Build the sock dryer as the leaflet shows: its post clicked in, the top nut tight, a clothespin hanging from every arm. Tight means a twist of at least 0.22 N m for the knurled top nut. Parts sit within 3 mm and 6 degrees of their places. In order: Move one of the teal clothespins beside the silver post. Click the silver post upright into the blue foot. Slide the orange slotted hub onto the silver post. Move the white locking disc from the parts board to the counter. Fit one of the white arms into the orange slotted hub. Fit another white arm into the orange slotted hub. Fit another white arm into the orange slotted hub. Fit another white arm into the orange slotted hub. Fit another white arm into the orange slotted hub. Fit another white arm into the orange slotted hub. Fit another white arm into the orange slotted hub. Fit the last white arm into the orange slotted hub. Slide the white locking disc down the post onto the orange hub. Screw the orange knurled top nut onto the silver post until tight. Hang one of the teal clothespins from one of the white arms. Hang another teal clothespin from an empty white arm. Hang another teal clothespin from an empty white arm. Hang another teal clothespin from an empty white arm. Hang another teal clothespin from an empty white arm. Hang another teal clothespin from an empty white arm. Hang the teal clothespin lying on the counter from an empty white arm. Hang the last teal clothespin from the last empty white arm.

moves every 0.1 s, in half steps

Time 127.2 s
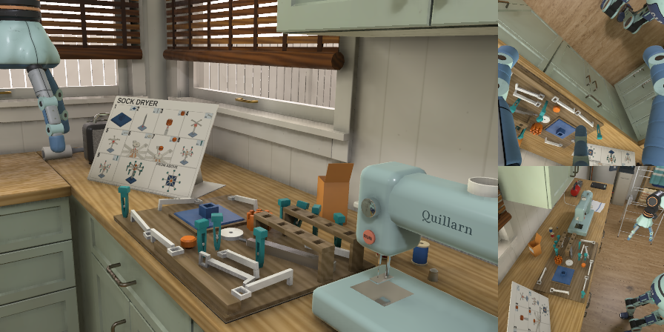C514 R425527407500600500425500566142t500418647i571541647m429541647e339451402

hold
R500494500
R501478501e499480499
R501458501501500499500e500460497
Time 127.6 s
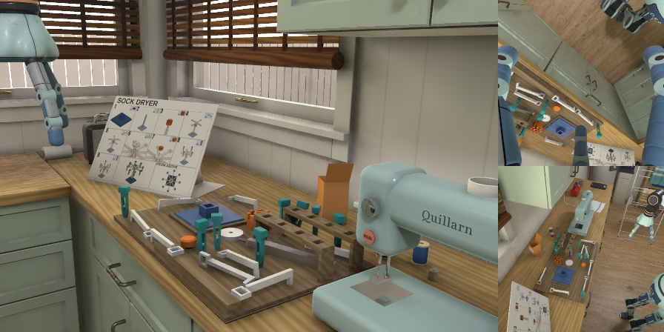C514 R425523407500600500425500566142t500418647i571541647m429541647e339450402

R504448504e500448497
R503454503e502450496
R500464500e502454496
R499480496e504460496
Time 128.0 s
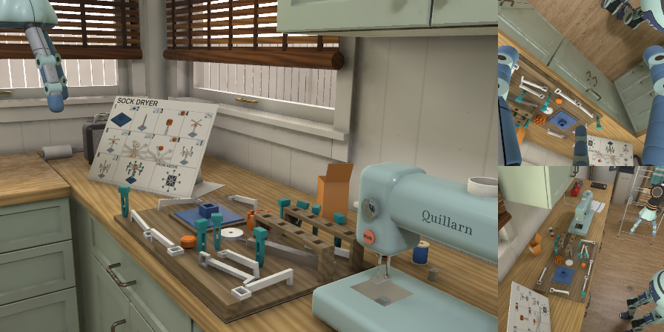C514 R425514408500600501425500566142t500418647i571541647m429541647e339440401

R497496497499500501500
hold
hold
hold
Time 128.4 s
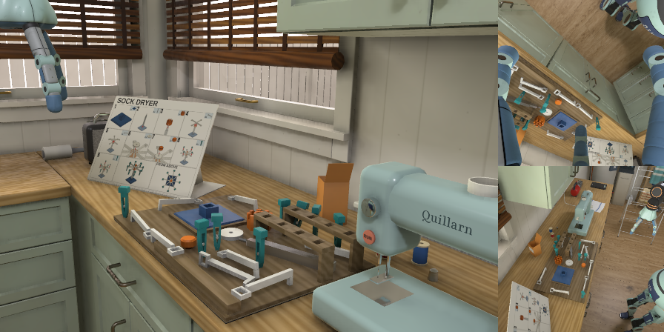C514 R425514407500600500425500566142t500418647i571541647m429541647e340437401

hold
R483500514500506500500
R457500525500514500500
R436496531500518500500
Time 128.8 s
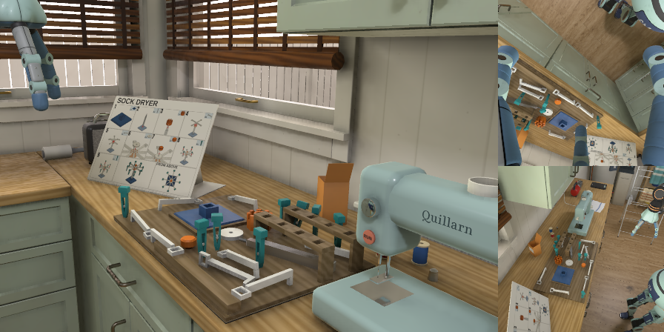C514 R419514411500600500429500571142t500418647i571541647m429541647e335437400

R450496523500514500500
hold
hold
R503500500
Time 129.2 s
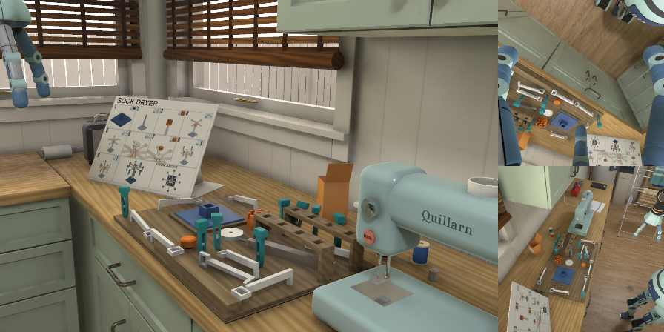C514 R415514413500600500432500574142t500418647i571541647m429541647e329437399

hold
hold
hold
B503500498
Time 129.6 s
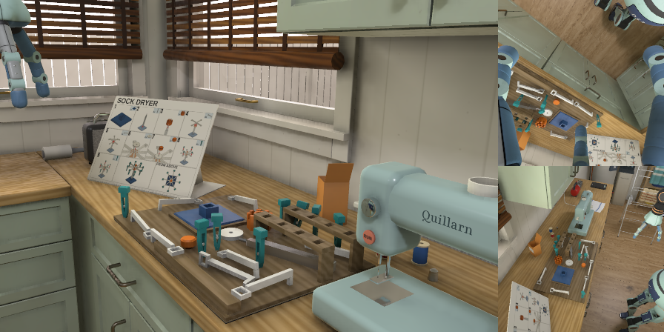C514 R414514413500600500432500574142t500418647i571541647m429541647e329437399

B512498493
B524496486
B537495480
B548493474
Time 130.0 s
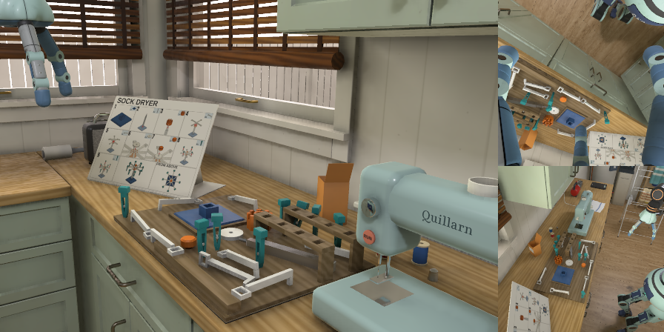C514 R424513416500600500436500577142t500418647i571541647m429541647e337437405

B555491469
B560490465
B562490464
B562490464
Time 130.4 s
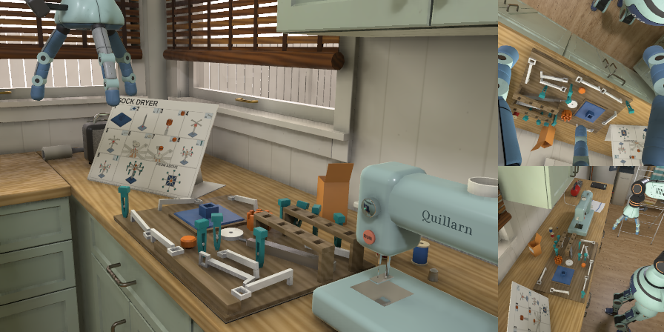C514 R446514425500600500444500583142t500418647i571541647m429541647e357437422

B559490467
B553491470
B544493475
B534495480
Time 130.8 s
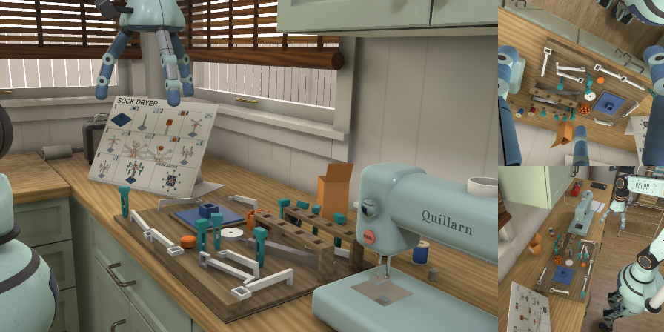C514 R464514429500600500451500587142t500418647i571541647m429541647e378437435

B522497487
B510499494
hold
hold
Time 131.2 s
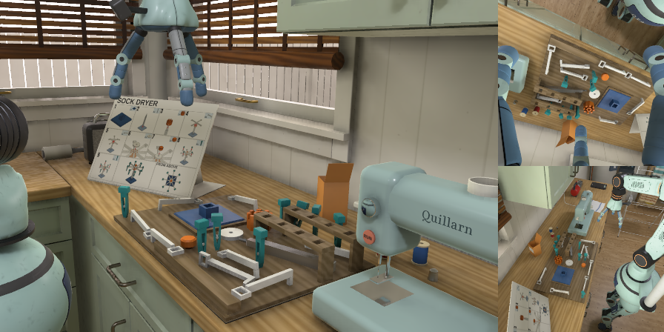C514 R469514430500600500453500588142t500418647i571541647m429541647e384437438

hold
hold
hold
hold
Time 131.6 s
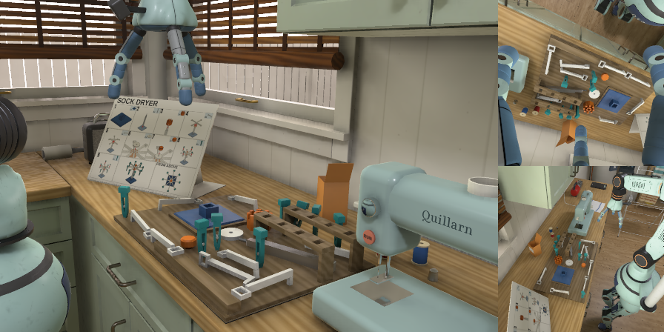C514 R469514430500600500453500588142t500418647i571541647m429541647e383437438

hold
Rt500503499i499499499m501499499
Rt500504501i493496502m507496502
Rt500524507i484491505m516491505
Rt500524506i484491504m516491504
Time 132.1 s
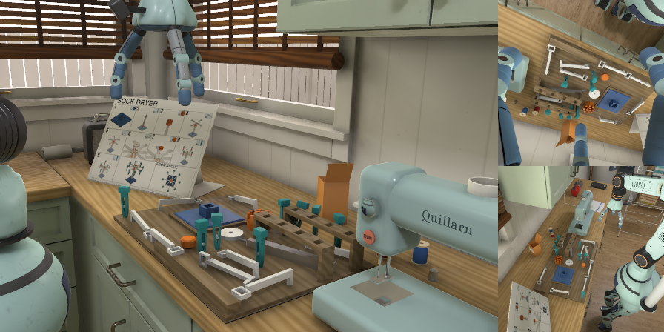C514 R469514430500600500453500588134t500425649i565537648m435537648e383437438

Rt500524505i483491504m517491504
Rt500521502i483490502m517490502
Rt500518500i483490501m517490501
Rt500514499i484490500m516490500
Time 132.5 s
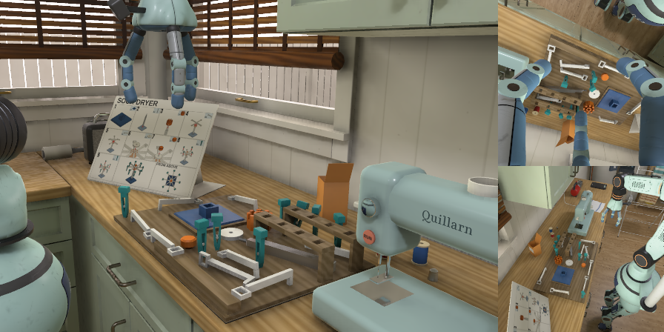C514 R469514430500600500453500588082t500455654i544525652m456525652e383437438

Rt500509498i484490498m516490498
Rt500509497i487492498m513492498
Rt500510496i490494497m510494497
Rt500510496i492496497m508496497
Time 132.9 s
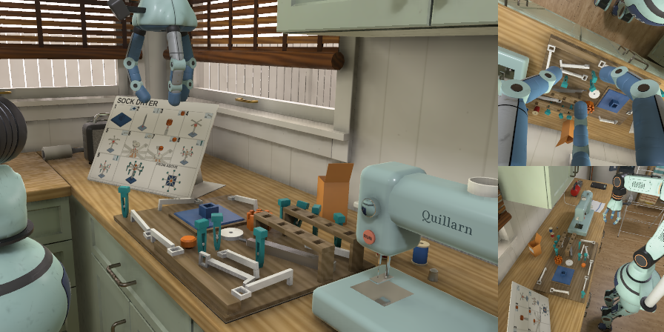C514 R469514430500600500453500588048t500468650i528516650m472515650e383437438

R500502503t500509496i493496496m507496496
R507512519
R512528538500498500500t500503499
R520550556500496500500
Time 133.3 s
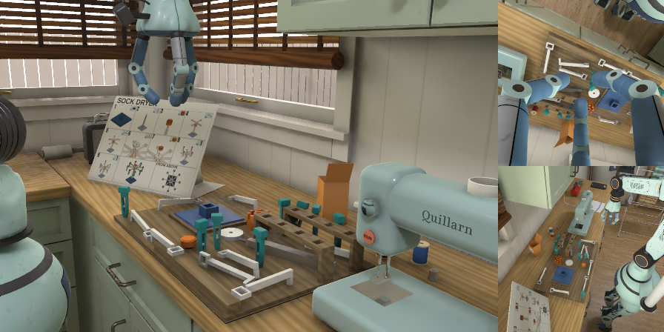C514 R470517434500600500453500588032t500477647i521512646m479512646e385437437

R523568567500494500500i499500500m501500500
R523578570
R521580571500496497500
R523580570500496497500
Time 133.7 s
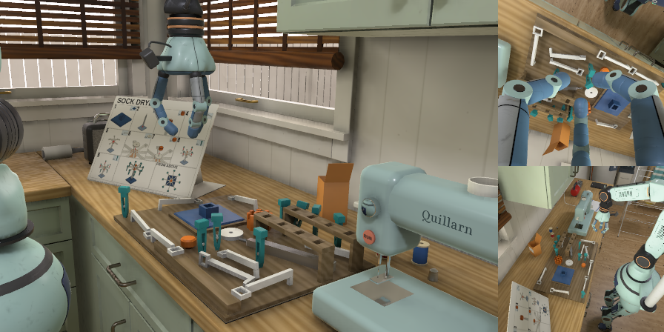C514 R475532448500600498450501586031t500477647i520512646m480512646e395437436

R521582571501496499500
R523582570501496499500
R523582570501496499500
R523582570501496499500
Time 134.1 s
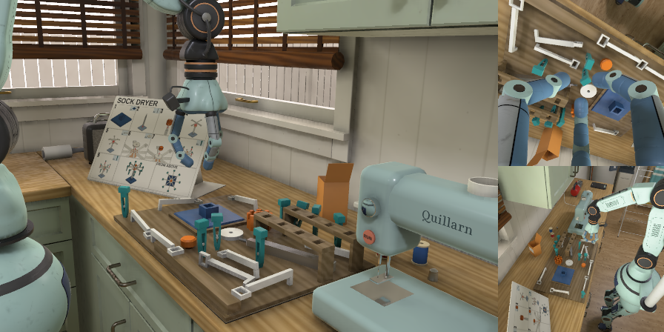C514 R479550463500600498447502585031t500477647i520512646m480512646e411439442

R523582567500496497500
R520580561500496497500
R517576553501496499500
R511562531
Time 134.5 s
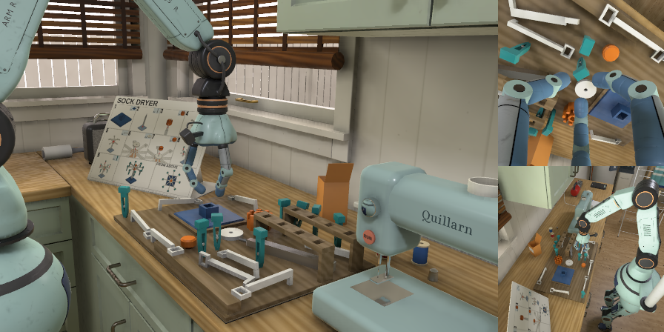C514 R483567476501600497444503583031t500477647i520512646m480512646e425445451

R505544511
R501522501
R500508500
hold
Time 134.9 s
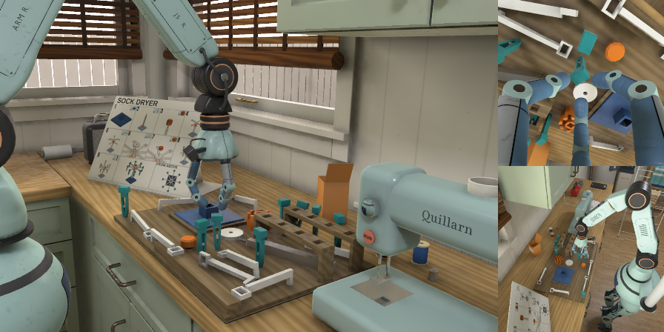C514 R484573478501600498444503583031t500477647i520512646m480512646e429447453

hold
R501514499
R503530497
R504534499
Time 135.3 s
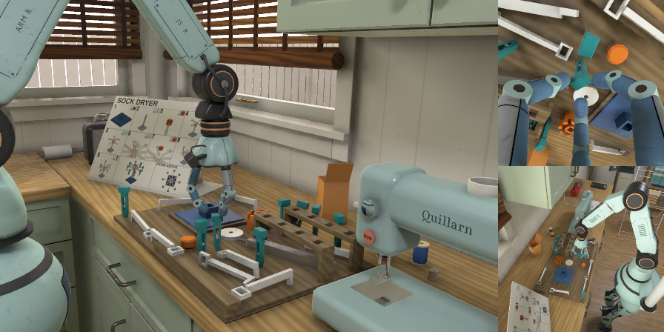C514 R484577477501600498444502583031t500477647i520512646m480512646e431449454

R503530500
R500518500
hold
hold
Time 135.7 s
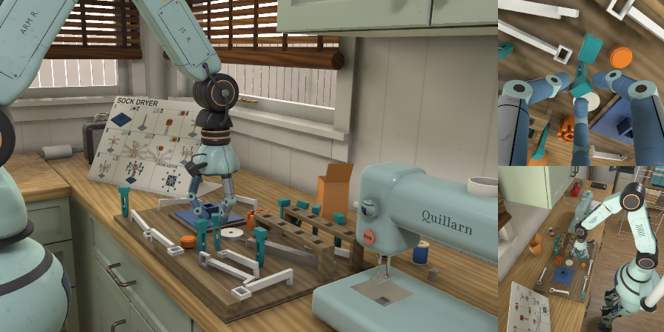C514 R485580477501600498444502583031t500477647i520512646m480512646e434450455

hold
Rt500506500i496498500m504498500
hold
Rt500506500i496498500m504498500
Rt500506500i496497500m504497500
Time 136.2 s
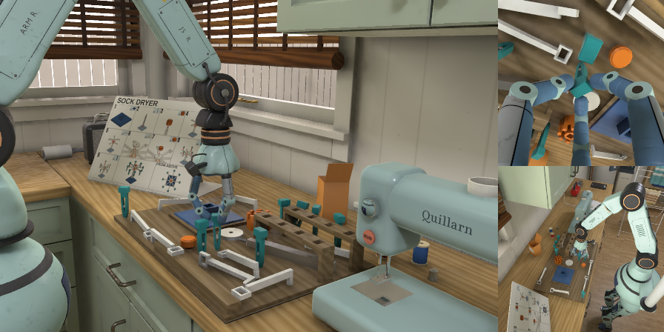C514 R485580477501600498444502583022t500482647i517510646m483510646e434450455

Rt500506500i496497500m504497500
Rt500501500i496497500m501499500
Rt500503498i497498498m504498498
Rt500506496i493496496m508495496
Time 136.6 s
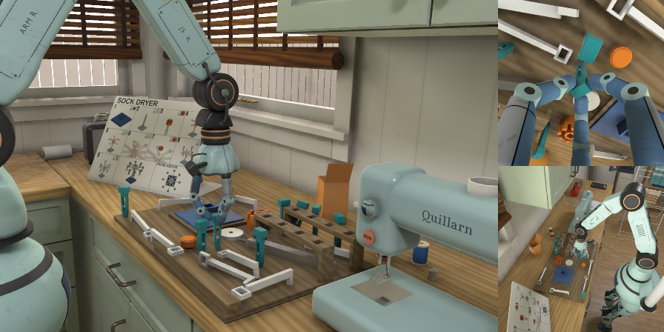C514 R485580477501600498444502583018t500484648i515509647m484509647e434450455

Rt500507496
Rt500507497i493496497
hold
Rm508495496
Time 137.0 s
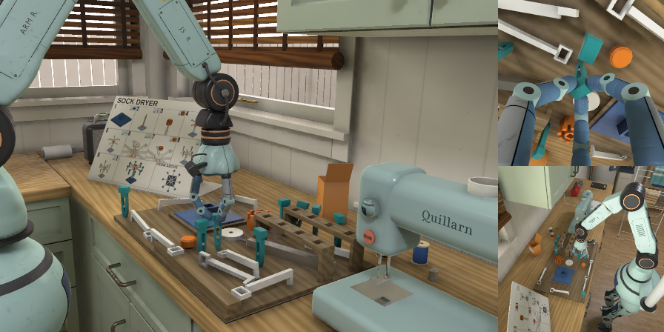C514 R485580477501600498444502583016t500485646i514509646m485509646e434450455

Rt500507497i494495497
R500496500m508494496
R500478500i493495496
R504456502500498500500
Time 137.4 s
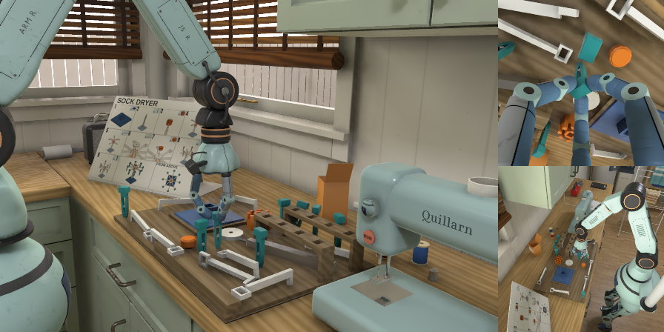C514 R485578478501600498444503583016t500485647i514508646m485509646e433449455

R518432505500490500500
R537422506500482500500
R555434511503472500500
R566456514503466500500
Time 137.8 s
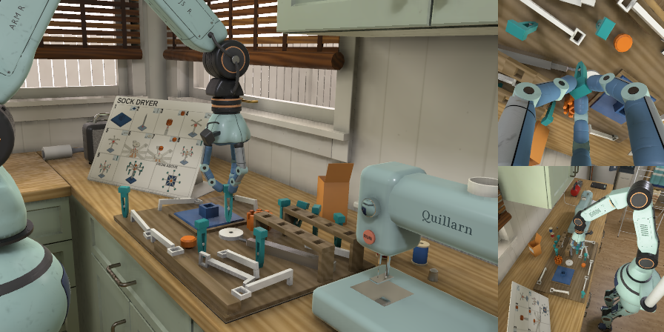C514 R492564479502600499434502575016t500485647i514508646m485509646e429447452

R575474517503462500500
R577484517503460500500
R566498514503466500500
R549508511503474500500
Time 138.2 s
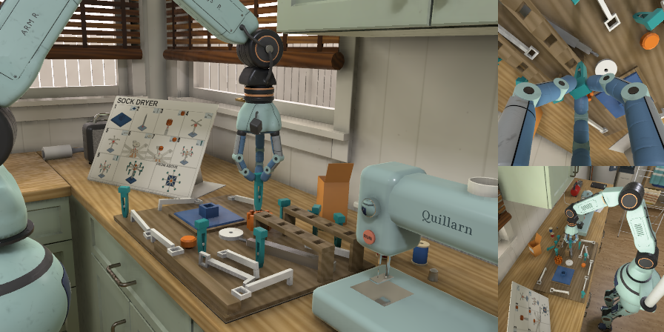C514 R506560482501600501417500556016t500485647i514508646m485509646e438452454

R525508506
hold
hold
hold
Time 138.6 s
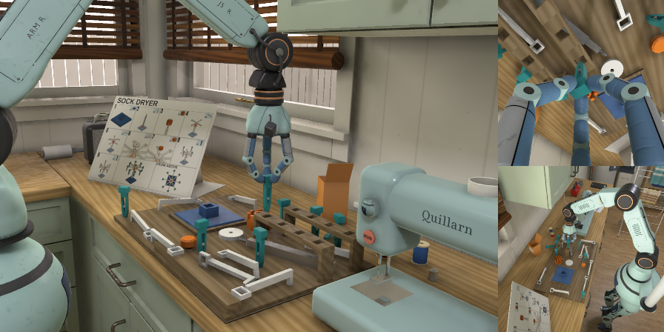C514 R511561484501600502413500549016t500485647i514508646m485509646e441454455

hold
hold
hold
R500504500500498497500
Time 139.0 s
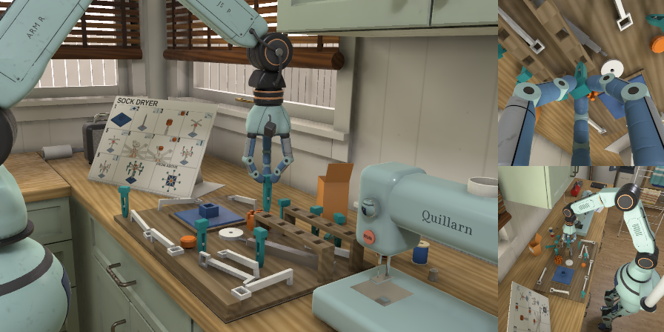C514 R511561484501600502413500549016t500485647i514508646m485509646e440454455

R500510500499496496500
R500518500
R500526500
R500534500
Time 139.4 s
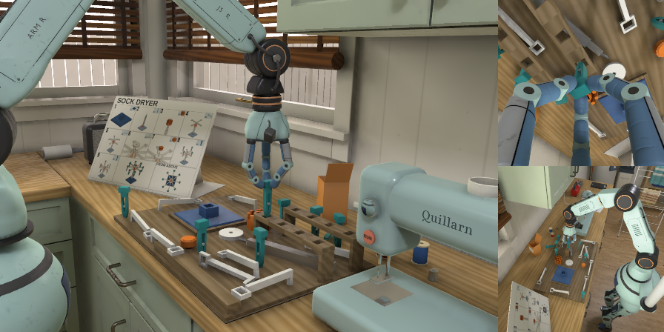C514 R511565483503600502412502548016t500485647i514508646m485509646e441455455

R500542500i494495497m508493496
R500550500
R500552500
R500546500
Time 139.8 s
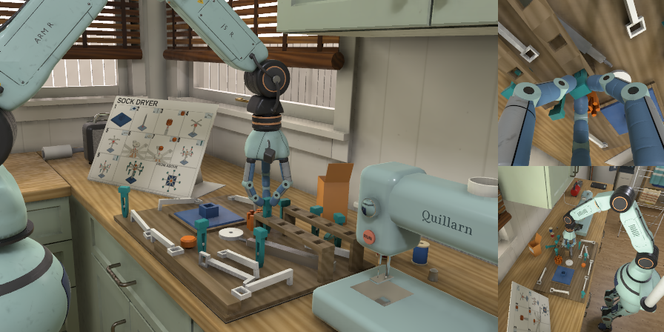C514 R511575483502600502412501548016t500485647i514508646m485508646e446458457

R500536500
R499522501
hold
hold
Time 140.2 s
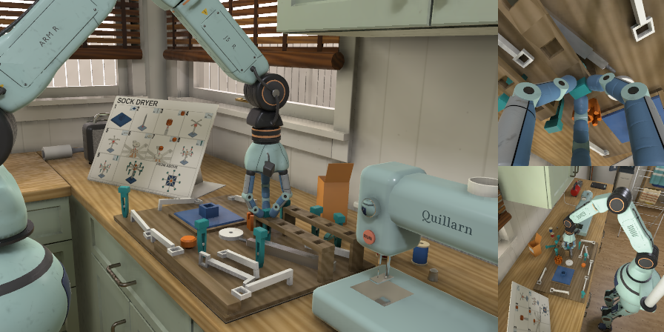C514 R511580484503600502412502548016t500485647i514508646m485508646e448460458

Rt500506498i495497498m506495497
R500498500t500502499i498499499m502498499
Rt500499500i501501500m499501500
R500496500t500497500i503501500m497502500
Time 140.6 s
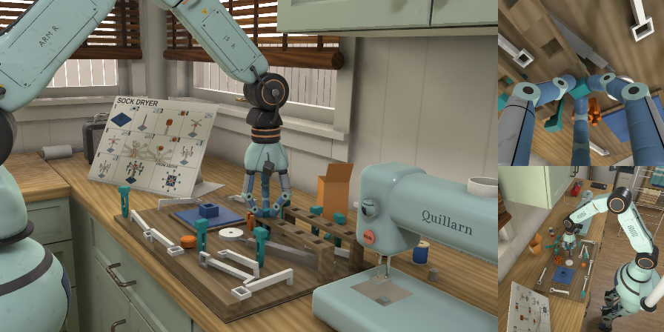C514 R511580484503600502412502548019t500484647i515509646m484509647e448460458

R500496500t500495500i505502500m496502500
R500492500t500492499i506503500m494503499
R500480500500502500500t500494500i504502501m497502500
R499468499500506500500t500497500i502501500
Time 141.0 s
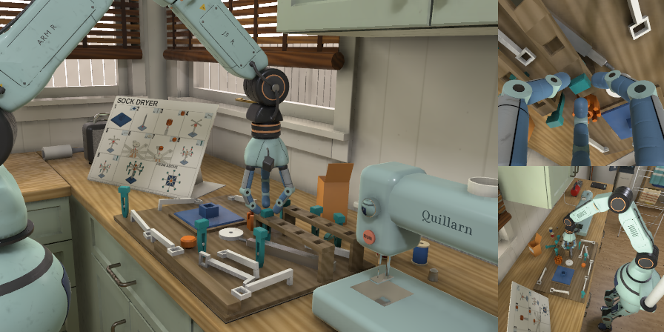C514 R511576484503600502413502549031t500476647i520511647m480512646e447459458

R496464498500526500500
R492468500500550503500
R490478501500564503500
R490488501500570503500
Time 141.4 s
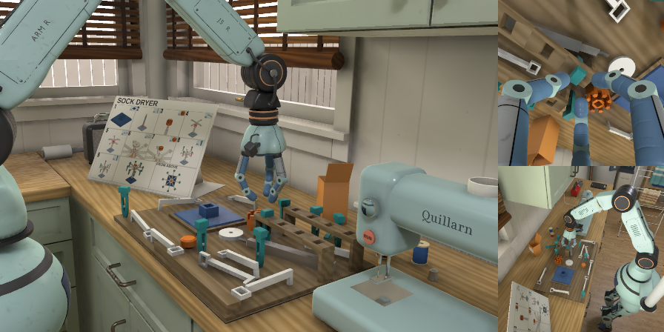C514 R509571483502600501437501578031t500476647i520511646m480512647e443456457

R490496501501574501500
R487500501501576501500
R487502501501576501500
R489502500501574501500
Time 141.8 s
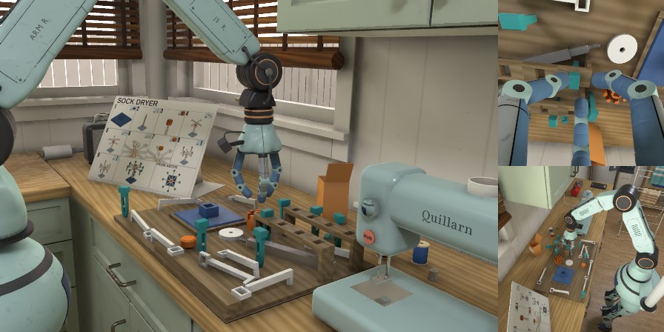C514 R506570484502600500488500599031t500476647i520511646m480512647e441455457

R489504500503574503500
R489506500503574503500
R489508500501574501500
R487508501503574500500
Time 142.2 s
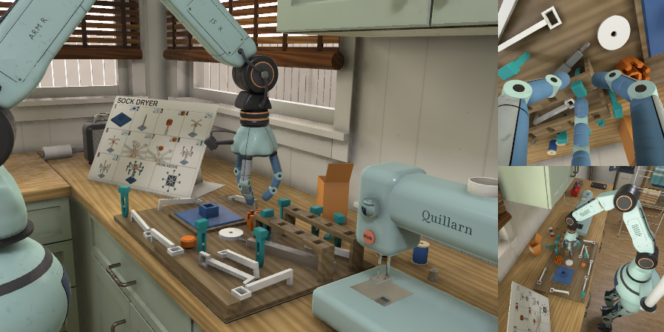C514 R504572484501600501542499591031t500476647i520511646m480512647e441455457

R487508501503574500500
R489508500503574500500
R489512500503574500500
R490514501503574500500
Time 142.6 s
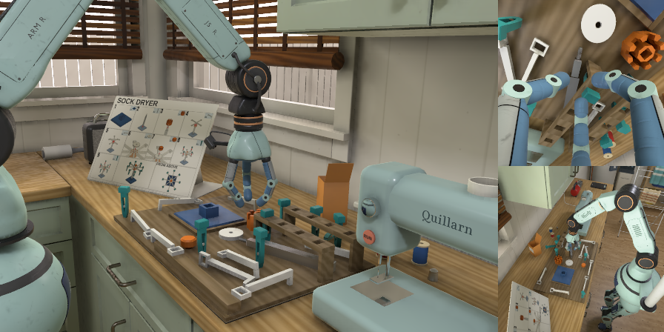C514 R501574484503600502584497554031t500476647i520511646m480512647e440454457

R487516501501574499500
R487520501501574499500
R490530501501566499500
R492540500501554499500
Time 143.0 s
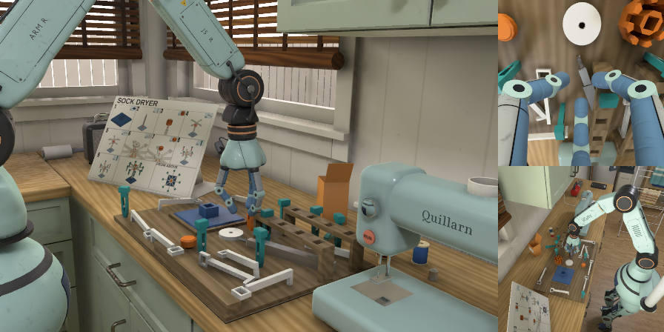C514 R499580484504600501600496506031t500477647i520511646m480512647e440455458

R494544500500532500500
R497542500500512500500
R500528500
hold
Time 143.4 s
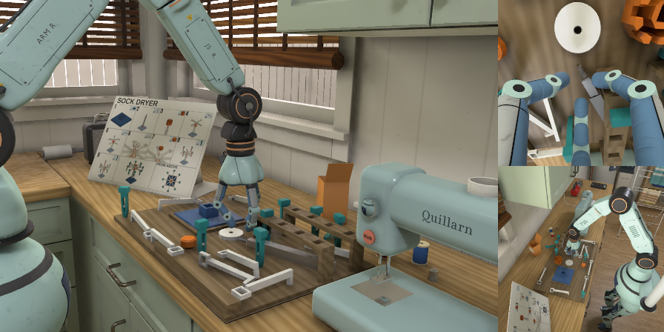C514 R498587484504600500600496496031t500477647i520511646m480512647e444458460

hold
hold
R500514500
R500528500
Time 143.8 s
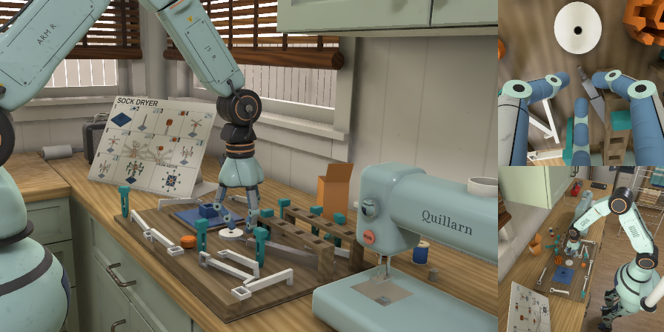C514 R498589484504600500600496496031t500477647i520511646m480512647e445459460

R500534500
R500532500
R500528500
R500520500
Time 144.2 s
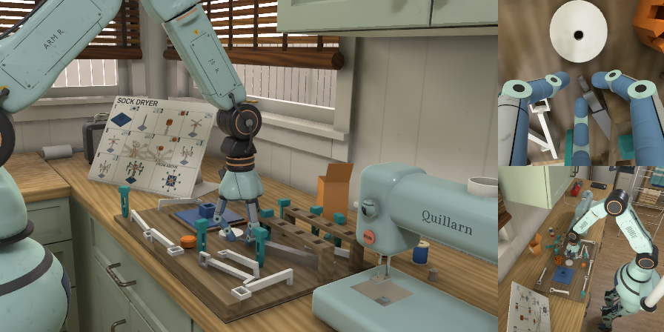C514 R498595484504600500600496496031t500477647i520511646m480512647e448462462

R500512500
hold
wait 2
Rt500506500i496498500m504497500
hold
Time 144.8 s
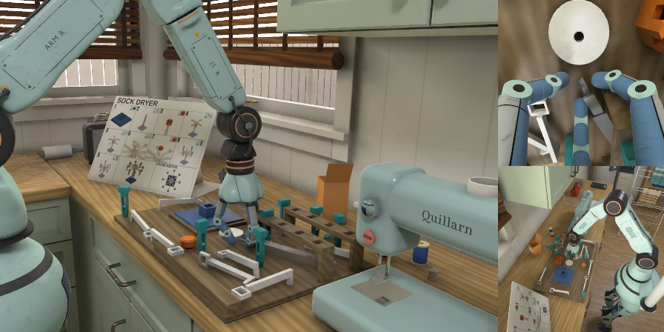C514 R498596484505600500600495496030t500477647i520511646m480512647e449463463

Rt500506500m505497500
Rt500506500i496498501m505498500
Rt500506500m505498500
Rt500506500i496498500m506497500
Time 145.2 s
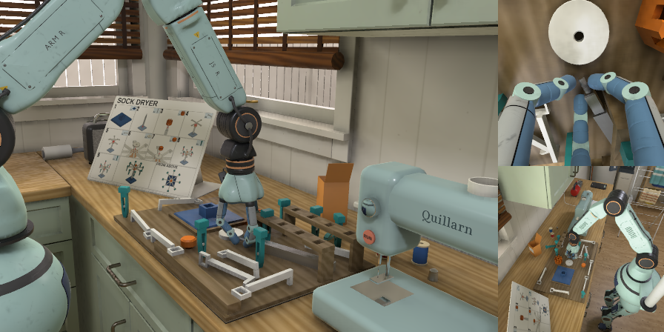C514 R498596484505600500600495496017t500486647i515509647m484509647e449463463

Rt500506499i495497499m506497499
Rt500506500i498499499m506497499
Rt500505500m507497499
Rt500503500m507497499
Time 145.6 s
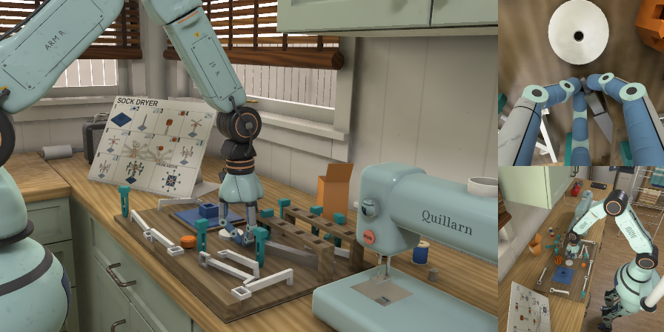C514 R498596484505600500600495496010t500492647i514508647m487506648e449463463

Rt500499500m507497499
Ri498499499m508497498
Rt500506497i492496496m508497495
Rt500511495i487492493m513495492
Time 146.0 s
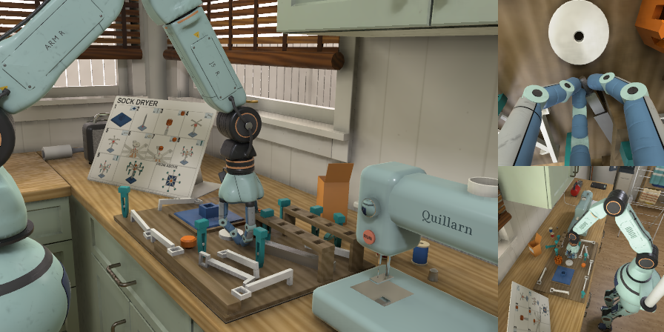C514 R498596484505600500600495496006t500492647i515508647m492502647e449463463

Rt500509496i489494495m510497494
Rt500509495i489493494m511495493
R492498497t500509495i489492494
R475500491500496500500
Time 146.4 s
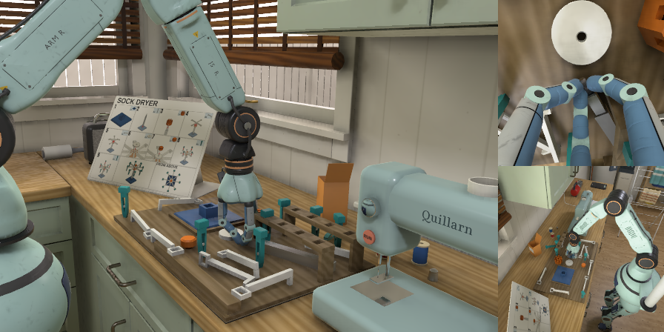C514 R497596483505600500600495497003t500494646i513509647m493503646e449463462

R459500489500494500500
R452500493500494500500
R450500500500494500500i488492493
R450500509500494500500
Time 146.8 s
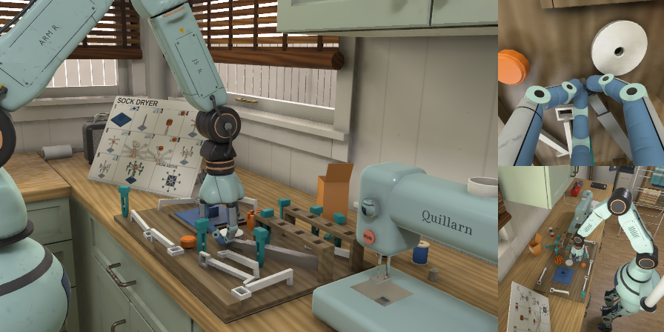C514 R487596483505600501600495502003t500495646i513509647m493504646e445459462

R454500519501494501500
R458500526500494503500
R464500529499494501500
R470500532500496500500
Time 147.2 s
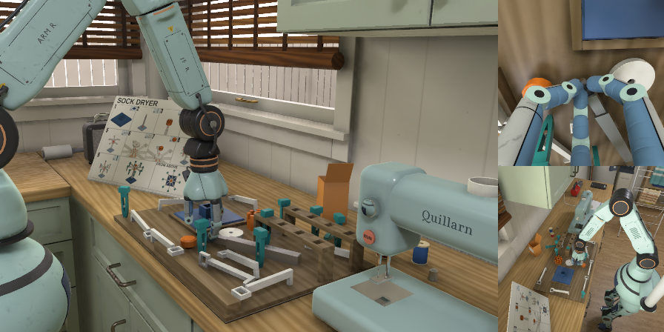C514 R478596488504600501600495506003t500495646i512509646m493503646e440457465

R478500526500496500500
hold
hold
R500500500i489491494
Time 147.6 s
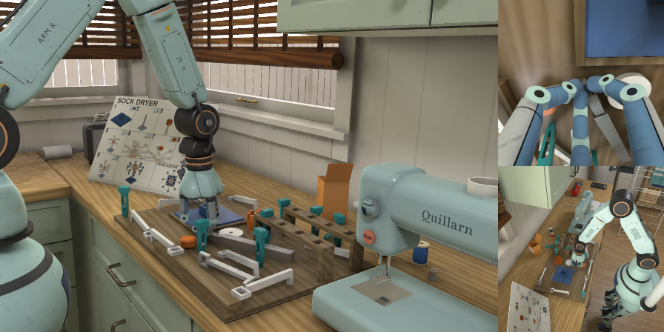C514 R476596490504600501600496507003t500495646i512509646m493503646e439457467

hold
R500498500t500504498i494496497m506497497
Rt500499500i500500499m501500500
R500498500t500498500i502501500m498501500
R500498500t500496500i503502500m496502500
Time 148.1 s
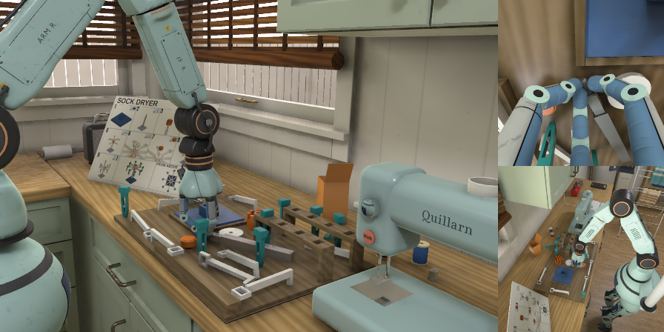C514 R476596490504600501600496507006t500493646i514510647m492503647e439457466

R500496500t500488500i509504500m491506500
R500494500t500478500i519510500m480513500
R500486500t500479500i518508500m475516499
R501474499t500483500i510504500m481512499
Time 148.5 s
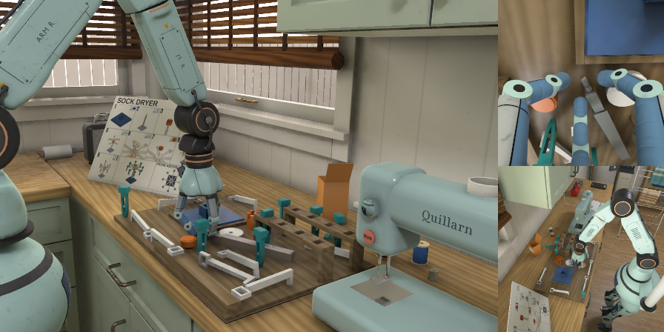C514 R476594491504600501600495507042t500474647i528517647m476513646e438456466

R511462492501502501500i502500500m492505500
R530452482500504503500m500500501
R549454473498506504500
R559460469498506504500
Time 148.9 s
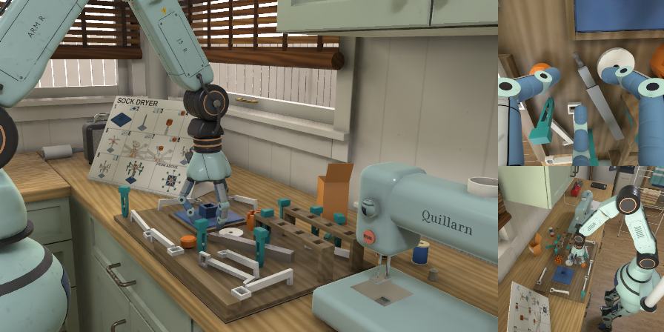C514 R482585487503600501600497505055t500465647i530518647m468518647e436453460

R562468466500508506500
R562476466500508506500m501500500
R547494474498506504500
R523518486
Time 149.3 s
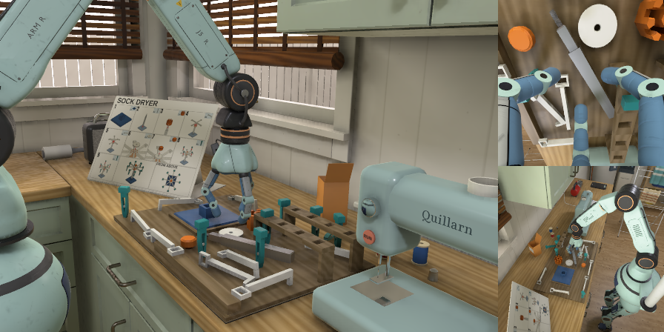C514 R494580480499600501600501499054t500465647i530518647m469518647e440454457

R507524496
hold
hold
R500500500
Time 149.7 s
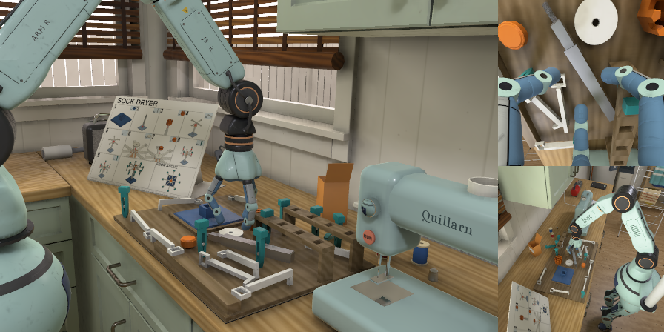C514 R495583480499600500600501499054t500465647i530518647m470518647e442456457

hold
R500510500
R499524501
R499536501499500501500
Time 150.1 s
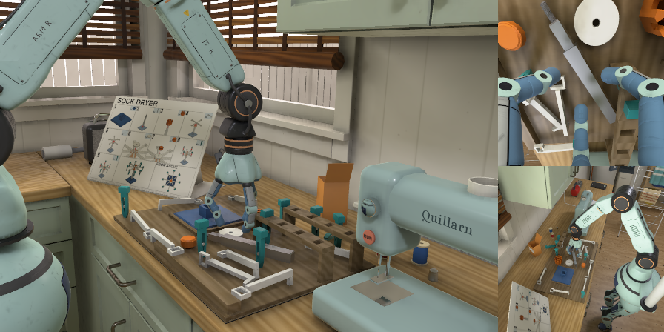C514 R495586480499600500600501499054t500465647i530518647m470518647e444457458

R500540500
R500540500
R500538500
R500528500
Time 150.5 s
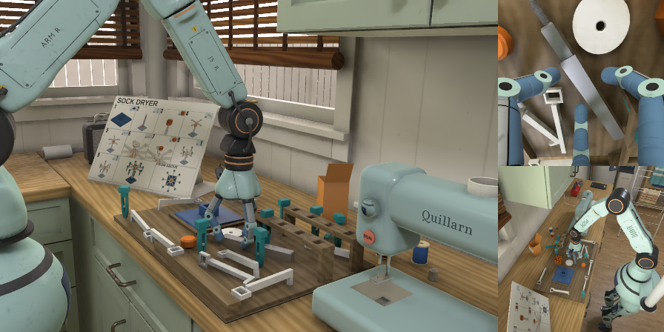C514 R495594480498600499600502499054t500465647i530517647m470518647e449462460

hold
hold
hold
Ri494496502
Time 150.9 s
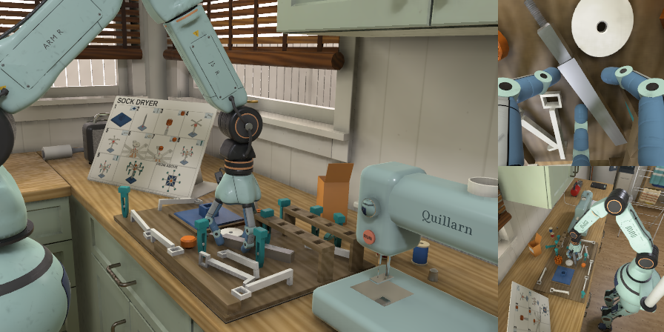C514 R495596480498600500600502499054t500465647i530517647m470518647e449462461

Ri487492496
Ri485491495
Ri485492494
Ri487493495
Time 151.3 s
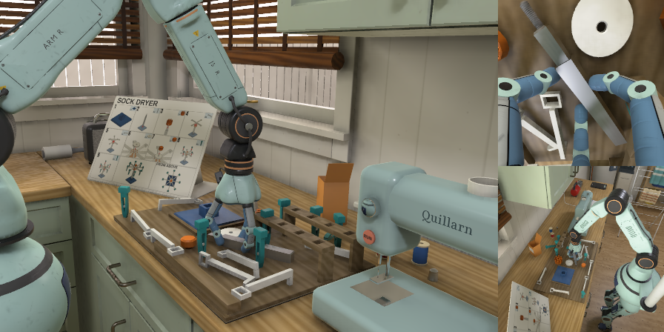C514 R495596480498600500600502499043t500465647i515509643m470518647e449462461

Ri487493494
Ri487492492
Ri487492491
Ri487492491
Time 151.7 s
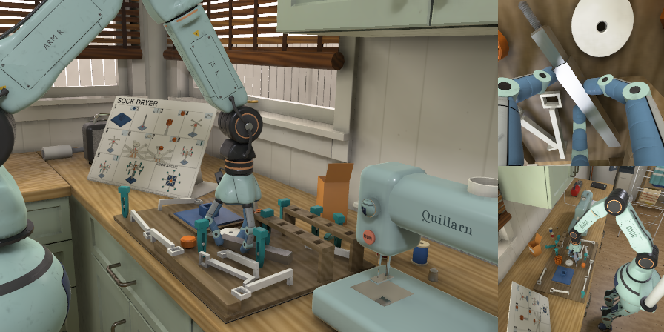C514 R495596480498600500600502499040t500463647i510506641m467516647e449462461

Ri487492491
hold
hold
R500490500
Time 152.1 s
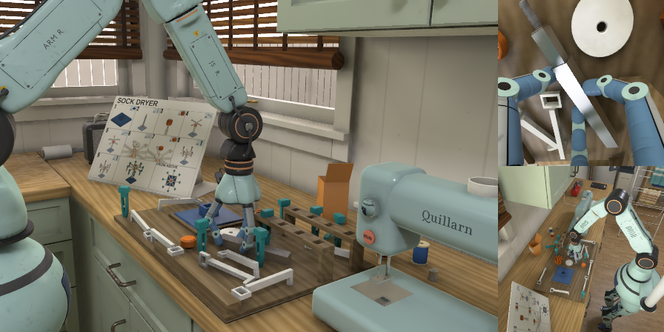C514 R495596480498600500600502499040t500463647i509505640m466515647e449462461

R497482500
R493482496
R486484491
R478484488501502501500
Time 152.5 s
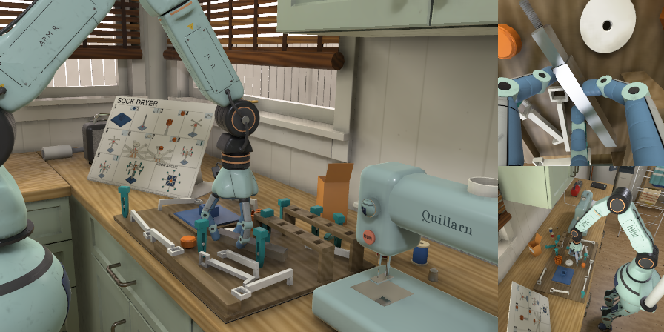C514 R493592479498600500600502499040t500463647i509505640m466515647e447460459

R473482492504502507500
R477466511515504524500
R482448534529508542500
R483438552540510553500
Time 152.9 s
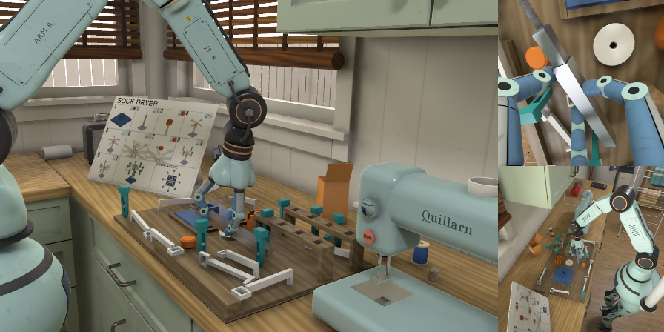C514 R487583483477596515597524496040t500463647i508505640m465515647e446458456

R483436560547510560500
R485438559548508562500
R483440558551508562500
R480444558552510561500
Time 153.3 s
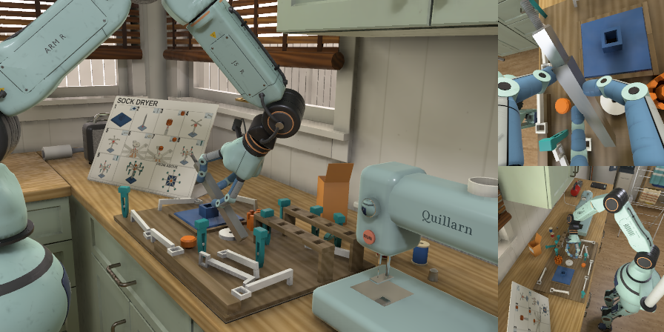C514 R482570497442567547577563505040t500463647i508506640m465515647e456466453

R479448559554512559500
R479450559554512559500
R479454559554510556500
R482468551547508546500
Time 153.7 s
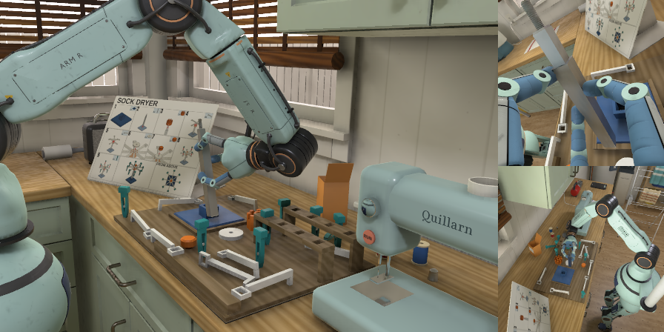C514 R477558510429517568548583529041t500463647i508506640m465515647e467479455

R485484536536508535500
R491494520521504522500
hold
hold
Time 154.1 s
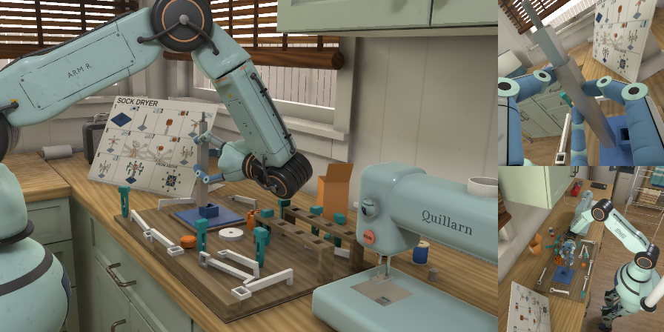C514 R476556514430499571538584538041t500463647i508506640m465515647e470486457

hold
hold
R504500516501500499500
R508504531503498497500
R508506534503496497500
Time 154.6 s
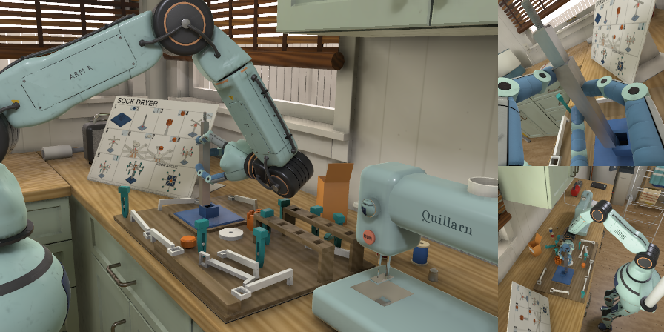C514 R477557518429499570538583540041t500463647i508506640m465515647e471488459

R506506527503498497500
R505504517
R503504509
R503510503
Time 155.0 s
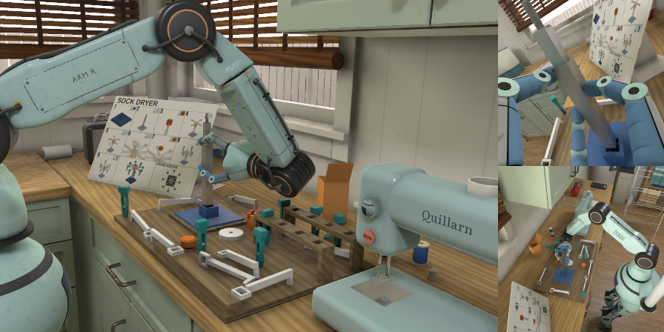C514 R478558521428499570539583541041t500463647i508506640m465515647e471490462

R501514501
R500518500
R499522499
R500524500
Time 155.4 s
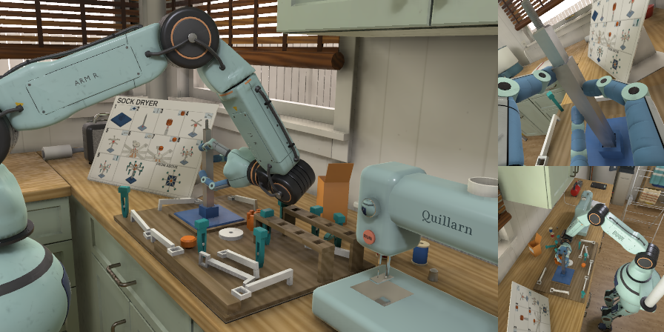C514 R478562521428499570539582541040t500463647i508506640m465515647e472493462

R500522500
R499516501
R499510501
hold
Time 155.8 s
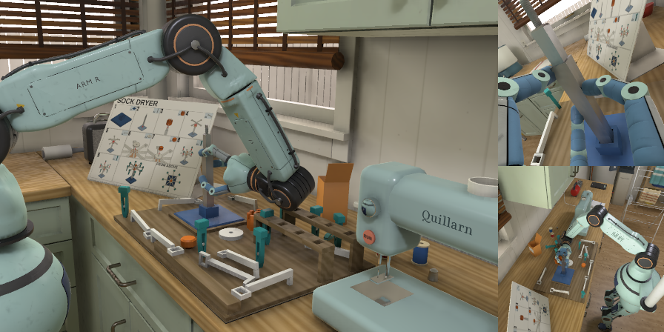C514 R478565522428499570539582541041t500462647i509504640m466514647e473496463

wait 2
R501502499t500502500i494497497m502502500
Rt500501500i499500500m500501500
R500502497t500498500i501501500m498501500
R500502497i501501500
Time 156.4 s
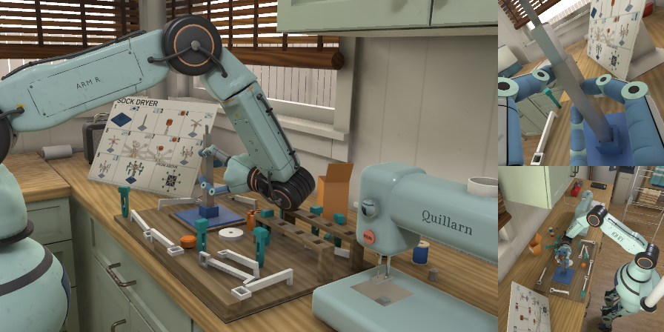C514 R478565521428499570539583541042t500461647i510504640m465513647e473496463

R503502497
R506502494
R512500480
R519500468
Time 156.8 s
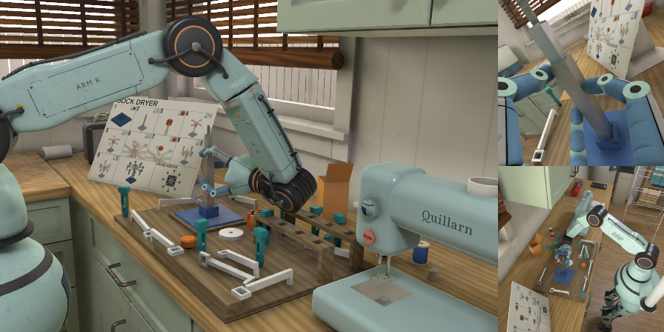C514 R479566519428499570539583541045t500459647i511505640m464514647e474497461

R524496458497498497500i499500499
R519490454492498491500t500502500i509505503m503500500
R498468458481496477500t500505500i515510505m505502500
R474448461468492464500i517510506
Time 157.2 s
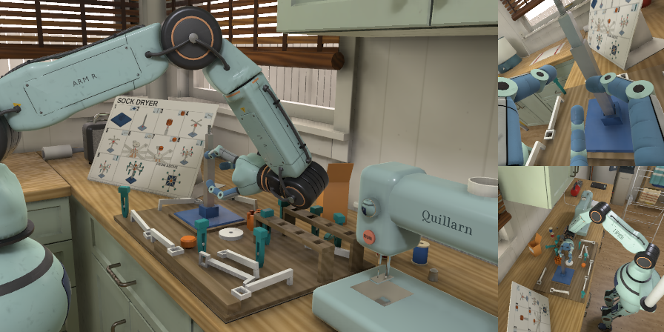C514 R483563510428510569545582536047t500461647i517509643m466515647e473490455

R460438472464490460500i512508504m503502500
R454440483463492461500i507504502
R455436493461490457500i504503501m501501500
R458430502459488451500t500501499
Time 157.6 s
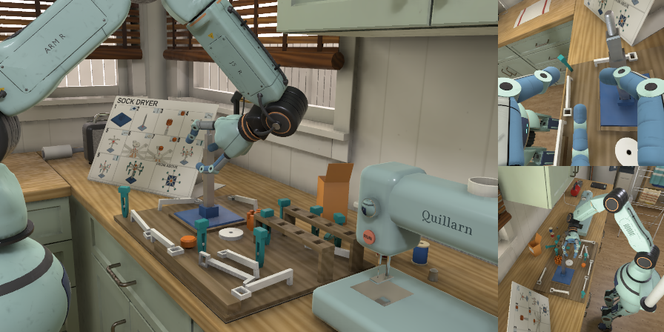C514 R474551505433549556567572518054t500464647i529516646m469517647e453463453

R467426515457488447500
R478424526457488444500
R495428535460490447500
R506434541464492451500
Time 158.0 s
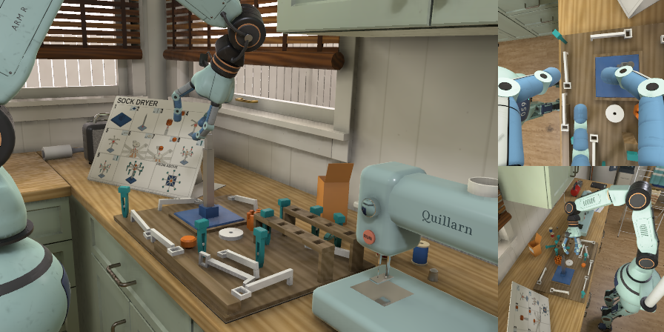C514 R470537509457585530590543506054t500465646i530517647m469517647e427446453

R515444547468492453500
R519456549470492454500
R519480546473492457500
R517506541477494461500
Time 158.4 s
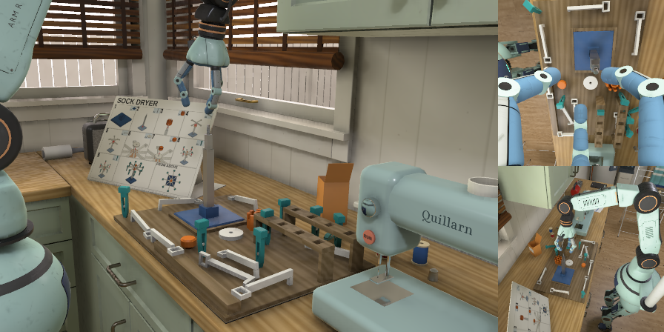C514 R474528518488599507599512506054t500465646i530517647m469517647e419445457

R509528527485496476500
R504540513493498487500
R503528503
hold
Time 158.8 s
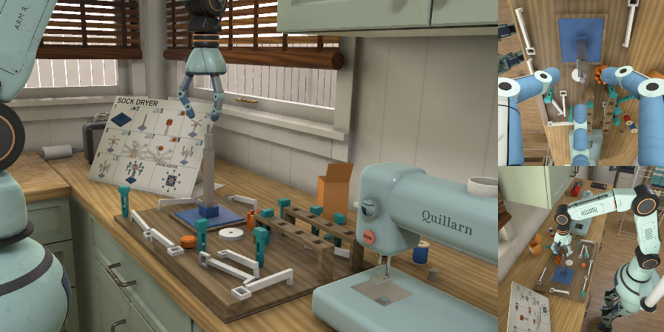C514 R476534522500600500600500507054t500465646i530517647m469517647e419446461

hold
hold
R503524497t500504500i496497500m505498500
R506548497
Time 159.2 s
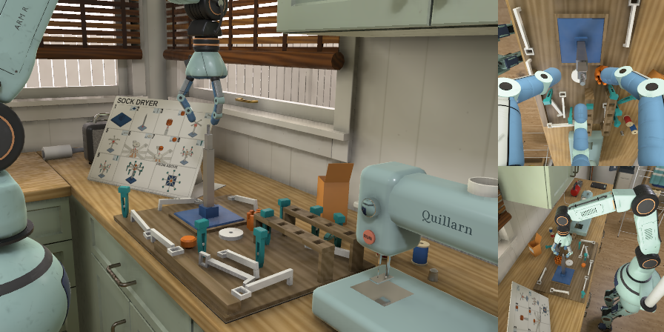C514 R476538522500600500600500507050t500467646i529516647m471516647e420446461

R504568499t500504500i495497500m505498500
R503576500t500504500i496498500m504497500
R500580500t500500501i499500499m501499499
R500578500t500506498i491495497m509495497
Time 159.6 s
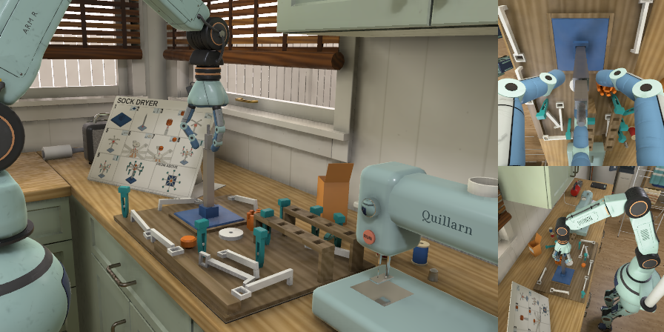C514 R477554521500600500600500507042t500470647i524514646m475514646e424449466

R500570500t500502500i499499500m502499500
R500554500t500506498i493496498m508496498
R500536500t500498501i502501501m498501501
R499524499t500499501i502501501
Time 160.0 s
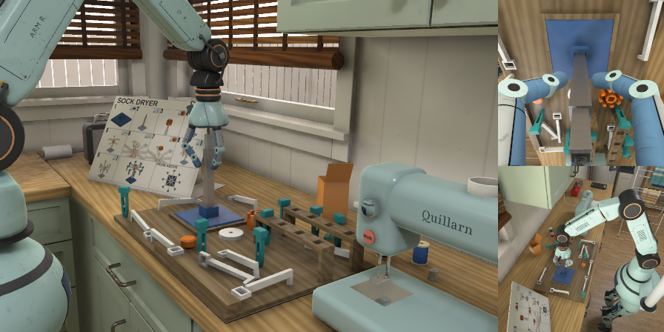C514 R477564522500600501600500507032t500474646i520512645m480512645e427452469

R499520499
R500524500
R500526500
R499528499
R499530499
R500528500
R499520499
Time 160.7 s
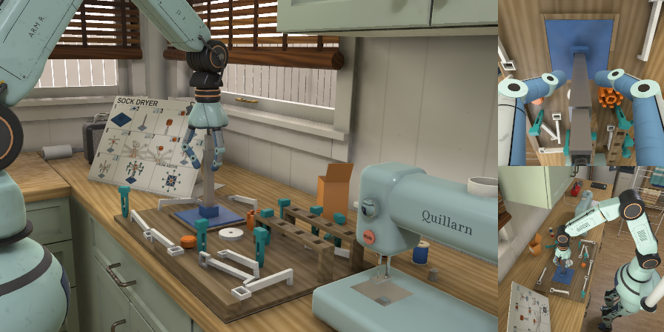C514 R477564522501600501600499507037t500473647i523513646m478513646e428452470

R499512499
R500506500
R500502500
R500502500
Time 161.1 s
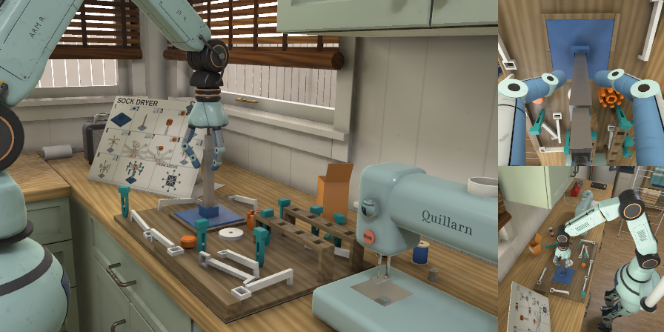C514 R477564522500600500600500507037t500473647i523513646m478513646e427452469

R500502500
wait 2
Rt500505500i496498500m503498500
hold
Rt500505500i496498500m503498500
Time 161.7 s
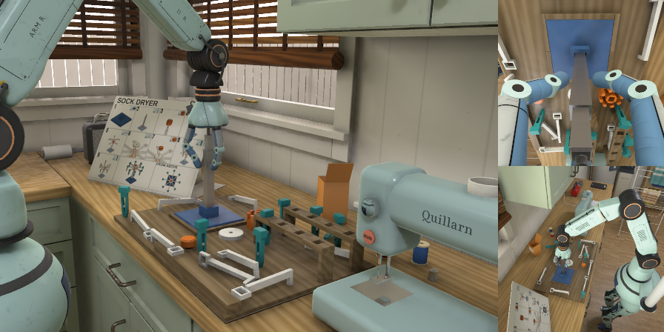C514 R477564522500600501600500507030t500477647i520511647m480512646e427452469

Rt500505500i496498500m504498500
Rt500505500i496498500
Rt500505500i496498500m504498500
Rt500501500i496497500m504498500
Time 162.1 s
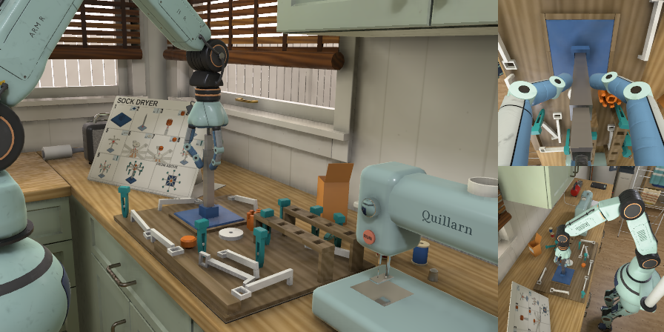C514 R477564522500600501600500507023t500481647i516510647m483510646e427452469

Ri500499500
Rt500499499m504498500
Rt500500499i500500499m504498500
Rt500507498i492496497m505497498
Rt500515494i482490491m514492492
Rt500522489i474485483m523487483
Rt500522488i474484482m524486482
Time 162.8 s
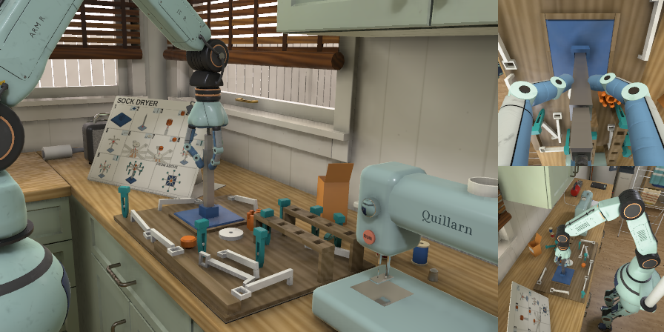C514 R477564521500600500600500508016t500483646i514509646m487508646e427452469

hold
R500498500
R500496500
R500494500500500500500i476483482
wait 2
Rt500511495i487491493m512493493
R499492501t500501500i499500500m501500500
Rt500498500i502501500m498501500
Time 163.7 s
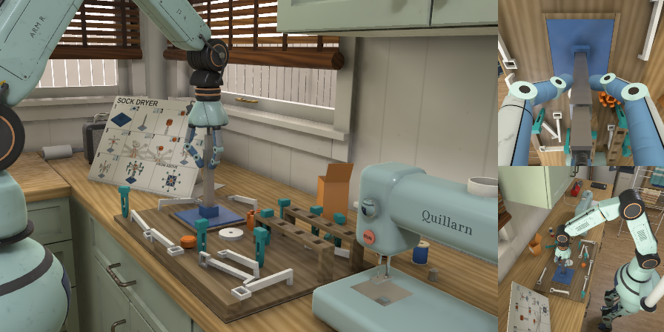C514 R477563521500600500600500508019t500481647i515510647m486508647e427452469

R500492500t500496499i503502499m497502499
R500492500t500490499i510505499m490506499
R500492500t500478499i521511499m478513499
R499478499t500478500i520510500m479512501
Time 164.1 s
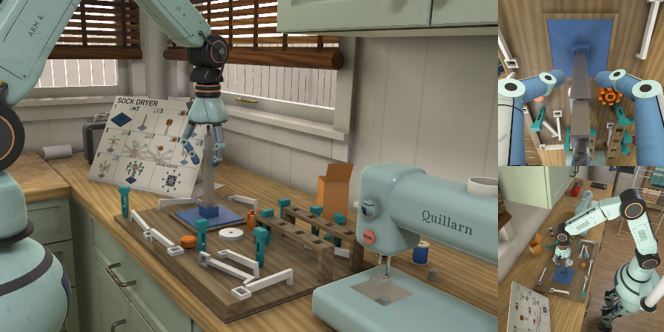C514 R477561522500600500600500508049t500466646i527517646m473516646e427451469

R499458499t500486501
R500438500
R500426500
R500424500i501500501
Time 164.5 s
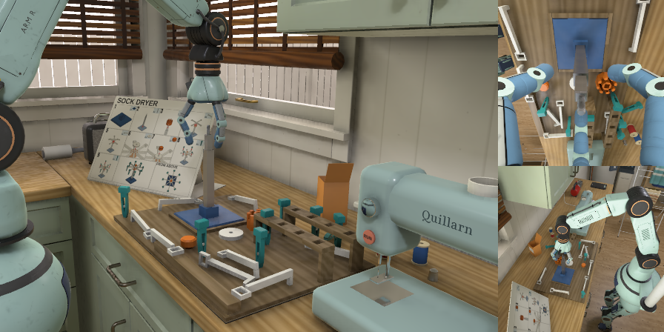C514 R477547521500600500600500508070t500457647i537521646m463522646e423448465

R500428497500498500500
R503446489500492500500
R508472476500484500500
R517508457501472501500
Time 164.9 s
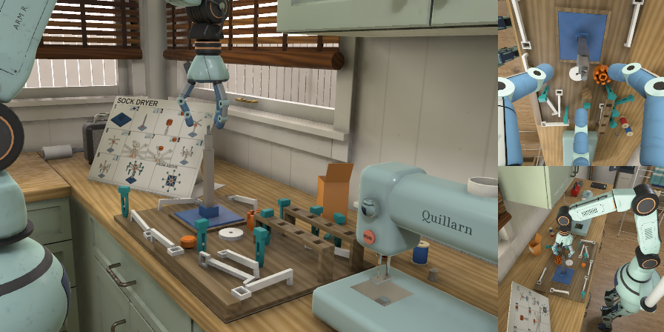C514 R478538518500600501599499516070t500457647i537521647m463522646e420446460

R524536438503460500500
R525548434503456500500
R527550441503454500500
R542562451503446500500
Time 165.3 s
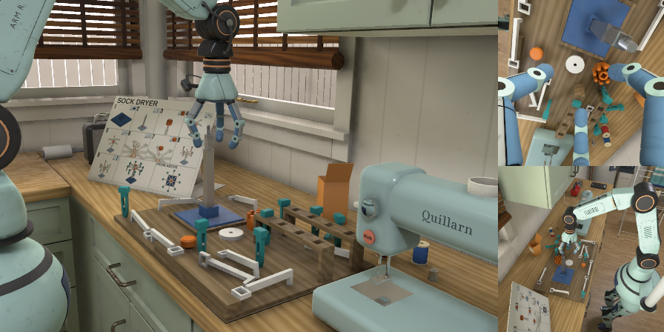C514 R484548505499600504587499549070t500457647i537521647m463522646e422445457

R556574463503438500500
R563572487503440500500
R563564508504448502500
R560558523503454500500
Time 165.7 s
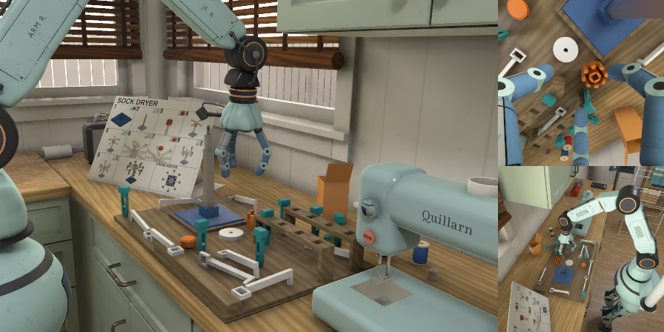C514 R497563503495600505560499580070t500457647i537521647m463522646e435453461

R556560530503458500500
R550574529503464500500
R543588525503470500500
R529582516501480499500
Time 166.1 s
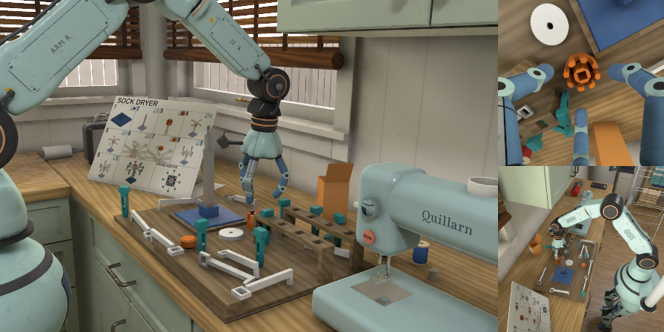C514 R507580509492600505538498593070t500457647i537521647m463522646e449466469

R513564507501490499500
R503534503
R500510500
hold
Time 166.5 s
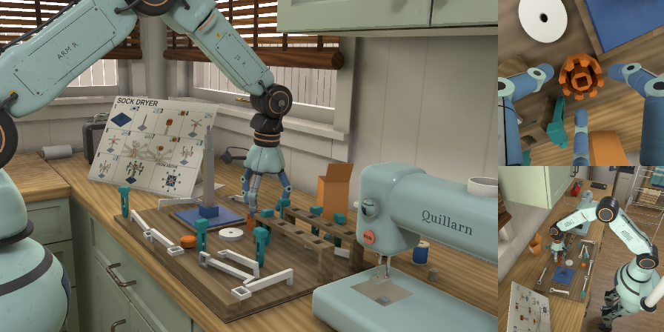C514 R508586509493600506535497593070t500457647i537521647m463522646e453471471

hold
R499478499500500494500
R497462497500500489500
R496474498500500489500
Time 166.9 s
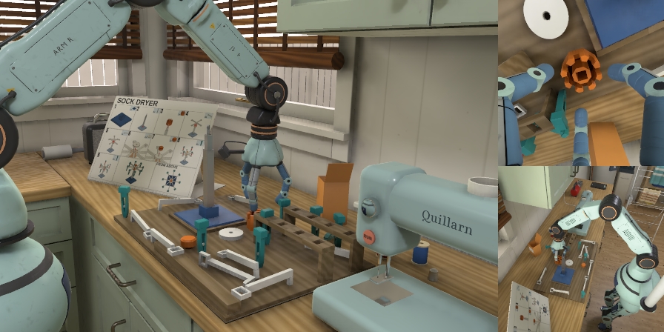C514 R508581509498600506535495593070t500457647i537521647m463522646e450467470

R497500500500500494500
R500508500500500497500
hold
hold
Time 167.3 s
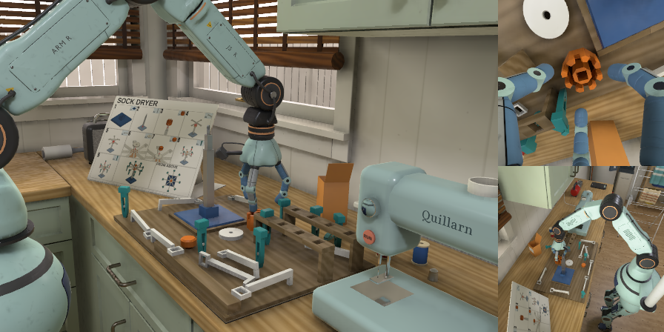C514 R508582509500600506535494593070t500457647i537521647m463522646e449466470

R500516503
R500534503
R501542504
R500540503
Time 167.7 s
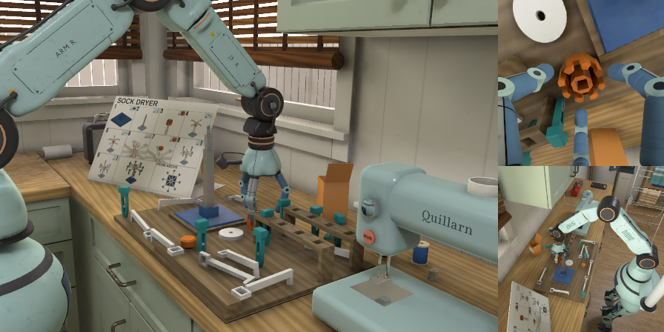C514 R508589510500600506535494593070t500457647i537521647m463522646e451469471

R500538503
R500532503
R500520500
R500506500
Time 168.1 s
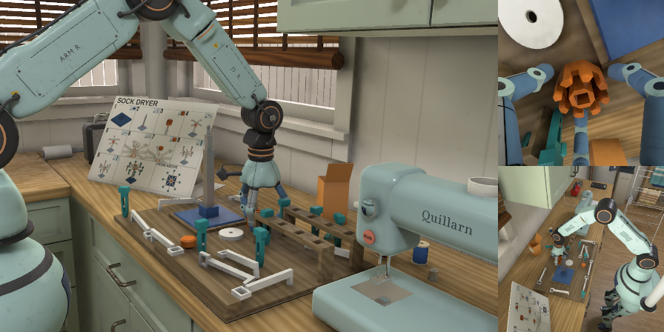C514 R508595510500600506535494593070t500457647i537521647m463522646e453473473

hold
hold
Rt500506499i495498499m504497500
hold
Rt500506500i495497500
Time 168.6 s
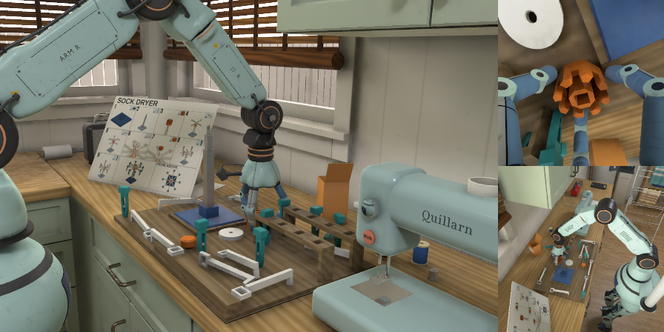C514 R508595510500600506535494593062t500462646i534520646m466520647e453473473

Rt500505500i496498500m504498500
Rt500505500i496498500m504498500
Rt500505500i496498500m504498500
Rt500501500i500499500m504498500
Rt500506498i493495498m507496498
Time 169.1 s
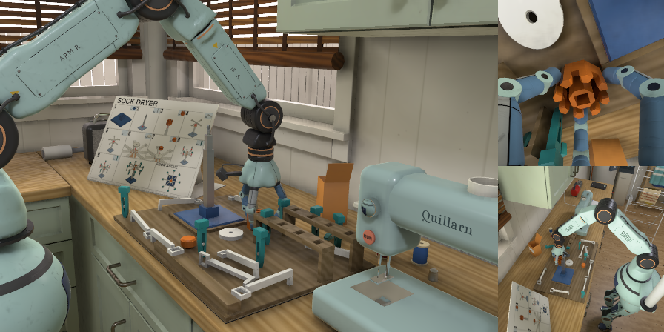C514 R508595510500600506535494593055t500466647i531518647m468518647e453473473

Rt500512496i485491495m515491495
Rt500518494i478487491m521488491
Ri479488492m520488492
R500500500
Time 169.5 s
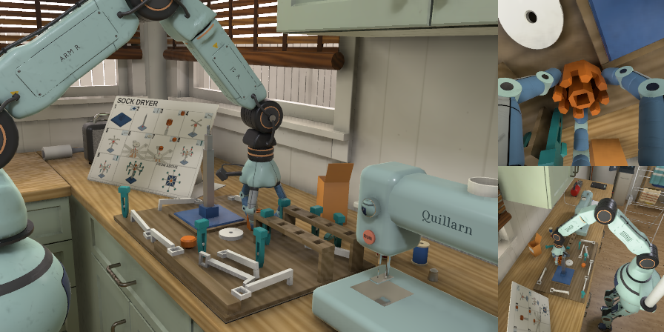C514 R508595510500600506535494593052t500467646i529517646m470517646e453473473

hold
hold
R500478500
R497452500
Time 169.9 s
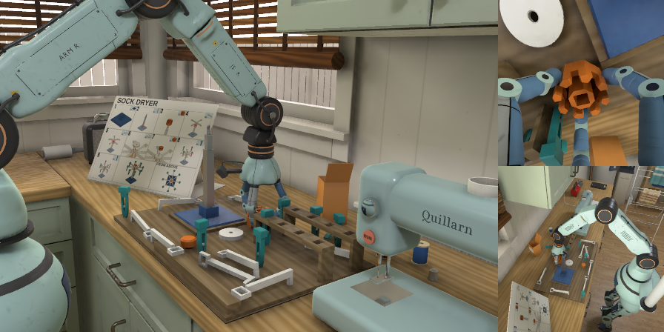C514 R508592510500600506535494593052t500467646i529517646m470517646e453472473

R490424504
R481406507500498500500
R473396509500496500500
R466396511499494501500
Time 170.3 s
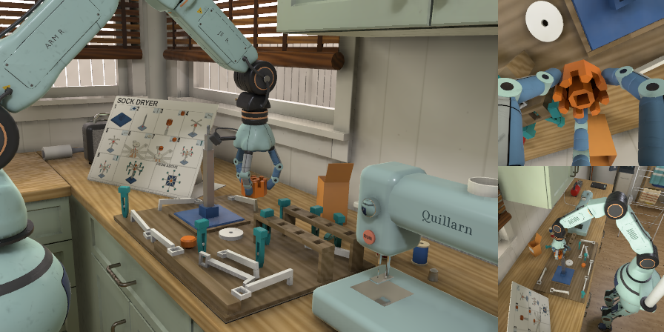C514 R503571512501600506533494594052t500467646i529517646m470517646e444462469

R461394515499492501500
R459394517499492501500
R456398517500492503500
R453398517500490503500
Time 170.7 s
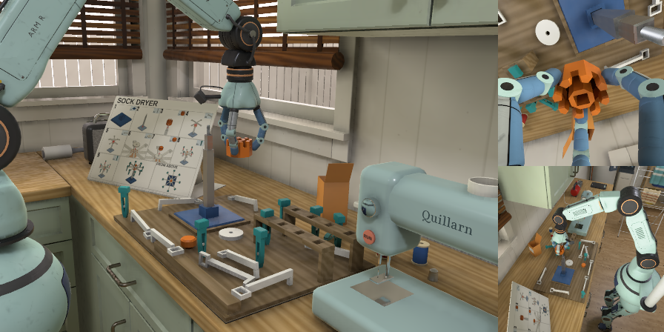C514 R494549515500600506528494596052t500467646i529517646m470517646e432452464

R450400517499490501500
R449404519499492501500
R450422520501492501500
R456450517500492503500i481487492m519487492
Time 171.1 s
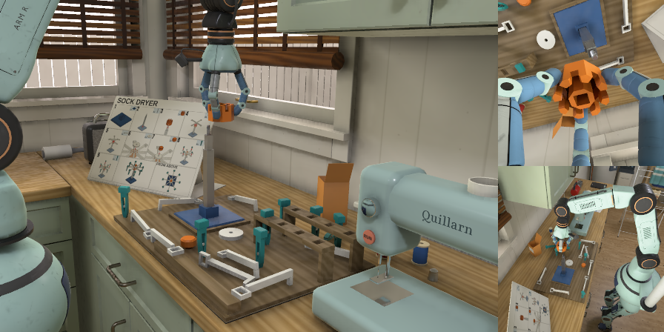C514 R483531519499600506521494598052t500467646i529517646m470517646e422446459

R470490512499494501500
R486522508500496500500
R494524503
hold
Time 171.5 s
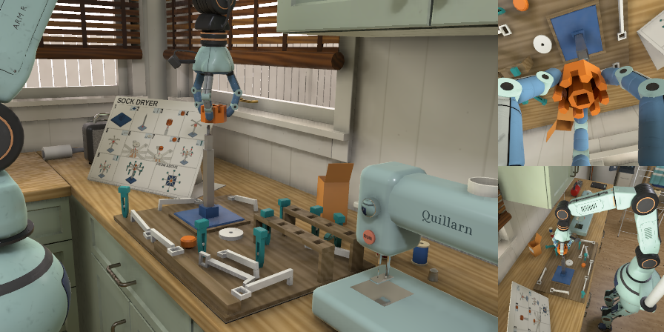C514 R480533520499600506519495598052t500467646i529517646m470517646e420446459

hold
hold
R491502505
R483504508499500501500
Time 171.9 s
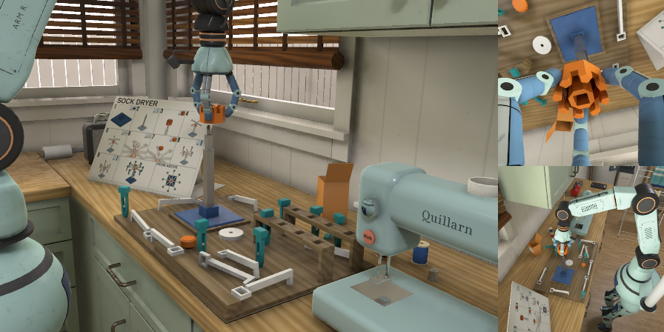C514 R479533521499600506519495598052t500467646i529517646m470517646e420445459

R483506508
R489508505
R496516501
R500524500
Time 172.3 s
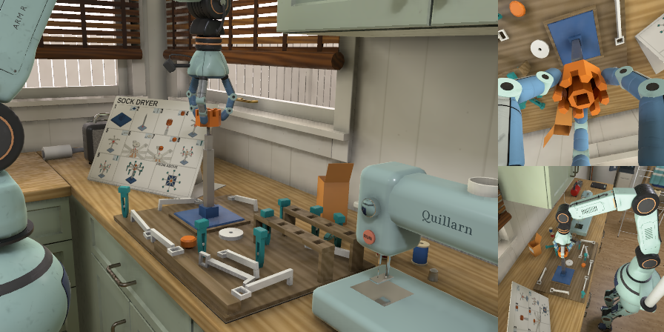C514 R477536521498600505519495598052t500467646i529517646m470517646e420445460

R500526500
R500524500
R500520500
R500518500
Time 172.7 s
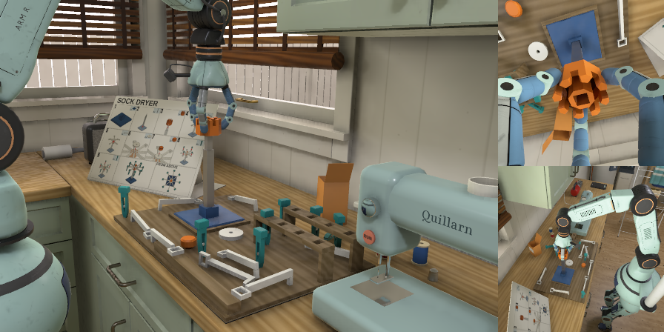C514 R477541522498600505519495598052t500467646i529517646m470517646e421446461

R500524500
R500530500
R500530500m518487493
R500528500500498500500
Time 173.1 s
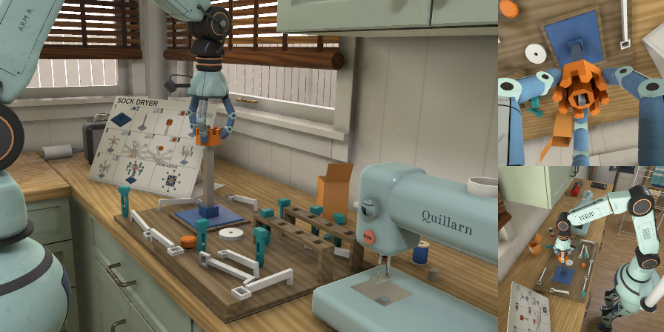C514 R477547522498600505519495598052t500467646i529517646m470517646e422447463

R500524500500496500500
R500516500500496500500
hold
hold
Rt500513496i486490495m514490495
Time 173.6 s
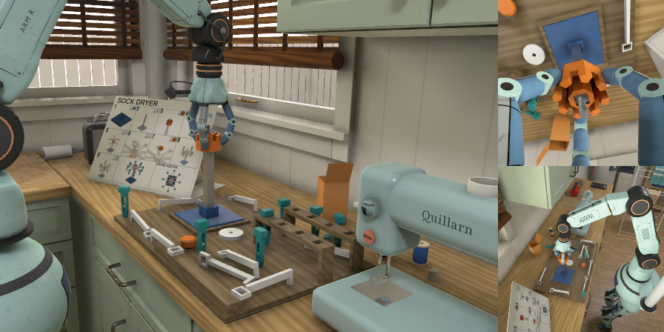C514 R477550522498600505517495599052t500466646i529517646m470517646e423448464

Rt500504499i495496499m505497499
R500498500t500499500i501500500m499500500
Rt500497500i503502500m497502500
R500496500t500495500i504503500m496502500
R500492500t500492500i507504500m493504500
R500476500i505503500m495503500
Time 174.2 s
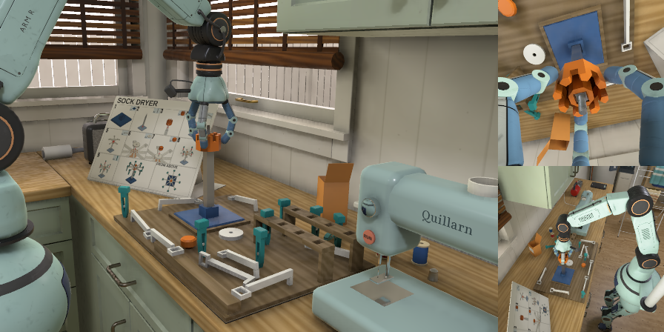C514 R477549521498600505517496599062t500461647i534520646m466519646e423448463

R501460499500498500500t500496500
R503444492500494500500
R509440483499486499500
R522458465499468499500
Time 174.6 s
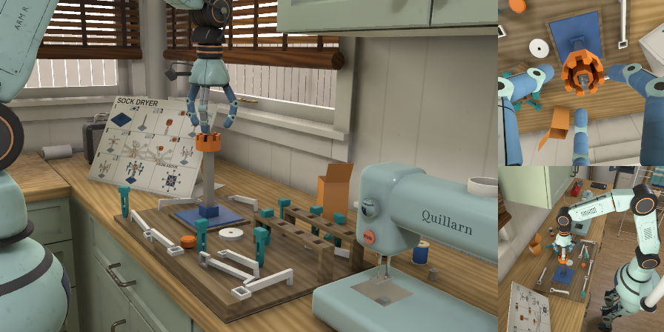C514 R478538520498600505511495599070t500457647i537522646m463521646e420446460

R532484447497452500500
R537508443496450498500
R532526447496454498500
R531548448496454498500
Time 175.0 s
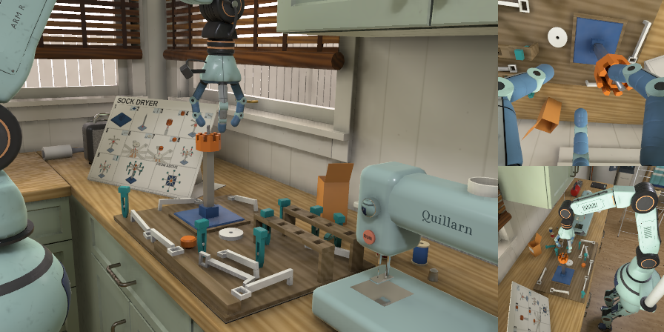C514 R485538508497600502476497597070t500457647i537522646m463521646e422445457

R531566448497454497500
R526586455497460497500
R522598465497470497500
R515608475497480497500
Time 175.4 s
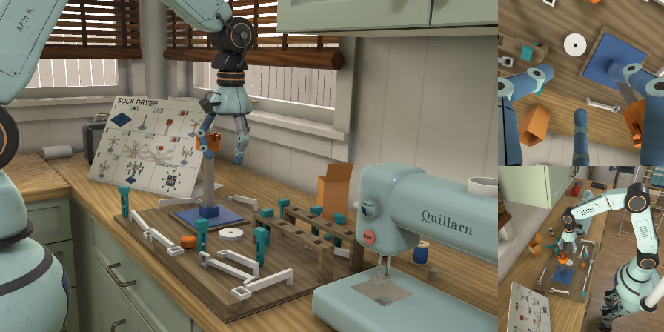C514 R491556499498600500449499586070t500457647i537522646m463521646e429449458

R509608486500488497500
R503610492500494497500
R500608497
R500588500
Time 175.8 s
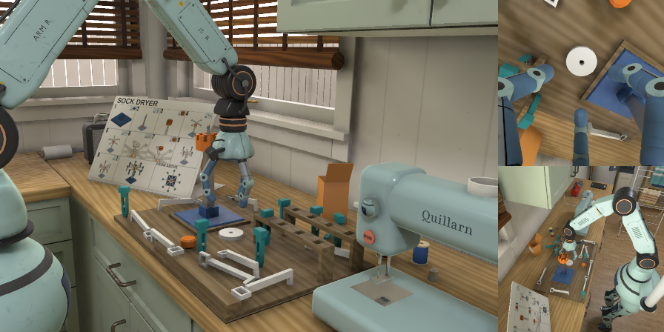C514 R492580496499600499444500583070t500457647i537522646m463521646e439456464

R500566500500500500500
R500534500
hold
hold
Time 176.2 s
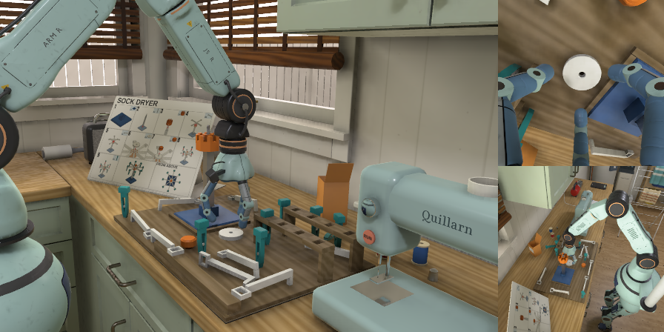C514 R492588496499600499444500583070t500457647i537522646m463521646e444460467

hold
R499518501
R499536501
R500542500
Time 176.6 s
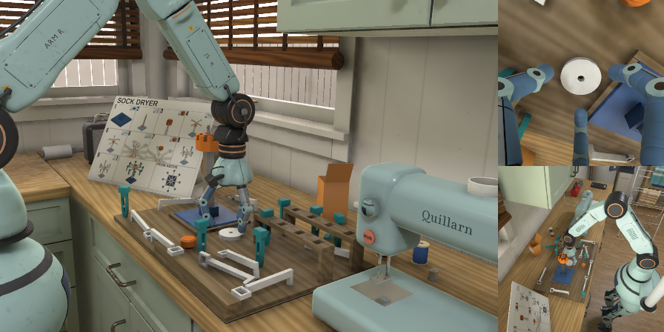C514 R491592497499600499444500583070t500457647i537522646m463521646e445462468

R500536500
R500522500
hold
R499502499m500500501
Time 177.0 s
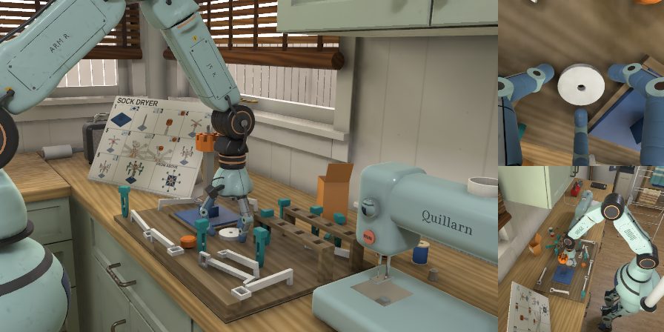C514 R491597497499600500444500583070t500457647i537522646m463521646e447465469

hold
Rt500505500i496497501m504498501
Ri496497500
Rt500505500
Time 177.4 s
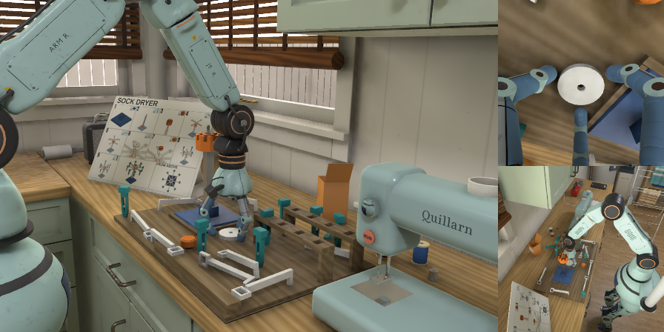C514 R491597497499600500444500583065t500461647i534520647m463521647e447465469

Rt500505500i496497500m505498500
Rt500505500i496498500
Rt500505500i496498500m505497500
Rt500505500i496498500
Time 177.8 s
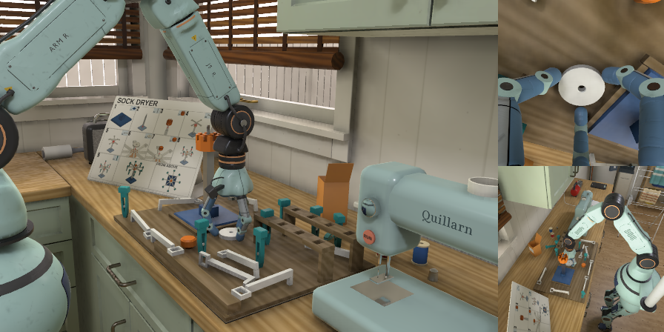C514 R492597497500600500444500583057t500466647i530518647m465520647e447465469

Rt500505500i496498500m505497500
Rt500505500i496498500
Rt500505500i496497500m505497500
Rt500501500i499499500m502499500
Rt500504498i495496498m506497498
Rt500507497i491494496m510494497
Rt500510496i488493495m513493496
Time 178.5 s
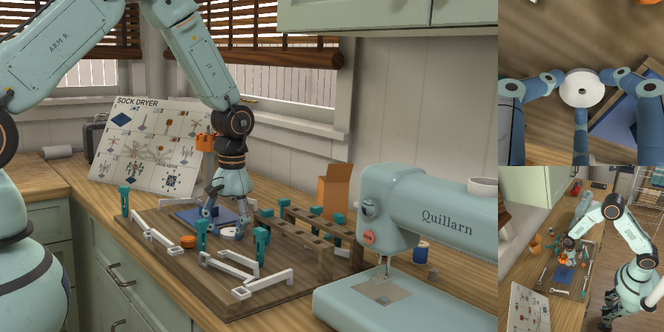C514 R491597497499600500444500583050t500471646i527516646m467519646e447465469

Rt500509497i489493496
hold
hold
R500480500
R500456500500498500500
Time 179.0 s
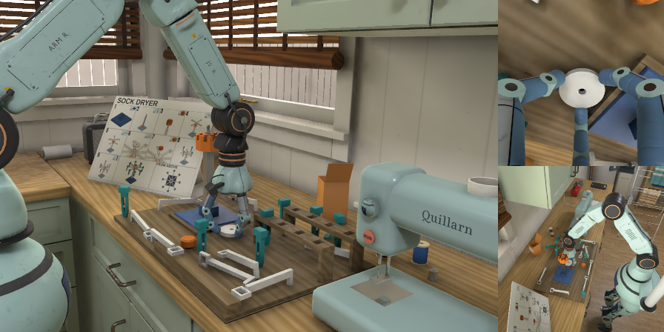C514 R492594497499600500444500583049t500471646i527516646m468519646e447464469

R503428506500496500500
R510414516500492500500
R522416534500484500500
R533432552499476501500
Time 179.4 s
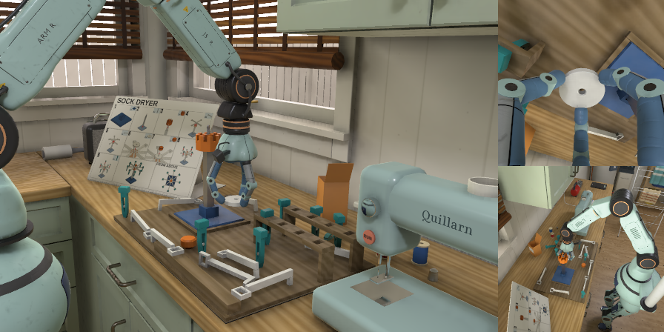C514 R495577502500600500436500577049t500471646i527516646m468519646e440458466

R542464570499468501500
R549496583500462500500
R552522586500458500500
R552536583500460500500
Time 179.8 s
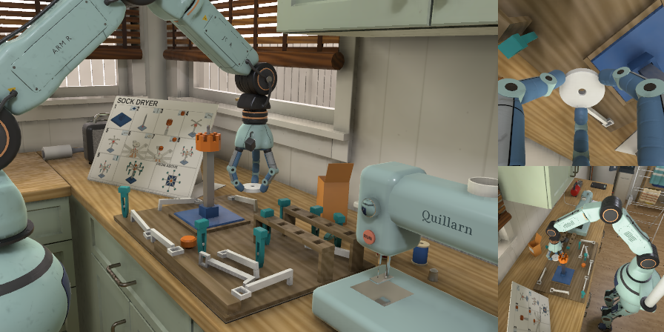C514 R505577519499600498417500556049t500471646i527516646m468519646e446466474

R551542582501462499500
R551546582501460499500
R549548580501462499500
R546550575501464499500m511493497
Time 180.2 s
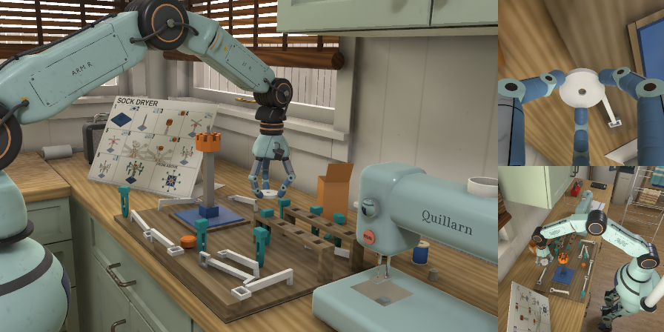C514 R516586537499600498405500530049t500471646i527516646m468519646e454486486

R536546557501472499500
R525538537501482499500
R514522520501490499500
hold
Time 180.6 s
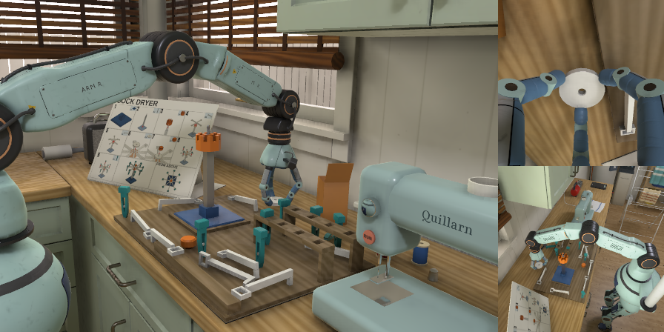C514 R520593544499600498402499518049t500471646i527516646m468519646e459501492

R500500500503500497500
hold
hold
R504518502
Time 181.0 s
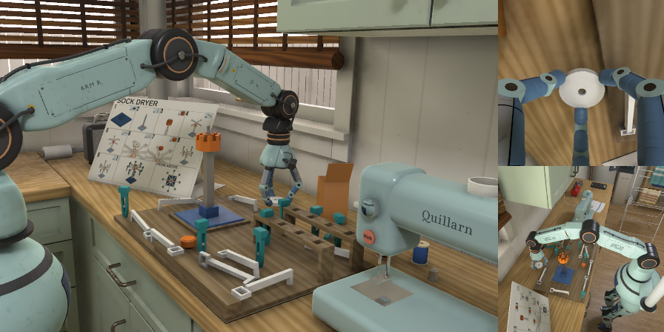C514 R520593544500600499402500519049t500471646i527516646m468519646e458500491

R504534502501500501500
R503536500
R501524499
R500512500
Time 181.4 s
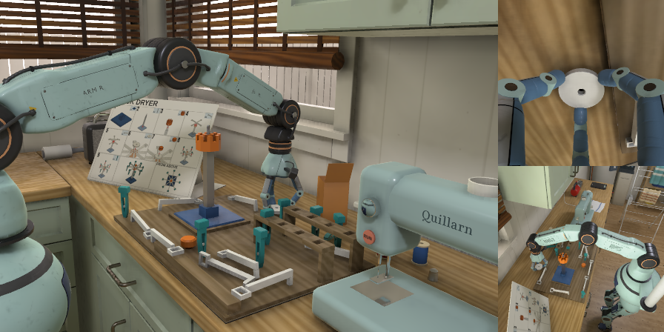C514 R521599544499600500402500518049t500470646i526515645m467518646e460504492

hold
R499508499i491495497
hold
Rt500507498i493496498m509496498
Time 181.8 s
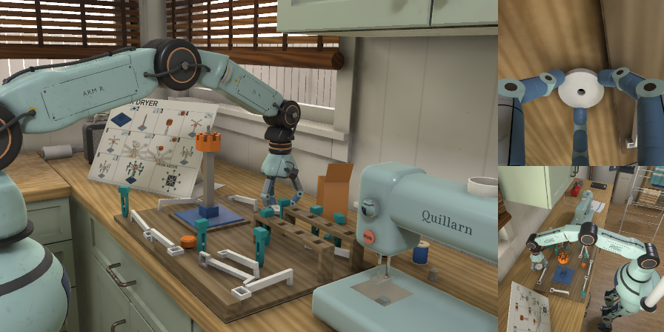C514 R521599544499600500402499518049t500470646i526515645m467518646e460505492

R497506500t500502500i498499500m503499500
R497504500t500499500i501500500m499501500
Rt500497500i503502501m497502500
R499502499t500496499i505503500m496503499
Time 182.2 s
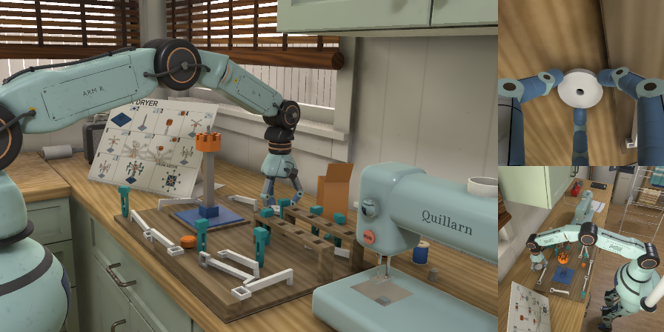C514 R521599544499600500402499518052t500468647i526514645m464519646e460505492

R499500499t500489500i510506502m494504500
R499496499t500492500i512508502m496504500
R499480499i514509502m501501500
R499468499i514510502m504499500
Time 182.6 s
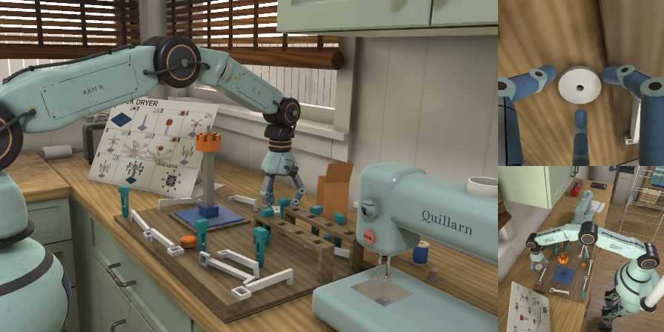C514 R521597544499600500402499519068t500459647i535520646m461522646e459504492

R499474499i512509501
Ri501501500
Ri496497500
Ri494496500
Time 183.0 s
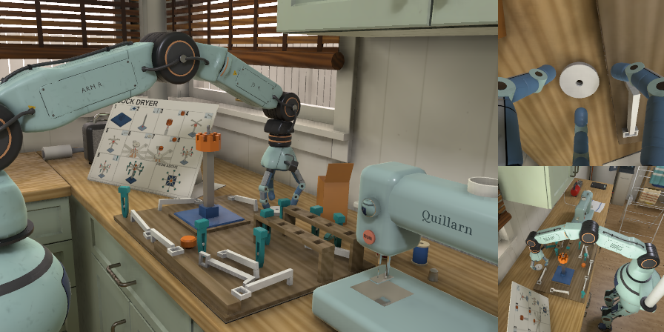C514 R521594544499600500402499519069t500459647i539523647m464521646e459502491

R499494501t500506500m505497500
R491468503500502500500t500512500i489494500m510494500
R481440507499506499500t500512500i489494500m510494500
R461434515494514494500t500512500i489493500m510494500
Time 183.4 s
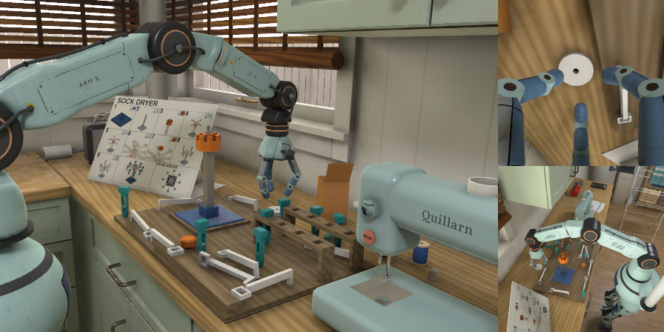C514 R518586545501600499402501522047t500470647i528517647m473516646e457497491

R444448523493520493500t500505500i489493500m510494500
R436470528492522491500t500505500i495497500m504498500
R436488528490522493500t500504500i495497500m504498500
R436500528490522493500t500503499i497498498m502499499
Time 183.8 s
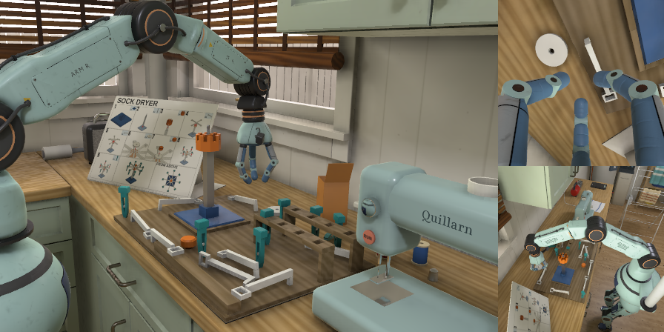C514 R505580551506599492408509537032t500477647i521512647m479512646e448487494

R441510526492520494500t500506498i492495497m507496497
R461522518494512497500t500502499i497498499m502499499
R484530507497506500500t500504499i495497499m504497499
R499522501t500497501i503502501m497502501
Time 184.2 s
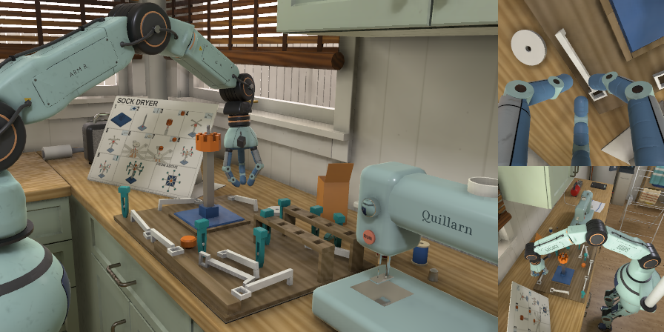C514 R498585553508599488411512545022t500481645i516509645m483510645e443488498

R500508500t500501500i498499499m501499500
Rt500498501i503502501m498501501
Rt500499501m499501501
R500502500
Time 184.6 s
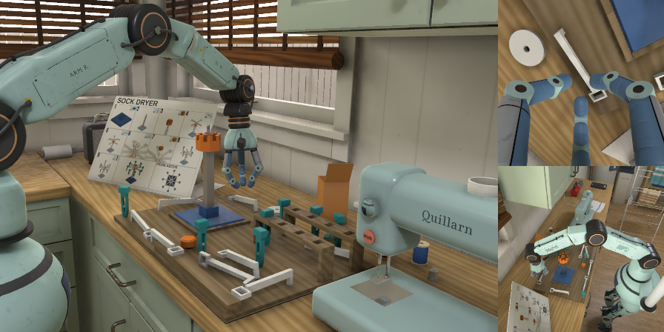C514 R498585553508599488411512545026t500479646i518510646m482511646e443488498

R500514500
R500526500497500500500
R500532500
R500532503
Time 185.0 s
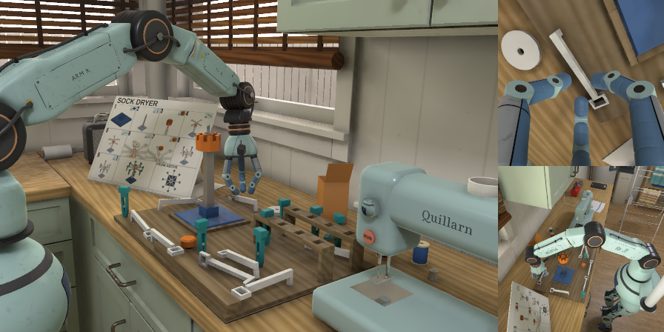C514 R498591553508599487411513544027t500478647i518511646m482511646e444491500

R499532501
R500526500
R500516500
R500506500
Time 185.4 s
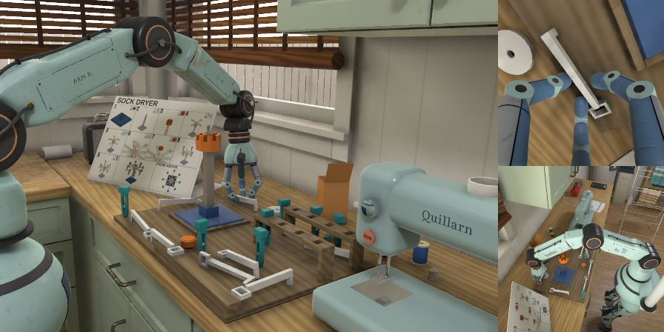C514 R498595554508599487411513544027t500478647i519511646m482511646e445494501

hold
hold
Rt500505500i497498501m503498501
hold
Rt500505500i496498500m504498500
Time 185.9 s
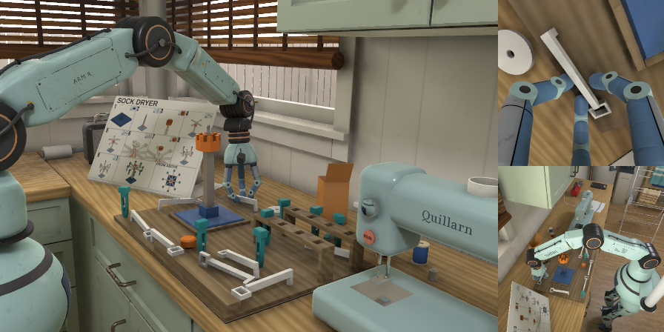C514 R498595554508599487411513544021t500483647i517509647m484510647e445494501

Rt500505500i495497500m505497500
Rt500505500i495497500m505497500
Rt500505500i495497500
Ri499499500m505497500
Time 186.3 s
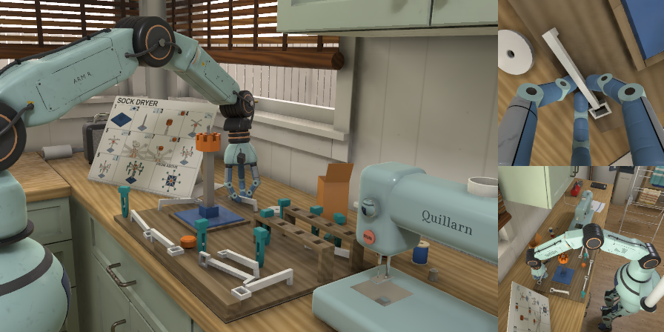C514 R498595554508599487411513544012t500487647i513507648m488507647e445494501

Rt500500499m506497499
Rm506497499
Rm506497499
Rt500501500i497499499m502499499
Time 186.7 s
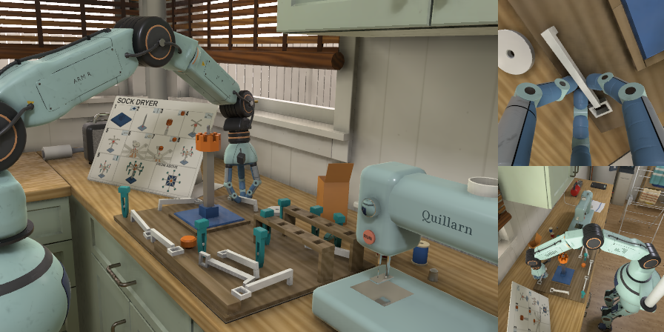C514 R498595554508599487411513544010t500487646i514507648m491504648e445494501

Rt500504498i492496496m506497496
Rt500506498i490495495m508496495
hold
hold
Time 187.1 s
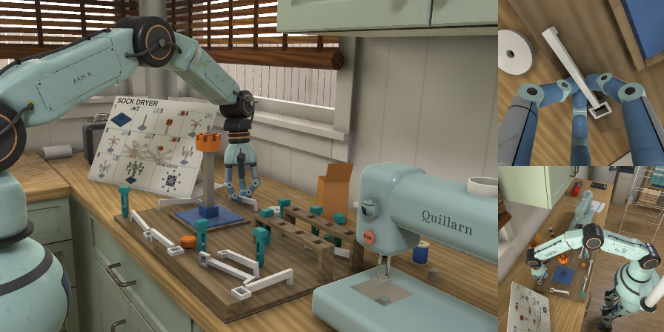C514 R498595554508599487411513544006t500489646i513507647m493502646e445494501

hold
R500482500
R500460497500504500500
R499436490501516501500
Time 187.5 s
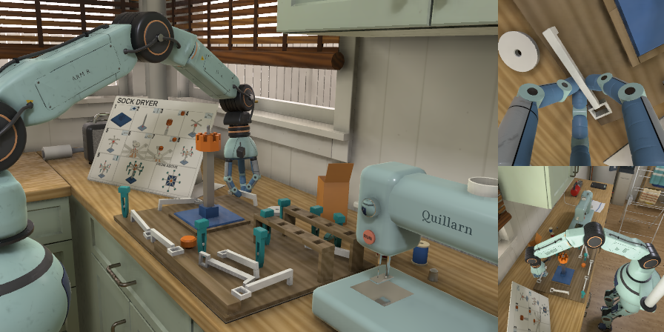C514 R498590553507599487413513547006t500490646i513507647m493502646e444492500

R499418484503530503500
R499404479501542504500
R498400474503552506500
R498398472504558504500
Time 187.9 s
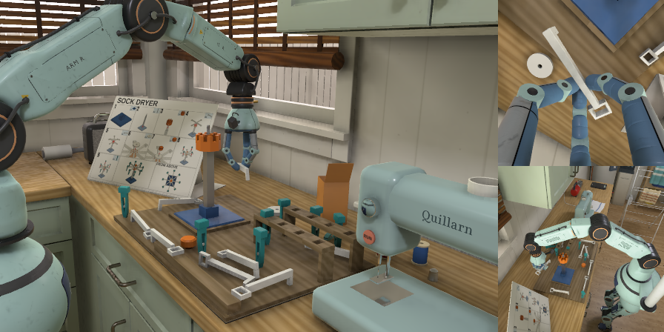C514 R497569549501599488433509573006t500490646i513507647m493502646e443481494

R496400470504560504500
R495400469506562506500
R496398467506564506500
R496400467506564503500
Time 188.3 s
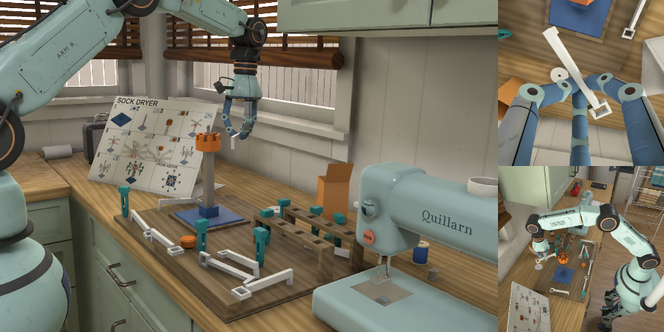C514 R496547542494600494474504596006t500490646i513507647m493502646e441470485

R496402467506564503500
R495408466507568502500
R497422465506570500500
R495462469506562500500
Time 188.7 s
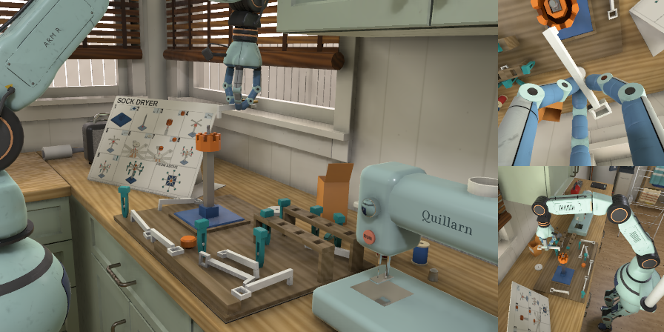C514 R495529535493600503523499597006t500490646i513507647m493502646e436460475

R496506476506550500500
R497534486503530500500
R500542494500512500500
R501532499
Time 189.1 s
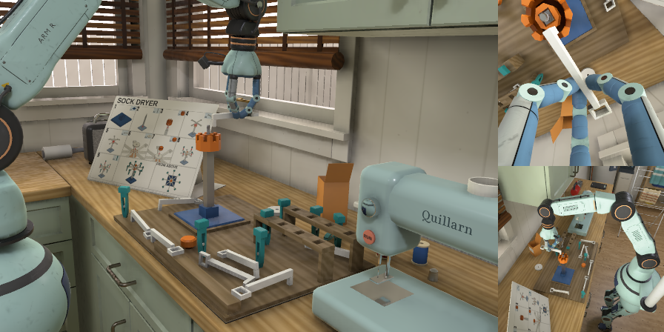C514 R495536532494600506542497591006t500490646i513507647m493502646e435457472

hold
hold
hold
R501504501
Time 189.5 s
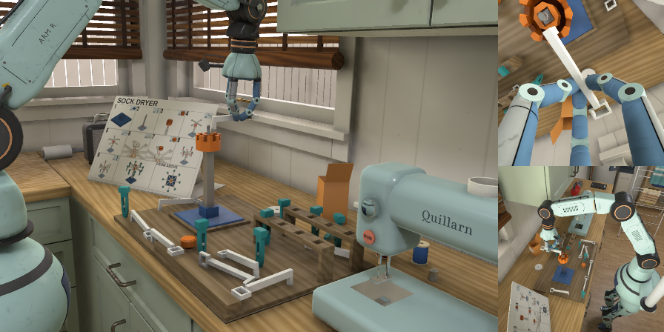C514 R495536532494600506542497591006t500490646i513507647m493502646e435457472

R503510503499500501500
R503516500
R500522500499498501500m506500497
R499524499
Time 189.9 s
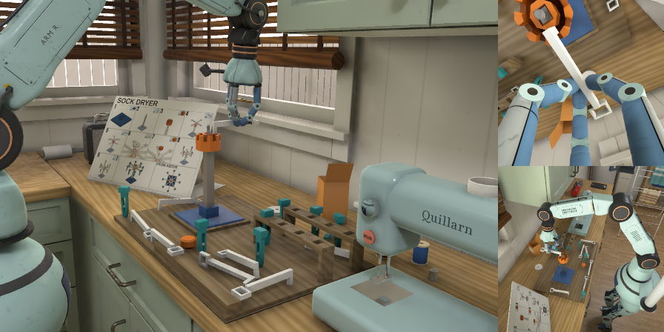C514 R495540532493600505541499591006t500490646i513507647m493502646e436458473

R499524499
R500524500
R500526500
R500520500
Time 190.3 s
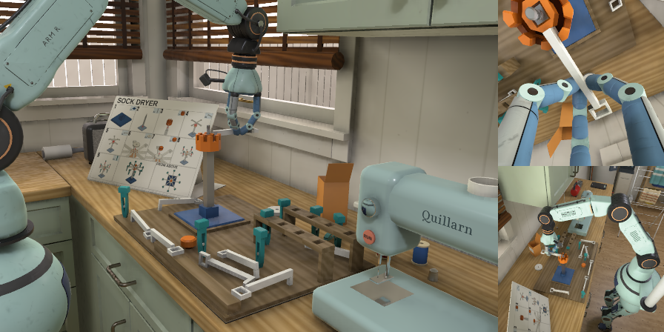C514 R495546532493600505541499591006t500490646i513507647m493502646e437459474

R500512500
R500506500
hold
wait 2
Rt500502499i496497498m503500499
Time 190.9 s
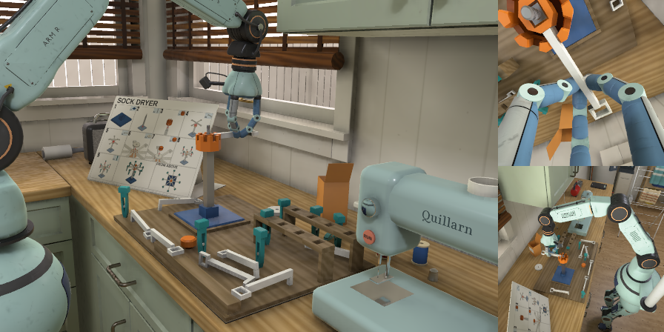C514 R495547532493600505541498591006t500490646i513507647m493502646e437460474

R500498500t500501500i499500500m501500500
R500496500t500498500i502501500m498501500
Rt500495500i503502500m496502500
R500496500t500490500i507504499m489507500
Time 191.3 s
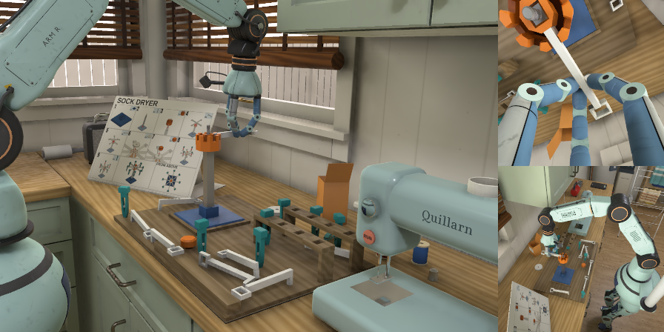C514 R495546532493600505541499591010t500488646i515508648m491503646e437459474

R500492500t500491501m489508501
R500478500i503502500m492506501
R499464501499504499500
R496454510499512499500i498500500
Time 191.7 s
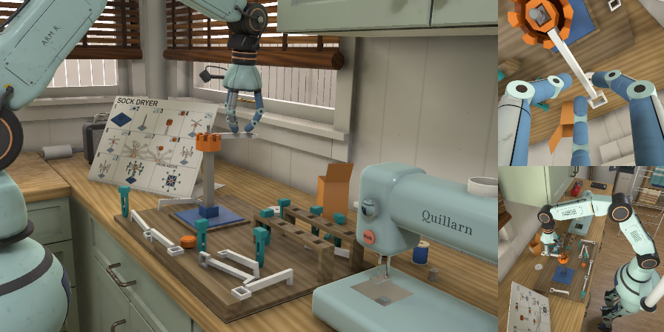C514 R495542532494600504542499591027t500479647i520511647m481510647e436459473

R490454521499524499500m500501500
R482476539497544497500
R476504553496560496500
R475528557496564496500
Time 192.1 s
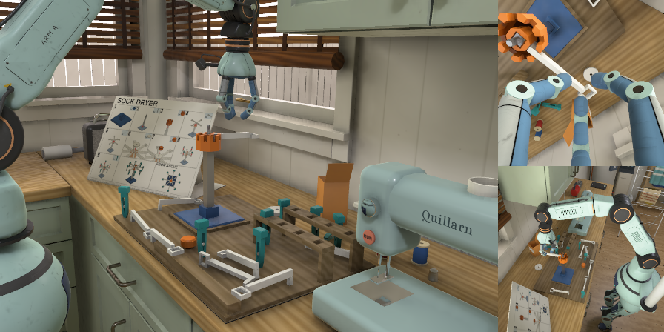C514 R491537540498600504567499574027t500479647i519511647m481511647e434459476

R476538553496562496500
R475546549494564497500
R468552545494568497500
R461558537493574498500
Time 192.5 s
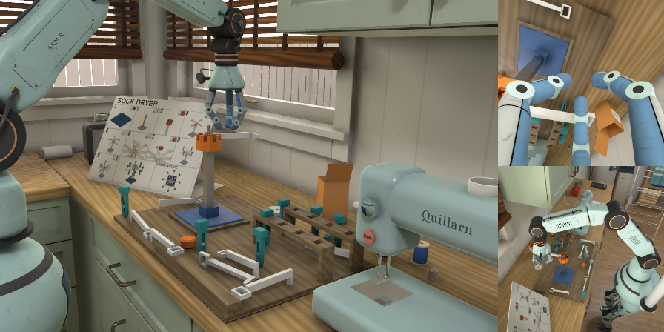C514 R486546550501600499594499534027t500479647i519511647m482511647e433464484

R456556526493574498500
R453558512493574501500
R449558502493576501500
R448552492494570503500
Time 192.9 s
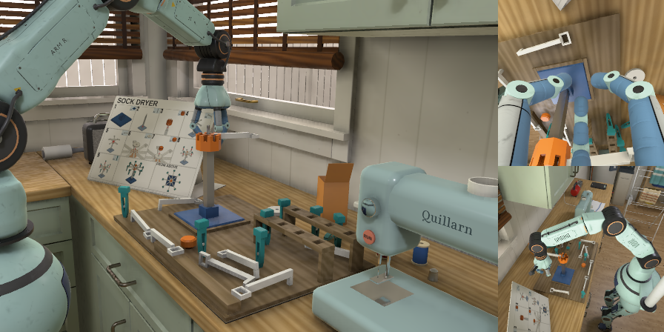C514 R475559554499600493598499479027t500479647i519511647m482511647e431467490

R449548485494564503500
R447552479494564503500
R444562476494566506500
R451568478497558506500
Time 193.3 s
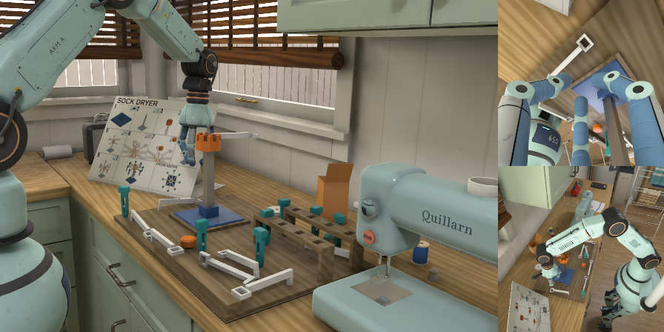C514 R464571549493599490576499436027t500479647i519511647m482511647e428466490

R462572481497548506500
R478562488497528503500
R493548496499510501500
R499526501
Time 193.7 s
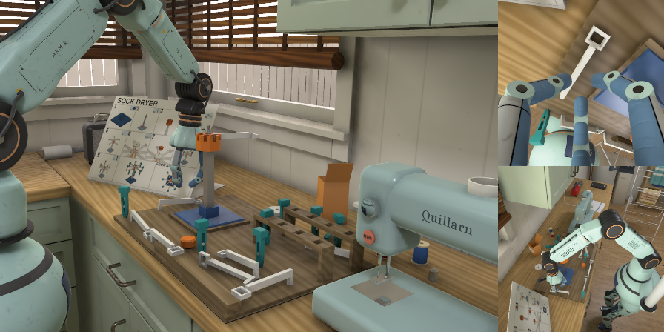C514 R458584547488599490560499420027t500479647i519511647m481511647e430470493

hold
hold
hold
R499514499
R497526497
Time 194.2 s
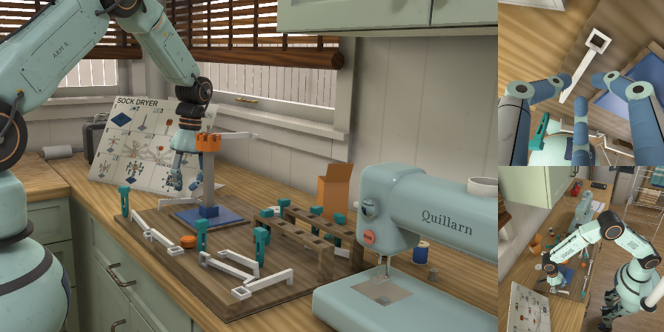C514 R458586547488599491560500420027t500479647i519511647m481511647e430470494

R497534497
R499534499
R499532499
R500528500
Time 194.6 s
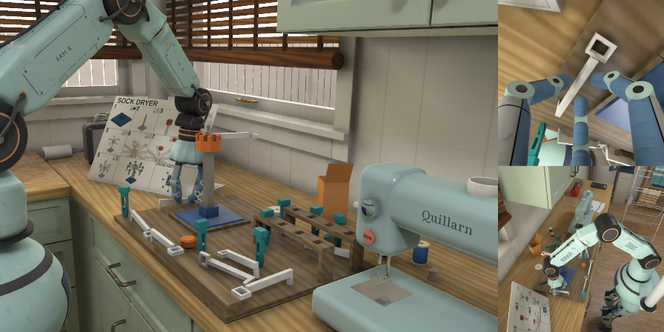C514 R457593546488599491560499420027t500479647i519511647m481511647e431474496

R500516500
hold
hold
hold
Rt500505500i495497500m504497500
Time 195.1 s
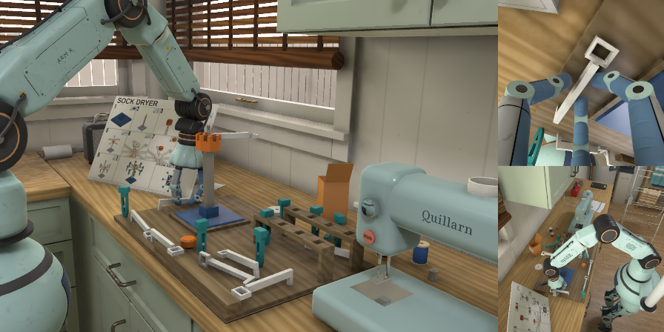C514 R457595546488599491560500420027t500479647i519511647m481511647e432475497

hold
Rt500505500i495497500m504497500
Rt500505500i495497500m505498500
Rt500505500i495497500m505498500
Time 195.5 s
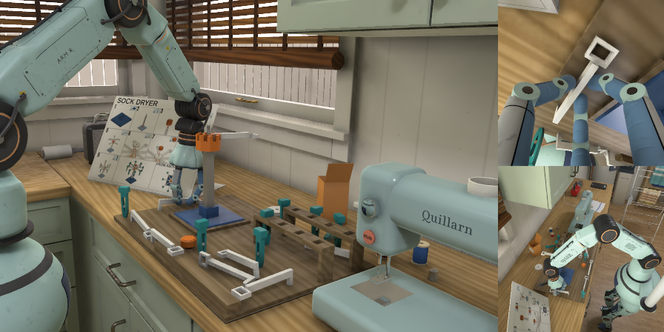C514 R457595546488599491560500420016t500485647i513508647m486508647e432475497

Rt500505500i495497500m505497500
Rt500500499i499499499m505497499
Rm505496499
Rm506496499
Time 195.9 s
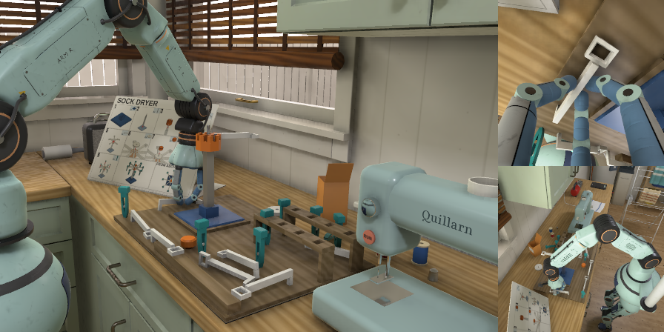C514 R457595546488599491560500420011t500485647i511507647m490507647e432475497

Rt500504499i497497499m502498499
Rt500508497i492495496m505496496
Rt500509497i492495496
Rm505495496
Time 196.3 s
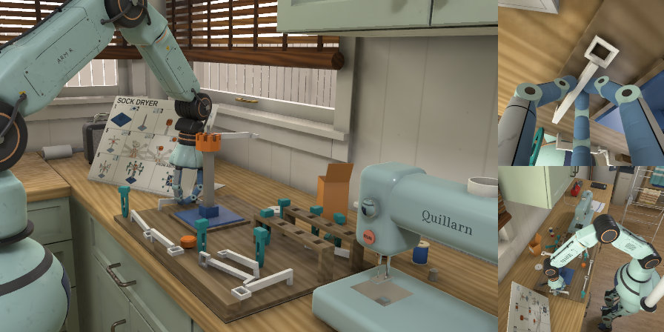C514 R457595546488599491560500420006t500486647i508506646m493506646e432475497

Rt500507497i497495498m503495497
hold
Ri497494498
hold
R500488500
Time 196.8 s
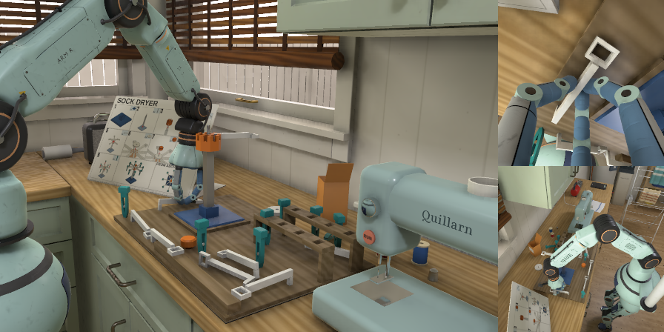C514 R457595546488599491560499420006t500486647i508506646m493506646e432475497

R500468500
R500444497500496500500m502494498
R497422494500492500500
R493408487501484499500
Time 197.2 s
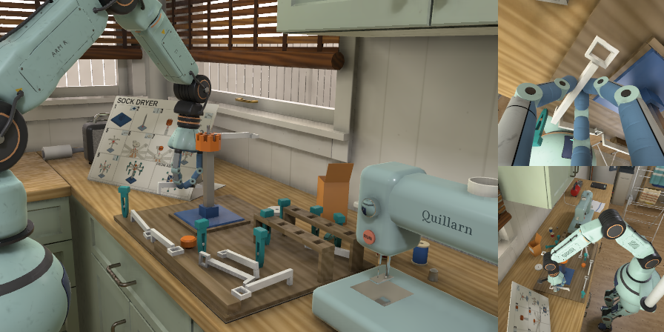C514 R457584546489599491562500422006t500486647i507506646m492506646e429469492

R489404477501474499500
R485410470503464500500i498494498
R482422464503458500500
R480434461503452500500
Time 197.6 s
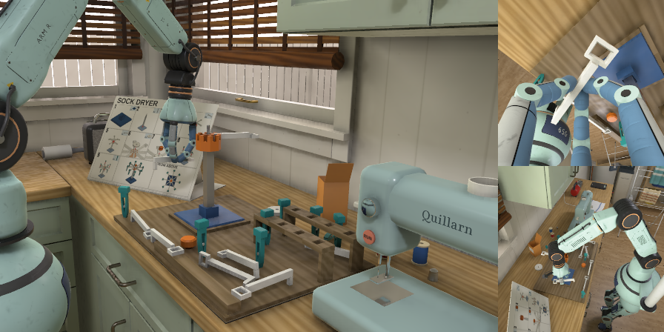C514 R454563538493599491582501443006t500486647i508506646m492505646e422457481

R482444461504450499500
R488446464506444500500
R496440470504436502500
R507432482504432502500
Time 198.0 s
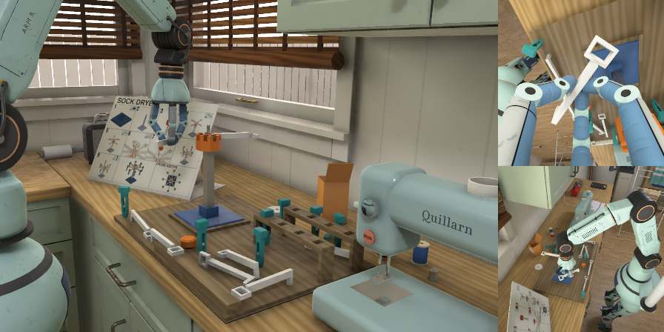C514 R452550531496600493599503484006t500486647i508506646m492505646e416448470

R521434496506432503500
R531440509506434503500
R536448518504442504500
R540456525504446504500
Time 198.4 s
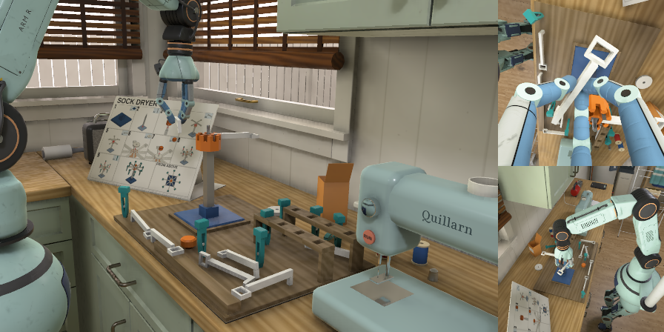C514 R459538534496600496595505530006t500486647i508505646m492505646e416447467

R546462528504444504500
R540480525503450503500
R527506516501466501500
R513518507500484500500
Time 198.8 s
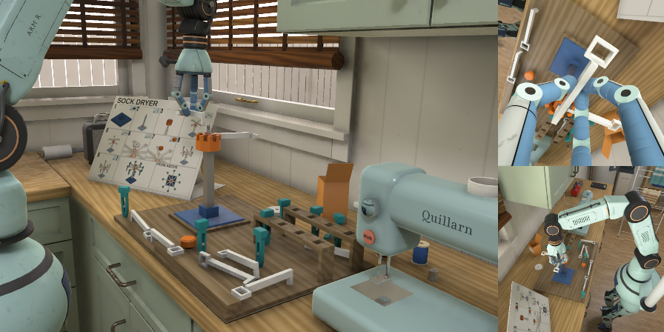C514 R466535538495600496581507558006t500486647i508505646m492505646e421450472

R504512502500494500500
R500502500
hold
hold
R500506503501502501500
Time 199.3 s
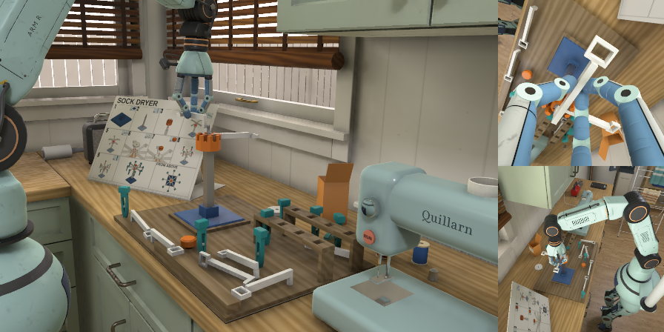C514 R466536538495600496580507559006t500486647i508505646m492505646e421451472

R500510506501502504500
R500518503501502504500
R501522501
R501524499
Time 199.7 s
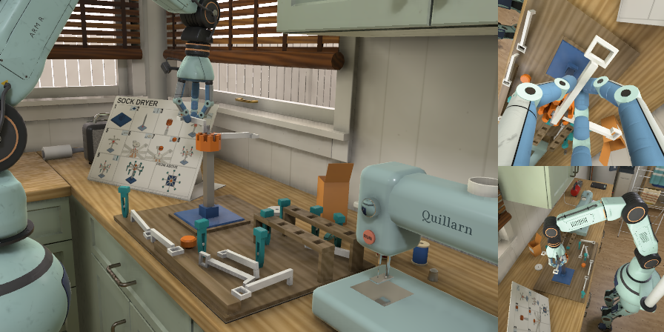C514 R466540539492600497581508558006t500486647i508505646m492505646e422452473

R501524499
R501524499
R500524500
R500520500
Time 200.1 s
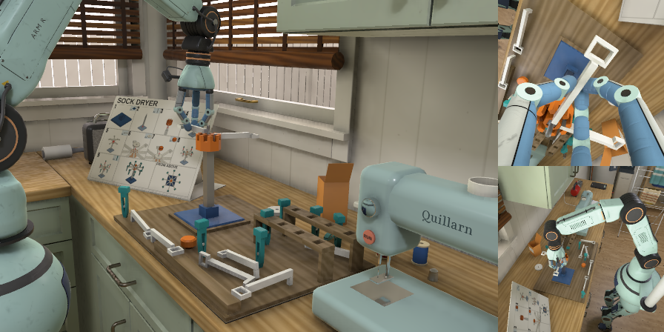C514 R466545539493600497581508558006t500486647i508505646m492505646e423453475

R500514500t500508496i499494498m501495499
hold
hold
hold
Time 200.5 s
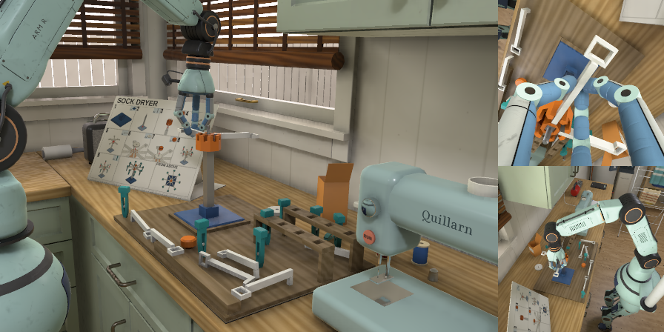C514 R466547539493600497581508558006t500486647i508505646m492505646e424453475

Rt500504498i499497499m501497499
R499498501t500501500i499500500m500500499
Rt500498500i502501500m498501500
R500498500t500496500i504502500m496502500
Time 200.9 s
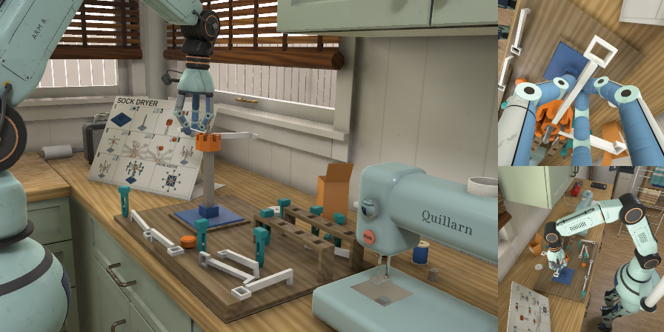C514 R466546539493600497581508558009t500484647i508506646m491506646e423453475

R500496500t500491499i511505500m490505500
R500492500m490505500
R500478500t500497499m493503500
R499464499500498500500t500501500
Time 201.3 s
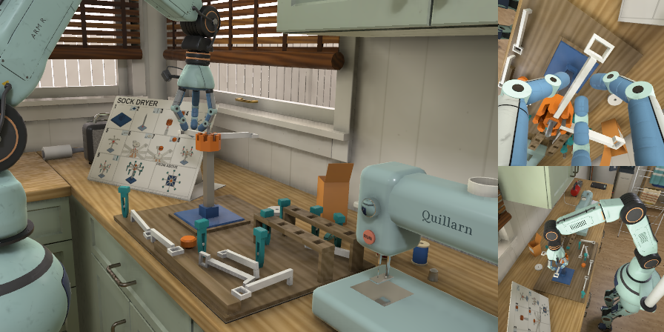C514 R466543539493600497581508558027t500477646i518511646m482511646e423453474

R489452497501488499500
R475452494502476496500
R455476491503456494500
R439504486503440494500
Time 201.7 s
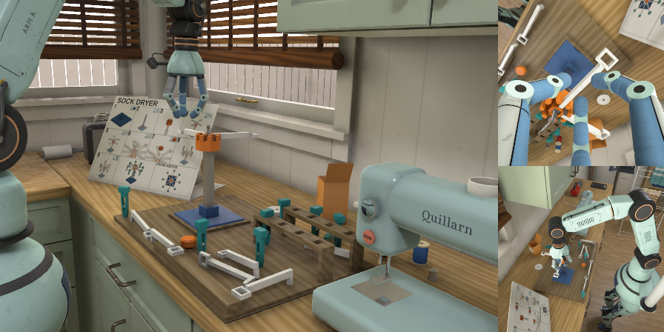C514 R459536537497600498564504577027t500478647i519511646m482511646e418449470

R438526485504438496500
R441538485506440494500
R445546483507438496500
R447552476509432497500
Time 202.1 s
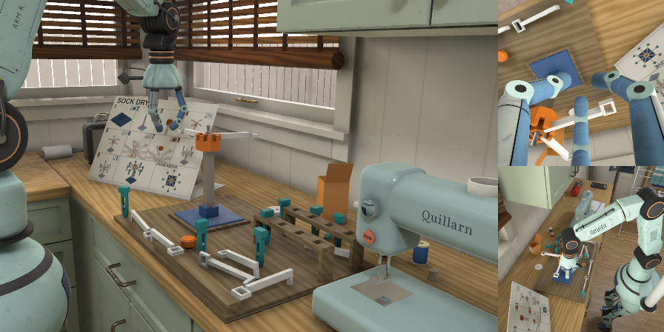C514 R447545534500600502522498598027t500478647i519511646m482511646e411444464

R454556466509428497500
R461558457510426499500
R474558447510424499500
R486556442510424502500
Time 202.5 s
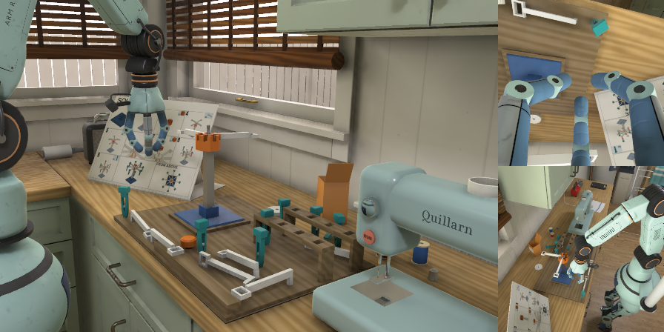C514 R440557524498600509467491594027t500478647i519511646m482511646e408442458

R497552442508432503500
R504548444507440502500
R508554439506438503500
R510562435507434504500
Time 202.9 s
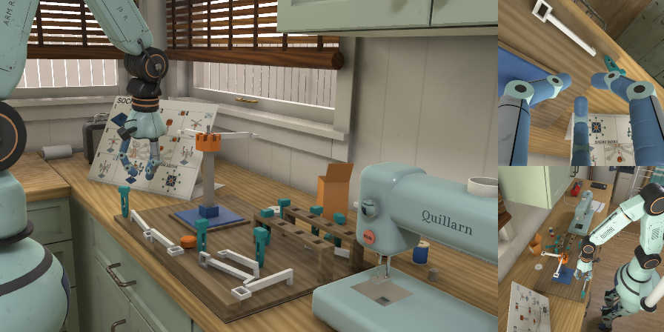C514 R440569511490599512428485568027t500478647i519511646m482511646e411442456

R510572441507440504500
R508574453503452503500
R505562473501470501500
R502546490
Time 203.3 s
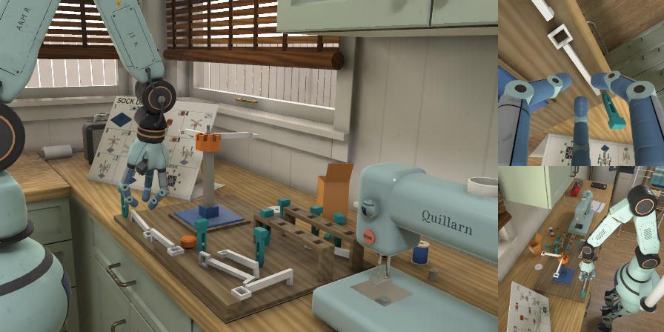C514 R441583503484598511412481543027t500478647i519511646m482511646e420446462

R499526499
hold
hold
R500500500
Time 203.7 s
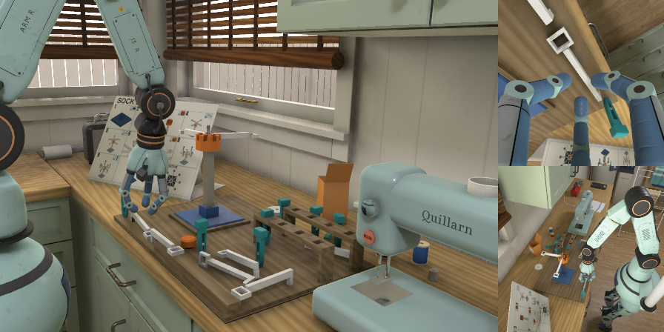C514 R441585503484598511412481543027t500478647i519511646m482511646e422448464

R500502500
R500512500
R499524501500498500500
R499532501
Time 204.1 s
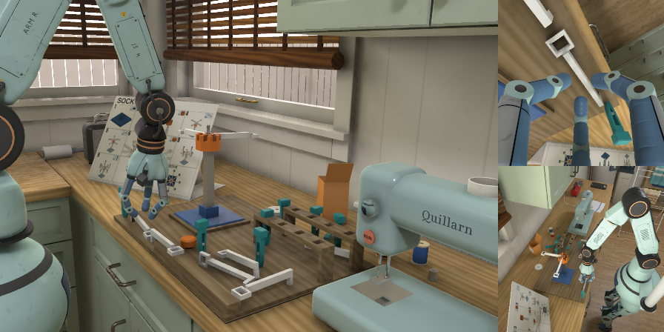C514 R441589503484598511411481542027t500478647i519511646m482511646e424449466

R500534500
R500532500
R500526500
R500514500499500499500
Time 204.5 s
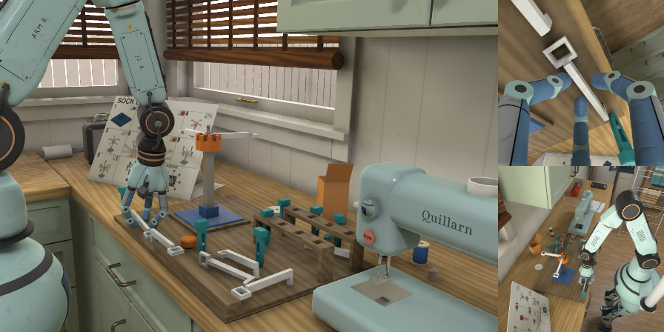C514 R441595503484598511411481543027t500478647i519511646m482511646e428453471

hold
R500500500500500500500
hold
hold
Rt500505500i496498500m503498500
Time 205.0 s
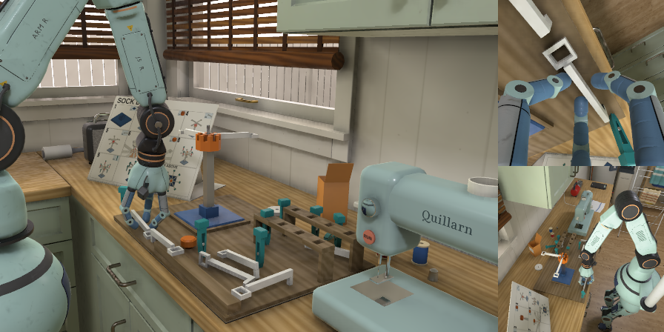C514 R441595503484598511411481543027t500478647i519511646m482511646e428453471

hold
Rt500505500i496497500
Rt500505500i496497500m503498500
Rt500505500i496497500m503498500
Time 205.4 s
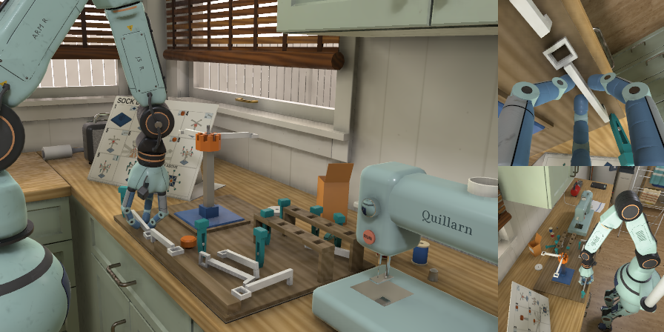C514 R441595503484598511411481543017t500484647i515509646m485509646e428453471

Rt500505500i496498500m503498500
Rt500505500i498499500m504498500
Rt500500499i501500500
Rt500499499m504498500
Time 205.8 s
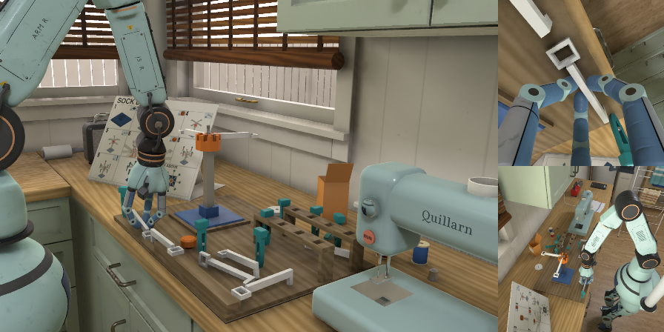C514 R441595503484598511411481543011t500488647i513508647m488507646e428453471

Ri500499499m504498500
Rm504498500
Rm505498500
Rm505497500
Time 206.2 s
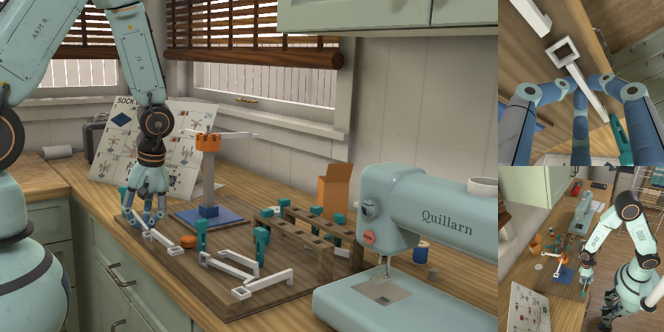C514 R441595503484598511411481543011t500487646i514508647m491505647e428453471

Rm506497499
Rt500503499i495497498m505498497
Rt500505498i492496496m507497495
hold
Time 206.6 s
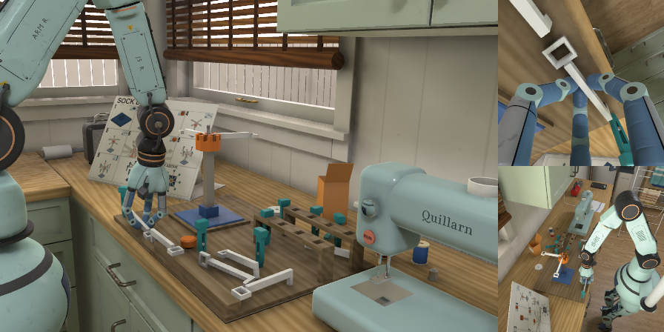C514 R441595503484598511411481543007t500489646i514507647m494502646e428453471

hold
hold
hold
R500474500
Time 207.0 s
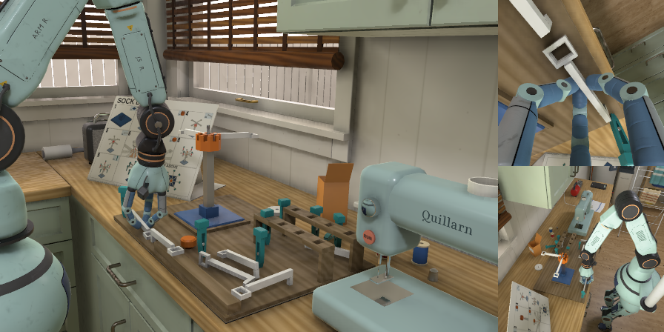C514 R441595503484598510411481543006t500489645i514507646m494502646e428453471

R500444500
R499418499
R499402499
R500394500
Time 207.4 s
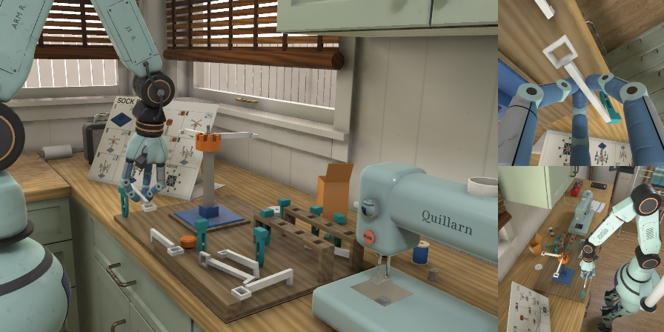C514 R441576503485598511411482543006t500489645i514507646m494502646e418445460

R501394499
R506394492
R510396485
R519402471497500500500
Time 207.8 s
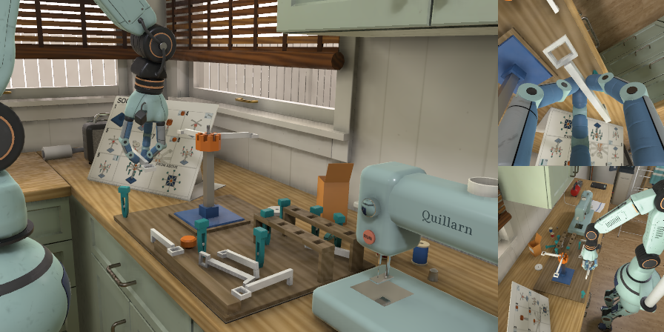C514 R443553500485598511411482543006t500489645i514507646m494502646e405439446

R529412458
R542428443497500500500
R548448432496498498500
R548468435494498500500
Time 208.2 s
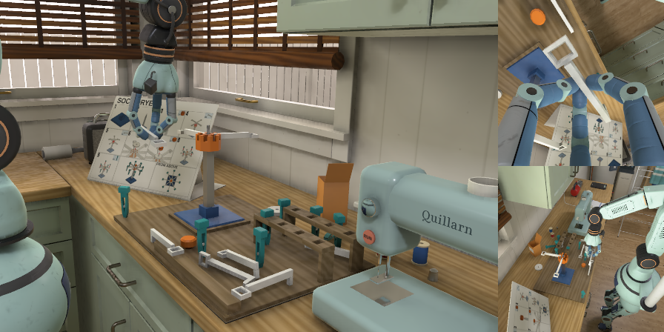C514 R451539488486599509411484543006t500489645i514507646m494502646e398437437

R545484440494500500500
R552492442494500497500
R565492446493500496500
R574492468493500496500
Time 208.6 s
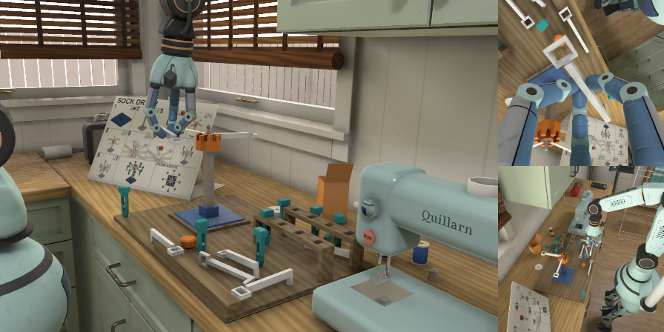C514 R463537476488599505411486544006t500489645i514507646m494502646e399437438

R581492498493500496500
R574492534493500496500
R561492558494500497500
R548494570494500497500
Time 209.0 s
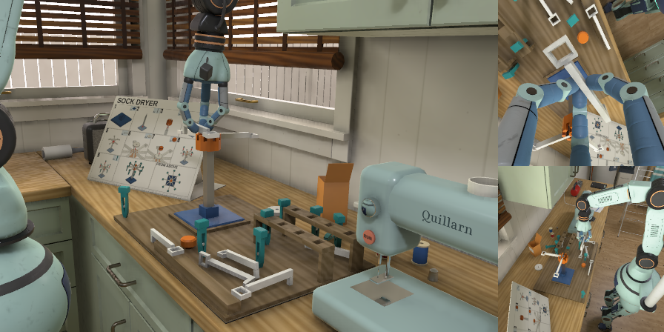C514 R478535484489599501411490544006t500489645i514507646m494502646e412440445

R542496573
R542498579497500497500
R545500584497500497500
R537508573
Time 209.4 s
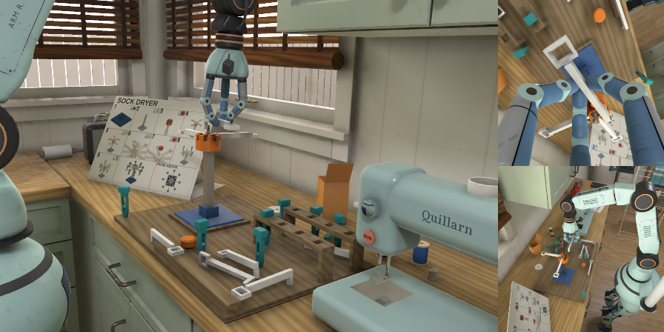C514 R488535501491600497410493544006t500489645i514507646m494502646e423445455

R527514552500500497500
R512508524
R503502506
R500500500
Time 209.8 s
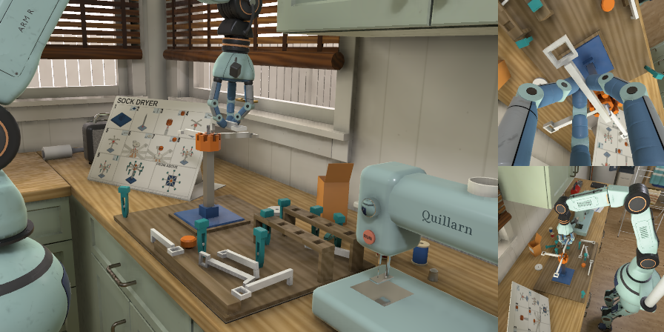C514 R490536506492600497410494544006t500489645i514507646m494502646e427448459

hold
hold
R497504500
R496510498
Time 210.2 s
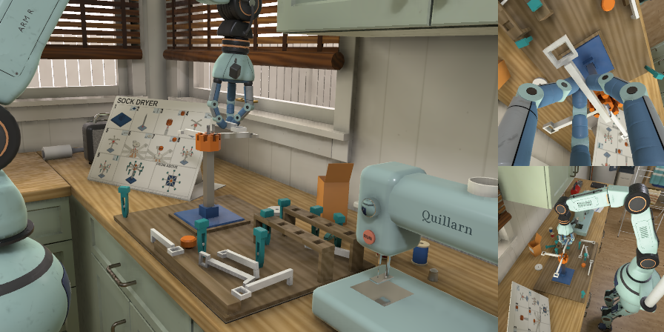C514 R490537506492600498410494544006t500489645i514507646m494502646e427448459

R497518500
R500524500
R500524500
R499524501
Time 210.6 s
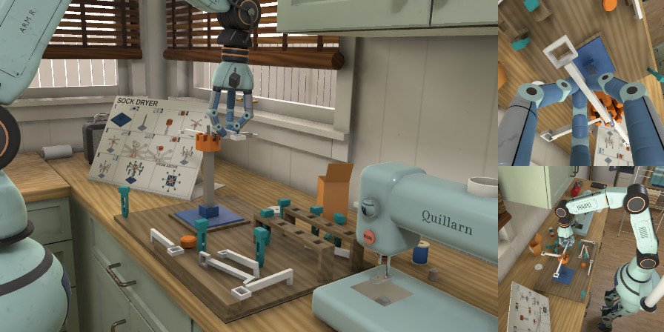C514 R490542506492600498410494544006t500489645i514507646m494502646e428449460

R499524501
R500526500
R500520500
R500512500
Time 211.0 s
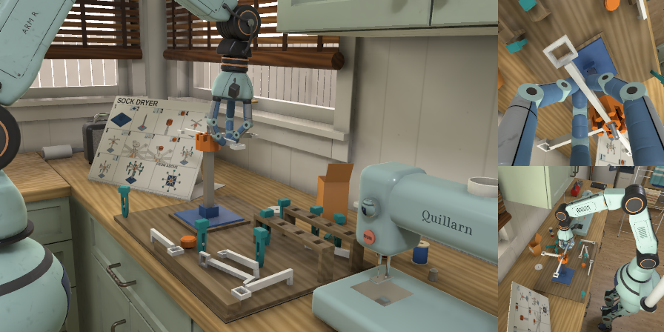C514 R489547506492600498410494544006t500489645i514507646m494502646e429450461

R500506500
hold
hold
hold
R500498500t500501499i494498497m504500497
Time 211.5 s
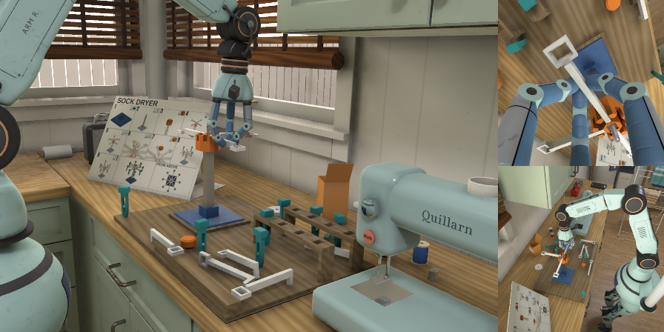C514 R489547506492600498410494544006t500489645i514507646m494502646e430450461

Rt500495500i499501499m496504499
R500498500t500488501i506504500m488509501
R500496500t500487501i508505500m486510501
Rt500490501i508505501m486510502
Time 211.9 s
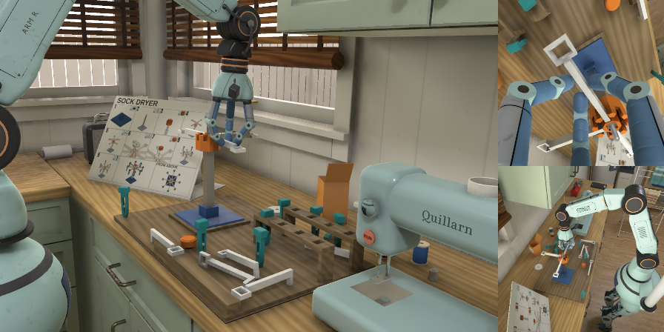C514 R489547506492600498410494544017t500482646i516509646m488506646e429450461

R500492500i504503501m493505501
R500478500m497502500
R499464499499504499500
R493454493499522499500
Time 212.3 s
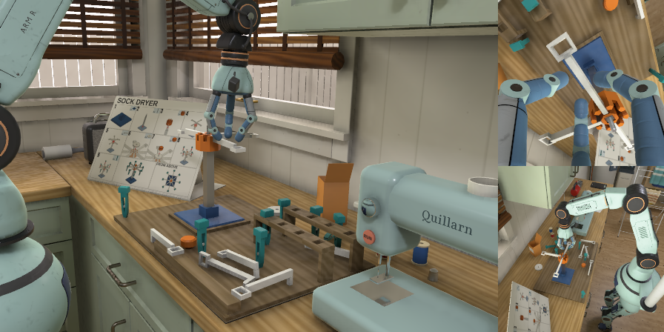C514 R489542506493600498411494545034t500475646i522513647m478513647e428449460

R488452484501542499500
R482468476501560499500
R478490471501572499500
R477504470501578499500
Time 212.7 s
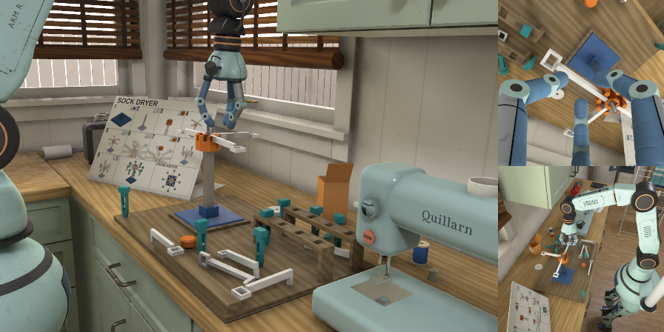C514 R486536501494600501437495577034t500475646i522513647m478513646e422445454

R475512471501578499500
R475518471499578499500
R477520473499578499500
R477522473499578499500
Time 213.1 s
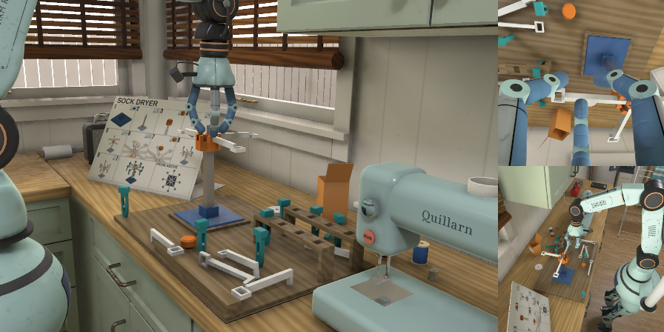C514 R481539495497600504490496599034t500475646i522513647m478513646e415442449

R478524471499576499500
R479526470499578499500
R481526471499578499500
R484526471497578500500
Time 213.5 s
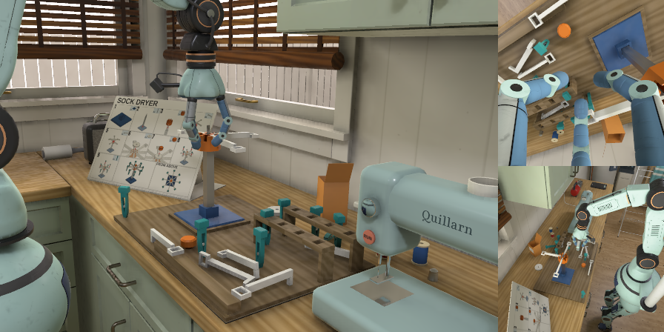C514 R476544489501600504547496588034t500475646i522513647m478513646e411440446

R486526471497578500500
R489526471497578500500
R492526472497578500500
R496526470497578500500
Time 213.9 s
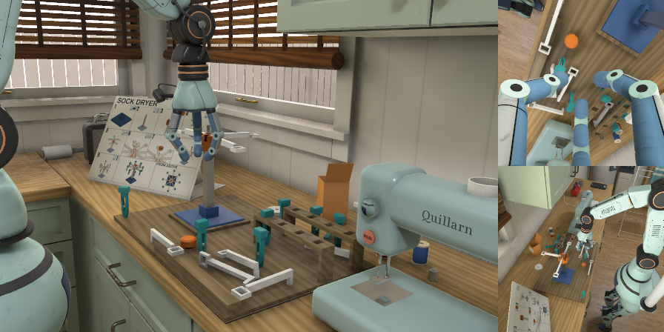C514 R474550482503600500588498548034t500475646i522513647m478513646e410440445

R499526470497576500500
R499526470499578501500
R503526472499578501500
R508526470497578503500
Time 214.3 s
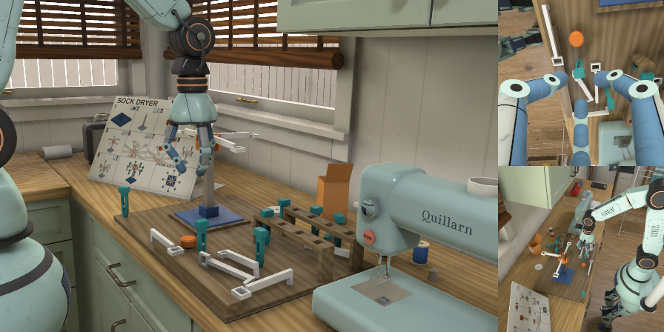C514 R474556476501600498600498492034t500475646i522513647m478513646e412440445

R508526470497578503500
R511526471499578501500
R515526469499578501500
R518526469499578501500
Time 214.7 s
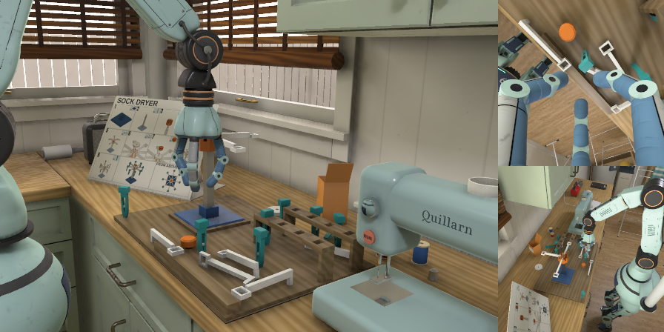C514 R476561469497600496578500438034t500475646i522513647m478513646e418442446

R520526469499578501500
R520526469500576503500
R520528469500576503500
R522530468500578503500
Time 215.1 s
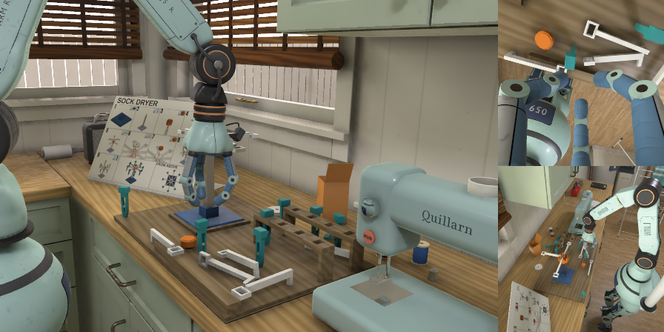C514 R480567463494600499531501405034t500475646i522513647m478513646e425444446

R523532469500578503500
R522534468501576501500
R520538469501576501500
R519546471501572501500
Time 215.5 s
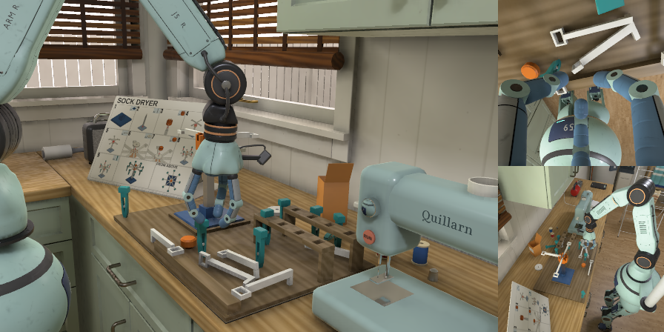C514 R485575456492600504473501404034t500475646i522513647m478513646e433448444

R518552475500562500500
R510552485500540500500
R503542494
R499524499499502499500
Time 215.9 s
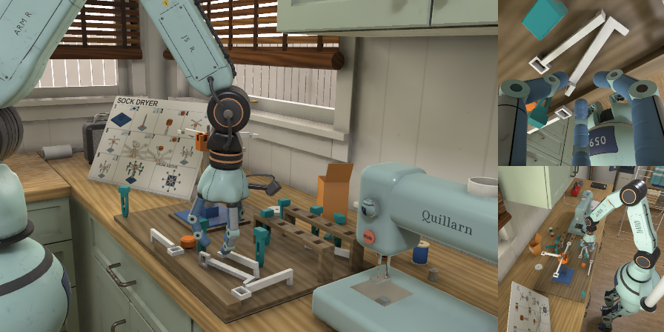C514 R488585453493600506445501416034t500475646i522513647m478513646e442452444

R500508500
R500500500500500500500
R500500500
R500504500
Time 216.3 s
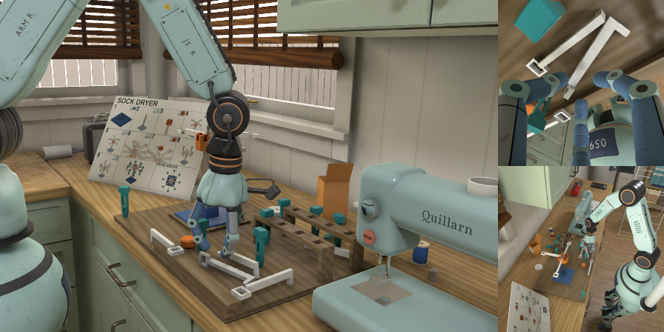C514 R487586453493600506445501417034t500475646i522513647m478513646e442453444

R499520501501500499500
R497536500
R499542499
R500540500
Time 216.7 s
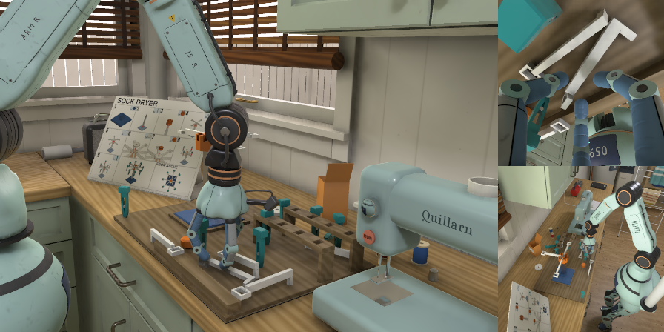C514 R487593453493600507445502417034t500475646i522513647m478513646e447456444

R499524501
R500508500
hold
R500500500
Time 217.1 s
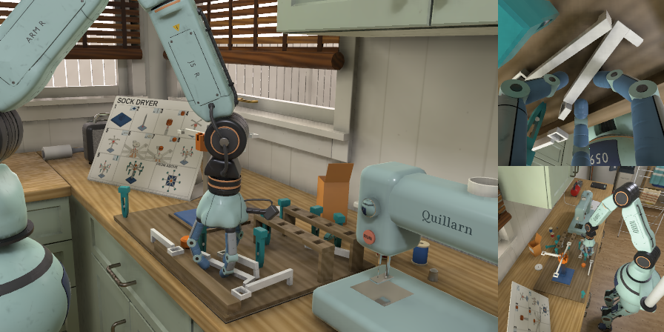C514 R487596453493600507445502417034t500475646i522513647m478513646e449458445

Rt500505500i495497500m504498500
hold
Rt500505500i495497500m504498500
Rt500505500i495497500m504497500
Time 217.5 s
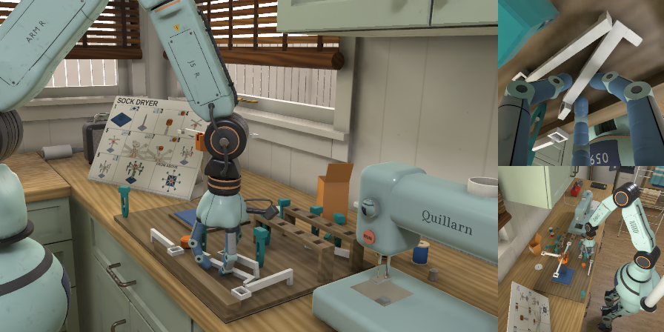C514 R487596453494600507445502417025t500480646i517510647m482511646e449458445

Rt500505500i495497500m504497500
Rt500505500i495497500m504497500
Rt500499500i494496499m504497500
Ri494496499m500500499
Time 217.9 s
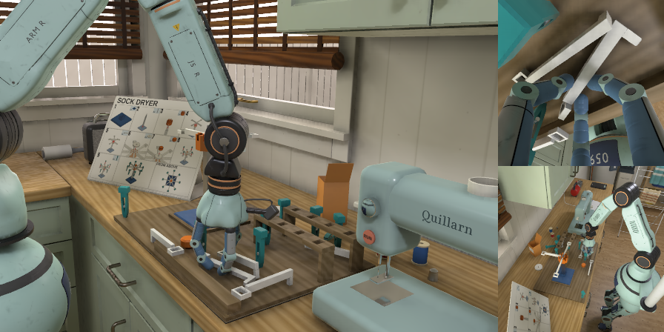C514 R487596453494600507445502417019t500482647i514509648m485509647e449458445

Ri494495499m499500500
Rt500504499i498498499m503498499
Rt500509497i495496496m507496497
Rt500510497i495496496m508495497
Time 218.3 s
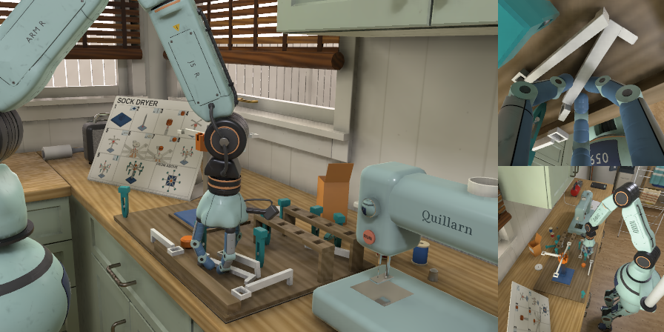C514 R487596453493600507445502417014t500482647i509507647m488508646e449458445

Ri495495496
Rt500507497i496494497m503496498
hold
Ri497493497m502495498
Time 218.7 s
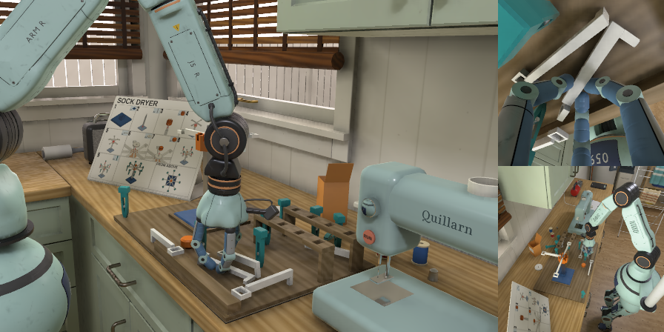C514 R487596453493600507445502417012t500482647i509507646m489508645e449458445

hold
R500496500
R500478497
R500458494i498493498m501496499
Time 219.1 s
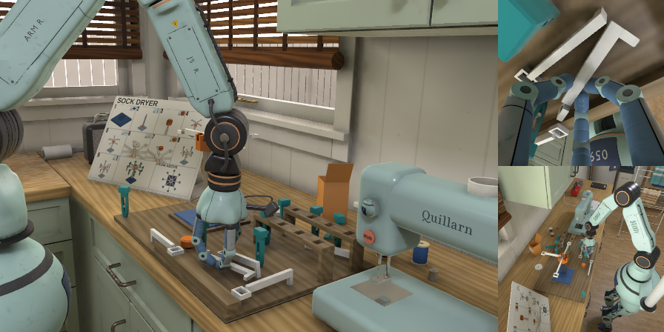C514 R487593452494600507445502417012t500482647i509507646m489507645e448457444

R503454475
R507458455
R508452451504496496500
R507440458510492493500
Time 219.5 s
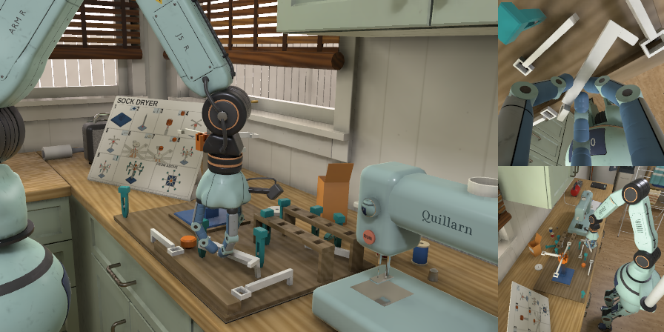C514 R489582444496599509447505416012t500482647i509506646m489507645e441451440

R504418469517486489500
R499402479520482486500m500495499
R499402487523480486500
R499412496523482489500
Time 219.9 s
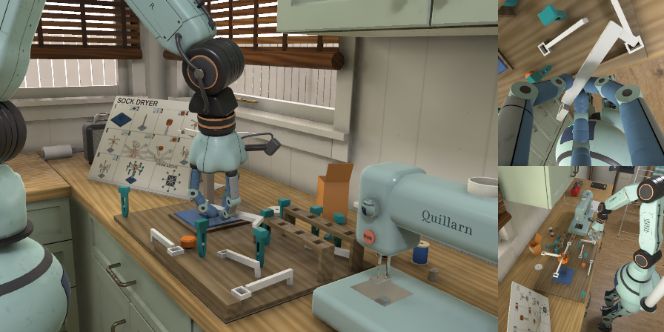C514 R489562440503597525459524412013t500481647i509506646m489507646e425443434

R498416504526480489500
R493416513531476489500
R484418532541470488500i495496497m505497498
R476426553550464488500
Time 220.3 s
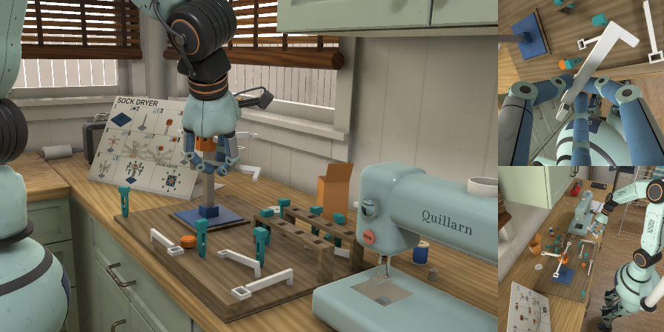C514 R486544446504587549479549415012t500482647i509507646m489507645e415440433

R469444574555462488500
R464462587557462493500
R461482595557462498500
R461496598555464503500
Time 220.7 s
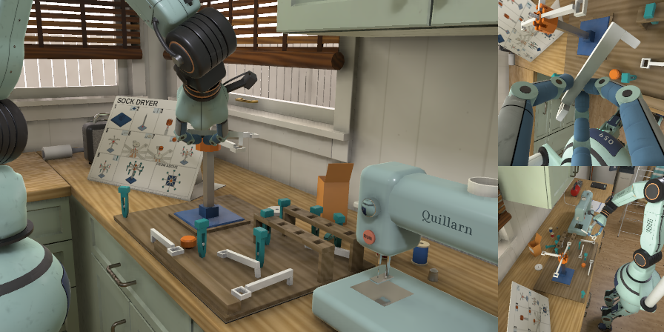C514 R478536466490561579503580439011t500482647i508507646m491507645e419441432

R460504602554464507500
R458508601551464510500
R457510602549464514500
R460510602548466518500
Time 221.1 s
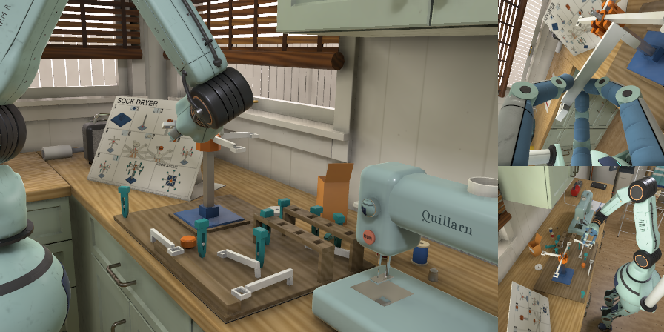C514 R468536488464528589508596474011t500482647i508507646m491507645e436448435

R460512602548466521500
R460516600543468522500i496494497m502496498
R467520579534474518500
R475522555522482515500
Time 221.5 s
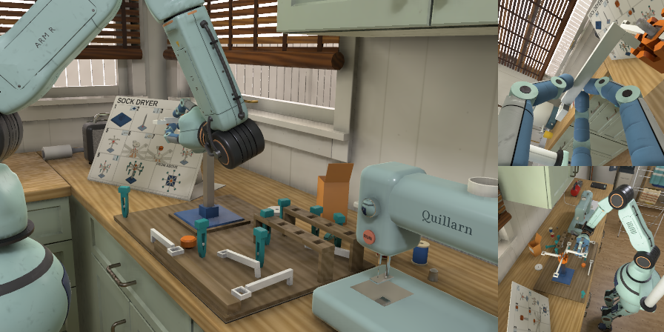C514 R461538506444497583498600502011t500482647i508507646m490507645e453462447

R485516528511490509500
R494508508504498504500
hold
hold
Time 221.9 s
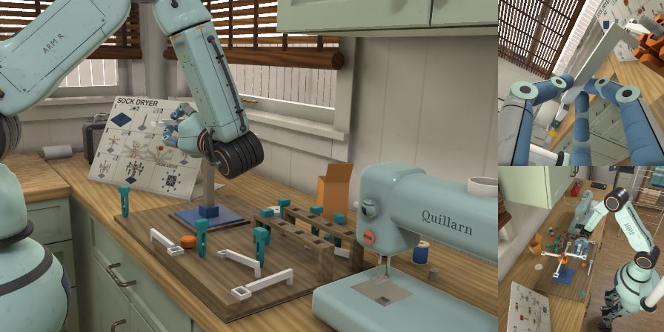C514 R459539508442492581495600506011t500482647i508507646m490507645e457466451

R499504501501500499500
R499506501504500496500
R499506501
R499508501501502499500
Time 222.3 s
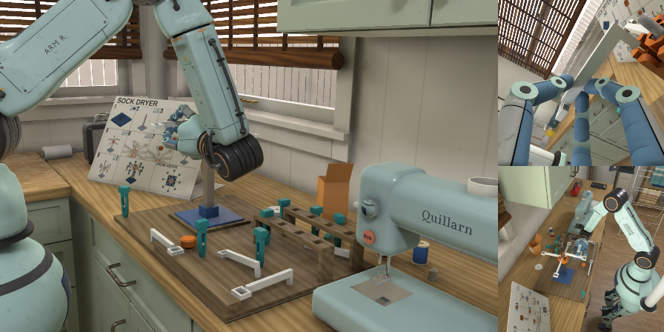C514 R459540508442492581497600508011t500482647i508507646m490507645e458467451

R499516501
R500522500
R501524499
R501524501i497493497
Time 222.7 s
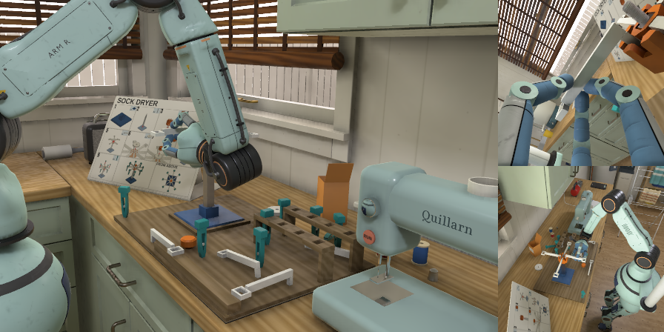C514 R459545508443492582497600508011t500482647i508507646m490507645e460470451

R501524501
R500524500
R500520500i496495497m503497498
R500514500
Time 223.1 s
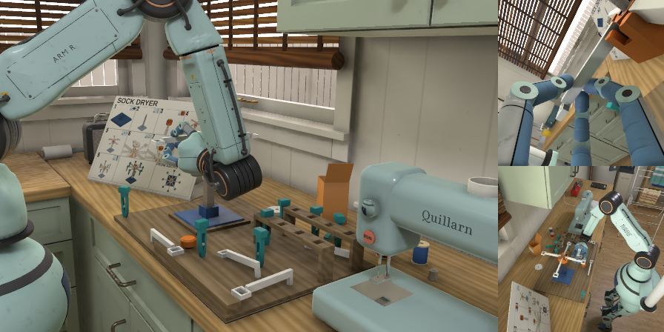C514 R459549508443492582497600508011t500482647i508507646m491507645e463473452

hold
R500502500
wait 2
Rt500506498i497496498m501497499
R501500499t500501498i504500499m496500500
R503500497t500495499i511504500m490504501
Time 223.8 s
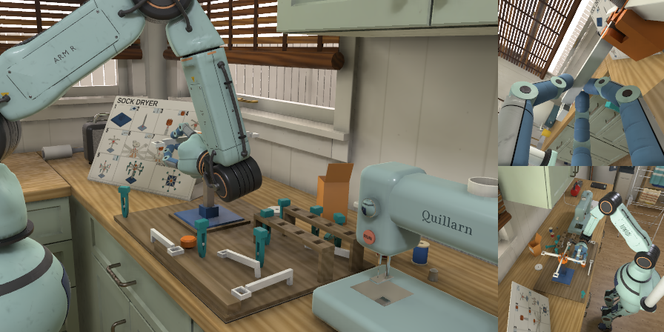C514 R459550508443492582497600508012t500481647i508507646m490507645e464474452

Rt500494500i513505501m488505502
R503500497t500494500i513505501m488505502
R504500493i507503501m494503501
R510502482t500499500i503501500m498501500
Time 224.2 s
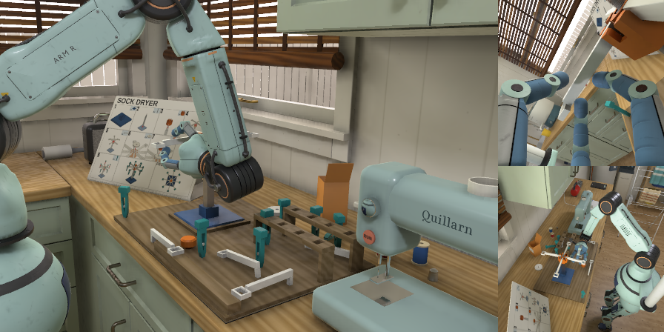C514 R460550507443492582497600508034t500475646i522512646m478512647e464474452

R520504469
R532504455499498499500
R535504450499500496500i499500500
R523504467497500497500
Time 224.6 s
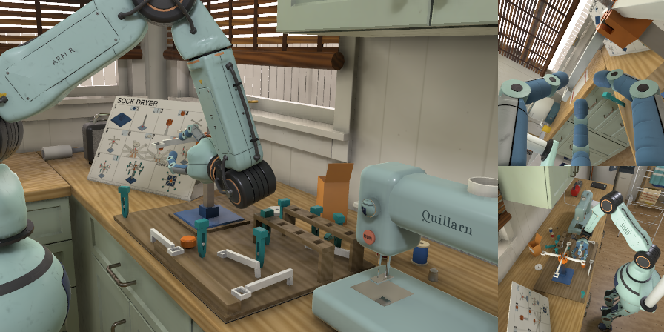C514 R466551499443493582498600507034t500475647i522512646m478512647e466476446

hold
R500500500
hold
Rt500498500i502501500m498501500
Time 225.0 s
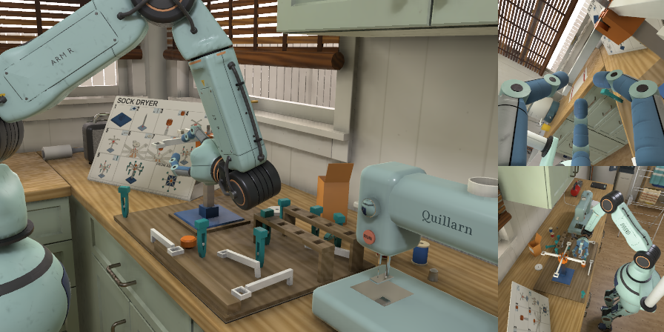C514 R467551497443494582499600506034t500475647i521512646m478512647e467476445

Rt500494501i504502501m496503501
hold
Rt500494501i504502501m496503501
Rt500494501i504502501m496502501
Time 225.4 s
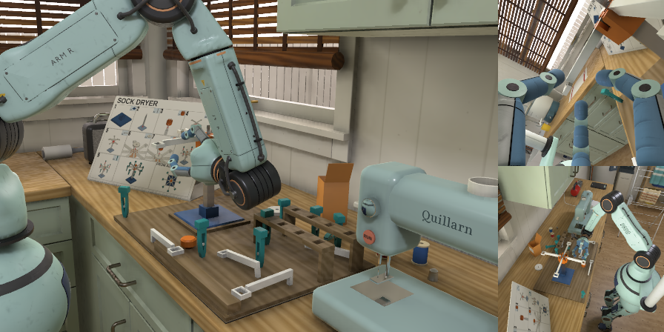C514 R467551497443494582499600506043t500469648i525514647m474515647e467476445

Rt500494501i504503501m496502501
Rt500494501i504503501m496502501
Rt500494501i504503501m496502501
Rt500494501i504502501m496502501
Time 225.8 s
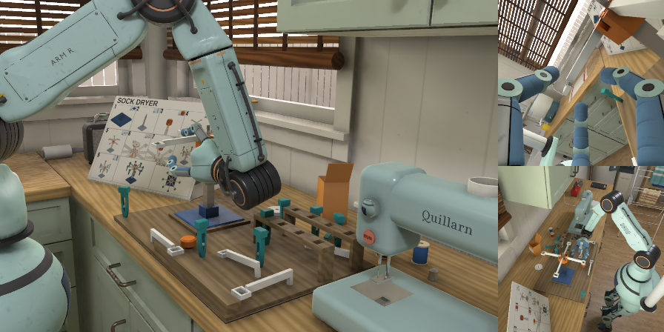C514 R467551497443494582499600506055t500462649i529517648m470517649e467476445

Rt500494501i504502501m496502501
Rt500494501i504502501m496502501
Rt500494500i504502500m496503500
Rt500494500i504502500m496503500
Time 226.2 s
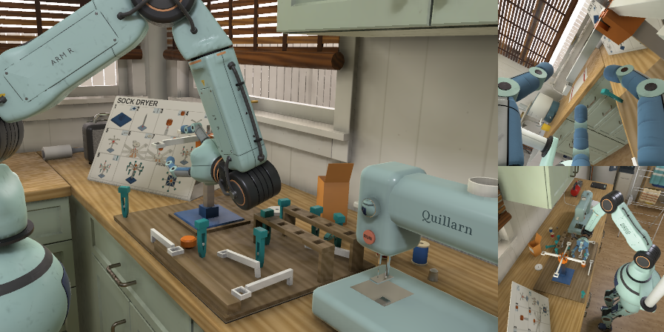C514 R467551497443494582499600506066t500455650i534520649m466520650e467476445

R504500496500500497500t500507497i499500497m501499497
R526502467493500487500t500497497i509505497m492504497
R551504435484502474500t500485498i519511498m482510498
R560504421475502463500t500469499i529517499m471517499
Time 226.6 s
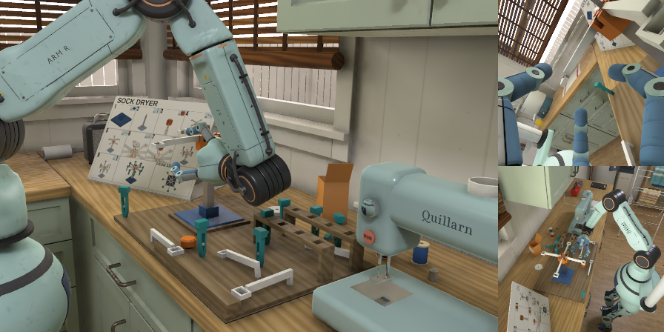C514 R472552491443504582508600501080t500451647i541524647m459524647e465473440

R558504425473502454500t500468499i527515500m473516500
R552502439476502451500t500481500i519511499m480512499
R546502450478504451500t500492500i511506499
R549502459480504447500t500495499
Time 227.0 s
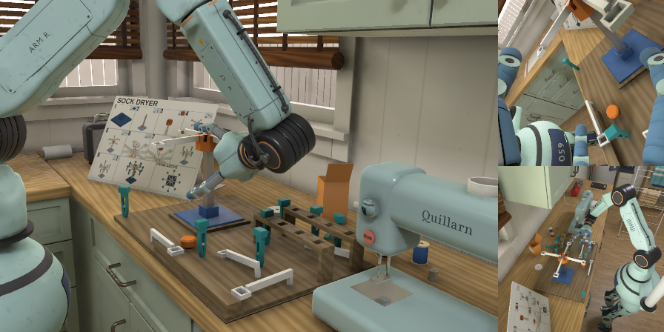C514 R484553477452537580541590483142t500421647i569540647m430541647e458465433

R553502466480506442500
R557504476483506439500t500497499
R558504489486506439500t500500501
R562504501489506439500t500501500
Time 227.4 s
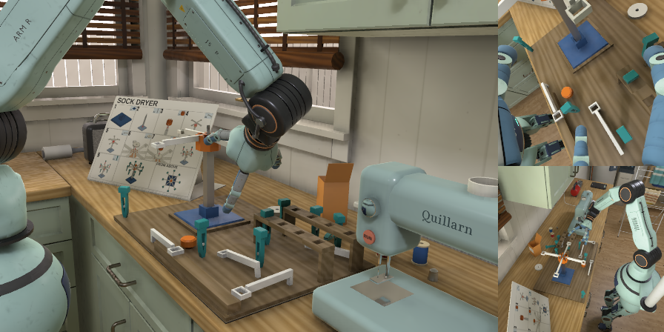C514 R497555471477562575574561472142t500417646i571541646m429541647e449457432

R563506514493508440500t500501500
R560508523498508443500
R559510530503506445500
R562520532504506444500
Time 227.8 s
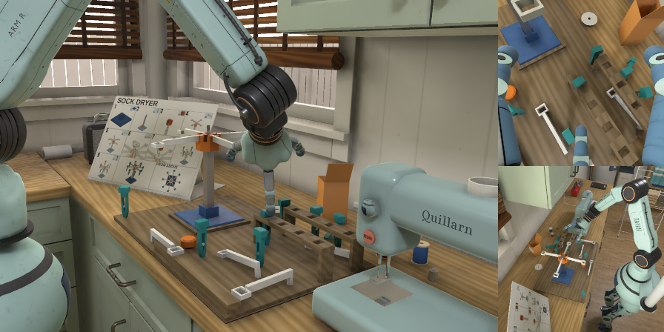C514 R511557475509566574591524467142t500418646i571541646m429541647e445454434

R562530532507506444500
R545538524507506458500
R527542513505506476500
R511528506503502489500
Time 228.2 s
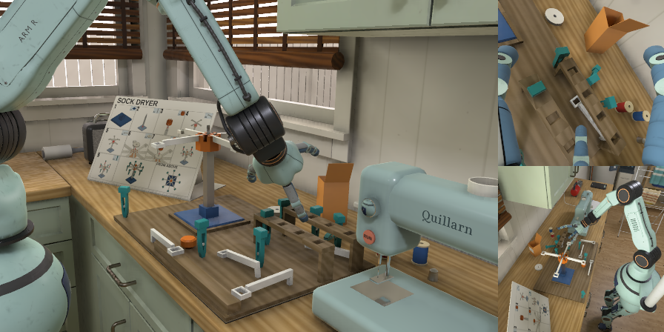C514 R522564480531557576594497465142t500418646i571541646m429541647e451458436

hold
hold
hold
hold
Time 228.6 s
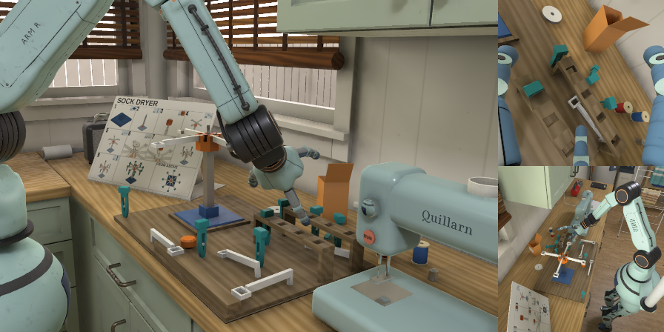C514 R522565480532556576593496465142t500418646i571541646m429541647e452459436

hold
R505514514499502501500
R511528529
R515536536497502503500
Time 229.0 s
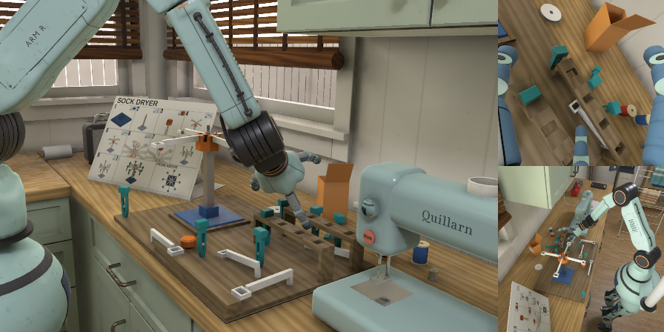C514 R524569484532557576593496464142t500418646i571541646m429541647e454461438

R516536537496504501500
R516538537496504501500
R516540537496504501500
R516538534496504501500
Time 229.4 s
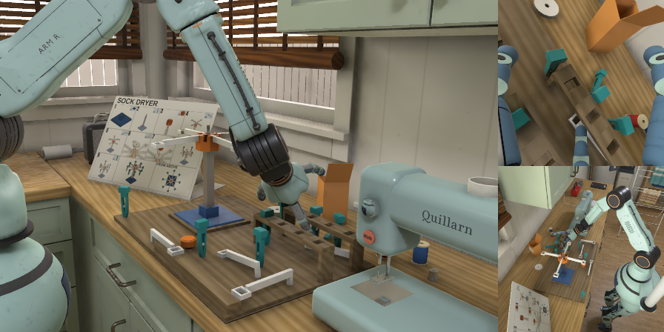C514 R528578492533560573592496462142t500418646i571541646m429541647e459466443

R512536530
R507530519
R503524506
R500514500
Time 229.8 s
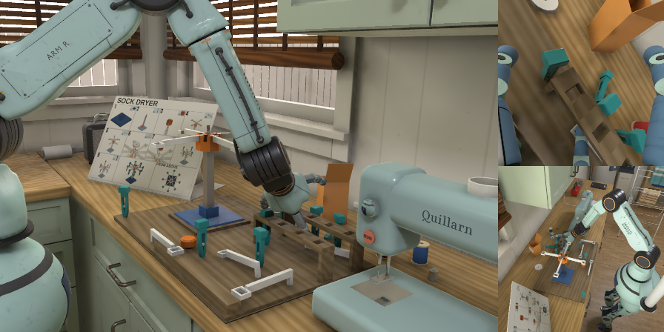C514 R529584495533561572592496461142t500418646i571541646m431541647e463471446

R497504500498500504500
R493500507495494518500m497500499
R488498511492488535500m495499499
R486498514490486548500m495498499
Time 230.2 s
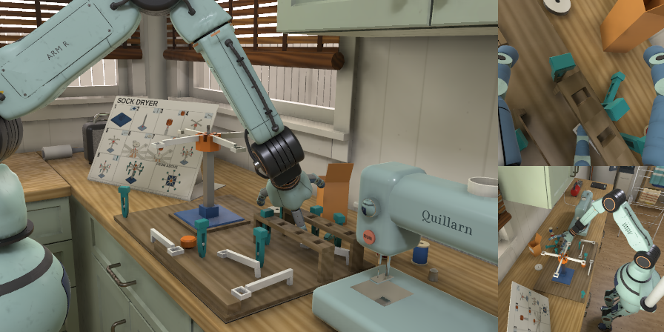C514 R527583497518569570594510466142t500418646i571541646m432543647e463471447

R484500515490488551500m494497498
R480504522488490548500
R477508531486494544500m494497498
R475506540487496532500
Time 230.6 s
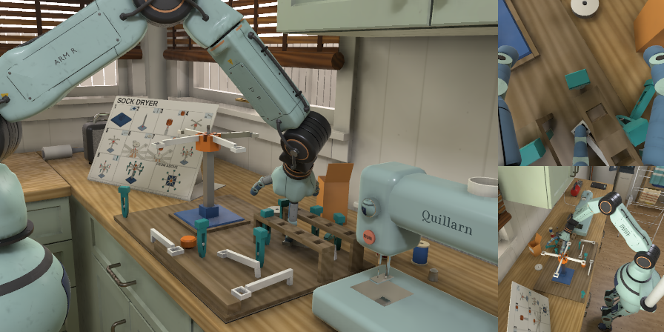C514 R522584502491577563588536469142t500418646i571541646m429541646e465476450

R474506545490498524500m496499499
R472506546495500513500
R472504546
R471502545501500501500
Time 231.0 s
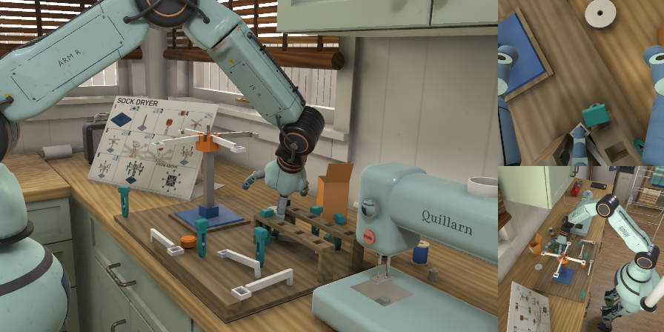C514 R516585511484579559585541467142t500418646i571541646m425540645e464477456

R469502546m501500501
R471502545m502501501
R469502546m503501502
R471502547m504500502
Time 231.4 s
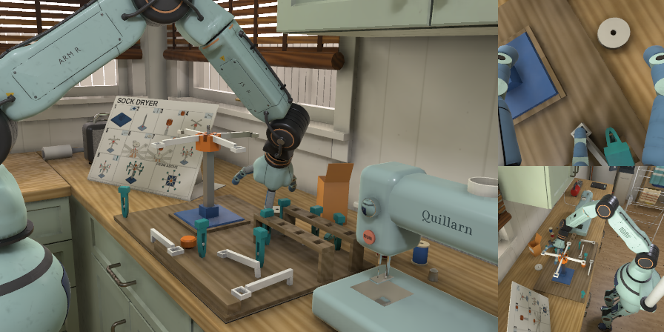C514 R510584520484579559585541467142t500418646i571541646m425542645e461475461

R471502545m504499502
R472504543m505498502
R477500539
R484486524
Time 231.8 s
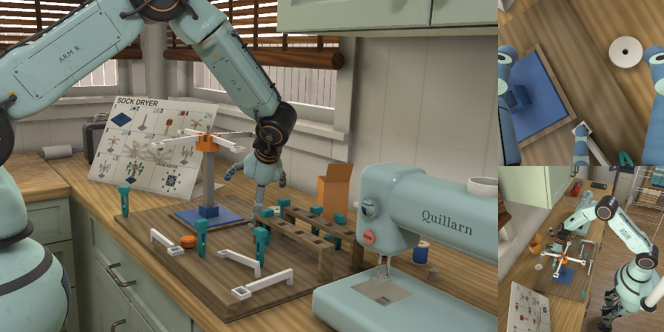C514 R505584528484579559585542467142t500418646i571541646m429541647e458474466

R493470510m502498501
R500460500m501499501
R501462499
R500478500
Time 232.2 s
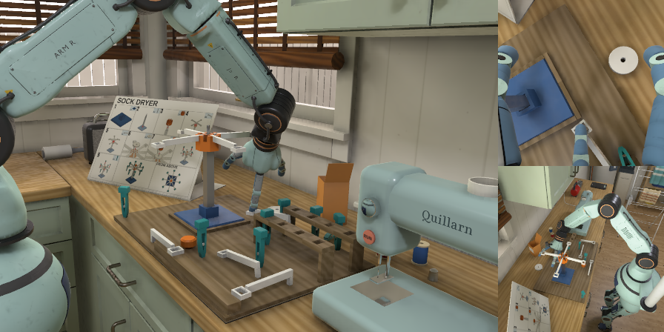C514 R504577529484578560585542468142t500418646i571541646m431540648e455470465

hold
Rm499501499
hold
R501500499500502500500
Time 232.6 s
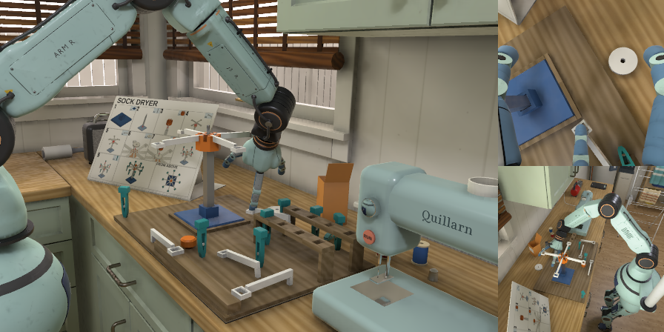C514 R504576529484578560585542468142t500418646i571541646m430540647e455469464

R507510496500512500500m498501499
R513520493501520501500
R511522492507516507500m499501499
R510518490515506510500m499501499
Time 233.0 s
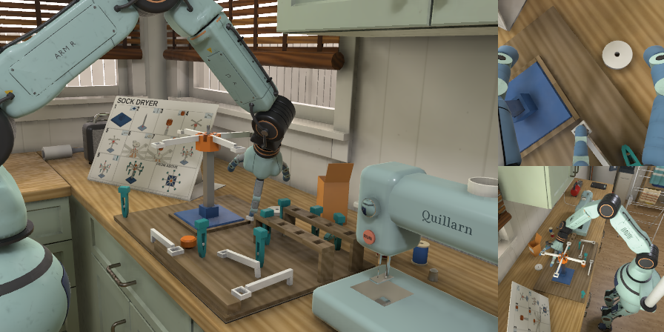C514 R506580527488576564579546461142t500418646i571541646m429541647e456471464

R510512487521500513500
R510506485525500518500
R509500483526500519500
R512496483528500518500
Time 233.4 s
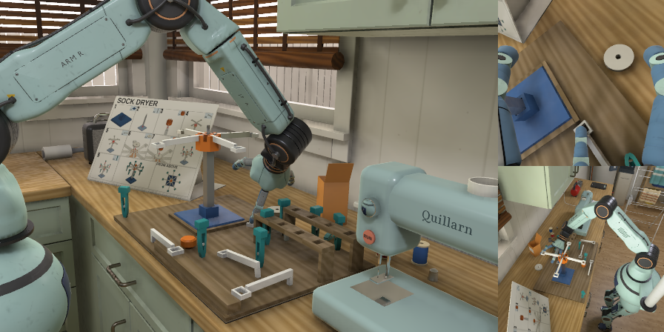C514 R508580525479561577573562470142t500418646i571541646m428541646e464478460

R512494483527500516500m501500501
R510494485522500515500
R504488490514500509500
R501480499
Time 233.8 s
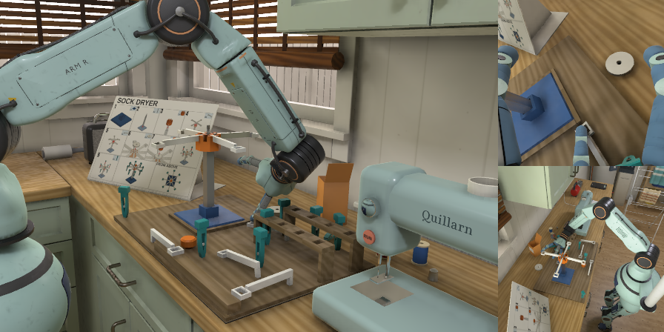C514 R510578522475548584567571479142t500418646i571541646m429542647e469483456

R496472504497500497500
R494470506492500494500
R497478506
hold
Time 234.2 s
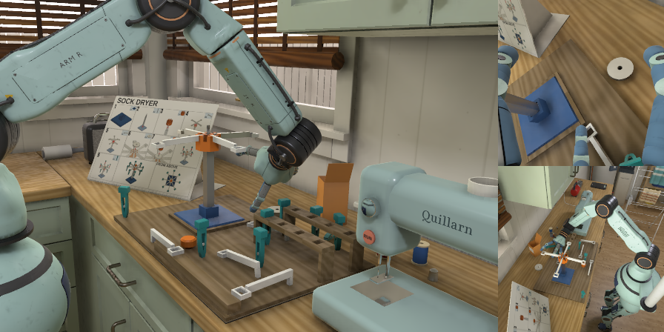C514 R509573523477552582569569477142t500418646i571541646m429541647e466478456

hold
hold
Rt500497499i501501499m498500499
Rt500504502i496498502m503498502
Rt500506502m504497502
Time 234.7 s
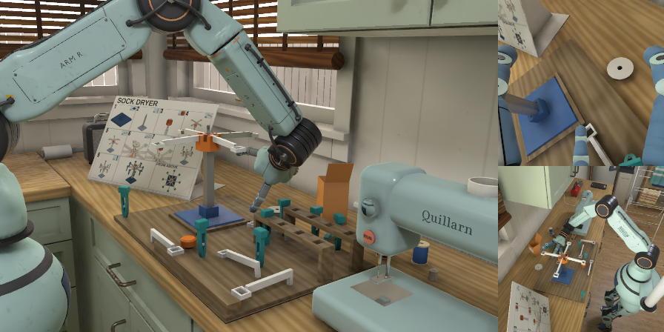C514 R510573523476551582569569477142t500419647i570540647m430541647e466478456

hold
Rt500506502i496497502m504497502
Rt500506502i496497502m504497502
Rt500506502i496497502m504498502
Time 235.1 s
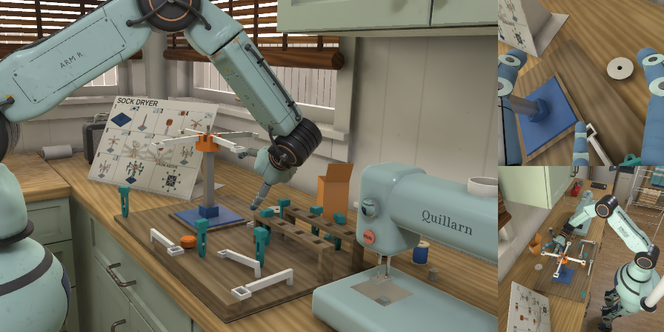C514 R510573523476551582569569477133t500427650i565537649m435537650e466478456

Rt500506502i495498502m505498502
Rt500506502i495498502m505498502
Rt500506501i495498501m505497501
Rt500506501i496497501m504497501
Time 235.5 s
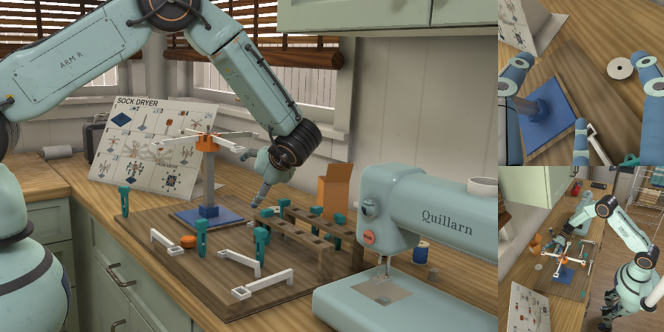C514 R510573523476551582569569477120t500434652i560535651m440535652e466478456

Rt500506501i496497501m504497501
R500498497496498498500t500495496i507504495m493504495
R500494492480492497500t500500495i502501495m498502495
R500492483465486495500t500501495i501501495
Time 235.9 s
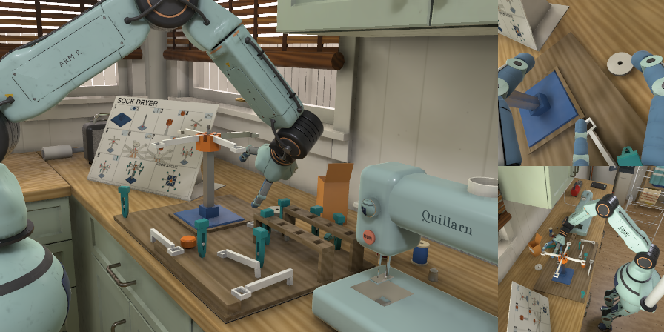C514 R509572522474559576571565473121t500435648i560535648m439535648e464477457

R499498476449482490500t500508498i495497498m504498498
R501506472439478486500t500509499i492495499m507496499
R502512470437476483500t500508500i490494500m508495499
R501516469435476482500t500504500i490494500m508495500
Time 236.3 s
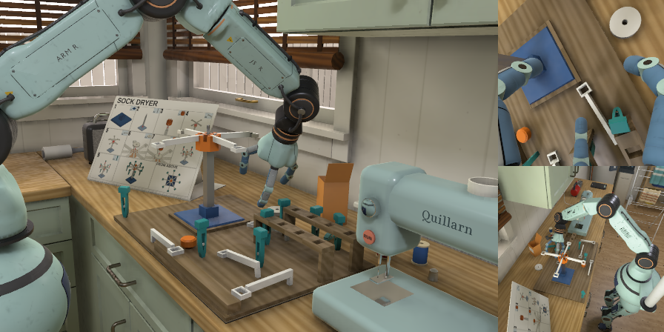C514 R510575514472587540582543462101t500445647i552529647m447531647e460473461

R499518470435474479500t500502500i489494500m509494500
R498520472435474476500t500502500i490494500m510494500
R498526472440476475500t500504500i490494500m510494500
R499532476447480476500t500506500i490494500m510494500
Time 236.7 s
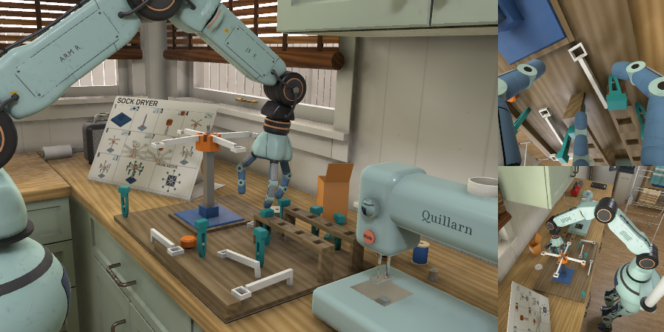C514 R510580506486599494593511466082t500448647i540523647m458524647e455473471

R499536484465486484500t500507500i489494500m510494500
R500536494485494493500t500510500i489494500m510494500
R500522497t500512500i489494500m511494500
R499508499t500512500i489494500m511494500
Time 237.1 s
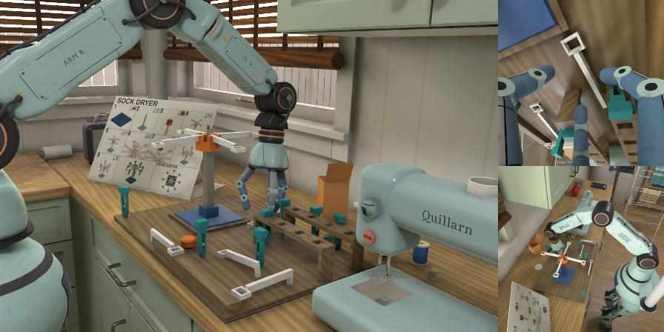C514 R510586505491598483595503469055t500460647i528516647m469518647e455476476

Rt500513500i489494500m511494500
Rt500513500i495497500m510494500
Rt500513500i496498500m505497500
Rt500506500i498499500m504497500
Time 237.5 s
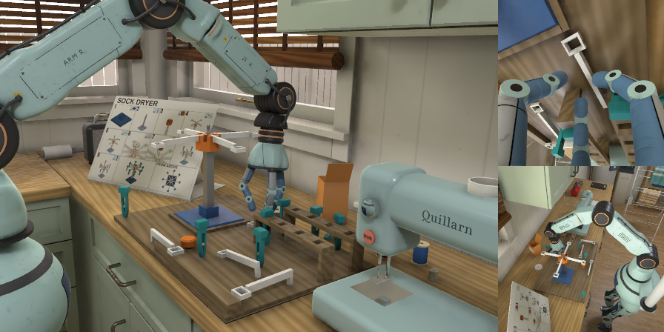C514 R510586505491598483595503469032t500476647i520512647m479512647e455476476

Rt500502499i498499499m503498499
Rt500502500i499499500m502499500
Rt500502500
hold
hold
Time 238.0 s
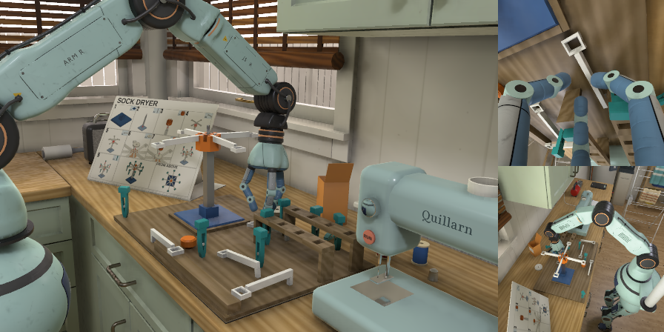C514 R510586505491598483595503469027t500478647i519511647m481511647e455476476

hold
R500520500
R500540500
R500546500
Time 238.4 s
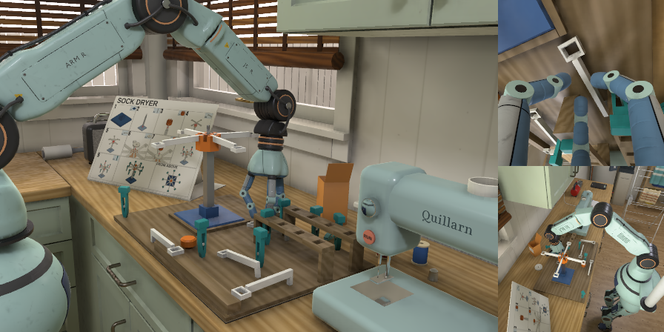C514 R510591505491598483595503469027t500478647i519511647m481511647e456478477

R500542500
R500526500
hold
hold
Rt500506500i495497500m505497500
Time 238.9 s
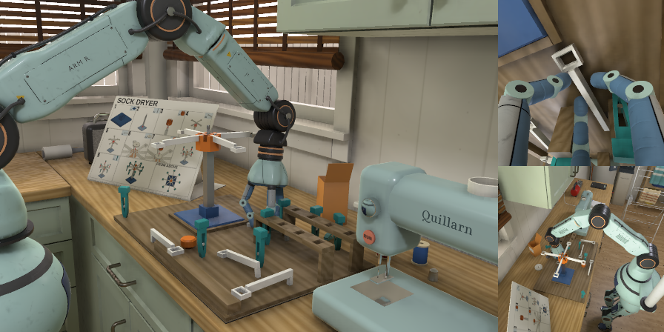C514 R510595505491598483595503469027t500478647i519511647m481511647e457481478

hold
Rt500506500i495497500m505497500
Rt500506500i495497500m506497500
Rt500506500i495497500m506497500
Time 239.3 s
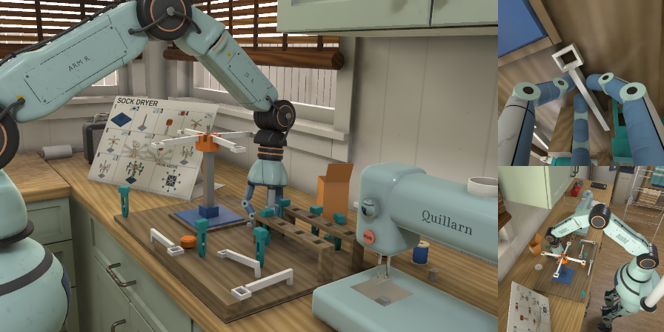C514 R510595505491598483595503469015t500485647i514508647m486508647e457481478

Rt500506499i497498499m506497499
Rt500500499i499500499m507496499
Rm507496499
hold
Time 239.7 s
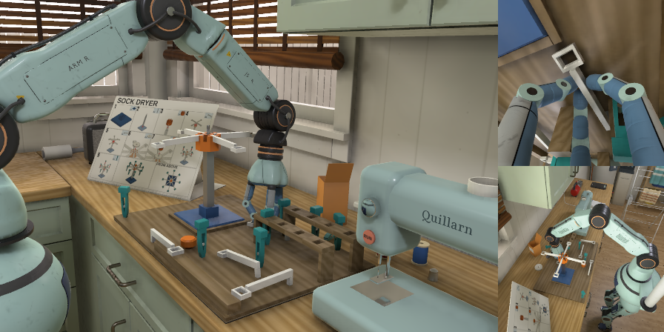C514 R510595505491598483595503469010t500487647i514508647m491504648e457481478

Rt500504499i494497498m505498497
Rt500507497i490495495m508497494
Rt500507498
hold
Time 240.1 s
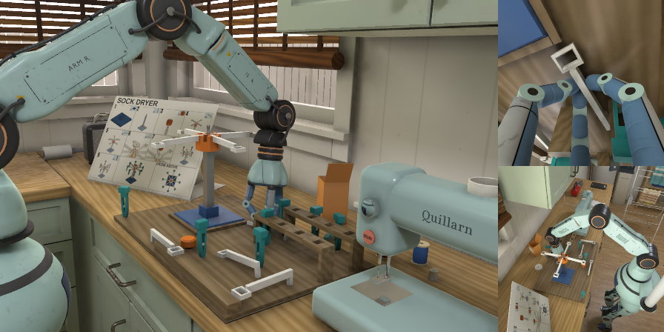C514 R510595505491598483595503469005t500490645i513507647m493502646e457481478

hold
R494480506501504501500
R490462513503512500500
R487458527507532493500
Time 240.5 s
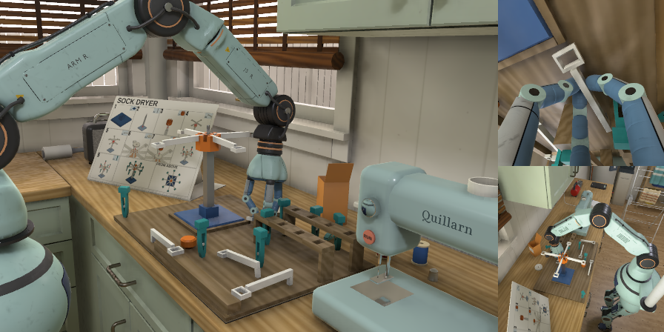C514 R509591506491598484594503465005t500491646i513508647m493502646e456479477

R489466541510550487500
R499474545515560481500t500503498m507499497
R508478540516562479500
R509462519519548485500
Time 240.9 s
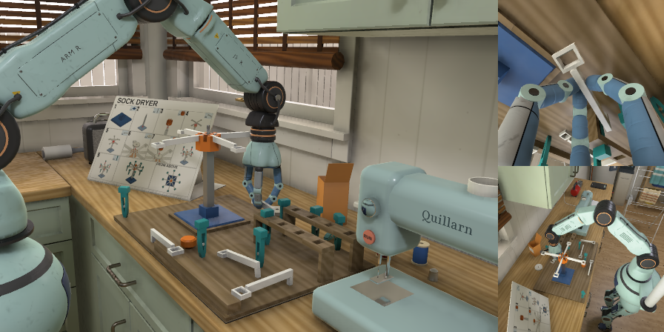C514 R509585515500600496572498430005t500491646i513508647m493502646e451473476

R506446494518528496500
R508442473510510504500
R511446459498498510500
R514450442496496510500
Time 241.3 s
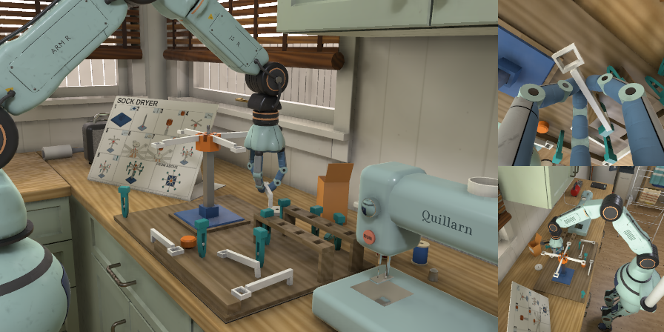C514 R510574511499600503563503423005t500491645i513508647m493502646e448466470

R514452428496500507500
R510460424500506500500i490495495m507500497
R507464429503510497500
R501452435506508497500
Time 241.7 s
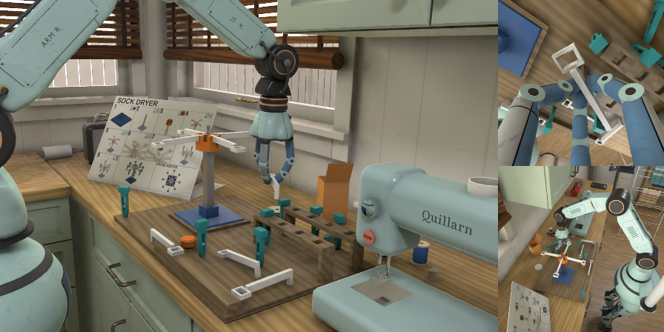C514 R513565496497600503560504420005t500491645i513508647m493503646e446460461

R497438442506500497500
R491432459503490500500
R486434483500482503500
R478434515497482503500
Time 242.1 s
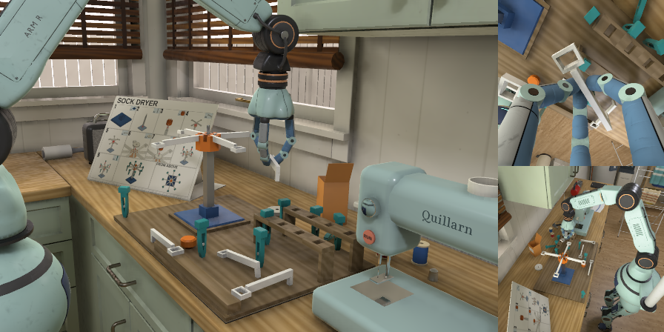C514 R511551487498600506565506424005t500491645i513508647m493503646e439453454

R468434539496484501500
R459446564496492498500
R453458581496500496500
R451472591494508494500
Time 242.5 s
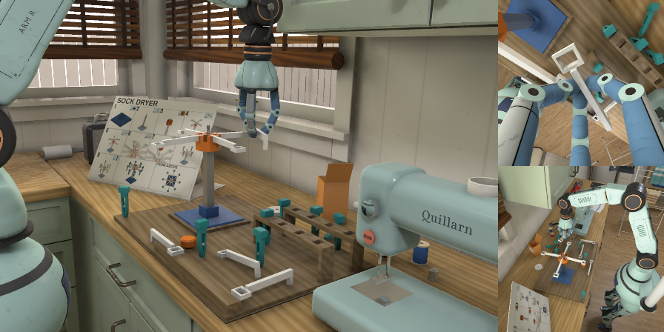C514 R503539499499600503570503428005t500491645i513508647m493503646e431449457

R453478595495512491500
R453480598495514491500
R453482598495514491500
R453484598496514490500
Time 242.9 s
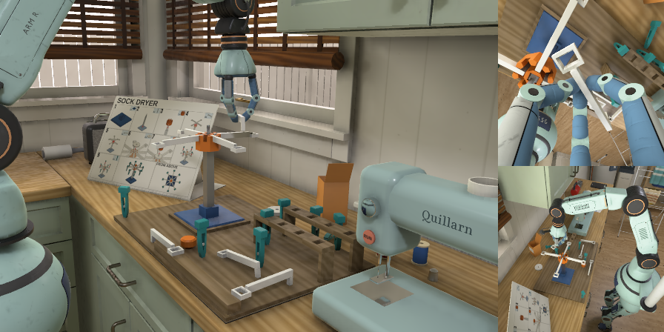C514 R493534520506600498562495422005t500491645i513508647m493503646e427450465

R451486597497516491500
R450494592501522499500
R454504585507528504500
R466516560514532509500
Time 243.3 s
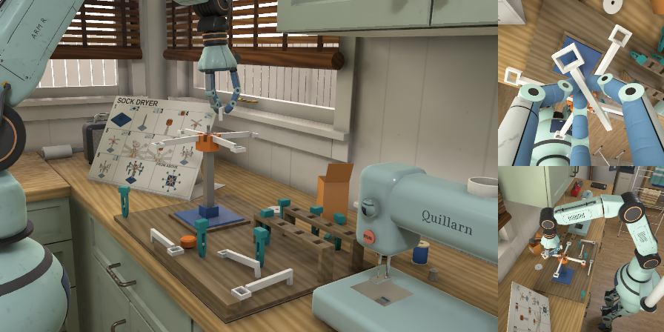C514 R482533540508600497549494413005t500491645i513508647m493503646e425454474

R480524531518530510500
R493516510513518507500
hold
R500502500501500501500
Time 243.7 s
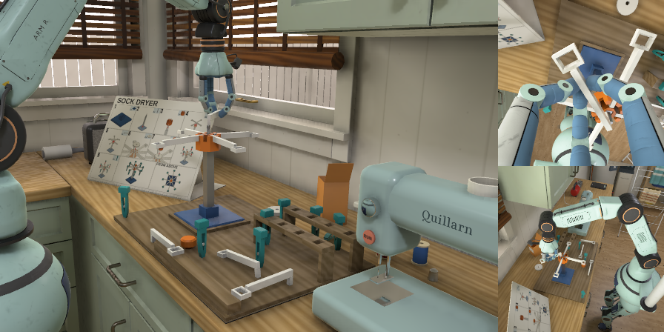C514 R480536544503600504536503407005t500491645i513508647m493503646e425454475

hold
hold
R500504500501498499500
R500512500502498496500
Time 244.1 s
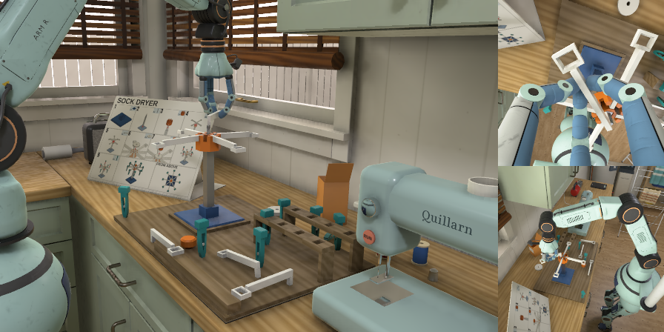C514 R479537544503600505536503407005t500491645i513508647m493503646e425454475

R500518500502498496500
R500522500
R500524500
R501524499
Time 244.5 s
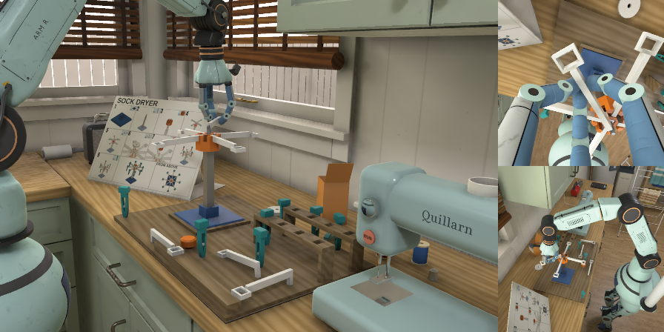C514 R479541544505600506537503407005t500491645i513508647m493503646e425454475

R501526499
R500526500
R499520501
R500514500
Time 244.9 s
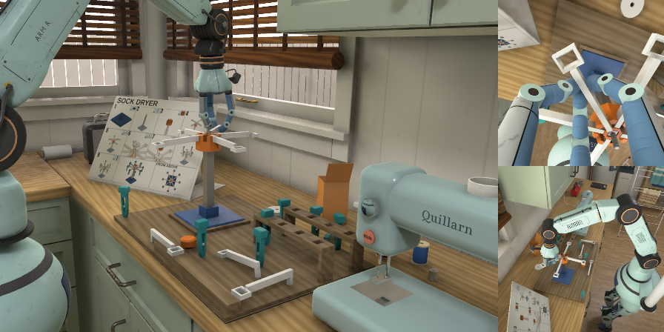C514 R480546544505600505537503407005t500491645i513508647m493503646e426455476

R500506500
hold
hold
R500500500
Ri492496496m505500498
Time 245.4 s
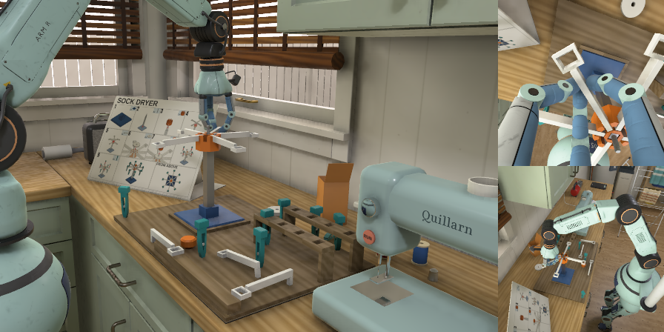C514 R479547544505600506537503407005t500491645i513508647m493503646e426455476

Rt500501500i497499499m502500500
R500498500t500499500i501501500m499501500
R500496500t500497500i503501500m497502500
Rt500495500i504502500m495503500
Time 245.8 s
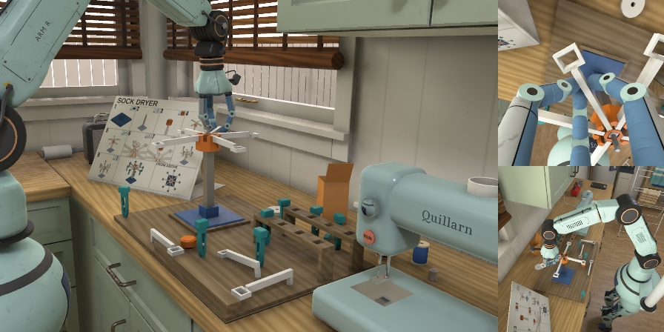C514 R480547544505600506537503407010t500489645i515509647m491504646e426455476

R500496500t500489501i507504499m488508500
R500494500t500491501i505503499m490507500
R501482499499502501500i502501499m493505500
R504472493497508503500m498502500
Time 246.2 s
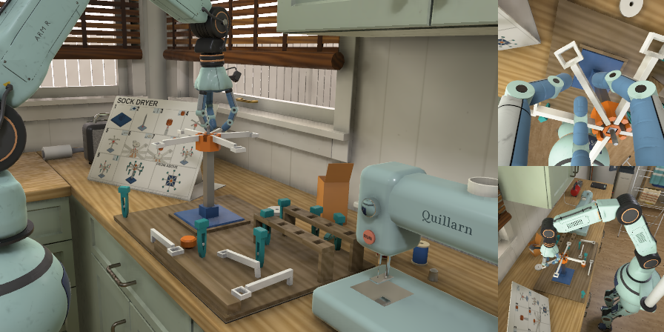C514 R480544544504600505536503407027t500479646i520512646m481510646e426455476

R516470473496524507500t500499500i499499500
R526474455493538513500
R530478441493534513500
R525482437496522510500
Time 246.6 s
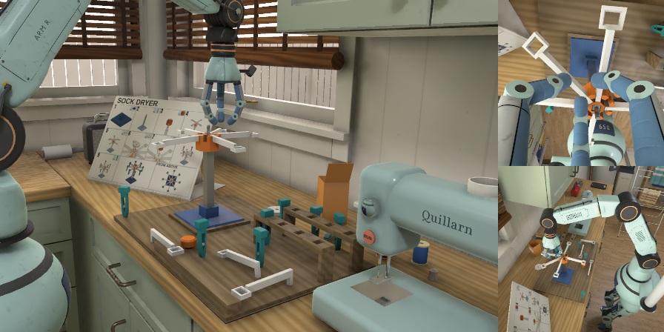C514 R485538534497600501514501401027t500479646i519511646m481511646e429454473

R513486435498502504500
R503494434501484501500
R499500421500474500500
R498506402500468500500
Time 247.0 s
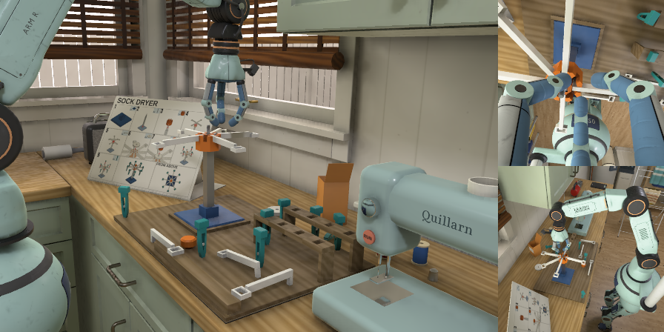C514 R486538517496600501526502403027t500479646i519511646m481511646e426449464

R497508392501466499500
R495510391500466497500
R495516394500468497500
R498524397499466499500
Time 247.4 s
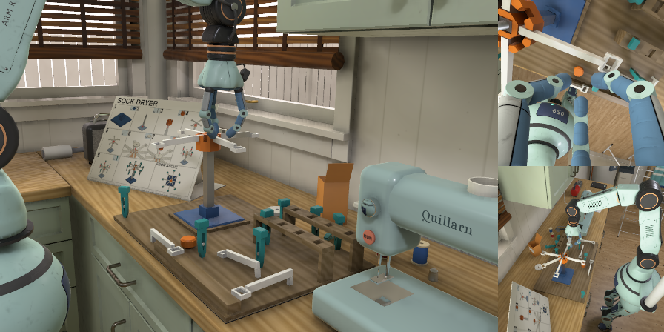C514 R485541494497600502549503413027t500479646i519511646m481511646e420443452

R501536400497462500500
R505548407496460498500
R507558418494462500500
R509562431492464500500
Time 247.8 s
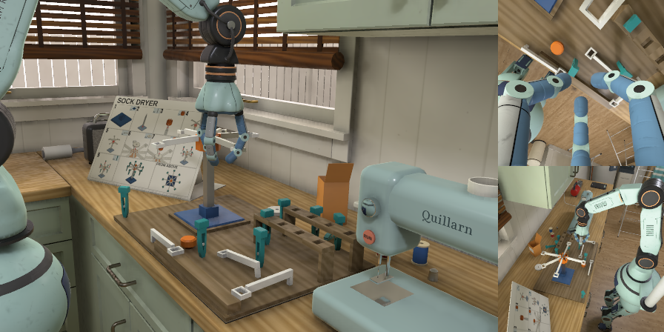C514 R486551475497600498572501430027t500479646i519511646m481511646e419442447

R510564441492464500500
R510566449493466498500
R512572449492466497500
R514576451490464498500
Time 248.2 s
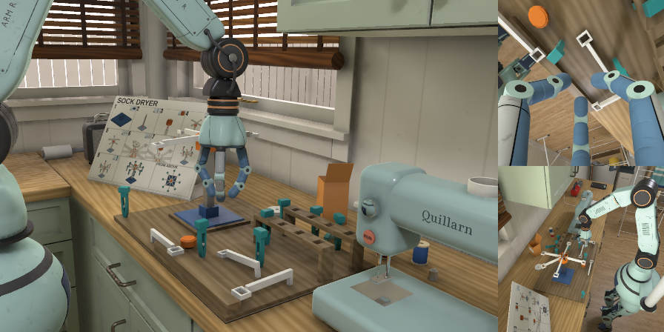C514 R488567463499600492588497452027t500479646i519511646m481511646e426445448

R518568464492470500500
R519558479493480501500
R523556489494492503500
R527558496497502503500
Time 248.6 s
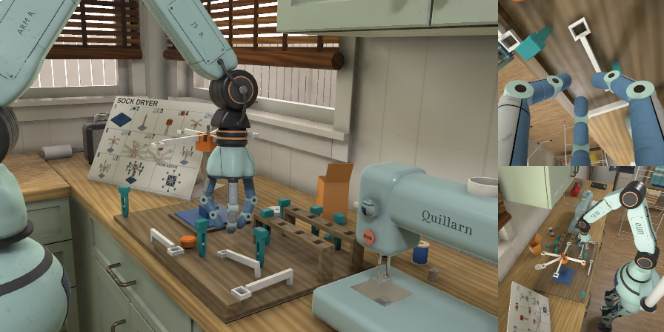C514 R493580459498599488593497463027t500479646i519511646m481511646e438451450

R527556499497510503500
R524548502498512504500
R513526502
R503508500501504499500
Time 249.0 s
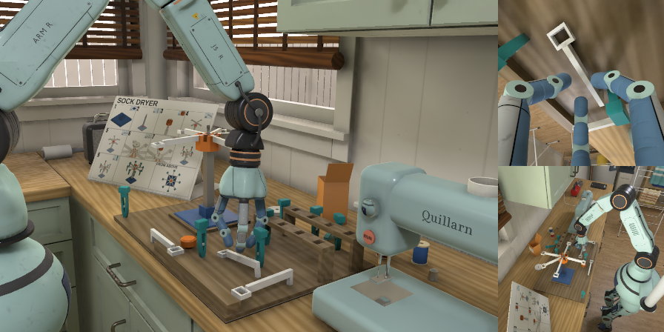C514 R497588459495599487590499457027t500479646i519511646m481511646e447458452

R500500500
R500500500
R500502500
R500514500
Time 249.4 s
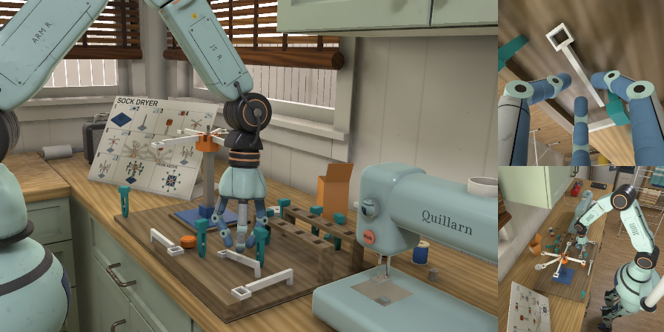C514 R497588459495599488590499456027t500479646i519511646m481511646e447458452

R497526500
R499532501
R500528500
R500518500
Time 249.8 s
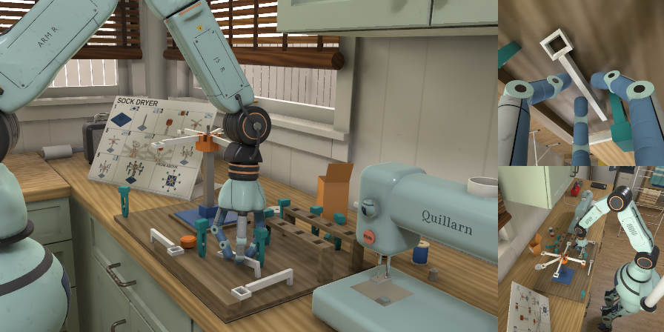C514 R496594459495599487590499456027t500479646i519511646m481511646e451461454

hold
hold
hold
Rt500505500i496498500m504498500
hold
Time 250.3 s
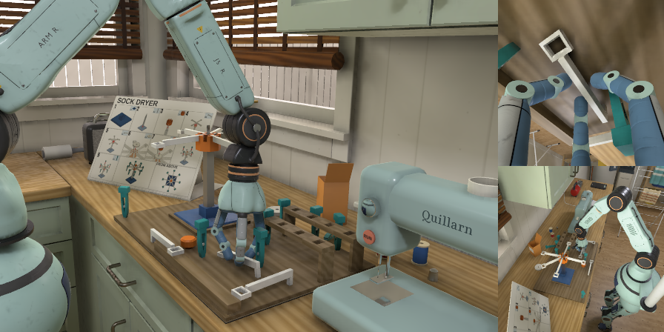C514 R496595459495599487590499456024t500481646i518510646m483510646e451461454

Ri496498500m504498500
Rt500505500i496498500m504498500
Rt500505500i496498500m504498500
Rt500505500i496498500m504498500
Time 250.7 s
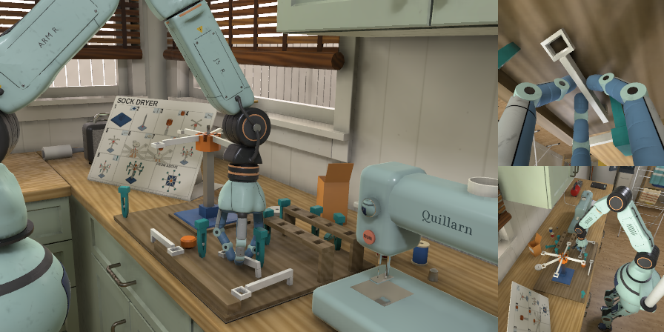C514 R496595459495599487590499456013t500486647i513508647m487508646e451461454

Rt500505500i496497500m504497500
Rt500505500i500499500m504497500
Rt500506500m500499500
Rt500507499m500501500
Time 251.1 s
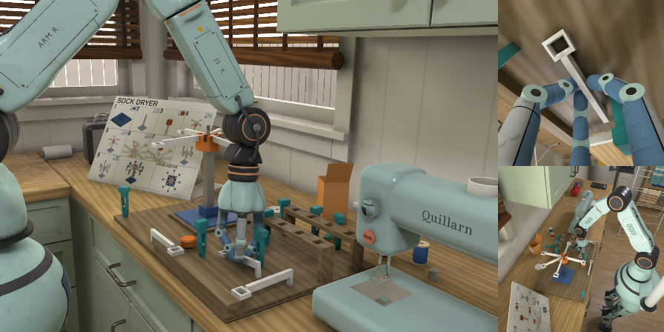C514 R496595459495599488590499456009t500490648i514509648m490505647e451461454

Rt500503498i496497498m503499499
Rt500505497i491494496m507496497
Rt500505496i490493495m508495496
Rt500504498i493495497m504498498
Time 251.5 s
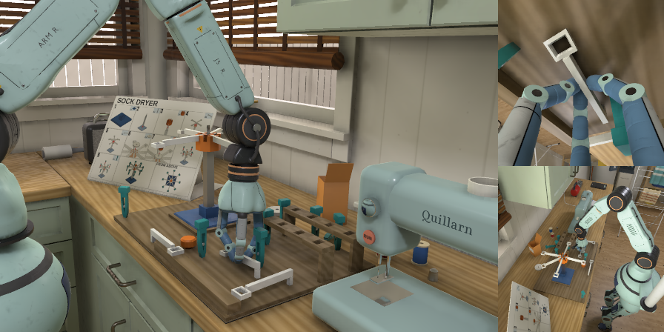C514 R496595459495599488590499456005t500492646i513508647m492503646e451461454

Rm503500499
hold
hold
R500480500
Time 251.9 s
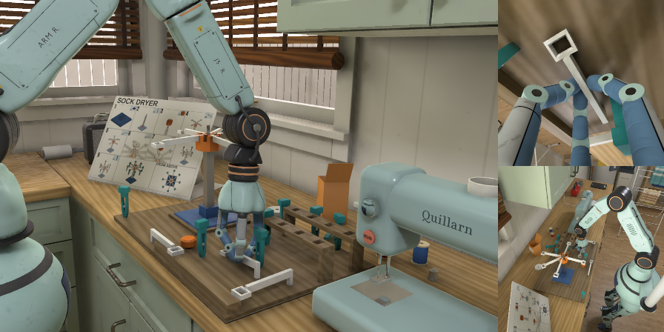C514 R496594459495599487590499456006t500492647i513508647m492504646e451461454

R500458500499498501500
R497444500500496500500
R494444503500496500500
R494444503500494500500i494494496
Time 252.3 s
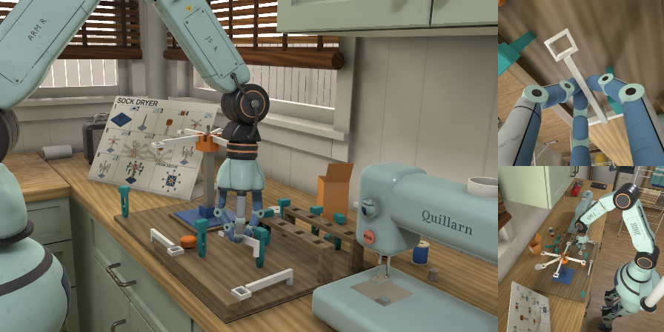C514 R496583459496599487591499459006t500492647i513509648m492504646e444456452

R493444504500490500500
R490442504500488500500
R486444505501484501500
R483448508501480501500
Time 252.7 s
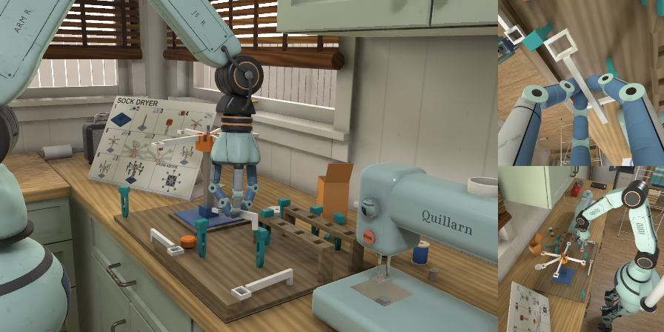C514 R493570460497599488595499469006t500492647i513508647m492504646e435450450

R479450509501476501500
R474450511501470501500
R471452514501466501500
R466458516503460500500
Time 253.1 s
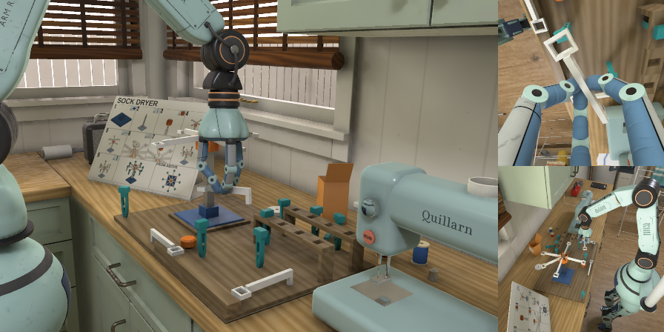C514 R488560463500599489600499492006t500492647i513508647m492504646e425444447

R461462518504454502500i494493496
R461468520503452503500
R463474522503450503500t500504498i493492496m504500498
R466478522503450503500i492492496m505500498
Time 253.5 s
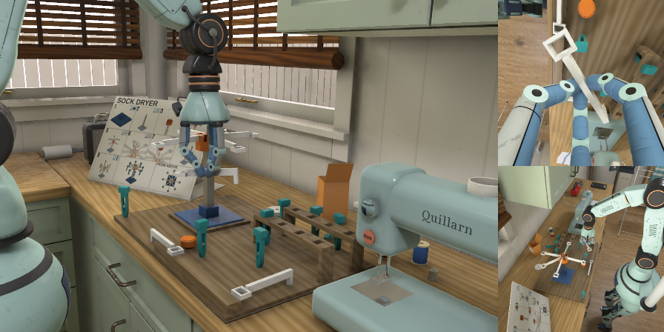C514 R480554467502600491597500524006t500492647i514508647m492504646e414441445

R467478523503450503500t500505497i492492495
R471478525503450503500
R475478526501450504500i491495495m505498497
R480478531501450504500
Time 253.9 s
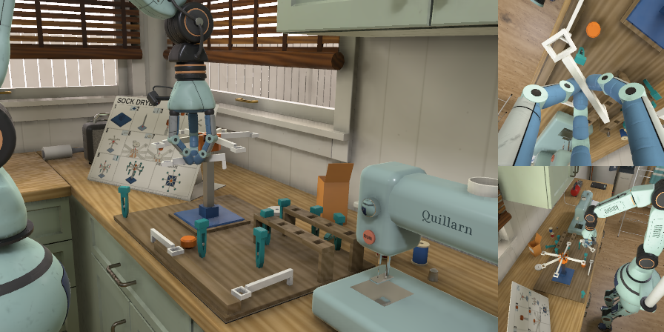C514 R473549473503600494578502562005t500492646i513508647m493503645e408439443

R484478532503450506500i492495496m504498498
R488480534503450506500t500504498m504499498
R492480535501448504500i493495497
R498478538501448504500t500503499i494495497m503500499
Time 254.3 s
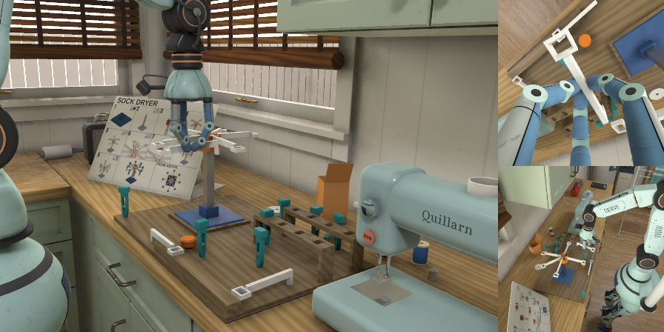C514 R471544480502600496549503587005t500492646i513508647m492503645e406439442

R499478540501450504500
R503480541500450503500
R508480543500450503500
R512480544498450504500
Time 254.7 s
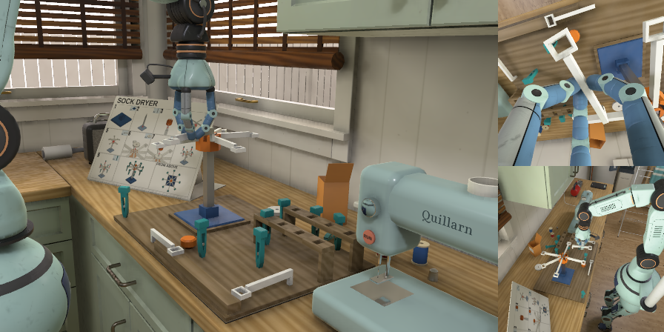C514 R472539489500600496513504599006t500491647i513508647m492503646e408439445

R512482547498450504500
R512482547500448503500
R509486544500450503500
R510492540498454504500
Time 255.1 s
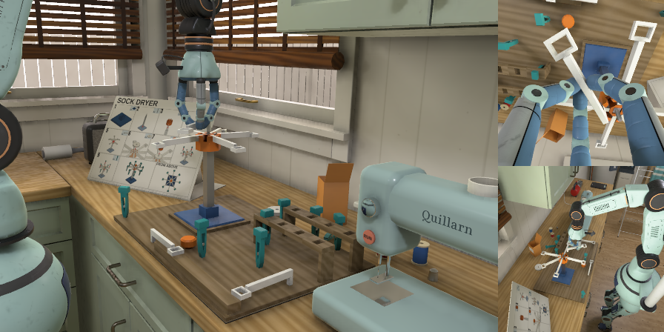C514 R474536499499600495476505597006t500491647i513508647m492503646e412441450

R511500534498462504500
R505502520499478501500
hold
R499500499501500499500
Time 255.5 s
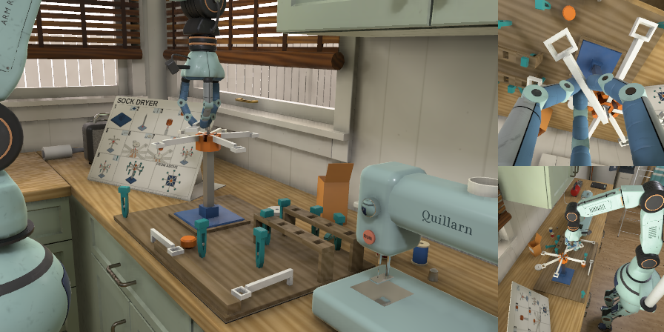C514 R475536503499600494462505592006t500491647i513508647m492503646e415442453

R500500500
R501500501501500501500t500504498i494494497m504501499
R500506500501500504500
R499512499500500508500
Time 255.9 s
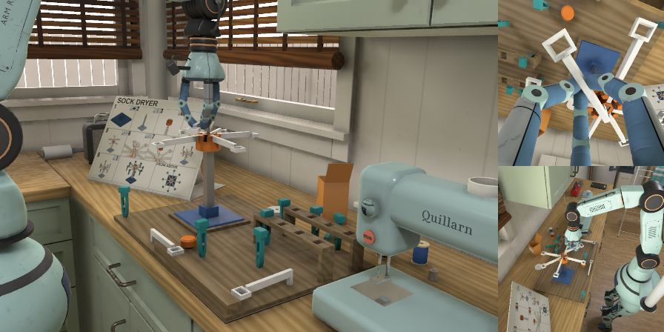C514 R475537503497600495462504593006t500492647i514508648m493504646e415442453

R499518499
R500522500i492496496m503499498
R500524500
R501524501
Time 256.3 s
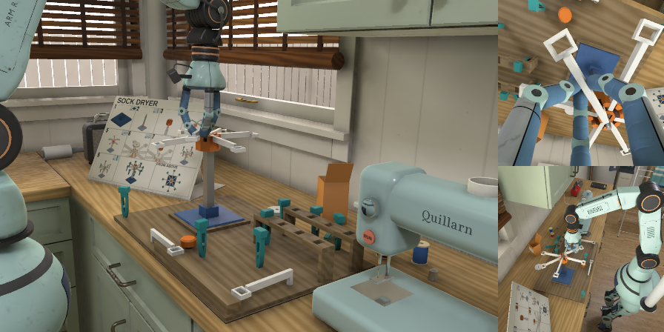C514 R475542503495600494462503593006t500492646i513508647m492504646e418443455

R501526501
R500526500
R500520500
R500512500i494495497
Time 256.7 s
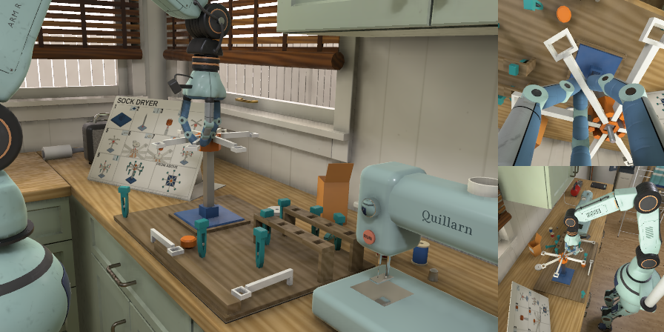C514 R475546503495600494462503593006t500492646i513508647m492504645e419444456

R500506500
hold
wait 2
R500498500t500502499i497497498m502500499
Rt500499500i499500500m501500500
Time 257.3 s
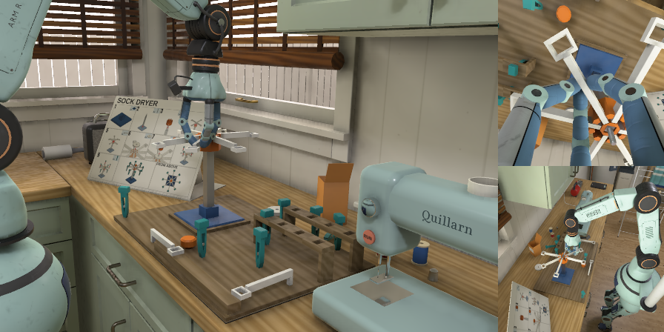C514 R475547503495600494462503593006t500492646i514508648m492504645e419444456

R500498500t500498500i502501500m498501500
R500496500t500496500i503502500m496502500
R500496500t500487500i508505499m490506500
R500492500i508504499m490506501
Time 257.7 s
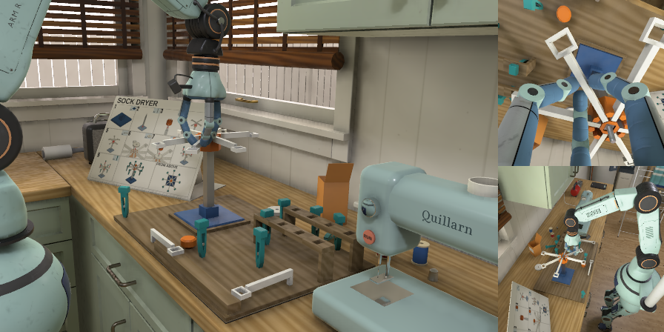C514 R475546503495600494462503593014t500487647i517510647m489505645e419444456

R500480500t500492500i503501499m493505501
R497466494i499499500
R485458476
R471456453500498500500
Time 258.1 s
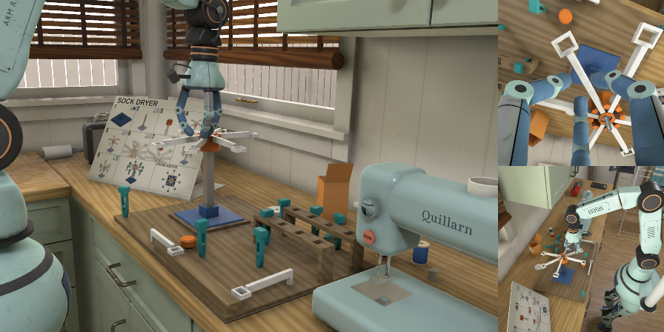C514 R474540501495600494462503593027t500479647i520512647m482510646e416442453

R456466431
R448482417500496500500
R449494418
R454500425499496501500
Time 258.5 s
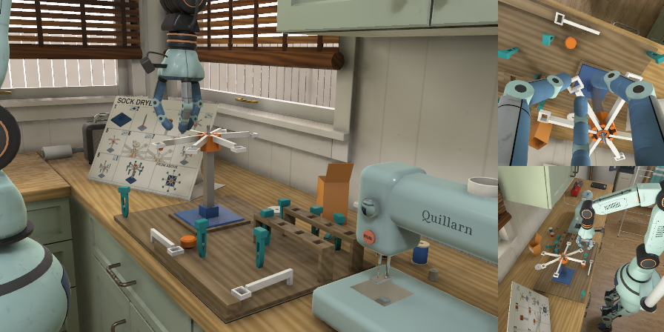C514 R464535485496600495460503592027t500479647i519511647m482510646e402438441

R454510423499490501500
R449522418500484500500
R455544427501474499500
R467562446501464499500
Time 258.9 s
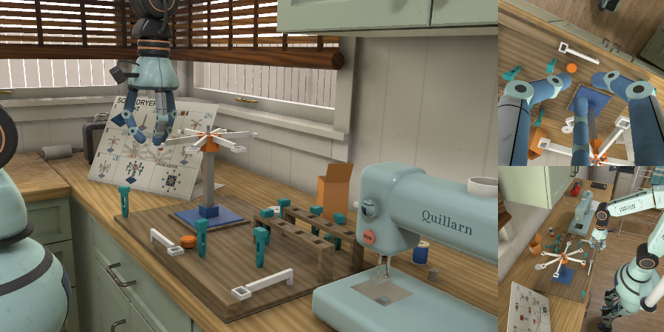C514 R454540468497600496449502586027t500479647i519511647m482510646e389437432

R484568474500462500500
R497568497503460500500
R508574514504454499500
R514576529504450499500
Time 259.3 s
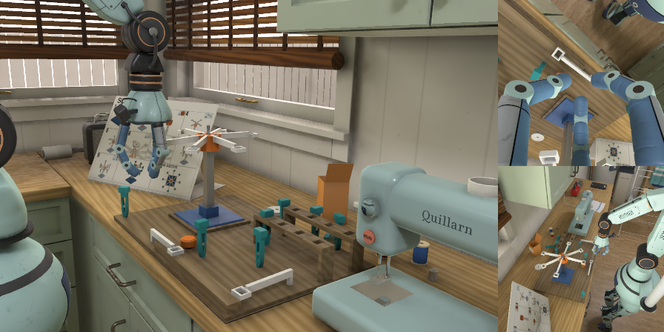C514 R452556466498600497425500566027t500479647i519511647m482510646e395437436

R518562539503458500500
R519550543503468500500
R516564537504478499500
R511582526504486499500
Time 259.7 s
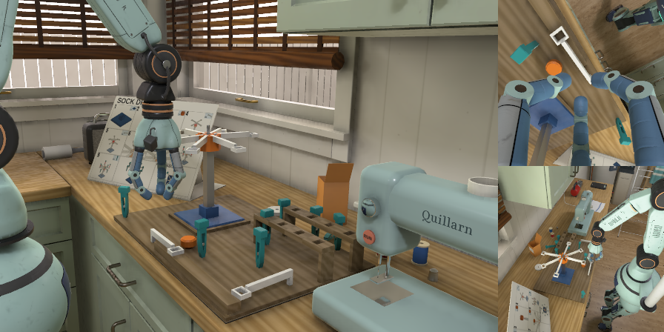C514 R456567473498600499411499546027t500479647i519511647m482510646e410440445

R507576513503492500500
R503558506
R500530500
hold
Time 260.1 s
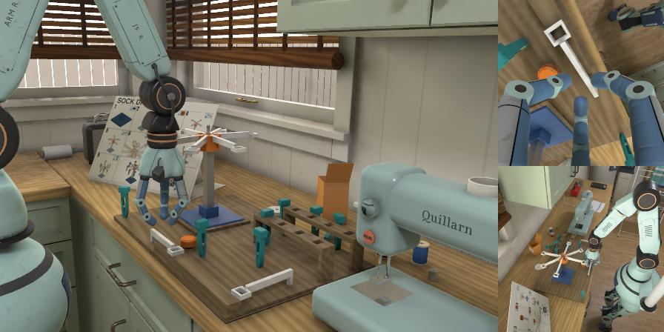C514 R457582476497600500409498541027t500479647i519511647m482510646e421444453

R499500499
hold
R500502500
R503512500
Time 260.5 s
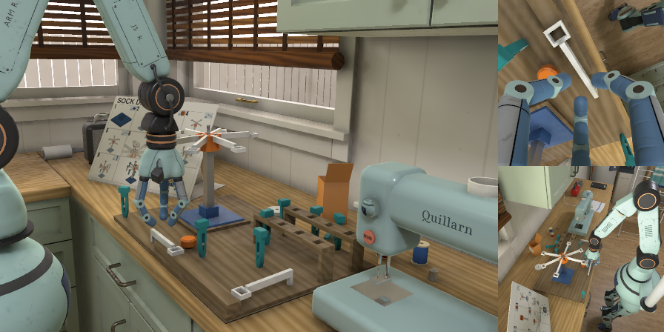C514 R456582476498600500409498541027t500479647i519511647m482510646e421444453

R506526500
R506534500499500499500
R503534500
R500532500
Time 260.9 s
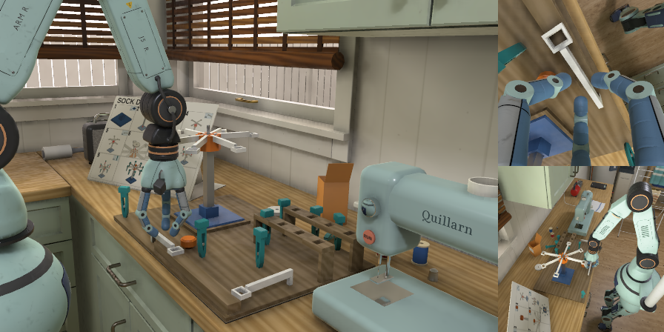C514 R457589476498600499409498541027t500479647i519511647m482510646e427447456

R499528499
R499516499
hold
hold
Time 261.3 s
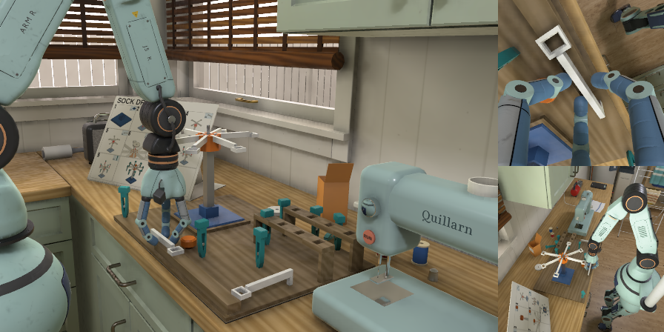C514 R457592476498600499409499541027t500479646i519511647m482510646e430449458

Rt500505500i495497499m504498500
hold
Rt500505500i495497500
Rt500505500i496498500m504498500
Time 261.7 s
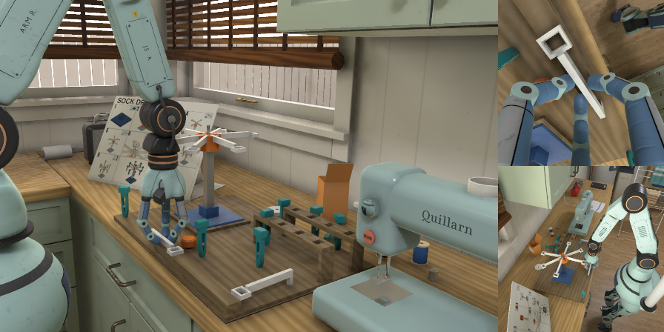C514 R457592476498600499409499541017t500484647i514508647m485508646e430449458

Rt500505500i496498500m504498500
Rt500505500i496497500m504498500
Rt500503500i500499500m504498500
Rt500499500m505497500
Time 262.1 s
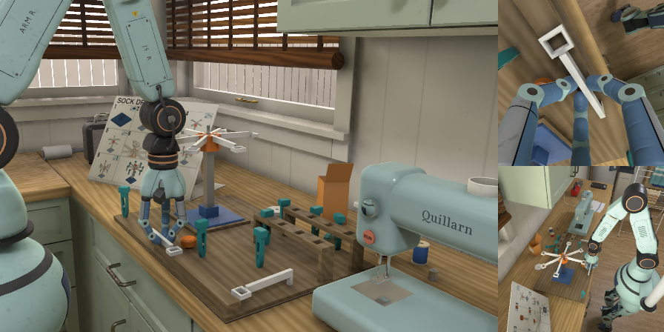C514 R457592476498600499409499541011t500488647i513508647m488506647e430449458

Ri500500499
Rm506497499
Rm504498499
Rt500504498i494497497m505498497
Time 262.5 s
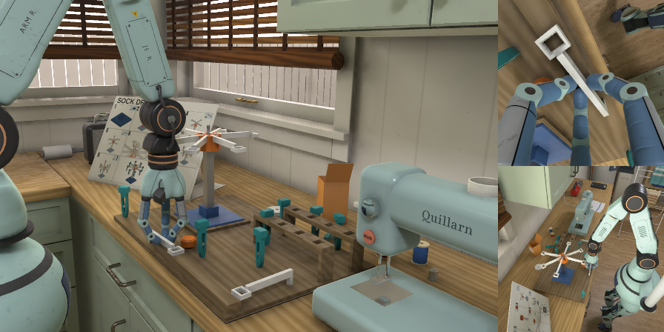C514 R457592476498600500409499541010t500486647i514508647m492504647e430449458

Rt500507497i491495496m507497495
hold
hold
R499480496
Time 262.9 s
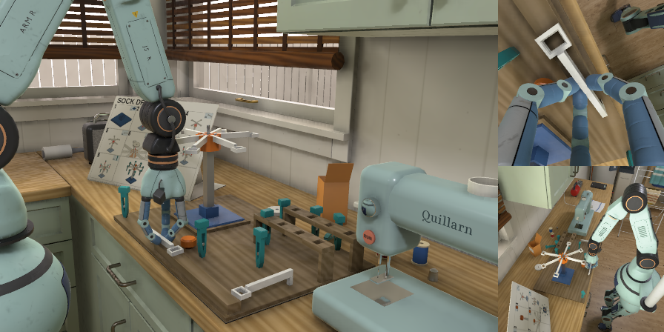C514 R457592475498600499409499541006t500490645i514507647m493502645e430449458

R495462489
R486458471
R481462457499502501500
R483450459499512501500
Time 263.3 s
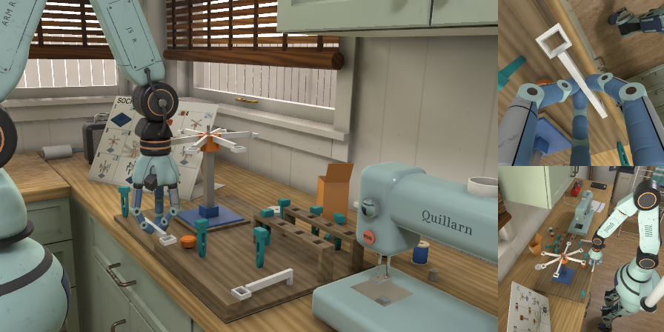C514 R454583469498600499410498543006t500490645i514507647m493502645e421444451

R487432466500522500500
R491412476500532500500
R492400486500540503500
R496404493500540503500
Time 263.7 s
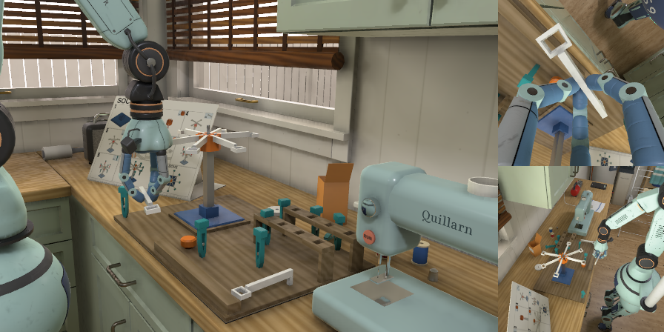C514 R452563464498600501423498564006t500490645i514507647m493502645e402438439

R500416500499536501500
R503418509499540501500
R502414517500550503500
R504418533500564503500
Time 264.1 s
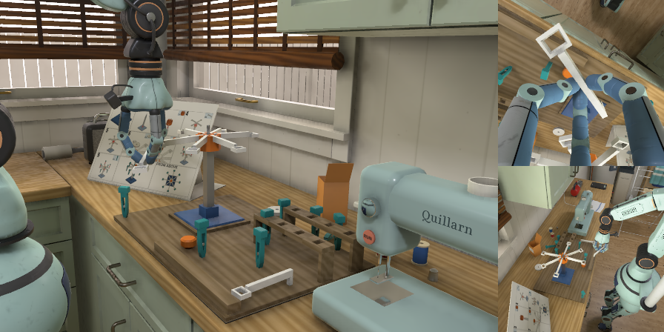C514 R453545467498600501449498586006t500490645i514507647m493502645e389437432

R506428550500572503500
R510442562500576503500
R511458570501578501500
R510474577501578501500
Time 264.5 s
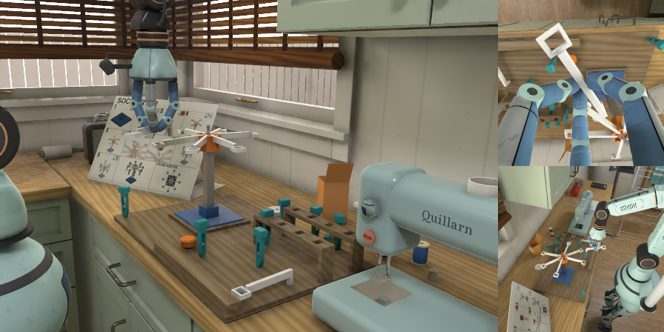C514 R454534480499600502504498600006t500490645i514507647m493502645e390437432

R510484579501576501500
R510492579503572503500
R510498577504566502500
R510502579503568500500
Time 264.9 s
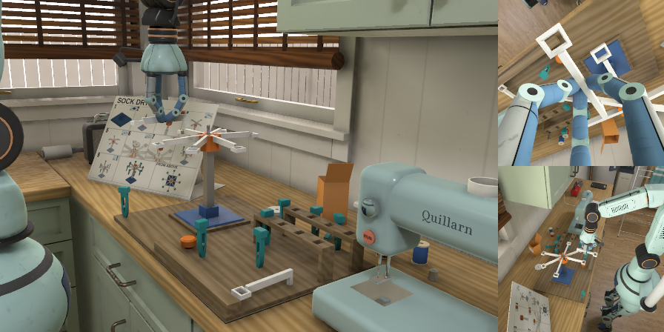C514 R456532497499600503554498584006t500490645i514507647m493502645e398437438

R511504584503574500500
R511506587503576500500
R509508585503574500500
R508512567503558500500
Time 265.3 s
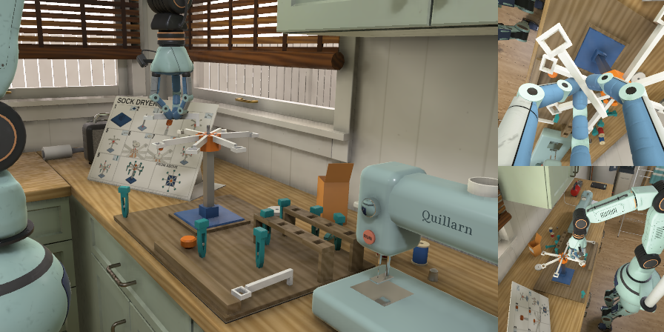C514 R458534515501600503589497545006t500490645i514507647m493502645e406439448

R506514547503542500500
R504510524500522500500
hold
R500502500503500500500
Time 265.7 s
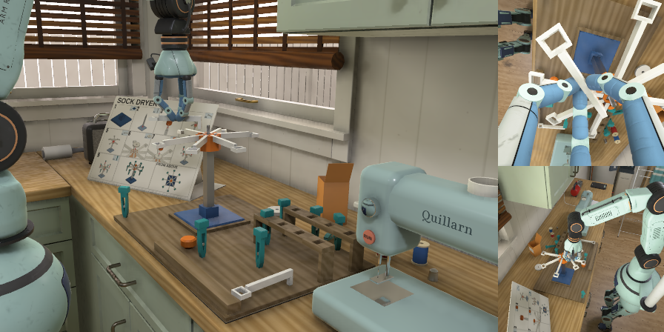C514 R459535520502600503595497532006t500490645i514507647m493502645e409441453

hold
hold
R501500513508496500500
R502500523517494500500
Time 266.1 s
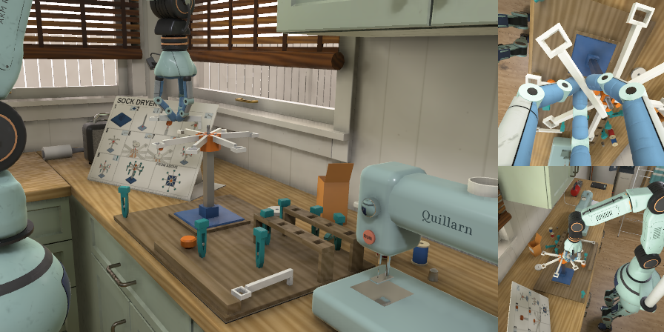C514 R459536521501600508594496533006t500490645i514507647m493502645e409441453

R502500517513494499500
hold
hold
hold
hold
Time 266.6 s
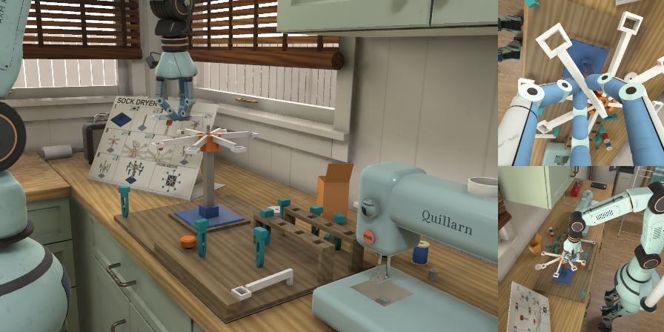C514 R460536523502599512594494535006t500490645i514507647m493502645e409441452

R499506501500502503500
R497512503500504503500
R497520503
R497524500
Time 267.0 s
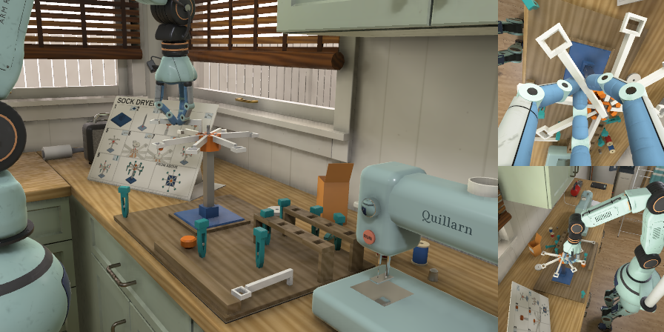C514 R459539523501599512594495533006t500490645i514507647m493502645e409441453

R500524500
R503522500
R503524500
R500526500
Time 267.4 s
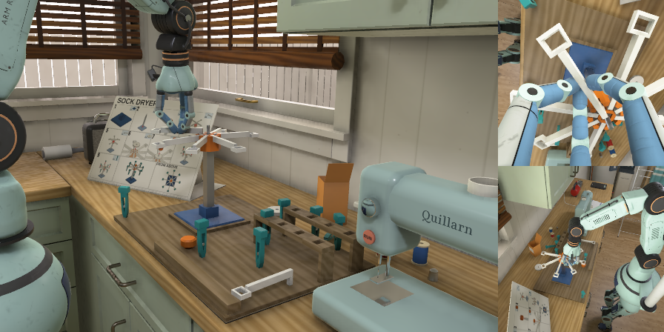C514 R459544523501599512594495533006t500490645i514507647m493502645e411442455

R499520499
R500512500
R500506500
hold
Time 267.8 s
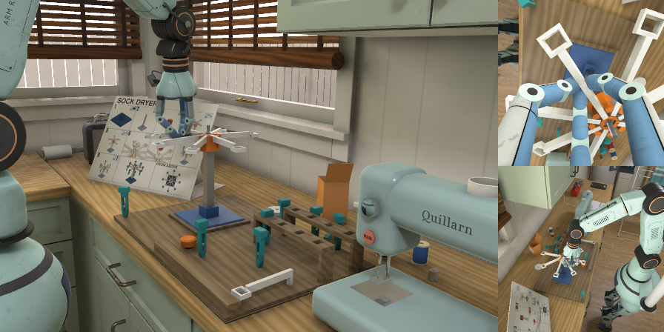C514 R459546523501599512594495533006t500490645i514507647m493502645e412442456

hold
Ri492496496m505499498
R500498500t500499499i495498497m501501499
Rt500493501i501501499m494505501
R500496500t500489501i505503500m489508501
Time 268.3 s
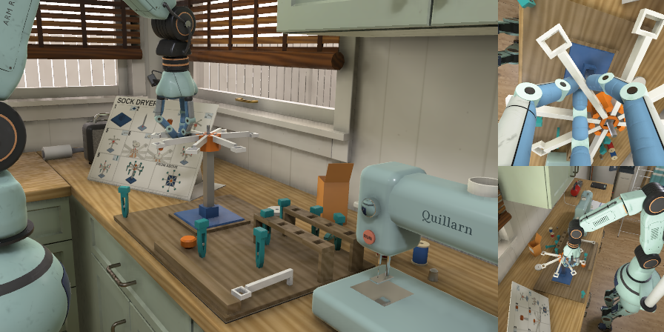C514 R459546523501599512594495533011t500486645i514508646m491504645e412442456

R499496501t500489502i505504501m489508502
R500492500t500494501i504503501m491506502
R500480500m496502501
R502464496m499501500
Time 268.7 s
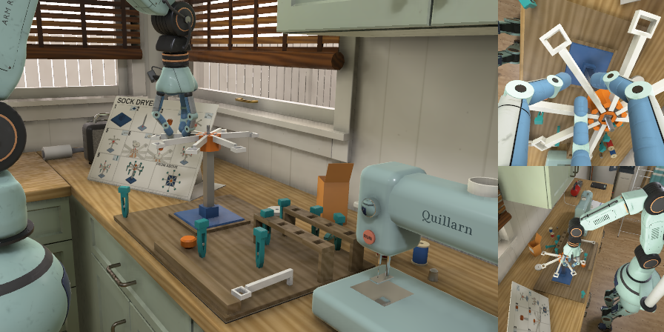C514 R459543523501599512594495533027t500478647i518511647m481511647e411442455

R507452485500496500500
R516450468499490501500
R532464441497484503500
R544484419494480503500
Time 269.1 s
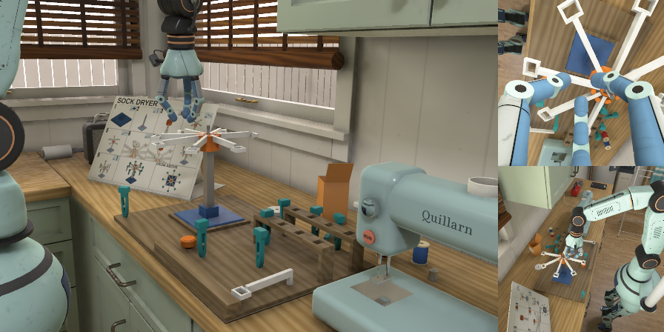C514 R463534516499599511592496539027t500478647i519511647m481511647e409440450

R550504408493476504500
R552518406491474503500
R553528408491474503500
R552530406491476503500
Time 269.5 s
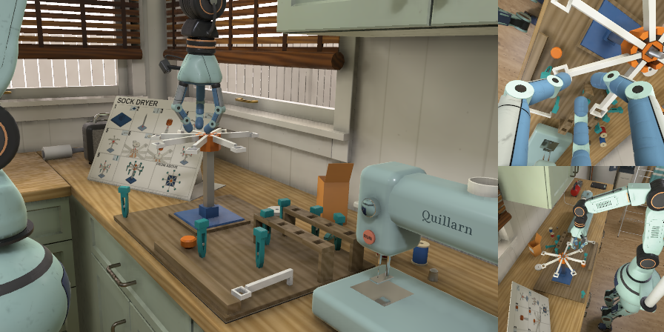C514 R475538494494600506582501558027t500478647i519511647m481511647e411440447

R549532406493476501500
R549532406492476500500
R550532408492476500500
R552532406492474500500
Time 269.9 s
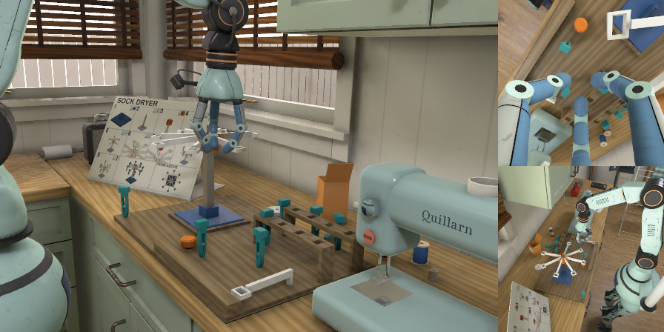C514 R486544473493600500570505571027t500478647i519511647m481511647e417442446

R552532406492474500500
R552532406492476500500
R550534408492476500500
R549538409492476500500
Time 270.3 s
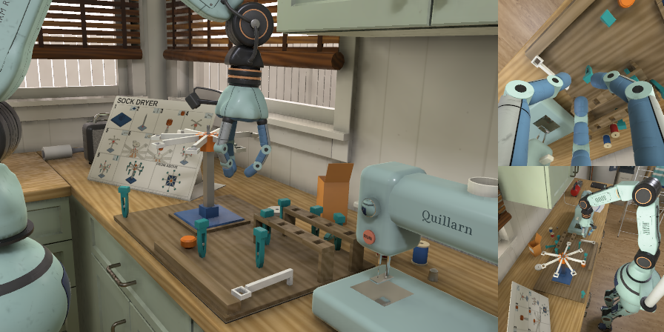C514 R497551454492600494556509583027t500478647i519511647m481511647e426444444

R549544412492476497500
R546554415492476497500
R541566425493480498500
R535578436493482498500
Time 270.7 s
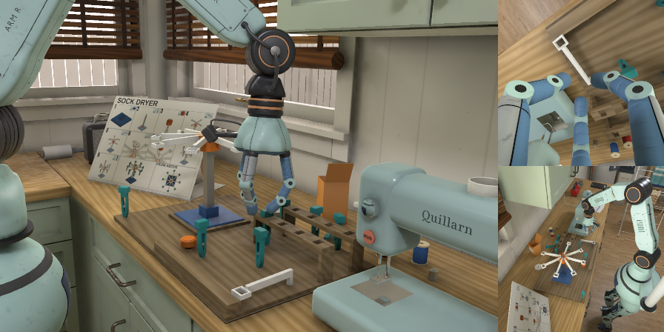C514 R506563436494599489542512590027t500478647i519511647m481511647e437449440

R526588452494486497500
R516590471496492498500
R507576487
R503556497
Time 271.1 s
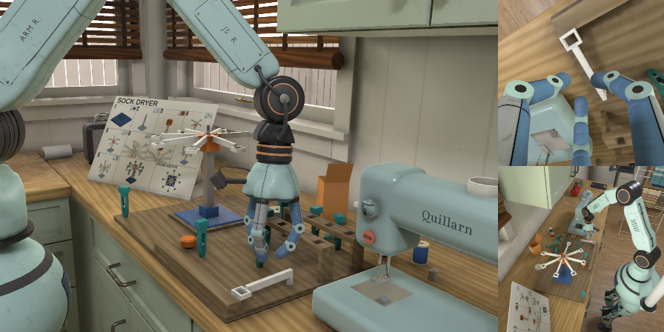C514 R509580431495599487537514592027t500478647i519511647m481511647e449457439

R500530500
hold
hold
R500500500
R500502500
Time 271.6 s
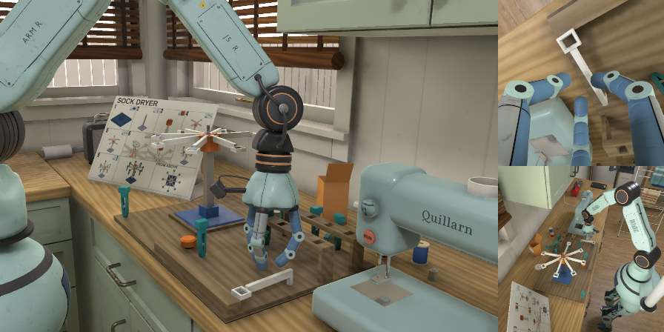C514 R509583431495599487537514592027t500478647i519511647m481511647e451459439

R497514500
R497526500
R497532500
R499532501
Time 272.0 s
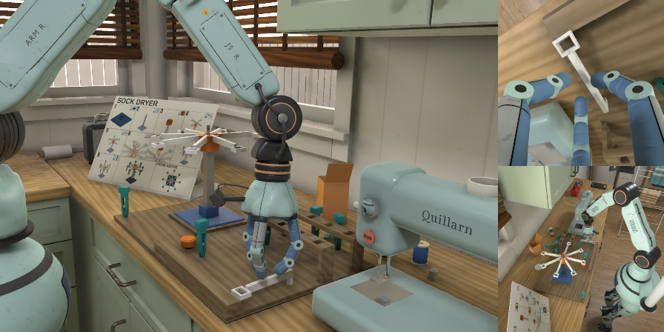C514 R509587431495599487537514592027t500478647i519511647m481511647e453461439

R499530501
R500528500
R500516500
hold
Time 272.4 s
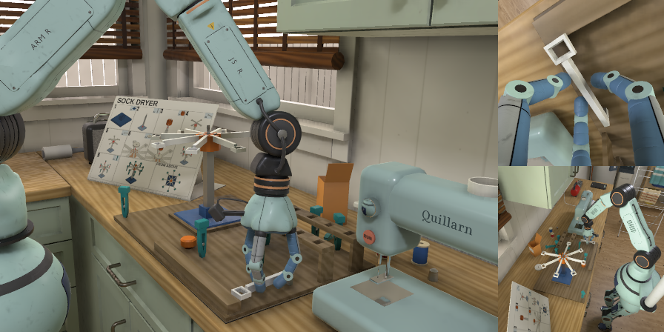C514 R508593431495599487537514592027t500478647i519511647m481511647e456463439

hold
Rt500506500i495497500m504497500
hold
Rt500506500i495497500m504497500
Rt500506500i494497500m505497500
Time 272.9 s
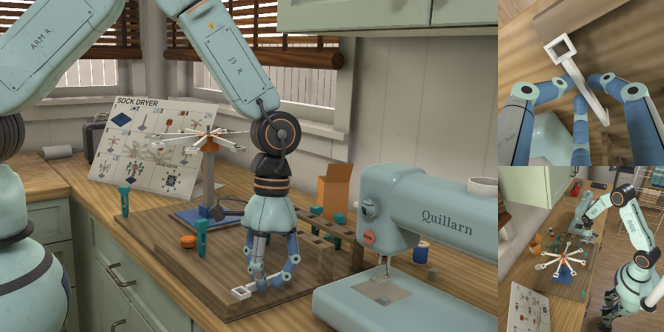C514 R508593431495599487537514592018t500484647i514508647m485508647e456463439

Rt500506500i495497500m505498500
Rt500506500m505498500
Rt500507500i499499499m505497500
Rt500507499m506497499
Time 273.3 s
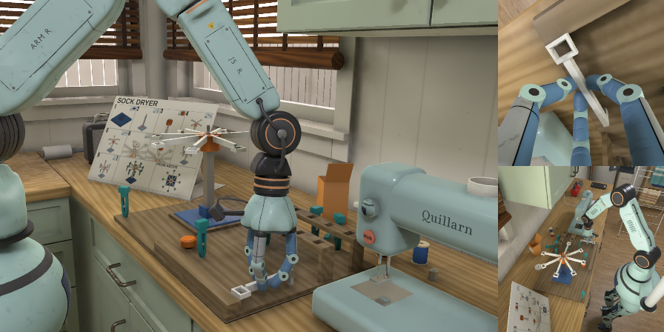C514 R508593431495599487537514592010t500488648i513508648m489506647e456463439

Rt500502498m506497499
Rm506497499
Rt500505498i494495497m503499498
Rt500510497i489494495m506497496
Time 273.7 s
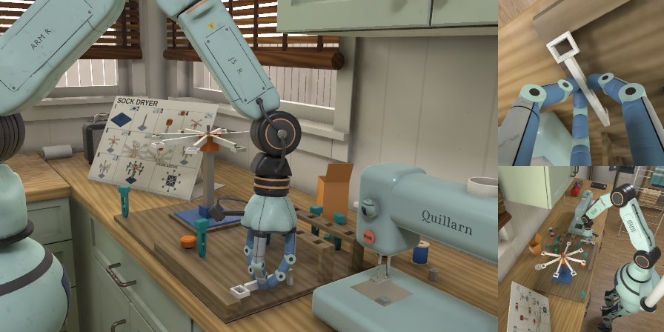C514 R508593431495599487537514592007t500490647i514508648m492503647e456463439

Rm506498496
Rt500507497
Ri490493495
Rm506497496
hold
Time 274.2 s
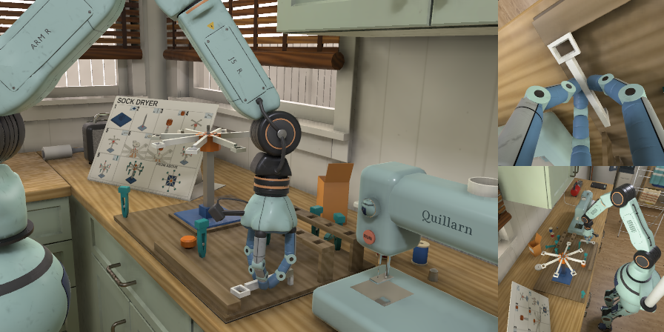C514 R508593431495599487537514592005t500493647i513509648m493504646e456463439

R500498500
R501480501
R503456506500498500500
R505432523500486500500
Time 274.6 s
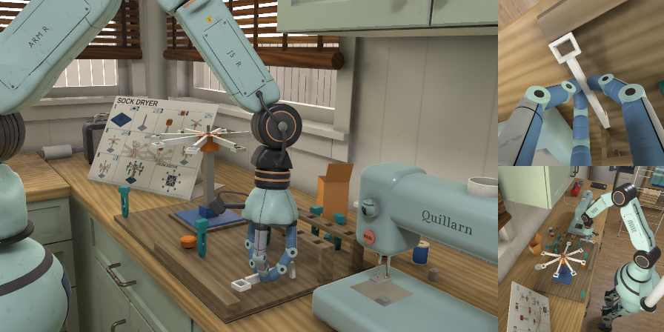C514 R509588431496599487537514592005t500493647i513509648m493504646e454461439

R509418541500470500500
R517420561501456501500
R522428575501446501500
R524440580500442503500
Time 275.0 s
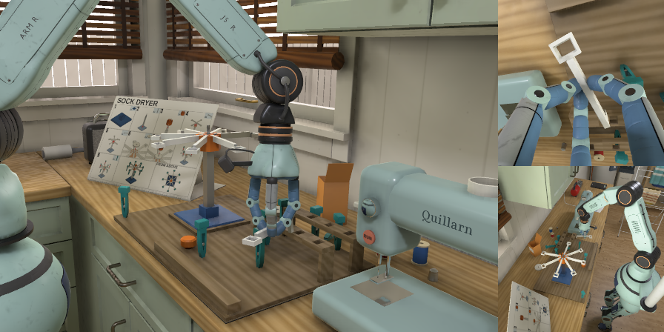C514 R512571443499599486507514599005t500493647i513509648m493504646e445455444

R522450578501444501500i490492494m507498497
R521458577501446501500
R517462575500446500500
R512458582500440500500
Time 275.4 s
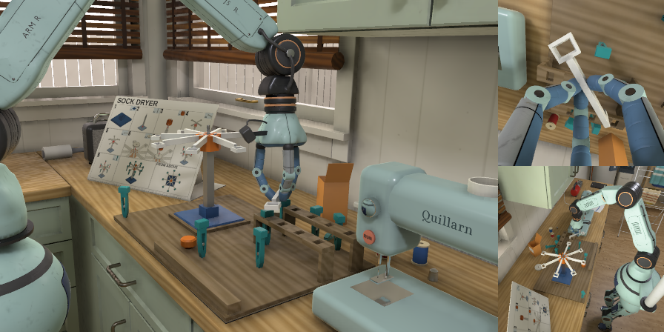C514 R517562460504599487467514593005t500493647i513509648m493504646e442454450

R506450594501432501500
R498448596501428501500
R489450596501428501500
R478448596500426503500
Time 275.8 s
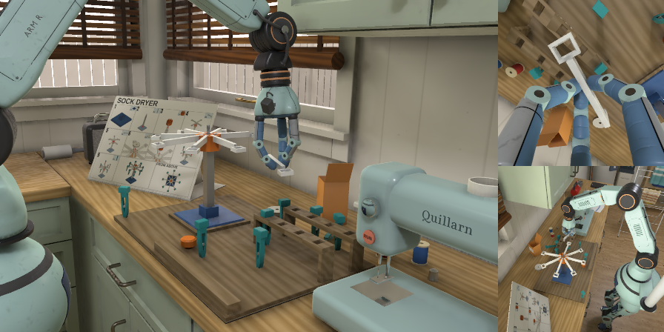C514 R517551481509599491424513564005t500493647i513509648m493504646e438453455

R468450591500428503500
R466456580501438501500
R465460570500446500500
R462462567500446500500
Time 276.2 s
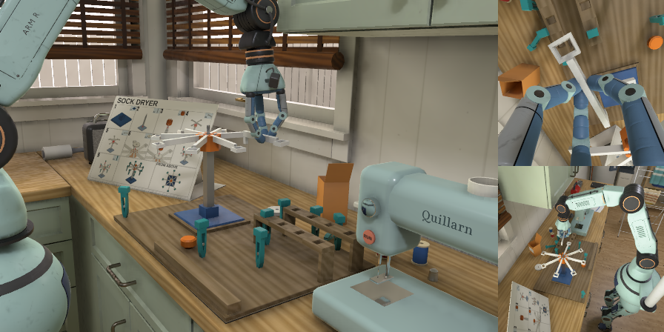C514 R510541498511599495403512521005t500493647i513509648m493504646e432450459

R456462573501440501500t501505498m506499497
R452468577500436503500
R450476578499438501500
R463498560500454500500
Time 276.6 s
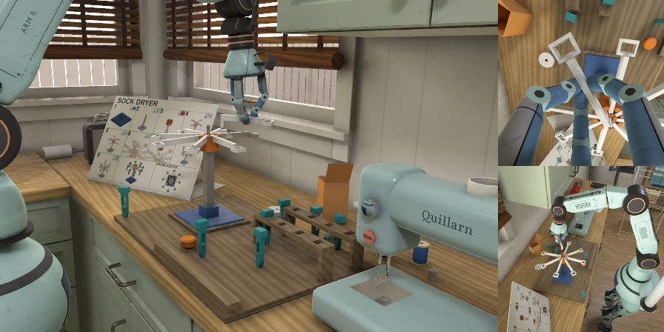C514 R499534515512599499404511476005t500493647i513509648m493504646e427449462

R479514536501472501500
R490516515501486501500
hold
hold
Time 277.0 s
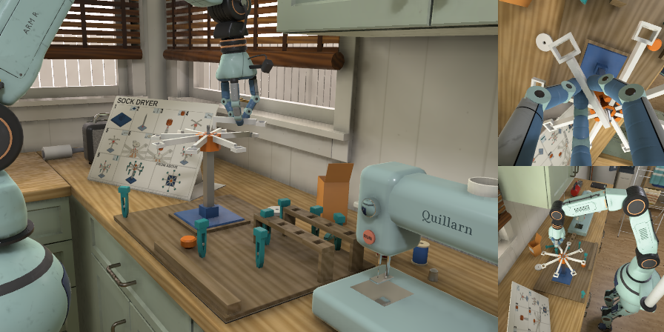C514 R496536520511599501408511463005t500493647i513509648m493504646e427449464

hold
R503504500496500498500
R504510502492498497500
R503518500492498497500
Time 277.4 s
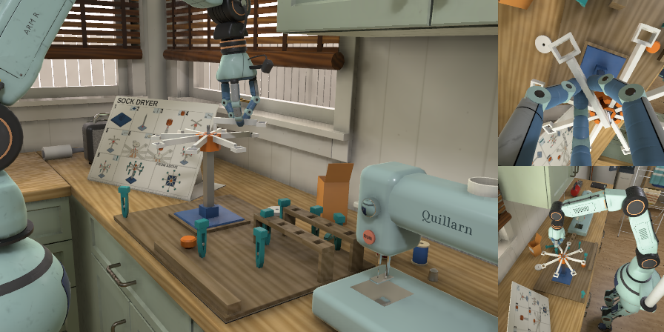C514 R497537520512599499408511462005t500493647i513509648m493504646e427450465

R500524500496500498500
R499524501
R499524501
R499526499
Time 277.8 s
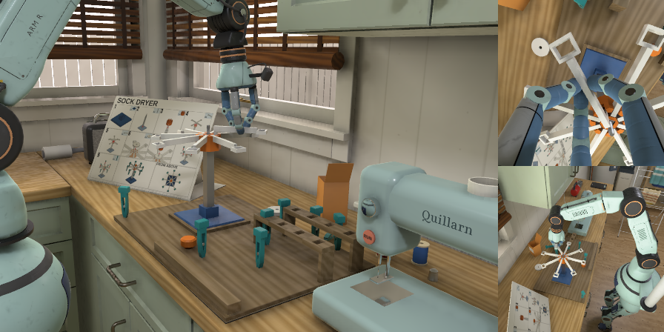C514 R497542520513599497408511462005t500493647i513509648m493504646e428451466

R500526500
R500520500
R500514500
hold
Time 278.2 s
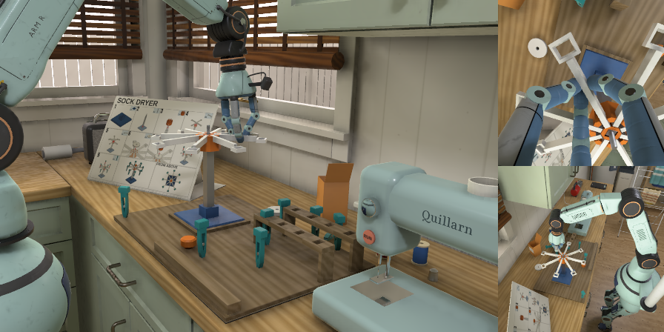C514 R497547520513599497408511462005t500493647i513509648m493504646e429452467

hold
hold
Rt500503499i494496497m503500499
R500498500t500499500i499500500m501500500
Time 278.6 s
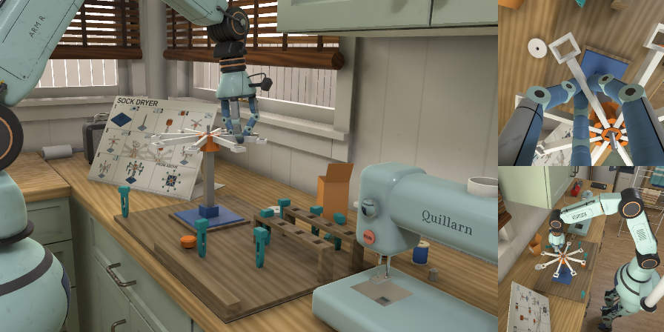C514 R497547520513599497408511462005t500493647i513509648m493504646e429452467

R500496500t500498500i502501500m498501500
Rt500496500i504502500m496502500
R500496500t500487500i508504499m490506500
R500494500t500480499i518509498m480512500
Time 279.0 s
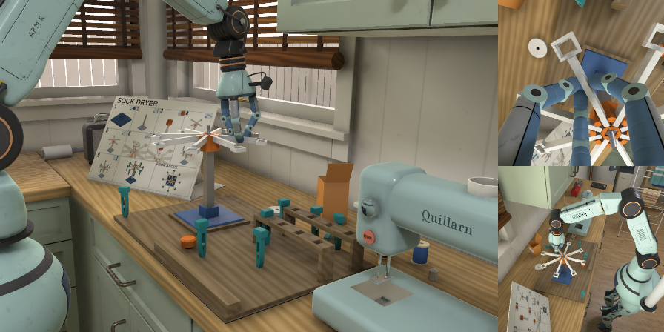C514 R497546520513599497408511462014t500488647i517511648m489506646e429452467

R498482504t500472499i523512498m475515500
R495468513501504501500t500478499i515508499m481511500
R491462534504510504500i507503500
R485460556507514507500t500495500
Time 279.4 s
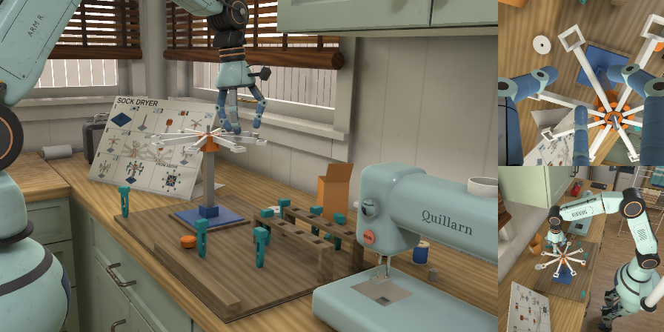C514 R496540523512599498407510465064t500460646i536521646m466520647e428452467

R484466570508516506500m498501500
R487476576508516503500
R497500578507514499500
R505522578507510496500
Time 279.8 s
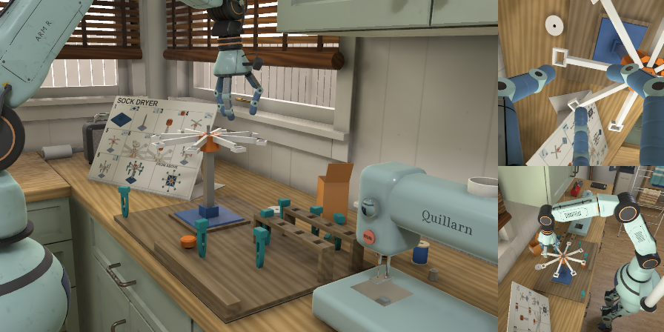C514 R493535539510599502403510477066t500459647i536520647m465520647e430456475

R511534578506508494500
R512538577506506494500
R515550568506504497500
R520562553507500502500
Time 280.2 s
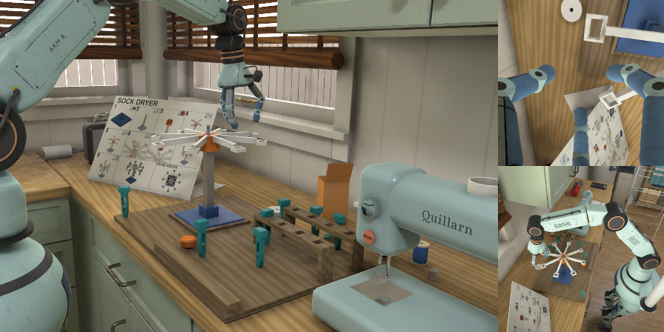C514 R496544555513599505403514482066t500459647i536520647m465520647e434466486

R525570540507498507500
R528576535507496510500
R528578532507494510500
R526578527505494509500
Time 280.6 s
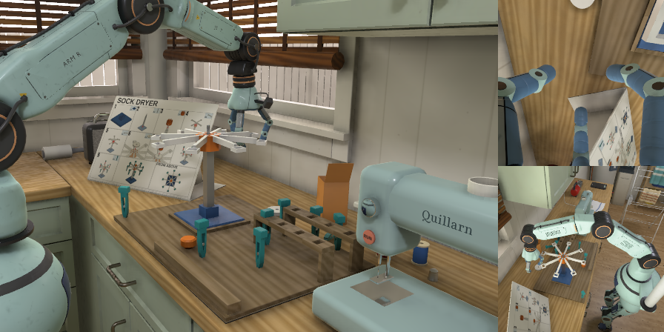C514 R501560564506599509402508479066t500459647i536520647m465520647e442480493

R524578510496496507500
R523578489487496504500
R522578474482494501500
R522572465482494501500
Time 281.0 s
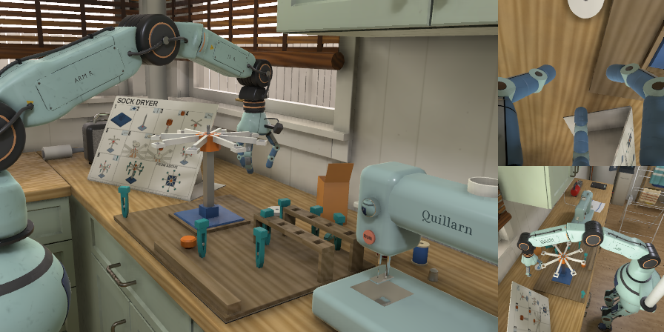C514 R506577562502600501403502475066t500459647i536520647m465520647e448495498

R534560454487494501500
R545544446496492501500
R554526443503490500500
R554516446507490502500
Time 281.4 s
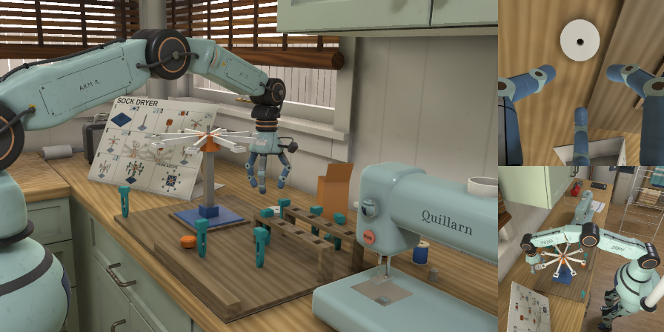C514 R515587552501600497405500470066t500459647i536520647m465520647e454500495

R538520461507494502500
R520526481
R507516493
R501506499
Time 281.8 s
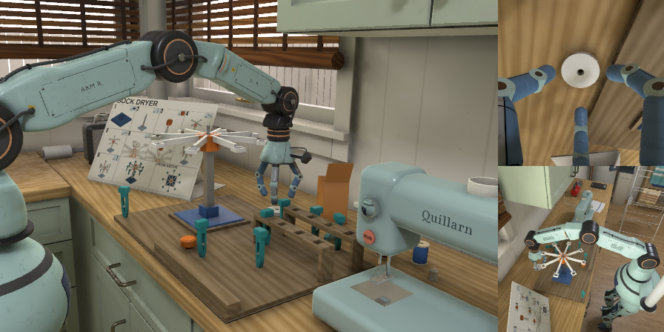C514 R520591546500600500406500467066t500459647i536520647m465520647e458501492

R500500500
hold
R500502500
R504518499
R509534497
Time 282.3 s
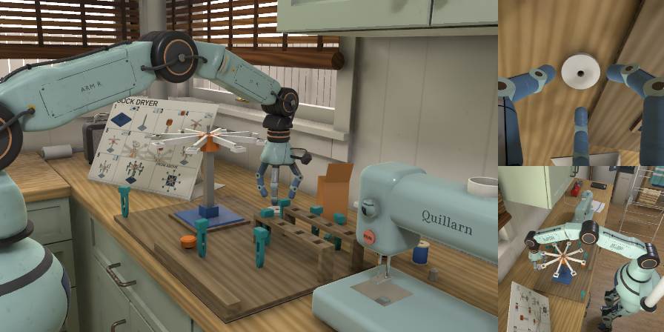C514 R521593546500600500406500467066t500459647i536520647m465520647e458502492

R507542499
R503538500500498500500
R500524500
hold
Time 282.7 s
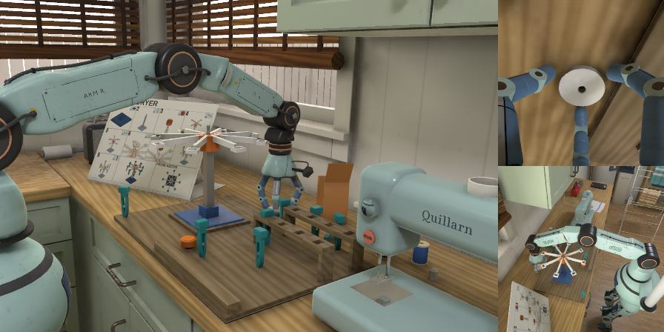C514 R522600546500600500406500466066t500459647i536520647m465520647e460507493

hold
Rt500505500i495498500m504497500
hold
Rt500505500m504498500
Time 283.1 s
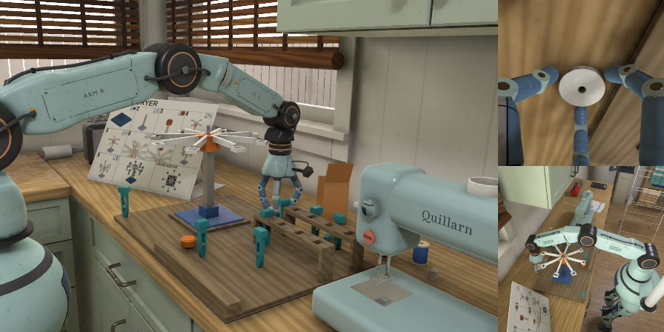C514 R522600546500600500406500466059t500463647i533519647m467518647e460507493

Rt500505500i495497500m505498500
Rt500505500m505498500
Rt500505500i496497500m505497500
Rt500505500i495497500m504497500
Rt500503499i496498499m504498499
Rt500506498i492495497m508495497
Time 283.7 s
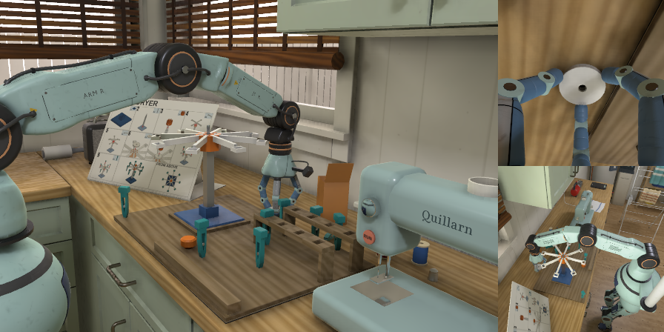C514 R522600546500600500406500466050t500468647i530517647m471517647e460507493

Rt500509496i488493495m512493495
Rt500509497i488493496
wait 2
R494484508500504497500
R487468518500506497500
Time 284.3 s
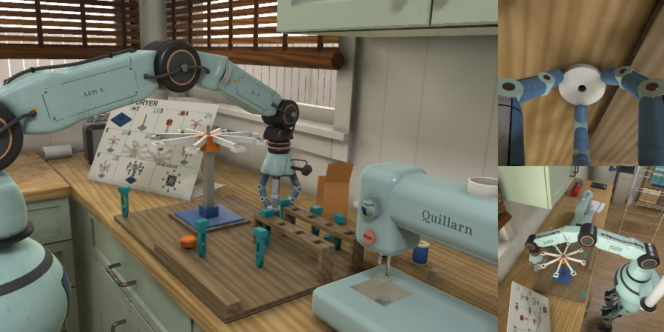C514 R521598547501600500405501468049t500469646i529517646m472516646e459506493

R478460529500508494500
R472464538500510492500
R469466543500512492500
R469466543500512492500
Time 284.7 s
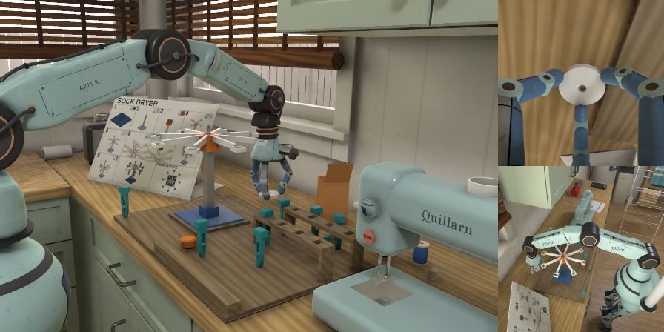C514 R515590555507600500403506475049t500469646i529517646m472516646e454500496

R471462539500510492500
R471458533500506494500
R473454526501500499500
R474450519503496503500
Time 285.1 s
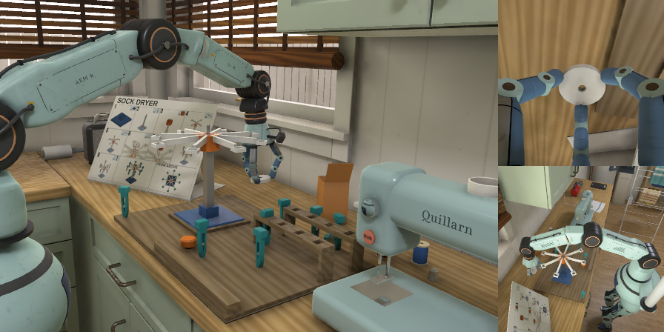C514 R509581562510599500403510478049t500469646i529517646m472516646e448495499

R476448515504494504500
R476446515504494504500
R476446512504494504500
R476444509504492504500
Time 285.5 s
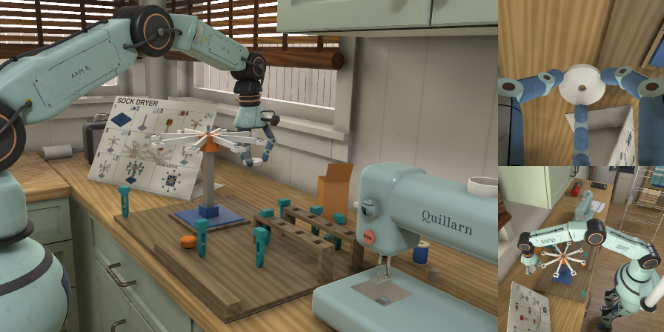C514 R504569565507600504404508474049t500469646i529517646m472516646e445489497

R476444504506490506500
R479444498506490506500
R480444494506488506500
R480444494506488506500
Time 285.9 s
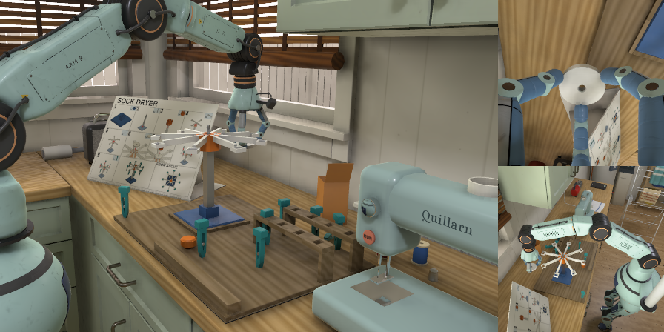C514 R499557564503600508406506466049t500469646i529517646m472516646e442481494

R479442495506488506500
R478442494504490507500
R478444491504490507500
R479448487503490506500
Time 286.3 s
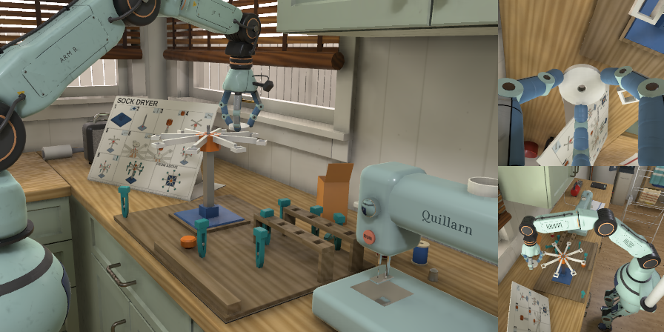C514 R494545563498599512409503459049t500469646i529517646m472516646e440474490

R478460471501492504500
R477472456497496503500
R477482447494500503500
R479488446493502501500
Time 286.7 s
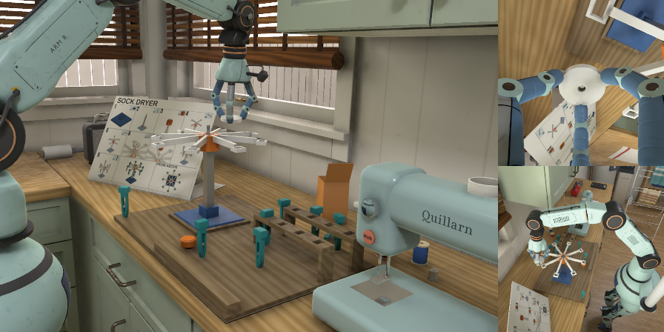C514 R489539553496599510410500457049t500469646i529517646m472516646e436465483

R479488446492502500500
R479488446492502500500
R479488446493502501500
R477488444493502501500
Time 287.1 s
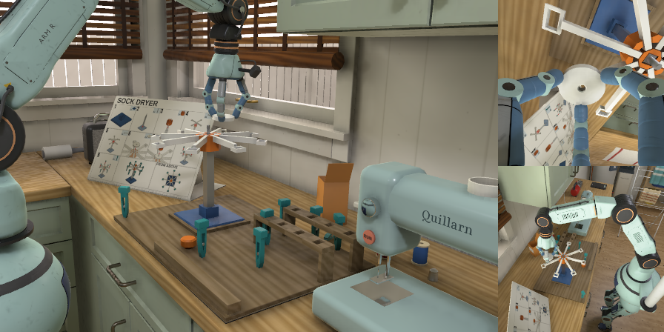C514 R484537541496600505409498458049t500469646i529517646m472516646e431457476

R477488444493502501500
R479488446492502500500
R480492444492502500500
R479496446493504498500
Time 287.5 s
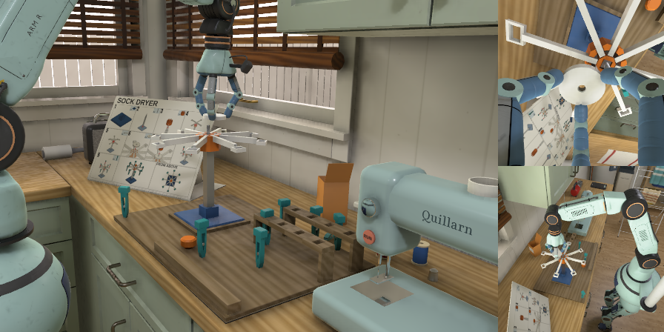C514 R480535531496600501408497460049t500469646i529517646m472516646e425451468

R481502449496506496500
R484506457500508494500
R491506476502506496500
hold
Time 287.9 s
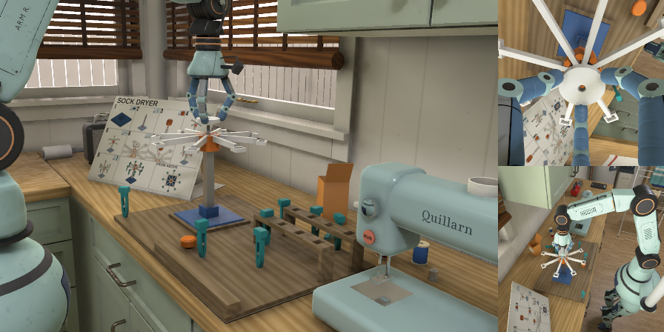C514 R477536522500600500407500464049t500469646i529517646m472516646e420446462

hold
hold
R506500497508500509500
R510498493515500516500
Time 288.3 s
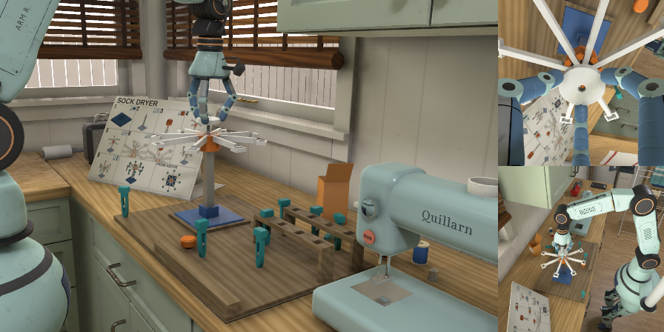C514 R478536522496600504407497464049t500469646i529517646m472516646e421446461

R510498493510502513500
hold
hold
hold
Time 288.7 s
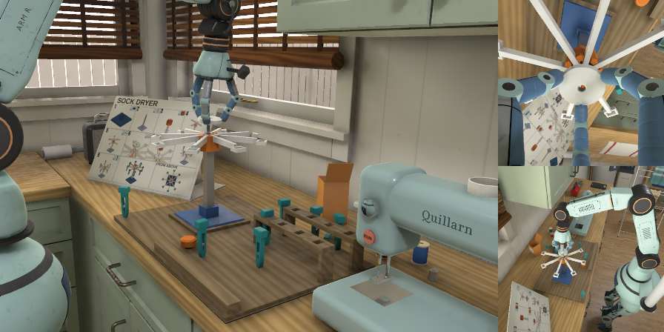C514 R478535521492599507406494465049t500469646i529517646m472516646e422447461

R499504501499500501500
R499510501498500504500i488495497m511494497
R499516501
R497520500
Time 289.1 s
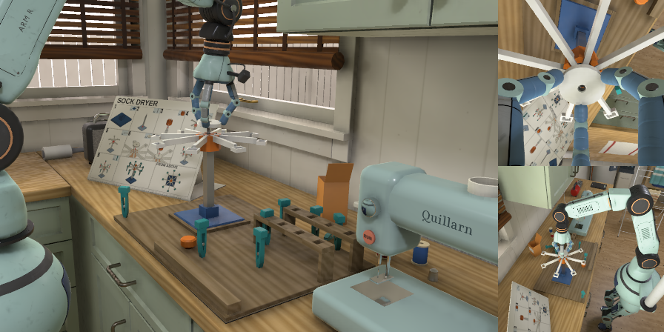C514 R478538521490599506407492465049t500469646i529518646m472516646e424448462

R499522499
R500524500
R501520499
R501512499i490493497m513494496
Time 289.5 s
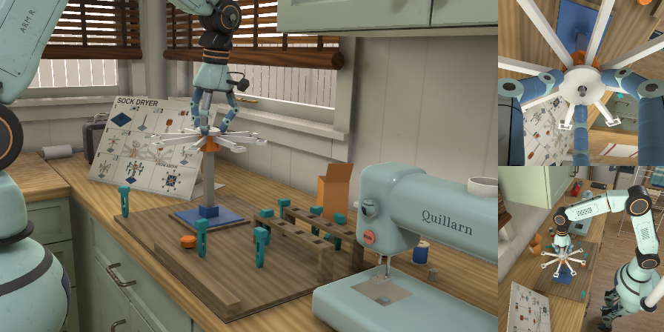C514 R478542521490599506407492465049t500469646i528518646m471517647e424448463

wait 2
Rt500505499i493494498m509495497
Rt500502499i497498499m503498499
R501500499t500499500i501501500m499500500
R500498500t500497500i503502500m497502500
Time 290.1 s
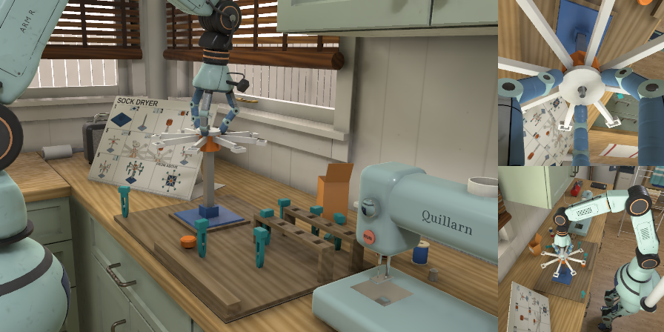C514 R478542521490599506407493465051t500468646i529519646m470517647e424448463

R500496500t500495500i505502500m496503500
R500492500t500491500i507503500m494504500
R500482500500502500500i505501500m496503500
R500472500500504500500
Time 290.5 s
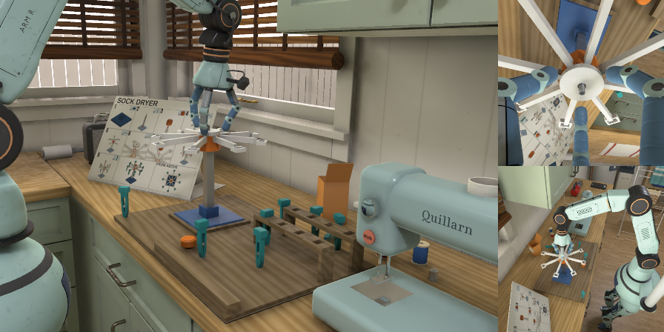C514 R478540521490599506406492466065t500460646i535521646m465520647e424448462

R500478500500504500500
Rm500500499
R500500500
hold
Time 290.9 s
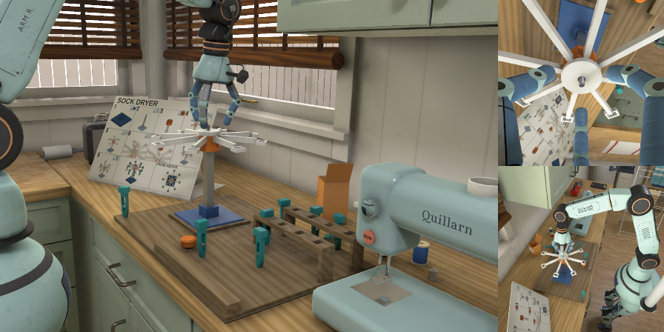C514 R478538521490599506406492467066t500459646i535521646m465521646e423447462

R499498499499506499500t500505500i495497500m505497500
R496494493497532500500t500511500i490494500m510494500
R495490486497558500500t500511500
R503490475497570500500t500502500i497498500m503498500
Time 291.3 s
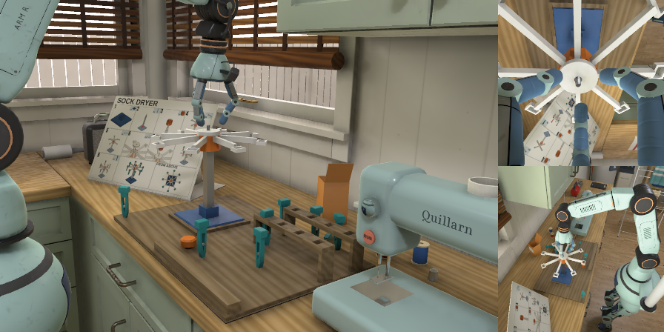C514 R477536519492599507400493496047t500469646i527516647m473516646e421446460

R514492462497568500500t500505499i492495498m507496498
R521500450497554503500t500501500i499499500m501499500
R522506442497540506500t500505499i494497498m505497499
R521510435496534507500t500501501i501501501m499500501
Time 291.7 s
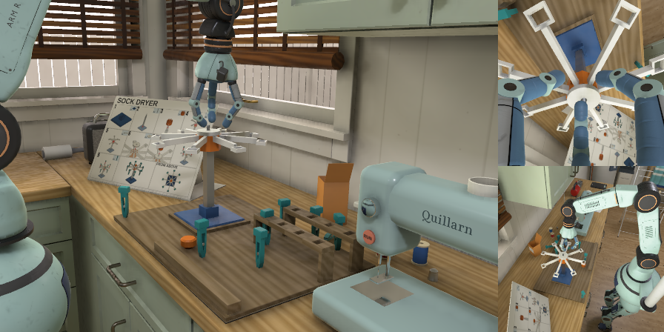C514 R481536508493599508406491534040t500471646i523513645m476514646e420444455

R520512431494532506500t500502500i497498500m502499500
R519516424494534506500t500498501i502501501m498501501
R517518420496536507500t500499501m499501501
R516520415494540508500
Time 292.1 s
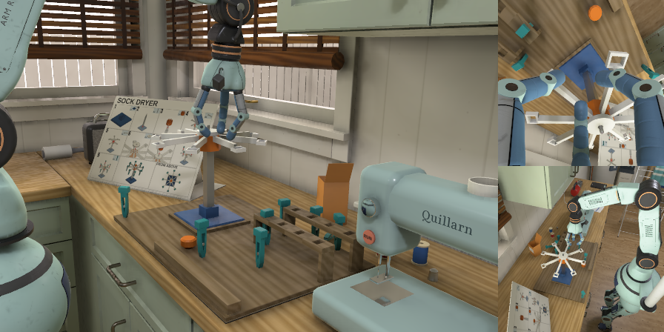C514 R485540491490599507419487558041t500470647i524514646m475514646e421443450

R513524418494540508500
R504528429494538506500t500501500
R493534443496534501500
R477546461494534500500
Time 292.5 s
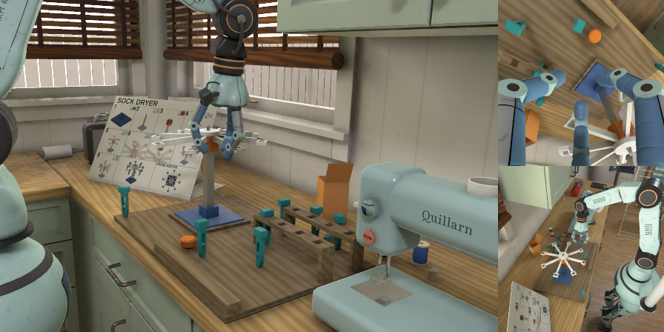C514 R485547477488599507439487578042t500471647i525514646m475515647e421443446

R464558477494538500500
R455570488497542500500
R451578492497544500500
R451576495497542500500
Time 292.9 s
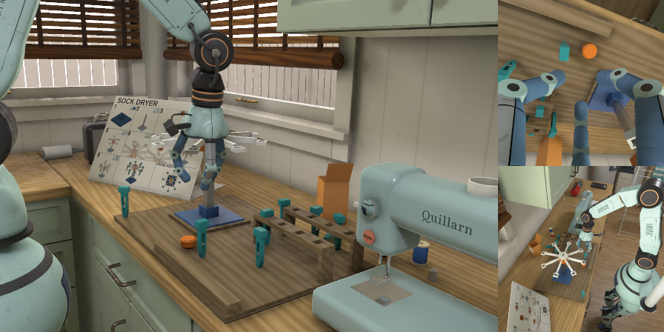C514 R475562474490599508467489594042t500471647i525514646m475515647e420442446

R452574496499542501500
R453578498499546501500
R458580502499550501500
R479568509497548503500
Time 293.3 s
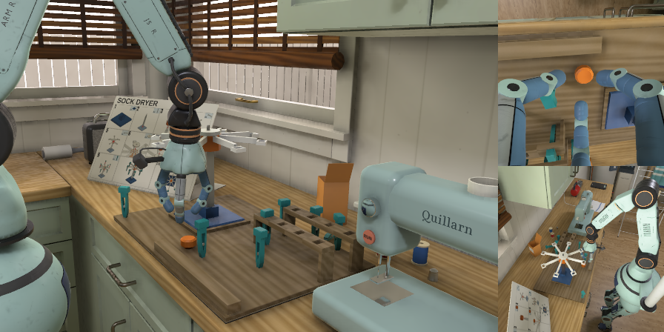C514 R466579474492599509501491600042t500471647i525514646m475515647e424444449

R504550513496542504500
R521534519494538506500
R526522522494532506500
R518510516497520503500
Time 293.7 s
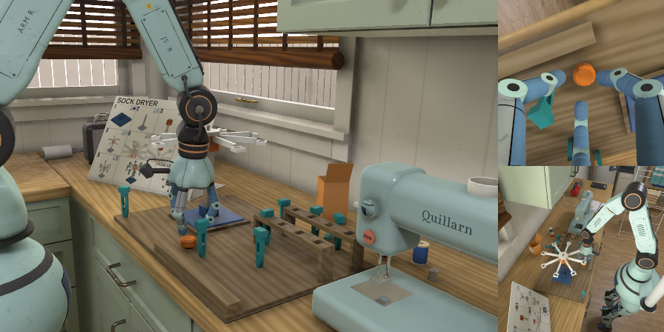C514 R470586478491599507527496596042t500471647i525514646m475515647e433449454

hold
hold
hold
R499512501
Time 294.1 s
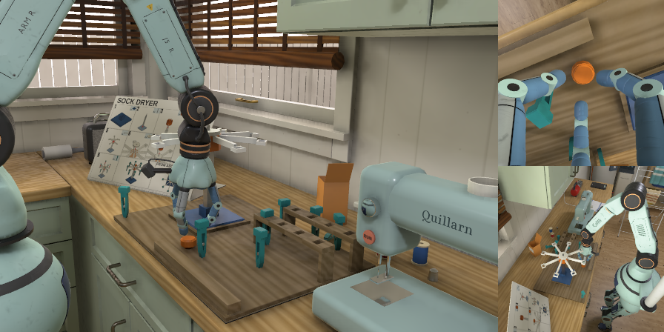C514 R470586478491599508528495596042t500471647i525514646m475515647e434450455

R497526506
R494532506
R496532504
R496530501
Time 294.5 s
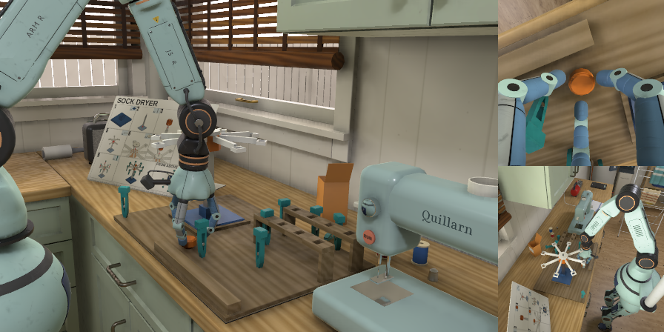C514 R469593479491599508528495596042t500471647i525514646m475515647e438453457

R497526503
R499516501
hold
hold
hold
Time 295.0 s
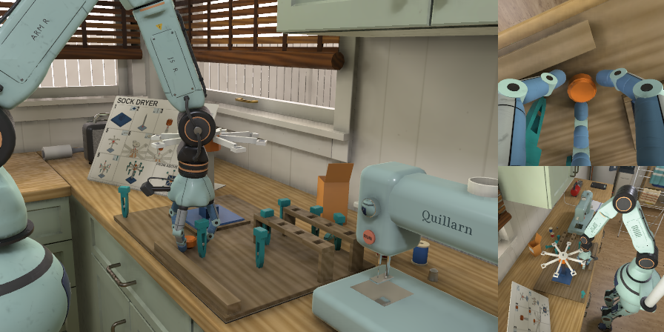C514 R469595480491599508528495596042t500471647i525514646m475515647e440455459

Rt500506500i496498501m505497500
hold
Rt500506500i496498500
Rt500506500i495497500m505497500
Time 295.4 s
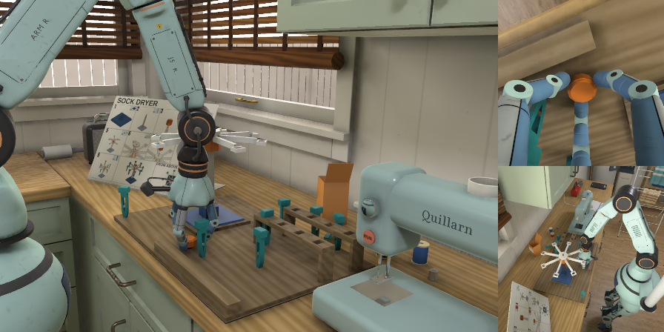C514 R469595480491599508528495596031t500478647i521512647m479512647e440455459

Rt500506500i495497500m505497500
Rt500503499i497498499m503498499
Rt500507496i490494495m509494495
Rt500512493i484491491m515491491
Rt500514493i483490490m517490490
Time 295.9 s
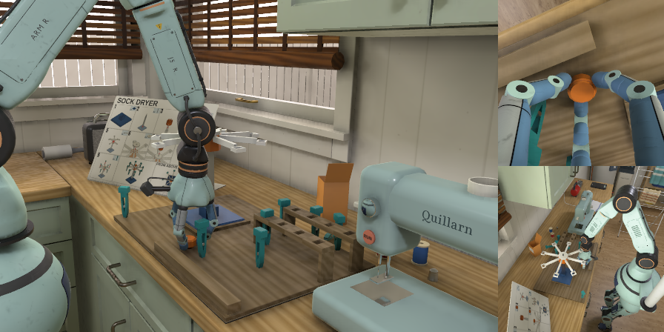C514 R469595480491599508528495596028t500479647i520511647m481511647e440455459

Rm516491492
Ri484491492
hold
hold
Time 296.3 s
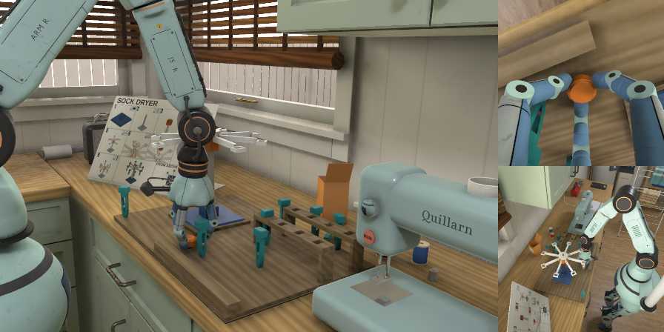C514 R469595480491599508528495596027t500479646i519511646m481511646e440455459

R493476493499494501500
R486452483497484503500
R478438471497474503500
R471432464496464504500
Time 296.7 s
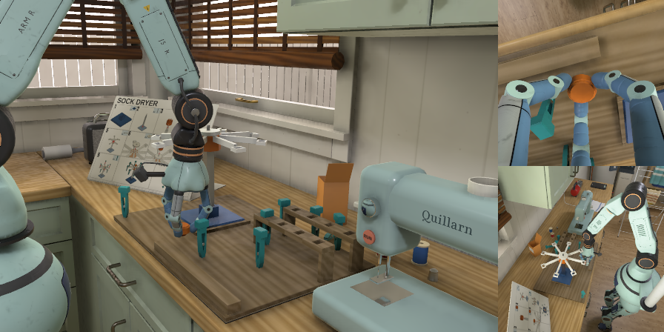C514 R466585475489599505514497599027t500479646i519511646m481511646e433450455

R472424465496456504500
R478418474496448504500
R485414481494440503500
R488412487494438503500
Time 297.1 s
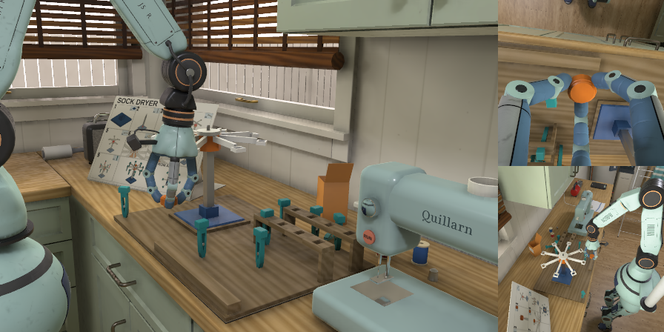C514 R461567469487599496474500597027t500479646i519511646m481511646e418442447

R492410491496436501500
R494412497496432498500
R504416513499430499500
R513424531501430499500
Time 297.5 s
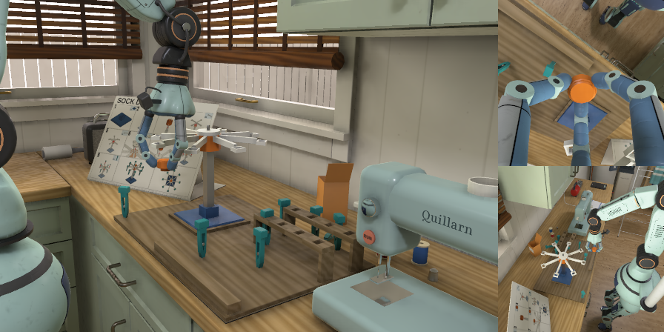C514 R461549470492599490431502572027t500479646i519511646m481511646e405438441

R526440553503432500500
R535458569506436500500
R539468576508442503500
R538470577508444503500
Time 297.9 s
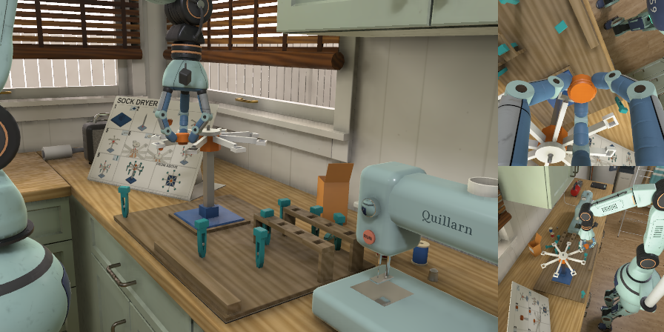C514 R468539485495599491406498533027t500479646i519511646m481511646e407439444

R535472577508442503500
R532476580507442502500
R524484583504442502500
R515490588503442500500
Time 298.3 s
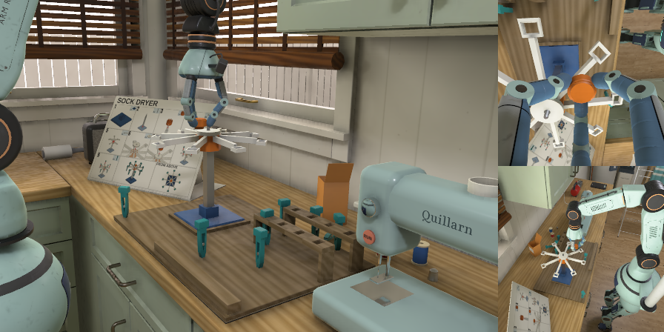C514 R474535502497600493401496490027t500479646i519511646m481511646e414442452

R511494589503444500500
R511494587503444500500
R510496571503454500500
R506500552503468497500
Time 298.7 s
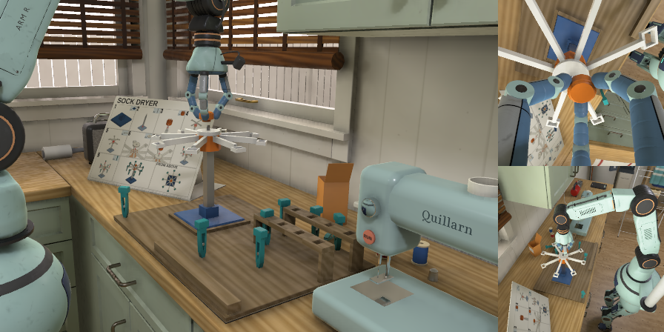C514 R477534520499600493411496454027t500479646i519511646m481511646e420446462

R504502530503484497500
R501500510
hold
hold
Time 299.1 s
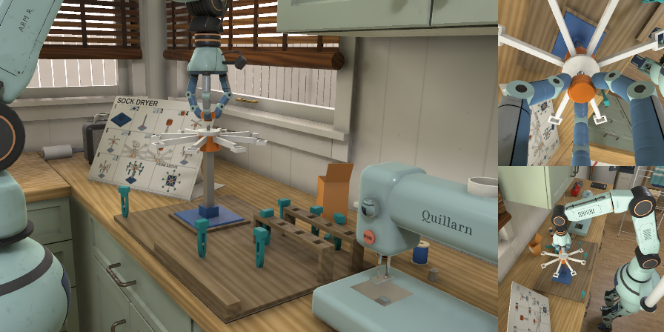C514 R477534522501600494413497450027t500479646i519511646m481511646e421447464

R501506499497500500500
R501512499494500500500
R501514499494500500500
R501514499
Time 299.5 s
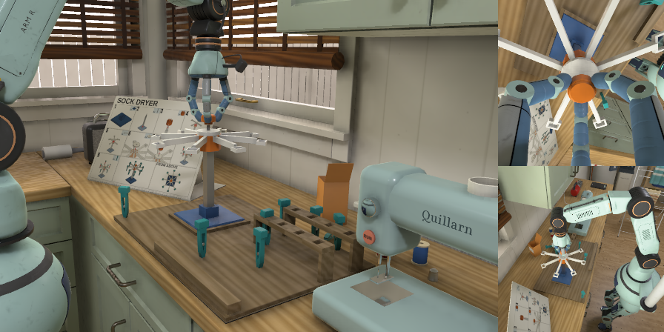C514 R477536522501600491413496450027t500479646i519511646m481511646e421448465

R500514500
R500512500
R500508500
hold
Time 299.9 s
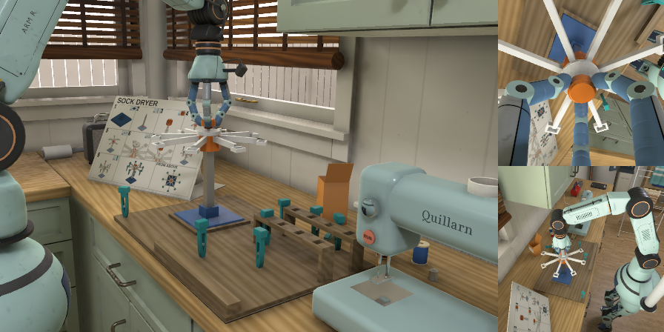C514 R477538522501600491413496450027t500479646i519511646m481511646e422448466

Rm516490491
hold
R501500499500508500500
R501500499500548500500
R503500497500592500500
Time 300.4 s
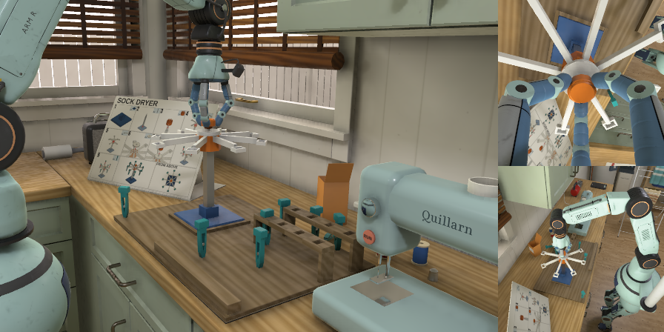C514 R477538522499600491404496473027t500479646i519511646m481511646e422449466

R502500496500614500500
R502500496500616500500
R502500496500616500500
R499500496501616501500
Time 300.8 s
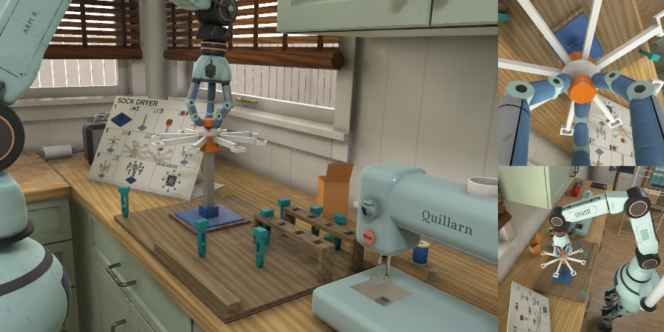C514 R477538521493600495417497556027t500480646i519511646m481511646e424449466

R499500496501616501500
R499500496499616501500
R497500497499616501500
R497500497501618501500
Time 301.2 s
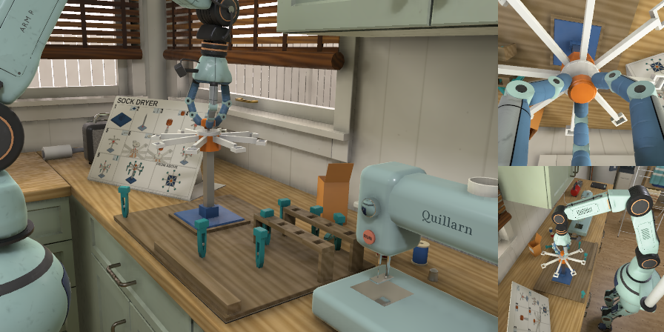C514 R477538521491600502489497599027t500480646i519511646m481511646e423448463

R497500497501616501500
R497500497500616500500
R497500500500616500500
R496500501501618501500
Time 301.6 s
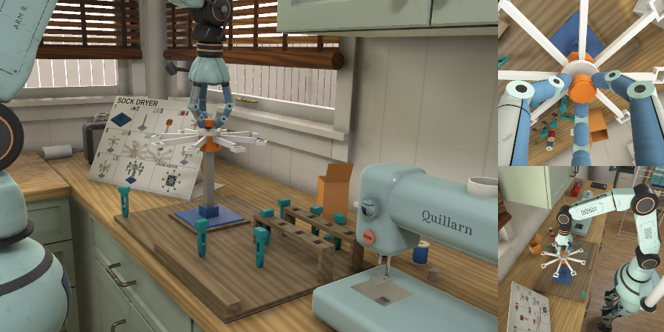C514 R477539521497600508569496572027t500480646i520511646m481512646e420446460

R497500500501618501500
R497500500500616500500
R497500503500618500500
R497500503501618501500
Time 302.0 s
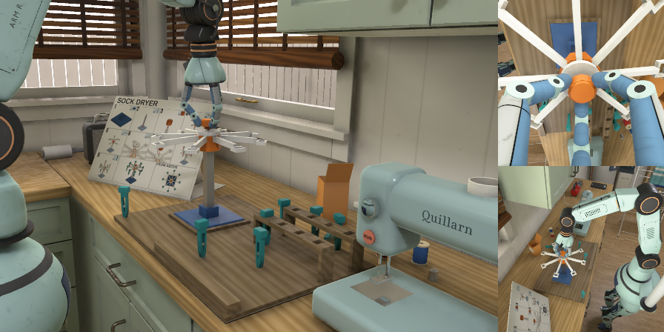C514 R476539521504600508600496494027t500480646i520511646m481512646e418444458

R500500503501616501500
R500500503500616500500
R500500503500616500500
R501500504500616500500i483492492m515489492
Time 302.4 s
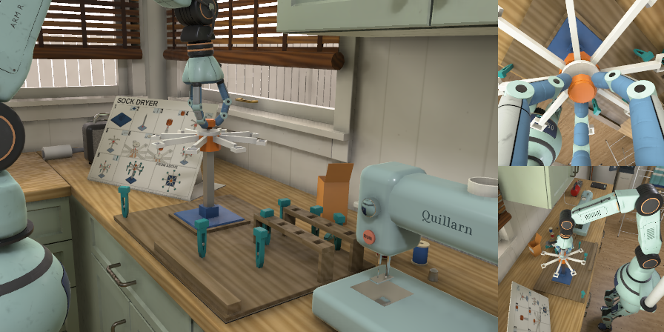C514 R477539522509600502560496420027t500480646i520511646m481512646e417444459

R503500503500616500500
R501500501500616500500
R503500503501618501500
R503500500501610501500
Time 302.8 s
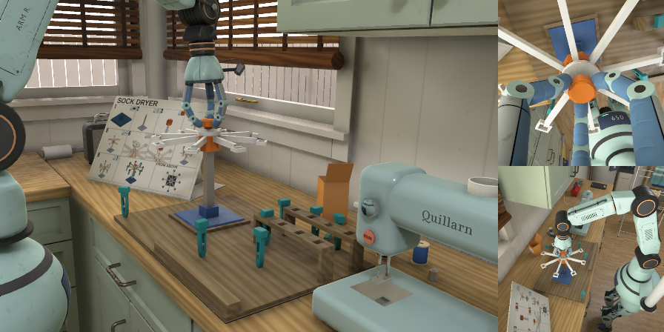C514 R477539522507600495478496403027t500480646i519512646m481511646e419446463

R503500500500568500500
hold
R500500500500504500500
hold
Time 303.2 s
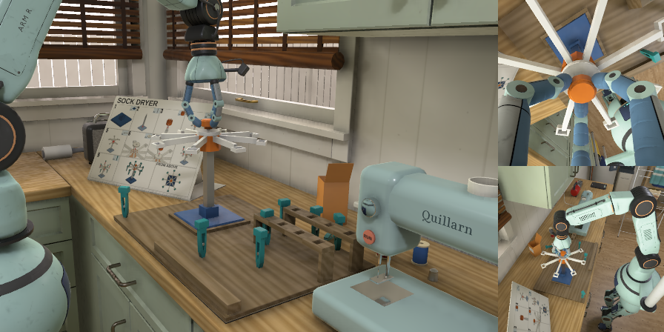C514 R477539522506600493459496409027t500480646i519512646m481511646e420447464

hold
Rt500509496i487494494m512492494
Rt500503499i496498499m504497499
Rt500499500i501500500m499500500
Rt500497500i503502500m497502500
Rt500497500i503502500
hold
Rt500498500
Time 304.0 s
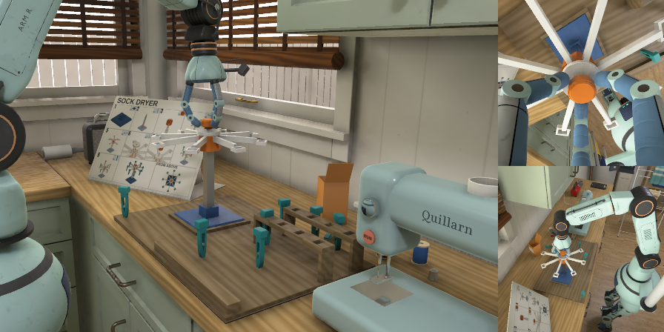C514 R477539522506600493459496409035t500476647i523514647m478513646e420447464

Rt500498500
R500500500500492500500t500498500m499500500
R500500500501452501500
R500500497503408503500t500499500
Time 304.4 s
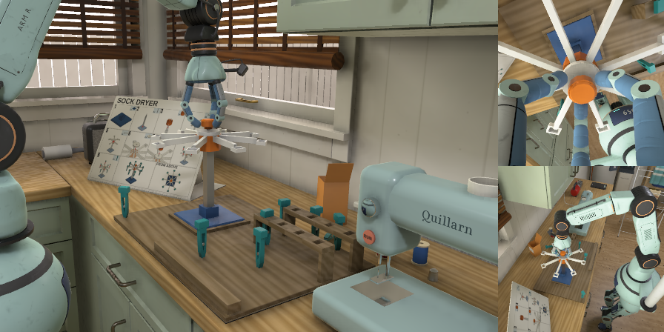C514 R477539522507600495482497402037t500474647i523514647m477513646e419447464

R500500497503386506500
R500498497501382507500
R501498499500382506500
R500500500500380506500
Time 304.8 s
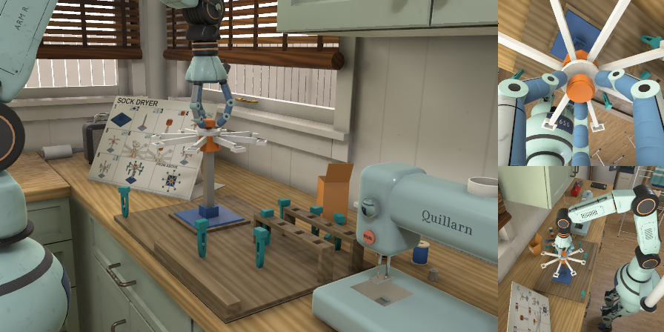C514 R477538522503600501564498423038t500473647i523514647m477513646e419446462

R499500499497382506500
R499500499496382504500
R500500500497382503500
R500500500499382501500
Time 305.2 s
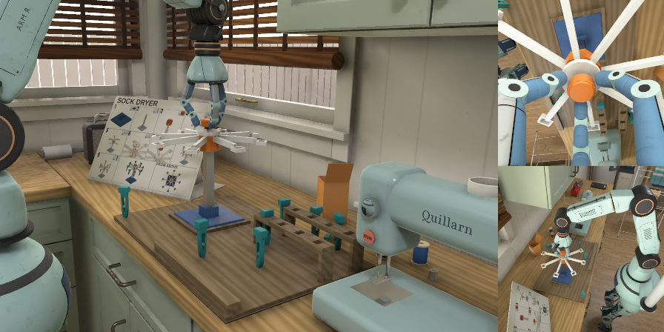C514 R477538522500600500600500501038t500473647i523514647m477513646e420446462

R500500500500380500500
R500500500500382497500
R500500500499382499500
R500500500500382500500
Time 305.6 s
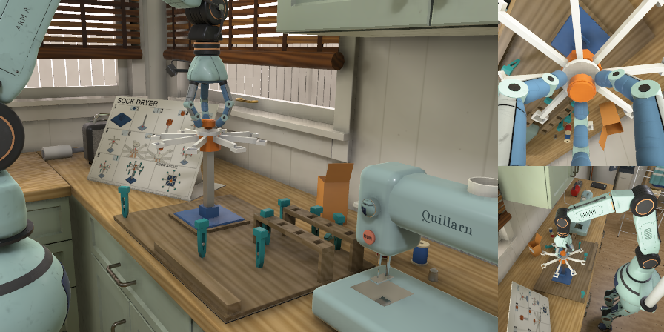C514 R477538521500600500563500578038t500473647i523514647m477513646e420446462

R500500500500382500500
R500500500500382500500
R500500500499380499500
R500500500499382499500
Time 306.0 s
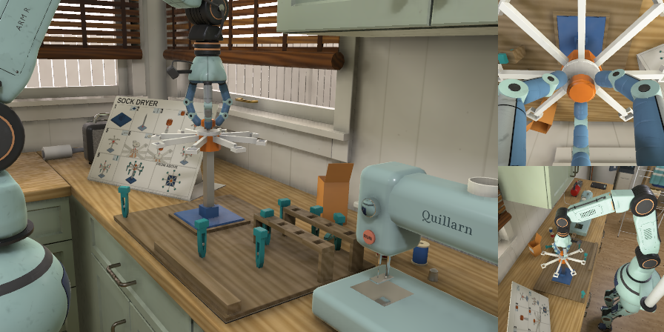C514 R477538521500600500479500598038t500473647i523514647m477513646e420446462

R500500500500382500500
R500500500500384500500
R500500500500382500500
R500500500500382500500
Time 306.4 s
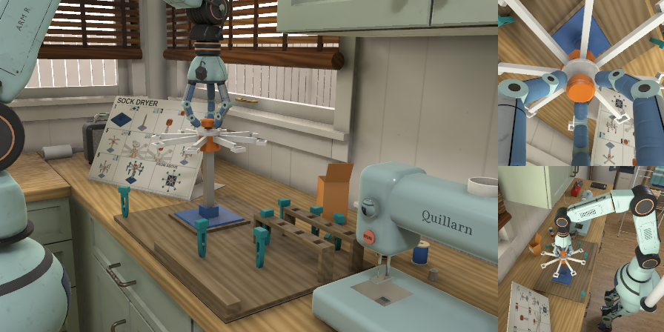C514 R477538521500600500412500547038t500473647i523514647m477513646e420446462

R500500500501382499500
R500500500501382499500
R500500500499384499500
R500500500499390499500
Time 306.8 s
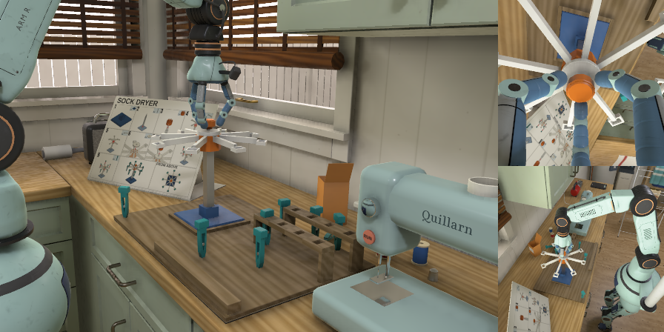C514 R477538521500600500408500462038t500473647i523514647m477513646e421447462

R500500500500432500500
R500500500500474500500
hold
hold
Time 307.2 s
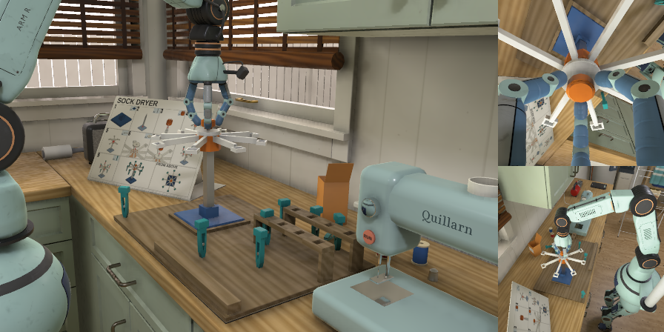C514 R477538521500600500418500443038t500473647i523514647m477513646e421447462

Rt500505500i496497500m504498500
hold
Rt500505500i496497500
Rt500500499i495497500m504498500
Rt500503499i497498499m503499499
Rt500508497i491495495m509495496
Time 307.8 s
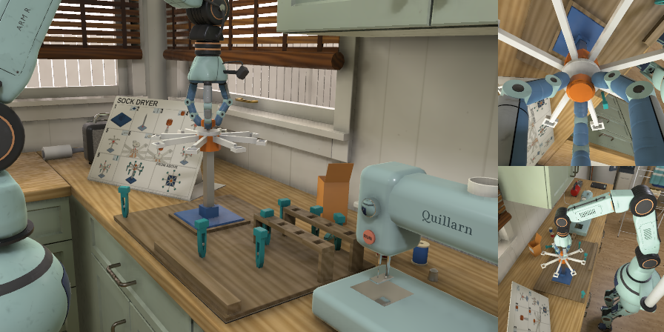C514 R477538521500600500417500444030t500477646i520511647m480511647e421447462

Rt500513495i485491492m514492493
Rt500514494i484490491m516491492
R500498500500508500500m515491492
R500498500500546500500
R500500500500588500500i484491492
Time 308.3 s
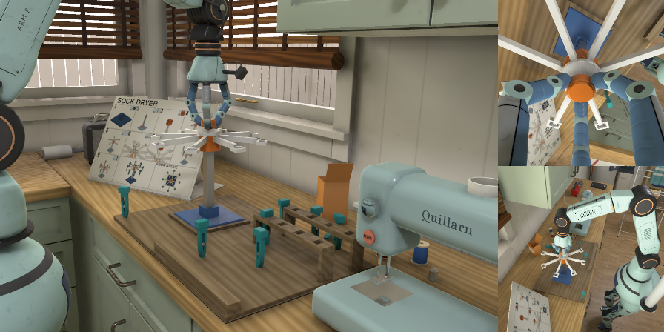C514 R477539522500600500410500456027t500478646i519510646m482511646e421447462

R499498499500608500500
R499498499500612500500
R500500500501612501500
R500498500501612501500
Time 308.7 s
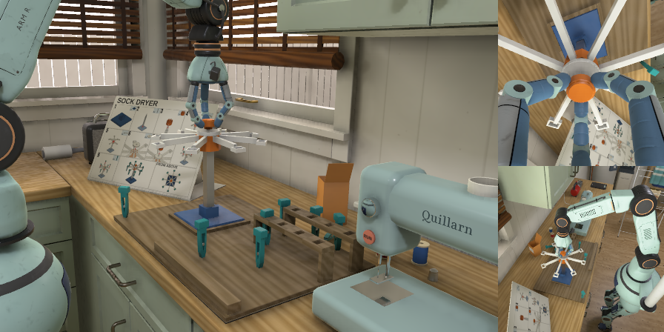C514 R477539522500600500406500535027t500478646i519510646m481511646e420446462

R499498499500612500500
R499500499500610500500
R500500500500612500500
R500498500501612501500
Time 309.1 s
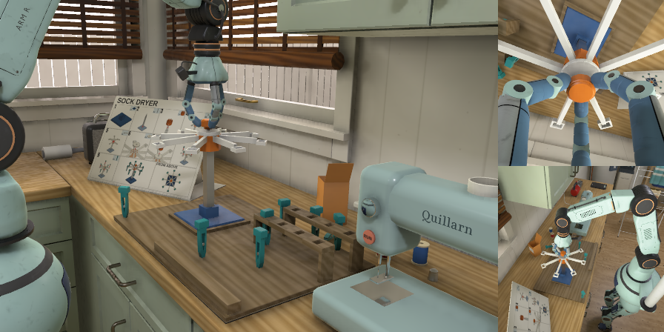C514 R477539522501600500464500593027t500478646i519511646m481511646e420446462

R500498500501610501500
R499500499500610500500
R500500500500614500500m514490493
R500498500501614501500
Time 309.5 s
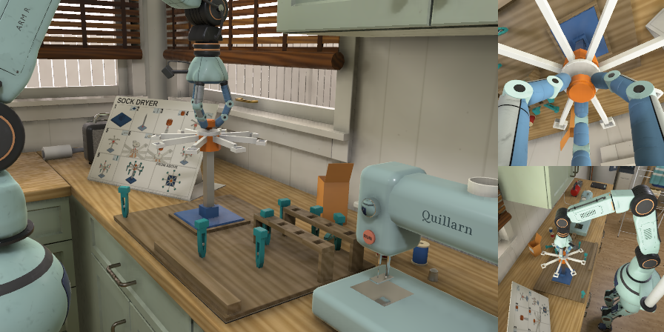C514 R477539522501600500544500590027t500478646i519511646m481511646e420446462

R500498500501612501500
R500500500500610500500
R500500500500612500500
R500498500501612501500
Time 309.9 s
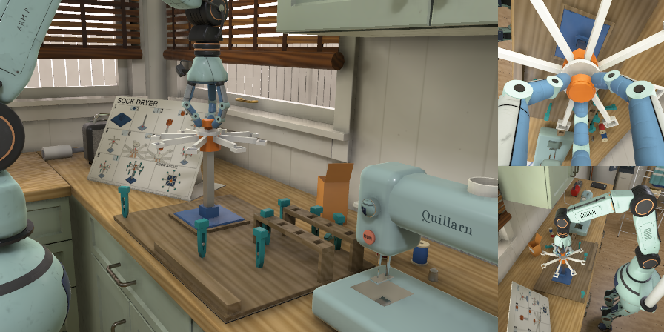C514 R477539522501600499593500538027t500478646i519511646m481511646e420447462

R500500500501612501500
R500500500500612500500
R500498500500612500500
R500500500500612500500
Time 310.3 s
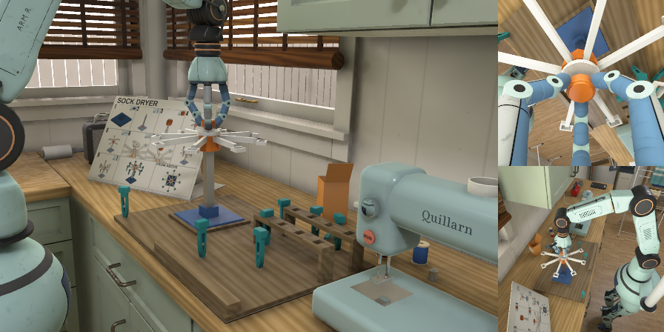C514 R477539522500600499585500447027t500478646i519511646m481511646e421447463

R500500500501610501500
R500498500501610501500
R500500500500614500500t500512495i483492492m514489492
R500500500500612500500
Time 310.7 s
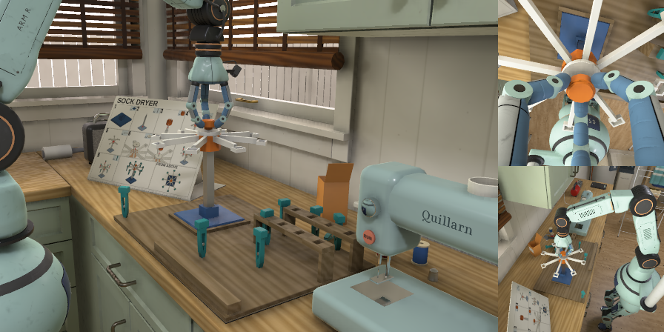C514 R477539522499600500518500402027t500478646i519511646m481511646e421447462

R500498500500612500500
R500500500500602500500
R500500500500566500500
hold
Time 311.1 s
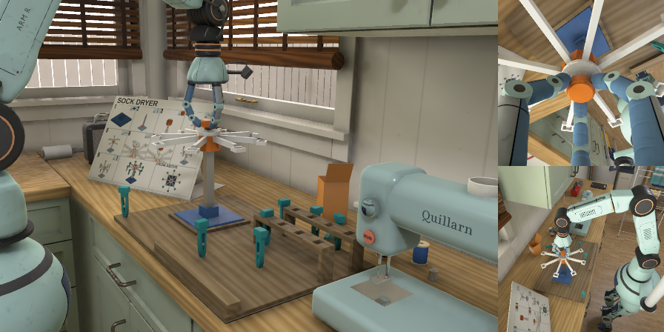C514 R477539521500600500451500413027t500478646i518511646m481510646e421447462

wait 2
Rt500506498i492495497m508495497
Rt500499500i500499500m501500500
Rt500498500i502501500m498501500
Rt500497500i503502500m497502500
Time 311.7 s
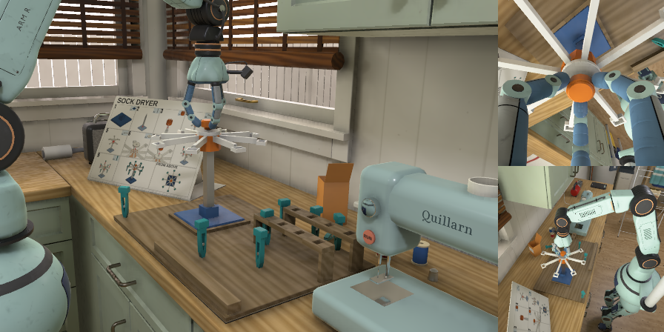C514 R477539521500600500450500414031t500476646i520512647m479511646e421447462

R500500500
hold
Rt500499500i502501500
Rt500499500
R500500500500476500500m499501500
R500500500500432500500t500499500
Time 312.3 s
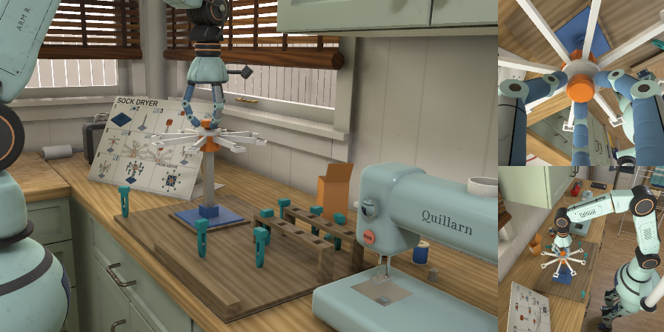C514 R477539521500600500455500411037t500474646i523514647m477513646e421447462

R500500500500400500500
R500500500500390500500
R500500500500388500500
R500500500500388500500
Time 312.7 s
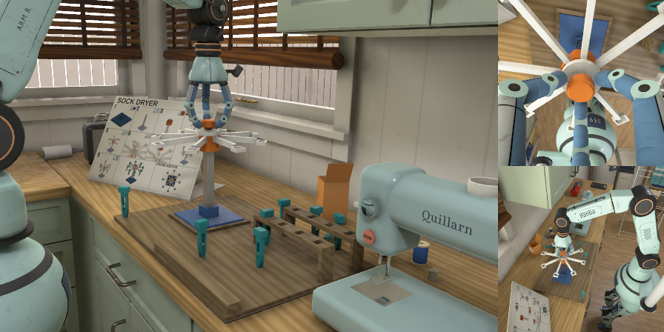C514 R477539521499600500531500405038t500473646i523514647m477513646e421447462

R500500500500388500500
R500500500501388499500
R500500500501388499500
R499500499499388499500
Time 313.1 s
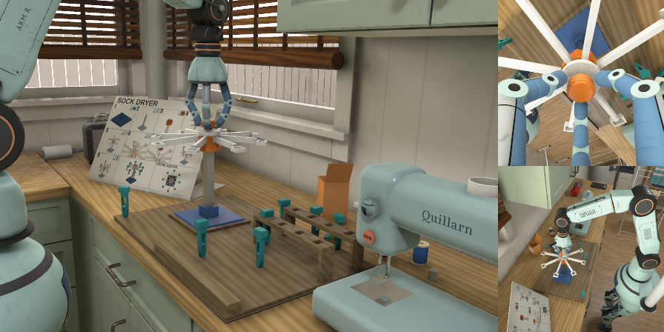C514 R477539521500600500591500460038t500473646i523514647m477513646e421447462

R500500500499388499500
R500500500500388500500
R500500500500388500500
R500500500500388500500
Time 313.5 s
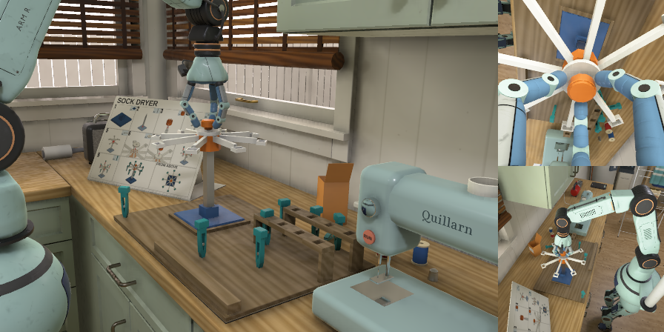C514 R477539521500600500591500541038t500473646i523514647m477513646e420446462

R500500500500388500500
R500500500499388499500
R500500500499390499500
R500500500500388500500
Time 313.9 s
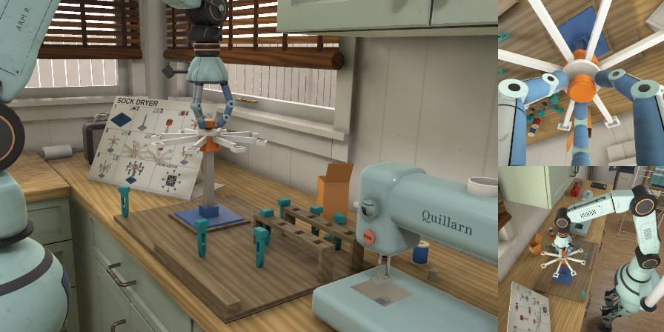C514 R477539521501600500531500595038t500473646i523514647m477513646e420446462

R500500500500388500500
R500500500500388500500
R500500500500390500500
R500500500500390500500
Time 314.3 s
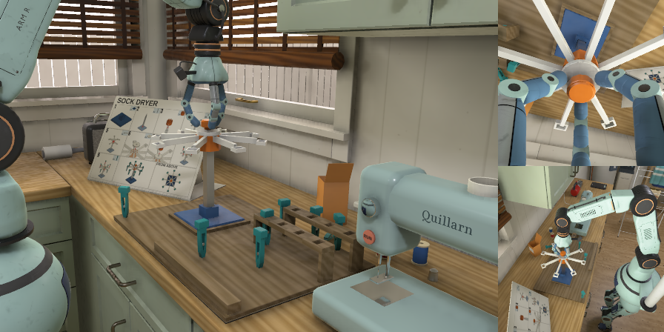C514 R477539521500600500451500587038t500473646i523514647m477513646e420446462

R500500500500388497500
R500500500500390497500
R500500500500388500500
R500500500500388500500
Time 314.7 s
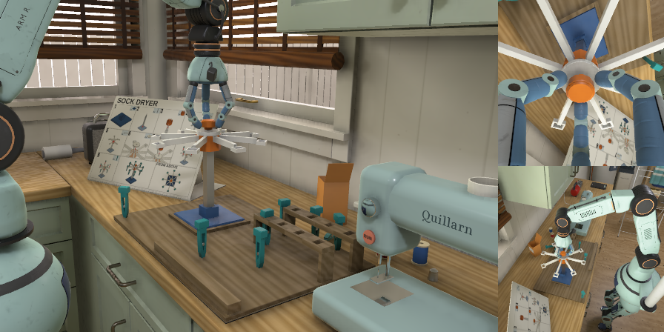C514 R477539521500600500402500522038t500473646i523514647m477513646e420446462

R500500500500388500500
R500500500499390499500
R500500500499414499500
R500500500500458500500
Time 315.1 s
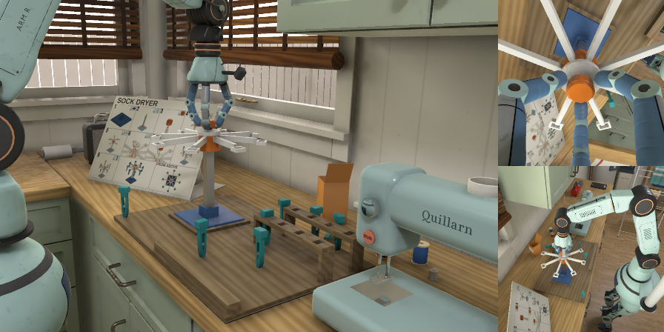C514 R477539521500600500415500448038t500473646i523514647m477513646e421447462

hold
R500500500
R500500500500500500500
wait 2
Rt500505500i496497500m504498500
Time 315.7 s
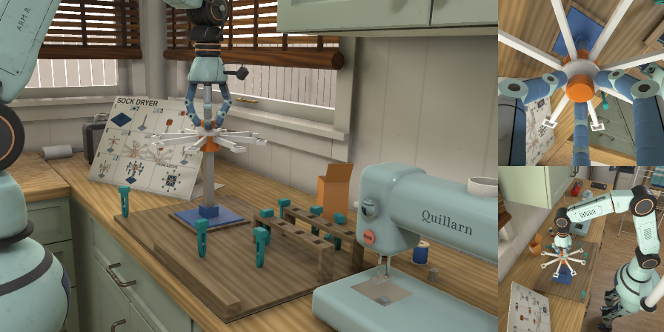C514 R477539521500600500417500444038t500473646i523514647m477513646e421447462

hold
Rt500505500i496497500m504498500
Rt500499500i495497500m504498500
Rt500503499i497498499m503498499
Rt500508497i491495496m509495496
Rt500514495i485492492m515492493
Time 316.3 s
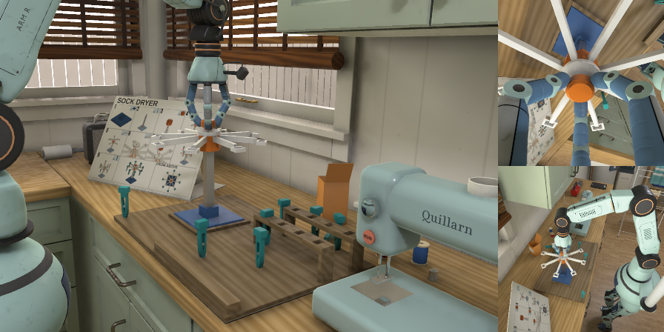C514 R477539521500600500417500444029t500477647i519511647m480511647e421447462

Rt500514494i484491491m516491492
R500500500500524500500m516491492
R499500501500568500500
R499500501500600500500m515490492
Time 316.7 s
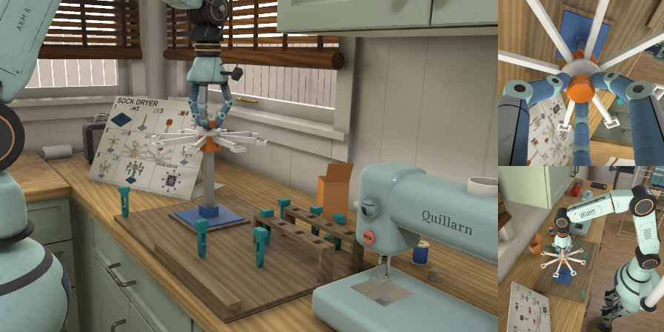C514 R477539522500600500403500474028t500478646i519510646m481512646e421447462

R499498499500610500500
R499498499500612500500
R500500500501612501500
R500500500501614501500
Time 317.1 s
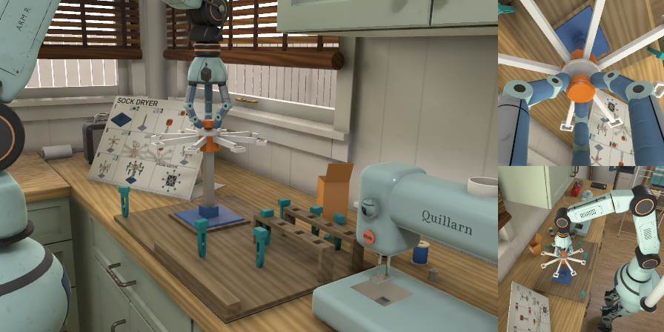C514 R477539521500600501416500554027t500478646i519510646m481512646e420446462

R499500499500612500500
R499500501500612500500
R499498501500610500500
R500498500501610501500
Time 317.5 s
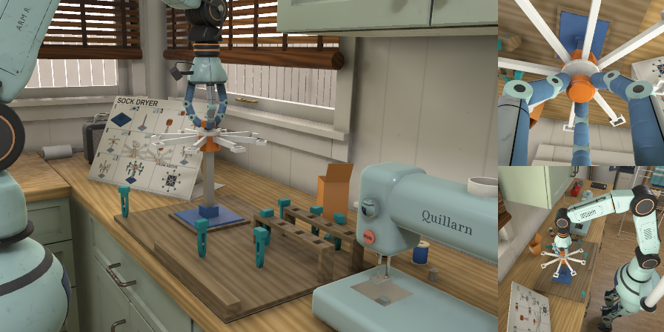C514 R477539522501600500483500599027t500478646i519510646m481512646e420446462

R500500500501612501500
R500500500501614501500
R500500500500612500500
R500500500500612500500i484492492m514489492
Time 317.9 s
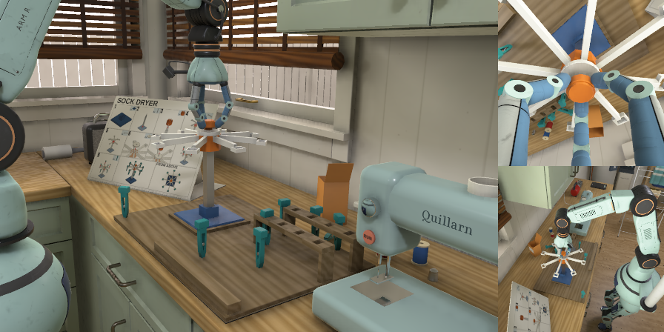C514 R477539522501600500562500578027t500478646i519510646m481512646e420446462

R500500500501612501500
R500500500501612501500
R500500500501612501500
R500500500500612500500
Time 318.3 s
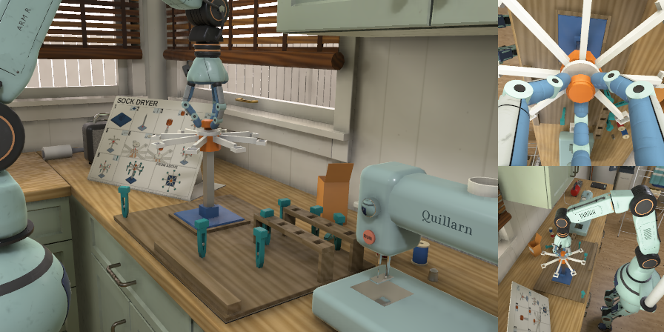C514 R477539522500600500600500507027t500478646i519511646m481511646e421447462

R499500499500612500500
R500500500501612501500
R500500500501612501500
R499500499500612500500
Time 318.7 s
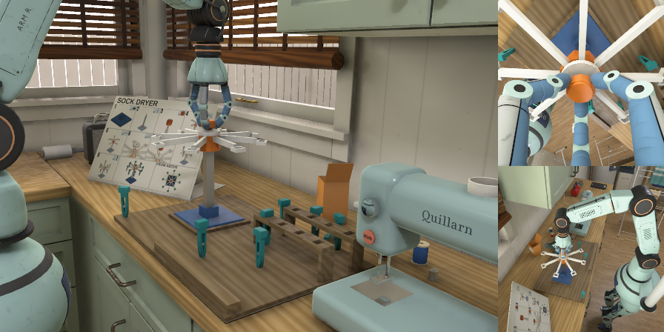C514 R477539522500600500572500430027t500478646i519511646m481511646e421447463

R499500499500612500500
R500500500500610500500
R500500500500612500500
R499500499500612500500
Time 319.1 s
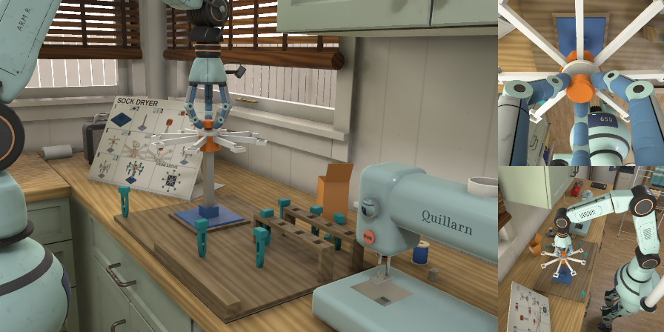C514 R477539521500600500497500400027t500478646i519510646m481511646e421447462

R499500499501612501500
R500500500501586501500
R500498500500542500500
hold
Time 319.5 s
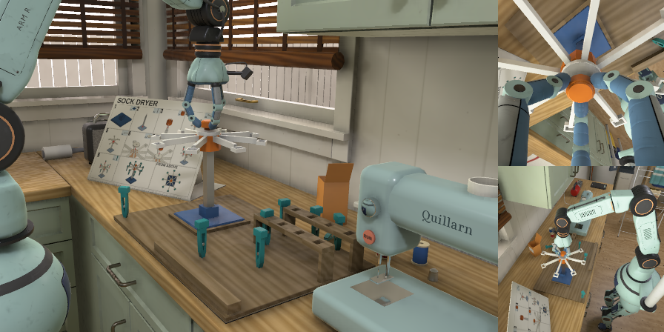C514 R477539521500600500449500414027t500478646i519510646m481511646e421447462

hold
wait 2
Rm513488493
hold
R499498499
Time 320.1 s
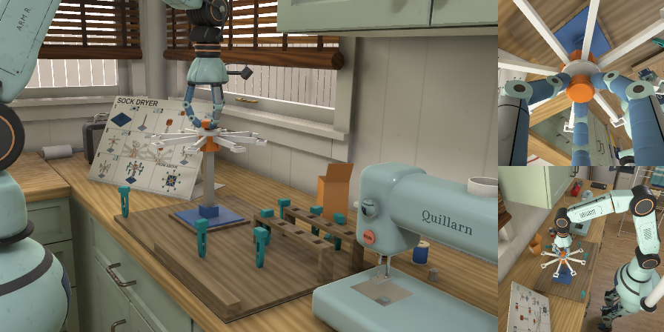C514 R477539521500600500450500414028t500478646i518510646m481511646e421447462

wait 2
Rt500510496i488494494m511492494
Rt500503499i496498498m504497498
Rt500499500i501501500m499500500
R499498501t500497500i503502500m497502500
Rt500497500
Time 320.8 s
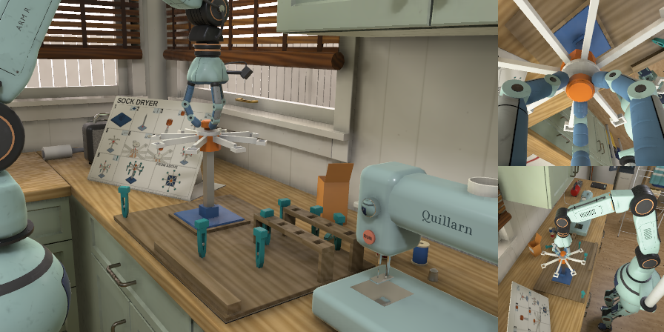C514 R477539521500600500450500414033t500475647i521512647m479512646e420446462

Rm498501500
Rt500499500
Ri502501500m499501500
R500500500500492500500
R500500500500454500500
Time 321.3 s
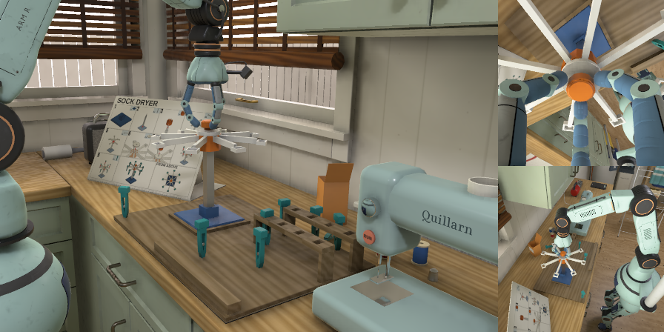C514 R477539521500600500455500410037t500474647i523513646m477513646e420446462

R500500500500412500500
R500500500500394500500t500499500
R500500500499390499500
R500500500499388499500
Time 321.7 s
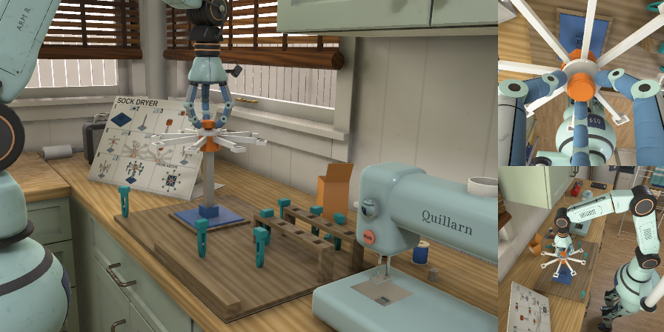C514 R477539522500600500532500405038t500473647i523513646m477513646e421447462

R499500499500388500500
R499500499500390500500
R500500500500388500500
R500500500500388500500
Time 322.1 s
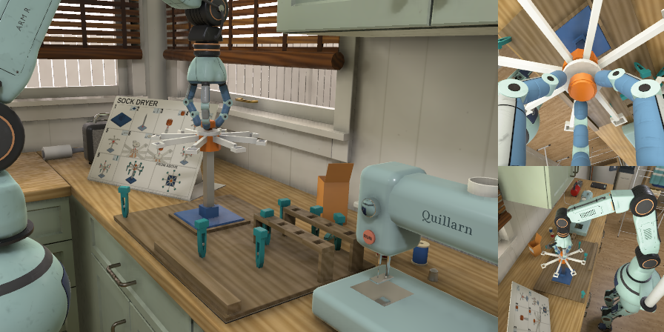C514 R476539521500600500592500460038t500473647i523513646m477513646e420446462

R500500500500388500500
R500500500500388500500
R500500500500388500500
R500500500500390500500
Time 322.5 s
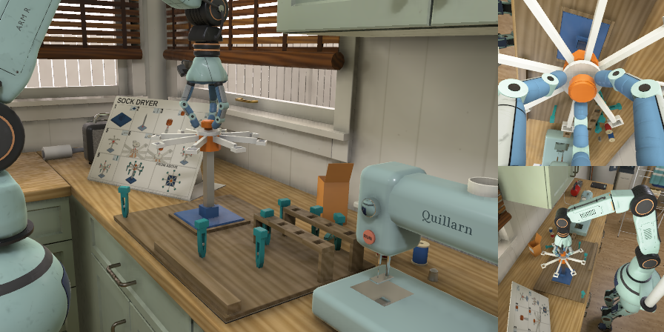C514 R476539521500600500591500541038t500473647i523513646m477513646e420446462

R500500500500388500500
R500500500499388499500
R500500500500390497500
R500500500500390500500
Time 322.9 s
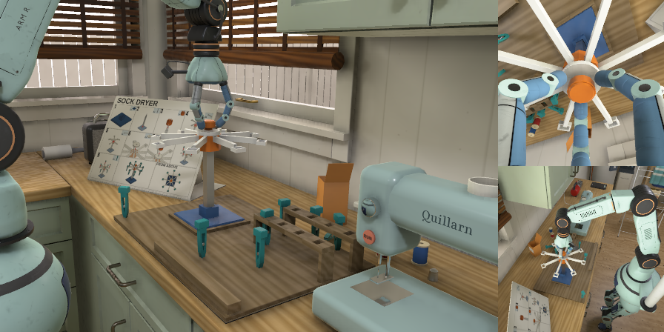C514 R476539521501600500531500595038t500473647i523513646m477513646e420446462

R500500500500388500500
R501500501500388500500
R500500500500388500500
R500500500499390499500
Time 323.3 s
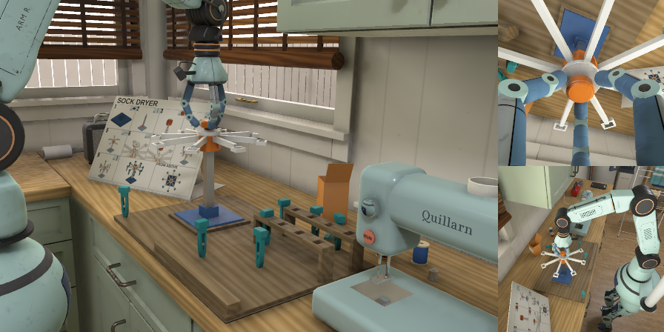C514 R476539521500600500451500587038t500473647i523513646m477513646e420446462

R500500500499388499500
R500500500500388500500
R500500500500390500500
R500500500501388499500
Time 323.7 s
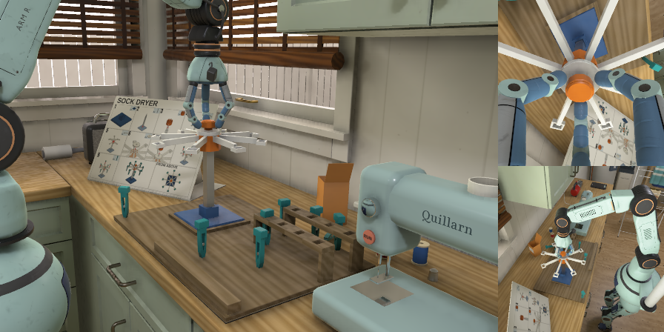C514 R477539521500600500402500522038t500473647i523513646m477513646e420446462

R500500500501388499500
R500500500500390500500
R500500500499396499500
R500500500500434500500
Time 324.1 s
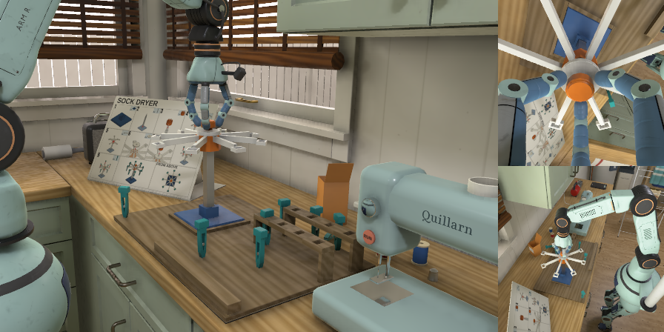C514 R477539521500600500415500447038t500473647i523513646m477513646e420446462

R500500500500476500500
hold
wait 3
Rt500505500i496498500m504498500
hold
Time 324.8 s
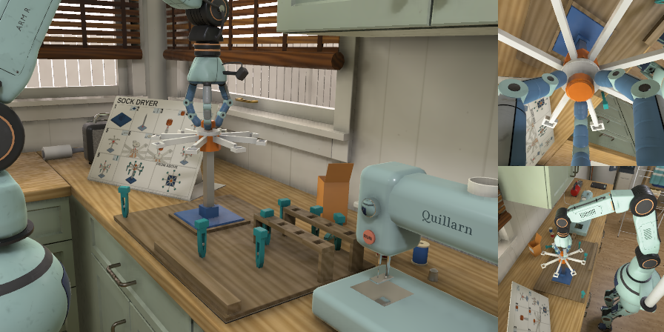C514 R477539521500600500417500444037t500474647i523513646m477513646e420447462

Rt500505500i496498500m504498500
Rt500500499i496498500m504498500
Rt500503499i497499499m502499499
Rt500508497i491495496m508495496
Rt500514495i486492493m514492493
Rt500515494i484491492m516491492
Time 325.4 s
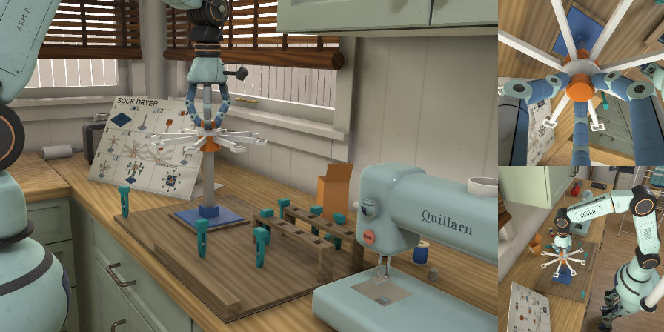C514 R477539521500600500417500444028t500477647i519511646m481511646e420447462

R499500499500524500500
R499500499500568500500i485490492
R499500499500600500500i485491492
R499500499500612500500
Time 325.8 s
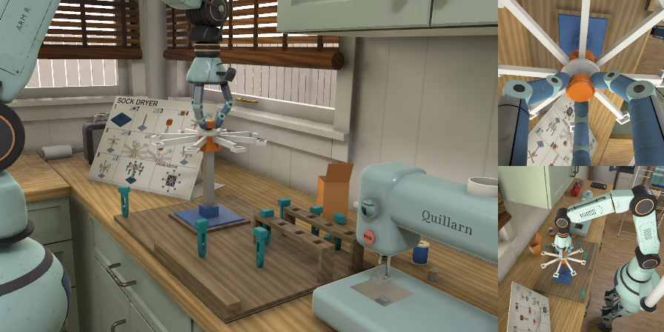C514 R477539522500600500400500495028t500477646i519510646m482511646e420446462

R499500499501612501500
R499500499501612501500
R499500499499612501500
R497500500499612501500
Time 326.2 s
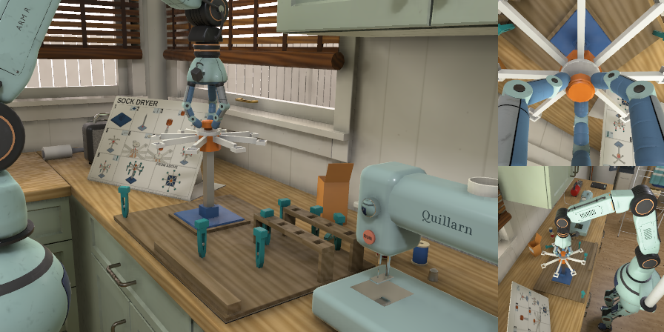C514 R477539522500600500429500571028t500477646i519510646m482511646e420446462

R499500499500610500500
R499498499501610501500
R497500500501610501500i485492492m514490492
R497500500501612501500
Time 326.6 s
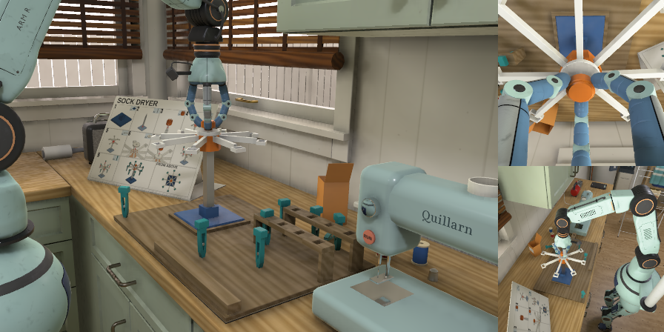C514 R477539522501600500504500600028t500478646i519511646m481511646e420446462

R497498500500612500500
R499500499499612501500
R500500500501612501500
R500500500501612501500
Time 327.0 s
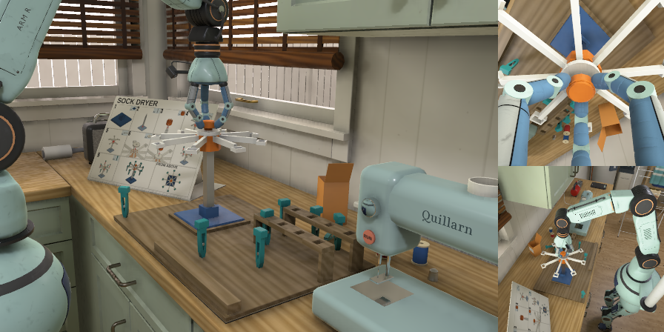C514 R477539522500600500577500564028t500478646i519511646m481511646e420447462

R497500500501612501500
R499500501500612500500
R500500500500612500500
R500500500500610500500
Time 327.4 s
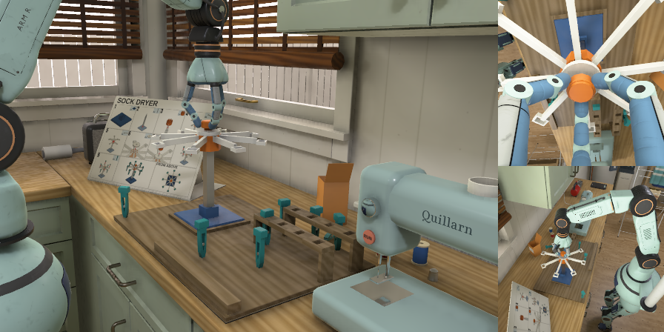C514 R477539521500600499599500486028t500478646i519511646m482512646e421447463

R499500499501612501500
R499500499501612501500
R500500500500612500500
R500500500500614500500t500512495i484491492m513488493
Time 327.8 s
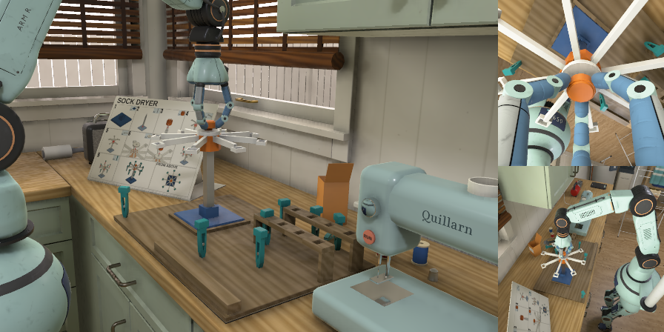C514 R477539521500600500556500417028t500478646i519511646m482512646e421447462

R499498499500612500500
R499500499500612500500
R500500500500612500500
R500500500500612500500
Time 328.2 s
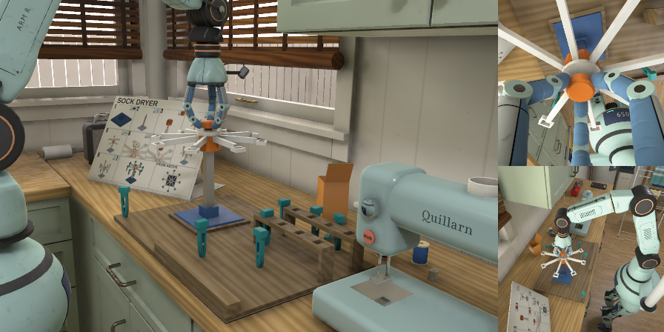C514 R477539521500600500477500403028t500478646i519511646m482511646e421447462

R499500499500586500500
R499500499500542500500
R500500500500512500500
hold
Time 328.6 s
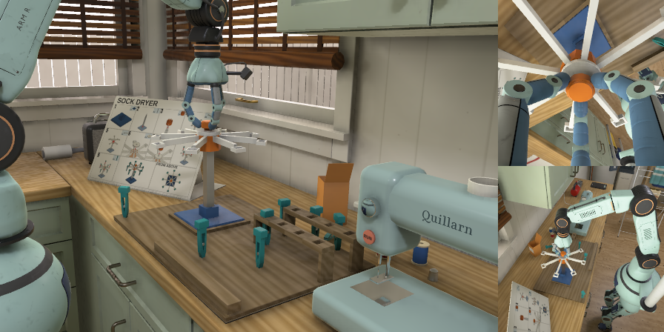C514 R477539521500600500449500414028t500477647i519511646m481510646e420446462

hold
Rt500507498i492496497m507495497
Rt500501500i499500500m501500500
Rt500498500i502501500m498501500
Rt500497500i503502500m497501500
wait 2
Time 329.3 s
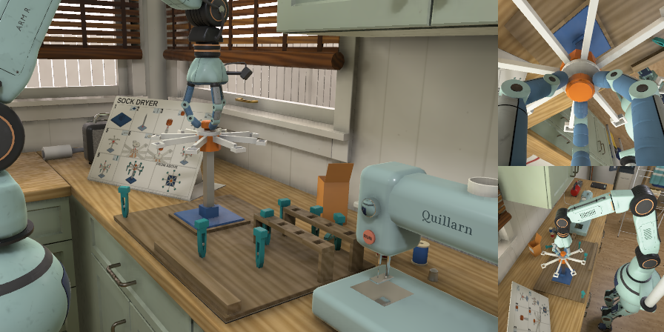C514 R477539521500600500449500414035t500474647i522512646m479512646e420447462

Rm499501500
Rm499501500
R500500500500474500500i501501500m499501500
R500500500500430500500
R500500500500398500500m499501500
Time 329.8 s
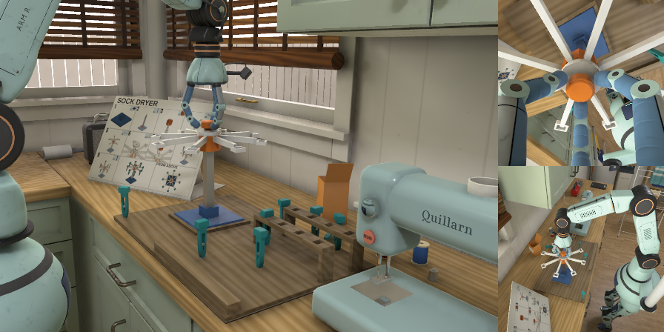C514 R477539521500600500471500404036t500474647i523513646m477513646e421447462

R500500500500388500500
R500500500500386500500
R500500500500386500500
R500500500500386500500
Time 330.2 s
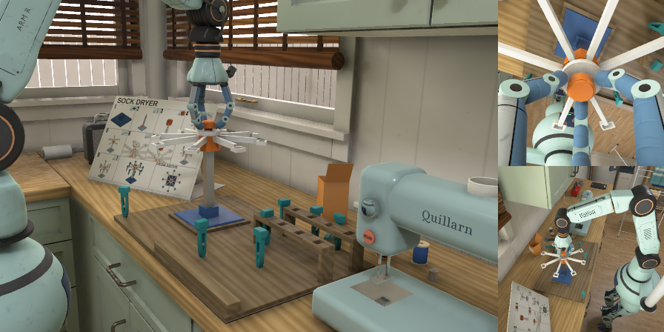C514 R477539521499600500553500415037t500474647i523514646m477513646e421447462

R500500500500388500500
R500500500499388499500
R500500500500386497500
R500500500500386500500
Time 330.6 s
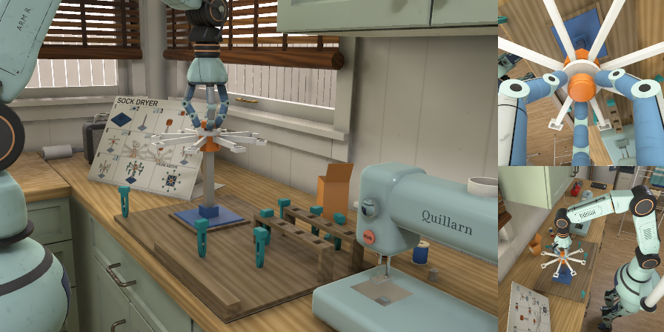C514 R477539521501600499599499483037t500474647i523514646m477514646e420447462

R500500500500386500500
R500500500500388500500
R500500500500386500500
R500500500500386500500
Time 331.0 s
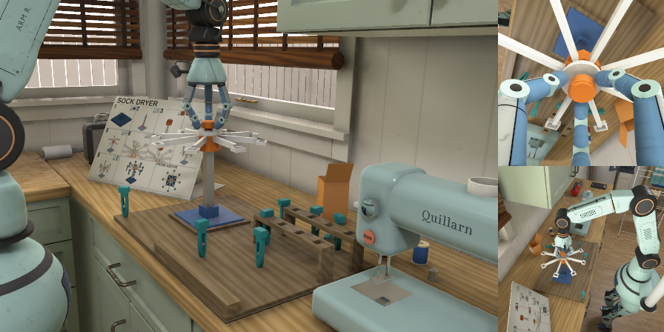C514 R477539521500600500578500562037t500474647i523514646m477514646e420446462

R500500500500386500500
R500500500499388499500
R500500500499386499500
R500500500500386500500
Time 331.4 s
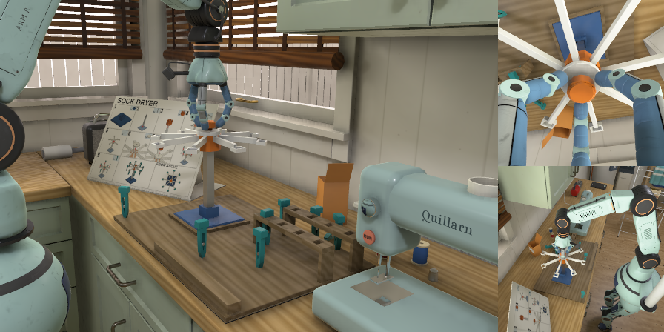C514 R477539521500600500505500600037t500474647i523514646m477514646e420446462

R500498500500386500500
R500500500500386500500
R500500500500386500500
R500500500501386499500
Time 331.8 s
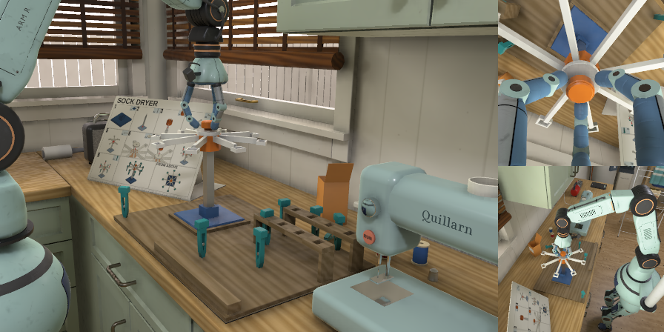C514 R477539521500600500429500570037t500474647i523514646m477514646e421447462

R500500500500386497500
R500500500499386499500
R500500500500386500500
R500500500500412500500
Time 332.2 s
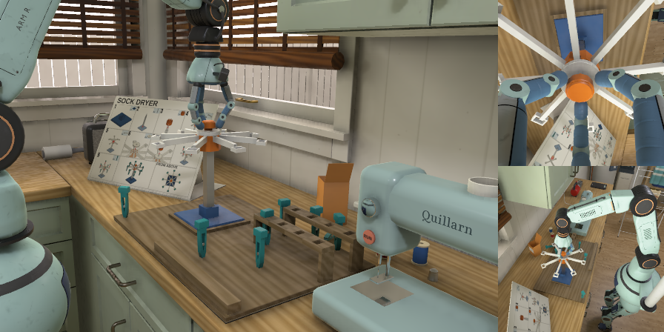C514 R477539521500600500400500492037t500474647i523514646m477514646e421447462

R500500500500458500500
hold
hold
hold
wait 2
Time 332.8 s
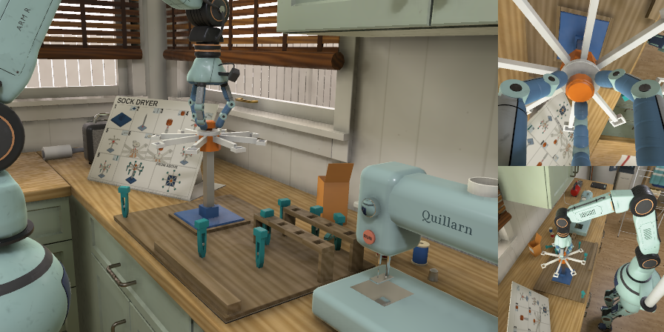C514 R477539521499600500403500474037t500474647i523514646m477514646e421447462

R500502500
hold
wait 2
Rt500506499i496498500m504498500
hold
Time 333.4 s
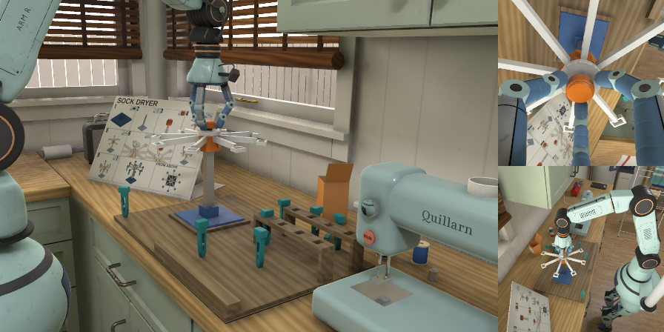C514 R477540521499600500403500474036t500475647i523513646m477513646e421447462

Rt500506500i496498500
Rt500499500i496497500m504498500
Rt500501500i500499500m500499500
Rt500507497i494496497m506496497
Rt500513495i488494494m512493494
Rt500516493i484491492m516491492
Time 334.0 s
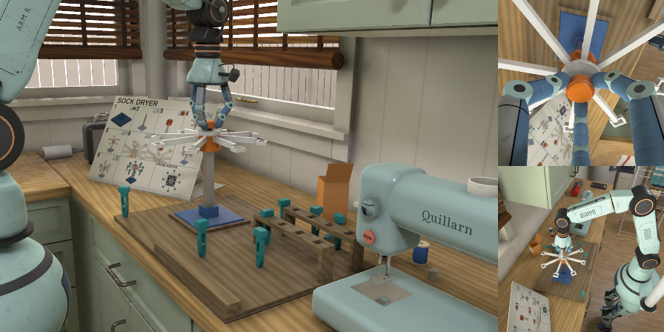C514 R477540521499600500403500474029t500477647i519511646m481511646e421447462

R499500499500522500500
R497498500500566500500t500514494
R497498500500596500500
R500500500500606500500
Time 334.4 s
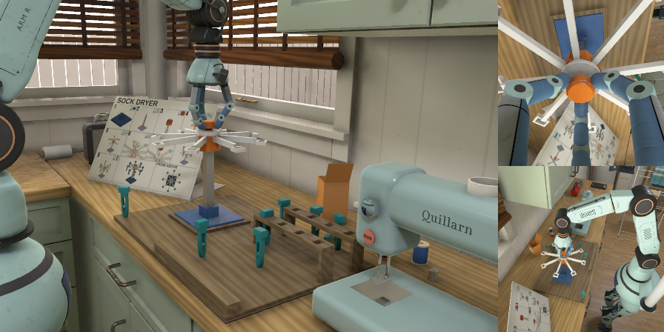C514 R477540521500600500401500515028t500478647i519510646m481511646e420446462

R500500500500606500500
R499498501500606500500
R500498500501608501500
R500500500501608501500
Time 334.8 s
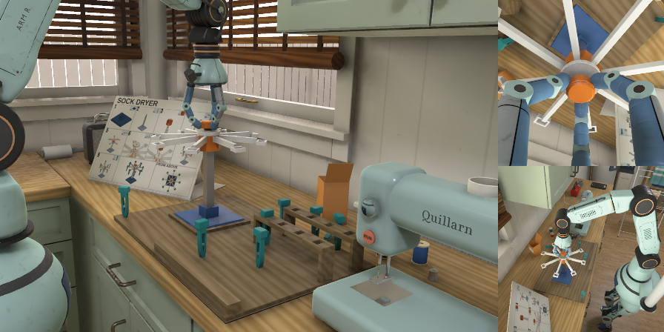C514 R477540522500600500442500581028t500478647i519511646m481511646e420446462

R499500499500606500500
R500500500499608501500
R500500500501608501500m514489492
R500500500501606501500
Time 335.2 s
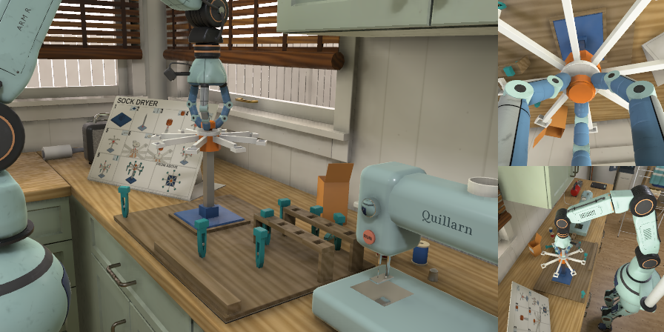C514 R477540522500600500517500598028t500478646i519511646m481512646e420447462

R499498499500598500500
R500500500500586500500
R500500500500576500500
R499500499501574501500
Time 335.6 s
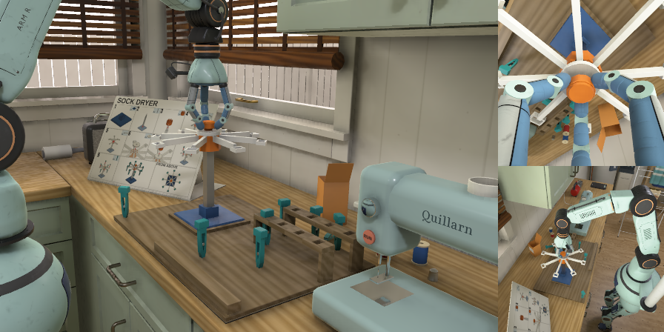C514 R477540522501600500574500567028t500478646i519511646m481512646e421447462

R500500500501574501500
R500500500500572500500
R500500500500574500500
R500500500500574500500i483493492m512488493
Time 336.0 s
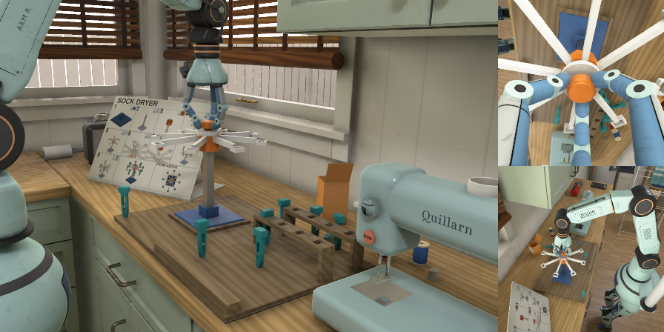C514 R477540521500600500598500518028t500478646i520510646m482513646e421447463

R500500500500574500500
R500500500500574500500
R500500500500574500500i481496492m510485493
R499500499501574501500
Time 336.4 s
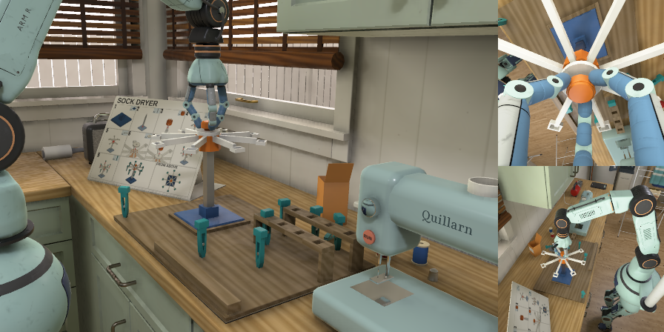C514 R477540522500600499593500464028t500478646i521506646m484516646e421447463

R499500499501574501500i479500492m508481493
R501500499500574500500
R501500499500558500500i478503492m508480493
R501500499500530500500
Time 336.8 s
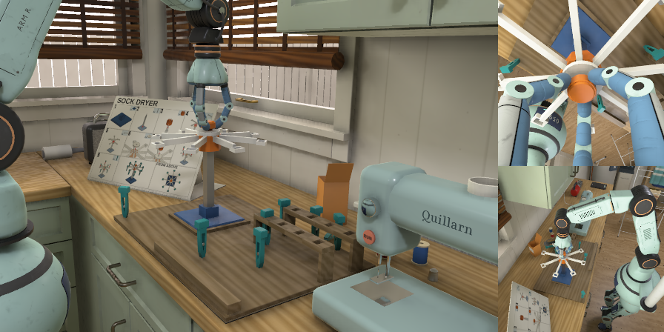C514 R477540522500600500565500424027t500479646i522505646m484515645e421447463

Ri477505491m507479492
hold
hold
R500500500500520500500t501517492i472503488m511476489
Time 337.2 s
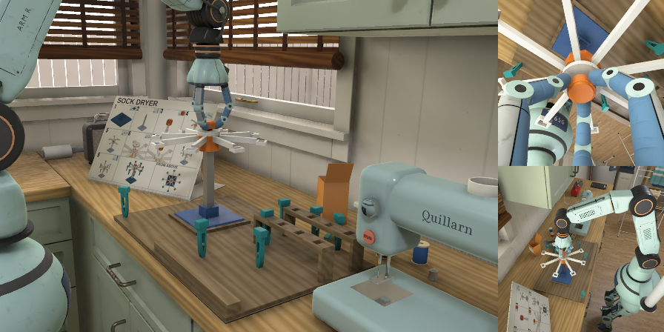C514 R477540522500600500563500422027t500479646i521507646m484514646e421447463

R499500499500538500500t501518491i471502487m512475487
R500500497500544500500t501518491i470502487m513474487
R501500499500544500500t501518491i470503487
R500500500500542500500
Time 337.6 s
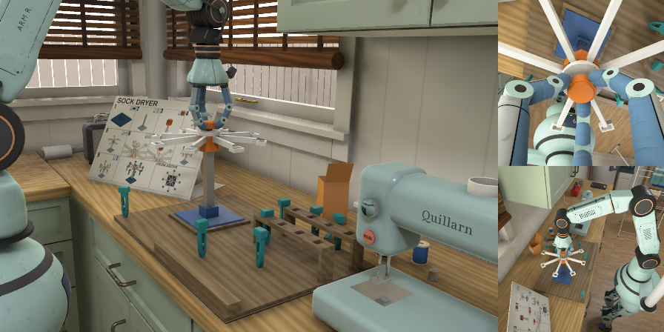C514 R477540522500600500539500408027t500479646i521507646m484514645e421447463

R500500500500536500500
R499500499500522500500
hold
hold
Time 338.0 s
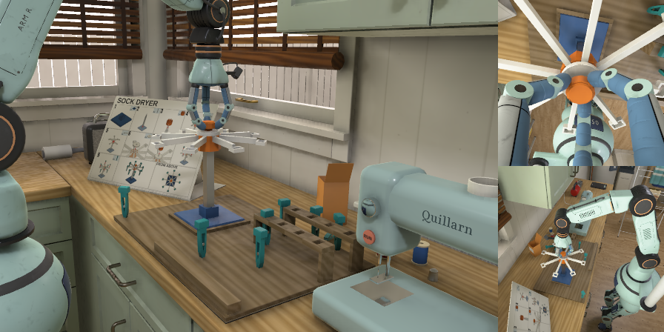C514 R477540522500600500524500403027t500479646i519506645m483515646e421447463

R497498497t501514494i479500491m513480490
Rt500505498i493500498m504494498
R496496498t500499500i501501500m499500500
Rt500497500i502503500m496501500
R499494499t500495500i503504500m494501500
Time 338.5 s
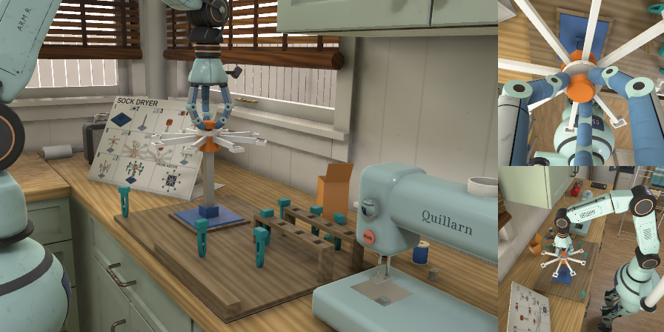C514 R477540521500600500523500403031t500476647i523506646m483517646e421447462

R500490500t500494500i503506500m492500501
R500478500i503507500m495499501
R500470500t500498500i501506501
R500478500m499498500
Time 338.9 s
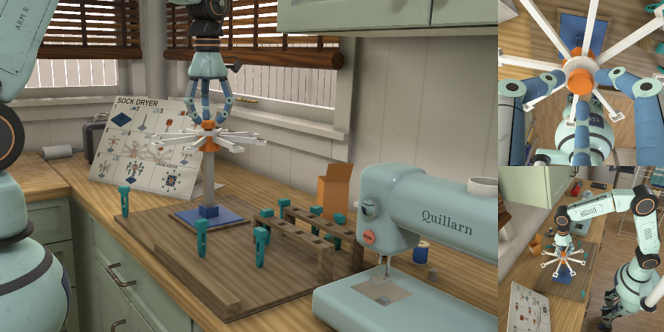C514 R477535521500600500523500403042t500471647i525513646m476516647e420446461

R500492500m499499500
hold
hold
R506476492500502500500t500505500i495497500m504497500
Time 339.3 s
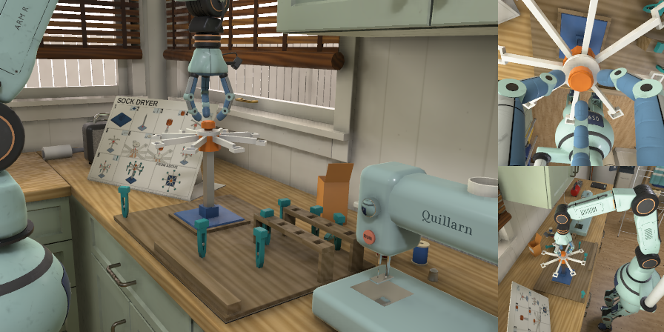C514 R477534521500600500523500403042t500471647i525515647m475515647e420446461

R517456481
R536460460500504500500t500501500i498499500m501499500
R554482440500508500500t500506498i493496497m507496497
R562502432500508500500t500501500i499499500m501500500
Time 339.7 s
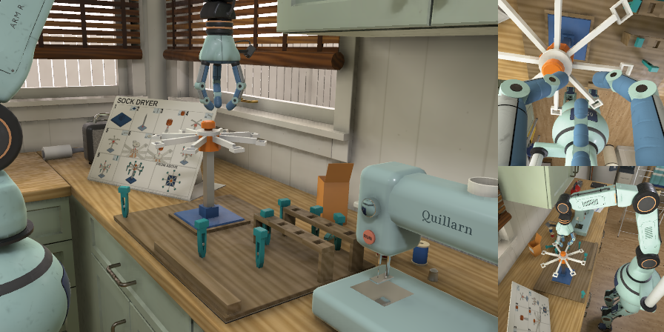C514 R486527511500600500519501402030t500477646i519511646m480512646e420445458

R561516433500508500500t500505499i493496498m506496498
R552524442497508500500t500507497i490494496m509494496
R546528447497506500500t500499501i502501501m499500501
R549538444499506499500
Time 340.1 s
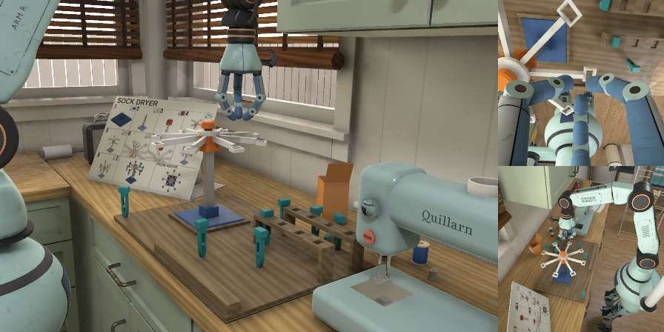C514 R497533499499600500514500401020t500480645i515508645m485509644e425446455

R552552442499506499500t500495502
R551566443499506499500m497502501
R545578451499506499500i501501500
R535588461499506499500
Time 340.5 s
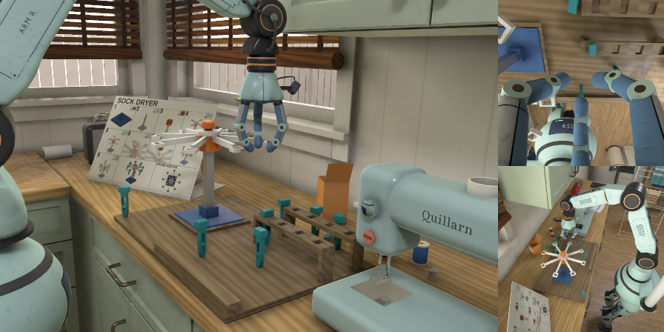C514 R507548488499600499509500400030t500477646i520512647m480511646e434450455

R526592472
R516594482501502499500
R509590489
R504570496
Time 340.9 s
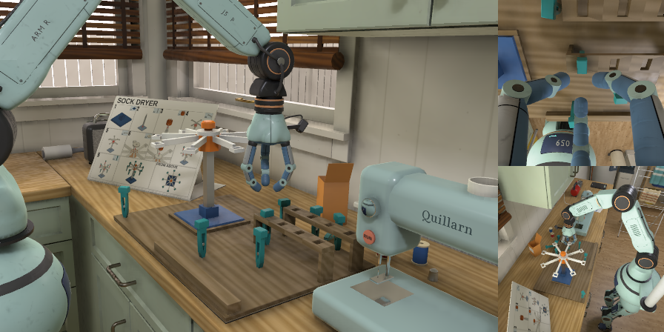C514 R510567484499600500507500400030t500477646i520512647m480511646e443456456

R500550500
R499526501
R500508500
hold
R500500500
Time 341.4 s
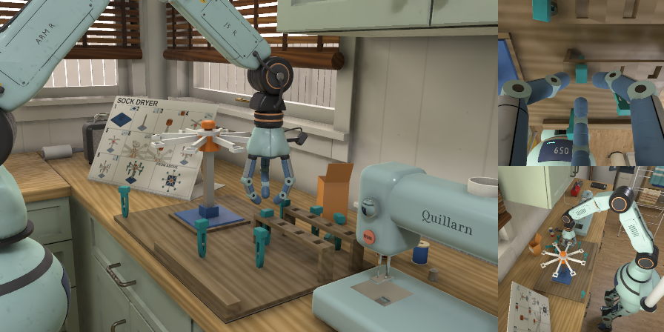C514 R511572484500600500508500400030t500477646i520512647m480511646e446458458

R500502500
R501516501
R503528500
R503534500
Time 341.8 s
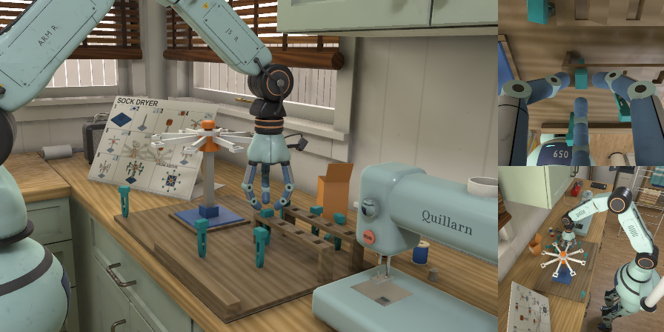C514 R511576484500600500508500400030t500477646i520512647m480511646e447460458

R501530499
R500518500
hold
hold
hold
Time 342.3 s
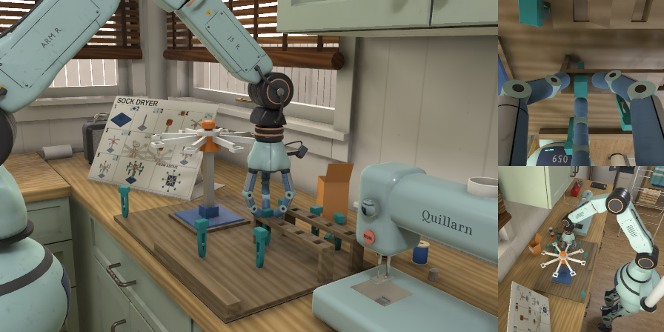C514 R511579484500600500508500400030t500477646i520512647m480511646e449461459

Rt500505500i496497500m504498500
hold
Ri496497500m504498500
Rt500505500i495497500m504498500
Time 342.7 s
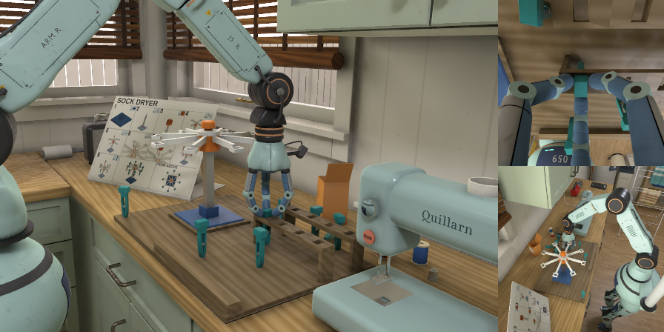C514 R511579484500600500508500400022t500481646i516509647m484510647e449461459

Ri495498500m504498500
Rt500505500i495498500m504497500
Rt500502499i497498498m503498498
R500502500t500505497i493495496m507496496
Rt500506497i492494495m509495495
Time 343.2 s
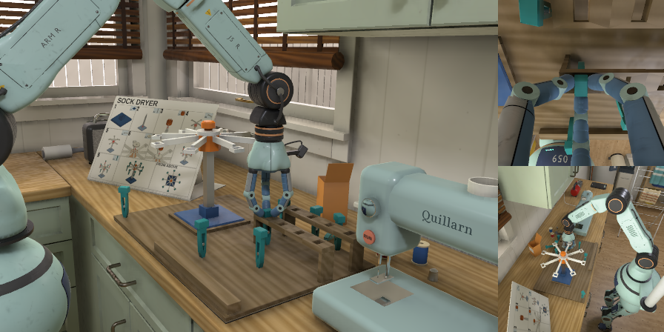C514 R511579484500600500508500400017t500483647i514508647m485508647e449461459

Rt500506497m508496496
hold
hold
R500474500
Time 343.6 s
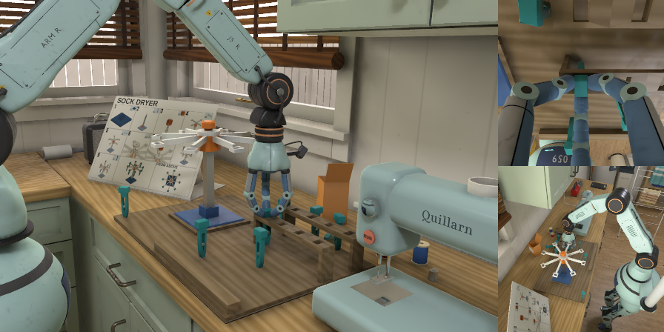C514 R511580484500600500508500400016t500484646i514508647m486508646e449461459

R500448500
R500434500
R500430500
R500422500
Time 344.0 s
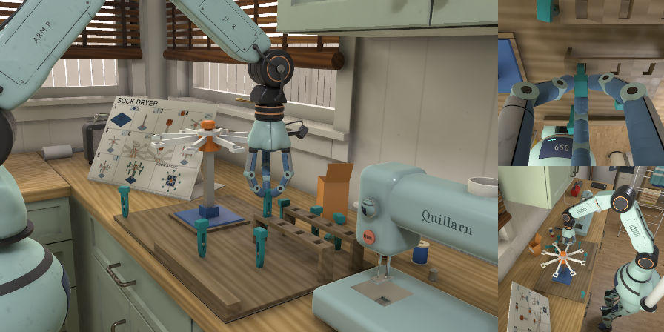C514 R511567484500600500508500400016t500484646i514508647m486508646e443456457

R499416499
R497402500
R494394503499496501500
R483392505499486501500
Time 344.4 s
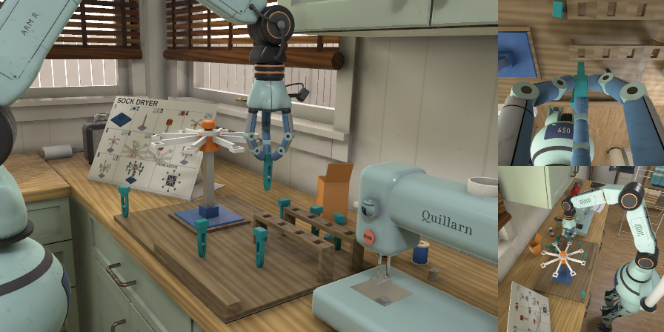C514 R510546484500600500509500400016t500484646i514508647m486508646e436451453

R469396511500476500500
R449406516500462500500m506495497
R430422523500448500500
R415442526500436500500
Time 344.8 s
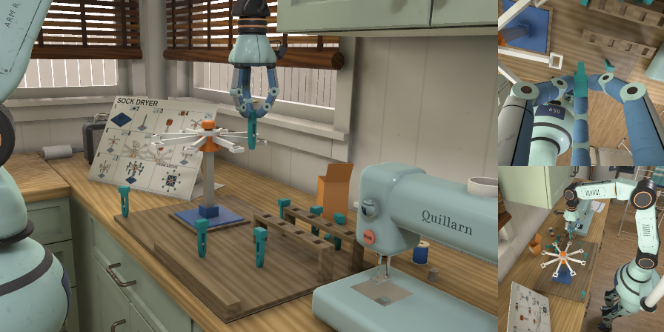C514 R500526487501600500535500406016t500484646i514508647m486508646e423444450

R405460530501428501500
R397478532501422501500
R396490533501420501500
R396496533501420501500
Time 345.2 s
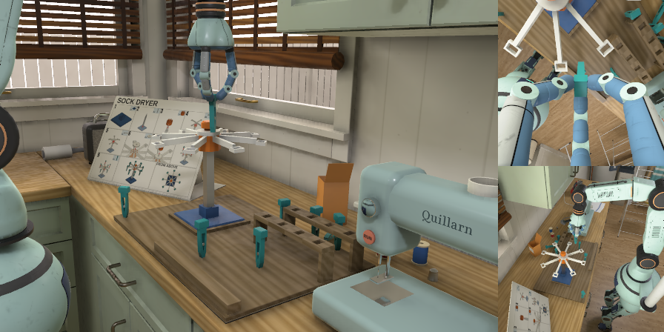C514 R479520494501600501580500440016t500484646i514508647m486508646e408439445

R395500534503420503500
R396510533503422503500
R405518530503426503500
R429528524503444503500
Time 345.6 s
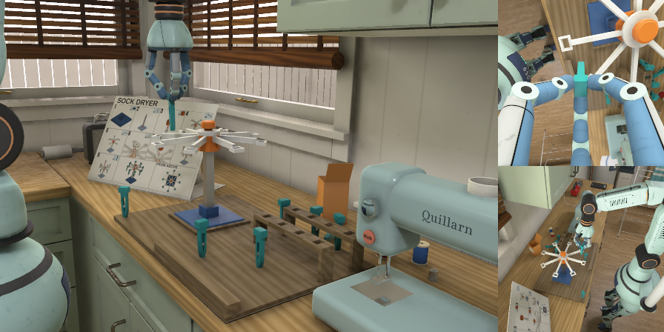C514 R457521501499600502600501493016t500484646i514508647m486508646e399437439

R457534516503466503500
R481524507500484503500
R494508503
hold
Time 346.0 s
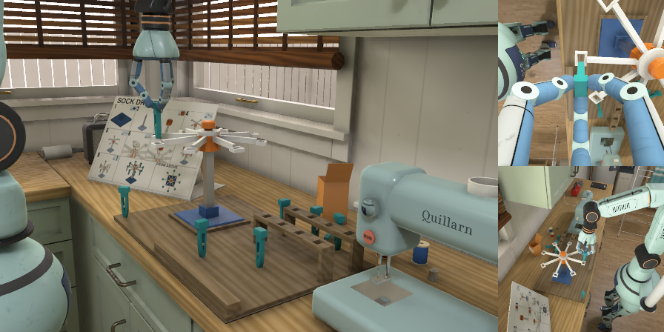C514 R451526503498600502600502509016t500484646i514508647m486508646e398437438

hold
R497508503500504500500
R497514506497506500500
R498520504
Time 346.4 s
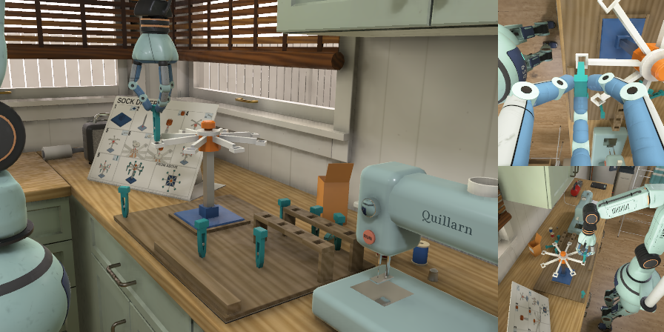C514 R450528503498600501600502507016t500484646i514508647m486508646e399437439

R500522503
R499514501
Ri493494496m507497497
hold
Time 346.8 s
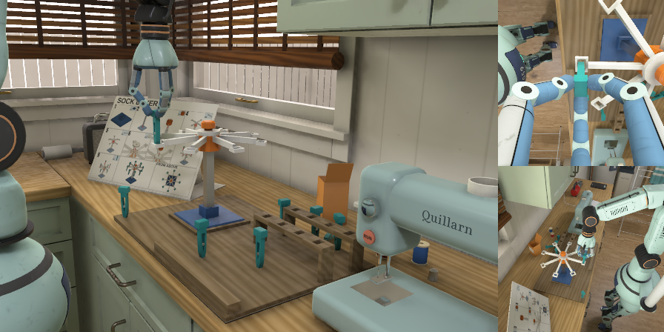C514 R450530503498600501600502507016t500484646i514508647m486508646e399438440

hold
R500518500
R500538500
R501550501
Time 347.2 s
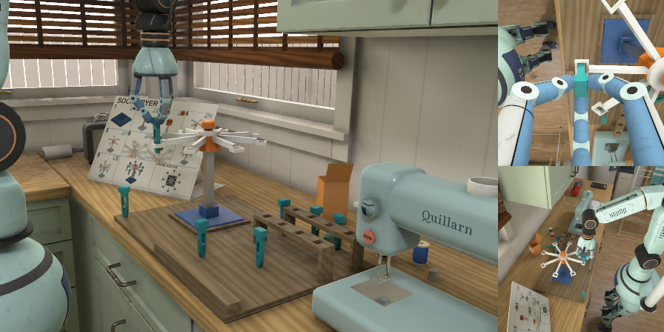C514 R450534503498600501600502507016t500484646i514507647m486508646e400438441

R501552501
R500542500
R500532497t500506497m505496497
R501516499
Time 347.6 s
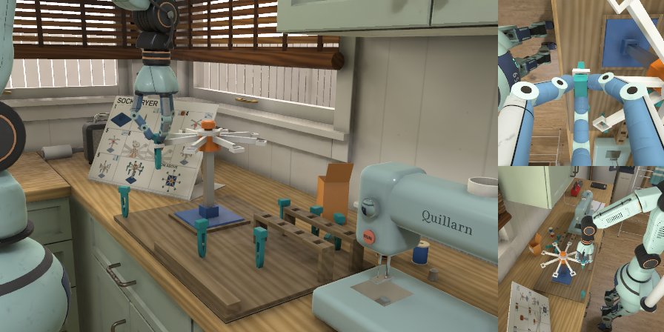C514 R450544503498600501600502507016t500484646i514507646m486508646e403438444

R500504500
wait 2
Rt500505498i495496497m504497498
R500498500t500502499i498499499m501499499
Rt500499500i501501500m499501500
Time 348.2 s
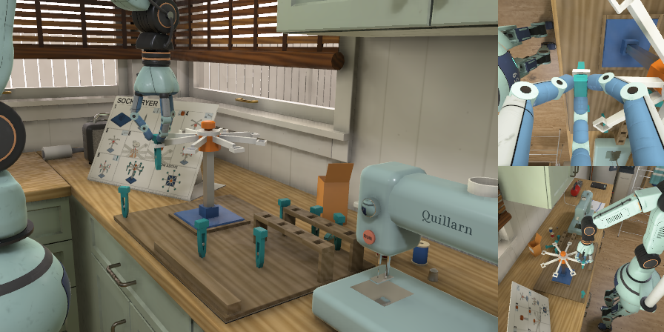C514 R450544503498600501600502507017t500483646i514508646m485508646e403438444

R500498500t500497500i503501500m497502500
R500496500t500495500i504502500m496503500
R500492500t500494500i506503500m495503500
R501482499500498500500t500496500i504503500
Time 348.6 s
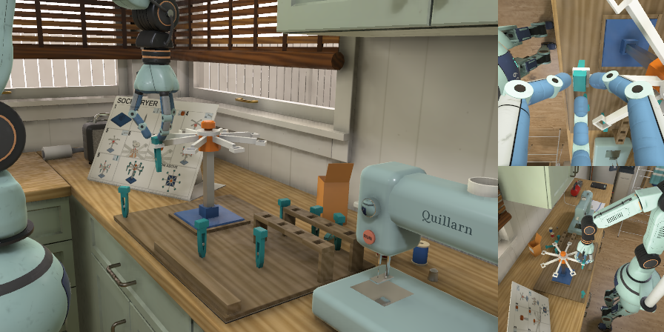C514 R450542503498600501600502507028t500477646i519510646m481511646e403438444

R509474497501494499500
R533476485503478500500
R560484473503462500500
R579496458501456499500
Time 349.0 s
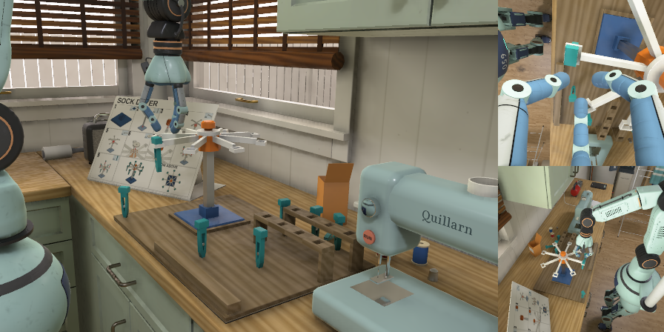C514 R459538499498600503596502526031t500476646i520511646m480512646e403438443

R587506450499456499500
R590512444497456497500
R592514443496458496500
R590514444496460496500
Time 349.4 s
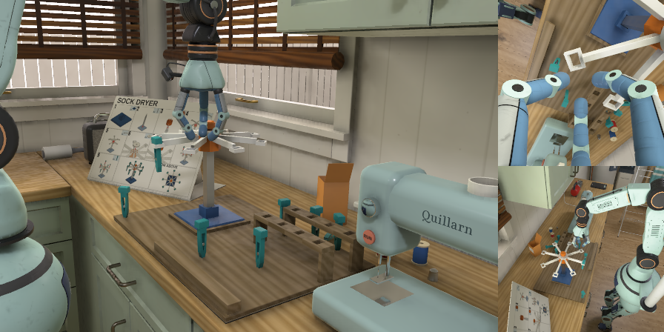C514 R479540487498600501583501555031t500476646i520512646m480512646e411440446

R587516447496462496500
R579520455496466496500
R570522466497470497500
R568530476496474498500
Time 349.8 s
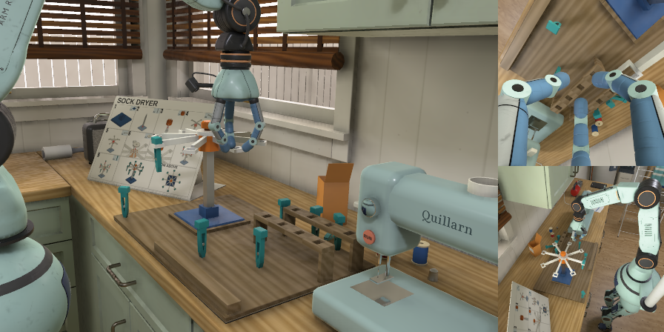C514 R495544479499600499567501574031t500476646i520512646m480512646e422444448

R571542487494478500500
R576558499493480501500
R580568509494482503500
R577570517493482504500
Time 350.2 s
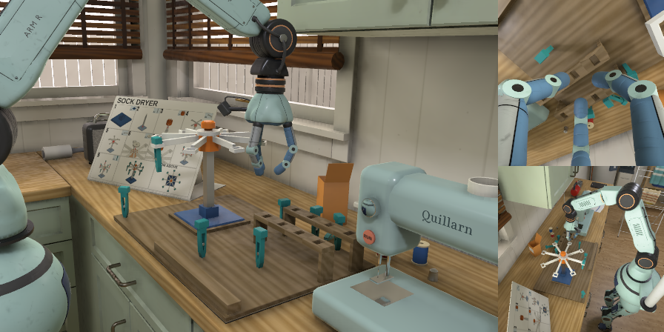C514 R512557479496600495555507583031t500476646i520512646m480512646e439453454

R573568527493482504500
R558560544493484507500
R540546559494484508500
R523532570496480510500
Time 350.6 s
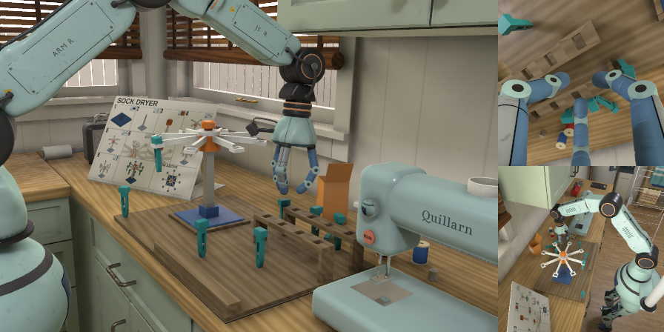C514 R522568487492599489545513588031t500476646i520512646m480512646e455469463

R510520574497474508500
R497510578497462506500
R491504575500454503500
R490510551501464501500
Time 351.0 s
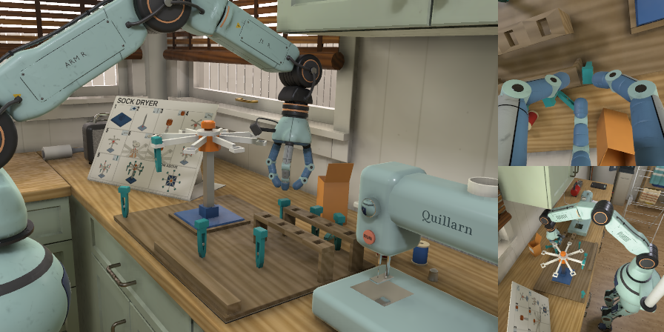C514 R522571504491598484516517597031t500476646i520512646m480512646e458478473

R494520520500482500500
R497516503500492500500
hold
hold
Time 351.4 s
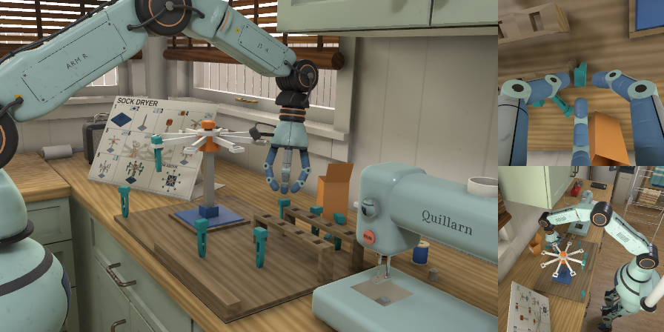C514 R522573505491598484510517598031t500476646i520512646m480512646e458479474

R500514497
R502528493501500499500
R502532493
R499528496
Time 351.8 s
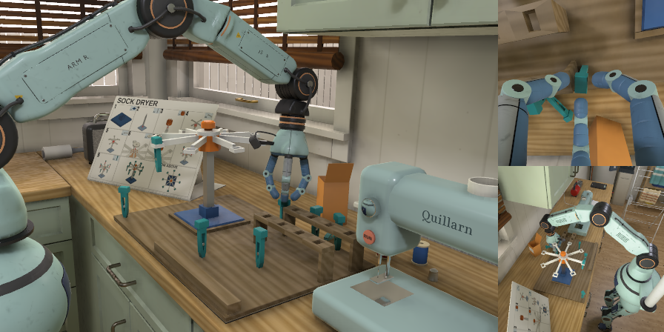C514 R522579504492598484510517598031t500476646i520512646m480512646e459480474

R497518497
hold
hold
Rt500504500i496498500m503498500
hold
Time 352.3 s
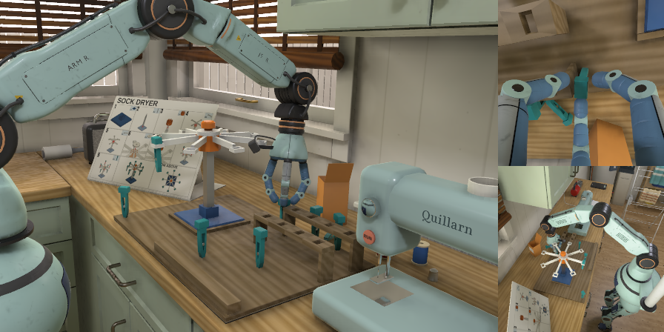C514 R522580504492598484510517598030t500477646i520511646m480512646e459481474

Rt500504500i496498500
Rt500504500i496498500m503498500
Rt500504500i496498500m503498500
Rt500504500i496498500m503498500
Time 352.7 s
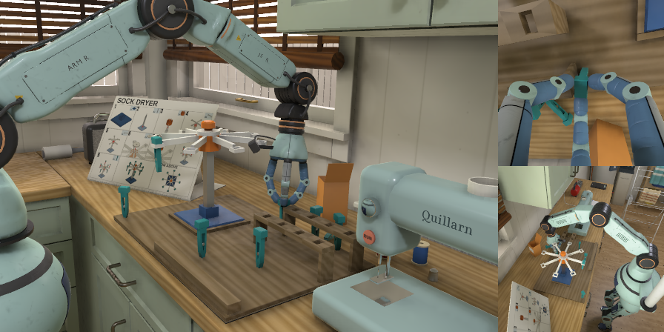C514 R522580504492598484510517598020t500483647i515509647m484509646e459481474

Rt500500501i499500500m501500500
Rt500503499i496497498m504498499
Rt500505497i493495496m507496497
Rt500506497
Rt500507497i492495496m507496496
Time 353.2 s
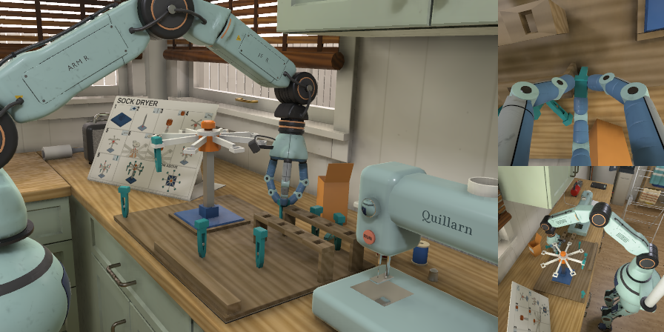C514 R522580504492598484510517598017t500484646i514508646m485508646e459481474

Ri492495496
Rm507496497
Ri491495496
hold
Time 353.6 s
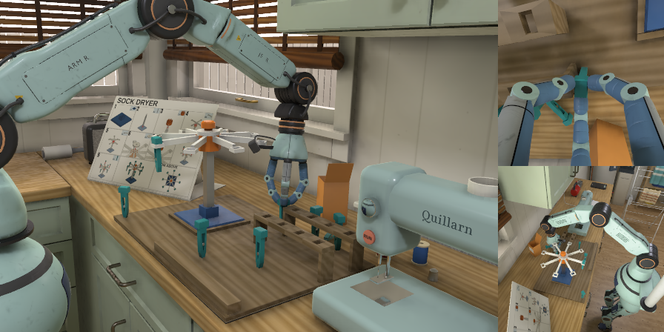C514 R522580504492598484510517598017t500484646i514508646m485508646e459481474

R500498503
R500484511503502506500i492494496m508496496
R498470524507502513500
R493462548512506524500
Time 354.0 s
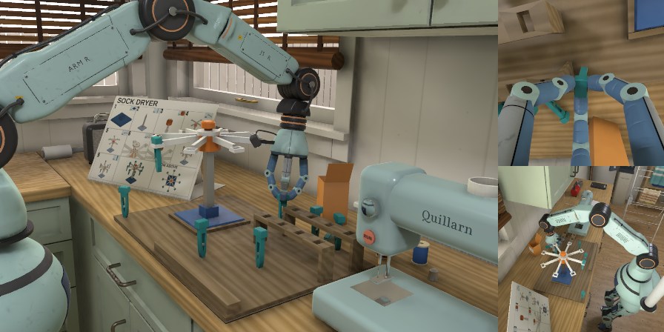C514 R521577507487598487511515598017t500484646i514508646m485508646e460482475

R490460573518510533500
R491466586518510530500
R491474586515510522500
R490482579510504510500
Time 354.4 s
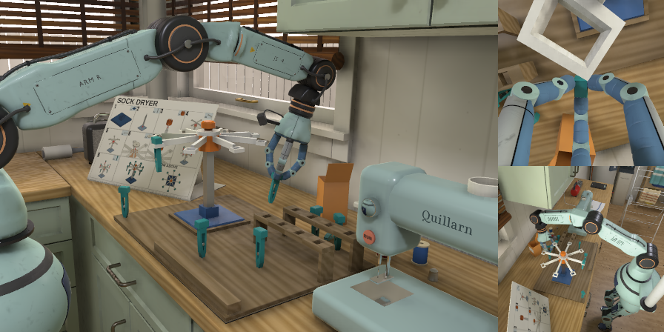C514 R519569524468595499516506599017t500484646i514508647m485508646e465497480

R491486575504496499500
R494478578500476480500
R494468583499456462500
R488458578501448452500
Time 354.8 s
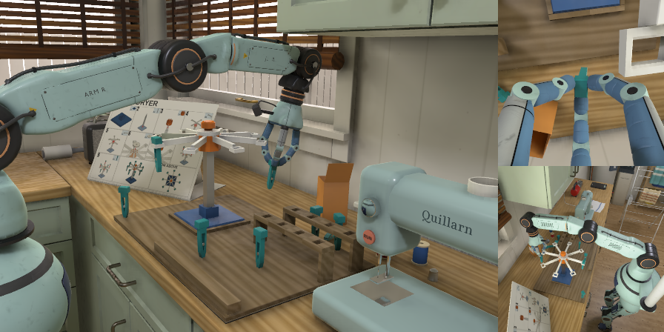C514 R518564541481598496499504600016t500484646i514508647m485508646e461504490

R482452565504448452500
R471448550506462463500
R460448539508480476500m507495497
R447448529507498487500
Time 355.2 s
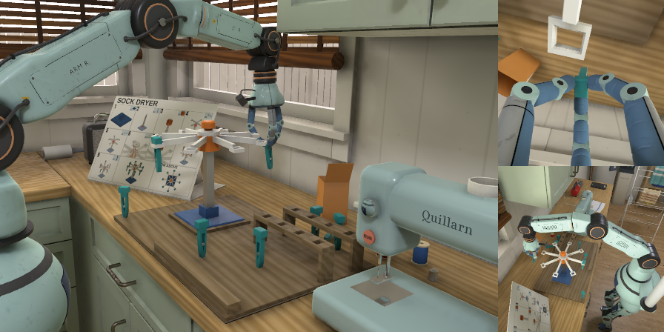C514 R513554552509600498473504596016t500484646i514508647m485508646e447483491

R439446526507510493500
R429442527507520493500
R422438528510524490500
R415434524509524492500
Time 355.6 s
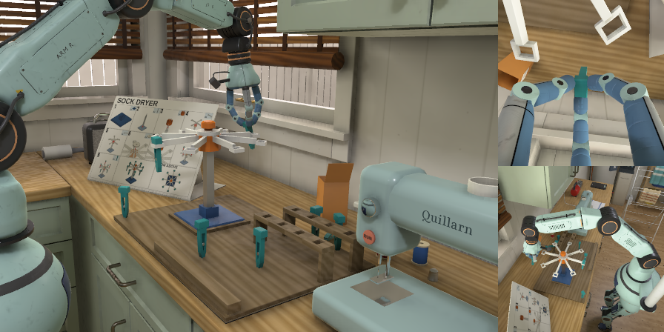C514 R498542558516599503485499599016t500484646i514508647m485508646e435469488

R419434514506522494500
R436438500501510499500
R448444486497498506500
R447452473491494514500
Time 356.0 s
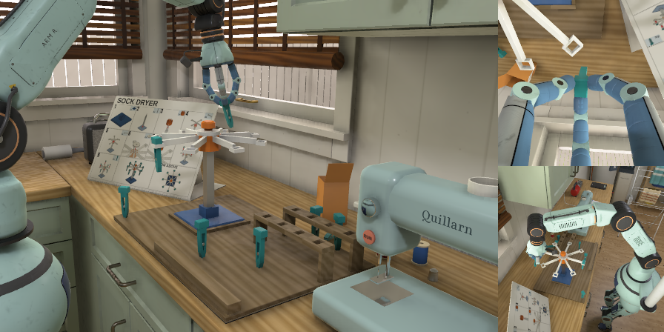C514 R483528559518598503493498600016t500484646i514508647m485508646e425459484

R437464469485494519500
R420486469483500522500
R412506471480506525500
R424512476483506522500
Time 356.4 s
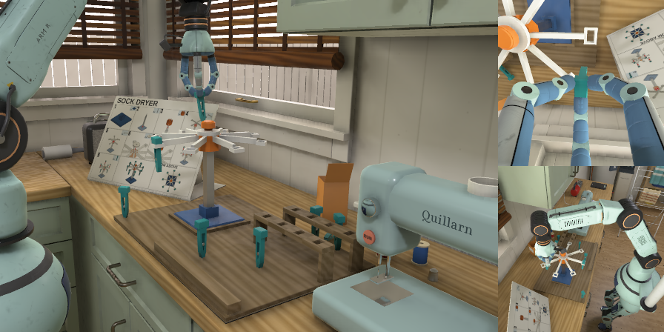C514 R467524552503600492493508599016t500484646i514508647m485508646e421456481

R447512482485504517500
R471508489491502511500
hold
hold
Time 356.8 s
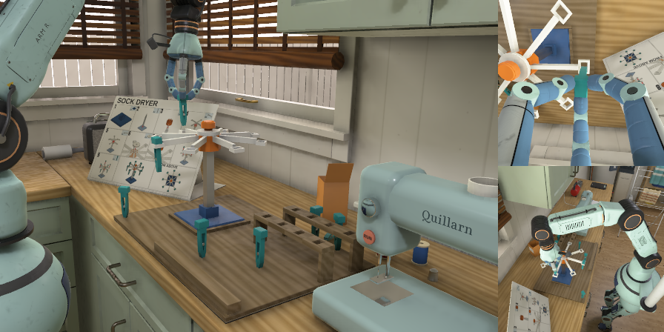C514 R459526549495599486494514599016t500484646i514508647m485508646e420456482

hold
R504506499
R507512499
R504518499
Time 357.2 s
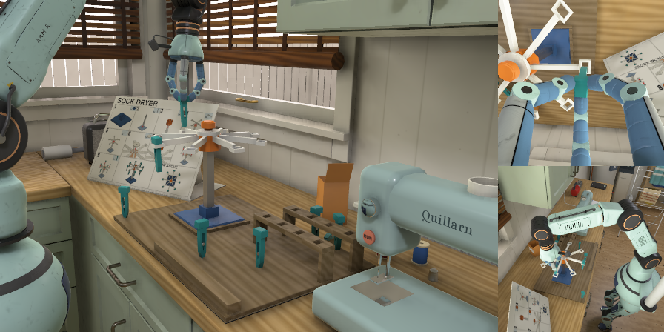C514 R460527549495599486494514599016t500484646i514508647m485508646e421457482

R500522500
R500514500
hold
hold
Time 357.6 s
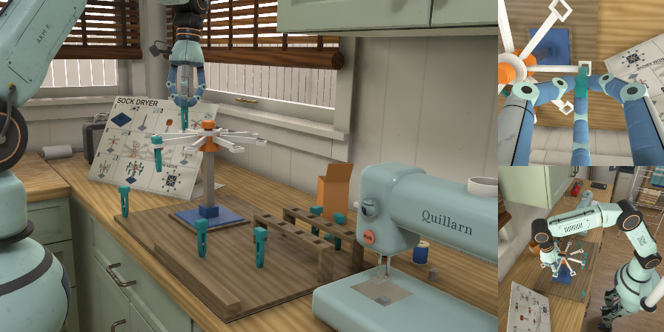C514 R460530549495599485494514599016t500484646i514508647m485508646e421457483

R500500500
hold
Ri493493496
hold
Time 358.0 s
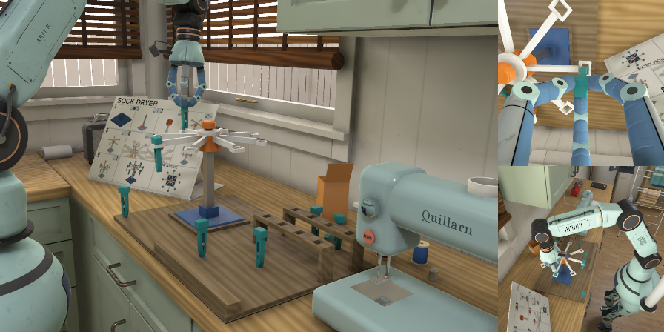C514 R460530549495599486494514599016t500484646i514508647m485508646e421457482

R500504500
R500520500
R500538500
R500550500
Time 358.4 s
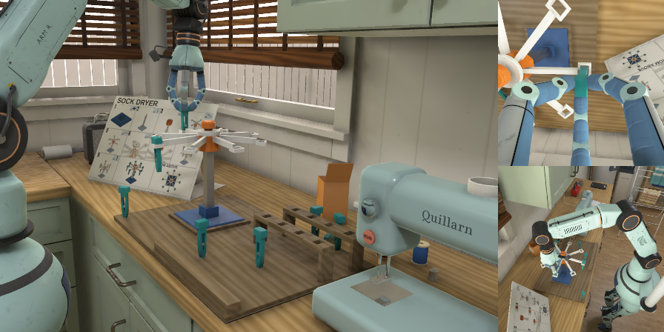C514 R460534549495599485494514599016t500484646i514507647m486508646e421457483

R500552500
R500546500
R500536500
R500520500
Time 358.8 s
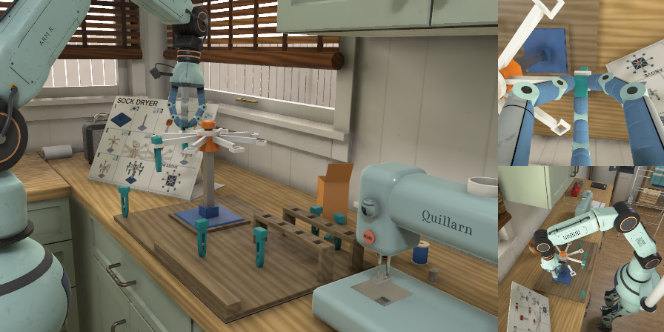C514 R460544549495599485494514599016t500484646i514507647m486508646e422459485

hold
hold
R500498500i492495496m506496497
Rt500503499i496498499m503498499
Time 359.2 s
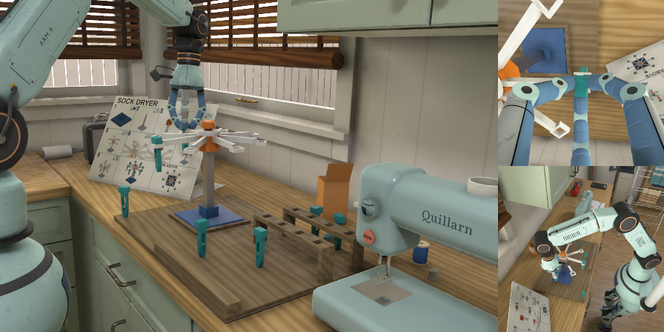C514 R460545549495599486494514599016t500484646i514508647m486508646e422459485

R500498500t500499500i501500500m499500500
R500498500t500497500i502501500m498501500
R500496500t500496500i504502500m496502500
R500496500t500494500i506503500m495503500
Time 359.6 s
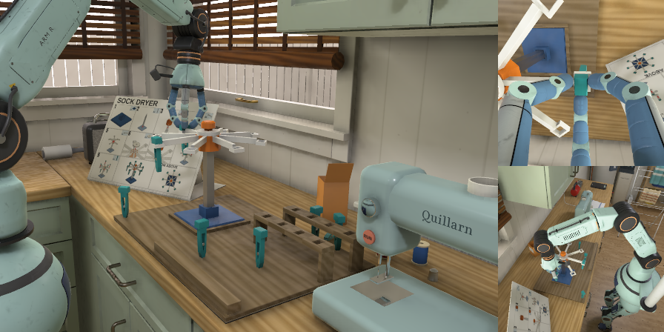C514 R460544549495599486494514599023t500480647i517509647m483509646e422459485

R500492500i505503500
R504482499501500501500t500497500i503502500
R511472495503502500500m499501500
R536470480507506499500
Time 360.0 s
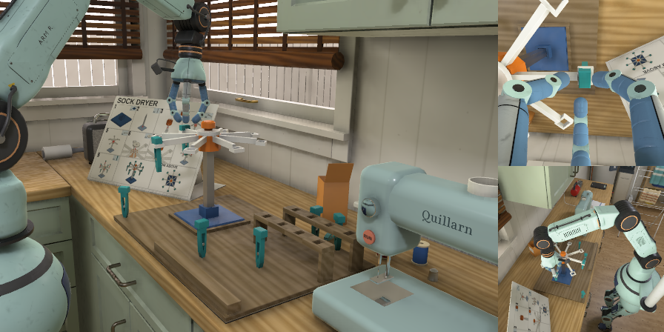C514 R462540548494599487495512599031t500476647i521511647m480511647e422458483

R560472462510512499500
R580472451511514497500
R586470445511514497500
R581472440511512497500
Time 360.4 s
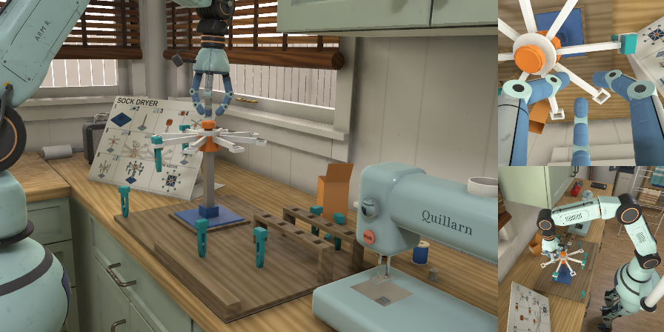C514 R479533537495600497505504600031t500476647i521511647m480512647e426455475

R567476434511506497500
R540486432509498497500
R516496430503492497500
R500506419500488497500
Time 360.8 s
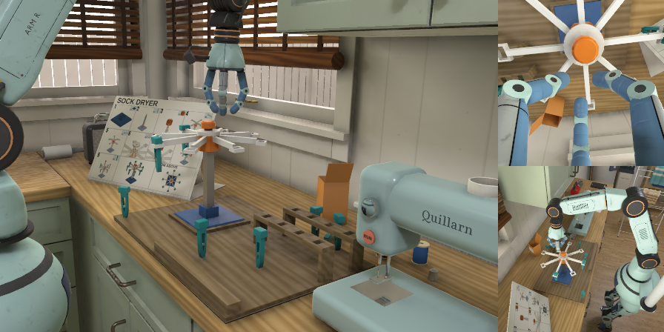C514 R486531522496600502503498600031t500476647i521511647m480512647e427450465

R496514404500488497500
R492518394501490499500
R491520389500492500500
R492520391500492500500
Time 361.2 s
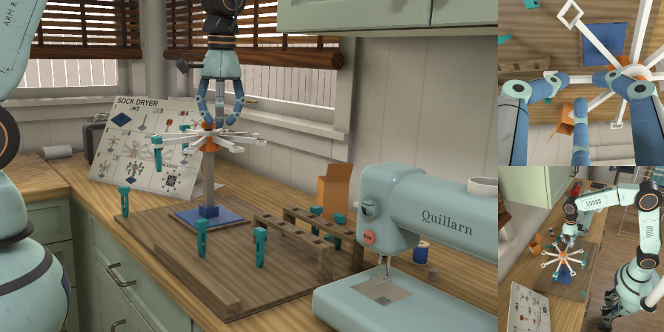C514 R485535499497600503495497600031t500476647i521512647m480512647e420444453

R495522397499492499500
R502532407500492497500
R514544423503492497500
R536564451504492496500
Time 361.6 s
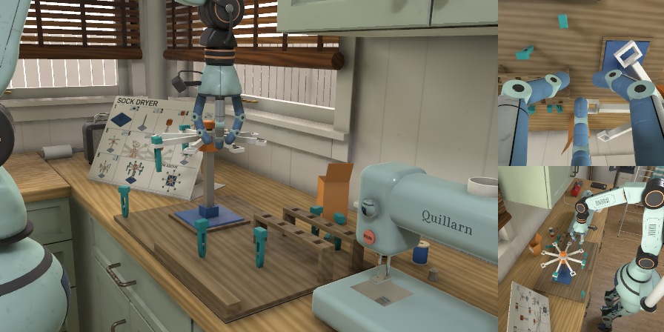C514 R486543481498600505489494599031t500476647i521512647m480512647e416441446

R554580479506494494500
R567586497507494496500
R569584503509494495500
R566574506506494494500
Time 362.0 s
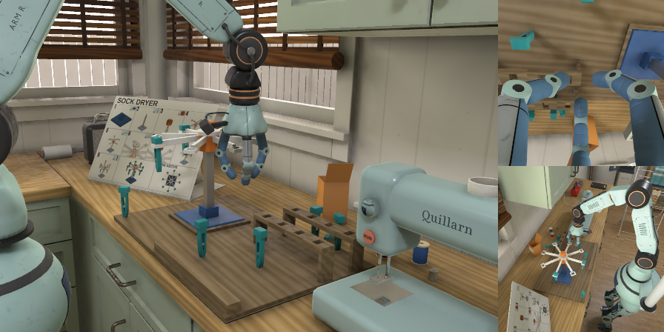C514 R500562480500599511484489598031t500476647i521512647m480512647e431447449

R563560508504494496500
R569546509501496499500
R579536507499496501500
R593522502496498504500
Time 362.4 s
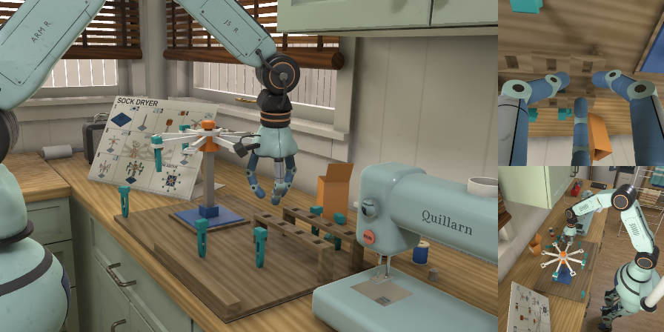C514 R516571481499599511481489597031t500476647i521512647m480512647e446457453

R603510498494498506500
R610500497490498507500
R609496495490500507500
R603496495490500507500
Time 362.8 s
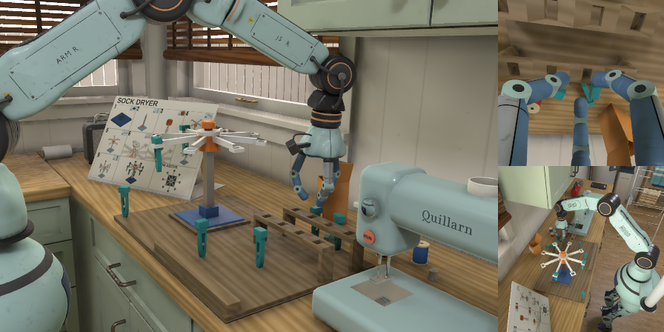C514 R539570480493600504480495598031t500476647i521512647m480512647e463474456

R591500493491500505500
R558512497494500503500
R528520501
R510514502
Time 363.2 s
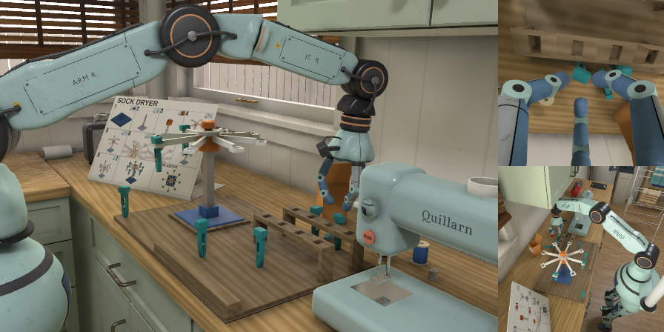C514 R550573479490600501480498598031t500476647i521512647m480512647e474492457

hold
R500500500500500500500
hold
hold
R497516500
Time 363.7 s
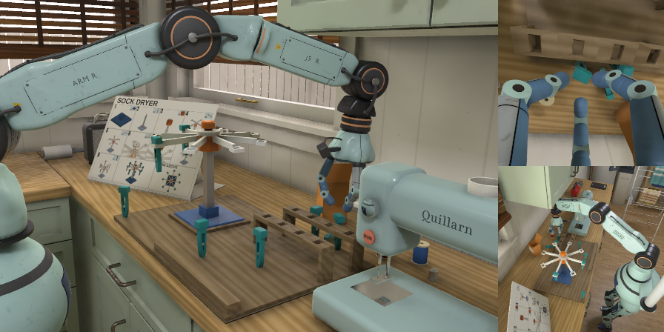C514 R550573479490600501480498598031t500476647i521512647m480512647e474493457

R494530500
R496536501
R497530500
R499518501
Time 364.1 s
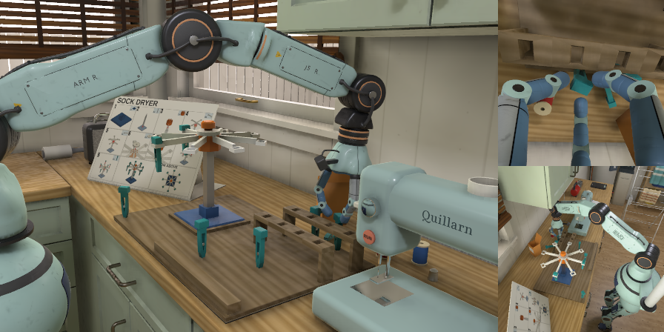C514 R549580479490600500480498598031t500476647i521512647m480512647e474494458

hold
hold
R500500500
Rt500505500i495497500m504498500
hold
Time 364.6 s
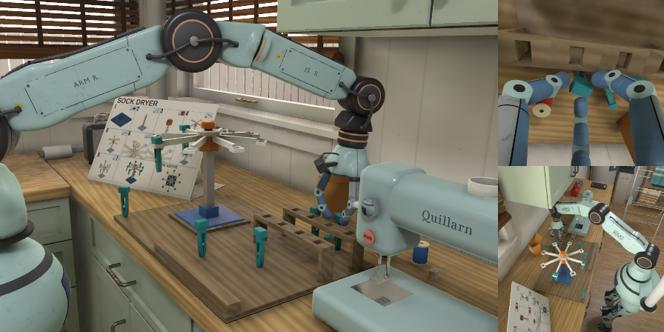C514 R549581480490600501480498598027t500478647i519511647m481511647e474494458

Rt500505500i495497500m504498500
Rt500505500i494497500m504498500
Rt500505500i495497500m504498500
Rt500505500i494497500m504498500
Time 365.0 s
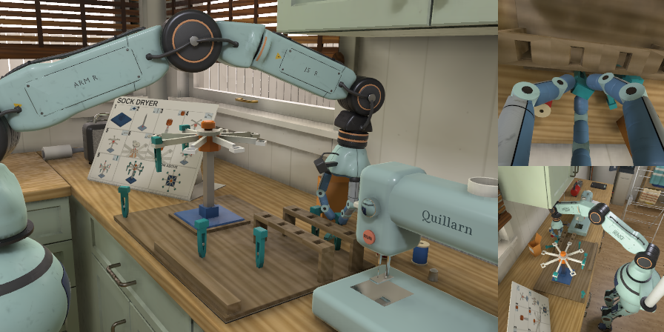C514 R549581480490600501480498598018t500484647i514508648m484509647e474494458

Rt500502499i496498498m503498499
Rt500504497i492496495m507496496
Rt500506496i490495493m509495494
Ri491495495m509495495
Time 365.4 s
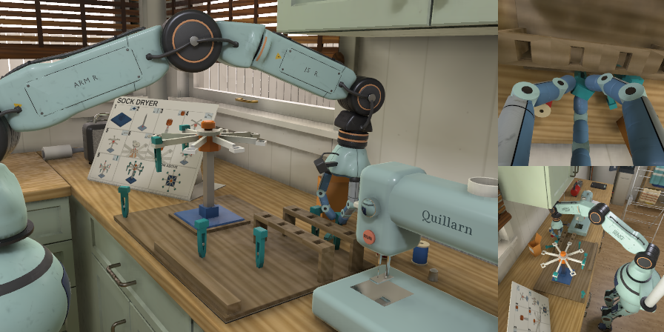C514 R549581480490600501480498598015t500485646i513507646m485508646e474494458

Rm508496496
Ri492496496
hold
R500496500500498500500
R496478504500492492500
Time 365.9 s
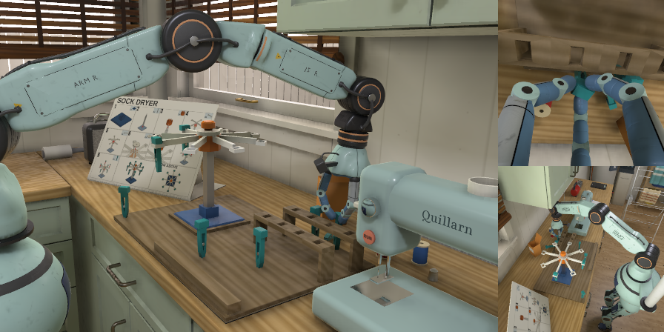C514 R549580480490600500480498598015t500485646i513507646m485508646e474494458

R490458507502484479500
R480438508505470465500
R472434505508462456500
R466442491505472465500
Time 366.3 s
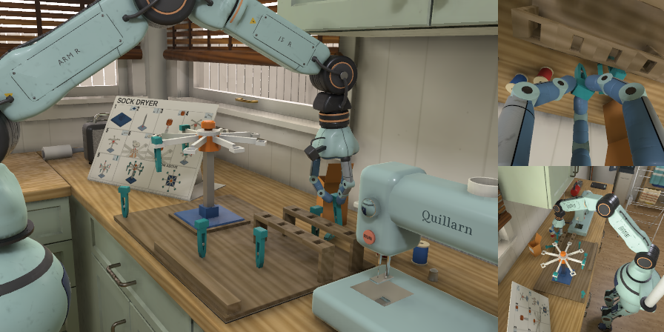C514 R546569481513599505460501592015t500485646i513507646m485508646e461472456

R464452479500486483500
R456458486499494499500
R445458500500496506500
R435456516498496510500
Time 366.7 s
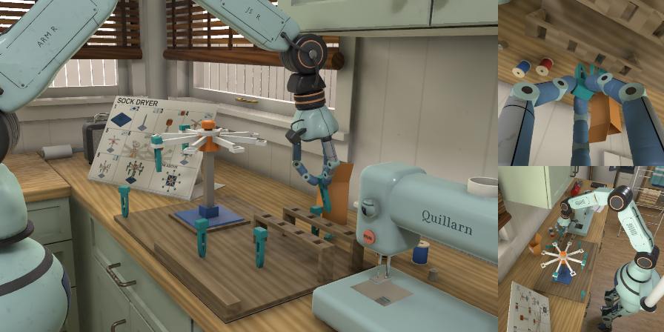C514 R536559479519598507454503589015t500485646i513507646m485508646e449460453

R433454525498498510500
R430448540498500513500
R428442549498500513500
R427440556497498511500
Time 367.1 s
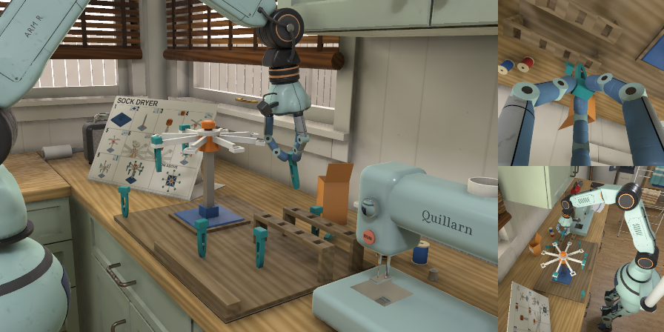C514 R521548486512599506453501588015t500485646i513507646m485508646e439452454

R428438561497498511500
R429438562497500511500
R429438562497500511500
R431440564497500511500t500505498i491497496m509497496
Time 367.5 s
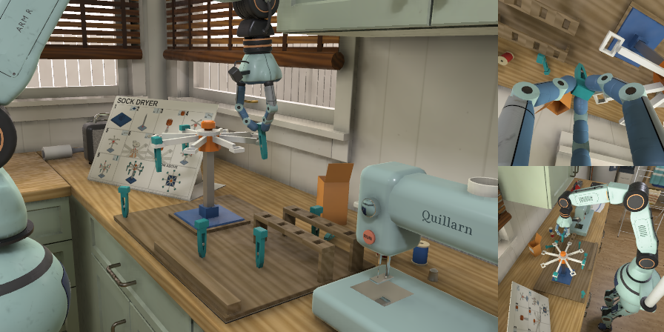C514 R505535499506600503452500588015t500485646i513507646m485508646e429448456

R432442565498498510500
R438448565498496510500
R448458567498496507500
R467476564500494506500
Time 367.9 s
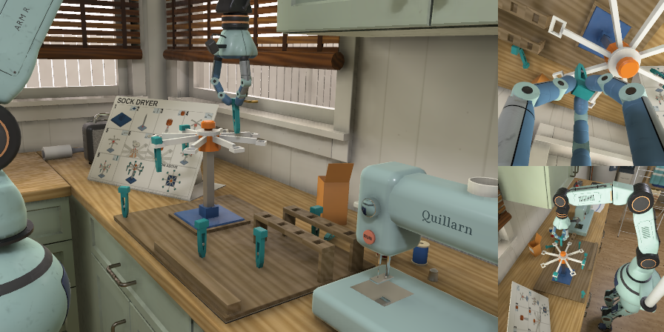C514 R492523513500600501450499587015t500485646i513507647m485508646e424447459

R486490566501490504500
R503500575501488501500
R517504581501488501500
R528506584500488503500
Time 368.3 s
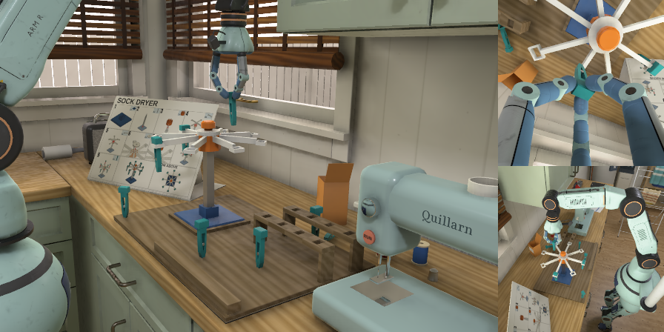C514 R492522529499600502444498583015t500485646i513507647m485508646e429453468

R536508579498488504500
R545512559498492504500
R549516534497496506500
R542516501500502503500
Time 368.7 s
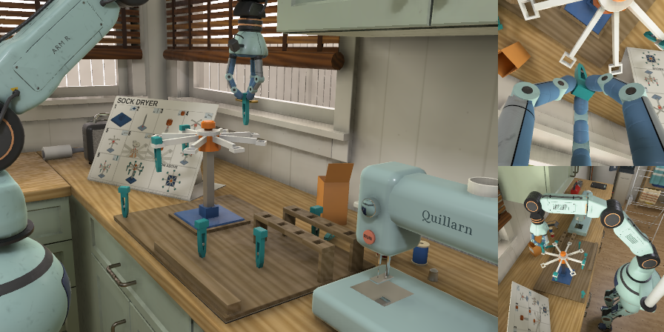C514 R500525542495600499439497579015t500485646i513507647m485508646e441468482

R530516479504508502500
R513506479504508502500
R503502492
hold
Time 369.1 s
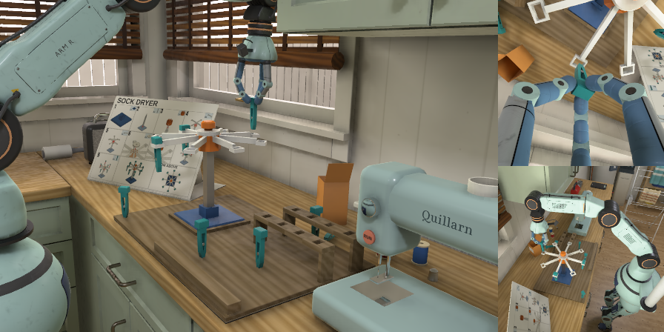C514 R504527539493600501442495581015t500485646i513507647m485508646e444469480

hold
R501506499500502500500
R502512496
R500518497500502500500
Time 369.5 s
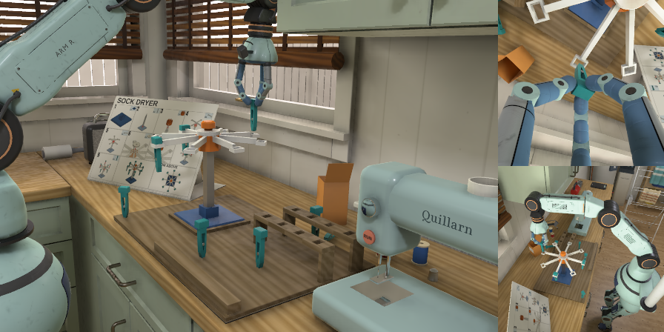C514 R504528538493600501443495582015t500485646i513507647m485508646e444469480

R500522500
R500514500
hold
hold
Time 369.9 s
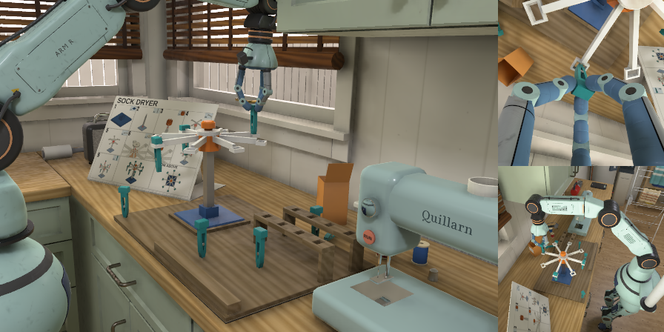C514 R504531538493600501443495582015t500485646i513507647m485508646e444468480

R500520500
R500540500
R501550501
R500550500
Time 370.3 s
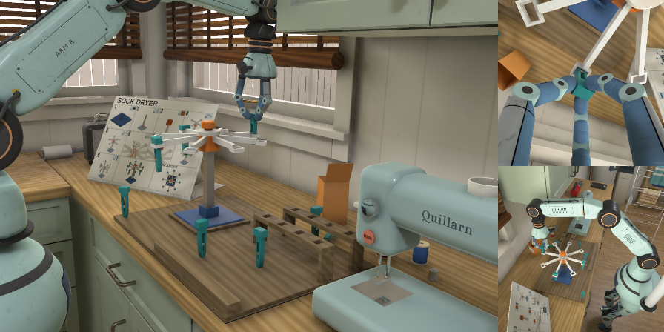C514 R504538538493600501443495582015t500485646i513507647m485508646e444469480

R500542500
R500528500
R500514500
R500504500
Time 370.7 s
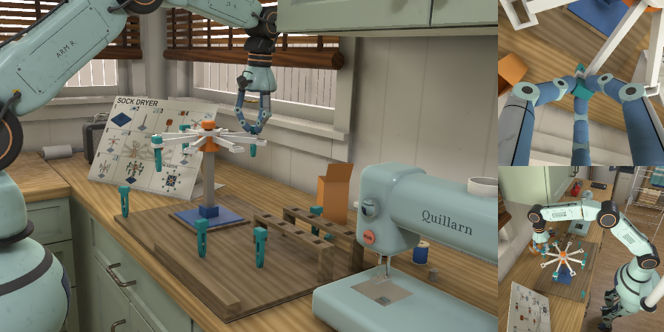C514 R504544538493600501443495582015t500485646i513507646m485508646e444469481

hold
hold
Rt500502499i495499498m505498498
R500500500t500501500i499500500m501500500
Rt500498500i502501500m498501500
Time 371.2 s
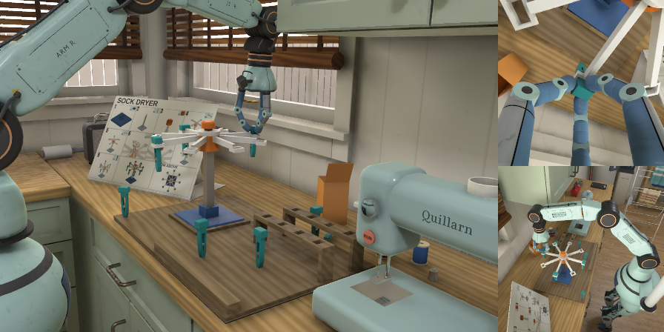C514 R504544538493600501443495582016t500484646i513507646m484509647e444469481

R500498500t500496500i504502500m497502500
R500496500t500493500i508504500m495503500
R500492500i508505500m495504500
R499482499500504500500i505503500m498502500
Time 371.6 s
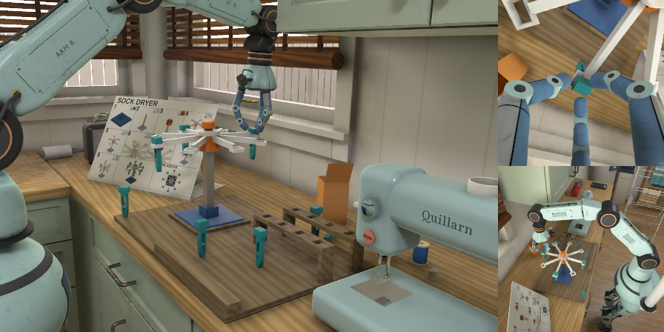C514 R504543538493600501443495582030t500478646i520511646m479512647e444469480

R492470494501512499500
R475466480504534496500t500499500
R458468462506554494500
R456476451502542496500
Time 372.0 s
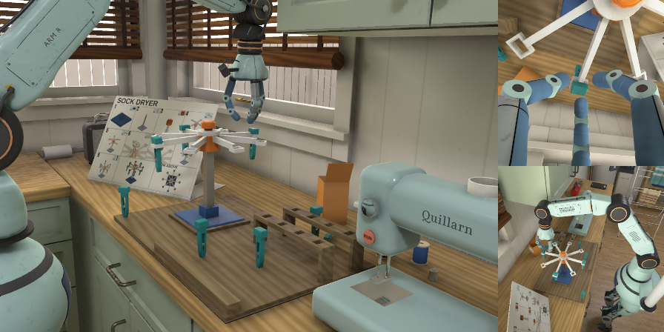C514 R498536533498600505468494594031t500477646i521512646m480512646e437460474

R464484443500522497500
R478496427500504500500
R486506408500494500500
R494512395500488500500
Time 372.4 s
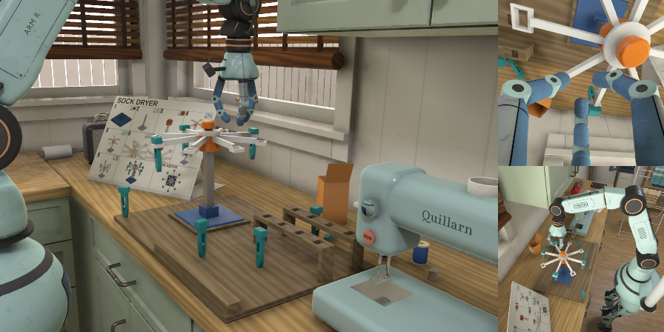C514 R494536516499600506469494595031t500477646i521512646m480512646e429450463

R498514391501486501500
R502518393501484501500
R507520394499484501500
R522528401499488501500
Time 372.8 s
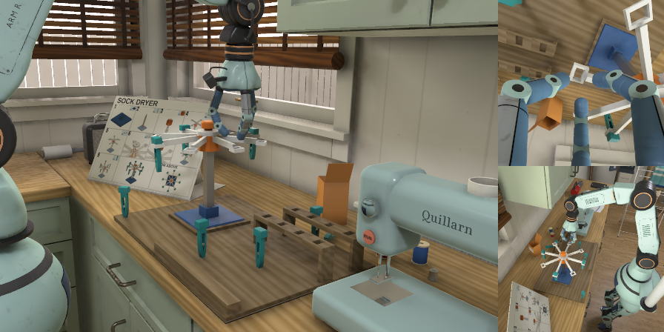C514 R495540492497600507459492591031t500477646i521512646m480512646e425445452

R543536412500490503500
R564546431500494506500
R579552447500496506500
R584554452500498506500
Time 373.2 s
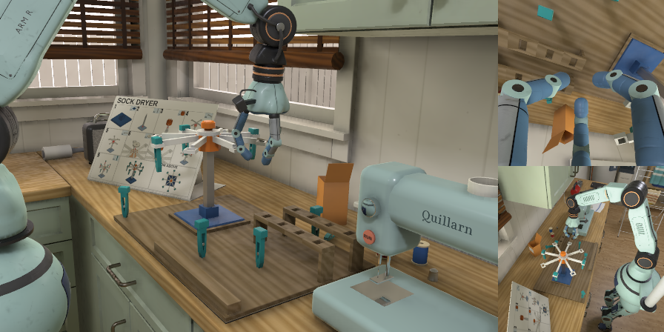C514 R509550478492599508455489589031t500477646i521512646m480512646e436450450

R586554454500500506500
R586554457501500504500
R586554459500498503500
R584550469498500504500
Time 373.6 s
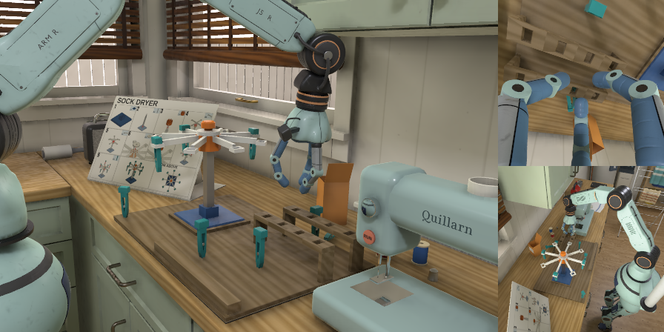C514 R527562469488599508455487588031t500477646i521512646m480512646e454463449

R582546485498502504500
R571538504500502503500
R555530522499500501500
R533520554497496500500
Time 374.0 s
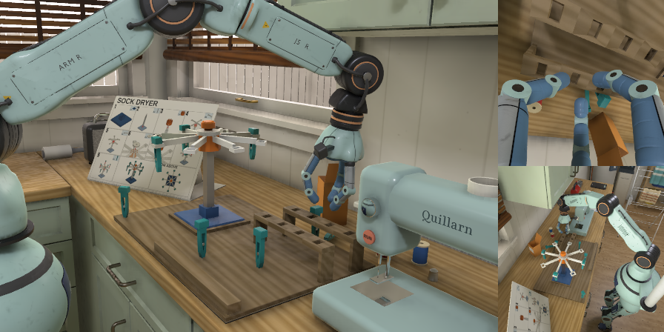C514 R541569471485599507456486589031t500477646i521512646m480512646e468480450

R512512582496492498500
R497504595494490497500
R488502592494490497500
R489512561
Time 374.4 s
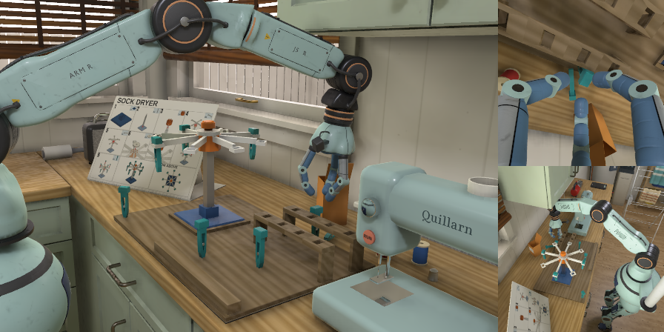C514 R540571490486599502450491586031t500477646i521512646m480512646e470487461

R491520531
R495516513501498499500
hold
R500500500500500500500
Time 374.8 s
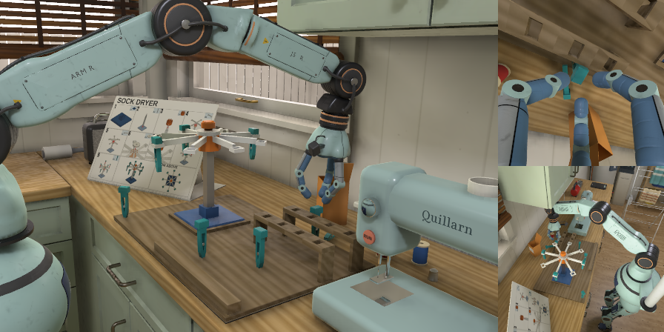C514 R540573492486599502449491585031t500477646i521512646m480512646e469488463

hold
hold
R500514497508506509500
R500528494514512517500
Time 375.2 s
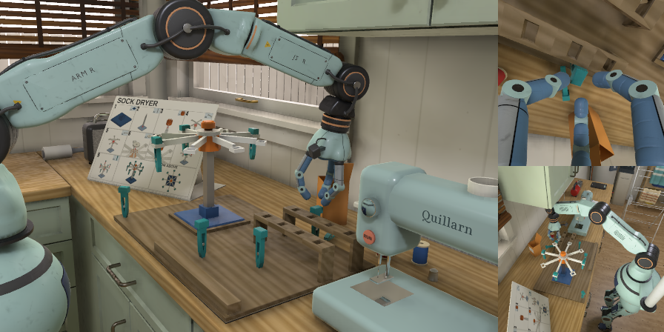C514 R539575492482598506452486587031t500477646i521512646m480512646e470489462

R499536496511510514500
R496534501
R494520503
hold
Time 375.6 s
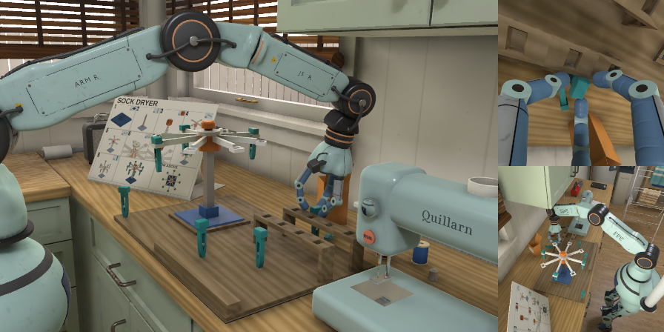C514 R539581492478597510456481588031t500477646i521512646m480512646e473494461

R500500500
hold
Rt500504500i496498500m504497500
hold
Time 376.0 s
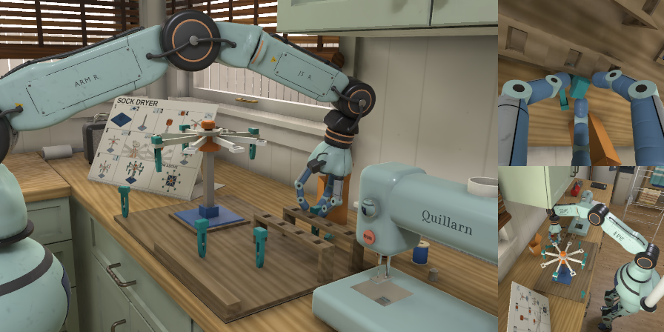C514 R539581492478597510456481588028t500478646i519511646m481511647e473494461

Rt500504500
Rt500504500i496498500m504498500
Rt500504500i496498500m505498500
Rt500505500i499499500m501500500
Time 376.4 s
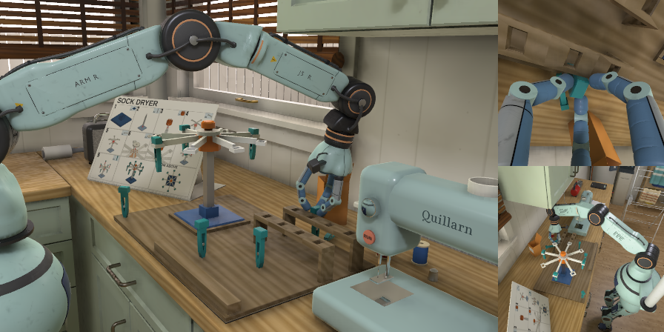C514 R539581492478597510456481588022t500482647i517510647m484510647e473494461

Rt500502499i497498498m504497498
Rt500505497i493495496m508495495
Ri491495496m510494495
Ri493496496m509495495
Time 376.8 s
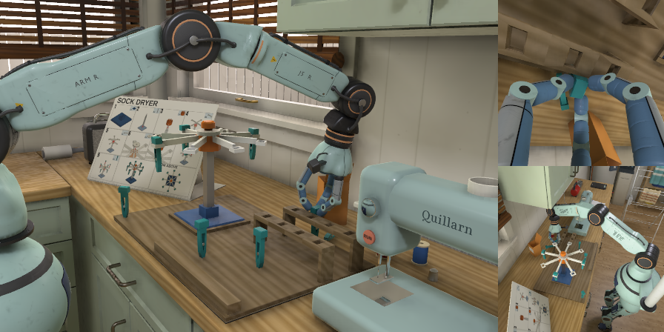C514 R539581492478597510456481588018t500482646i513509645m485509646e473494461

Rt500506497i495496497m507495496
Ri498496499m506495497
Ri499496499
R499498499
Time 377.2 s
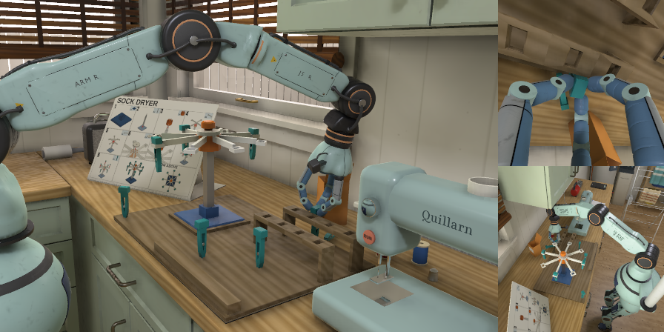C514 R539581492478597510456481588018t500482646i513509645m485509646e473494461

R499490499
R499482499
R497482506
R497484514500504500500t500506498i496496498m503496499
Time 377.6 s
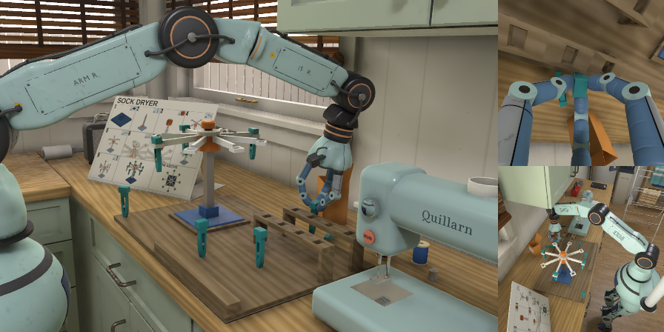C514 R538578493478597510456481588016t500483646i514508645m487508645e473493461

R503478506504522502500
R512468489511542503500
R516458473517560503500
R518452466517572503500
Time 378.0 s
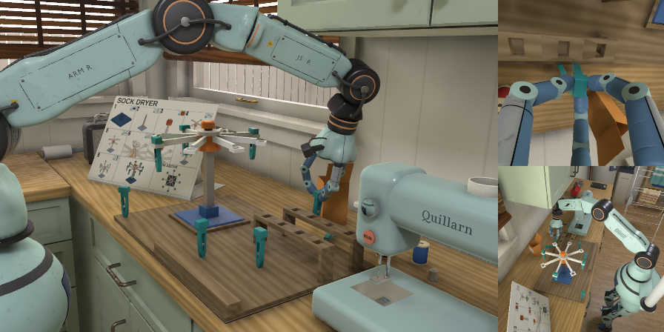C514 R541570490483595526489472595016t500483646i514508645m487507646e471487456

R513450468516574502500
R506454472514572500500t500507497i497496498m503495498
R489454480507572499500
R472454488501574501500
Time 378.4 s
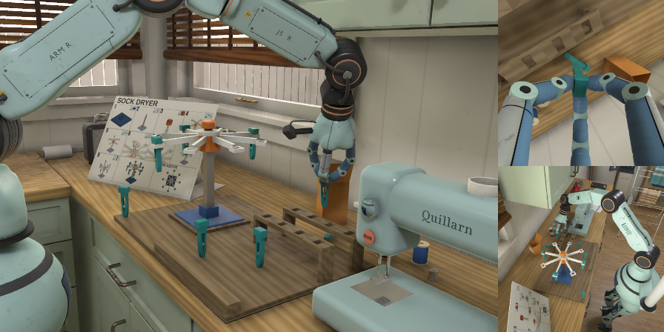C514 R541560485501593538541465584016t500483646i514508645m487506646e463472449

R456452498498576504500
R450452503497576506500
R445452506496576507500
R442454509496576510500
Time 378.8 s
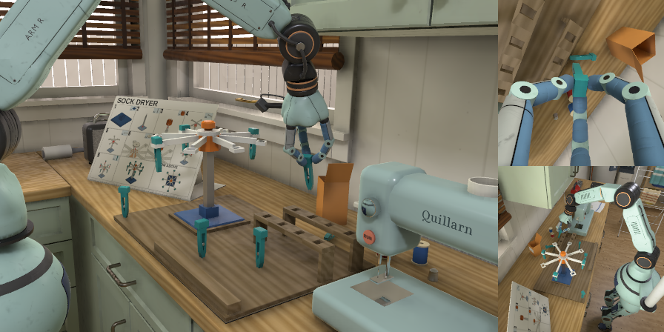C514 R530550486517594530581469549016t500483646i514508645m487506646e445456449

R440454510497578511500
R440456510500576511500
R439456511503576511500i497495498m503497498
R440456510503576511500
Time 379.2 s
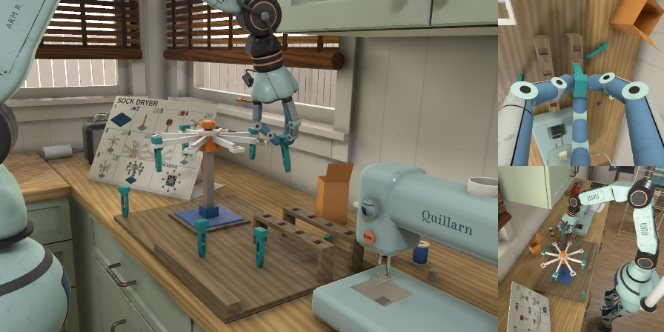C514 R517540488524595518597476497016t500483646i514508645m487506646e429446449

R440454510503578511500
R440454510505578511500
R440456510507578510500
R442458511507576510500
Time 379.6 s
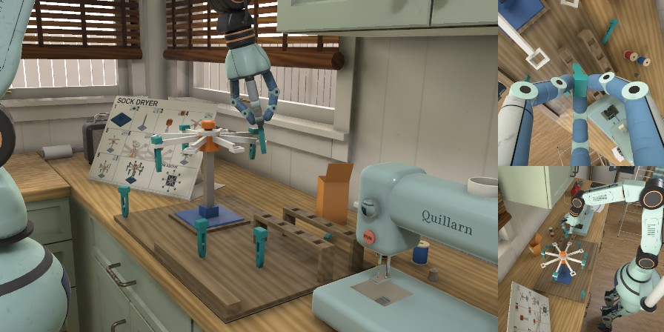C514 R505530489525597507581483443016t500483646i514507645m487506645e417442447

R449466513508572509500
R460478516510566507500
R468490519510560507500t500507496i497495498m502498498
R476496518510552507500
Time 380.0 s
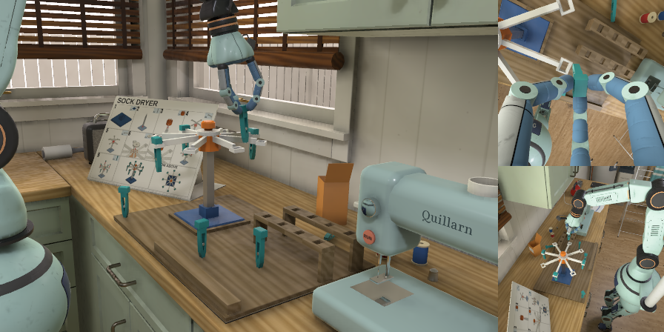C514 R496526493523597503546492412016t500483646i515507645m487506645e412440446

R487500512507532504500
hold
hold
hold
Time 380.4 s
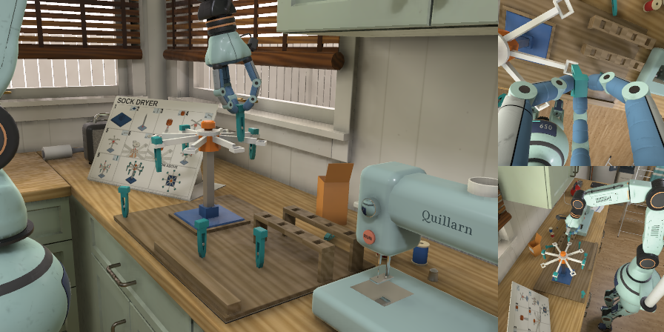C514 R495526494522598503538494408016t500484645i515507645m487506645e412440447

R497502500496514504500
R494504503494530506500m501498500
R493504504494534506500
R494502503496530507500
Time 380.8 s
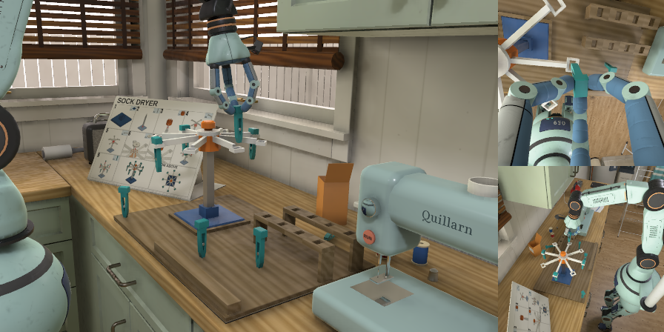C514 R494527494518598495519492402016t500484645i515507646m487506645e414441449

R496502501497518506500t500505499i498497499m500499500
hold
R500500500
Rt500504498i497496498
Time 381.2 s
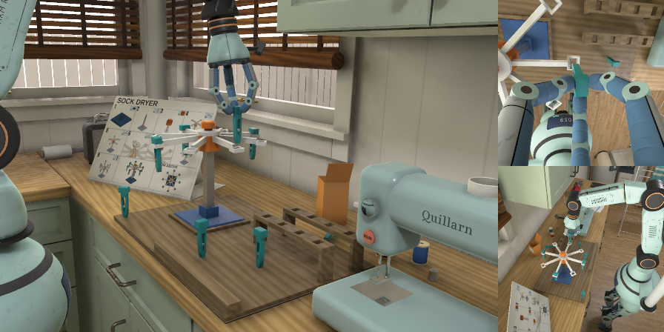C514 R494527494516599493514491401016t500484646i516508646m486506646e415442450

R500500500500502500500
R500504500500504500500
R500508503500508500500
R500516503m501501500
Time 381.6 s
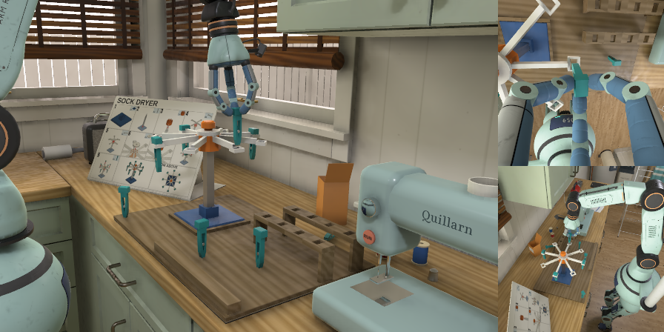C514 R494528494515599493510491401016t500484646i515508646m486506646e416442450

R499522501
hold
R500504500
hold
hold
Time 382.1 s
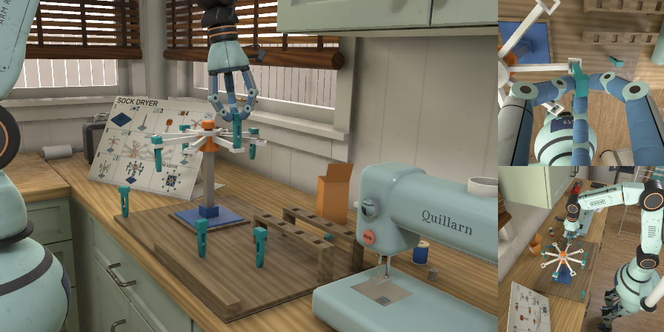C514 R493531494515599492510491401017t500484646i516508646m487507646e416442451

R500518500
R500538500
R500552500
R500552500
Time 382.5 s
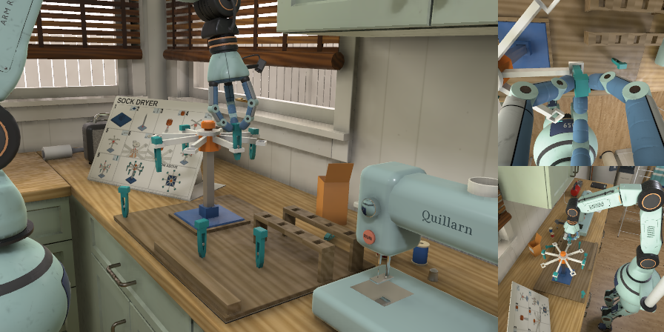C514 R493538494515599492510491401017t500484646i516508646m487507646e418443452

R500540500i495496498
R500526500
hold
R500504500
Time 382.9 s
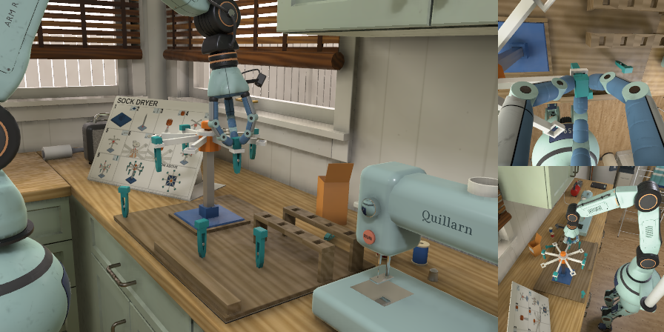C514 R493544494515599493510491401016t500484645i515508646m487507646e420444454

Ri495495497m501499499
hold
Rt500502499i496496497
R500500500t500501499i499499499m501500500
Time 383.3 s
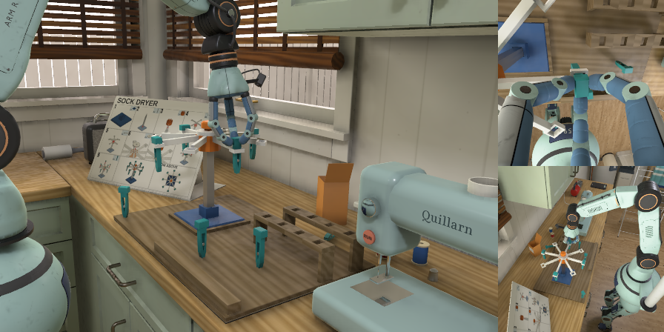C514 R493544494516599493510491401016t500484645i515508646m487507646e420444454

Rt500499500i501501500m499501500
R500498500t500497500i503502500m497502500
Rt500495500i504502500m495503500
R500496500
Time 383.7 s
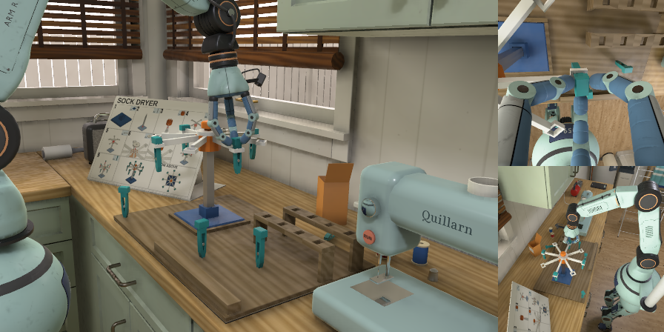C514 R493543494515599493510491401022t500482645i518510646m484509646e420444454

R500492500m496502500
R500480500t500498501i501501501m497502501
R499470499t500498501
R493468487501498501500
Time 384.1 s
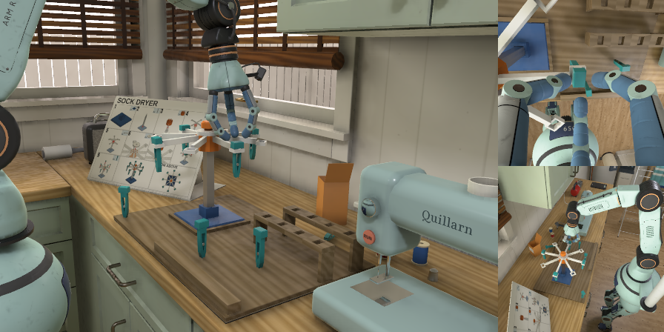C514 R493540494516599493510491401029t500478646i520511647m480511646e419443453

R486474471504496504500
R476494449507494507500t500499501
R469516433510494510500
R469526436510494510500
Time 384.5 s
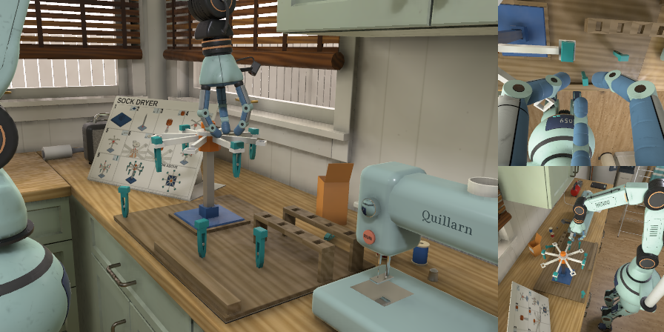C514 R488538484511599498514497401030t500477647i520512647m480511646e413440446

R470532443507494510500
R472544444505494509500
R473558446507492510500
R476574451505494509500
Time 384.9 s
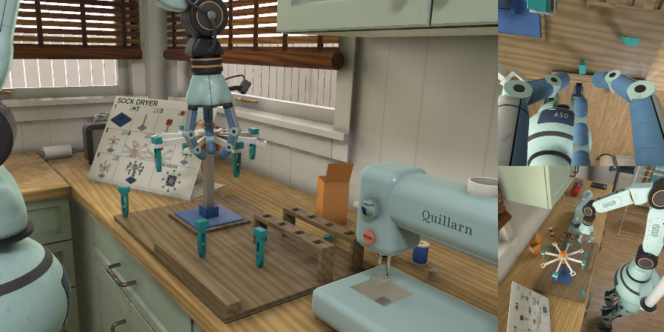C514 R482548472504600505519504402030t500477647i520512647m480511646e411439442

R481586463506496506500
R486588480504496504500
R492582491
R497566497
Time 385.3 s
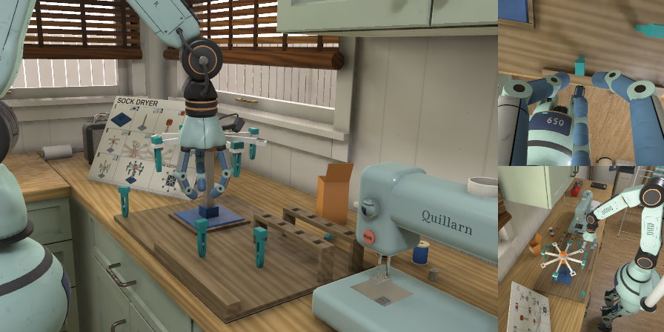C514 R478566467500600508522507403030t500477647i520512647m480511646e420442444

R499548501
R499526501
hold
hold
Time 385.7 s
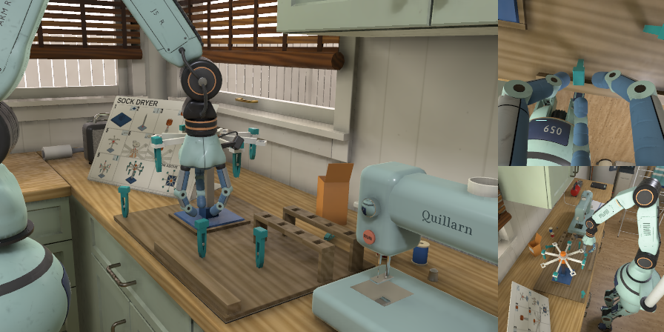C514 R478573467500600507522507403030t500477647i520512647m480511646e424444446

hold
R497516503
R496532504499500501500
R496538504
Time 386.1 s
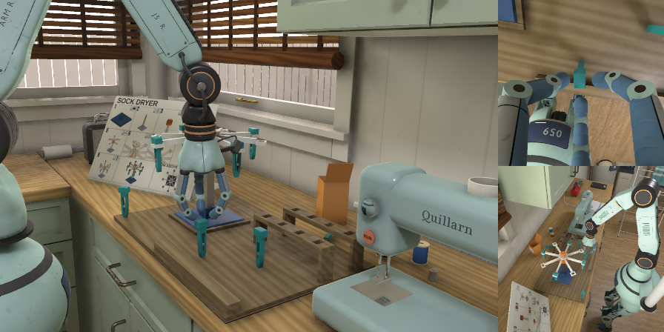C514 R478576467500600507521507403030t500477647i520512647m480511646e427445447

R497534503
R499520501
hold
hold
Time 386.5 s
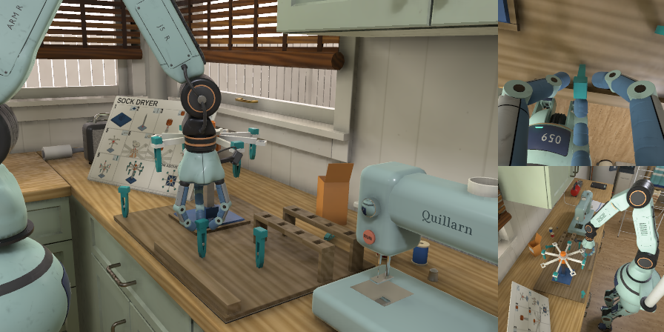C514 R478580468499600507522507403030t500477647i520512647m480511646e430447449

hold
Rt500506500i495497500m504498500
hold
Rt500506500i495497500m504498500
Rt500506500i495497500m504497500
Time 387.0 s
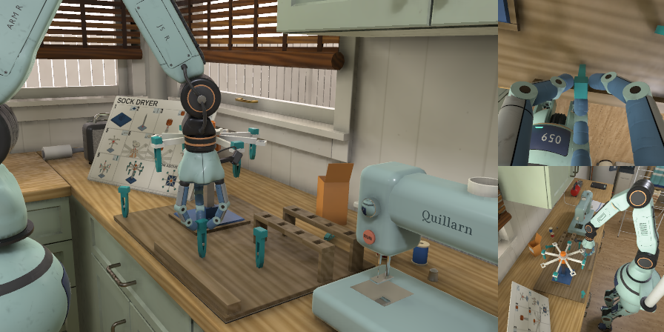C514 R477580468499600507522507403021t500482647i516509647m483510647e430447449

Rt500506500i495497500m504497500
Rt500502499i498499499m502499499
Rt500504497i494496496m506497497
Rt500507496i491494494m509495495
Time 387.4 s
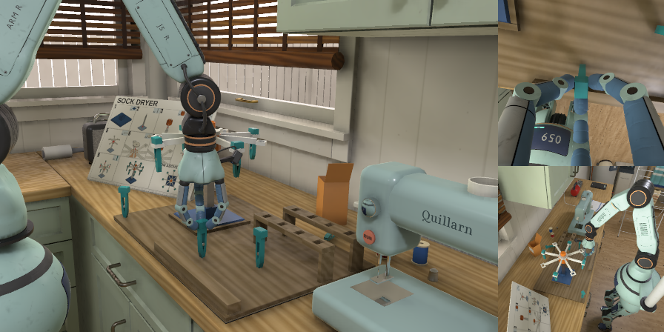C514 R477580468499600507522507403018t500484647i515509647m484509647e430447449

hold
Rm508496496
Ri492495496
hold
hold
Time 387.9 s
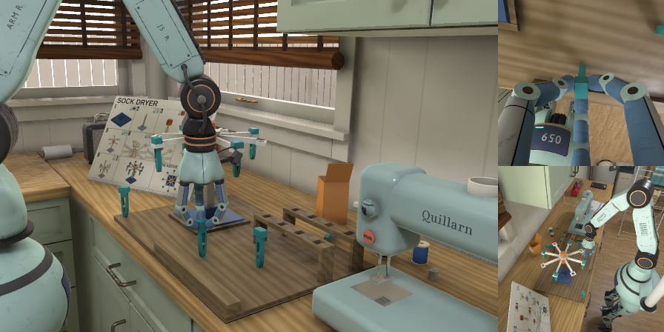C514 R477580468499600507522507403017t500485647i514508646m485509646e430447449

R500472500
R500440500
R499412499
R497396500
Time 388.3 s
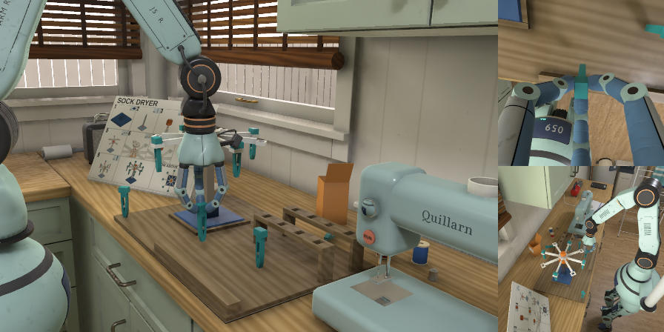C514 R477569468500600507522507403017t500485647i514508646m485509646e421443445

R499390501500498500500
R498388504
R495390513500492503500
R492394524500482503500
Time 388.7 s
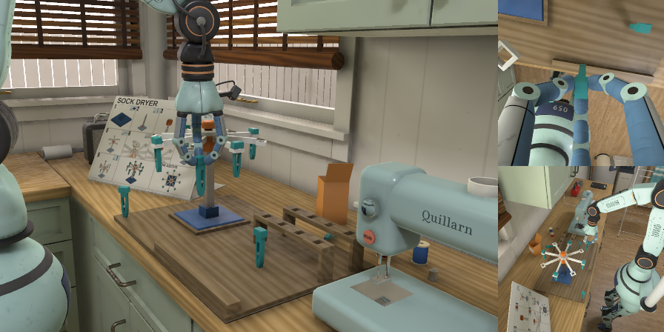C514 R477545469500600507524507403017t500485647i514508646m485509646e406438440

R486400541500470500500
R479410556500460500500
R473430570499450501500
R470450581499442501500
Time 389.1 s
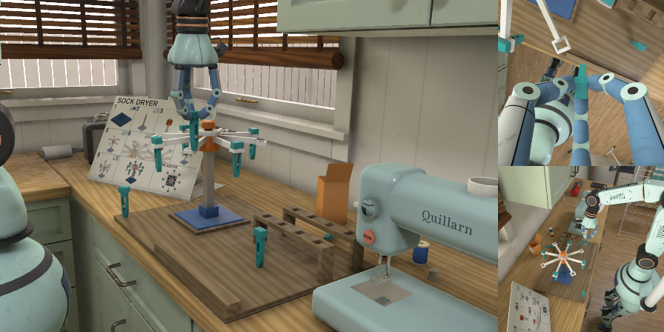C514 R472526480498600506550506414017t500485647i514508646m485509646e400438438

R473470579501444501500
R476484573501448501500
R478490582501442501500
R481488596501432501500
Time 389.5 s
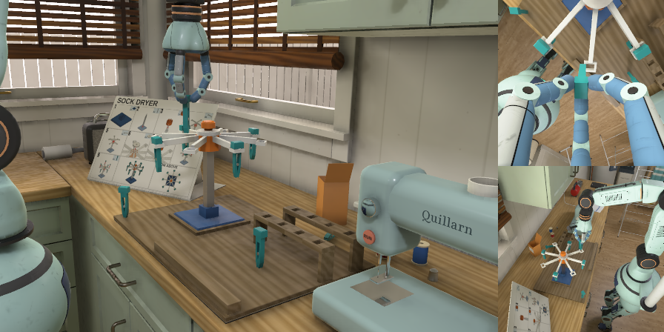C514 R467521497496600504581506442017t500485647i514508646m485509646e403438442

R491486603500424500500
R502486606500422500500
R515486605503422500500
R525486601503424500500
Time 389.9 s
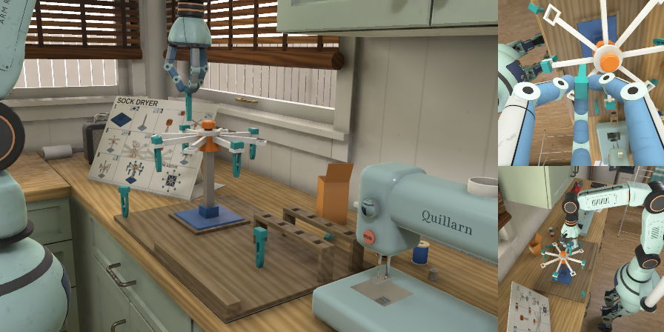C514 R467518519494600501600506496017t500485647i514508646m485509646e413442455

R532488588503434500500
R534492576503444500500
R538496574501442499500
R544502577501438499500
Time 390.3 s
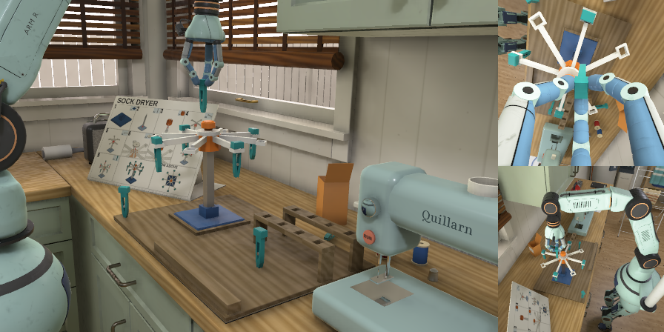C514 R474515537494600499591506542017t500485647i514508646m485509646e423451470

R546520580500438500500
R542540576500444500500
R529552550501462499500
R515550524501480499500
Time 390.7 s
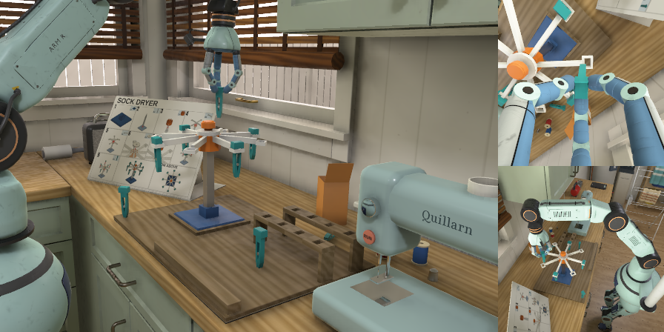C514 R482523552494600496568507573017t500485647i514508646m485509646e433465486

R506530506
hold
hold
hold
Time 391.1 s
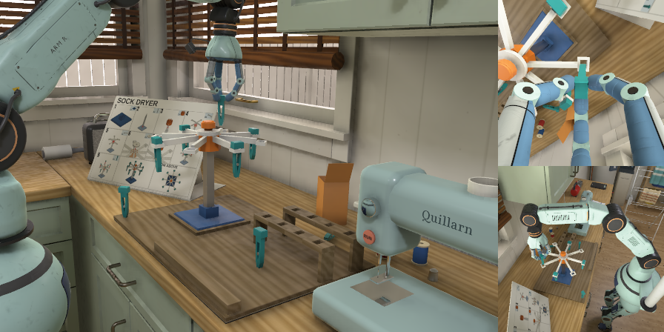C514 R483527553495600497565506576017t500485647i514508646m485509646e433466486

R503504500500502500500
R504508502500504500500
R503516500500504500500
R501522499i493494496m507495496
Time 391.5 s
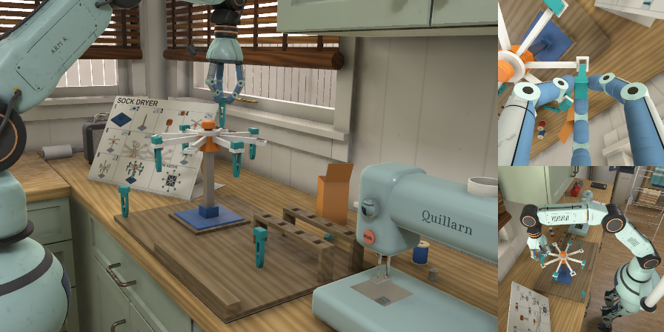C514 R484528553495600497567506574017t500485647i514508646m485509646e434466487

R500516500
hold
hold
hold
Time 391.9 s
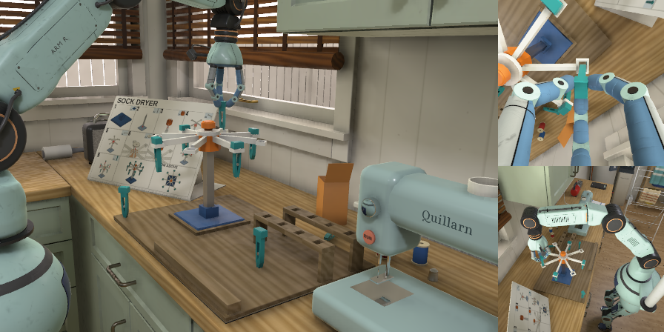C514 R484531553495600497567506574016t500484647i514508646m485508646e434466487

R500518500
R500538500
R500550500
R500550500
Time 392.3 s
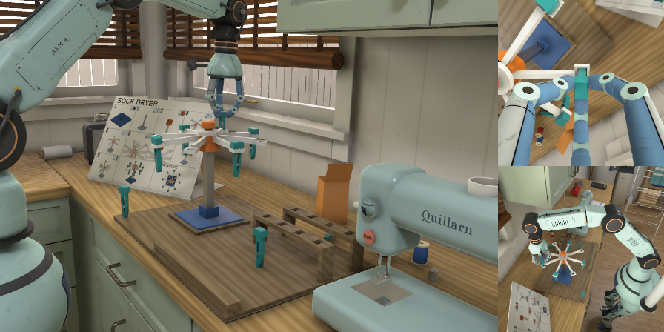C514 R484539553495600496567506574016t500484647i514508646m485508646e434467487

R500544500
R500532500
R500516500
hold
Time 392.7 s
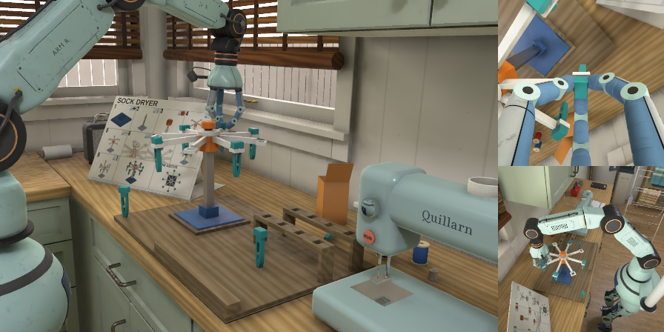C514 R484545553495600497567506574016t500484647i514508646m485508646e434468487

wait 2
Rt500504498i496497498m503498498
R500498500t500501500i499500500m501500500
R500496500t500498500i502501500m498501500
Rt500496500i504502500m496502500
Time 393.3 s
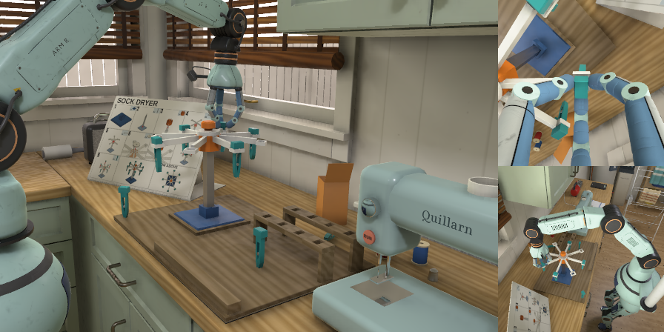C514 R484544553495600497567506574020t500483647i516509647m484509646e434467487

R500496500t500492500i506503500m494503500
R500492500t500493500i505503500
R501478499t500496500i503502500m498501501
R502464496
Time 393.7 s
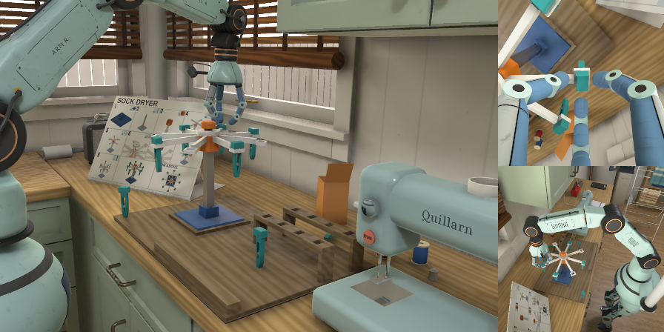C514 R484541553495600497567506574032t500476647i521512647m479512647e434467487

R503448480500494497500
R507442461502486496500
R511454428502474493500t500501500
R518472403503466492500
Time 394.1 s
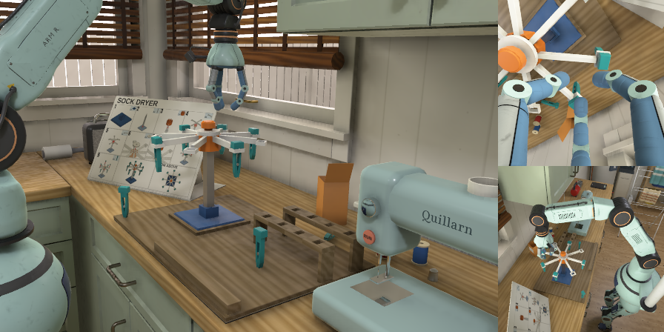C514 R486531542499600498556502583031t500476647i521512647m480511647e431459479

R521490392504464490500
R521504389503462489500
R519512390503462489500
R521514389504462490500
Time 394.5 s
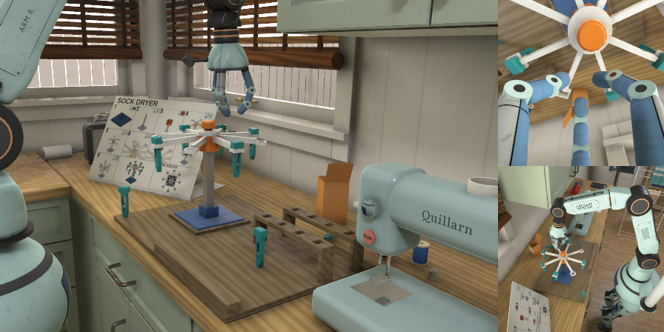C514 R491532518507600503530495595031t500477647i521512647m480511647e424448462

R522516390506462492500
R522516390506462492500
R521516389506462492500
R521516389507460493500
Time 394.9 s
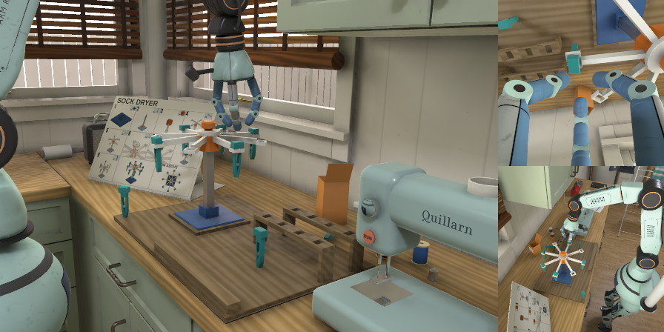C514 R495535494511599511502488599031t500477647i521512647m480511647e418442449

R521516389507460493500
R522516390507462493500
R522518390509462495500
R524524392509460495500
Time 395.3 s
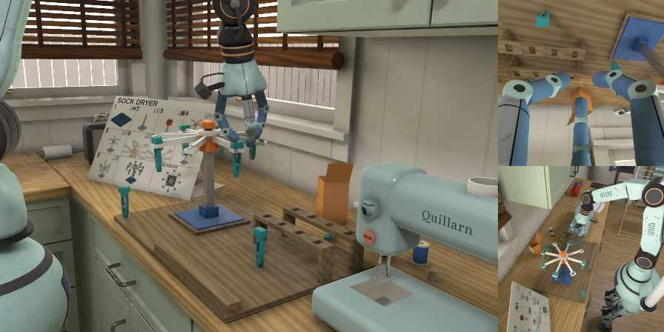C514 R500539471510597522473481594031t500477647i521512647m480511647e416441442

R523538397509460495500
R522554407509462497500
R521578430507468499500
R519596457506474497500
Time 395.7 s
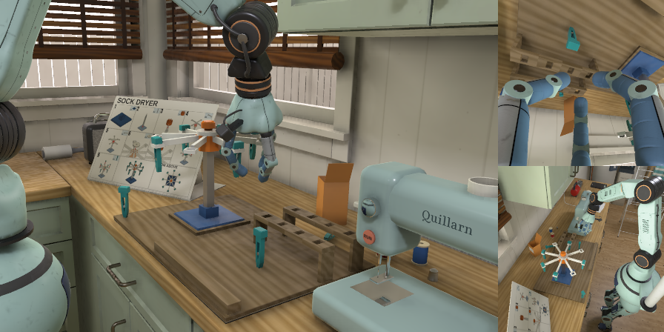C514 R505553453504595531449475583031t500477647i521512647m480511647e427444437

R513602485503482497500
R508598506501490499500
R504578516
R501556516
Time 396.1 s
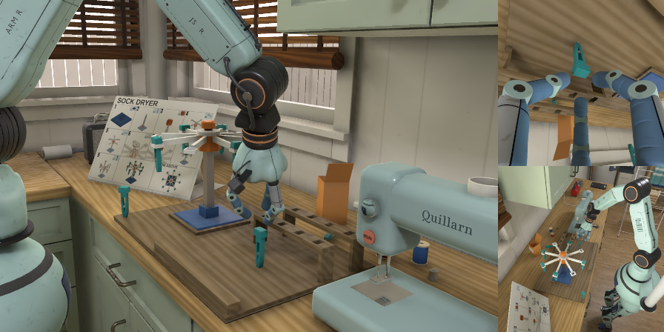C514 R506571454503594533444474579031t500477647i521512647m480511647e441451436

R501530510
hold
hold
hold
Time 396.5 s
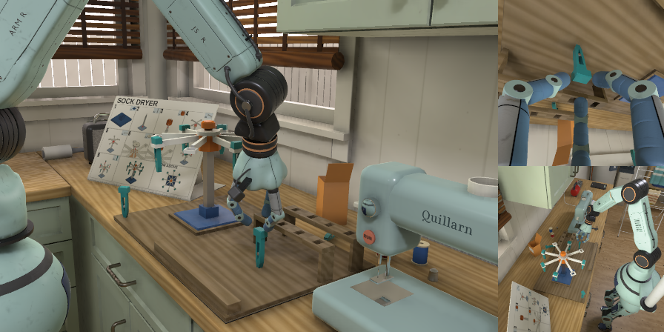C514 R506574455503594533444475579031t500477647i521512647m480511647e443453437

R498514504
R498528510500498500500
R501532513
R503528511
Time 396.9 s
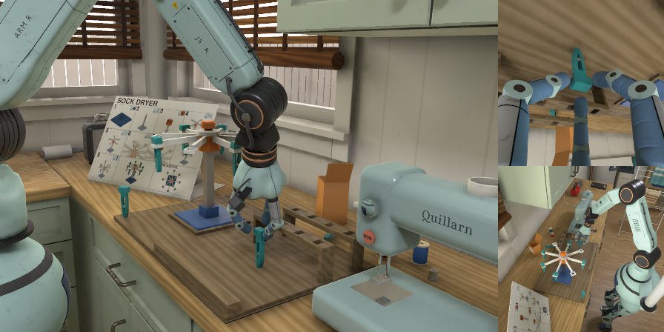C514 R506579457503594533443475578031t500477647i521512647m480511647e446455438

R500518506
hold
R500500500
hold
Rt500506500i495497500m505497500
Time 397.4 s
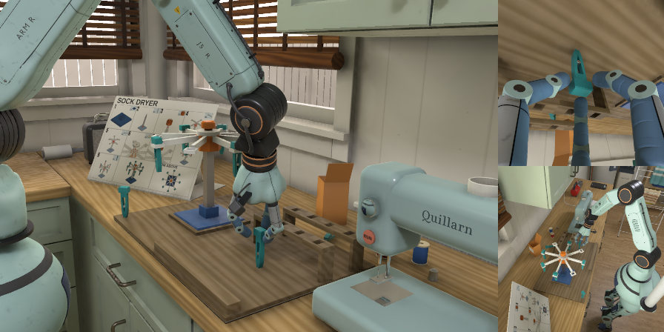C514 R506581457503594533443475578031t500477647i521512647m480511647e448456438

hold
Rt500506500m505497500
Rt500506500i495497500m505497500
Rt500506500i495497500m505497500
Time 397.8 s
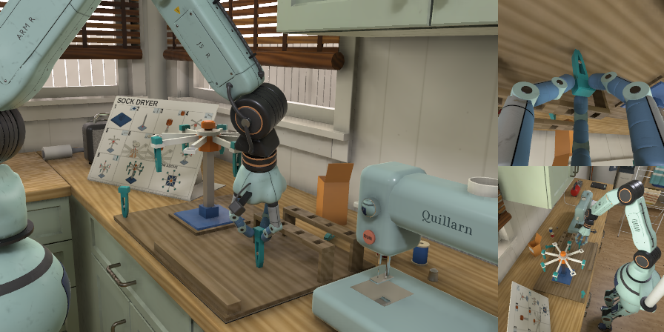C514 R506581457503594533443475578019t500484647i516509647m485509647e447456438

Rt500502499i497499499m502499499
Rt500503498i495497497m506497497
Rt500506496i491495495m510494494
hold
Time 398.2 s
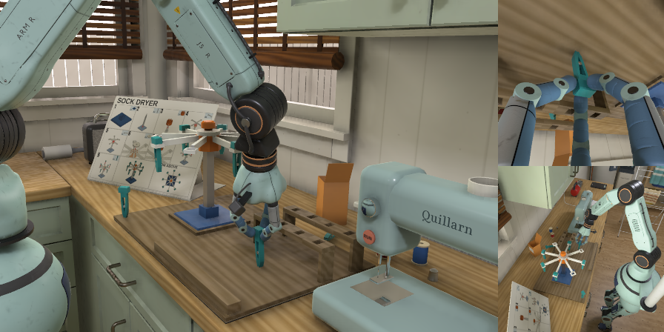C514 R506581457503594533443475578015t500486647i515508647m486508647e447456438

Rm509495495
Rm509496496
hold
hold
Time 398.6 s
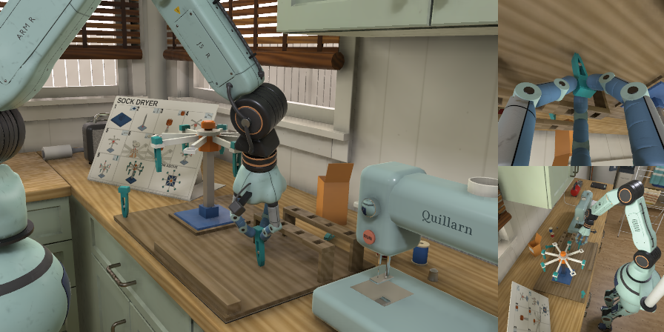C514 R506581457503594533443475578014t500486646i515508647m487507646e447456438

R499480501
R498458504500502500500
R500436514500506500500
R501422530500512503500
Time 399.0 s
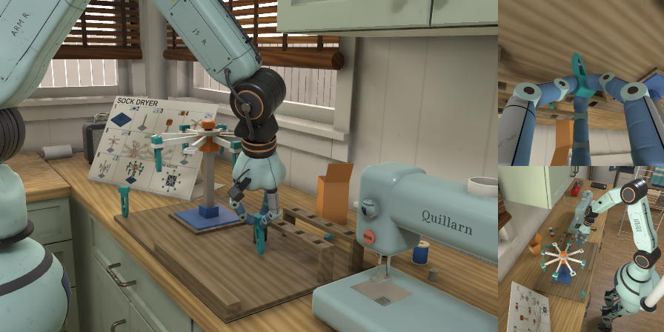C514 R506573459504594533445475580014t500486646i515508647m487507646e442452438

R502416545500518503500
R503418558500524503500
R501422568500528503500i491497495
R501428574500530506500
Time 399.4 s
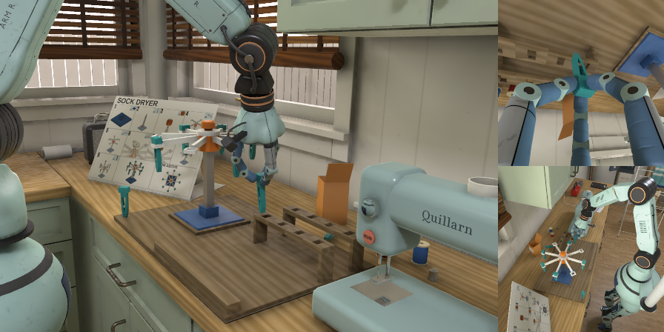C514 R507555470508595531460475588014t500486646i515508647m487507646e431446442

R503430578500532506500
R504434579501532504500
R502434581501534504500
R502436581503534506500
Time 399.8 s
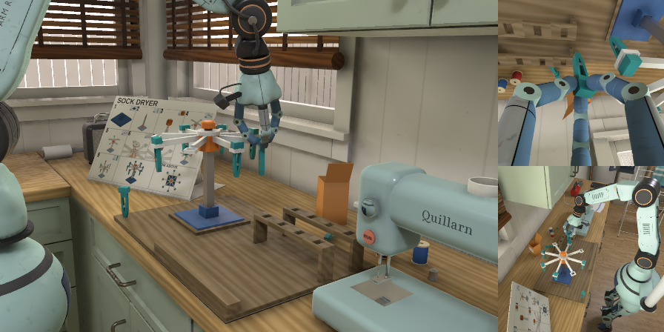C514 R508540487512595528483474595014t500486646i514508646m487507647e425444446

R502436584504534504500
R502440584504534504500
R501448582503534506500
R503460578501532504500
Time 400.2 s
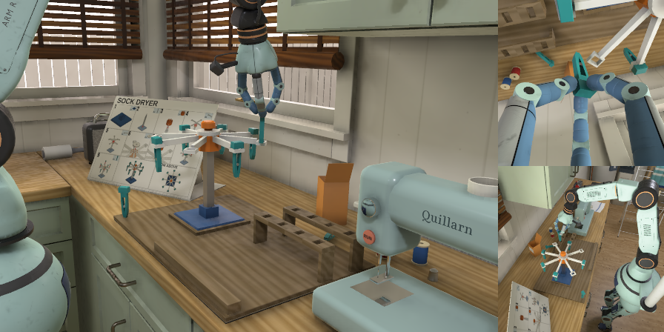C514 R508527505515595526508473596014t500486646i514508646m487507647e424445451

R502486557503524503500
R502508534503516500500
R500512514
hold
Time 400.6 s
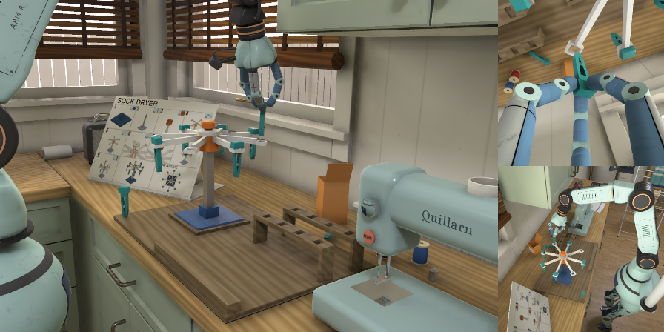C514 R509527514518595524521472594014t500486646i514508646m487507647e425446455

R500500500501500501500
hold
hold
R496506498499500496500
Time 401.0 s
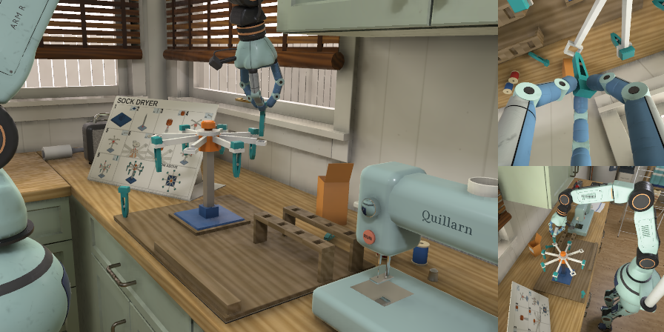C514 R509527514517595525521472594014t500486646i514508646m487507647e425446455

R494512497497502491500
R496520498
R497524500
R500516500499500499500
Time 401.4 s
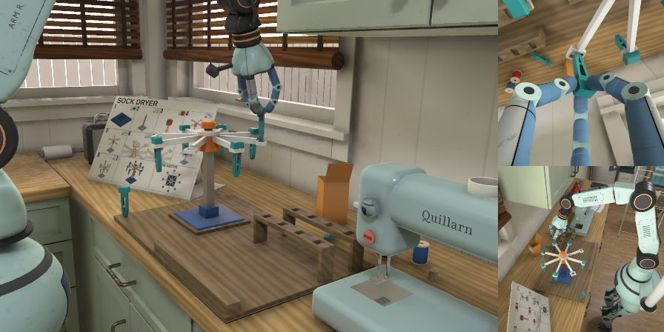C514 R508531513521595524521472594014t500486646i514508646m487507647e424446454

Rt500505498i491497496m510497495
hold
hold
R501518499
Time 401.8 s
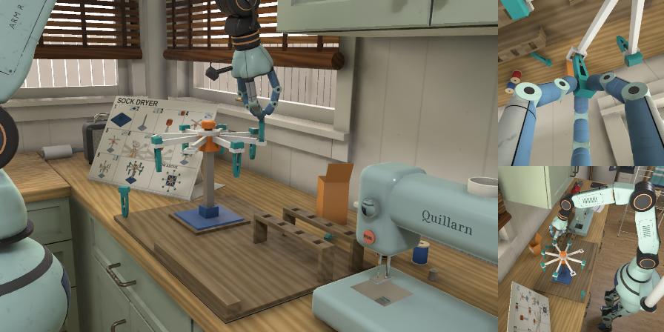C514 R508531513522595523521472594014t500486646i515508646m487508646e424446455

R501538499
R500550500
R500550500
R500540500
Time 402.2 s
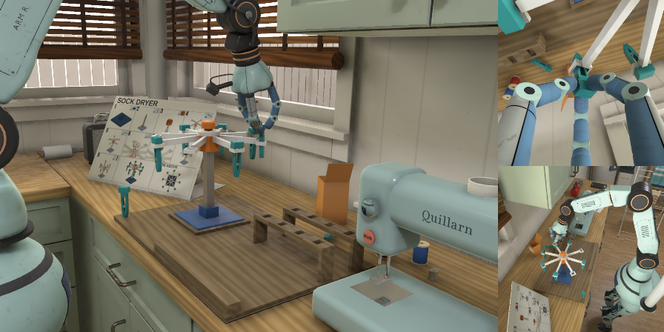C514 R508541513522595523521473594014t500486646i515508646m487508646e427447456

R500528500
R500514500
hold
hold
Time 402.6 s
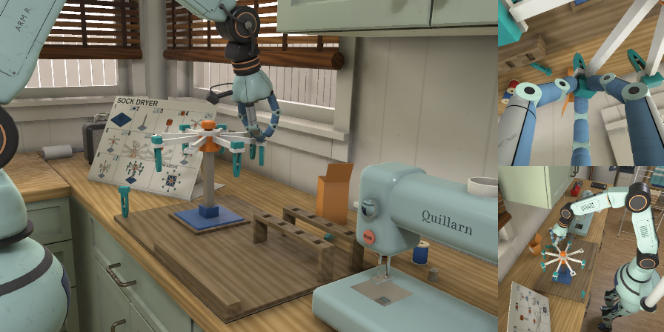C514 R508544513522595523521472594014t500487646i514509646m487508646e428448457

hold
Rt500502499i495498498m505498498
R500500500t500499500i499500500m501500500
Rt500498500i502501500m498501500
R500498500t500496500i504502500m497502500
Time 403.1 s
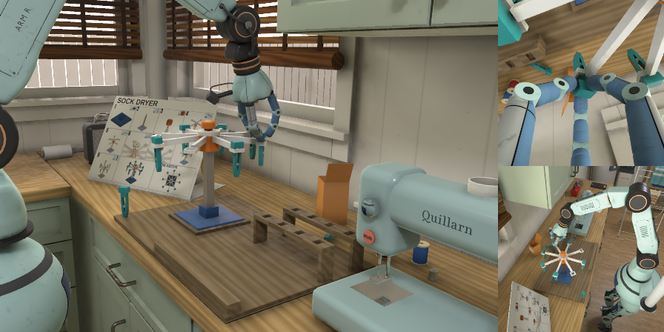C514 R508544513522595523521472594017t500485646i515509646m485508647e428448457

Rt500492500i507504500m495504499
R500494500i508504500m495504499
R500482497i505502501m496502500
R499474490499500501500t500498500i500500501
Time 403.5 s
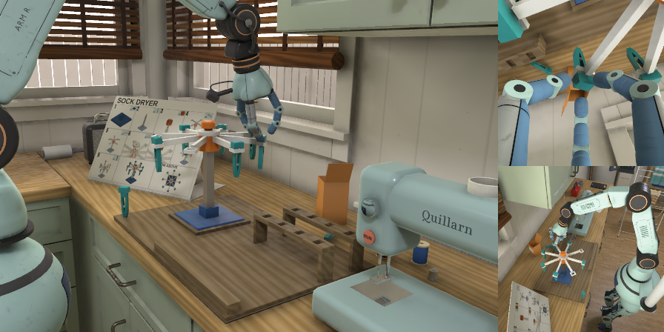C514 R508542513522595523521473594031t500478646i522513646m480512646e427447456

R499480470497498503500
R501494452496496504500i498499500
R511510448496496504500
R524524452497496506500
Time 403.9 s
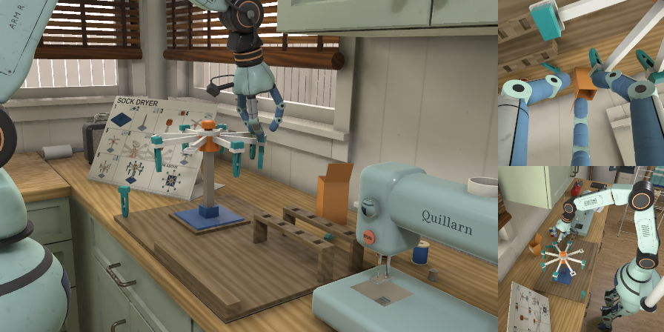C514 R508541504519596521519475595031t500477646i520512647m479512646e426446453

R535534458500496506500
R539536463500496506500
R537536467498496504500
R539538471497494506500
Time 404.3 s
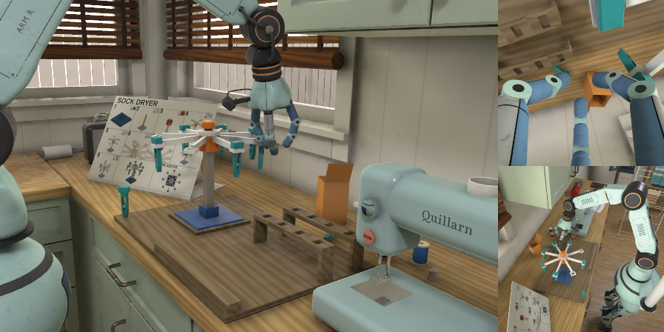C514 R516548496514597521517476596031t500477646i520512647m479512646e435450453

R540540473498494507500
R542540474500496506500
R540542475497496506500
R540542481496494504500
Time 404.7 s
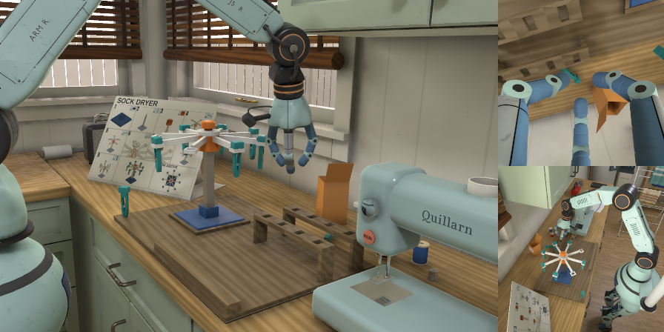C514 R525557490508598520515479597031t500477646i520512647m479512646e446457454

R540544495494492503500
R538546508491492503500
R536550515491492503500
R536550518491492503500
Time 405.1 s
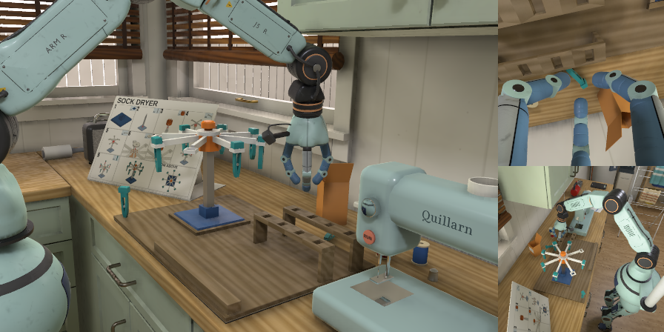C514 R533567491504599515509484598031t500477646i520512647m479512646e456467457

R535548516490492501500
R534548518490492501500
R535548519490492501500
R536550518490490501500
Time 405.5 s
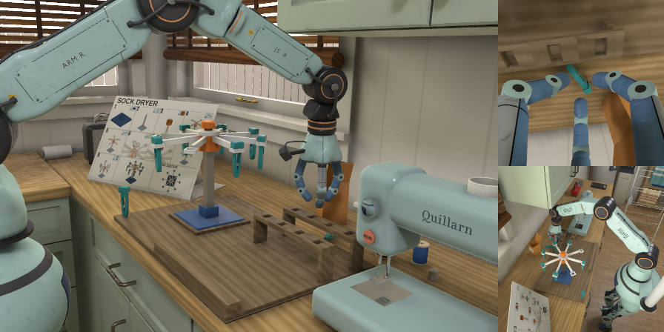C514 R541577495501600508503492600031t500477646i520512647m479512646e465480462

R536550518490490501500
R534550518492492500500
R527548513494494500500
R515542507496496501500
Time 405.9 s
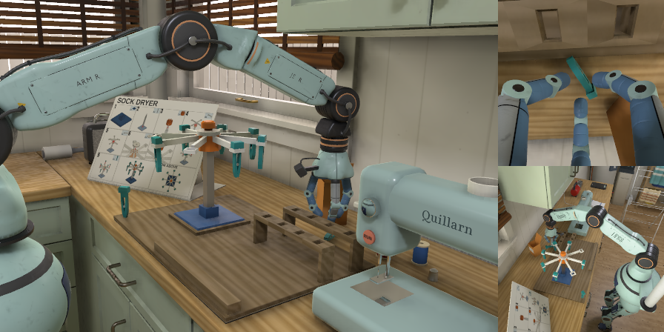C514 R548588498499600502497498600031t500477646i520512647m479512646e472496467

R507526502
R501508501
hold
hold
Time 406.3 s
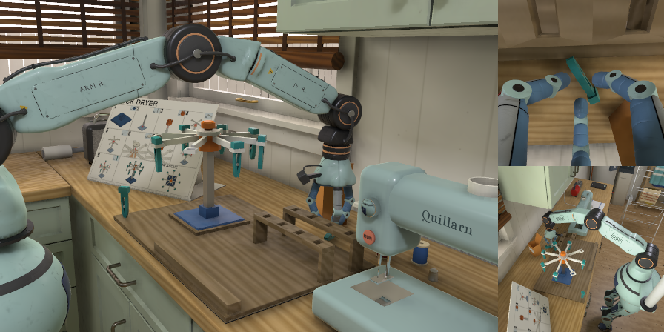C514 R548591498499600501496499600031t500477646i520512647m479512646e473499468

R504516499
R507530496
R506536497
R501530499
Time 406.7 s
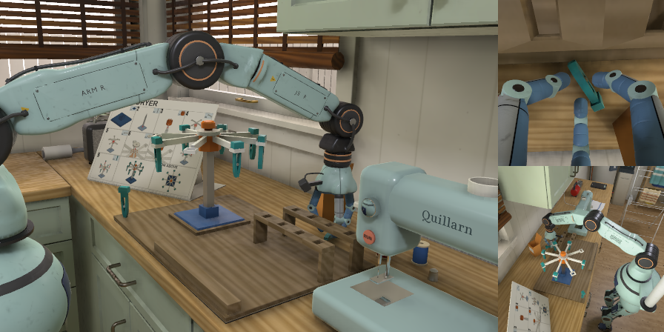C514 R549596498499600501496499600031t500477646i520512647m479512646e474503468

R500518500
R500506500
hold
hold
Rt500504500i496497500m504498500
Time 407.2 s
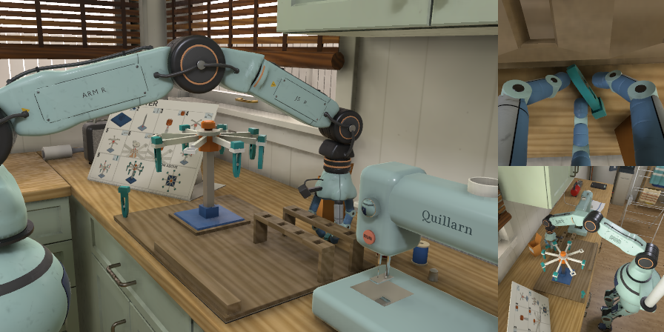C514 R549599498499600501496499600031t500477646i520512647m479512646e474504468

hold
Rt500504500i496497500m504498500
Rt500504500i495497500m504498500
Rt500504500i495498500m504498500
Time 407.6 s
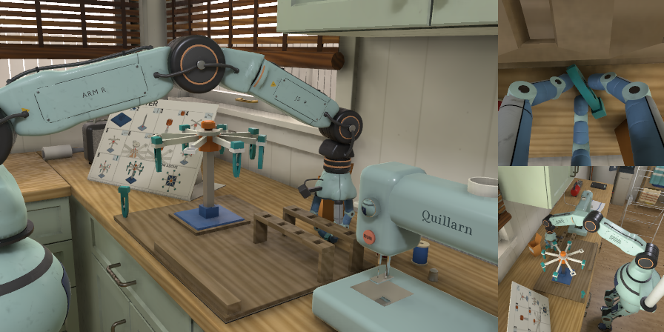C514 R549599498499600501496499600020t500482646i515508647m484509647e474504468

Rt500504500i495498500m504498500
Rt500504500i495497500m504497500
Rt500499500i500499499m505497500
Rt500499500m505497500
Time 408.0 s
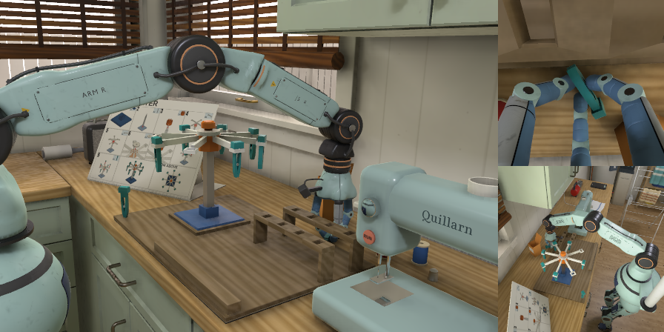C514 R549598498499600501496499600015t500484647i513508647m487507647e474504468

Ri500500499m506497500
Rm506497499
Rm503499499
Rt500504498i494497497m506497496
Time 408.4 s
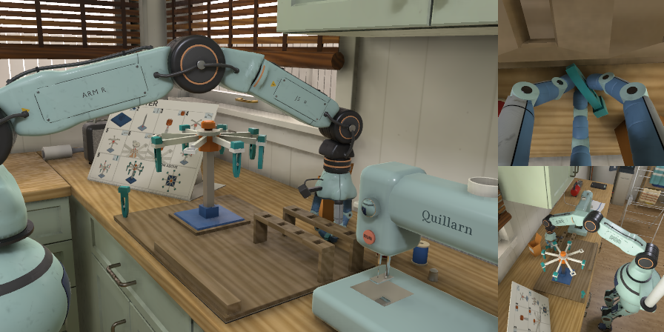C514 R549598498499600501496499600013t500484647i515508647m490505648e474504468

Rt500507497i490495495m510495494
hold
hold
Rt500501500i493498497m505500498
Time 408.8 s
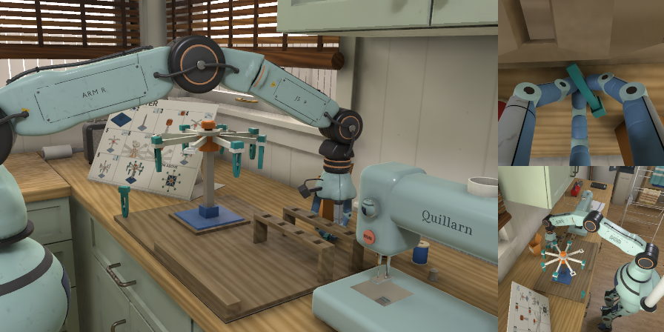C514 R549599498499600501496499600007t500488645i514507646m492501646e474504468

hold
hold
R496478501500506500500
R489452503503514500500
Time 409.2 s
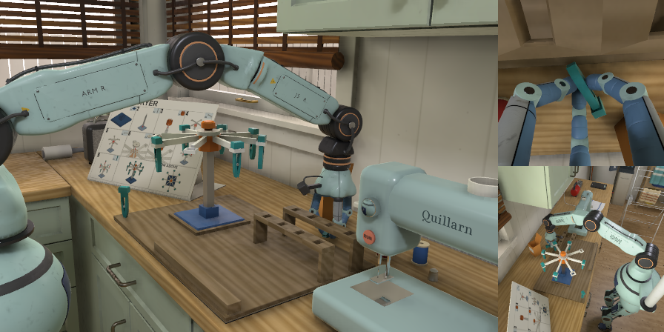C514 R549595498499600501499499600008t500488645i514507647m492502646e474503468

R479428501506526500500
R472418499507538499500
R473430495506542500500i493497497
R473450487503542503500t500502499i492497497m506499497
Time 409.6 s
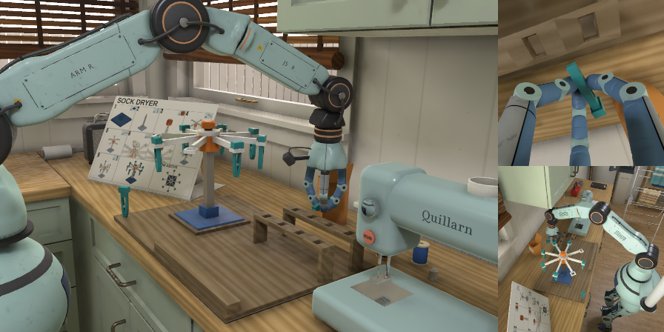C514 R543580497501600506526494596008t500488645i514507647m492502646e468487465

R460462469498542504500t500503498i491496496m507499496
R443462455494540503500
R435462449491534503500
R433464450491530503500
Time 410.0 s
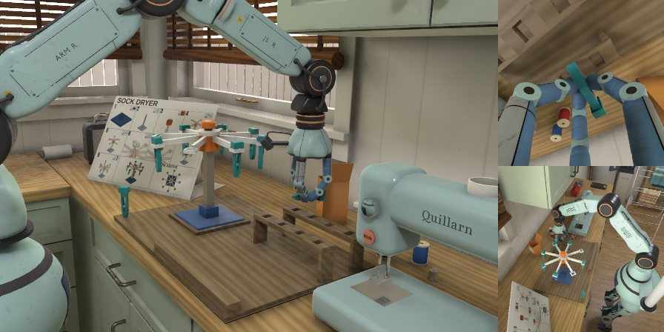C514 R531572488501600502552498585007t500488644i514507647m493501645e459472461

R430464450491530503500
R429464449491530503500m507499497
R437472458496532501500
R448480466504536499500
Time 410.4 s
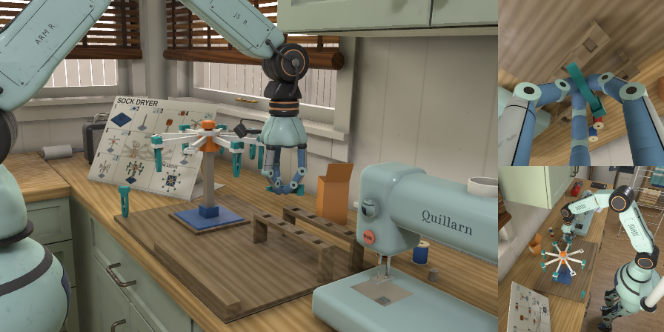C514 R517566478501600498571500570007t500488644i514507647m493501645e447459455

R458494462510548493500
R461508454513562488500t500500501i493497497m505500498
R464520448510570482500t500501500
R469530447506568483500i492497496m506499497
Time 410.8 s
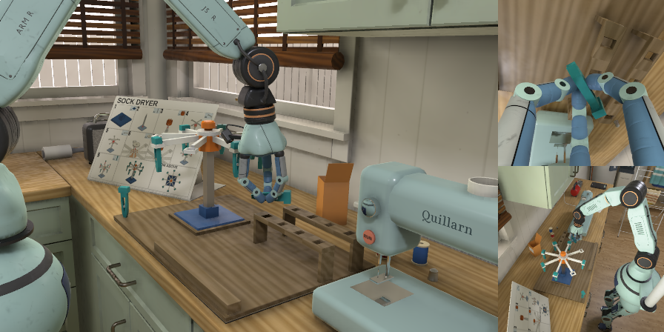C514 R509568468513599503594487530008t500488645i514507647m492502645e438451449

R477542453500558486500t500503499i491496496m507499497
R485552459496548490500
R484552469494542494500
R476544475494540497500
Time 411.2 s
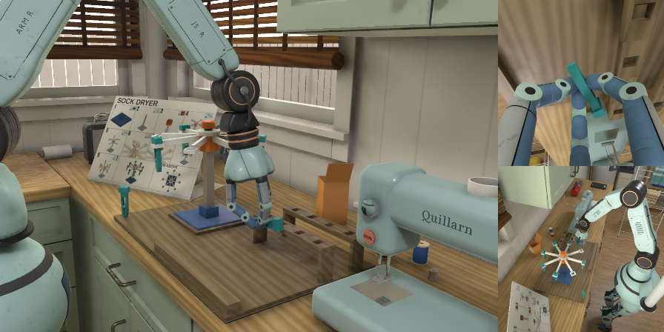C514 R505579460519598496598481496007t500488645i514507647m493501645e438451448

R462522492496540498500t500501499i492497496m506500497
R450500509499542499500t500500499i493497497m505500498
R447490514499540499500
R456490515500532500500t500501499i492497496
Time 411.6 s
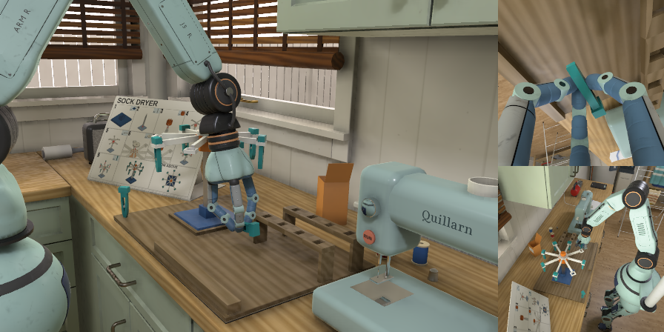C514 R495579461518598489593479468008t500487645i514506647m492501645e434449450

R476494509500518500500t500501500i493498497
R491498503
R499500501501502501500
R500500500
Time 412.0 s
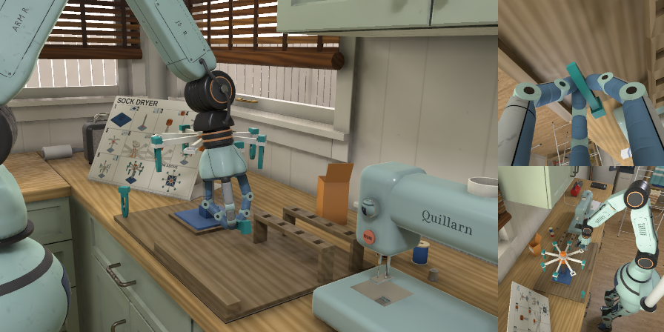C514 R493578461517598488591480463008t500488645i514507647m492501645e432448451

Ri493497497m505500498
R500504500
R499520501
R499538501
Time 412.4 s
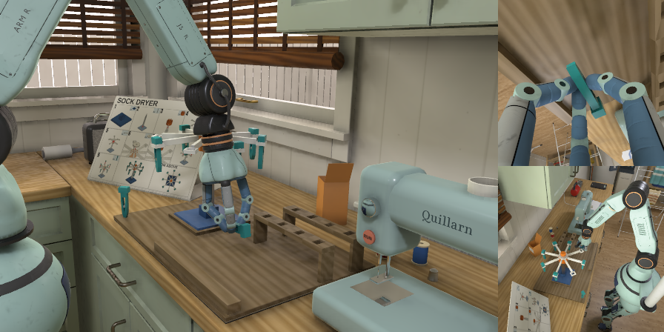C514 R493581461517598488591480463008t500488645i514507647m492501645e433449451

R497548503503498500500
R497550503
R496550501
R497548503501500499500
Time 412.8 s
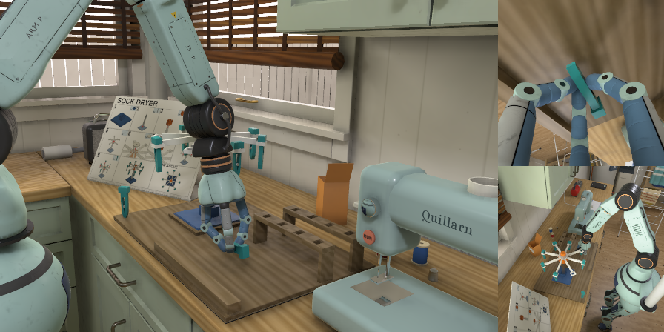C514 R492592462517598490591480463008t500488645i514507647m492501645e441454454

R499538501
R500526500
hold
R500504500
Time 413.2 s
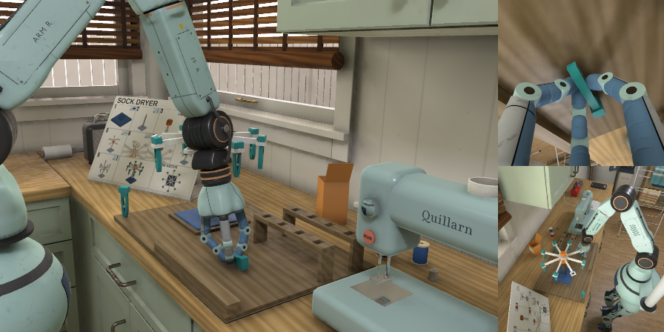C514 R492597462517598490591480463007t500488645i514507647m492501645e445457456

R500502500
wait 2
Rt500498501i496499498m501502499
R501500499t500492501i501502499m494507500
R501498499t500489502i505504500m489509501
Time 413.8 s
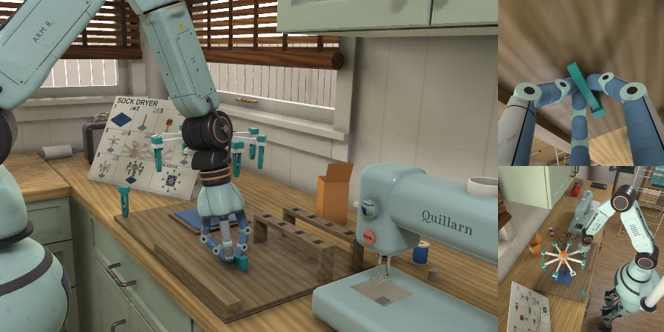C514 R492597462518598490591480463009t500488644i514508647m491503645e445457456

R500498500t500488502i506504500m488509501
R500496500t500490502m491506501
R500494500t500491502
R500482500501500501500t500493502m499501500
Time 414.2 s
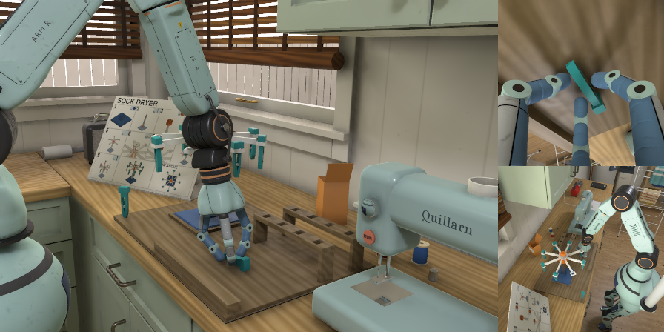C514 R492596462518598490591480463031t500476646i520511647m480511646e444456455

R496468496503502503500
R486464474505512514500t500502500
R477470453512520527500
R474476444519526534500t500504499
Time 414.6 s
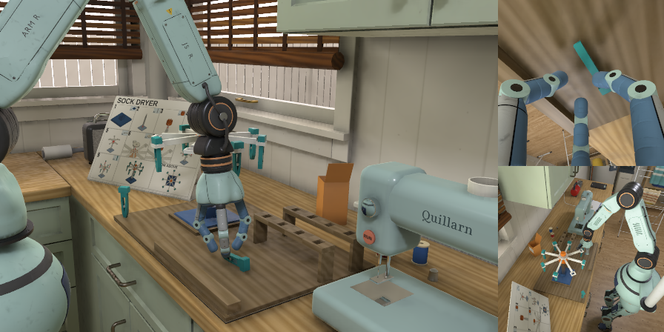C514 R489589457507600494589491455032t500475647i520512647m480512646e440453450

R474482444525530537500
R491484453532536542500t500501500
R513484465537538545500
R539486485537536542500
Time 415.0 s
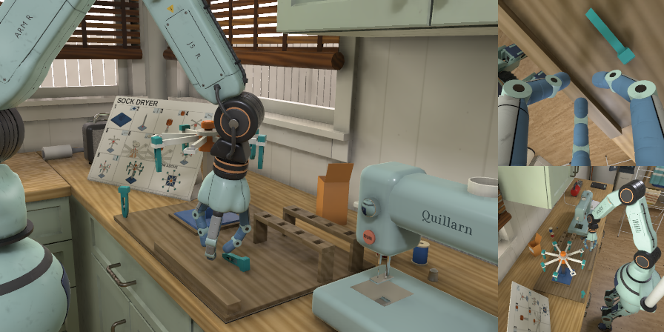C514 R486585448479596518572528437031t500477647i520512647m480512646e447455438

R555490505536534535500
R562496518535532530500
R558504522532528525500
R535520519521518516500
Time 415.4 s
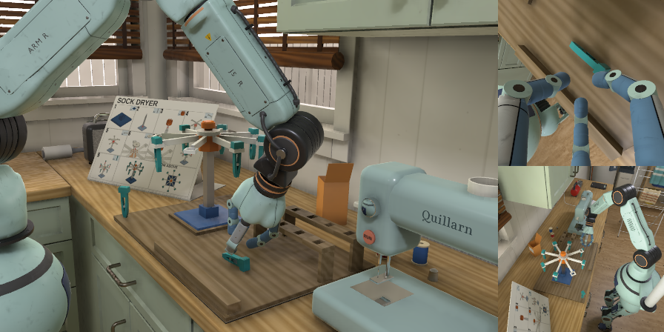C514 R498583452466581547547558434031t500477647i520512647m480512646e461468430

R510530513510508507500
R498524507
hold
hold
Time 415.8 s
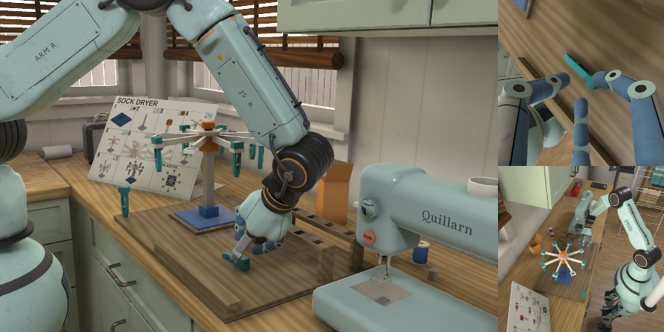C514 R499587454465578552543563435031t500477647i520512647m480512646e465473430

hold
R501514504500496500500
R501528510500490500500
R498532510
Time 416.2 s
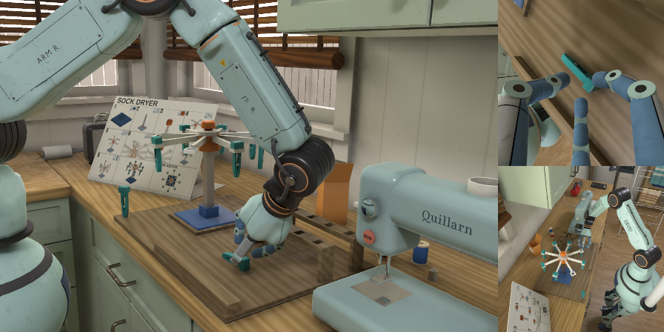C514 R499590454463578551545563437031t500477647i520512647m480512646e467475430

R497528508
R496518504499500499500
hold
hold
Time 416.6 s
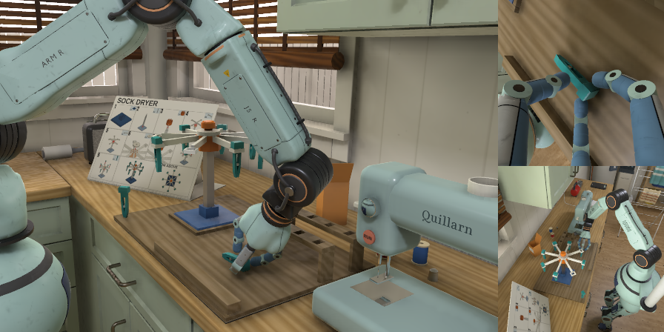C514 R499594455463578550546562437031t500477647i520512647m480512646e468477431

hold
Rt500505500i496497500m504498500
hold
Rt500505500i495497500
Rt500505500i495498500m504498500
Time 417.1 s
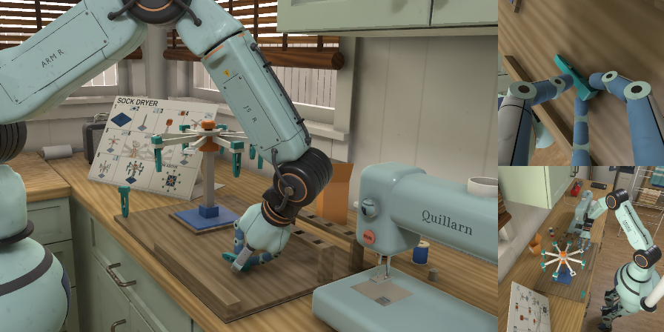C514 R499594455463578550546562437022t500482647i517509647m483510646e468477431

Rt500505500i495498500m504498500
Rt500505500i495497500m504498500
Rt500505500i499500500m499500500
Rt500505500i500500499
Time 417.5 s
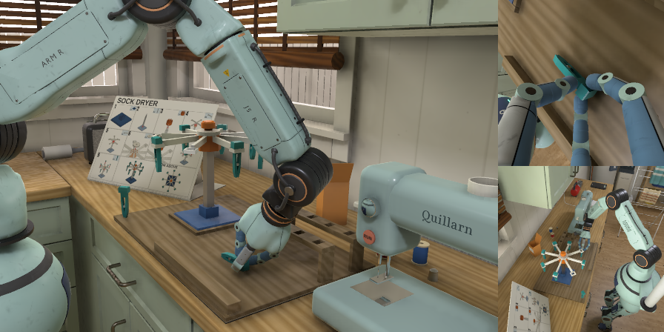C514 R499594455463578550546562437015t500487647i514507648m485509647e468477431

Rt500505500
Rt500505500
Rt500501499i498499499m502499499
Rt500504497i493497497m506497497
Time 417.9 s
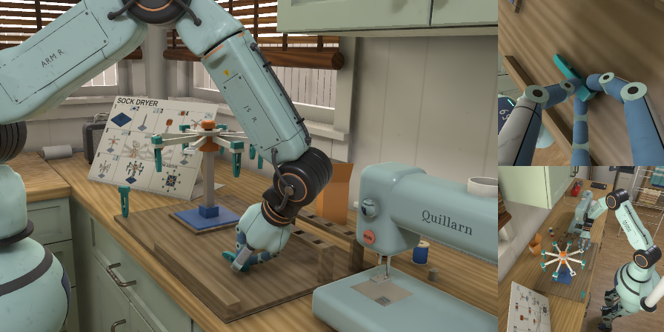C514 R499594455463578550546562437013t500491647i515508647m483509647e468477431

Rt500506496i490495496m509495496
Ri491495496
hold
hold
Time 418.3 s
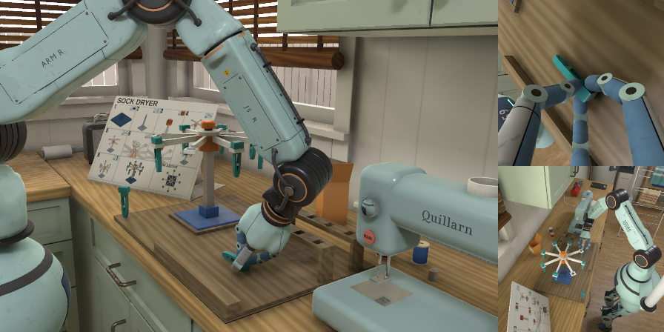C514 R499594455463578550546562437010t500492646i513507646m485508646e468477431

R500478500
R499452501
R496426504496498498500
R493410510493494496500
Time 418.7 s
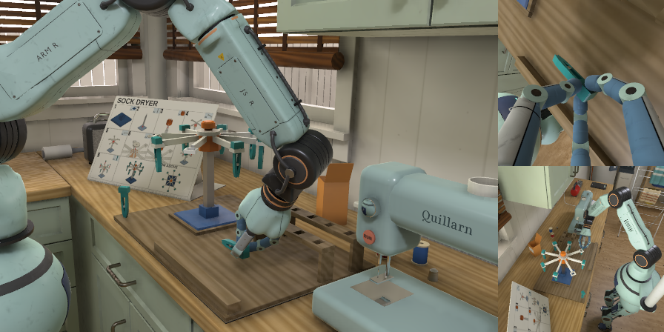C514 R499585456463579549547561436010t500492646i513507646m485508646e464471432

R487398515487490490500
R481396521482488487500
R474396531476484481500
R469400538469480474500
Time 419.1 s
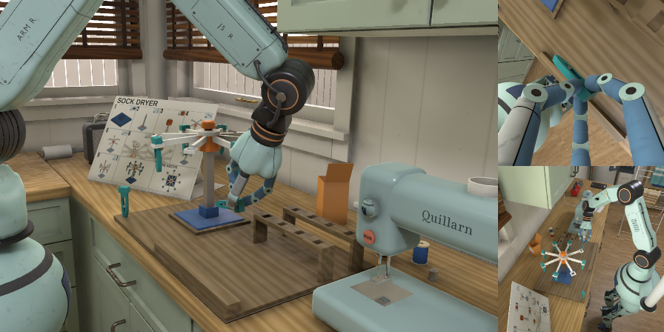C514 R495563460469588535559547434010t500492646i513507646m485508646e445454438

R464406543465476467500
R458410549463472461500
R451416556461470454500
R446422557462468448500t500504498
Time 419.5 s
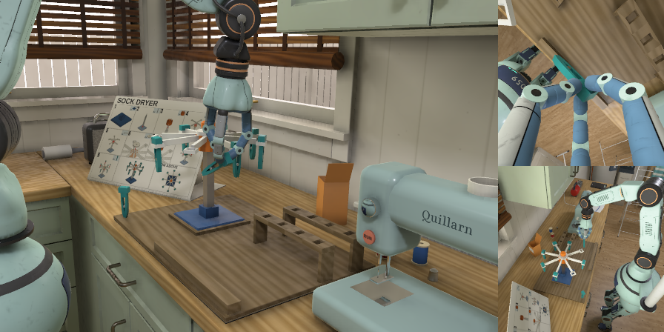C514 R487544469494600505580508440010t500492646i513507646m485508646e417441443

R444428557464466445500
R445432555467466443500
R446440554472468441500
R448450553474468441500
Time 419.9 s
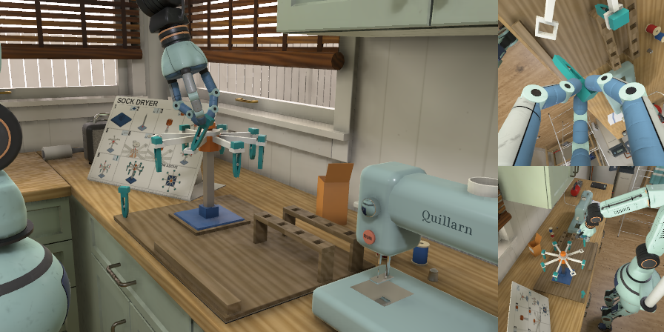C514 R476529480538591484584459465010t500492646i513507646m485508646e395437435

R451470550480470444500
R458492546487472449500
R472518532492480463500
R487532515496490482500
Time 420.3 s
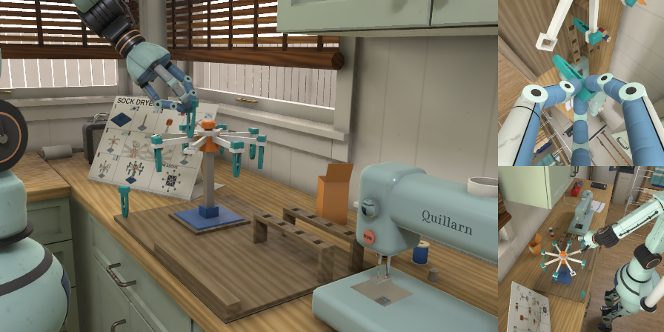C514 R468526490571569486568428487010t500492646i513507646m485508646e394437431

R497526506499496493500
R499510501
hold
hold
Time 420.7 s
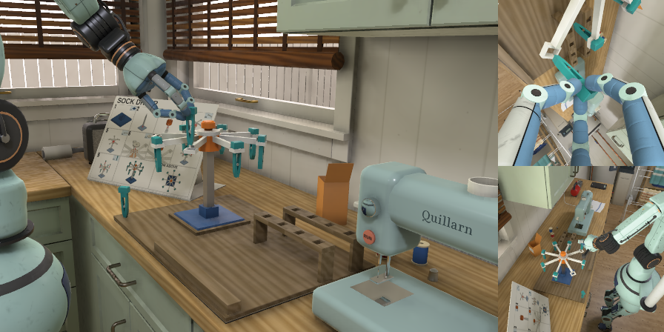C514 R467529490573567487566426489010t500492646i513507646m485508646e395437433

R501504501501502501500i492495496m507496497
R501508504501504499500
R500516503501504499500
R499522501500502500500
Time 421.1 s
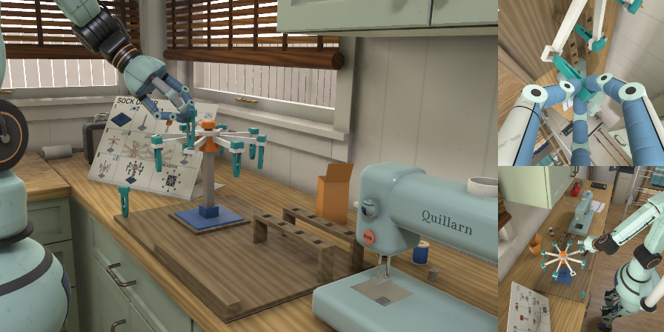C514 R467531491573567486565425487010t500492646i513506646m485507646e396437435

hold
R500506500
hold
hold
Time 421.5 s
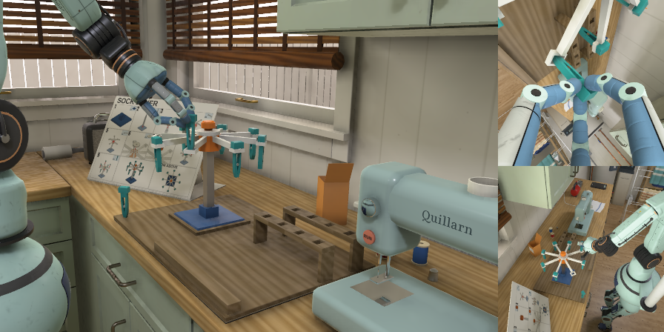C514 R467533491573567485565425487010t500492646i513506646m485507646e397437437

R500518500
R500538500
R500550500
R500552500
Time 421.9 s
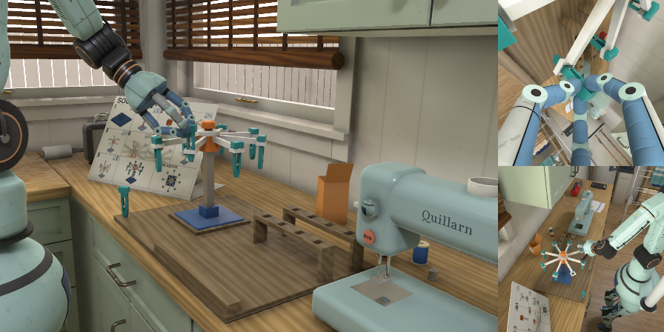C514 R467540491573567485565425487010t500492646i513506646m485507646e399438442

R500540500
R500526500
hold
Rt500501500i492495495m508496496
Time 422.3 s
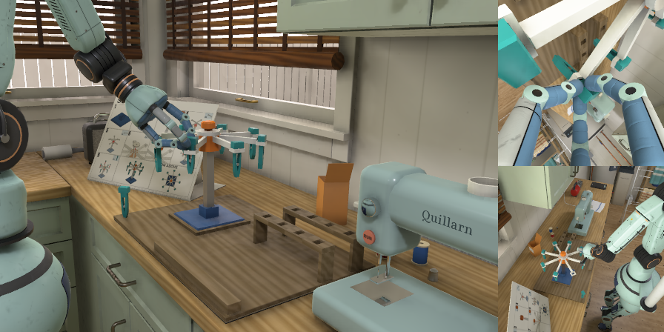C514 R467546491573567486565425487008t500495645i512506646m485507646e401438447

R501504499
hold
hold
hold
Ri496497498m505498498
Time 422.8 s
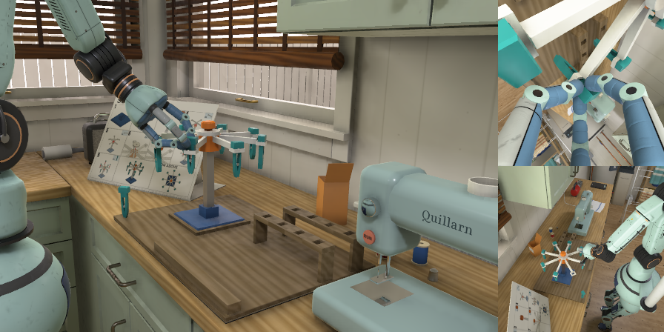C514 R467546491573567486565425487008t500495645i512507646m485507646e401438446

R500502500i499500500m501500500
Rt500498500i502501500m498501500
R500500500t500495500i504502500m496502500
R497498500t500484501i509505500m491505500
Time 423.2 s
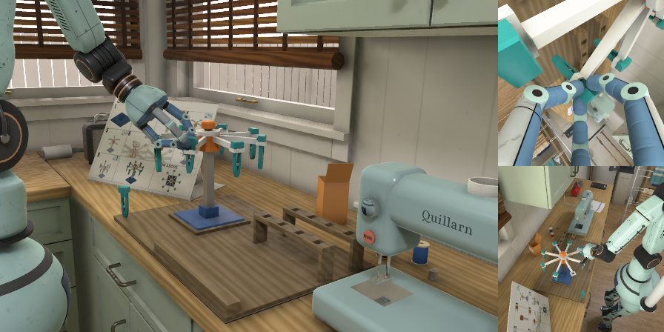C514 R467546491573567486565425487011t500495644i514508646m483508646e401438446

R493496501t500479502i509505500m492506500
R483486502t500478503i504503501m497503501
R469474505t500489502m502500501
R449460510501500501500t500499501m504499500
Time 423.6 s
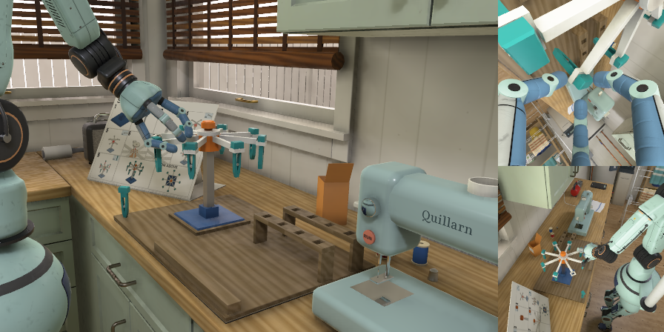C514 R463543492573567486565425487036t500473646i521512647m477513647e399438443

R432456513501500504500t500504500
R415462512503500511500
R404474512502500517500
R408496511502498523500
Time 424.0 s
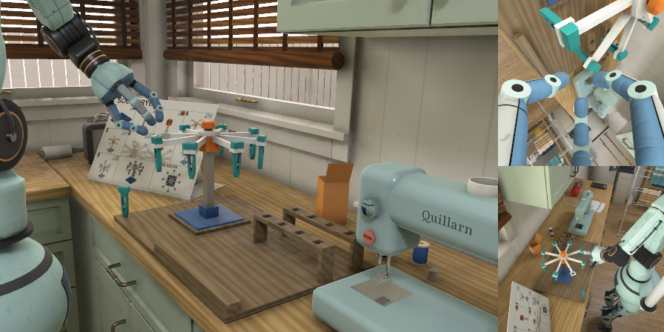C514 R446535494569572487570430486031t500476646i520512647m480512647e396437433

R418516510505498526500
R429530510505500528500
R436540514505498531500
R441552534508498537500
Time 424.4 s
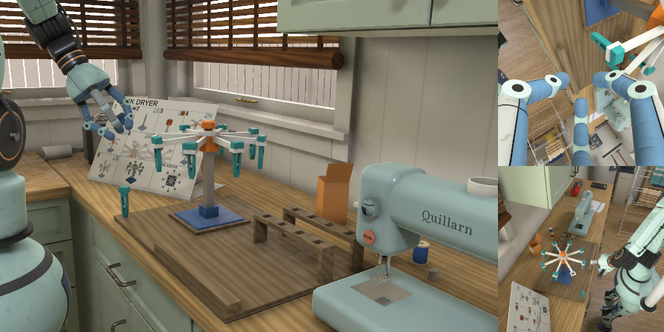C514 R429541496554584491582445485031t500476646i520512647m480512646e397437432

R449560551510498543500
R469556563509498541500
R487550568508498534500
R500548572508498531500
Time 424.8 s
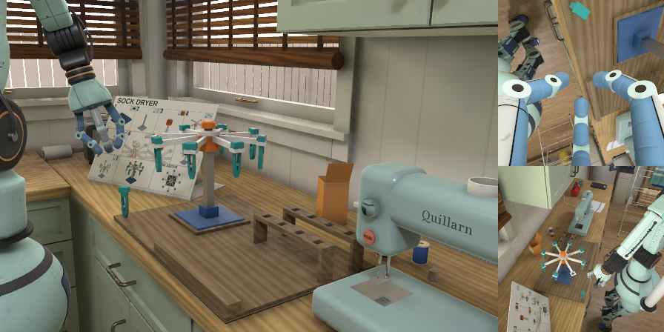C514 R421553509529596496594471484031t500476646i520512647m480512646e398438444

R508550572506496530500
R511562567506498527500
R512570555507498521500
R508562534505498511500
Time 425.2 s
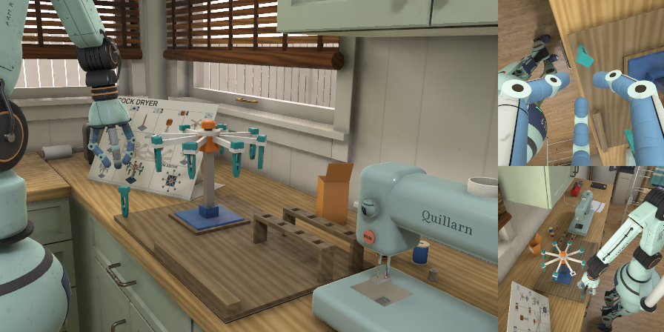C514 R422566522510599500598490484031t500476646i520512647m480512646e403442462

R507548513504500504500
R504528502
hold
R500500500
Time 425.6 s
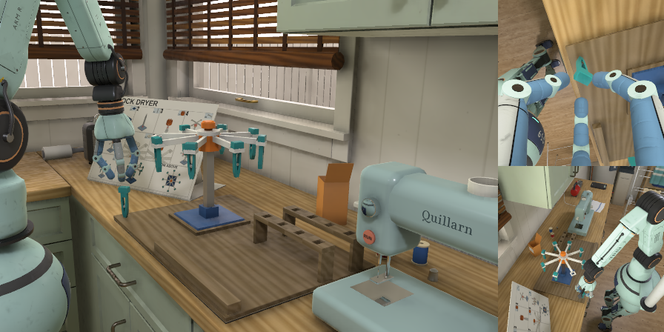C514 R423572524508600501598492484031t500476646i520512647m480512646e405445467

hold
R500502500
R507516499
R511532497499502501500
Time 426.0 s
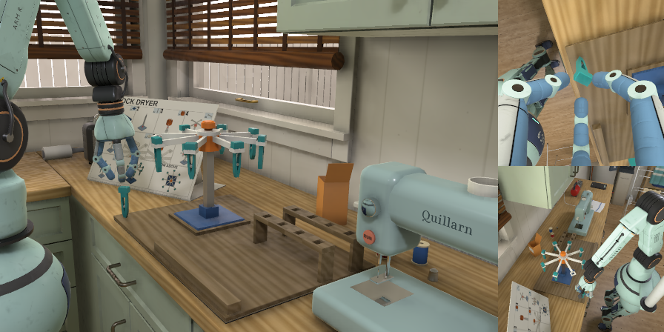C514 R423573524508600501598492484031t500476646i520512647m480512646e405445468

R510538499
R504534499
R501520499
hold
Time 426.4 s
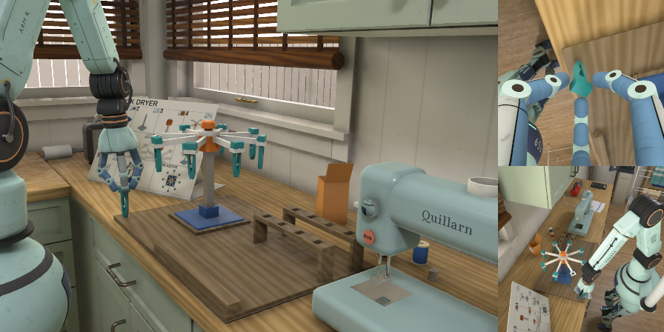C514 R424580524507600500598493483031t500476646i520512647m480512646e407448473

hold
Rt500504500i495497500m504497500
hold
Rt500504500
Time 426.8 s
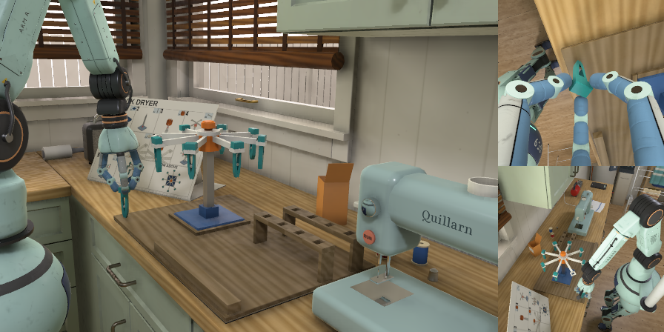C514 R424580524507600501598493483024t500480646i517510647m483510647e407448473

Rt500504500i495497500m504497500
Rt500504500i495497500m504498500
Rt500504500i495497500m504498500
Rt500501499i497498498m503499498
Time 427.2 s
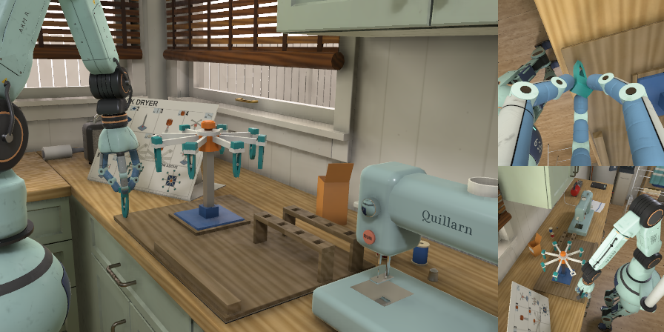C514 R424580524507600501598493483018t500483647i514508648m485509647e407448473

R500502500t500504498i493496496m507496496
Rt500506497i491495494m509495495
hold
hold
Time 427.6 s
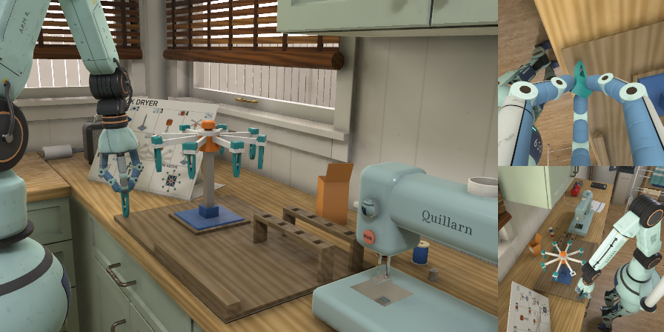C514 R424580524507600501598493483016t500483646i513507646m485508646e407448473

R500478500i492496496
R500454500
R501430504500494500500
R504416510500488500500
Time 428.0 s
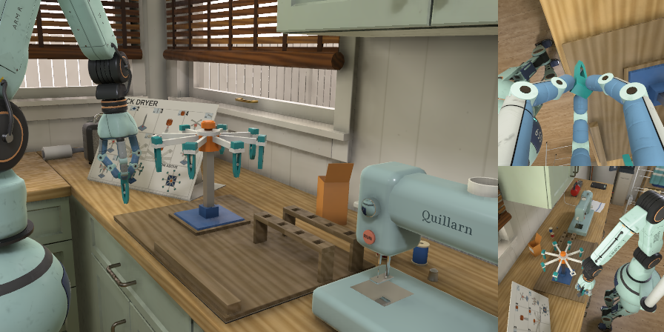C514 R425569524508600501599493486016t500483646i513507646m485508646e405444467

R507408521500478500500
R509408530499468499500
R512418538499460499500
R513434546500454500500
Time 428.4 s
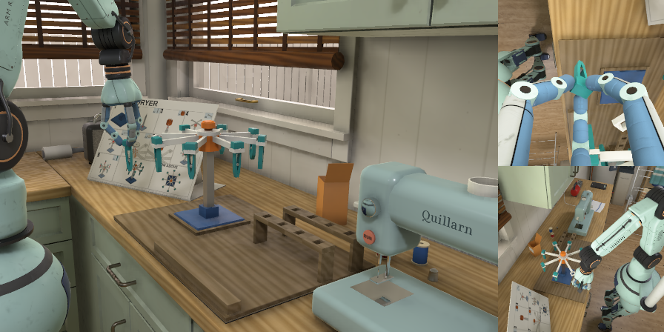C514 R427550531508600503599492511016t500483646i513507646m486508646e403441459

R516446546500450500500
R517452541500446500500
R522450532500438500500
R529444522500432500500
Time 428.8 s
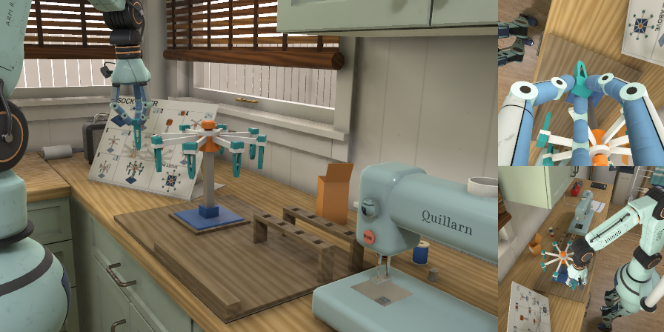C514 R431539539505600506585492552016t500483646i513507646m486508646e404442460

R534442504500430500500
R536444485500432500500
R535450470500438500500
R533458463499444499500
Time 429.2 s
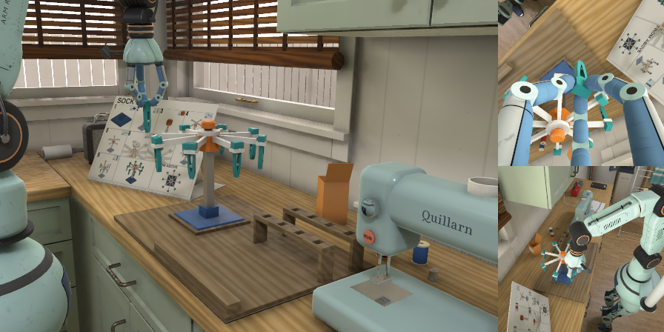C514 R438528536502600508551493586016t500483646i513507646m486508646e404441455

R535466458499444499500
R535476458499444499500
R525498468500458500500
R515518483500476500500
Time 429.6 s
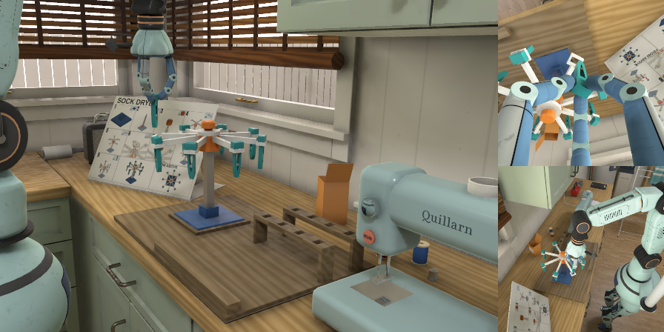C514 R444525528499600508519492598016t500483646i513507646m485508646e404439450

R507516493499488499500
hold
Ri492497496
hold
hold
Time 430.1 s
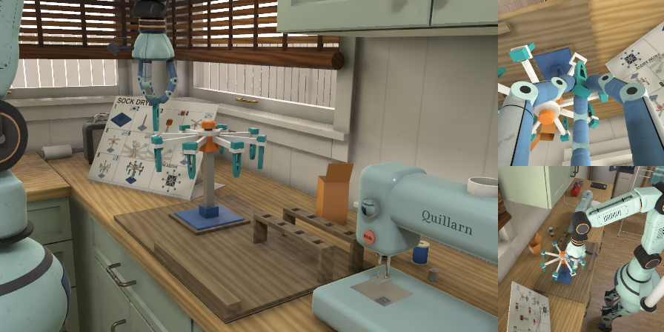C514 R445526527499600507515493599016t500483646i513508646m485508646e404439450

R501504501497502497500
R501510501496502496500
R501518501
R500522500499500499500
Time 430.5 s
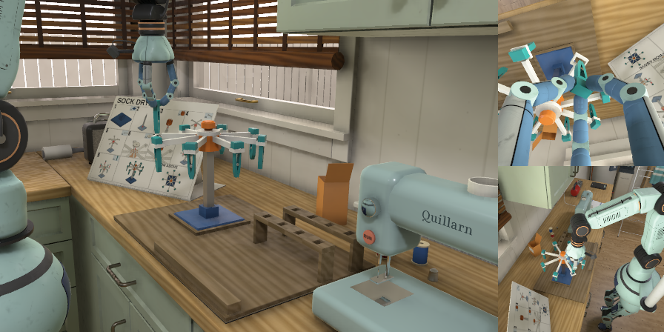C514 R445528528501600505516494599016t500483646i513508646m485508646e405440451

R500516500
hold
hold
hold
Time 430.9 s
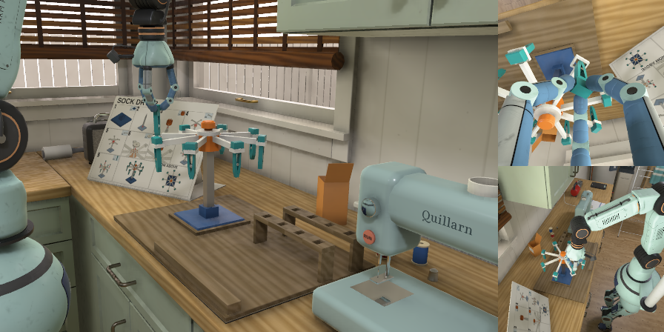C514 R445530528502600505516495599016t500483646i513508646m485508646e405440452

R500518500
R500538500
R501550501
R501552501
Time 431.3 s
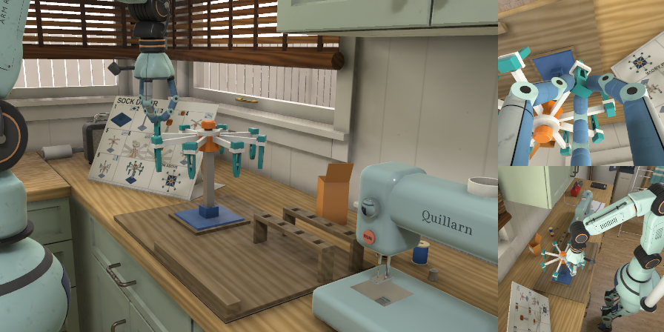C514 R445539528501600505516495599016t500483646i513508646m485508646e406441454

R500546500
R500532500
R500518500
hold
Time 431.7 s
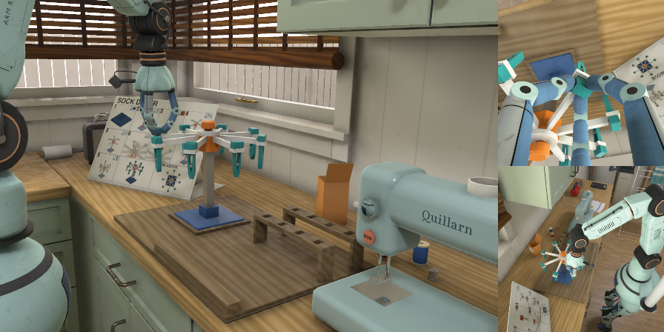C514 R445544528502600505516495599016t500483646i513508646m486507646e408441457

hold
Rt500505498i494498498m506498498
R500500500t500502499i498499499m502499499
Rt500499500i501501500m499500500
R500498500t500496500i503501500m497501500
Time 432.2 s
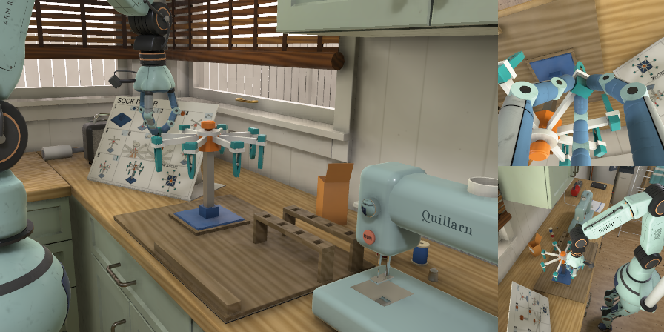C514 R445544528502600505516495599018t500483646i515508647m485508646e408441457

R500496500t500495500i504502500m495503500
R500492500t500494500i506504499m494504500
R499480499t500497501i504503500m496503501
R497470500t500499500
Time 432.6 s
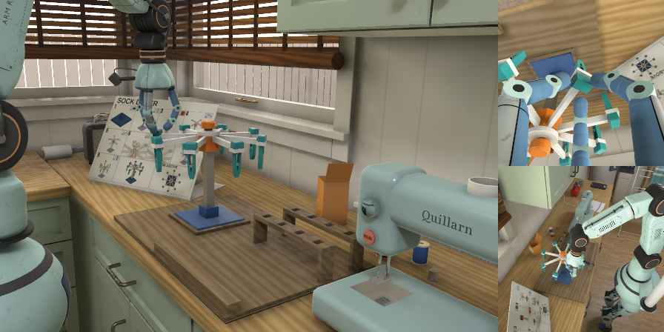C514 R445542528502600505516495599030t500477646i519511646m480511646e407441456

R497478500
hold
hold
hold
Rt500496501i502501500m498501500
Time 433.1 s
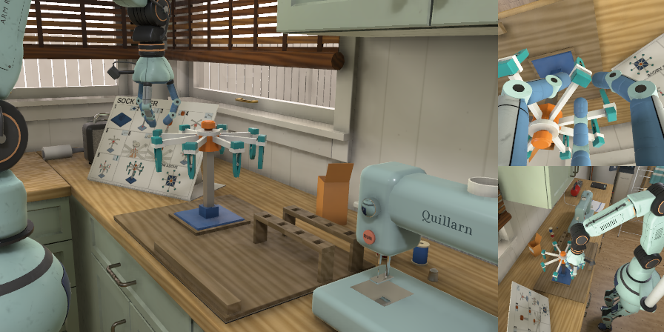C514 R445539528502600505516495599031t500477646i520512647m479512647e406441455

Rt500493502i505503502m495503502
hold
Rt500493501i505503501m495503501
Rt500493501i505503501m495503501
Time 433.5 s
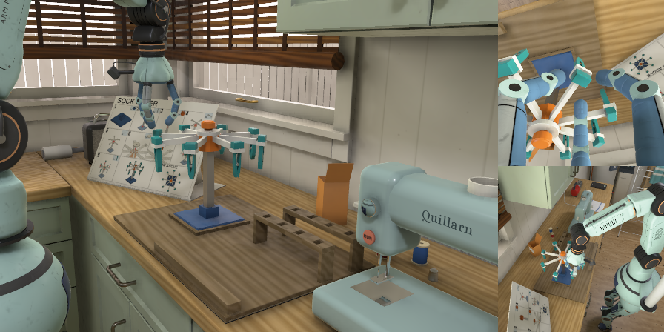C514 R445539528502600505516495599042t500470648i525514648m475514649e406441455

Rt500493501i505503501m495503501
Rt500493501i505503501m495503501
Rt500493501i505503501m495503501
Rt500493501i505503501m495503501
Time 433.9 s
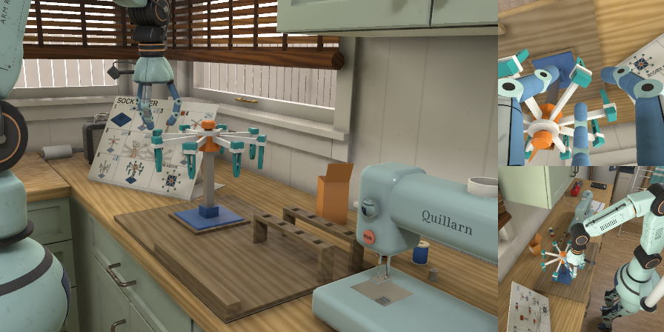C514 R445539528502600505516495599057t500461649i530518649m469517650e406441455

Rt500493501i505503501m495503501
Rt500493501i505503501m495503501
Rt500493500i505503500m495503500
R496496498500502500500t500508496i497498496m504498496
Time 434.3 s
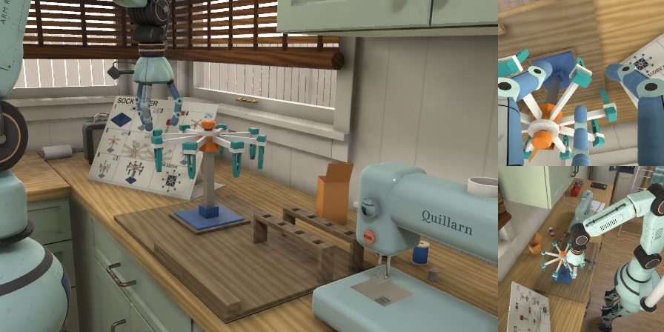C514 R445539528502600505516495599071t500453650i536521650m463521651e406441455

R473482490499508501500t500499496i506503496m495503496
R445466480496516501500t500486497i516509497m484510497
R427460473496520501500t500469499i528516499m472517499
R420464471497522503500t500468500i531518499m469518499
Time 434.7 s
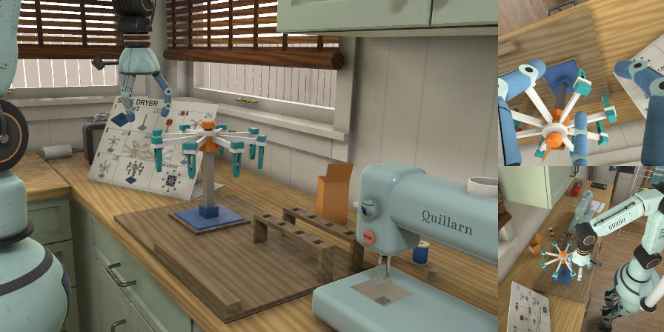C514 R437534525502600503524496597087t500447647i544525647m456525648e402439448

R417468471497522503500t500478500i522513499
R419474470494522503500
R430486476496518504500t500495499
R447498482497514503500
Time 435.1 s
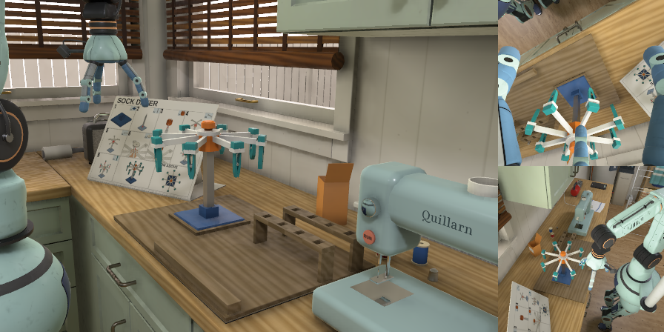C514 R418528518501600501540499591142t500419647i571541646m430541646e397437438

R472502491497508503500t500499499
hold
hold
hold
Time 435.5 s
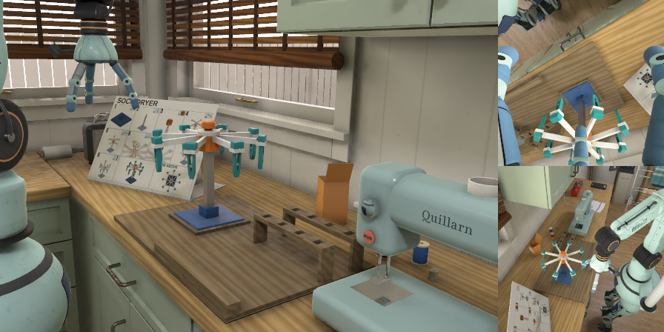C514 R415528517500600500544500590142t500418646i571541646m429541646e397437437

hold
hold
hold
hold
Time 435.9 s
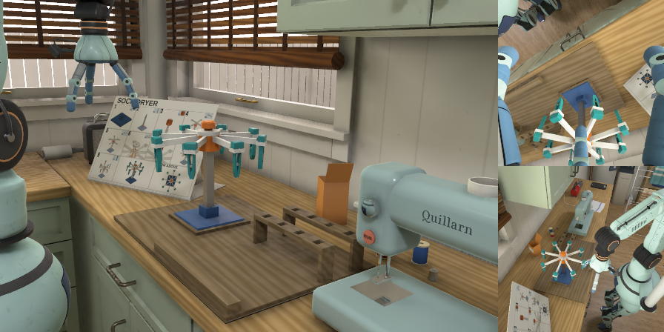C514 R415528517500600500544500590142t500418646i571541646m429541646e397437437

hold
hold
hold
hold
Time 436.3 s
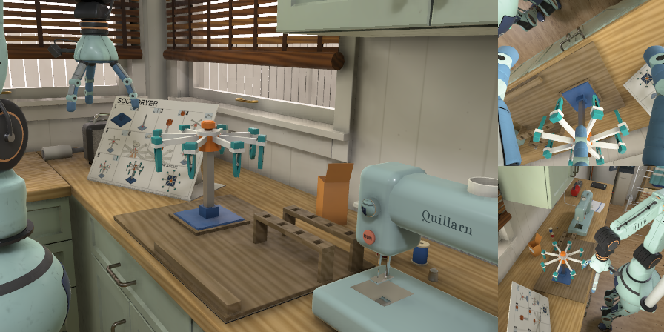C514 R415528517500600500544500590142t500418646i571541646m429541646e397437437

done
